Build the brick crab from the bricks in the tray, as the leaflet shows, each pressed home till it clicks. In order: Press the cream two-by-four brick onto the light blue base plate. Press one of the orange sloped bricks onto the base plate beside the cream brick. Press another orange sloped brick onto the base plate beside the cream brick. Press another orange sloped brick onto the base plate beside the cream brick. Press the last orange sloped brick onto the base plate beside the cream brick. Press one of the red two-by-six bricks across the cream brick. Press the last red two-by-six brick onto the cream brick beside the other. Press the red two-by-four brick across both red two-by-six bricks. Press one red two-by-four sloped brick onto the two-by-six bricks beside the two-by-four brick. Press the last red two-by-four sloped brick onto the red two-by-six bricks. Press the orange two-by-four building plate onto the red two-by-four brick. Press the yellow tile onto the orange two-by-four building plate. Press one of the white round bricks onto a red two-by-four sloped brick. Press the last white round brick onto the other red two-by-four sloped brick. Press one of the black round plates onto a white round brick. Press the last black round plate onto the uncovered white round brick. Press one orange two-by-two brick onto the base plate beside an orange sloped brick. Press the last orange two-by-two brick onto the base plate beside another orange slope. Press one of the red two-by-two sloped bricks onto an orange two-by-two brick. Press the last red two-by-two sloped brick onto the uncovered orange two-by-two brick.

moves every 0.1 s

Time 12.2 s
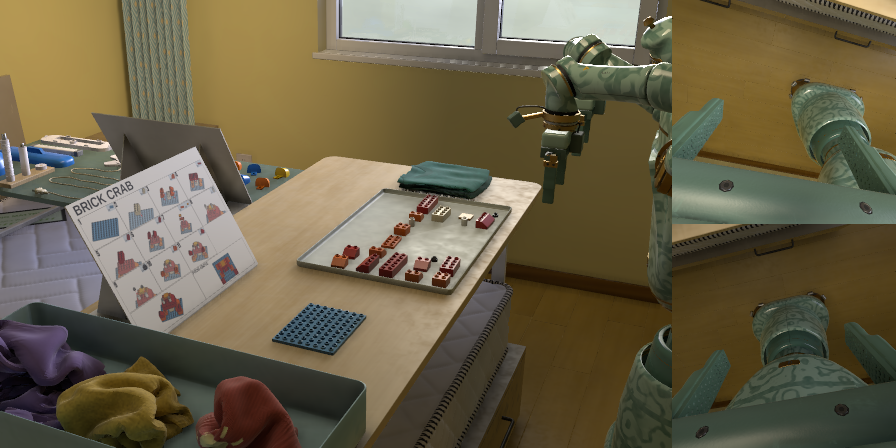C522 R643640716500600500541500591110e662598784 L606636627500600500541500591110e652576572

hold
R501497500 L501497500e503495502
R501492499e506486499 L501492500e507485505
R502485499e511475498 L502485499500500501500e510475507
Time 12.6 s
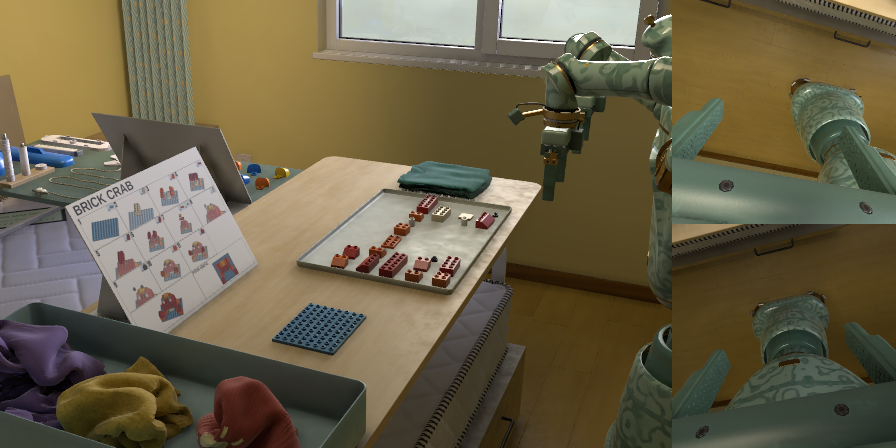C522 R643637716500600501541500591110e663596784 L606634627501600500541500591110e653574573

R503479499500500501500e514470498 L502479499e510469507
R502474500e514468497 L502474499e509467508
R501473500e513468496 L501473500e507470506
R500476500e511472496 L500476500e505471505
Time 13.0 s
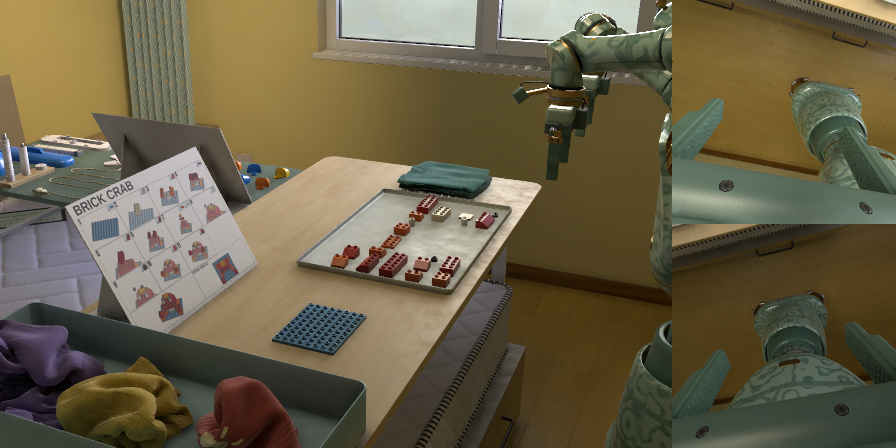C522 R644627716499600501541500591110e669582783 L606623627500600500541500591110e657561576

R500479500e510474497 L500479500e504473504
R500479500e509475497 L501479500e503475503
R500478500e508475496 L500478501e503475502
R501479500e508476496 L500478501e502475503
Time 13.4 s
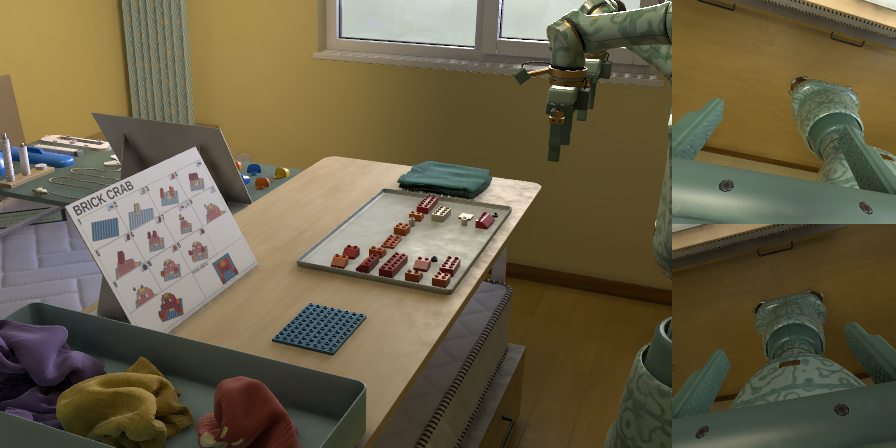C522 R644618716499600501541500591110e673571781 L606615627500600500541500591110e658549578

R501480500e508476497 L500479500e502476502
R500480500e507477497 L500480500e502477502
R500481500e506478497 L500481500e501477502
R500480500e506477496 L500480500e501477502
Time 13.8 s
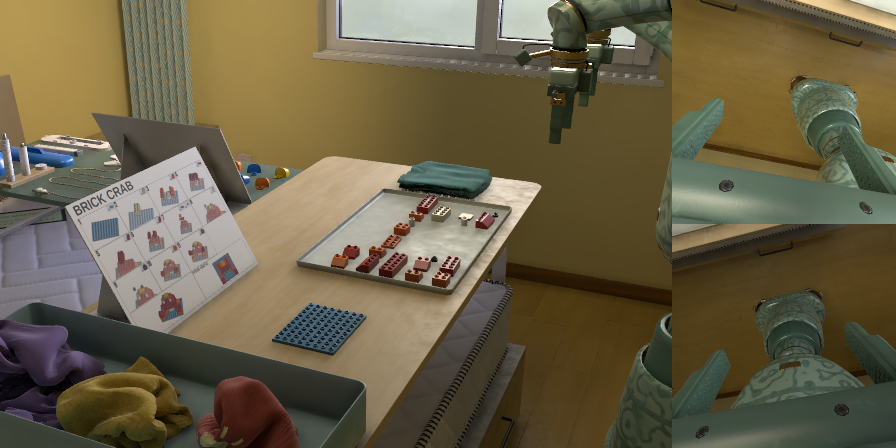C522 R644609716499600500541500591110e676562780 L606606627500600500541500591110e659539579

R500479500e507476496 L500480500e501477502
R500480500500500500500e506477496 L500480500e500477502
R500484500e505479497 L500484501e498478501
R499490500e503485498 L499490501e497484501
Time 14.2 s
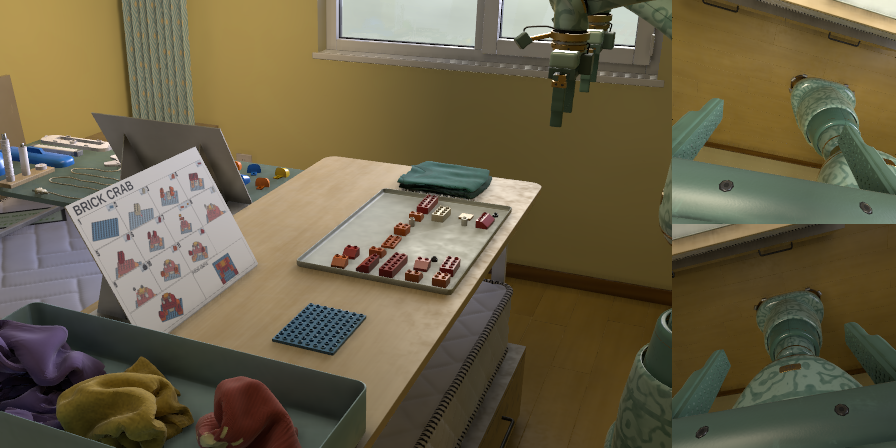C522 R644602716499600501541500591110e679552779 L606599627500600500541500591110e659530580

R499497501e501493499 Le498493501
L500499500500500499500
L500499500
R501498500500500500500
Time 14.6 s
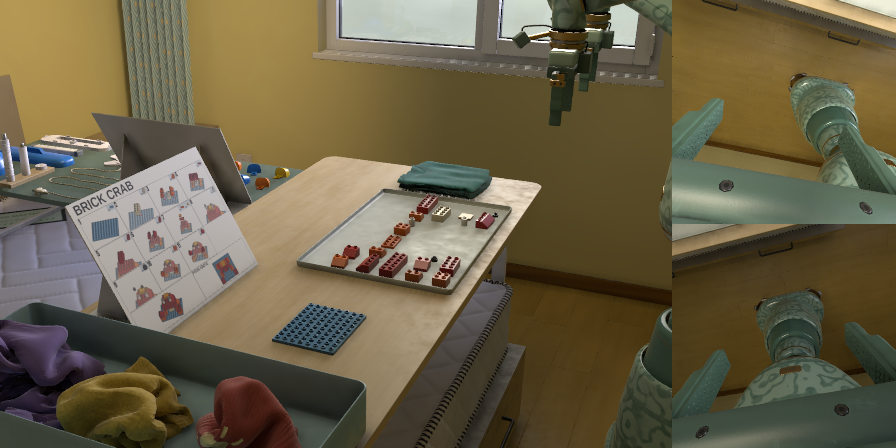C522 R643602716499600500541500591110e679551779 L605599627501600500541500591110e658528581

hold
hold
B502502502
B504505504
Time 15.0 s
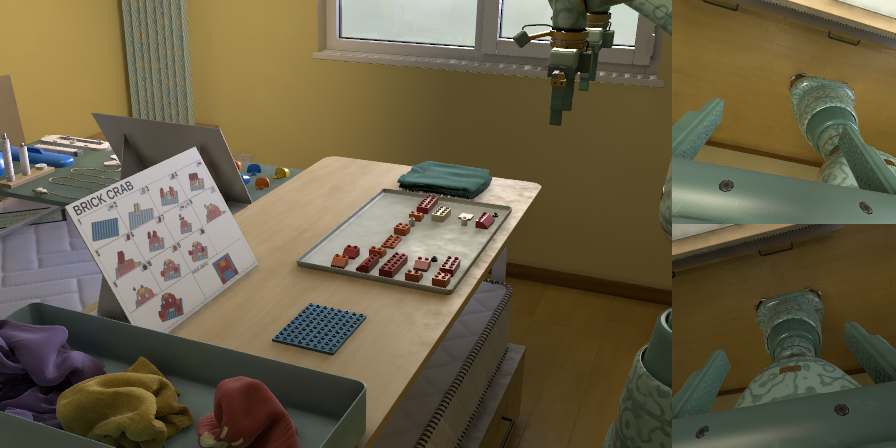C522 R643602716499600500541500591110e678550778 L606599627501600500541500591110e658528580

B507509507
B509512509
B512515512
B514518514
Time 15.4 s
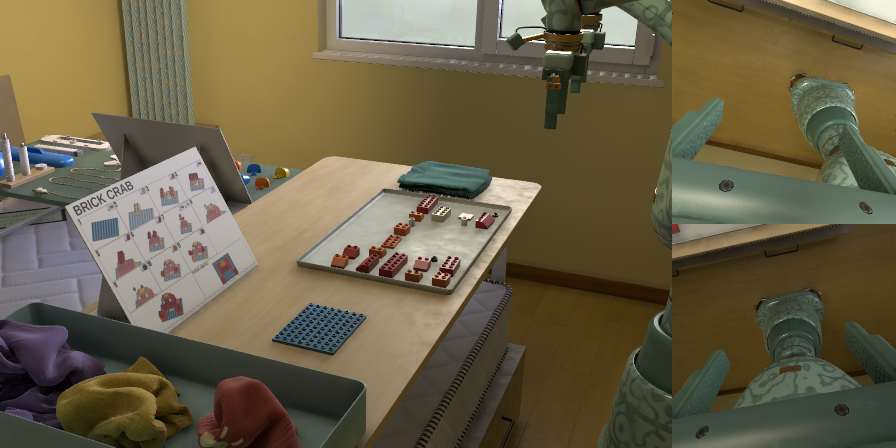C522 R635602710499600500538500592110e670550774 L601598620501600500538500593110e655528576

B516522517
B519525519
B521527521
B522530523
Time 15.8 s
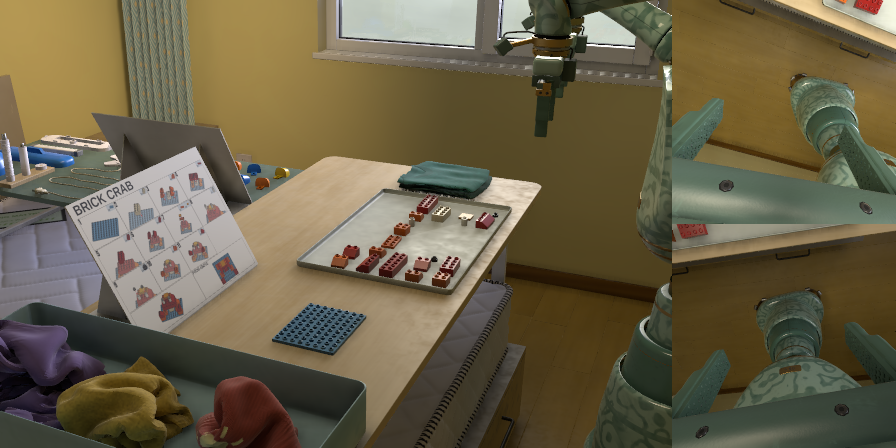C522 R622602698499600500533500594110e654550765 L592599607501600500533500595110e649528566

B524533525
B526534526
B527536528
B528538529
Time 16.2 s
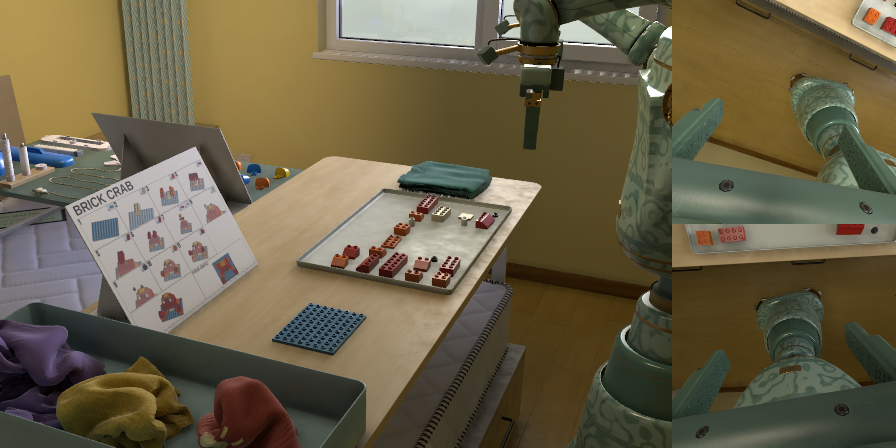C522 R604602681499600500525500597110e632550751 L582599588501600500525500597110e642528552

B529539530
B530540531
B531541532
B531542532
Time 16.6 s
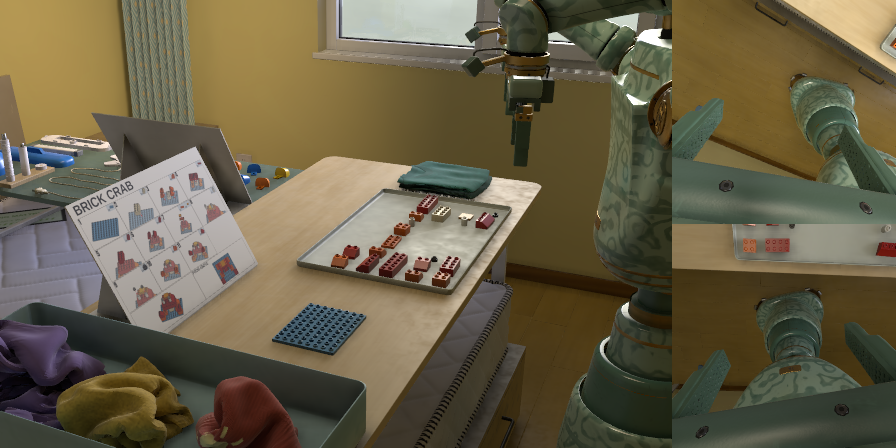C522 R588602663499600500518500598110e607550732 L573599568501600500517500598110e635528535

B531542532
B531541532
B531541531
B530541531
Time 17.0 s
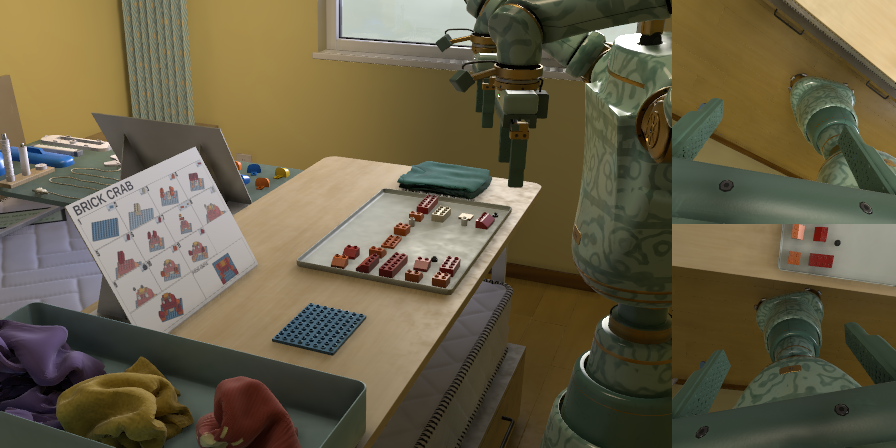C522 R569602637499600500507500600110e583550710 L564599541501600500507500600110e630528517

B529539530
B528538529
B527537528
B526535527
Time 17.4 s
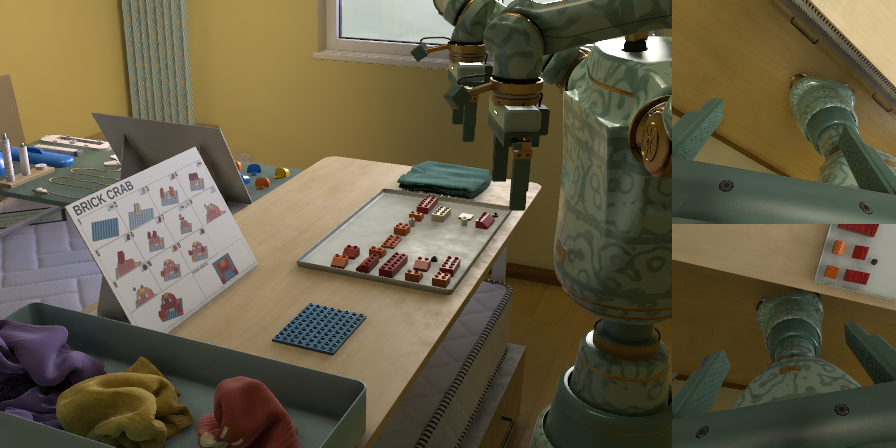C522 R555602614499600500499500600110e563550688 L559599518501600500498500600110e626528499

B525532525
B523530523
B521528521
B519525520
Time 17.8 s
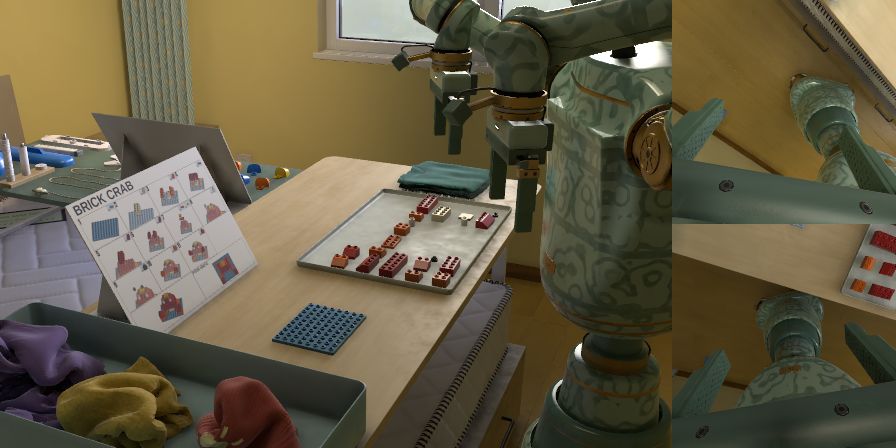C522 R546602595499600500492500600110e548550669 L556599500501600500492500600110e624528485

B517522517
B514519515
B512516512
B510512510
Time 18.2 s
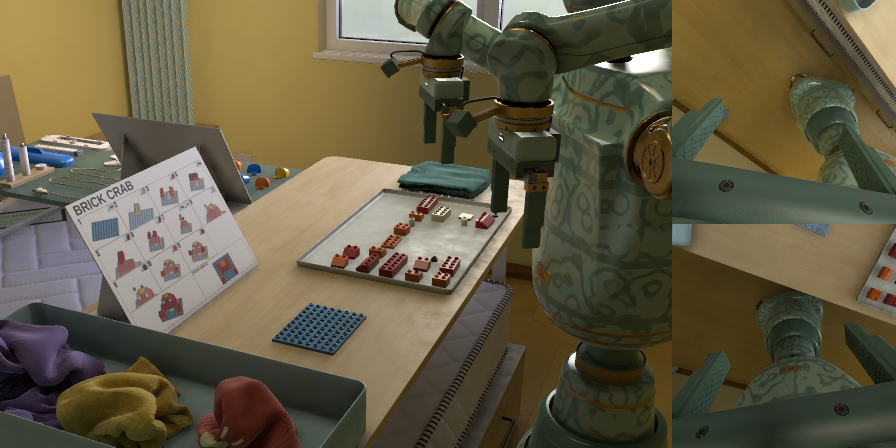C522 R541602583499600500488500599110e540550657 L555599488501600500488500599110e624528476

B507509507
B504506504
hold
hold
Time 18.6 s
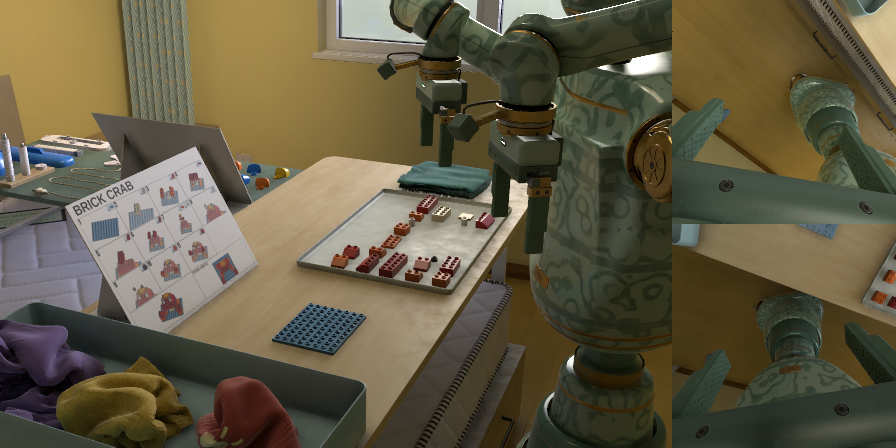C522 R540602580499600500487500599110e537550652 L555599485501600501487500599110e624528473

hold
hold
hold
hold
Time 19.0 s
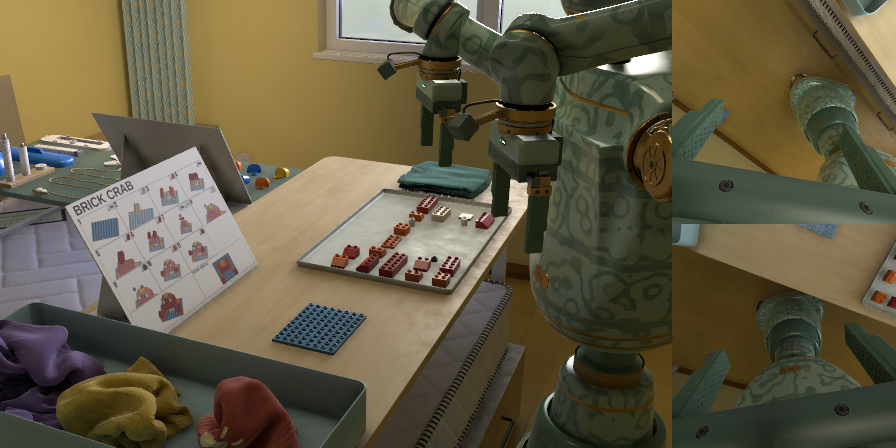C522 R540602580499600500487500599110e537550652 L555599485501600500487500599110e624528473

hold
hold
R501500500
R504501498499499498500
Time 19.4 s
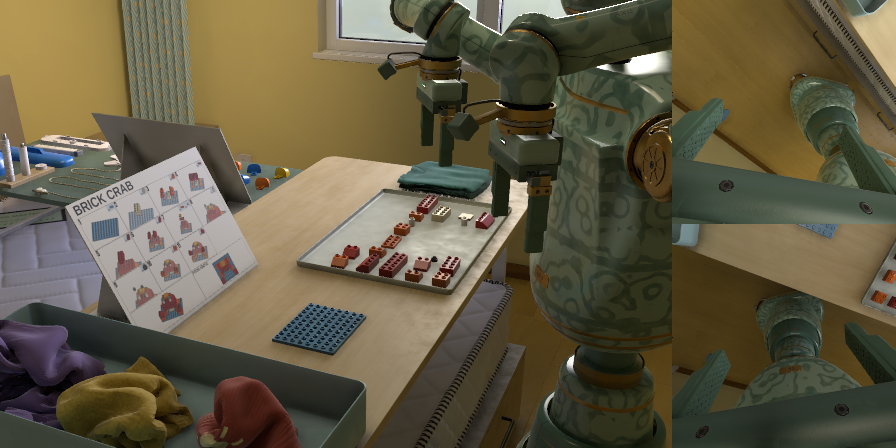C522 R540602580500600500487500599110e537550653 L555599485501600500487500599110e624528473

R508501496497498495500
R511502494496496493500
R514502492494495491500
R519502490493495489500e494513501
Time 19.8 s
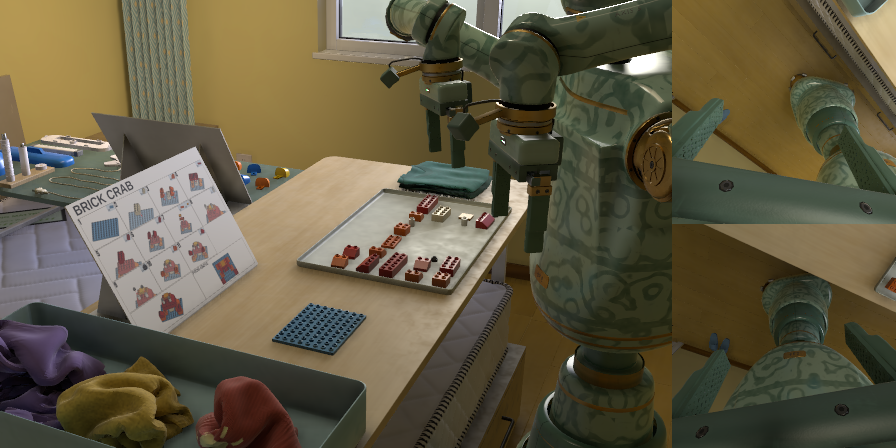C522 R545603577511599493482509598110e535554653 L555599485501600500487500599110e624528473

R523501488491494486500e494514502
R526499487490493483500e492519502
R528495486488493481500e491524502
R530491485485493479500e491527504
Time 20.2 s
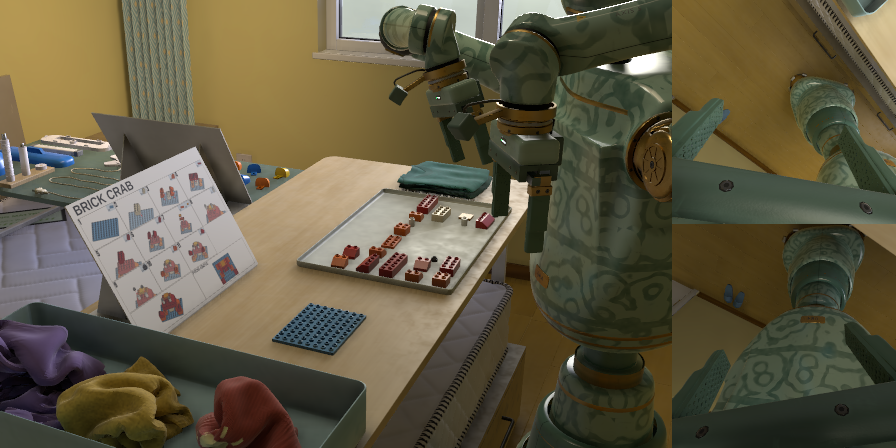C522 R556602571535591480477529593110e532562653 L555599485501600500487500599110e624528473

R532486485483493477500e491531504
R532479485482494475500e492533505
R529473486480496473500e493537505
R525465488478497470500e495540506
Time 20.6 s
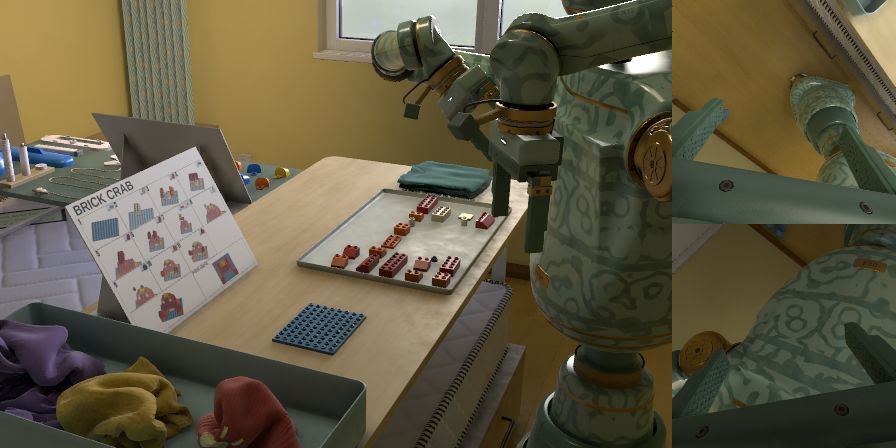C522 R569593565566565462486560579110e529575655 L555599485501600500487500599110e624528473

R519459491477499468500e496546507
R510452493476502466500e499547507
R499447497476504464500e502549508
R487444502476507463500e506549509
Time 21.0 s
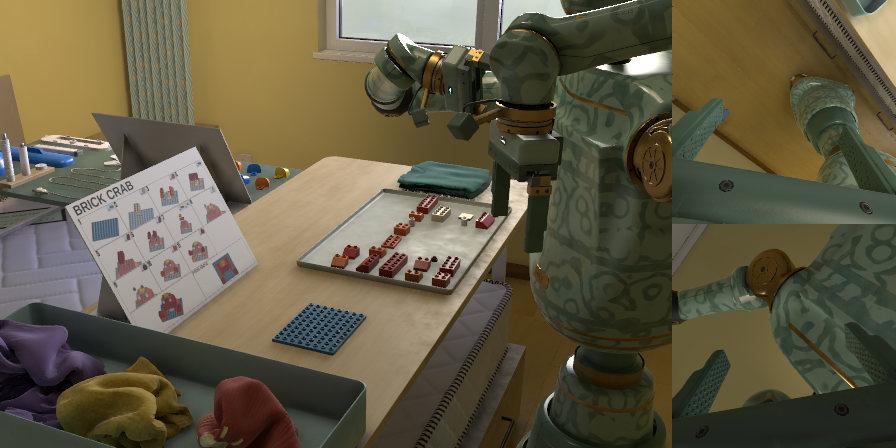C522 R571573562583512446523581553110e528593658 L555598485501600500487500599110e624528473

R473445507477509461500e510552510
R457448512478512459500e514553510
R441456518480515458500e519553511
R428468524482516456500e523554513
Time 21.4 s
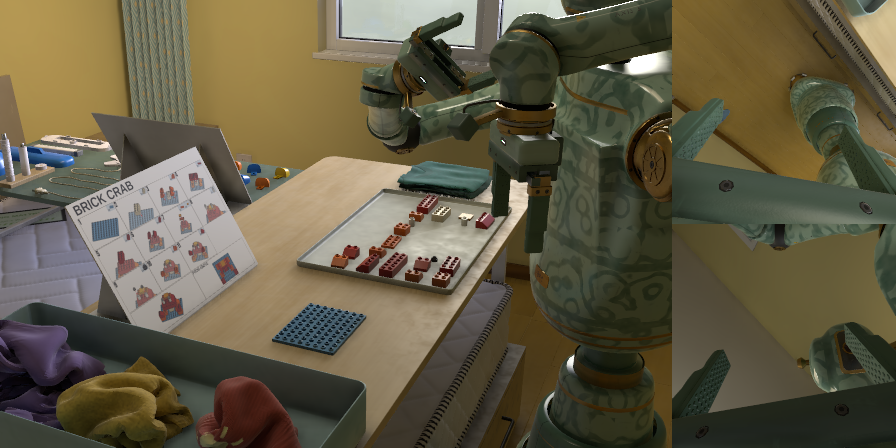C522 R552553568561450438573565520110e534614662 L555599485501600500487500599110e624528473

R417482530485517455500e528552513
R409500535489518454500e533551514
R405519540492518453500e539548515
R407540544495517452500e543546515
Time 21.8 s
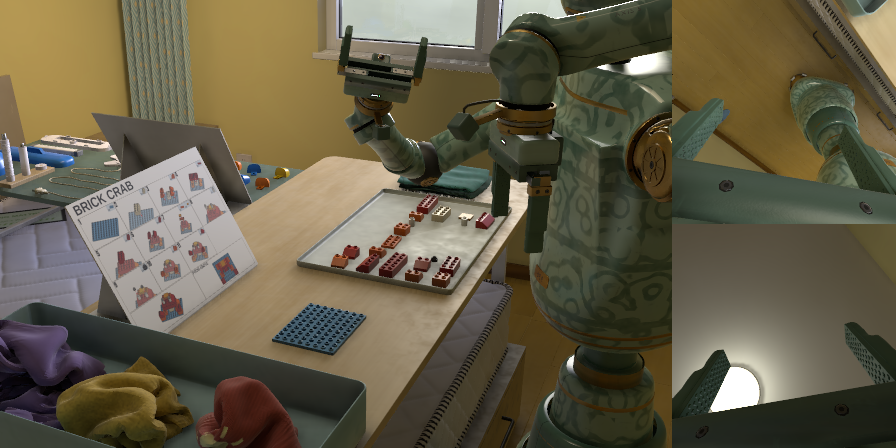C522 R514555584500420440599507491110e546633668 L555598485501600500487500599110e624528473

R421548543495509449500e545543508
R447538533490493447500e540541492
R474523522484478448500e535537476
R492517516479470451500e534535468
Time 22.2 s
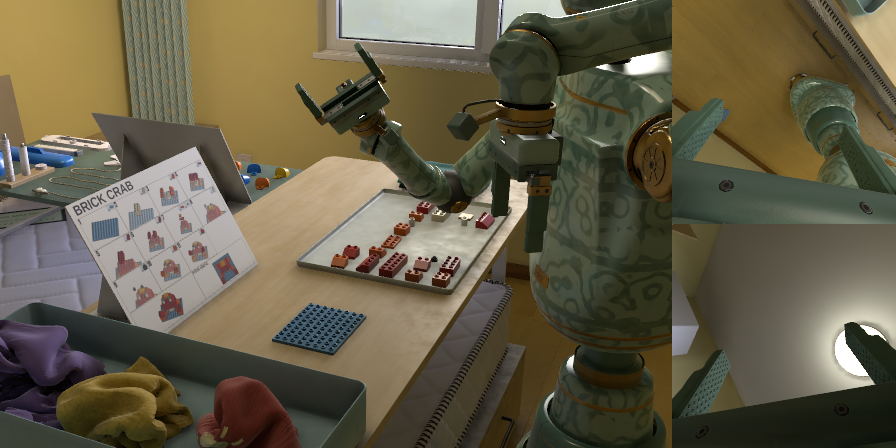C522 R495569596452431446578438511110e562649667 L555599485501600500487500599110e624528473

R500523519478470453500e538533466
R496546528480477455500e549532470
R488577541487488458500e562529478
R488600550494497461500e570522486
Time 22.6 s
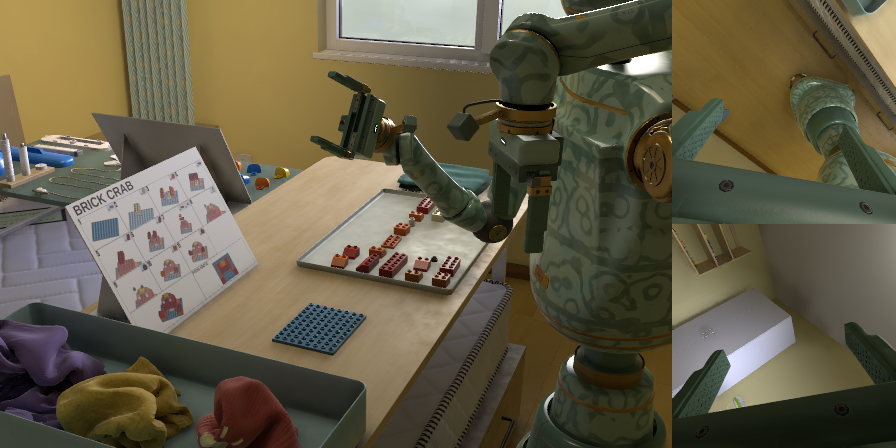C522 R493593610429455445520413545110e582662656 L555599485501600500487500599110e624528473

R500609556496500464500e573515489
R513612565498504466500e574507493
R522616585501510467500e571498502
R530616609506517468500e565490513
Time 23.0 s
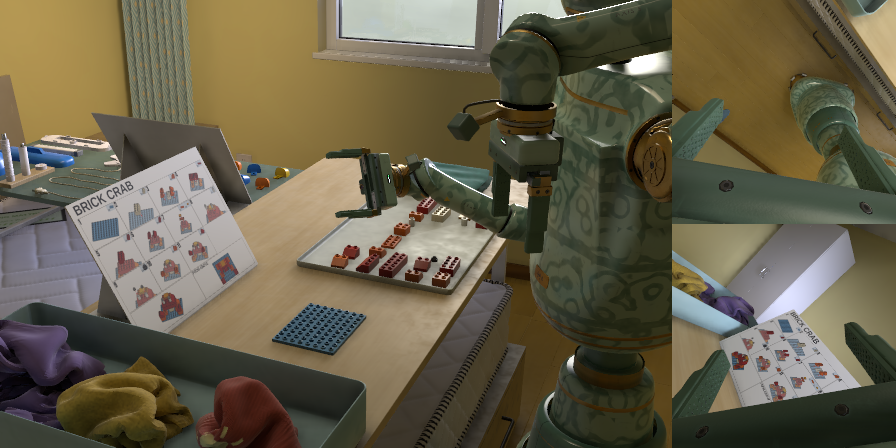C522 R499640641412494454481415548110e613665654 L555599485501600501487500599110e624528473

R540609631511523469500e555485524
R553594645514526470500e547480530
R568574649514527472500e542476533
R583551647514526474500e539472532
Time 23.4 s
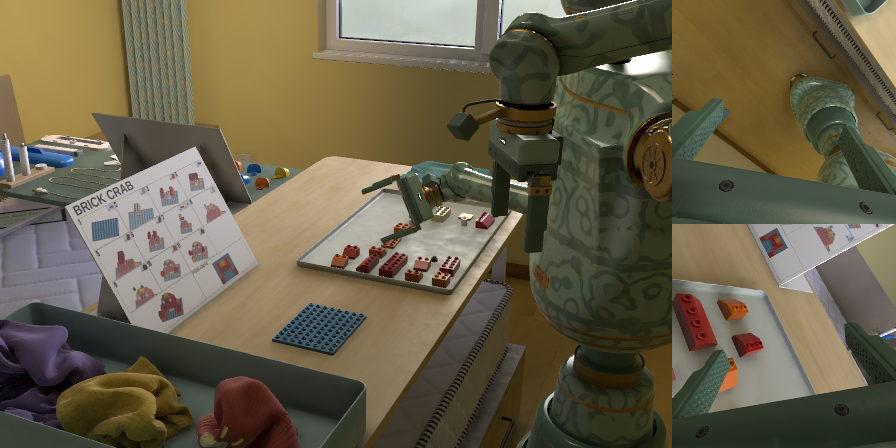C522 R525677700408537489462419545110e635657665 L555599486501600500487500599110e624528473

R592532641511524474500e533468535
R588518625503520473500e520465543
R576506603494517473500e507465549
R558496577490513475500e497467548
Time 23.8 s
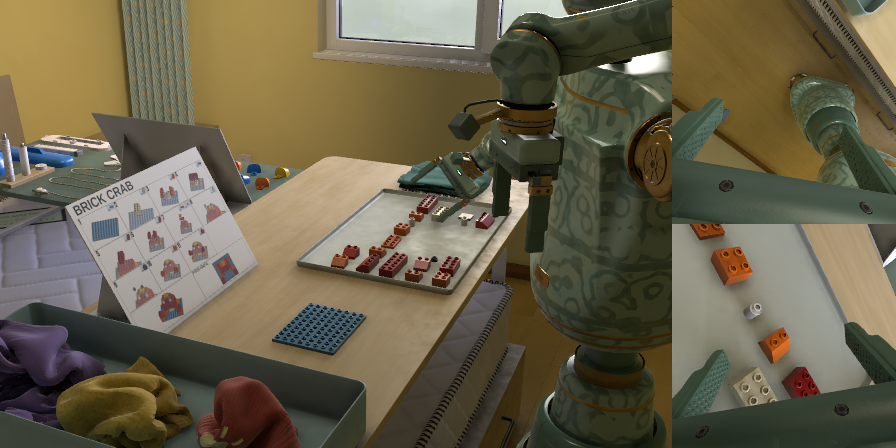C522 R560683748428569510447437557110e644643682 L555599486501600500487500599110e624528473

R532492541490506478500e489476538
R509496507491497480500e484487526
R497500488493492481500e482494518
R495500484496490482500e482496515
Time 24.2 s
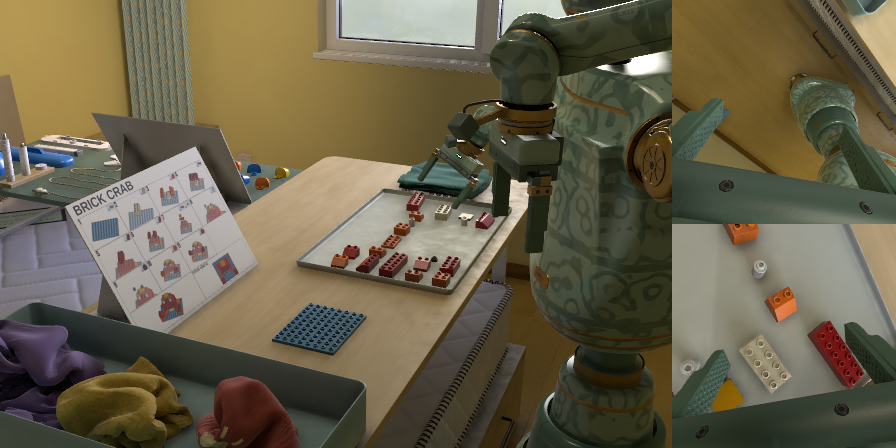C522 R565681750450586497431461561110e639636694 L555598485501600500487500599110e624528473

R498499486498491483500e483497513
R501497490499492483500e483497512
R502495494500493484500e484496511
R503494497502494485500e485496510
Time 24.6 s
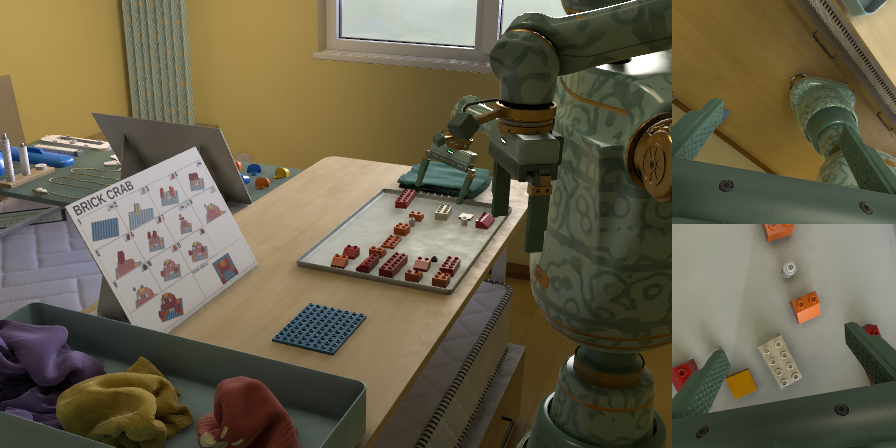C522 R566680746472596492418480553110e633635699 L555598485501600500487500599110e624528473

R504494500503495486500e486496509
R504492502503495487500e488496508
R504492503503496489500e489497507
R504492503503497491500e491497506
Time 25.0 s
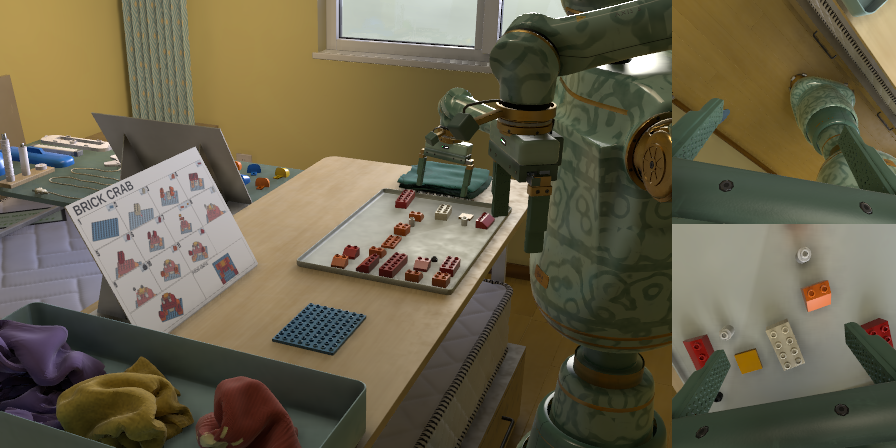C522 R568677747489599495412493547110e628634702 L555599486501600500487500599110e624528473

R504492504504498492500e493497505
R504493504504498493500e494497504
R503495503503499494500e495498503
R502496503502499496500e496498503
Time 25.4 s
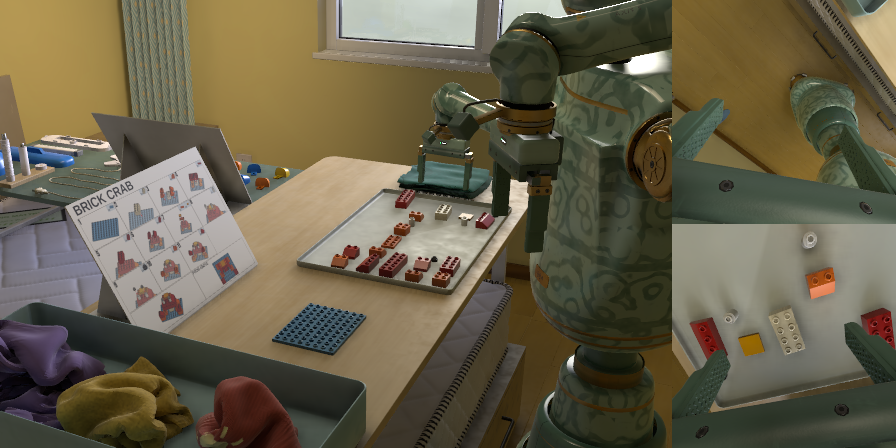C522 R569674748499600499411499545110e626633704 L555599485501600500487500599110e624528473

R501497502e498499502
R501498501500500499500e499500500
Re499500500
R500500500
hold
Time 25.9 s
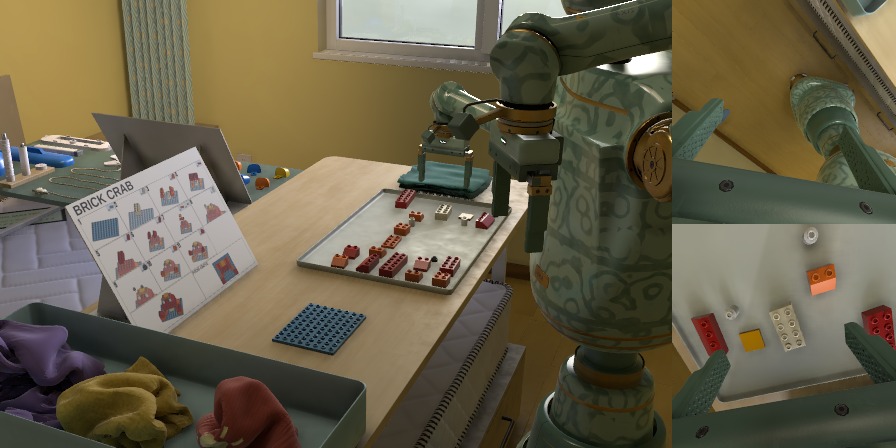C522 R569673749500600500411500545110e625633704 L555599485501600500487500599110e624528473

hold
R501510502500498500460
R502521505500495500460
R503529507500493500460
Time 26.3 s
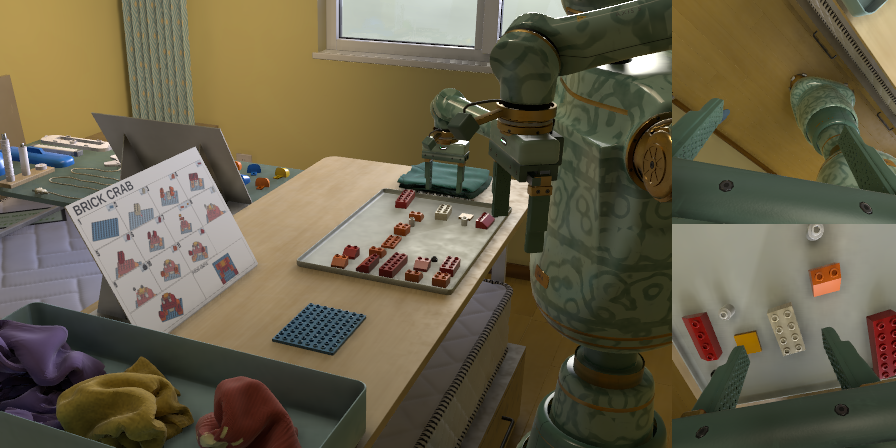C522 R570679750500600499409500541055e623635703 L555599485501600500487500599110e624528473

R503530509501492500471
R503525507501494500500
R502517504
R501508502501499501500
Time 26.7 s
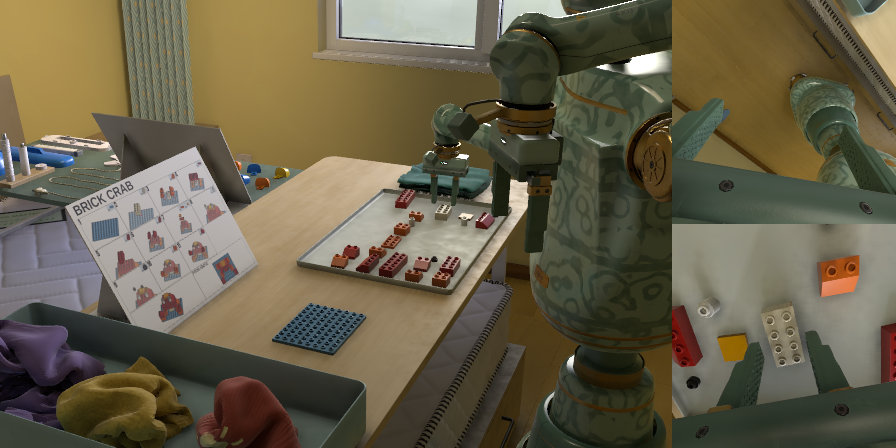C522 R571689753500600500406500534041e621639700 L555599486501600500487500599110e624528473

hold
hold
hold
hold
R501505500500500499500
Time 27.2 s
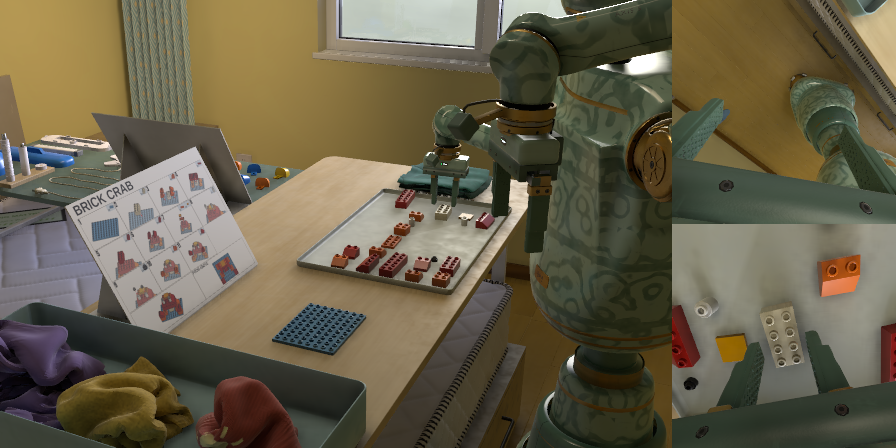C522 R571689753500600500406500534041e621639700 L555599485501600500487500599110e624528473

R501510500
R500512500
R500511500
R500509500
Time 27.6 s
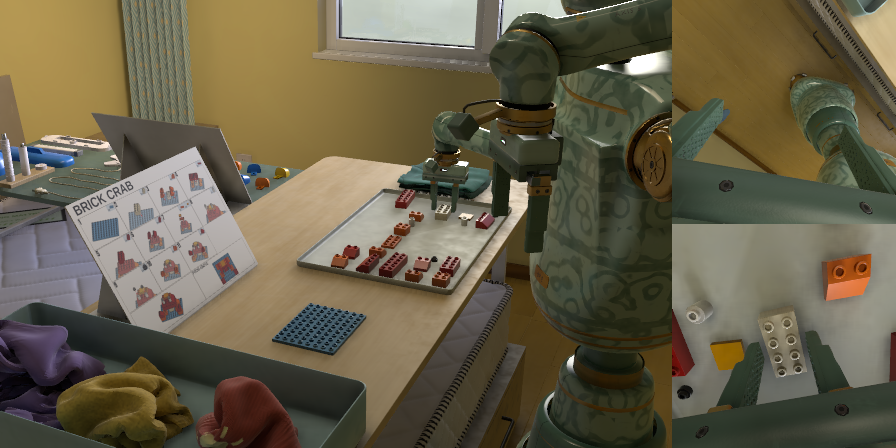C522 R571693753501600500406501534041e620641699 L555599486501600500487500599110e624528473

R500506500
hold
hold
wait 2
R500500500500500500460
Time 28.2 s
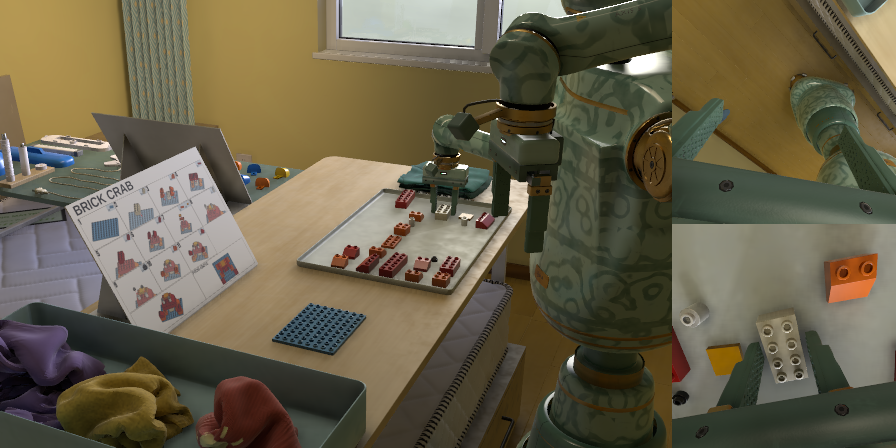C522 R571695753501600500406500534041e619641699 L555599485501600500487500599110e624528473

hold
hold
hold
R500498499
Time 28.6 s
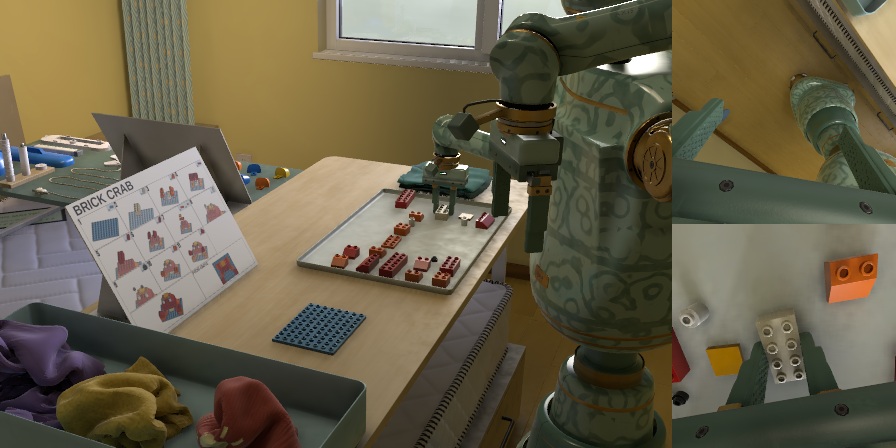C522 R571695753501600500406500534030e619641699 L555599485501600500487500599110e624528473

R498491496
R495483490e502500499
R487481475500501500500
R479484461499503500500
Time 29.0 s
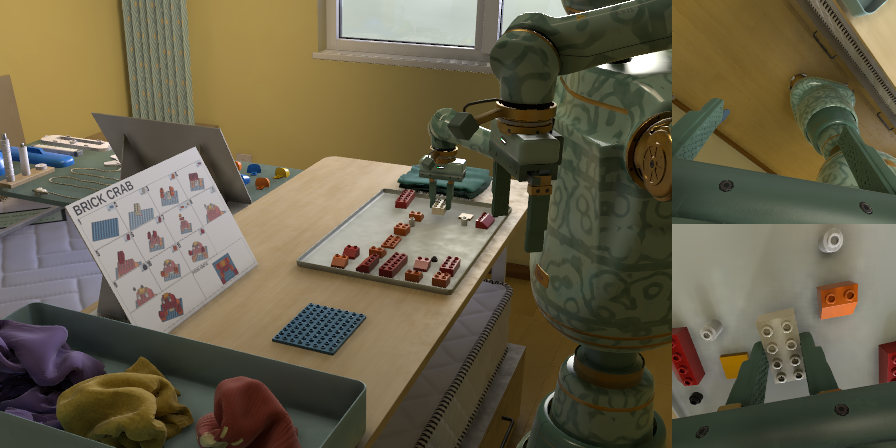C522 R567689746500600501406500535030e621641698 L555598486501600500487500599110e624528473

R473490450499507499500
R470494445499511499500
R469497442498516500500e496503498
R469498442498520501500e491504500
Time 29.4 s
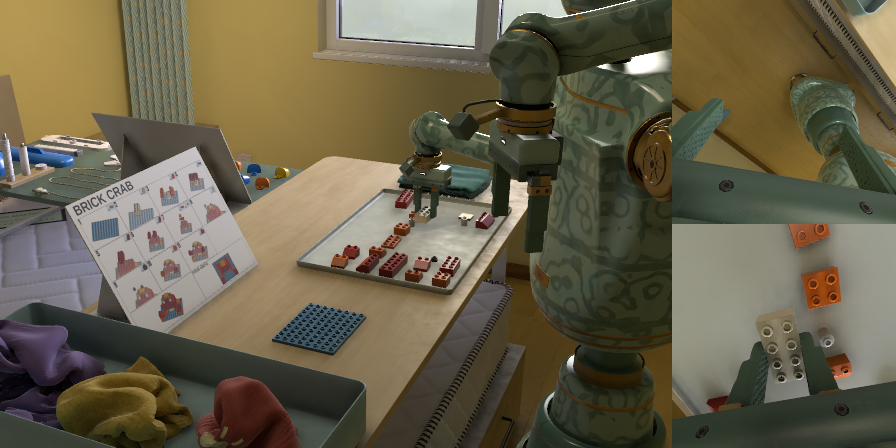C522 R554686723501600501414500552030e621642697 L555599486501600500487500599110e624528473

R469499442499522501500e486502502
R469499442499523500500e481499505
R468499442498523500500e475498505
R469499442498524500500e470499505
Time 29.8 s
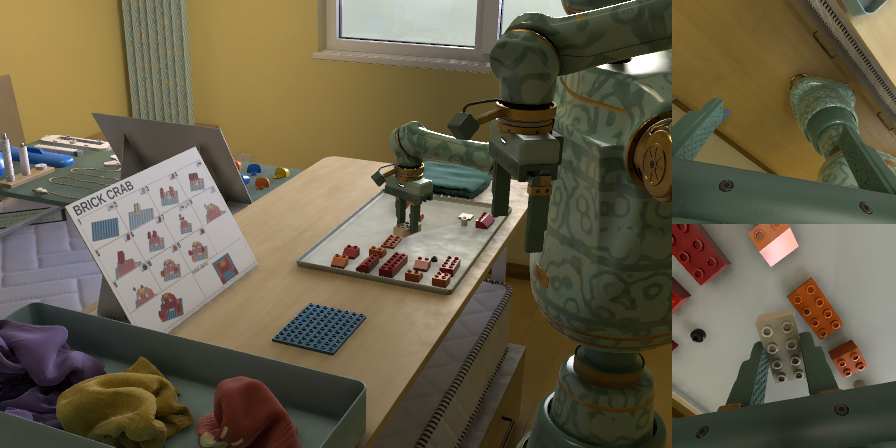C522 R541686699501600500436500577030e613642699 L555598485501600500487500599110e624528473

R469498442499524501500e465500502
R469498442499524501500e461502498
R468498442499523500500e457504493
R468499442499523500500e454506486
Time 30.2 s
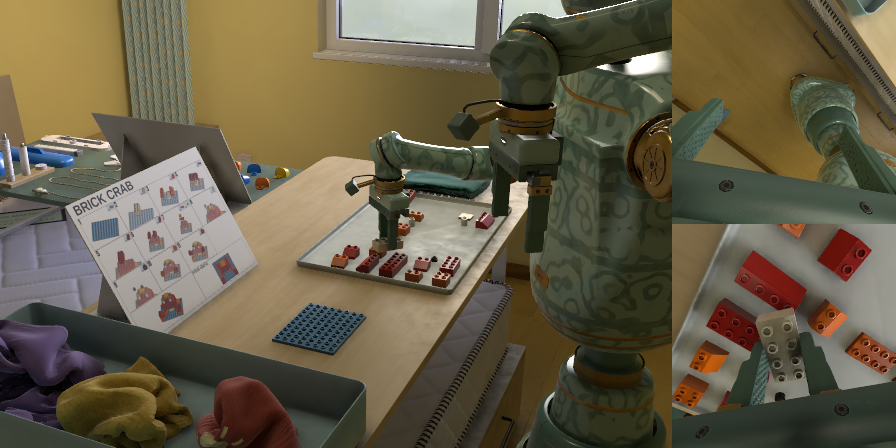C522 R527685676501600501465500594030e597643698 L555599485501600500487500599110e624528473

R468499442499524501500e454508479
R469498442499524501500e455509473
R469498442499524500500e455508467
R468498442499524500500e456507462
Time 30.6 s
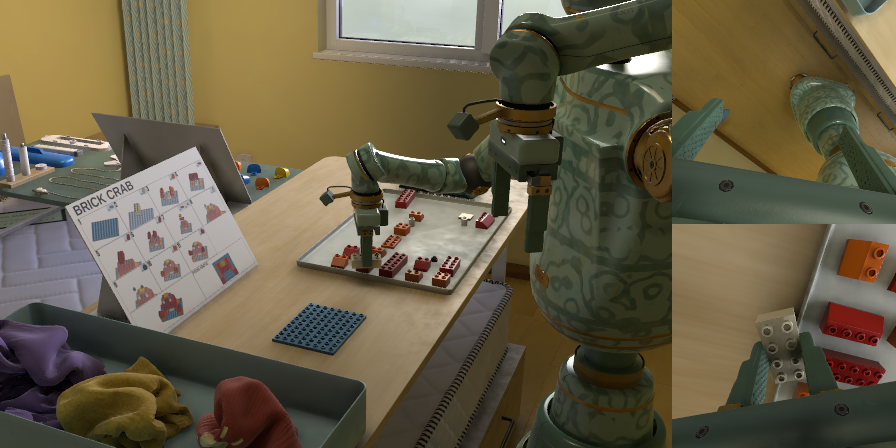C522 R514685652501600500499500600030e578646688 L555598485501600500487500599110e624528473

R468498442499524501500e459506458
R469498442499523501500e462503454
R469498442500521501500e464500450
R469498442500518501500e467497448
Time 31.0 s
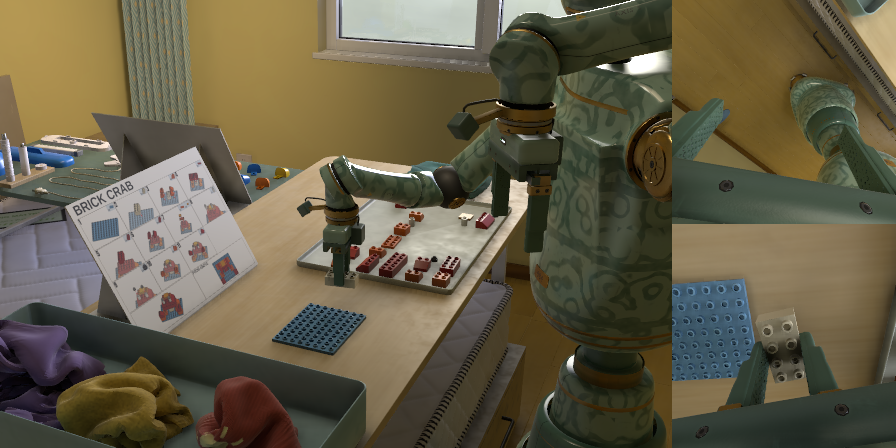C522 R501684628501600500531499595030e561647669 L555599485501600500487500599110e624528473

R471500445500514501500e472494448
R473501450499509501500e477491452
R478505459499505501500
R483508468
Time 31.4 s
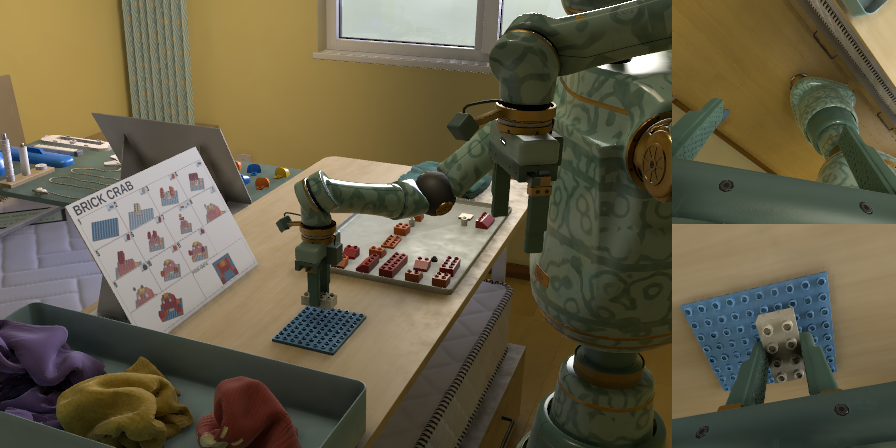C522 R490686609501600500542500591030e550644650 L555599485501600500487500599110e624528473

R489510480500501501500
R494510489
hold
hold
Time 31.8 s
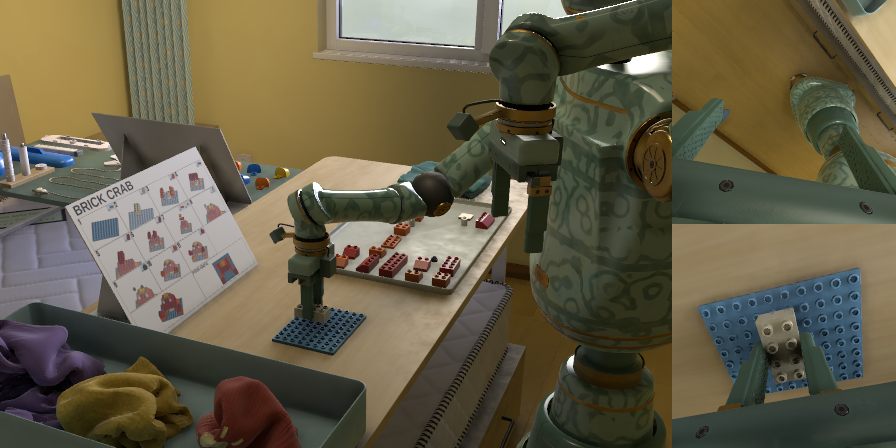C522 R488689605500600500542500591030e548642644 L555599485501600500487500599110e624528473

R500500500
hold
R500500500
R501503501
R501506502
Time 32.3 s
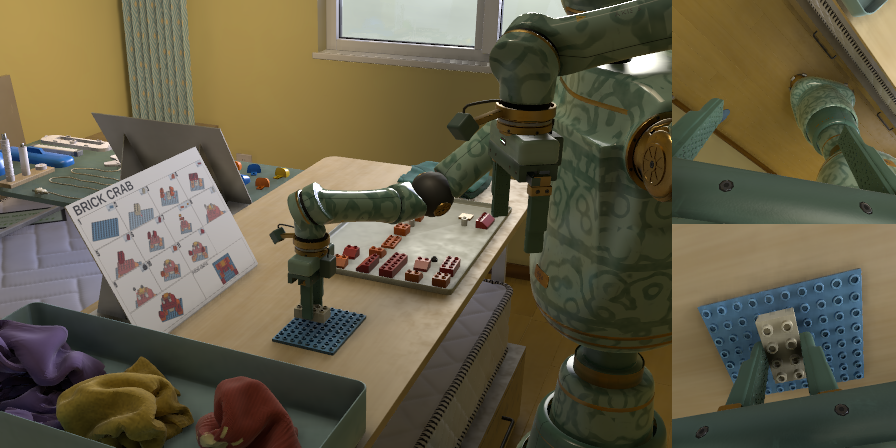C522 R488690605500600500542500591030e549642644 L555599485501600500487500599110e624528473

R501508501
R501507501501500500500
R501505500
R501503500
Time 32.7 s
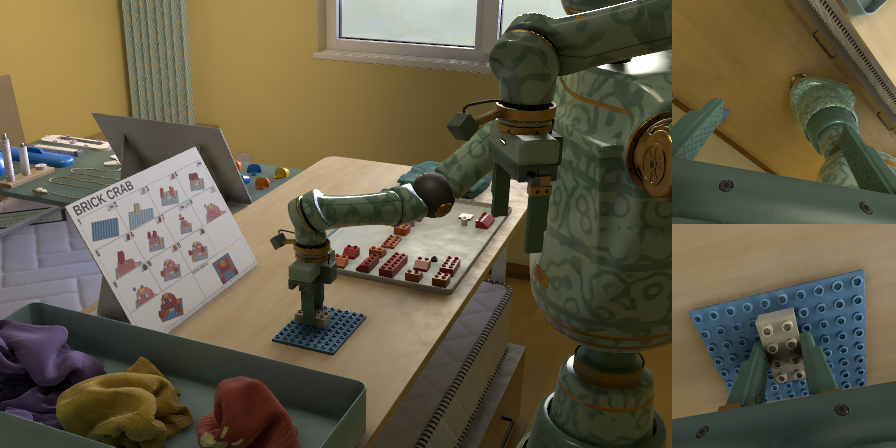C522 R488693606500600501542499591030e549643644 L555599485501600500487500599110e624528473

R500502500
R500502500
R500504500
R500508500
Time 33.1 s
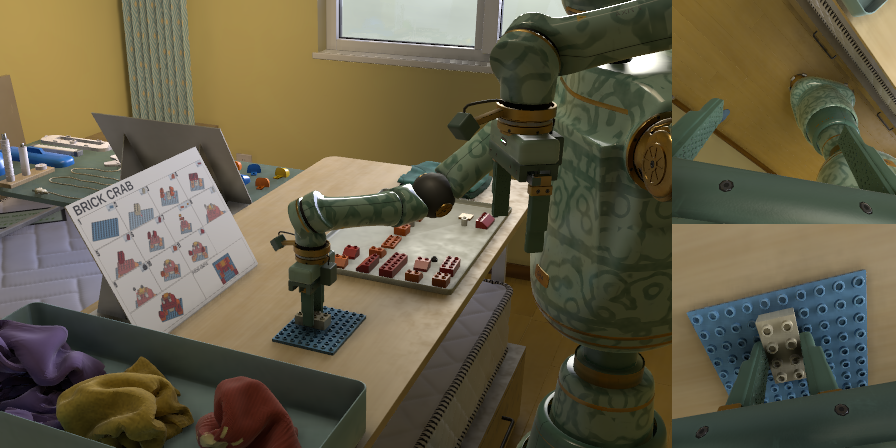C522 R488693606500600501542499591030e549642644 L555598485501600500487500599110e624528473

R501513500
R501517500
R501517500
R501514500
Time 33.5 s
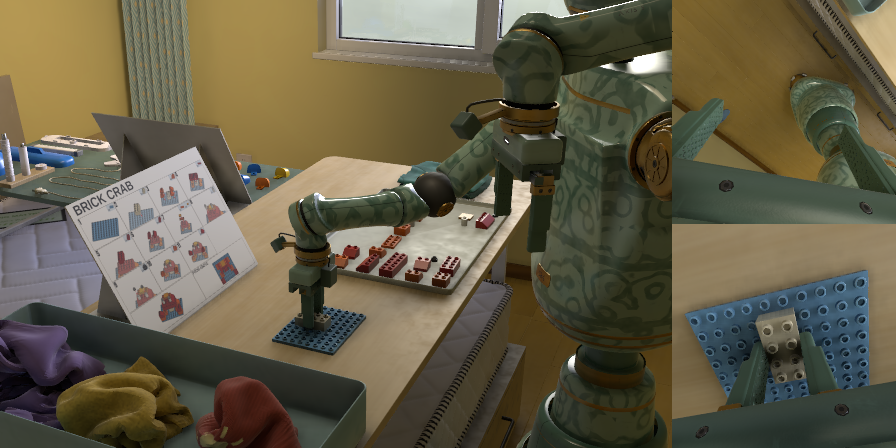C522 R488694606499600501542499591030e549642643 L556598485500600500487500599110e624528473

R501508500
R501502500
R501501500
hold
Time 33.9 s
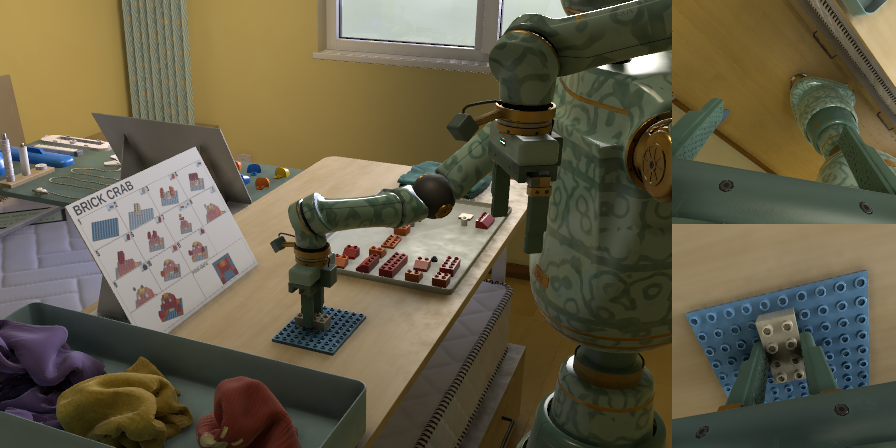C522 R488694605500600501542499591030e549643644 L555599485501600500487500599110e624528473

hold
hold
R501501500499500499511
hold
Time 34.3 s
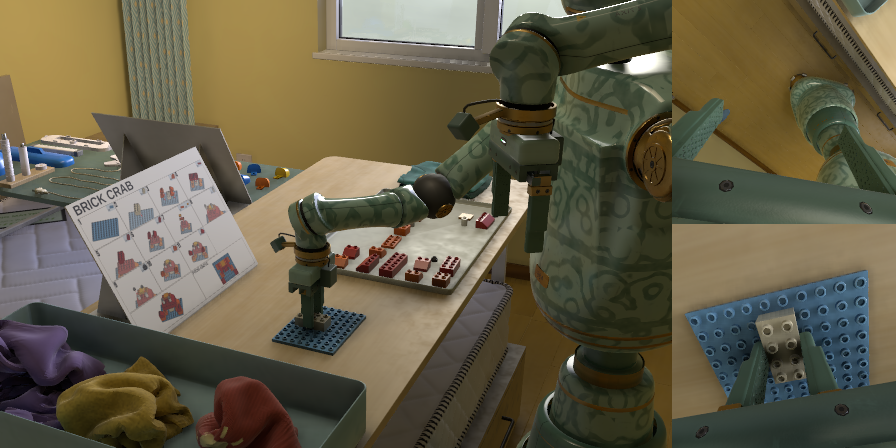C522 R488694605500600501542499591041e549643644 L555599485501600500487500599110e624528473

hold
R500499500500500500500
R500498500
R501489502
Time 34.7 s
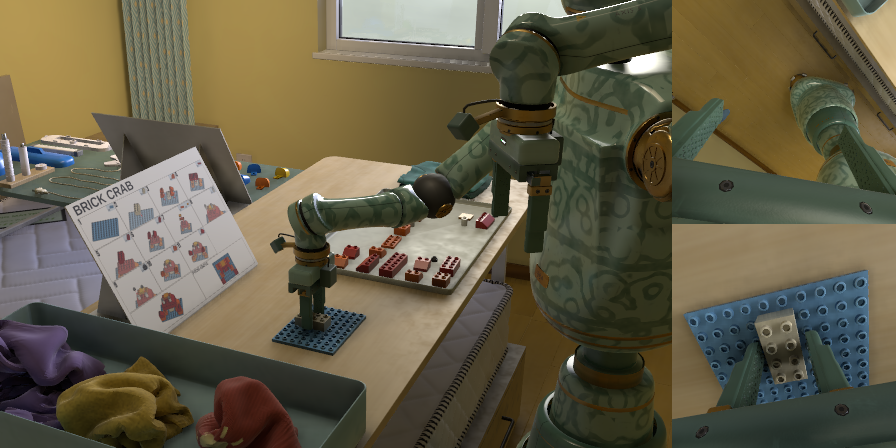C522 R488694605500600501542499591041e549643644 L555598485501600500487500599110e624528473

R503479506
R508472519
R515471534500502500500
R521479548500506500500
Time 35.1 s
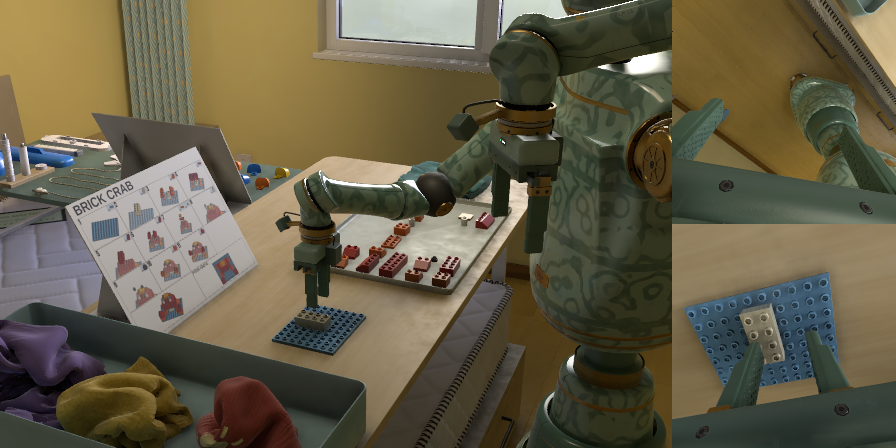C522 R491684613500600500543500590041e551644651 L555599485501600500487500599110e624528473

R524490557501510500500e518503557
R526498561501515499500e521496564
R528501561500519498500e527494560
R528502561500522498500e532494554
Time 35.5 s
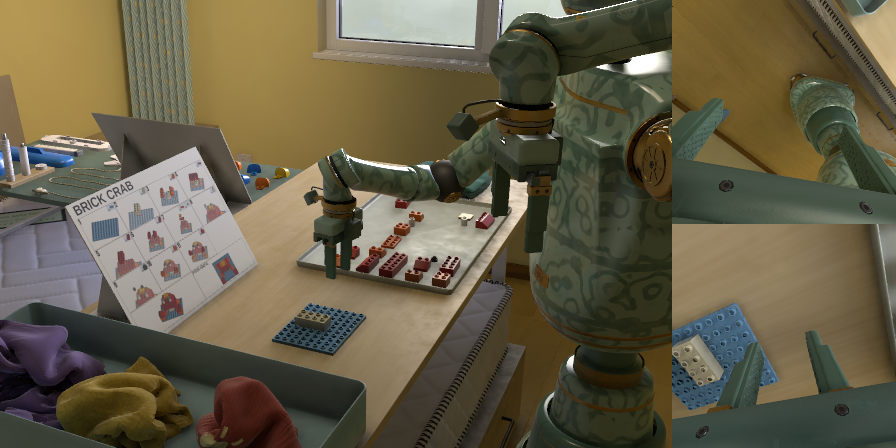C522 R502682637499600500560500580041e561644675 L555598485501600500487500599110e624528473

R528502562500524499500e536492549
R527502562500524499500e538489546
R527502562500524499500e540486542
R528502561500524499500e541484538
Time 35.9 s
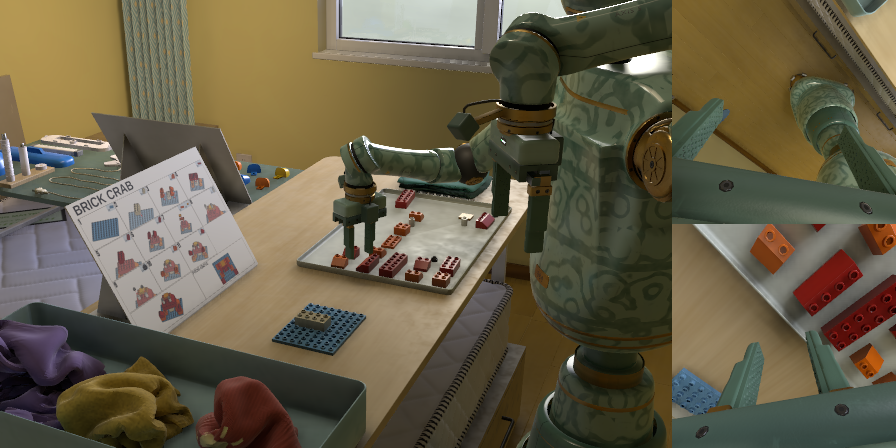C522 R514683662500600500584500555041e577640694 L555599485501600500487500599110e624528473

R527502561500524499500e541483533
R527502561501524499500e541482528
R527502560501524500500e540484522
R527502560501524500500e539487516
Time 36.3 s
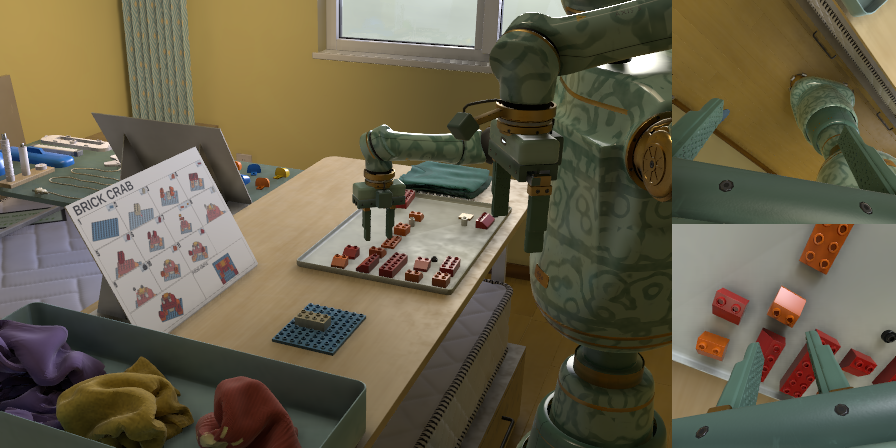C522 R525683687500600500597500523041e595633706 L555599485501600500487500599110e624528473

R527502561500524499500e536492509
R526502561501524499500e531495504
R527503561501524500500e527498501
R527503561501523500500e523500499
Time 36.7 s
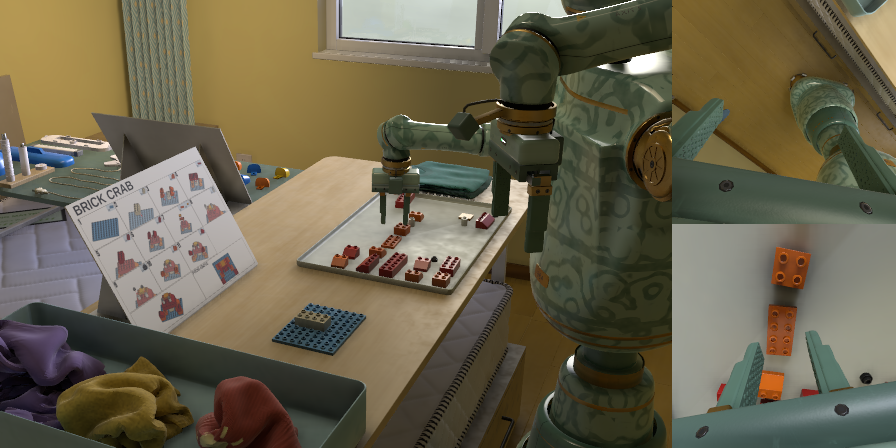C522 R536684712500600499599500488041e609631708 L555599485501600500487500599110e624528473

R527502561501521499500e517500499
R526503557501516499500e510500499
R524504552501511499500
R520506544501507500500
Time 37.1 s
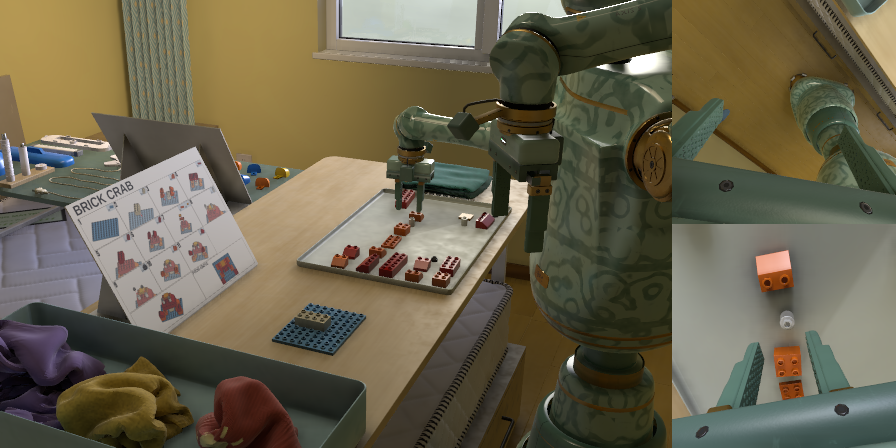C522 R547685736500600499594500465041e614631708 L555598486501600500487500599110e624528473

R516507535501504500500
R512508523
R507508514
hold
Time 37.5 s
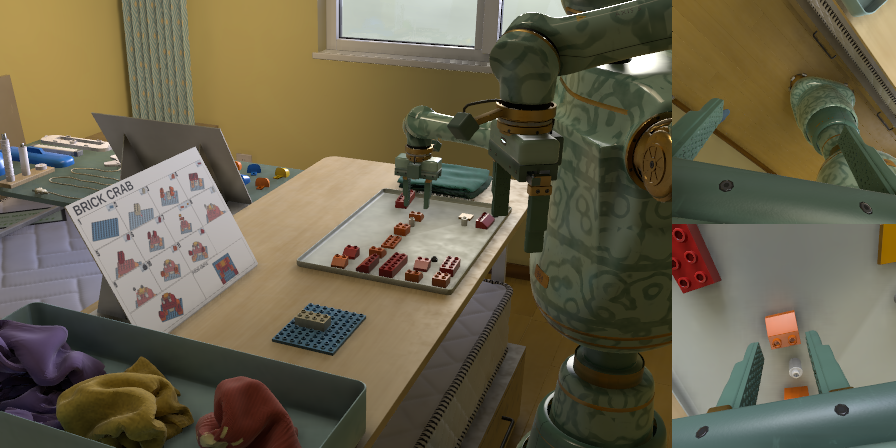C522 R553688747500600500592500461041e614631708 L555599486501600500487500599110e624528473

R501502501
hold
hold
R500505500
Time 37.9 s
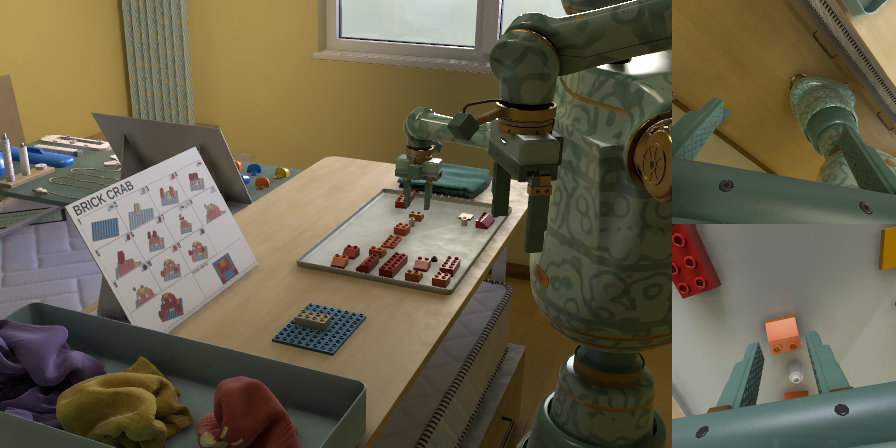C522 R553689747500600500592500462041e614631708 L555599485501600500487500599110e624528473

R500511501
R500513501
R500511500
R500508500
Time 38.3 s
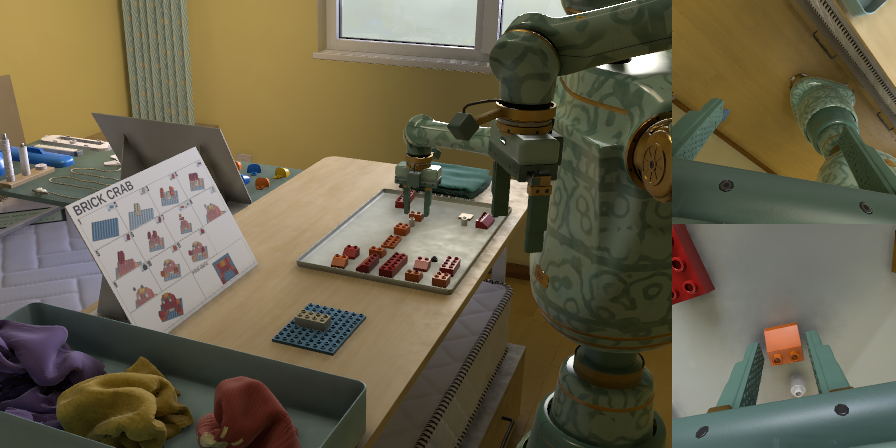C522 R553694747500600500592500462041e613633707 L555599486501600500487500599110e624528473

R500505500
hold
R501501500
hold
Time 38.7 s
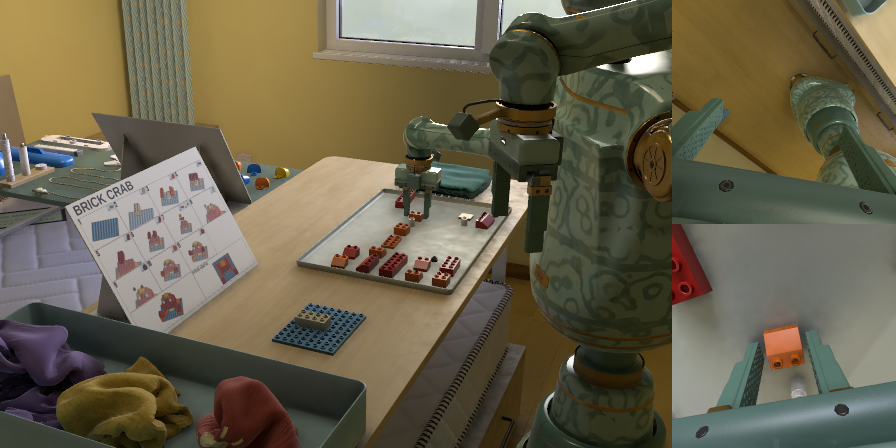C522 R553695748500600500592500462041e612633706 L555599485501600500487500599110e624528473

hold
R500499500500500500460
hold
hold
hold
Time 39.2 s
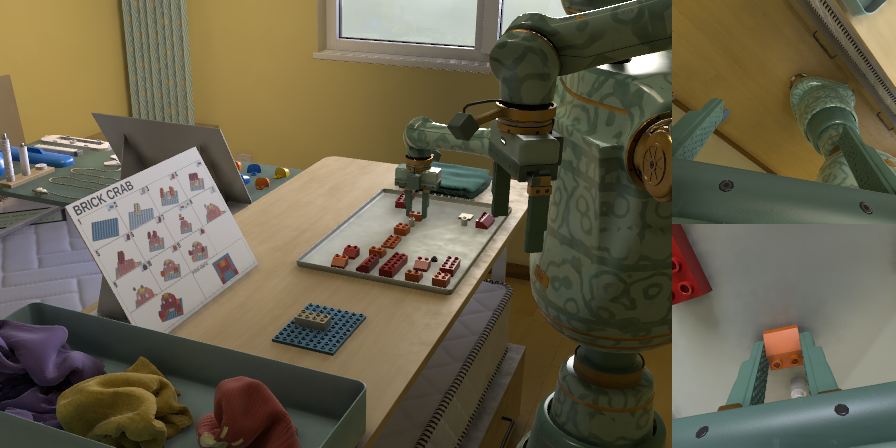C522 R553695748500600500592500462030e612633706 L555599485501600500487500599110e624528473

R500498500
R500490498
R499480495
R494474485499499500500
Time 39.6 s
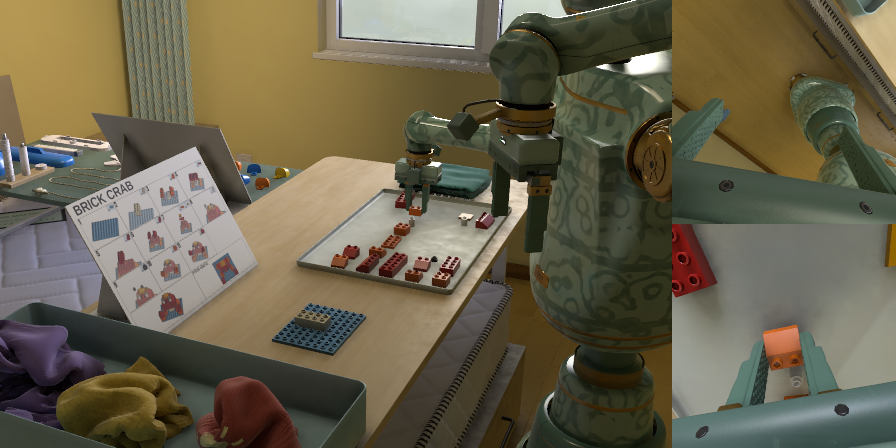C522 R552689746500600501592500462030e614632707 L555599486501600500487500599110e624528473

R489475472499497499500e504495503
R483484457500491499500
R479494445499484500500
R477499439499475500500
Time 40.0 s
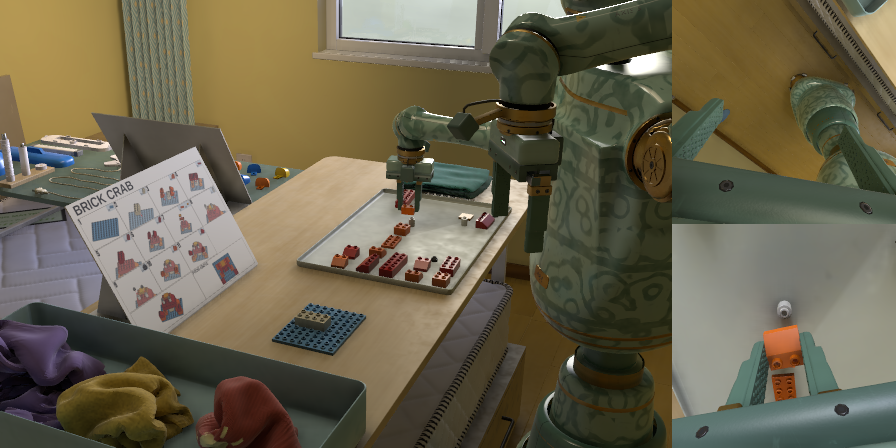C522 R544684727500600501597500478030e615631708 L555599485501600500487500599110e624528473

R477500438499467500500e488503499
R477500440499462500500e483505498
R478499442498460500500e479504498
R478499443499459500500e475504498
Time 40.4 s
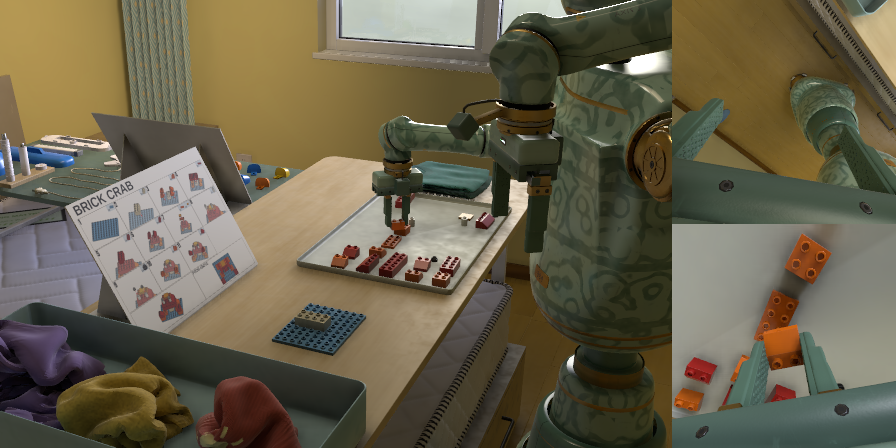C522 R535684703501600501595499532030e608632708 L555598485501600500487500599110e624528473

R478500443499459501500e471505496
R478500442499459501500e468509492
R478499442499459500500e465512486
R478499443499459500500e463515481
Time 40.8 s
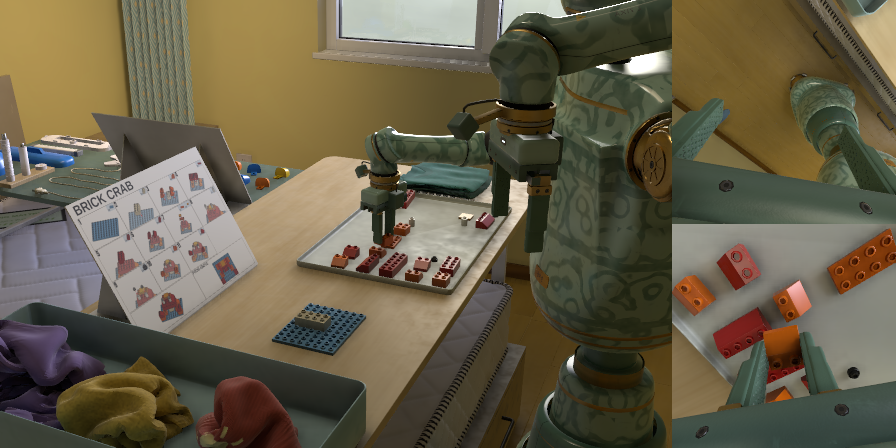C522 R525684679501600501561499579030e595635705 L555598485501600500487500599110e624528473

R477499443499459500500e463517476
R478500442499459501500e463519471
R478499442499460501500e463517467
R478499443499460500500e464516463
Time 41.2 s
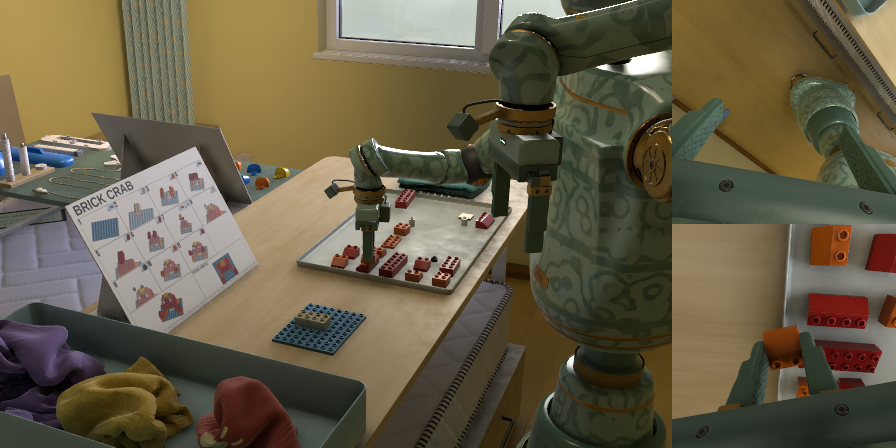C522 R516684656501600500507499600030e579642693 L555599485501600500487500599110e624528473

R478499444499460500500e465513459
R478500444499460501500e468511457
R479499444499460501500e470509454
R479499443500460501500e472506451
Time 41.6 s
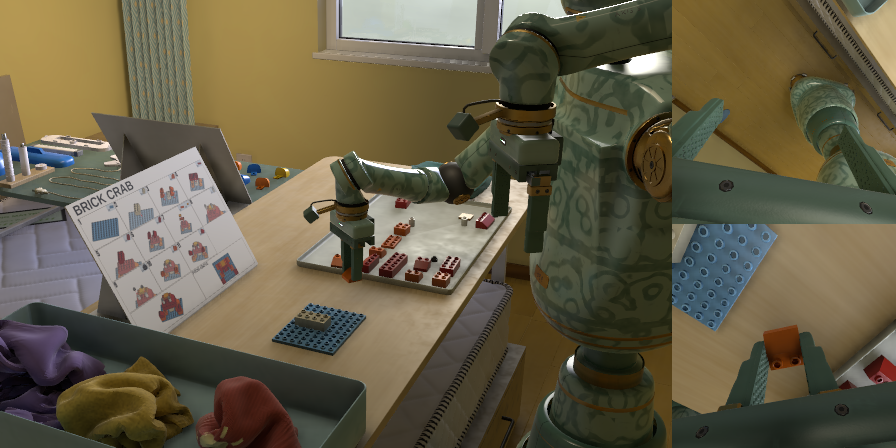C522 R506683632501600500450501586030e565647675 L555599485501600500487500599110e624528473

R478499443500461501500e474502449
R477499441499464501500e475498447
R477500440499468501500e477494446
R478500442499476501500
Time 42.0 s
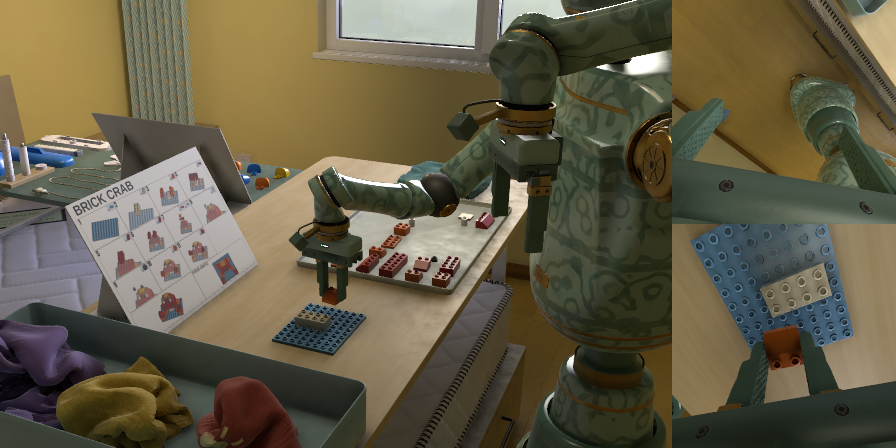C522 R496684608501600500414501551030e553646653 L555599485501600500487500599110e624528473

R481502447499485501500
R485510458499492501500
R489517471
R494518485
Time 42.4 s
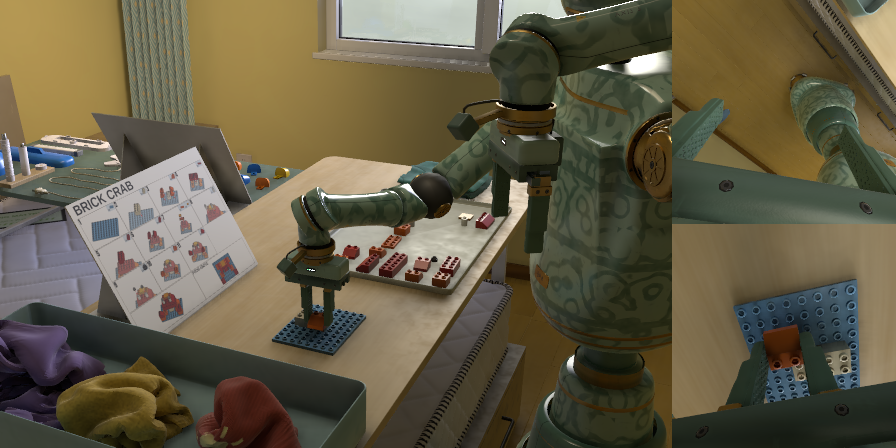C522 R490688592501600500409501541030e547640637 L555599485501600500487500599110e624528473

R498515495
R500510500
hold
hold
hold
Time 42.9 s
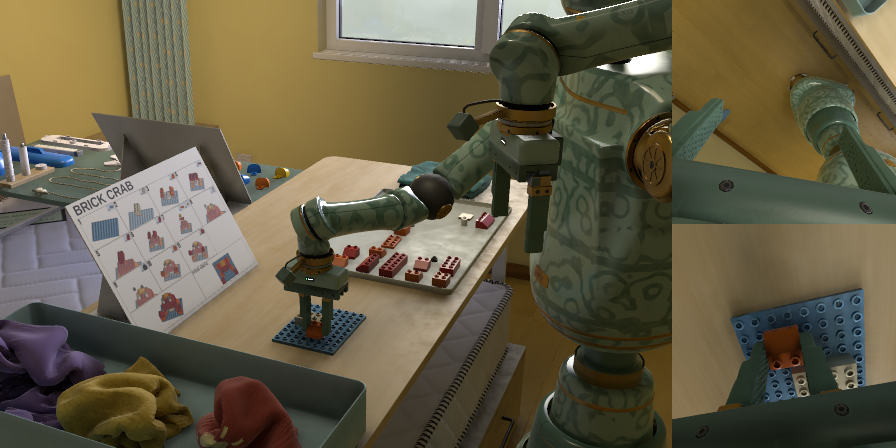C522 R490691591500600500409500542030e547640635 L555599485501600500487500599110e624528473

R501502500501500501500
R501504501
R501504500
R500502500
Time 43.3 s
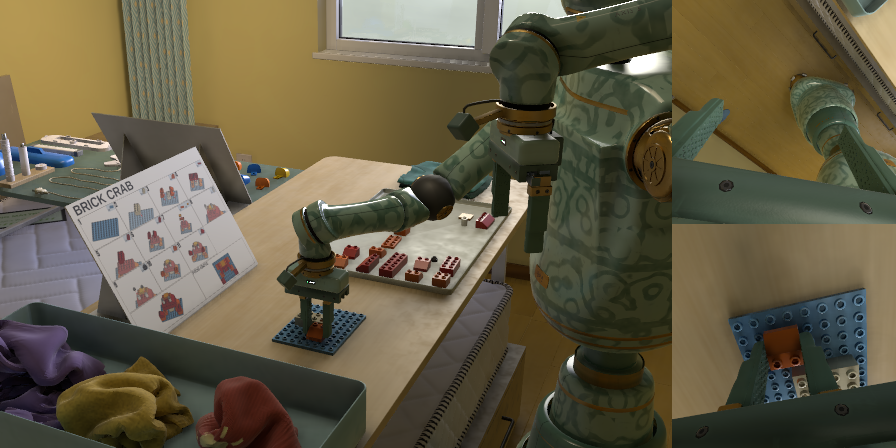C522 R490693591500600501409499542030e547641635 L555599485501600500487500599110e624528473

R500502500
R500502500
R500504500
R500506500
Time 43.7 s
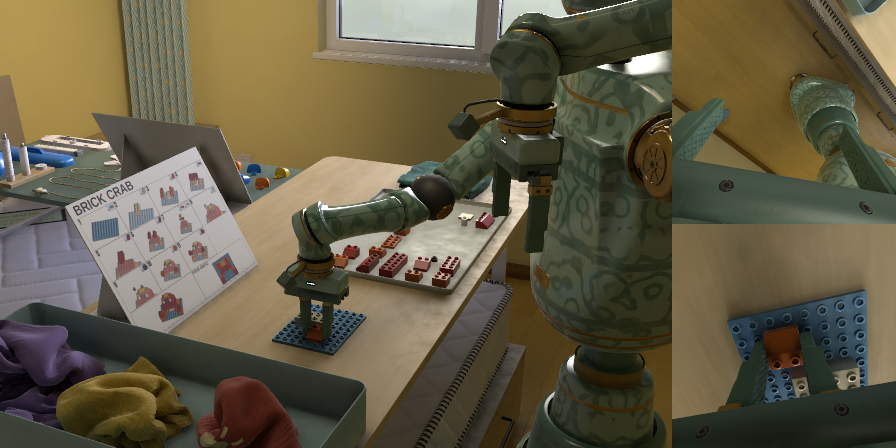C522 R490693591500600501409499541030e547640635 L555598485501600500487500599110e624528473

R501509500
R501512501
R501510501
R501509501
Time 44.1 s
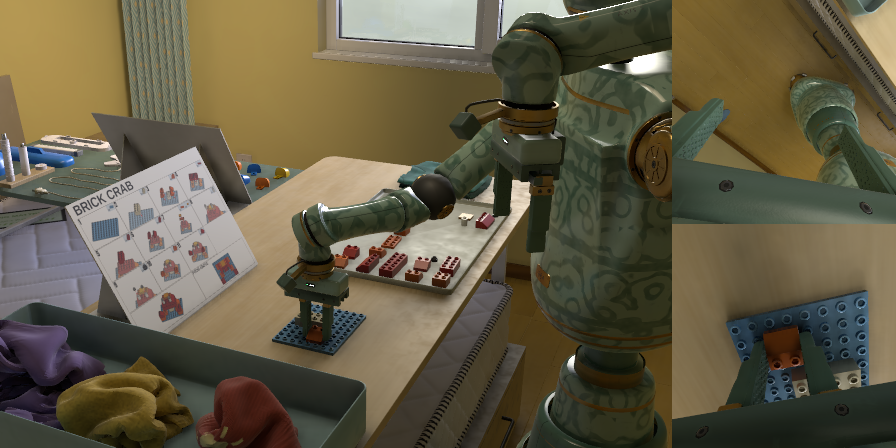C522 R490694591500600501409499542030e547640635 L555598485501600500487500599110e624528473

R501506501
R501502501
R501501501
hold
hold
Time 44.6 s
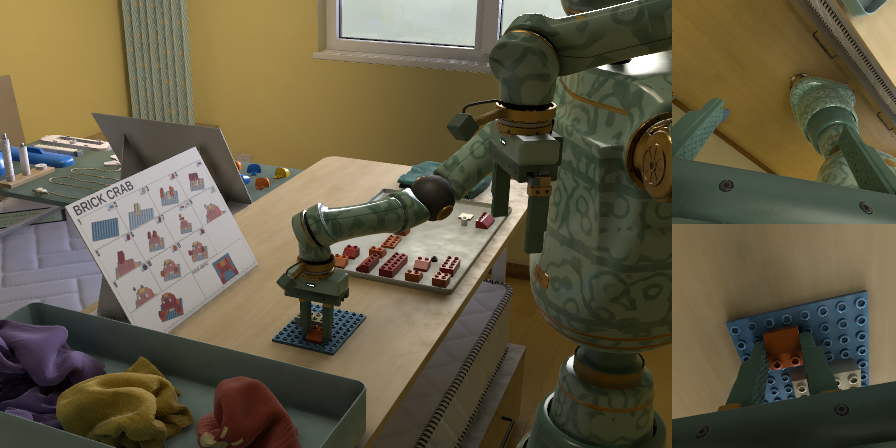C522 R490694591500600501409499541030e547641635 L555599485501600500487500599110e624528473

R500501500
hold
hold
R500501500500500500511
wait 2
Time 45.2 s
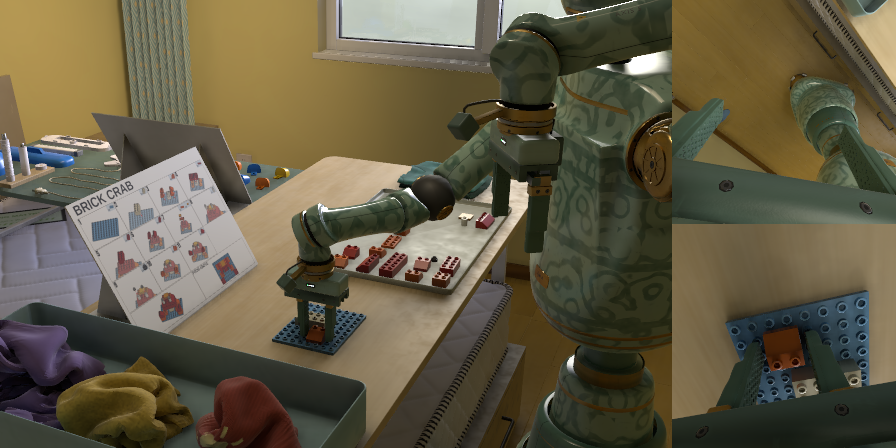C522 R490694591500600501409499542041e547641635 L555599485501600500487500599110e624528473

hold
R501497501
R502490503
R505482507
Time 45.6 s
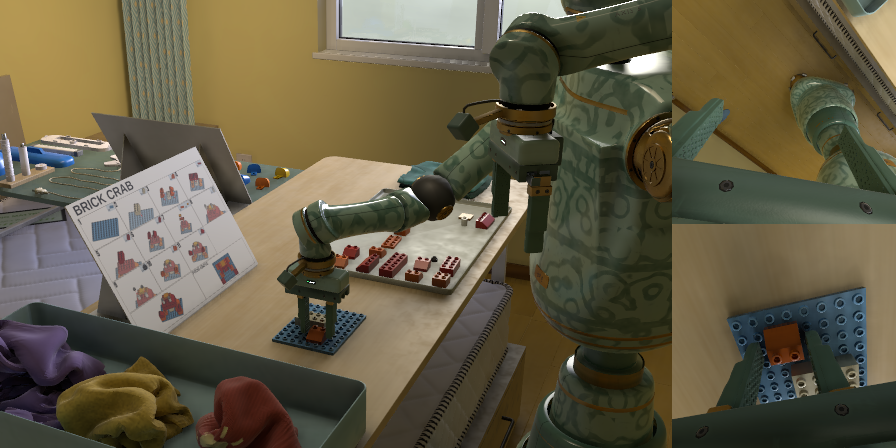C522 R490692592500600501409499541041e548641636 L555599485501600500487500599110e624528473

R514477519
R524478532
R532485543
R536493549e521512555
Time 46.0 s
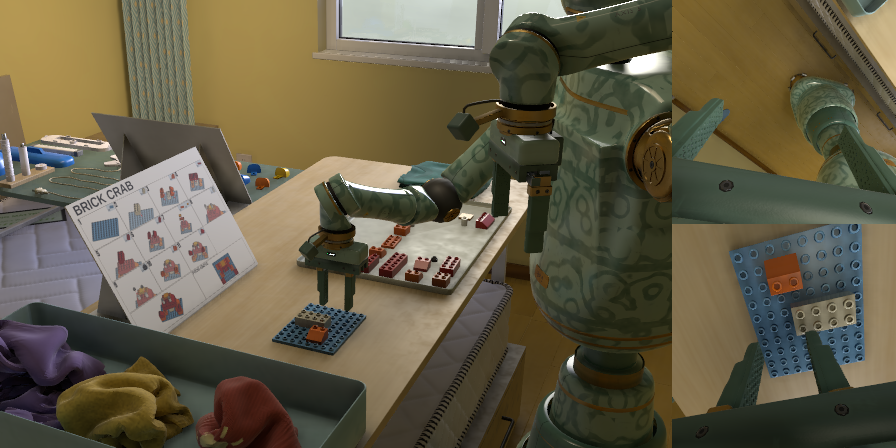C522 R501684605499600500409499542041e553647648 L555599485501600500487500599110e624528473

R539499551e522504564
R540501552e526500563
R540502552e532499557
R540502551e536497553
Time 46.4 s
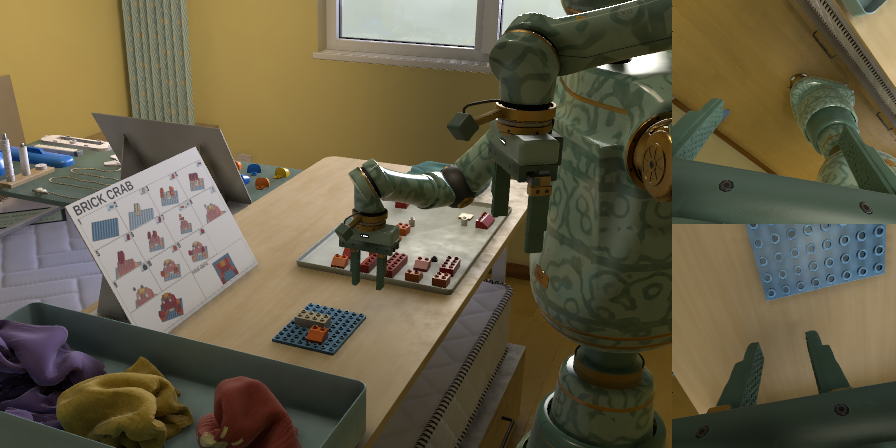C522 R517684627499600500409499542041e565648673 L555599485501600501487500599110e624528473

R540502551e541493551
R540502551e544489548
R537503548e545486543
R534504544e544485536
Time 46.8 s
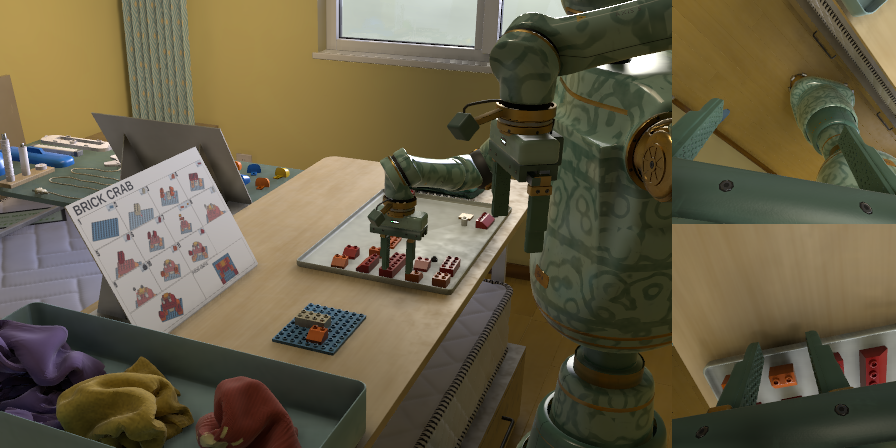C522 R533685646499600500409499542041e584644693 L555599486501600500487500599110e624528473

R528504537500501499500
R522505529
R515507520
R509507512
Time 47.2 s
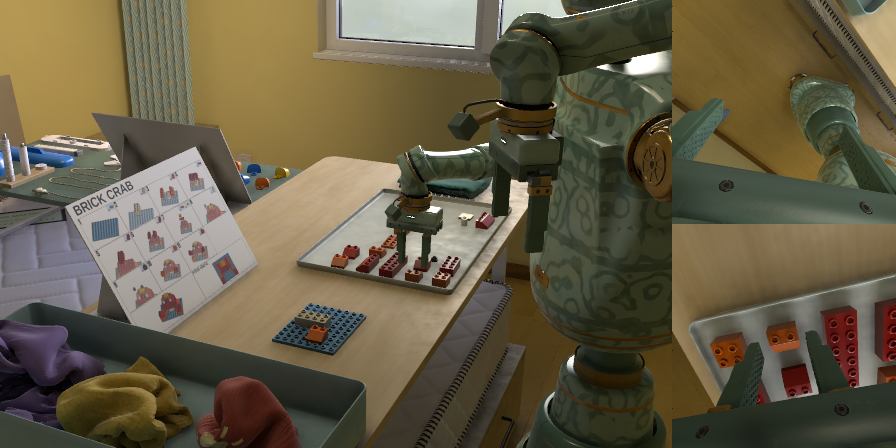C522 R542688657500600499409500542041e598639702 L555599485501600500487500599110e624528473

R504504506
hold
hold
hold
R501506500
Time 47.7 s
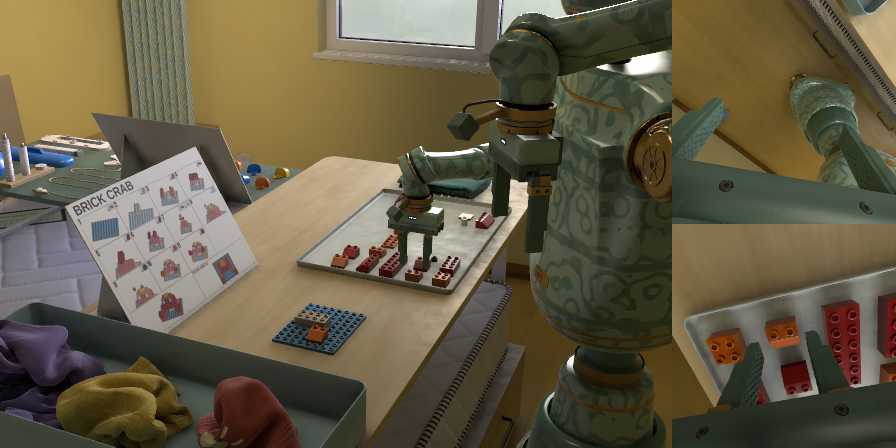C522 R542688658500600500409500542041e600639702 L555599485501600500487500599110e624528473

R501512500
R501513500501500500500
R500511500e505509492
R500509499
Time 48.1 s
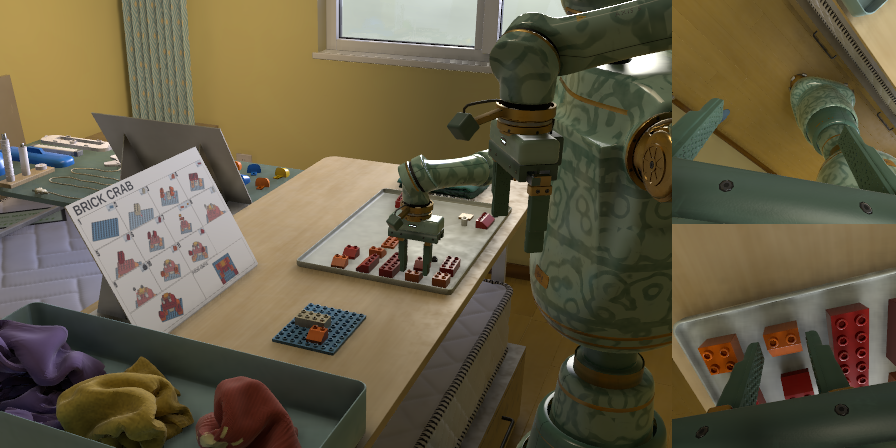C522 R542693658500600501409500542041e601642700 L555599485501600500487500599110e624528473

R500506500
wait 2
R500500500
hold
R500500500500500500460
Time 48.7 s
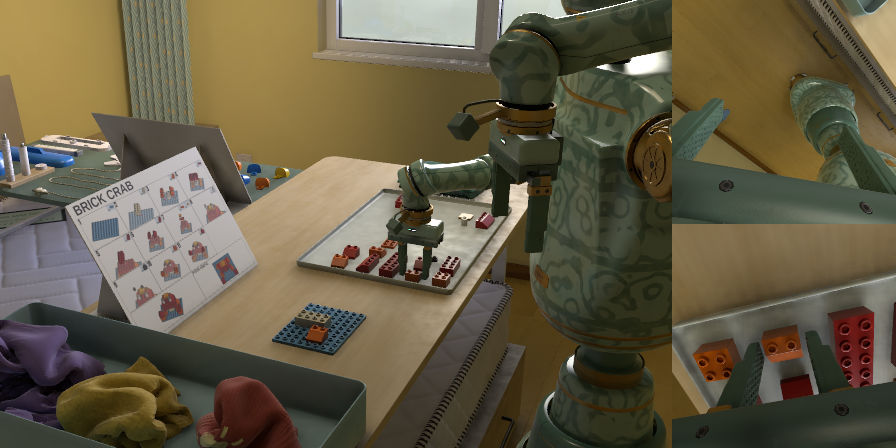C522 R542695658500600501409500542041e602643698 L555599485501600500487500599110e624528473

hold
hold
hold
R500498499
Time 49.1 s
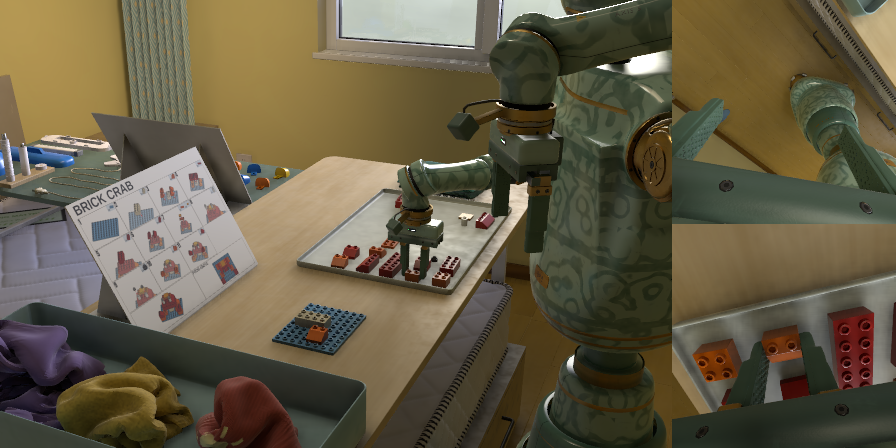C522 R542695658500600501409500542030e602643698 L555599485501600500487500599110e624528473

R497491496
R492483491
R481481479
R470484467e455509480
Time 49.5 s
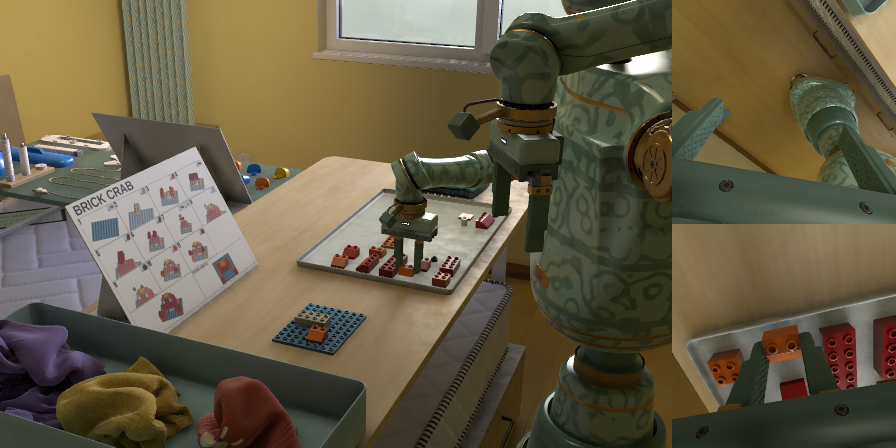C522 R537689652500600501409500542030e595643698 L555598486501600500487500599110e624528473

R461489458499500500500e449514467
R457494453e449514459
R456497451e452511453
R457498451e457508450
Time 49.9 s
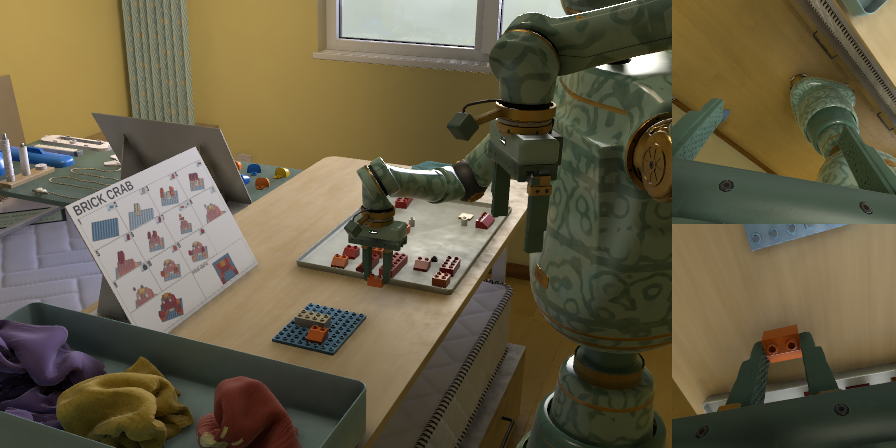C522 R518686633501600501409500542030e573648682 L555598486501600500487500599110e624528473

R459500454499499501500e464504450
R462502458e470502452
R469505465e479501458
R477508472
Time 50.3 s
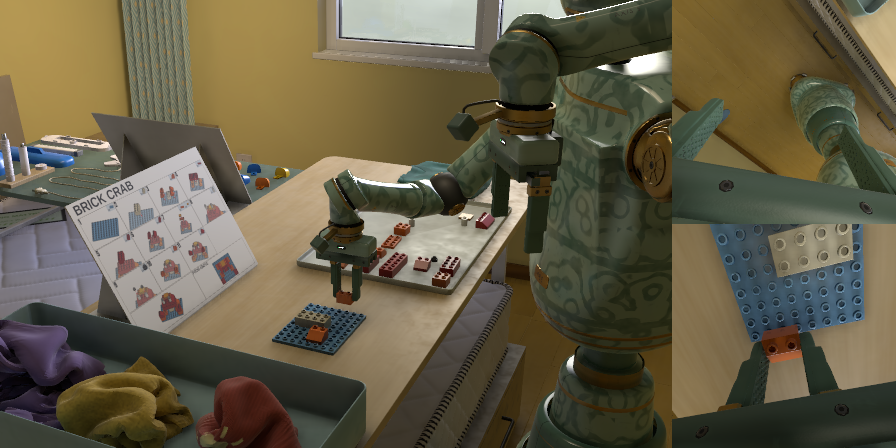C522 R503688617501600500409501542030e559648662 L555599485501600500487500599110e624528473

R485511483
R493511492
R498508497
hold
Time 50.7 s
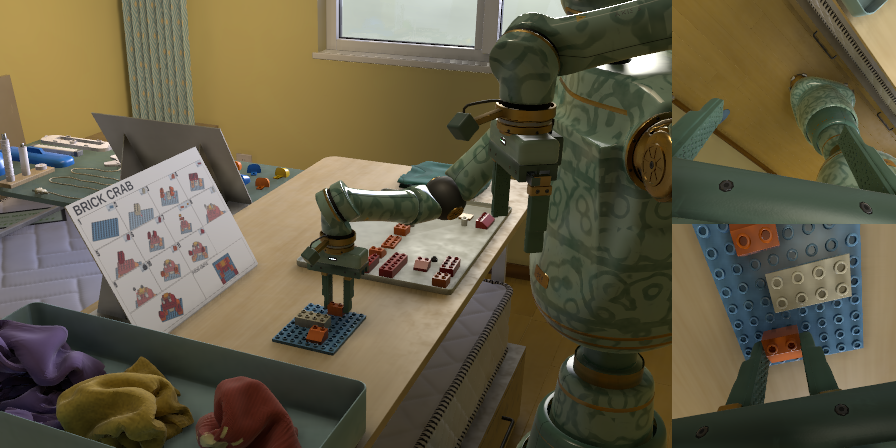C522 R500691613500600500409500542030e557649656 L555599485501600500487500599110e624528473

hold
hold
R500502501
R500504500501500500500
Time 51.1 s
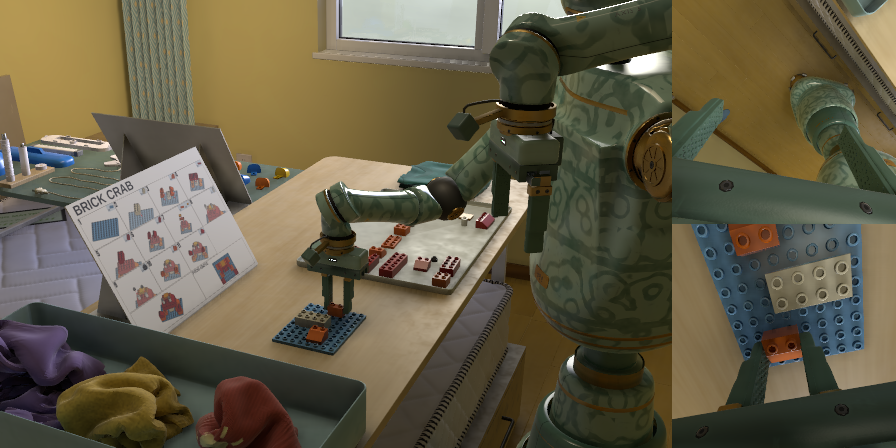C522 R500692613500600500409500541030e557649656 L555599485501600500487500599110e624528473

R501504500
R501502500
R501502501
R500502500
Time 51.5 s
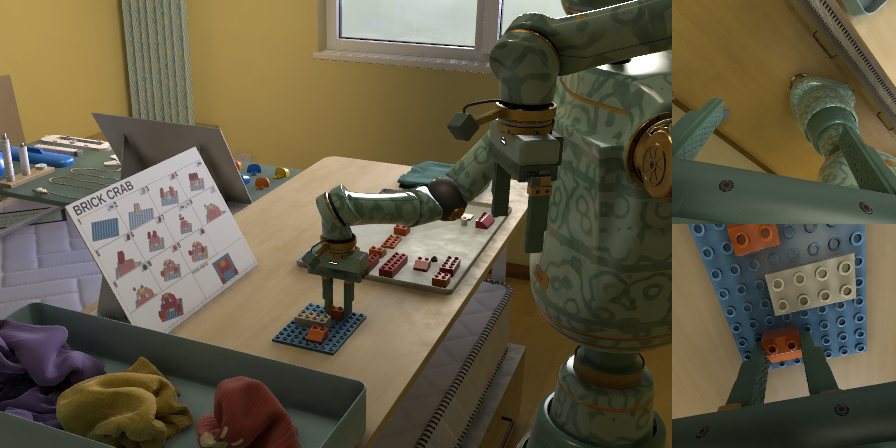C522 R500693613500600501409499541030e557649656 L555599485501600500487500599110e624528473

R500504500
R500506500
R501509500
R501511500
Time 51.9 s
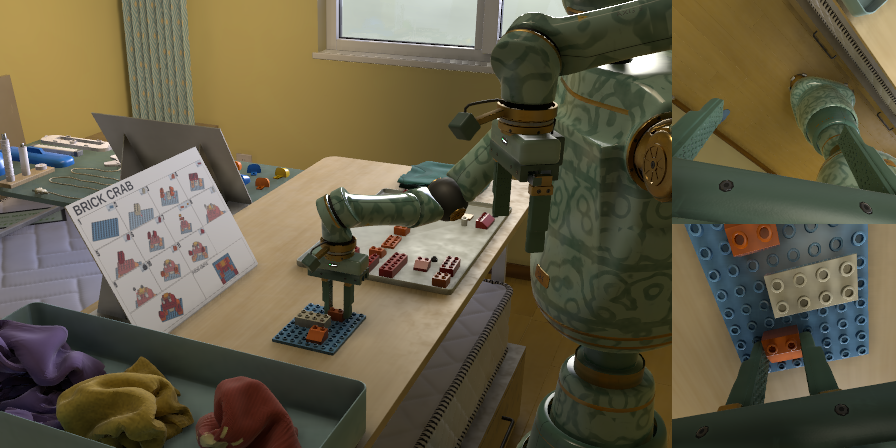C522 R500694613500600501409499541030e558649656 L555598485501600500487500599110e624528473

R501510501
R501509501
R501505501
R501501501
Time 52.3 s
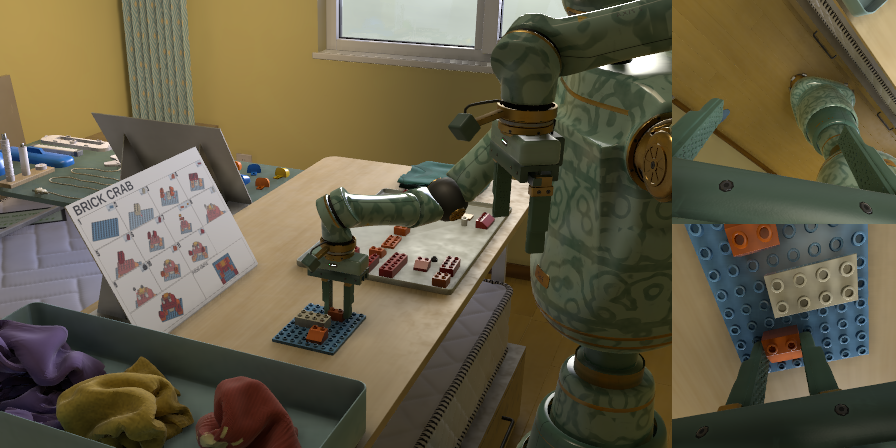C522 R500694613500600501409499541030e558649656 L555599485501600500487500599110e624528473

hold
R501500500
hold
hold
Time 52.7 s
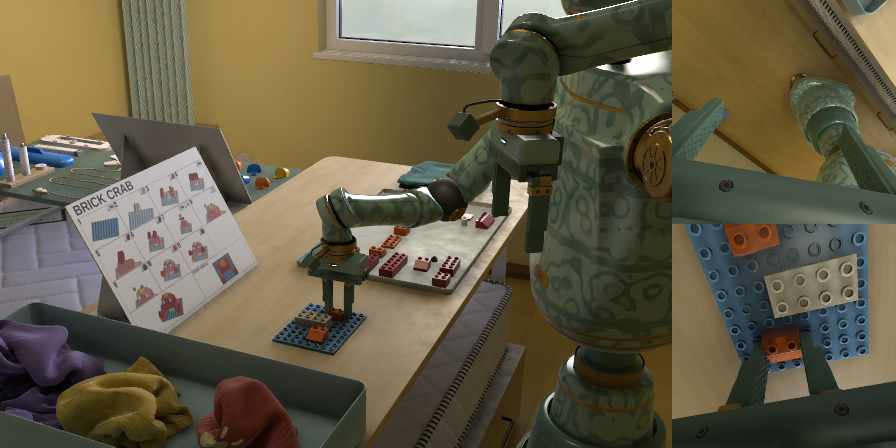C522 R500694613500600501409499542030e558649656 L555599485501600500487500599110e624528473

R500500500500500500511
hold
hold
hold
R500498501
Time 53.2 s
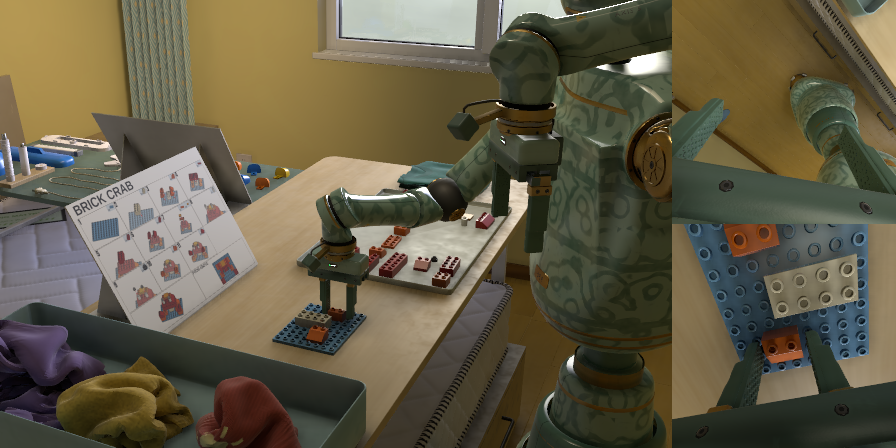C522 R500694613500600501409499542041e558649656 L555599485501600500487500599110e624528473

R501492504
R503485510
R508482524
R512484538
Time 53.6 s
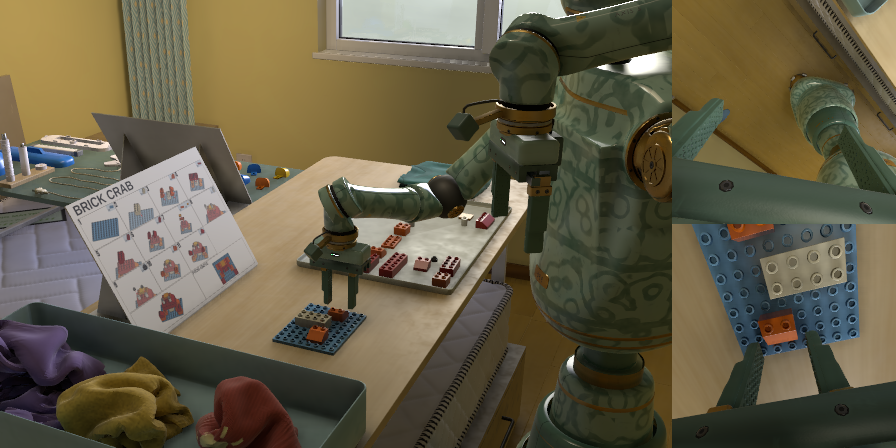C522 R502689618499600501409499542041e558648661 L555599485501600500487500599110e624528473

R515489550e518498540
R517494556500501499500e523497543
R518497558e527495544
R518498559500501499500e528492543
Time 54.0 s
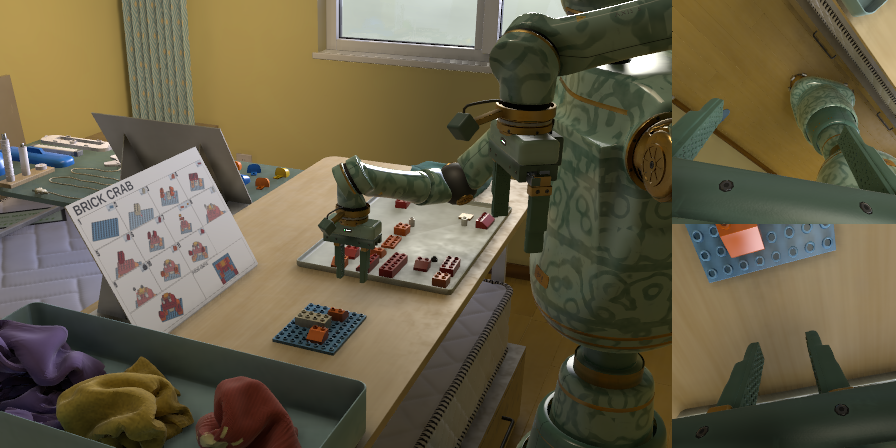C522 R508686637499600501409499542041e568647678 L555599485501600500487500599110e624528473

R517499559500501500500e530490540
R517500559500501500500e532489537
R518499558500501499500e532487533
R518499557500502499500e531486529
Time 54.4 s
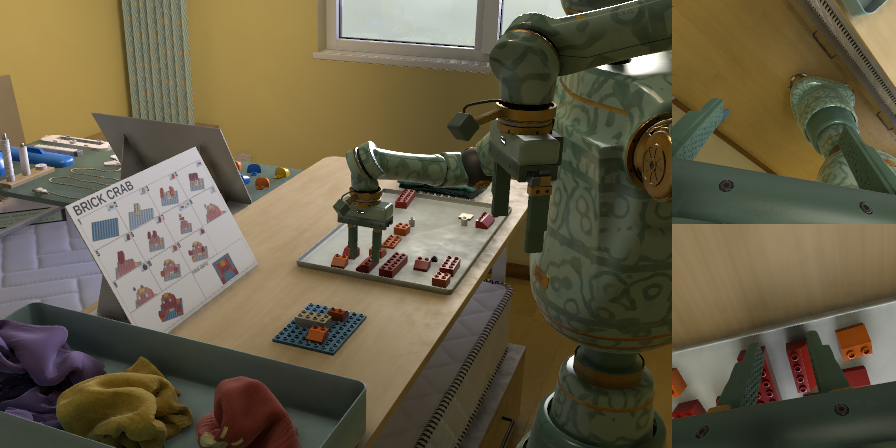C522 R516686664500600500410500544041e581643694 L555599485501600500487500599110e624528473

R516500553e529487523
R514501548e526490517
R512502540
R509504531
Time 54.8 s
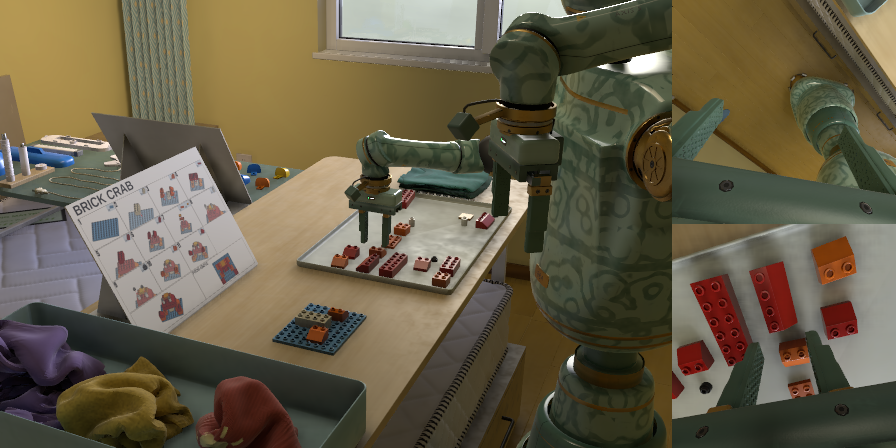C522 R522686684500600499411500545041e593638702 L555599485501600500487500599110e624528473

R506506521
R504506512
R502504505
hold
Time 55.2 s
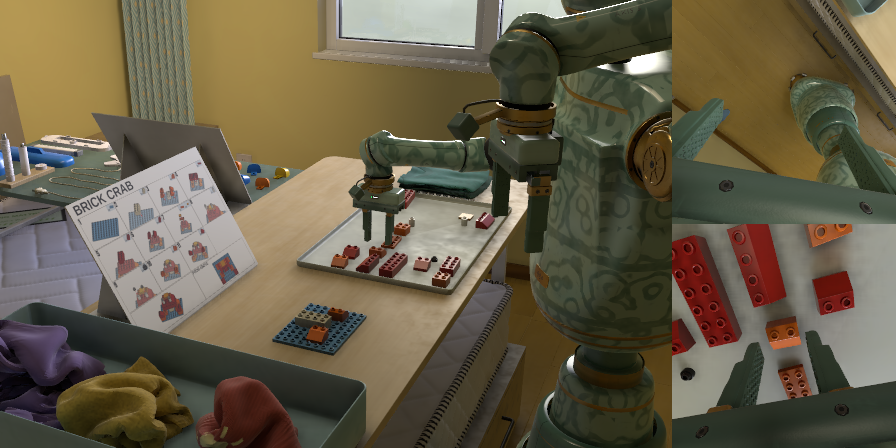C522 R524688690500600500411500545041e596638702 L555599485501600500487500599110e624528473

hold
hold
hold
R501505500
R501511500
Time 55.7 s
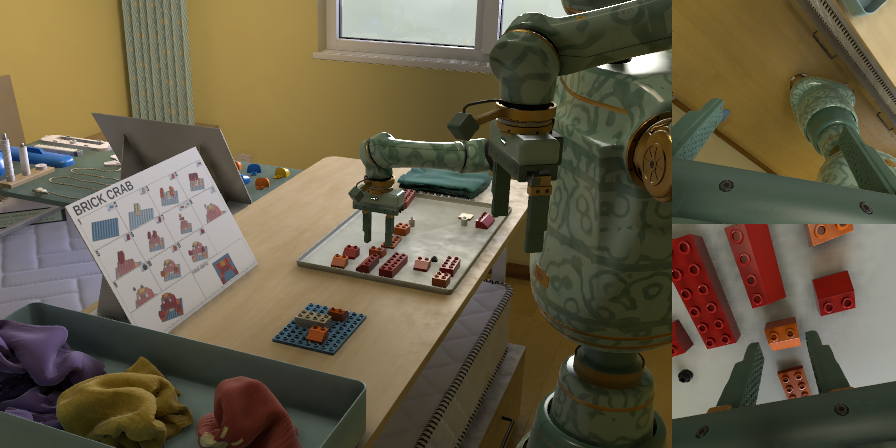C522 R524690690500600500411500545041e596638702 L555599485501600500487500599110e624528473

R501513500
R500511500
R500508500
R500506501
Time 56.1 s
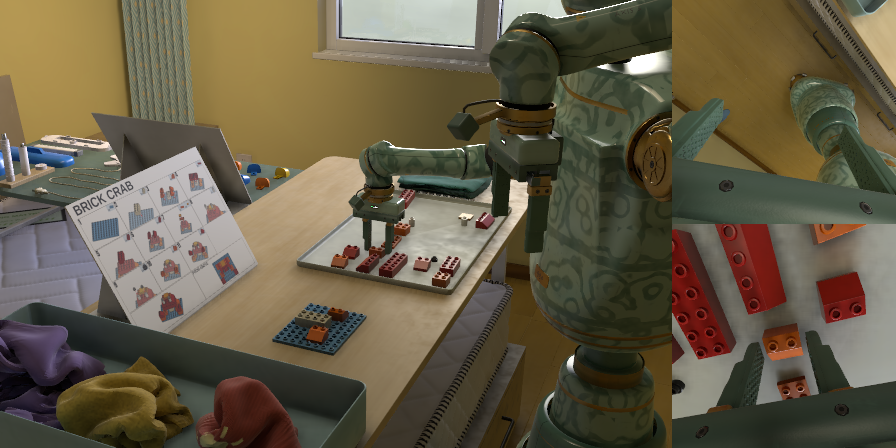C522 R524694690501600500411501545041e596641700 L555599485501600500487500599110e624528473

hold
hold
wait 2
R500500500500500500460
hold
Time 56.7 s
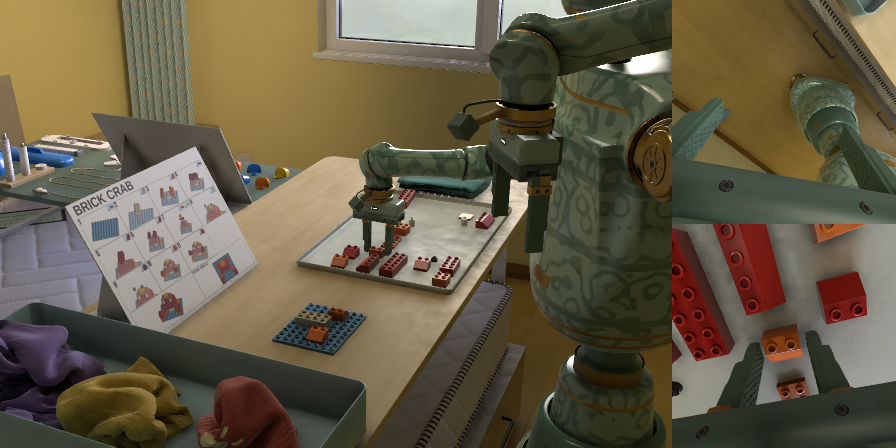C522 R524695690500600500411500545033e596641700 L555599485501600500487500599110e624528473

hold
hold
R500498499e500502498
R500490498e498499502
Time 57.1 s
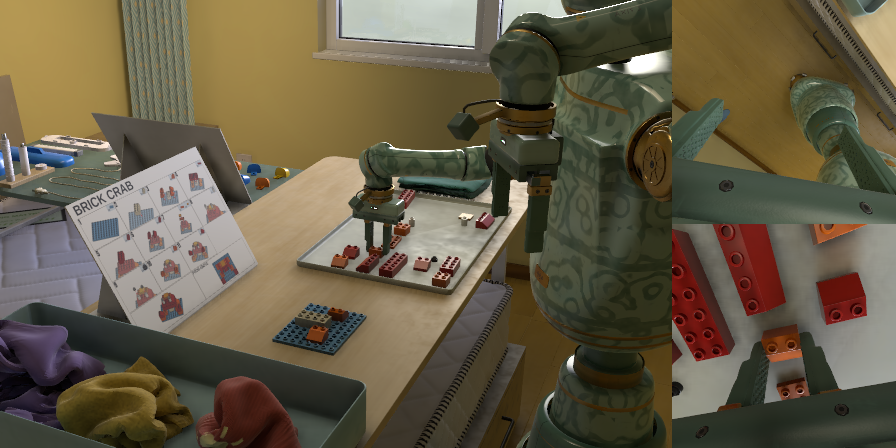C522 R524694690500600500411500545030e596641699 L555599485501600500487500599110e624528473

R498481495e495493506
R493474485e487489507
R487473472e477490503
R481481458e468497494
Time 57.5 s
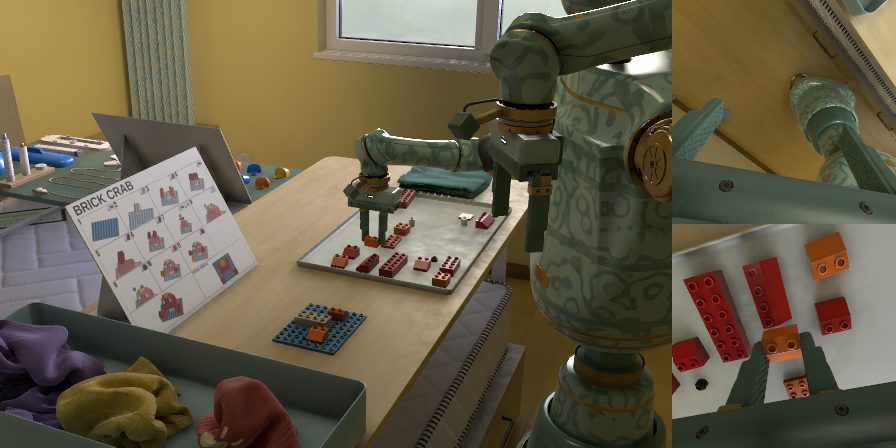C522 R520684682500600501411500545030e591638701 L555599486501600500487500599110e624528473

R476491449e463506482
R474499444499499500500e461512472
R474504443e463514465
R474505443500498501500e465514460
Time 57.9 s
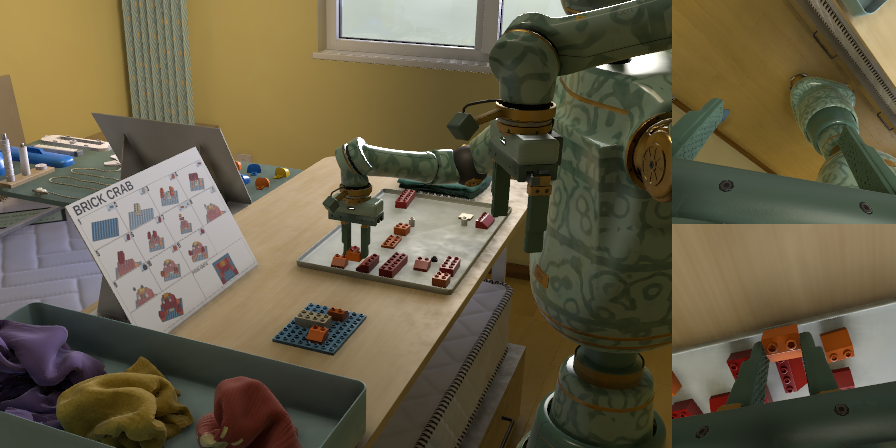C522 R509684659501600500410501544030e575642691 L555598486501600500487500599110e624528473

R474505443e467512457
R474506443499499501500e468510454
R474506443e471507452
R476507447499499501500
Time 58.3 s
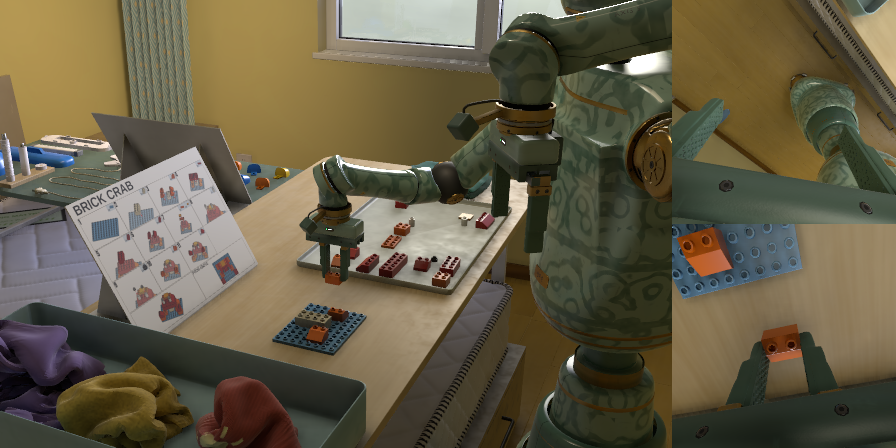C522 R498687635501600500409501542030e561646673 L555599485501600500487500599110e624528473

R479507452
R483507461
R486508469
R491508479
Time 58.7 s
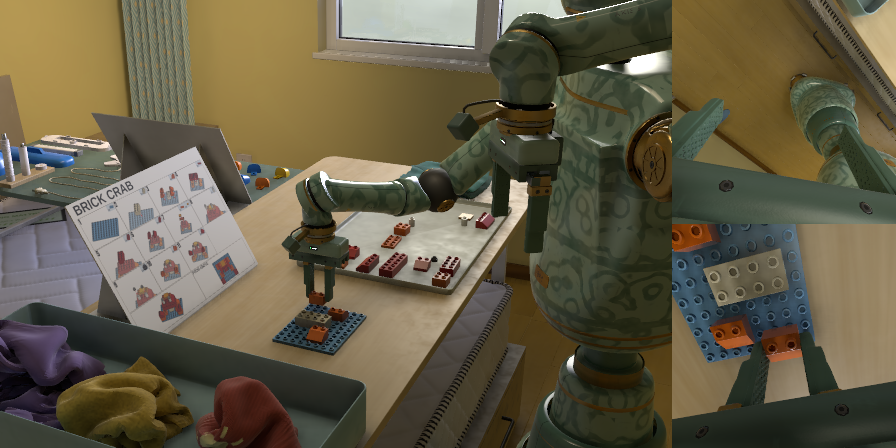C522 R490690620500600500409500542030e553645657 L555599485501600500487500599110e624528473

R495508488
R498505495
R500502499500500500500
hold
hold
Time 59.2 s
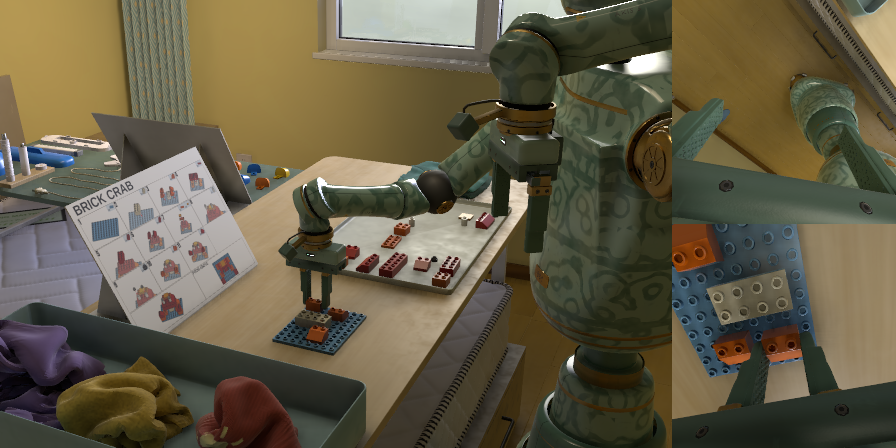C522 R489691618500600500409500542030e552644654 L555599485501600500487500599110e624528473

R501502500
R501504500501499500500
R501504500
R500503500
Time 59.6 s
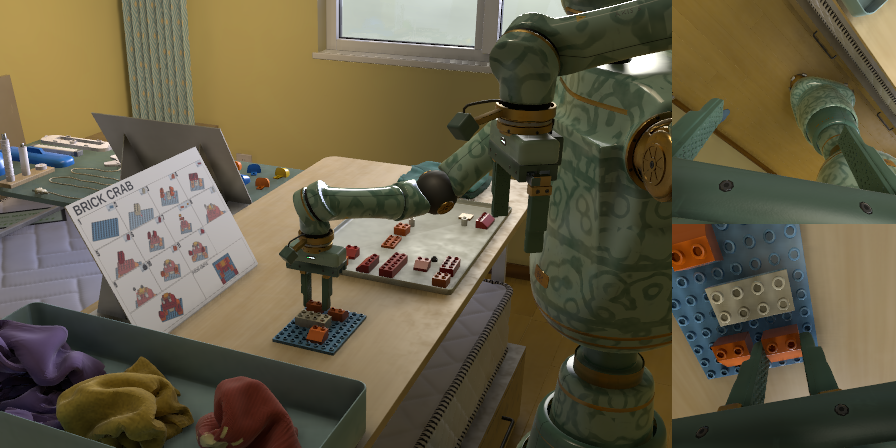C522 R489692618500600501409499541030e552645654 L555599485501600500487500599110e624528473

R500503500
R501502501
R501503500
R501506500
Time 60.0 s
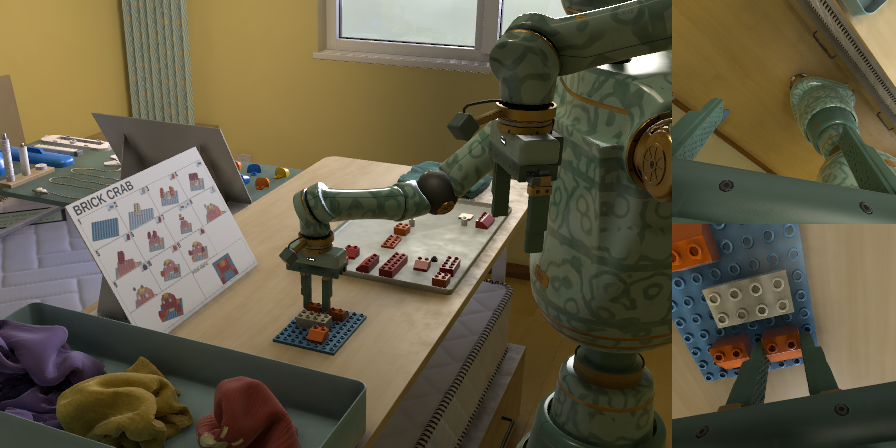C522 R489693618500600501409499541030e552645654 L555599485501600500487500599110e624528473

R500509500
R500512500
hold
hold
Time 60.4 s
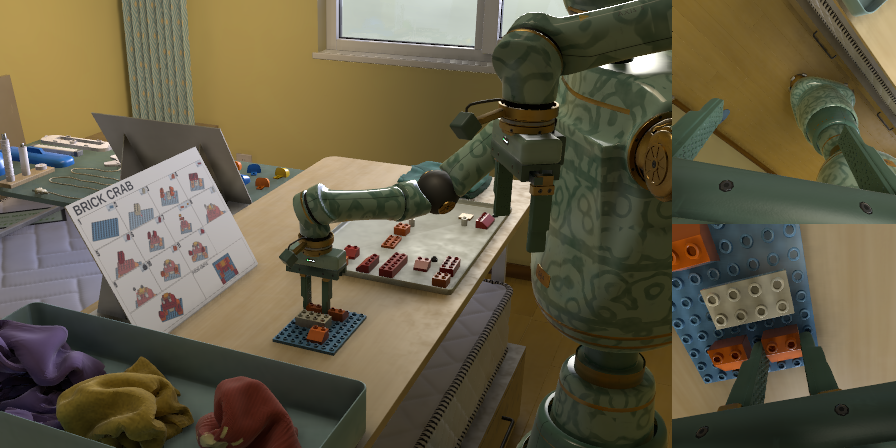C522 R489694618500600501409500541030e552644654 L555598485500600500487500599110e624528473

R501506501
R501502501
R501501500
hold
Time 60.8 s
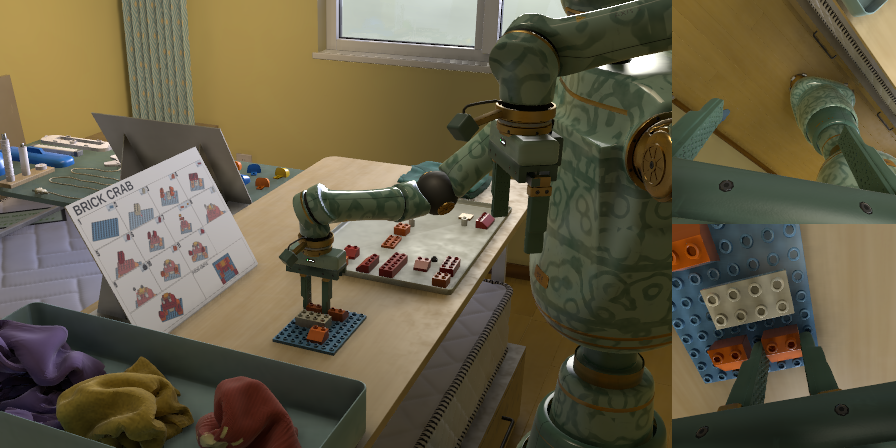C522 R489694618500600501409500541030e552645654 L555599485501600500487500599110e624528473

hold
hold
R500501500500500500510
hold
hold
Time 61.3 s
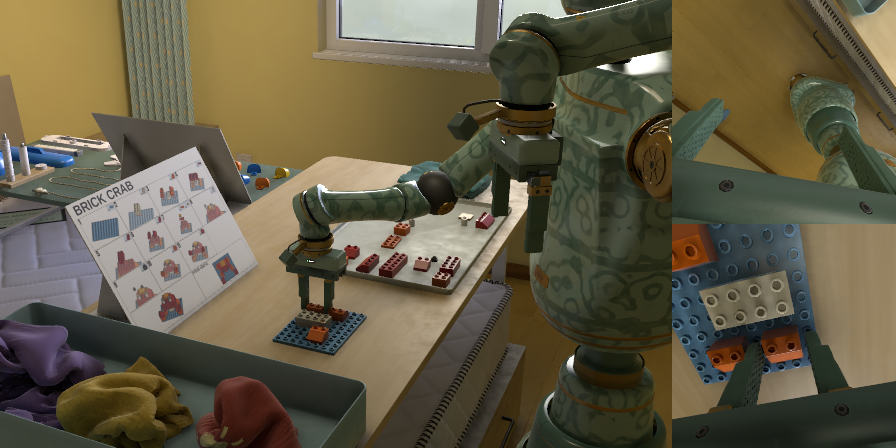C522 R489695618500600501409500541040e552645654 L555599485501600500487500599110e624528473

hold
R501498501
R501490503
R502481509
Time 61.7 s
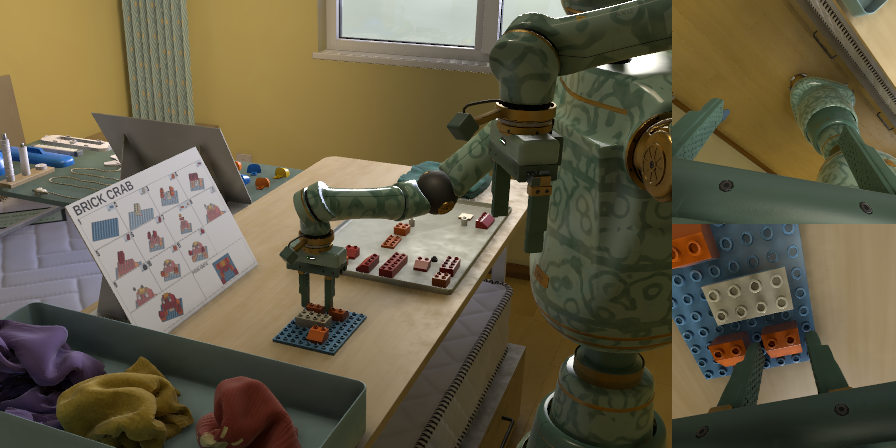C522 R490692619500600501409500541040e552645655 L555599485501600500487500599110e624528473

R505477524
R508478540
R510486553500498500500e514500538
R512494561500497499500e519500541
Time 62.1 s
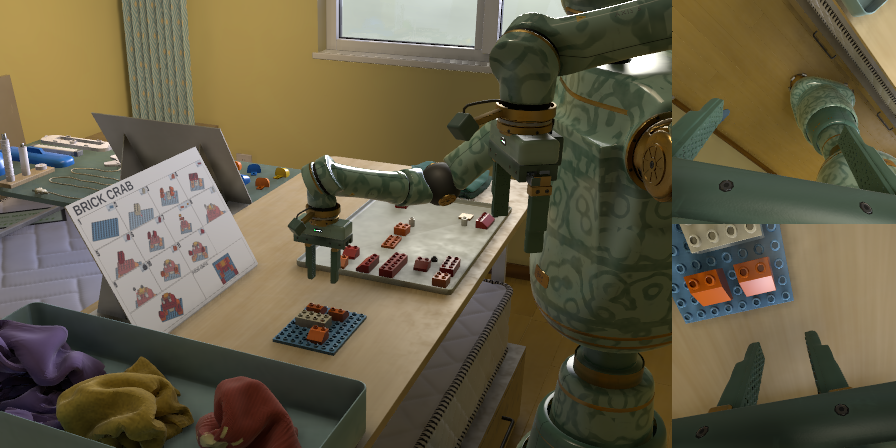C522 R493685636499600500408499540040e556644666 L555599485501600500487500599110e624528473

R513499564500497499500e522498542
R513501563500497500500e524496539
R512502560500497500500e523495534
R511503554e521494529
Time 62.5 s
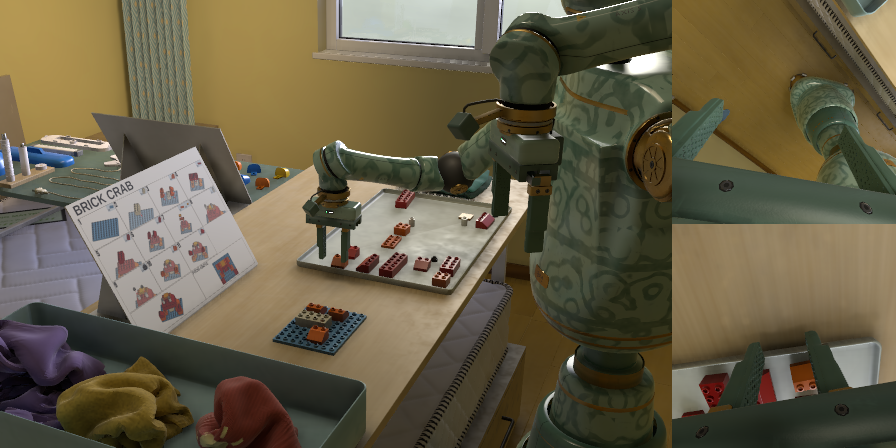C522 R499685662500600500407500536040e566643683 L555599485501600500487500599110e624528473

R509505545500499499500e517495522
R507506536e514497515
R505506524
R503506514
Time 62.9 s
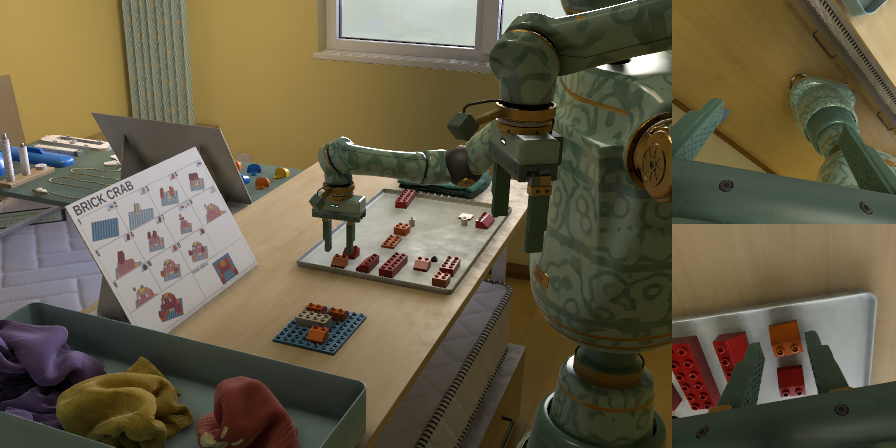C522 R501687675500600500406501535040e572642690 L555599486501600500487500599110e624528473

R502504506
R501502502
hold
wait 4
R500499499
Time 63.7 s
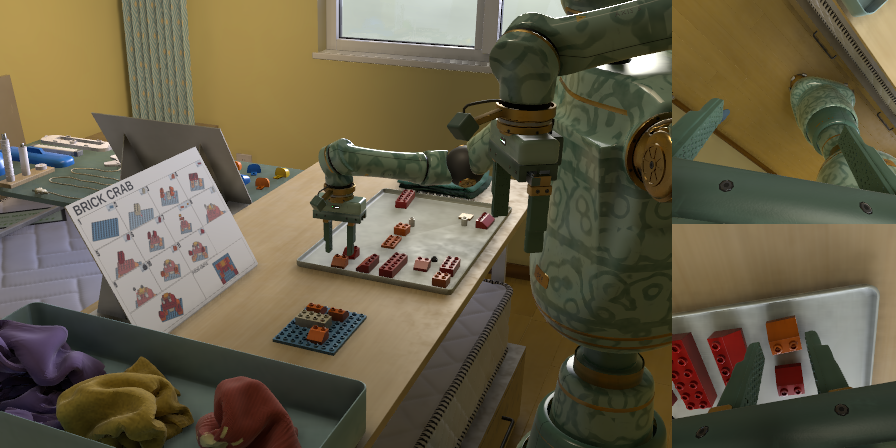C522 R502688676500600500406500535040e572642690 L555599485501600500487500599110e624528473

hold
hold
hold
R501505500
R501511500
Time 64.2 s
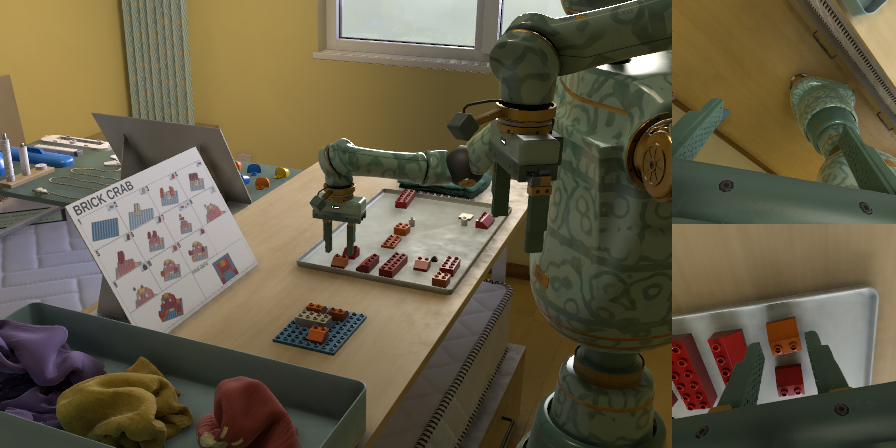C522 R502689676500600500406500535040e572642690 L555599485501600500487500599110e624528473

R501513500
R500511500501500500500
R500508500
R500505500
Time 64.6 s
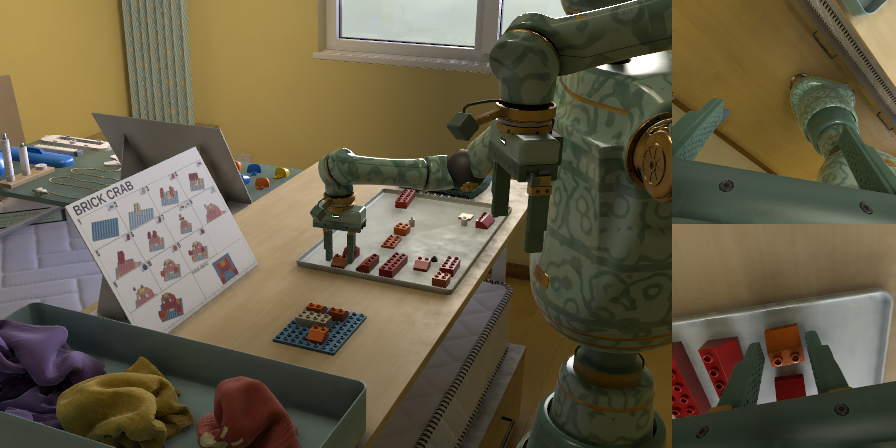C522 R502694676501600501406501535040e573643688 L555599485501600500487500599110e624528473

hold
R501501500
hold
R500500500
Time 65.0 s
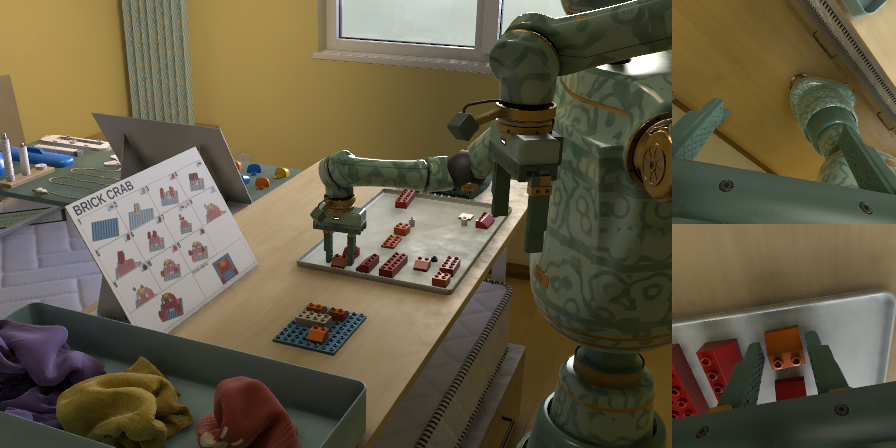C522 R502695676501600501406500535040e573644688 L555599485501600500487500599110e624528473

R500499500500500500460
hold
hold
hold
R500498500
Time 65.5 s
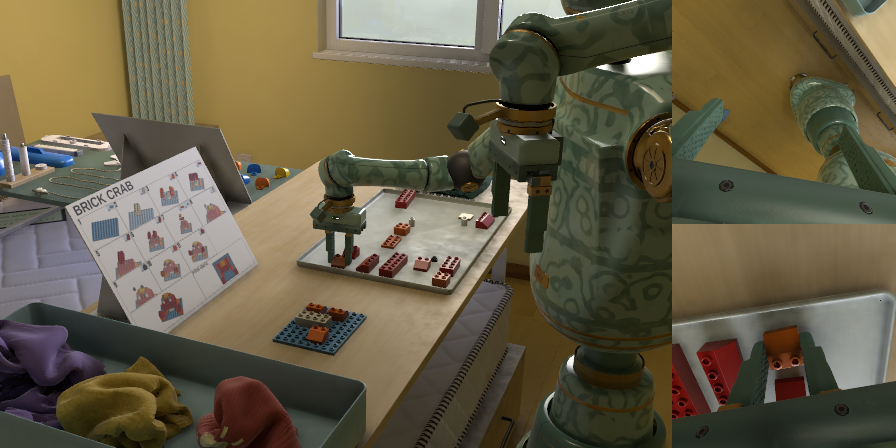C522 R502695676501600501406500535030e573644688 L555599485501600500487500599110e624528473

R499490498
R498482493
R495480478
R491483463e482501484
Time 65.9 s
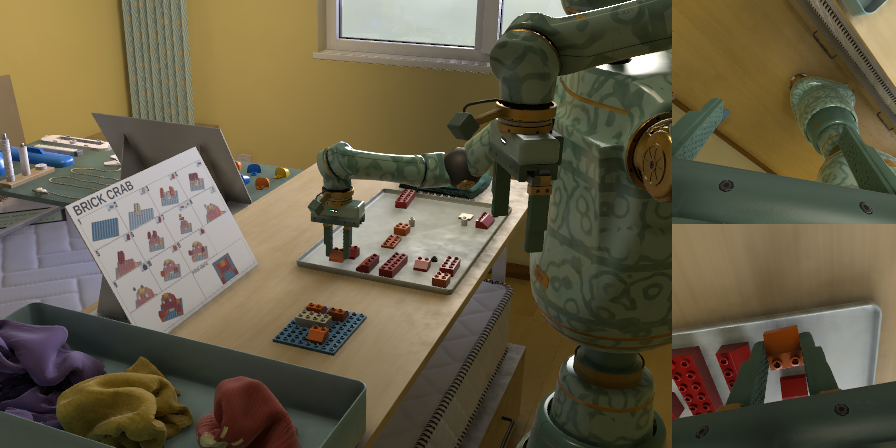C522 R500688670500600501406500535030e571642688 L555598486501600500487500599110e624528473

R486488449499501500500e476504473
R484494441499502500500e474504465
R484497438e474503461
R484497437500502500500e474502458
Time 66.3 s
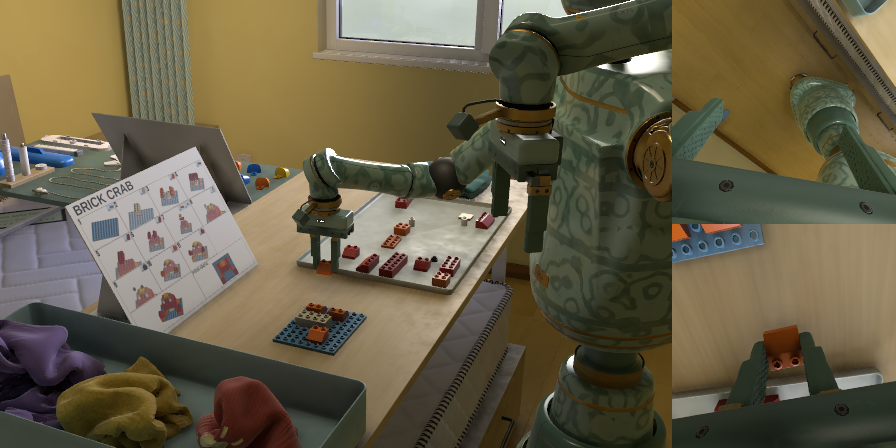C522 R493685645501600500407501537030e560644674 L555599485501600500487500599110e624528473

R484496437e475499456
R483496437499502501500
R483496437499502501500
R484497438499502501500
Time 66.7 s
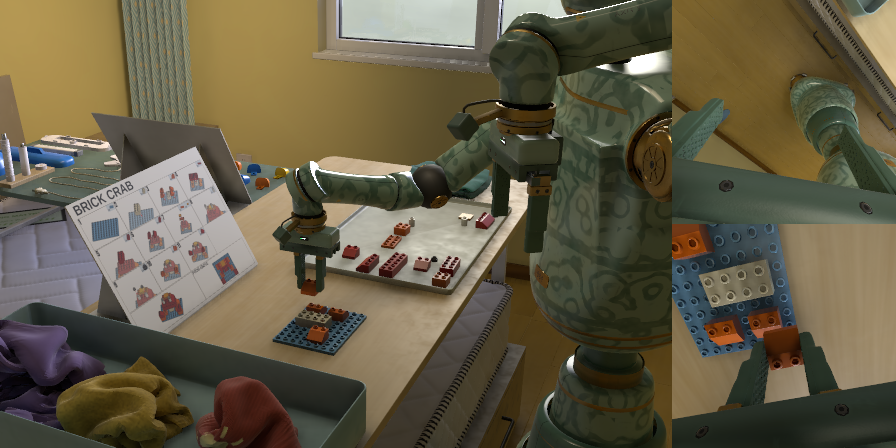C522 R486684619501600500408501540030e549642655 L555599485501600500487500599110e624528473

R485498441
R487501447500501501500
R490508459
R493515472
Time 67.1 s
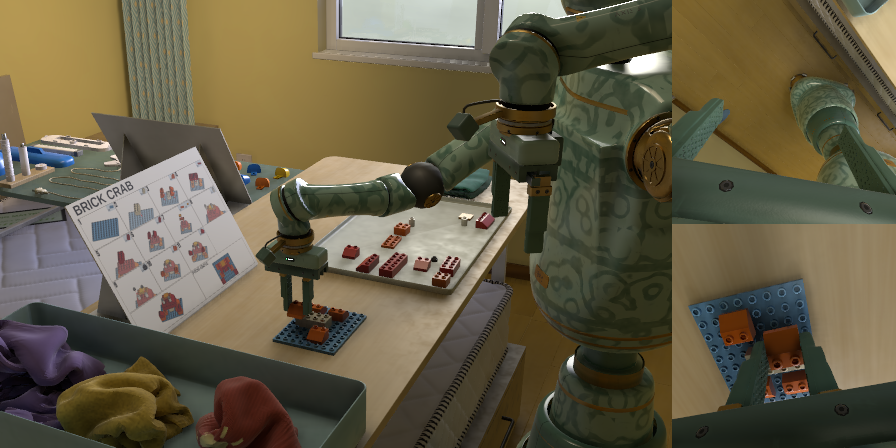C522 R480686599501600501409500541030e542635637 L555599485501600500487500599110e624528473

R496517485
R498515494
R499509500
R500503501
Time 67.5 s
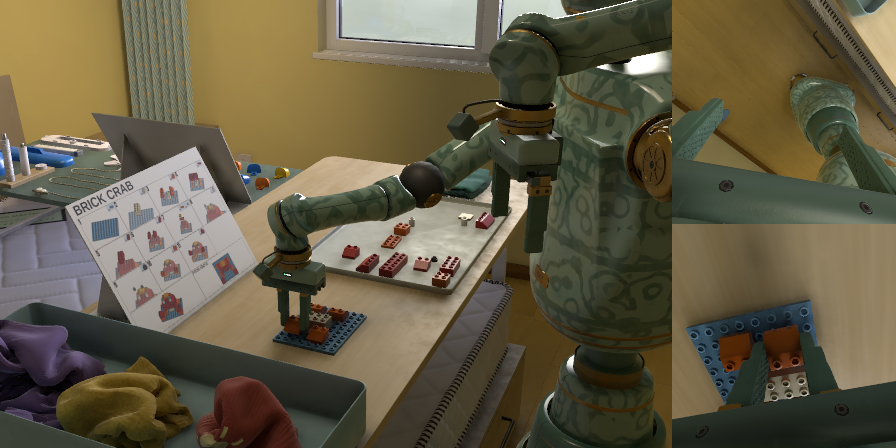C522 R479691596500600501409500541030e542633633 L555599485501600500487500599110e624528473

hold
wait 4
R501500501
hold
hold
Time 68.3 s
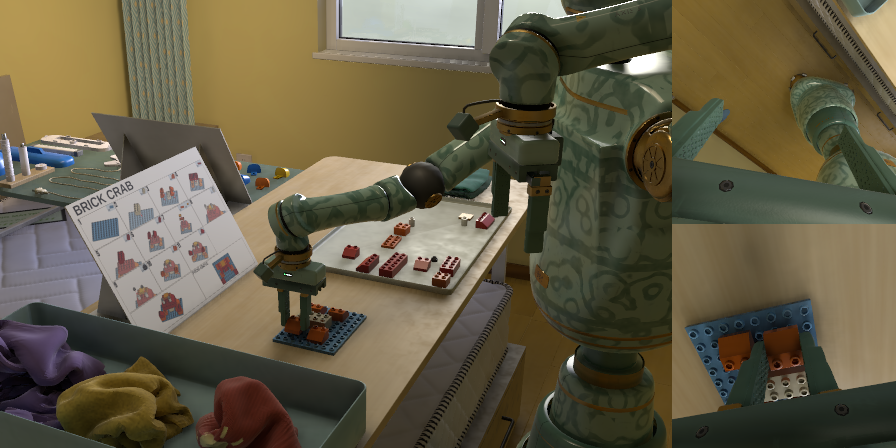C522 R479691596500600500409500541030e542633633 L555599485501600500487500599110e624528473

hold
R500501500500501500500
R500503500501501500500
R500504500
hold
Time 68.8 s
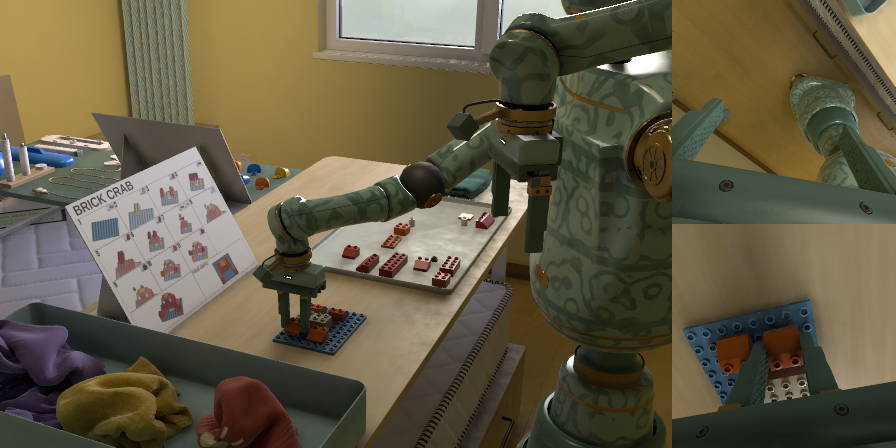C522 R479693597500600501409500542030e542633632 L555599485501600500487500599110e624528473

R500501500
R500502500
R500504500
R500506500
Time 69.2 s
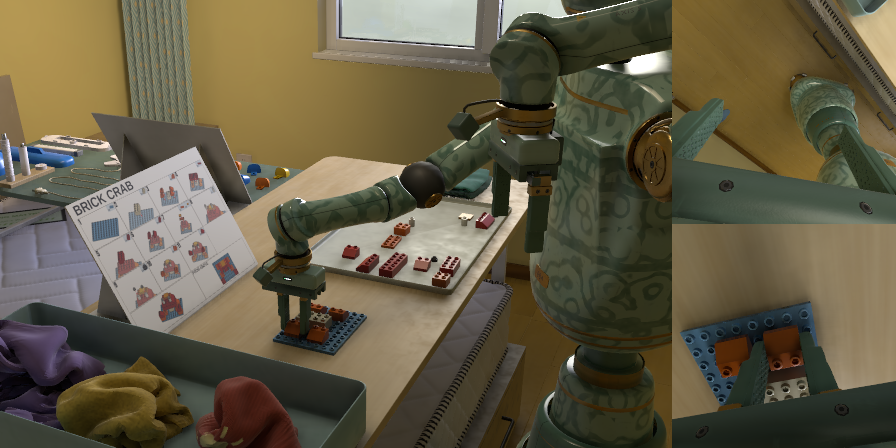C522 R479693596500600501409499542030e542633632 L555599485501600500487500599110e624528473

R501509500
R501512500
hold
hold
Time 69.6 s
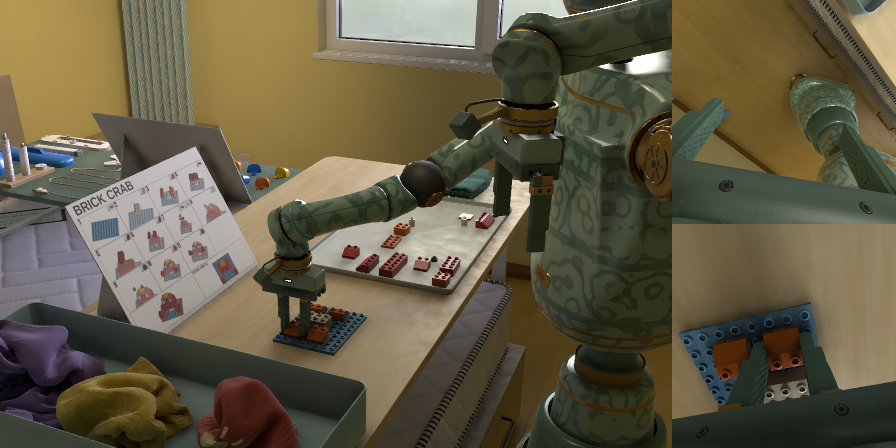C522 R479694596500600501409499542030e542632631 L555598486500600500487500599110e624528473

R501505500
R501501501
hold
hold
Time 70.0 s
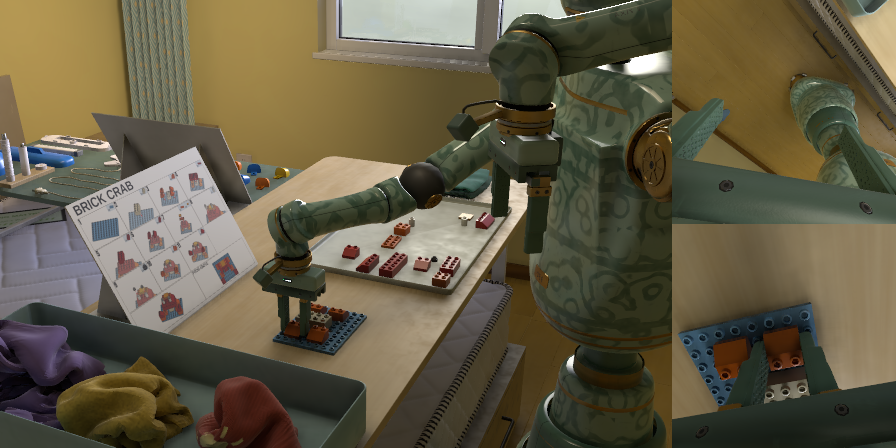C522 R479694596500600501409499542030e542633632 L555599485501600500487500599110e624528473

R501500500
hold
R500500500500500500510
hold
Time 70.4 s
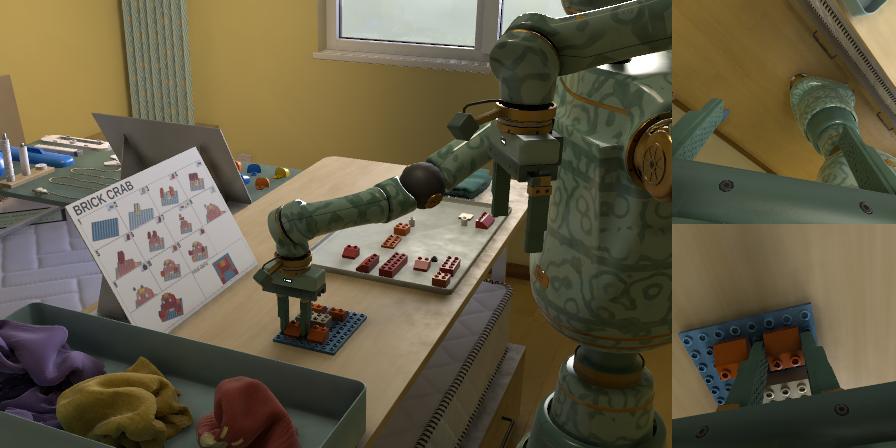C522 R479694597500600501409499542040e542633632 L555599485501600500487500599110e624528473

hold
hold
R501498500
R502490503
R503481509
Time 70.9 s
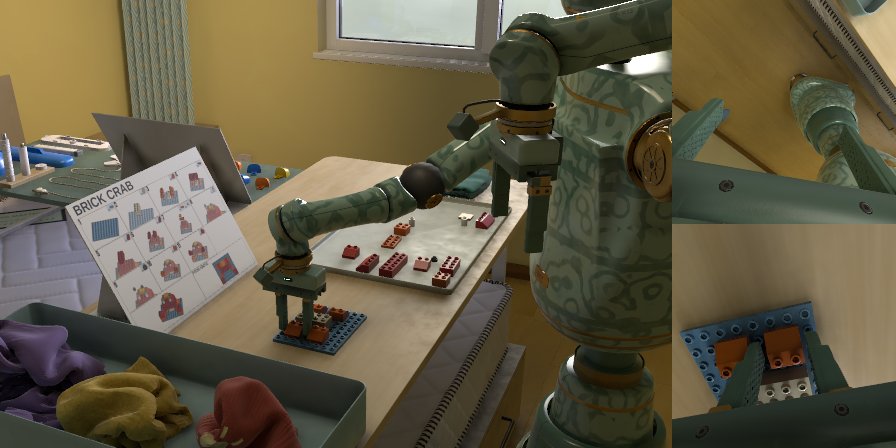C522 R479693596500600501409499542040e542634633 L555599485501600500487500599110e624528473

R509476524
R516477540
R521484553
R523492560
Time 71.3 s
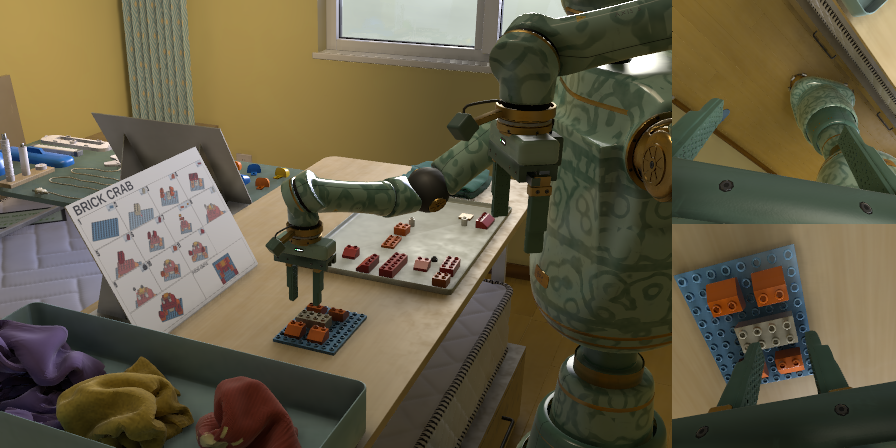C522 R485684611499600501409499542040e547641647 L555599485501600500487500599110e624528473

R524497562
R525499562500499499500
R525500563
R525500563
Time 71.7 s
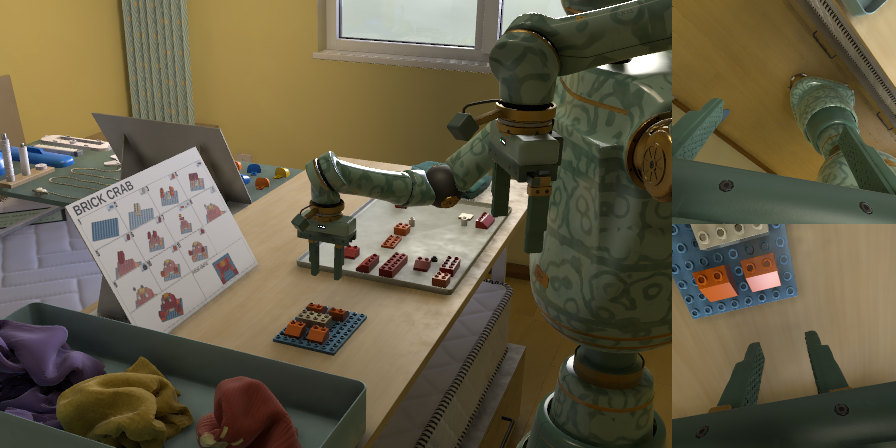C522 R496683636499600500409499541040e559645669 L555599485501600501487500599110e624528473

R525500562501499499500e531499546
R525500562e533497542
R525500562e534494540
R525500563e535491537
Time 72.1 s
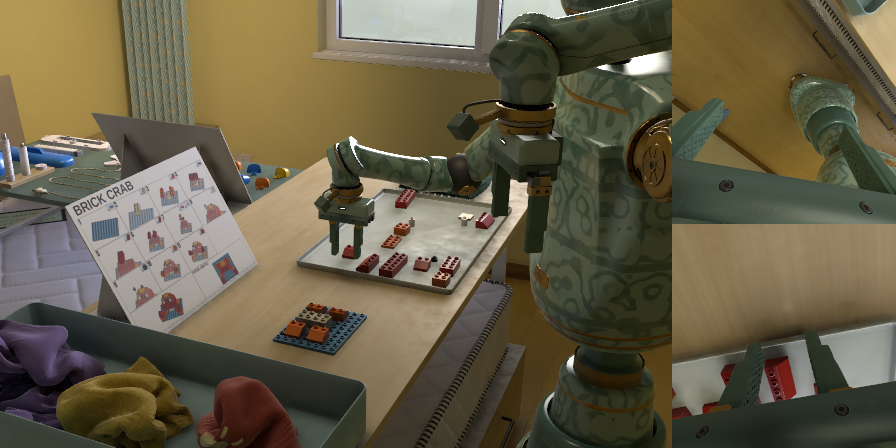C522 R505683659499600501409499540040e573644687 L555599485501600501487500599110e624528473

R525500562e536490533
R525499562500499500500e535489528
R525499562e534489523
R524500562e531490519
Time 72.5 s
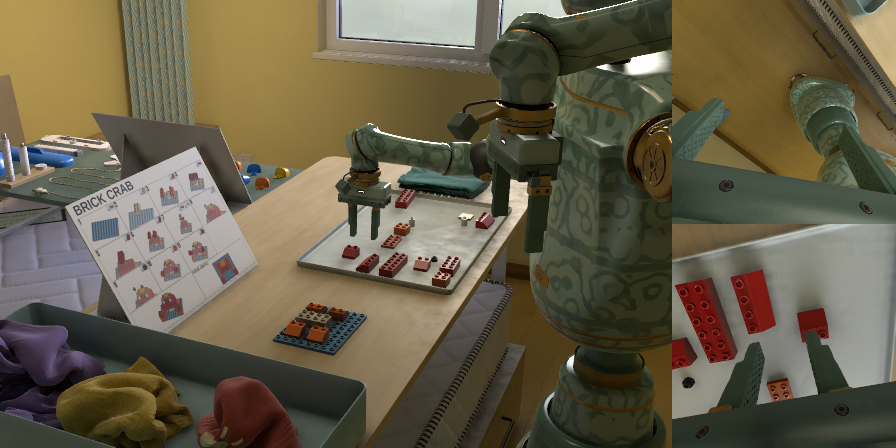C522 R516682684499600500408499540040e588640699 L555598485501600500487500599110e624528473

R524500561e528492514
R525500561e525494510
R525500562501499499500e521495507
R525500562e516496506
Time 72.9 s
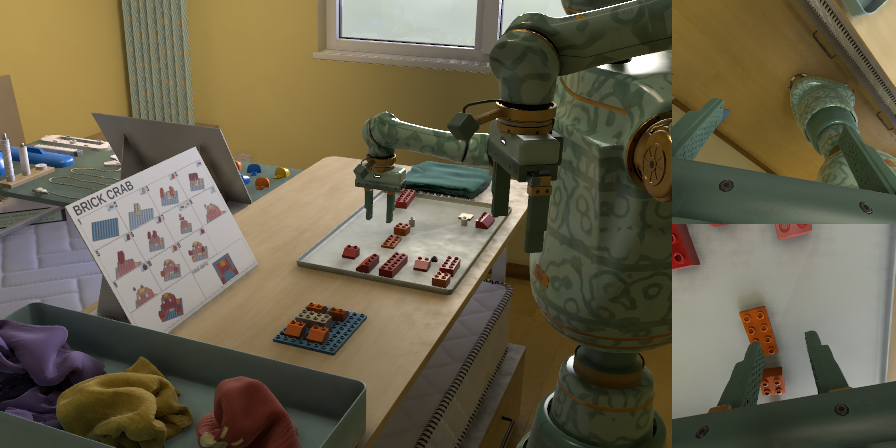C522 R527682713499600500408500539040e599637703 L555599485501600500487500599110e624528473

R525500562e511496505
R525500561e507495505
R525500561e502492505
R524500561e497490507
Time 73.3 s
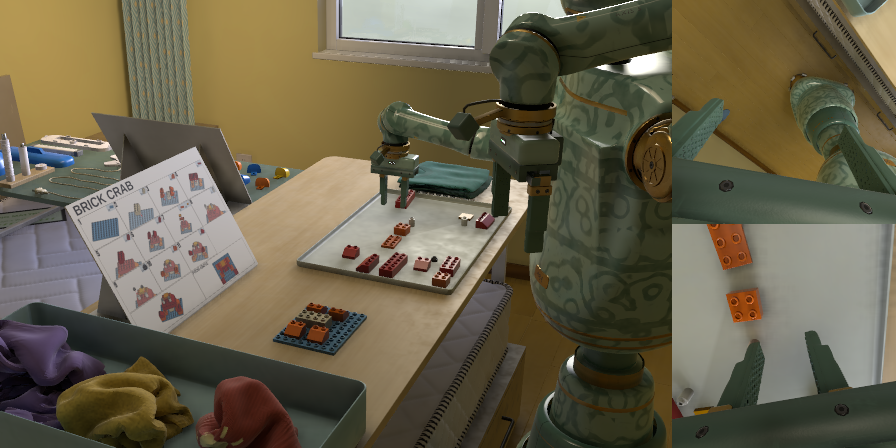C522 R538682738500600499408500538040e602635706 L555598485501600500487500599110e624528473

R523500558501499500500
R522502553
R518503545
R514504536
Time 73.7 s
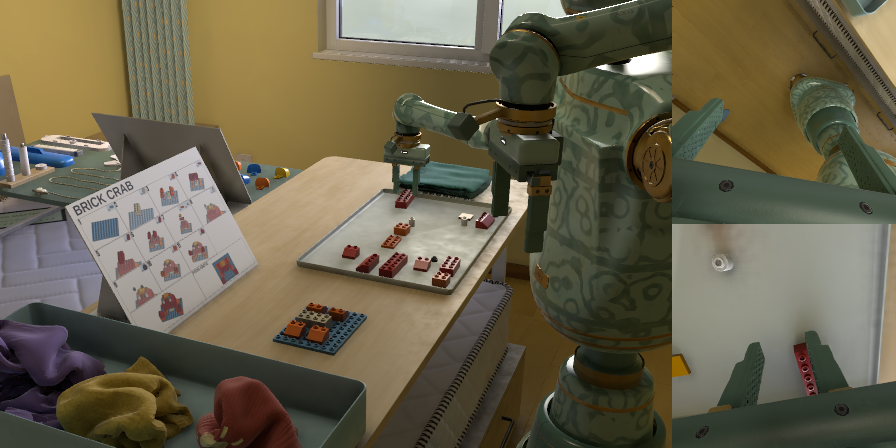C522 R547683760500600499407500537040e598629710 L555598486501600500487500599110e624528473

R509506524
R506507514
R503505506
R501502502
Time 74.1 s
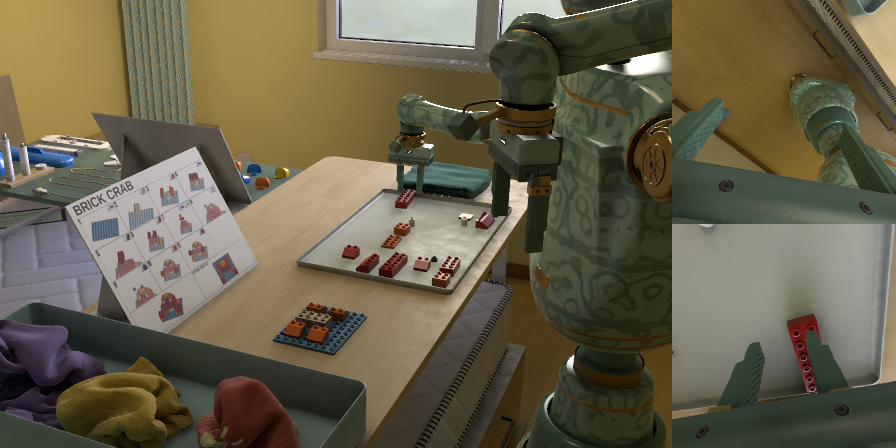C522 R550685768500600500407500537040e595626711 L555599486501600500487500599110e624528473

hold
hold
hold
hold
B497495503
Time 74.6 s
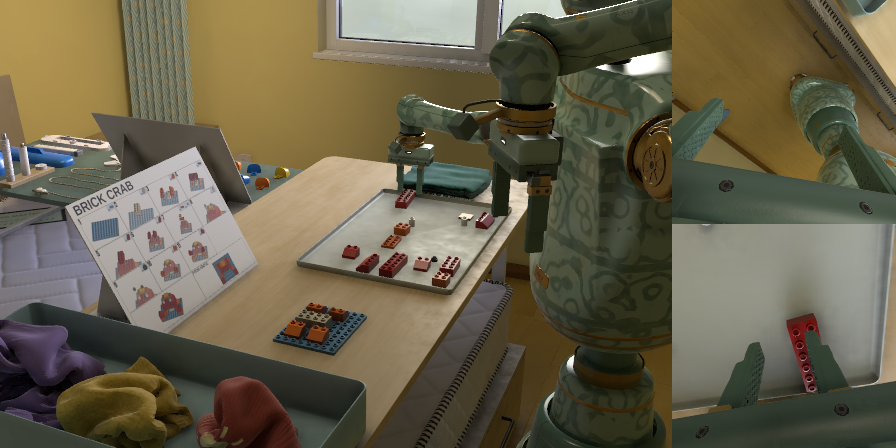C522 R550685768500600500407500537040e595626711 L555599486501600500487500599110e624528473

B491487507
B486480511
B483475514
B482473515
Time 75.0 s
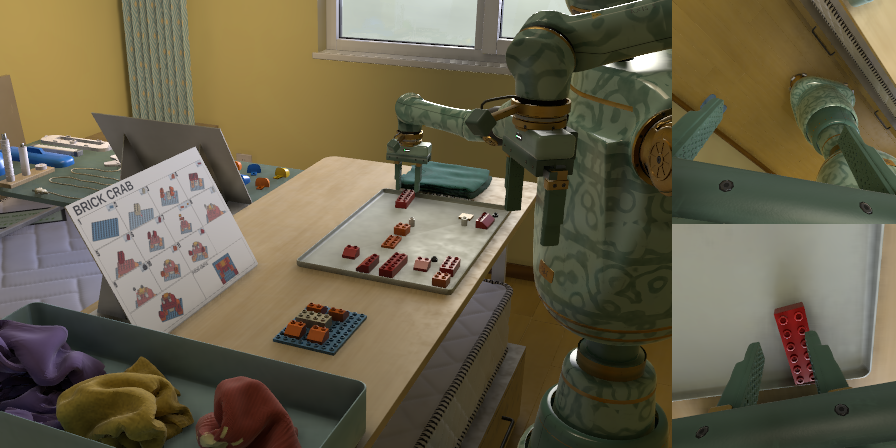C522 R549685773500600500406500535040e595626718 L562598492501600500484500599110e631528481

B484475513
B488481510
B493490506
hold
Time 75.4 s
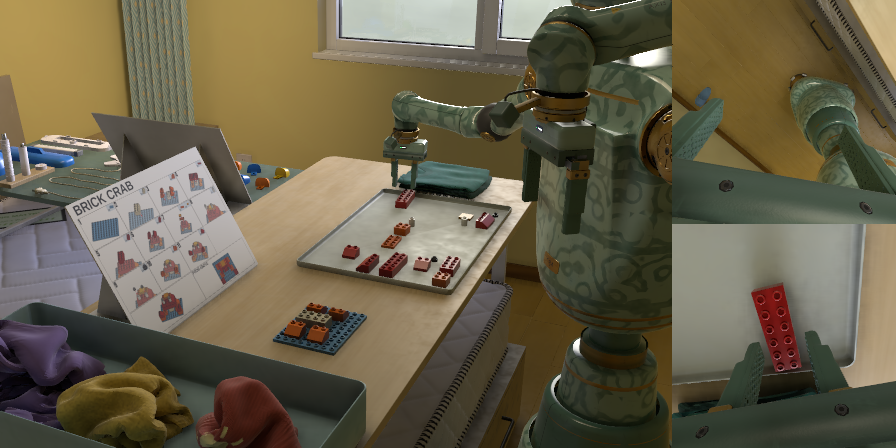C522 R547686780500600500405500532040e595626726 L569598499501600500481500598110e638528490

hold
hold
hold
hold
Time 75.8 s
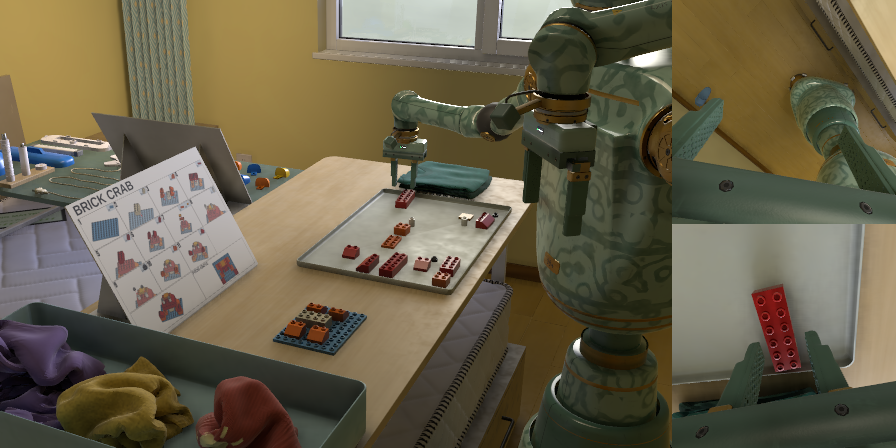C522 R547685780500600500405500532040e595626726 L569598498501600500481500598110e638528490

hold
hold
hold
hold
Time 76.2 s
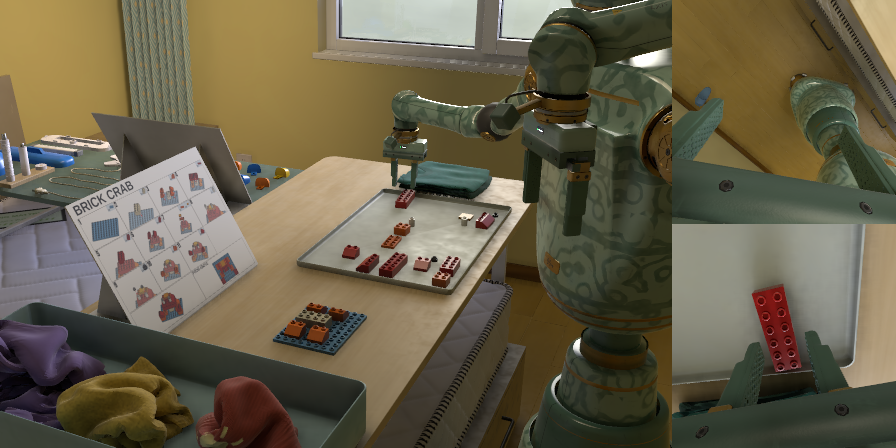C522 R547685779500600500405500532040e595626726 L569599498501600500481500598110e638528490

R502504499
R504507498
R504508499
R502506500
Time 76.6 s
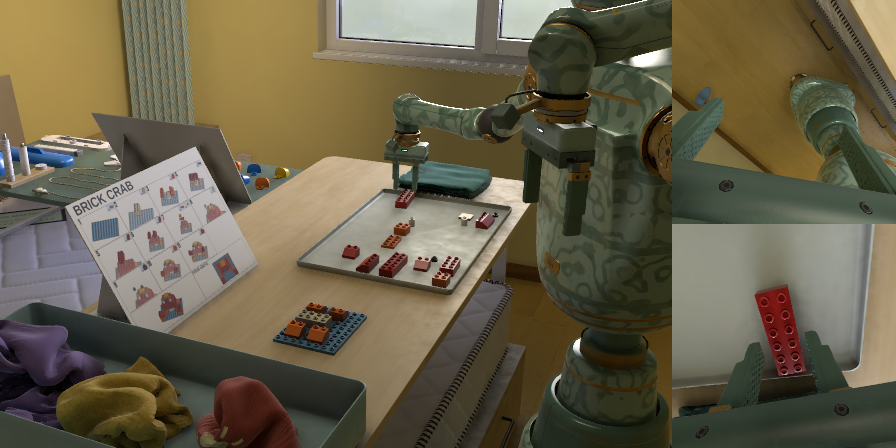C522 R548688779500600500405500532040e596627725 L569599498501600500481500598110e638528490

hold
hold
hold
R500505500
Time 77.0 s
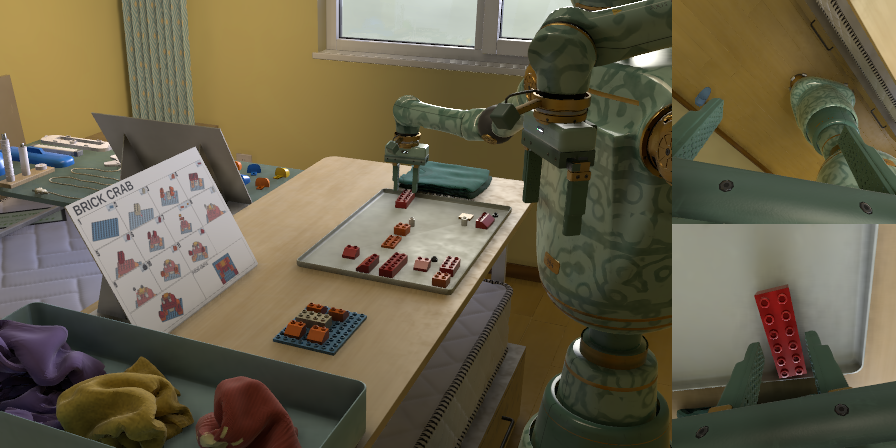C522 R548688779500600500405500532040e596627725 L569599498501600500481500598110e638528490

R500511500500500499500
R500513499
R500511500
R501508500
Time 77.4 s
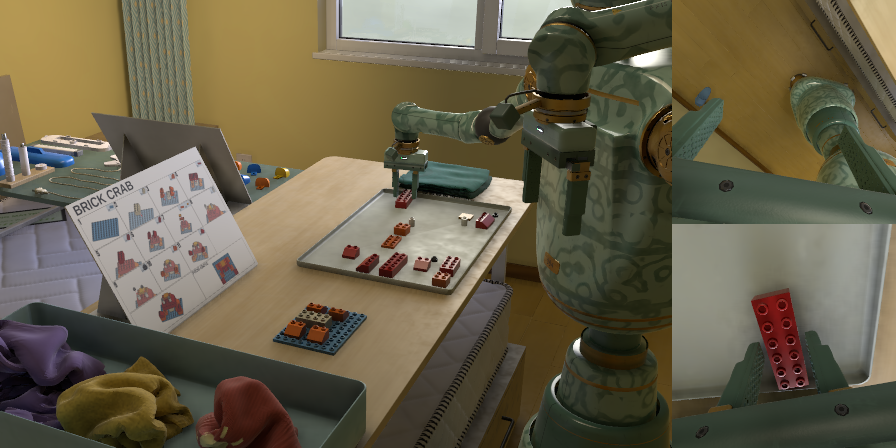C522 R548693779501600500405501532040e594628724 L568599498501600500481500598110e638528490

R500505500
hold
hold
hold
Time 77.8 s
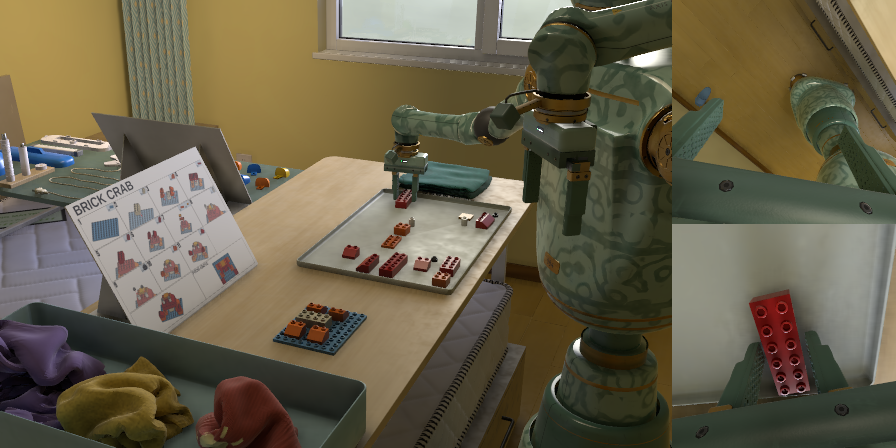C522 R548695779501600500405501532040e594628724 L569599498501600500481500598110e638528490

R501500500500500500460
hold
hold
hold
R500498499
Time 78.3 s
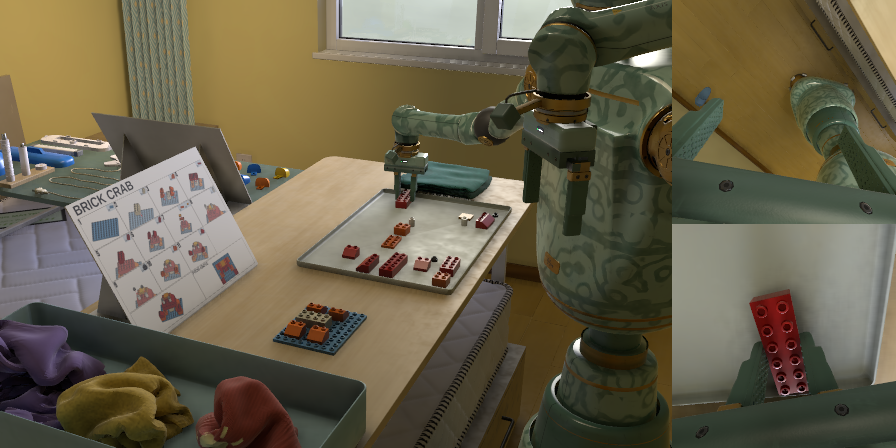C522 R548695779501600500405501532030e594628724 L569599498501600500481500598110e638528490

R498491496
R496483489
R491481474
R486483458
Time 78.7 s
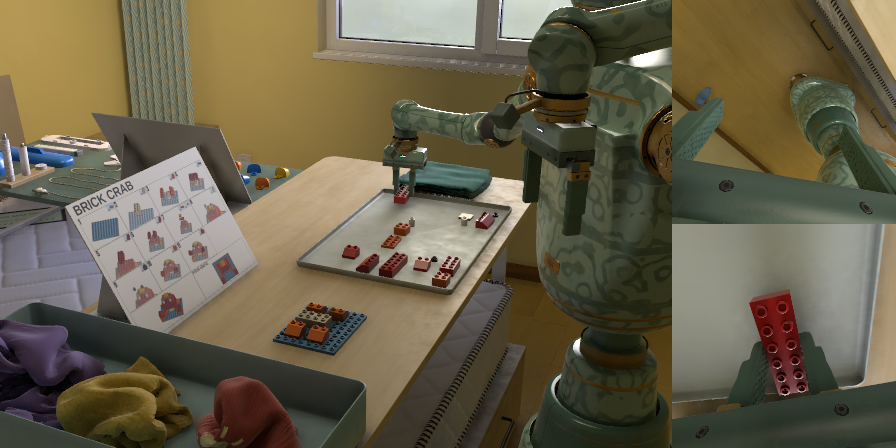C522 R546689774501600501405500532030e598630724 L569598498501600500481500598110e638528490

R482489447499501500500
R480494441
R478498439
R478499438499501500500
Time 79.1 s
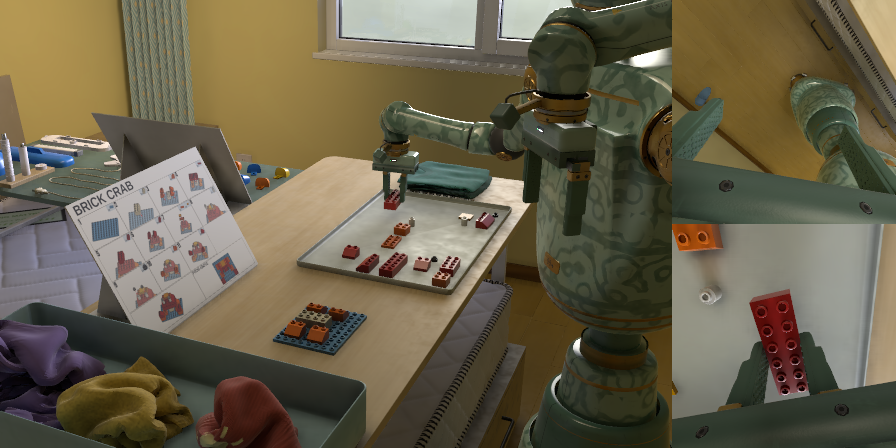C522 R537686751501600501406500533030e603636720 L569599498501600500481500598110e638528490

R478499438e494510491
R478499438498501500500e489509491
R478499438498502500500e485506492
R478499438e482505492
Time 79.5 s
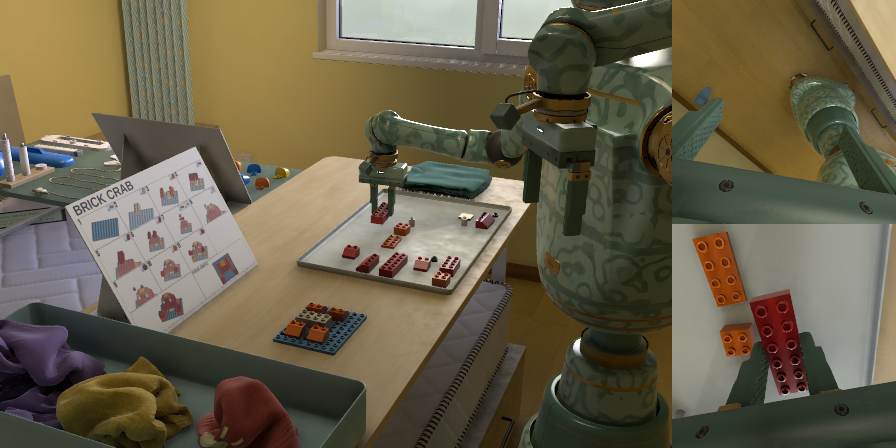C522 R528686725501600501406500535030e599640717 L569599498501600500481500598110e638528490

R478499438499501500500e478505490
R478499438499501500500e474506487
R477498438e471507483
R477498438499502500500e469508479
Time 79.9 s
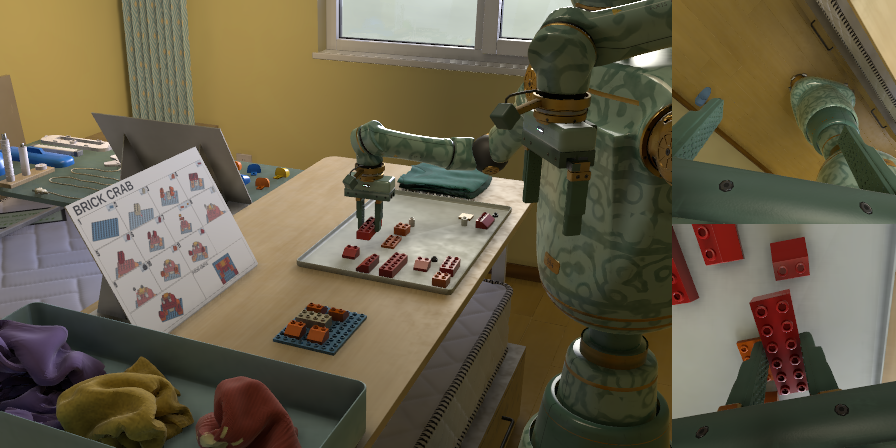C522 R518685700501600501407501536030e589642711 L569599498501600500481500598110e638528490

R478498438e468508475
R478499438499501501500e468508470
R478498438499501501500e468508466
R478498439e468506462
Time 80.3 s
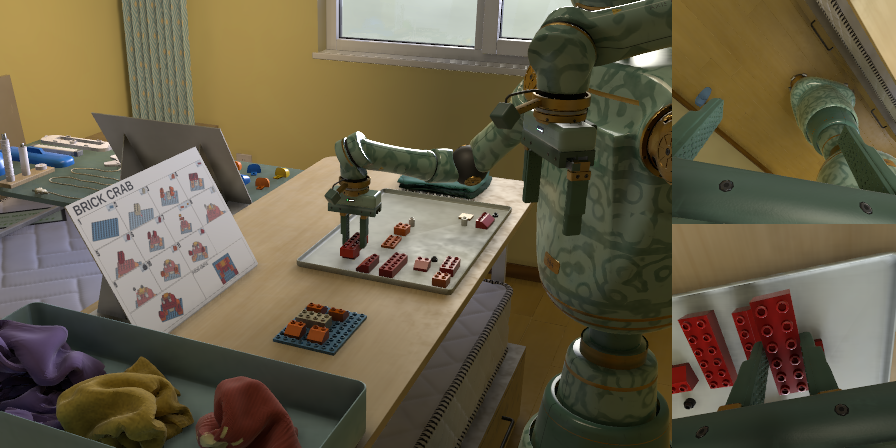C522 R509685674501600501408500539030e575645699 L569598498501600500481500598110e638528490

R478498439499501500500e469504459
R478498439499502501500e470502456
R478498439e472500453
R478498439500501501500e474496451
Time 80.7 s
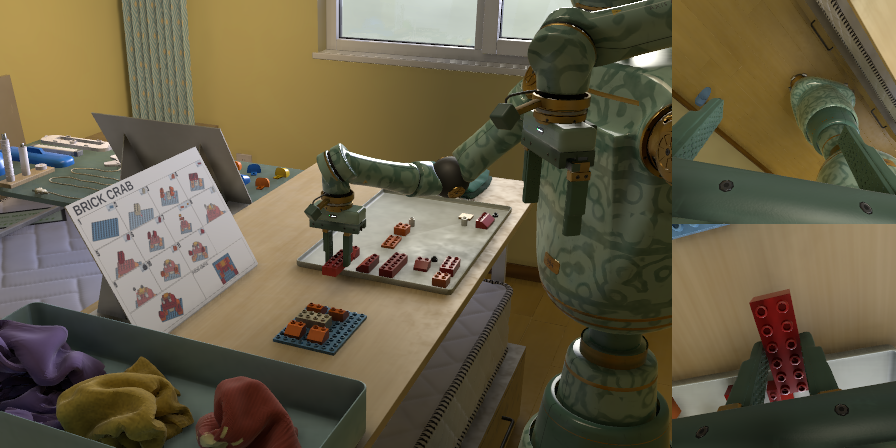C522 R499684649501600500408500540030e562646681 L569599498501600500481500598110e638528490

R478498439500501500500e475492450
R479499440e477487450
R480499443499501501500
R482500448
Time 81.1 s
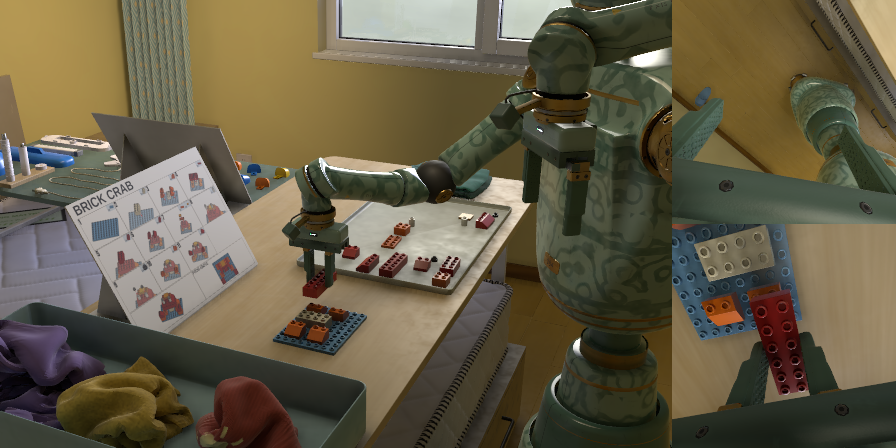C522 R490684624501600500409501542030e551641660 L568599498501600500481500598110e638528490

R485502457
R488503465
R492505477
R495506486
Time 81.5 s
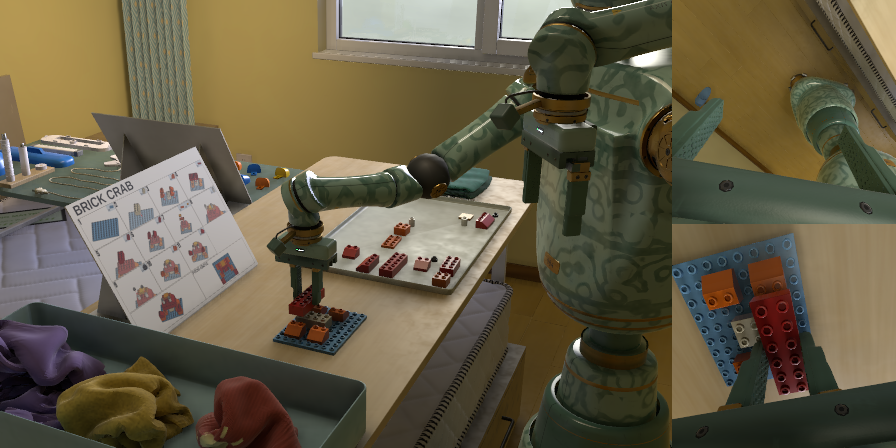C522 R485685609500600500409500542030e546633647 L568599498501600500481500598110e638528490

hold
R499501499
R500501501
hold
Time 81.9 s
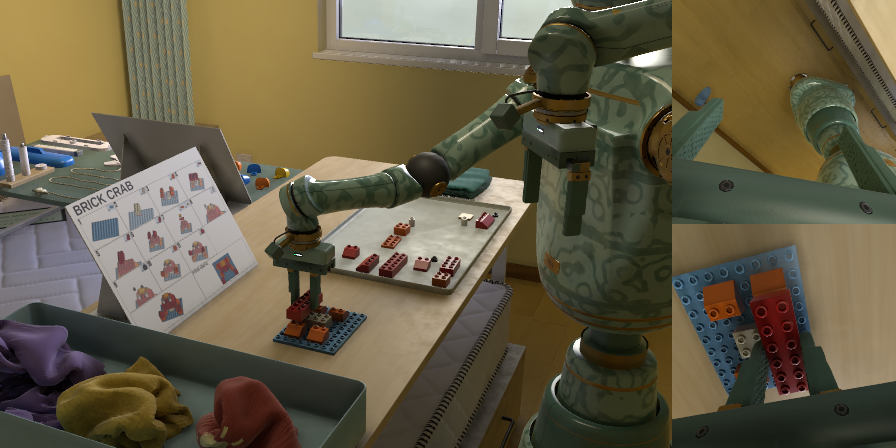C522 R484687608500600500409500542030e546632646 L569599498501600500481500598110e638528490

R501500500
R502501499501500500500
R502503499
R502503499501500500500
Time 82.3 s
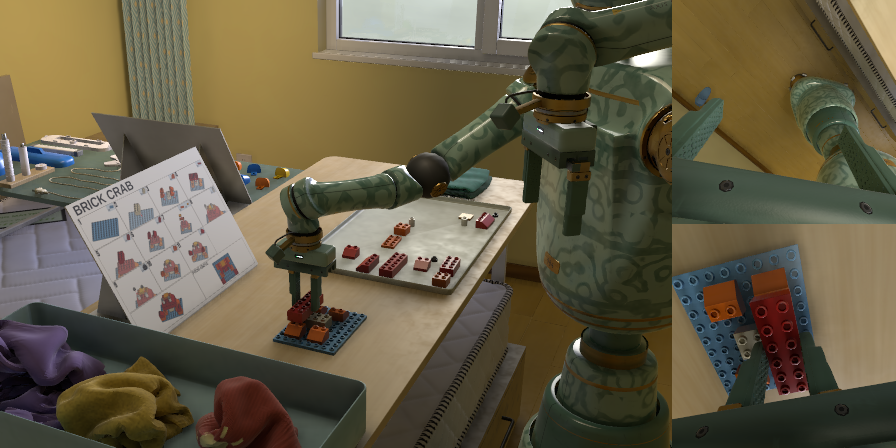C522 R484687607500600501409499542030e546632645 L569599498501600500481500598110e638528490

R501502500
R501502501
R500502501
R500504501
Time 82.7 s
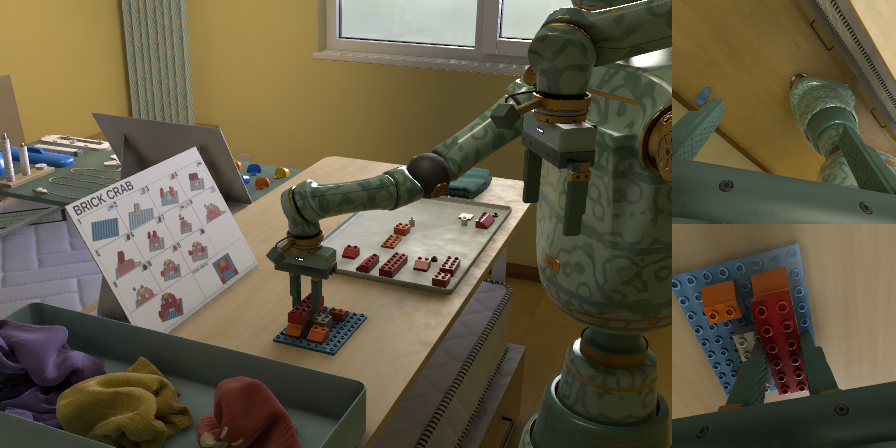C522 R484688607500600501409499542030e546632645 L569599498501600500481500598110e638528490

R500507500
R500512501
R500517501
R500516501
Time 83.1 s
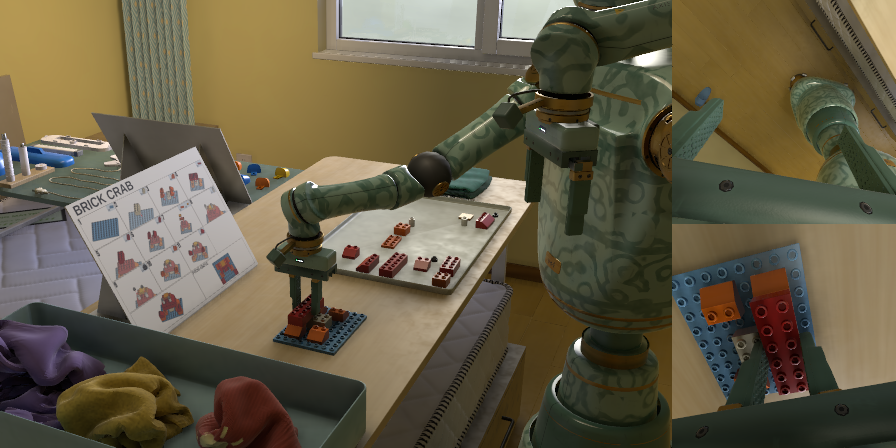C522 R484689607500600501409499542030e546632644 L569598498500600500481500598110e638528490

R501514501
R501508501
R501502501
R501501501
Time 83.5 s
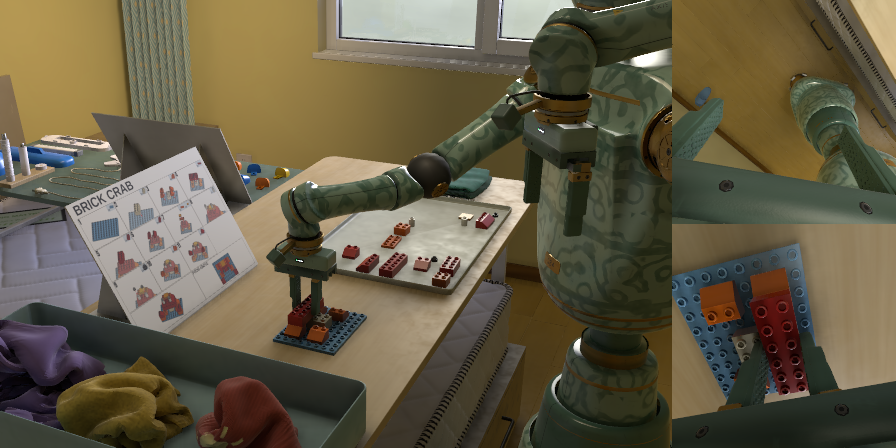C522 R484689607500600501409499542030e546633645 L569599498501600500481500598110e638528490

hold
hold
hold
R500501500500500500540
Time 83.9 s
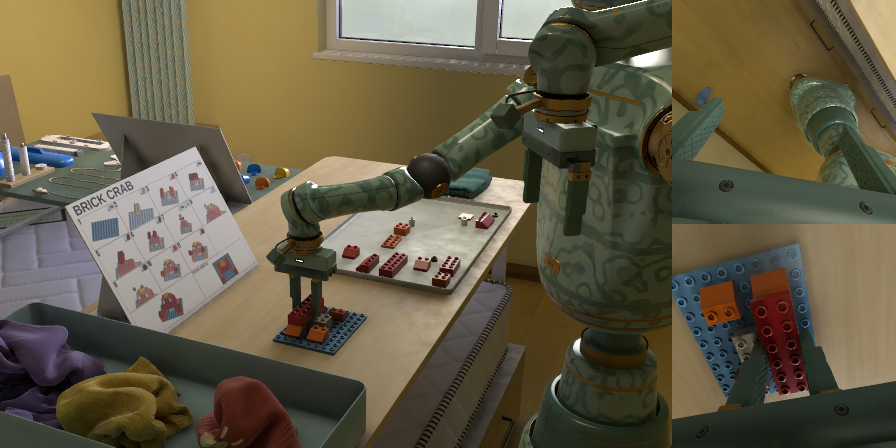C522 R484689607500600501409499542030e546633645 L569599498501600500481500598110e638528490

R500501500500500500540
R500501500500500500540
R500499500500500500540
R501499500500500500533
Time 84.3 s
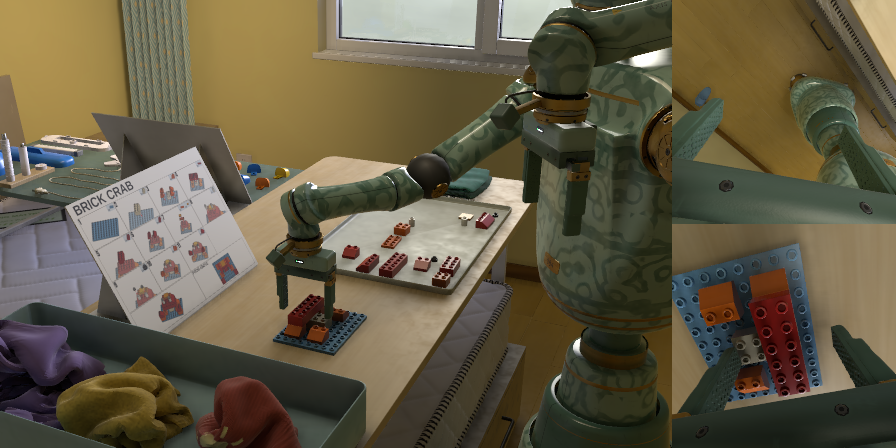C522 R484689607500600501409499542102e546633645 L568599498501600500481500598110e638528490

hold
R501499502
R505495508
R511492516500498500500
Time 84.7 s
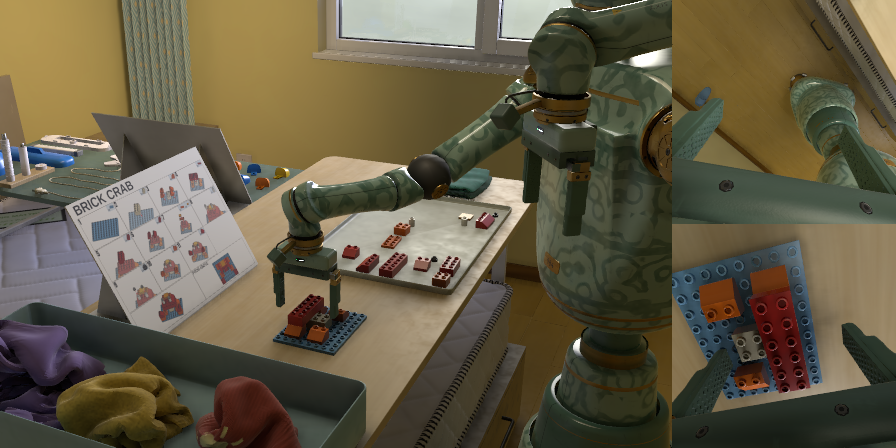C522 R485688608500600501409499542105e547634646 L568599498501600500481500598110e638528490

R520493527500491500500
R527495537500482500500
R531497543500472500500
R532498544500465500500
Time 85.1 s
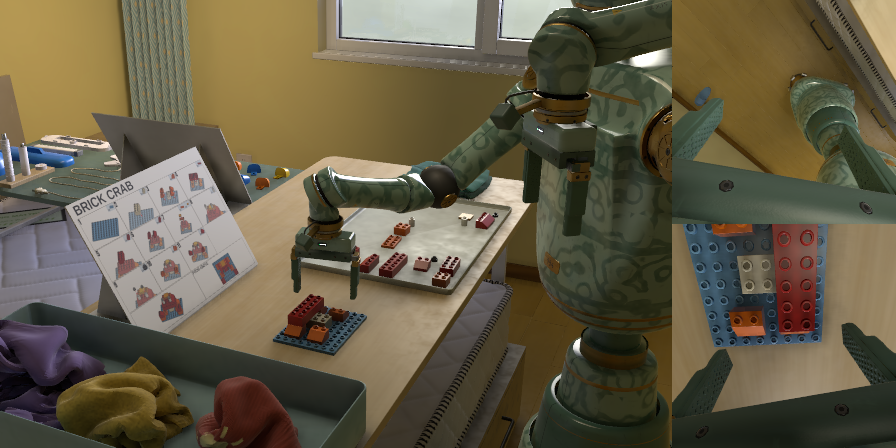C522 R495686622499600500402498519105e555644662 L569599498501600501481500598110e638528490

R532499544501462499500
R531500543501462499500
R531500543500461499500
R532500543500461499500
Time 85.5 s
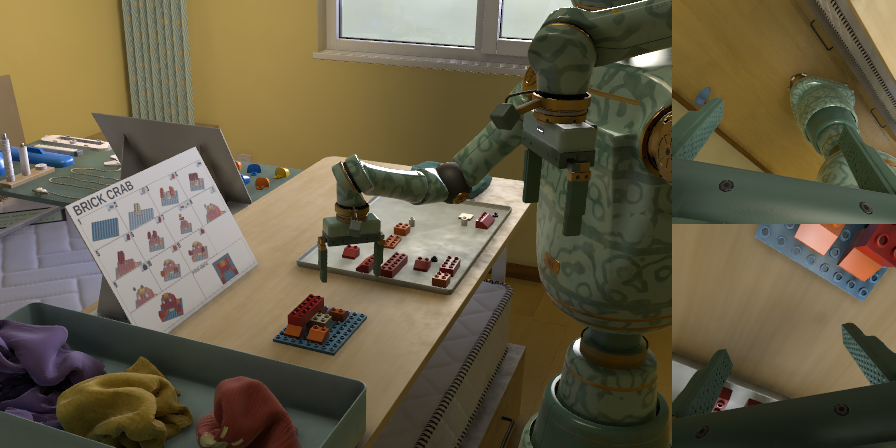C522 R508686640498600500406498465105e565648682 L569599498501600501481500598110e638528490

R533500544501461499500e529500543
R532500543501462499500e532498539
R531500542500464499500e534496537
R530501541500469499500e534494534
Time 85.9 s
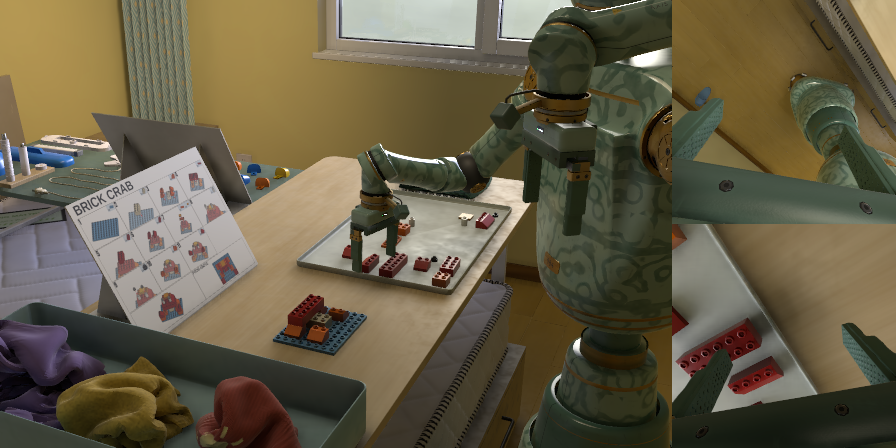C522 R522685657499600500438499421105e579648699 L569598498501600501481500598110e638528490

R527503536501479499500e532495527
R521504529501488499500
R514506520
R509506512
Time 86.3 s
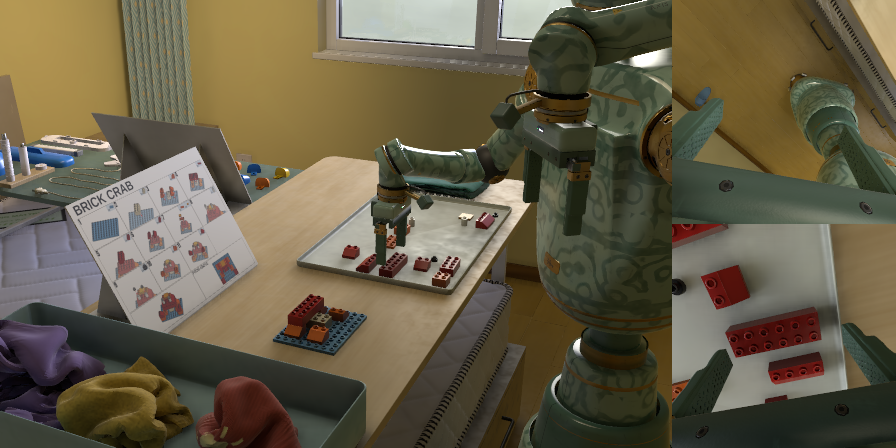C522 R531687669500600500456500410105e591646708 L569598498501600500481500598110e638528490

R505504505
hold
hold
hold
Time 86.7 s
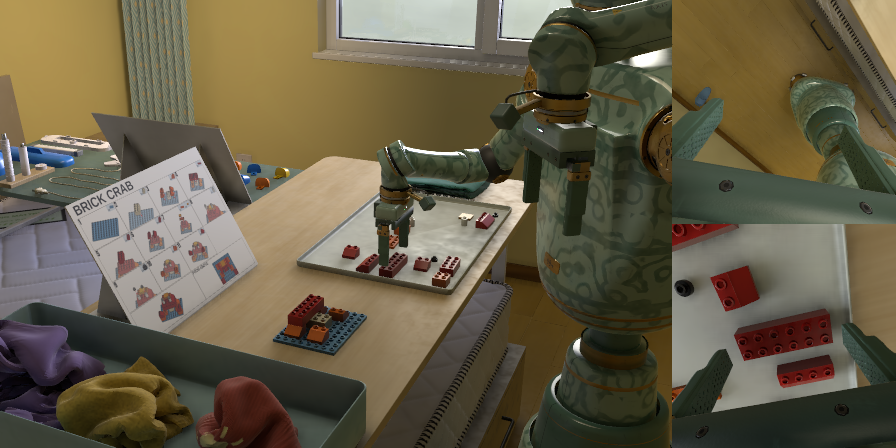C522 R532688671500600500456500410105e592646709 L569599498501600500481500598110e638528490

R500506500
R500511500
R501513500
R501512501
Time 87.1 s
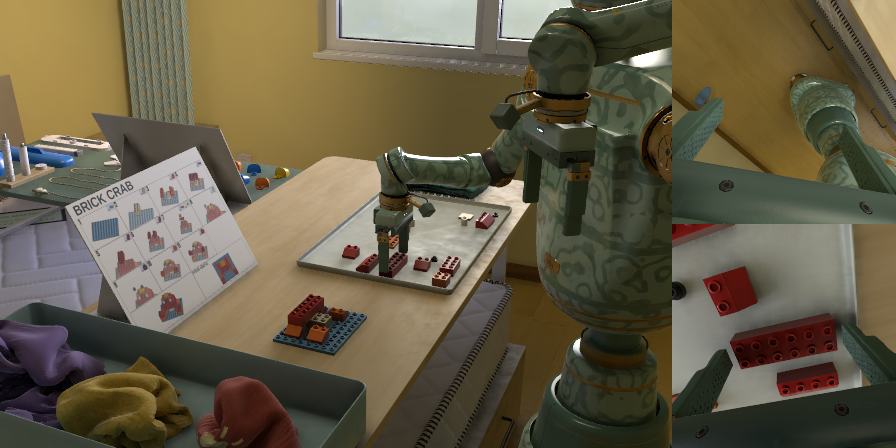C522 R532693671500600500456500410105e594648707 L569599498501600500481500598110e638528490

R500509500
R500506500
hold
hold
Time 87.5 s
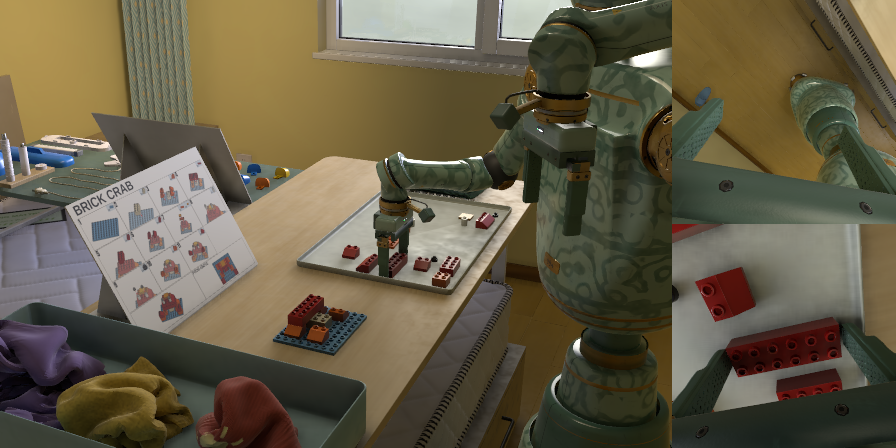C522 R532695671500600500456500410105e595649706 L569599498501600500481500598110e638528490

hold
R500500500501500500460
R500500500501500500460
R500499500500500500460
R500499500500500500490
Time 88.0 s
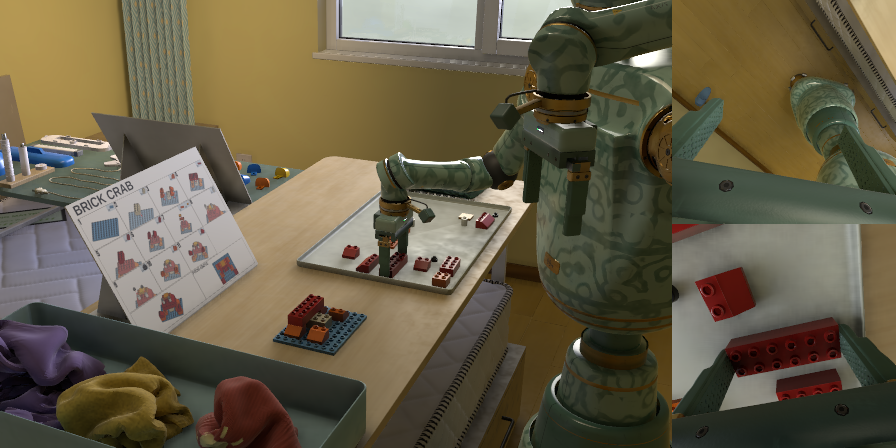C522 R532695671500600501456501410094e595649705 L569599498501600500481500598110e638528490

R499495498500500500490e497501498
R497486494500500500490e491498499
R490480482e478496496
R481479467e464497487
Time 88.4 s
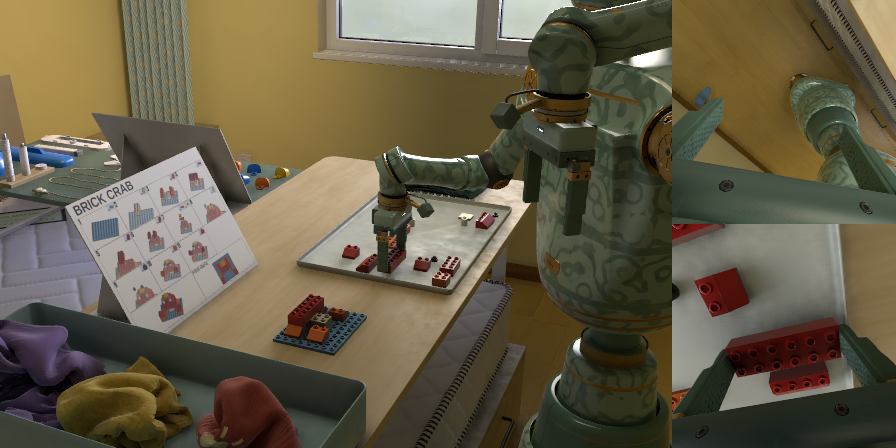C522 R530690667500600501456501410094e590648705 L569598498501600500481500598110e638528490

R473482455e455500474
R468487447499499500500e454501463
R467491443e453496460
R467492442e456493457
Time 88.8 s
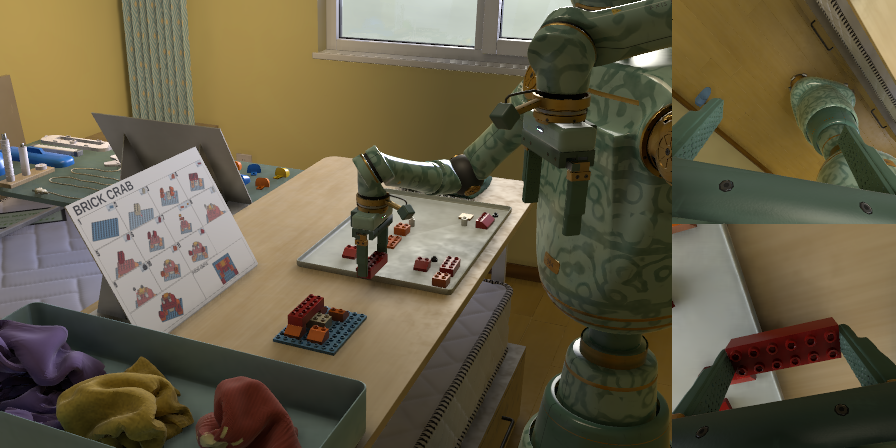C522 R517685647501600501457501410094e570647691 L568599498501600500481500598110e638528490

R467493443499499501500e462494451
R466493442e468494444
R468494443
R470495446499499501500
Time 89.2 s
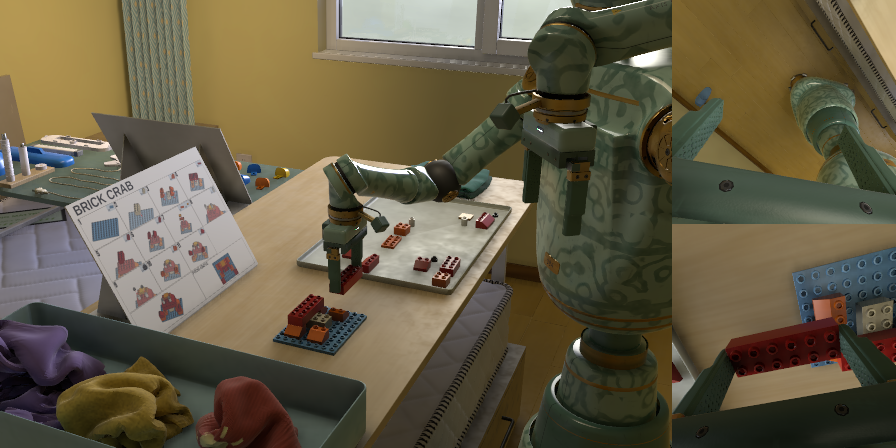C522 R503682623501600501457501410094e555644669 L568599498501600500481500598110e638528490

R474497453
R478499461
R484502472
R490505482
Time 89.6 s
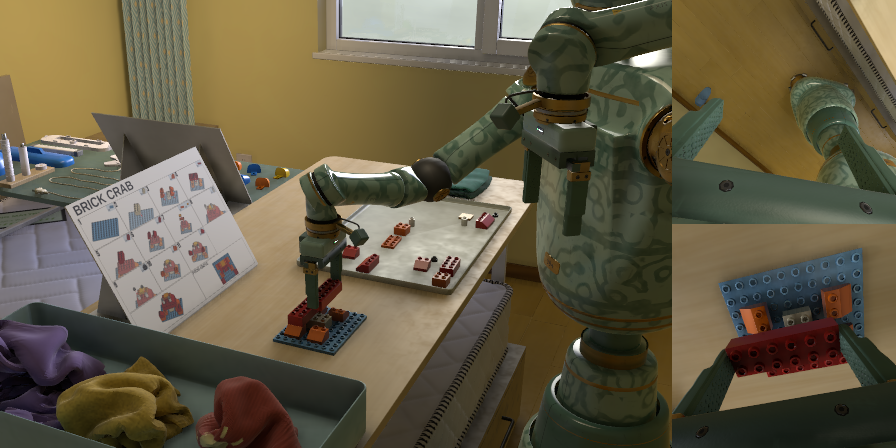C522 R493681607501600501458501409094e548636652 L568599498501600500481500598110e638528490

R495505491
R498503497
R500501499
hold
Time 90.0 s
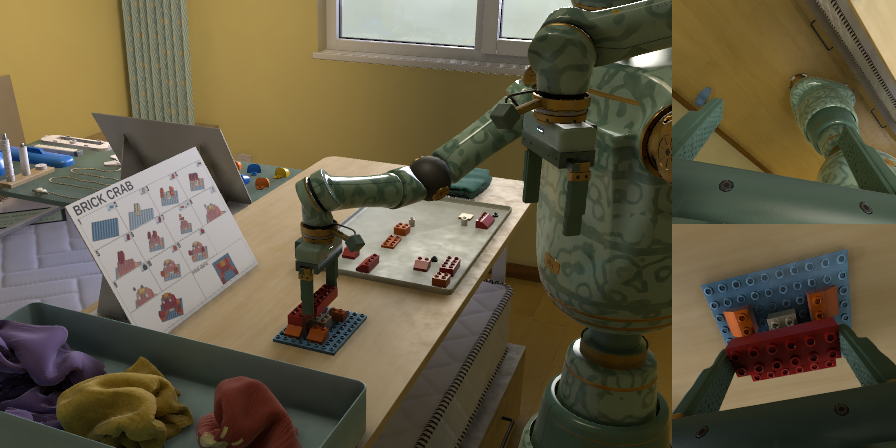C522 R491683604500600501458500409094e547635649 L569599498501600500481500598110e638528490

hold
hold
R501502500
R502504499501501500500
R502507499
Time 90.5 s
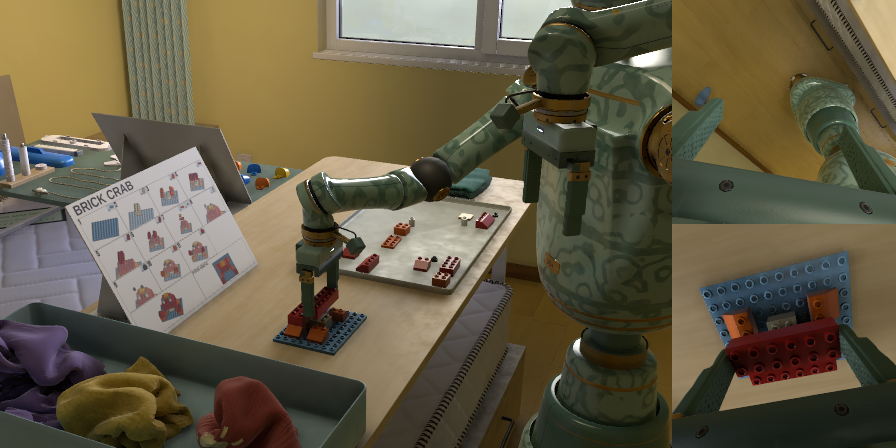C522 R492684604500600501458501409094e548636649 L569599498501600500481500598110e638528490

R501509500
R500509501
R500507501
R500505500
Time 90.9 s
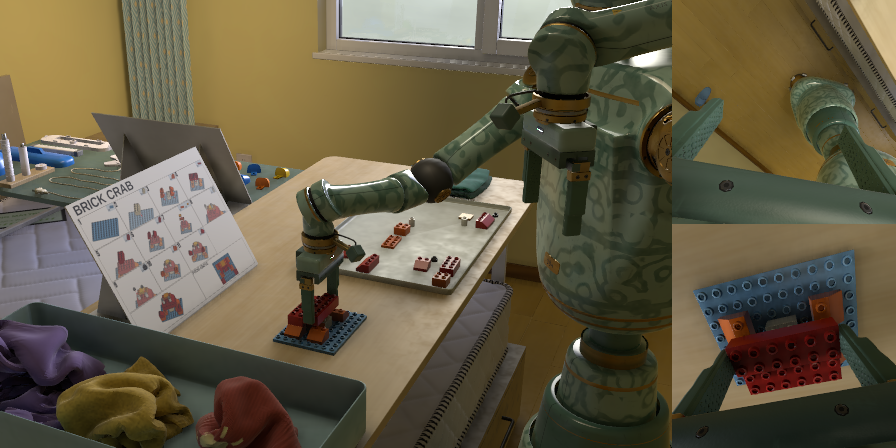C522 R492687604500600501458501409094e548636649 L568599498501600500481500598110e638528490

R500504500
hold
R500502501
R500504501
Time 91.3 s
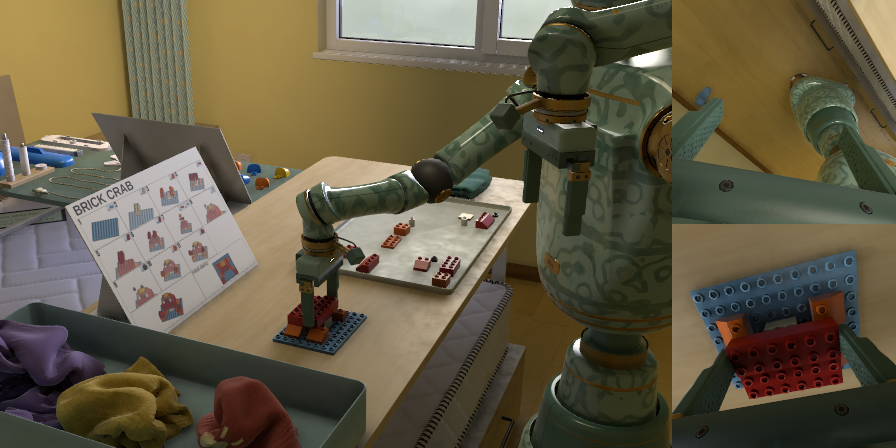C522 R491688604500600501458501409094e548636648 L569599498501600500481500598110e638528490

R500506501
R500510501
R500514501
hold
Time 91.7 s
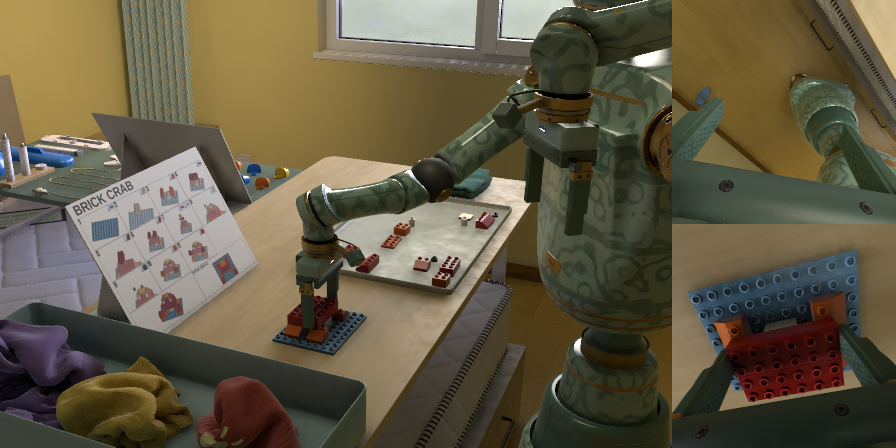C522 R491689604500600501458501409094e548636648 L569598498500600500481500598110e638528490

hold
R501506501
R501501501
R501500501
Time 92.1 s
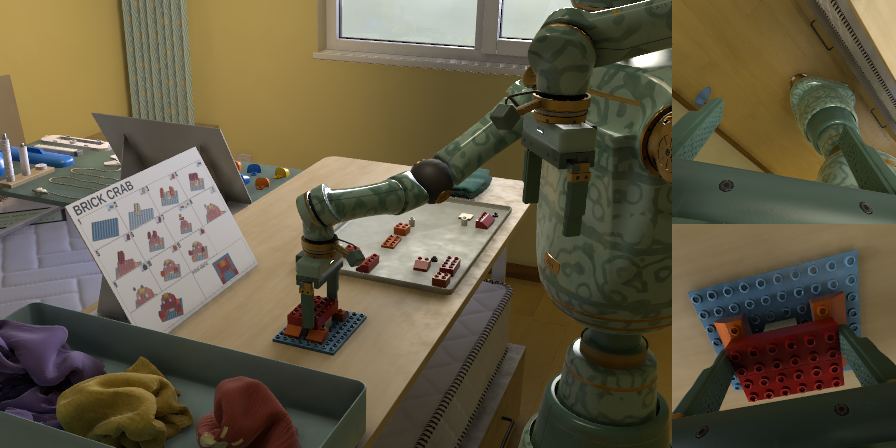C522 R491689604500600501458501409094e548637648 L568599498501600500481500598110e638528490

hold
hold
hold
R500500500500500500510
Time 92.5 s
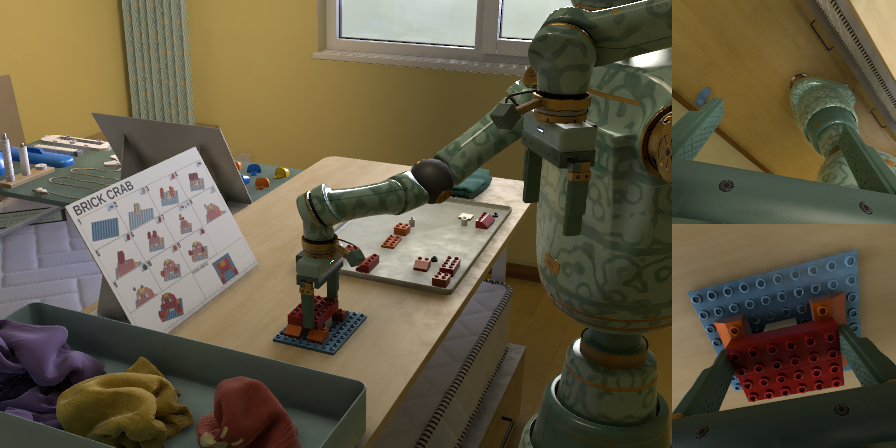C522 R492689604500600501458501409094e549637649 L569599498501600500481500598110e638528490

R500500500500500500509
hold
hold
R501498500
R501489501
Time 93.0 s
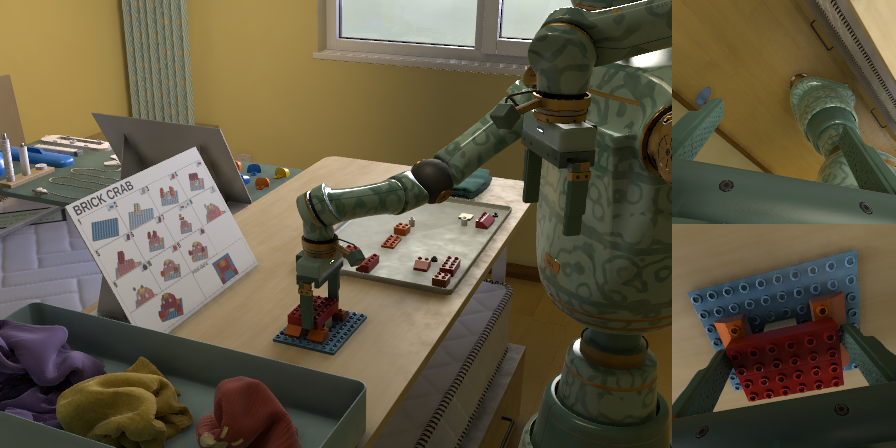C522 R492689604500600501458501409103e549637648 L569599498501600500481500598110e638528490

R503478503
R509470509500501500500
R517470517501503500500
R528481528501509500500
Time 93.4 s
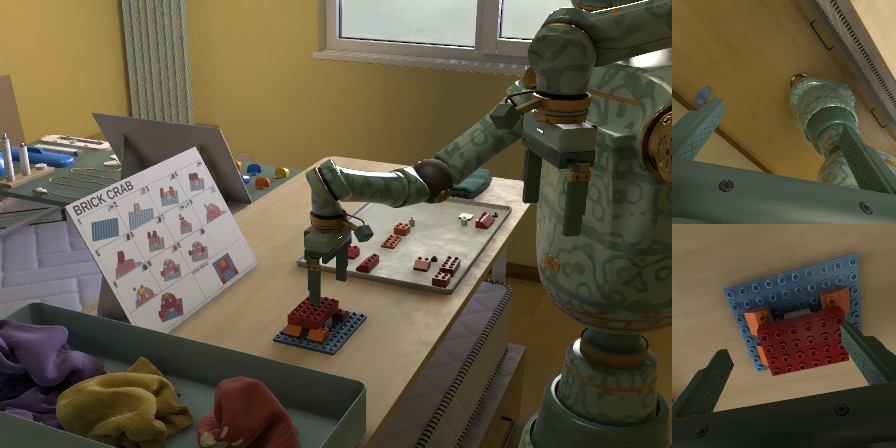C522 R495679607499600501456501410103e549638654 L568599498501600501481500598110e638528490

R538495536500517499500e513514552
R546504542500527499500e513504569
R550507545500535498500e517498572
R552508547500539498500e524498566
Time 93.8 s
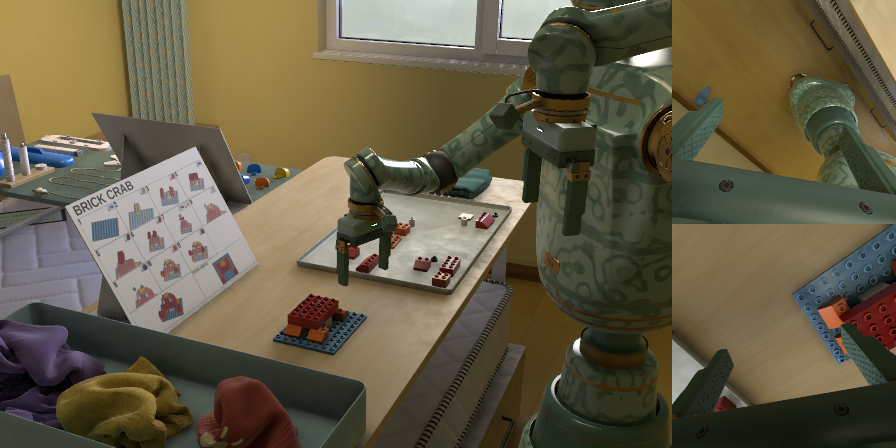C522 R516679626498600501422499437103e556642679 L568599498501600501481500598110e638528490

R551508546500539498500e530497561
R550507546500539498500e534493558
R550507546500539498500e538488555
R550507546500540498500e542484554
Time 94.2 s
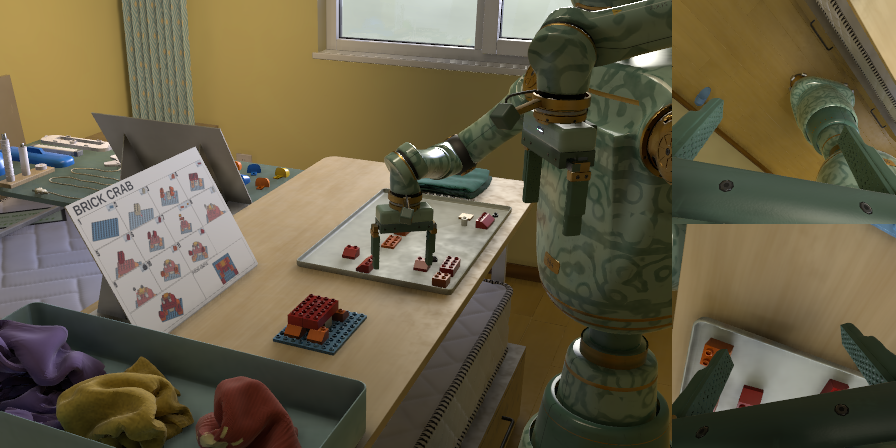C522 R537682644499600500401499488103e571639703 L568598498501600501481500598110e638528490

R549507546500539498500e545477552
R547507544500534499500
R544507541500528499500
R539507534500518499500
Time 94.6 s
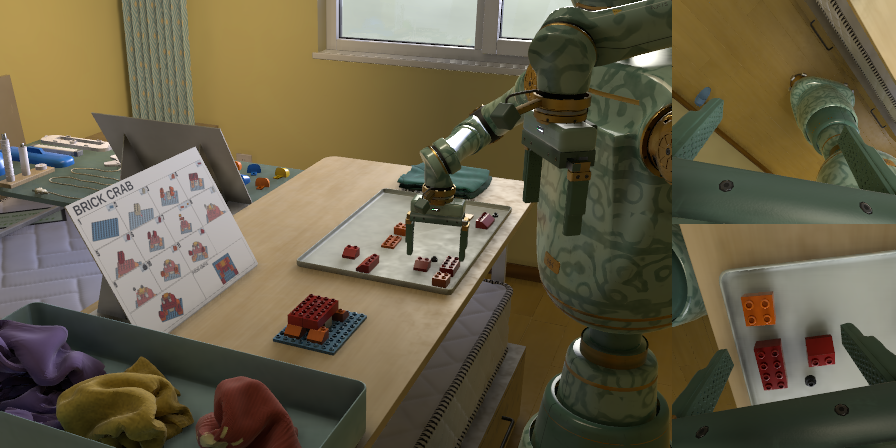C522 R556685662500600500406500534103e589627723 L569598498501600501481500598110e638528490

R531508526500509499500
R520509517500504499500
R511509510
R505505504
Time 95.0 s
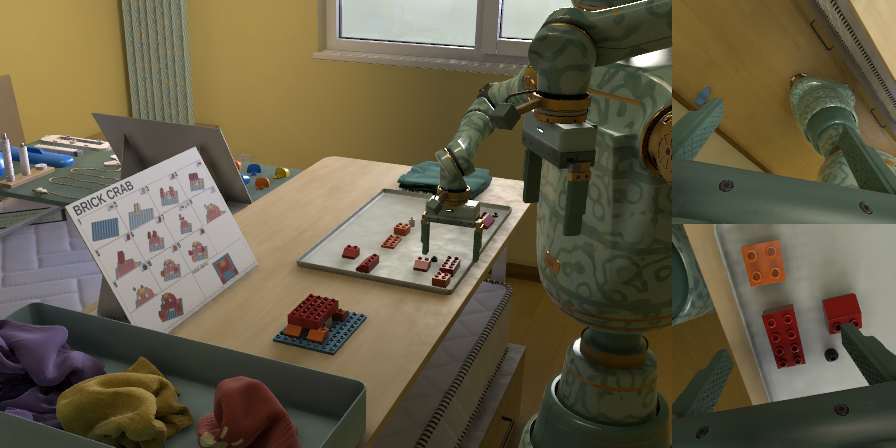C522 R563688668500600500408500539103e595615730 L569599498501600500481500598110e638528490

hold
hold
R500500500
R500500500500499500460
R500500500500500500460
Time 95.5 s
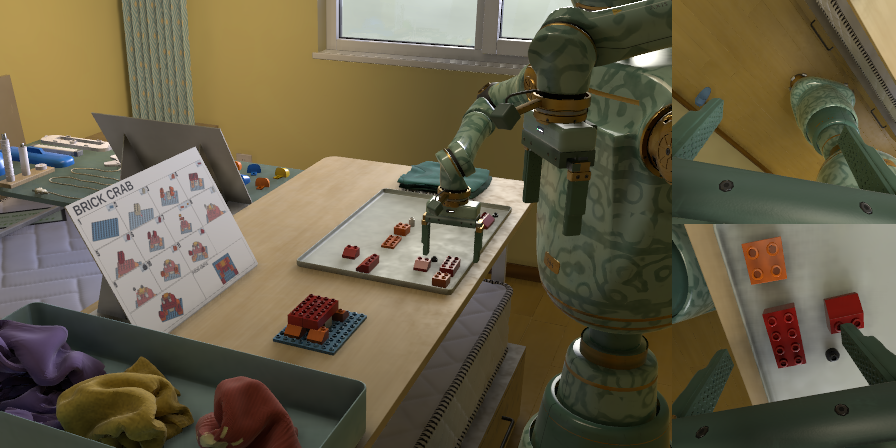C522 R563688668500600500408500538089e595615731 L569599498501600500481500598110e638528490

R500500500500500500460
R500500500500500500468
hold
hold
hold
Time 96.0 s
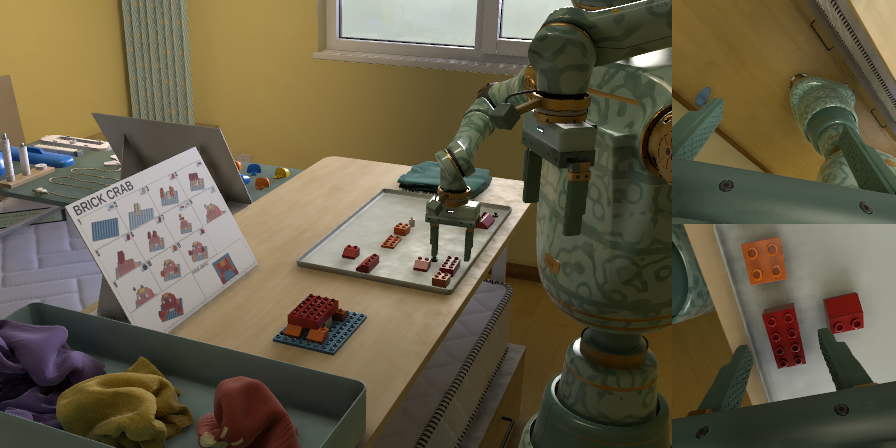C522 R563688668500600500408500539063e595615731 L569599498501600500481500598110e638528490

hold
hold
hold
hold
R500505501
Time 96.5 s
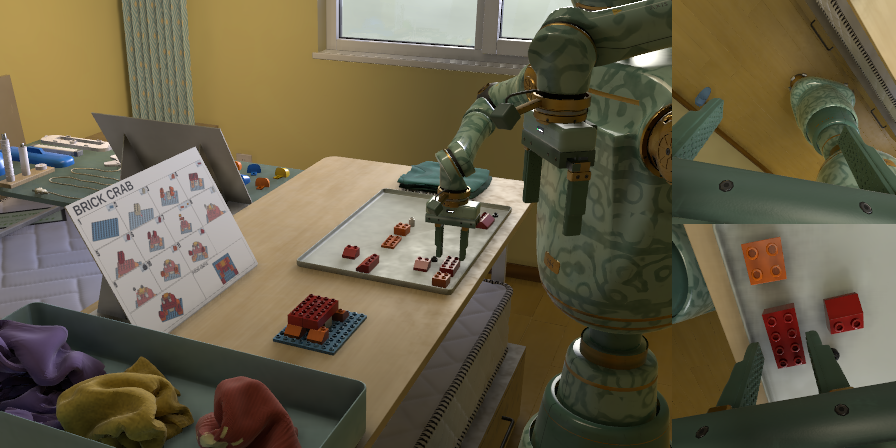C522 R563689668500600500408500539041e595615731 L569599498501600500481500598110e638528490

R500511502
R501513502
R500511501
R500509500
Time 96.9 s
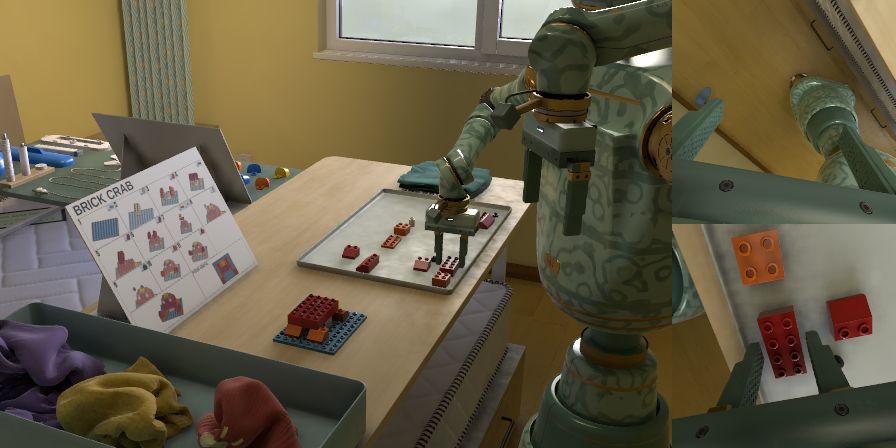C522 R563694669500600500408501539041e597618730 L569599498501600500481500598110e638528490

R500506500
hold
R500500500
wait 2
R500500500501500500460
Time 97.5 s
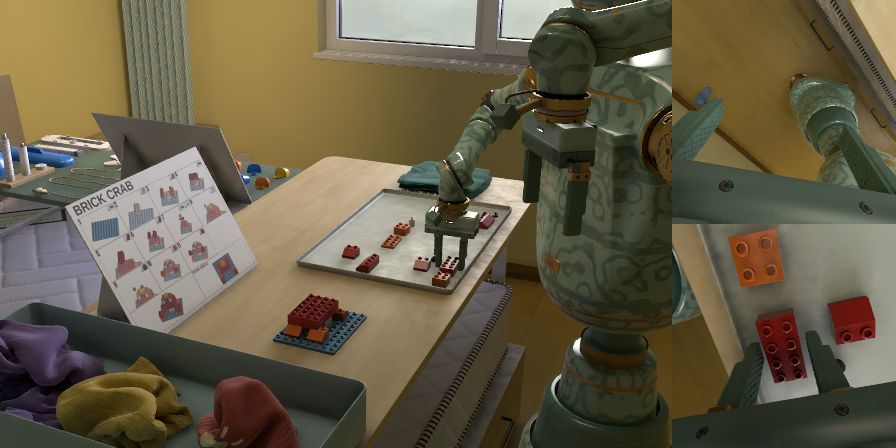C522 R563695669500600500408500539041e597619729 L569599498501600500481500598110e638528490

hold
R500500500500500500500
hold
R499495499
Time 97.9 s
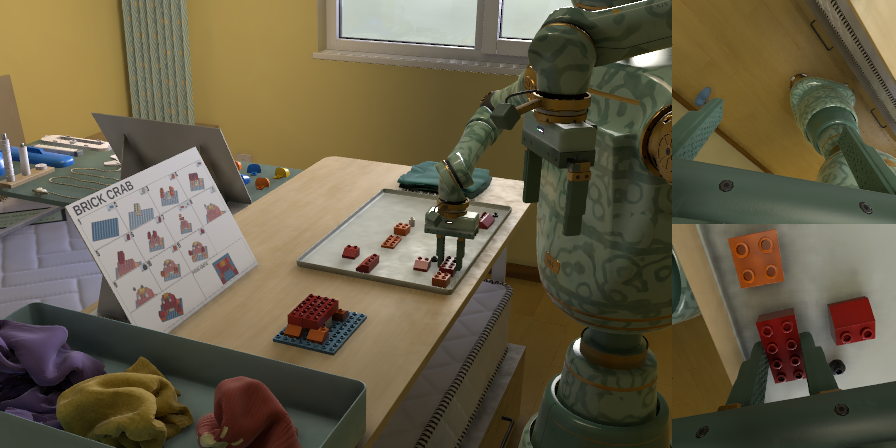C522 R563695669500600500408500539030e597619729 L569599498501600500481500598110e638528490

R498486498
R490478491500501500500
R478474480500504500500
R465477471500511500500
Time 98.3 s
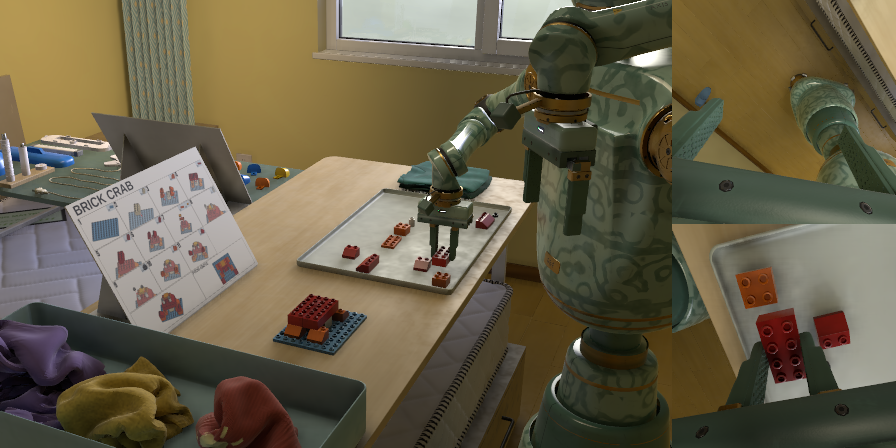C522 R557686663500600500410500543030e593621727 L569598498501600500481500598110e638528490

R457485464500521500500
R453491459500530500500e458539455
R451494458500535500500e456530452
R451495458500538500500e456519453
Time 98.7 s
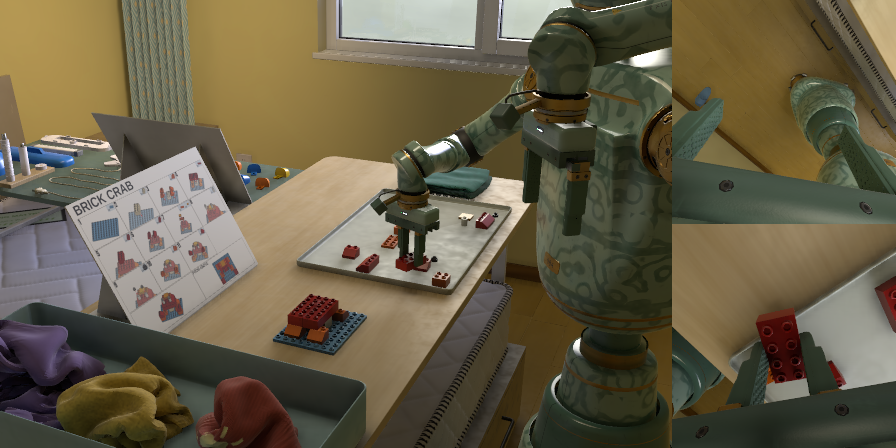C522 R539682649501600500431500573030e576636710 L568599498501600500481500598110e638528490

R452496458500539501500e459510453
R452496458500539501500e462505453
R452496459500539501500e465501452
R452497459499539501500e469498450
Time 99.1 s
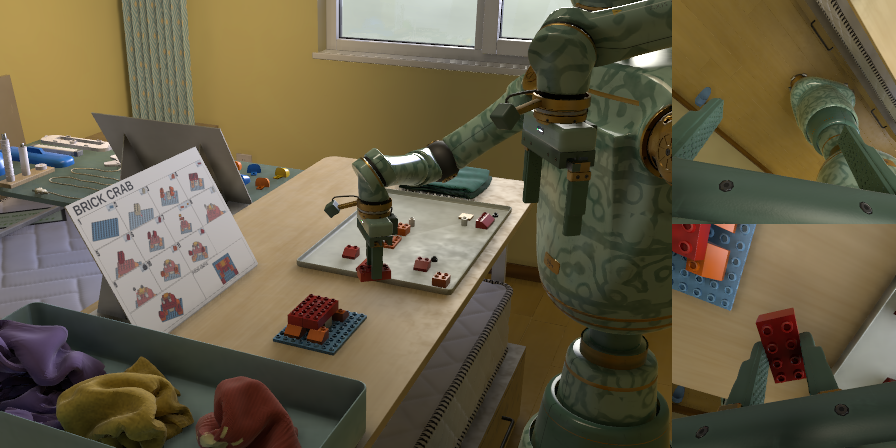C522 R516681629501600501488499599030e558639690 L569599498501600500481500598110e638528490

R452496459499540501500e472494448
R454497460500536501500e476491448
R457498463500530501500e480489449
R462500468499521502500
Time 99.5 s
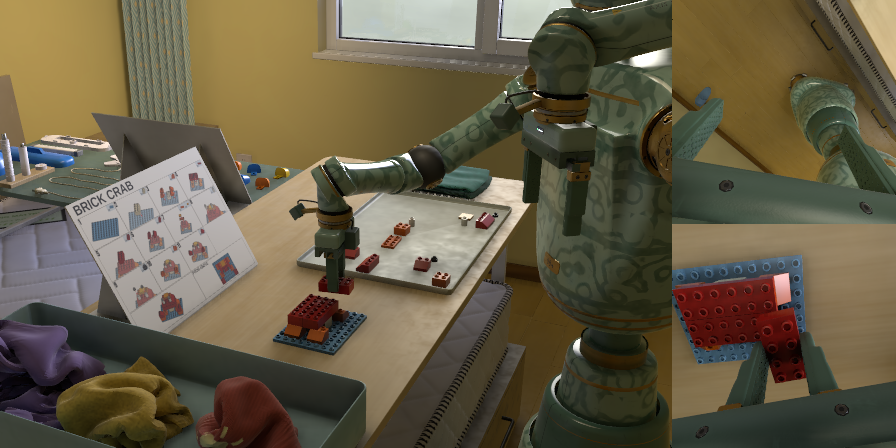C522 R497679613502600501535499594030e547635667 L568599498501600500481500598110e638528490

R469502474499512502500
R478505482499506502500
R486507489
R492506495
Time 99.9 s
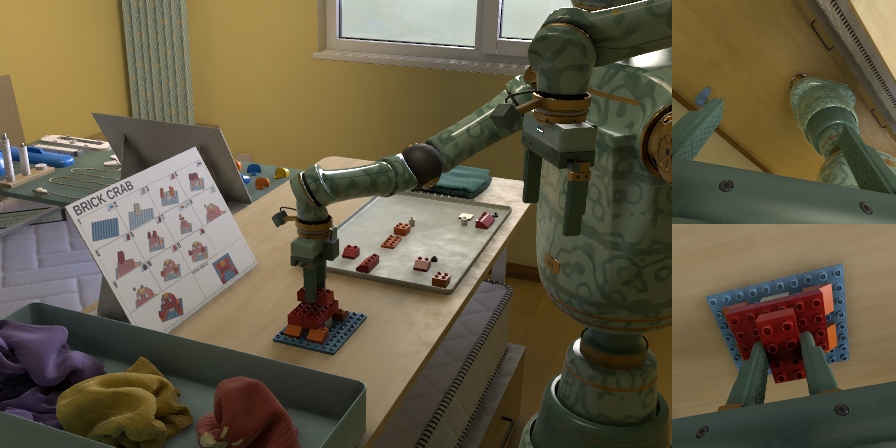C522 R489681606500600500542500591030e543630654 L569599498501600500481500598110e638528490

hold
hold
R500501501500500500500
hold
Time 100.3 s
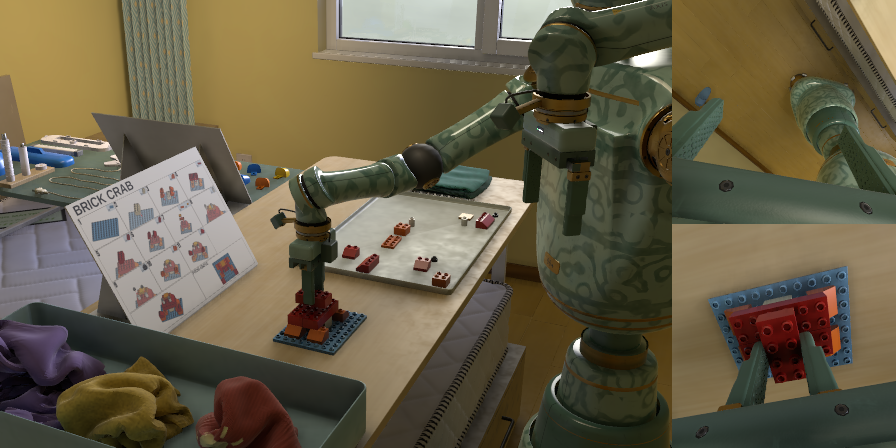C522 R488682606500600500542500591030e543630653 L569599498501600500481500598110e638528490

hold
R500502500501500500500
R500503500
R500503500501500501500
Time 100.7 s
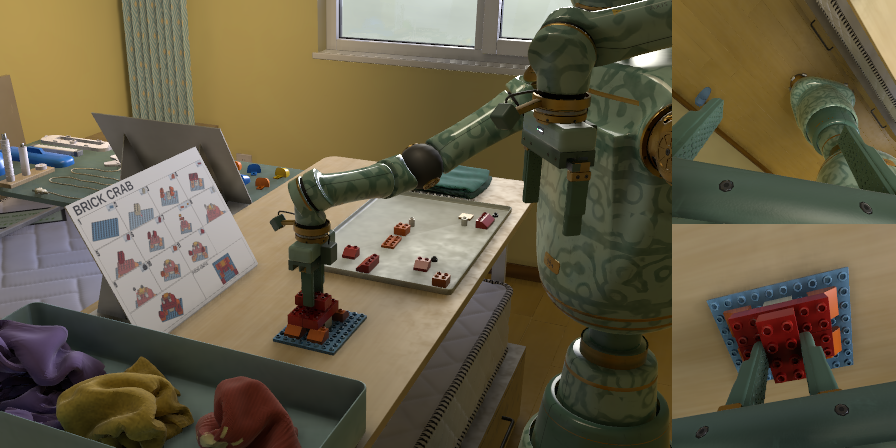C522 R488683606500600501542499591030e543630652 L569599498501600500481500598110e638528490

R500502500
R500502501
R501503501
R501505500
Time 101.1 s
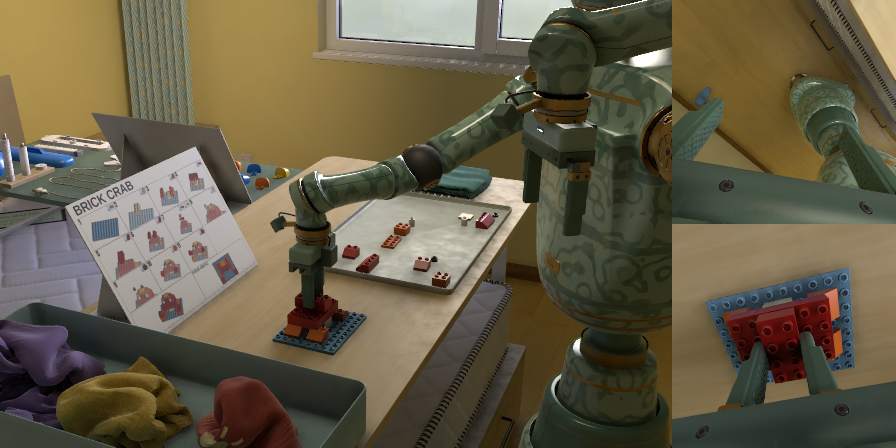C522 R488684606499600501542499591030e544630652 L569599498501600500481500598110e638528490

R501508500
R501512500
R501517500
R501515501
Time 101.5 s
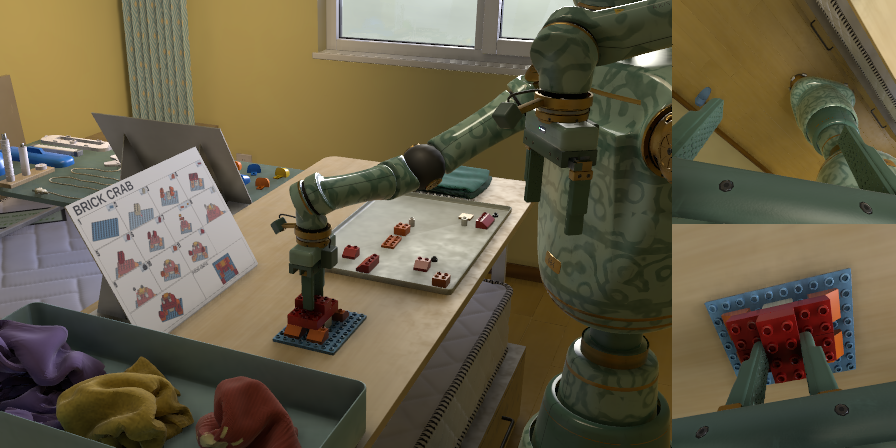C522 R488684606499600501542499591030e544630651 L569598498500600500481500598110e638528490

R501514501
R501508501
R501502500
R501501500
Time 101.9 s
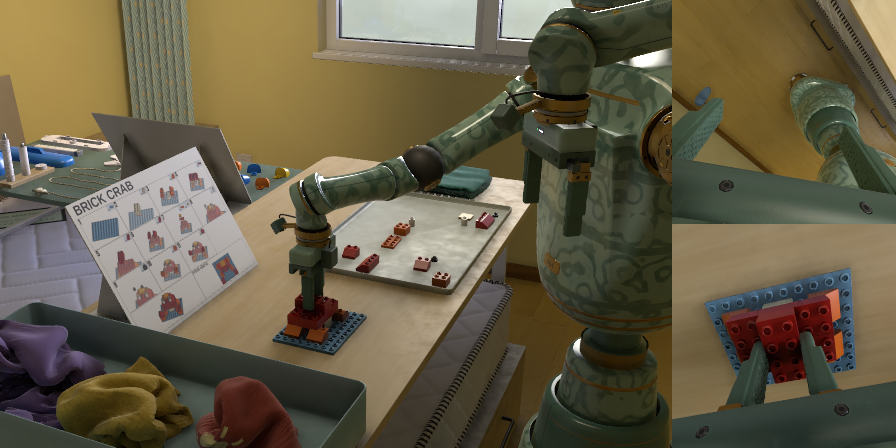C522 R488684606499600501542499591030e544630652 L568599498501600500481500598110e638528490

hold
hold
hold
R501501500500500499540
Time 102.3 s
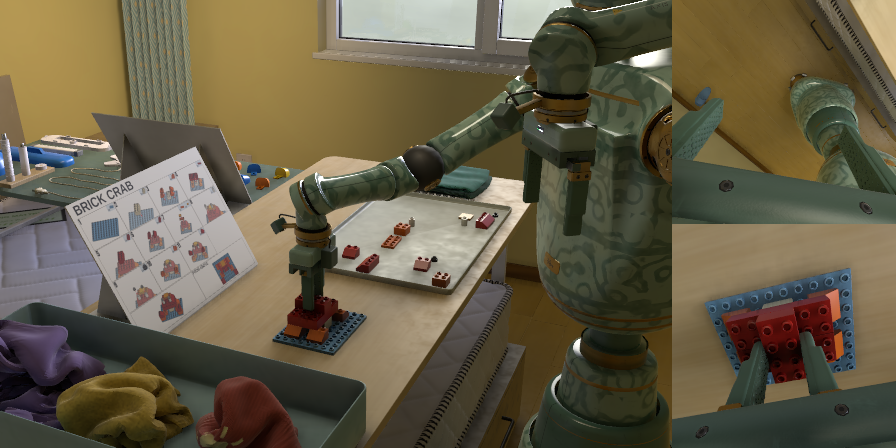C522 R488684606499600501542499591030e544630652 L569598498501600500481500598110e638528490

R501501501500500499540
R500501501500500500535
hold
R501498500
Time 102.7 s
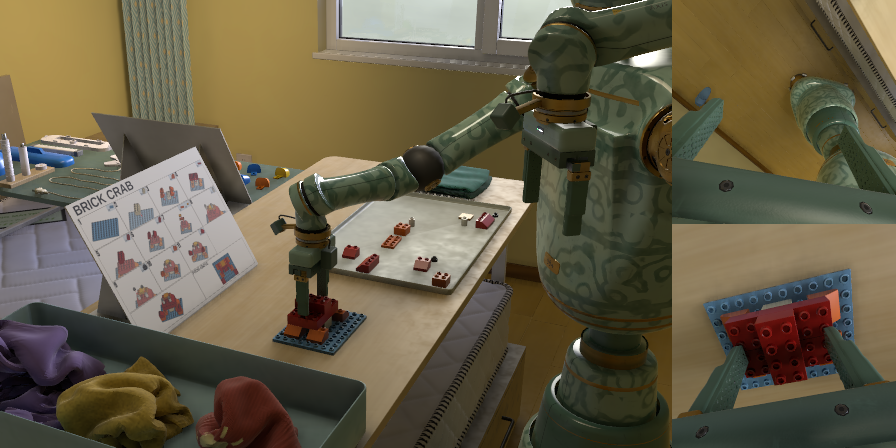C522 R488685606499600501542499591074e544630652 L569599498501600500481500598110e638528490

R502489503
R504481509
R510480524
R516484539
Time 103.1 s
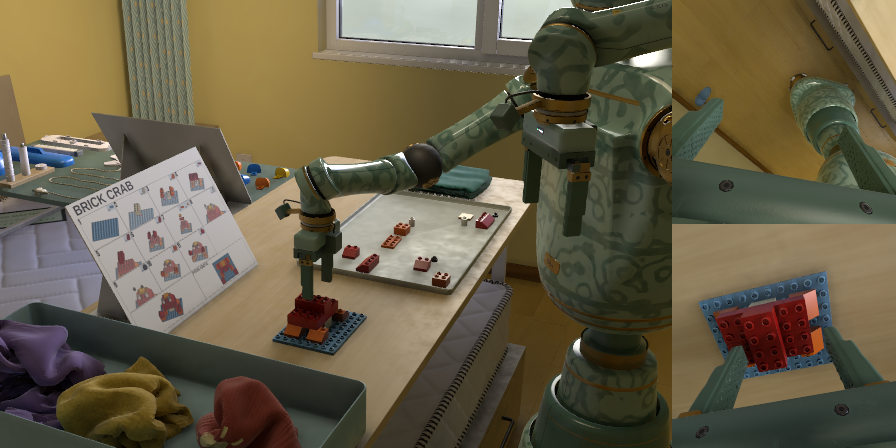C522 R491678612499600501542500591074e544631658 L568599498501600501481500598110e638528490

R521493552
R524502559
R526508561
R526510561
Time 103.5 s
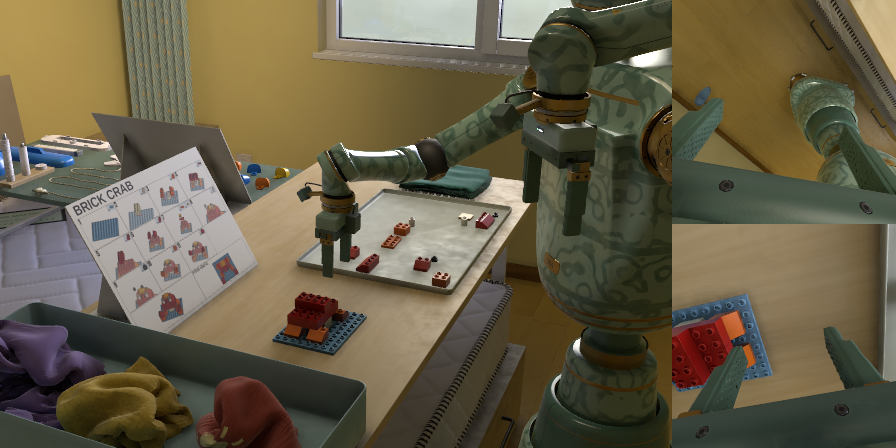C522 R501679636498600501542500591074e552635682 L569599498501600501481500598110e638528490

R526510561
R526510561500500498500e535499551
R525511558
R523511553500500499500
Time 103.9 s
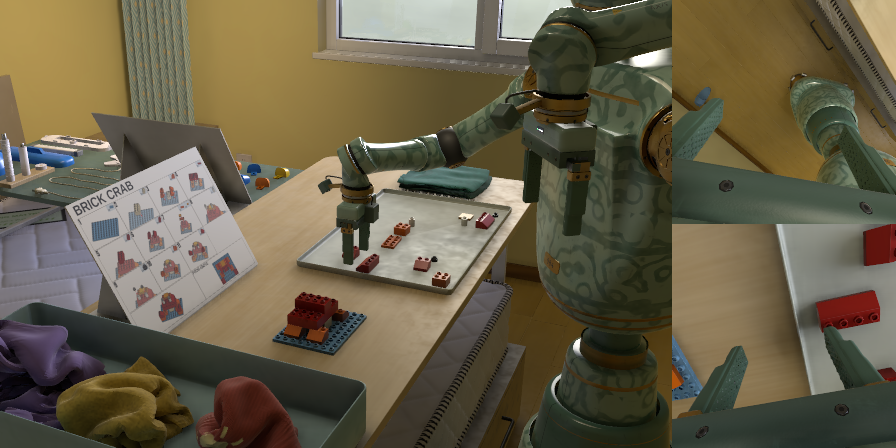C522 R512683660500600500542500591074e566635704 L569599498501600501481500598110e638528490

R519511545
R515510535
R510509523
R506508514
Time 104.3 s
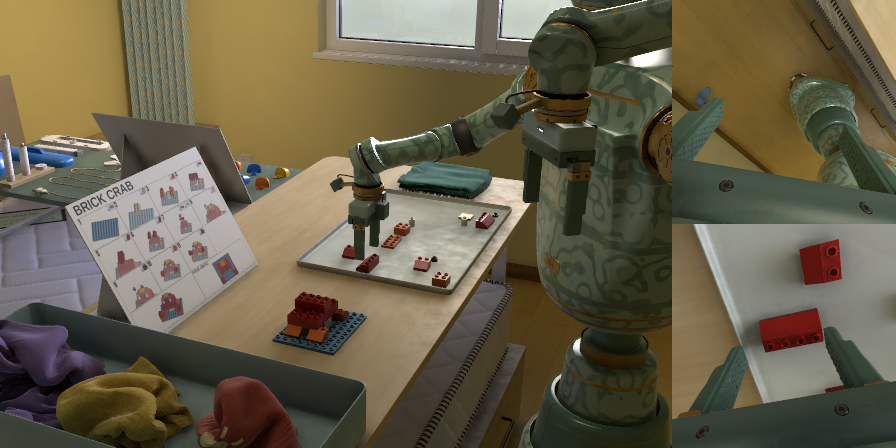C522 R517687673500600500542500591074e576631714 L569598498501600500481500598110e638528490

R502505507
R501502502
hold
hold
R500505500
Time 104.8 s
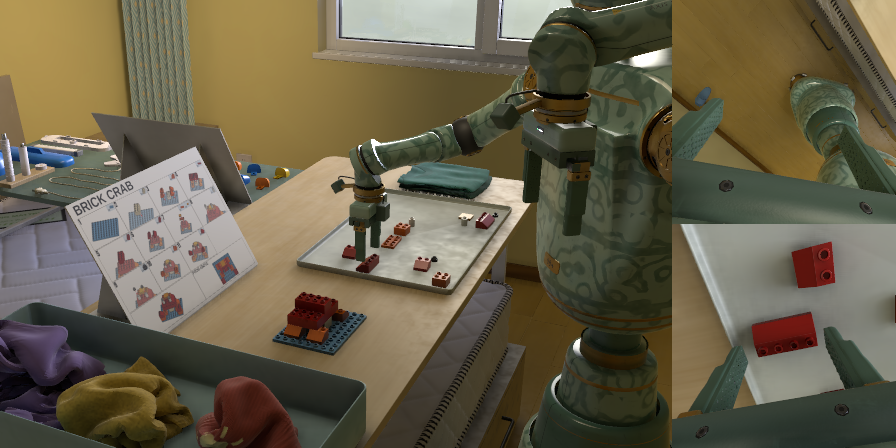C522 R518688674500600500542500591074e577631715 L569599498501600500481500598110e638528490

R500511501
R501513501
R501512501
R500509500
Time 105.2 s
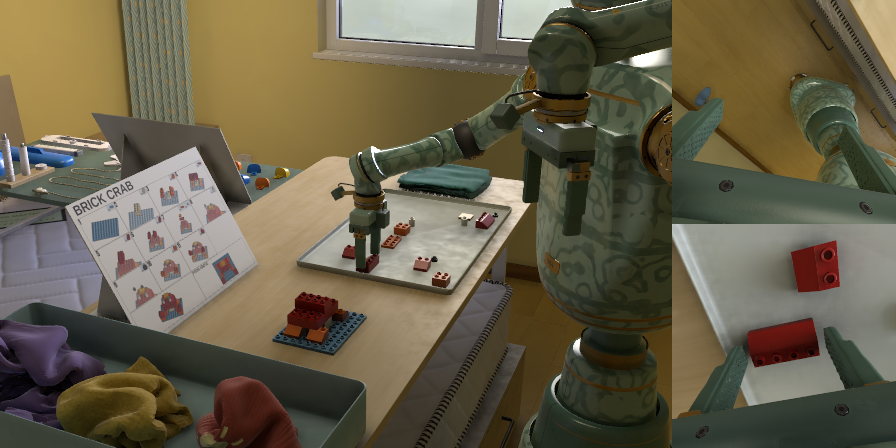C522 R518693674500600500542500591074e578634714 L569599498501600500481500598110e638528490

R500506499e502506496
hold
hold
hold
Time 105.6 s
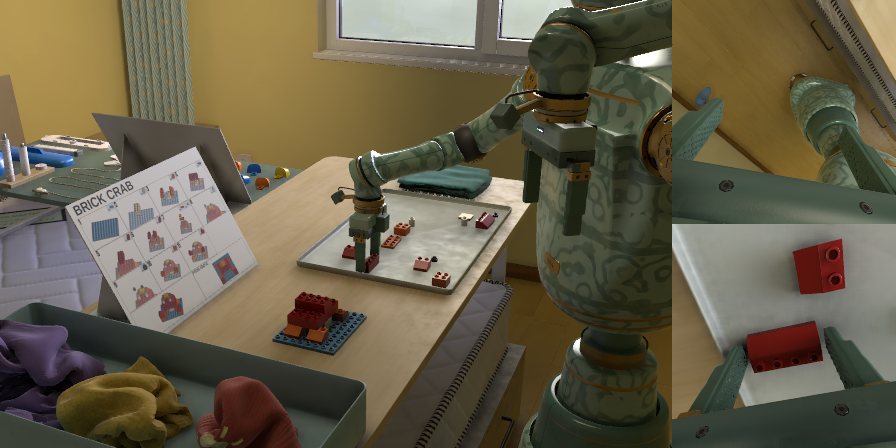C522 R517695674500600500542500591074e578635713 L569599498501600500481500598110e638528490

R500500501500500500460
R500500501500500500460
R500499500500501500460
R501499500500500500490
R500498499500500500490
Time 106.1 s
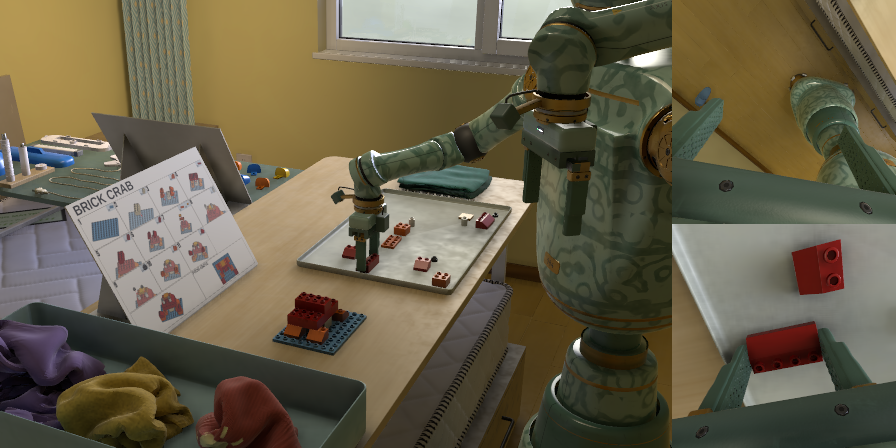C522 R517695674500600500543500590062e579635713 L569599498501600500481500598110e638528490

R499492494500500500490
R497484485500498500500
R494479469500492500500
R491479454500483500500
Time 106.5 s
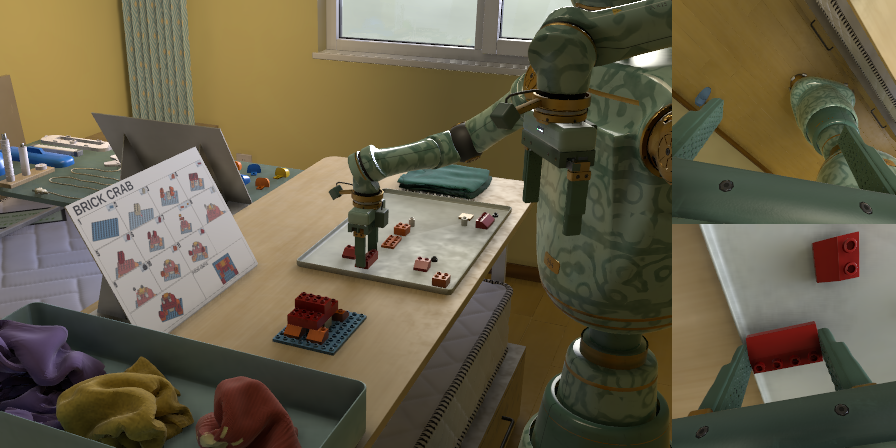C522 R516689668500600500538500593062e574635711 L569598498501600500481500598110e638528490

R488481446500472500500e470510466
R487484445500464500500e470510460
R485485445500460500500e470507457
R482486446499459501500
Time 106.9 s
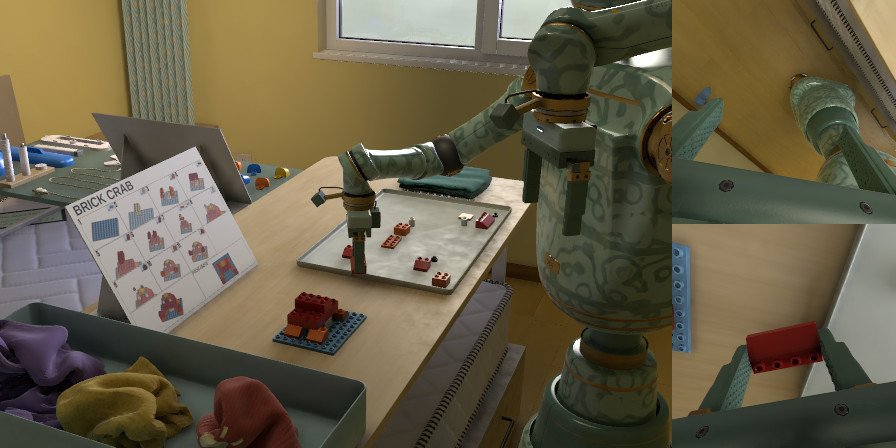C522 R510682645500600501490499600062e561638695 L568599498501600500481500598110e638528490

R480486446499459501500
R478486447499460501500
R475486449500460501500
R472487450500460501500e479490443
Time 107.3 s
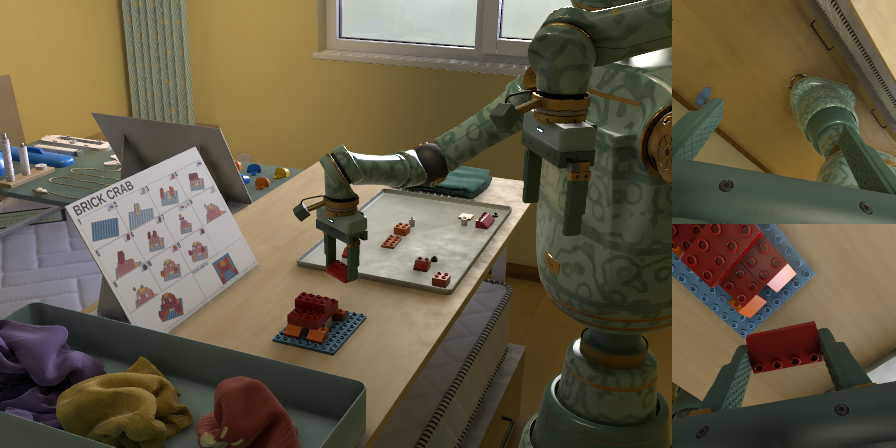C522 R500677623500600500436500577062e549636674 L569599498501600500481500598110e638528490

R471488451499464501500e482486441
R471492453499471501500
R474499461499482501500
R479506470
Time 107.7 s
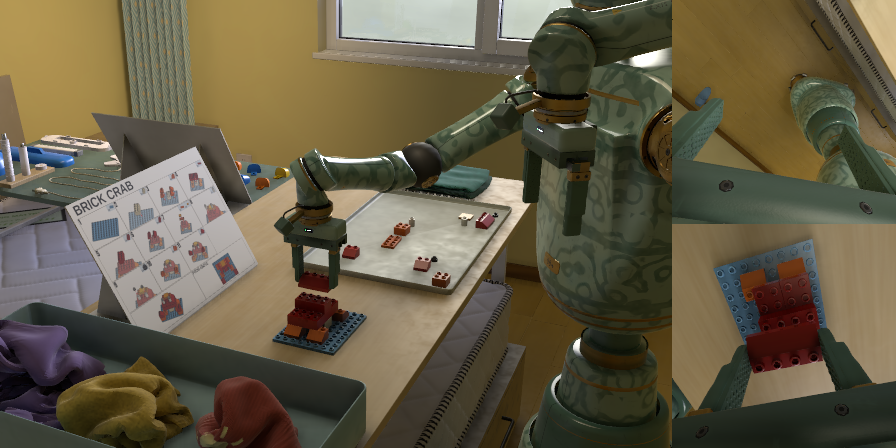C522 R488673604501600500410501543062e542628650 L568599498501600500481500598110e638528490

R486511482500498502500
R493512492
R497508498499501501500
R499504501
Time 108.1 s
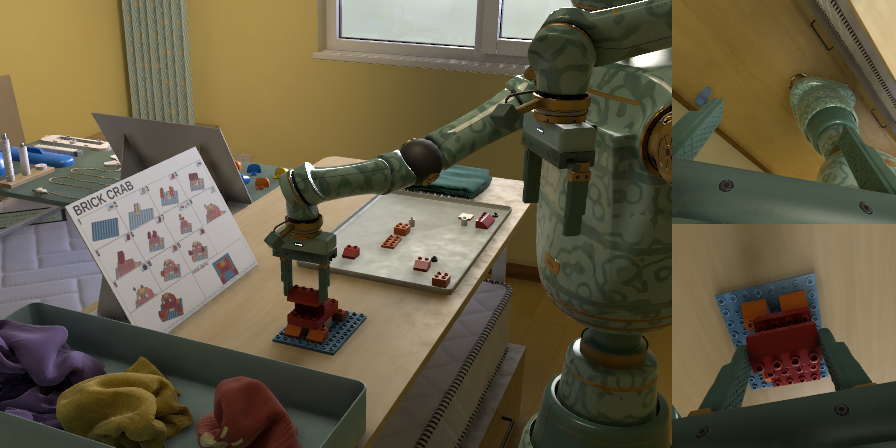C522 R484677599500600500409500541062e542624643 L569599498501600500481500598110e638528490

hold
hold
R500502499
R500504498501500501500
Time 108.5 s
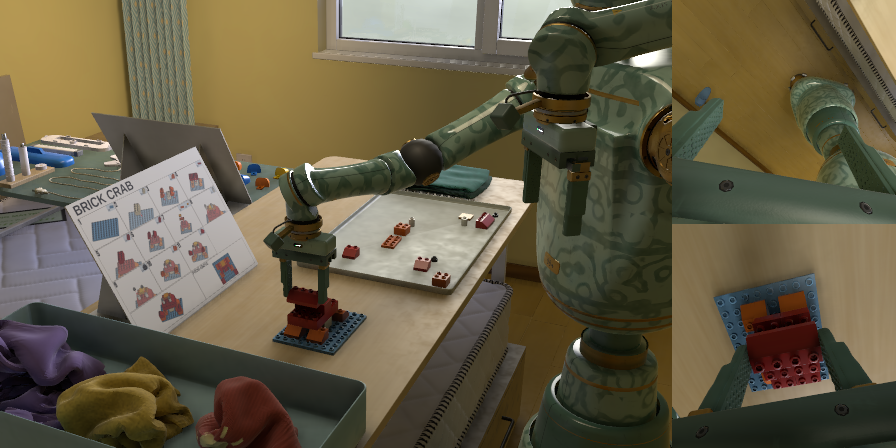C522 R484678599500600500409500542062e542624643 L569599498501600500481500598110e638528490

R500507499
R501510500
R501510501
R501507501
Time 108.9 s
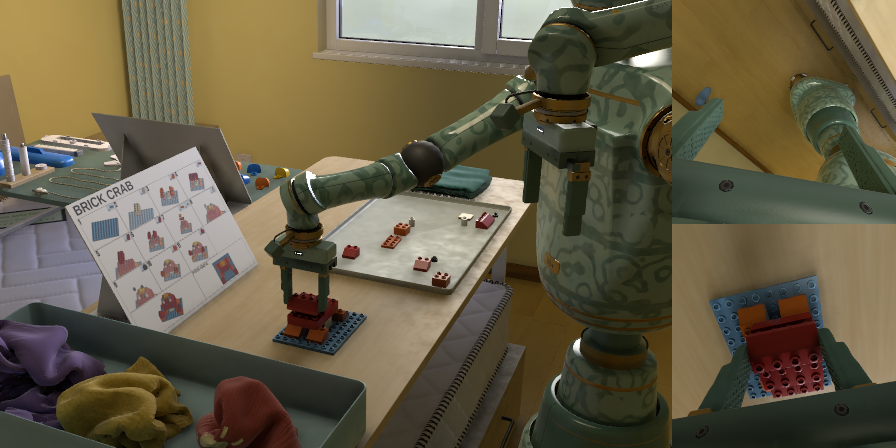C522 R484682598499600501409499542062e542625642 L569599498501600500481500598110e638528490

R501505501
R501503500
R500502500
R500502500
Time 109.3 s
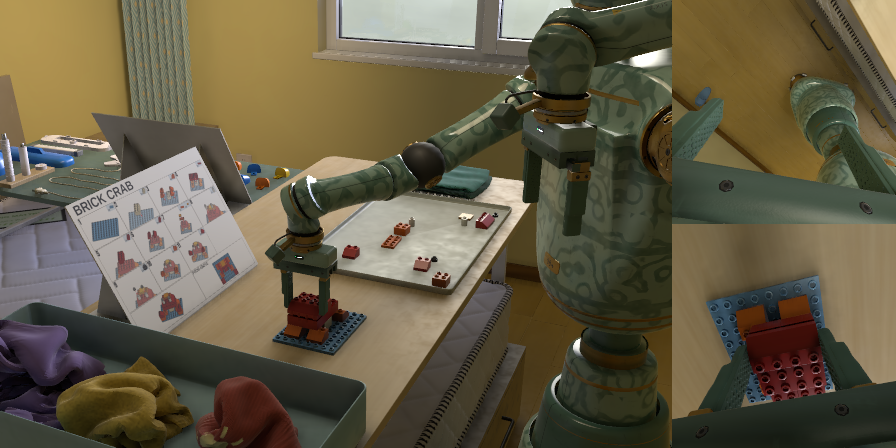C522 R484684599499600501409499542062e543626642 L569599498501600500481500598110e638528490

R500504500
R500508501
R500512501
R500516501
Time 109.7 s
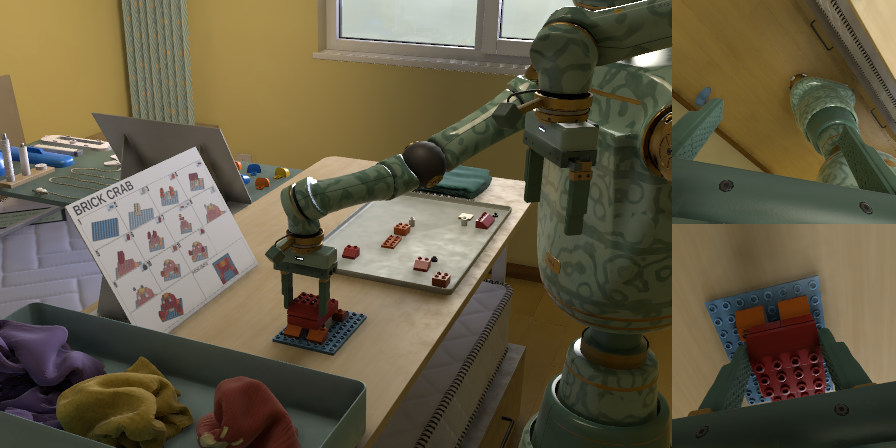C522 R484684599499600501409499542062e543625641 L569598498500600500481500598110e638528490

R500515501
R500514501
R501508501
R501502501
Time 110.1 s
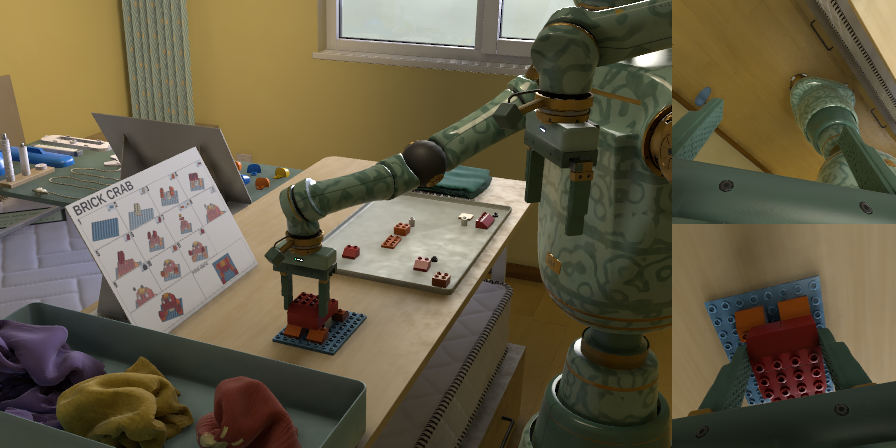C522 R484684599500600501409499542062e543625641 L569599498501600500481500598110e638528490

R500501501
hold
hold
hold
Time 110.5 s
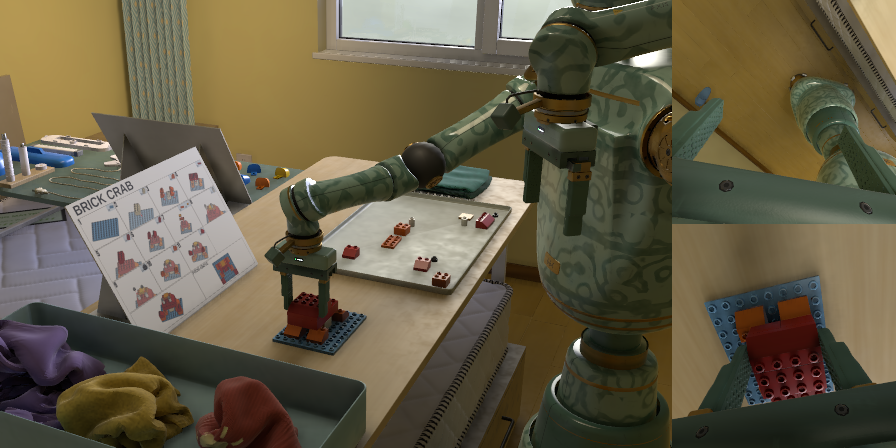C522 R484684599500600501409499542062e543626641 L569599498501600500481500598110e638528490

R500501500500500500511
hold
hold
hold
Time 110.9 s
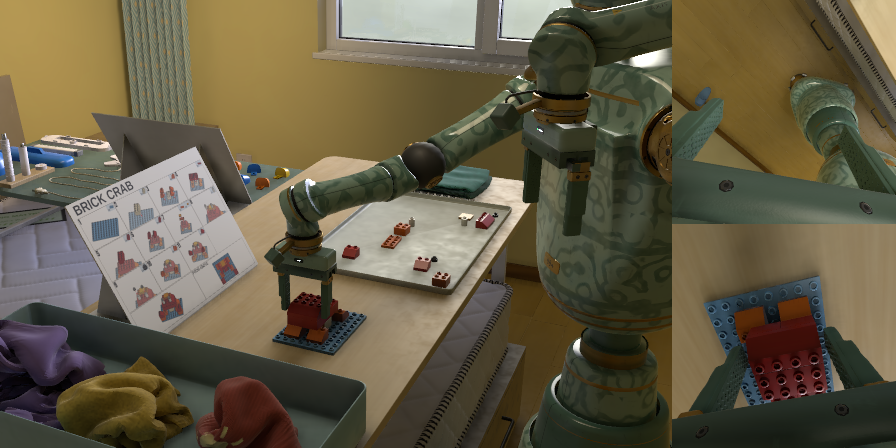C522 R484685598500600501409499542073e543625641 L568599498501600500481500598110e638528490

R501497501
R502489503
R503480506
R508474518
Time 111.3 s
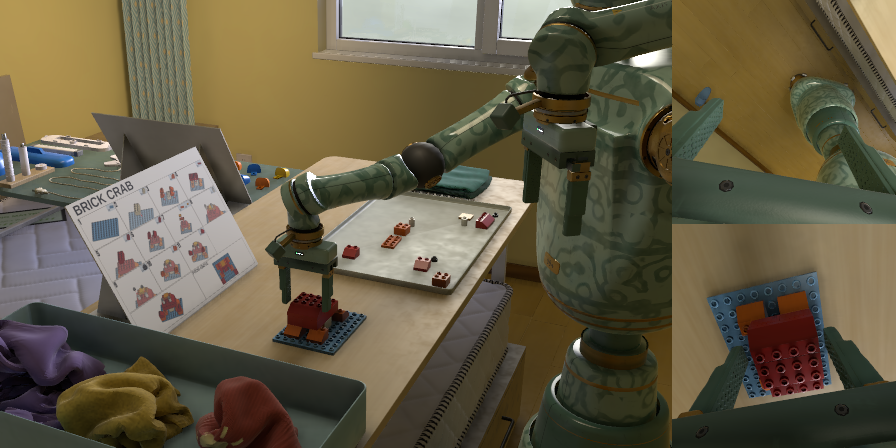C522 R485681599499600501409499542073e543626644 L568599498501600500481500598110e638528490

R514473533
R520481548
R525491556
R528500559
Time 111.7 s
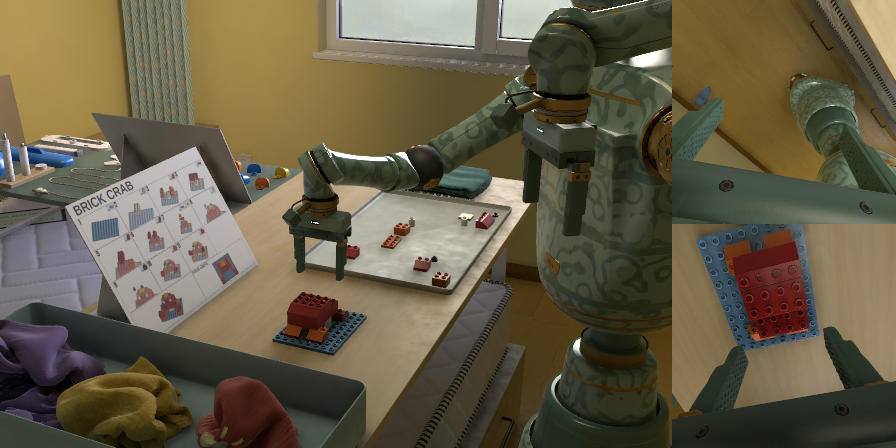C522 R493673617499600500409499542073e546634664 L569599498501600501481500598110e638528490

R529504559
R530506559
R531506559
R532506559
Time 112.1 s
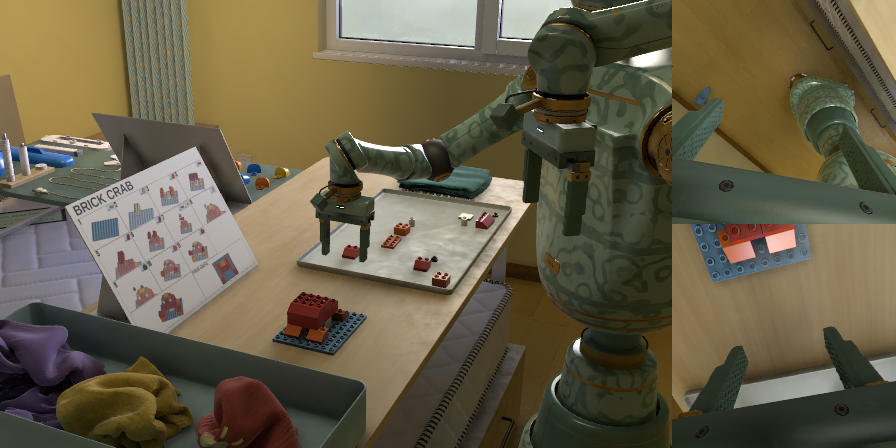C522 R505674641499600500409499542073e557637690 L569599498501600501481500598110e638528490

R533506558
R535506556e541493551
R536505555501501500500e545489547
R538506554501503500500e547482546
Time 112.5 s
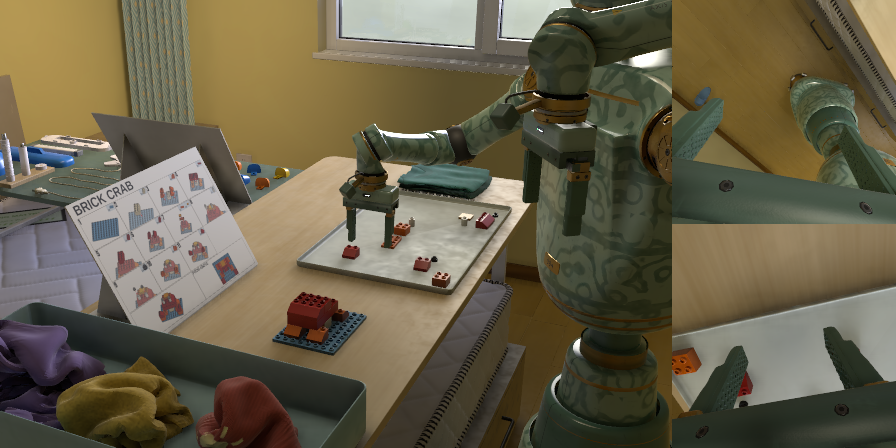C522 R518677661499600500409499542073e574634711 L569599498501600501481500598110e638528490

R538506552500506499500e548474544
R536505547500513498500e544469538
R533504542500519499500e538460533
R532504537500523499500e538466526
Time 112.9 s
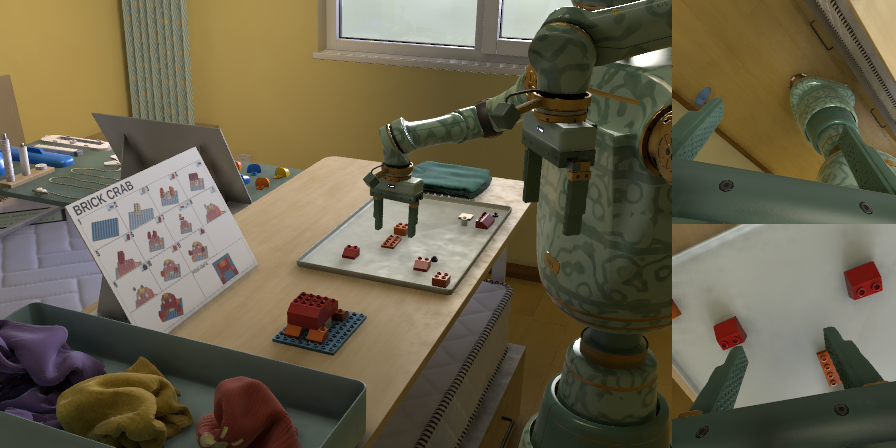C522 R535679684499600500418499557073e593621727 L569598498501600501481500598110e638528490

R532504535500526499500e546493511
R534504536500529499500e555511500
R539505541501533499500e563514494
R544505545501537499500e566510489
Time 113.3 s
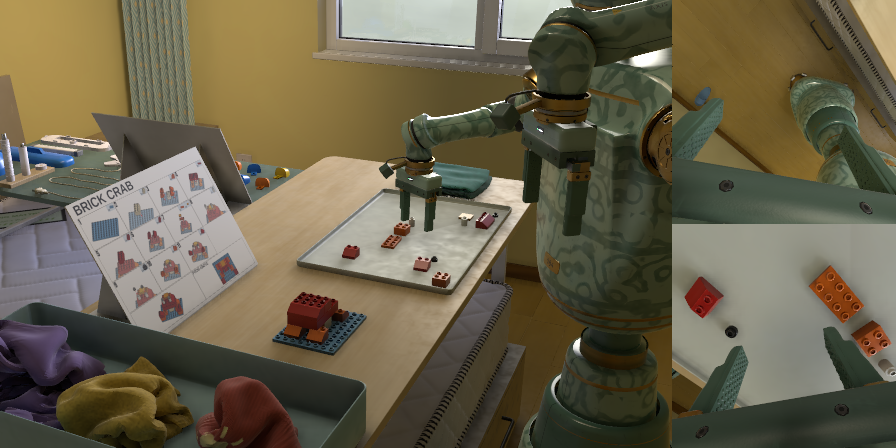C522 R549681699499600500448500585073e616622729 L569599498501600501481500598110e638528490

R548505546501539499500e567507483
R549505545501540499500e563504479
R550506544501540499500e556503475
R551506543501540500500e552509467
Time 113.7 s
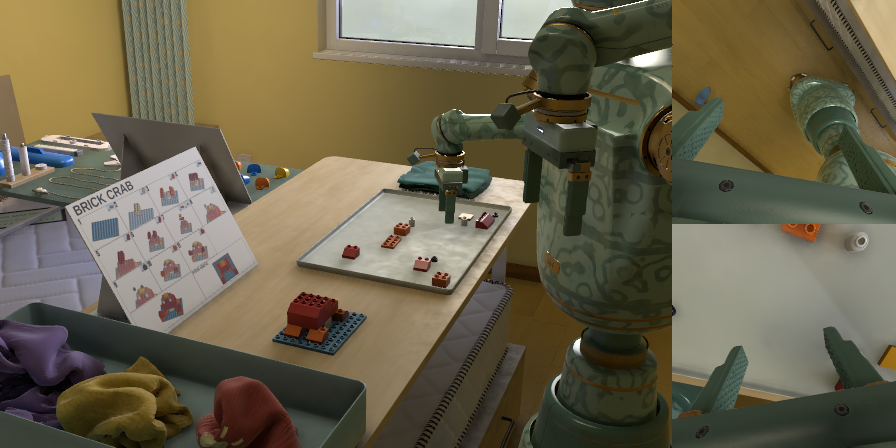C522 R569683717500600500502500600073e642624720 L569599498501600501481500598110e638528490

R550506540501535500500e543512464
R547507537500529499500e532512467
R540508531500520499500e521516469
R533509524500511499500e514514475
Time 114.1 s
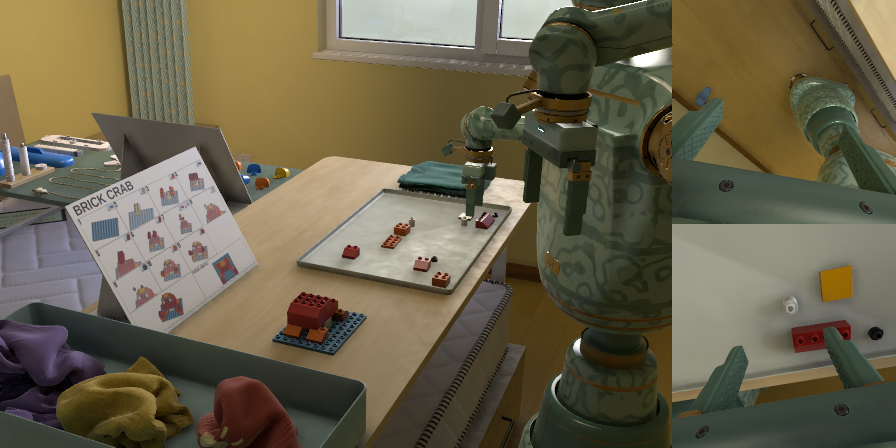C522 R588685732500600500543500591073e656629706 L569598498501600500481500598110e638528490

R523509516e508509484
R515509510500502500500
R507507505501501500500
R503503502
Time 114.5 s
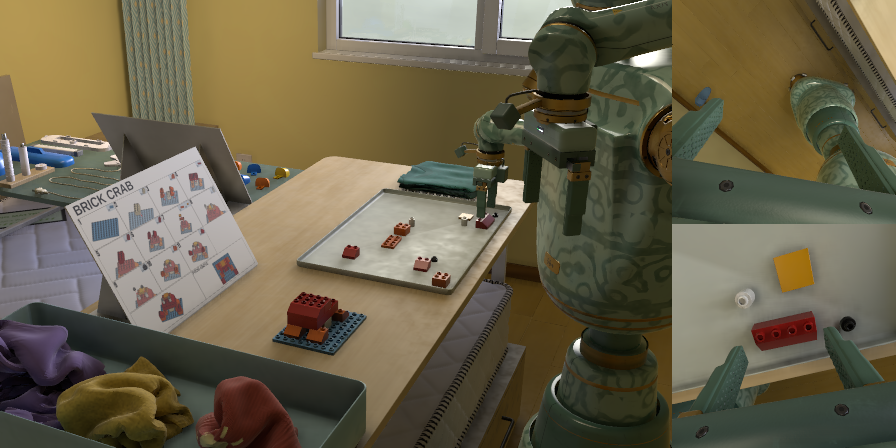C522 R595688737500600500546500589073e658632701 L569599498501600500481500598110e638528490

hold
hold
R500505500
R500511501499500500500
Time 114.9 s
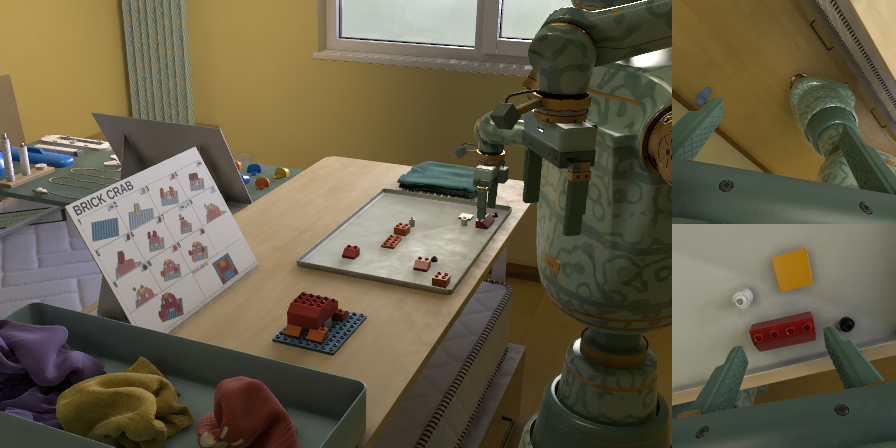C522 R596689737500600500546500589073e658633700 L569599498501600500481500598110e638528490

R500513501
R500512500
R500509500
R500505500
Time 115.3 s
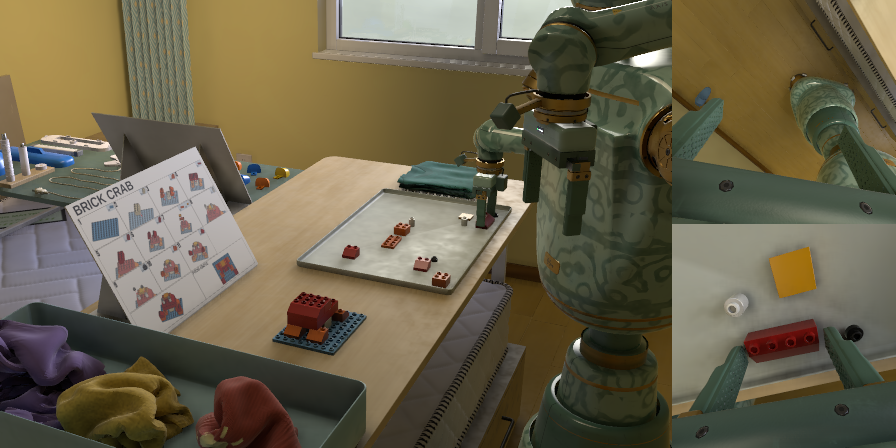C522 R596694737500600499546501589073e657635699 L569599498501600500481500598110e638528490

R500502500
R500501500
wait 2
R500500500500500500460
R500500500500500500460
R500499500500500500460
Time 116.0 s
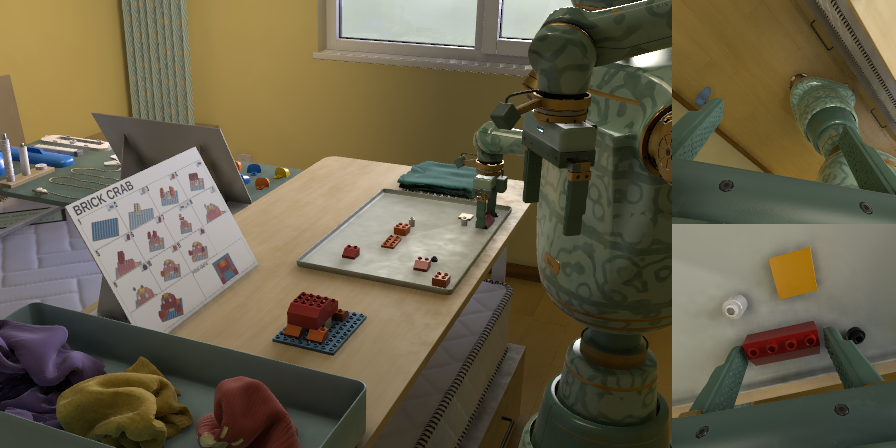C522 R596695737500600500546500589073e657636699 L569599498501600500481500598110e638528490

hold
hold
R500500500500500500490
R500499499500500500490
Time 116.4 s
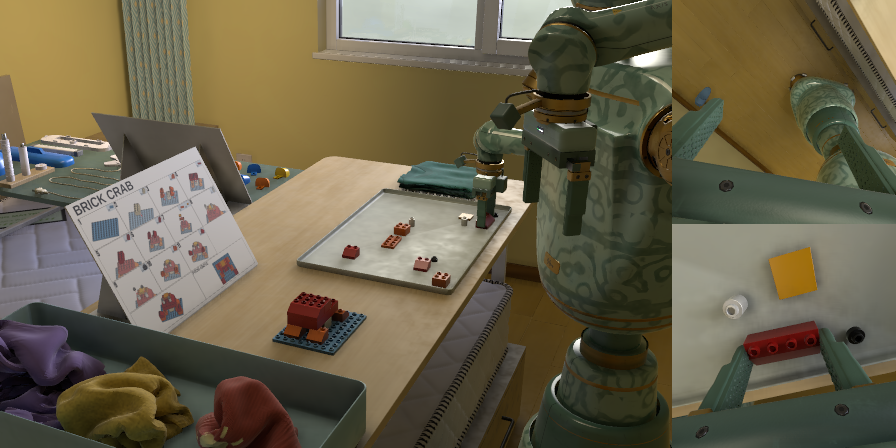C522 R595695737500600500546500589062e657636699 L569599498501600500481500598110e638528490

R497491496500500500490
R492483490e503493505
R482479477500498500500e497493510
R471481464500496500500e492493515
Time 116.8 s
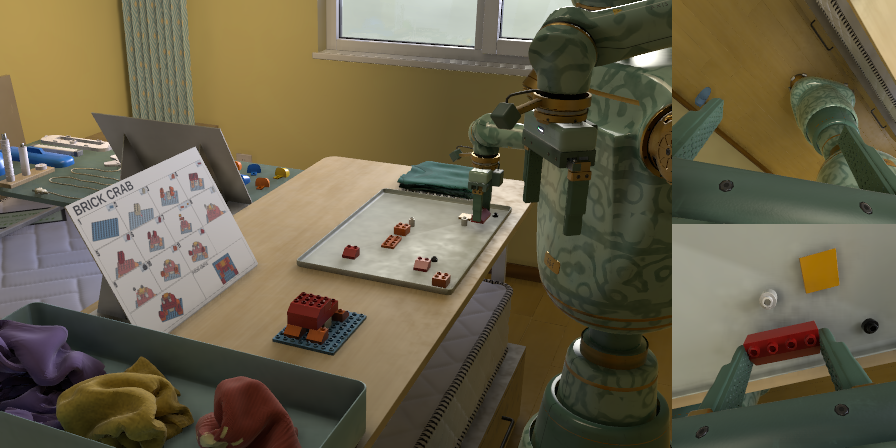C522 R590688731500600500545500589062e657633701 L569599498501600500481500598110e638528490

R463486455499492500500e484496520
R459491450499487500500e475500523
R458494448499482500500e466502525
R457495447499478500500e457503526
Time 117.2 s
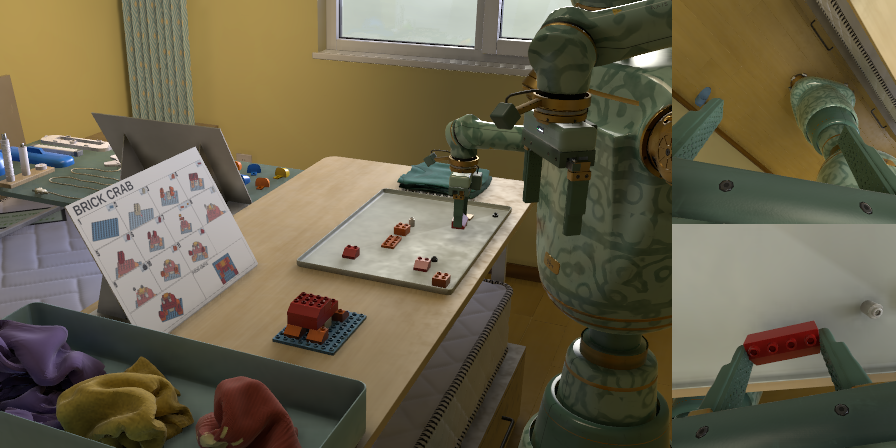C522 R573684710500600501526499597062e648633710 L569598498501600500481500598110e638528490

R457495447499476500500e448503526
R457494447499475500500e439503524
R457494447498475500500e432501520
R457494447498475501500e428501512
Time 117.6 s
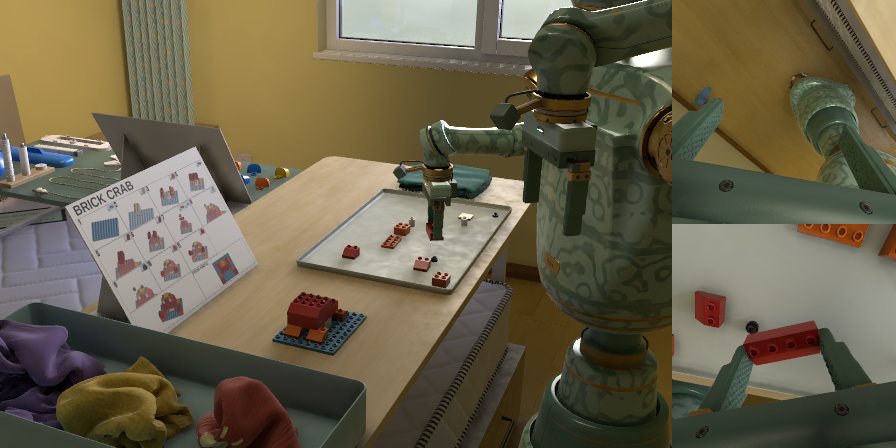C522 R555682689501600501490500600062e622634721 L569599498501600500481500598110e638528490

R458494448499475501500e427504501
R458494449499475501500e429510487
R457494448499475500500e434516474
R456494447498475500500e439520463
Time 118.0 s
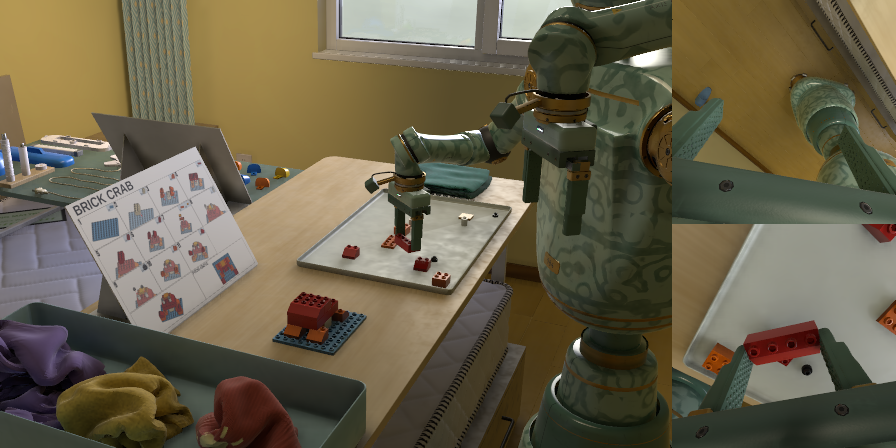C522 R537680668501600501456500590062e593637717 L569598498501600500481500598110e638528490

R456494447499475501500e444519456
R457494447499475501500e448515452
R457494447499475501500e450505453
R457494447499476501500e453500451
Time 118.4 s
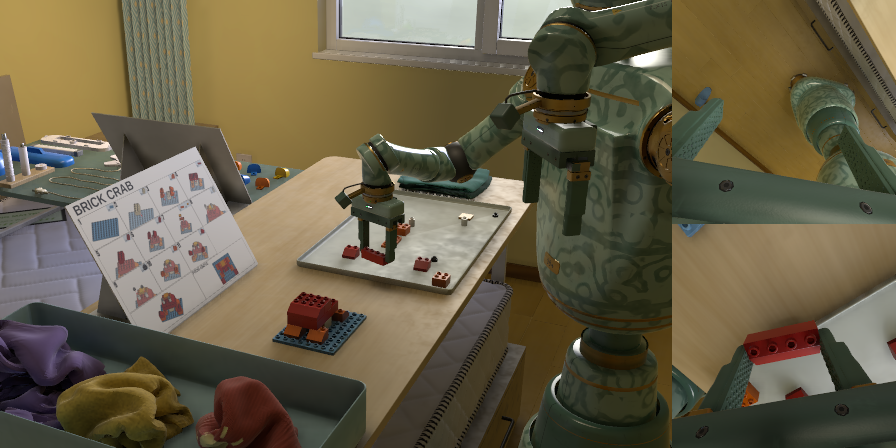C522 R519678646501600501427501569062e570642699 L569599498501600500481500598110e638528490

R457493447499477501500e456494450
R458494447499478501500e462492447
R459494450499483502500
R463496453499488502500
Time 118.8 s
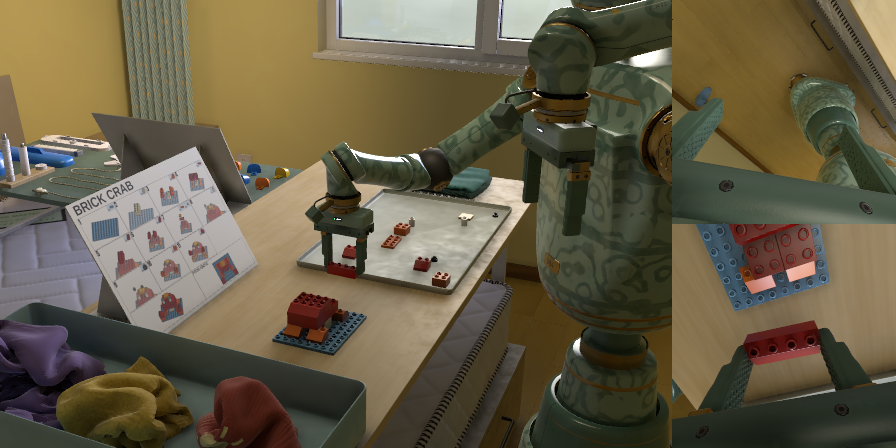C522 R501676625501600500412501547062e553639677 L568599498501600500481500598110e638528490

R468498460500493502500
R475500468500496501500
R483503479
R490505487
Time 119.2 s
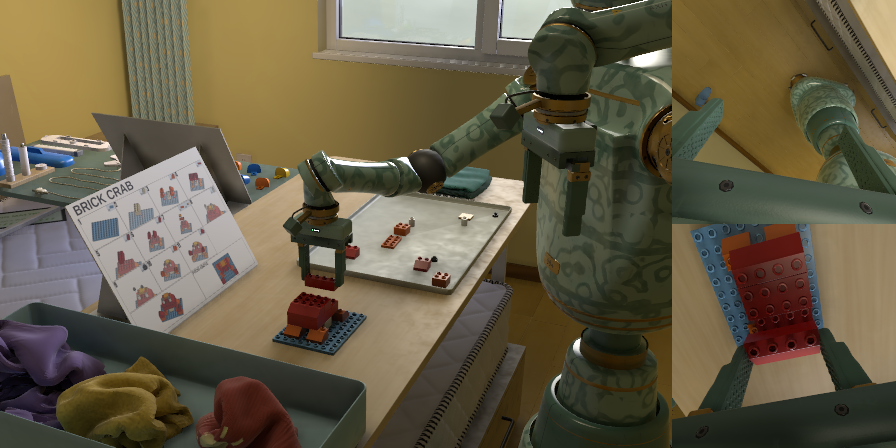C522 R492677614501600501409501542062e547635660 L568599498501600500481500598110e638528490

R495504494
hold
hold
hold
R501501501
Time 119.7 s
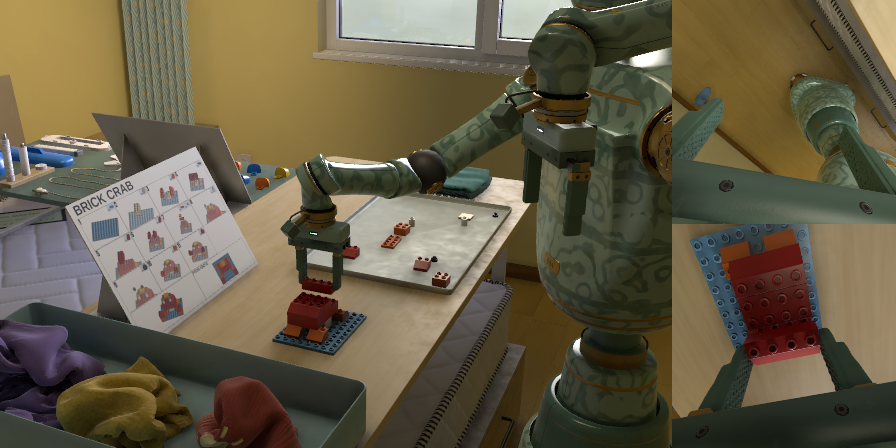C522 R491678613500600500409500542062e546635658 L569599498501600500481500598110e638528490

R502503501501500500500
R501507501
R500509500
R500509499
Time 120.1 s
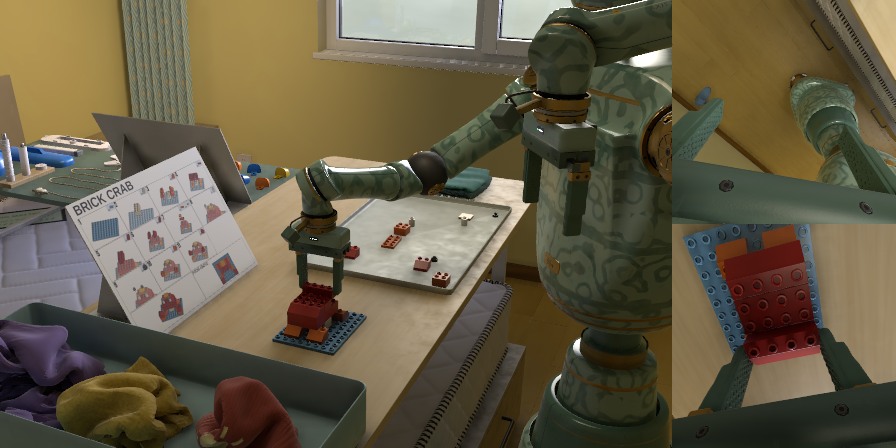C522 R491681613500600501409500542062e547635658 L569599498501600500481500598110e638528490

R500507499
R501505499
R501503500
R500502501
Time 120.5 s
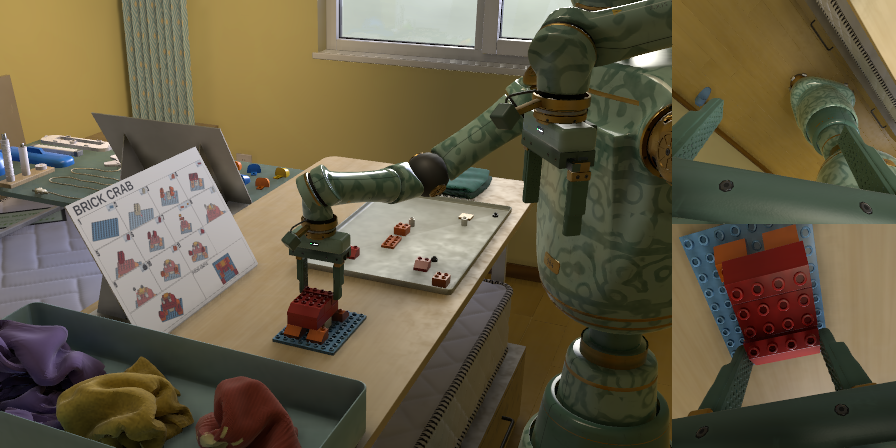C522 R491683613500600501409500542062e547636657 L569599498501600500481500598110e638528490

R500503501
R500505500
R500507500
R500512500
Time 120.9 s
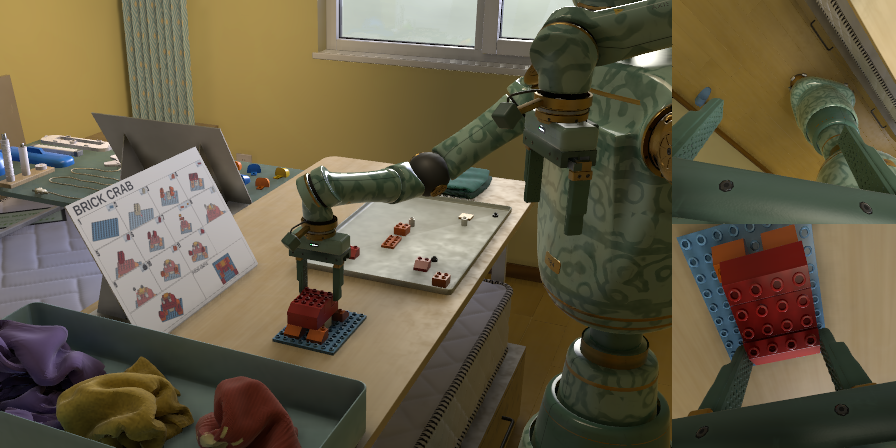C522 R491684613500600501409499542062e547636657 L569598498500600500481500598110e638528490

R501517500500500500500
R501516500
R501514501
R501508500
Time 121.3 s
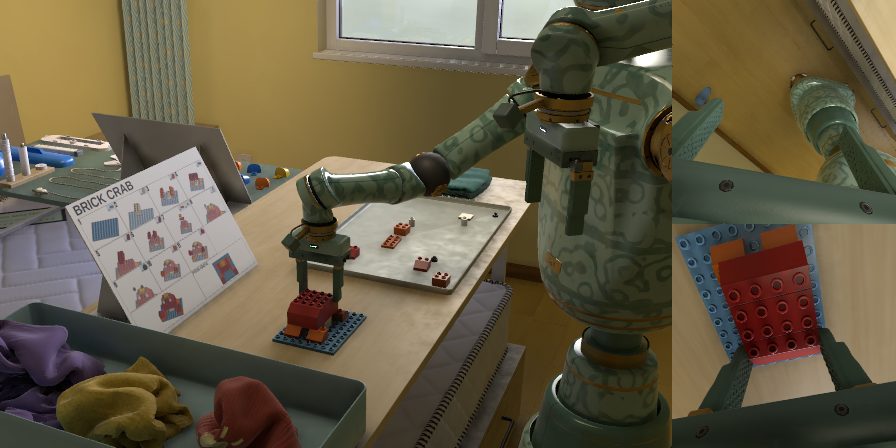C522 R491684613500600501409499542062e548636657 L569599498500600500481500598110e638528490

R501502500
R501501500
hold
hold
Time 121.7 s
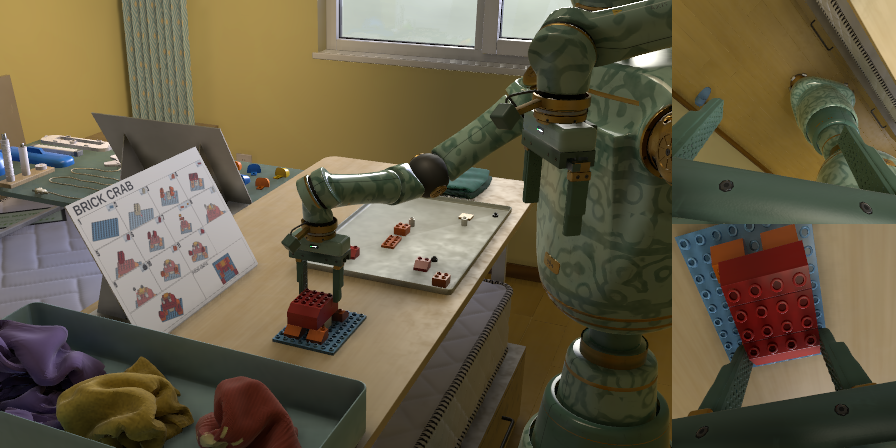C522 R491684613500600501409499542062e548636657 L569599498501600500481500598110e638528490

hold
R500501500500500500511
hold
hold
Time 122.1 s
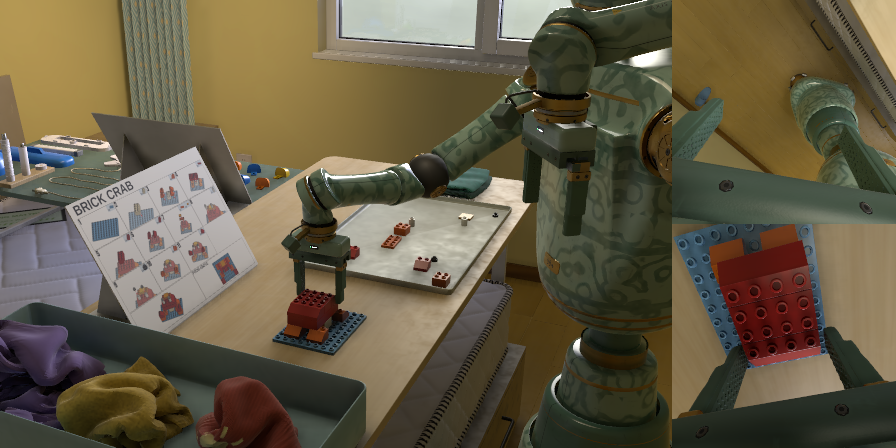C522 R491685613500600501409499542073e548636657 L568599498501600500481500598110e638528490

hold
R501497501
R502489503
R503482508
R509482521
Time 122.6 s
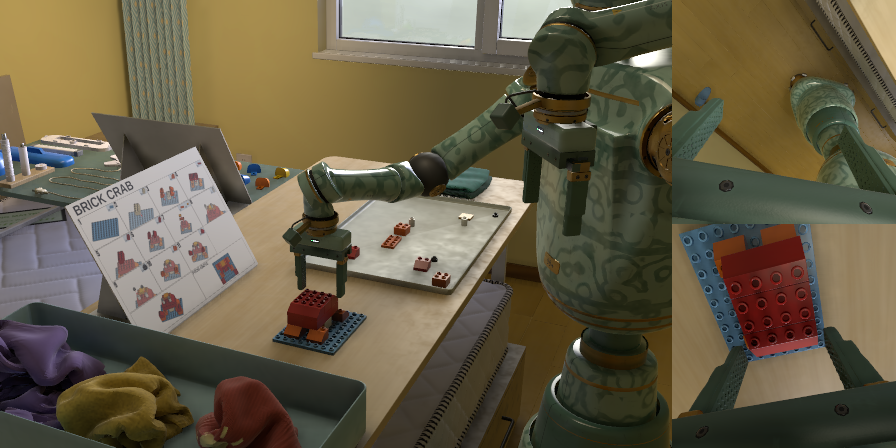C522 R492681614500600501409499542073e548636659 L568599498501600500481500598110e638528490

R515488535e510509533
R521496549
R524502557
R526506560501500499500
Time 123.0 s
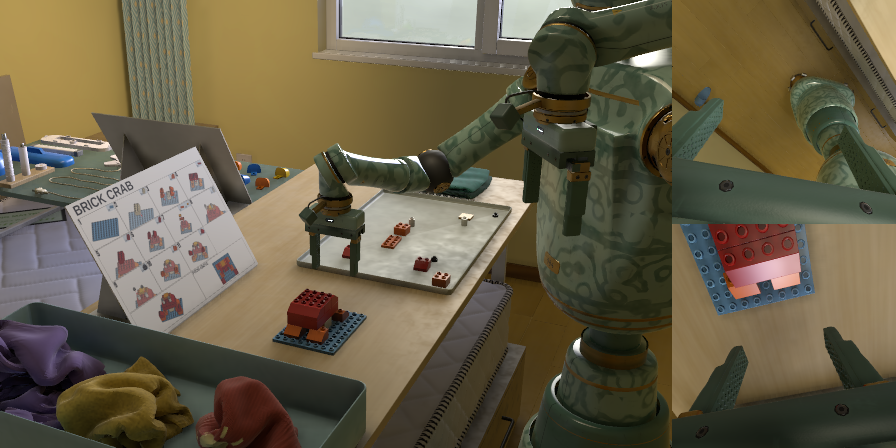C522 R500678632499600501409499542073e554640678 L569599498501600501481500598110e638528490

R527506561e530504554
R527506560500501499500e533501551
R526506558500505499500e534497548
R523505552501516499500e531492541
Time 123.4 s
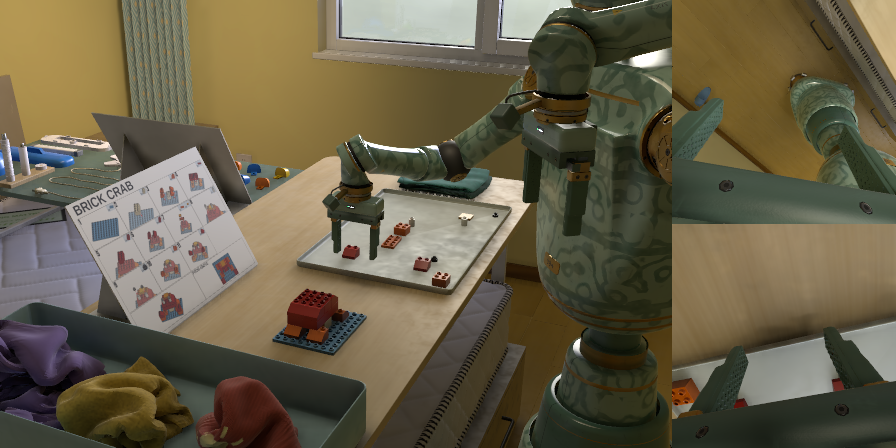C522 R510680654499600501410499543073e568641699 L569599498501600501481500598110e638528490

R520504546500527499500e528490535
R517504541500535499500e526488531
R517504538500538499500e524487528
R516503537500539499500e524485526
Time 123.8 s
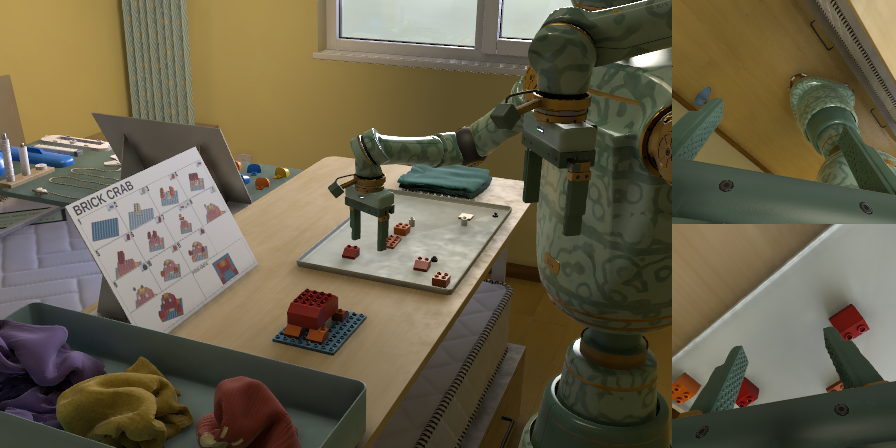C522 R518682673500600501435499576073e580636713 L569599498501600501481500598110e638528490

R516503537500540500500e525484524
R516503537500540500500e525483523
R516503536500539500500e525483521
R516503536500539500500e524482519
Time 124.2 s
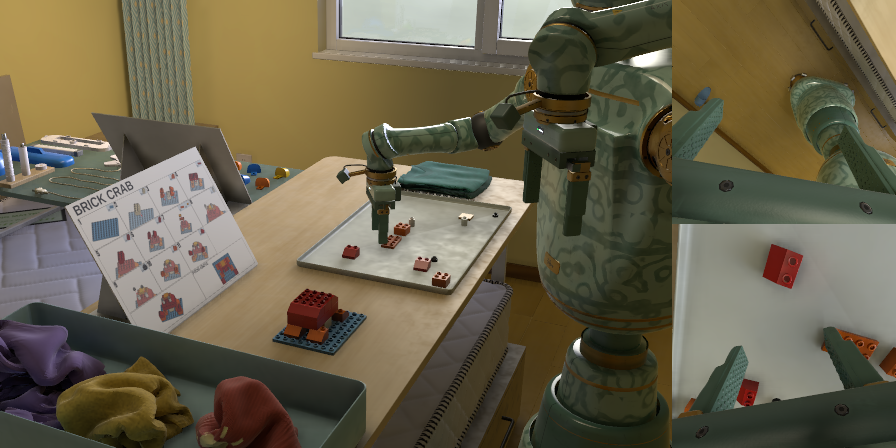C522 R526684690500600500494500600073e590629722 L569599498501600501481500598110e638528490

R516503537500537500500e525483516
R515505535500528500500e524488511
R513507531500518500500e521495506
R510509522500509499500
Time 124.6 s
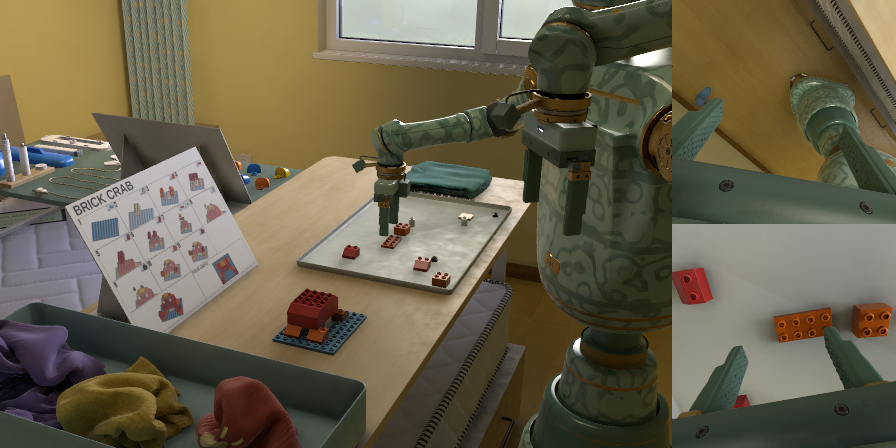C522 R532686704499600499536501593073e601624727 L569598498501600500481500598110e638528490

R506509513
R503505505501500500500
R501502502
hold
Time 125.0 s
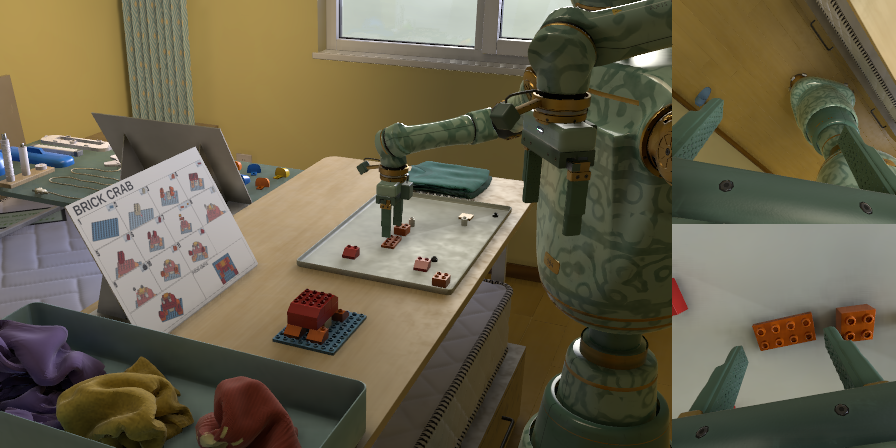C522 R533688708500600500538500592073e603625727 L569599498501600500481500598110e638528490

hold
R500506500
R500513500
R500516500
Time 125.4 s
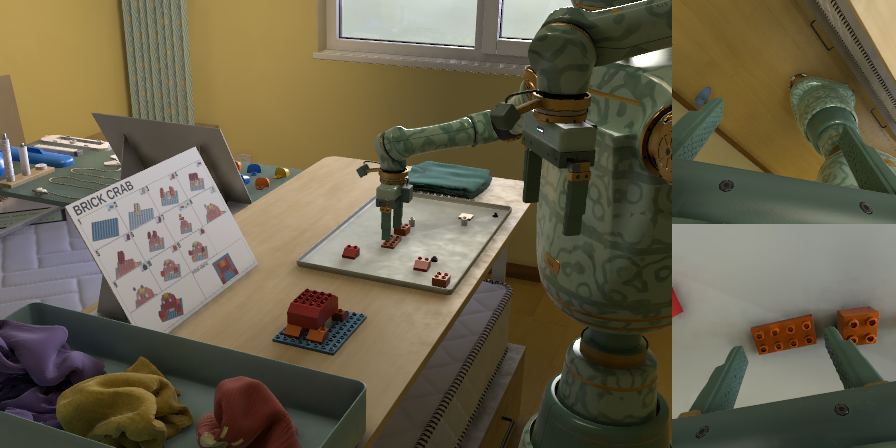C522 R533691708500600500538500592073e603627726 L569599498501600500481500598110e638528490

R500514500
R501511500
R500507500
R500503500500500500500
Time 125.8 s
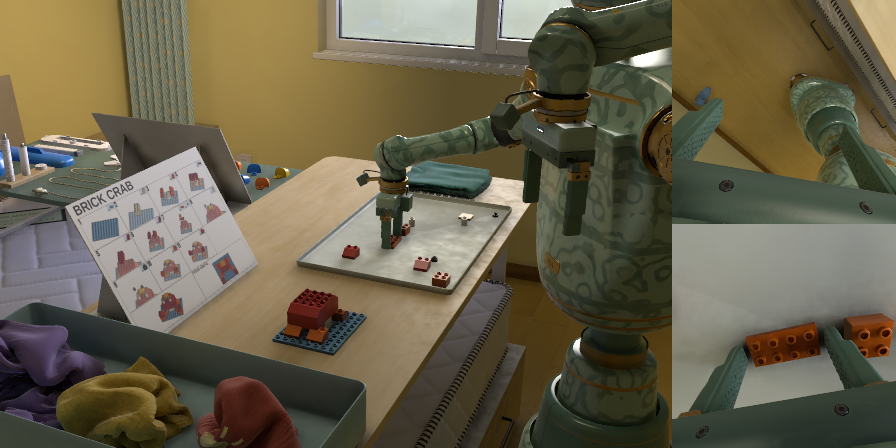C522 R533696708500600500538500592073e603629725 L569599498501600500481500598110e638528490

hold
hold
R500500500500500500460
R500500500500500500460
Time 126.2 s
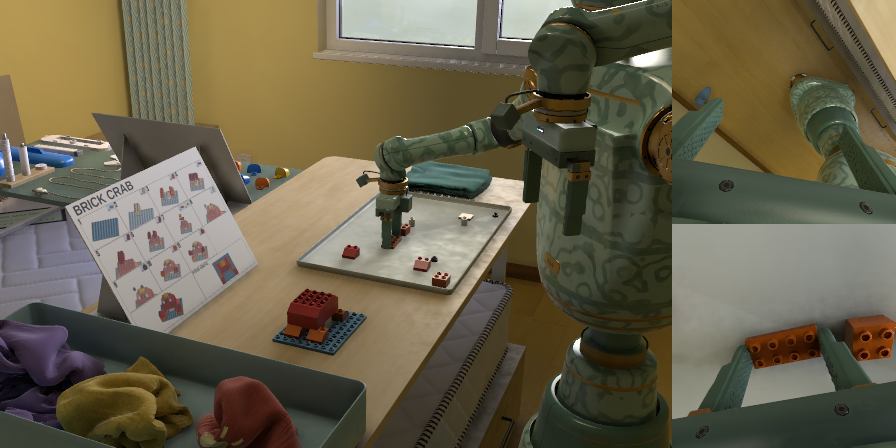C522 R533696708500600500538500592062e603630725 L569599498501600500481500598110e638528490

R500499500500500500460
R501499500500500500490
R500495498500500500490
R498487494500500500490e497496502
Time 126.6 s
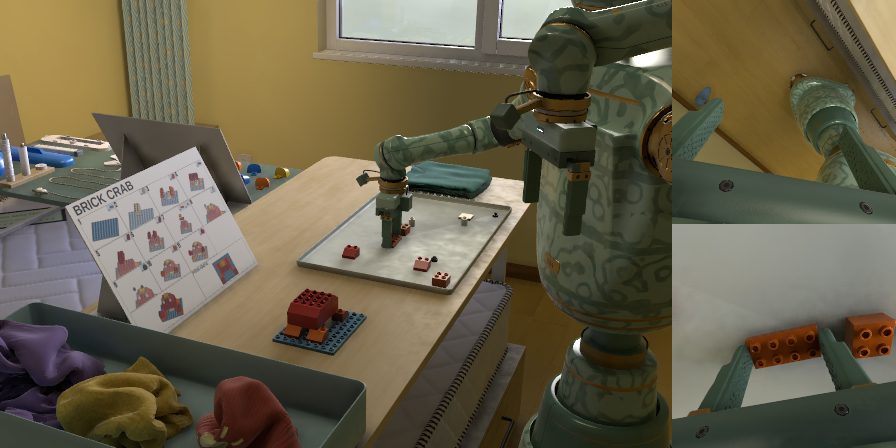C522 R533695707500600500538500592063e603629725 L569599498501600500481500598110e638528490

R492481484e489495502
R485479470e477496499
R479481457e467503492
R476485448e462512482
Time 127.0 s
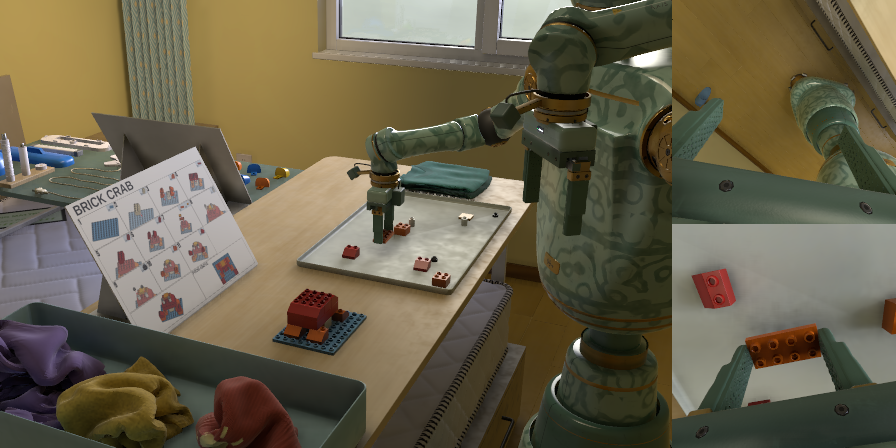C522 R526687693500600501538499592063e594628724 L569599498501600500481500598110e638528490

R474489444499501500500e460518474
R473491443e459520468
R473492443e460518463
R473492443e460515460
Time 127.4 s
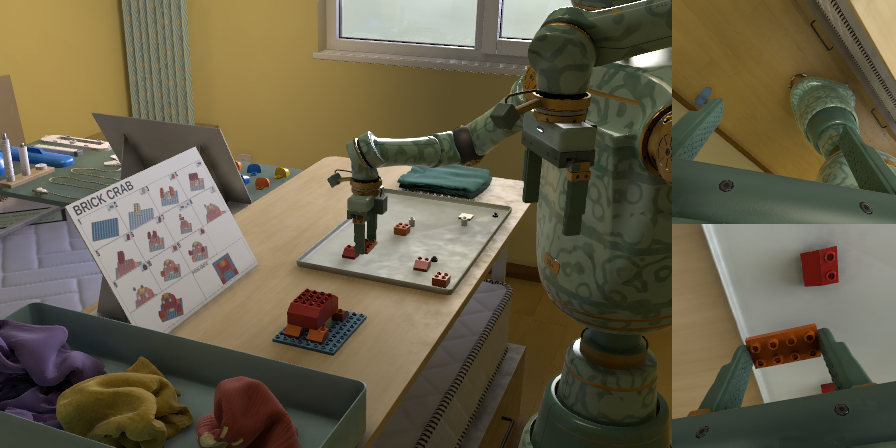C522 R515683670501600500539499592063e577636711 L568598498501600500481500598110e638528490

R473492443499501501500e461511458
R473493443e463507455
R473492444e465503452
R474492443500501500500e468500449
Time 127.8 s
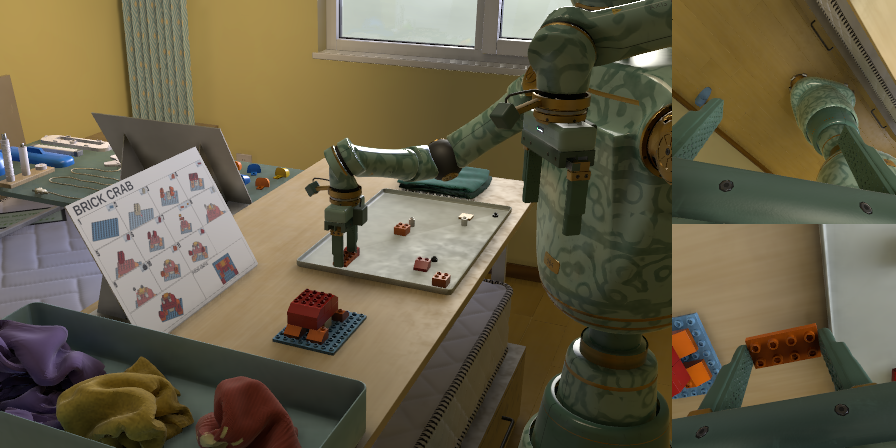C522 R503680646501600500540499592063e560639692 L569599498501600500481500598110e638528490

R474492443e470497447
R473492443499501501500
R474494445
R477495449
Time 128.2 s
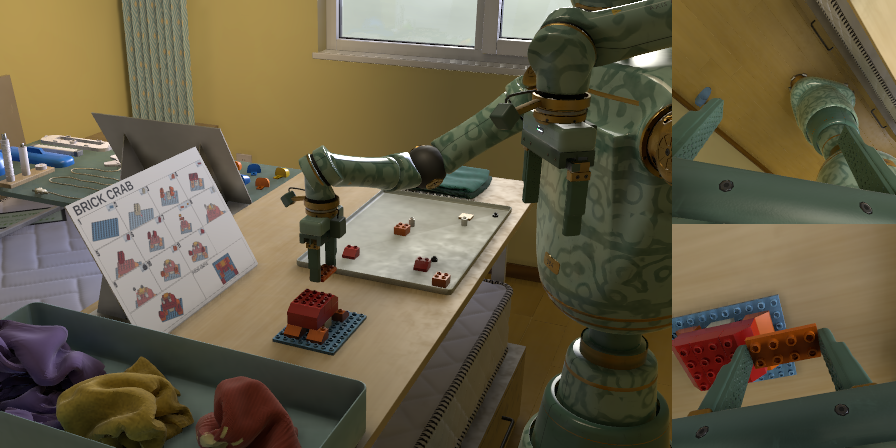C522 R491677623501600500541499591063e548636670 L568599498501600500481500598110e638528490

R480497456
R483499464
R488502474
R492505483
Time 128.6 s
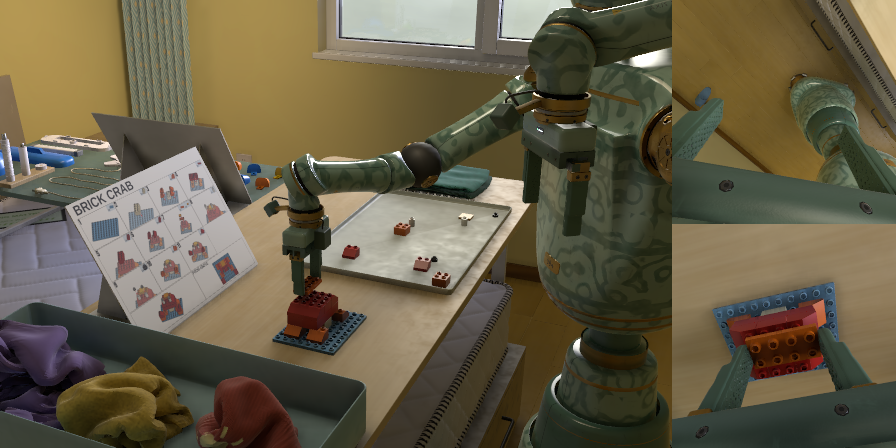C522 R485677609500600500541499591063e543629653 L568599498501600500481500598110e638528490

R496506492
hold
hold
hold
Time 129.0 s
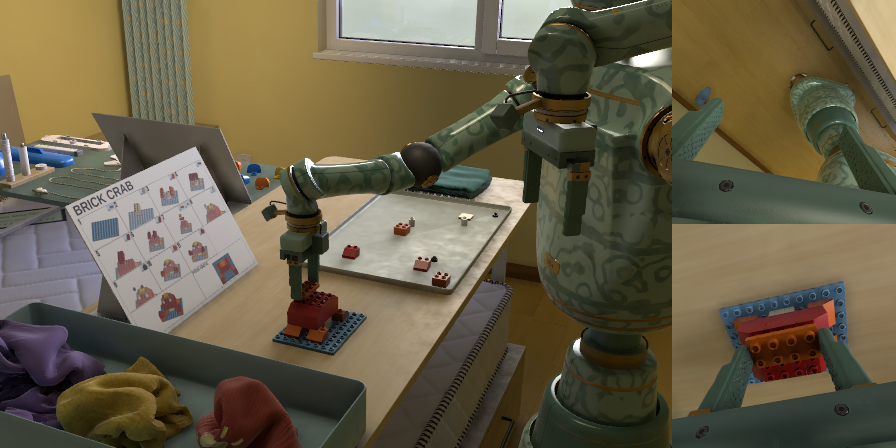C522 R484678608500600500541500591063e543628650 L569599498501600500481500598110e638528490

hold
R501502499501501500500
R501503499
R501503499
R501503500
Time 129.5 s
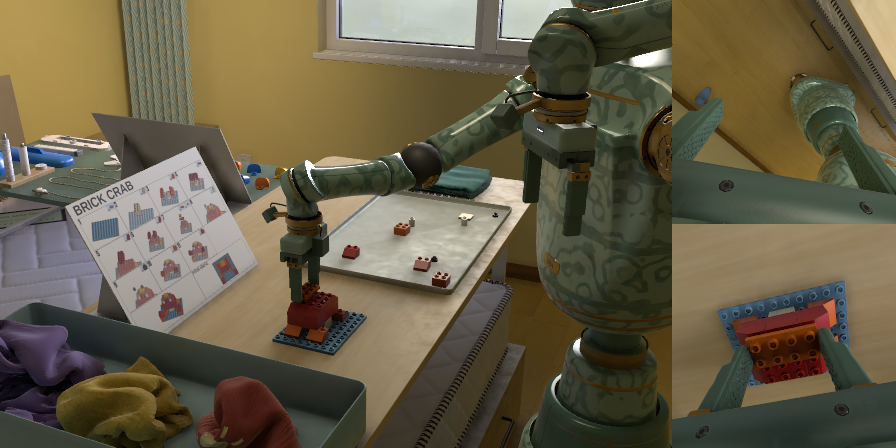C522 R484679607500600501542499591063e543628650 L569599498501600500481500598110e638528490

hold
R500502500
R500504500
R500507500
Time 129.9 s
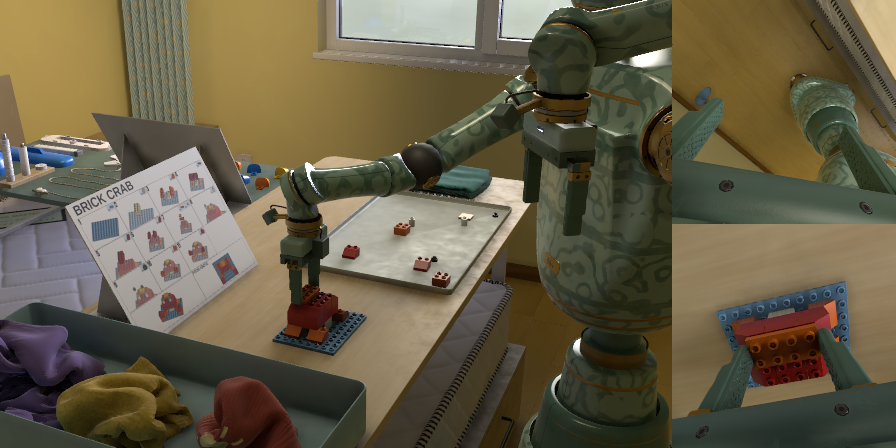C522 R484680607500600501542499591063e543628649 L569598498501600500481500598110e638528490

R501512500
R501516501
R501516501
R501513501
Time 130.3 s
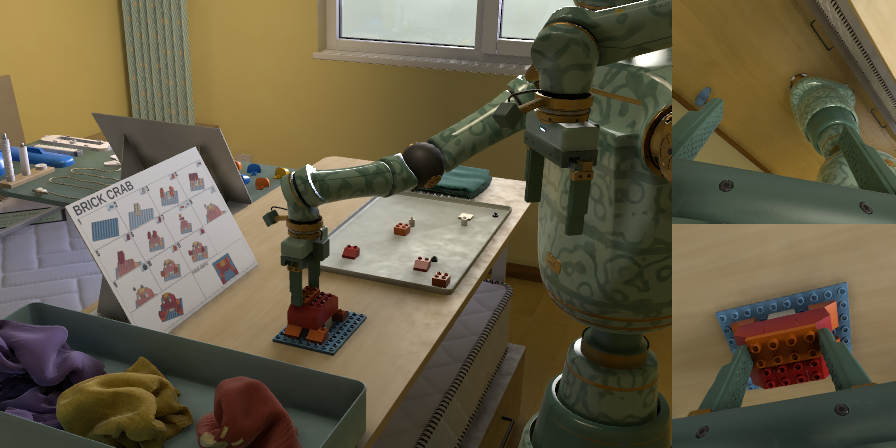C522 R484681607499600501542500591063e543628649 L569598498500600500481500598110e638528490

R501507501
R501502501
R501500500
hold
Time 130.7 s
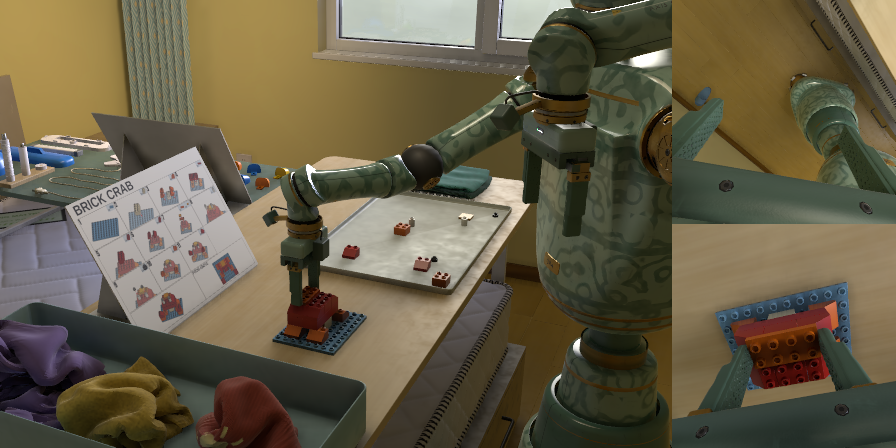C522 R484681607499600501542500591063e543629650 L568599498501600500481500598110e638528490

hold
hold
R500500500500500499510
R500500500500500499509
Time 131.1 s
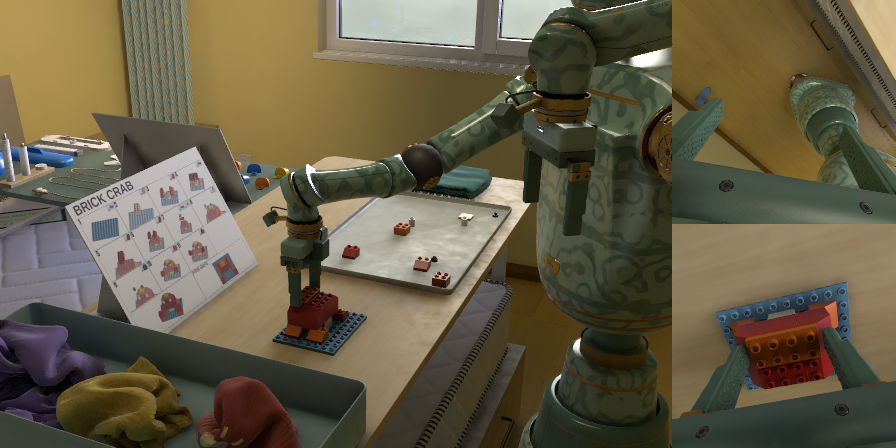C522 R484681607500600501542499591073e543629649 L569598498501600500481500598110e638528490

hold
hold
R501498501
R502490503
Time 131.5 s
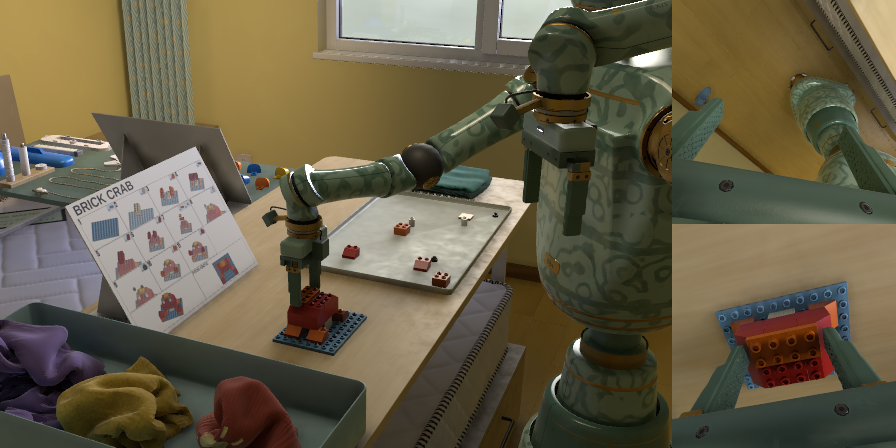C522 R484681607500600501542499591072e543629649 L569599498501600500481500598110e638528490

R504481506
R510474515
R518473527500499500500
R527481540500496500500
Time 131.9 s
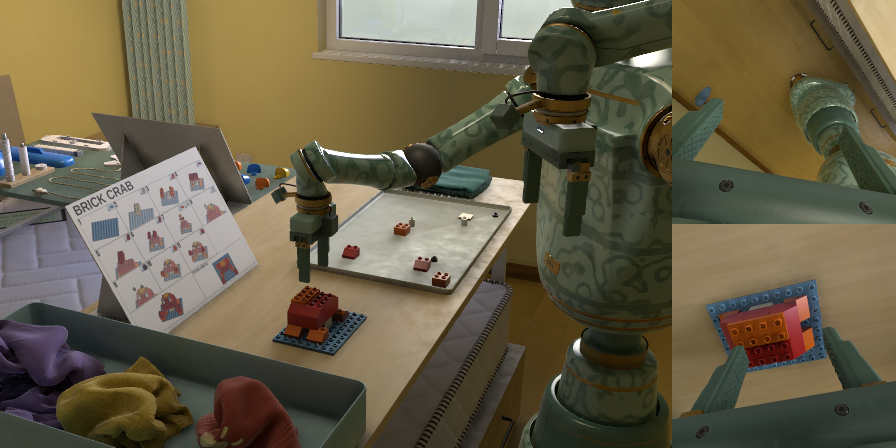C522 R490670615499600500541500591072e544631658 L568599498501600501481500598110e638528490

R533492549501493500500e513510561
R536501553501489499500e517504567
R537505553501486498500e523503563
R537507552500483498500
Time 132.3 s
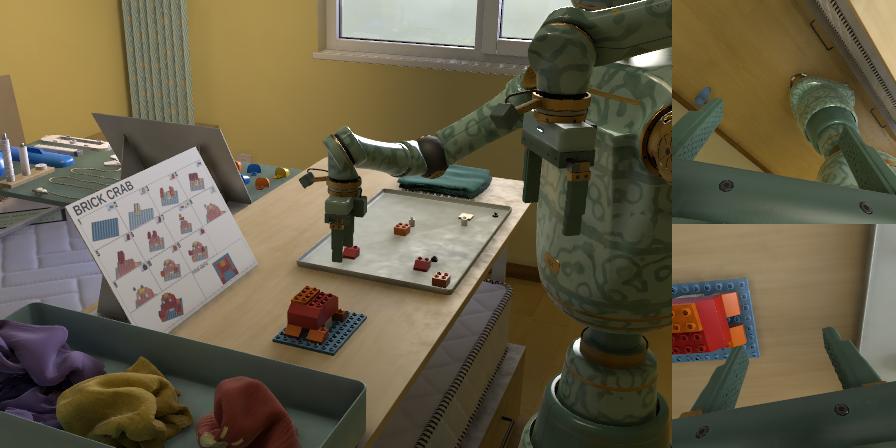C522 R505671636499600501525500597072e552634684 L568599498501600501481500598110e638528490

R537507552500481499500
R537507553500479499500
R537507553501479499500e543500547
R537507552501479499500e546497543
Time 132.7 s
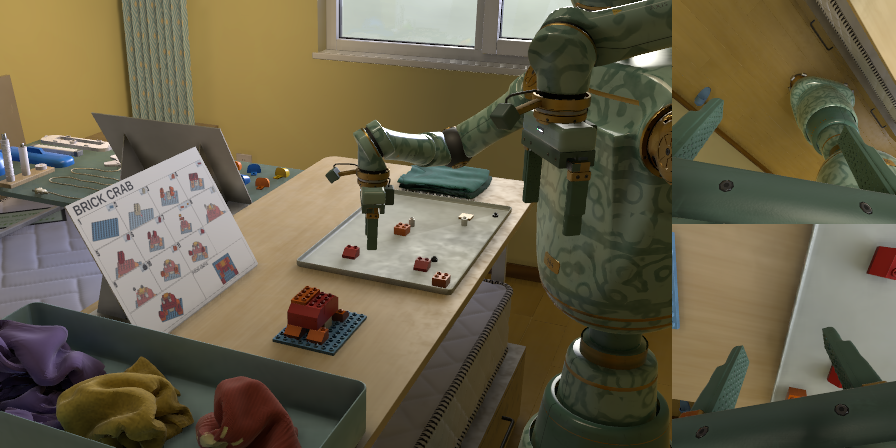C522 R520673658499600500496500600072e568635705 L569599498501600501481500598110e638528490

R537507552501479499500e549492541
R537507553500479499500e552487539
R537507553501479499500e555485534
R537507553501479499500e558486527
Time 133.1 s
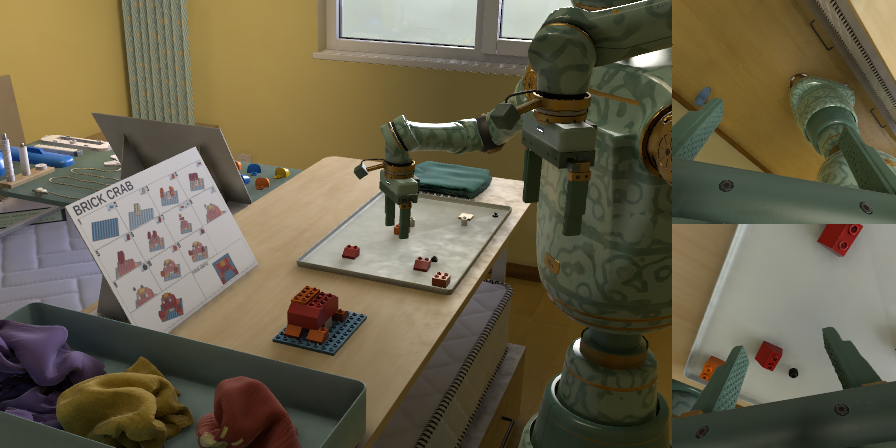C522 R535676679499600500466500594072e591631721 L569598498501600501481500598110e638528490

R536507552501479499500e561493516
R536507552501479500500e563501505
R536507553501479500500e562507495
R537507555502479499500e558510487
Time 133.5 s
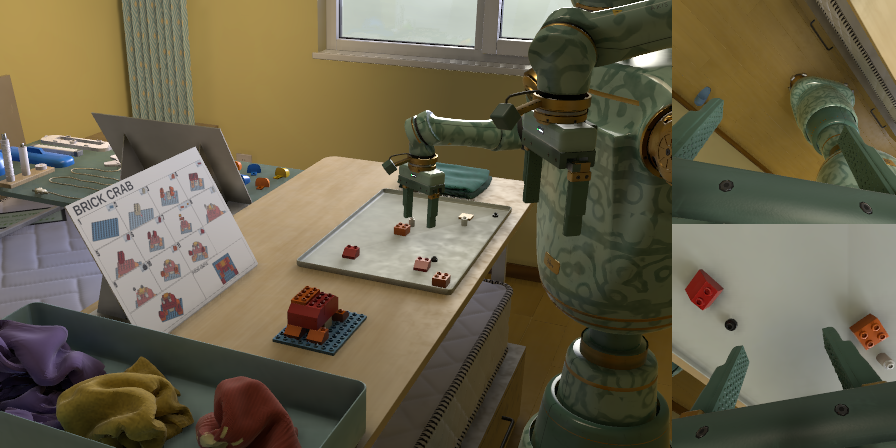C522 R550679700499600499439500579072e617632723 L569599498501600501481500598110e638528490

R538507555502479499500
R538507554502479499500
R537507553501480499500e538509479
R537507553501482500500
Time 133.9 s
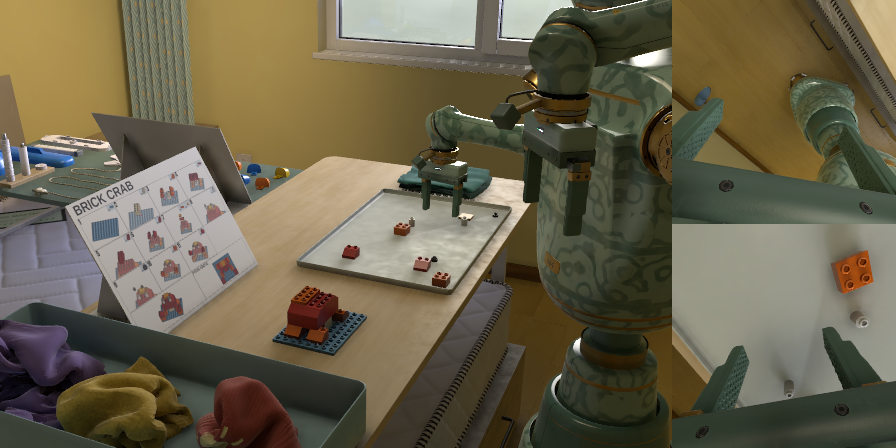C522 R566682722500600499419500558072e636636715 L569599498501600501481500598110e638528490

R537507553501484500500
R535507550502488499500
R532508545502492499500e510505489
R527508537501495500500e505507490
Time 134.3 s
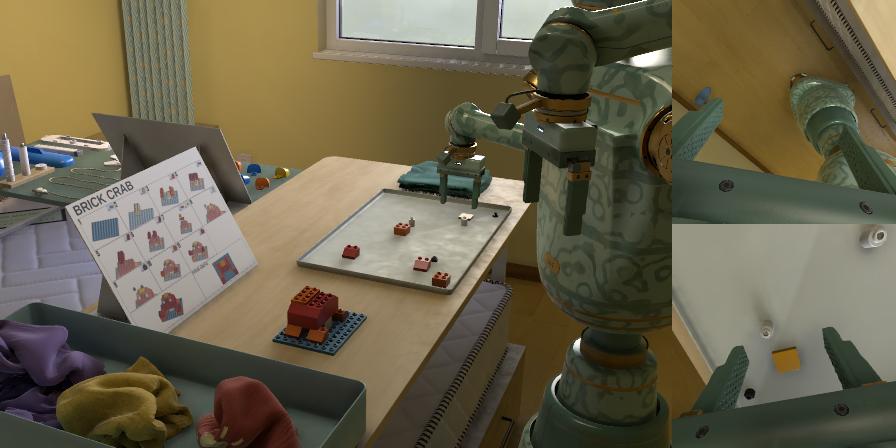C522 R580685741500600499411500545072e643638709 L569599498501600500481500598110e638528490

R521508529e502506493
R514508520e500505495
R509508512
R505505505
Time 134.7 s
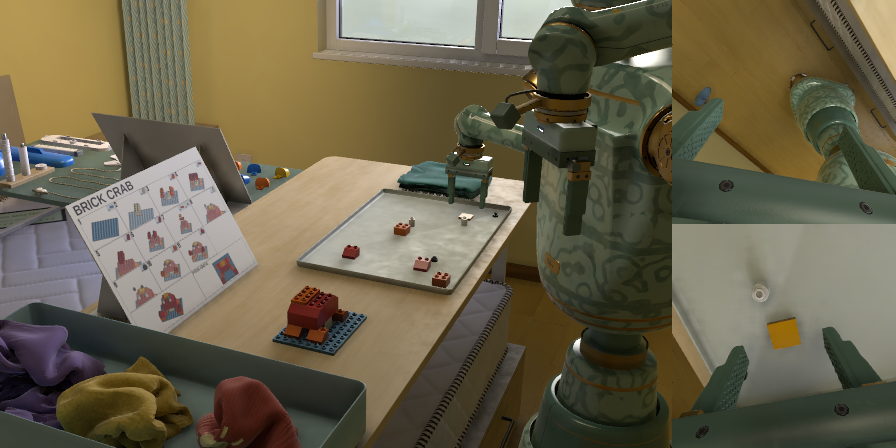C522 R585688749500600499410500544072e644640706 L569598498501600500481500598110e638528490

R502502502
hold
hold
R500507500500500499470
R499513500
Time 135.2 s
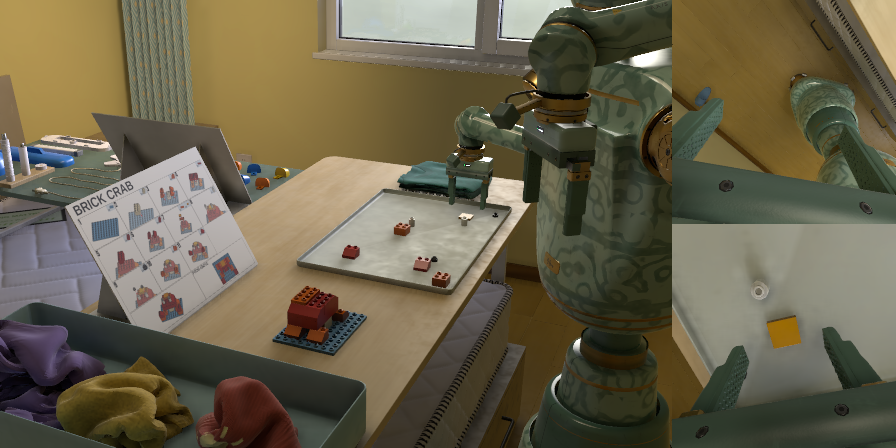C522 R585689749500600500410500544070e643641706 L569599498501600500481500598110e638528490

R499516500
R500514500
R501511500
R501507500
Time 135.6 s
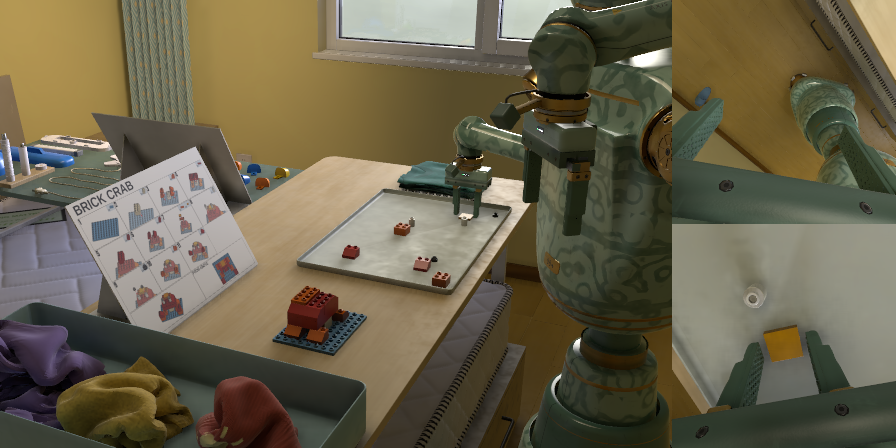C522 R585695749501600500410501544042e642643704 L569599498501600500481500598110e638528490

R500504500
R500501500
hold
hold
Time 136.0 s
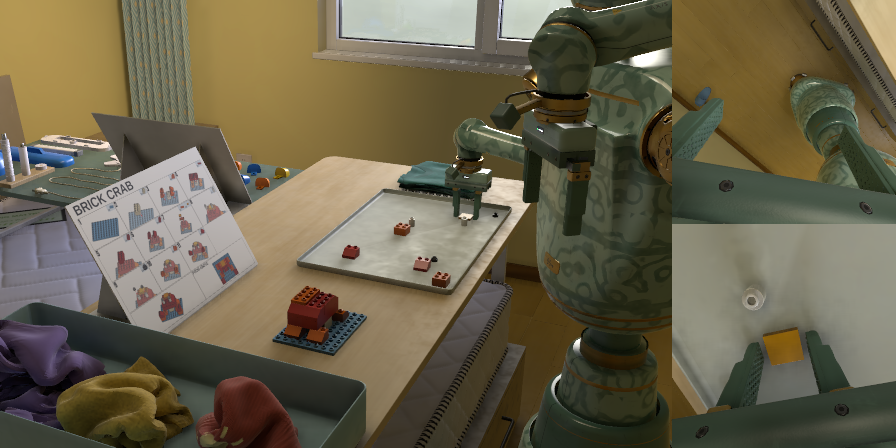C522 R585696749501600500410501544042e641644704 L569599498501600500481500598110e638528490

R500500500500501500460
R500500500500501500460
R500500500500500500460
hold
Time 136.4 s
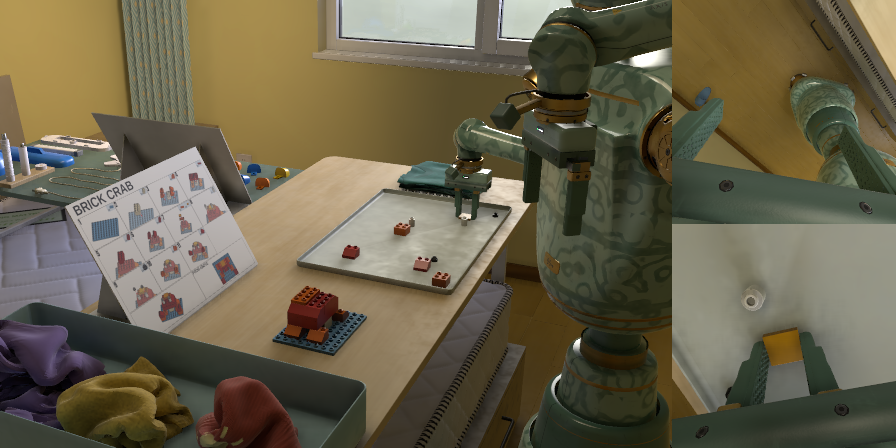C522 R585697749501600500410501544031e641644704 L569599498501600500481500598110e638528490

R499494499
R498484496e502496503
R491476487
R481474473
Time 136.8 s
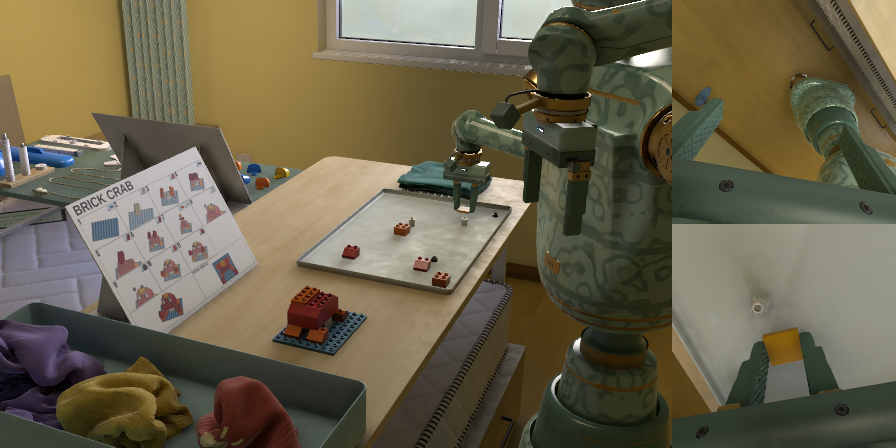C522 R582689745500600500410500544031e642642705 L569598498501600500481500598110e638528490

R472477459
R466484450e491492514
R463491446e483496514
R461495444e476497516
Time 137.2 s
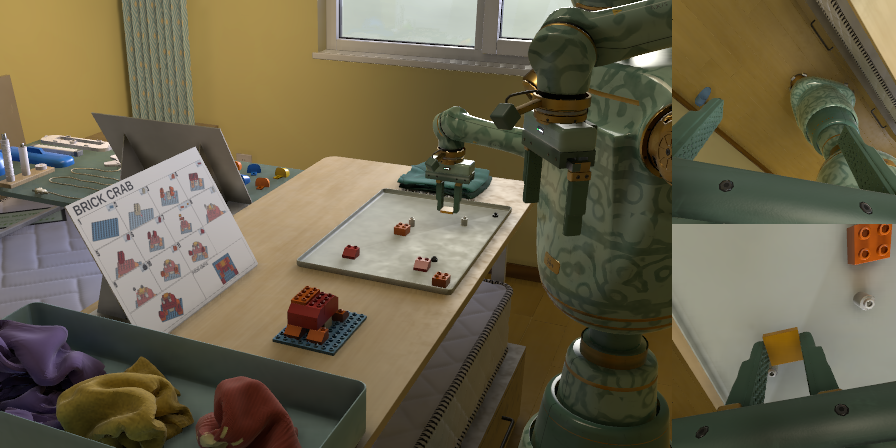C522 R568683725501600501410500544031e639638710 L569599498501600500481500598110e638528490

R461496444e469496518
R462495444498499501500e462496518
R462495444e455496517
R461495443e447496514
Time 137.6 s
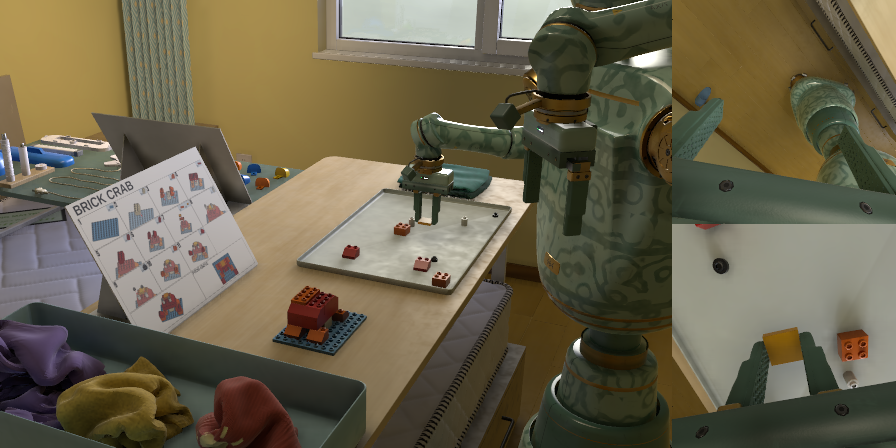C522 R552682702501600500410500544031e624637718 L569599498501600500481500598110e638528490

R461495444499499500500e440496509
R462495445e437498501
R462495445e438503491
R462494444e439508480
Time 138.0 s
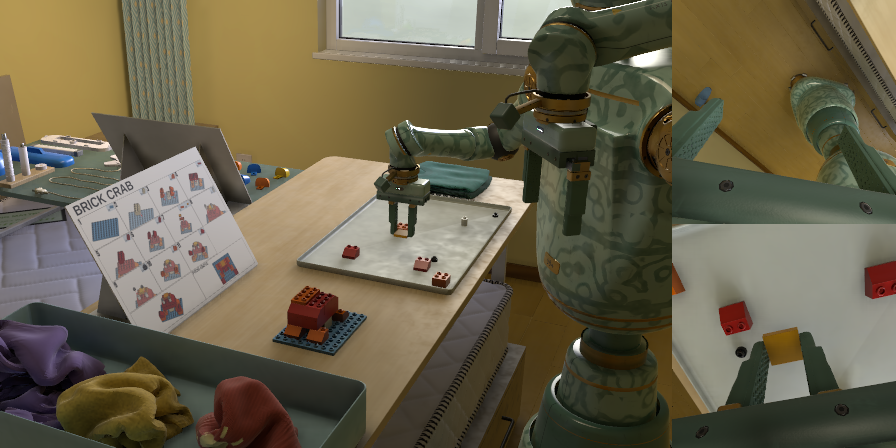C522 R535680679501600501410501543031e598636720 L569598498501600500481500598110e638528490

R462494444e442512470
R461495444e446514462
R461495444e449512456
R461495444e453508452
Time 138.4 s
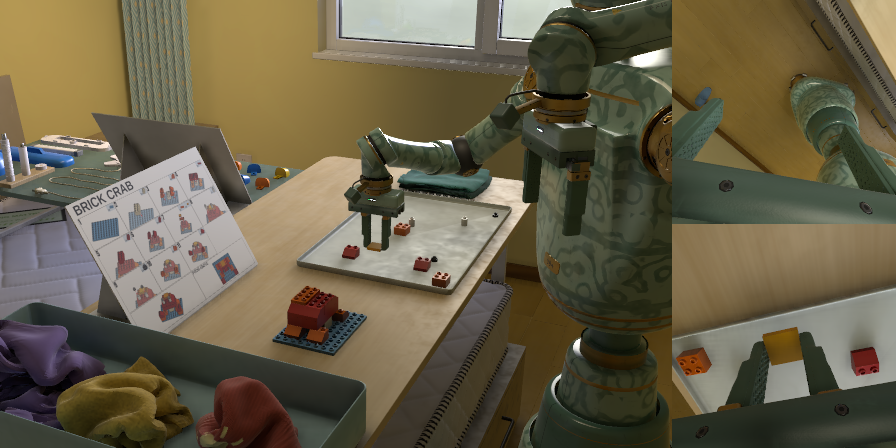C522 R519678657501600500410501543031e574640705 L568599498501600500481500598110e638528490

R462494444499499501500e457505449
R462494444e458496450
R462495444e461492448
R461494444
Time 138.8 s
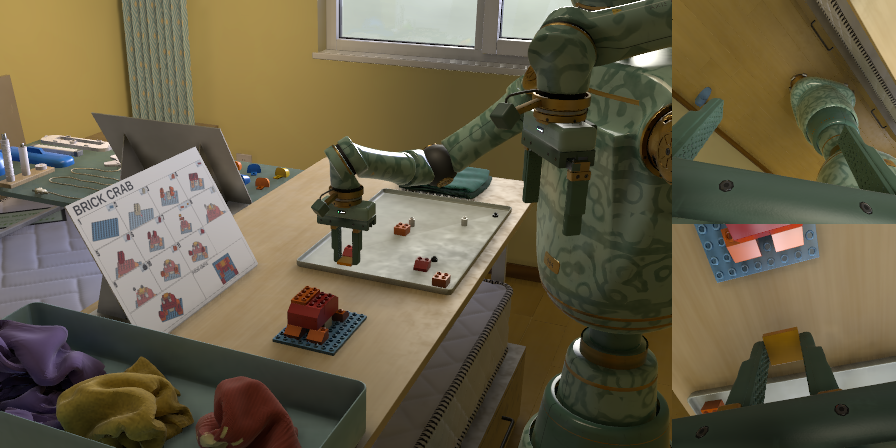C522 R503676634501600500409501542031e556639684 L569599498501600500481500598110e638528490

R463495445
R465496448
R470498455
R475499463
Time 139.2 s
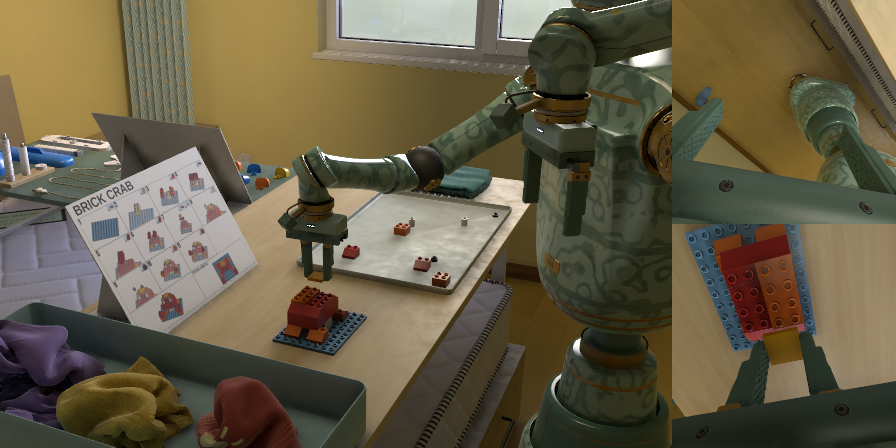C522 R489675614501600500409501542031e546633660 L568599498501600500481500598110e638528490

R481502472500499501500
R488504482
R493504491
R497502497
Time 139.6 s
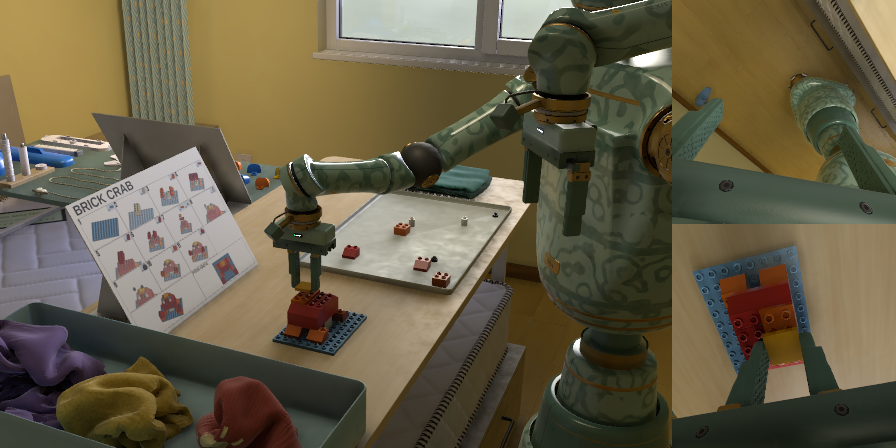C522 R484677607501600500409501542031e543628650 L568599498501600500481500598110e638528490

hold
hold
R500500500
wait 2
R501501500
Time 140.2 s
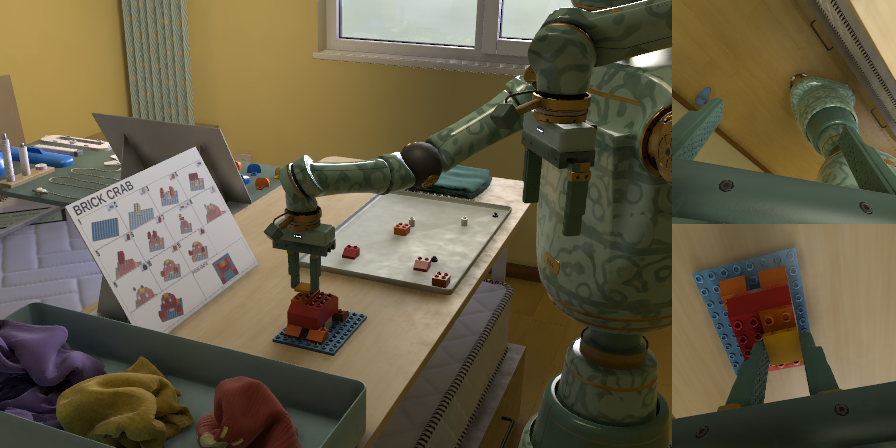C522 R484677607500600500409500542031e543628649 L569599498501600500481500598110e638528490

R501503499500501501500
R501503499
R501502500
R500502501
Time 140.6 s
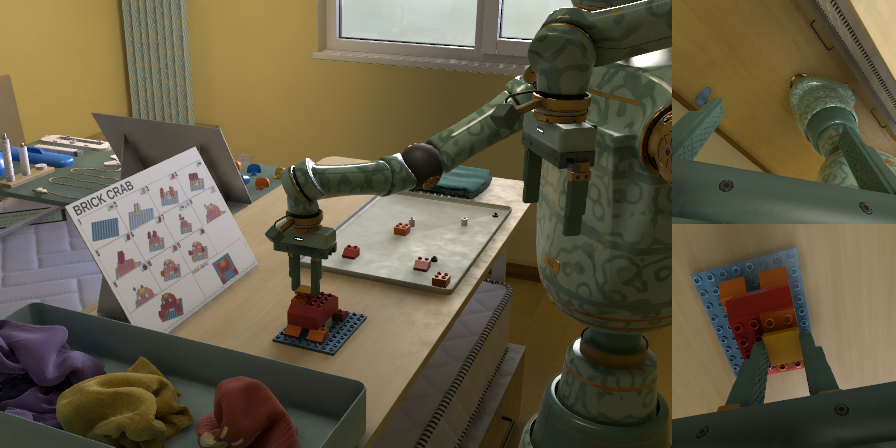C522 R484678607500600500409500542031e543629649 L569599498501600500481500598110e638528490

R500503500
R500504500
R501506500
R501509500
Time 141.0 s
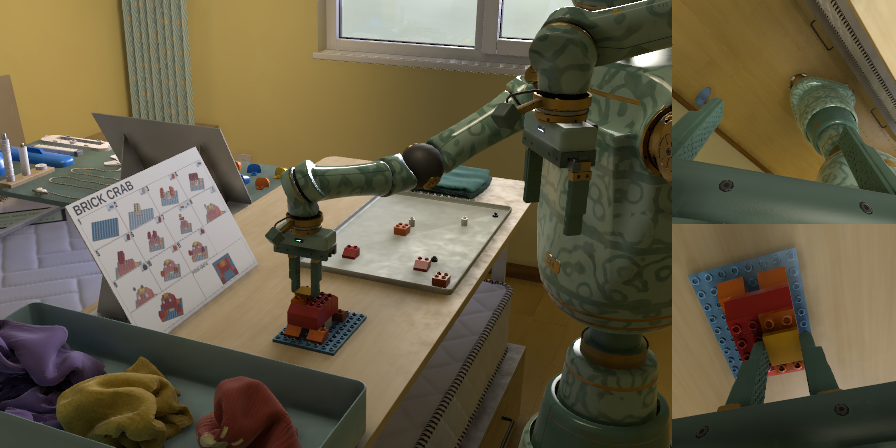C522 R484679607499600500409499542031e543629649 L569598498501600500481500598110e638528490

R501511500
R501510500
R501509500
R501505500
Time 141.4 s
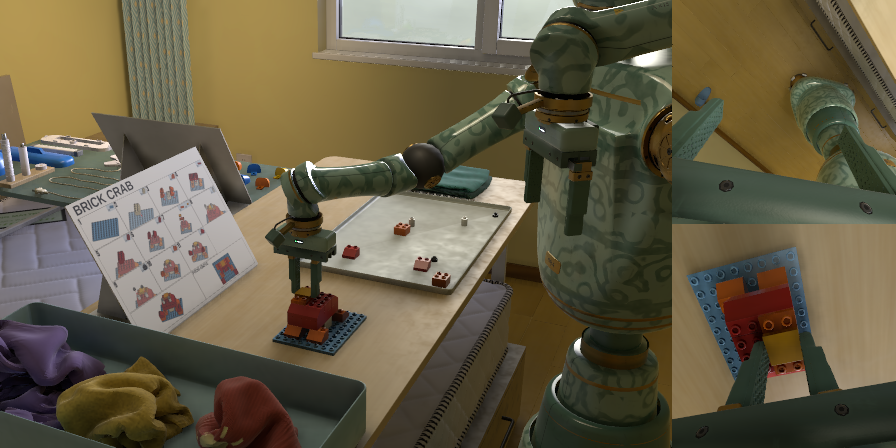C522 R484679607499600501409499542031e543629649 L569598498501600500481500598110e638528490

R501501500
hold
R501500500
hold
hold
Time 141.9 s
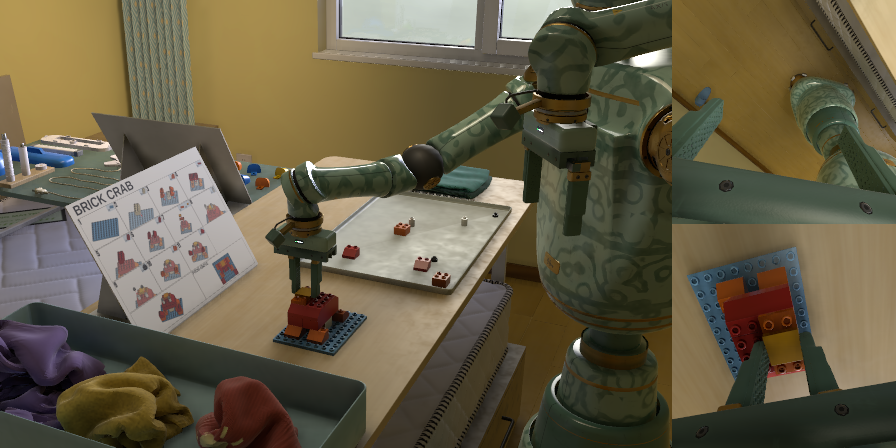C522 R484679607499600501409499542031e543629649 L569599498501600500481500598110e638528490

R500500501500500500510
R500500501500500500509
hold
hold
R501499501
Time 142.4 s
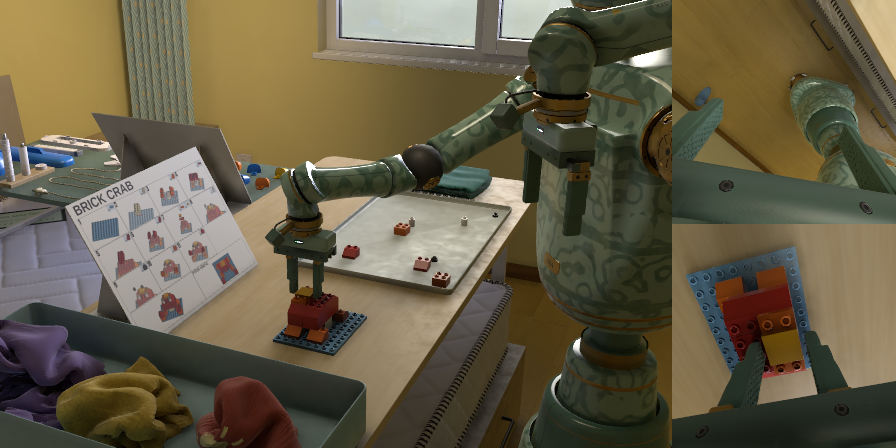C522 R484680607499600501409499542040e543629649 L569599498501600500481500598110e638528490

R503493506
R507488514
R514489529
R521494544
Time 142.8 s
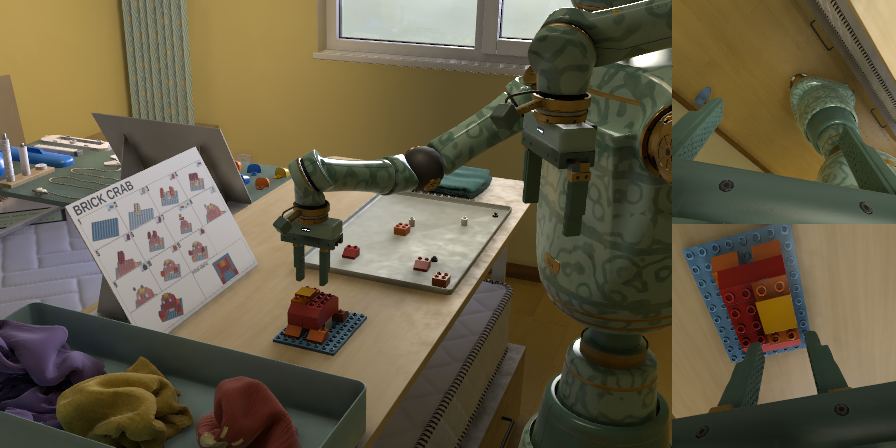C522 R488676616499600500409499542040e545632657 L568599498501600501481500598110e638528490

R526499554
R528503557
R529505558501499499500
R529505559e528507554
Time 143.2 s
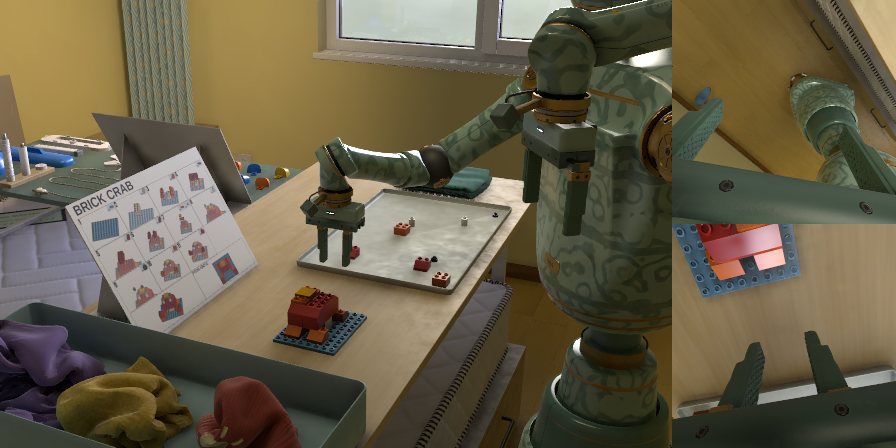C522 R500677639498600501409498541040e554639680 L569599498501600501481500598110e638528490

R529505559500499498500e532504551
R529505558e534500550
R529505558500499499500e536496548
R529506559e539493546
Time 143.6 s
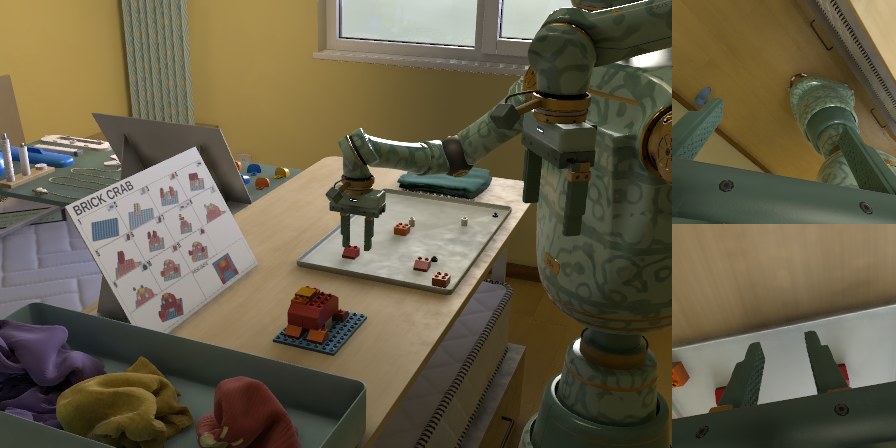C522 R512679663499600500409499540040e569639701 L569599498501600501481500598110e638528490

R528505559e541489543
R528505559500499499500e543486539
R529505558e544484534
R529505558e545484529
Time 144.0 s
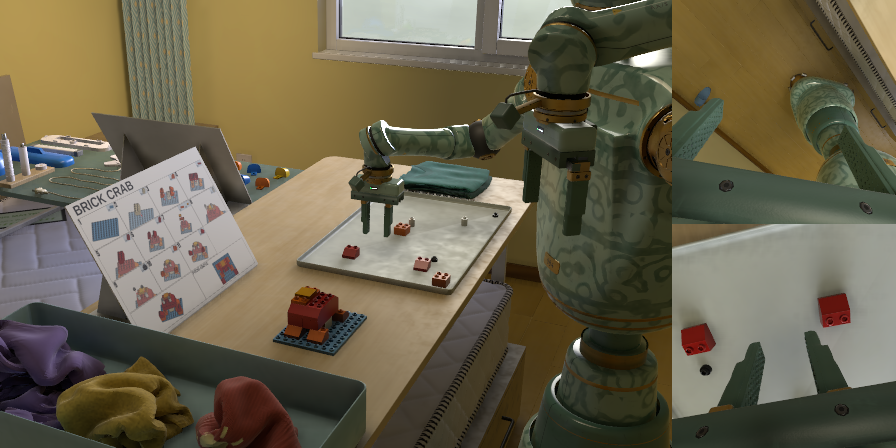C522 R524681687500600499408500540040e587634718 L569598498501600501481500598110e638528490

R528505558501499500500e545486523
R528505559e544491515
R528505559e542496508
R528505558e539501501
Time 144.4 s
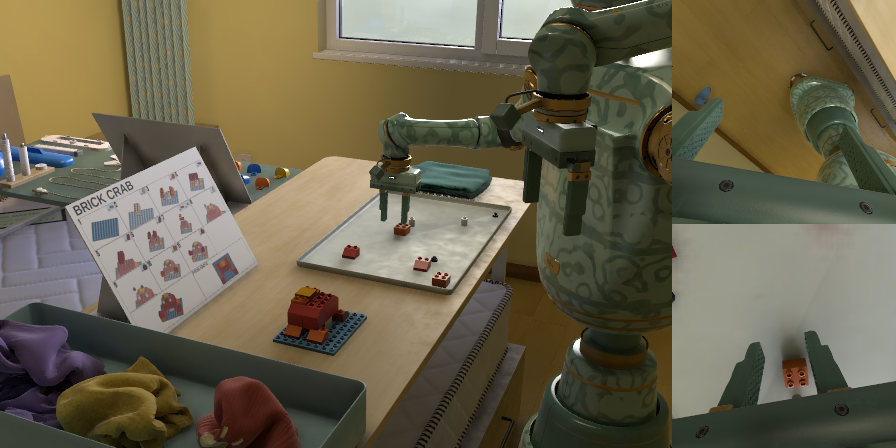C522 R536683711499600499408500539040e606631724 L569599498501600501481500598110e638528490

R527506555501500499500e533504497
R525507551e526505496
R521508542e519506495
R517508533
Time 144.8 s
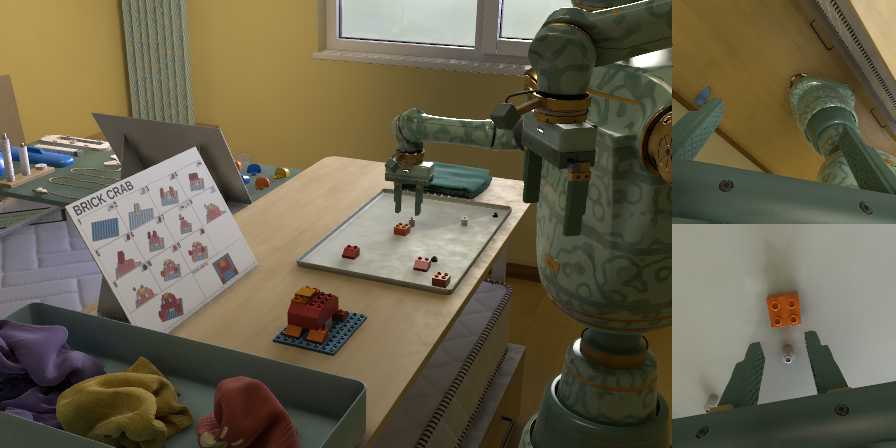C522 R546686730500600500408500538040e617633723 L569599498501600500481500598110e638528490

R512508522
R507508513
R503505506
hold
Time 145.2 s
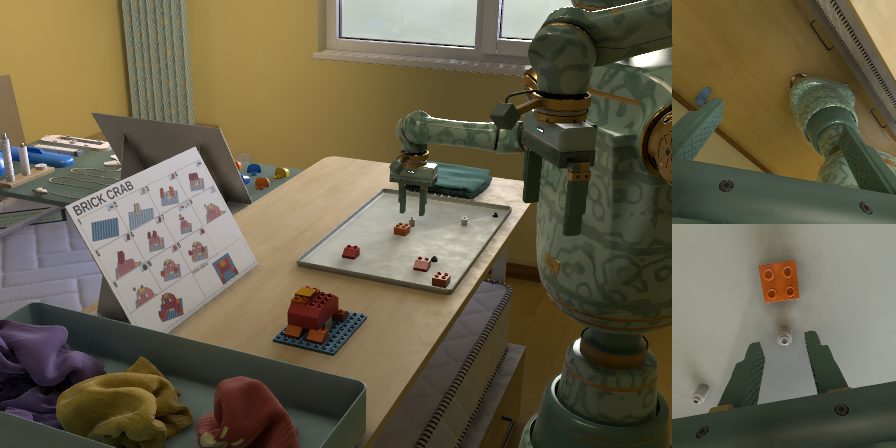C522 R548688735500600500408500538040e620634721 L569599498501600500481500598110e638528490

hold
R500506500500499500486
R500511500
R500513501
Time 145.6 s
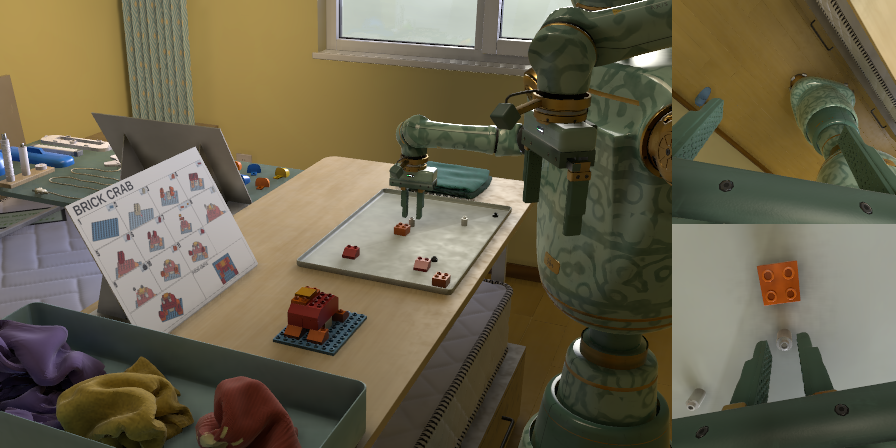C522 R548691735500600500407500538026e619635720 L569599498501600500481500598110e638528490

R500512501
R500509500
R500506500
R501503500501500500500
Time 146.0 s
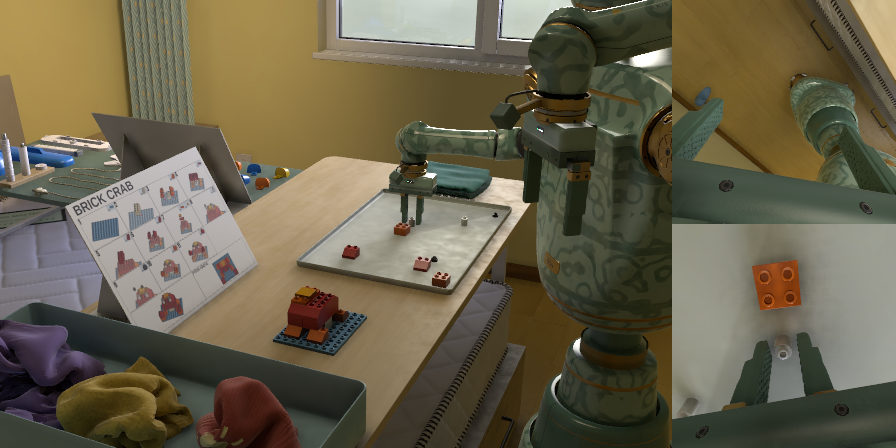C522 R548695736500600500407500537026e619637719 L569599498501600500481500598110e638528490

hold
hold
R500499500
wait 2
R500500500500500500474
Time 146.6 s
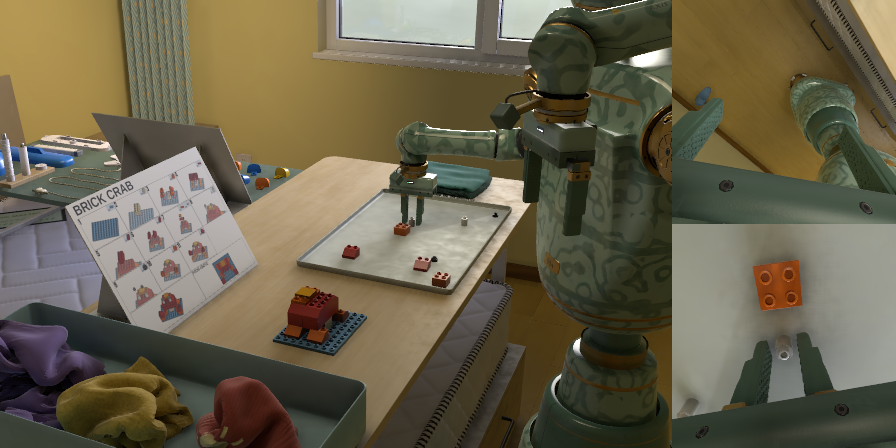C522 R548695735501600501407500537025e619637719 L569599498501600500481500598110e638528490

hold
hold
hold
R500494499
R499485496
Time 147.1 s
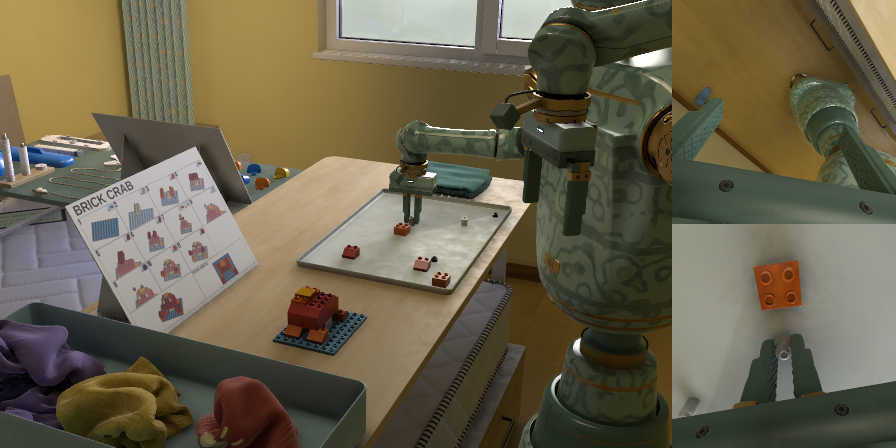C522 R548693735500600501407500538014e619637719 L569599498501600500481500598110e638528490

R495478487
R489474472e492489509
R483477458e485489509
R479483448e477489509
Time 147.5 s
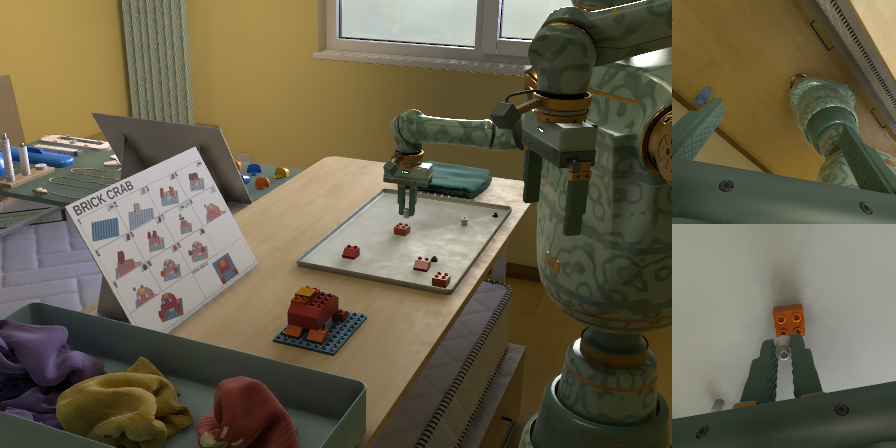C522 R543684722500600502407500538014e616632723 L569598498501600500481500598110e638528490

R478490443e470490507
R477493440498501500500e464493504
R477494440e460496500
R476495440e457501493
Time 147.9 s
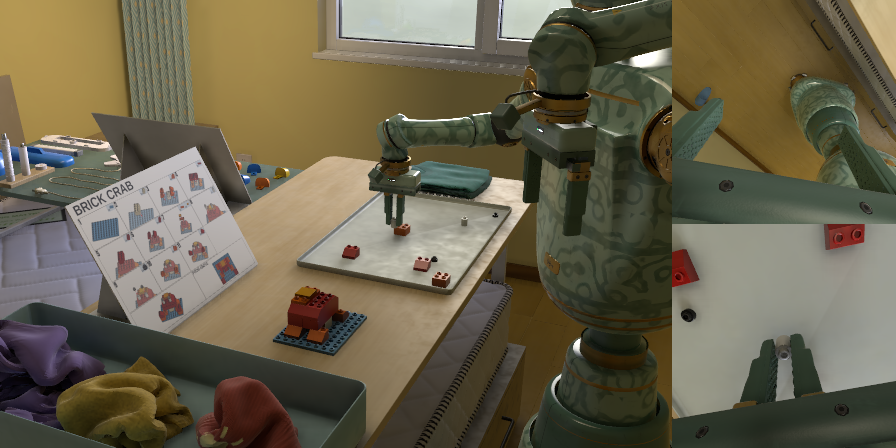C522 R533681698501600501408500539014e602629725 L569599498501600500481500598110e638528490

R476495440e455508485
R476495440499501500500e455514477
R476495440e456518470
R476494440499501501500e457517465
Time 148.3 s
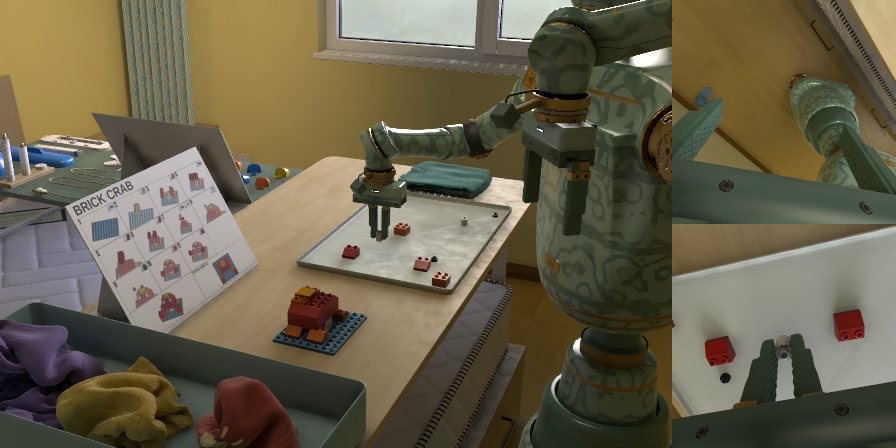C522 R523679673501600501408501540014e583633716 L569598498501600500481500598110e638528490

R476495440e458515461
R476495440e460512457
R476494440e462509454
R477494440499501501500e464506452
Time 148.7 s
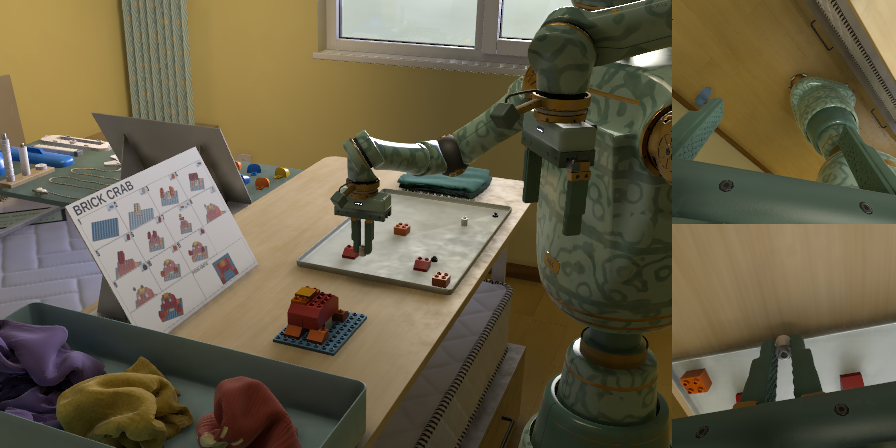C522 R512677648501600501408500540014e565638699 L569599498501600500481500598110e638528490

R477495440e467503450
R477495441e471500447
R478495443499501500500e475498446
R479496446e480496447
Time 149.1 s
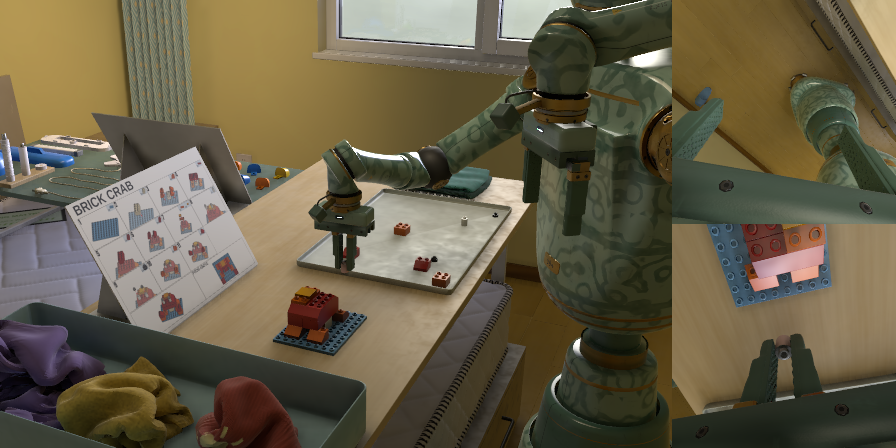C522 R502675624501600500409501542014e552638677 L569599498501600500481500598110e638528490

R482499453
R485500462
R490503472
R493505482
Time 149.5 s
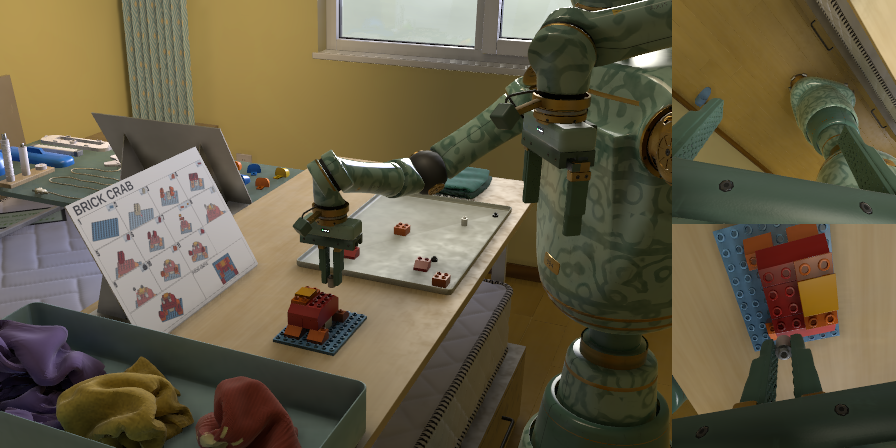C522 R497676610501600500409501542014e547636660 L569599498501600500481500598110e638528490

R496505491
hold
hold
R501500500
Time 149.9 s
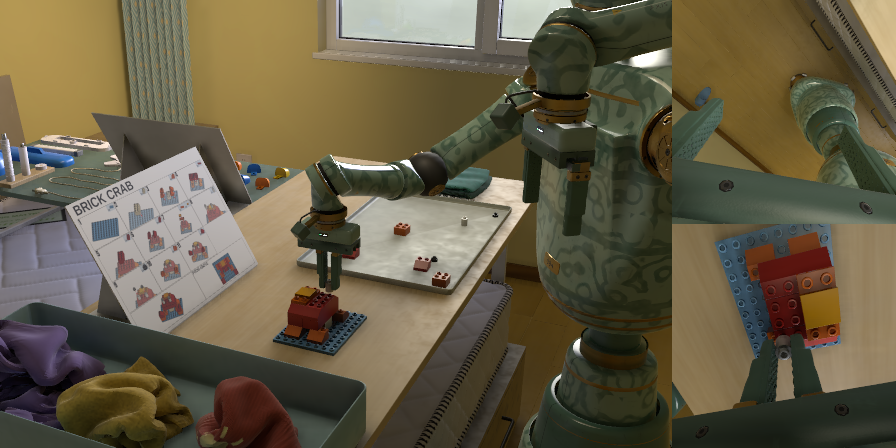C522 R496677608500600500409500542014e547636658 L569599498501600500481500598110e638528490

hold
R501501500
R501503500501500500500
R501503500
R501503499
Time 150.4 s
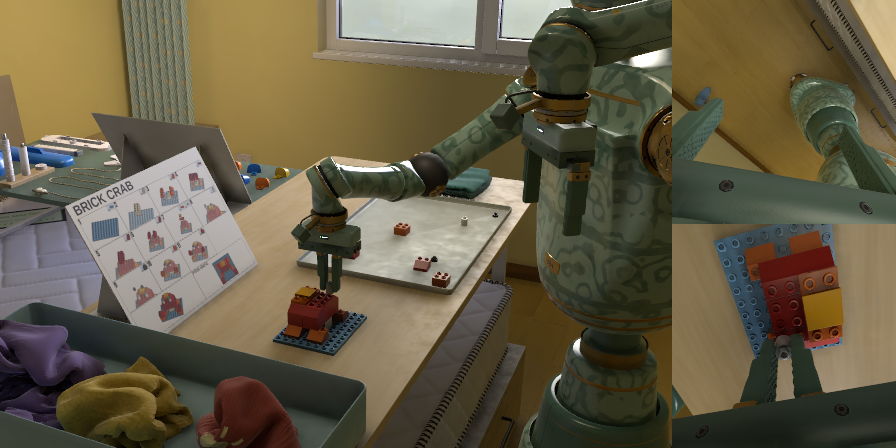C522 R496678608500600501409500542014e547636657 L569599498501600500481500598110e638528490

R500502500
R500502500
R500502501
R501504500
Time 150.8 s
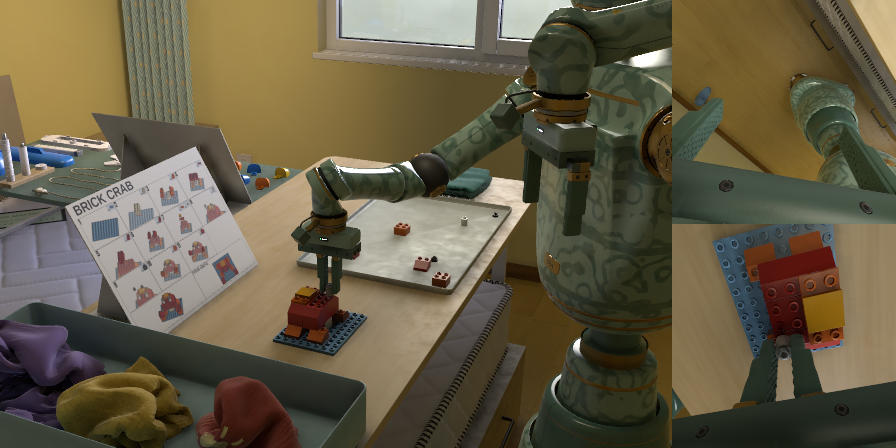C522 R496679608500600501409500542014e547636657 L569599498501600500481500598110e638528490

R501506500
R501507500
R501506501500500500500
hold
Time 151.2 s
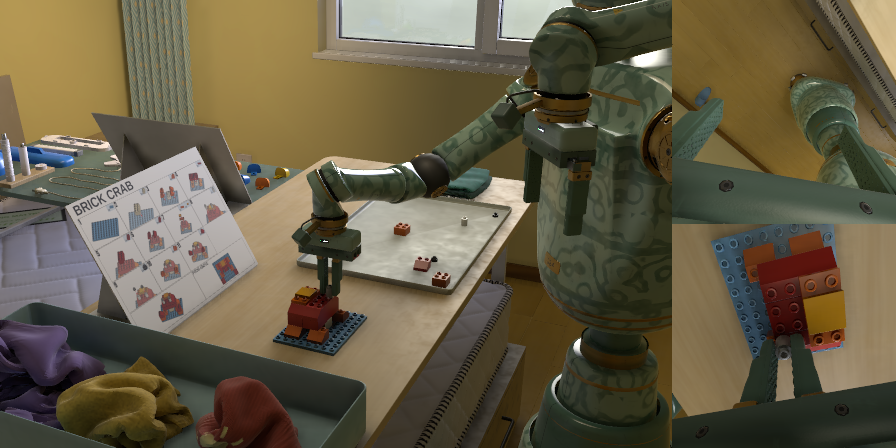C522 R496680608500600501409499542014e548636657 L569598498501600500481500598110e638528490

R500505501
R500502501
R501501501
hold
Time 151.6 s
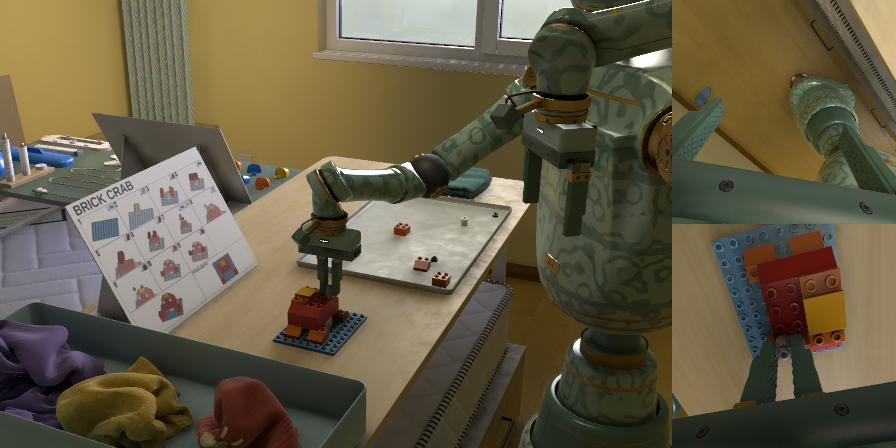C522 R496680608500600501409499541014e548637657 L568599498501600500481500598110e638528490

hold
hold
R500501500500500500510
hold
R500500500
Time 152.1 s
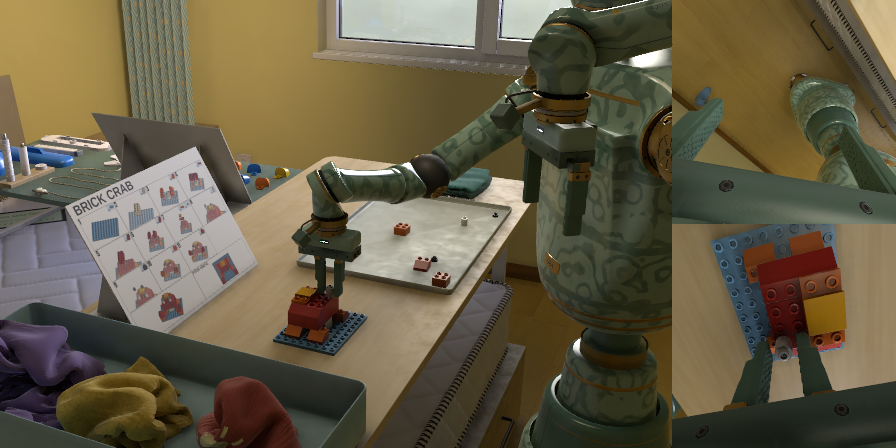C522 R496680608500600501409500541024e548637657 L568599498501600500481500598110e638528490

hold
R501494502
R503485504
R509479513
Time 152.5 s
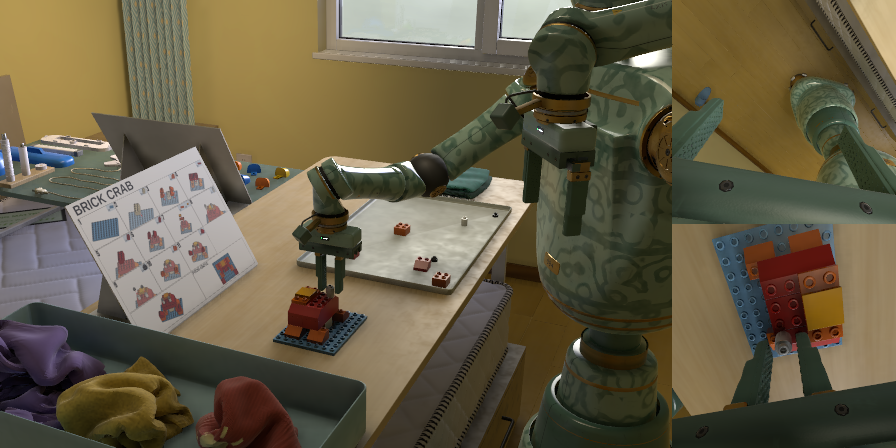C522 R496679609500600501409500542024e547636659 L569599498501600500481500598110e638528490

R518479528
R526485542e505496554
R532494550
R536502553
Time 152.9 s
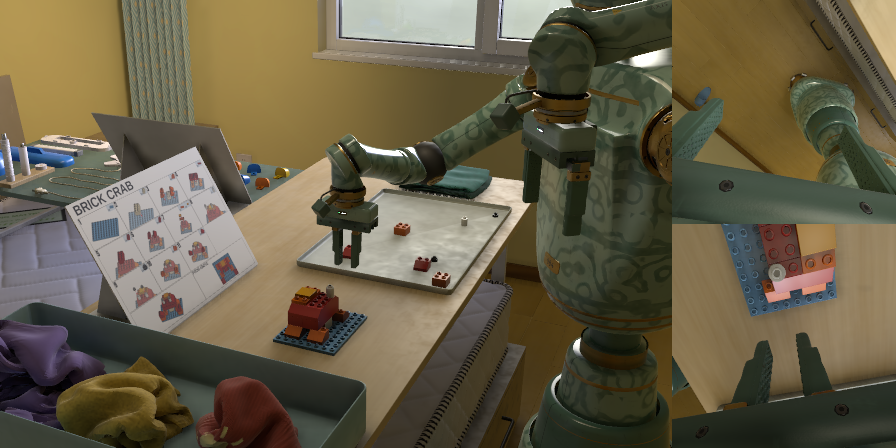C522 R506671624499600500409499542024e550635679 L568598498501600501481500598110e638528490

R537506554500501499500
R537507555
R537507555501501498500e539496553
R536507555501501498500
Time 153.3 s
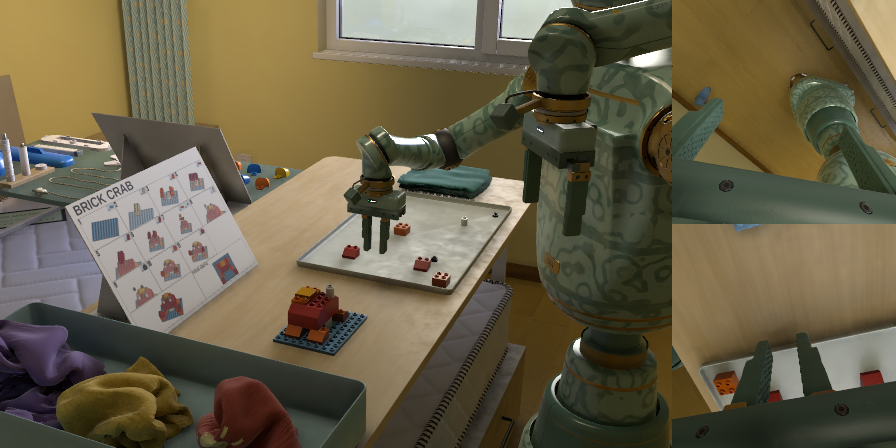C522 R522674646499600500410499543024e565635702 L569599498501600501481500598110e638528490

R536508555500501499500
R536508555500501499500e550481547
R536507555e553476543
R534507551501501499500e550469538
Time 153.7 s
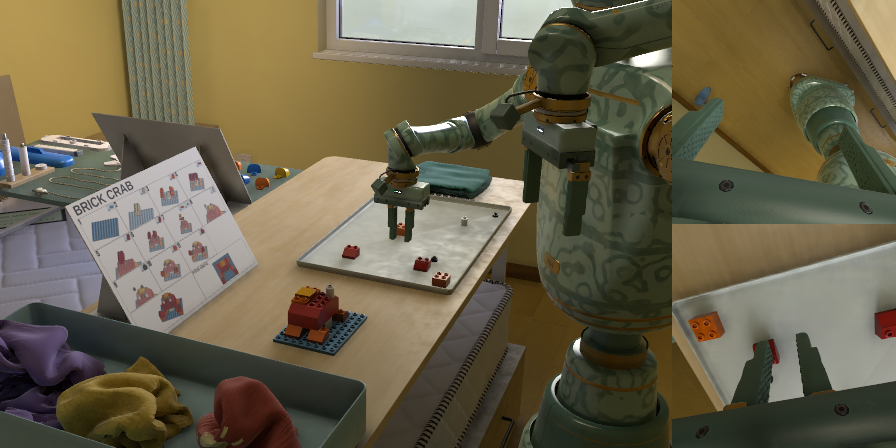C522 R535676666500600500410500544024e586628722 L569599498501600501481500598110e638528490

R530506545e543465530
R526505540e545482518
R527505542500500500500e560507503
R532506550500501500500e572517493
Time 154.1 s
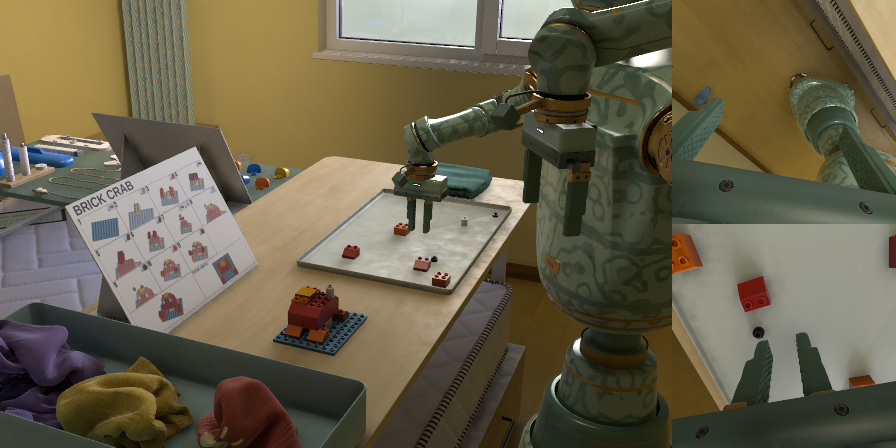C522 R548679686500600499410500544024e607621729 L568599498501600501481500598110e638528490

R536507556501502500500e572513487
R537507557e565510482
R536507556502501499500e556508479
R536508555502501499500
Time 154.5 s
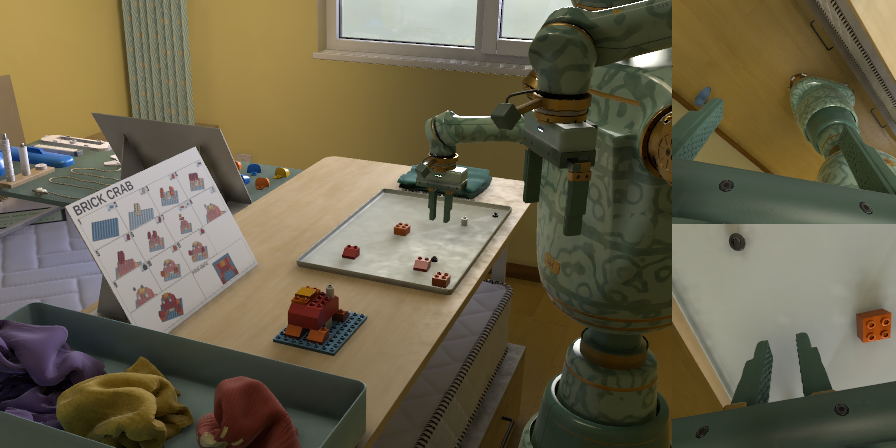C522 R563682709499600499411500546024e635626722 L569599498501600501481500598110e638528490

R535508553
R533508549501501500500
R528508542
R523509533
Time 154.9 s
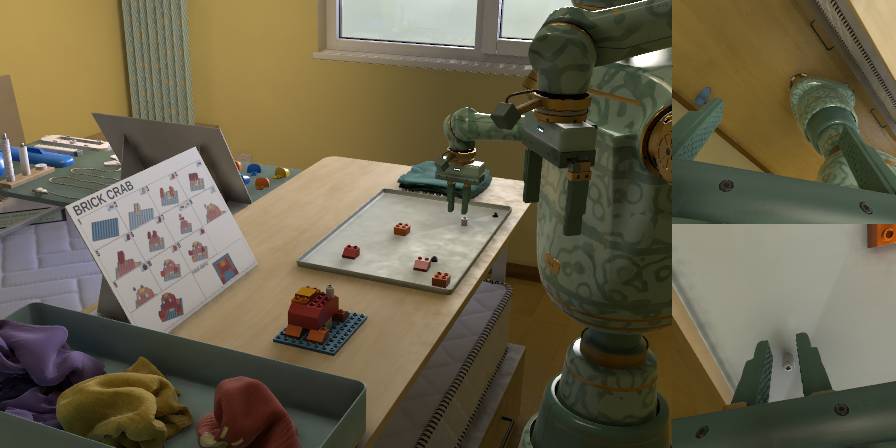C522 R577685729499600499412500547024e648627714 L569598498501600500481500598110e638528490

R516510523
R510510514e501508493
R505506507e500507495
hold
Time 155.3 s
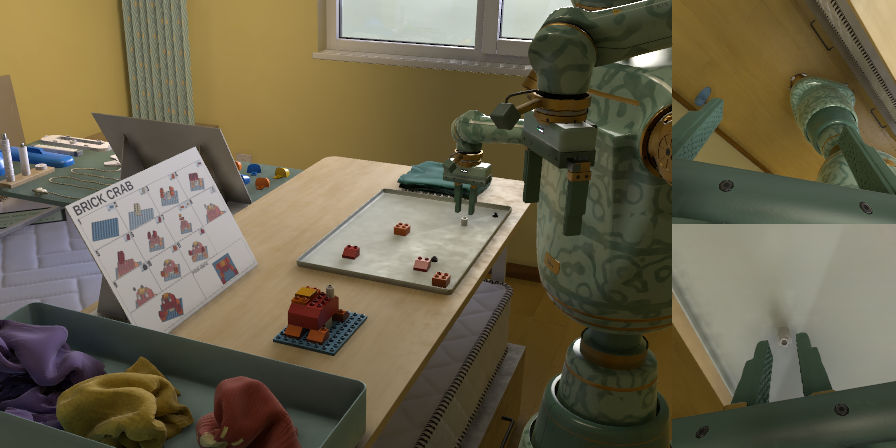C522 R582688736500600500412500547024e650629711 L569599498501600500481500598110e638528490

hold
R500506500
R500512501
R500513501
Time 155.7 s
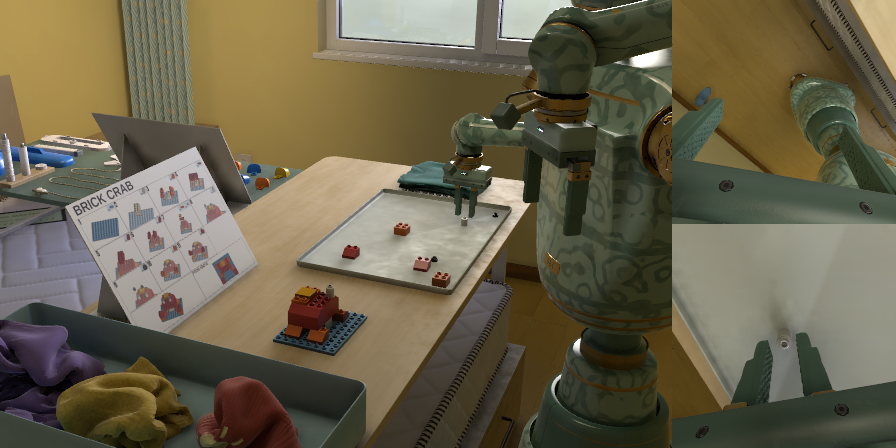C522 R582691736500600500412500547024e650631711 L569598498501600500481500598110e638528490

R500511500
R501509500
R501506500
hold
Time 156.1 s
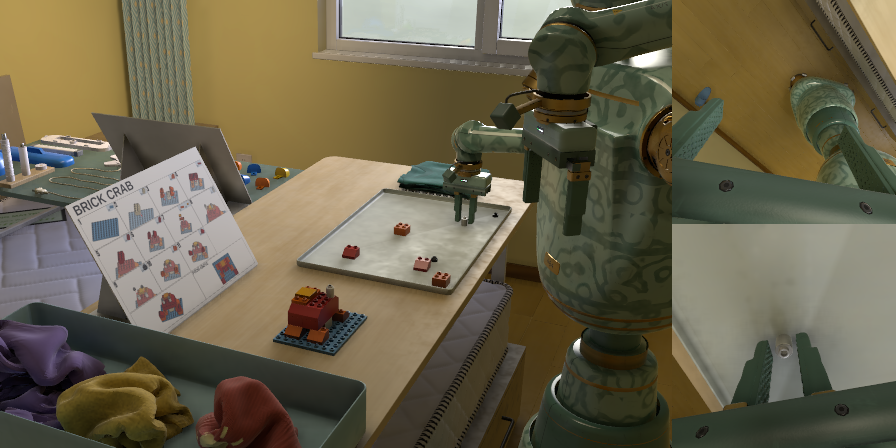C522 R582695736500600500412500547024e649633709 L569599498501600500481500598110e638528490

hold
R500500500
hold
R500500500500501500476
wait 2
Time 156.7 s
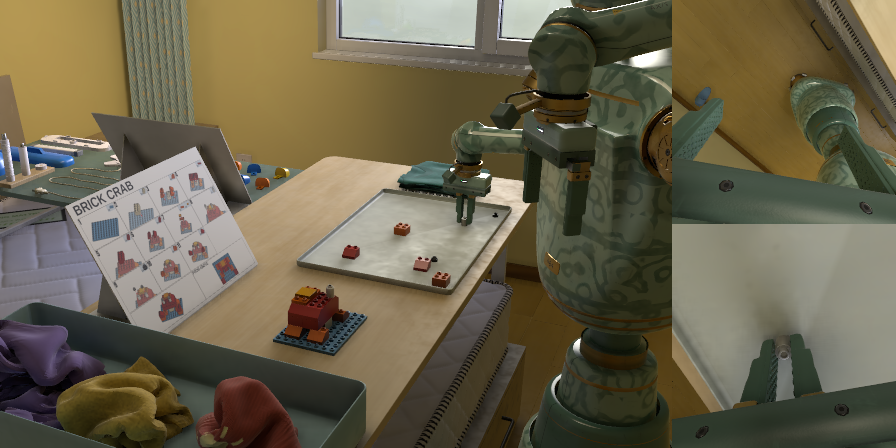C522 R582695736500600500412500548014e649633709 L569599498501600500481500598110e638528490

hold
R500498500
R498491496
R494483490
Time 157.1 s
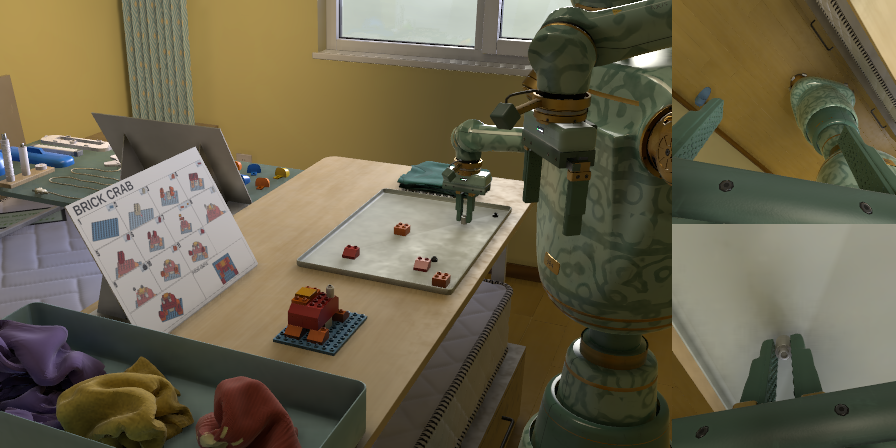C522 R581693735500600500412500548014e649632710 L569599498501600500481500598110e638528490

R486479477e495491510
R477480464e488492514
R470484454499499499500e479494518
R467488448e471496520
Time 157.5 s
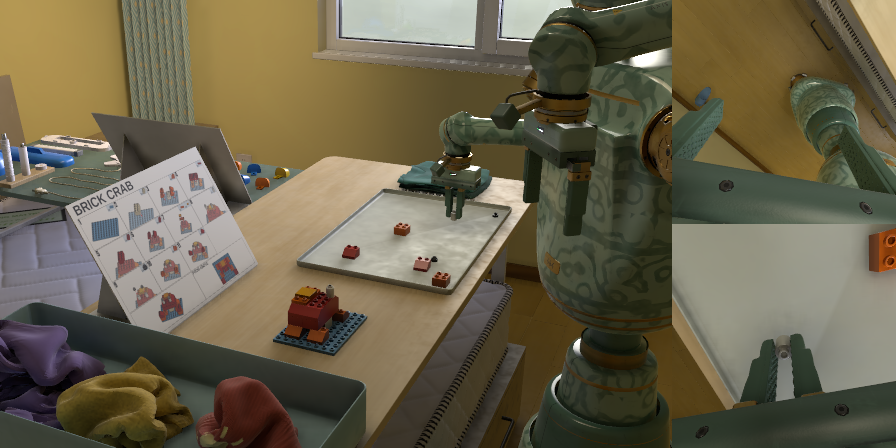C522 R571685720500600500412500547014e645629715 L569598498501600500481500598110e638528490

R466491446499499500500
R465493445
R465493444499499500500
R465493445e438494517
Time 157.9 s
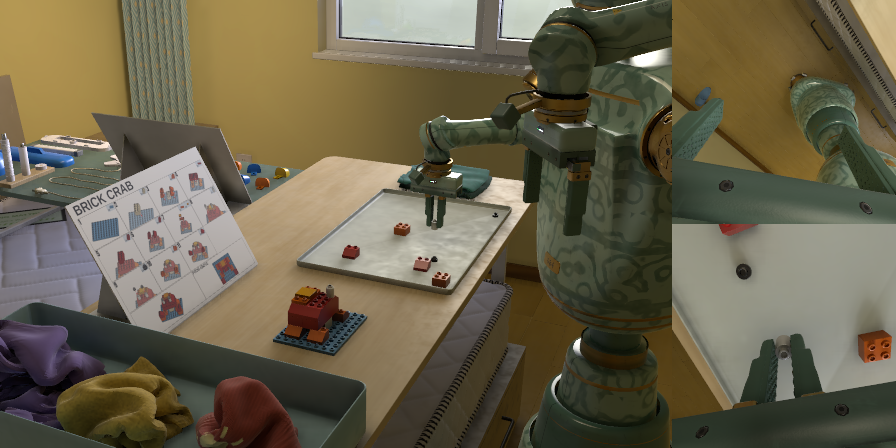C522 R556682697501600501411500546014e626626725 L569599498501600500481500598110e638528490

R466493447498499500500e435495510
R468493448e435497502
R469492451499499501500e441508490
R468492451499499501500e446522477
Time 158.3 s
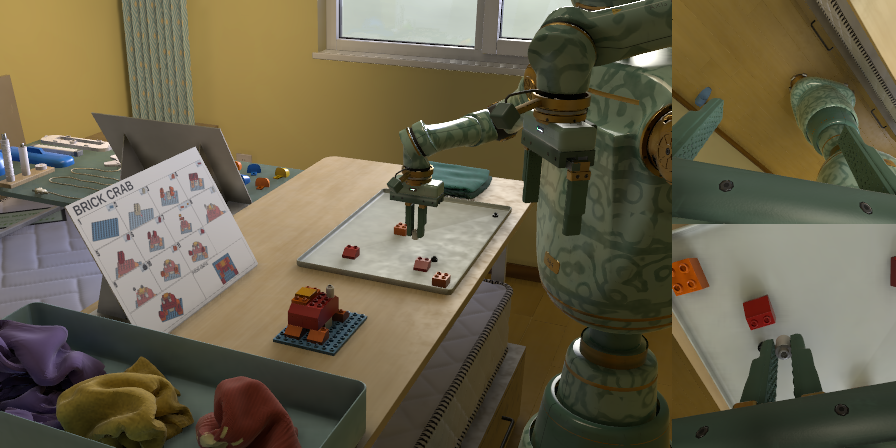C522 R543679677500600501411500545014e599626726 L569598498501600500481500598110e638528490

R467493449e448528468
R466493446499499500500e447526461
R465492445e448520456
R464491445499499501500e450514453
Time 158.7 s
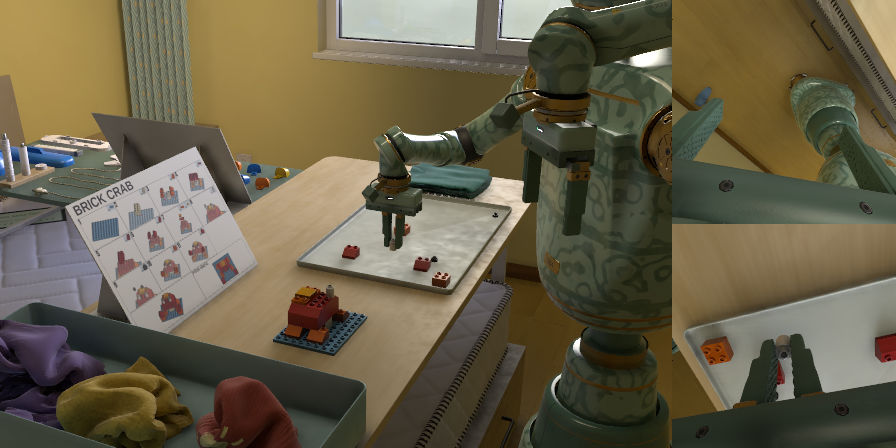C522 R528676655501600500410501544014e576636711 L568598498501600500481500598110e638528490

R465492445499499501500e454510451
R465492445e458506448
R465492444500499501500e462502445
R465492444500498501500e466498443
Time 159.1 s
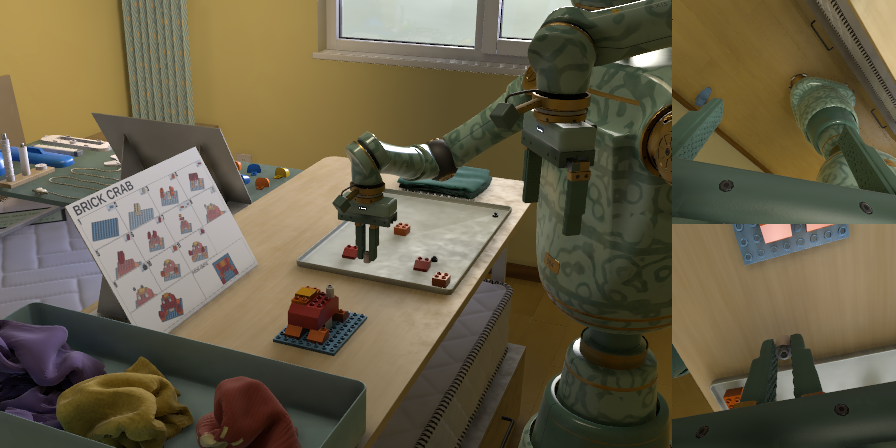C522 R513673632501600501410500543014e558638690 L568599498501600500481500598110e638528490

R466492445e471496441
R466492445e477493439
R467495447e482491438
R469498450499499501500
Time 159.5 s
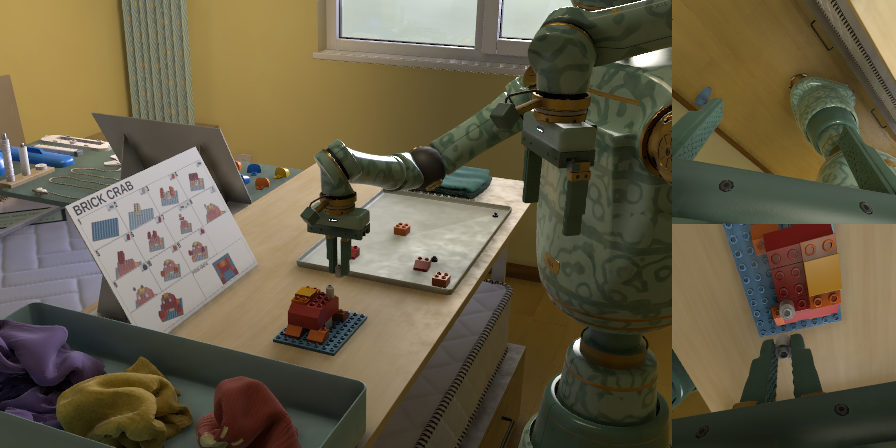C522 R499671610501600501409501542014e547635664 L569599498501600500481500598110e638528490

R474503458
R480509467
R487513478
R493513488
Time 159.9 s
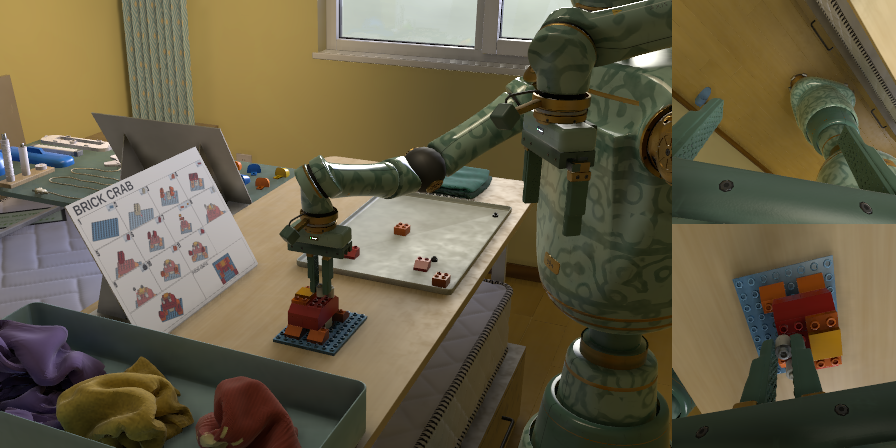C522 R491675598501600501409500542014e544630647 L569599498501600500481500598110e638528490

R497509496
hold
R500501500
hold
hold
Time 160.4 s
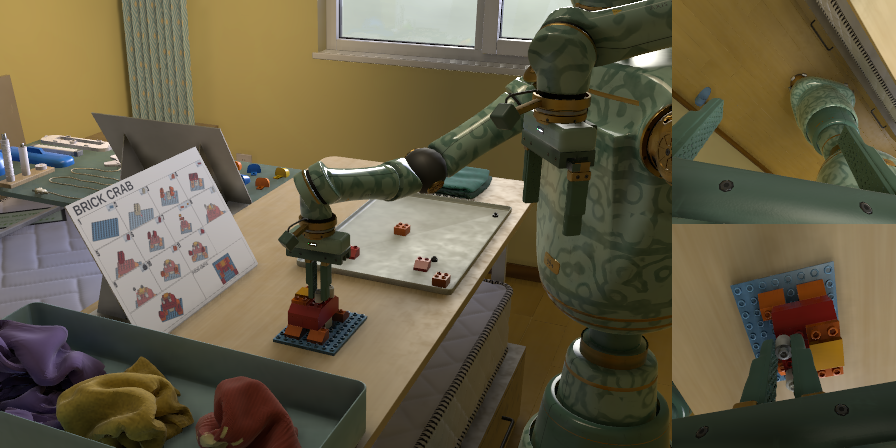C522 R491677597500600500409500541014e544630646 L569599498501600500481500598110e638528490

R501501500
R501503500
R501504500501500500500
R501504500
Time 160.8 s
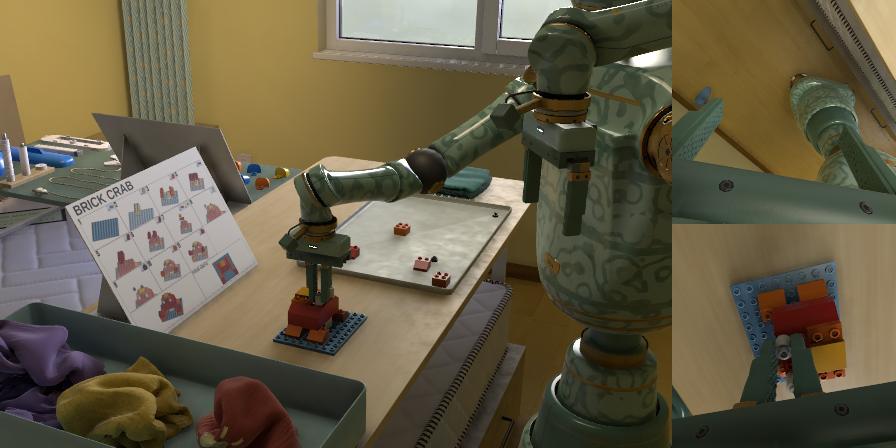C522 R491678597500600501409500541014e544630645 L569599498501600500481500598110e638528490

hold
R501502501
R500503501
R500505500
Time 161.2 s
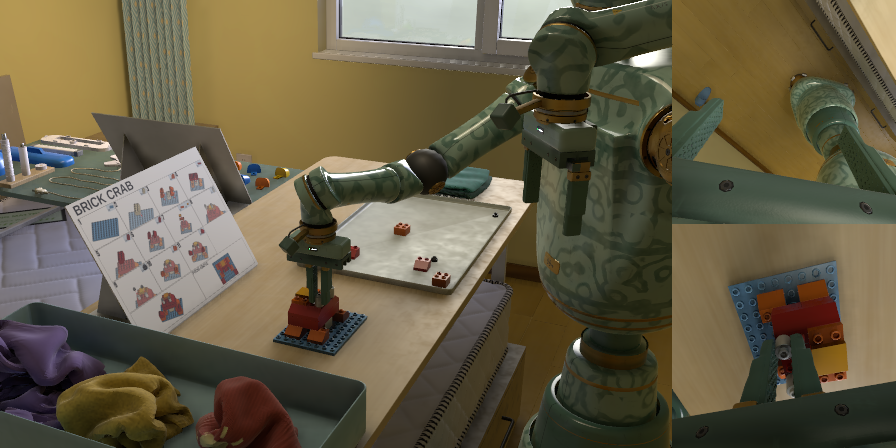C522 R491679597500600501409500541014e545630645 L569599498501600500481500598110e638528490

R500506500
R500506500
R501506501
hold
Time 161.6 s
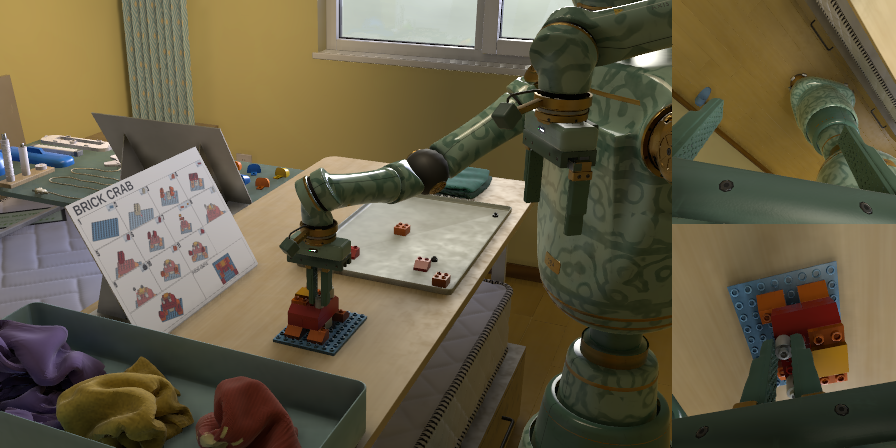C522 R491680597499600501409499541014e545630645 L569598498501600500481500598110e638528490

R501505501
R501502500
R501501500
hold
hold
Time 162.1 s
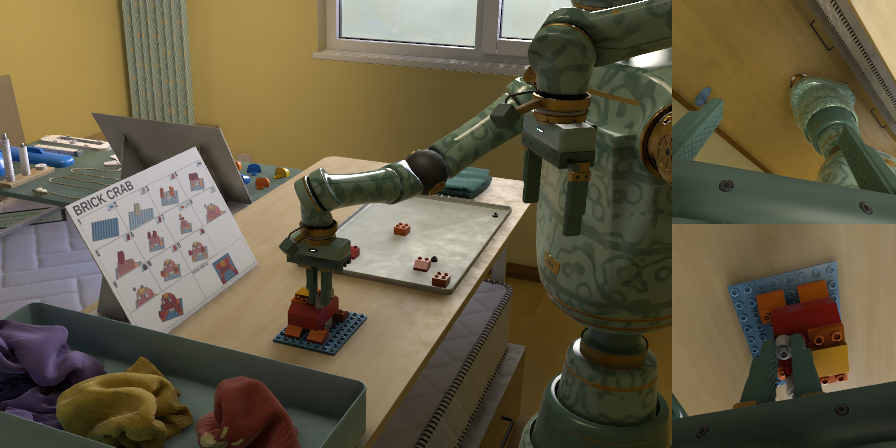C522 R491680597500600501409499541014e545631645 L569599498501600500481500598110e638528490

R501501500500500500511
hold
hold
R500499501
R500497501
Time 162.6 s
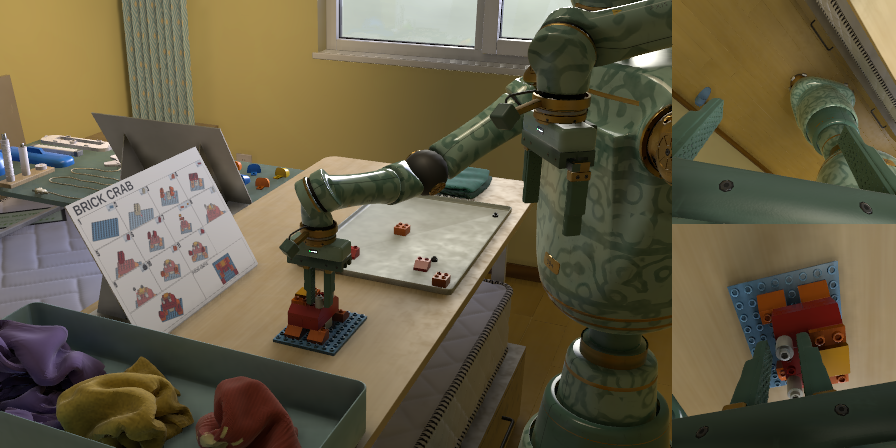C522 R491680597500600501409499541025e545631645 L569599498501600500481500598110e638528490

R502489503
R506482507
R514480519
R523483532
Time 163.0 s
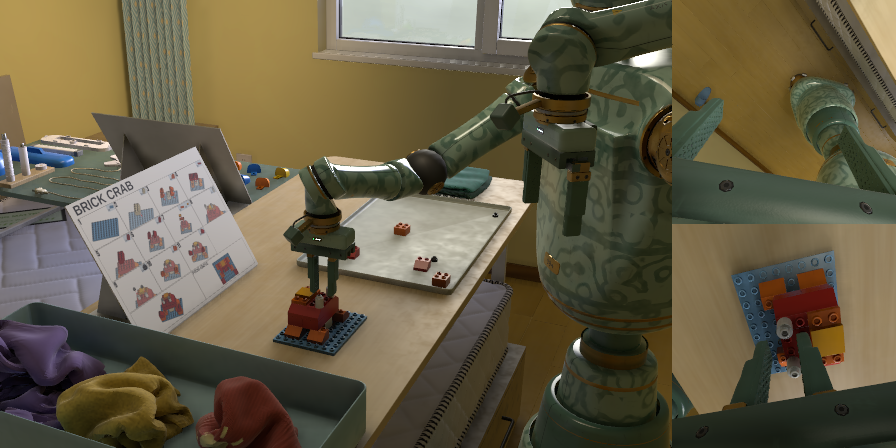C522 R494674601499600501409499541025e545632650 L568599498501600501481500598110e638528490

R530492542500500500500
R535501548e511509564
R538507550
R539509550500499498500
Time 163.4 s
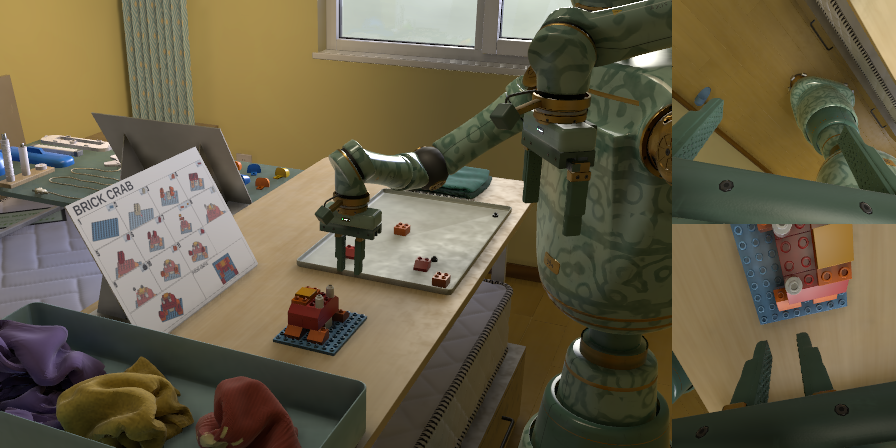C522 R508673619498600501409498541025e551637675 L568599498501600501481500598110e638528490

R539510549
R538510550
R538510550501499499500e537501551
R538510550e541498548
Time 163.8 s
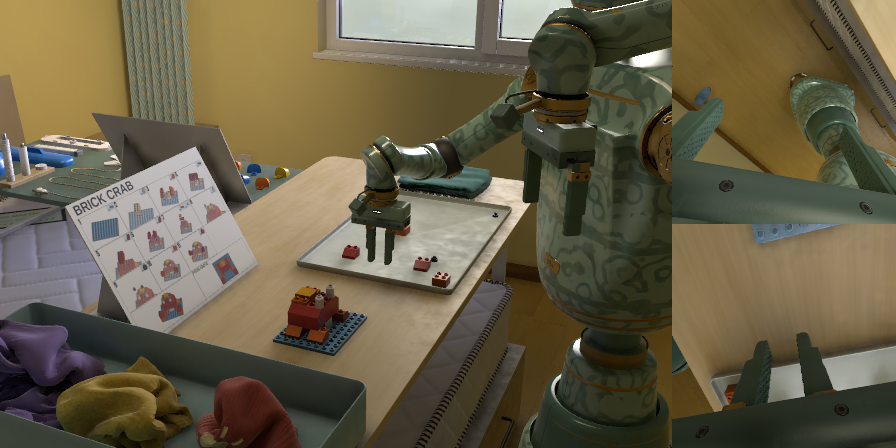C522 R524677640499600500408499540025e564639698 L569599498501600501481500598110e638528490

R538510550500499499500e544493548
R537510550500499499500e546486547
R538510550e548478545
R537509549500499499500e548469543
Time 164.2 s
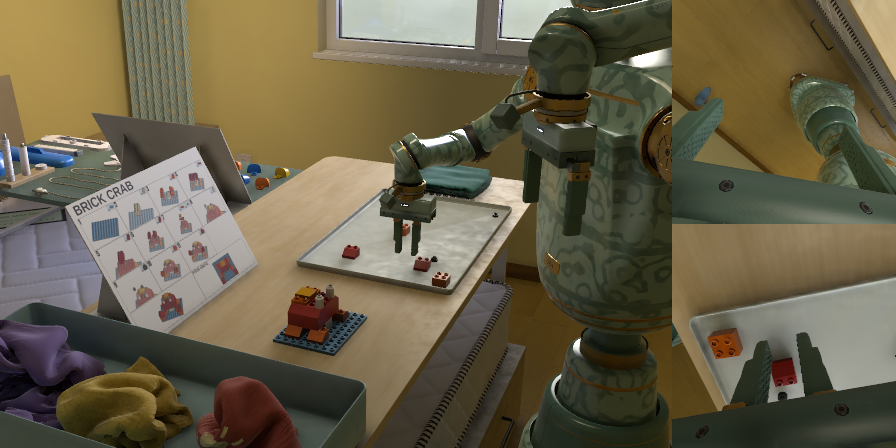C522 R539681660499600500408500539025e584633717 L568598498501600501481500598110e638528490

R535510545e543464537
R530510540e536461530
R524509533e528466521
R519509525
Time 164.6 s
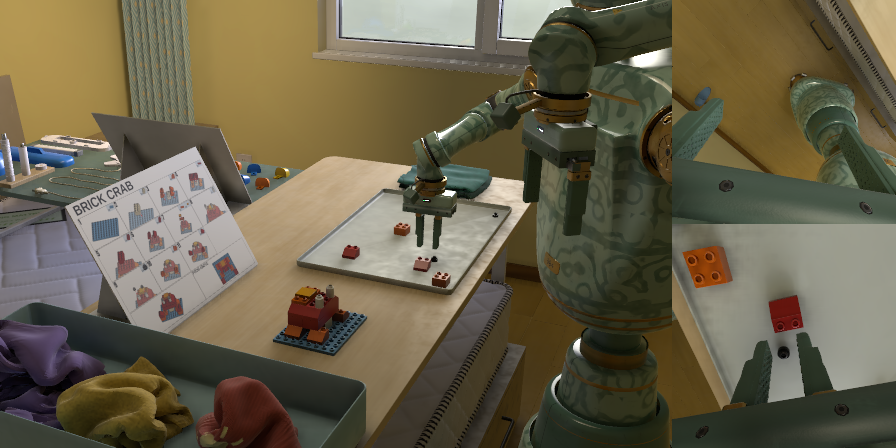C522 R552685677500600499408500538025e600618730 L569598498501600500481500598110e638528490

R513509516
R508507510
R504504505501500500500
hold
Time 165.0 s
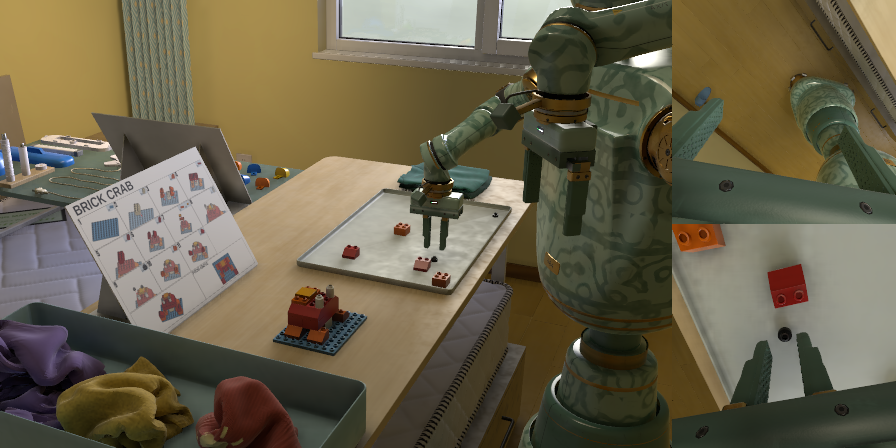C522 R556688681500600500408500538025e606616732 L569599498501600500481500598110e638528490

hold
R500501500
R500507501
R500512501
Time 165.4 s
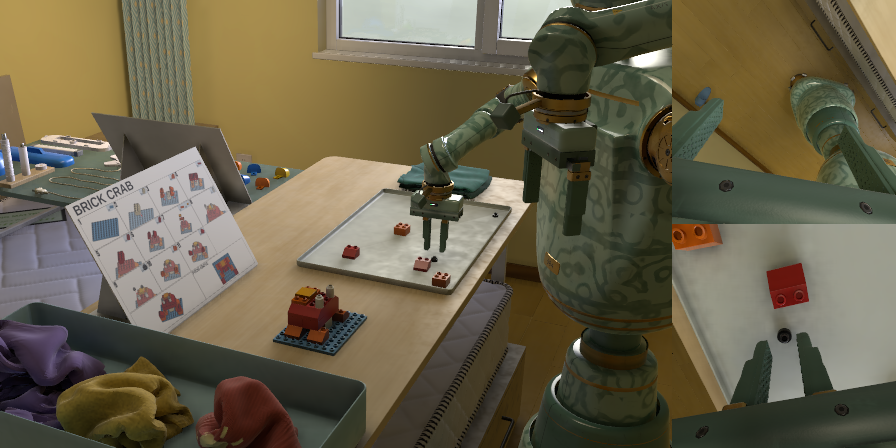C522 R556690682500600500408500538025e606617731 L569599498501600500481500598110e638528490

R500515501
R501514501
R500511501501500500500
R500507500
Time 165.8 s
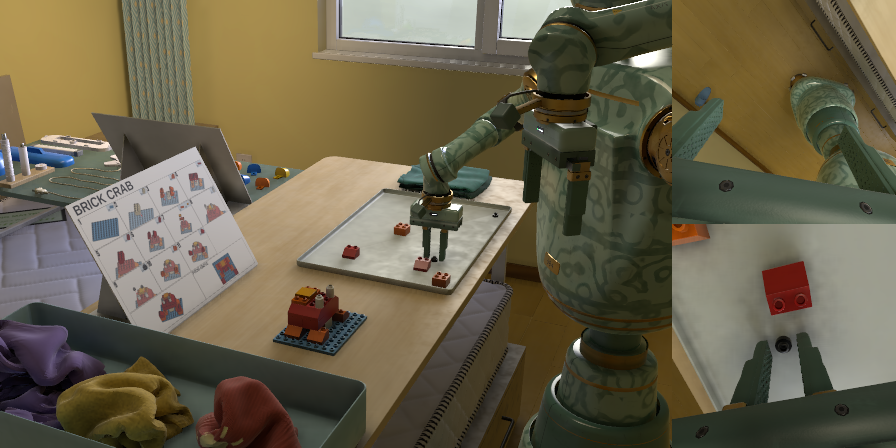C522 R556696682500600501408500538025e607621730 L569598498501600500481500598110e638528490

R500504500500500500500
R501501500
hold
hold
R500500500500500500475
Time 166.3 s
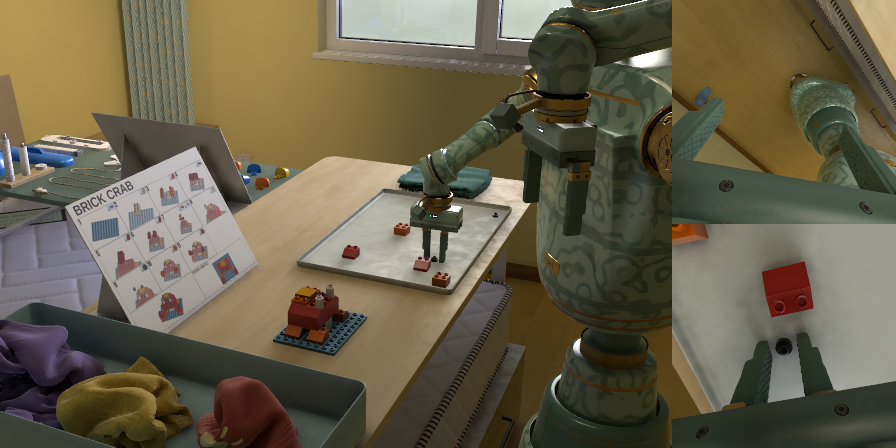C522 R556696682500600501408500538025e607621729 L569599498501600500481500598110e638528490

hold
hold
hold
R500498500
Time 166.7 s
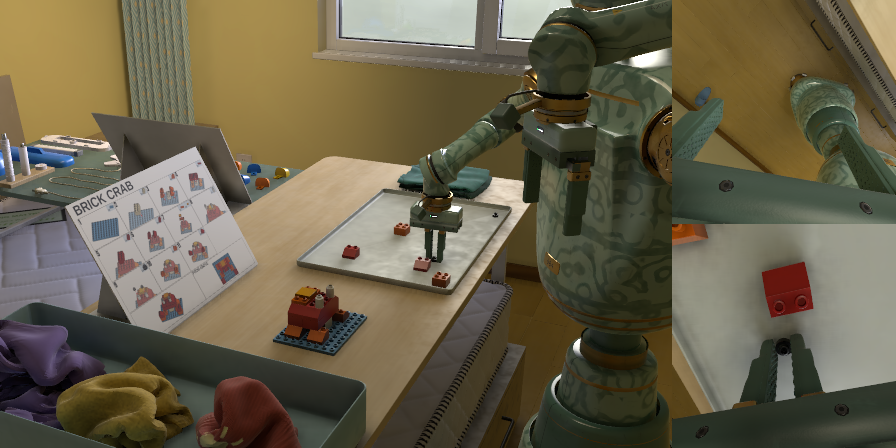C522 R556696682500600501408500538015e607622729 L569599498501600500481500598110e638528490

R499490498
R497481493
R492475481e481499498
R486473468e472513490
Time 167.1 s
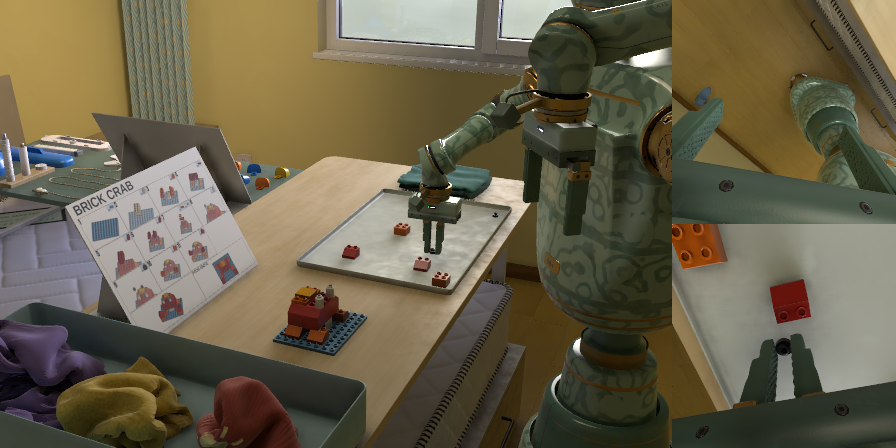C522 R554688677500600501408500538015e603620730 L569598498501600500481500598110e638528490

R480477457e464530479
R476483451e458539468
R472487447499501500500e454538460
R470489446e451530455
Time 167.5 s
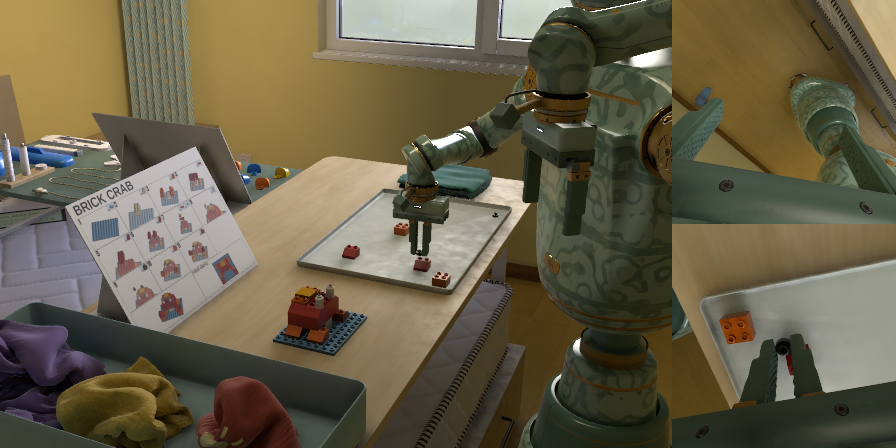C522 R543681656501600501408501539015e586633718 L568598498501600500481500598110e638528490

R468490446e452522452
R466491447e454514451
R465490448499501501500e457508450
R463490450e461503450
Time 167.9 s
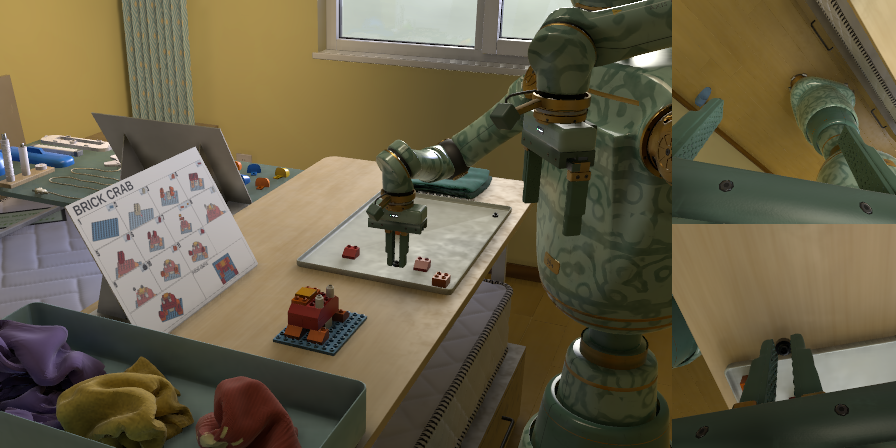C522 R529678634501600501408500540015e566640697 L569599498501600500481500598110e638528490

R461490452499501501500e466500448
R459491453499501501500e470497447
R457491455499502501500e474494446
R456492457e479492445
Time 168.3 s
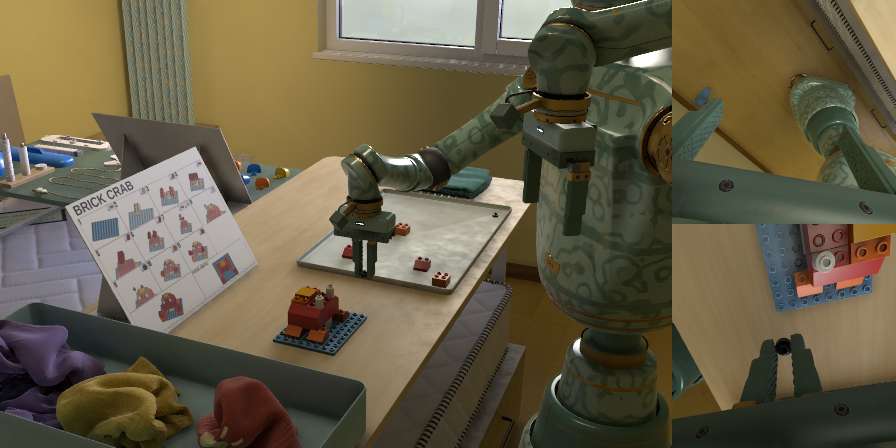C522 R511674615501600501409501541015e551638675 L569599498501600500481500598110e638528490

R458493461e484489446
R461494465e487487450
R467496471
R473500477499501501500
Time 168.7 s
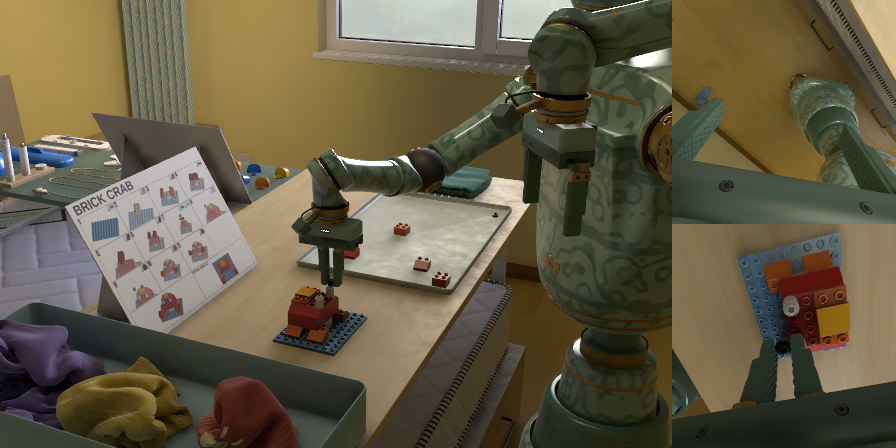C522 R495672601501600501409500541015e545632653 L568599498501600500481500598110e638528490

R481503484
R488505491
R494505497
hold
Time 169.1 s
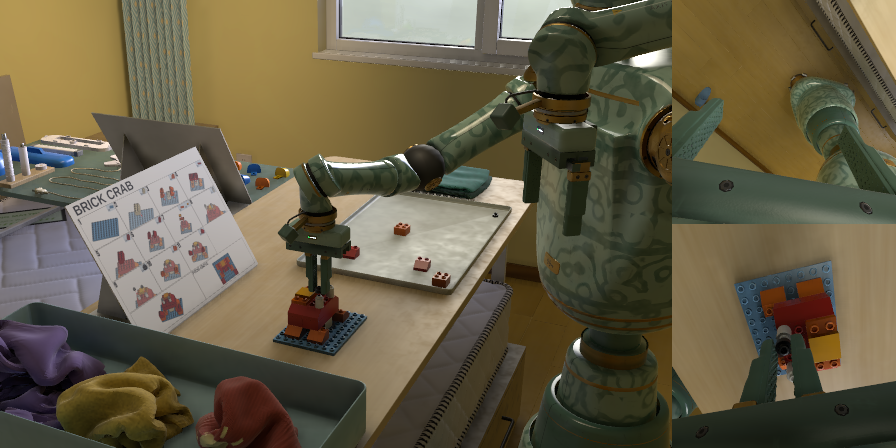C522 R491673597500600501409500542015e543628646 L569599498501600500481500598110e638528490

hold
hold
R501502501
R501504500501500500500
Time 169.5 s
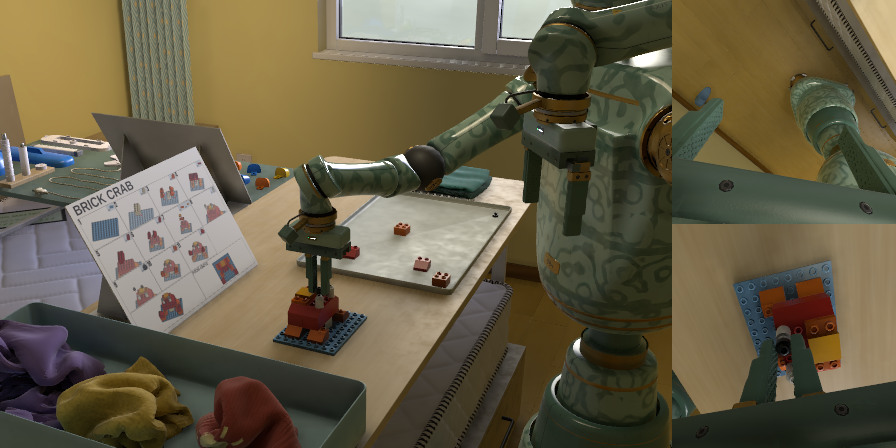C522 R491674597500600500409500542015e543629646 L569599498501600500481500598110e638528490

R501504500
R500503500
hold
R501502501
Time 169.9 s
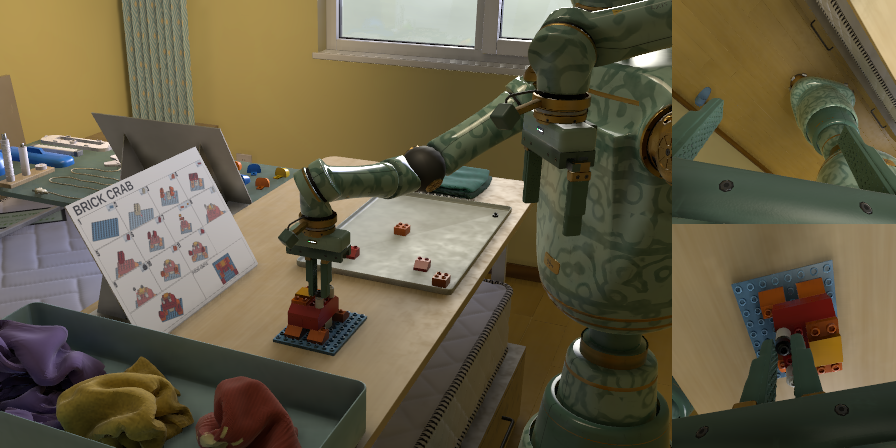C522 R491675597500600501409500542015e544629646 L569599498501600500481500598110e638528490

R501502500
R500503500
hold
hold
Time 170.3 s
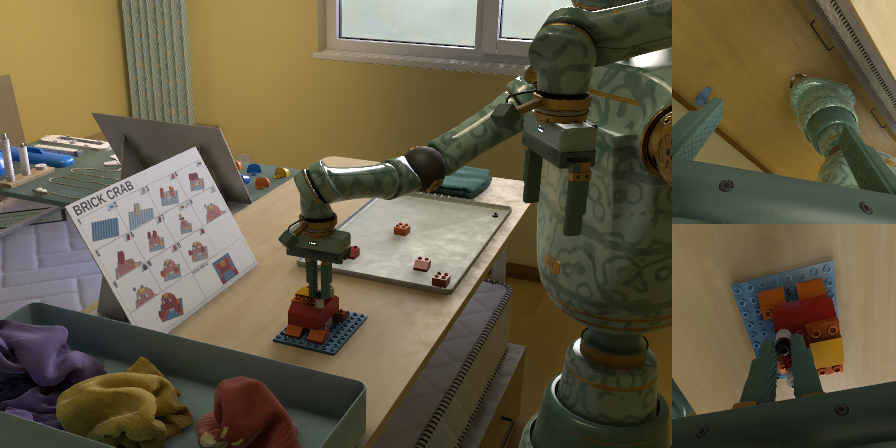C522 R491676597500600501409500542015e544629646 L569599498501600500481500598110e638528490

hold
R500504500
R500507500
hold
R501506501500500500500
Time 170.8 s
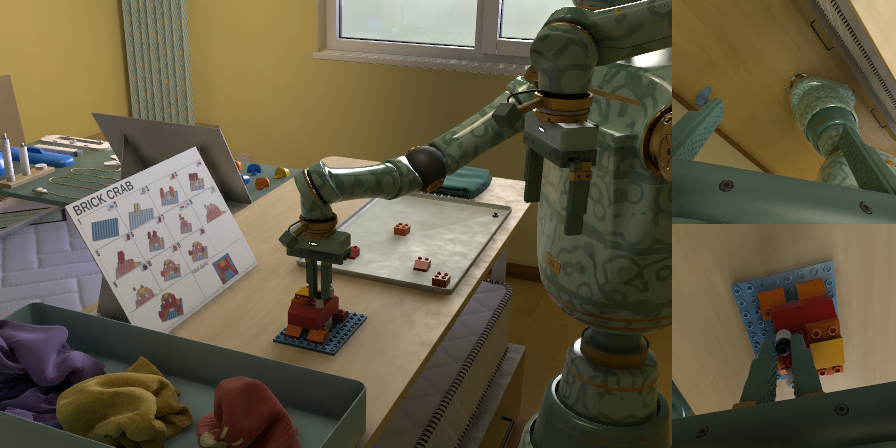C522 R491676597500600501409499542015e544629646 L569598498501600500481500598110e638528490

R501504501
R501501501
hold
hold
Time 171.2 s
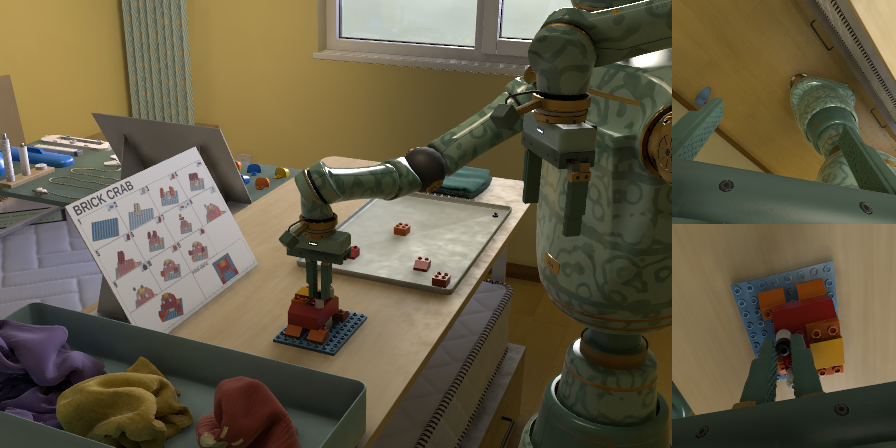C522 R491676597500600501409499542015e544630646 L569599498501600500481500598110e638528490

hold
R500501500500500500511
hold
hold
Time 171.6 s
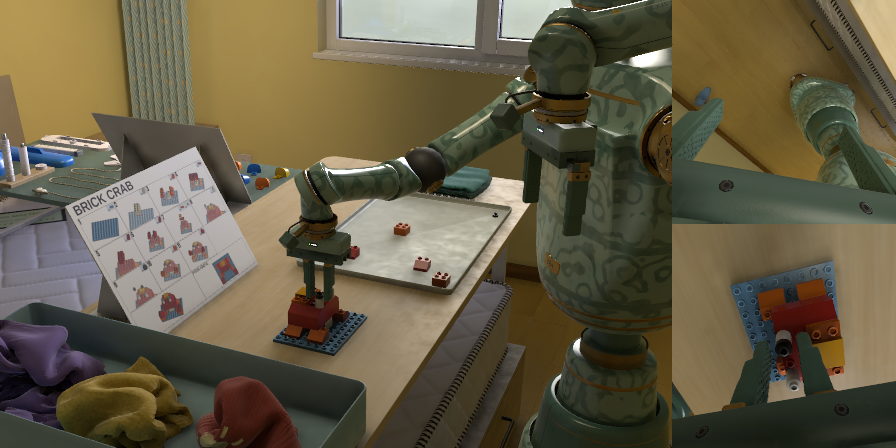C522 R491677597500600501409499542026e544630646 L568599498501600500481500598110e638528490

hold
R502494503
R503487507
R507484519
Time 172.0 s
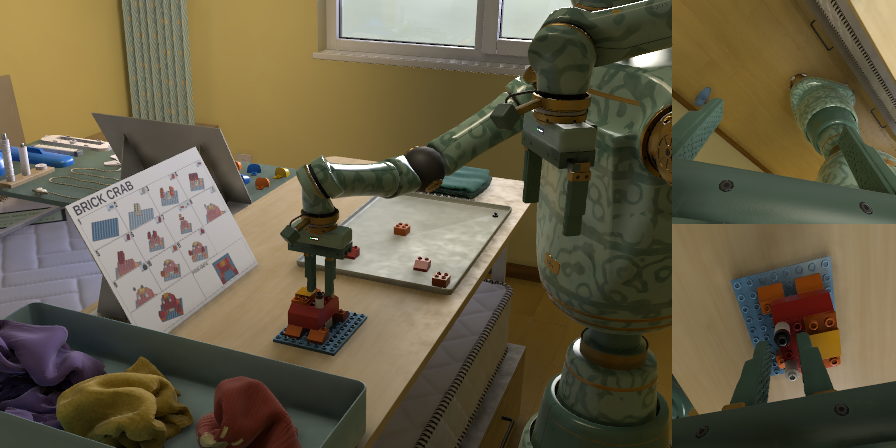C522 R491674599499600501409499542026e544630648 L569599498501600500481500598110e638528490

R514485535
R520491549
R523498557
R524503559
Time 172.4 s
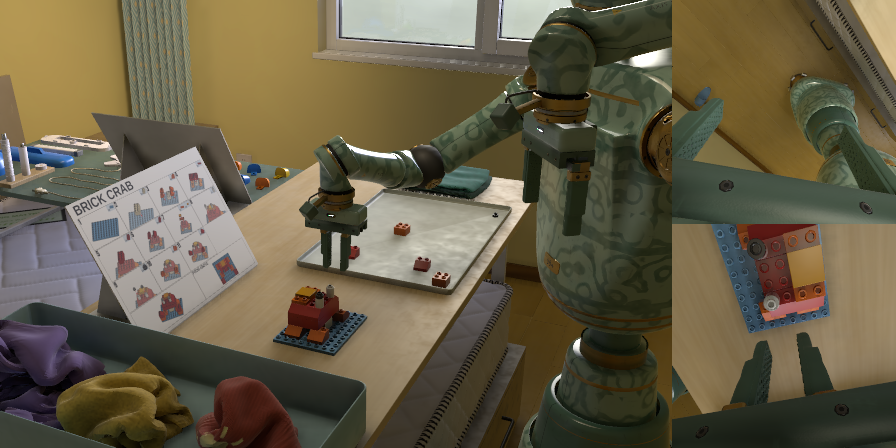C522 R500671620499600501409499542026e547635668 L569599498501600501481500598110e638528490

R525505559e518500565
R527506559
R528506559
R529506558
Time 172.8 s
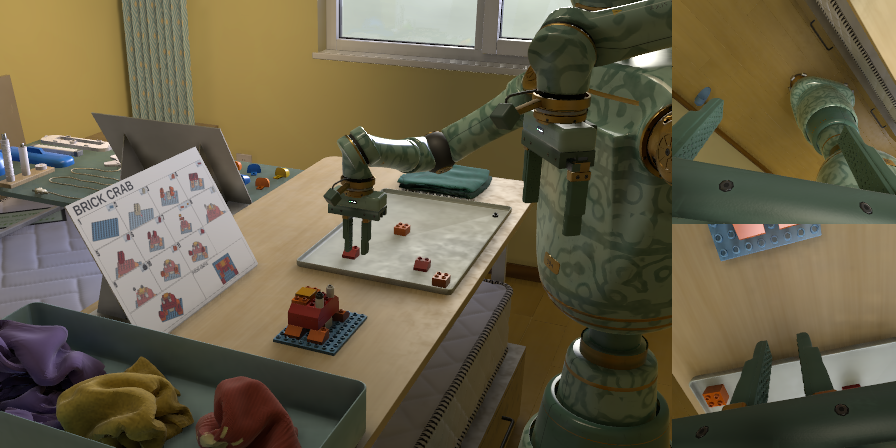C522 R511673644499600500409499542026e557635693 L569599498501600501481500598110e638528490

R530506558e538494551
R531506557e542491548
R532506557e545485547
R533506556e547478545
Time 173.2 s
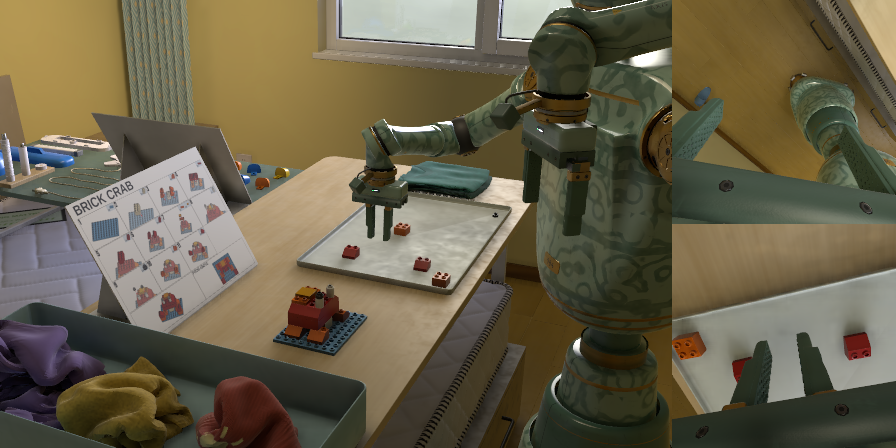C522 R525675667499600500409499542026e575631714 L569599498501600501481500598110e638528490

R535506555500501499500e550476540
R535506552e550471535
R533505547e549479525
R532504544e553494513
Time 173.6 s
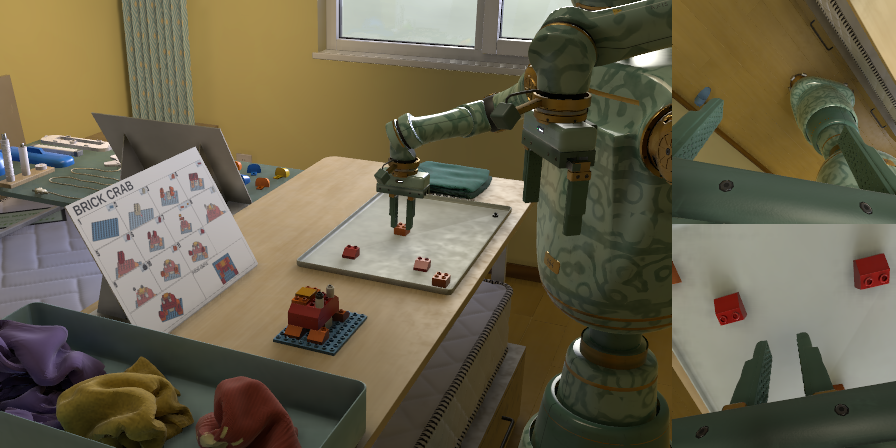C522 R539677688500600500409500542026e596621728 L569599498501600501481500598110e638528490

R535506545e561507503
R540506549501500500500e566512494
R543506551e567512487
R544506551e563515479
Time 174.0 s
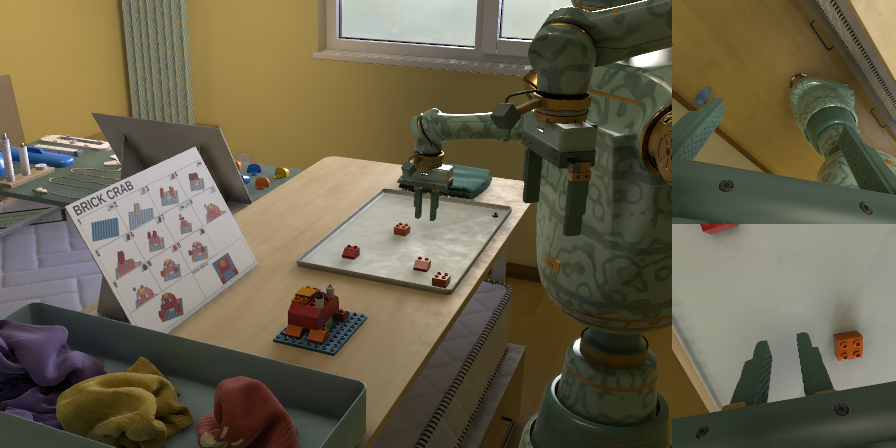C522 R555680707499600499409500542026e623625726 L569598498501600500481500598110e638528490

R545506548e556513475
R547507546e550509474
R548506546e544505474
R548506545501501499500e537505474
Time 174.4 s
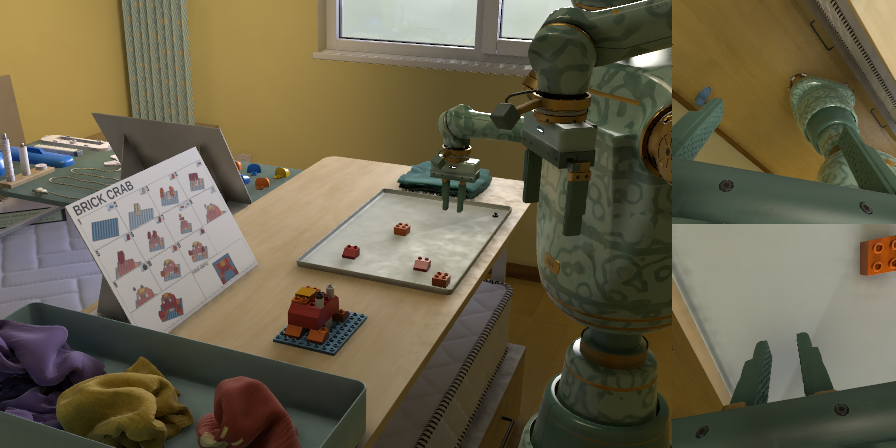C522 R574682726499600499409500542026e644629715 L569599498501600500481500598110e638528490

R549506544
R549507542
R546507539
R542507536e514504484
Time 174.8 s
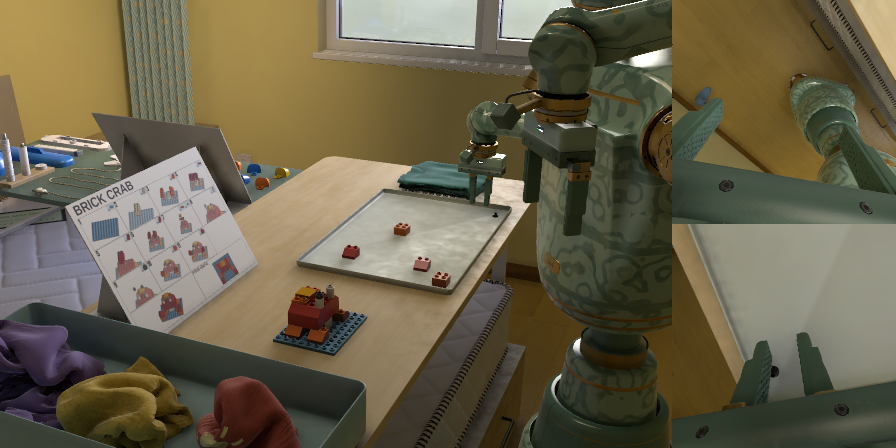C522 R594684743500600499410500543026e655630706 L569599498501600500481500598110e638528490

R535508529
R528509522
R519509515
R511508509
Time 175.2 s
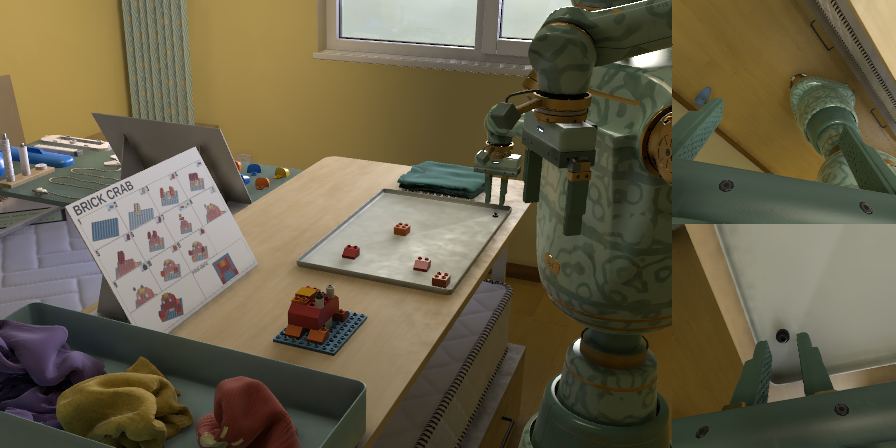C522 R604688751500600499410500543026e658631703 L569598498501600500481500598110e638528490

R505504504
hold
hold
R500501500
R500507500
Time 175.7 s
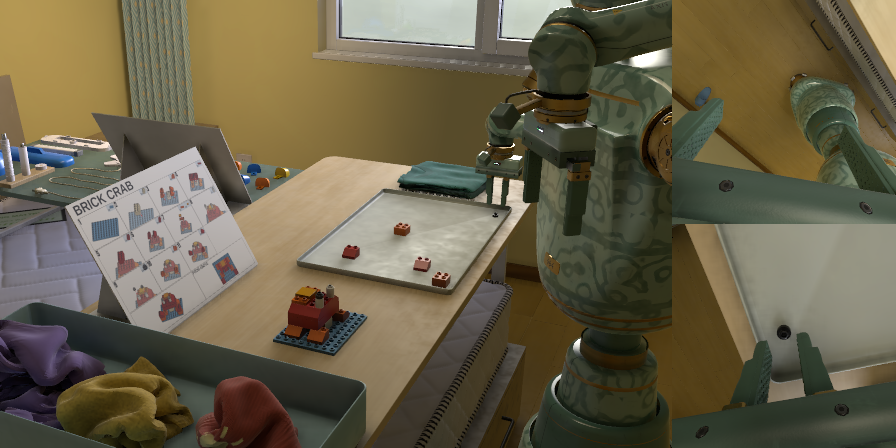C522 R605689751500600500410500543026e658632702 L569599498501600500481500598110e638528490

R500513500
R500516500
R500515500
R501511500e496509494
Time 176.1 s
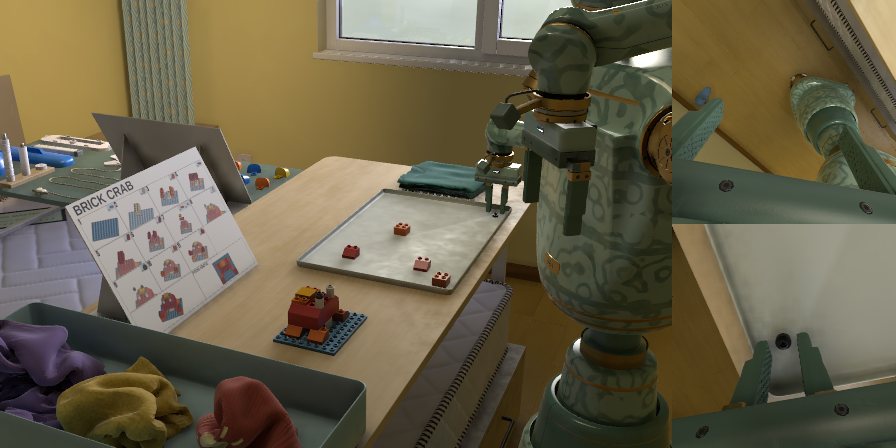C522 R605695751500600499410500543026e656635701 L569599498501600500481500598110e638528490

R501507500
hold
hold
R500500500
hold
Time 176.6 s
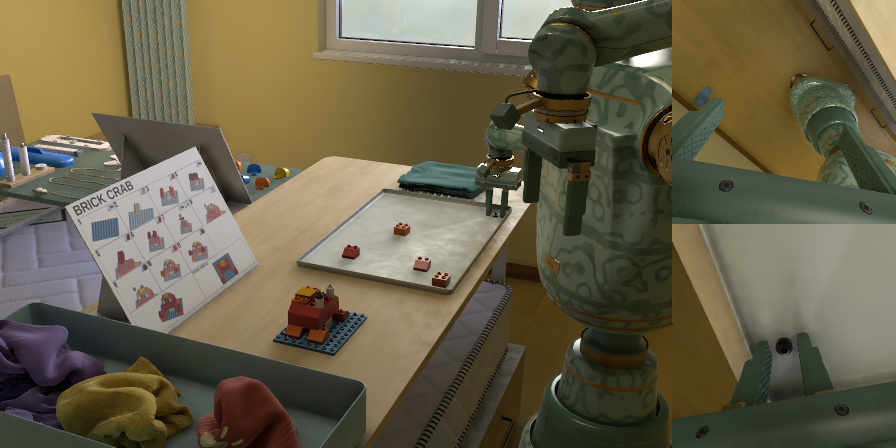C522 R605697751500600500410500543026e655637699 L569599498501600500481500598110e638528490

R500500500501500500474
hold
hold
hold
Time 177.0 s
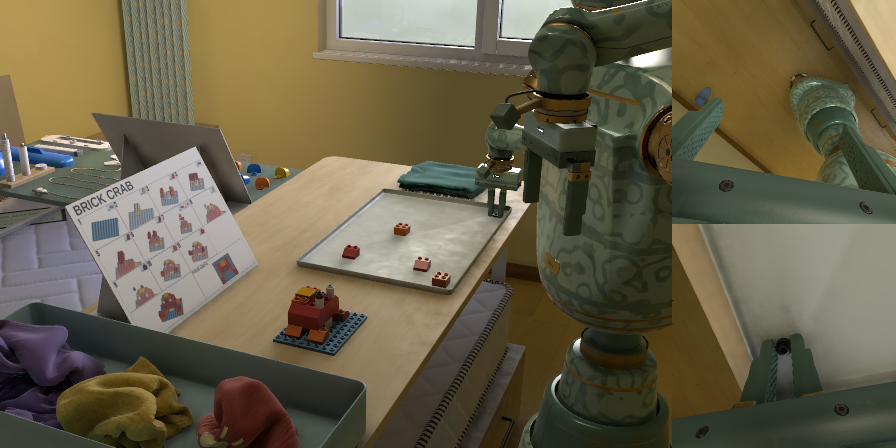C522 R605697751500600500410500543015e655637699 L569599498501600500481500598110e638528490

R499498499
R497491496
R494483491
R485479479
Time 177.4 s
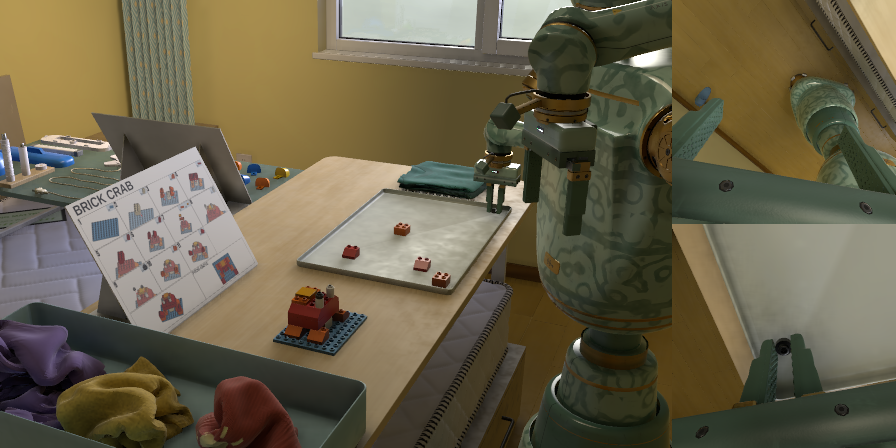C522 R603692749500600501410500543015e656635700 L569598498501600500481500598110e638528490

R475480467499500500500
R468485456e499495506
R464490451e493499508
R462492449e488500512
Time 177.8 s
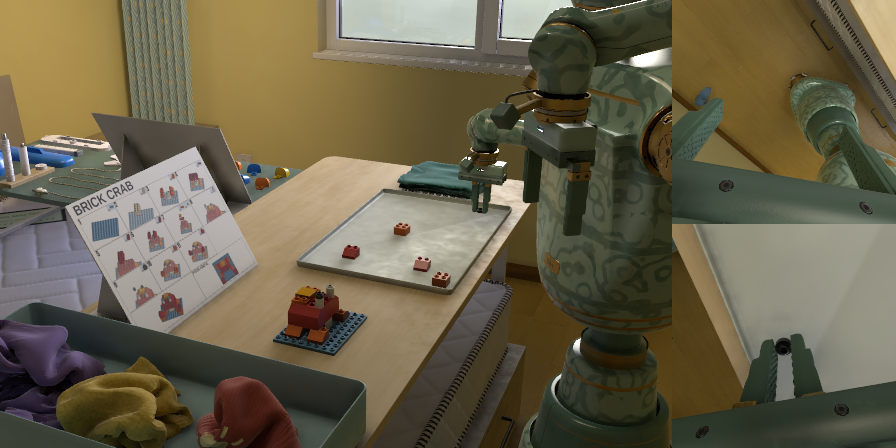C522 R589686731500600501410500543015e657633702 L569599498501600500481500598110e638528490

R462493448e482500517
R462494448e476501520
R462494448e468501524
R462494448e460500526
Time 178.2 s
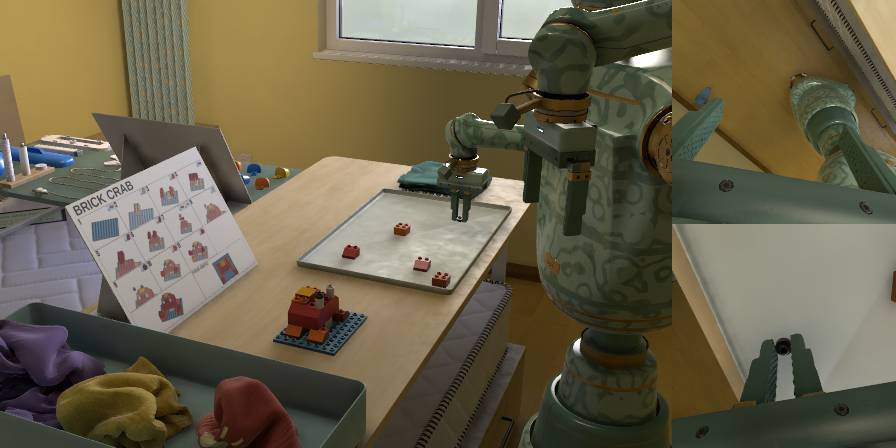C522 R575684712500600501410500543015e647633710 L569599498501600500481500598110e638528490

R461494448e451500527
R461493448498499500500e442499526
R461493448e434497523
R462493447e428496516
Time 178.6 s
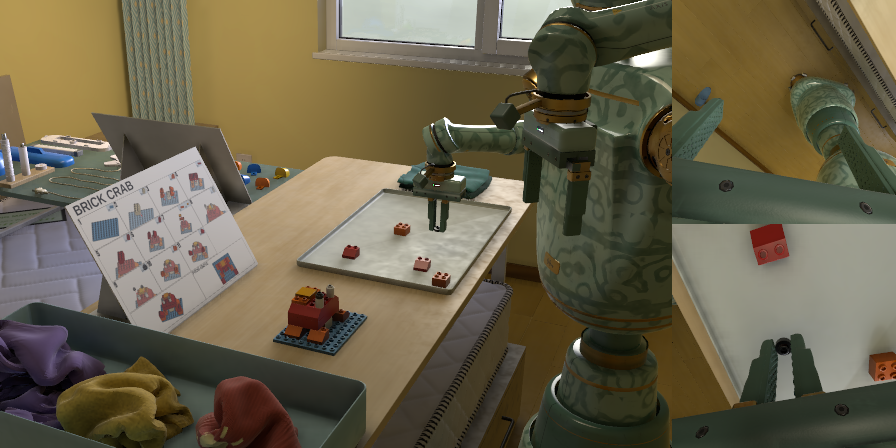C522 R559681690501600501409500542015e623632722 L569599498501600500481500598110e638528490

R462493448e426499505
R462493449e429505492
R461492449e434513479
R461492449e439518468
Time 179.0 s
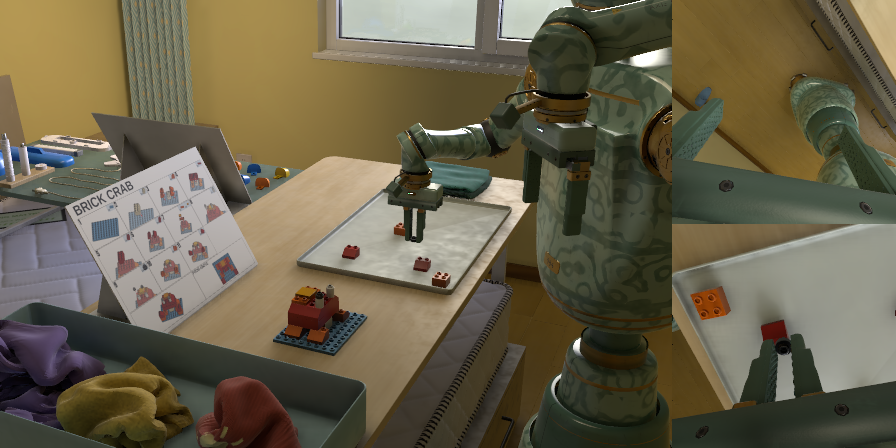C522 R541678667501600501409500542015e593634720 L569599498501600500481500598110e638528490

R461493448e443518461
R461493448e447514457
R461492448e450509453
R462492447e453502453
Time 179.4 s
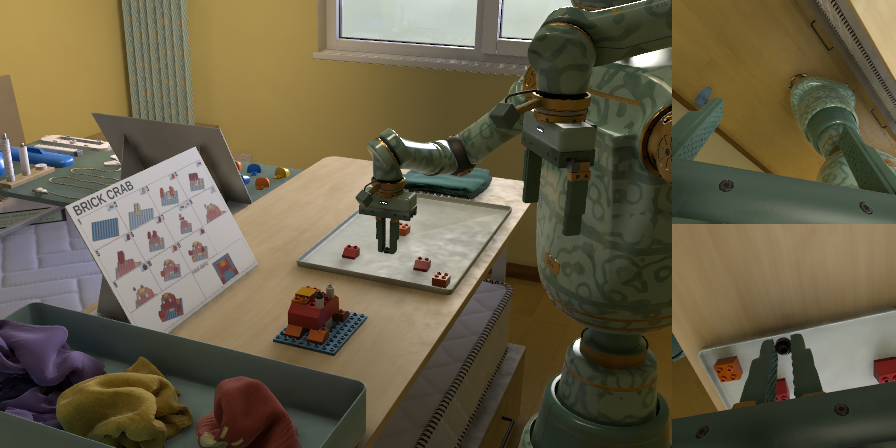C522 R524676646501600500409501542015e570640703 L569599498501600500481500598110e638528490

R462492447e456495453
R461492448
R461493449
R464494451
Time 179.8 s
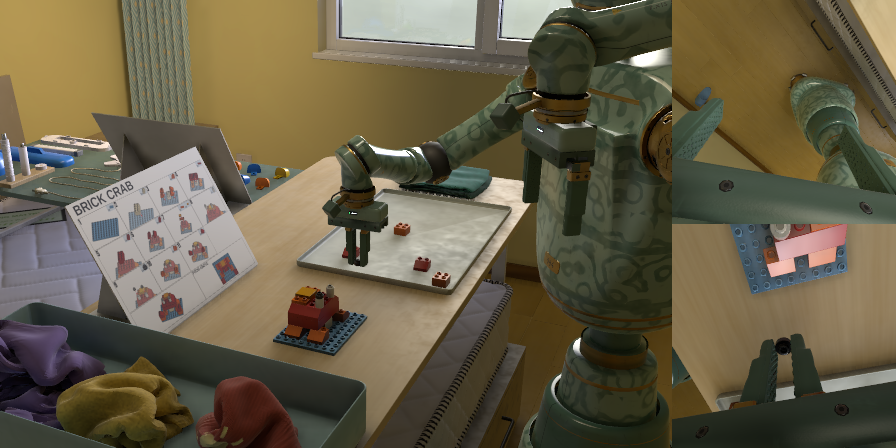C522 R508673625501600501409501542015e553637682 L568599498501600500481500598110e638528490

R468495455
R473497463e488496454
R478500471
R485503480
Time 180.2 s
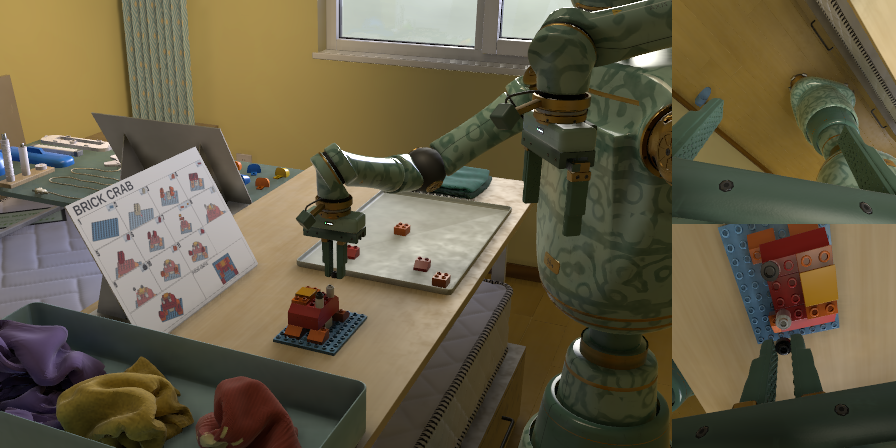C522 R498673610501600501409501542015e547635663 L569599498501600500481500598110e638528490

R491504488
R496503494
hold
R500500500
hold
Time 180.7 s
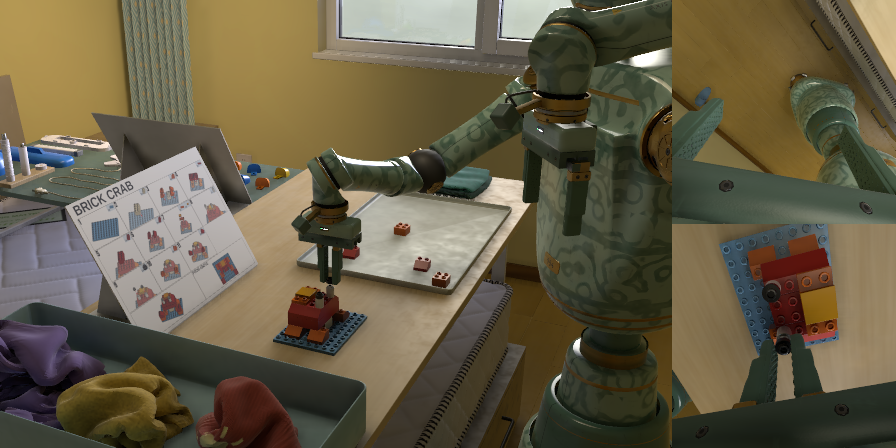C522 R496674608500600500409500542015e546634658 L569599498501600500481500598110e638528490

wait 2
R500501501
R501503501
R501504501
R500503500
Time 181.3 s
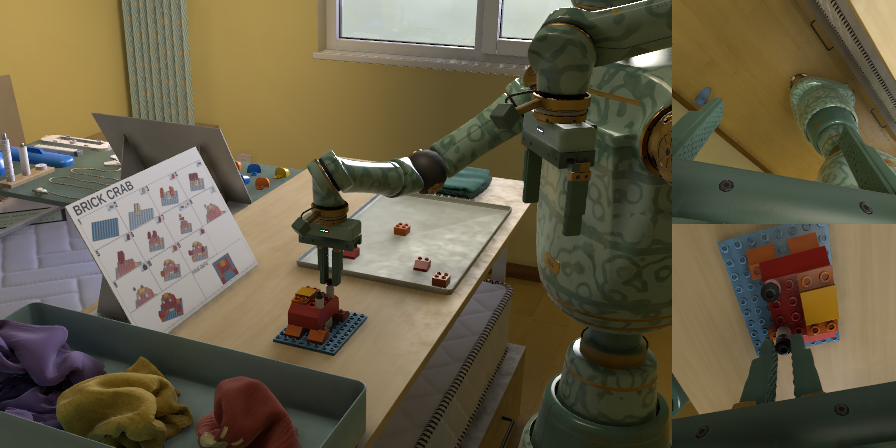C522 R496675608500600500409500542015e547635658 L569599498501600500481500598110e638528490

R500502500
hold
R501502500501500500500
R500503500
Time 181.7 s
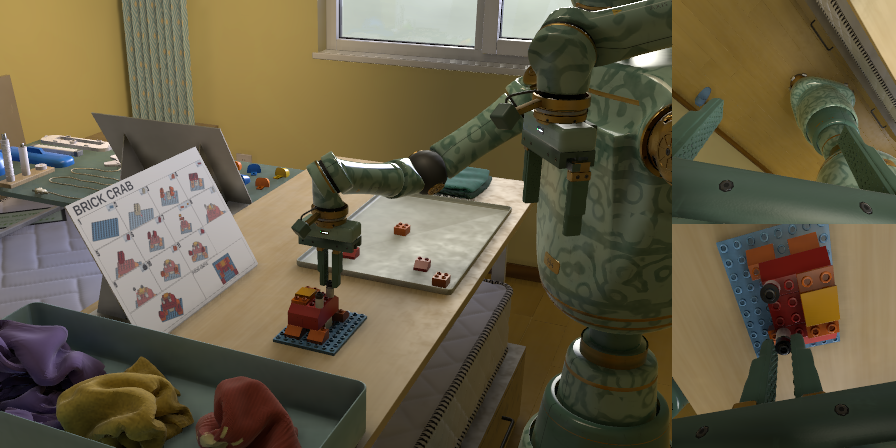C522 R496676608500600501409499542015e547635658 L569599498501600500481500598110e638528490

hold
hold
hold
R500504500
R500507500
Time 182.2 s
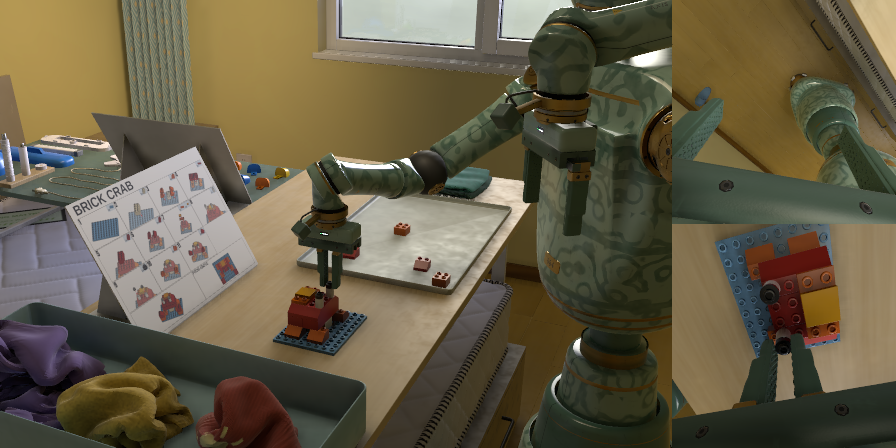C522 R496676608500600501409499542015e547635658 L569599498501600500481500598110e638528490

R500507500
R500506501
R500504501
R500501500
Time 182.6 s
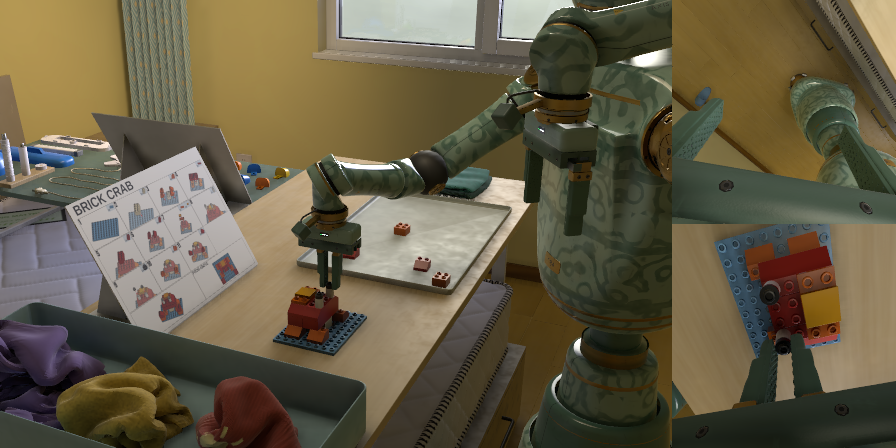C522 R496676608500600501409499542015e547635658 L569599498501600500481500598110e638528490

hold
hold
hold
R500501501500500500527
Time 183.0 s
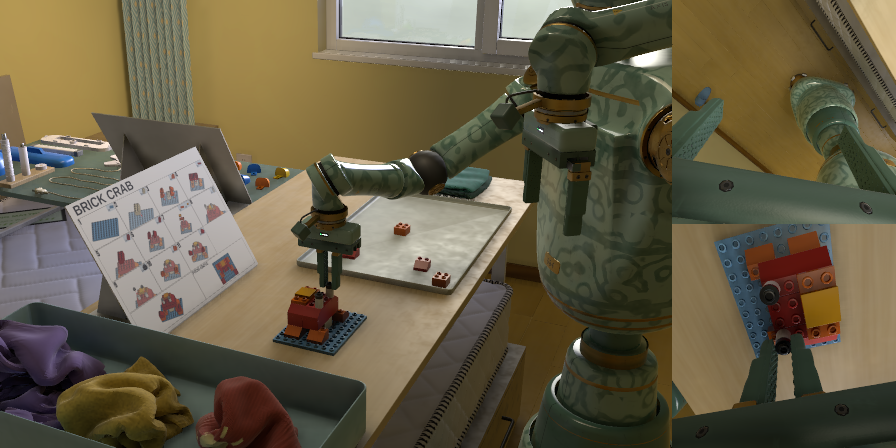C522 R496676608500600501409499542016e547635658 L569599498501600500481500598110e638528490

hold
hold
hold
R501498501
R504496509
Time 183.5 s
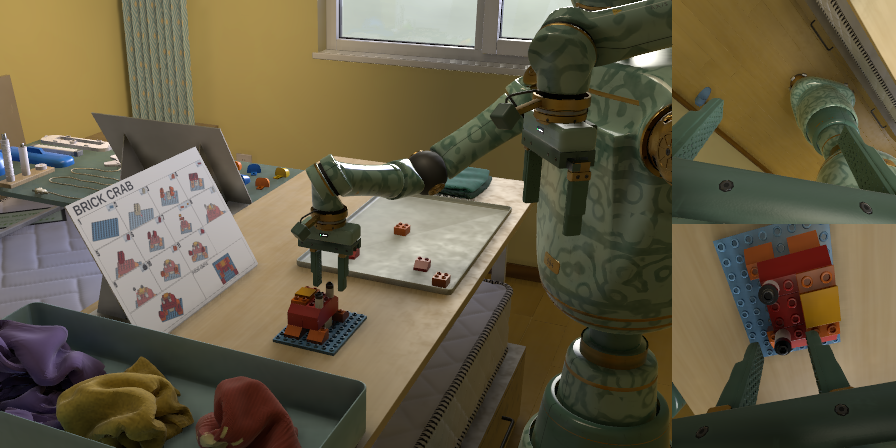C522 R496677609500600501409499542042e547635658 L569599498501600500481500598110e638528490

R508494520500499500500
R514496536500495500500
R519500549500490500500e516510548
R522503558500483500500e523511554
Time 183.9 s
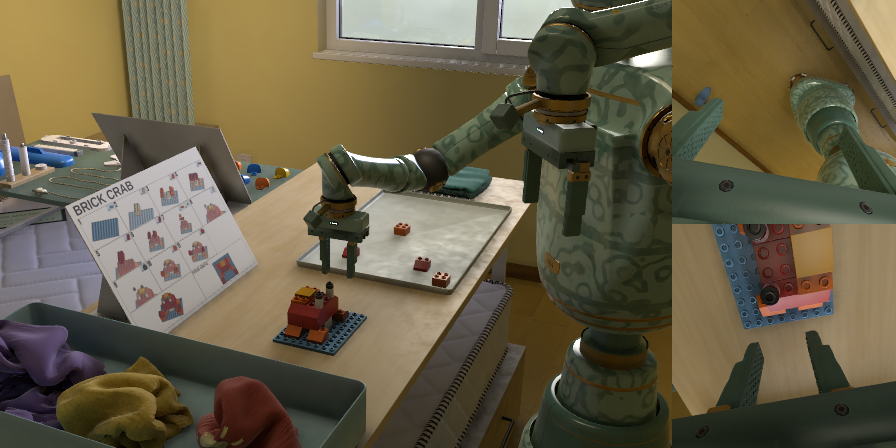C522 R501675622499600501407499536042e551638672 L568599498501600501481500598110e638528490

R523505562500476499500e528509555
R524506564500472499500e532506554
R524507564500470500500e536503551
R524507564500470500500e539501548
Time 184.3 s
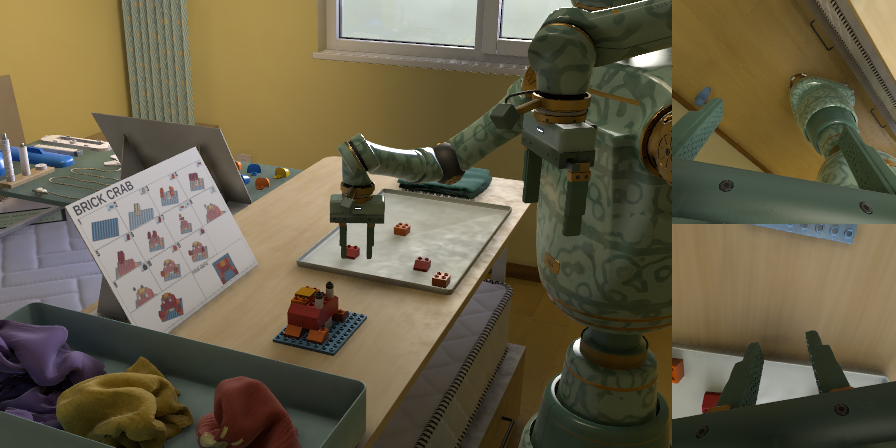C522 R511678648499600500400499499042e564641694 L568599498501600501481500598110e638528490

R524507564501470499500e541498544
R524507564501469499500e543495539
R524506564501469500500e545493535
R525506564501470500500e546493530
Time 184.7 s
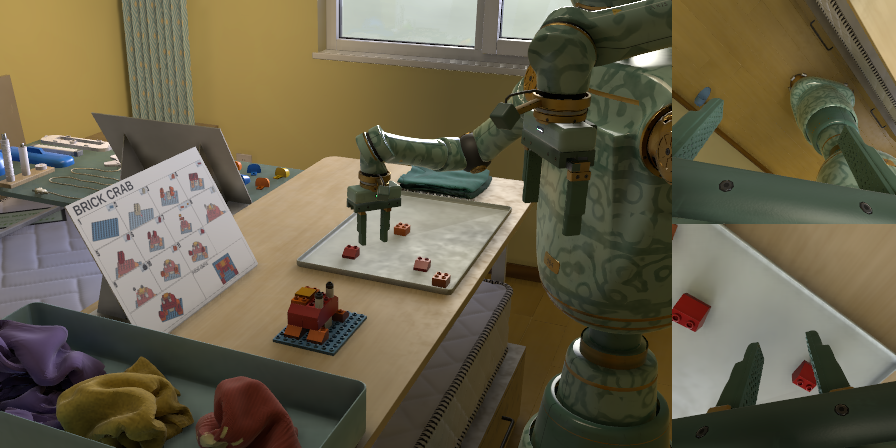C522 R521680674499600500410499456042e583640711 L568598498501600501481500598110e638528490

R525506564501470500500e546494524
R524506564501470499500e544495517
R524507564501471499500e541498510
R523507561501475500500e537502504
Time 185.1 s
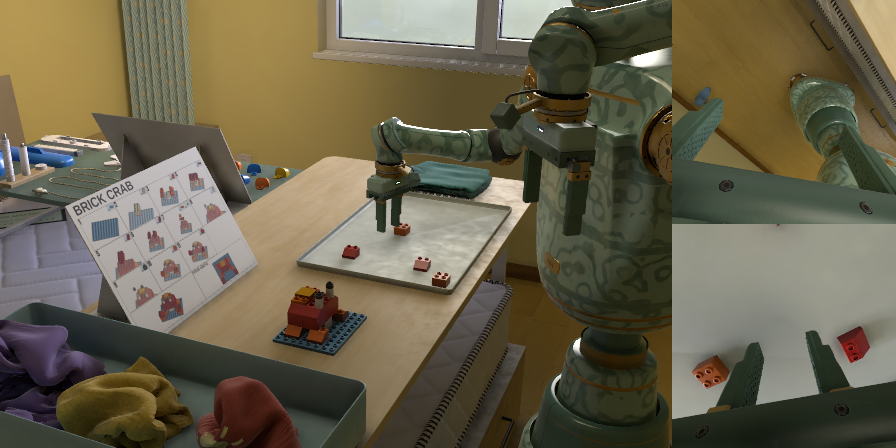C522 R532683700500600499437499423042e601638718 L569598498501600501481500598110e638528490

R522507556501481500500e531504500
R518508548501489500500
R515509538501494500500
R510509526
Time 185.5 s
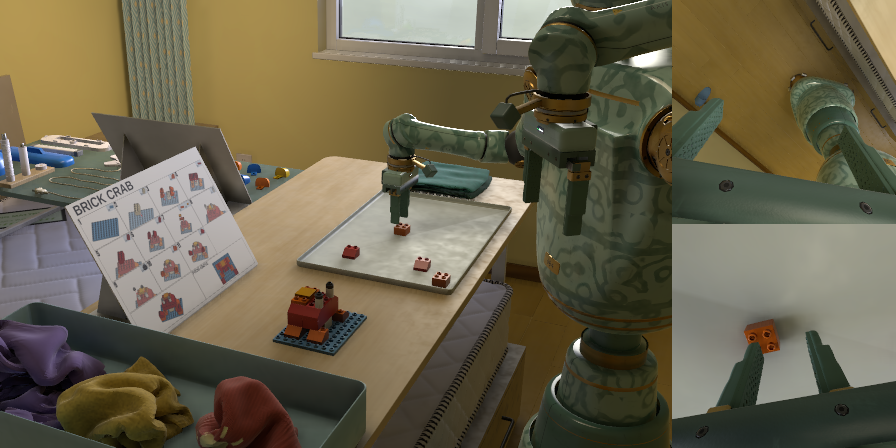C522 R539686720499600499453499412042e612640718 L569598498501600500481500598110e638528490

R507508516
R503505507
hold
hold
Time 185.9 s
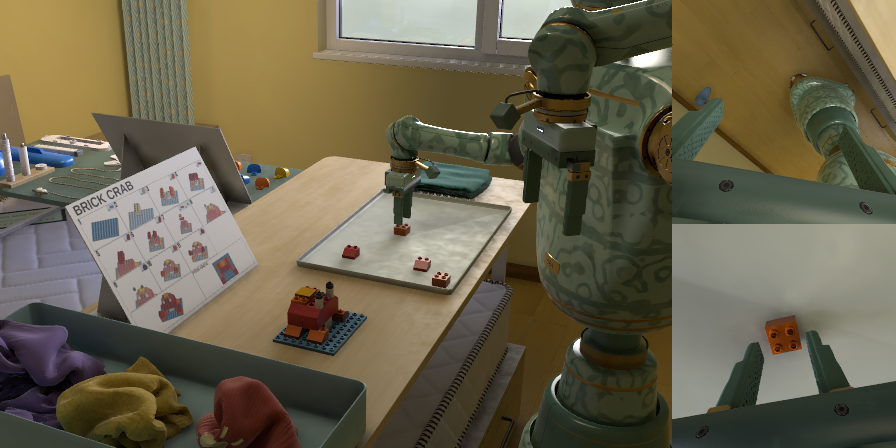C522 R541688724500600500453499412042e613641717 L569599498501600500481500598110e638528490

hold
R500506500
R500511500
R501513500
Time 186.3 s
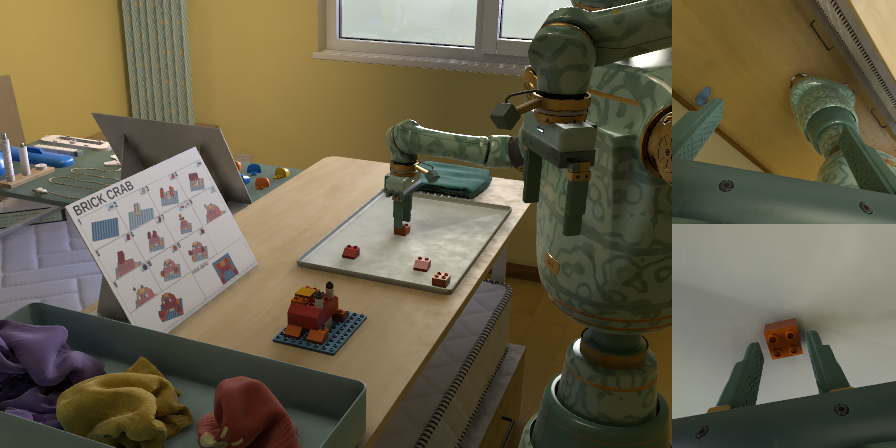C522 R541691724500600500453500412042e613642716 L569599498501600500481500598110e638528490

R501512500e499508492
R500509500
R500505500
R500502500
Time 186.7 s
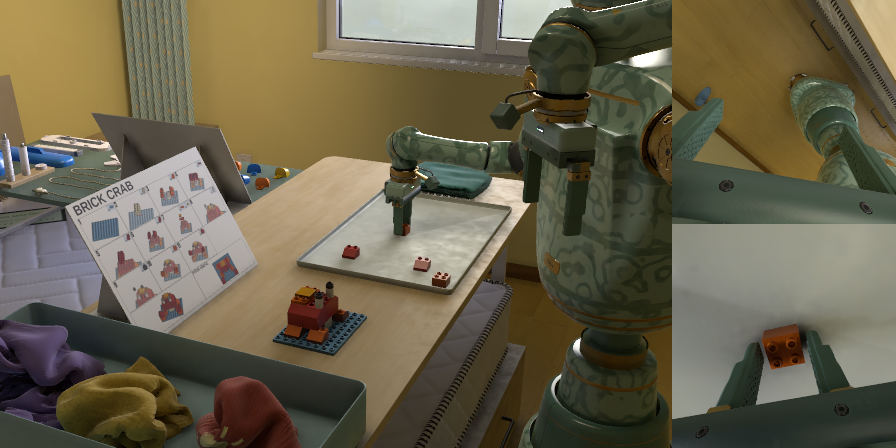C522 R541695724500600500453500412042e613644713 L569599498501600500481500598110e638528490

hold
hold
hold
R500500500500500500460
R500500500500500500460
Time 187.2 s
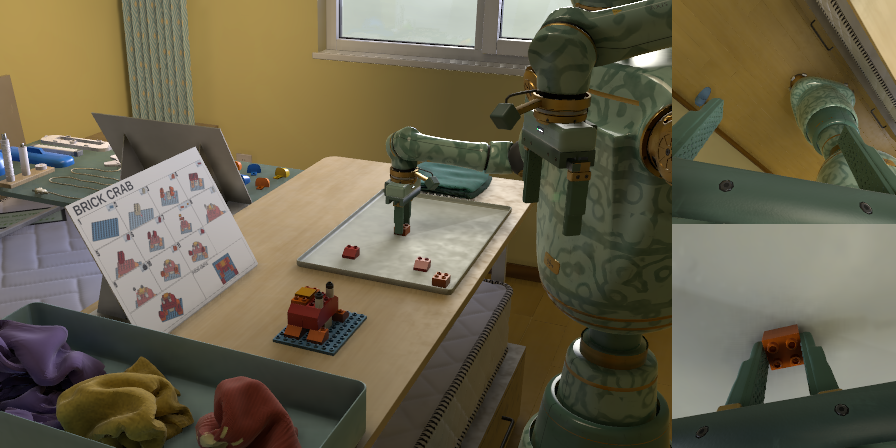C522 R541695724500600500453500412031e613644713 L569599498501600500481500598110e638528490

R500500500500500500469
hold
R500495498
R499486494
R495479482
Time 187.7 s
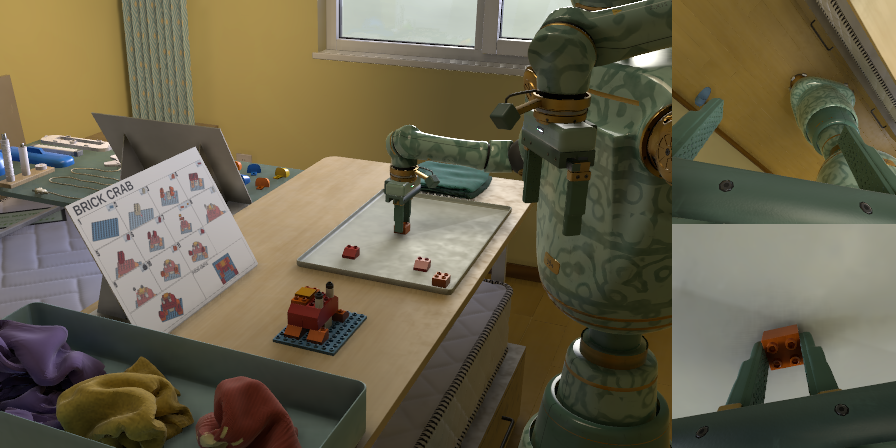C522 R541692723500600500453500412030e613643714 L569599498501600500481500598110e638528490

R489477465e488491509
R484480451e479492507
R482484442e472493505
R481488438499499499500e466495501
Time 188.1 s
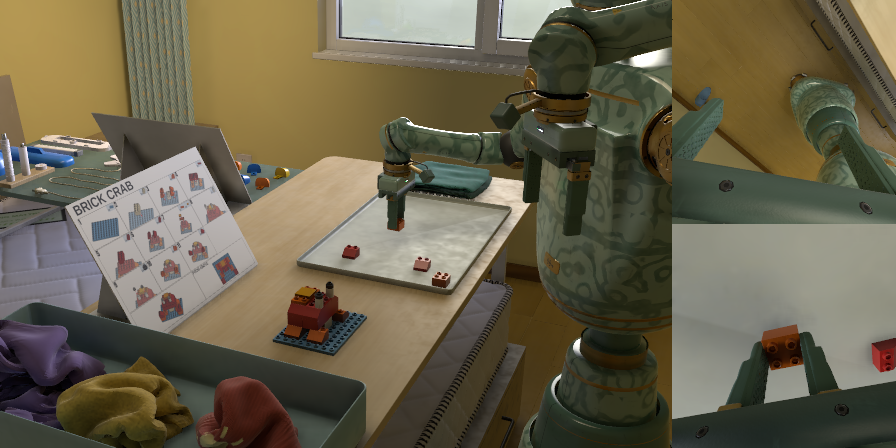C522 R535684704500600501453501412030e605639717 L569599498501600500481500598110e638528490

R481490437e461498495
R480490437e458501489
R480490436499499501500e456504482
R480490436e455506476
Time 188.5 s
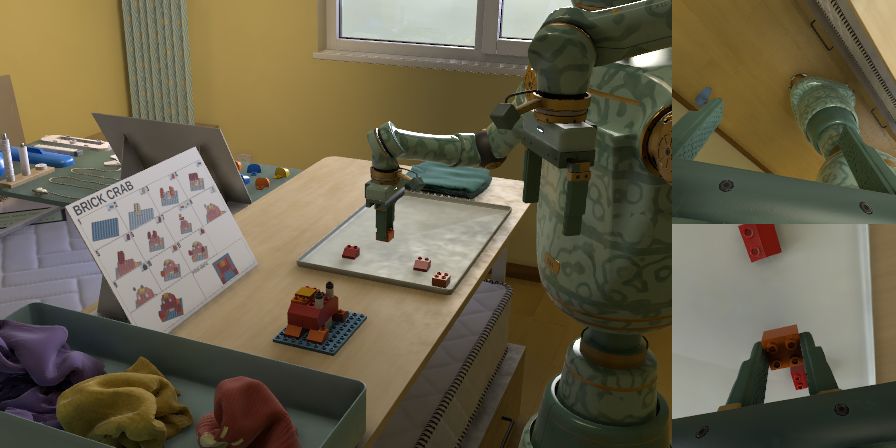C522 R526680678500600501454501411030e588639714 L569599498501600500481500598110e638528490

R480489436499499500500e455506470
R480490436499499500500e455505464
R480490436499499500500e456499463
R481490436499499500500e457494462
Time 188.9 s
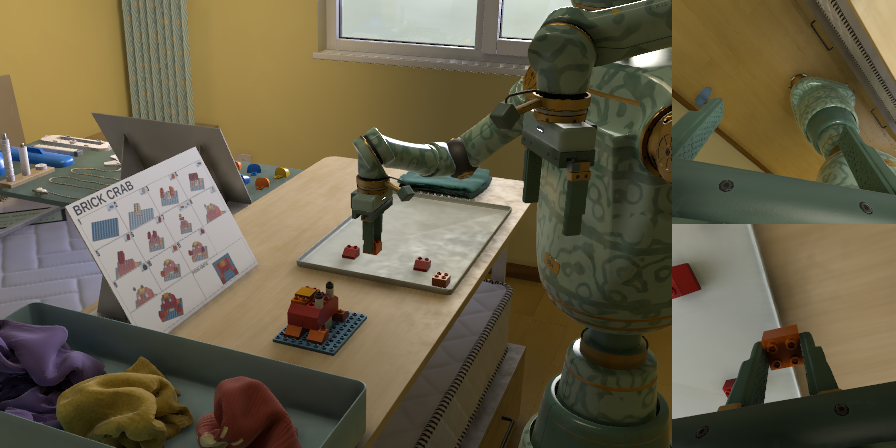C522 R518677652501600501456501410030e568641700 L569599498501600500481500598110e638528490

R480489436499499501500
R480489436499499501500
R481489436499499500500e466489451
R481490436499499500500
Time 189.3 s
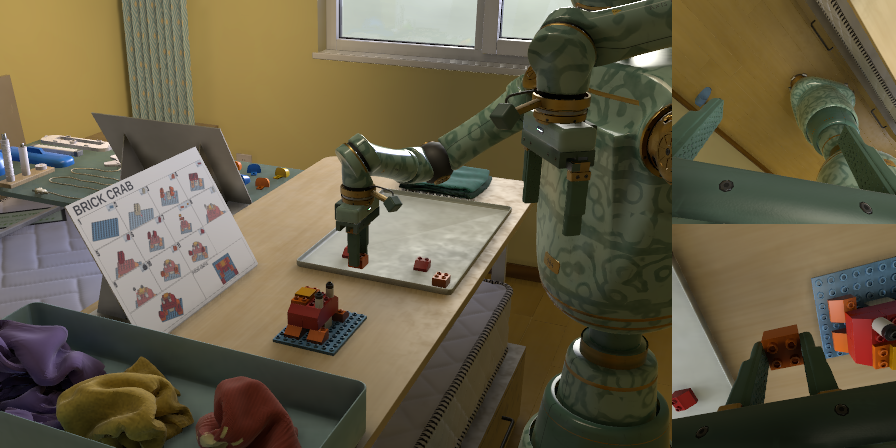C522 R509673626501600501457501410030e552637681 L569599498501600500481500598110e638528490

R480490436499499501500
R480492436
R481496436499499501500
R483507442
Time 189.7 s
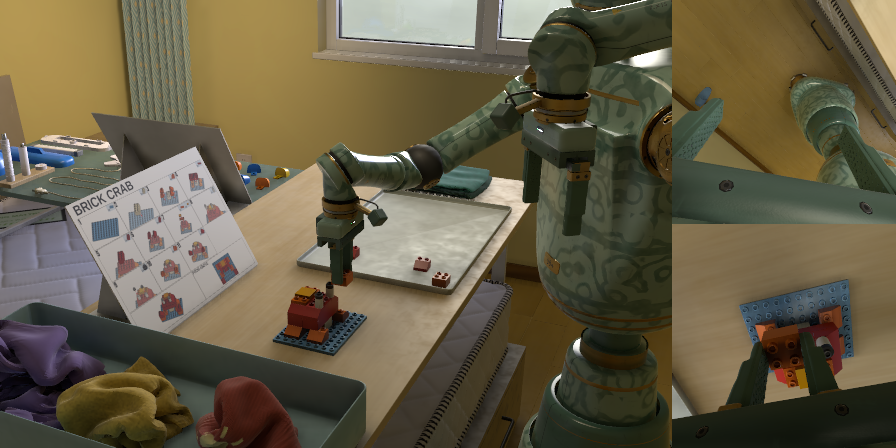C522 R501670600502600500458501409030e544631655 L569599498501600500481500598110e638528490

R485521452
R489531465e509498458
R494533479
R498530490
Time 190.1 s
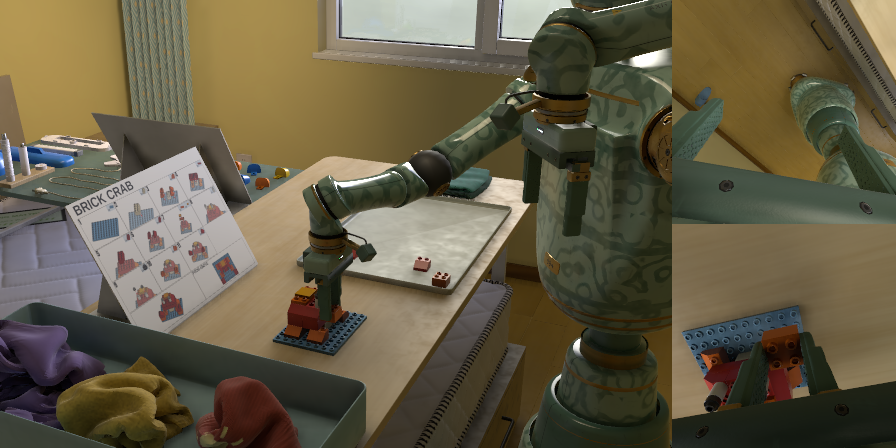C522 R496681585501600500458501409030e546629637 L568599498501600500481500598110e638528490

R499522497
R500513499
R500505500
hold
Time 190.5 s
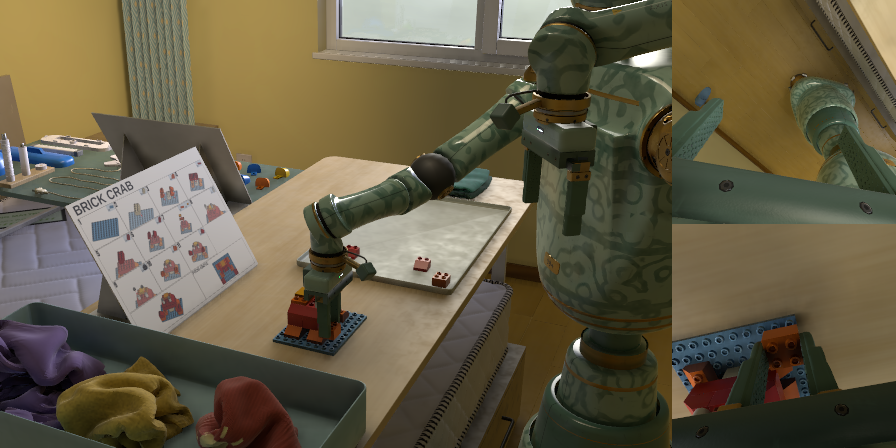C522 R496687584500600500458500409030e547630635 L569599498501600500481500598110e638528490

hold
R501501500501500500500
R501503500501500501500
R501507500501500501500
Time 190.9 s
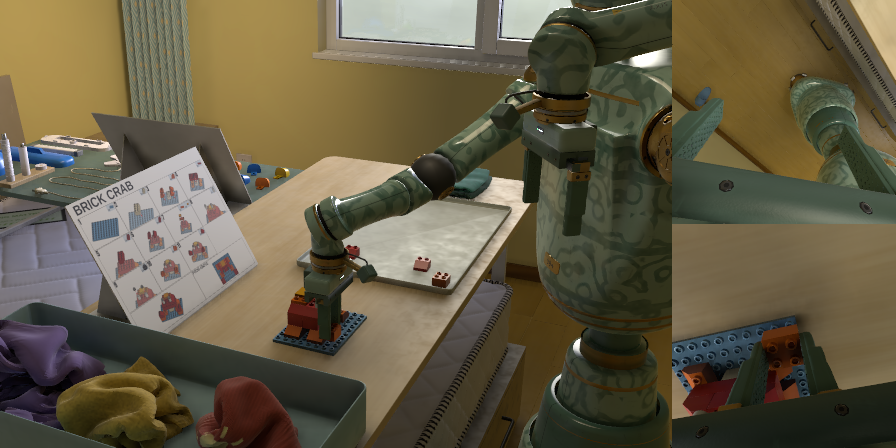C522 R496688584499600501458500409030e547630635 L569599498501600500481500598110e638528490

R500510501
R500509500
R499506500
R500504501
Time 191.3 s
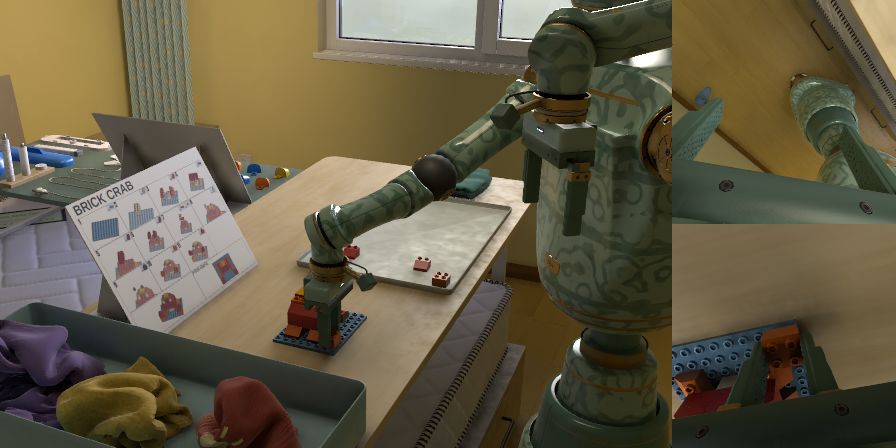C522 R495692584499600501458501409030e548630634 L568599498501600500481500598110e638528490

R500503500
R500503500
R500502500
R500503500
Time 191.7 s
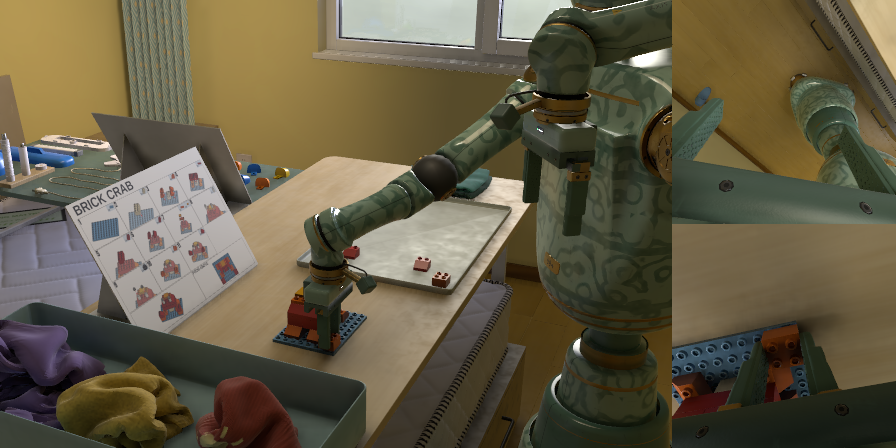C522 R495693584499600501458501409030e548630633 L569599498501600500481500598110e638528490

R501505500
R501508501
R500511501
R500510501
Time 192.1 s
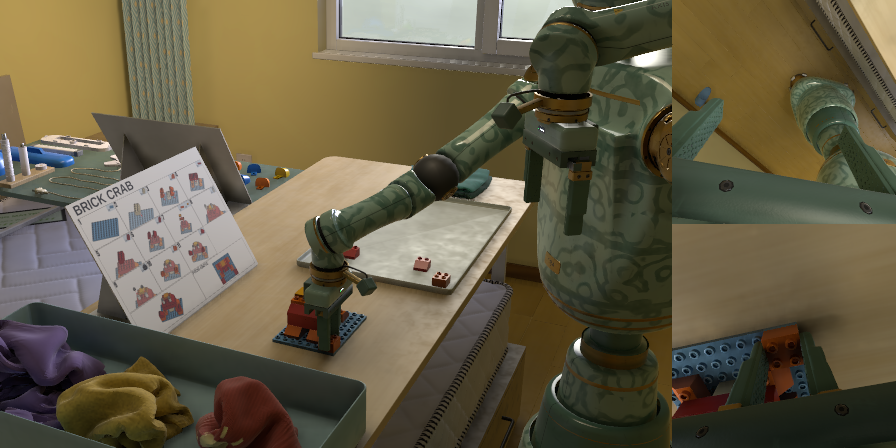C522 R495694584499600501458500409030e548629633 L569598498500600500481500598110e638528490

R501509501
R501505501
R501501501
R501500501
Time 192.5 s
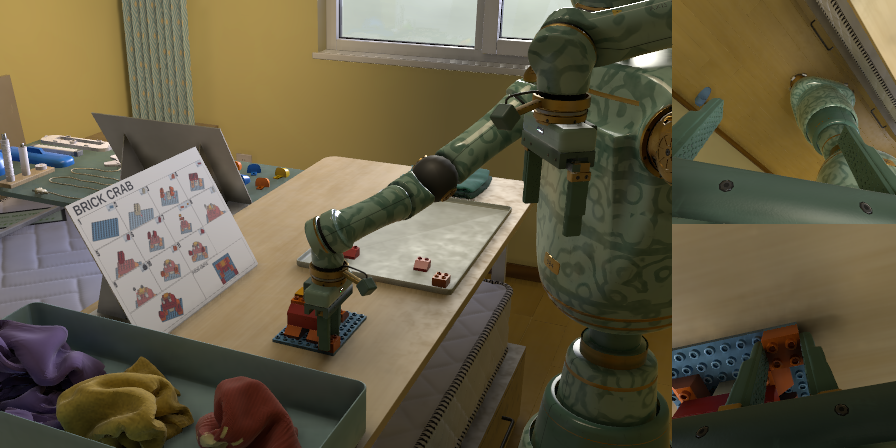C522 R495694584499600501458500409030e548630633 L568599498501600500481500598110e638528490

hold
hold
hold
R500500500500500500511
hold
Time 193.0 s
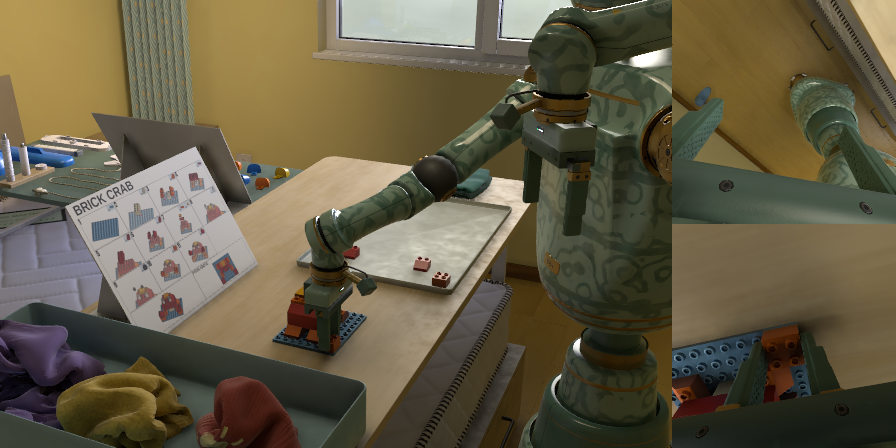C522 R495694584499600501458500409041e548630633 L569599498501600500481500598110e638528490

hold
hold
R501498501
R502490502
R504481504
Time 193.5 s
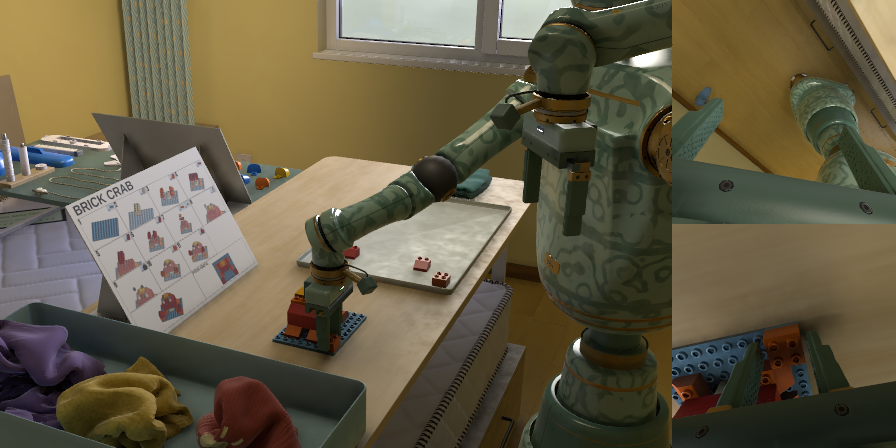C522 R496693584499600501458500409041e548630634 L569599498501600500481500598110e638528490

R510474513
R519473523
R529479534
R537488542
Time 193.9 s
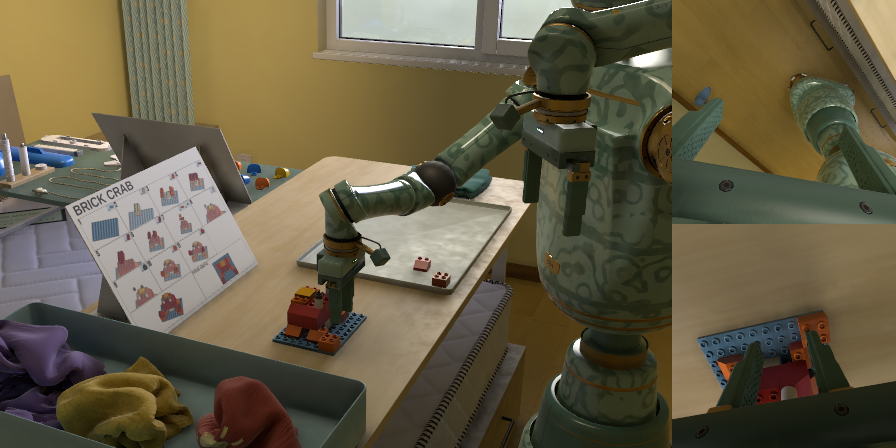C522 R503682593498600500458500409041e550638648 L568599498501600501481500598110e638528490

R540497546
R541502547501501498500
R542504547
R542504547
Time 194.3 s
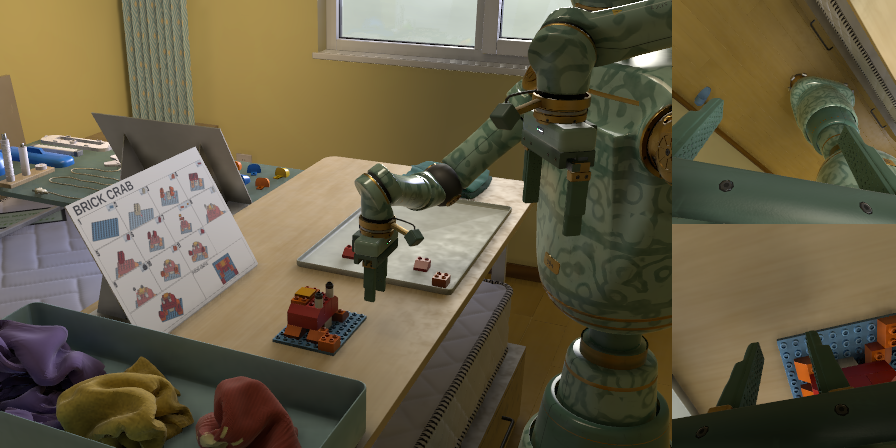C522 R520682611498600500457500410041e558646671 L569599498501600501481500598110e638528490

R542504547500501498500
R542505547
R542505546e532497551
R541504546e536494548
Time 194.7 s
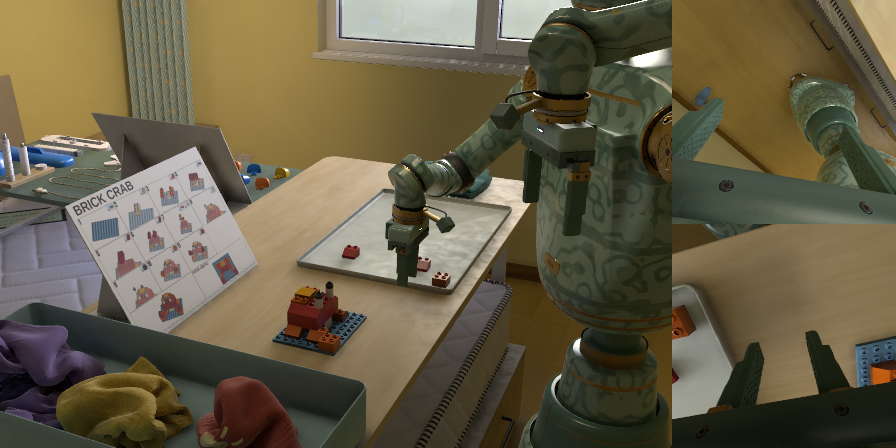C522 R537684631499600500456499410041e570646694 L569599498501600501481500598110e638528490

R538504542e536491544
R534505538501501499500e535488540
R529507532e531488532
R523507525
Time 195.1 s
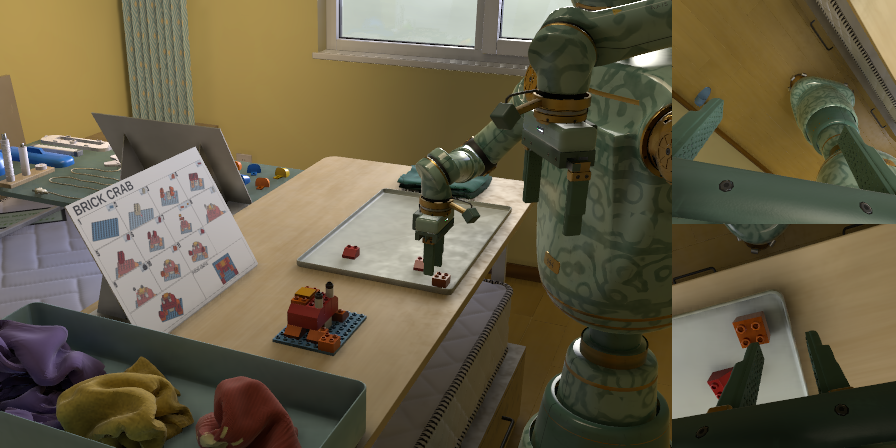C522 R552686646499600500456500410041e585641710 L569599498501600501481500598110e638528490

R515507517
R508507510
R504505505
hold
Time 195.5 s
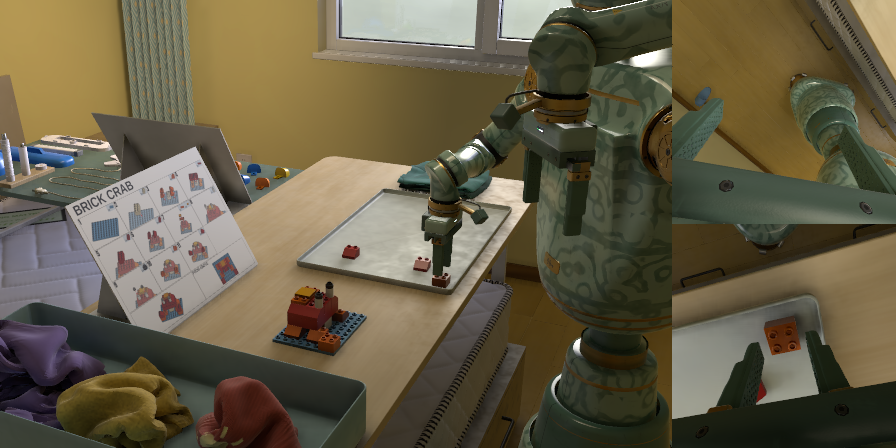C522 R556688651500600500456500410041e590639715 L569599498501600500481500598110e638528490

hold
hold
R500505500
R500511500
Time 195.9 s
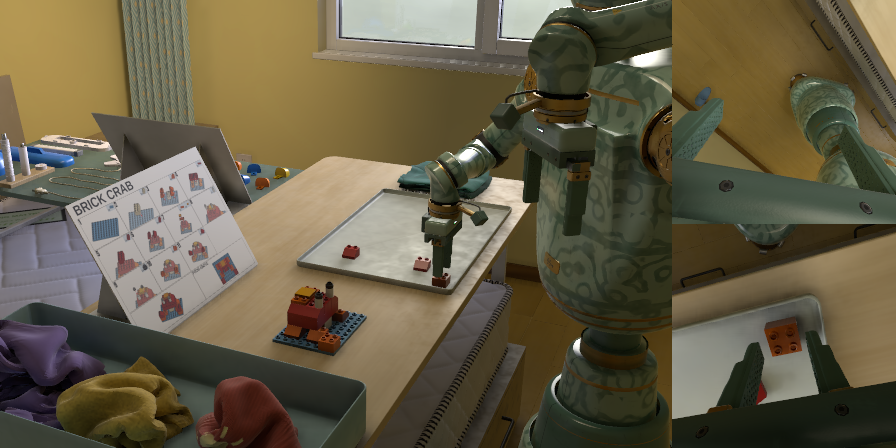C522 R556690651500600500456500410041e591639715 L569599498501600500481500598110e638528490

R500513500
R500511501
R500508501
R501506500
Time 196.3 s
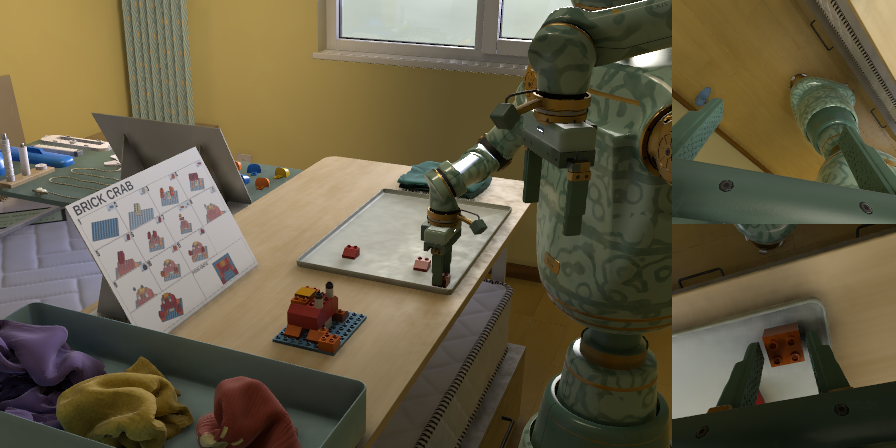C522 R556694652500600500456500410041e593641714 L569599498501600500481500598110e638528490

hold
hold
hold
R500500500500500500460
hold
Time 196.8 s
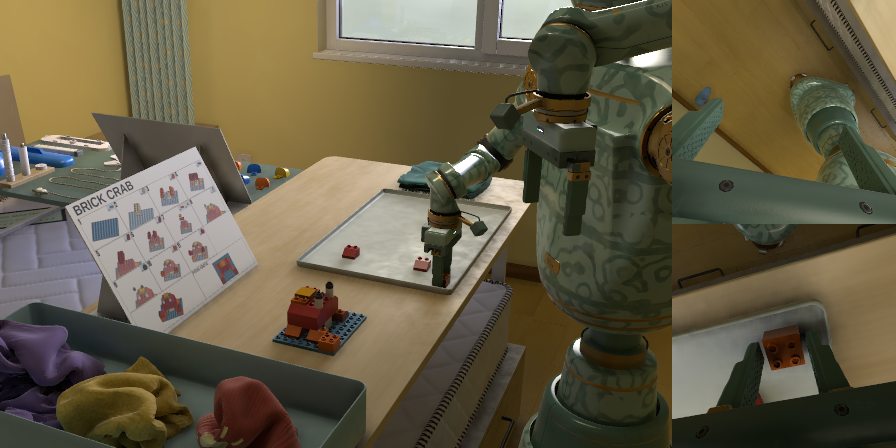C522 R556695651500600500456500410033e593641714 L569599498501600500481500598110e638528490

hold
hold
R498495499
R495486496
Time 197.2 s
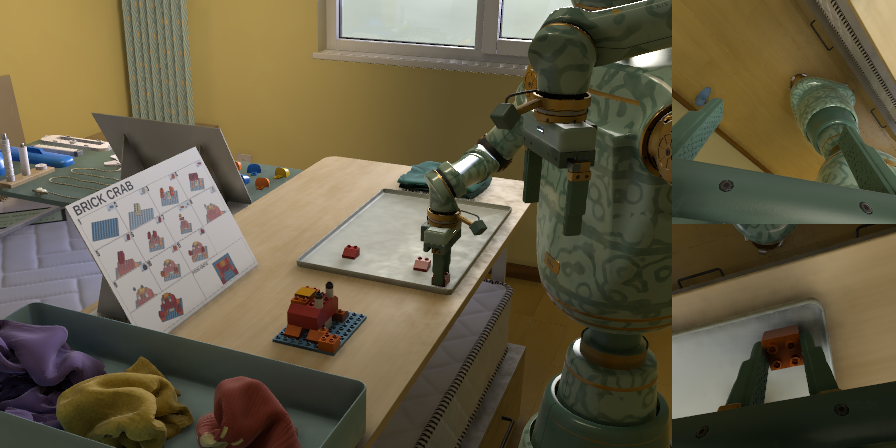C522 R556694651500600500456500410030e593641713 L569599498501600500481500598110e638528490

R486481488e481504489
R473482477e469510475
R461486467500499500500e460513464
R454490462e457511457
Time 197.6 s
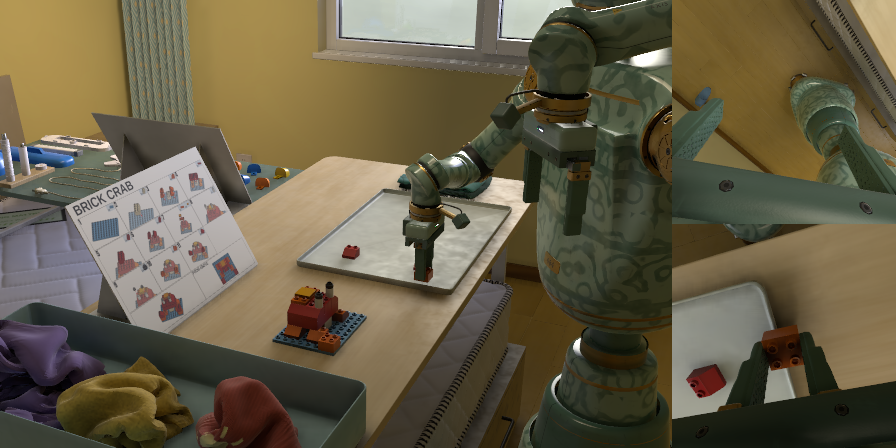C522 R543687641500600501456501410030e581644705 L569599498501600500481500598110e638528490

R451494459499499500500e459509453
R451496458e463506451
R453498460499499501500e469503451
R456499463e475500452
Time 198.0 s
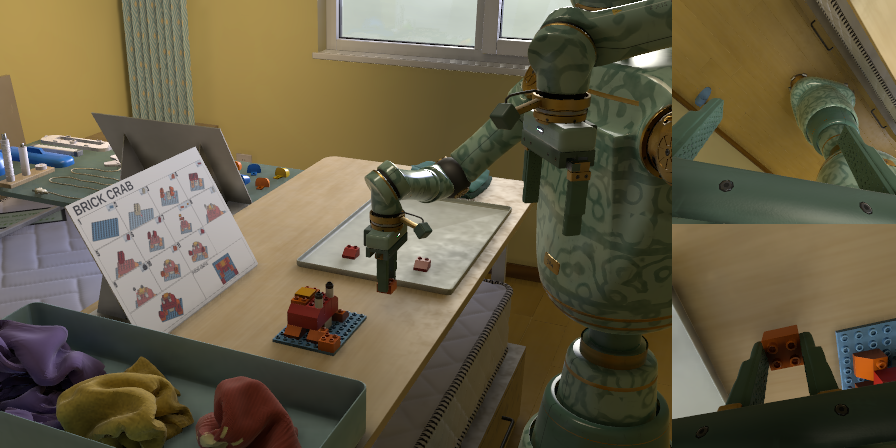C522 R522686624501600500458501409030e564647684 L568599498501600500481500598110e638528490

R461500468e481498457
R468502473
R477504481499499501500
R486506488
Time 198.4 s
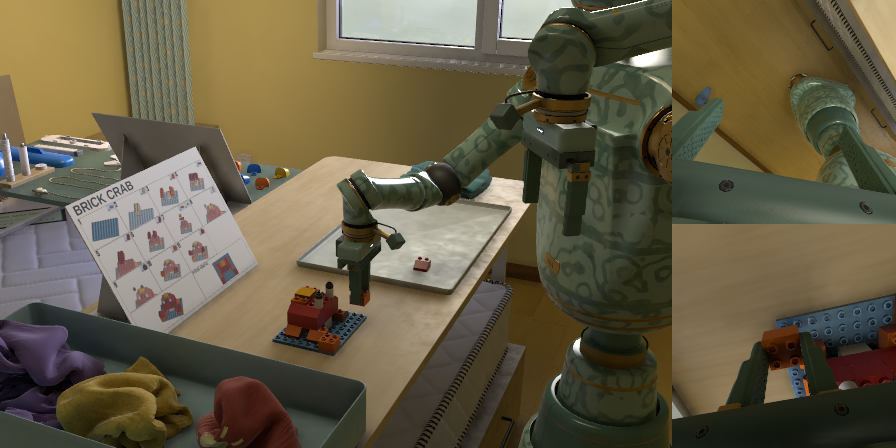C522 R510687614501600500459501409030e557645669 L568599498501600500481500598110e638528490

R493506495500500501500
R498504498
hold
hold
hold
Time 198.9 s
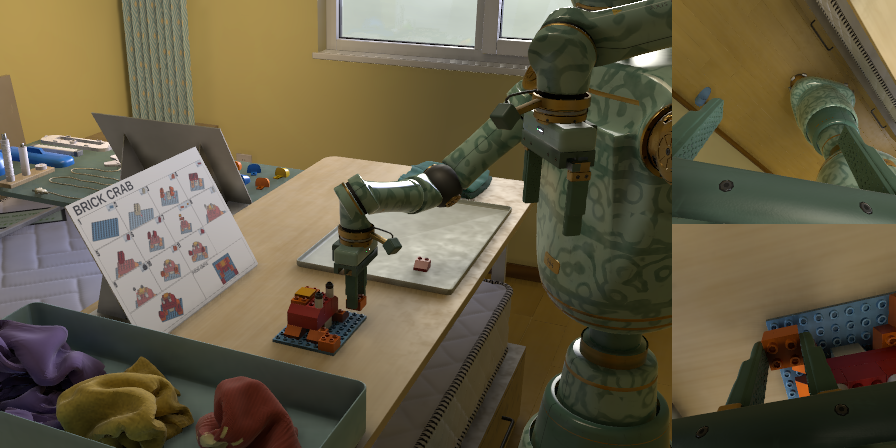C522 R509688613500600500458500409030e556645666 L569599498501600500481500598110e638528490

R501501501
R503502500501501500500
R502506500
R501509500
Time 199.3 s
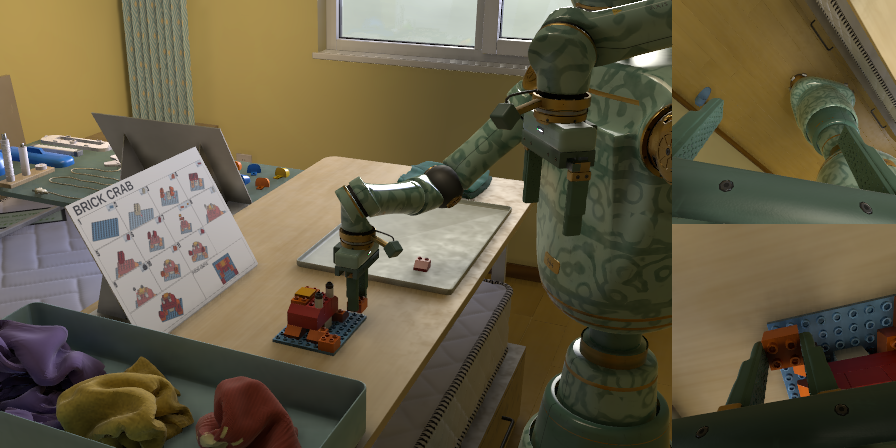C522 R509690613500600501457501409030e557646666 L569599498501600500481500598110e638528490

R500509501
R499507501
R499504500
R500503500
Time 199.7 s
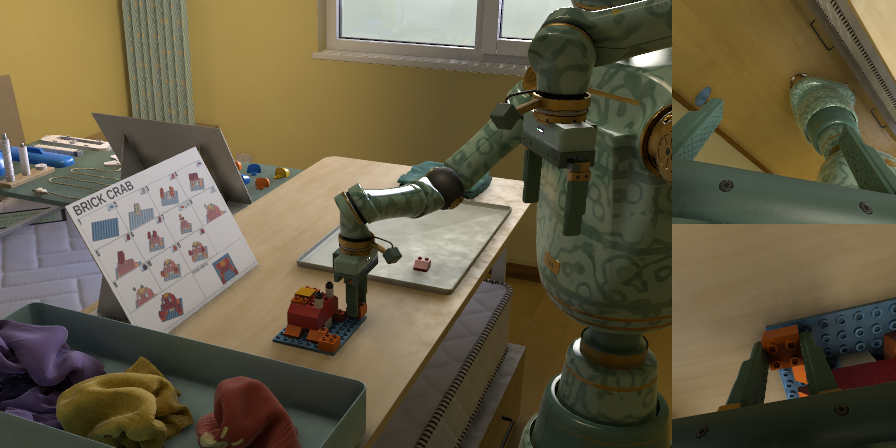C522 R509692613500600501458501409030e558646666 L569599498501600500481500598110e638528490

R500502500
R500502500
R500503500
R501506501
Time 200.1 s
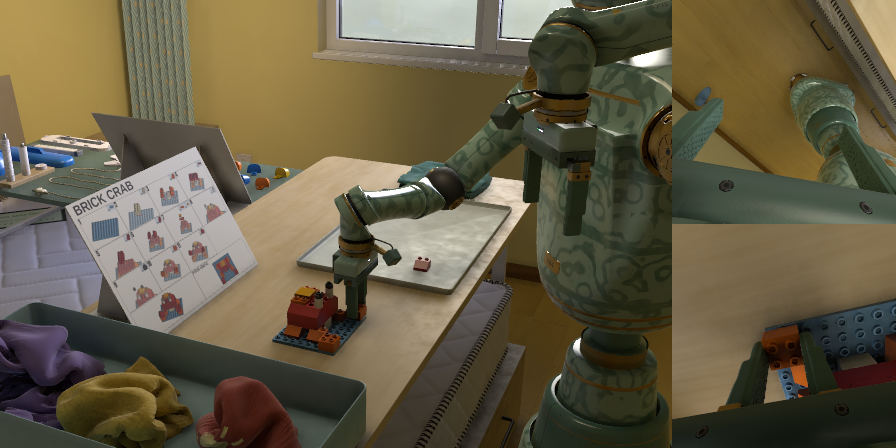C522 R509693613500600501458501409030e558646665 L569598498501600500481500598110e638528490

R501508501
R501511501500500500500
R501509501
hold
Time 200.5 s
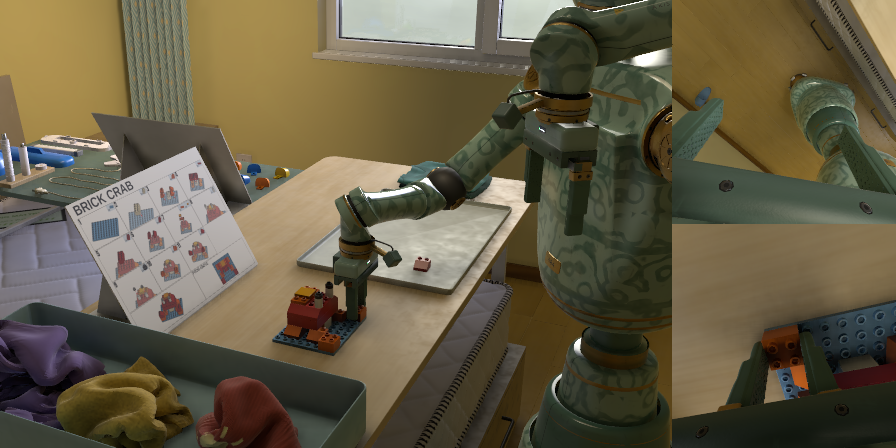C522 R509694613500600501458501409030e558647665 L569598498501600500481500598110e638528490

R501505501
R501501501
R501500501
hold
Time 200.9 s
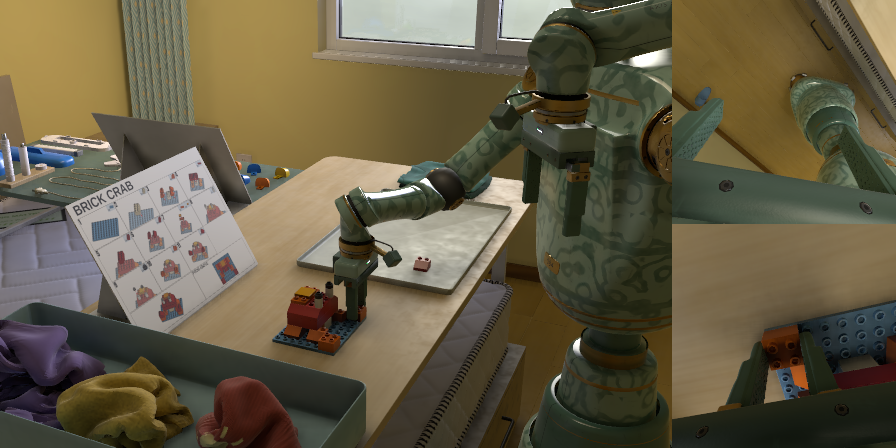C522 R509694613500600501458501409030e558647666 L568599498501600500481500598110e638528490

hold
hold
R500500500500500500511
hold
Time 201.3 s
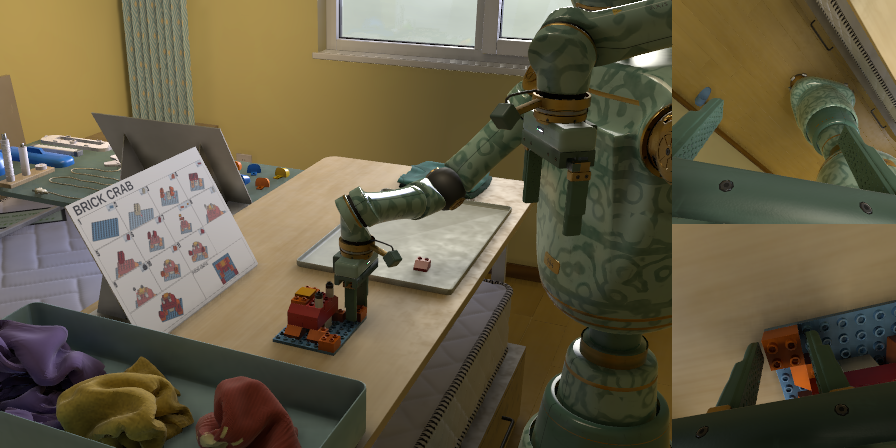C522 R509694613500600501458501409041e558647666 L569599498501600500481500598110e638528490

hold
hold
R501498500
R501489502
R503480506
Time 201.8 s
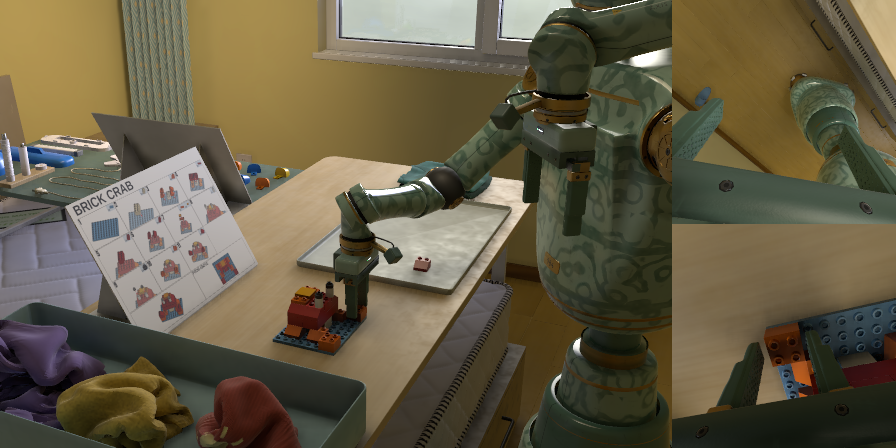C522 R509691614500600501458501409041e558646666 L568599498501600500481500598110e638528490

R511473517500503500500e500497519
R519472528500507500500
R524480538500519500500
R527491542501530499500
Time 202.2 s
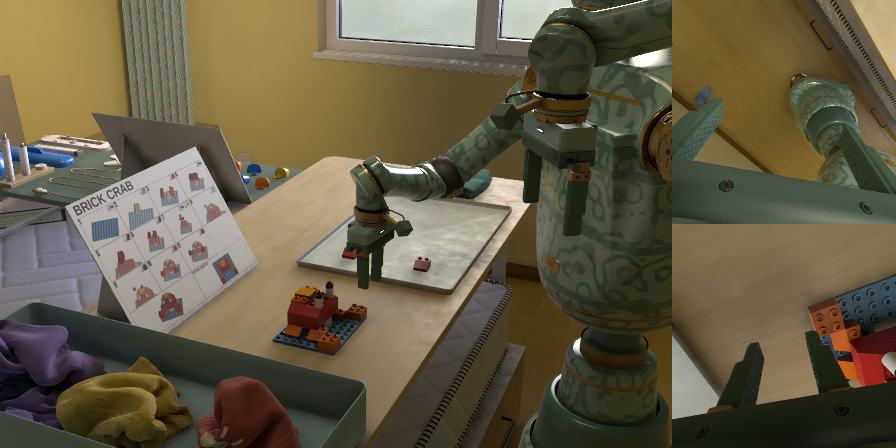C522 R517682626499600500441500419041e560645679 L569599498501600501481500598110e638528490

R528499542500537498500e518494547
R528502541500539498500e523494544
R527503541500540499500e526492543
R527503541500541499500e527489542
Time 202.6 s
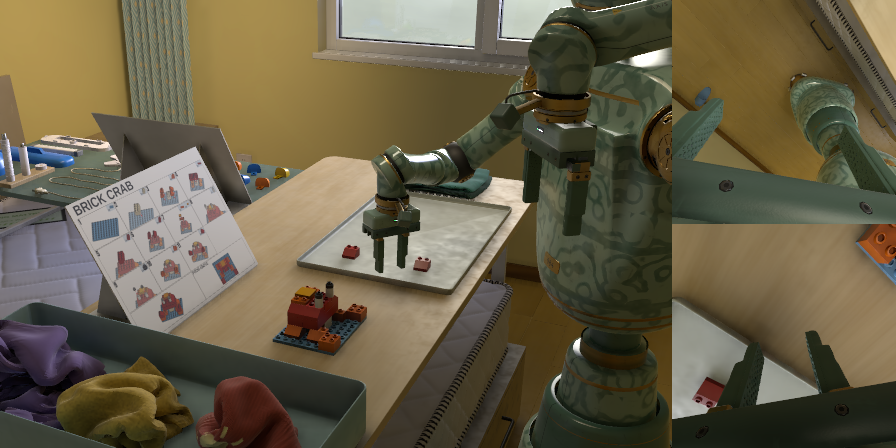C522 R529683643499600500407499463041e569642698 L569599498501600501481500598110e638528490

R527504541500541499500e529486541
R527504541500540499500e531482540
R526504541500539499500e533478538
R526505540500536499500
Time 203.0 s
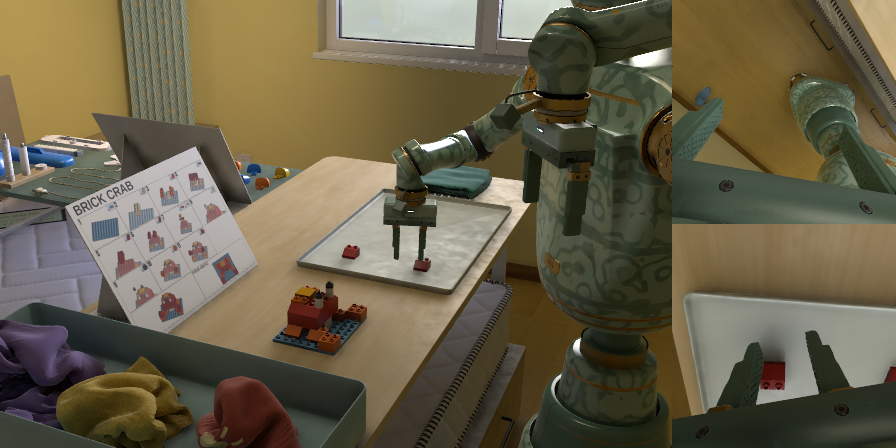C522 R540684660500600500402500520041e583635715 L569598498501600501481500598110e638528490

R524506536500526499500
R520507530500515499500
R513508521501507500500
R508507513
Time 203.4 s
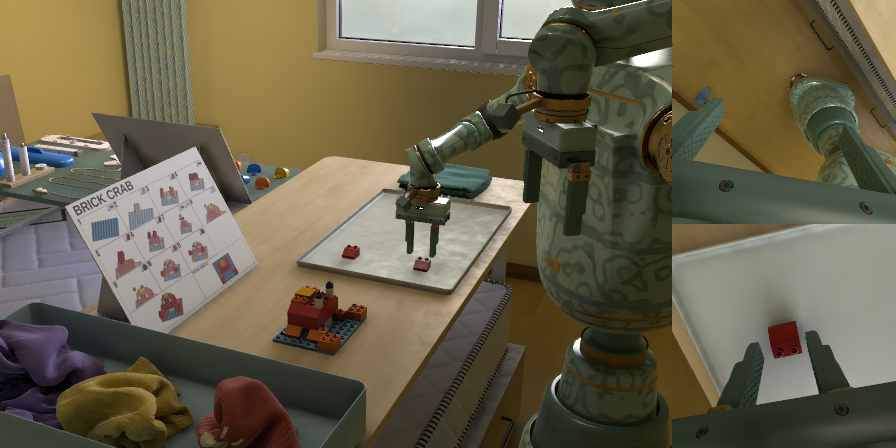C522 R547688671500600500408500539041e593625725 L569599498501600500481500598110e638528490

R504504506
hold
R500500500
hold
R500501500
R500505500
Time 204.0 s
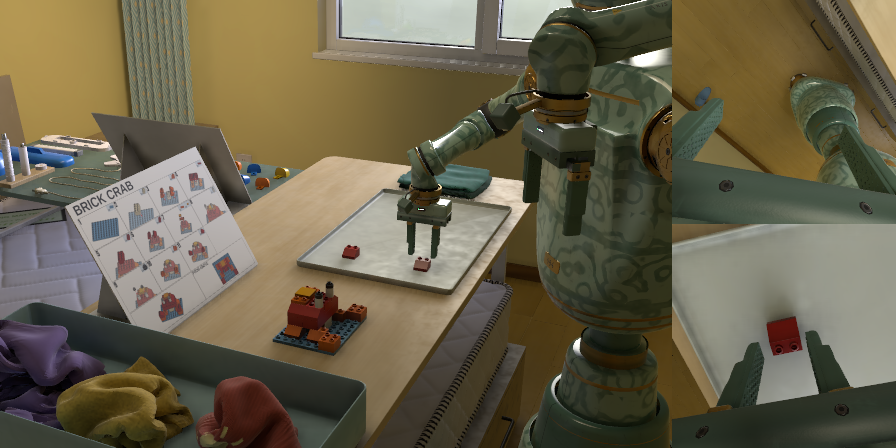C522 R548689671500600501408500539041e594624726 L569599498501600500481500598110e638528490

R500510501
R500513501
R501512501
R501509500
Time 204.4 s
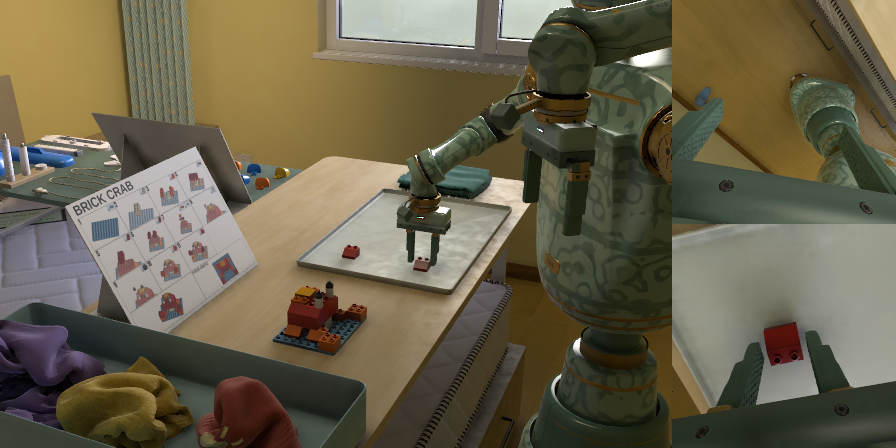C522 R548693672500600501408500539041e596627725 L569599498501600500481500598110e638528490

R500506500
R500503500
hold
hold
hold
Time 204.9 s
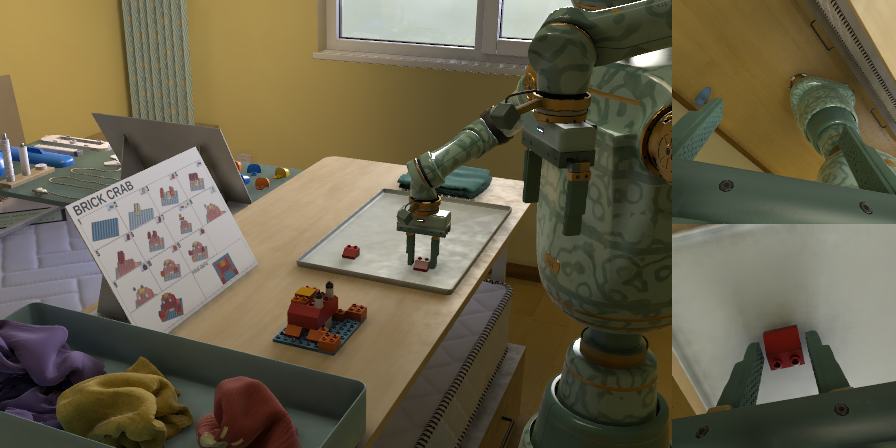C522 R548695672500600501408500539041e596628724 L569599498501600500481500598110e638528490

R500499500500500499460
hold
hold
hold
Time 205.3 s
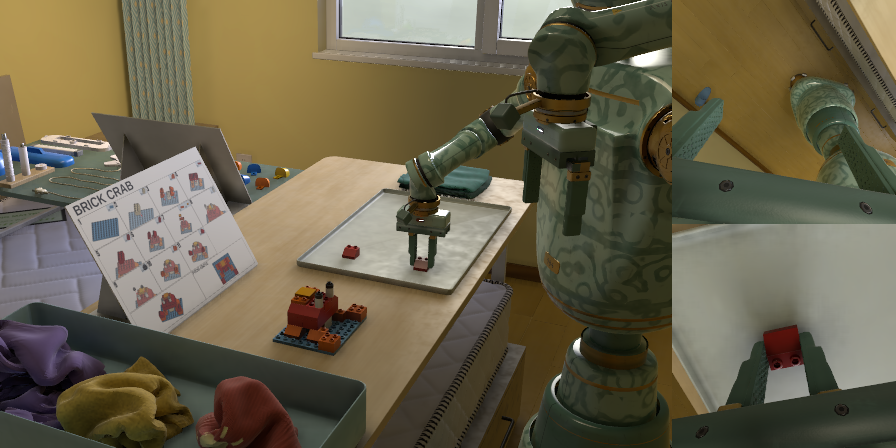C522 R548695672501600501408501539030e596628724 L569599498501600500481500598110e638528490

R499495498
R497488495e495501499
R491482486e487508492
R482481473
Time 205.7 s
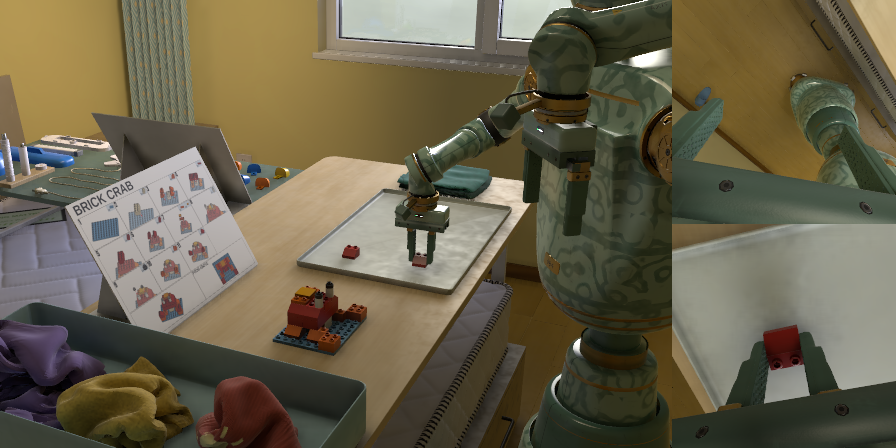C522 R546691669501600500408500539030e593629723 L569599498501600500481500598110e638528490

R474484461
R469490453500501500500
R467494449
R467496447499501501500e461521450
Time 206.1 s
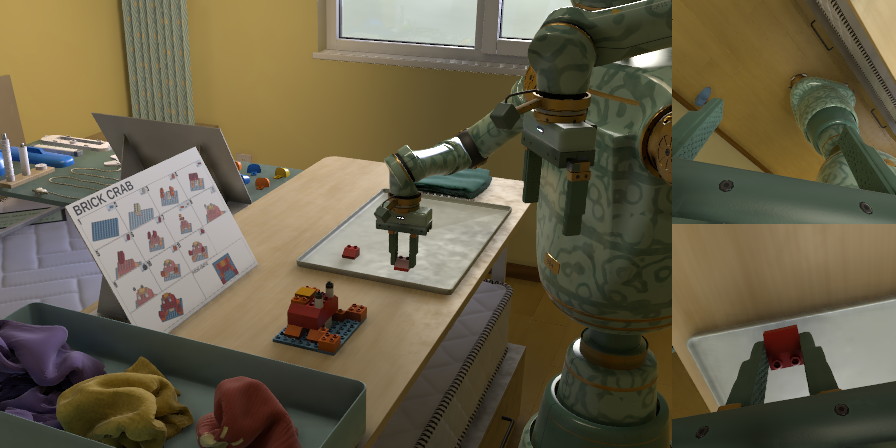C522 R534686651501600501408501540030e576639708 L568599498501600500481500598110e638528490

R467496448e465516448
R467497448e467511447
R468497450499501501500e471505448
R470499454e476502451
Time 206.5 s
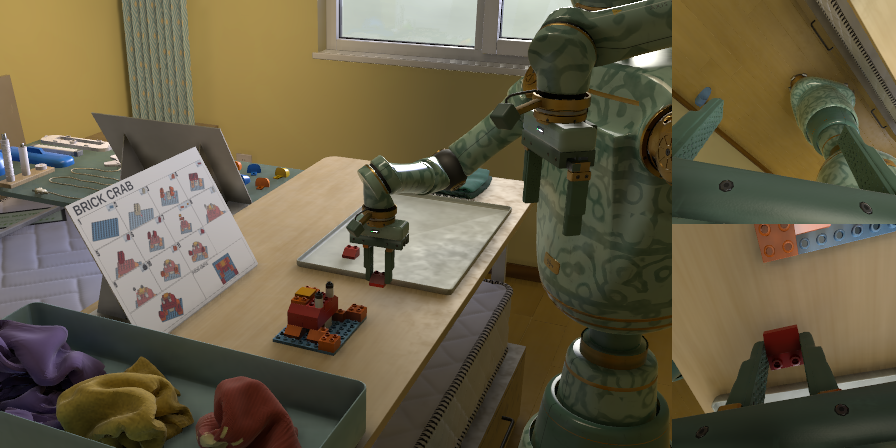C522 R519685629501600501409501541030e561644686 L569599498501600500481500598110e638528490

R475500461e482501457
R480502468
R485504477
R491506486
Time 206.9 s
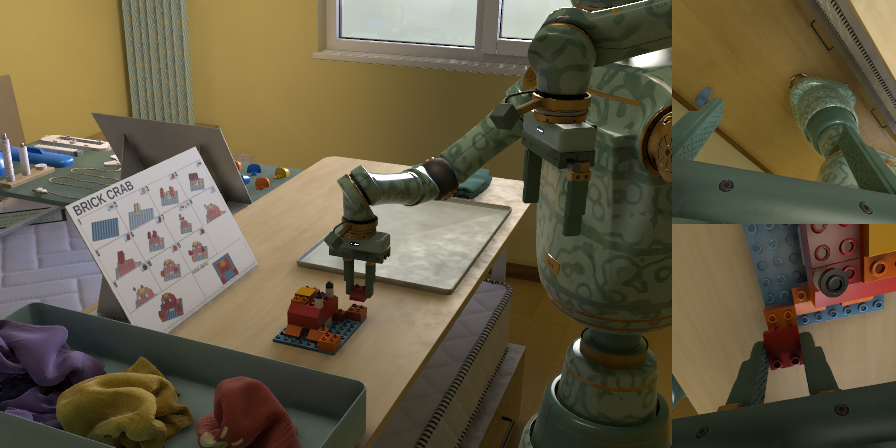C522 R510685615500600500409500541030e555643670 L568599498501600500481500598110e638528490

R496506493
hold
hold
hold
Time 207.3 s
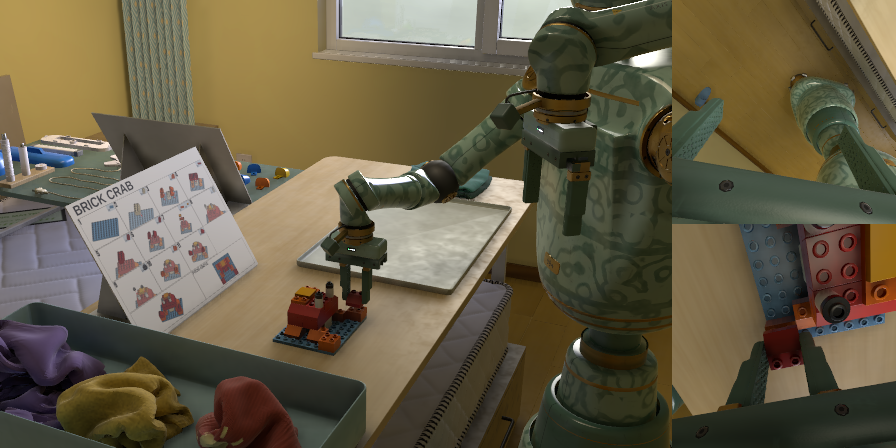C522 R509686613500600500409500541030e555643668 L569599498501600500481500598110e638528490

hold
R501502500501501500500
R501504500
R501504500501500499500
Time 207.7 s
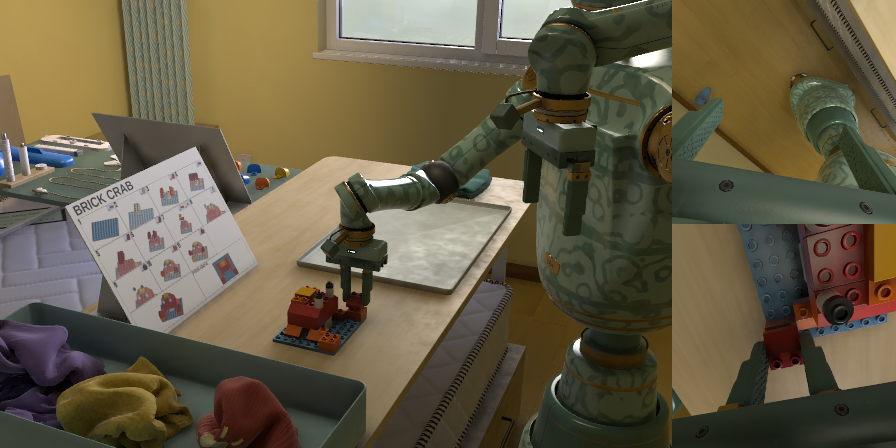C522 R509688613500600501409500542030e555644668 L569599498501600500481500598110e638528490

R501503500
R500502500
R500502500
R500503500
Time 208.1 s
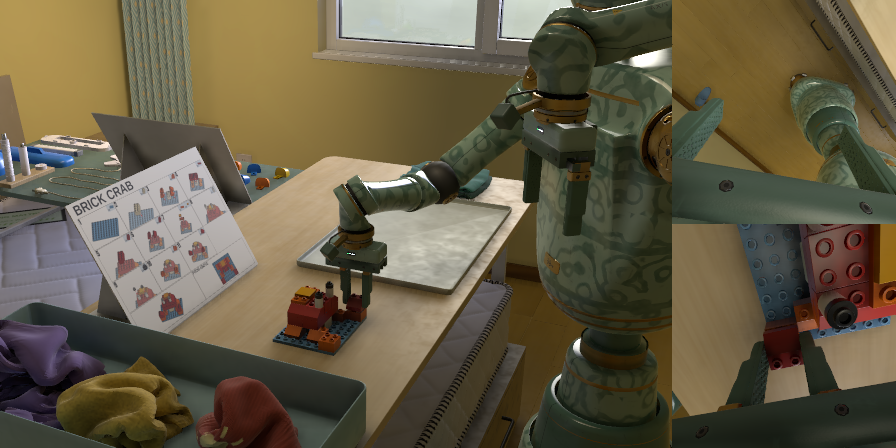C522 R509688613501600501409500542030e555644667 L569599498501600500481500598110e638528490

R501506500
R501509501
R501511501500500500500
R501510501
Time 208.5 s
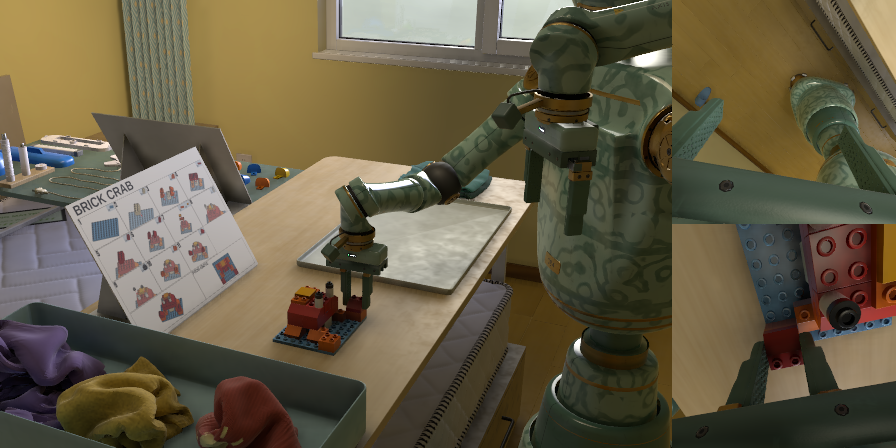C522 R509689613500600501409499542030e556644667 L569598498501600500481500598110e638528490

R501509501
R501505501
R501501501
hold
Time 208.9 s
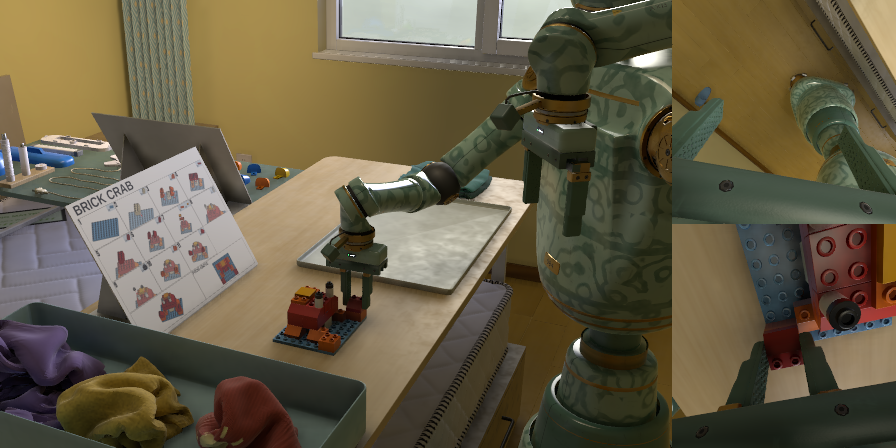C522 R509689613500600501409500542030e555644668 L568599498501600500481500598110e638528490

hold
hold
hold
R500501500501500500511
hold
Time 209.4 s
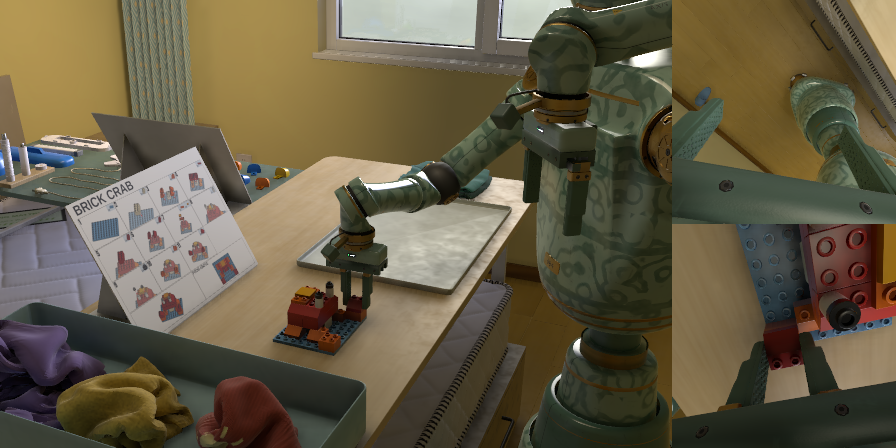C522 R509689613500600501409499542032e555644668 L569599498501600500481500598110e638528490

hold
hold
R501497500
R501489501
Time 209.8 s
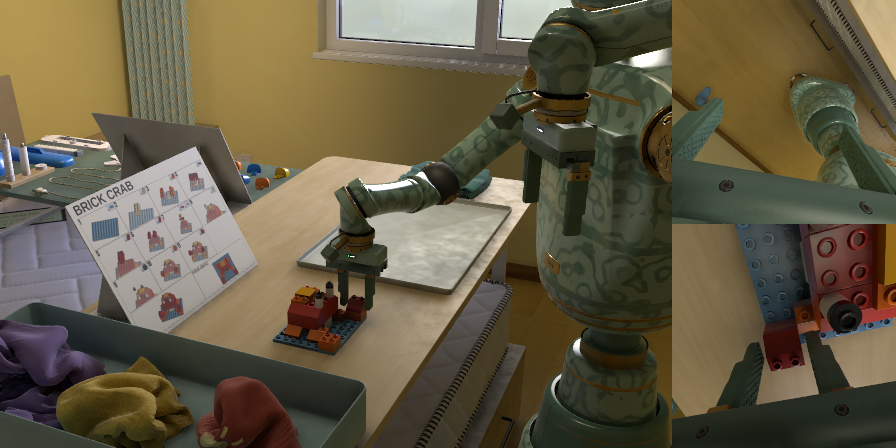C522 R509689613500600502409499542041e555644667 L569599498501600500481500598110e638528490

R500480504
R499472511
R499470520
R500481534e501492529
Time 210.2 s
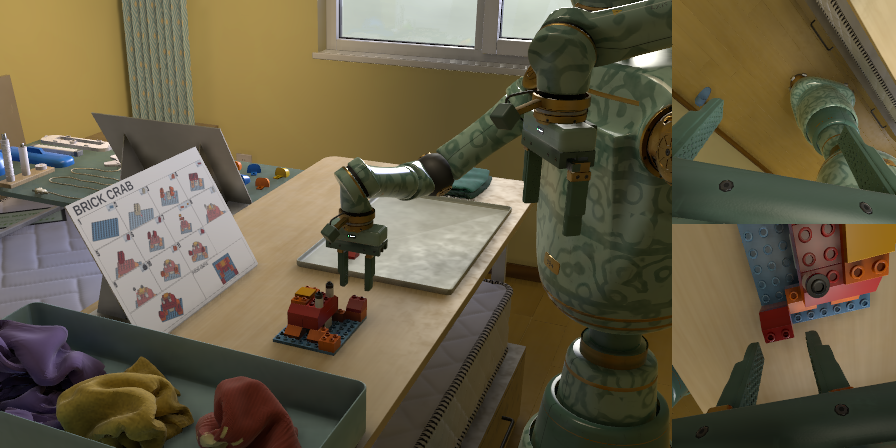C522 R509679618500600502409499542041e552640673 L569599498501600500481500598110e638528490

R500494547e511499536
R499503557499500499500e518501541
R499507562e522500542
R499508564e524499541
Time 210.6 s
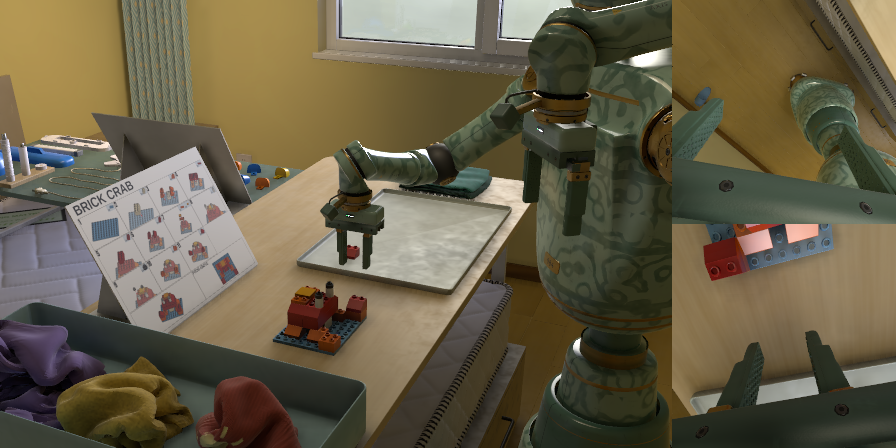C522 R509678636500600500409500542041e559640689 L569599498501600501481500598110e638528490

R499508564e524497538
R499508563e524495535
R499508563e524494531
R499508560500500501500
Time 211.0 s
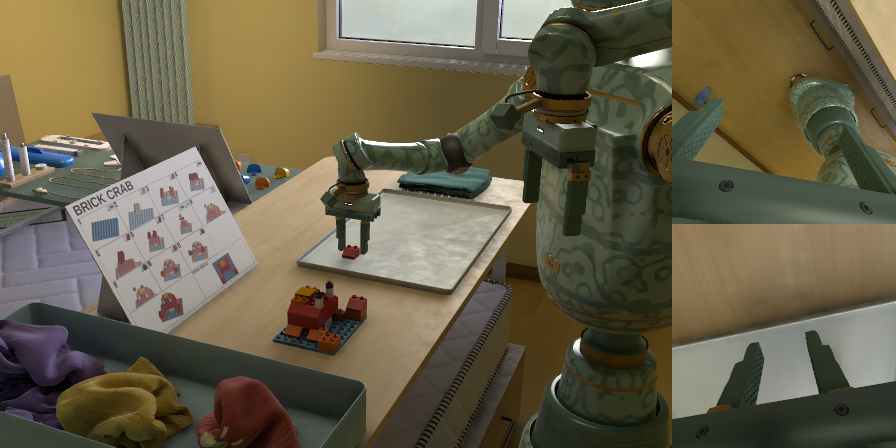C522 R509682663501600500409501542041e570638704 L569599498501600501481500598110e638528490

R499507554
R499507545
R499508535
R500509523
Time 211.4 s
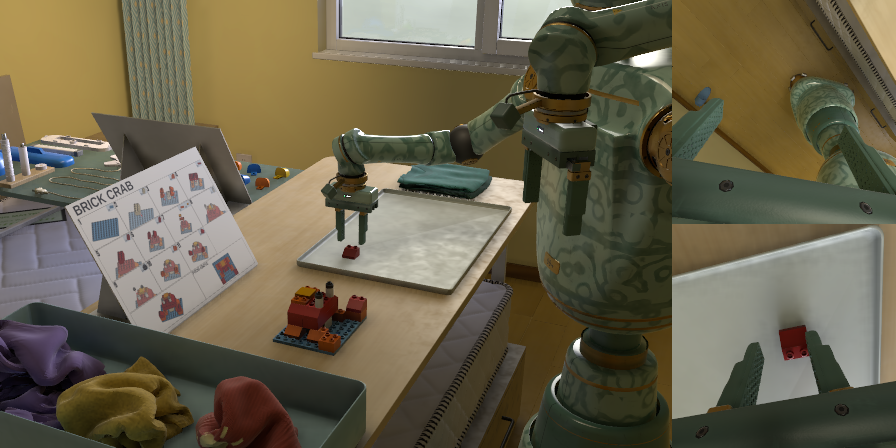C522 R508686686500600500409500542041e576635712 L569598498501600500481500598110e638528490

R500509513
R500506505
hold
hold
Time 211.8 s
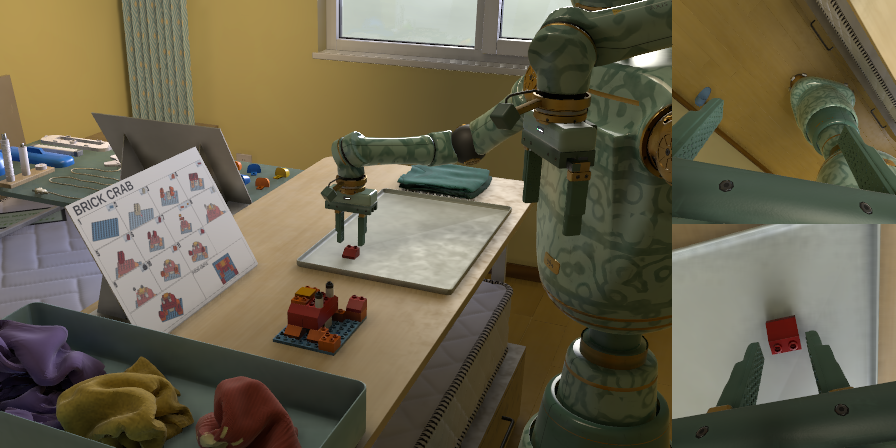C522 R508688689500600500409500542041e577636712 L569599498501600500481500598110e638528490

hold
hold
R501505499
R501511499501501499500
R500513500e501508492
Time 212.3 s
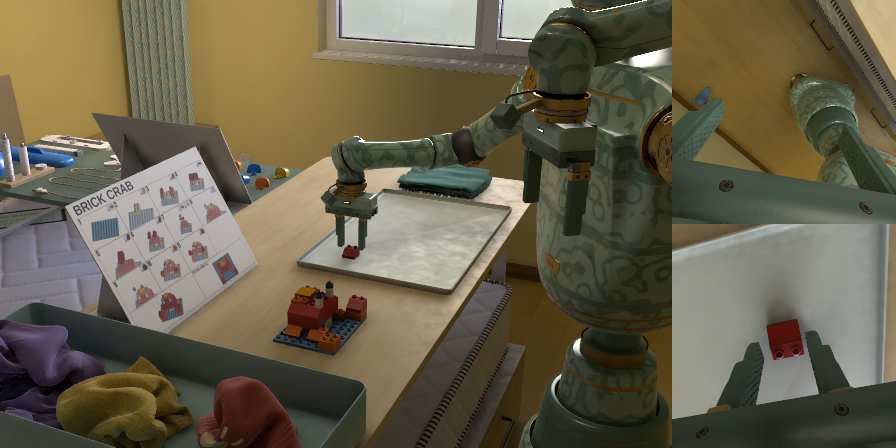C522 R509691689501600501409500542041e577637711 L569599498501600500481500598110e638528490

R500511501
R500508501
R500506500
R500503500
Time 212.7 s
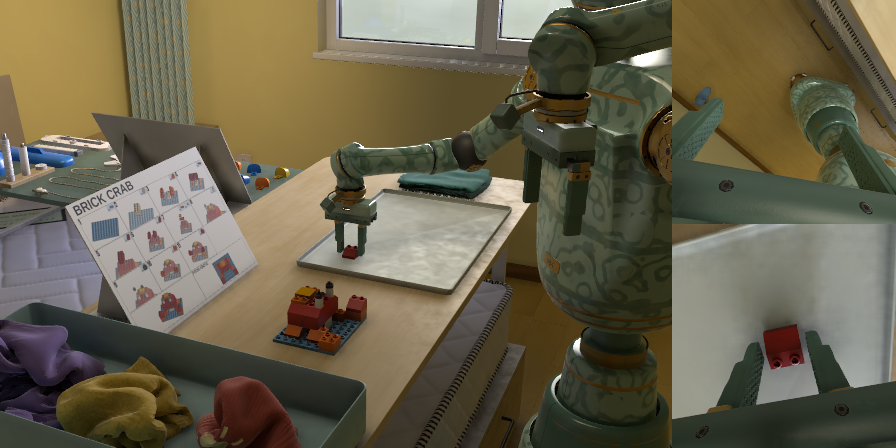C522 R508695689501600501409500542041e578639709 L569599498501600500481500598110e638528490

hold
hold
hold
R500499500500500500460
hold
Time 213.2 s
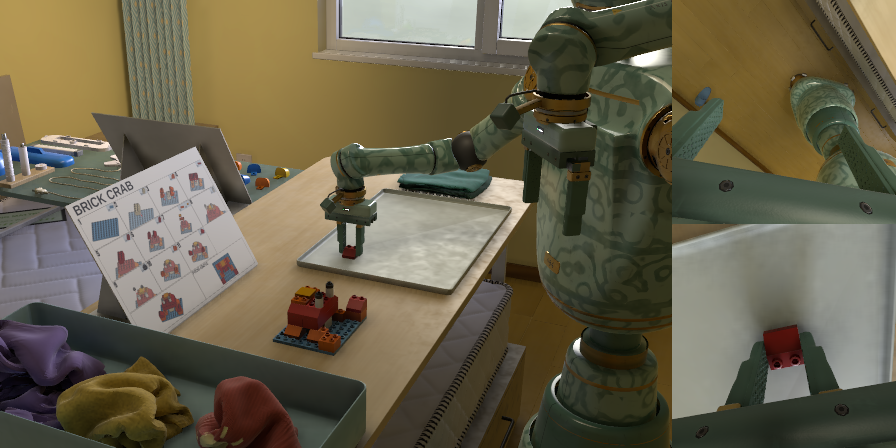C522 R508695689501600501409500542031e578639709 L569599498501600500481500598110e638528490

hold
hold
R500496497
R498488492
R493482481500496500500
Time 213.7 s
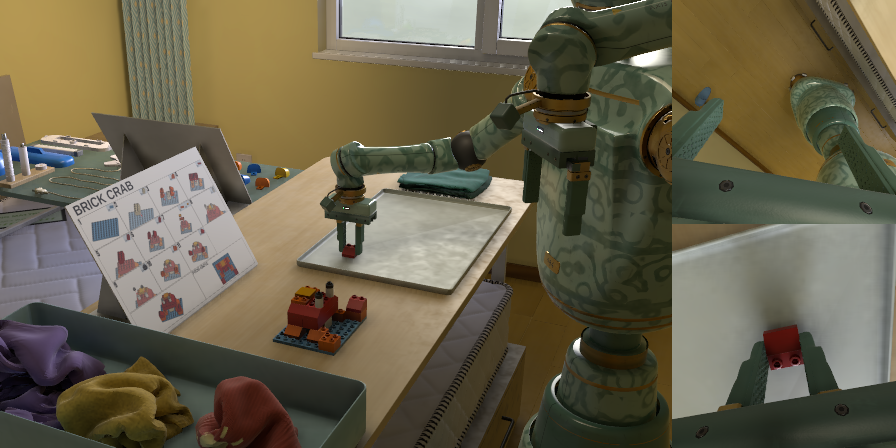C522 R508693688501600501409500542030e577638709 L569599498501600500481500598110e638528490

R488479468500489500500
R486481459500479500500
R486484458500470500500e477503476
R487487461499464500500e479504475
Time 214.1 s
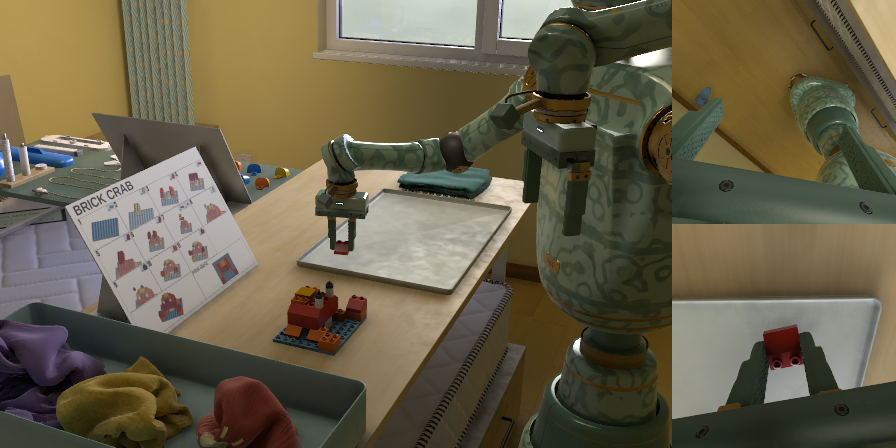C522 R502685673501600501401500516030e568638702 L568599498501600500481500598110e638528490

R489489464499462501500e481503477
R490490465499461501500e483501478
R491490466500461501500e484500477
R492490466500462501500e484500476
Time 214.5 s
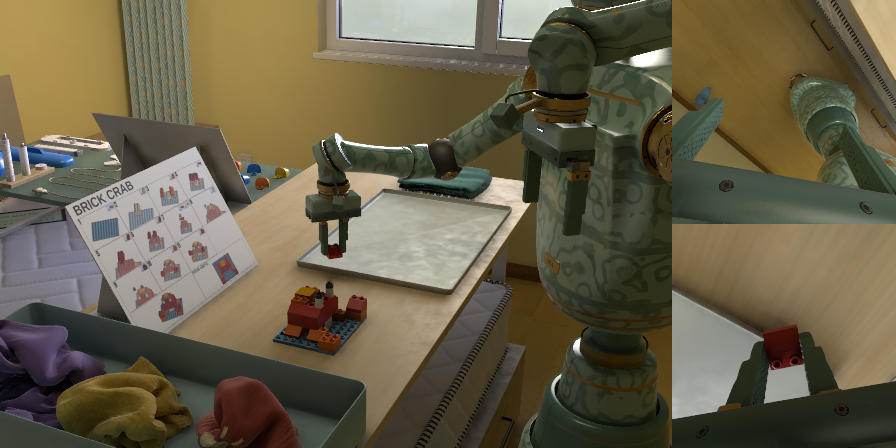C522 R498681658500600501408500460030e560639692 L568598498501600500481500598110e638528490

R493491466500462501500e485500476
R493491466499462500500e486498476
R494490466499462500500e486497475
R495490466500461501500e487497475
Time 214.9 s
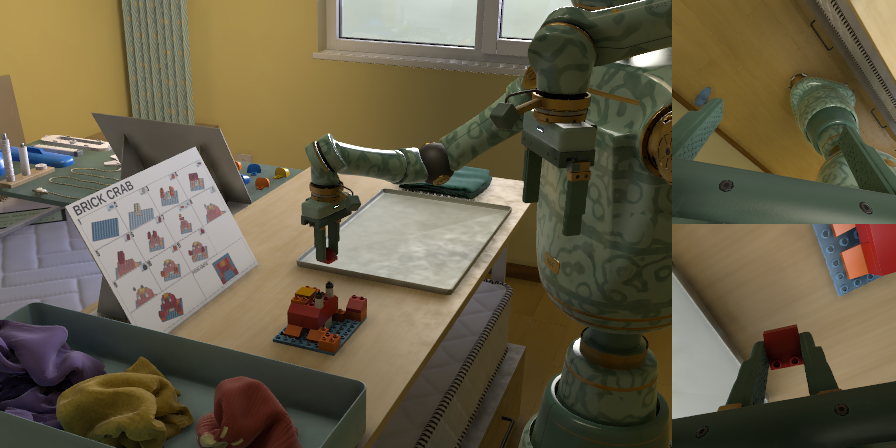C522 R494677643500600500444500417030e554638682 L568598498501600500481500598110e638528490

R497491466500461501500e488497474
R498490465500462501500e489497474
R498490465499462500500e490496473
R499490465500461500500
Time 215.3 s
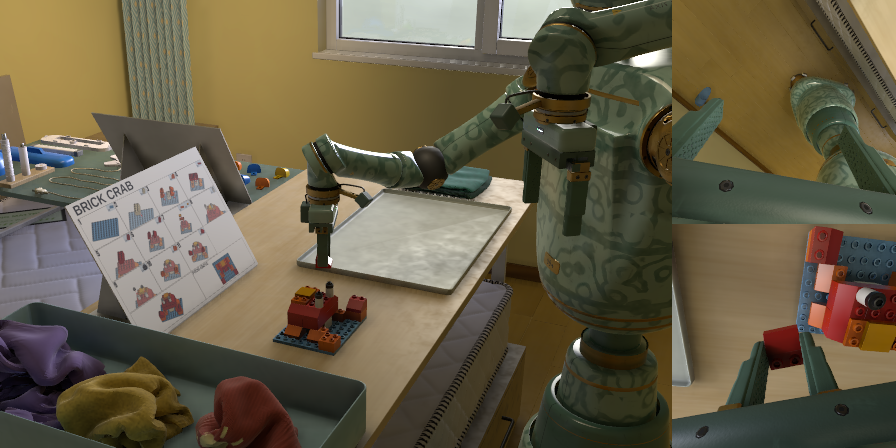C522 R493673629500600500497500400030e549637671 L569599498501600500481500598110e638528490

R500491465500461501500
R501491465499461501500
R502490466499462500500
R503490465500462500500
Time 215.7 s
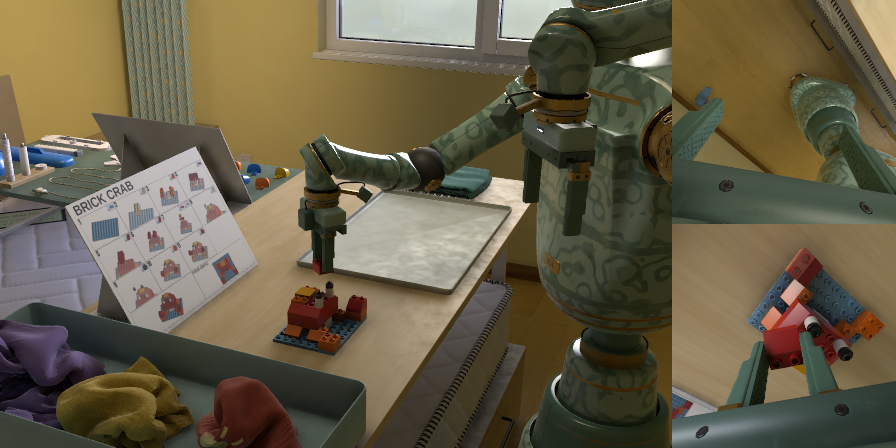C522 R493669614500600500551500414030e546634660 L569599498501600500481500598110e638528490

R503490462500461501500e496493468
R504494457500464501500e499493463
R506501452499470500500
R506513454499480500500
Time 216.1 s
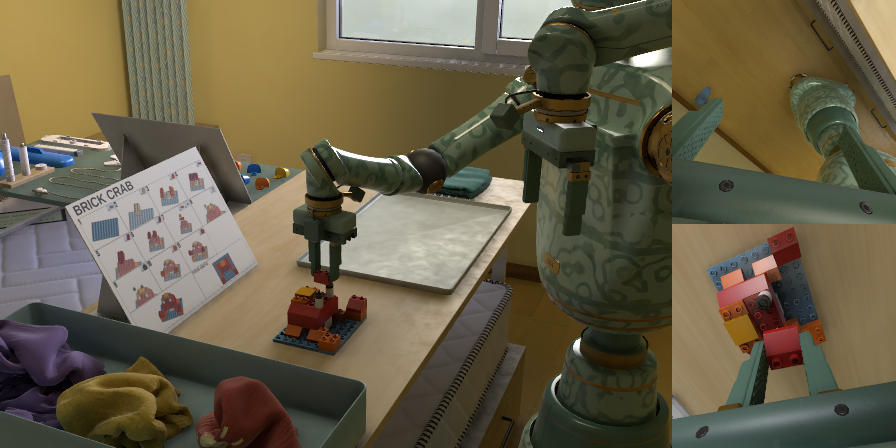C522 R494667596501600500587500451030e545630645 L569598498501600500481500598110e638528490

R506528463499490501500
R504536475
R502536487
R501529495
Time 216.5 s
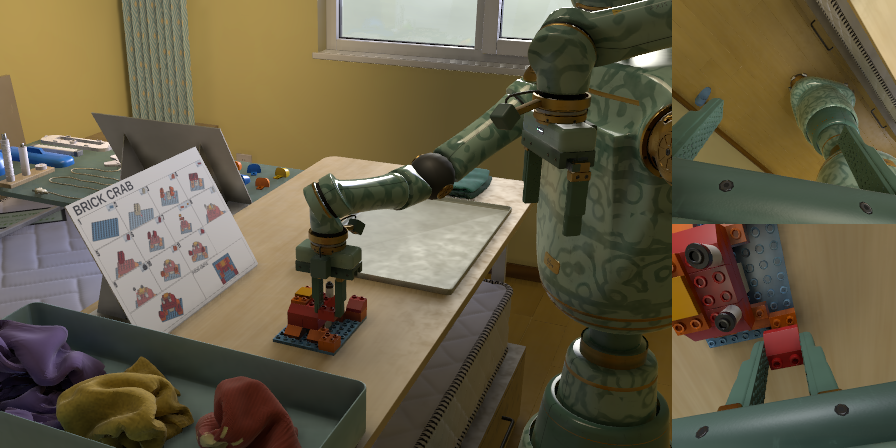C522 R496680585500600500591500459030e547630635 L569599498501600500481500598110e638528490

R500521498
R500513500
hold
hold
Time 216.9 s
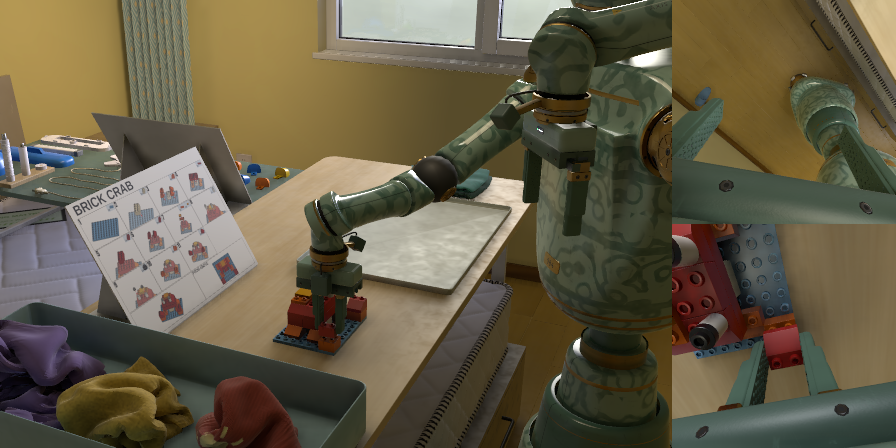C522 R496686584500600500591500459030e548631635 L569599498501600500481500598110e638528490

hold
R500502501501500500500
R500504501
R500504501501501500500
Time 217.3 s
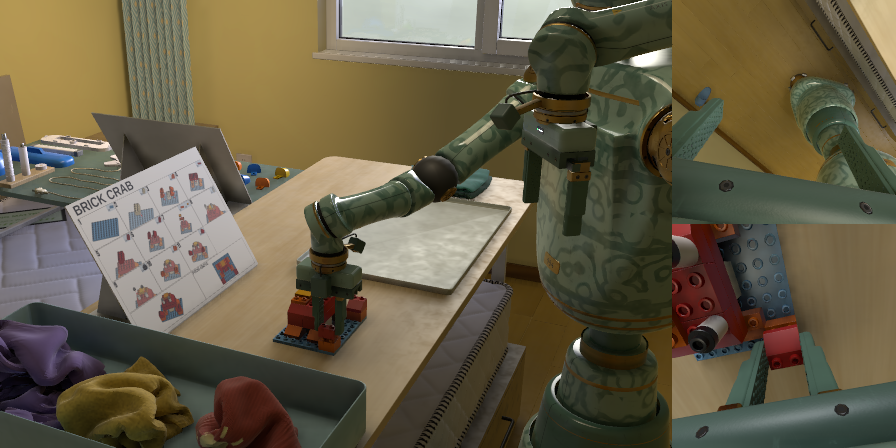C522 R495687584500600501591501459030e548631634 L569599498501600500481500598110e638528490

R500503500
R501502500
R501502500
R500504501
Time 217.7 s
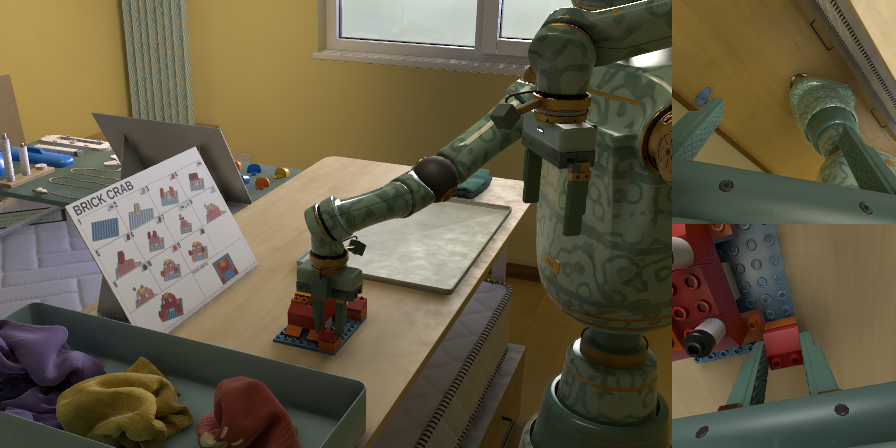C522 R496688584500600501591501458030e548631634 L569599498501600500481500598110e638528490

R500506501
R500509501
R500512501
hold
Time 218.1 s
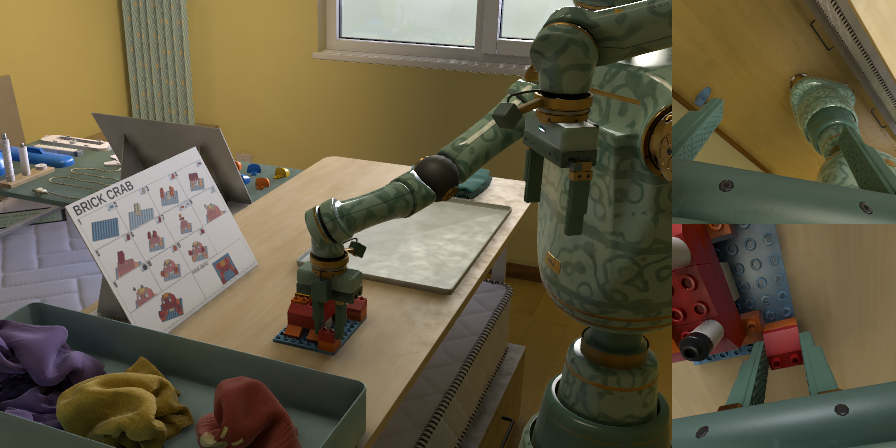C522 R496689584499600501591501458030e548630633 L569598498500600500481500598110e638528490

hold
R500505501
R500501501
hold
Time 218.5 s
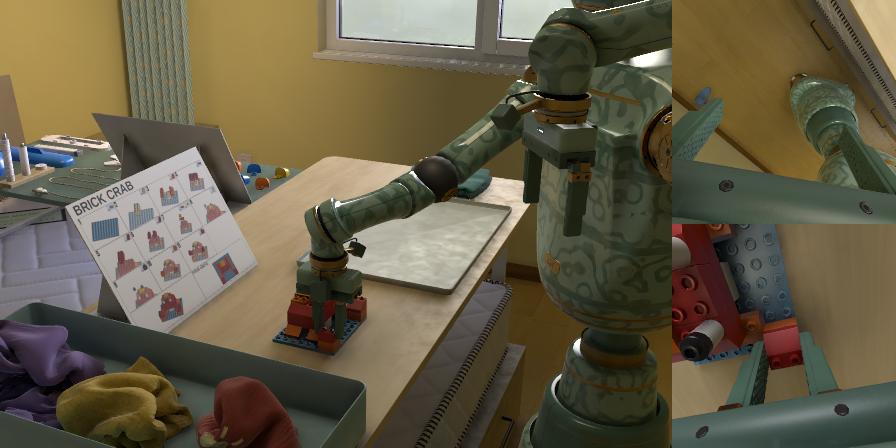C522 R495689584499600501591501458030e548631634 L569599498501600500481500598110e638528490

R501500501
hold
hold
R500500500500500500521
hold
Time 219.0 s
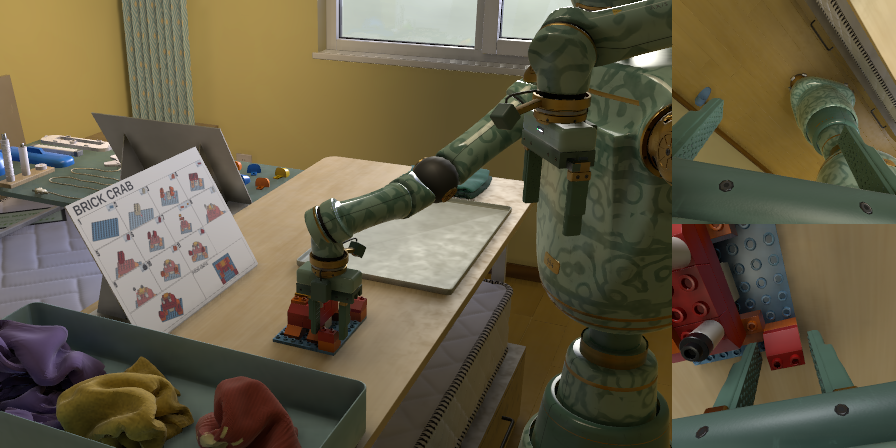C522 R495689584499600501591501458051e548631634 L569599498501600500481500598110e638528490

hold
hold
R501498500
R501491500
R500482501
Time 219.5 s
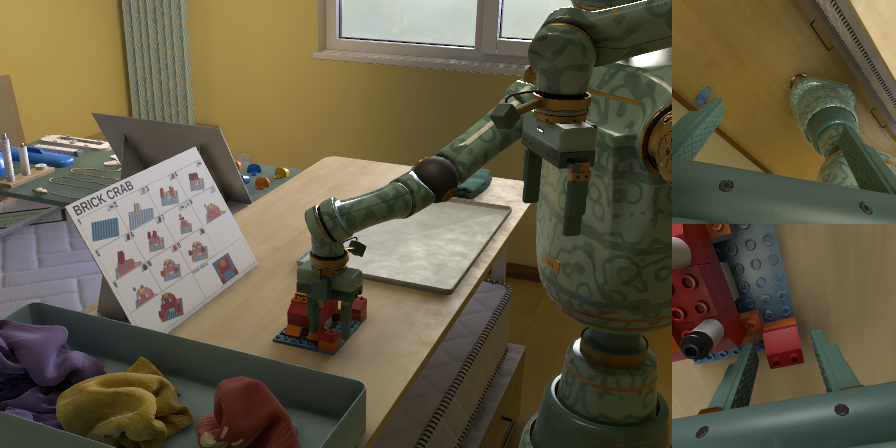C522 R496688584499600501591501458051e548631634 L569599498501600500481500598110e638528490

R500469501
R500458501
R501450501
R502447501
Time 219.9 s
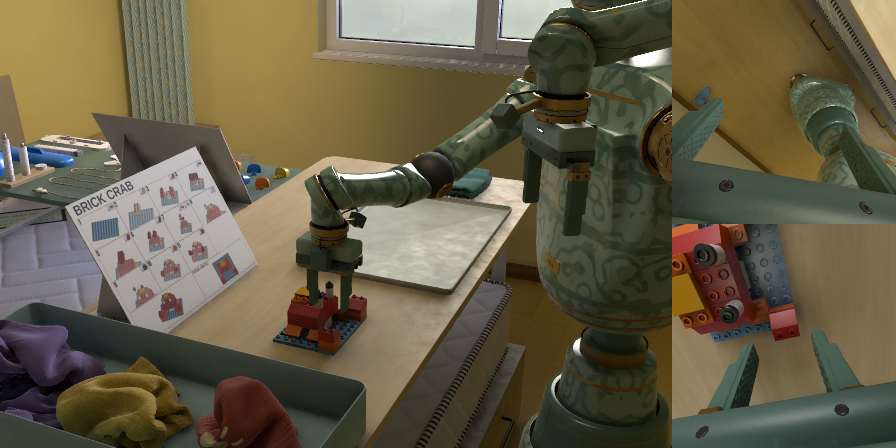C522 R496672585499600500591501458051e546628636 L569599498501600500481500598110e638528490

R506450504
R511456508e487485515
R515466510e483483526
R516476511501499499500e484482528
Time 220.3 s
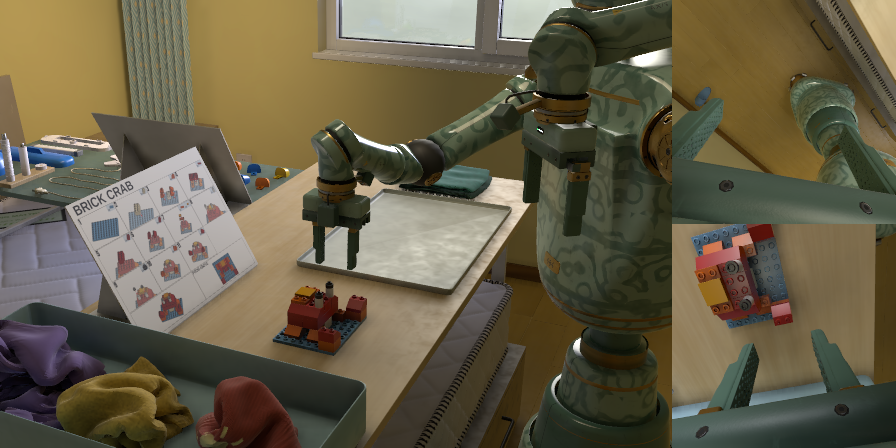C522 R499653587498600500591502458051e541623642 L569599498501600501481500598110e638528490

R514486509e488486523
R511491507e492489516
hold
hold
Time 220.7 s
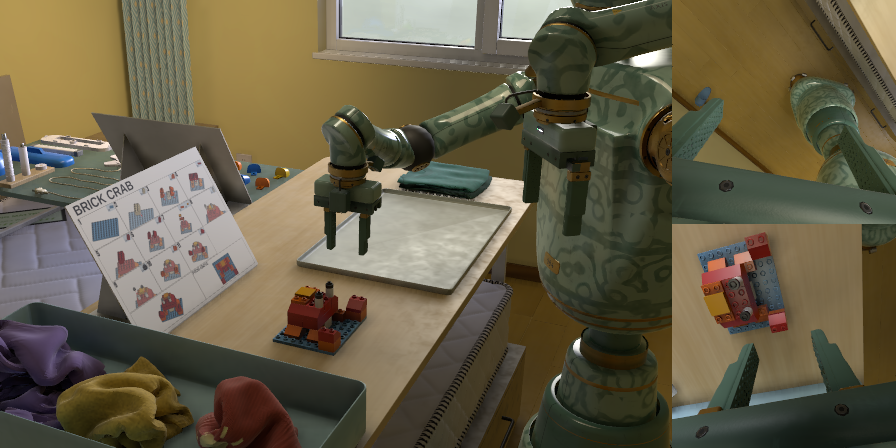C522 R504649590499600501591501458051e538619649 L569598498501600500481500598110e638528490

R501500500
hold
hold
hold
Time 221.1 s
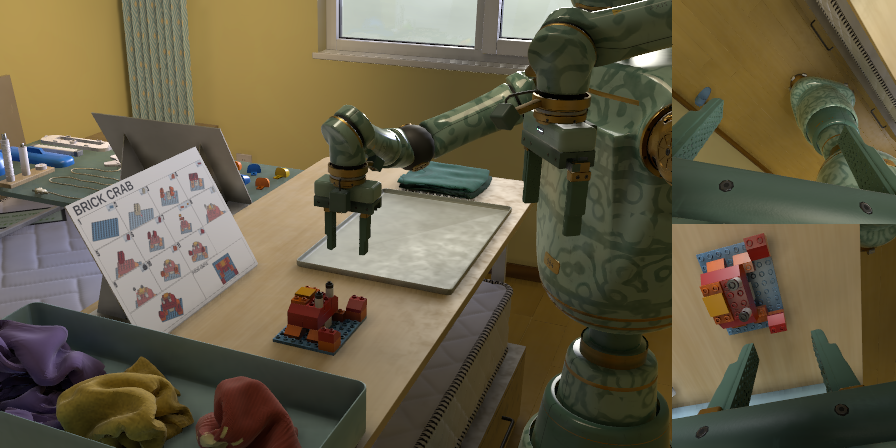C522 R504649590499600501591501458051e538619649 L568599498501600500481500598110e638528490

hold
hold
hold
hold
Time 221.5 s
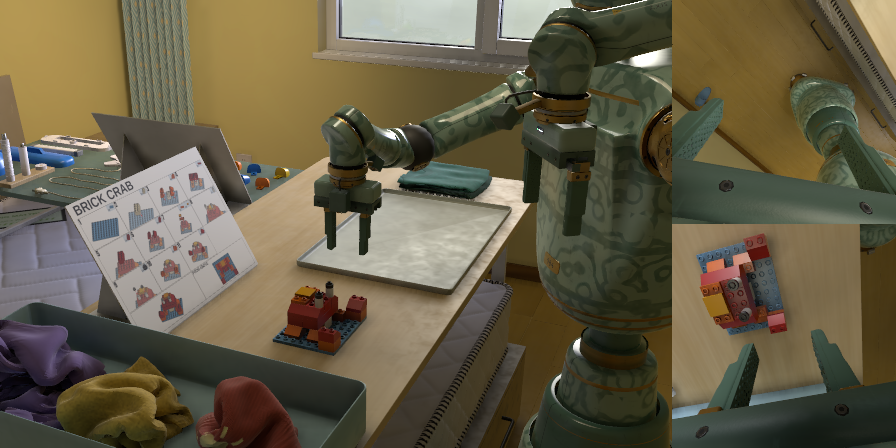C522 R504649590500600501591501458051e538619649 L569599498501600500481500598110e638528490

done
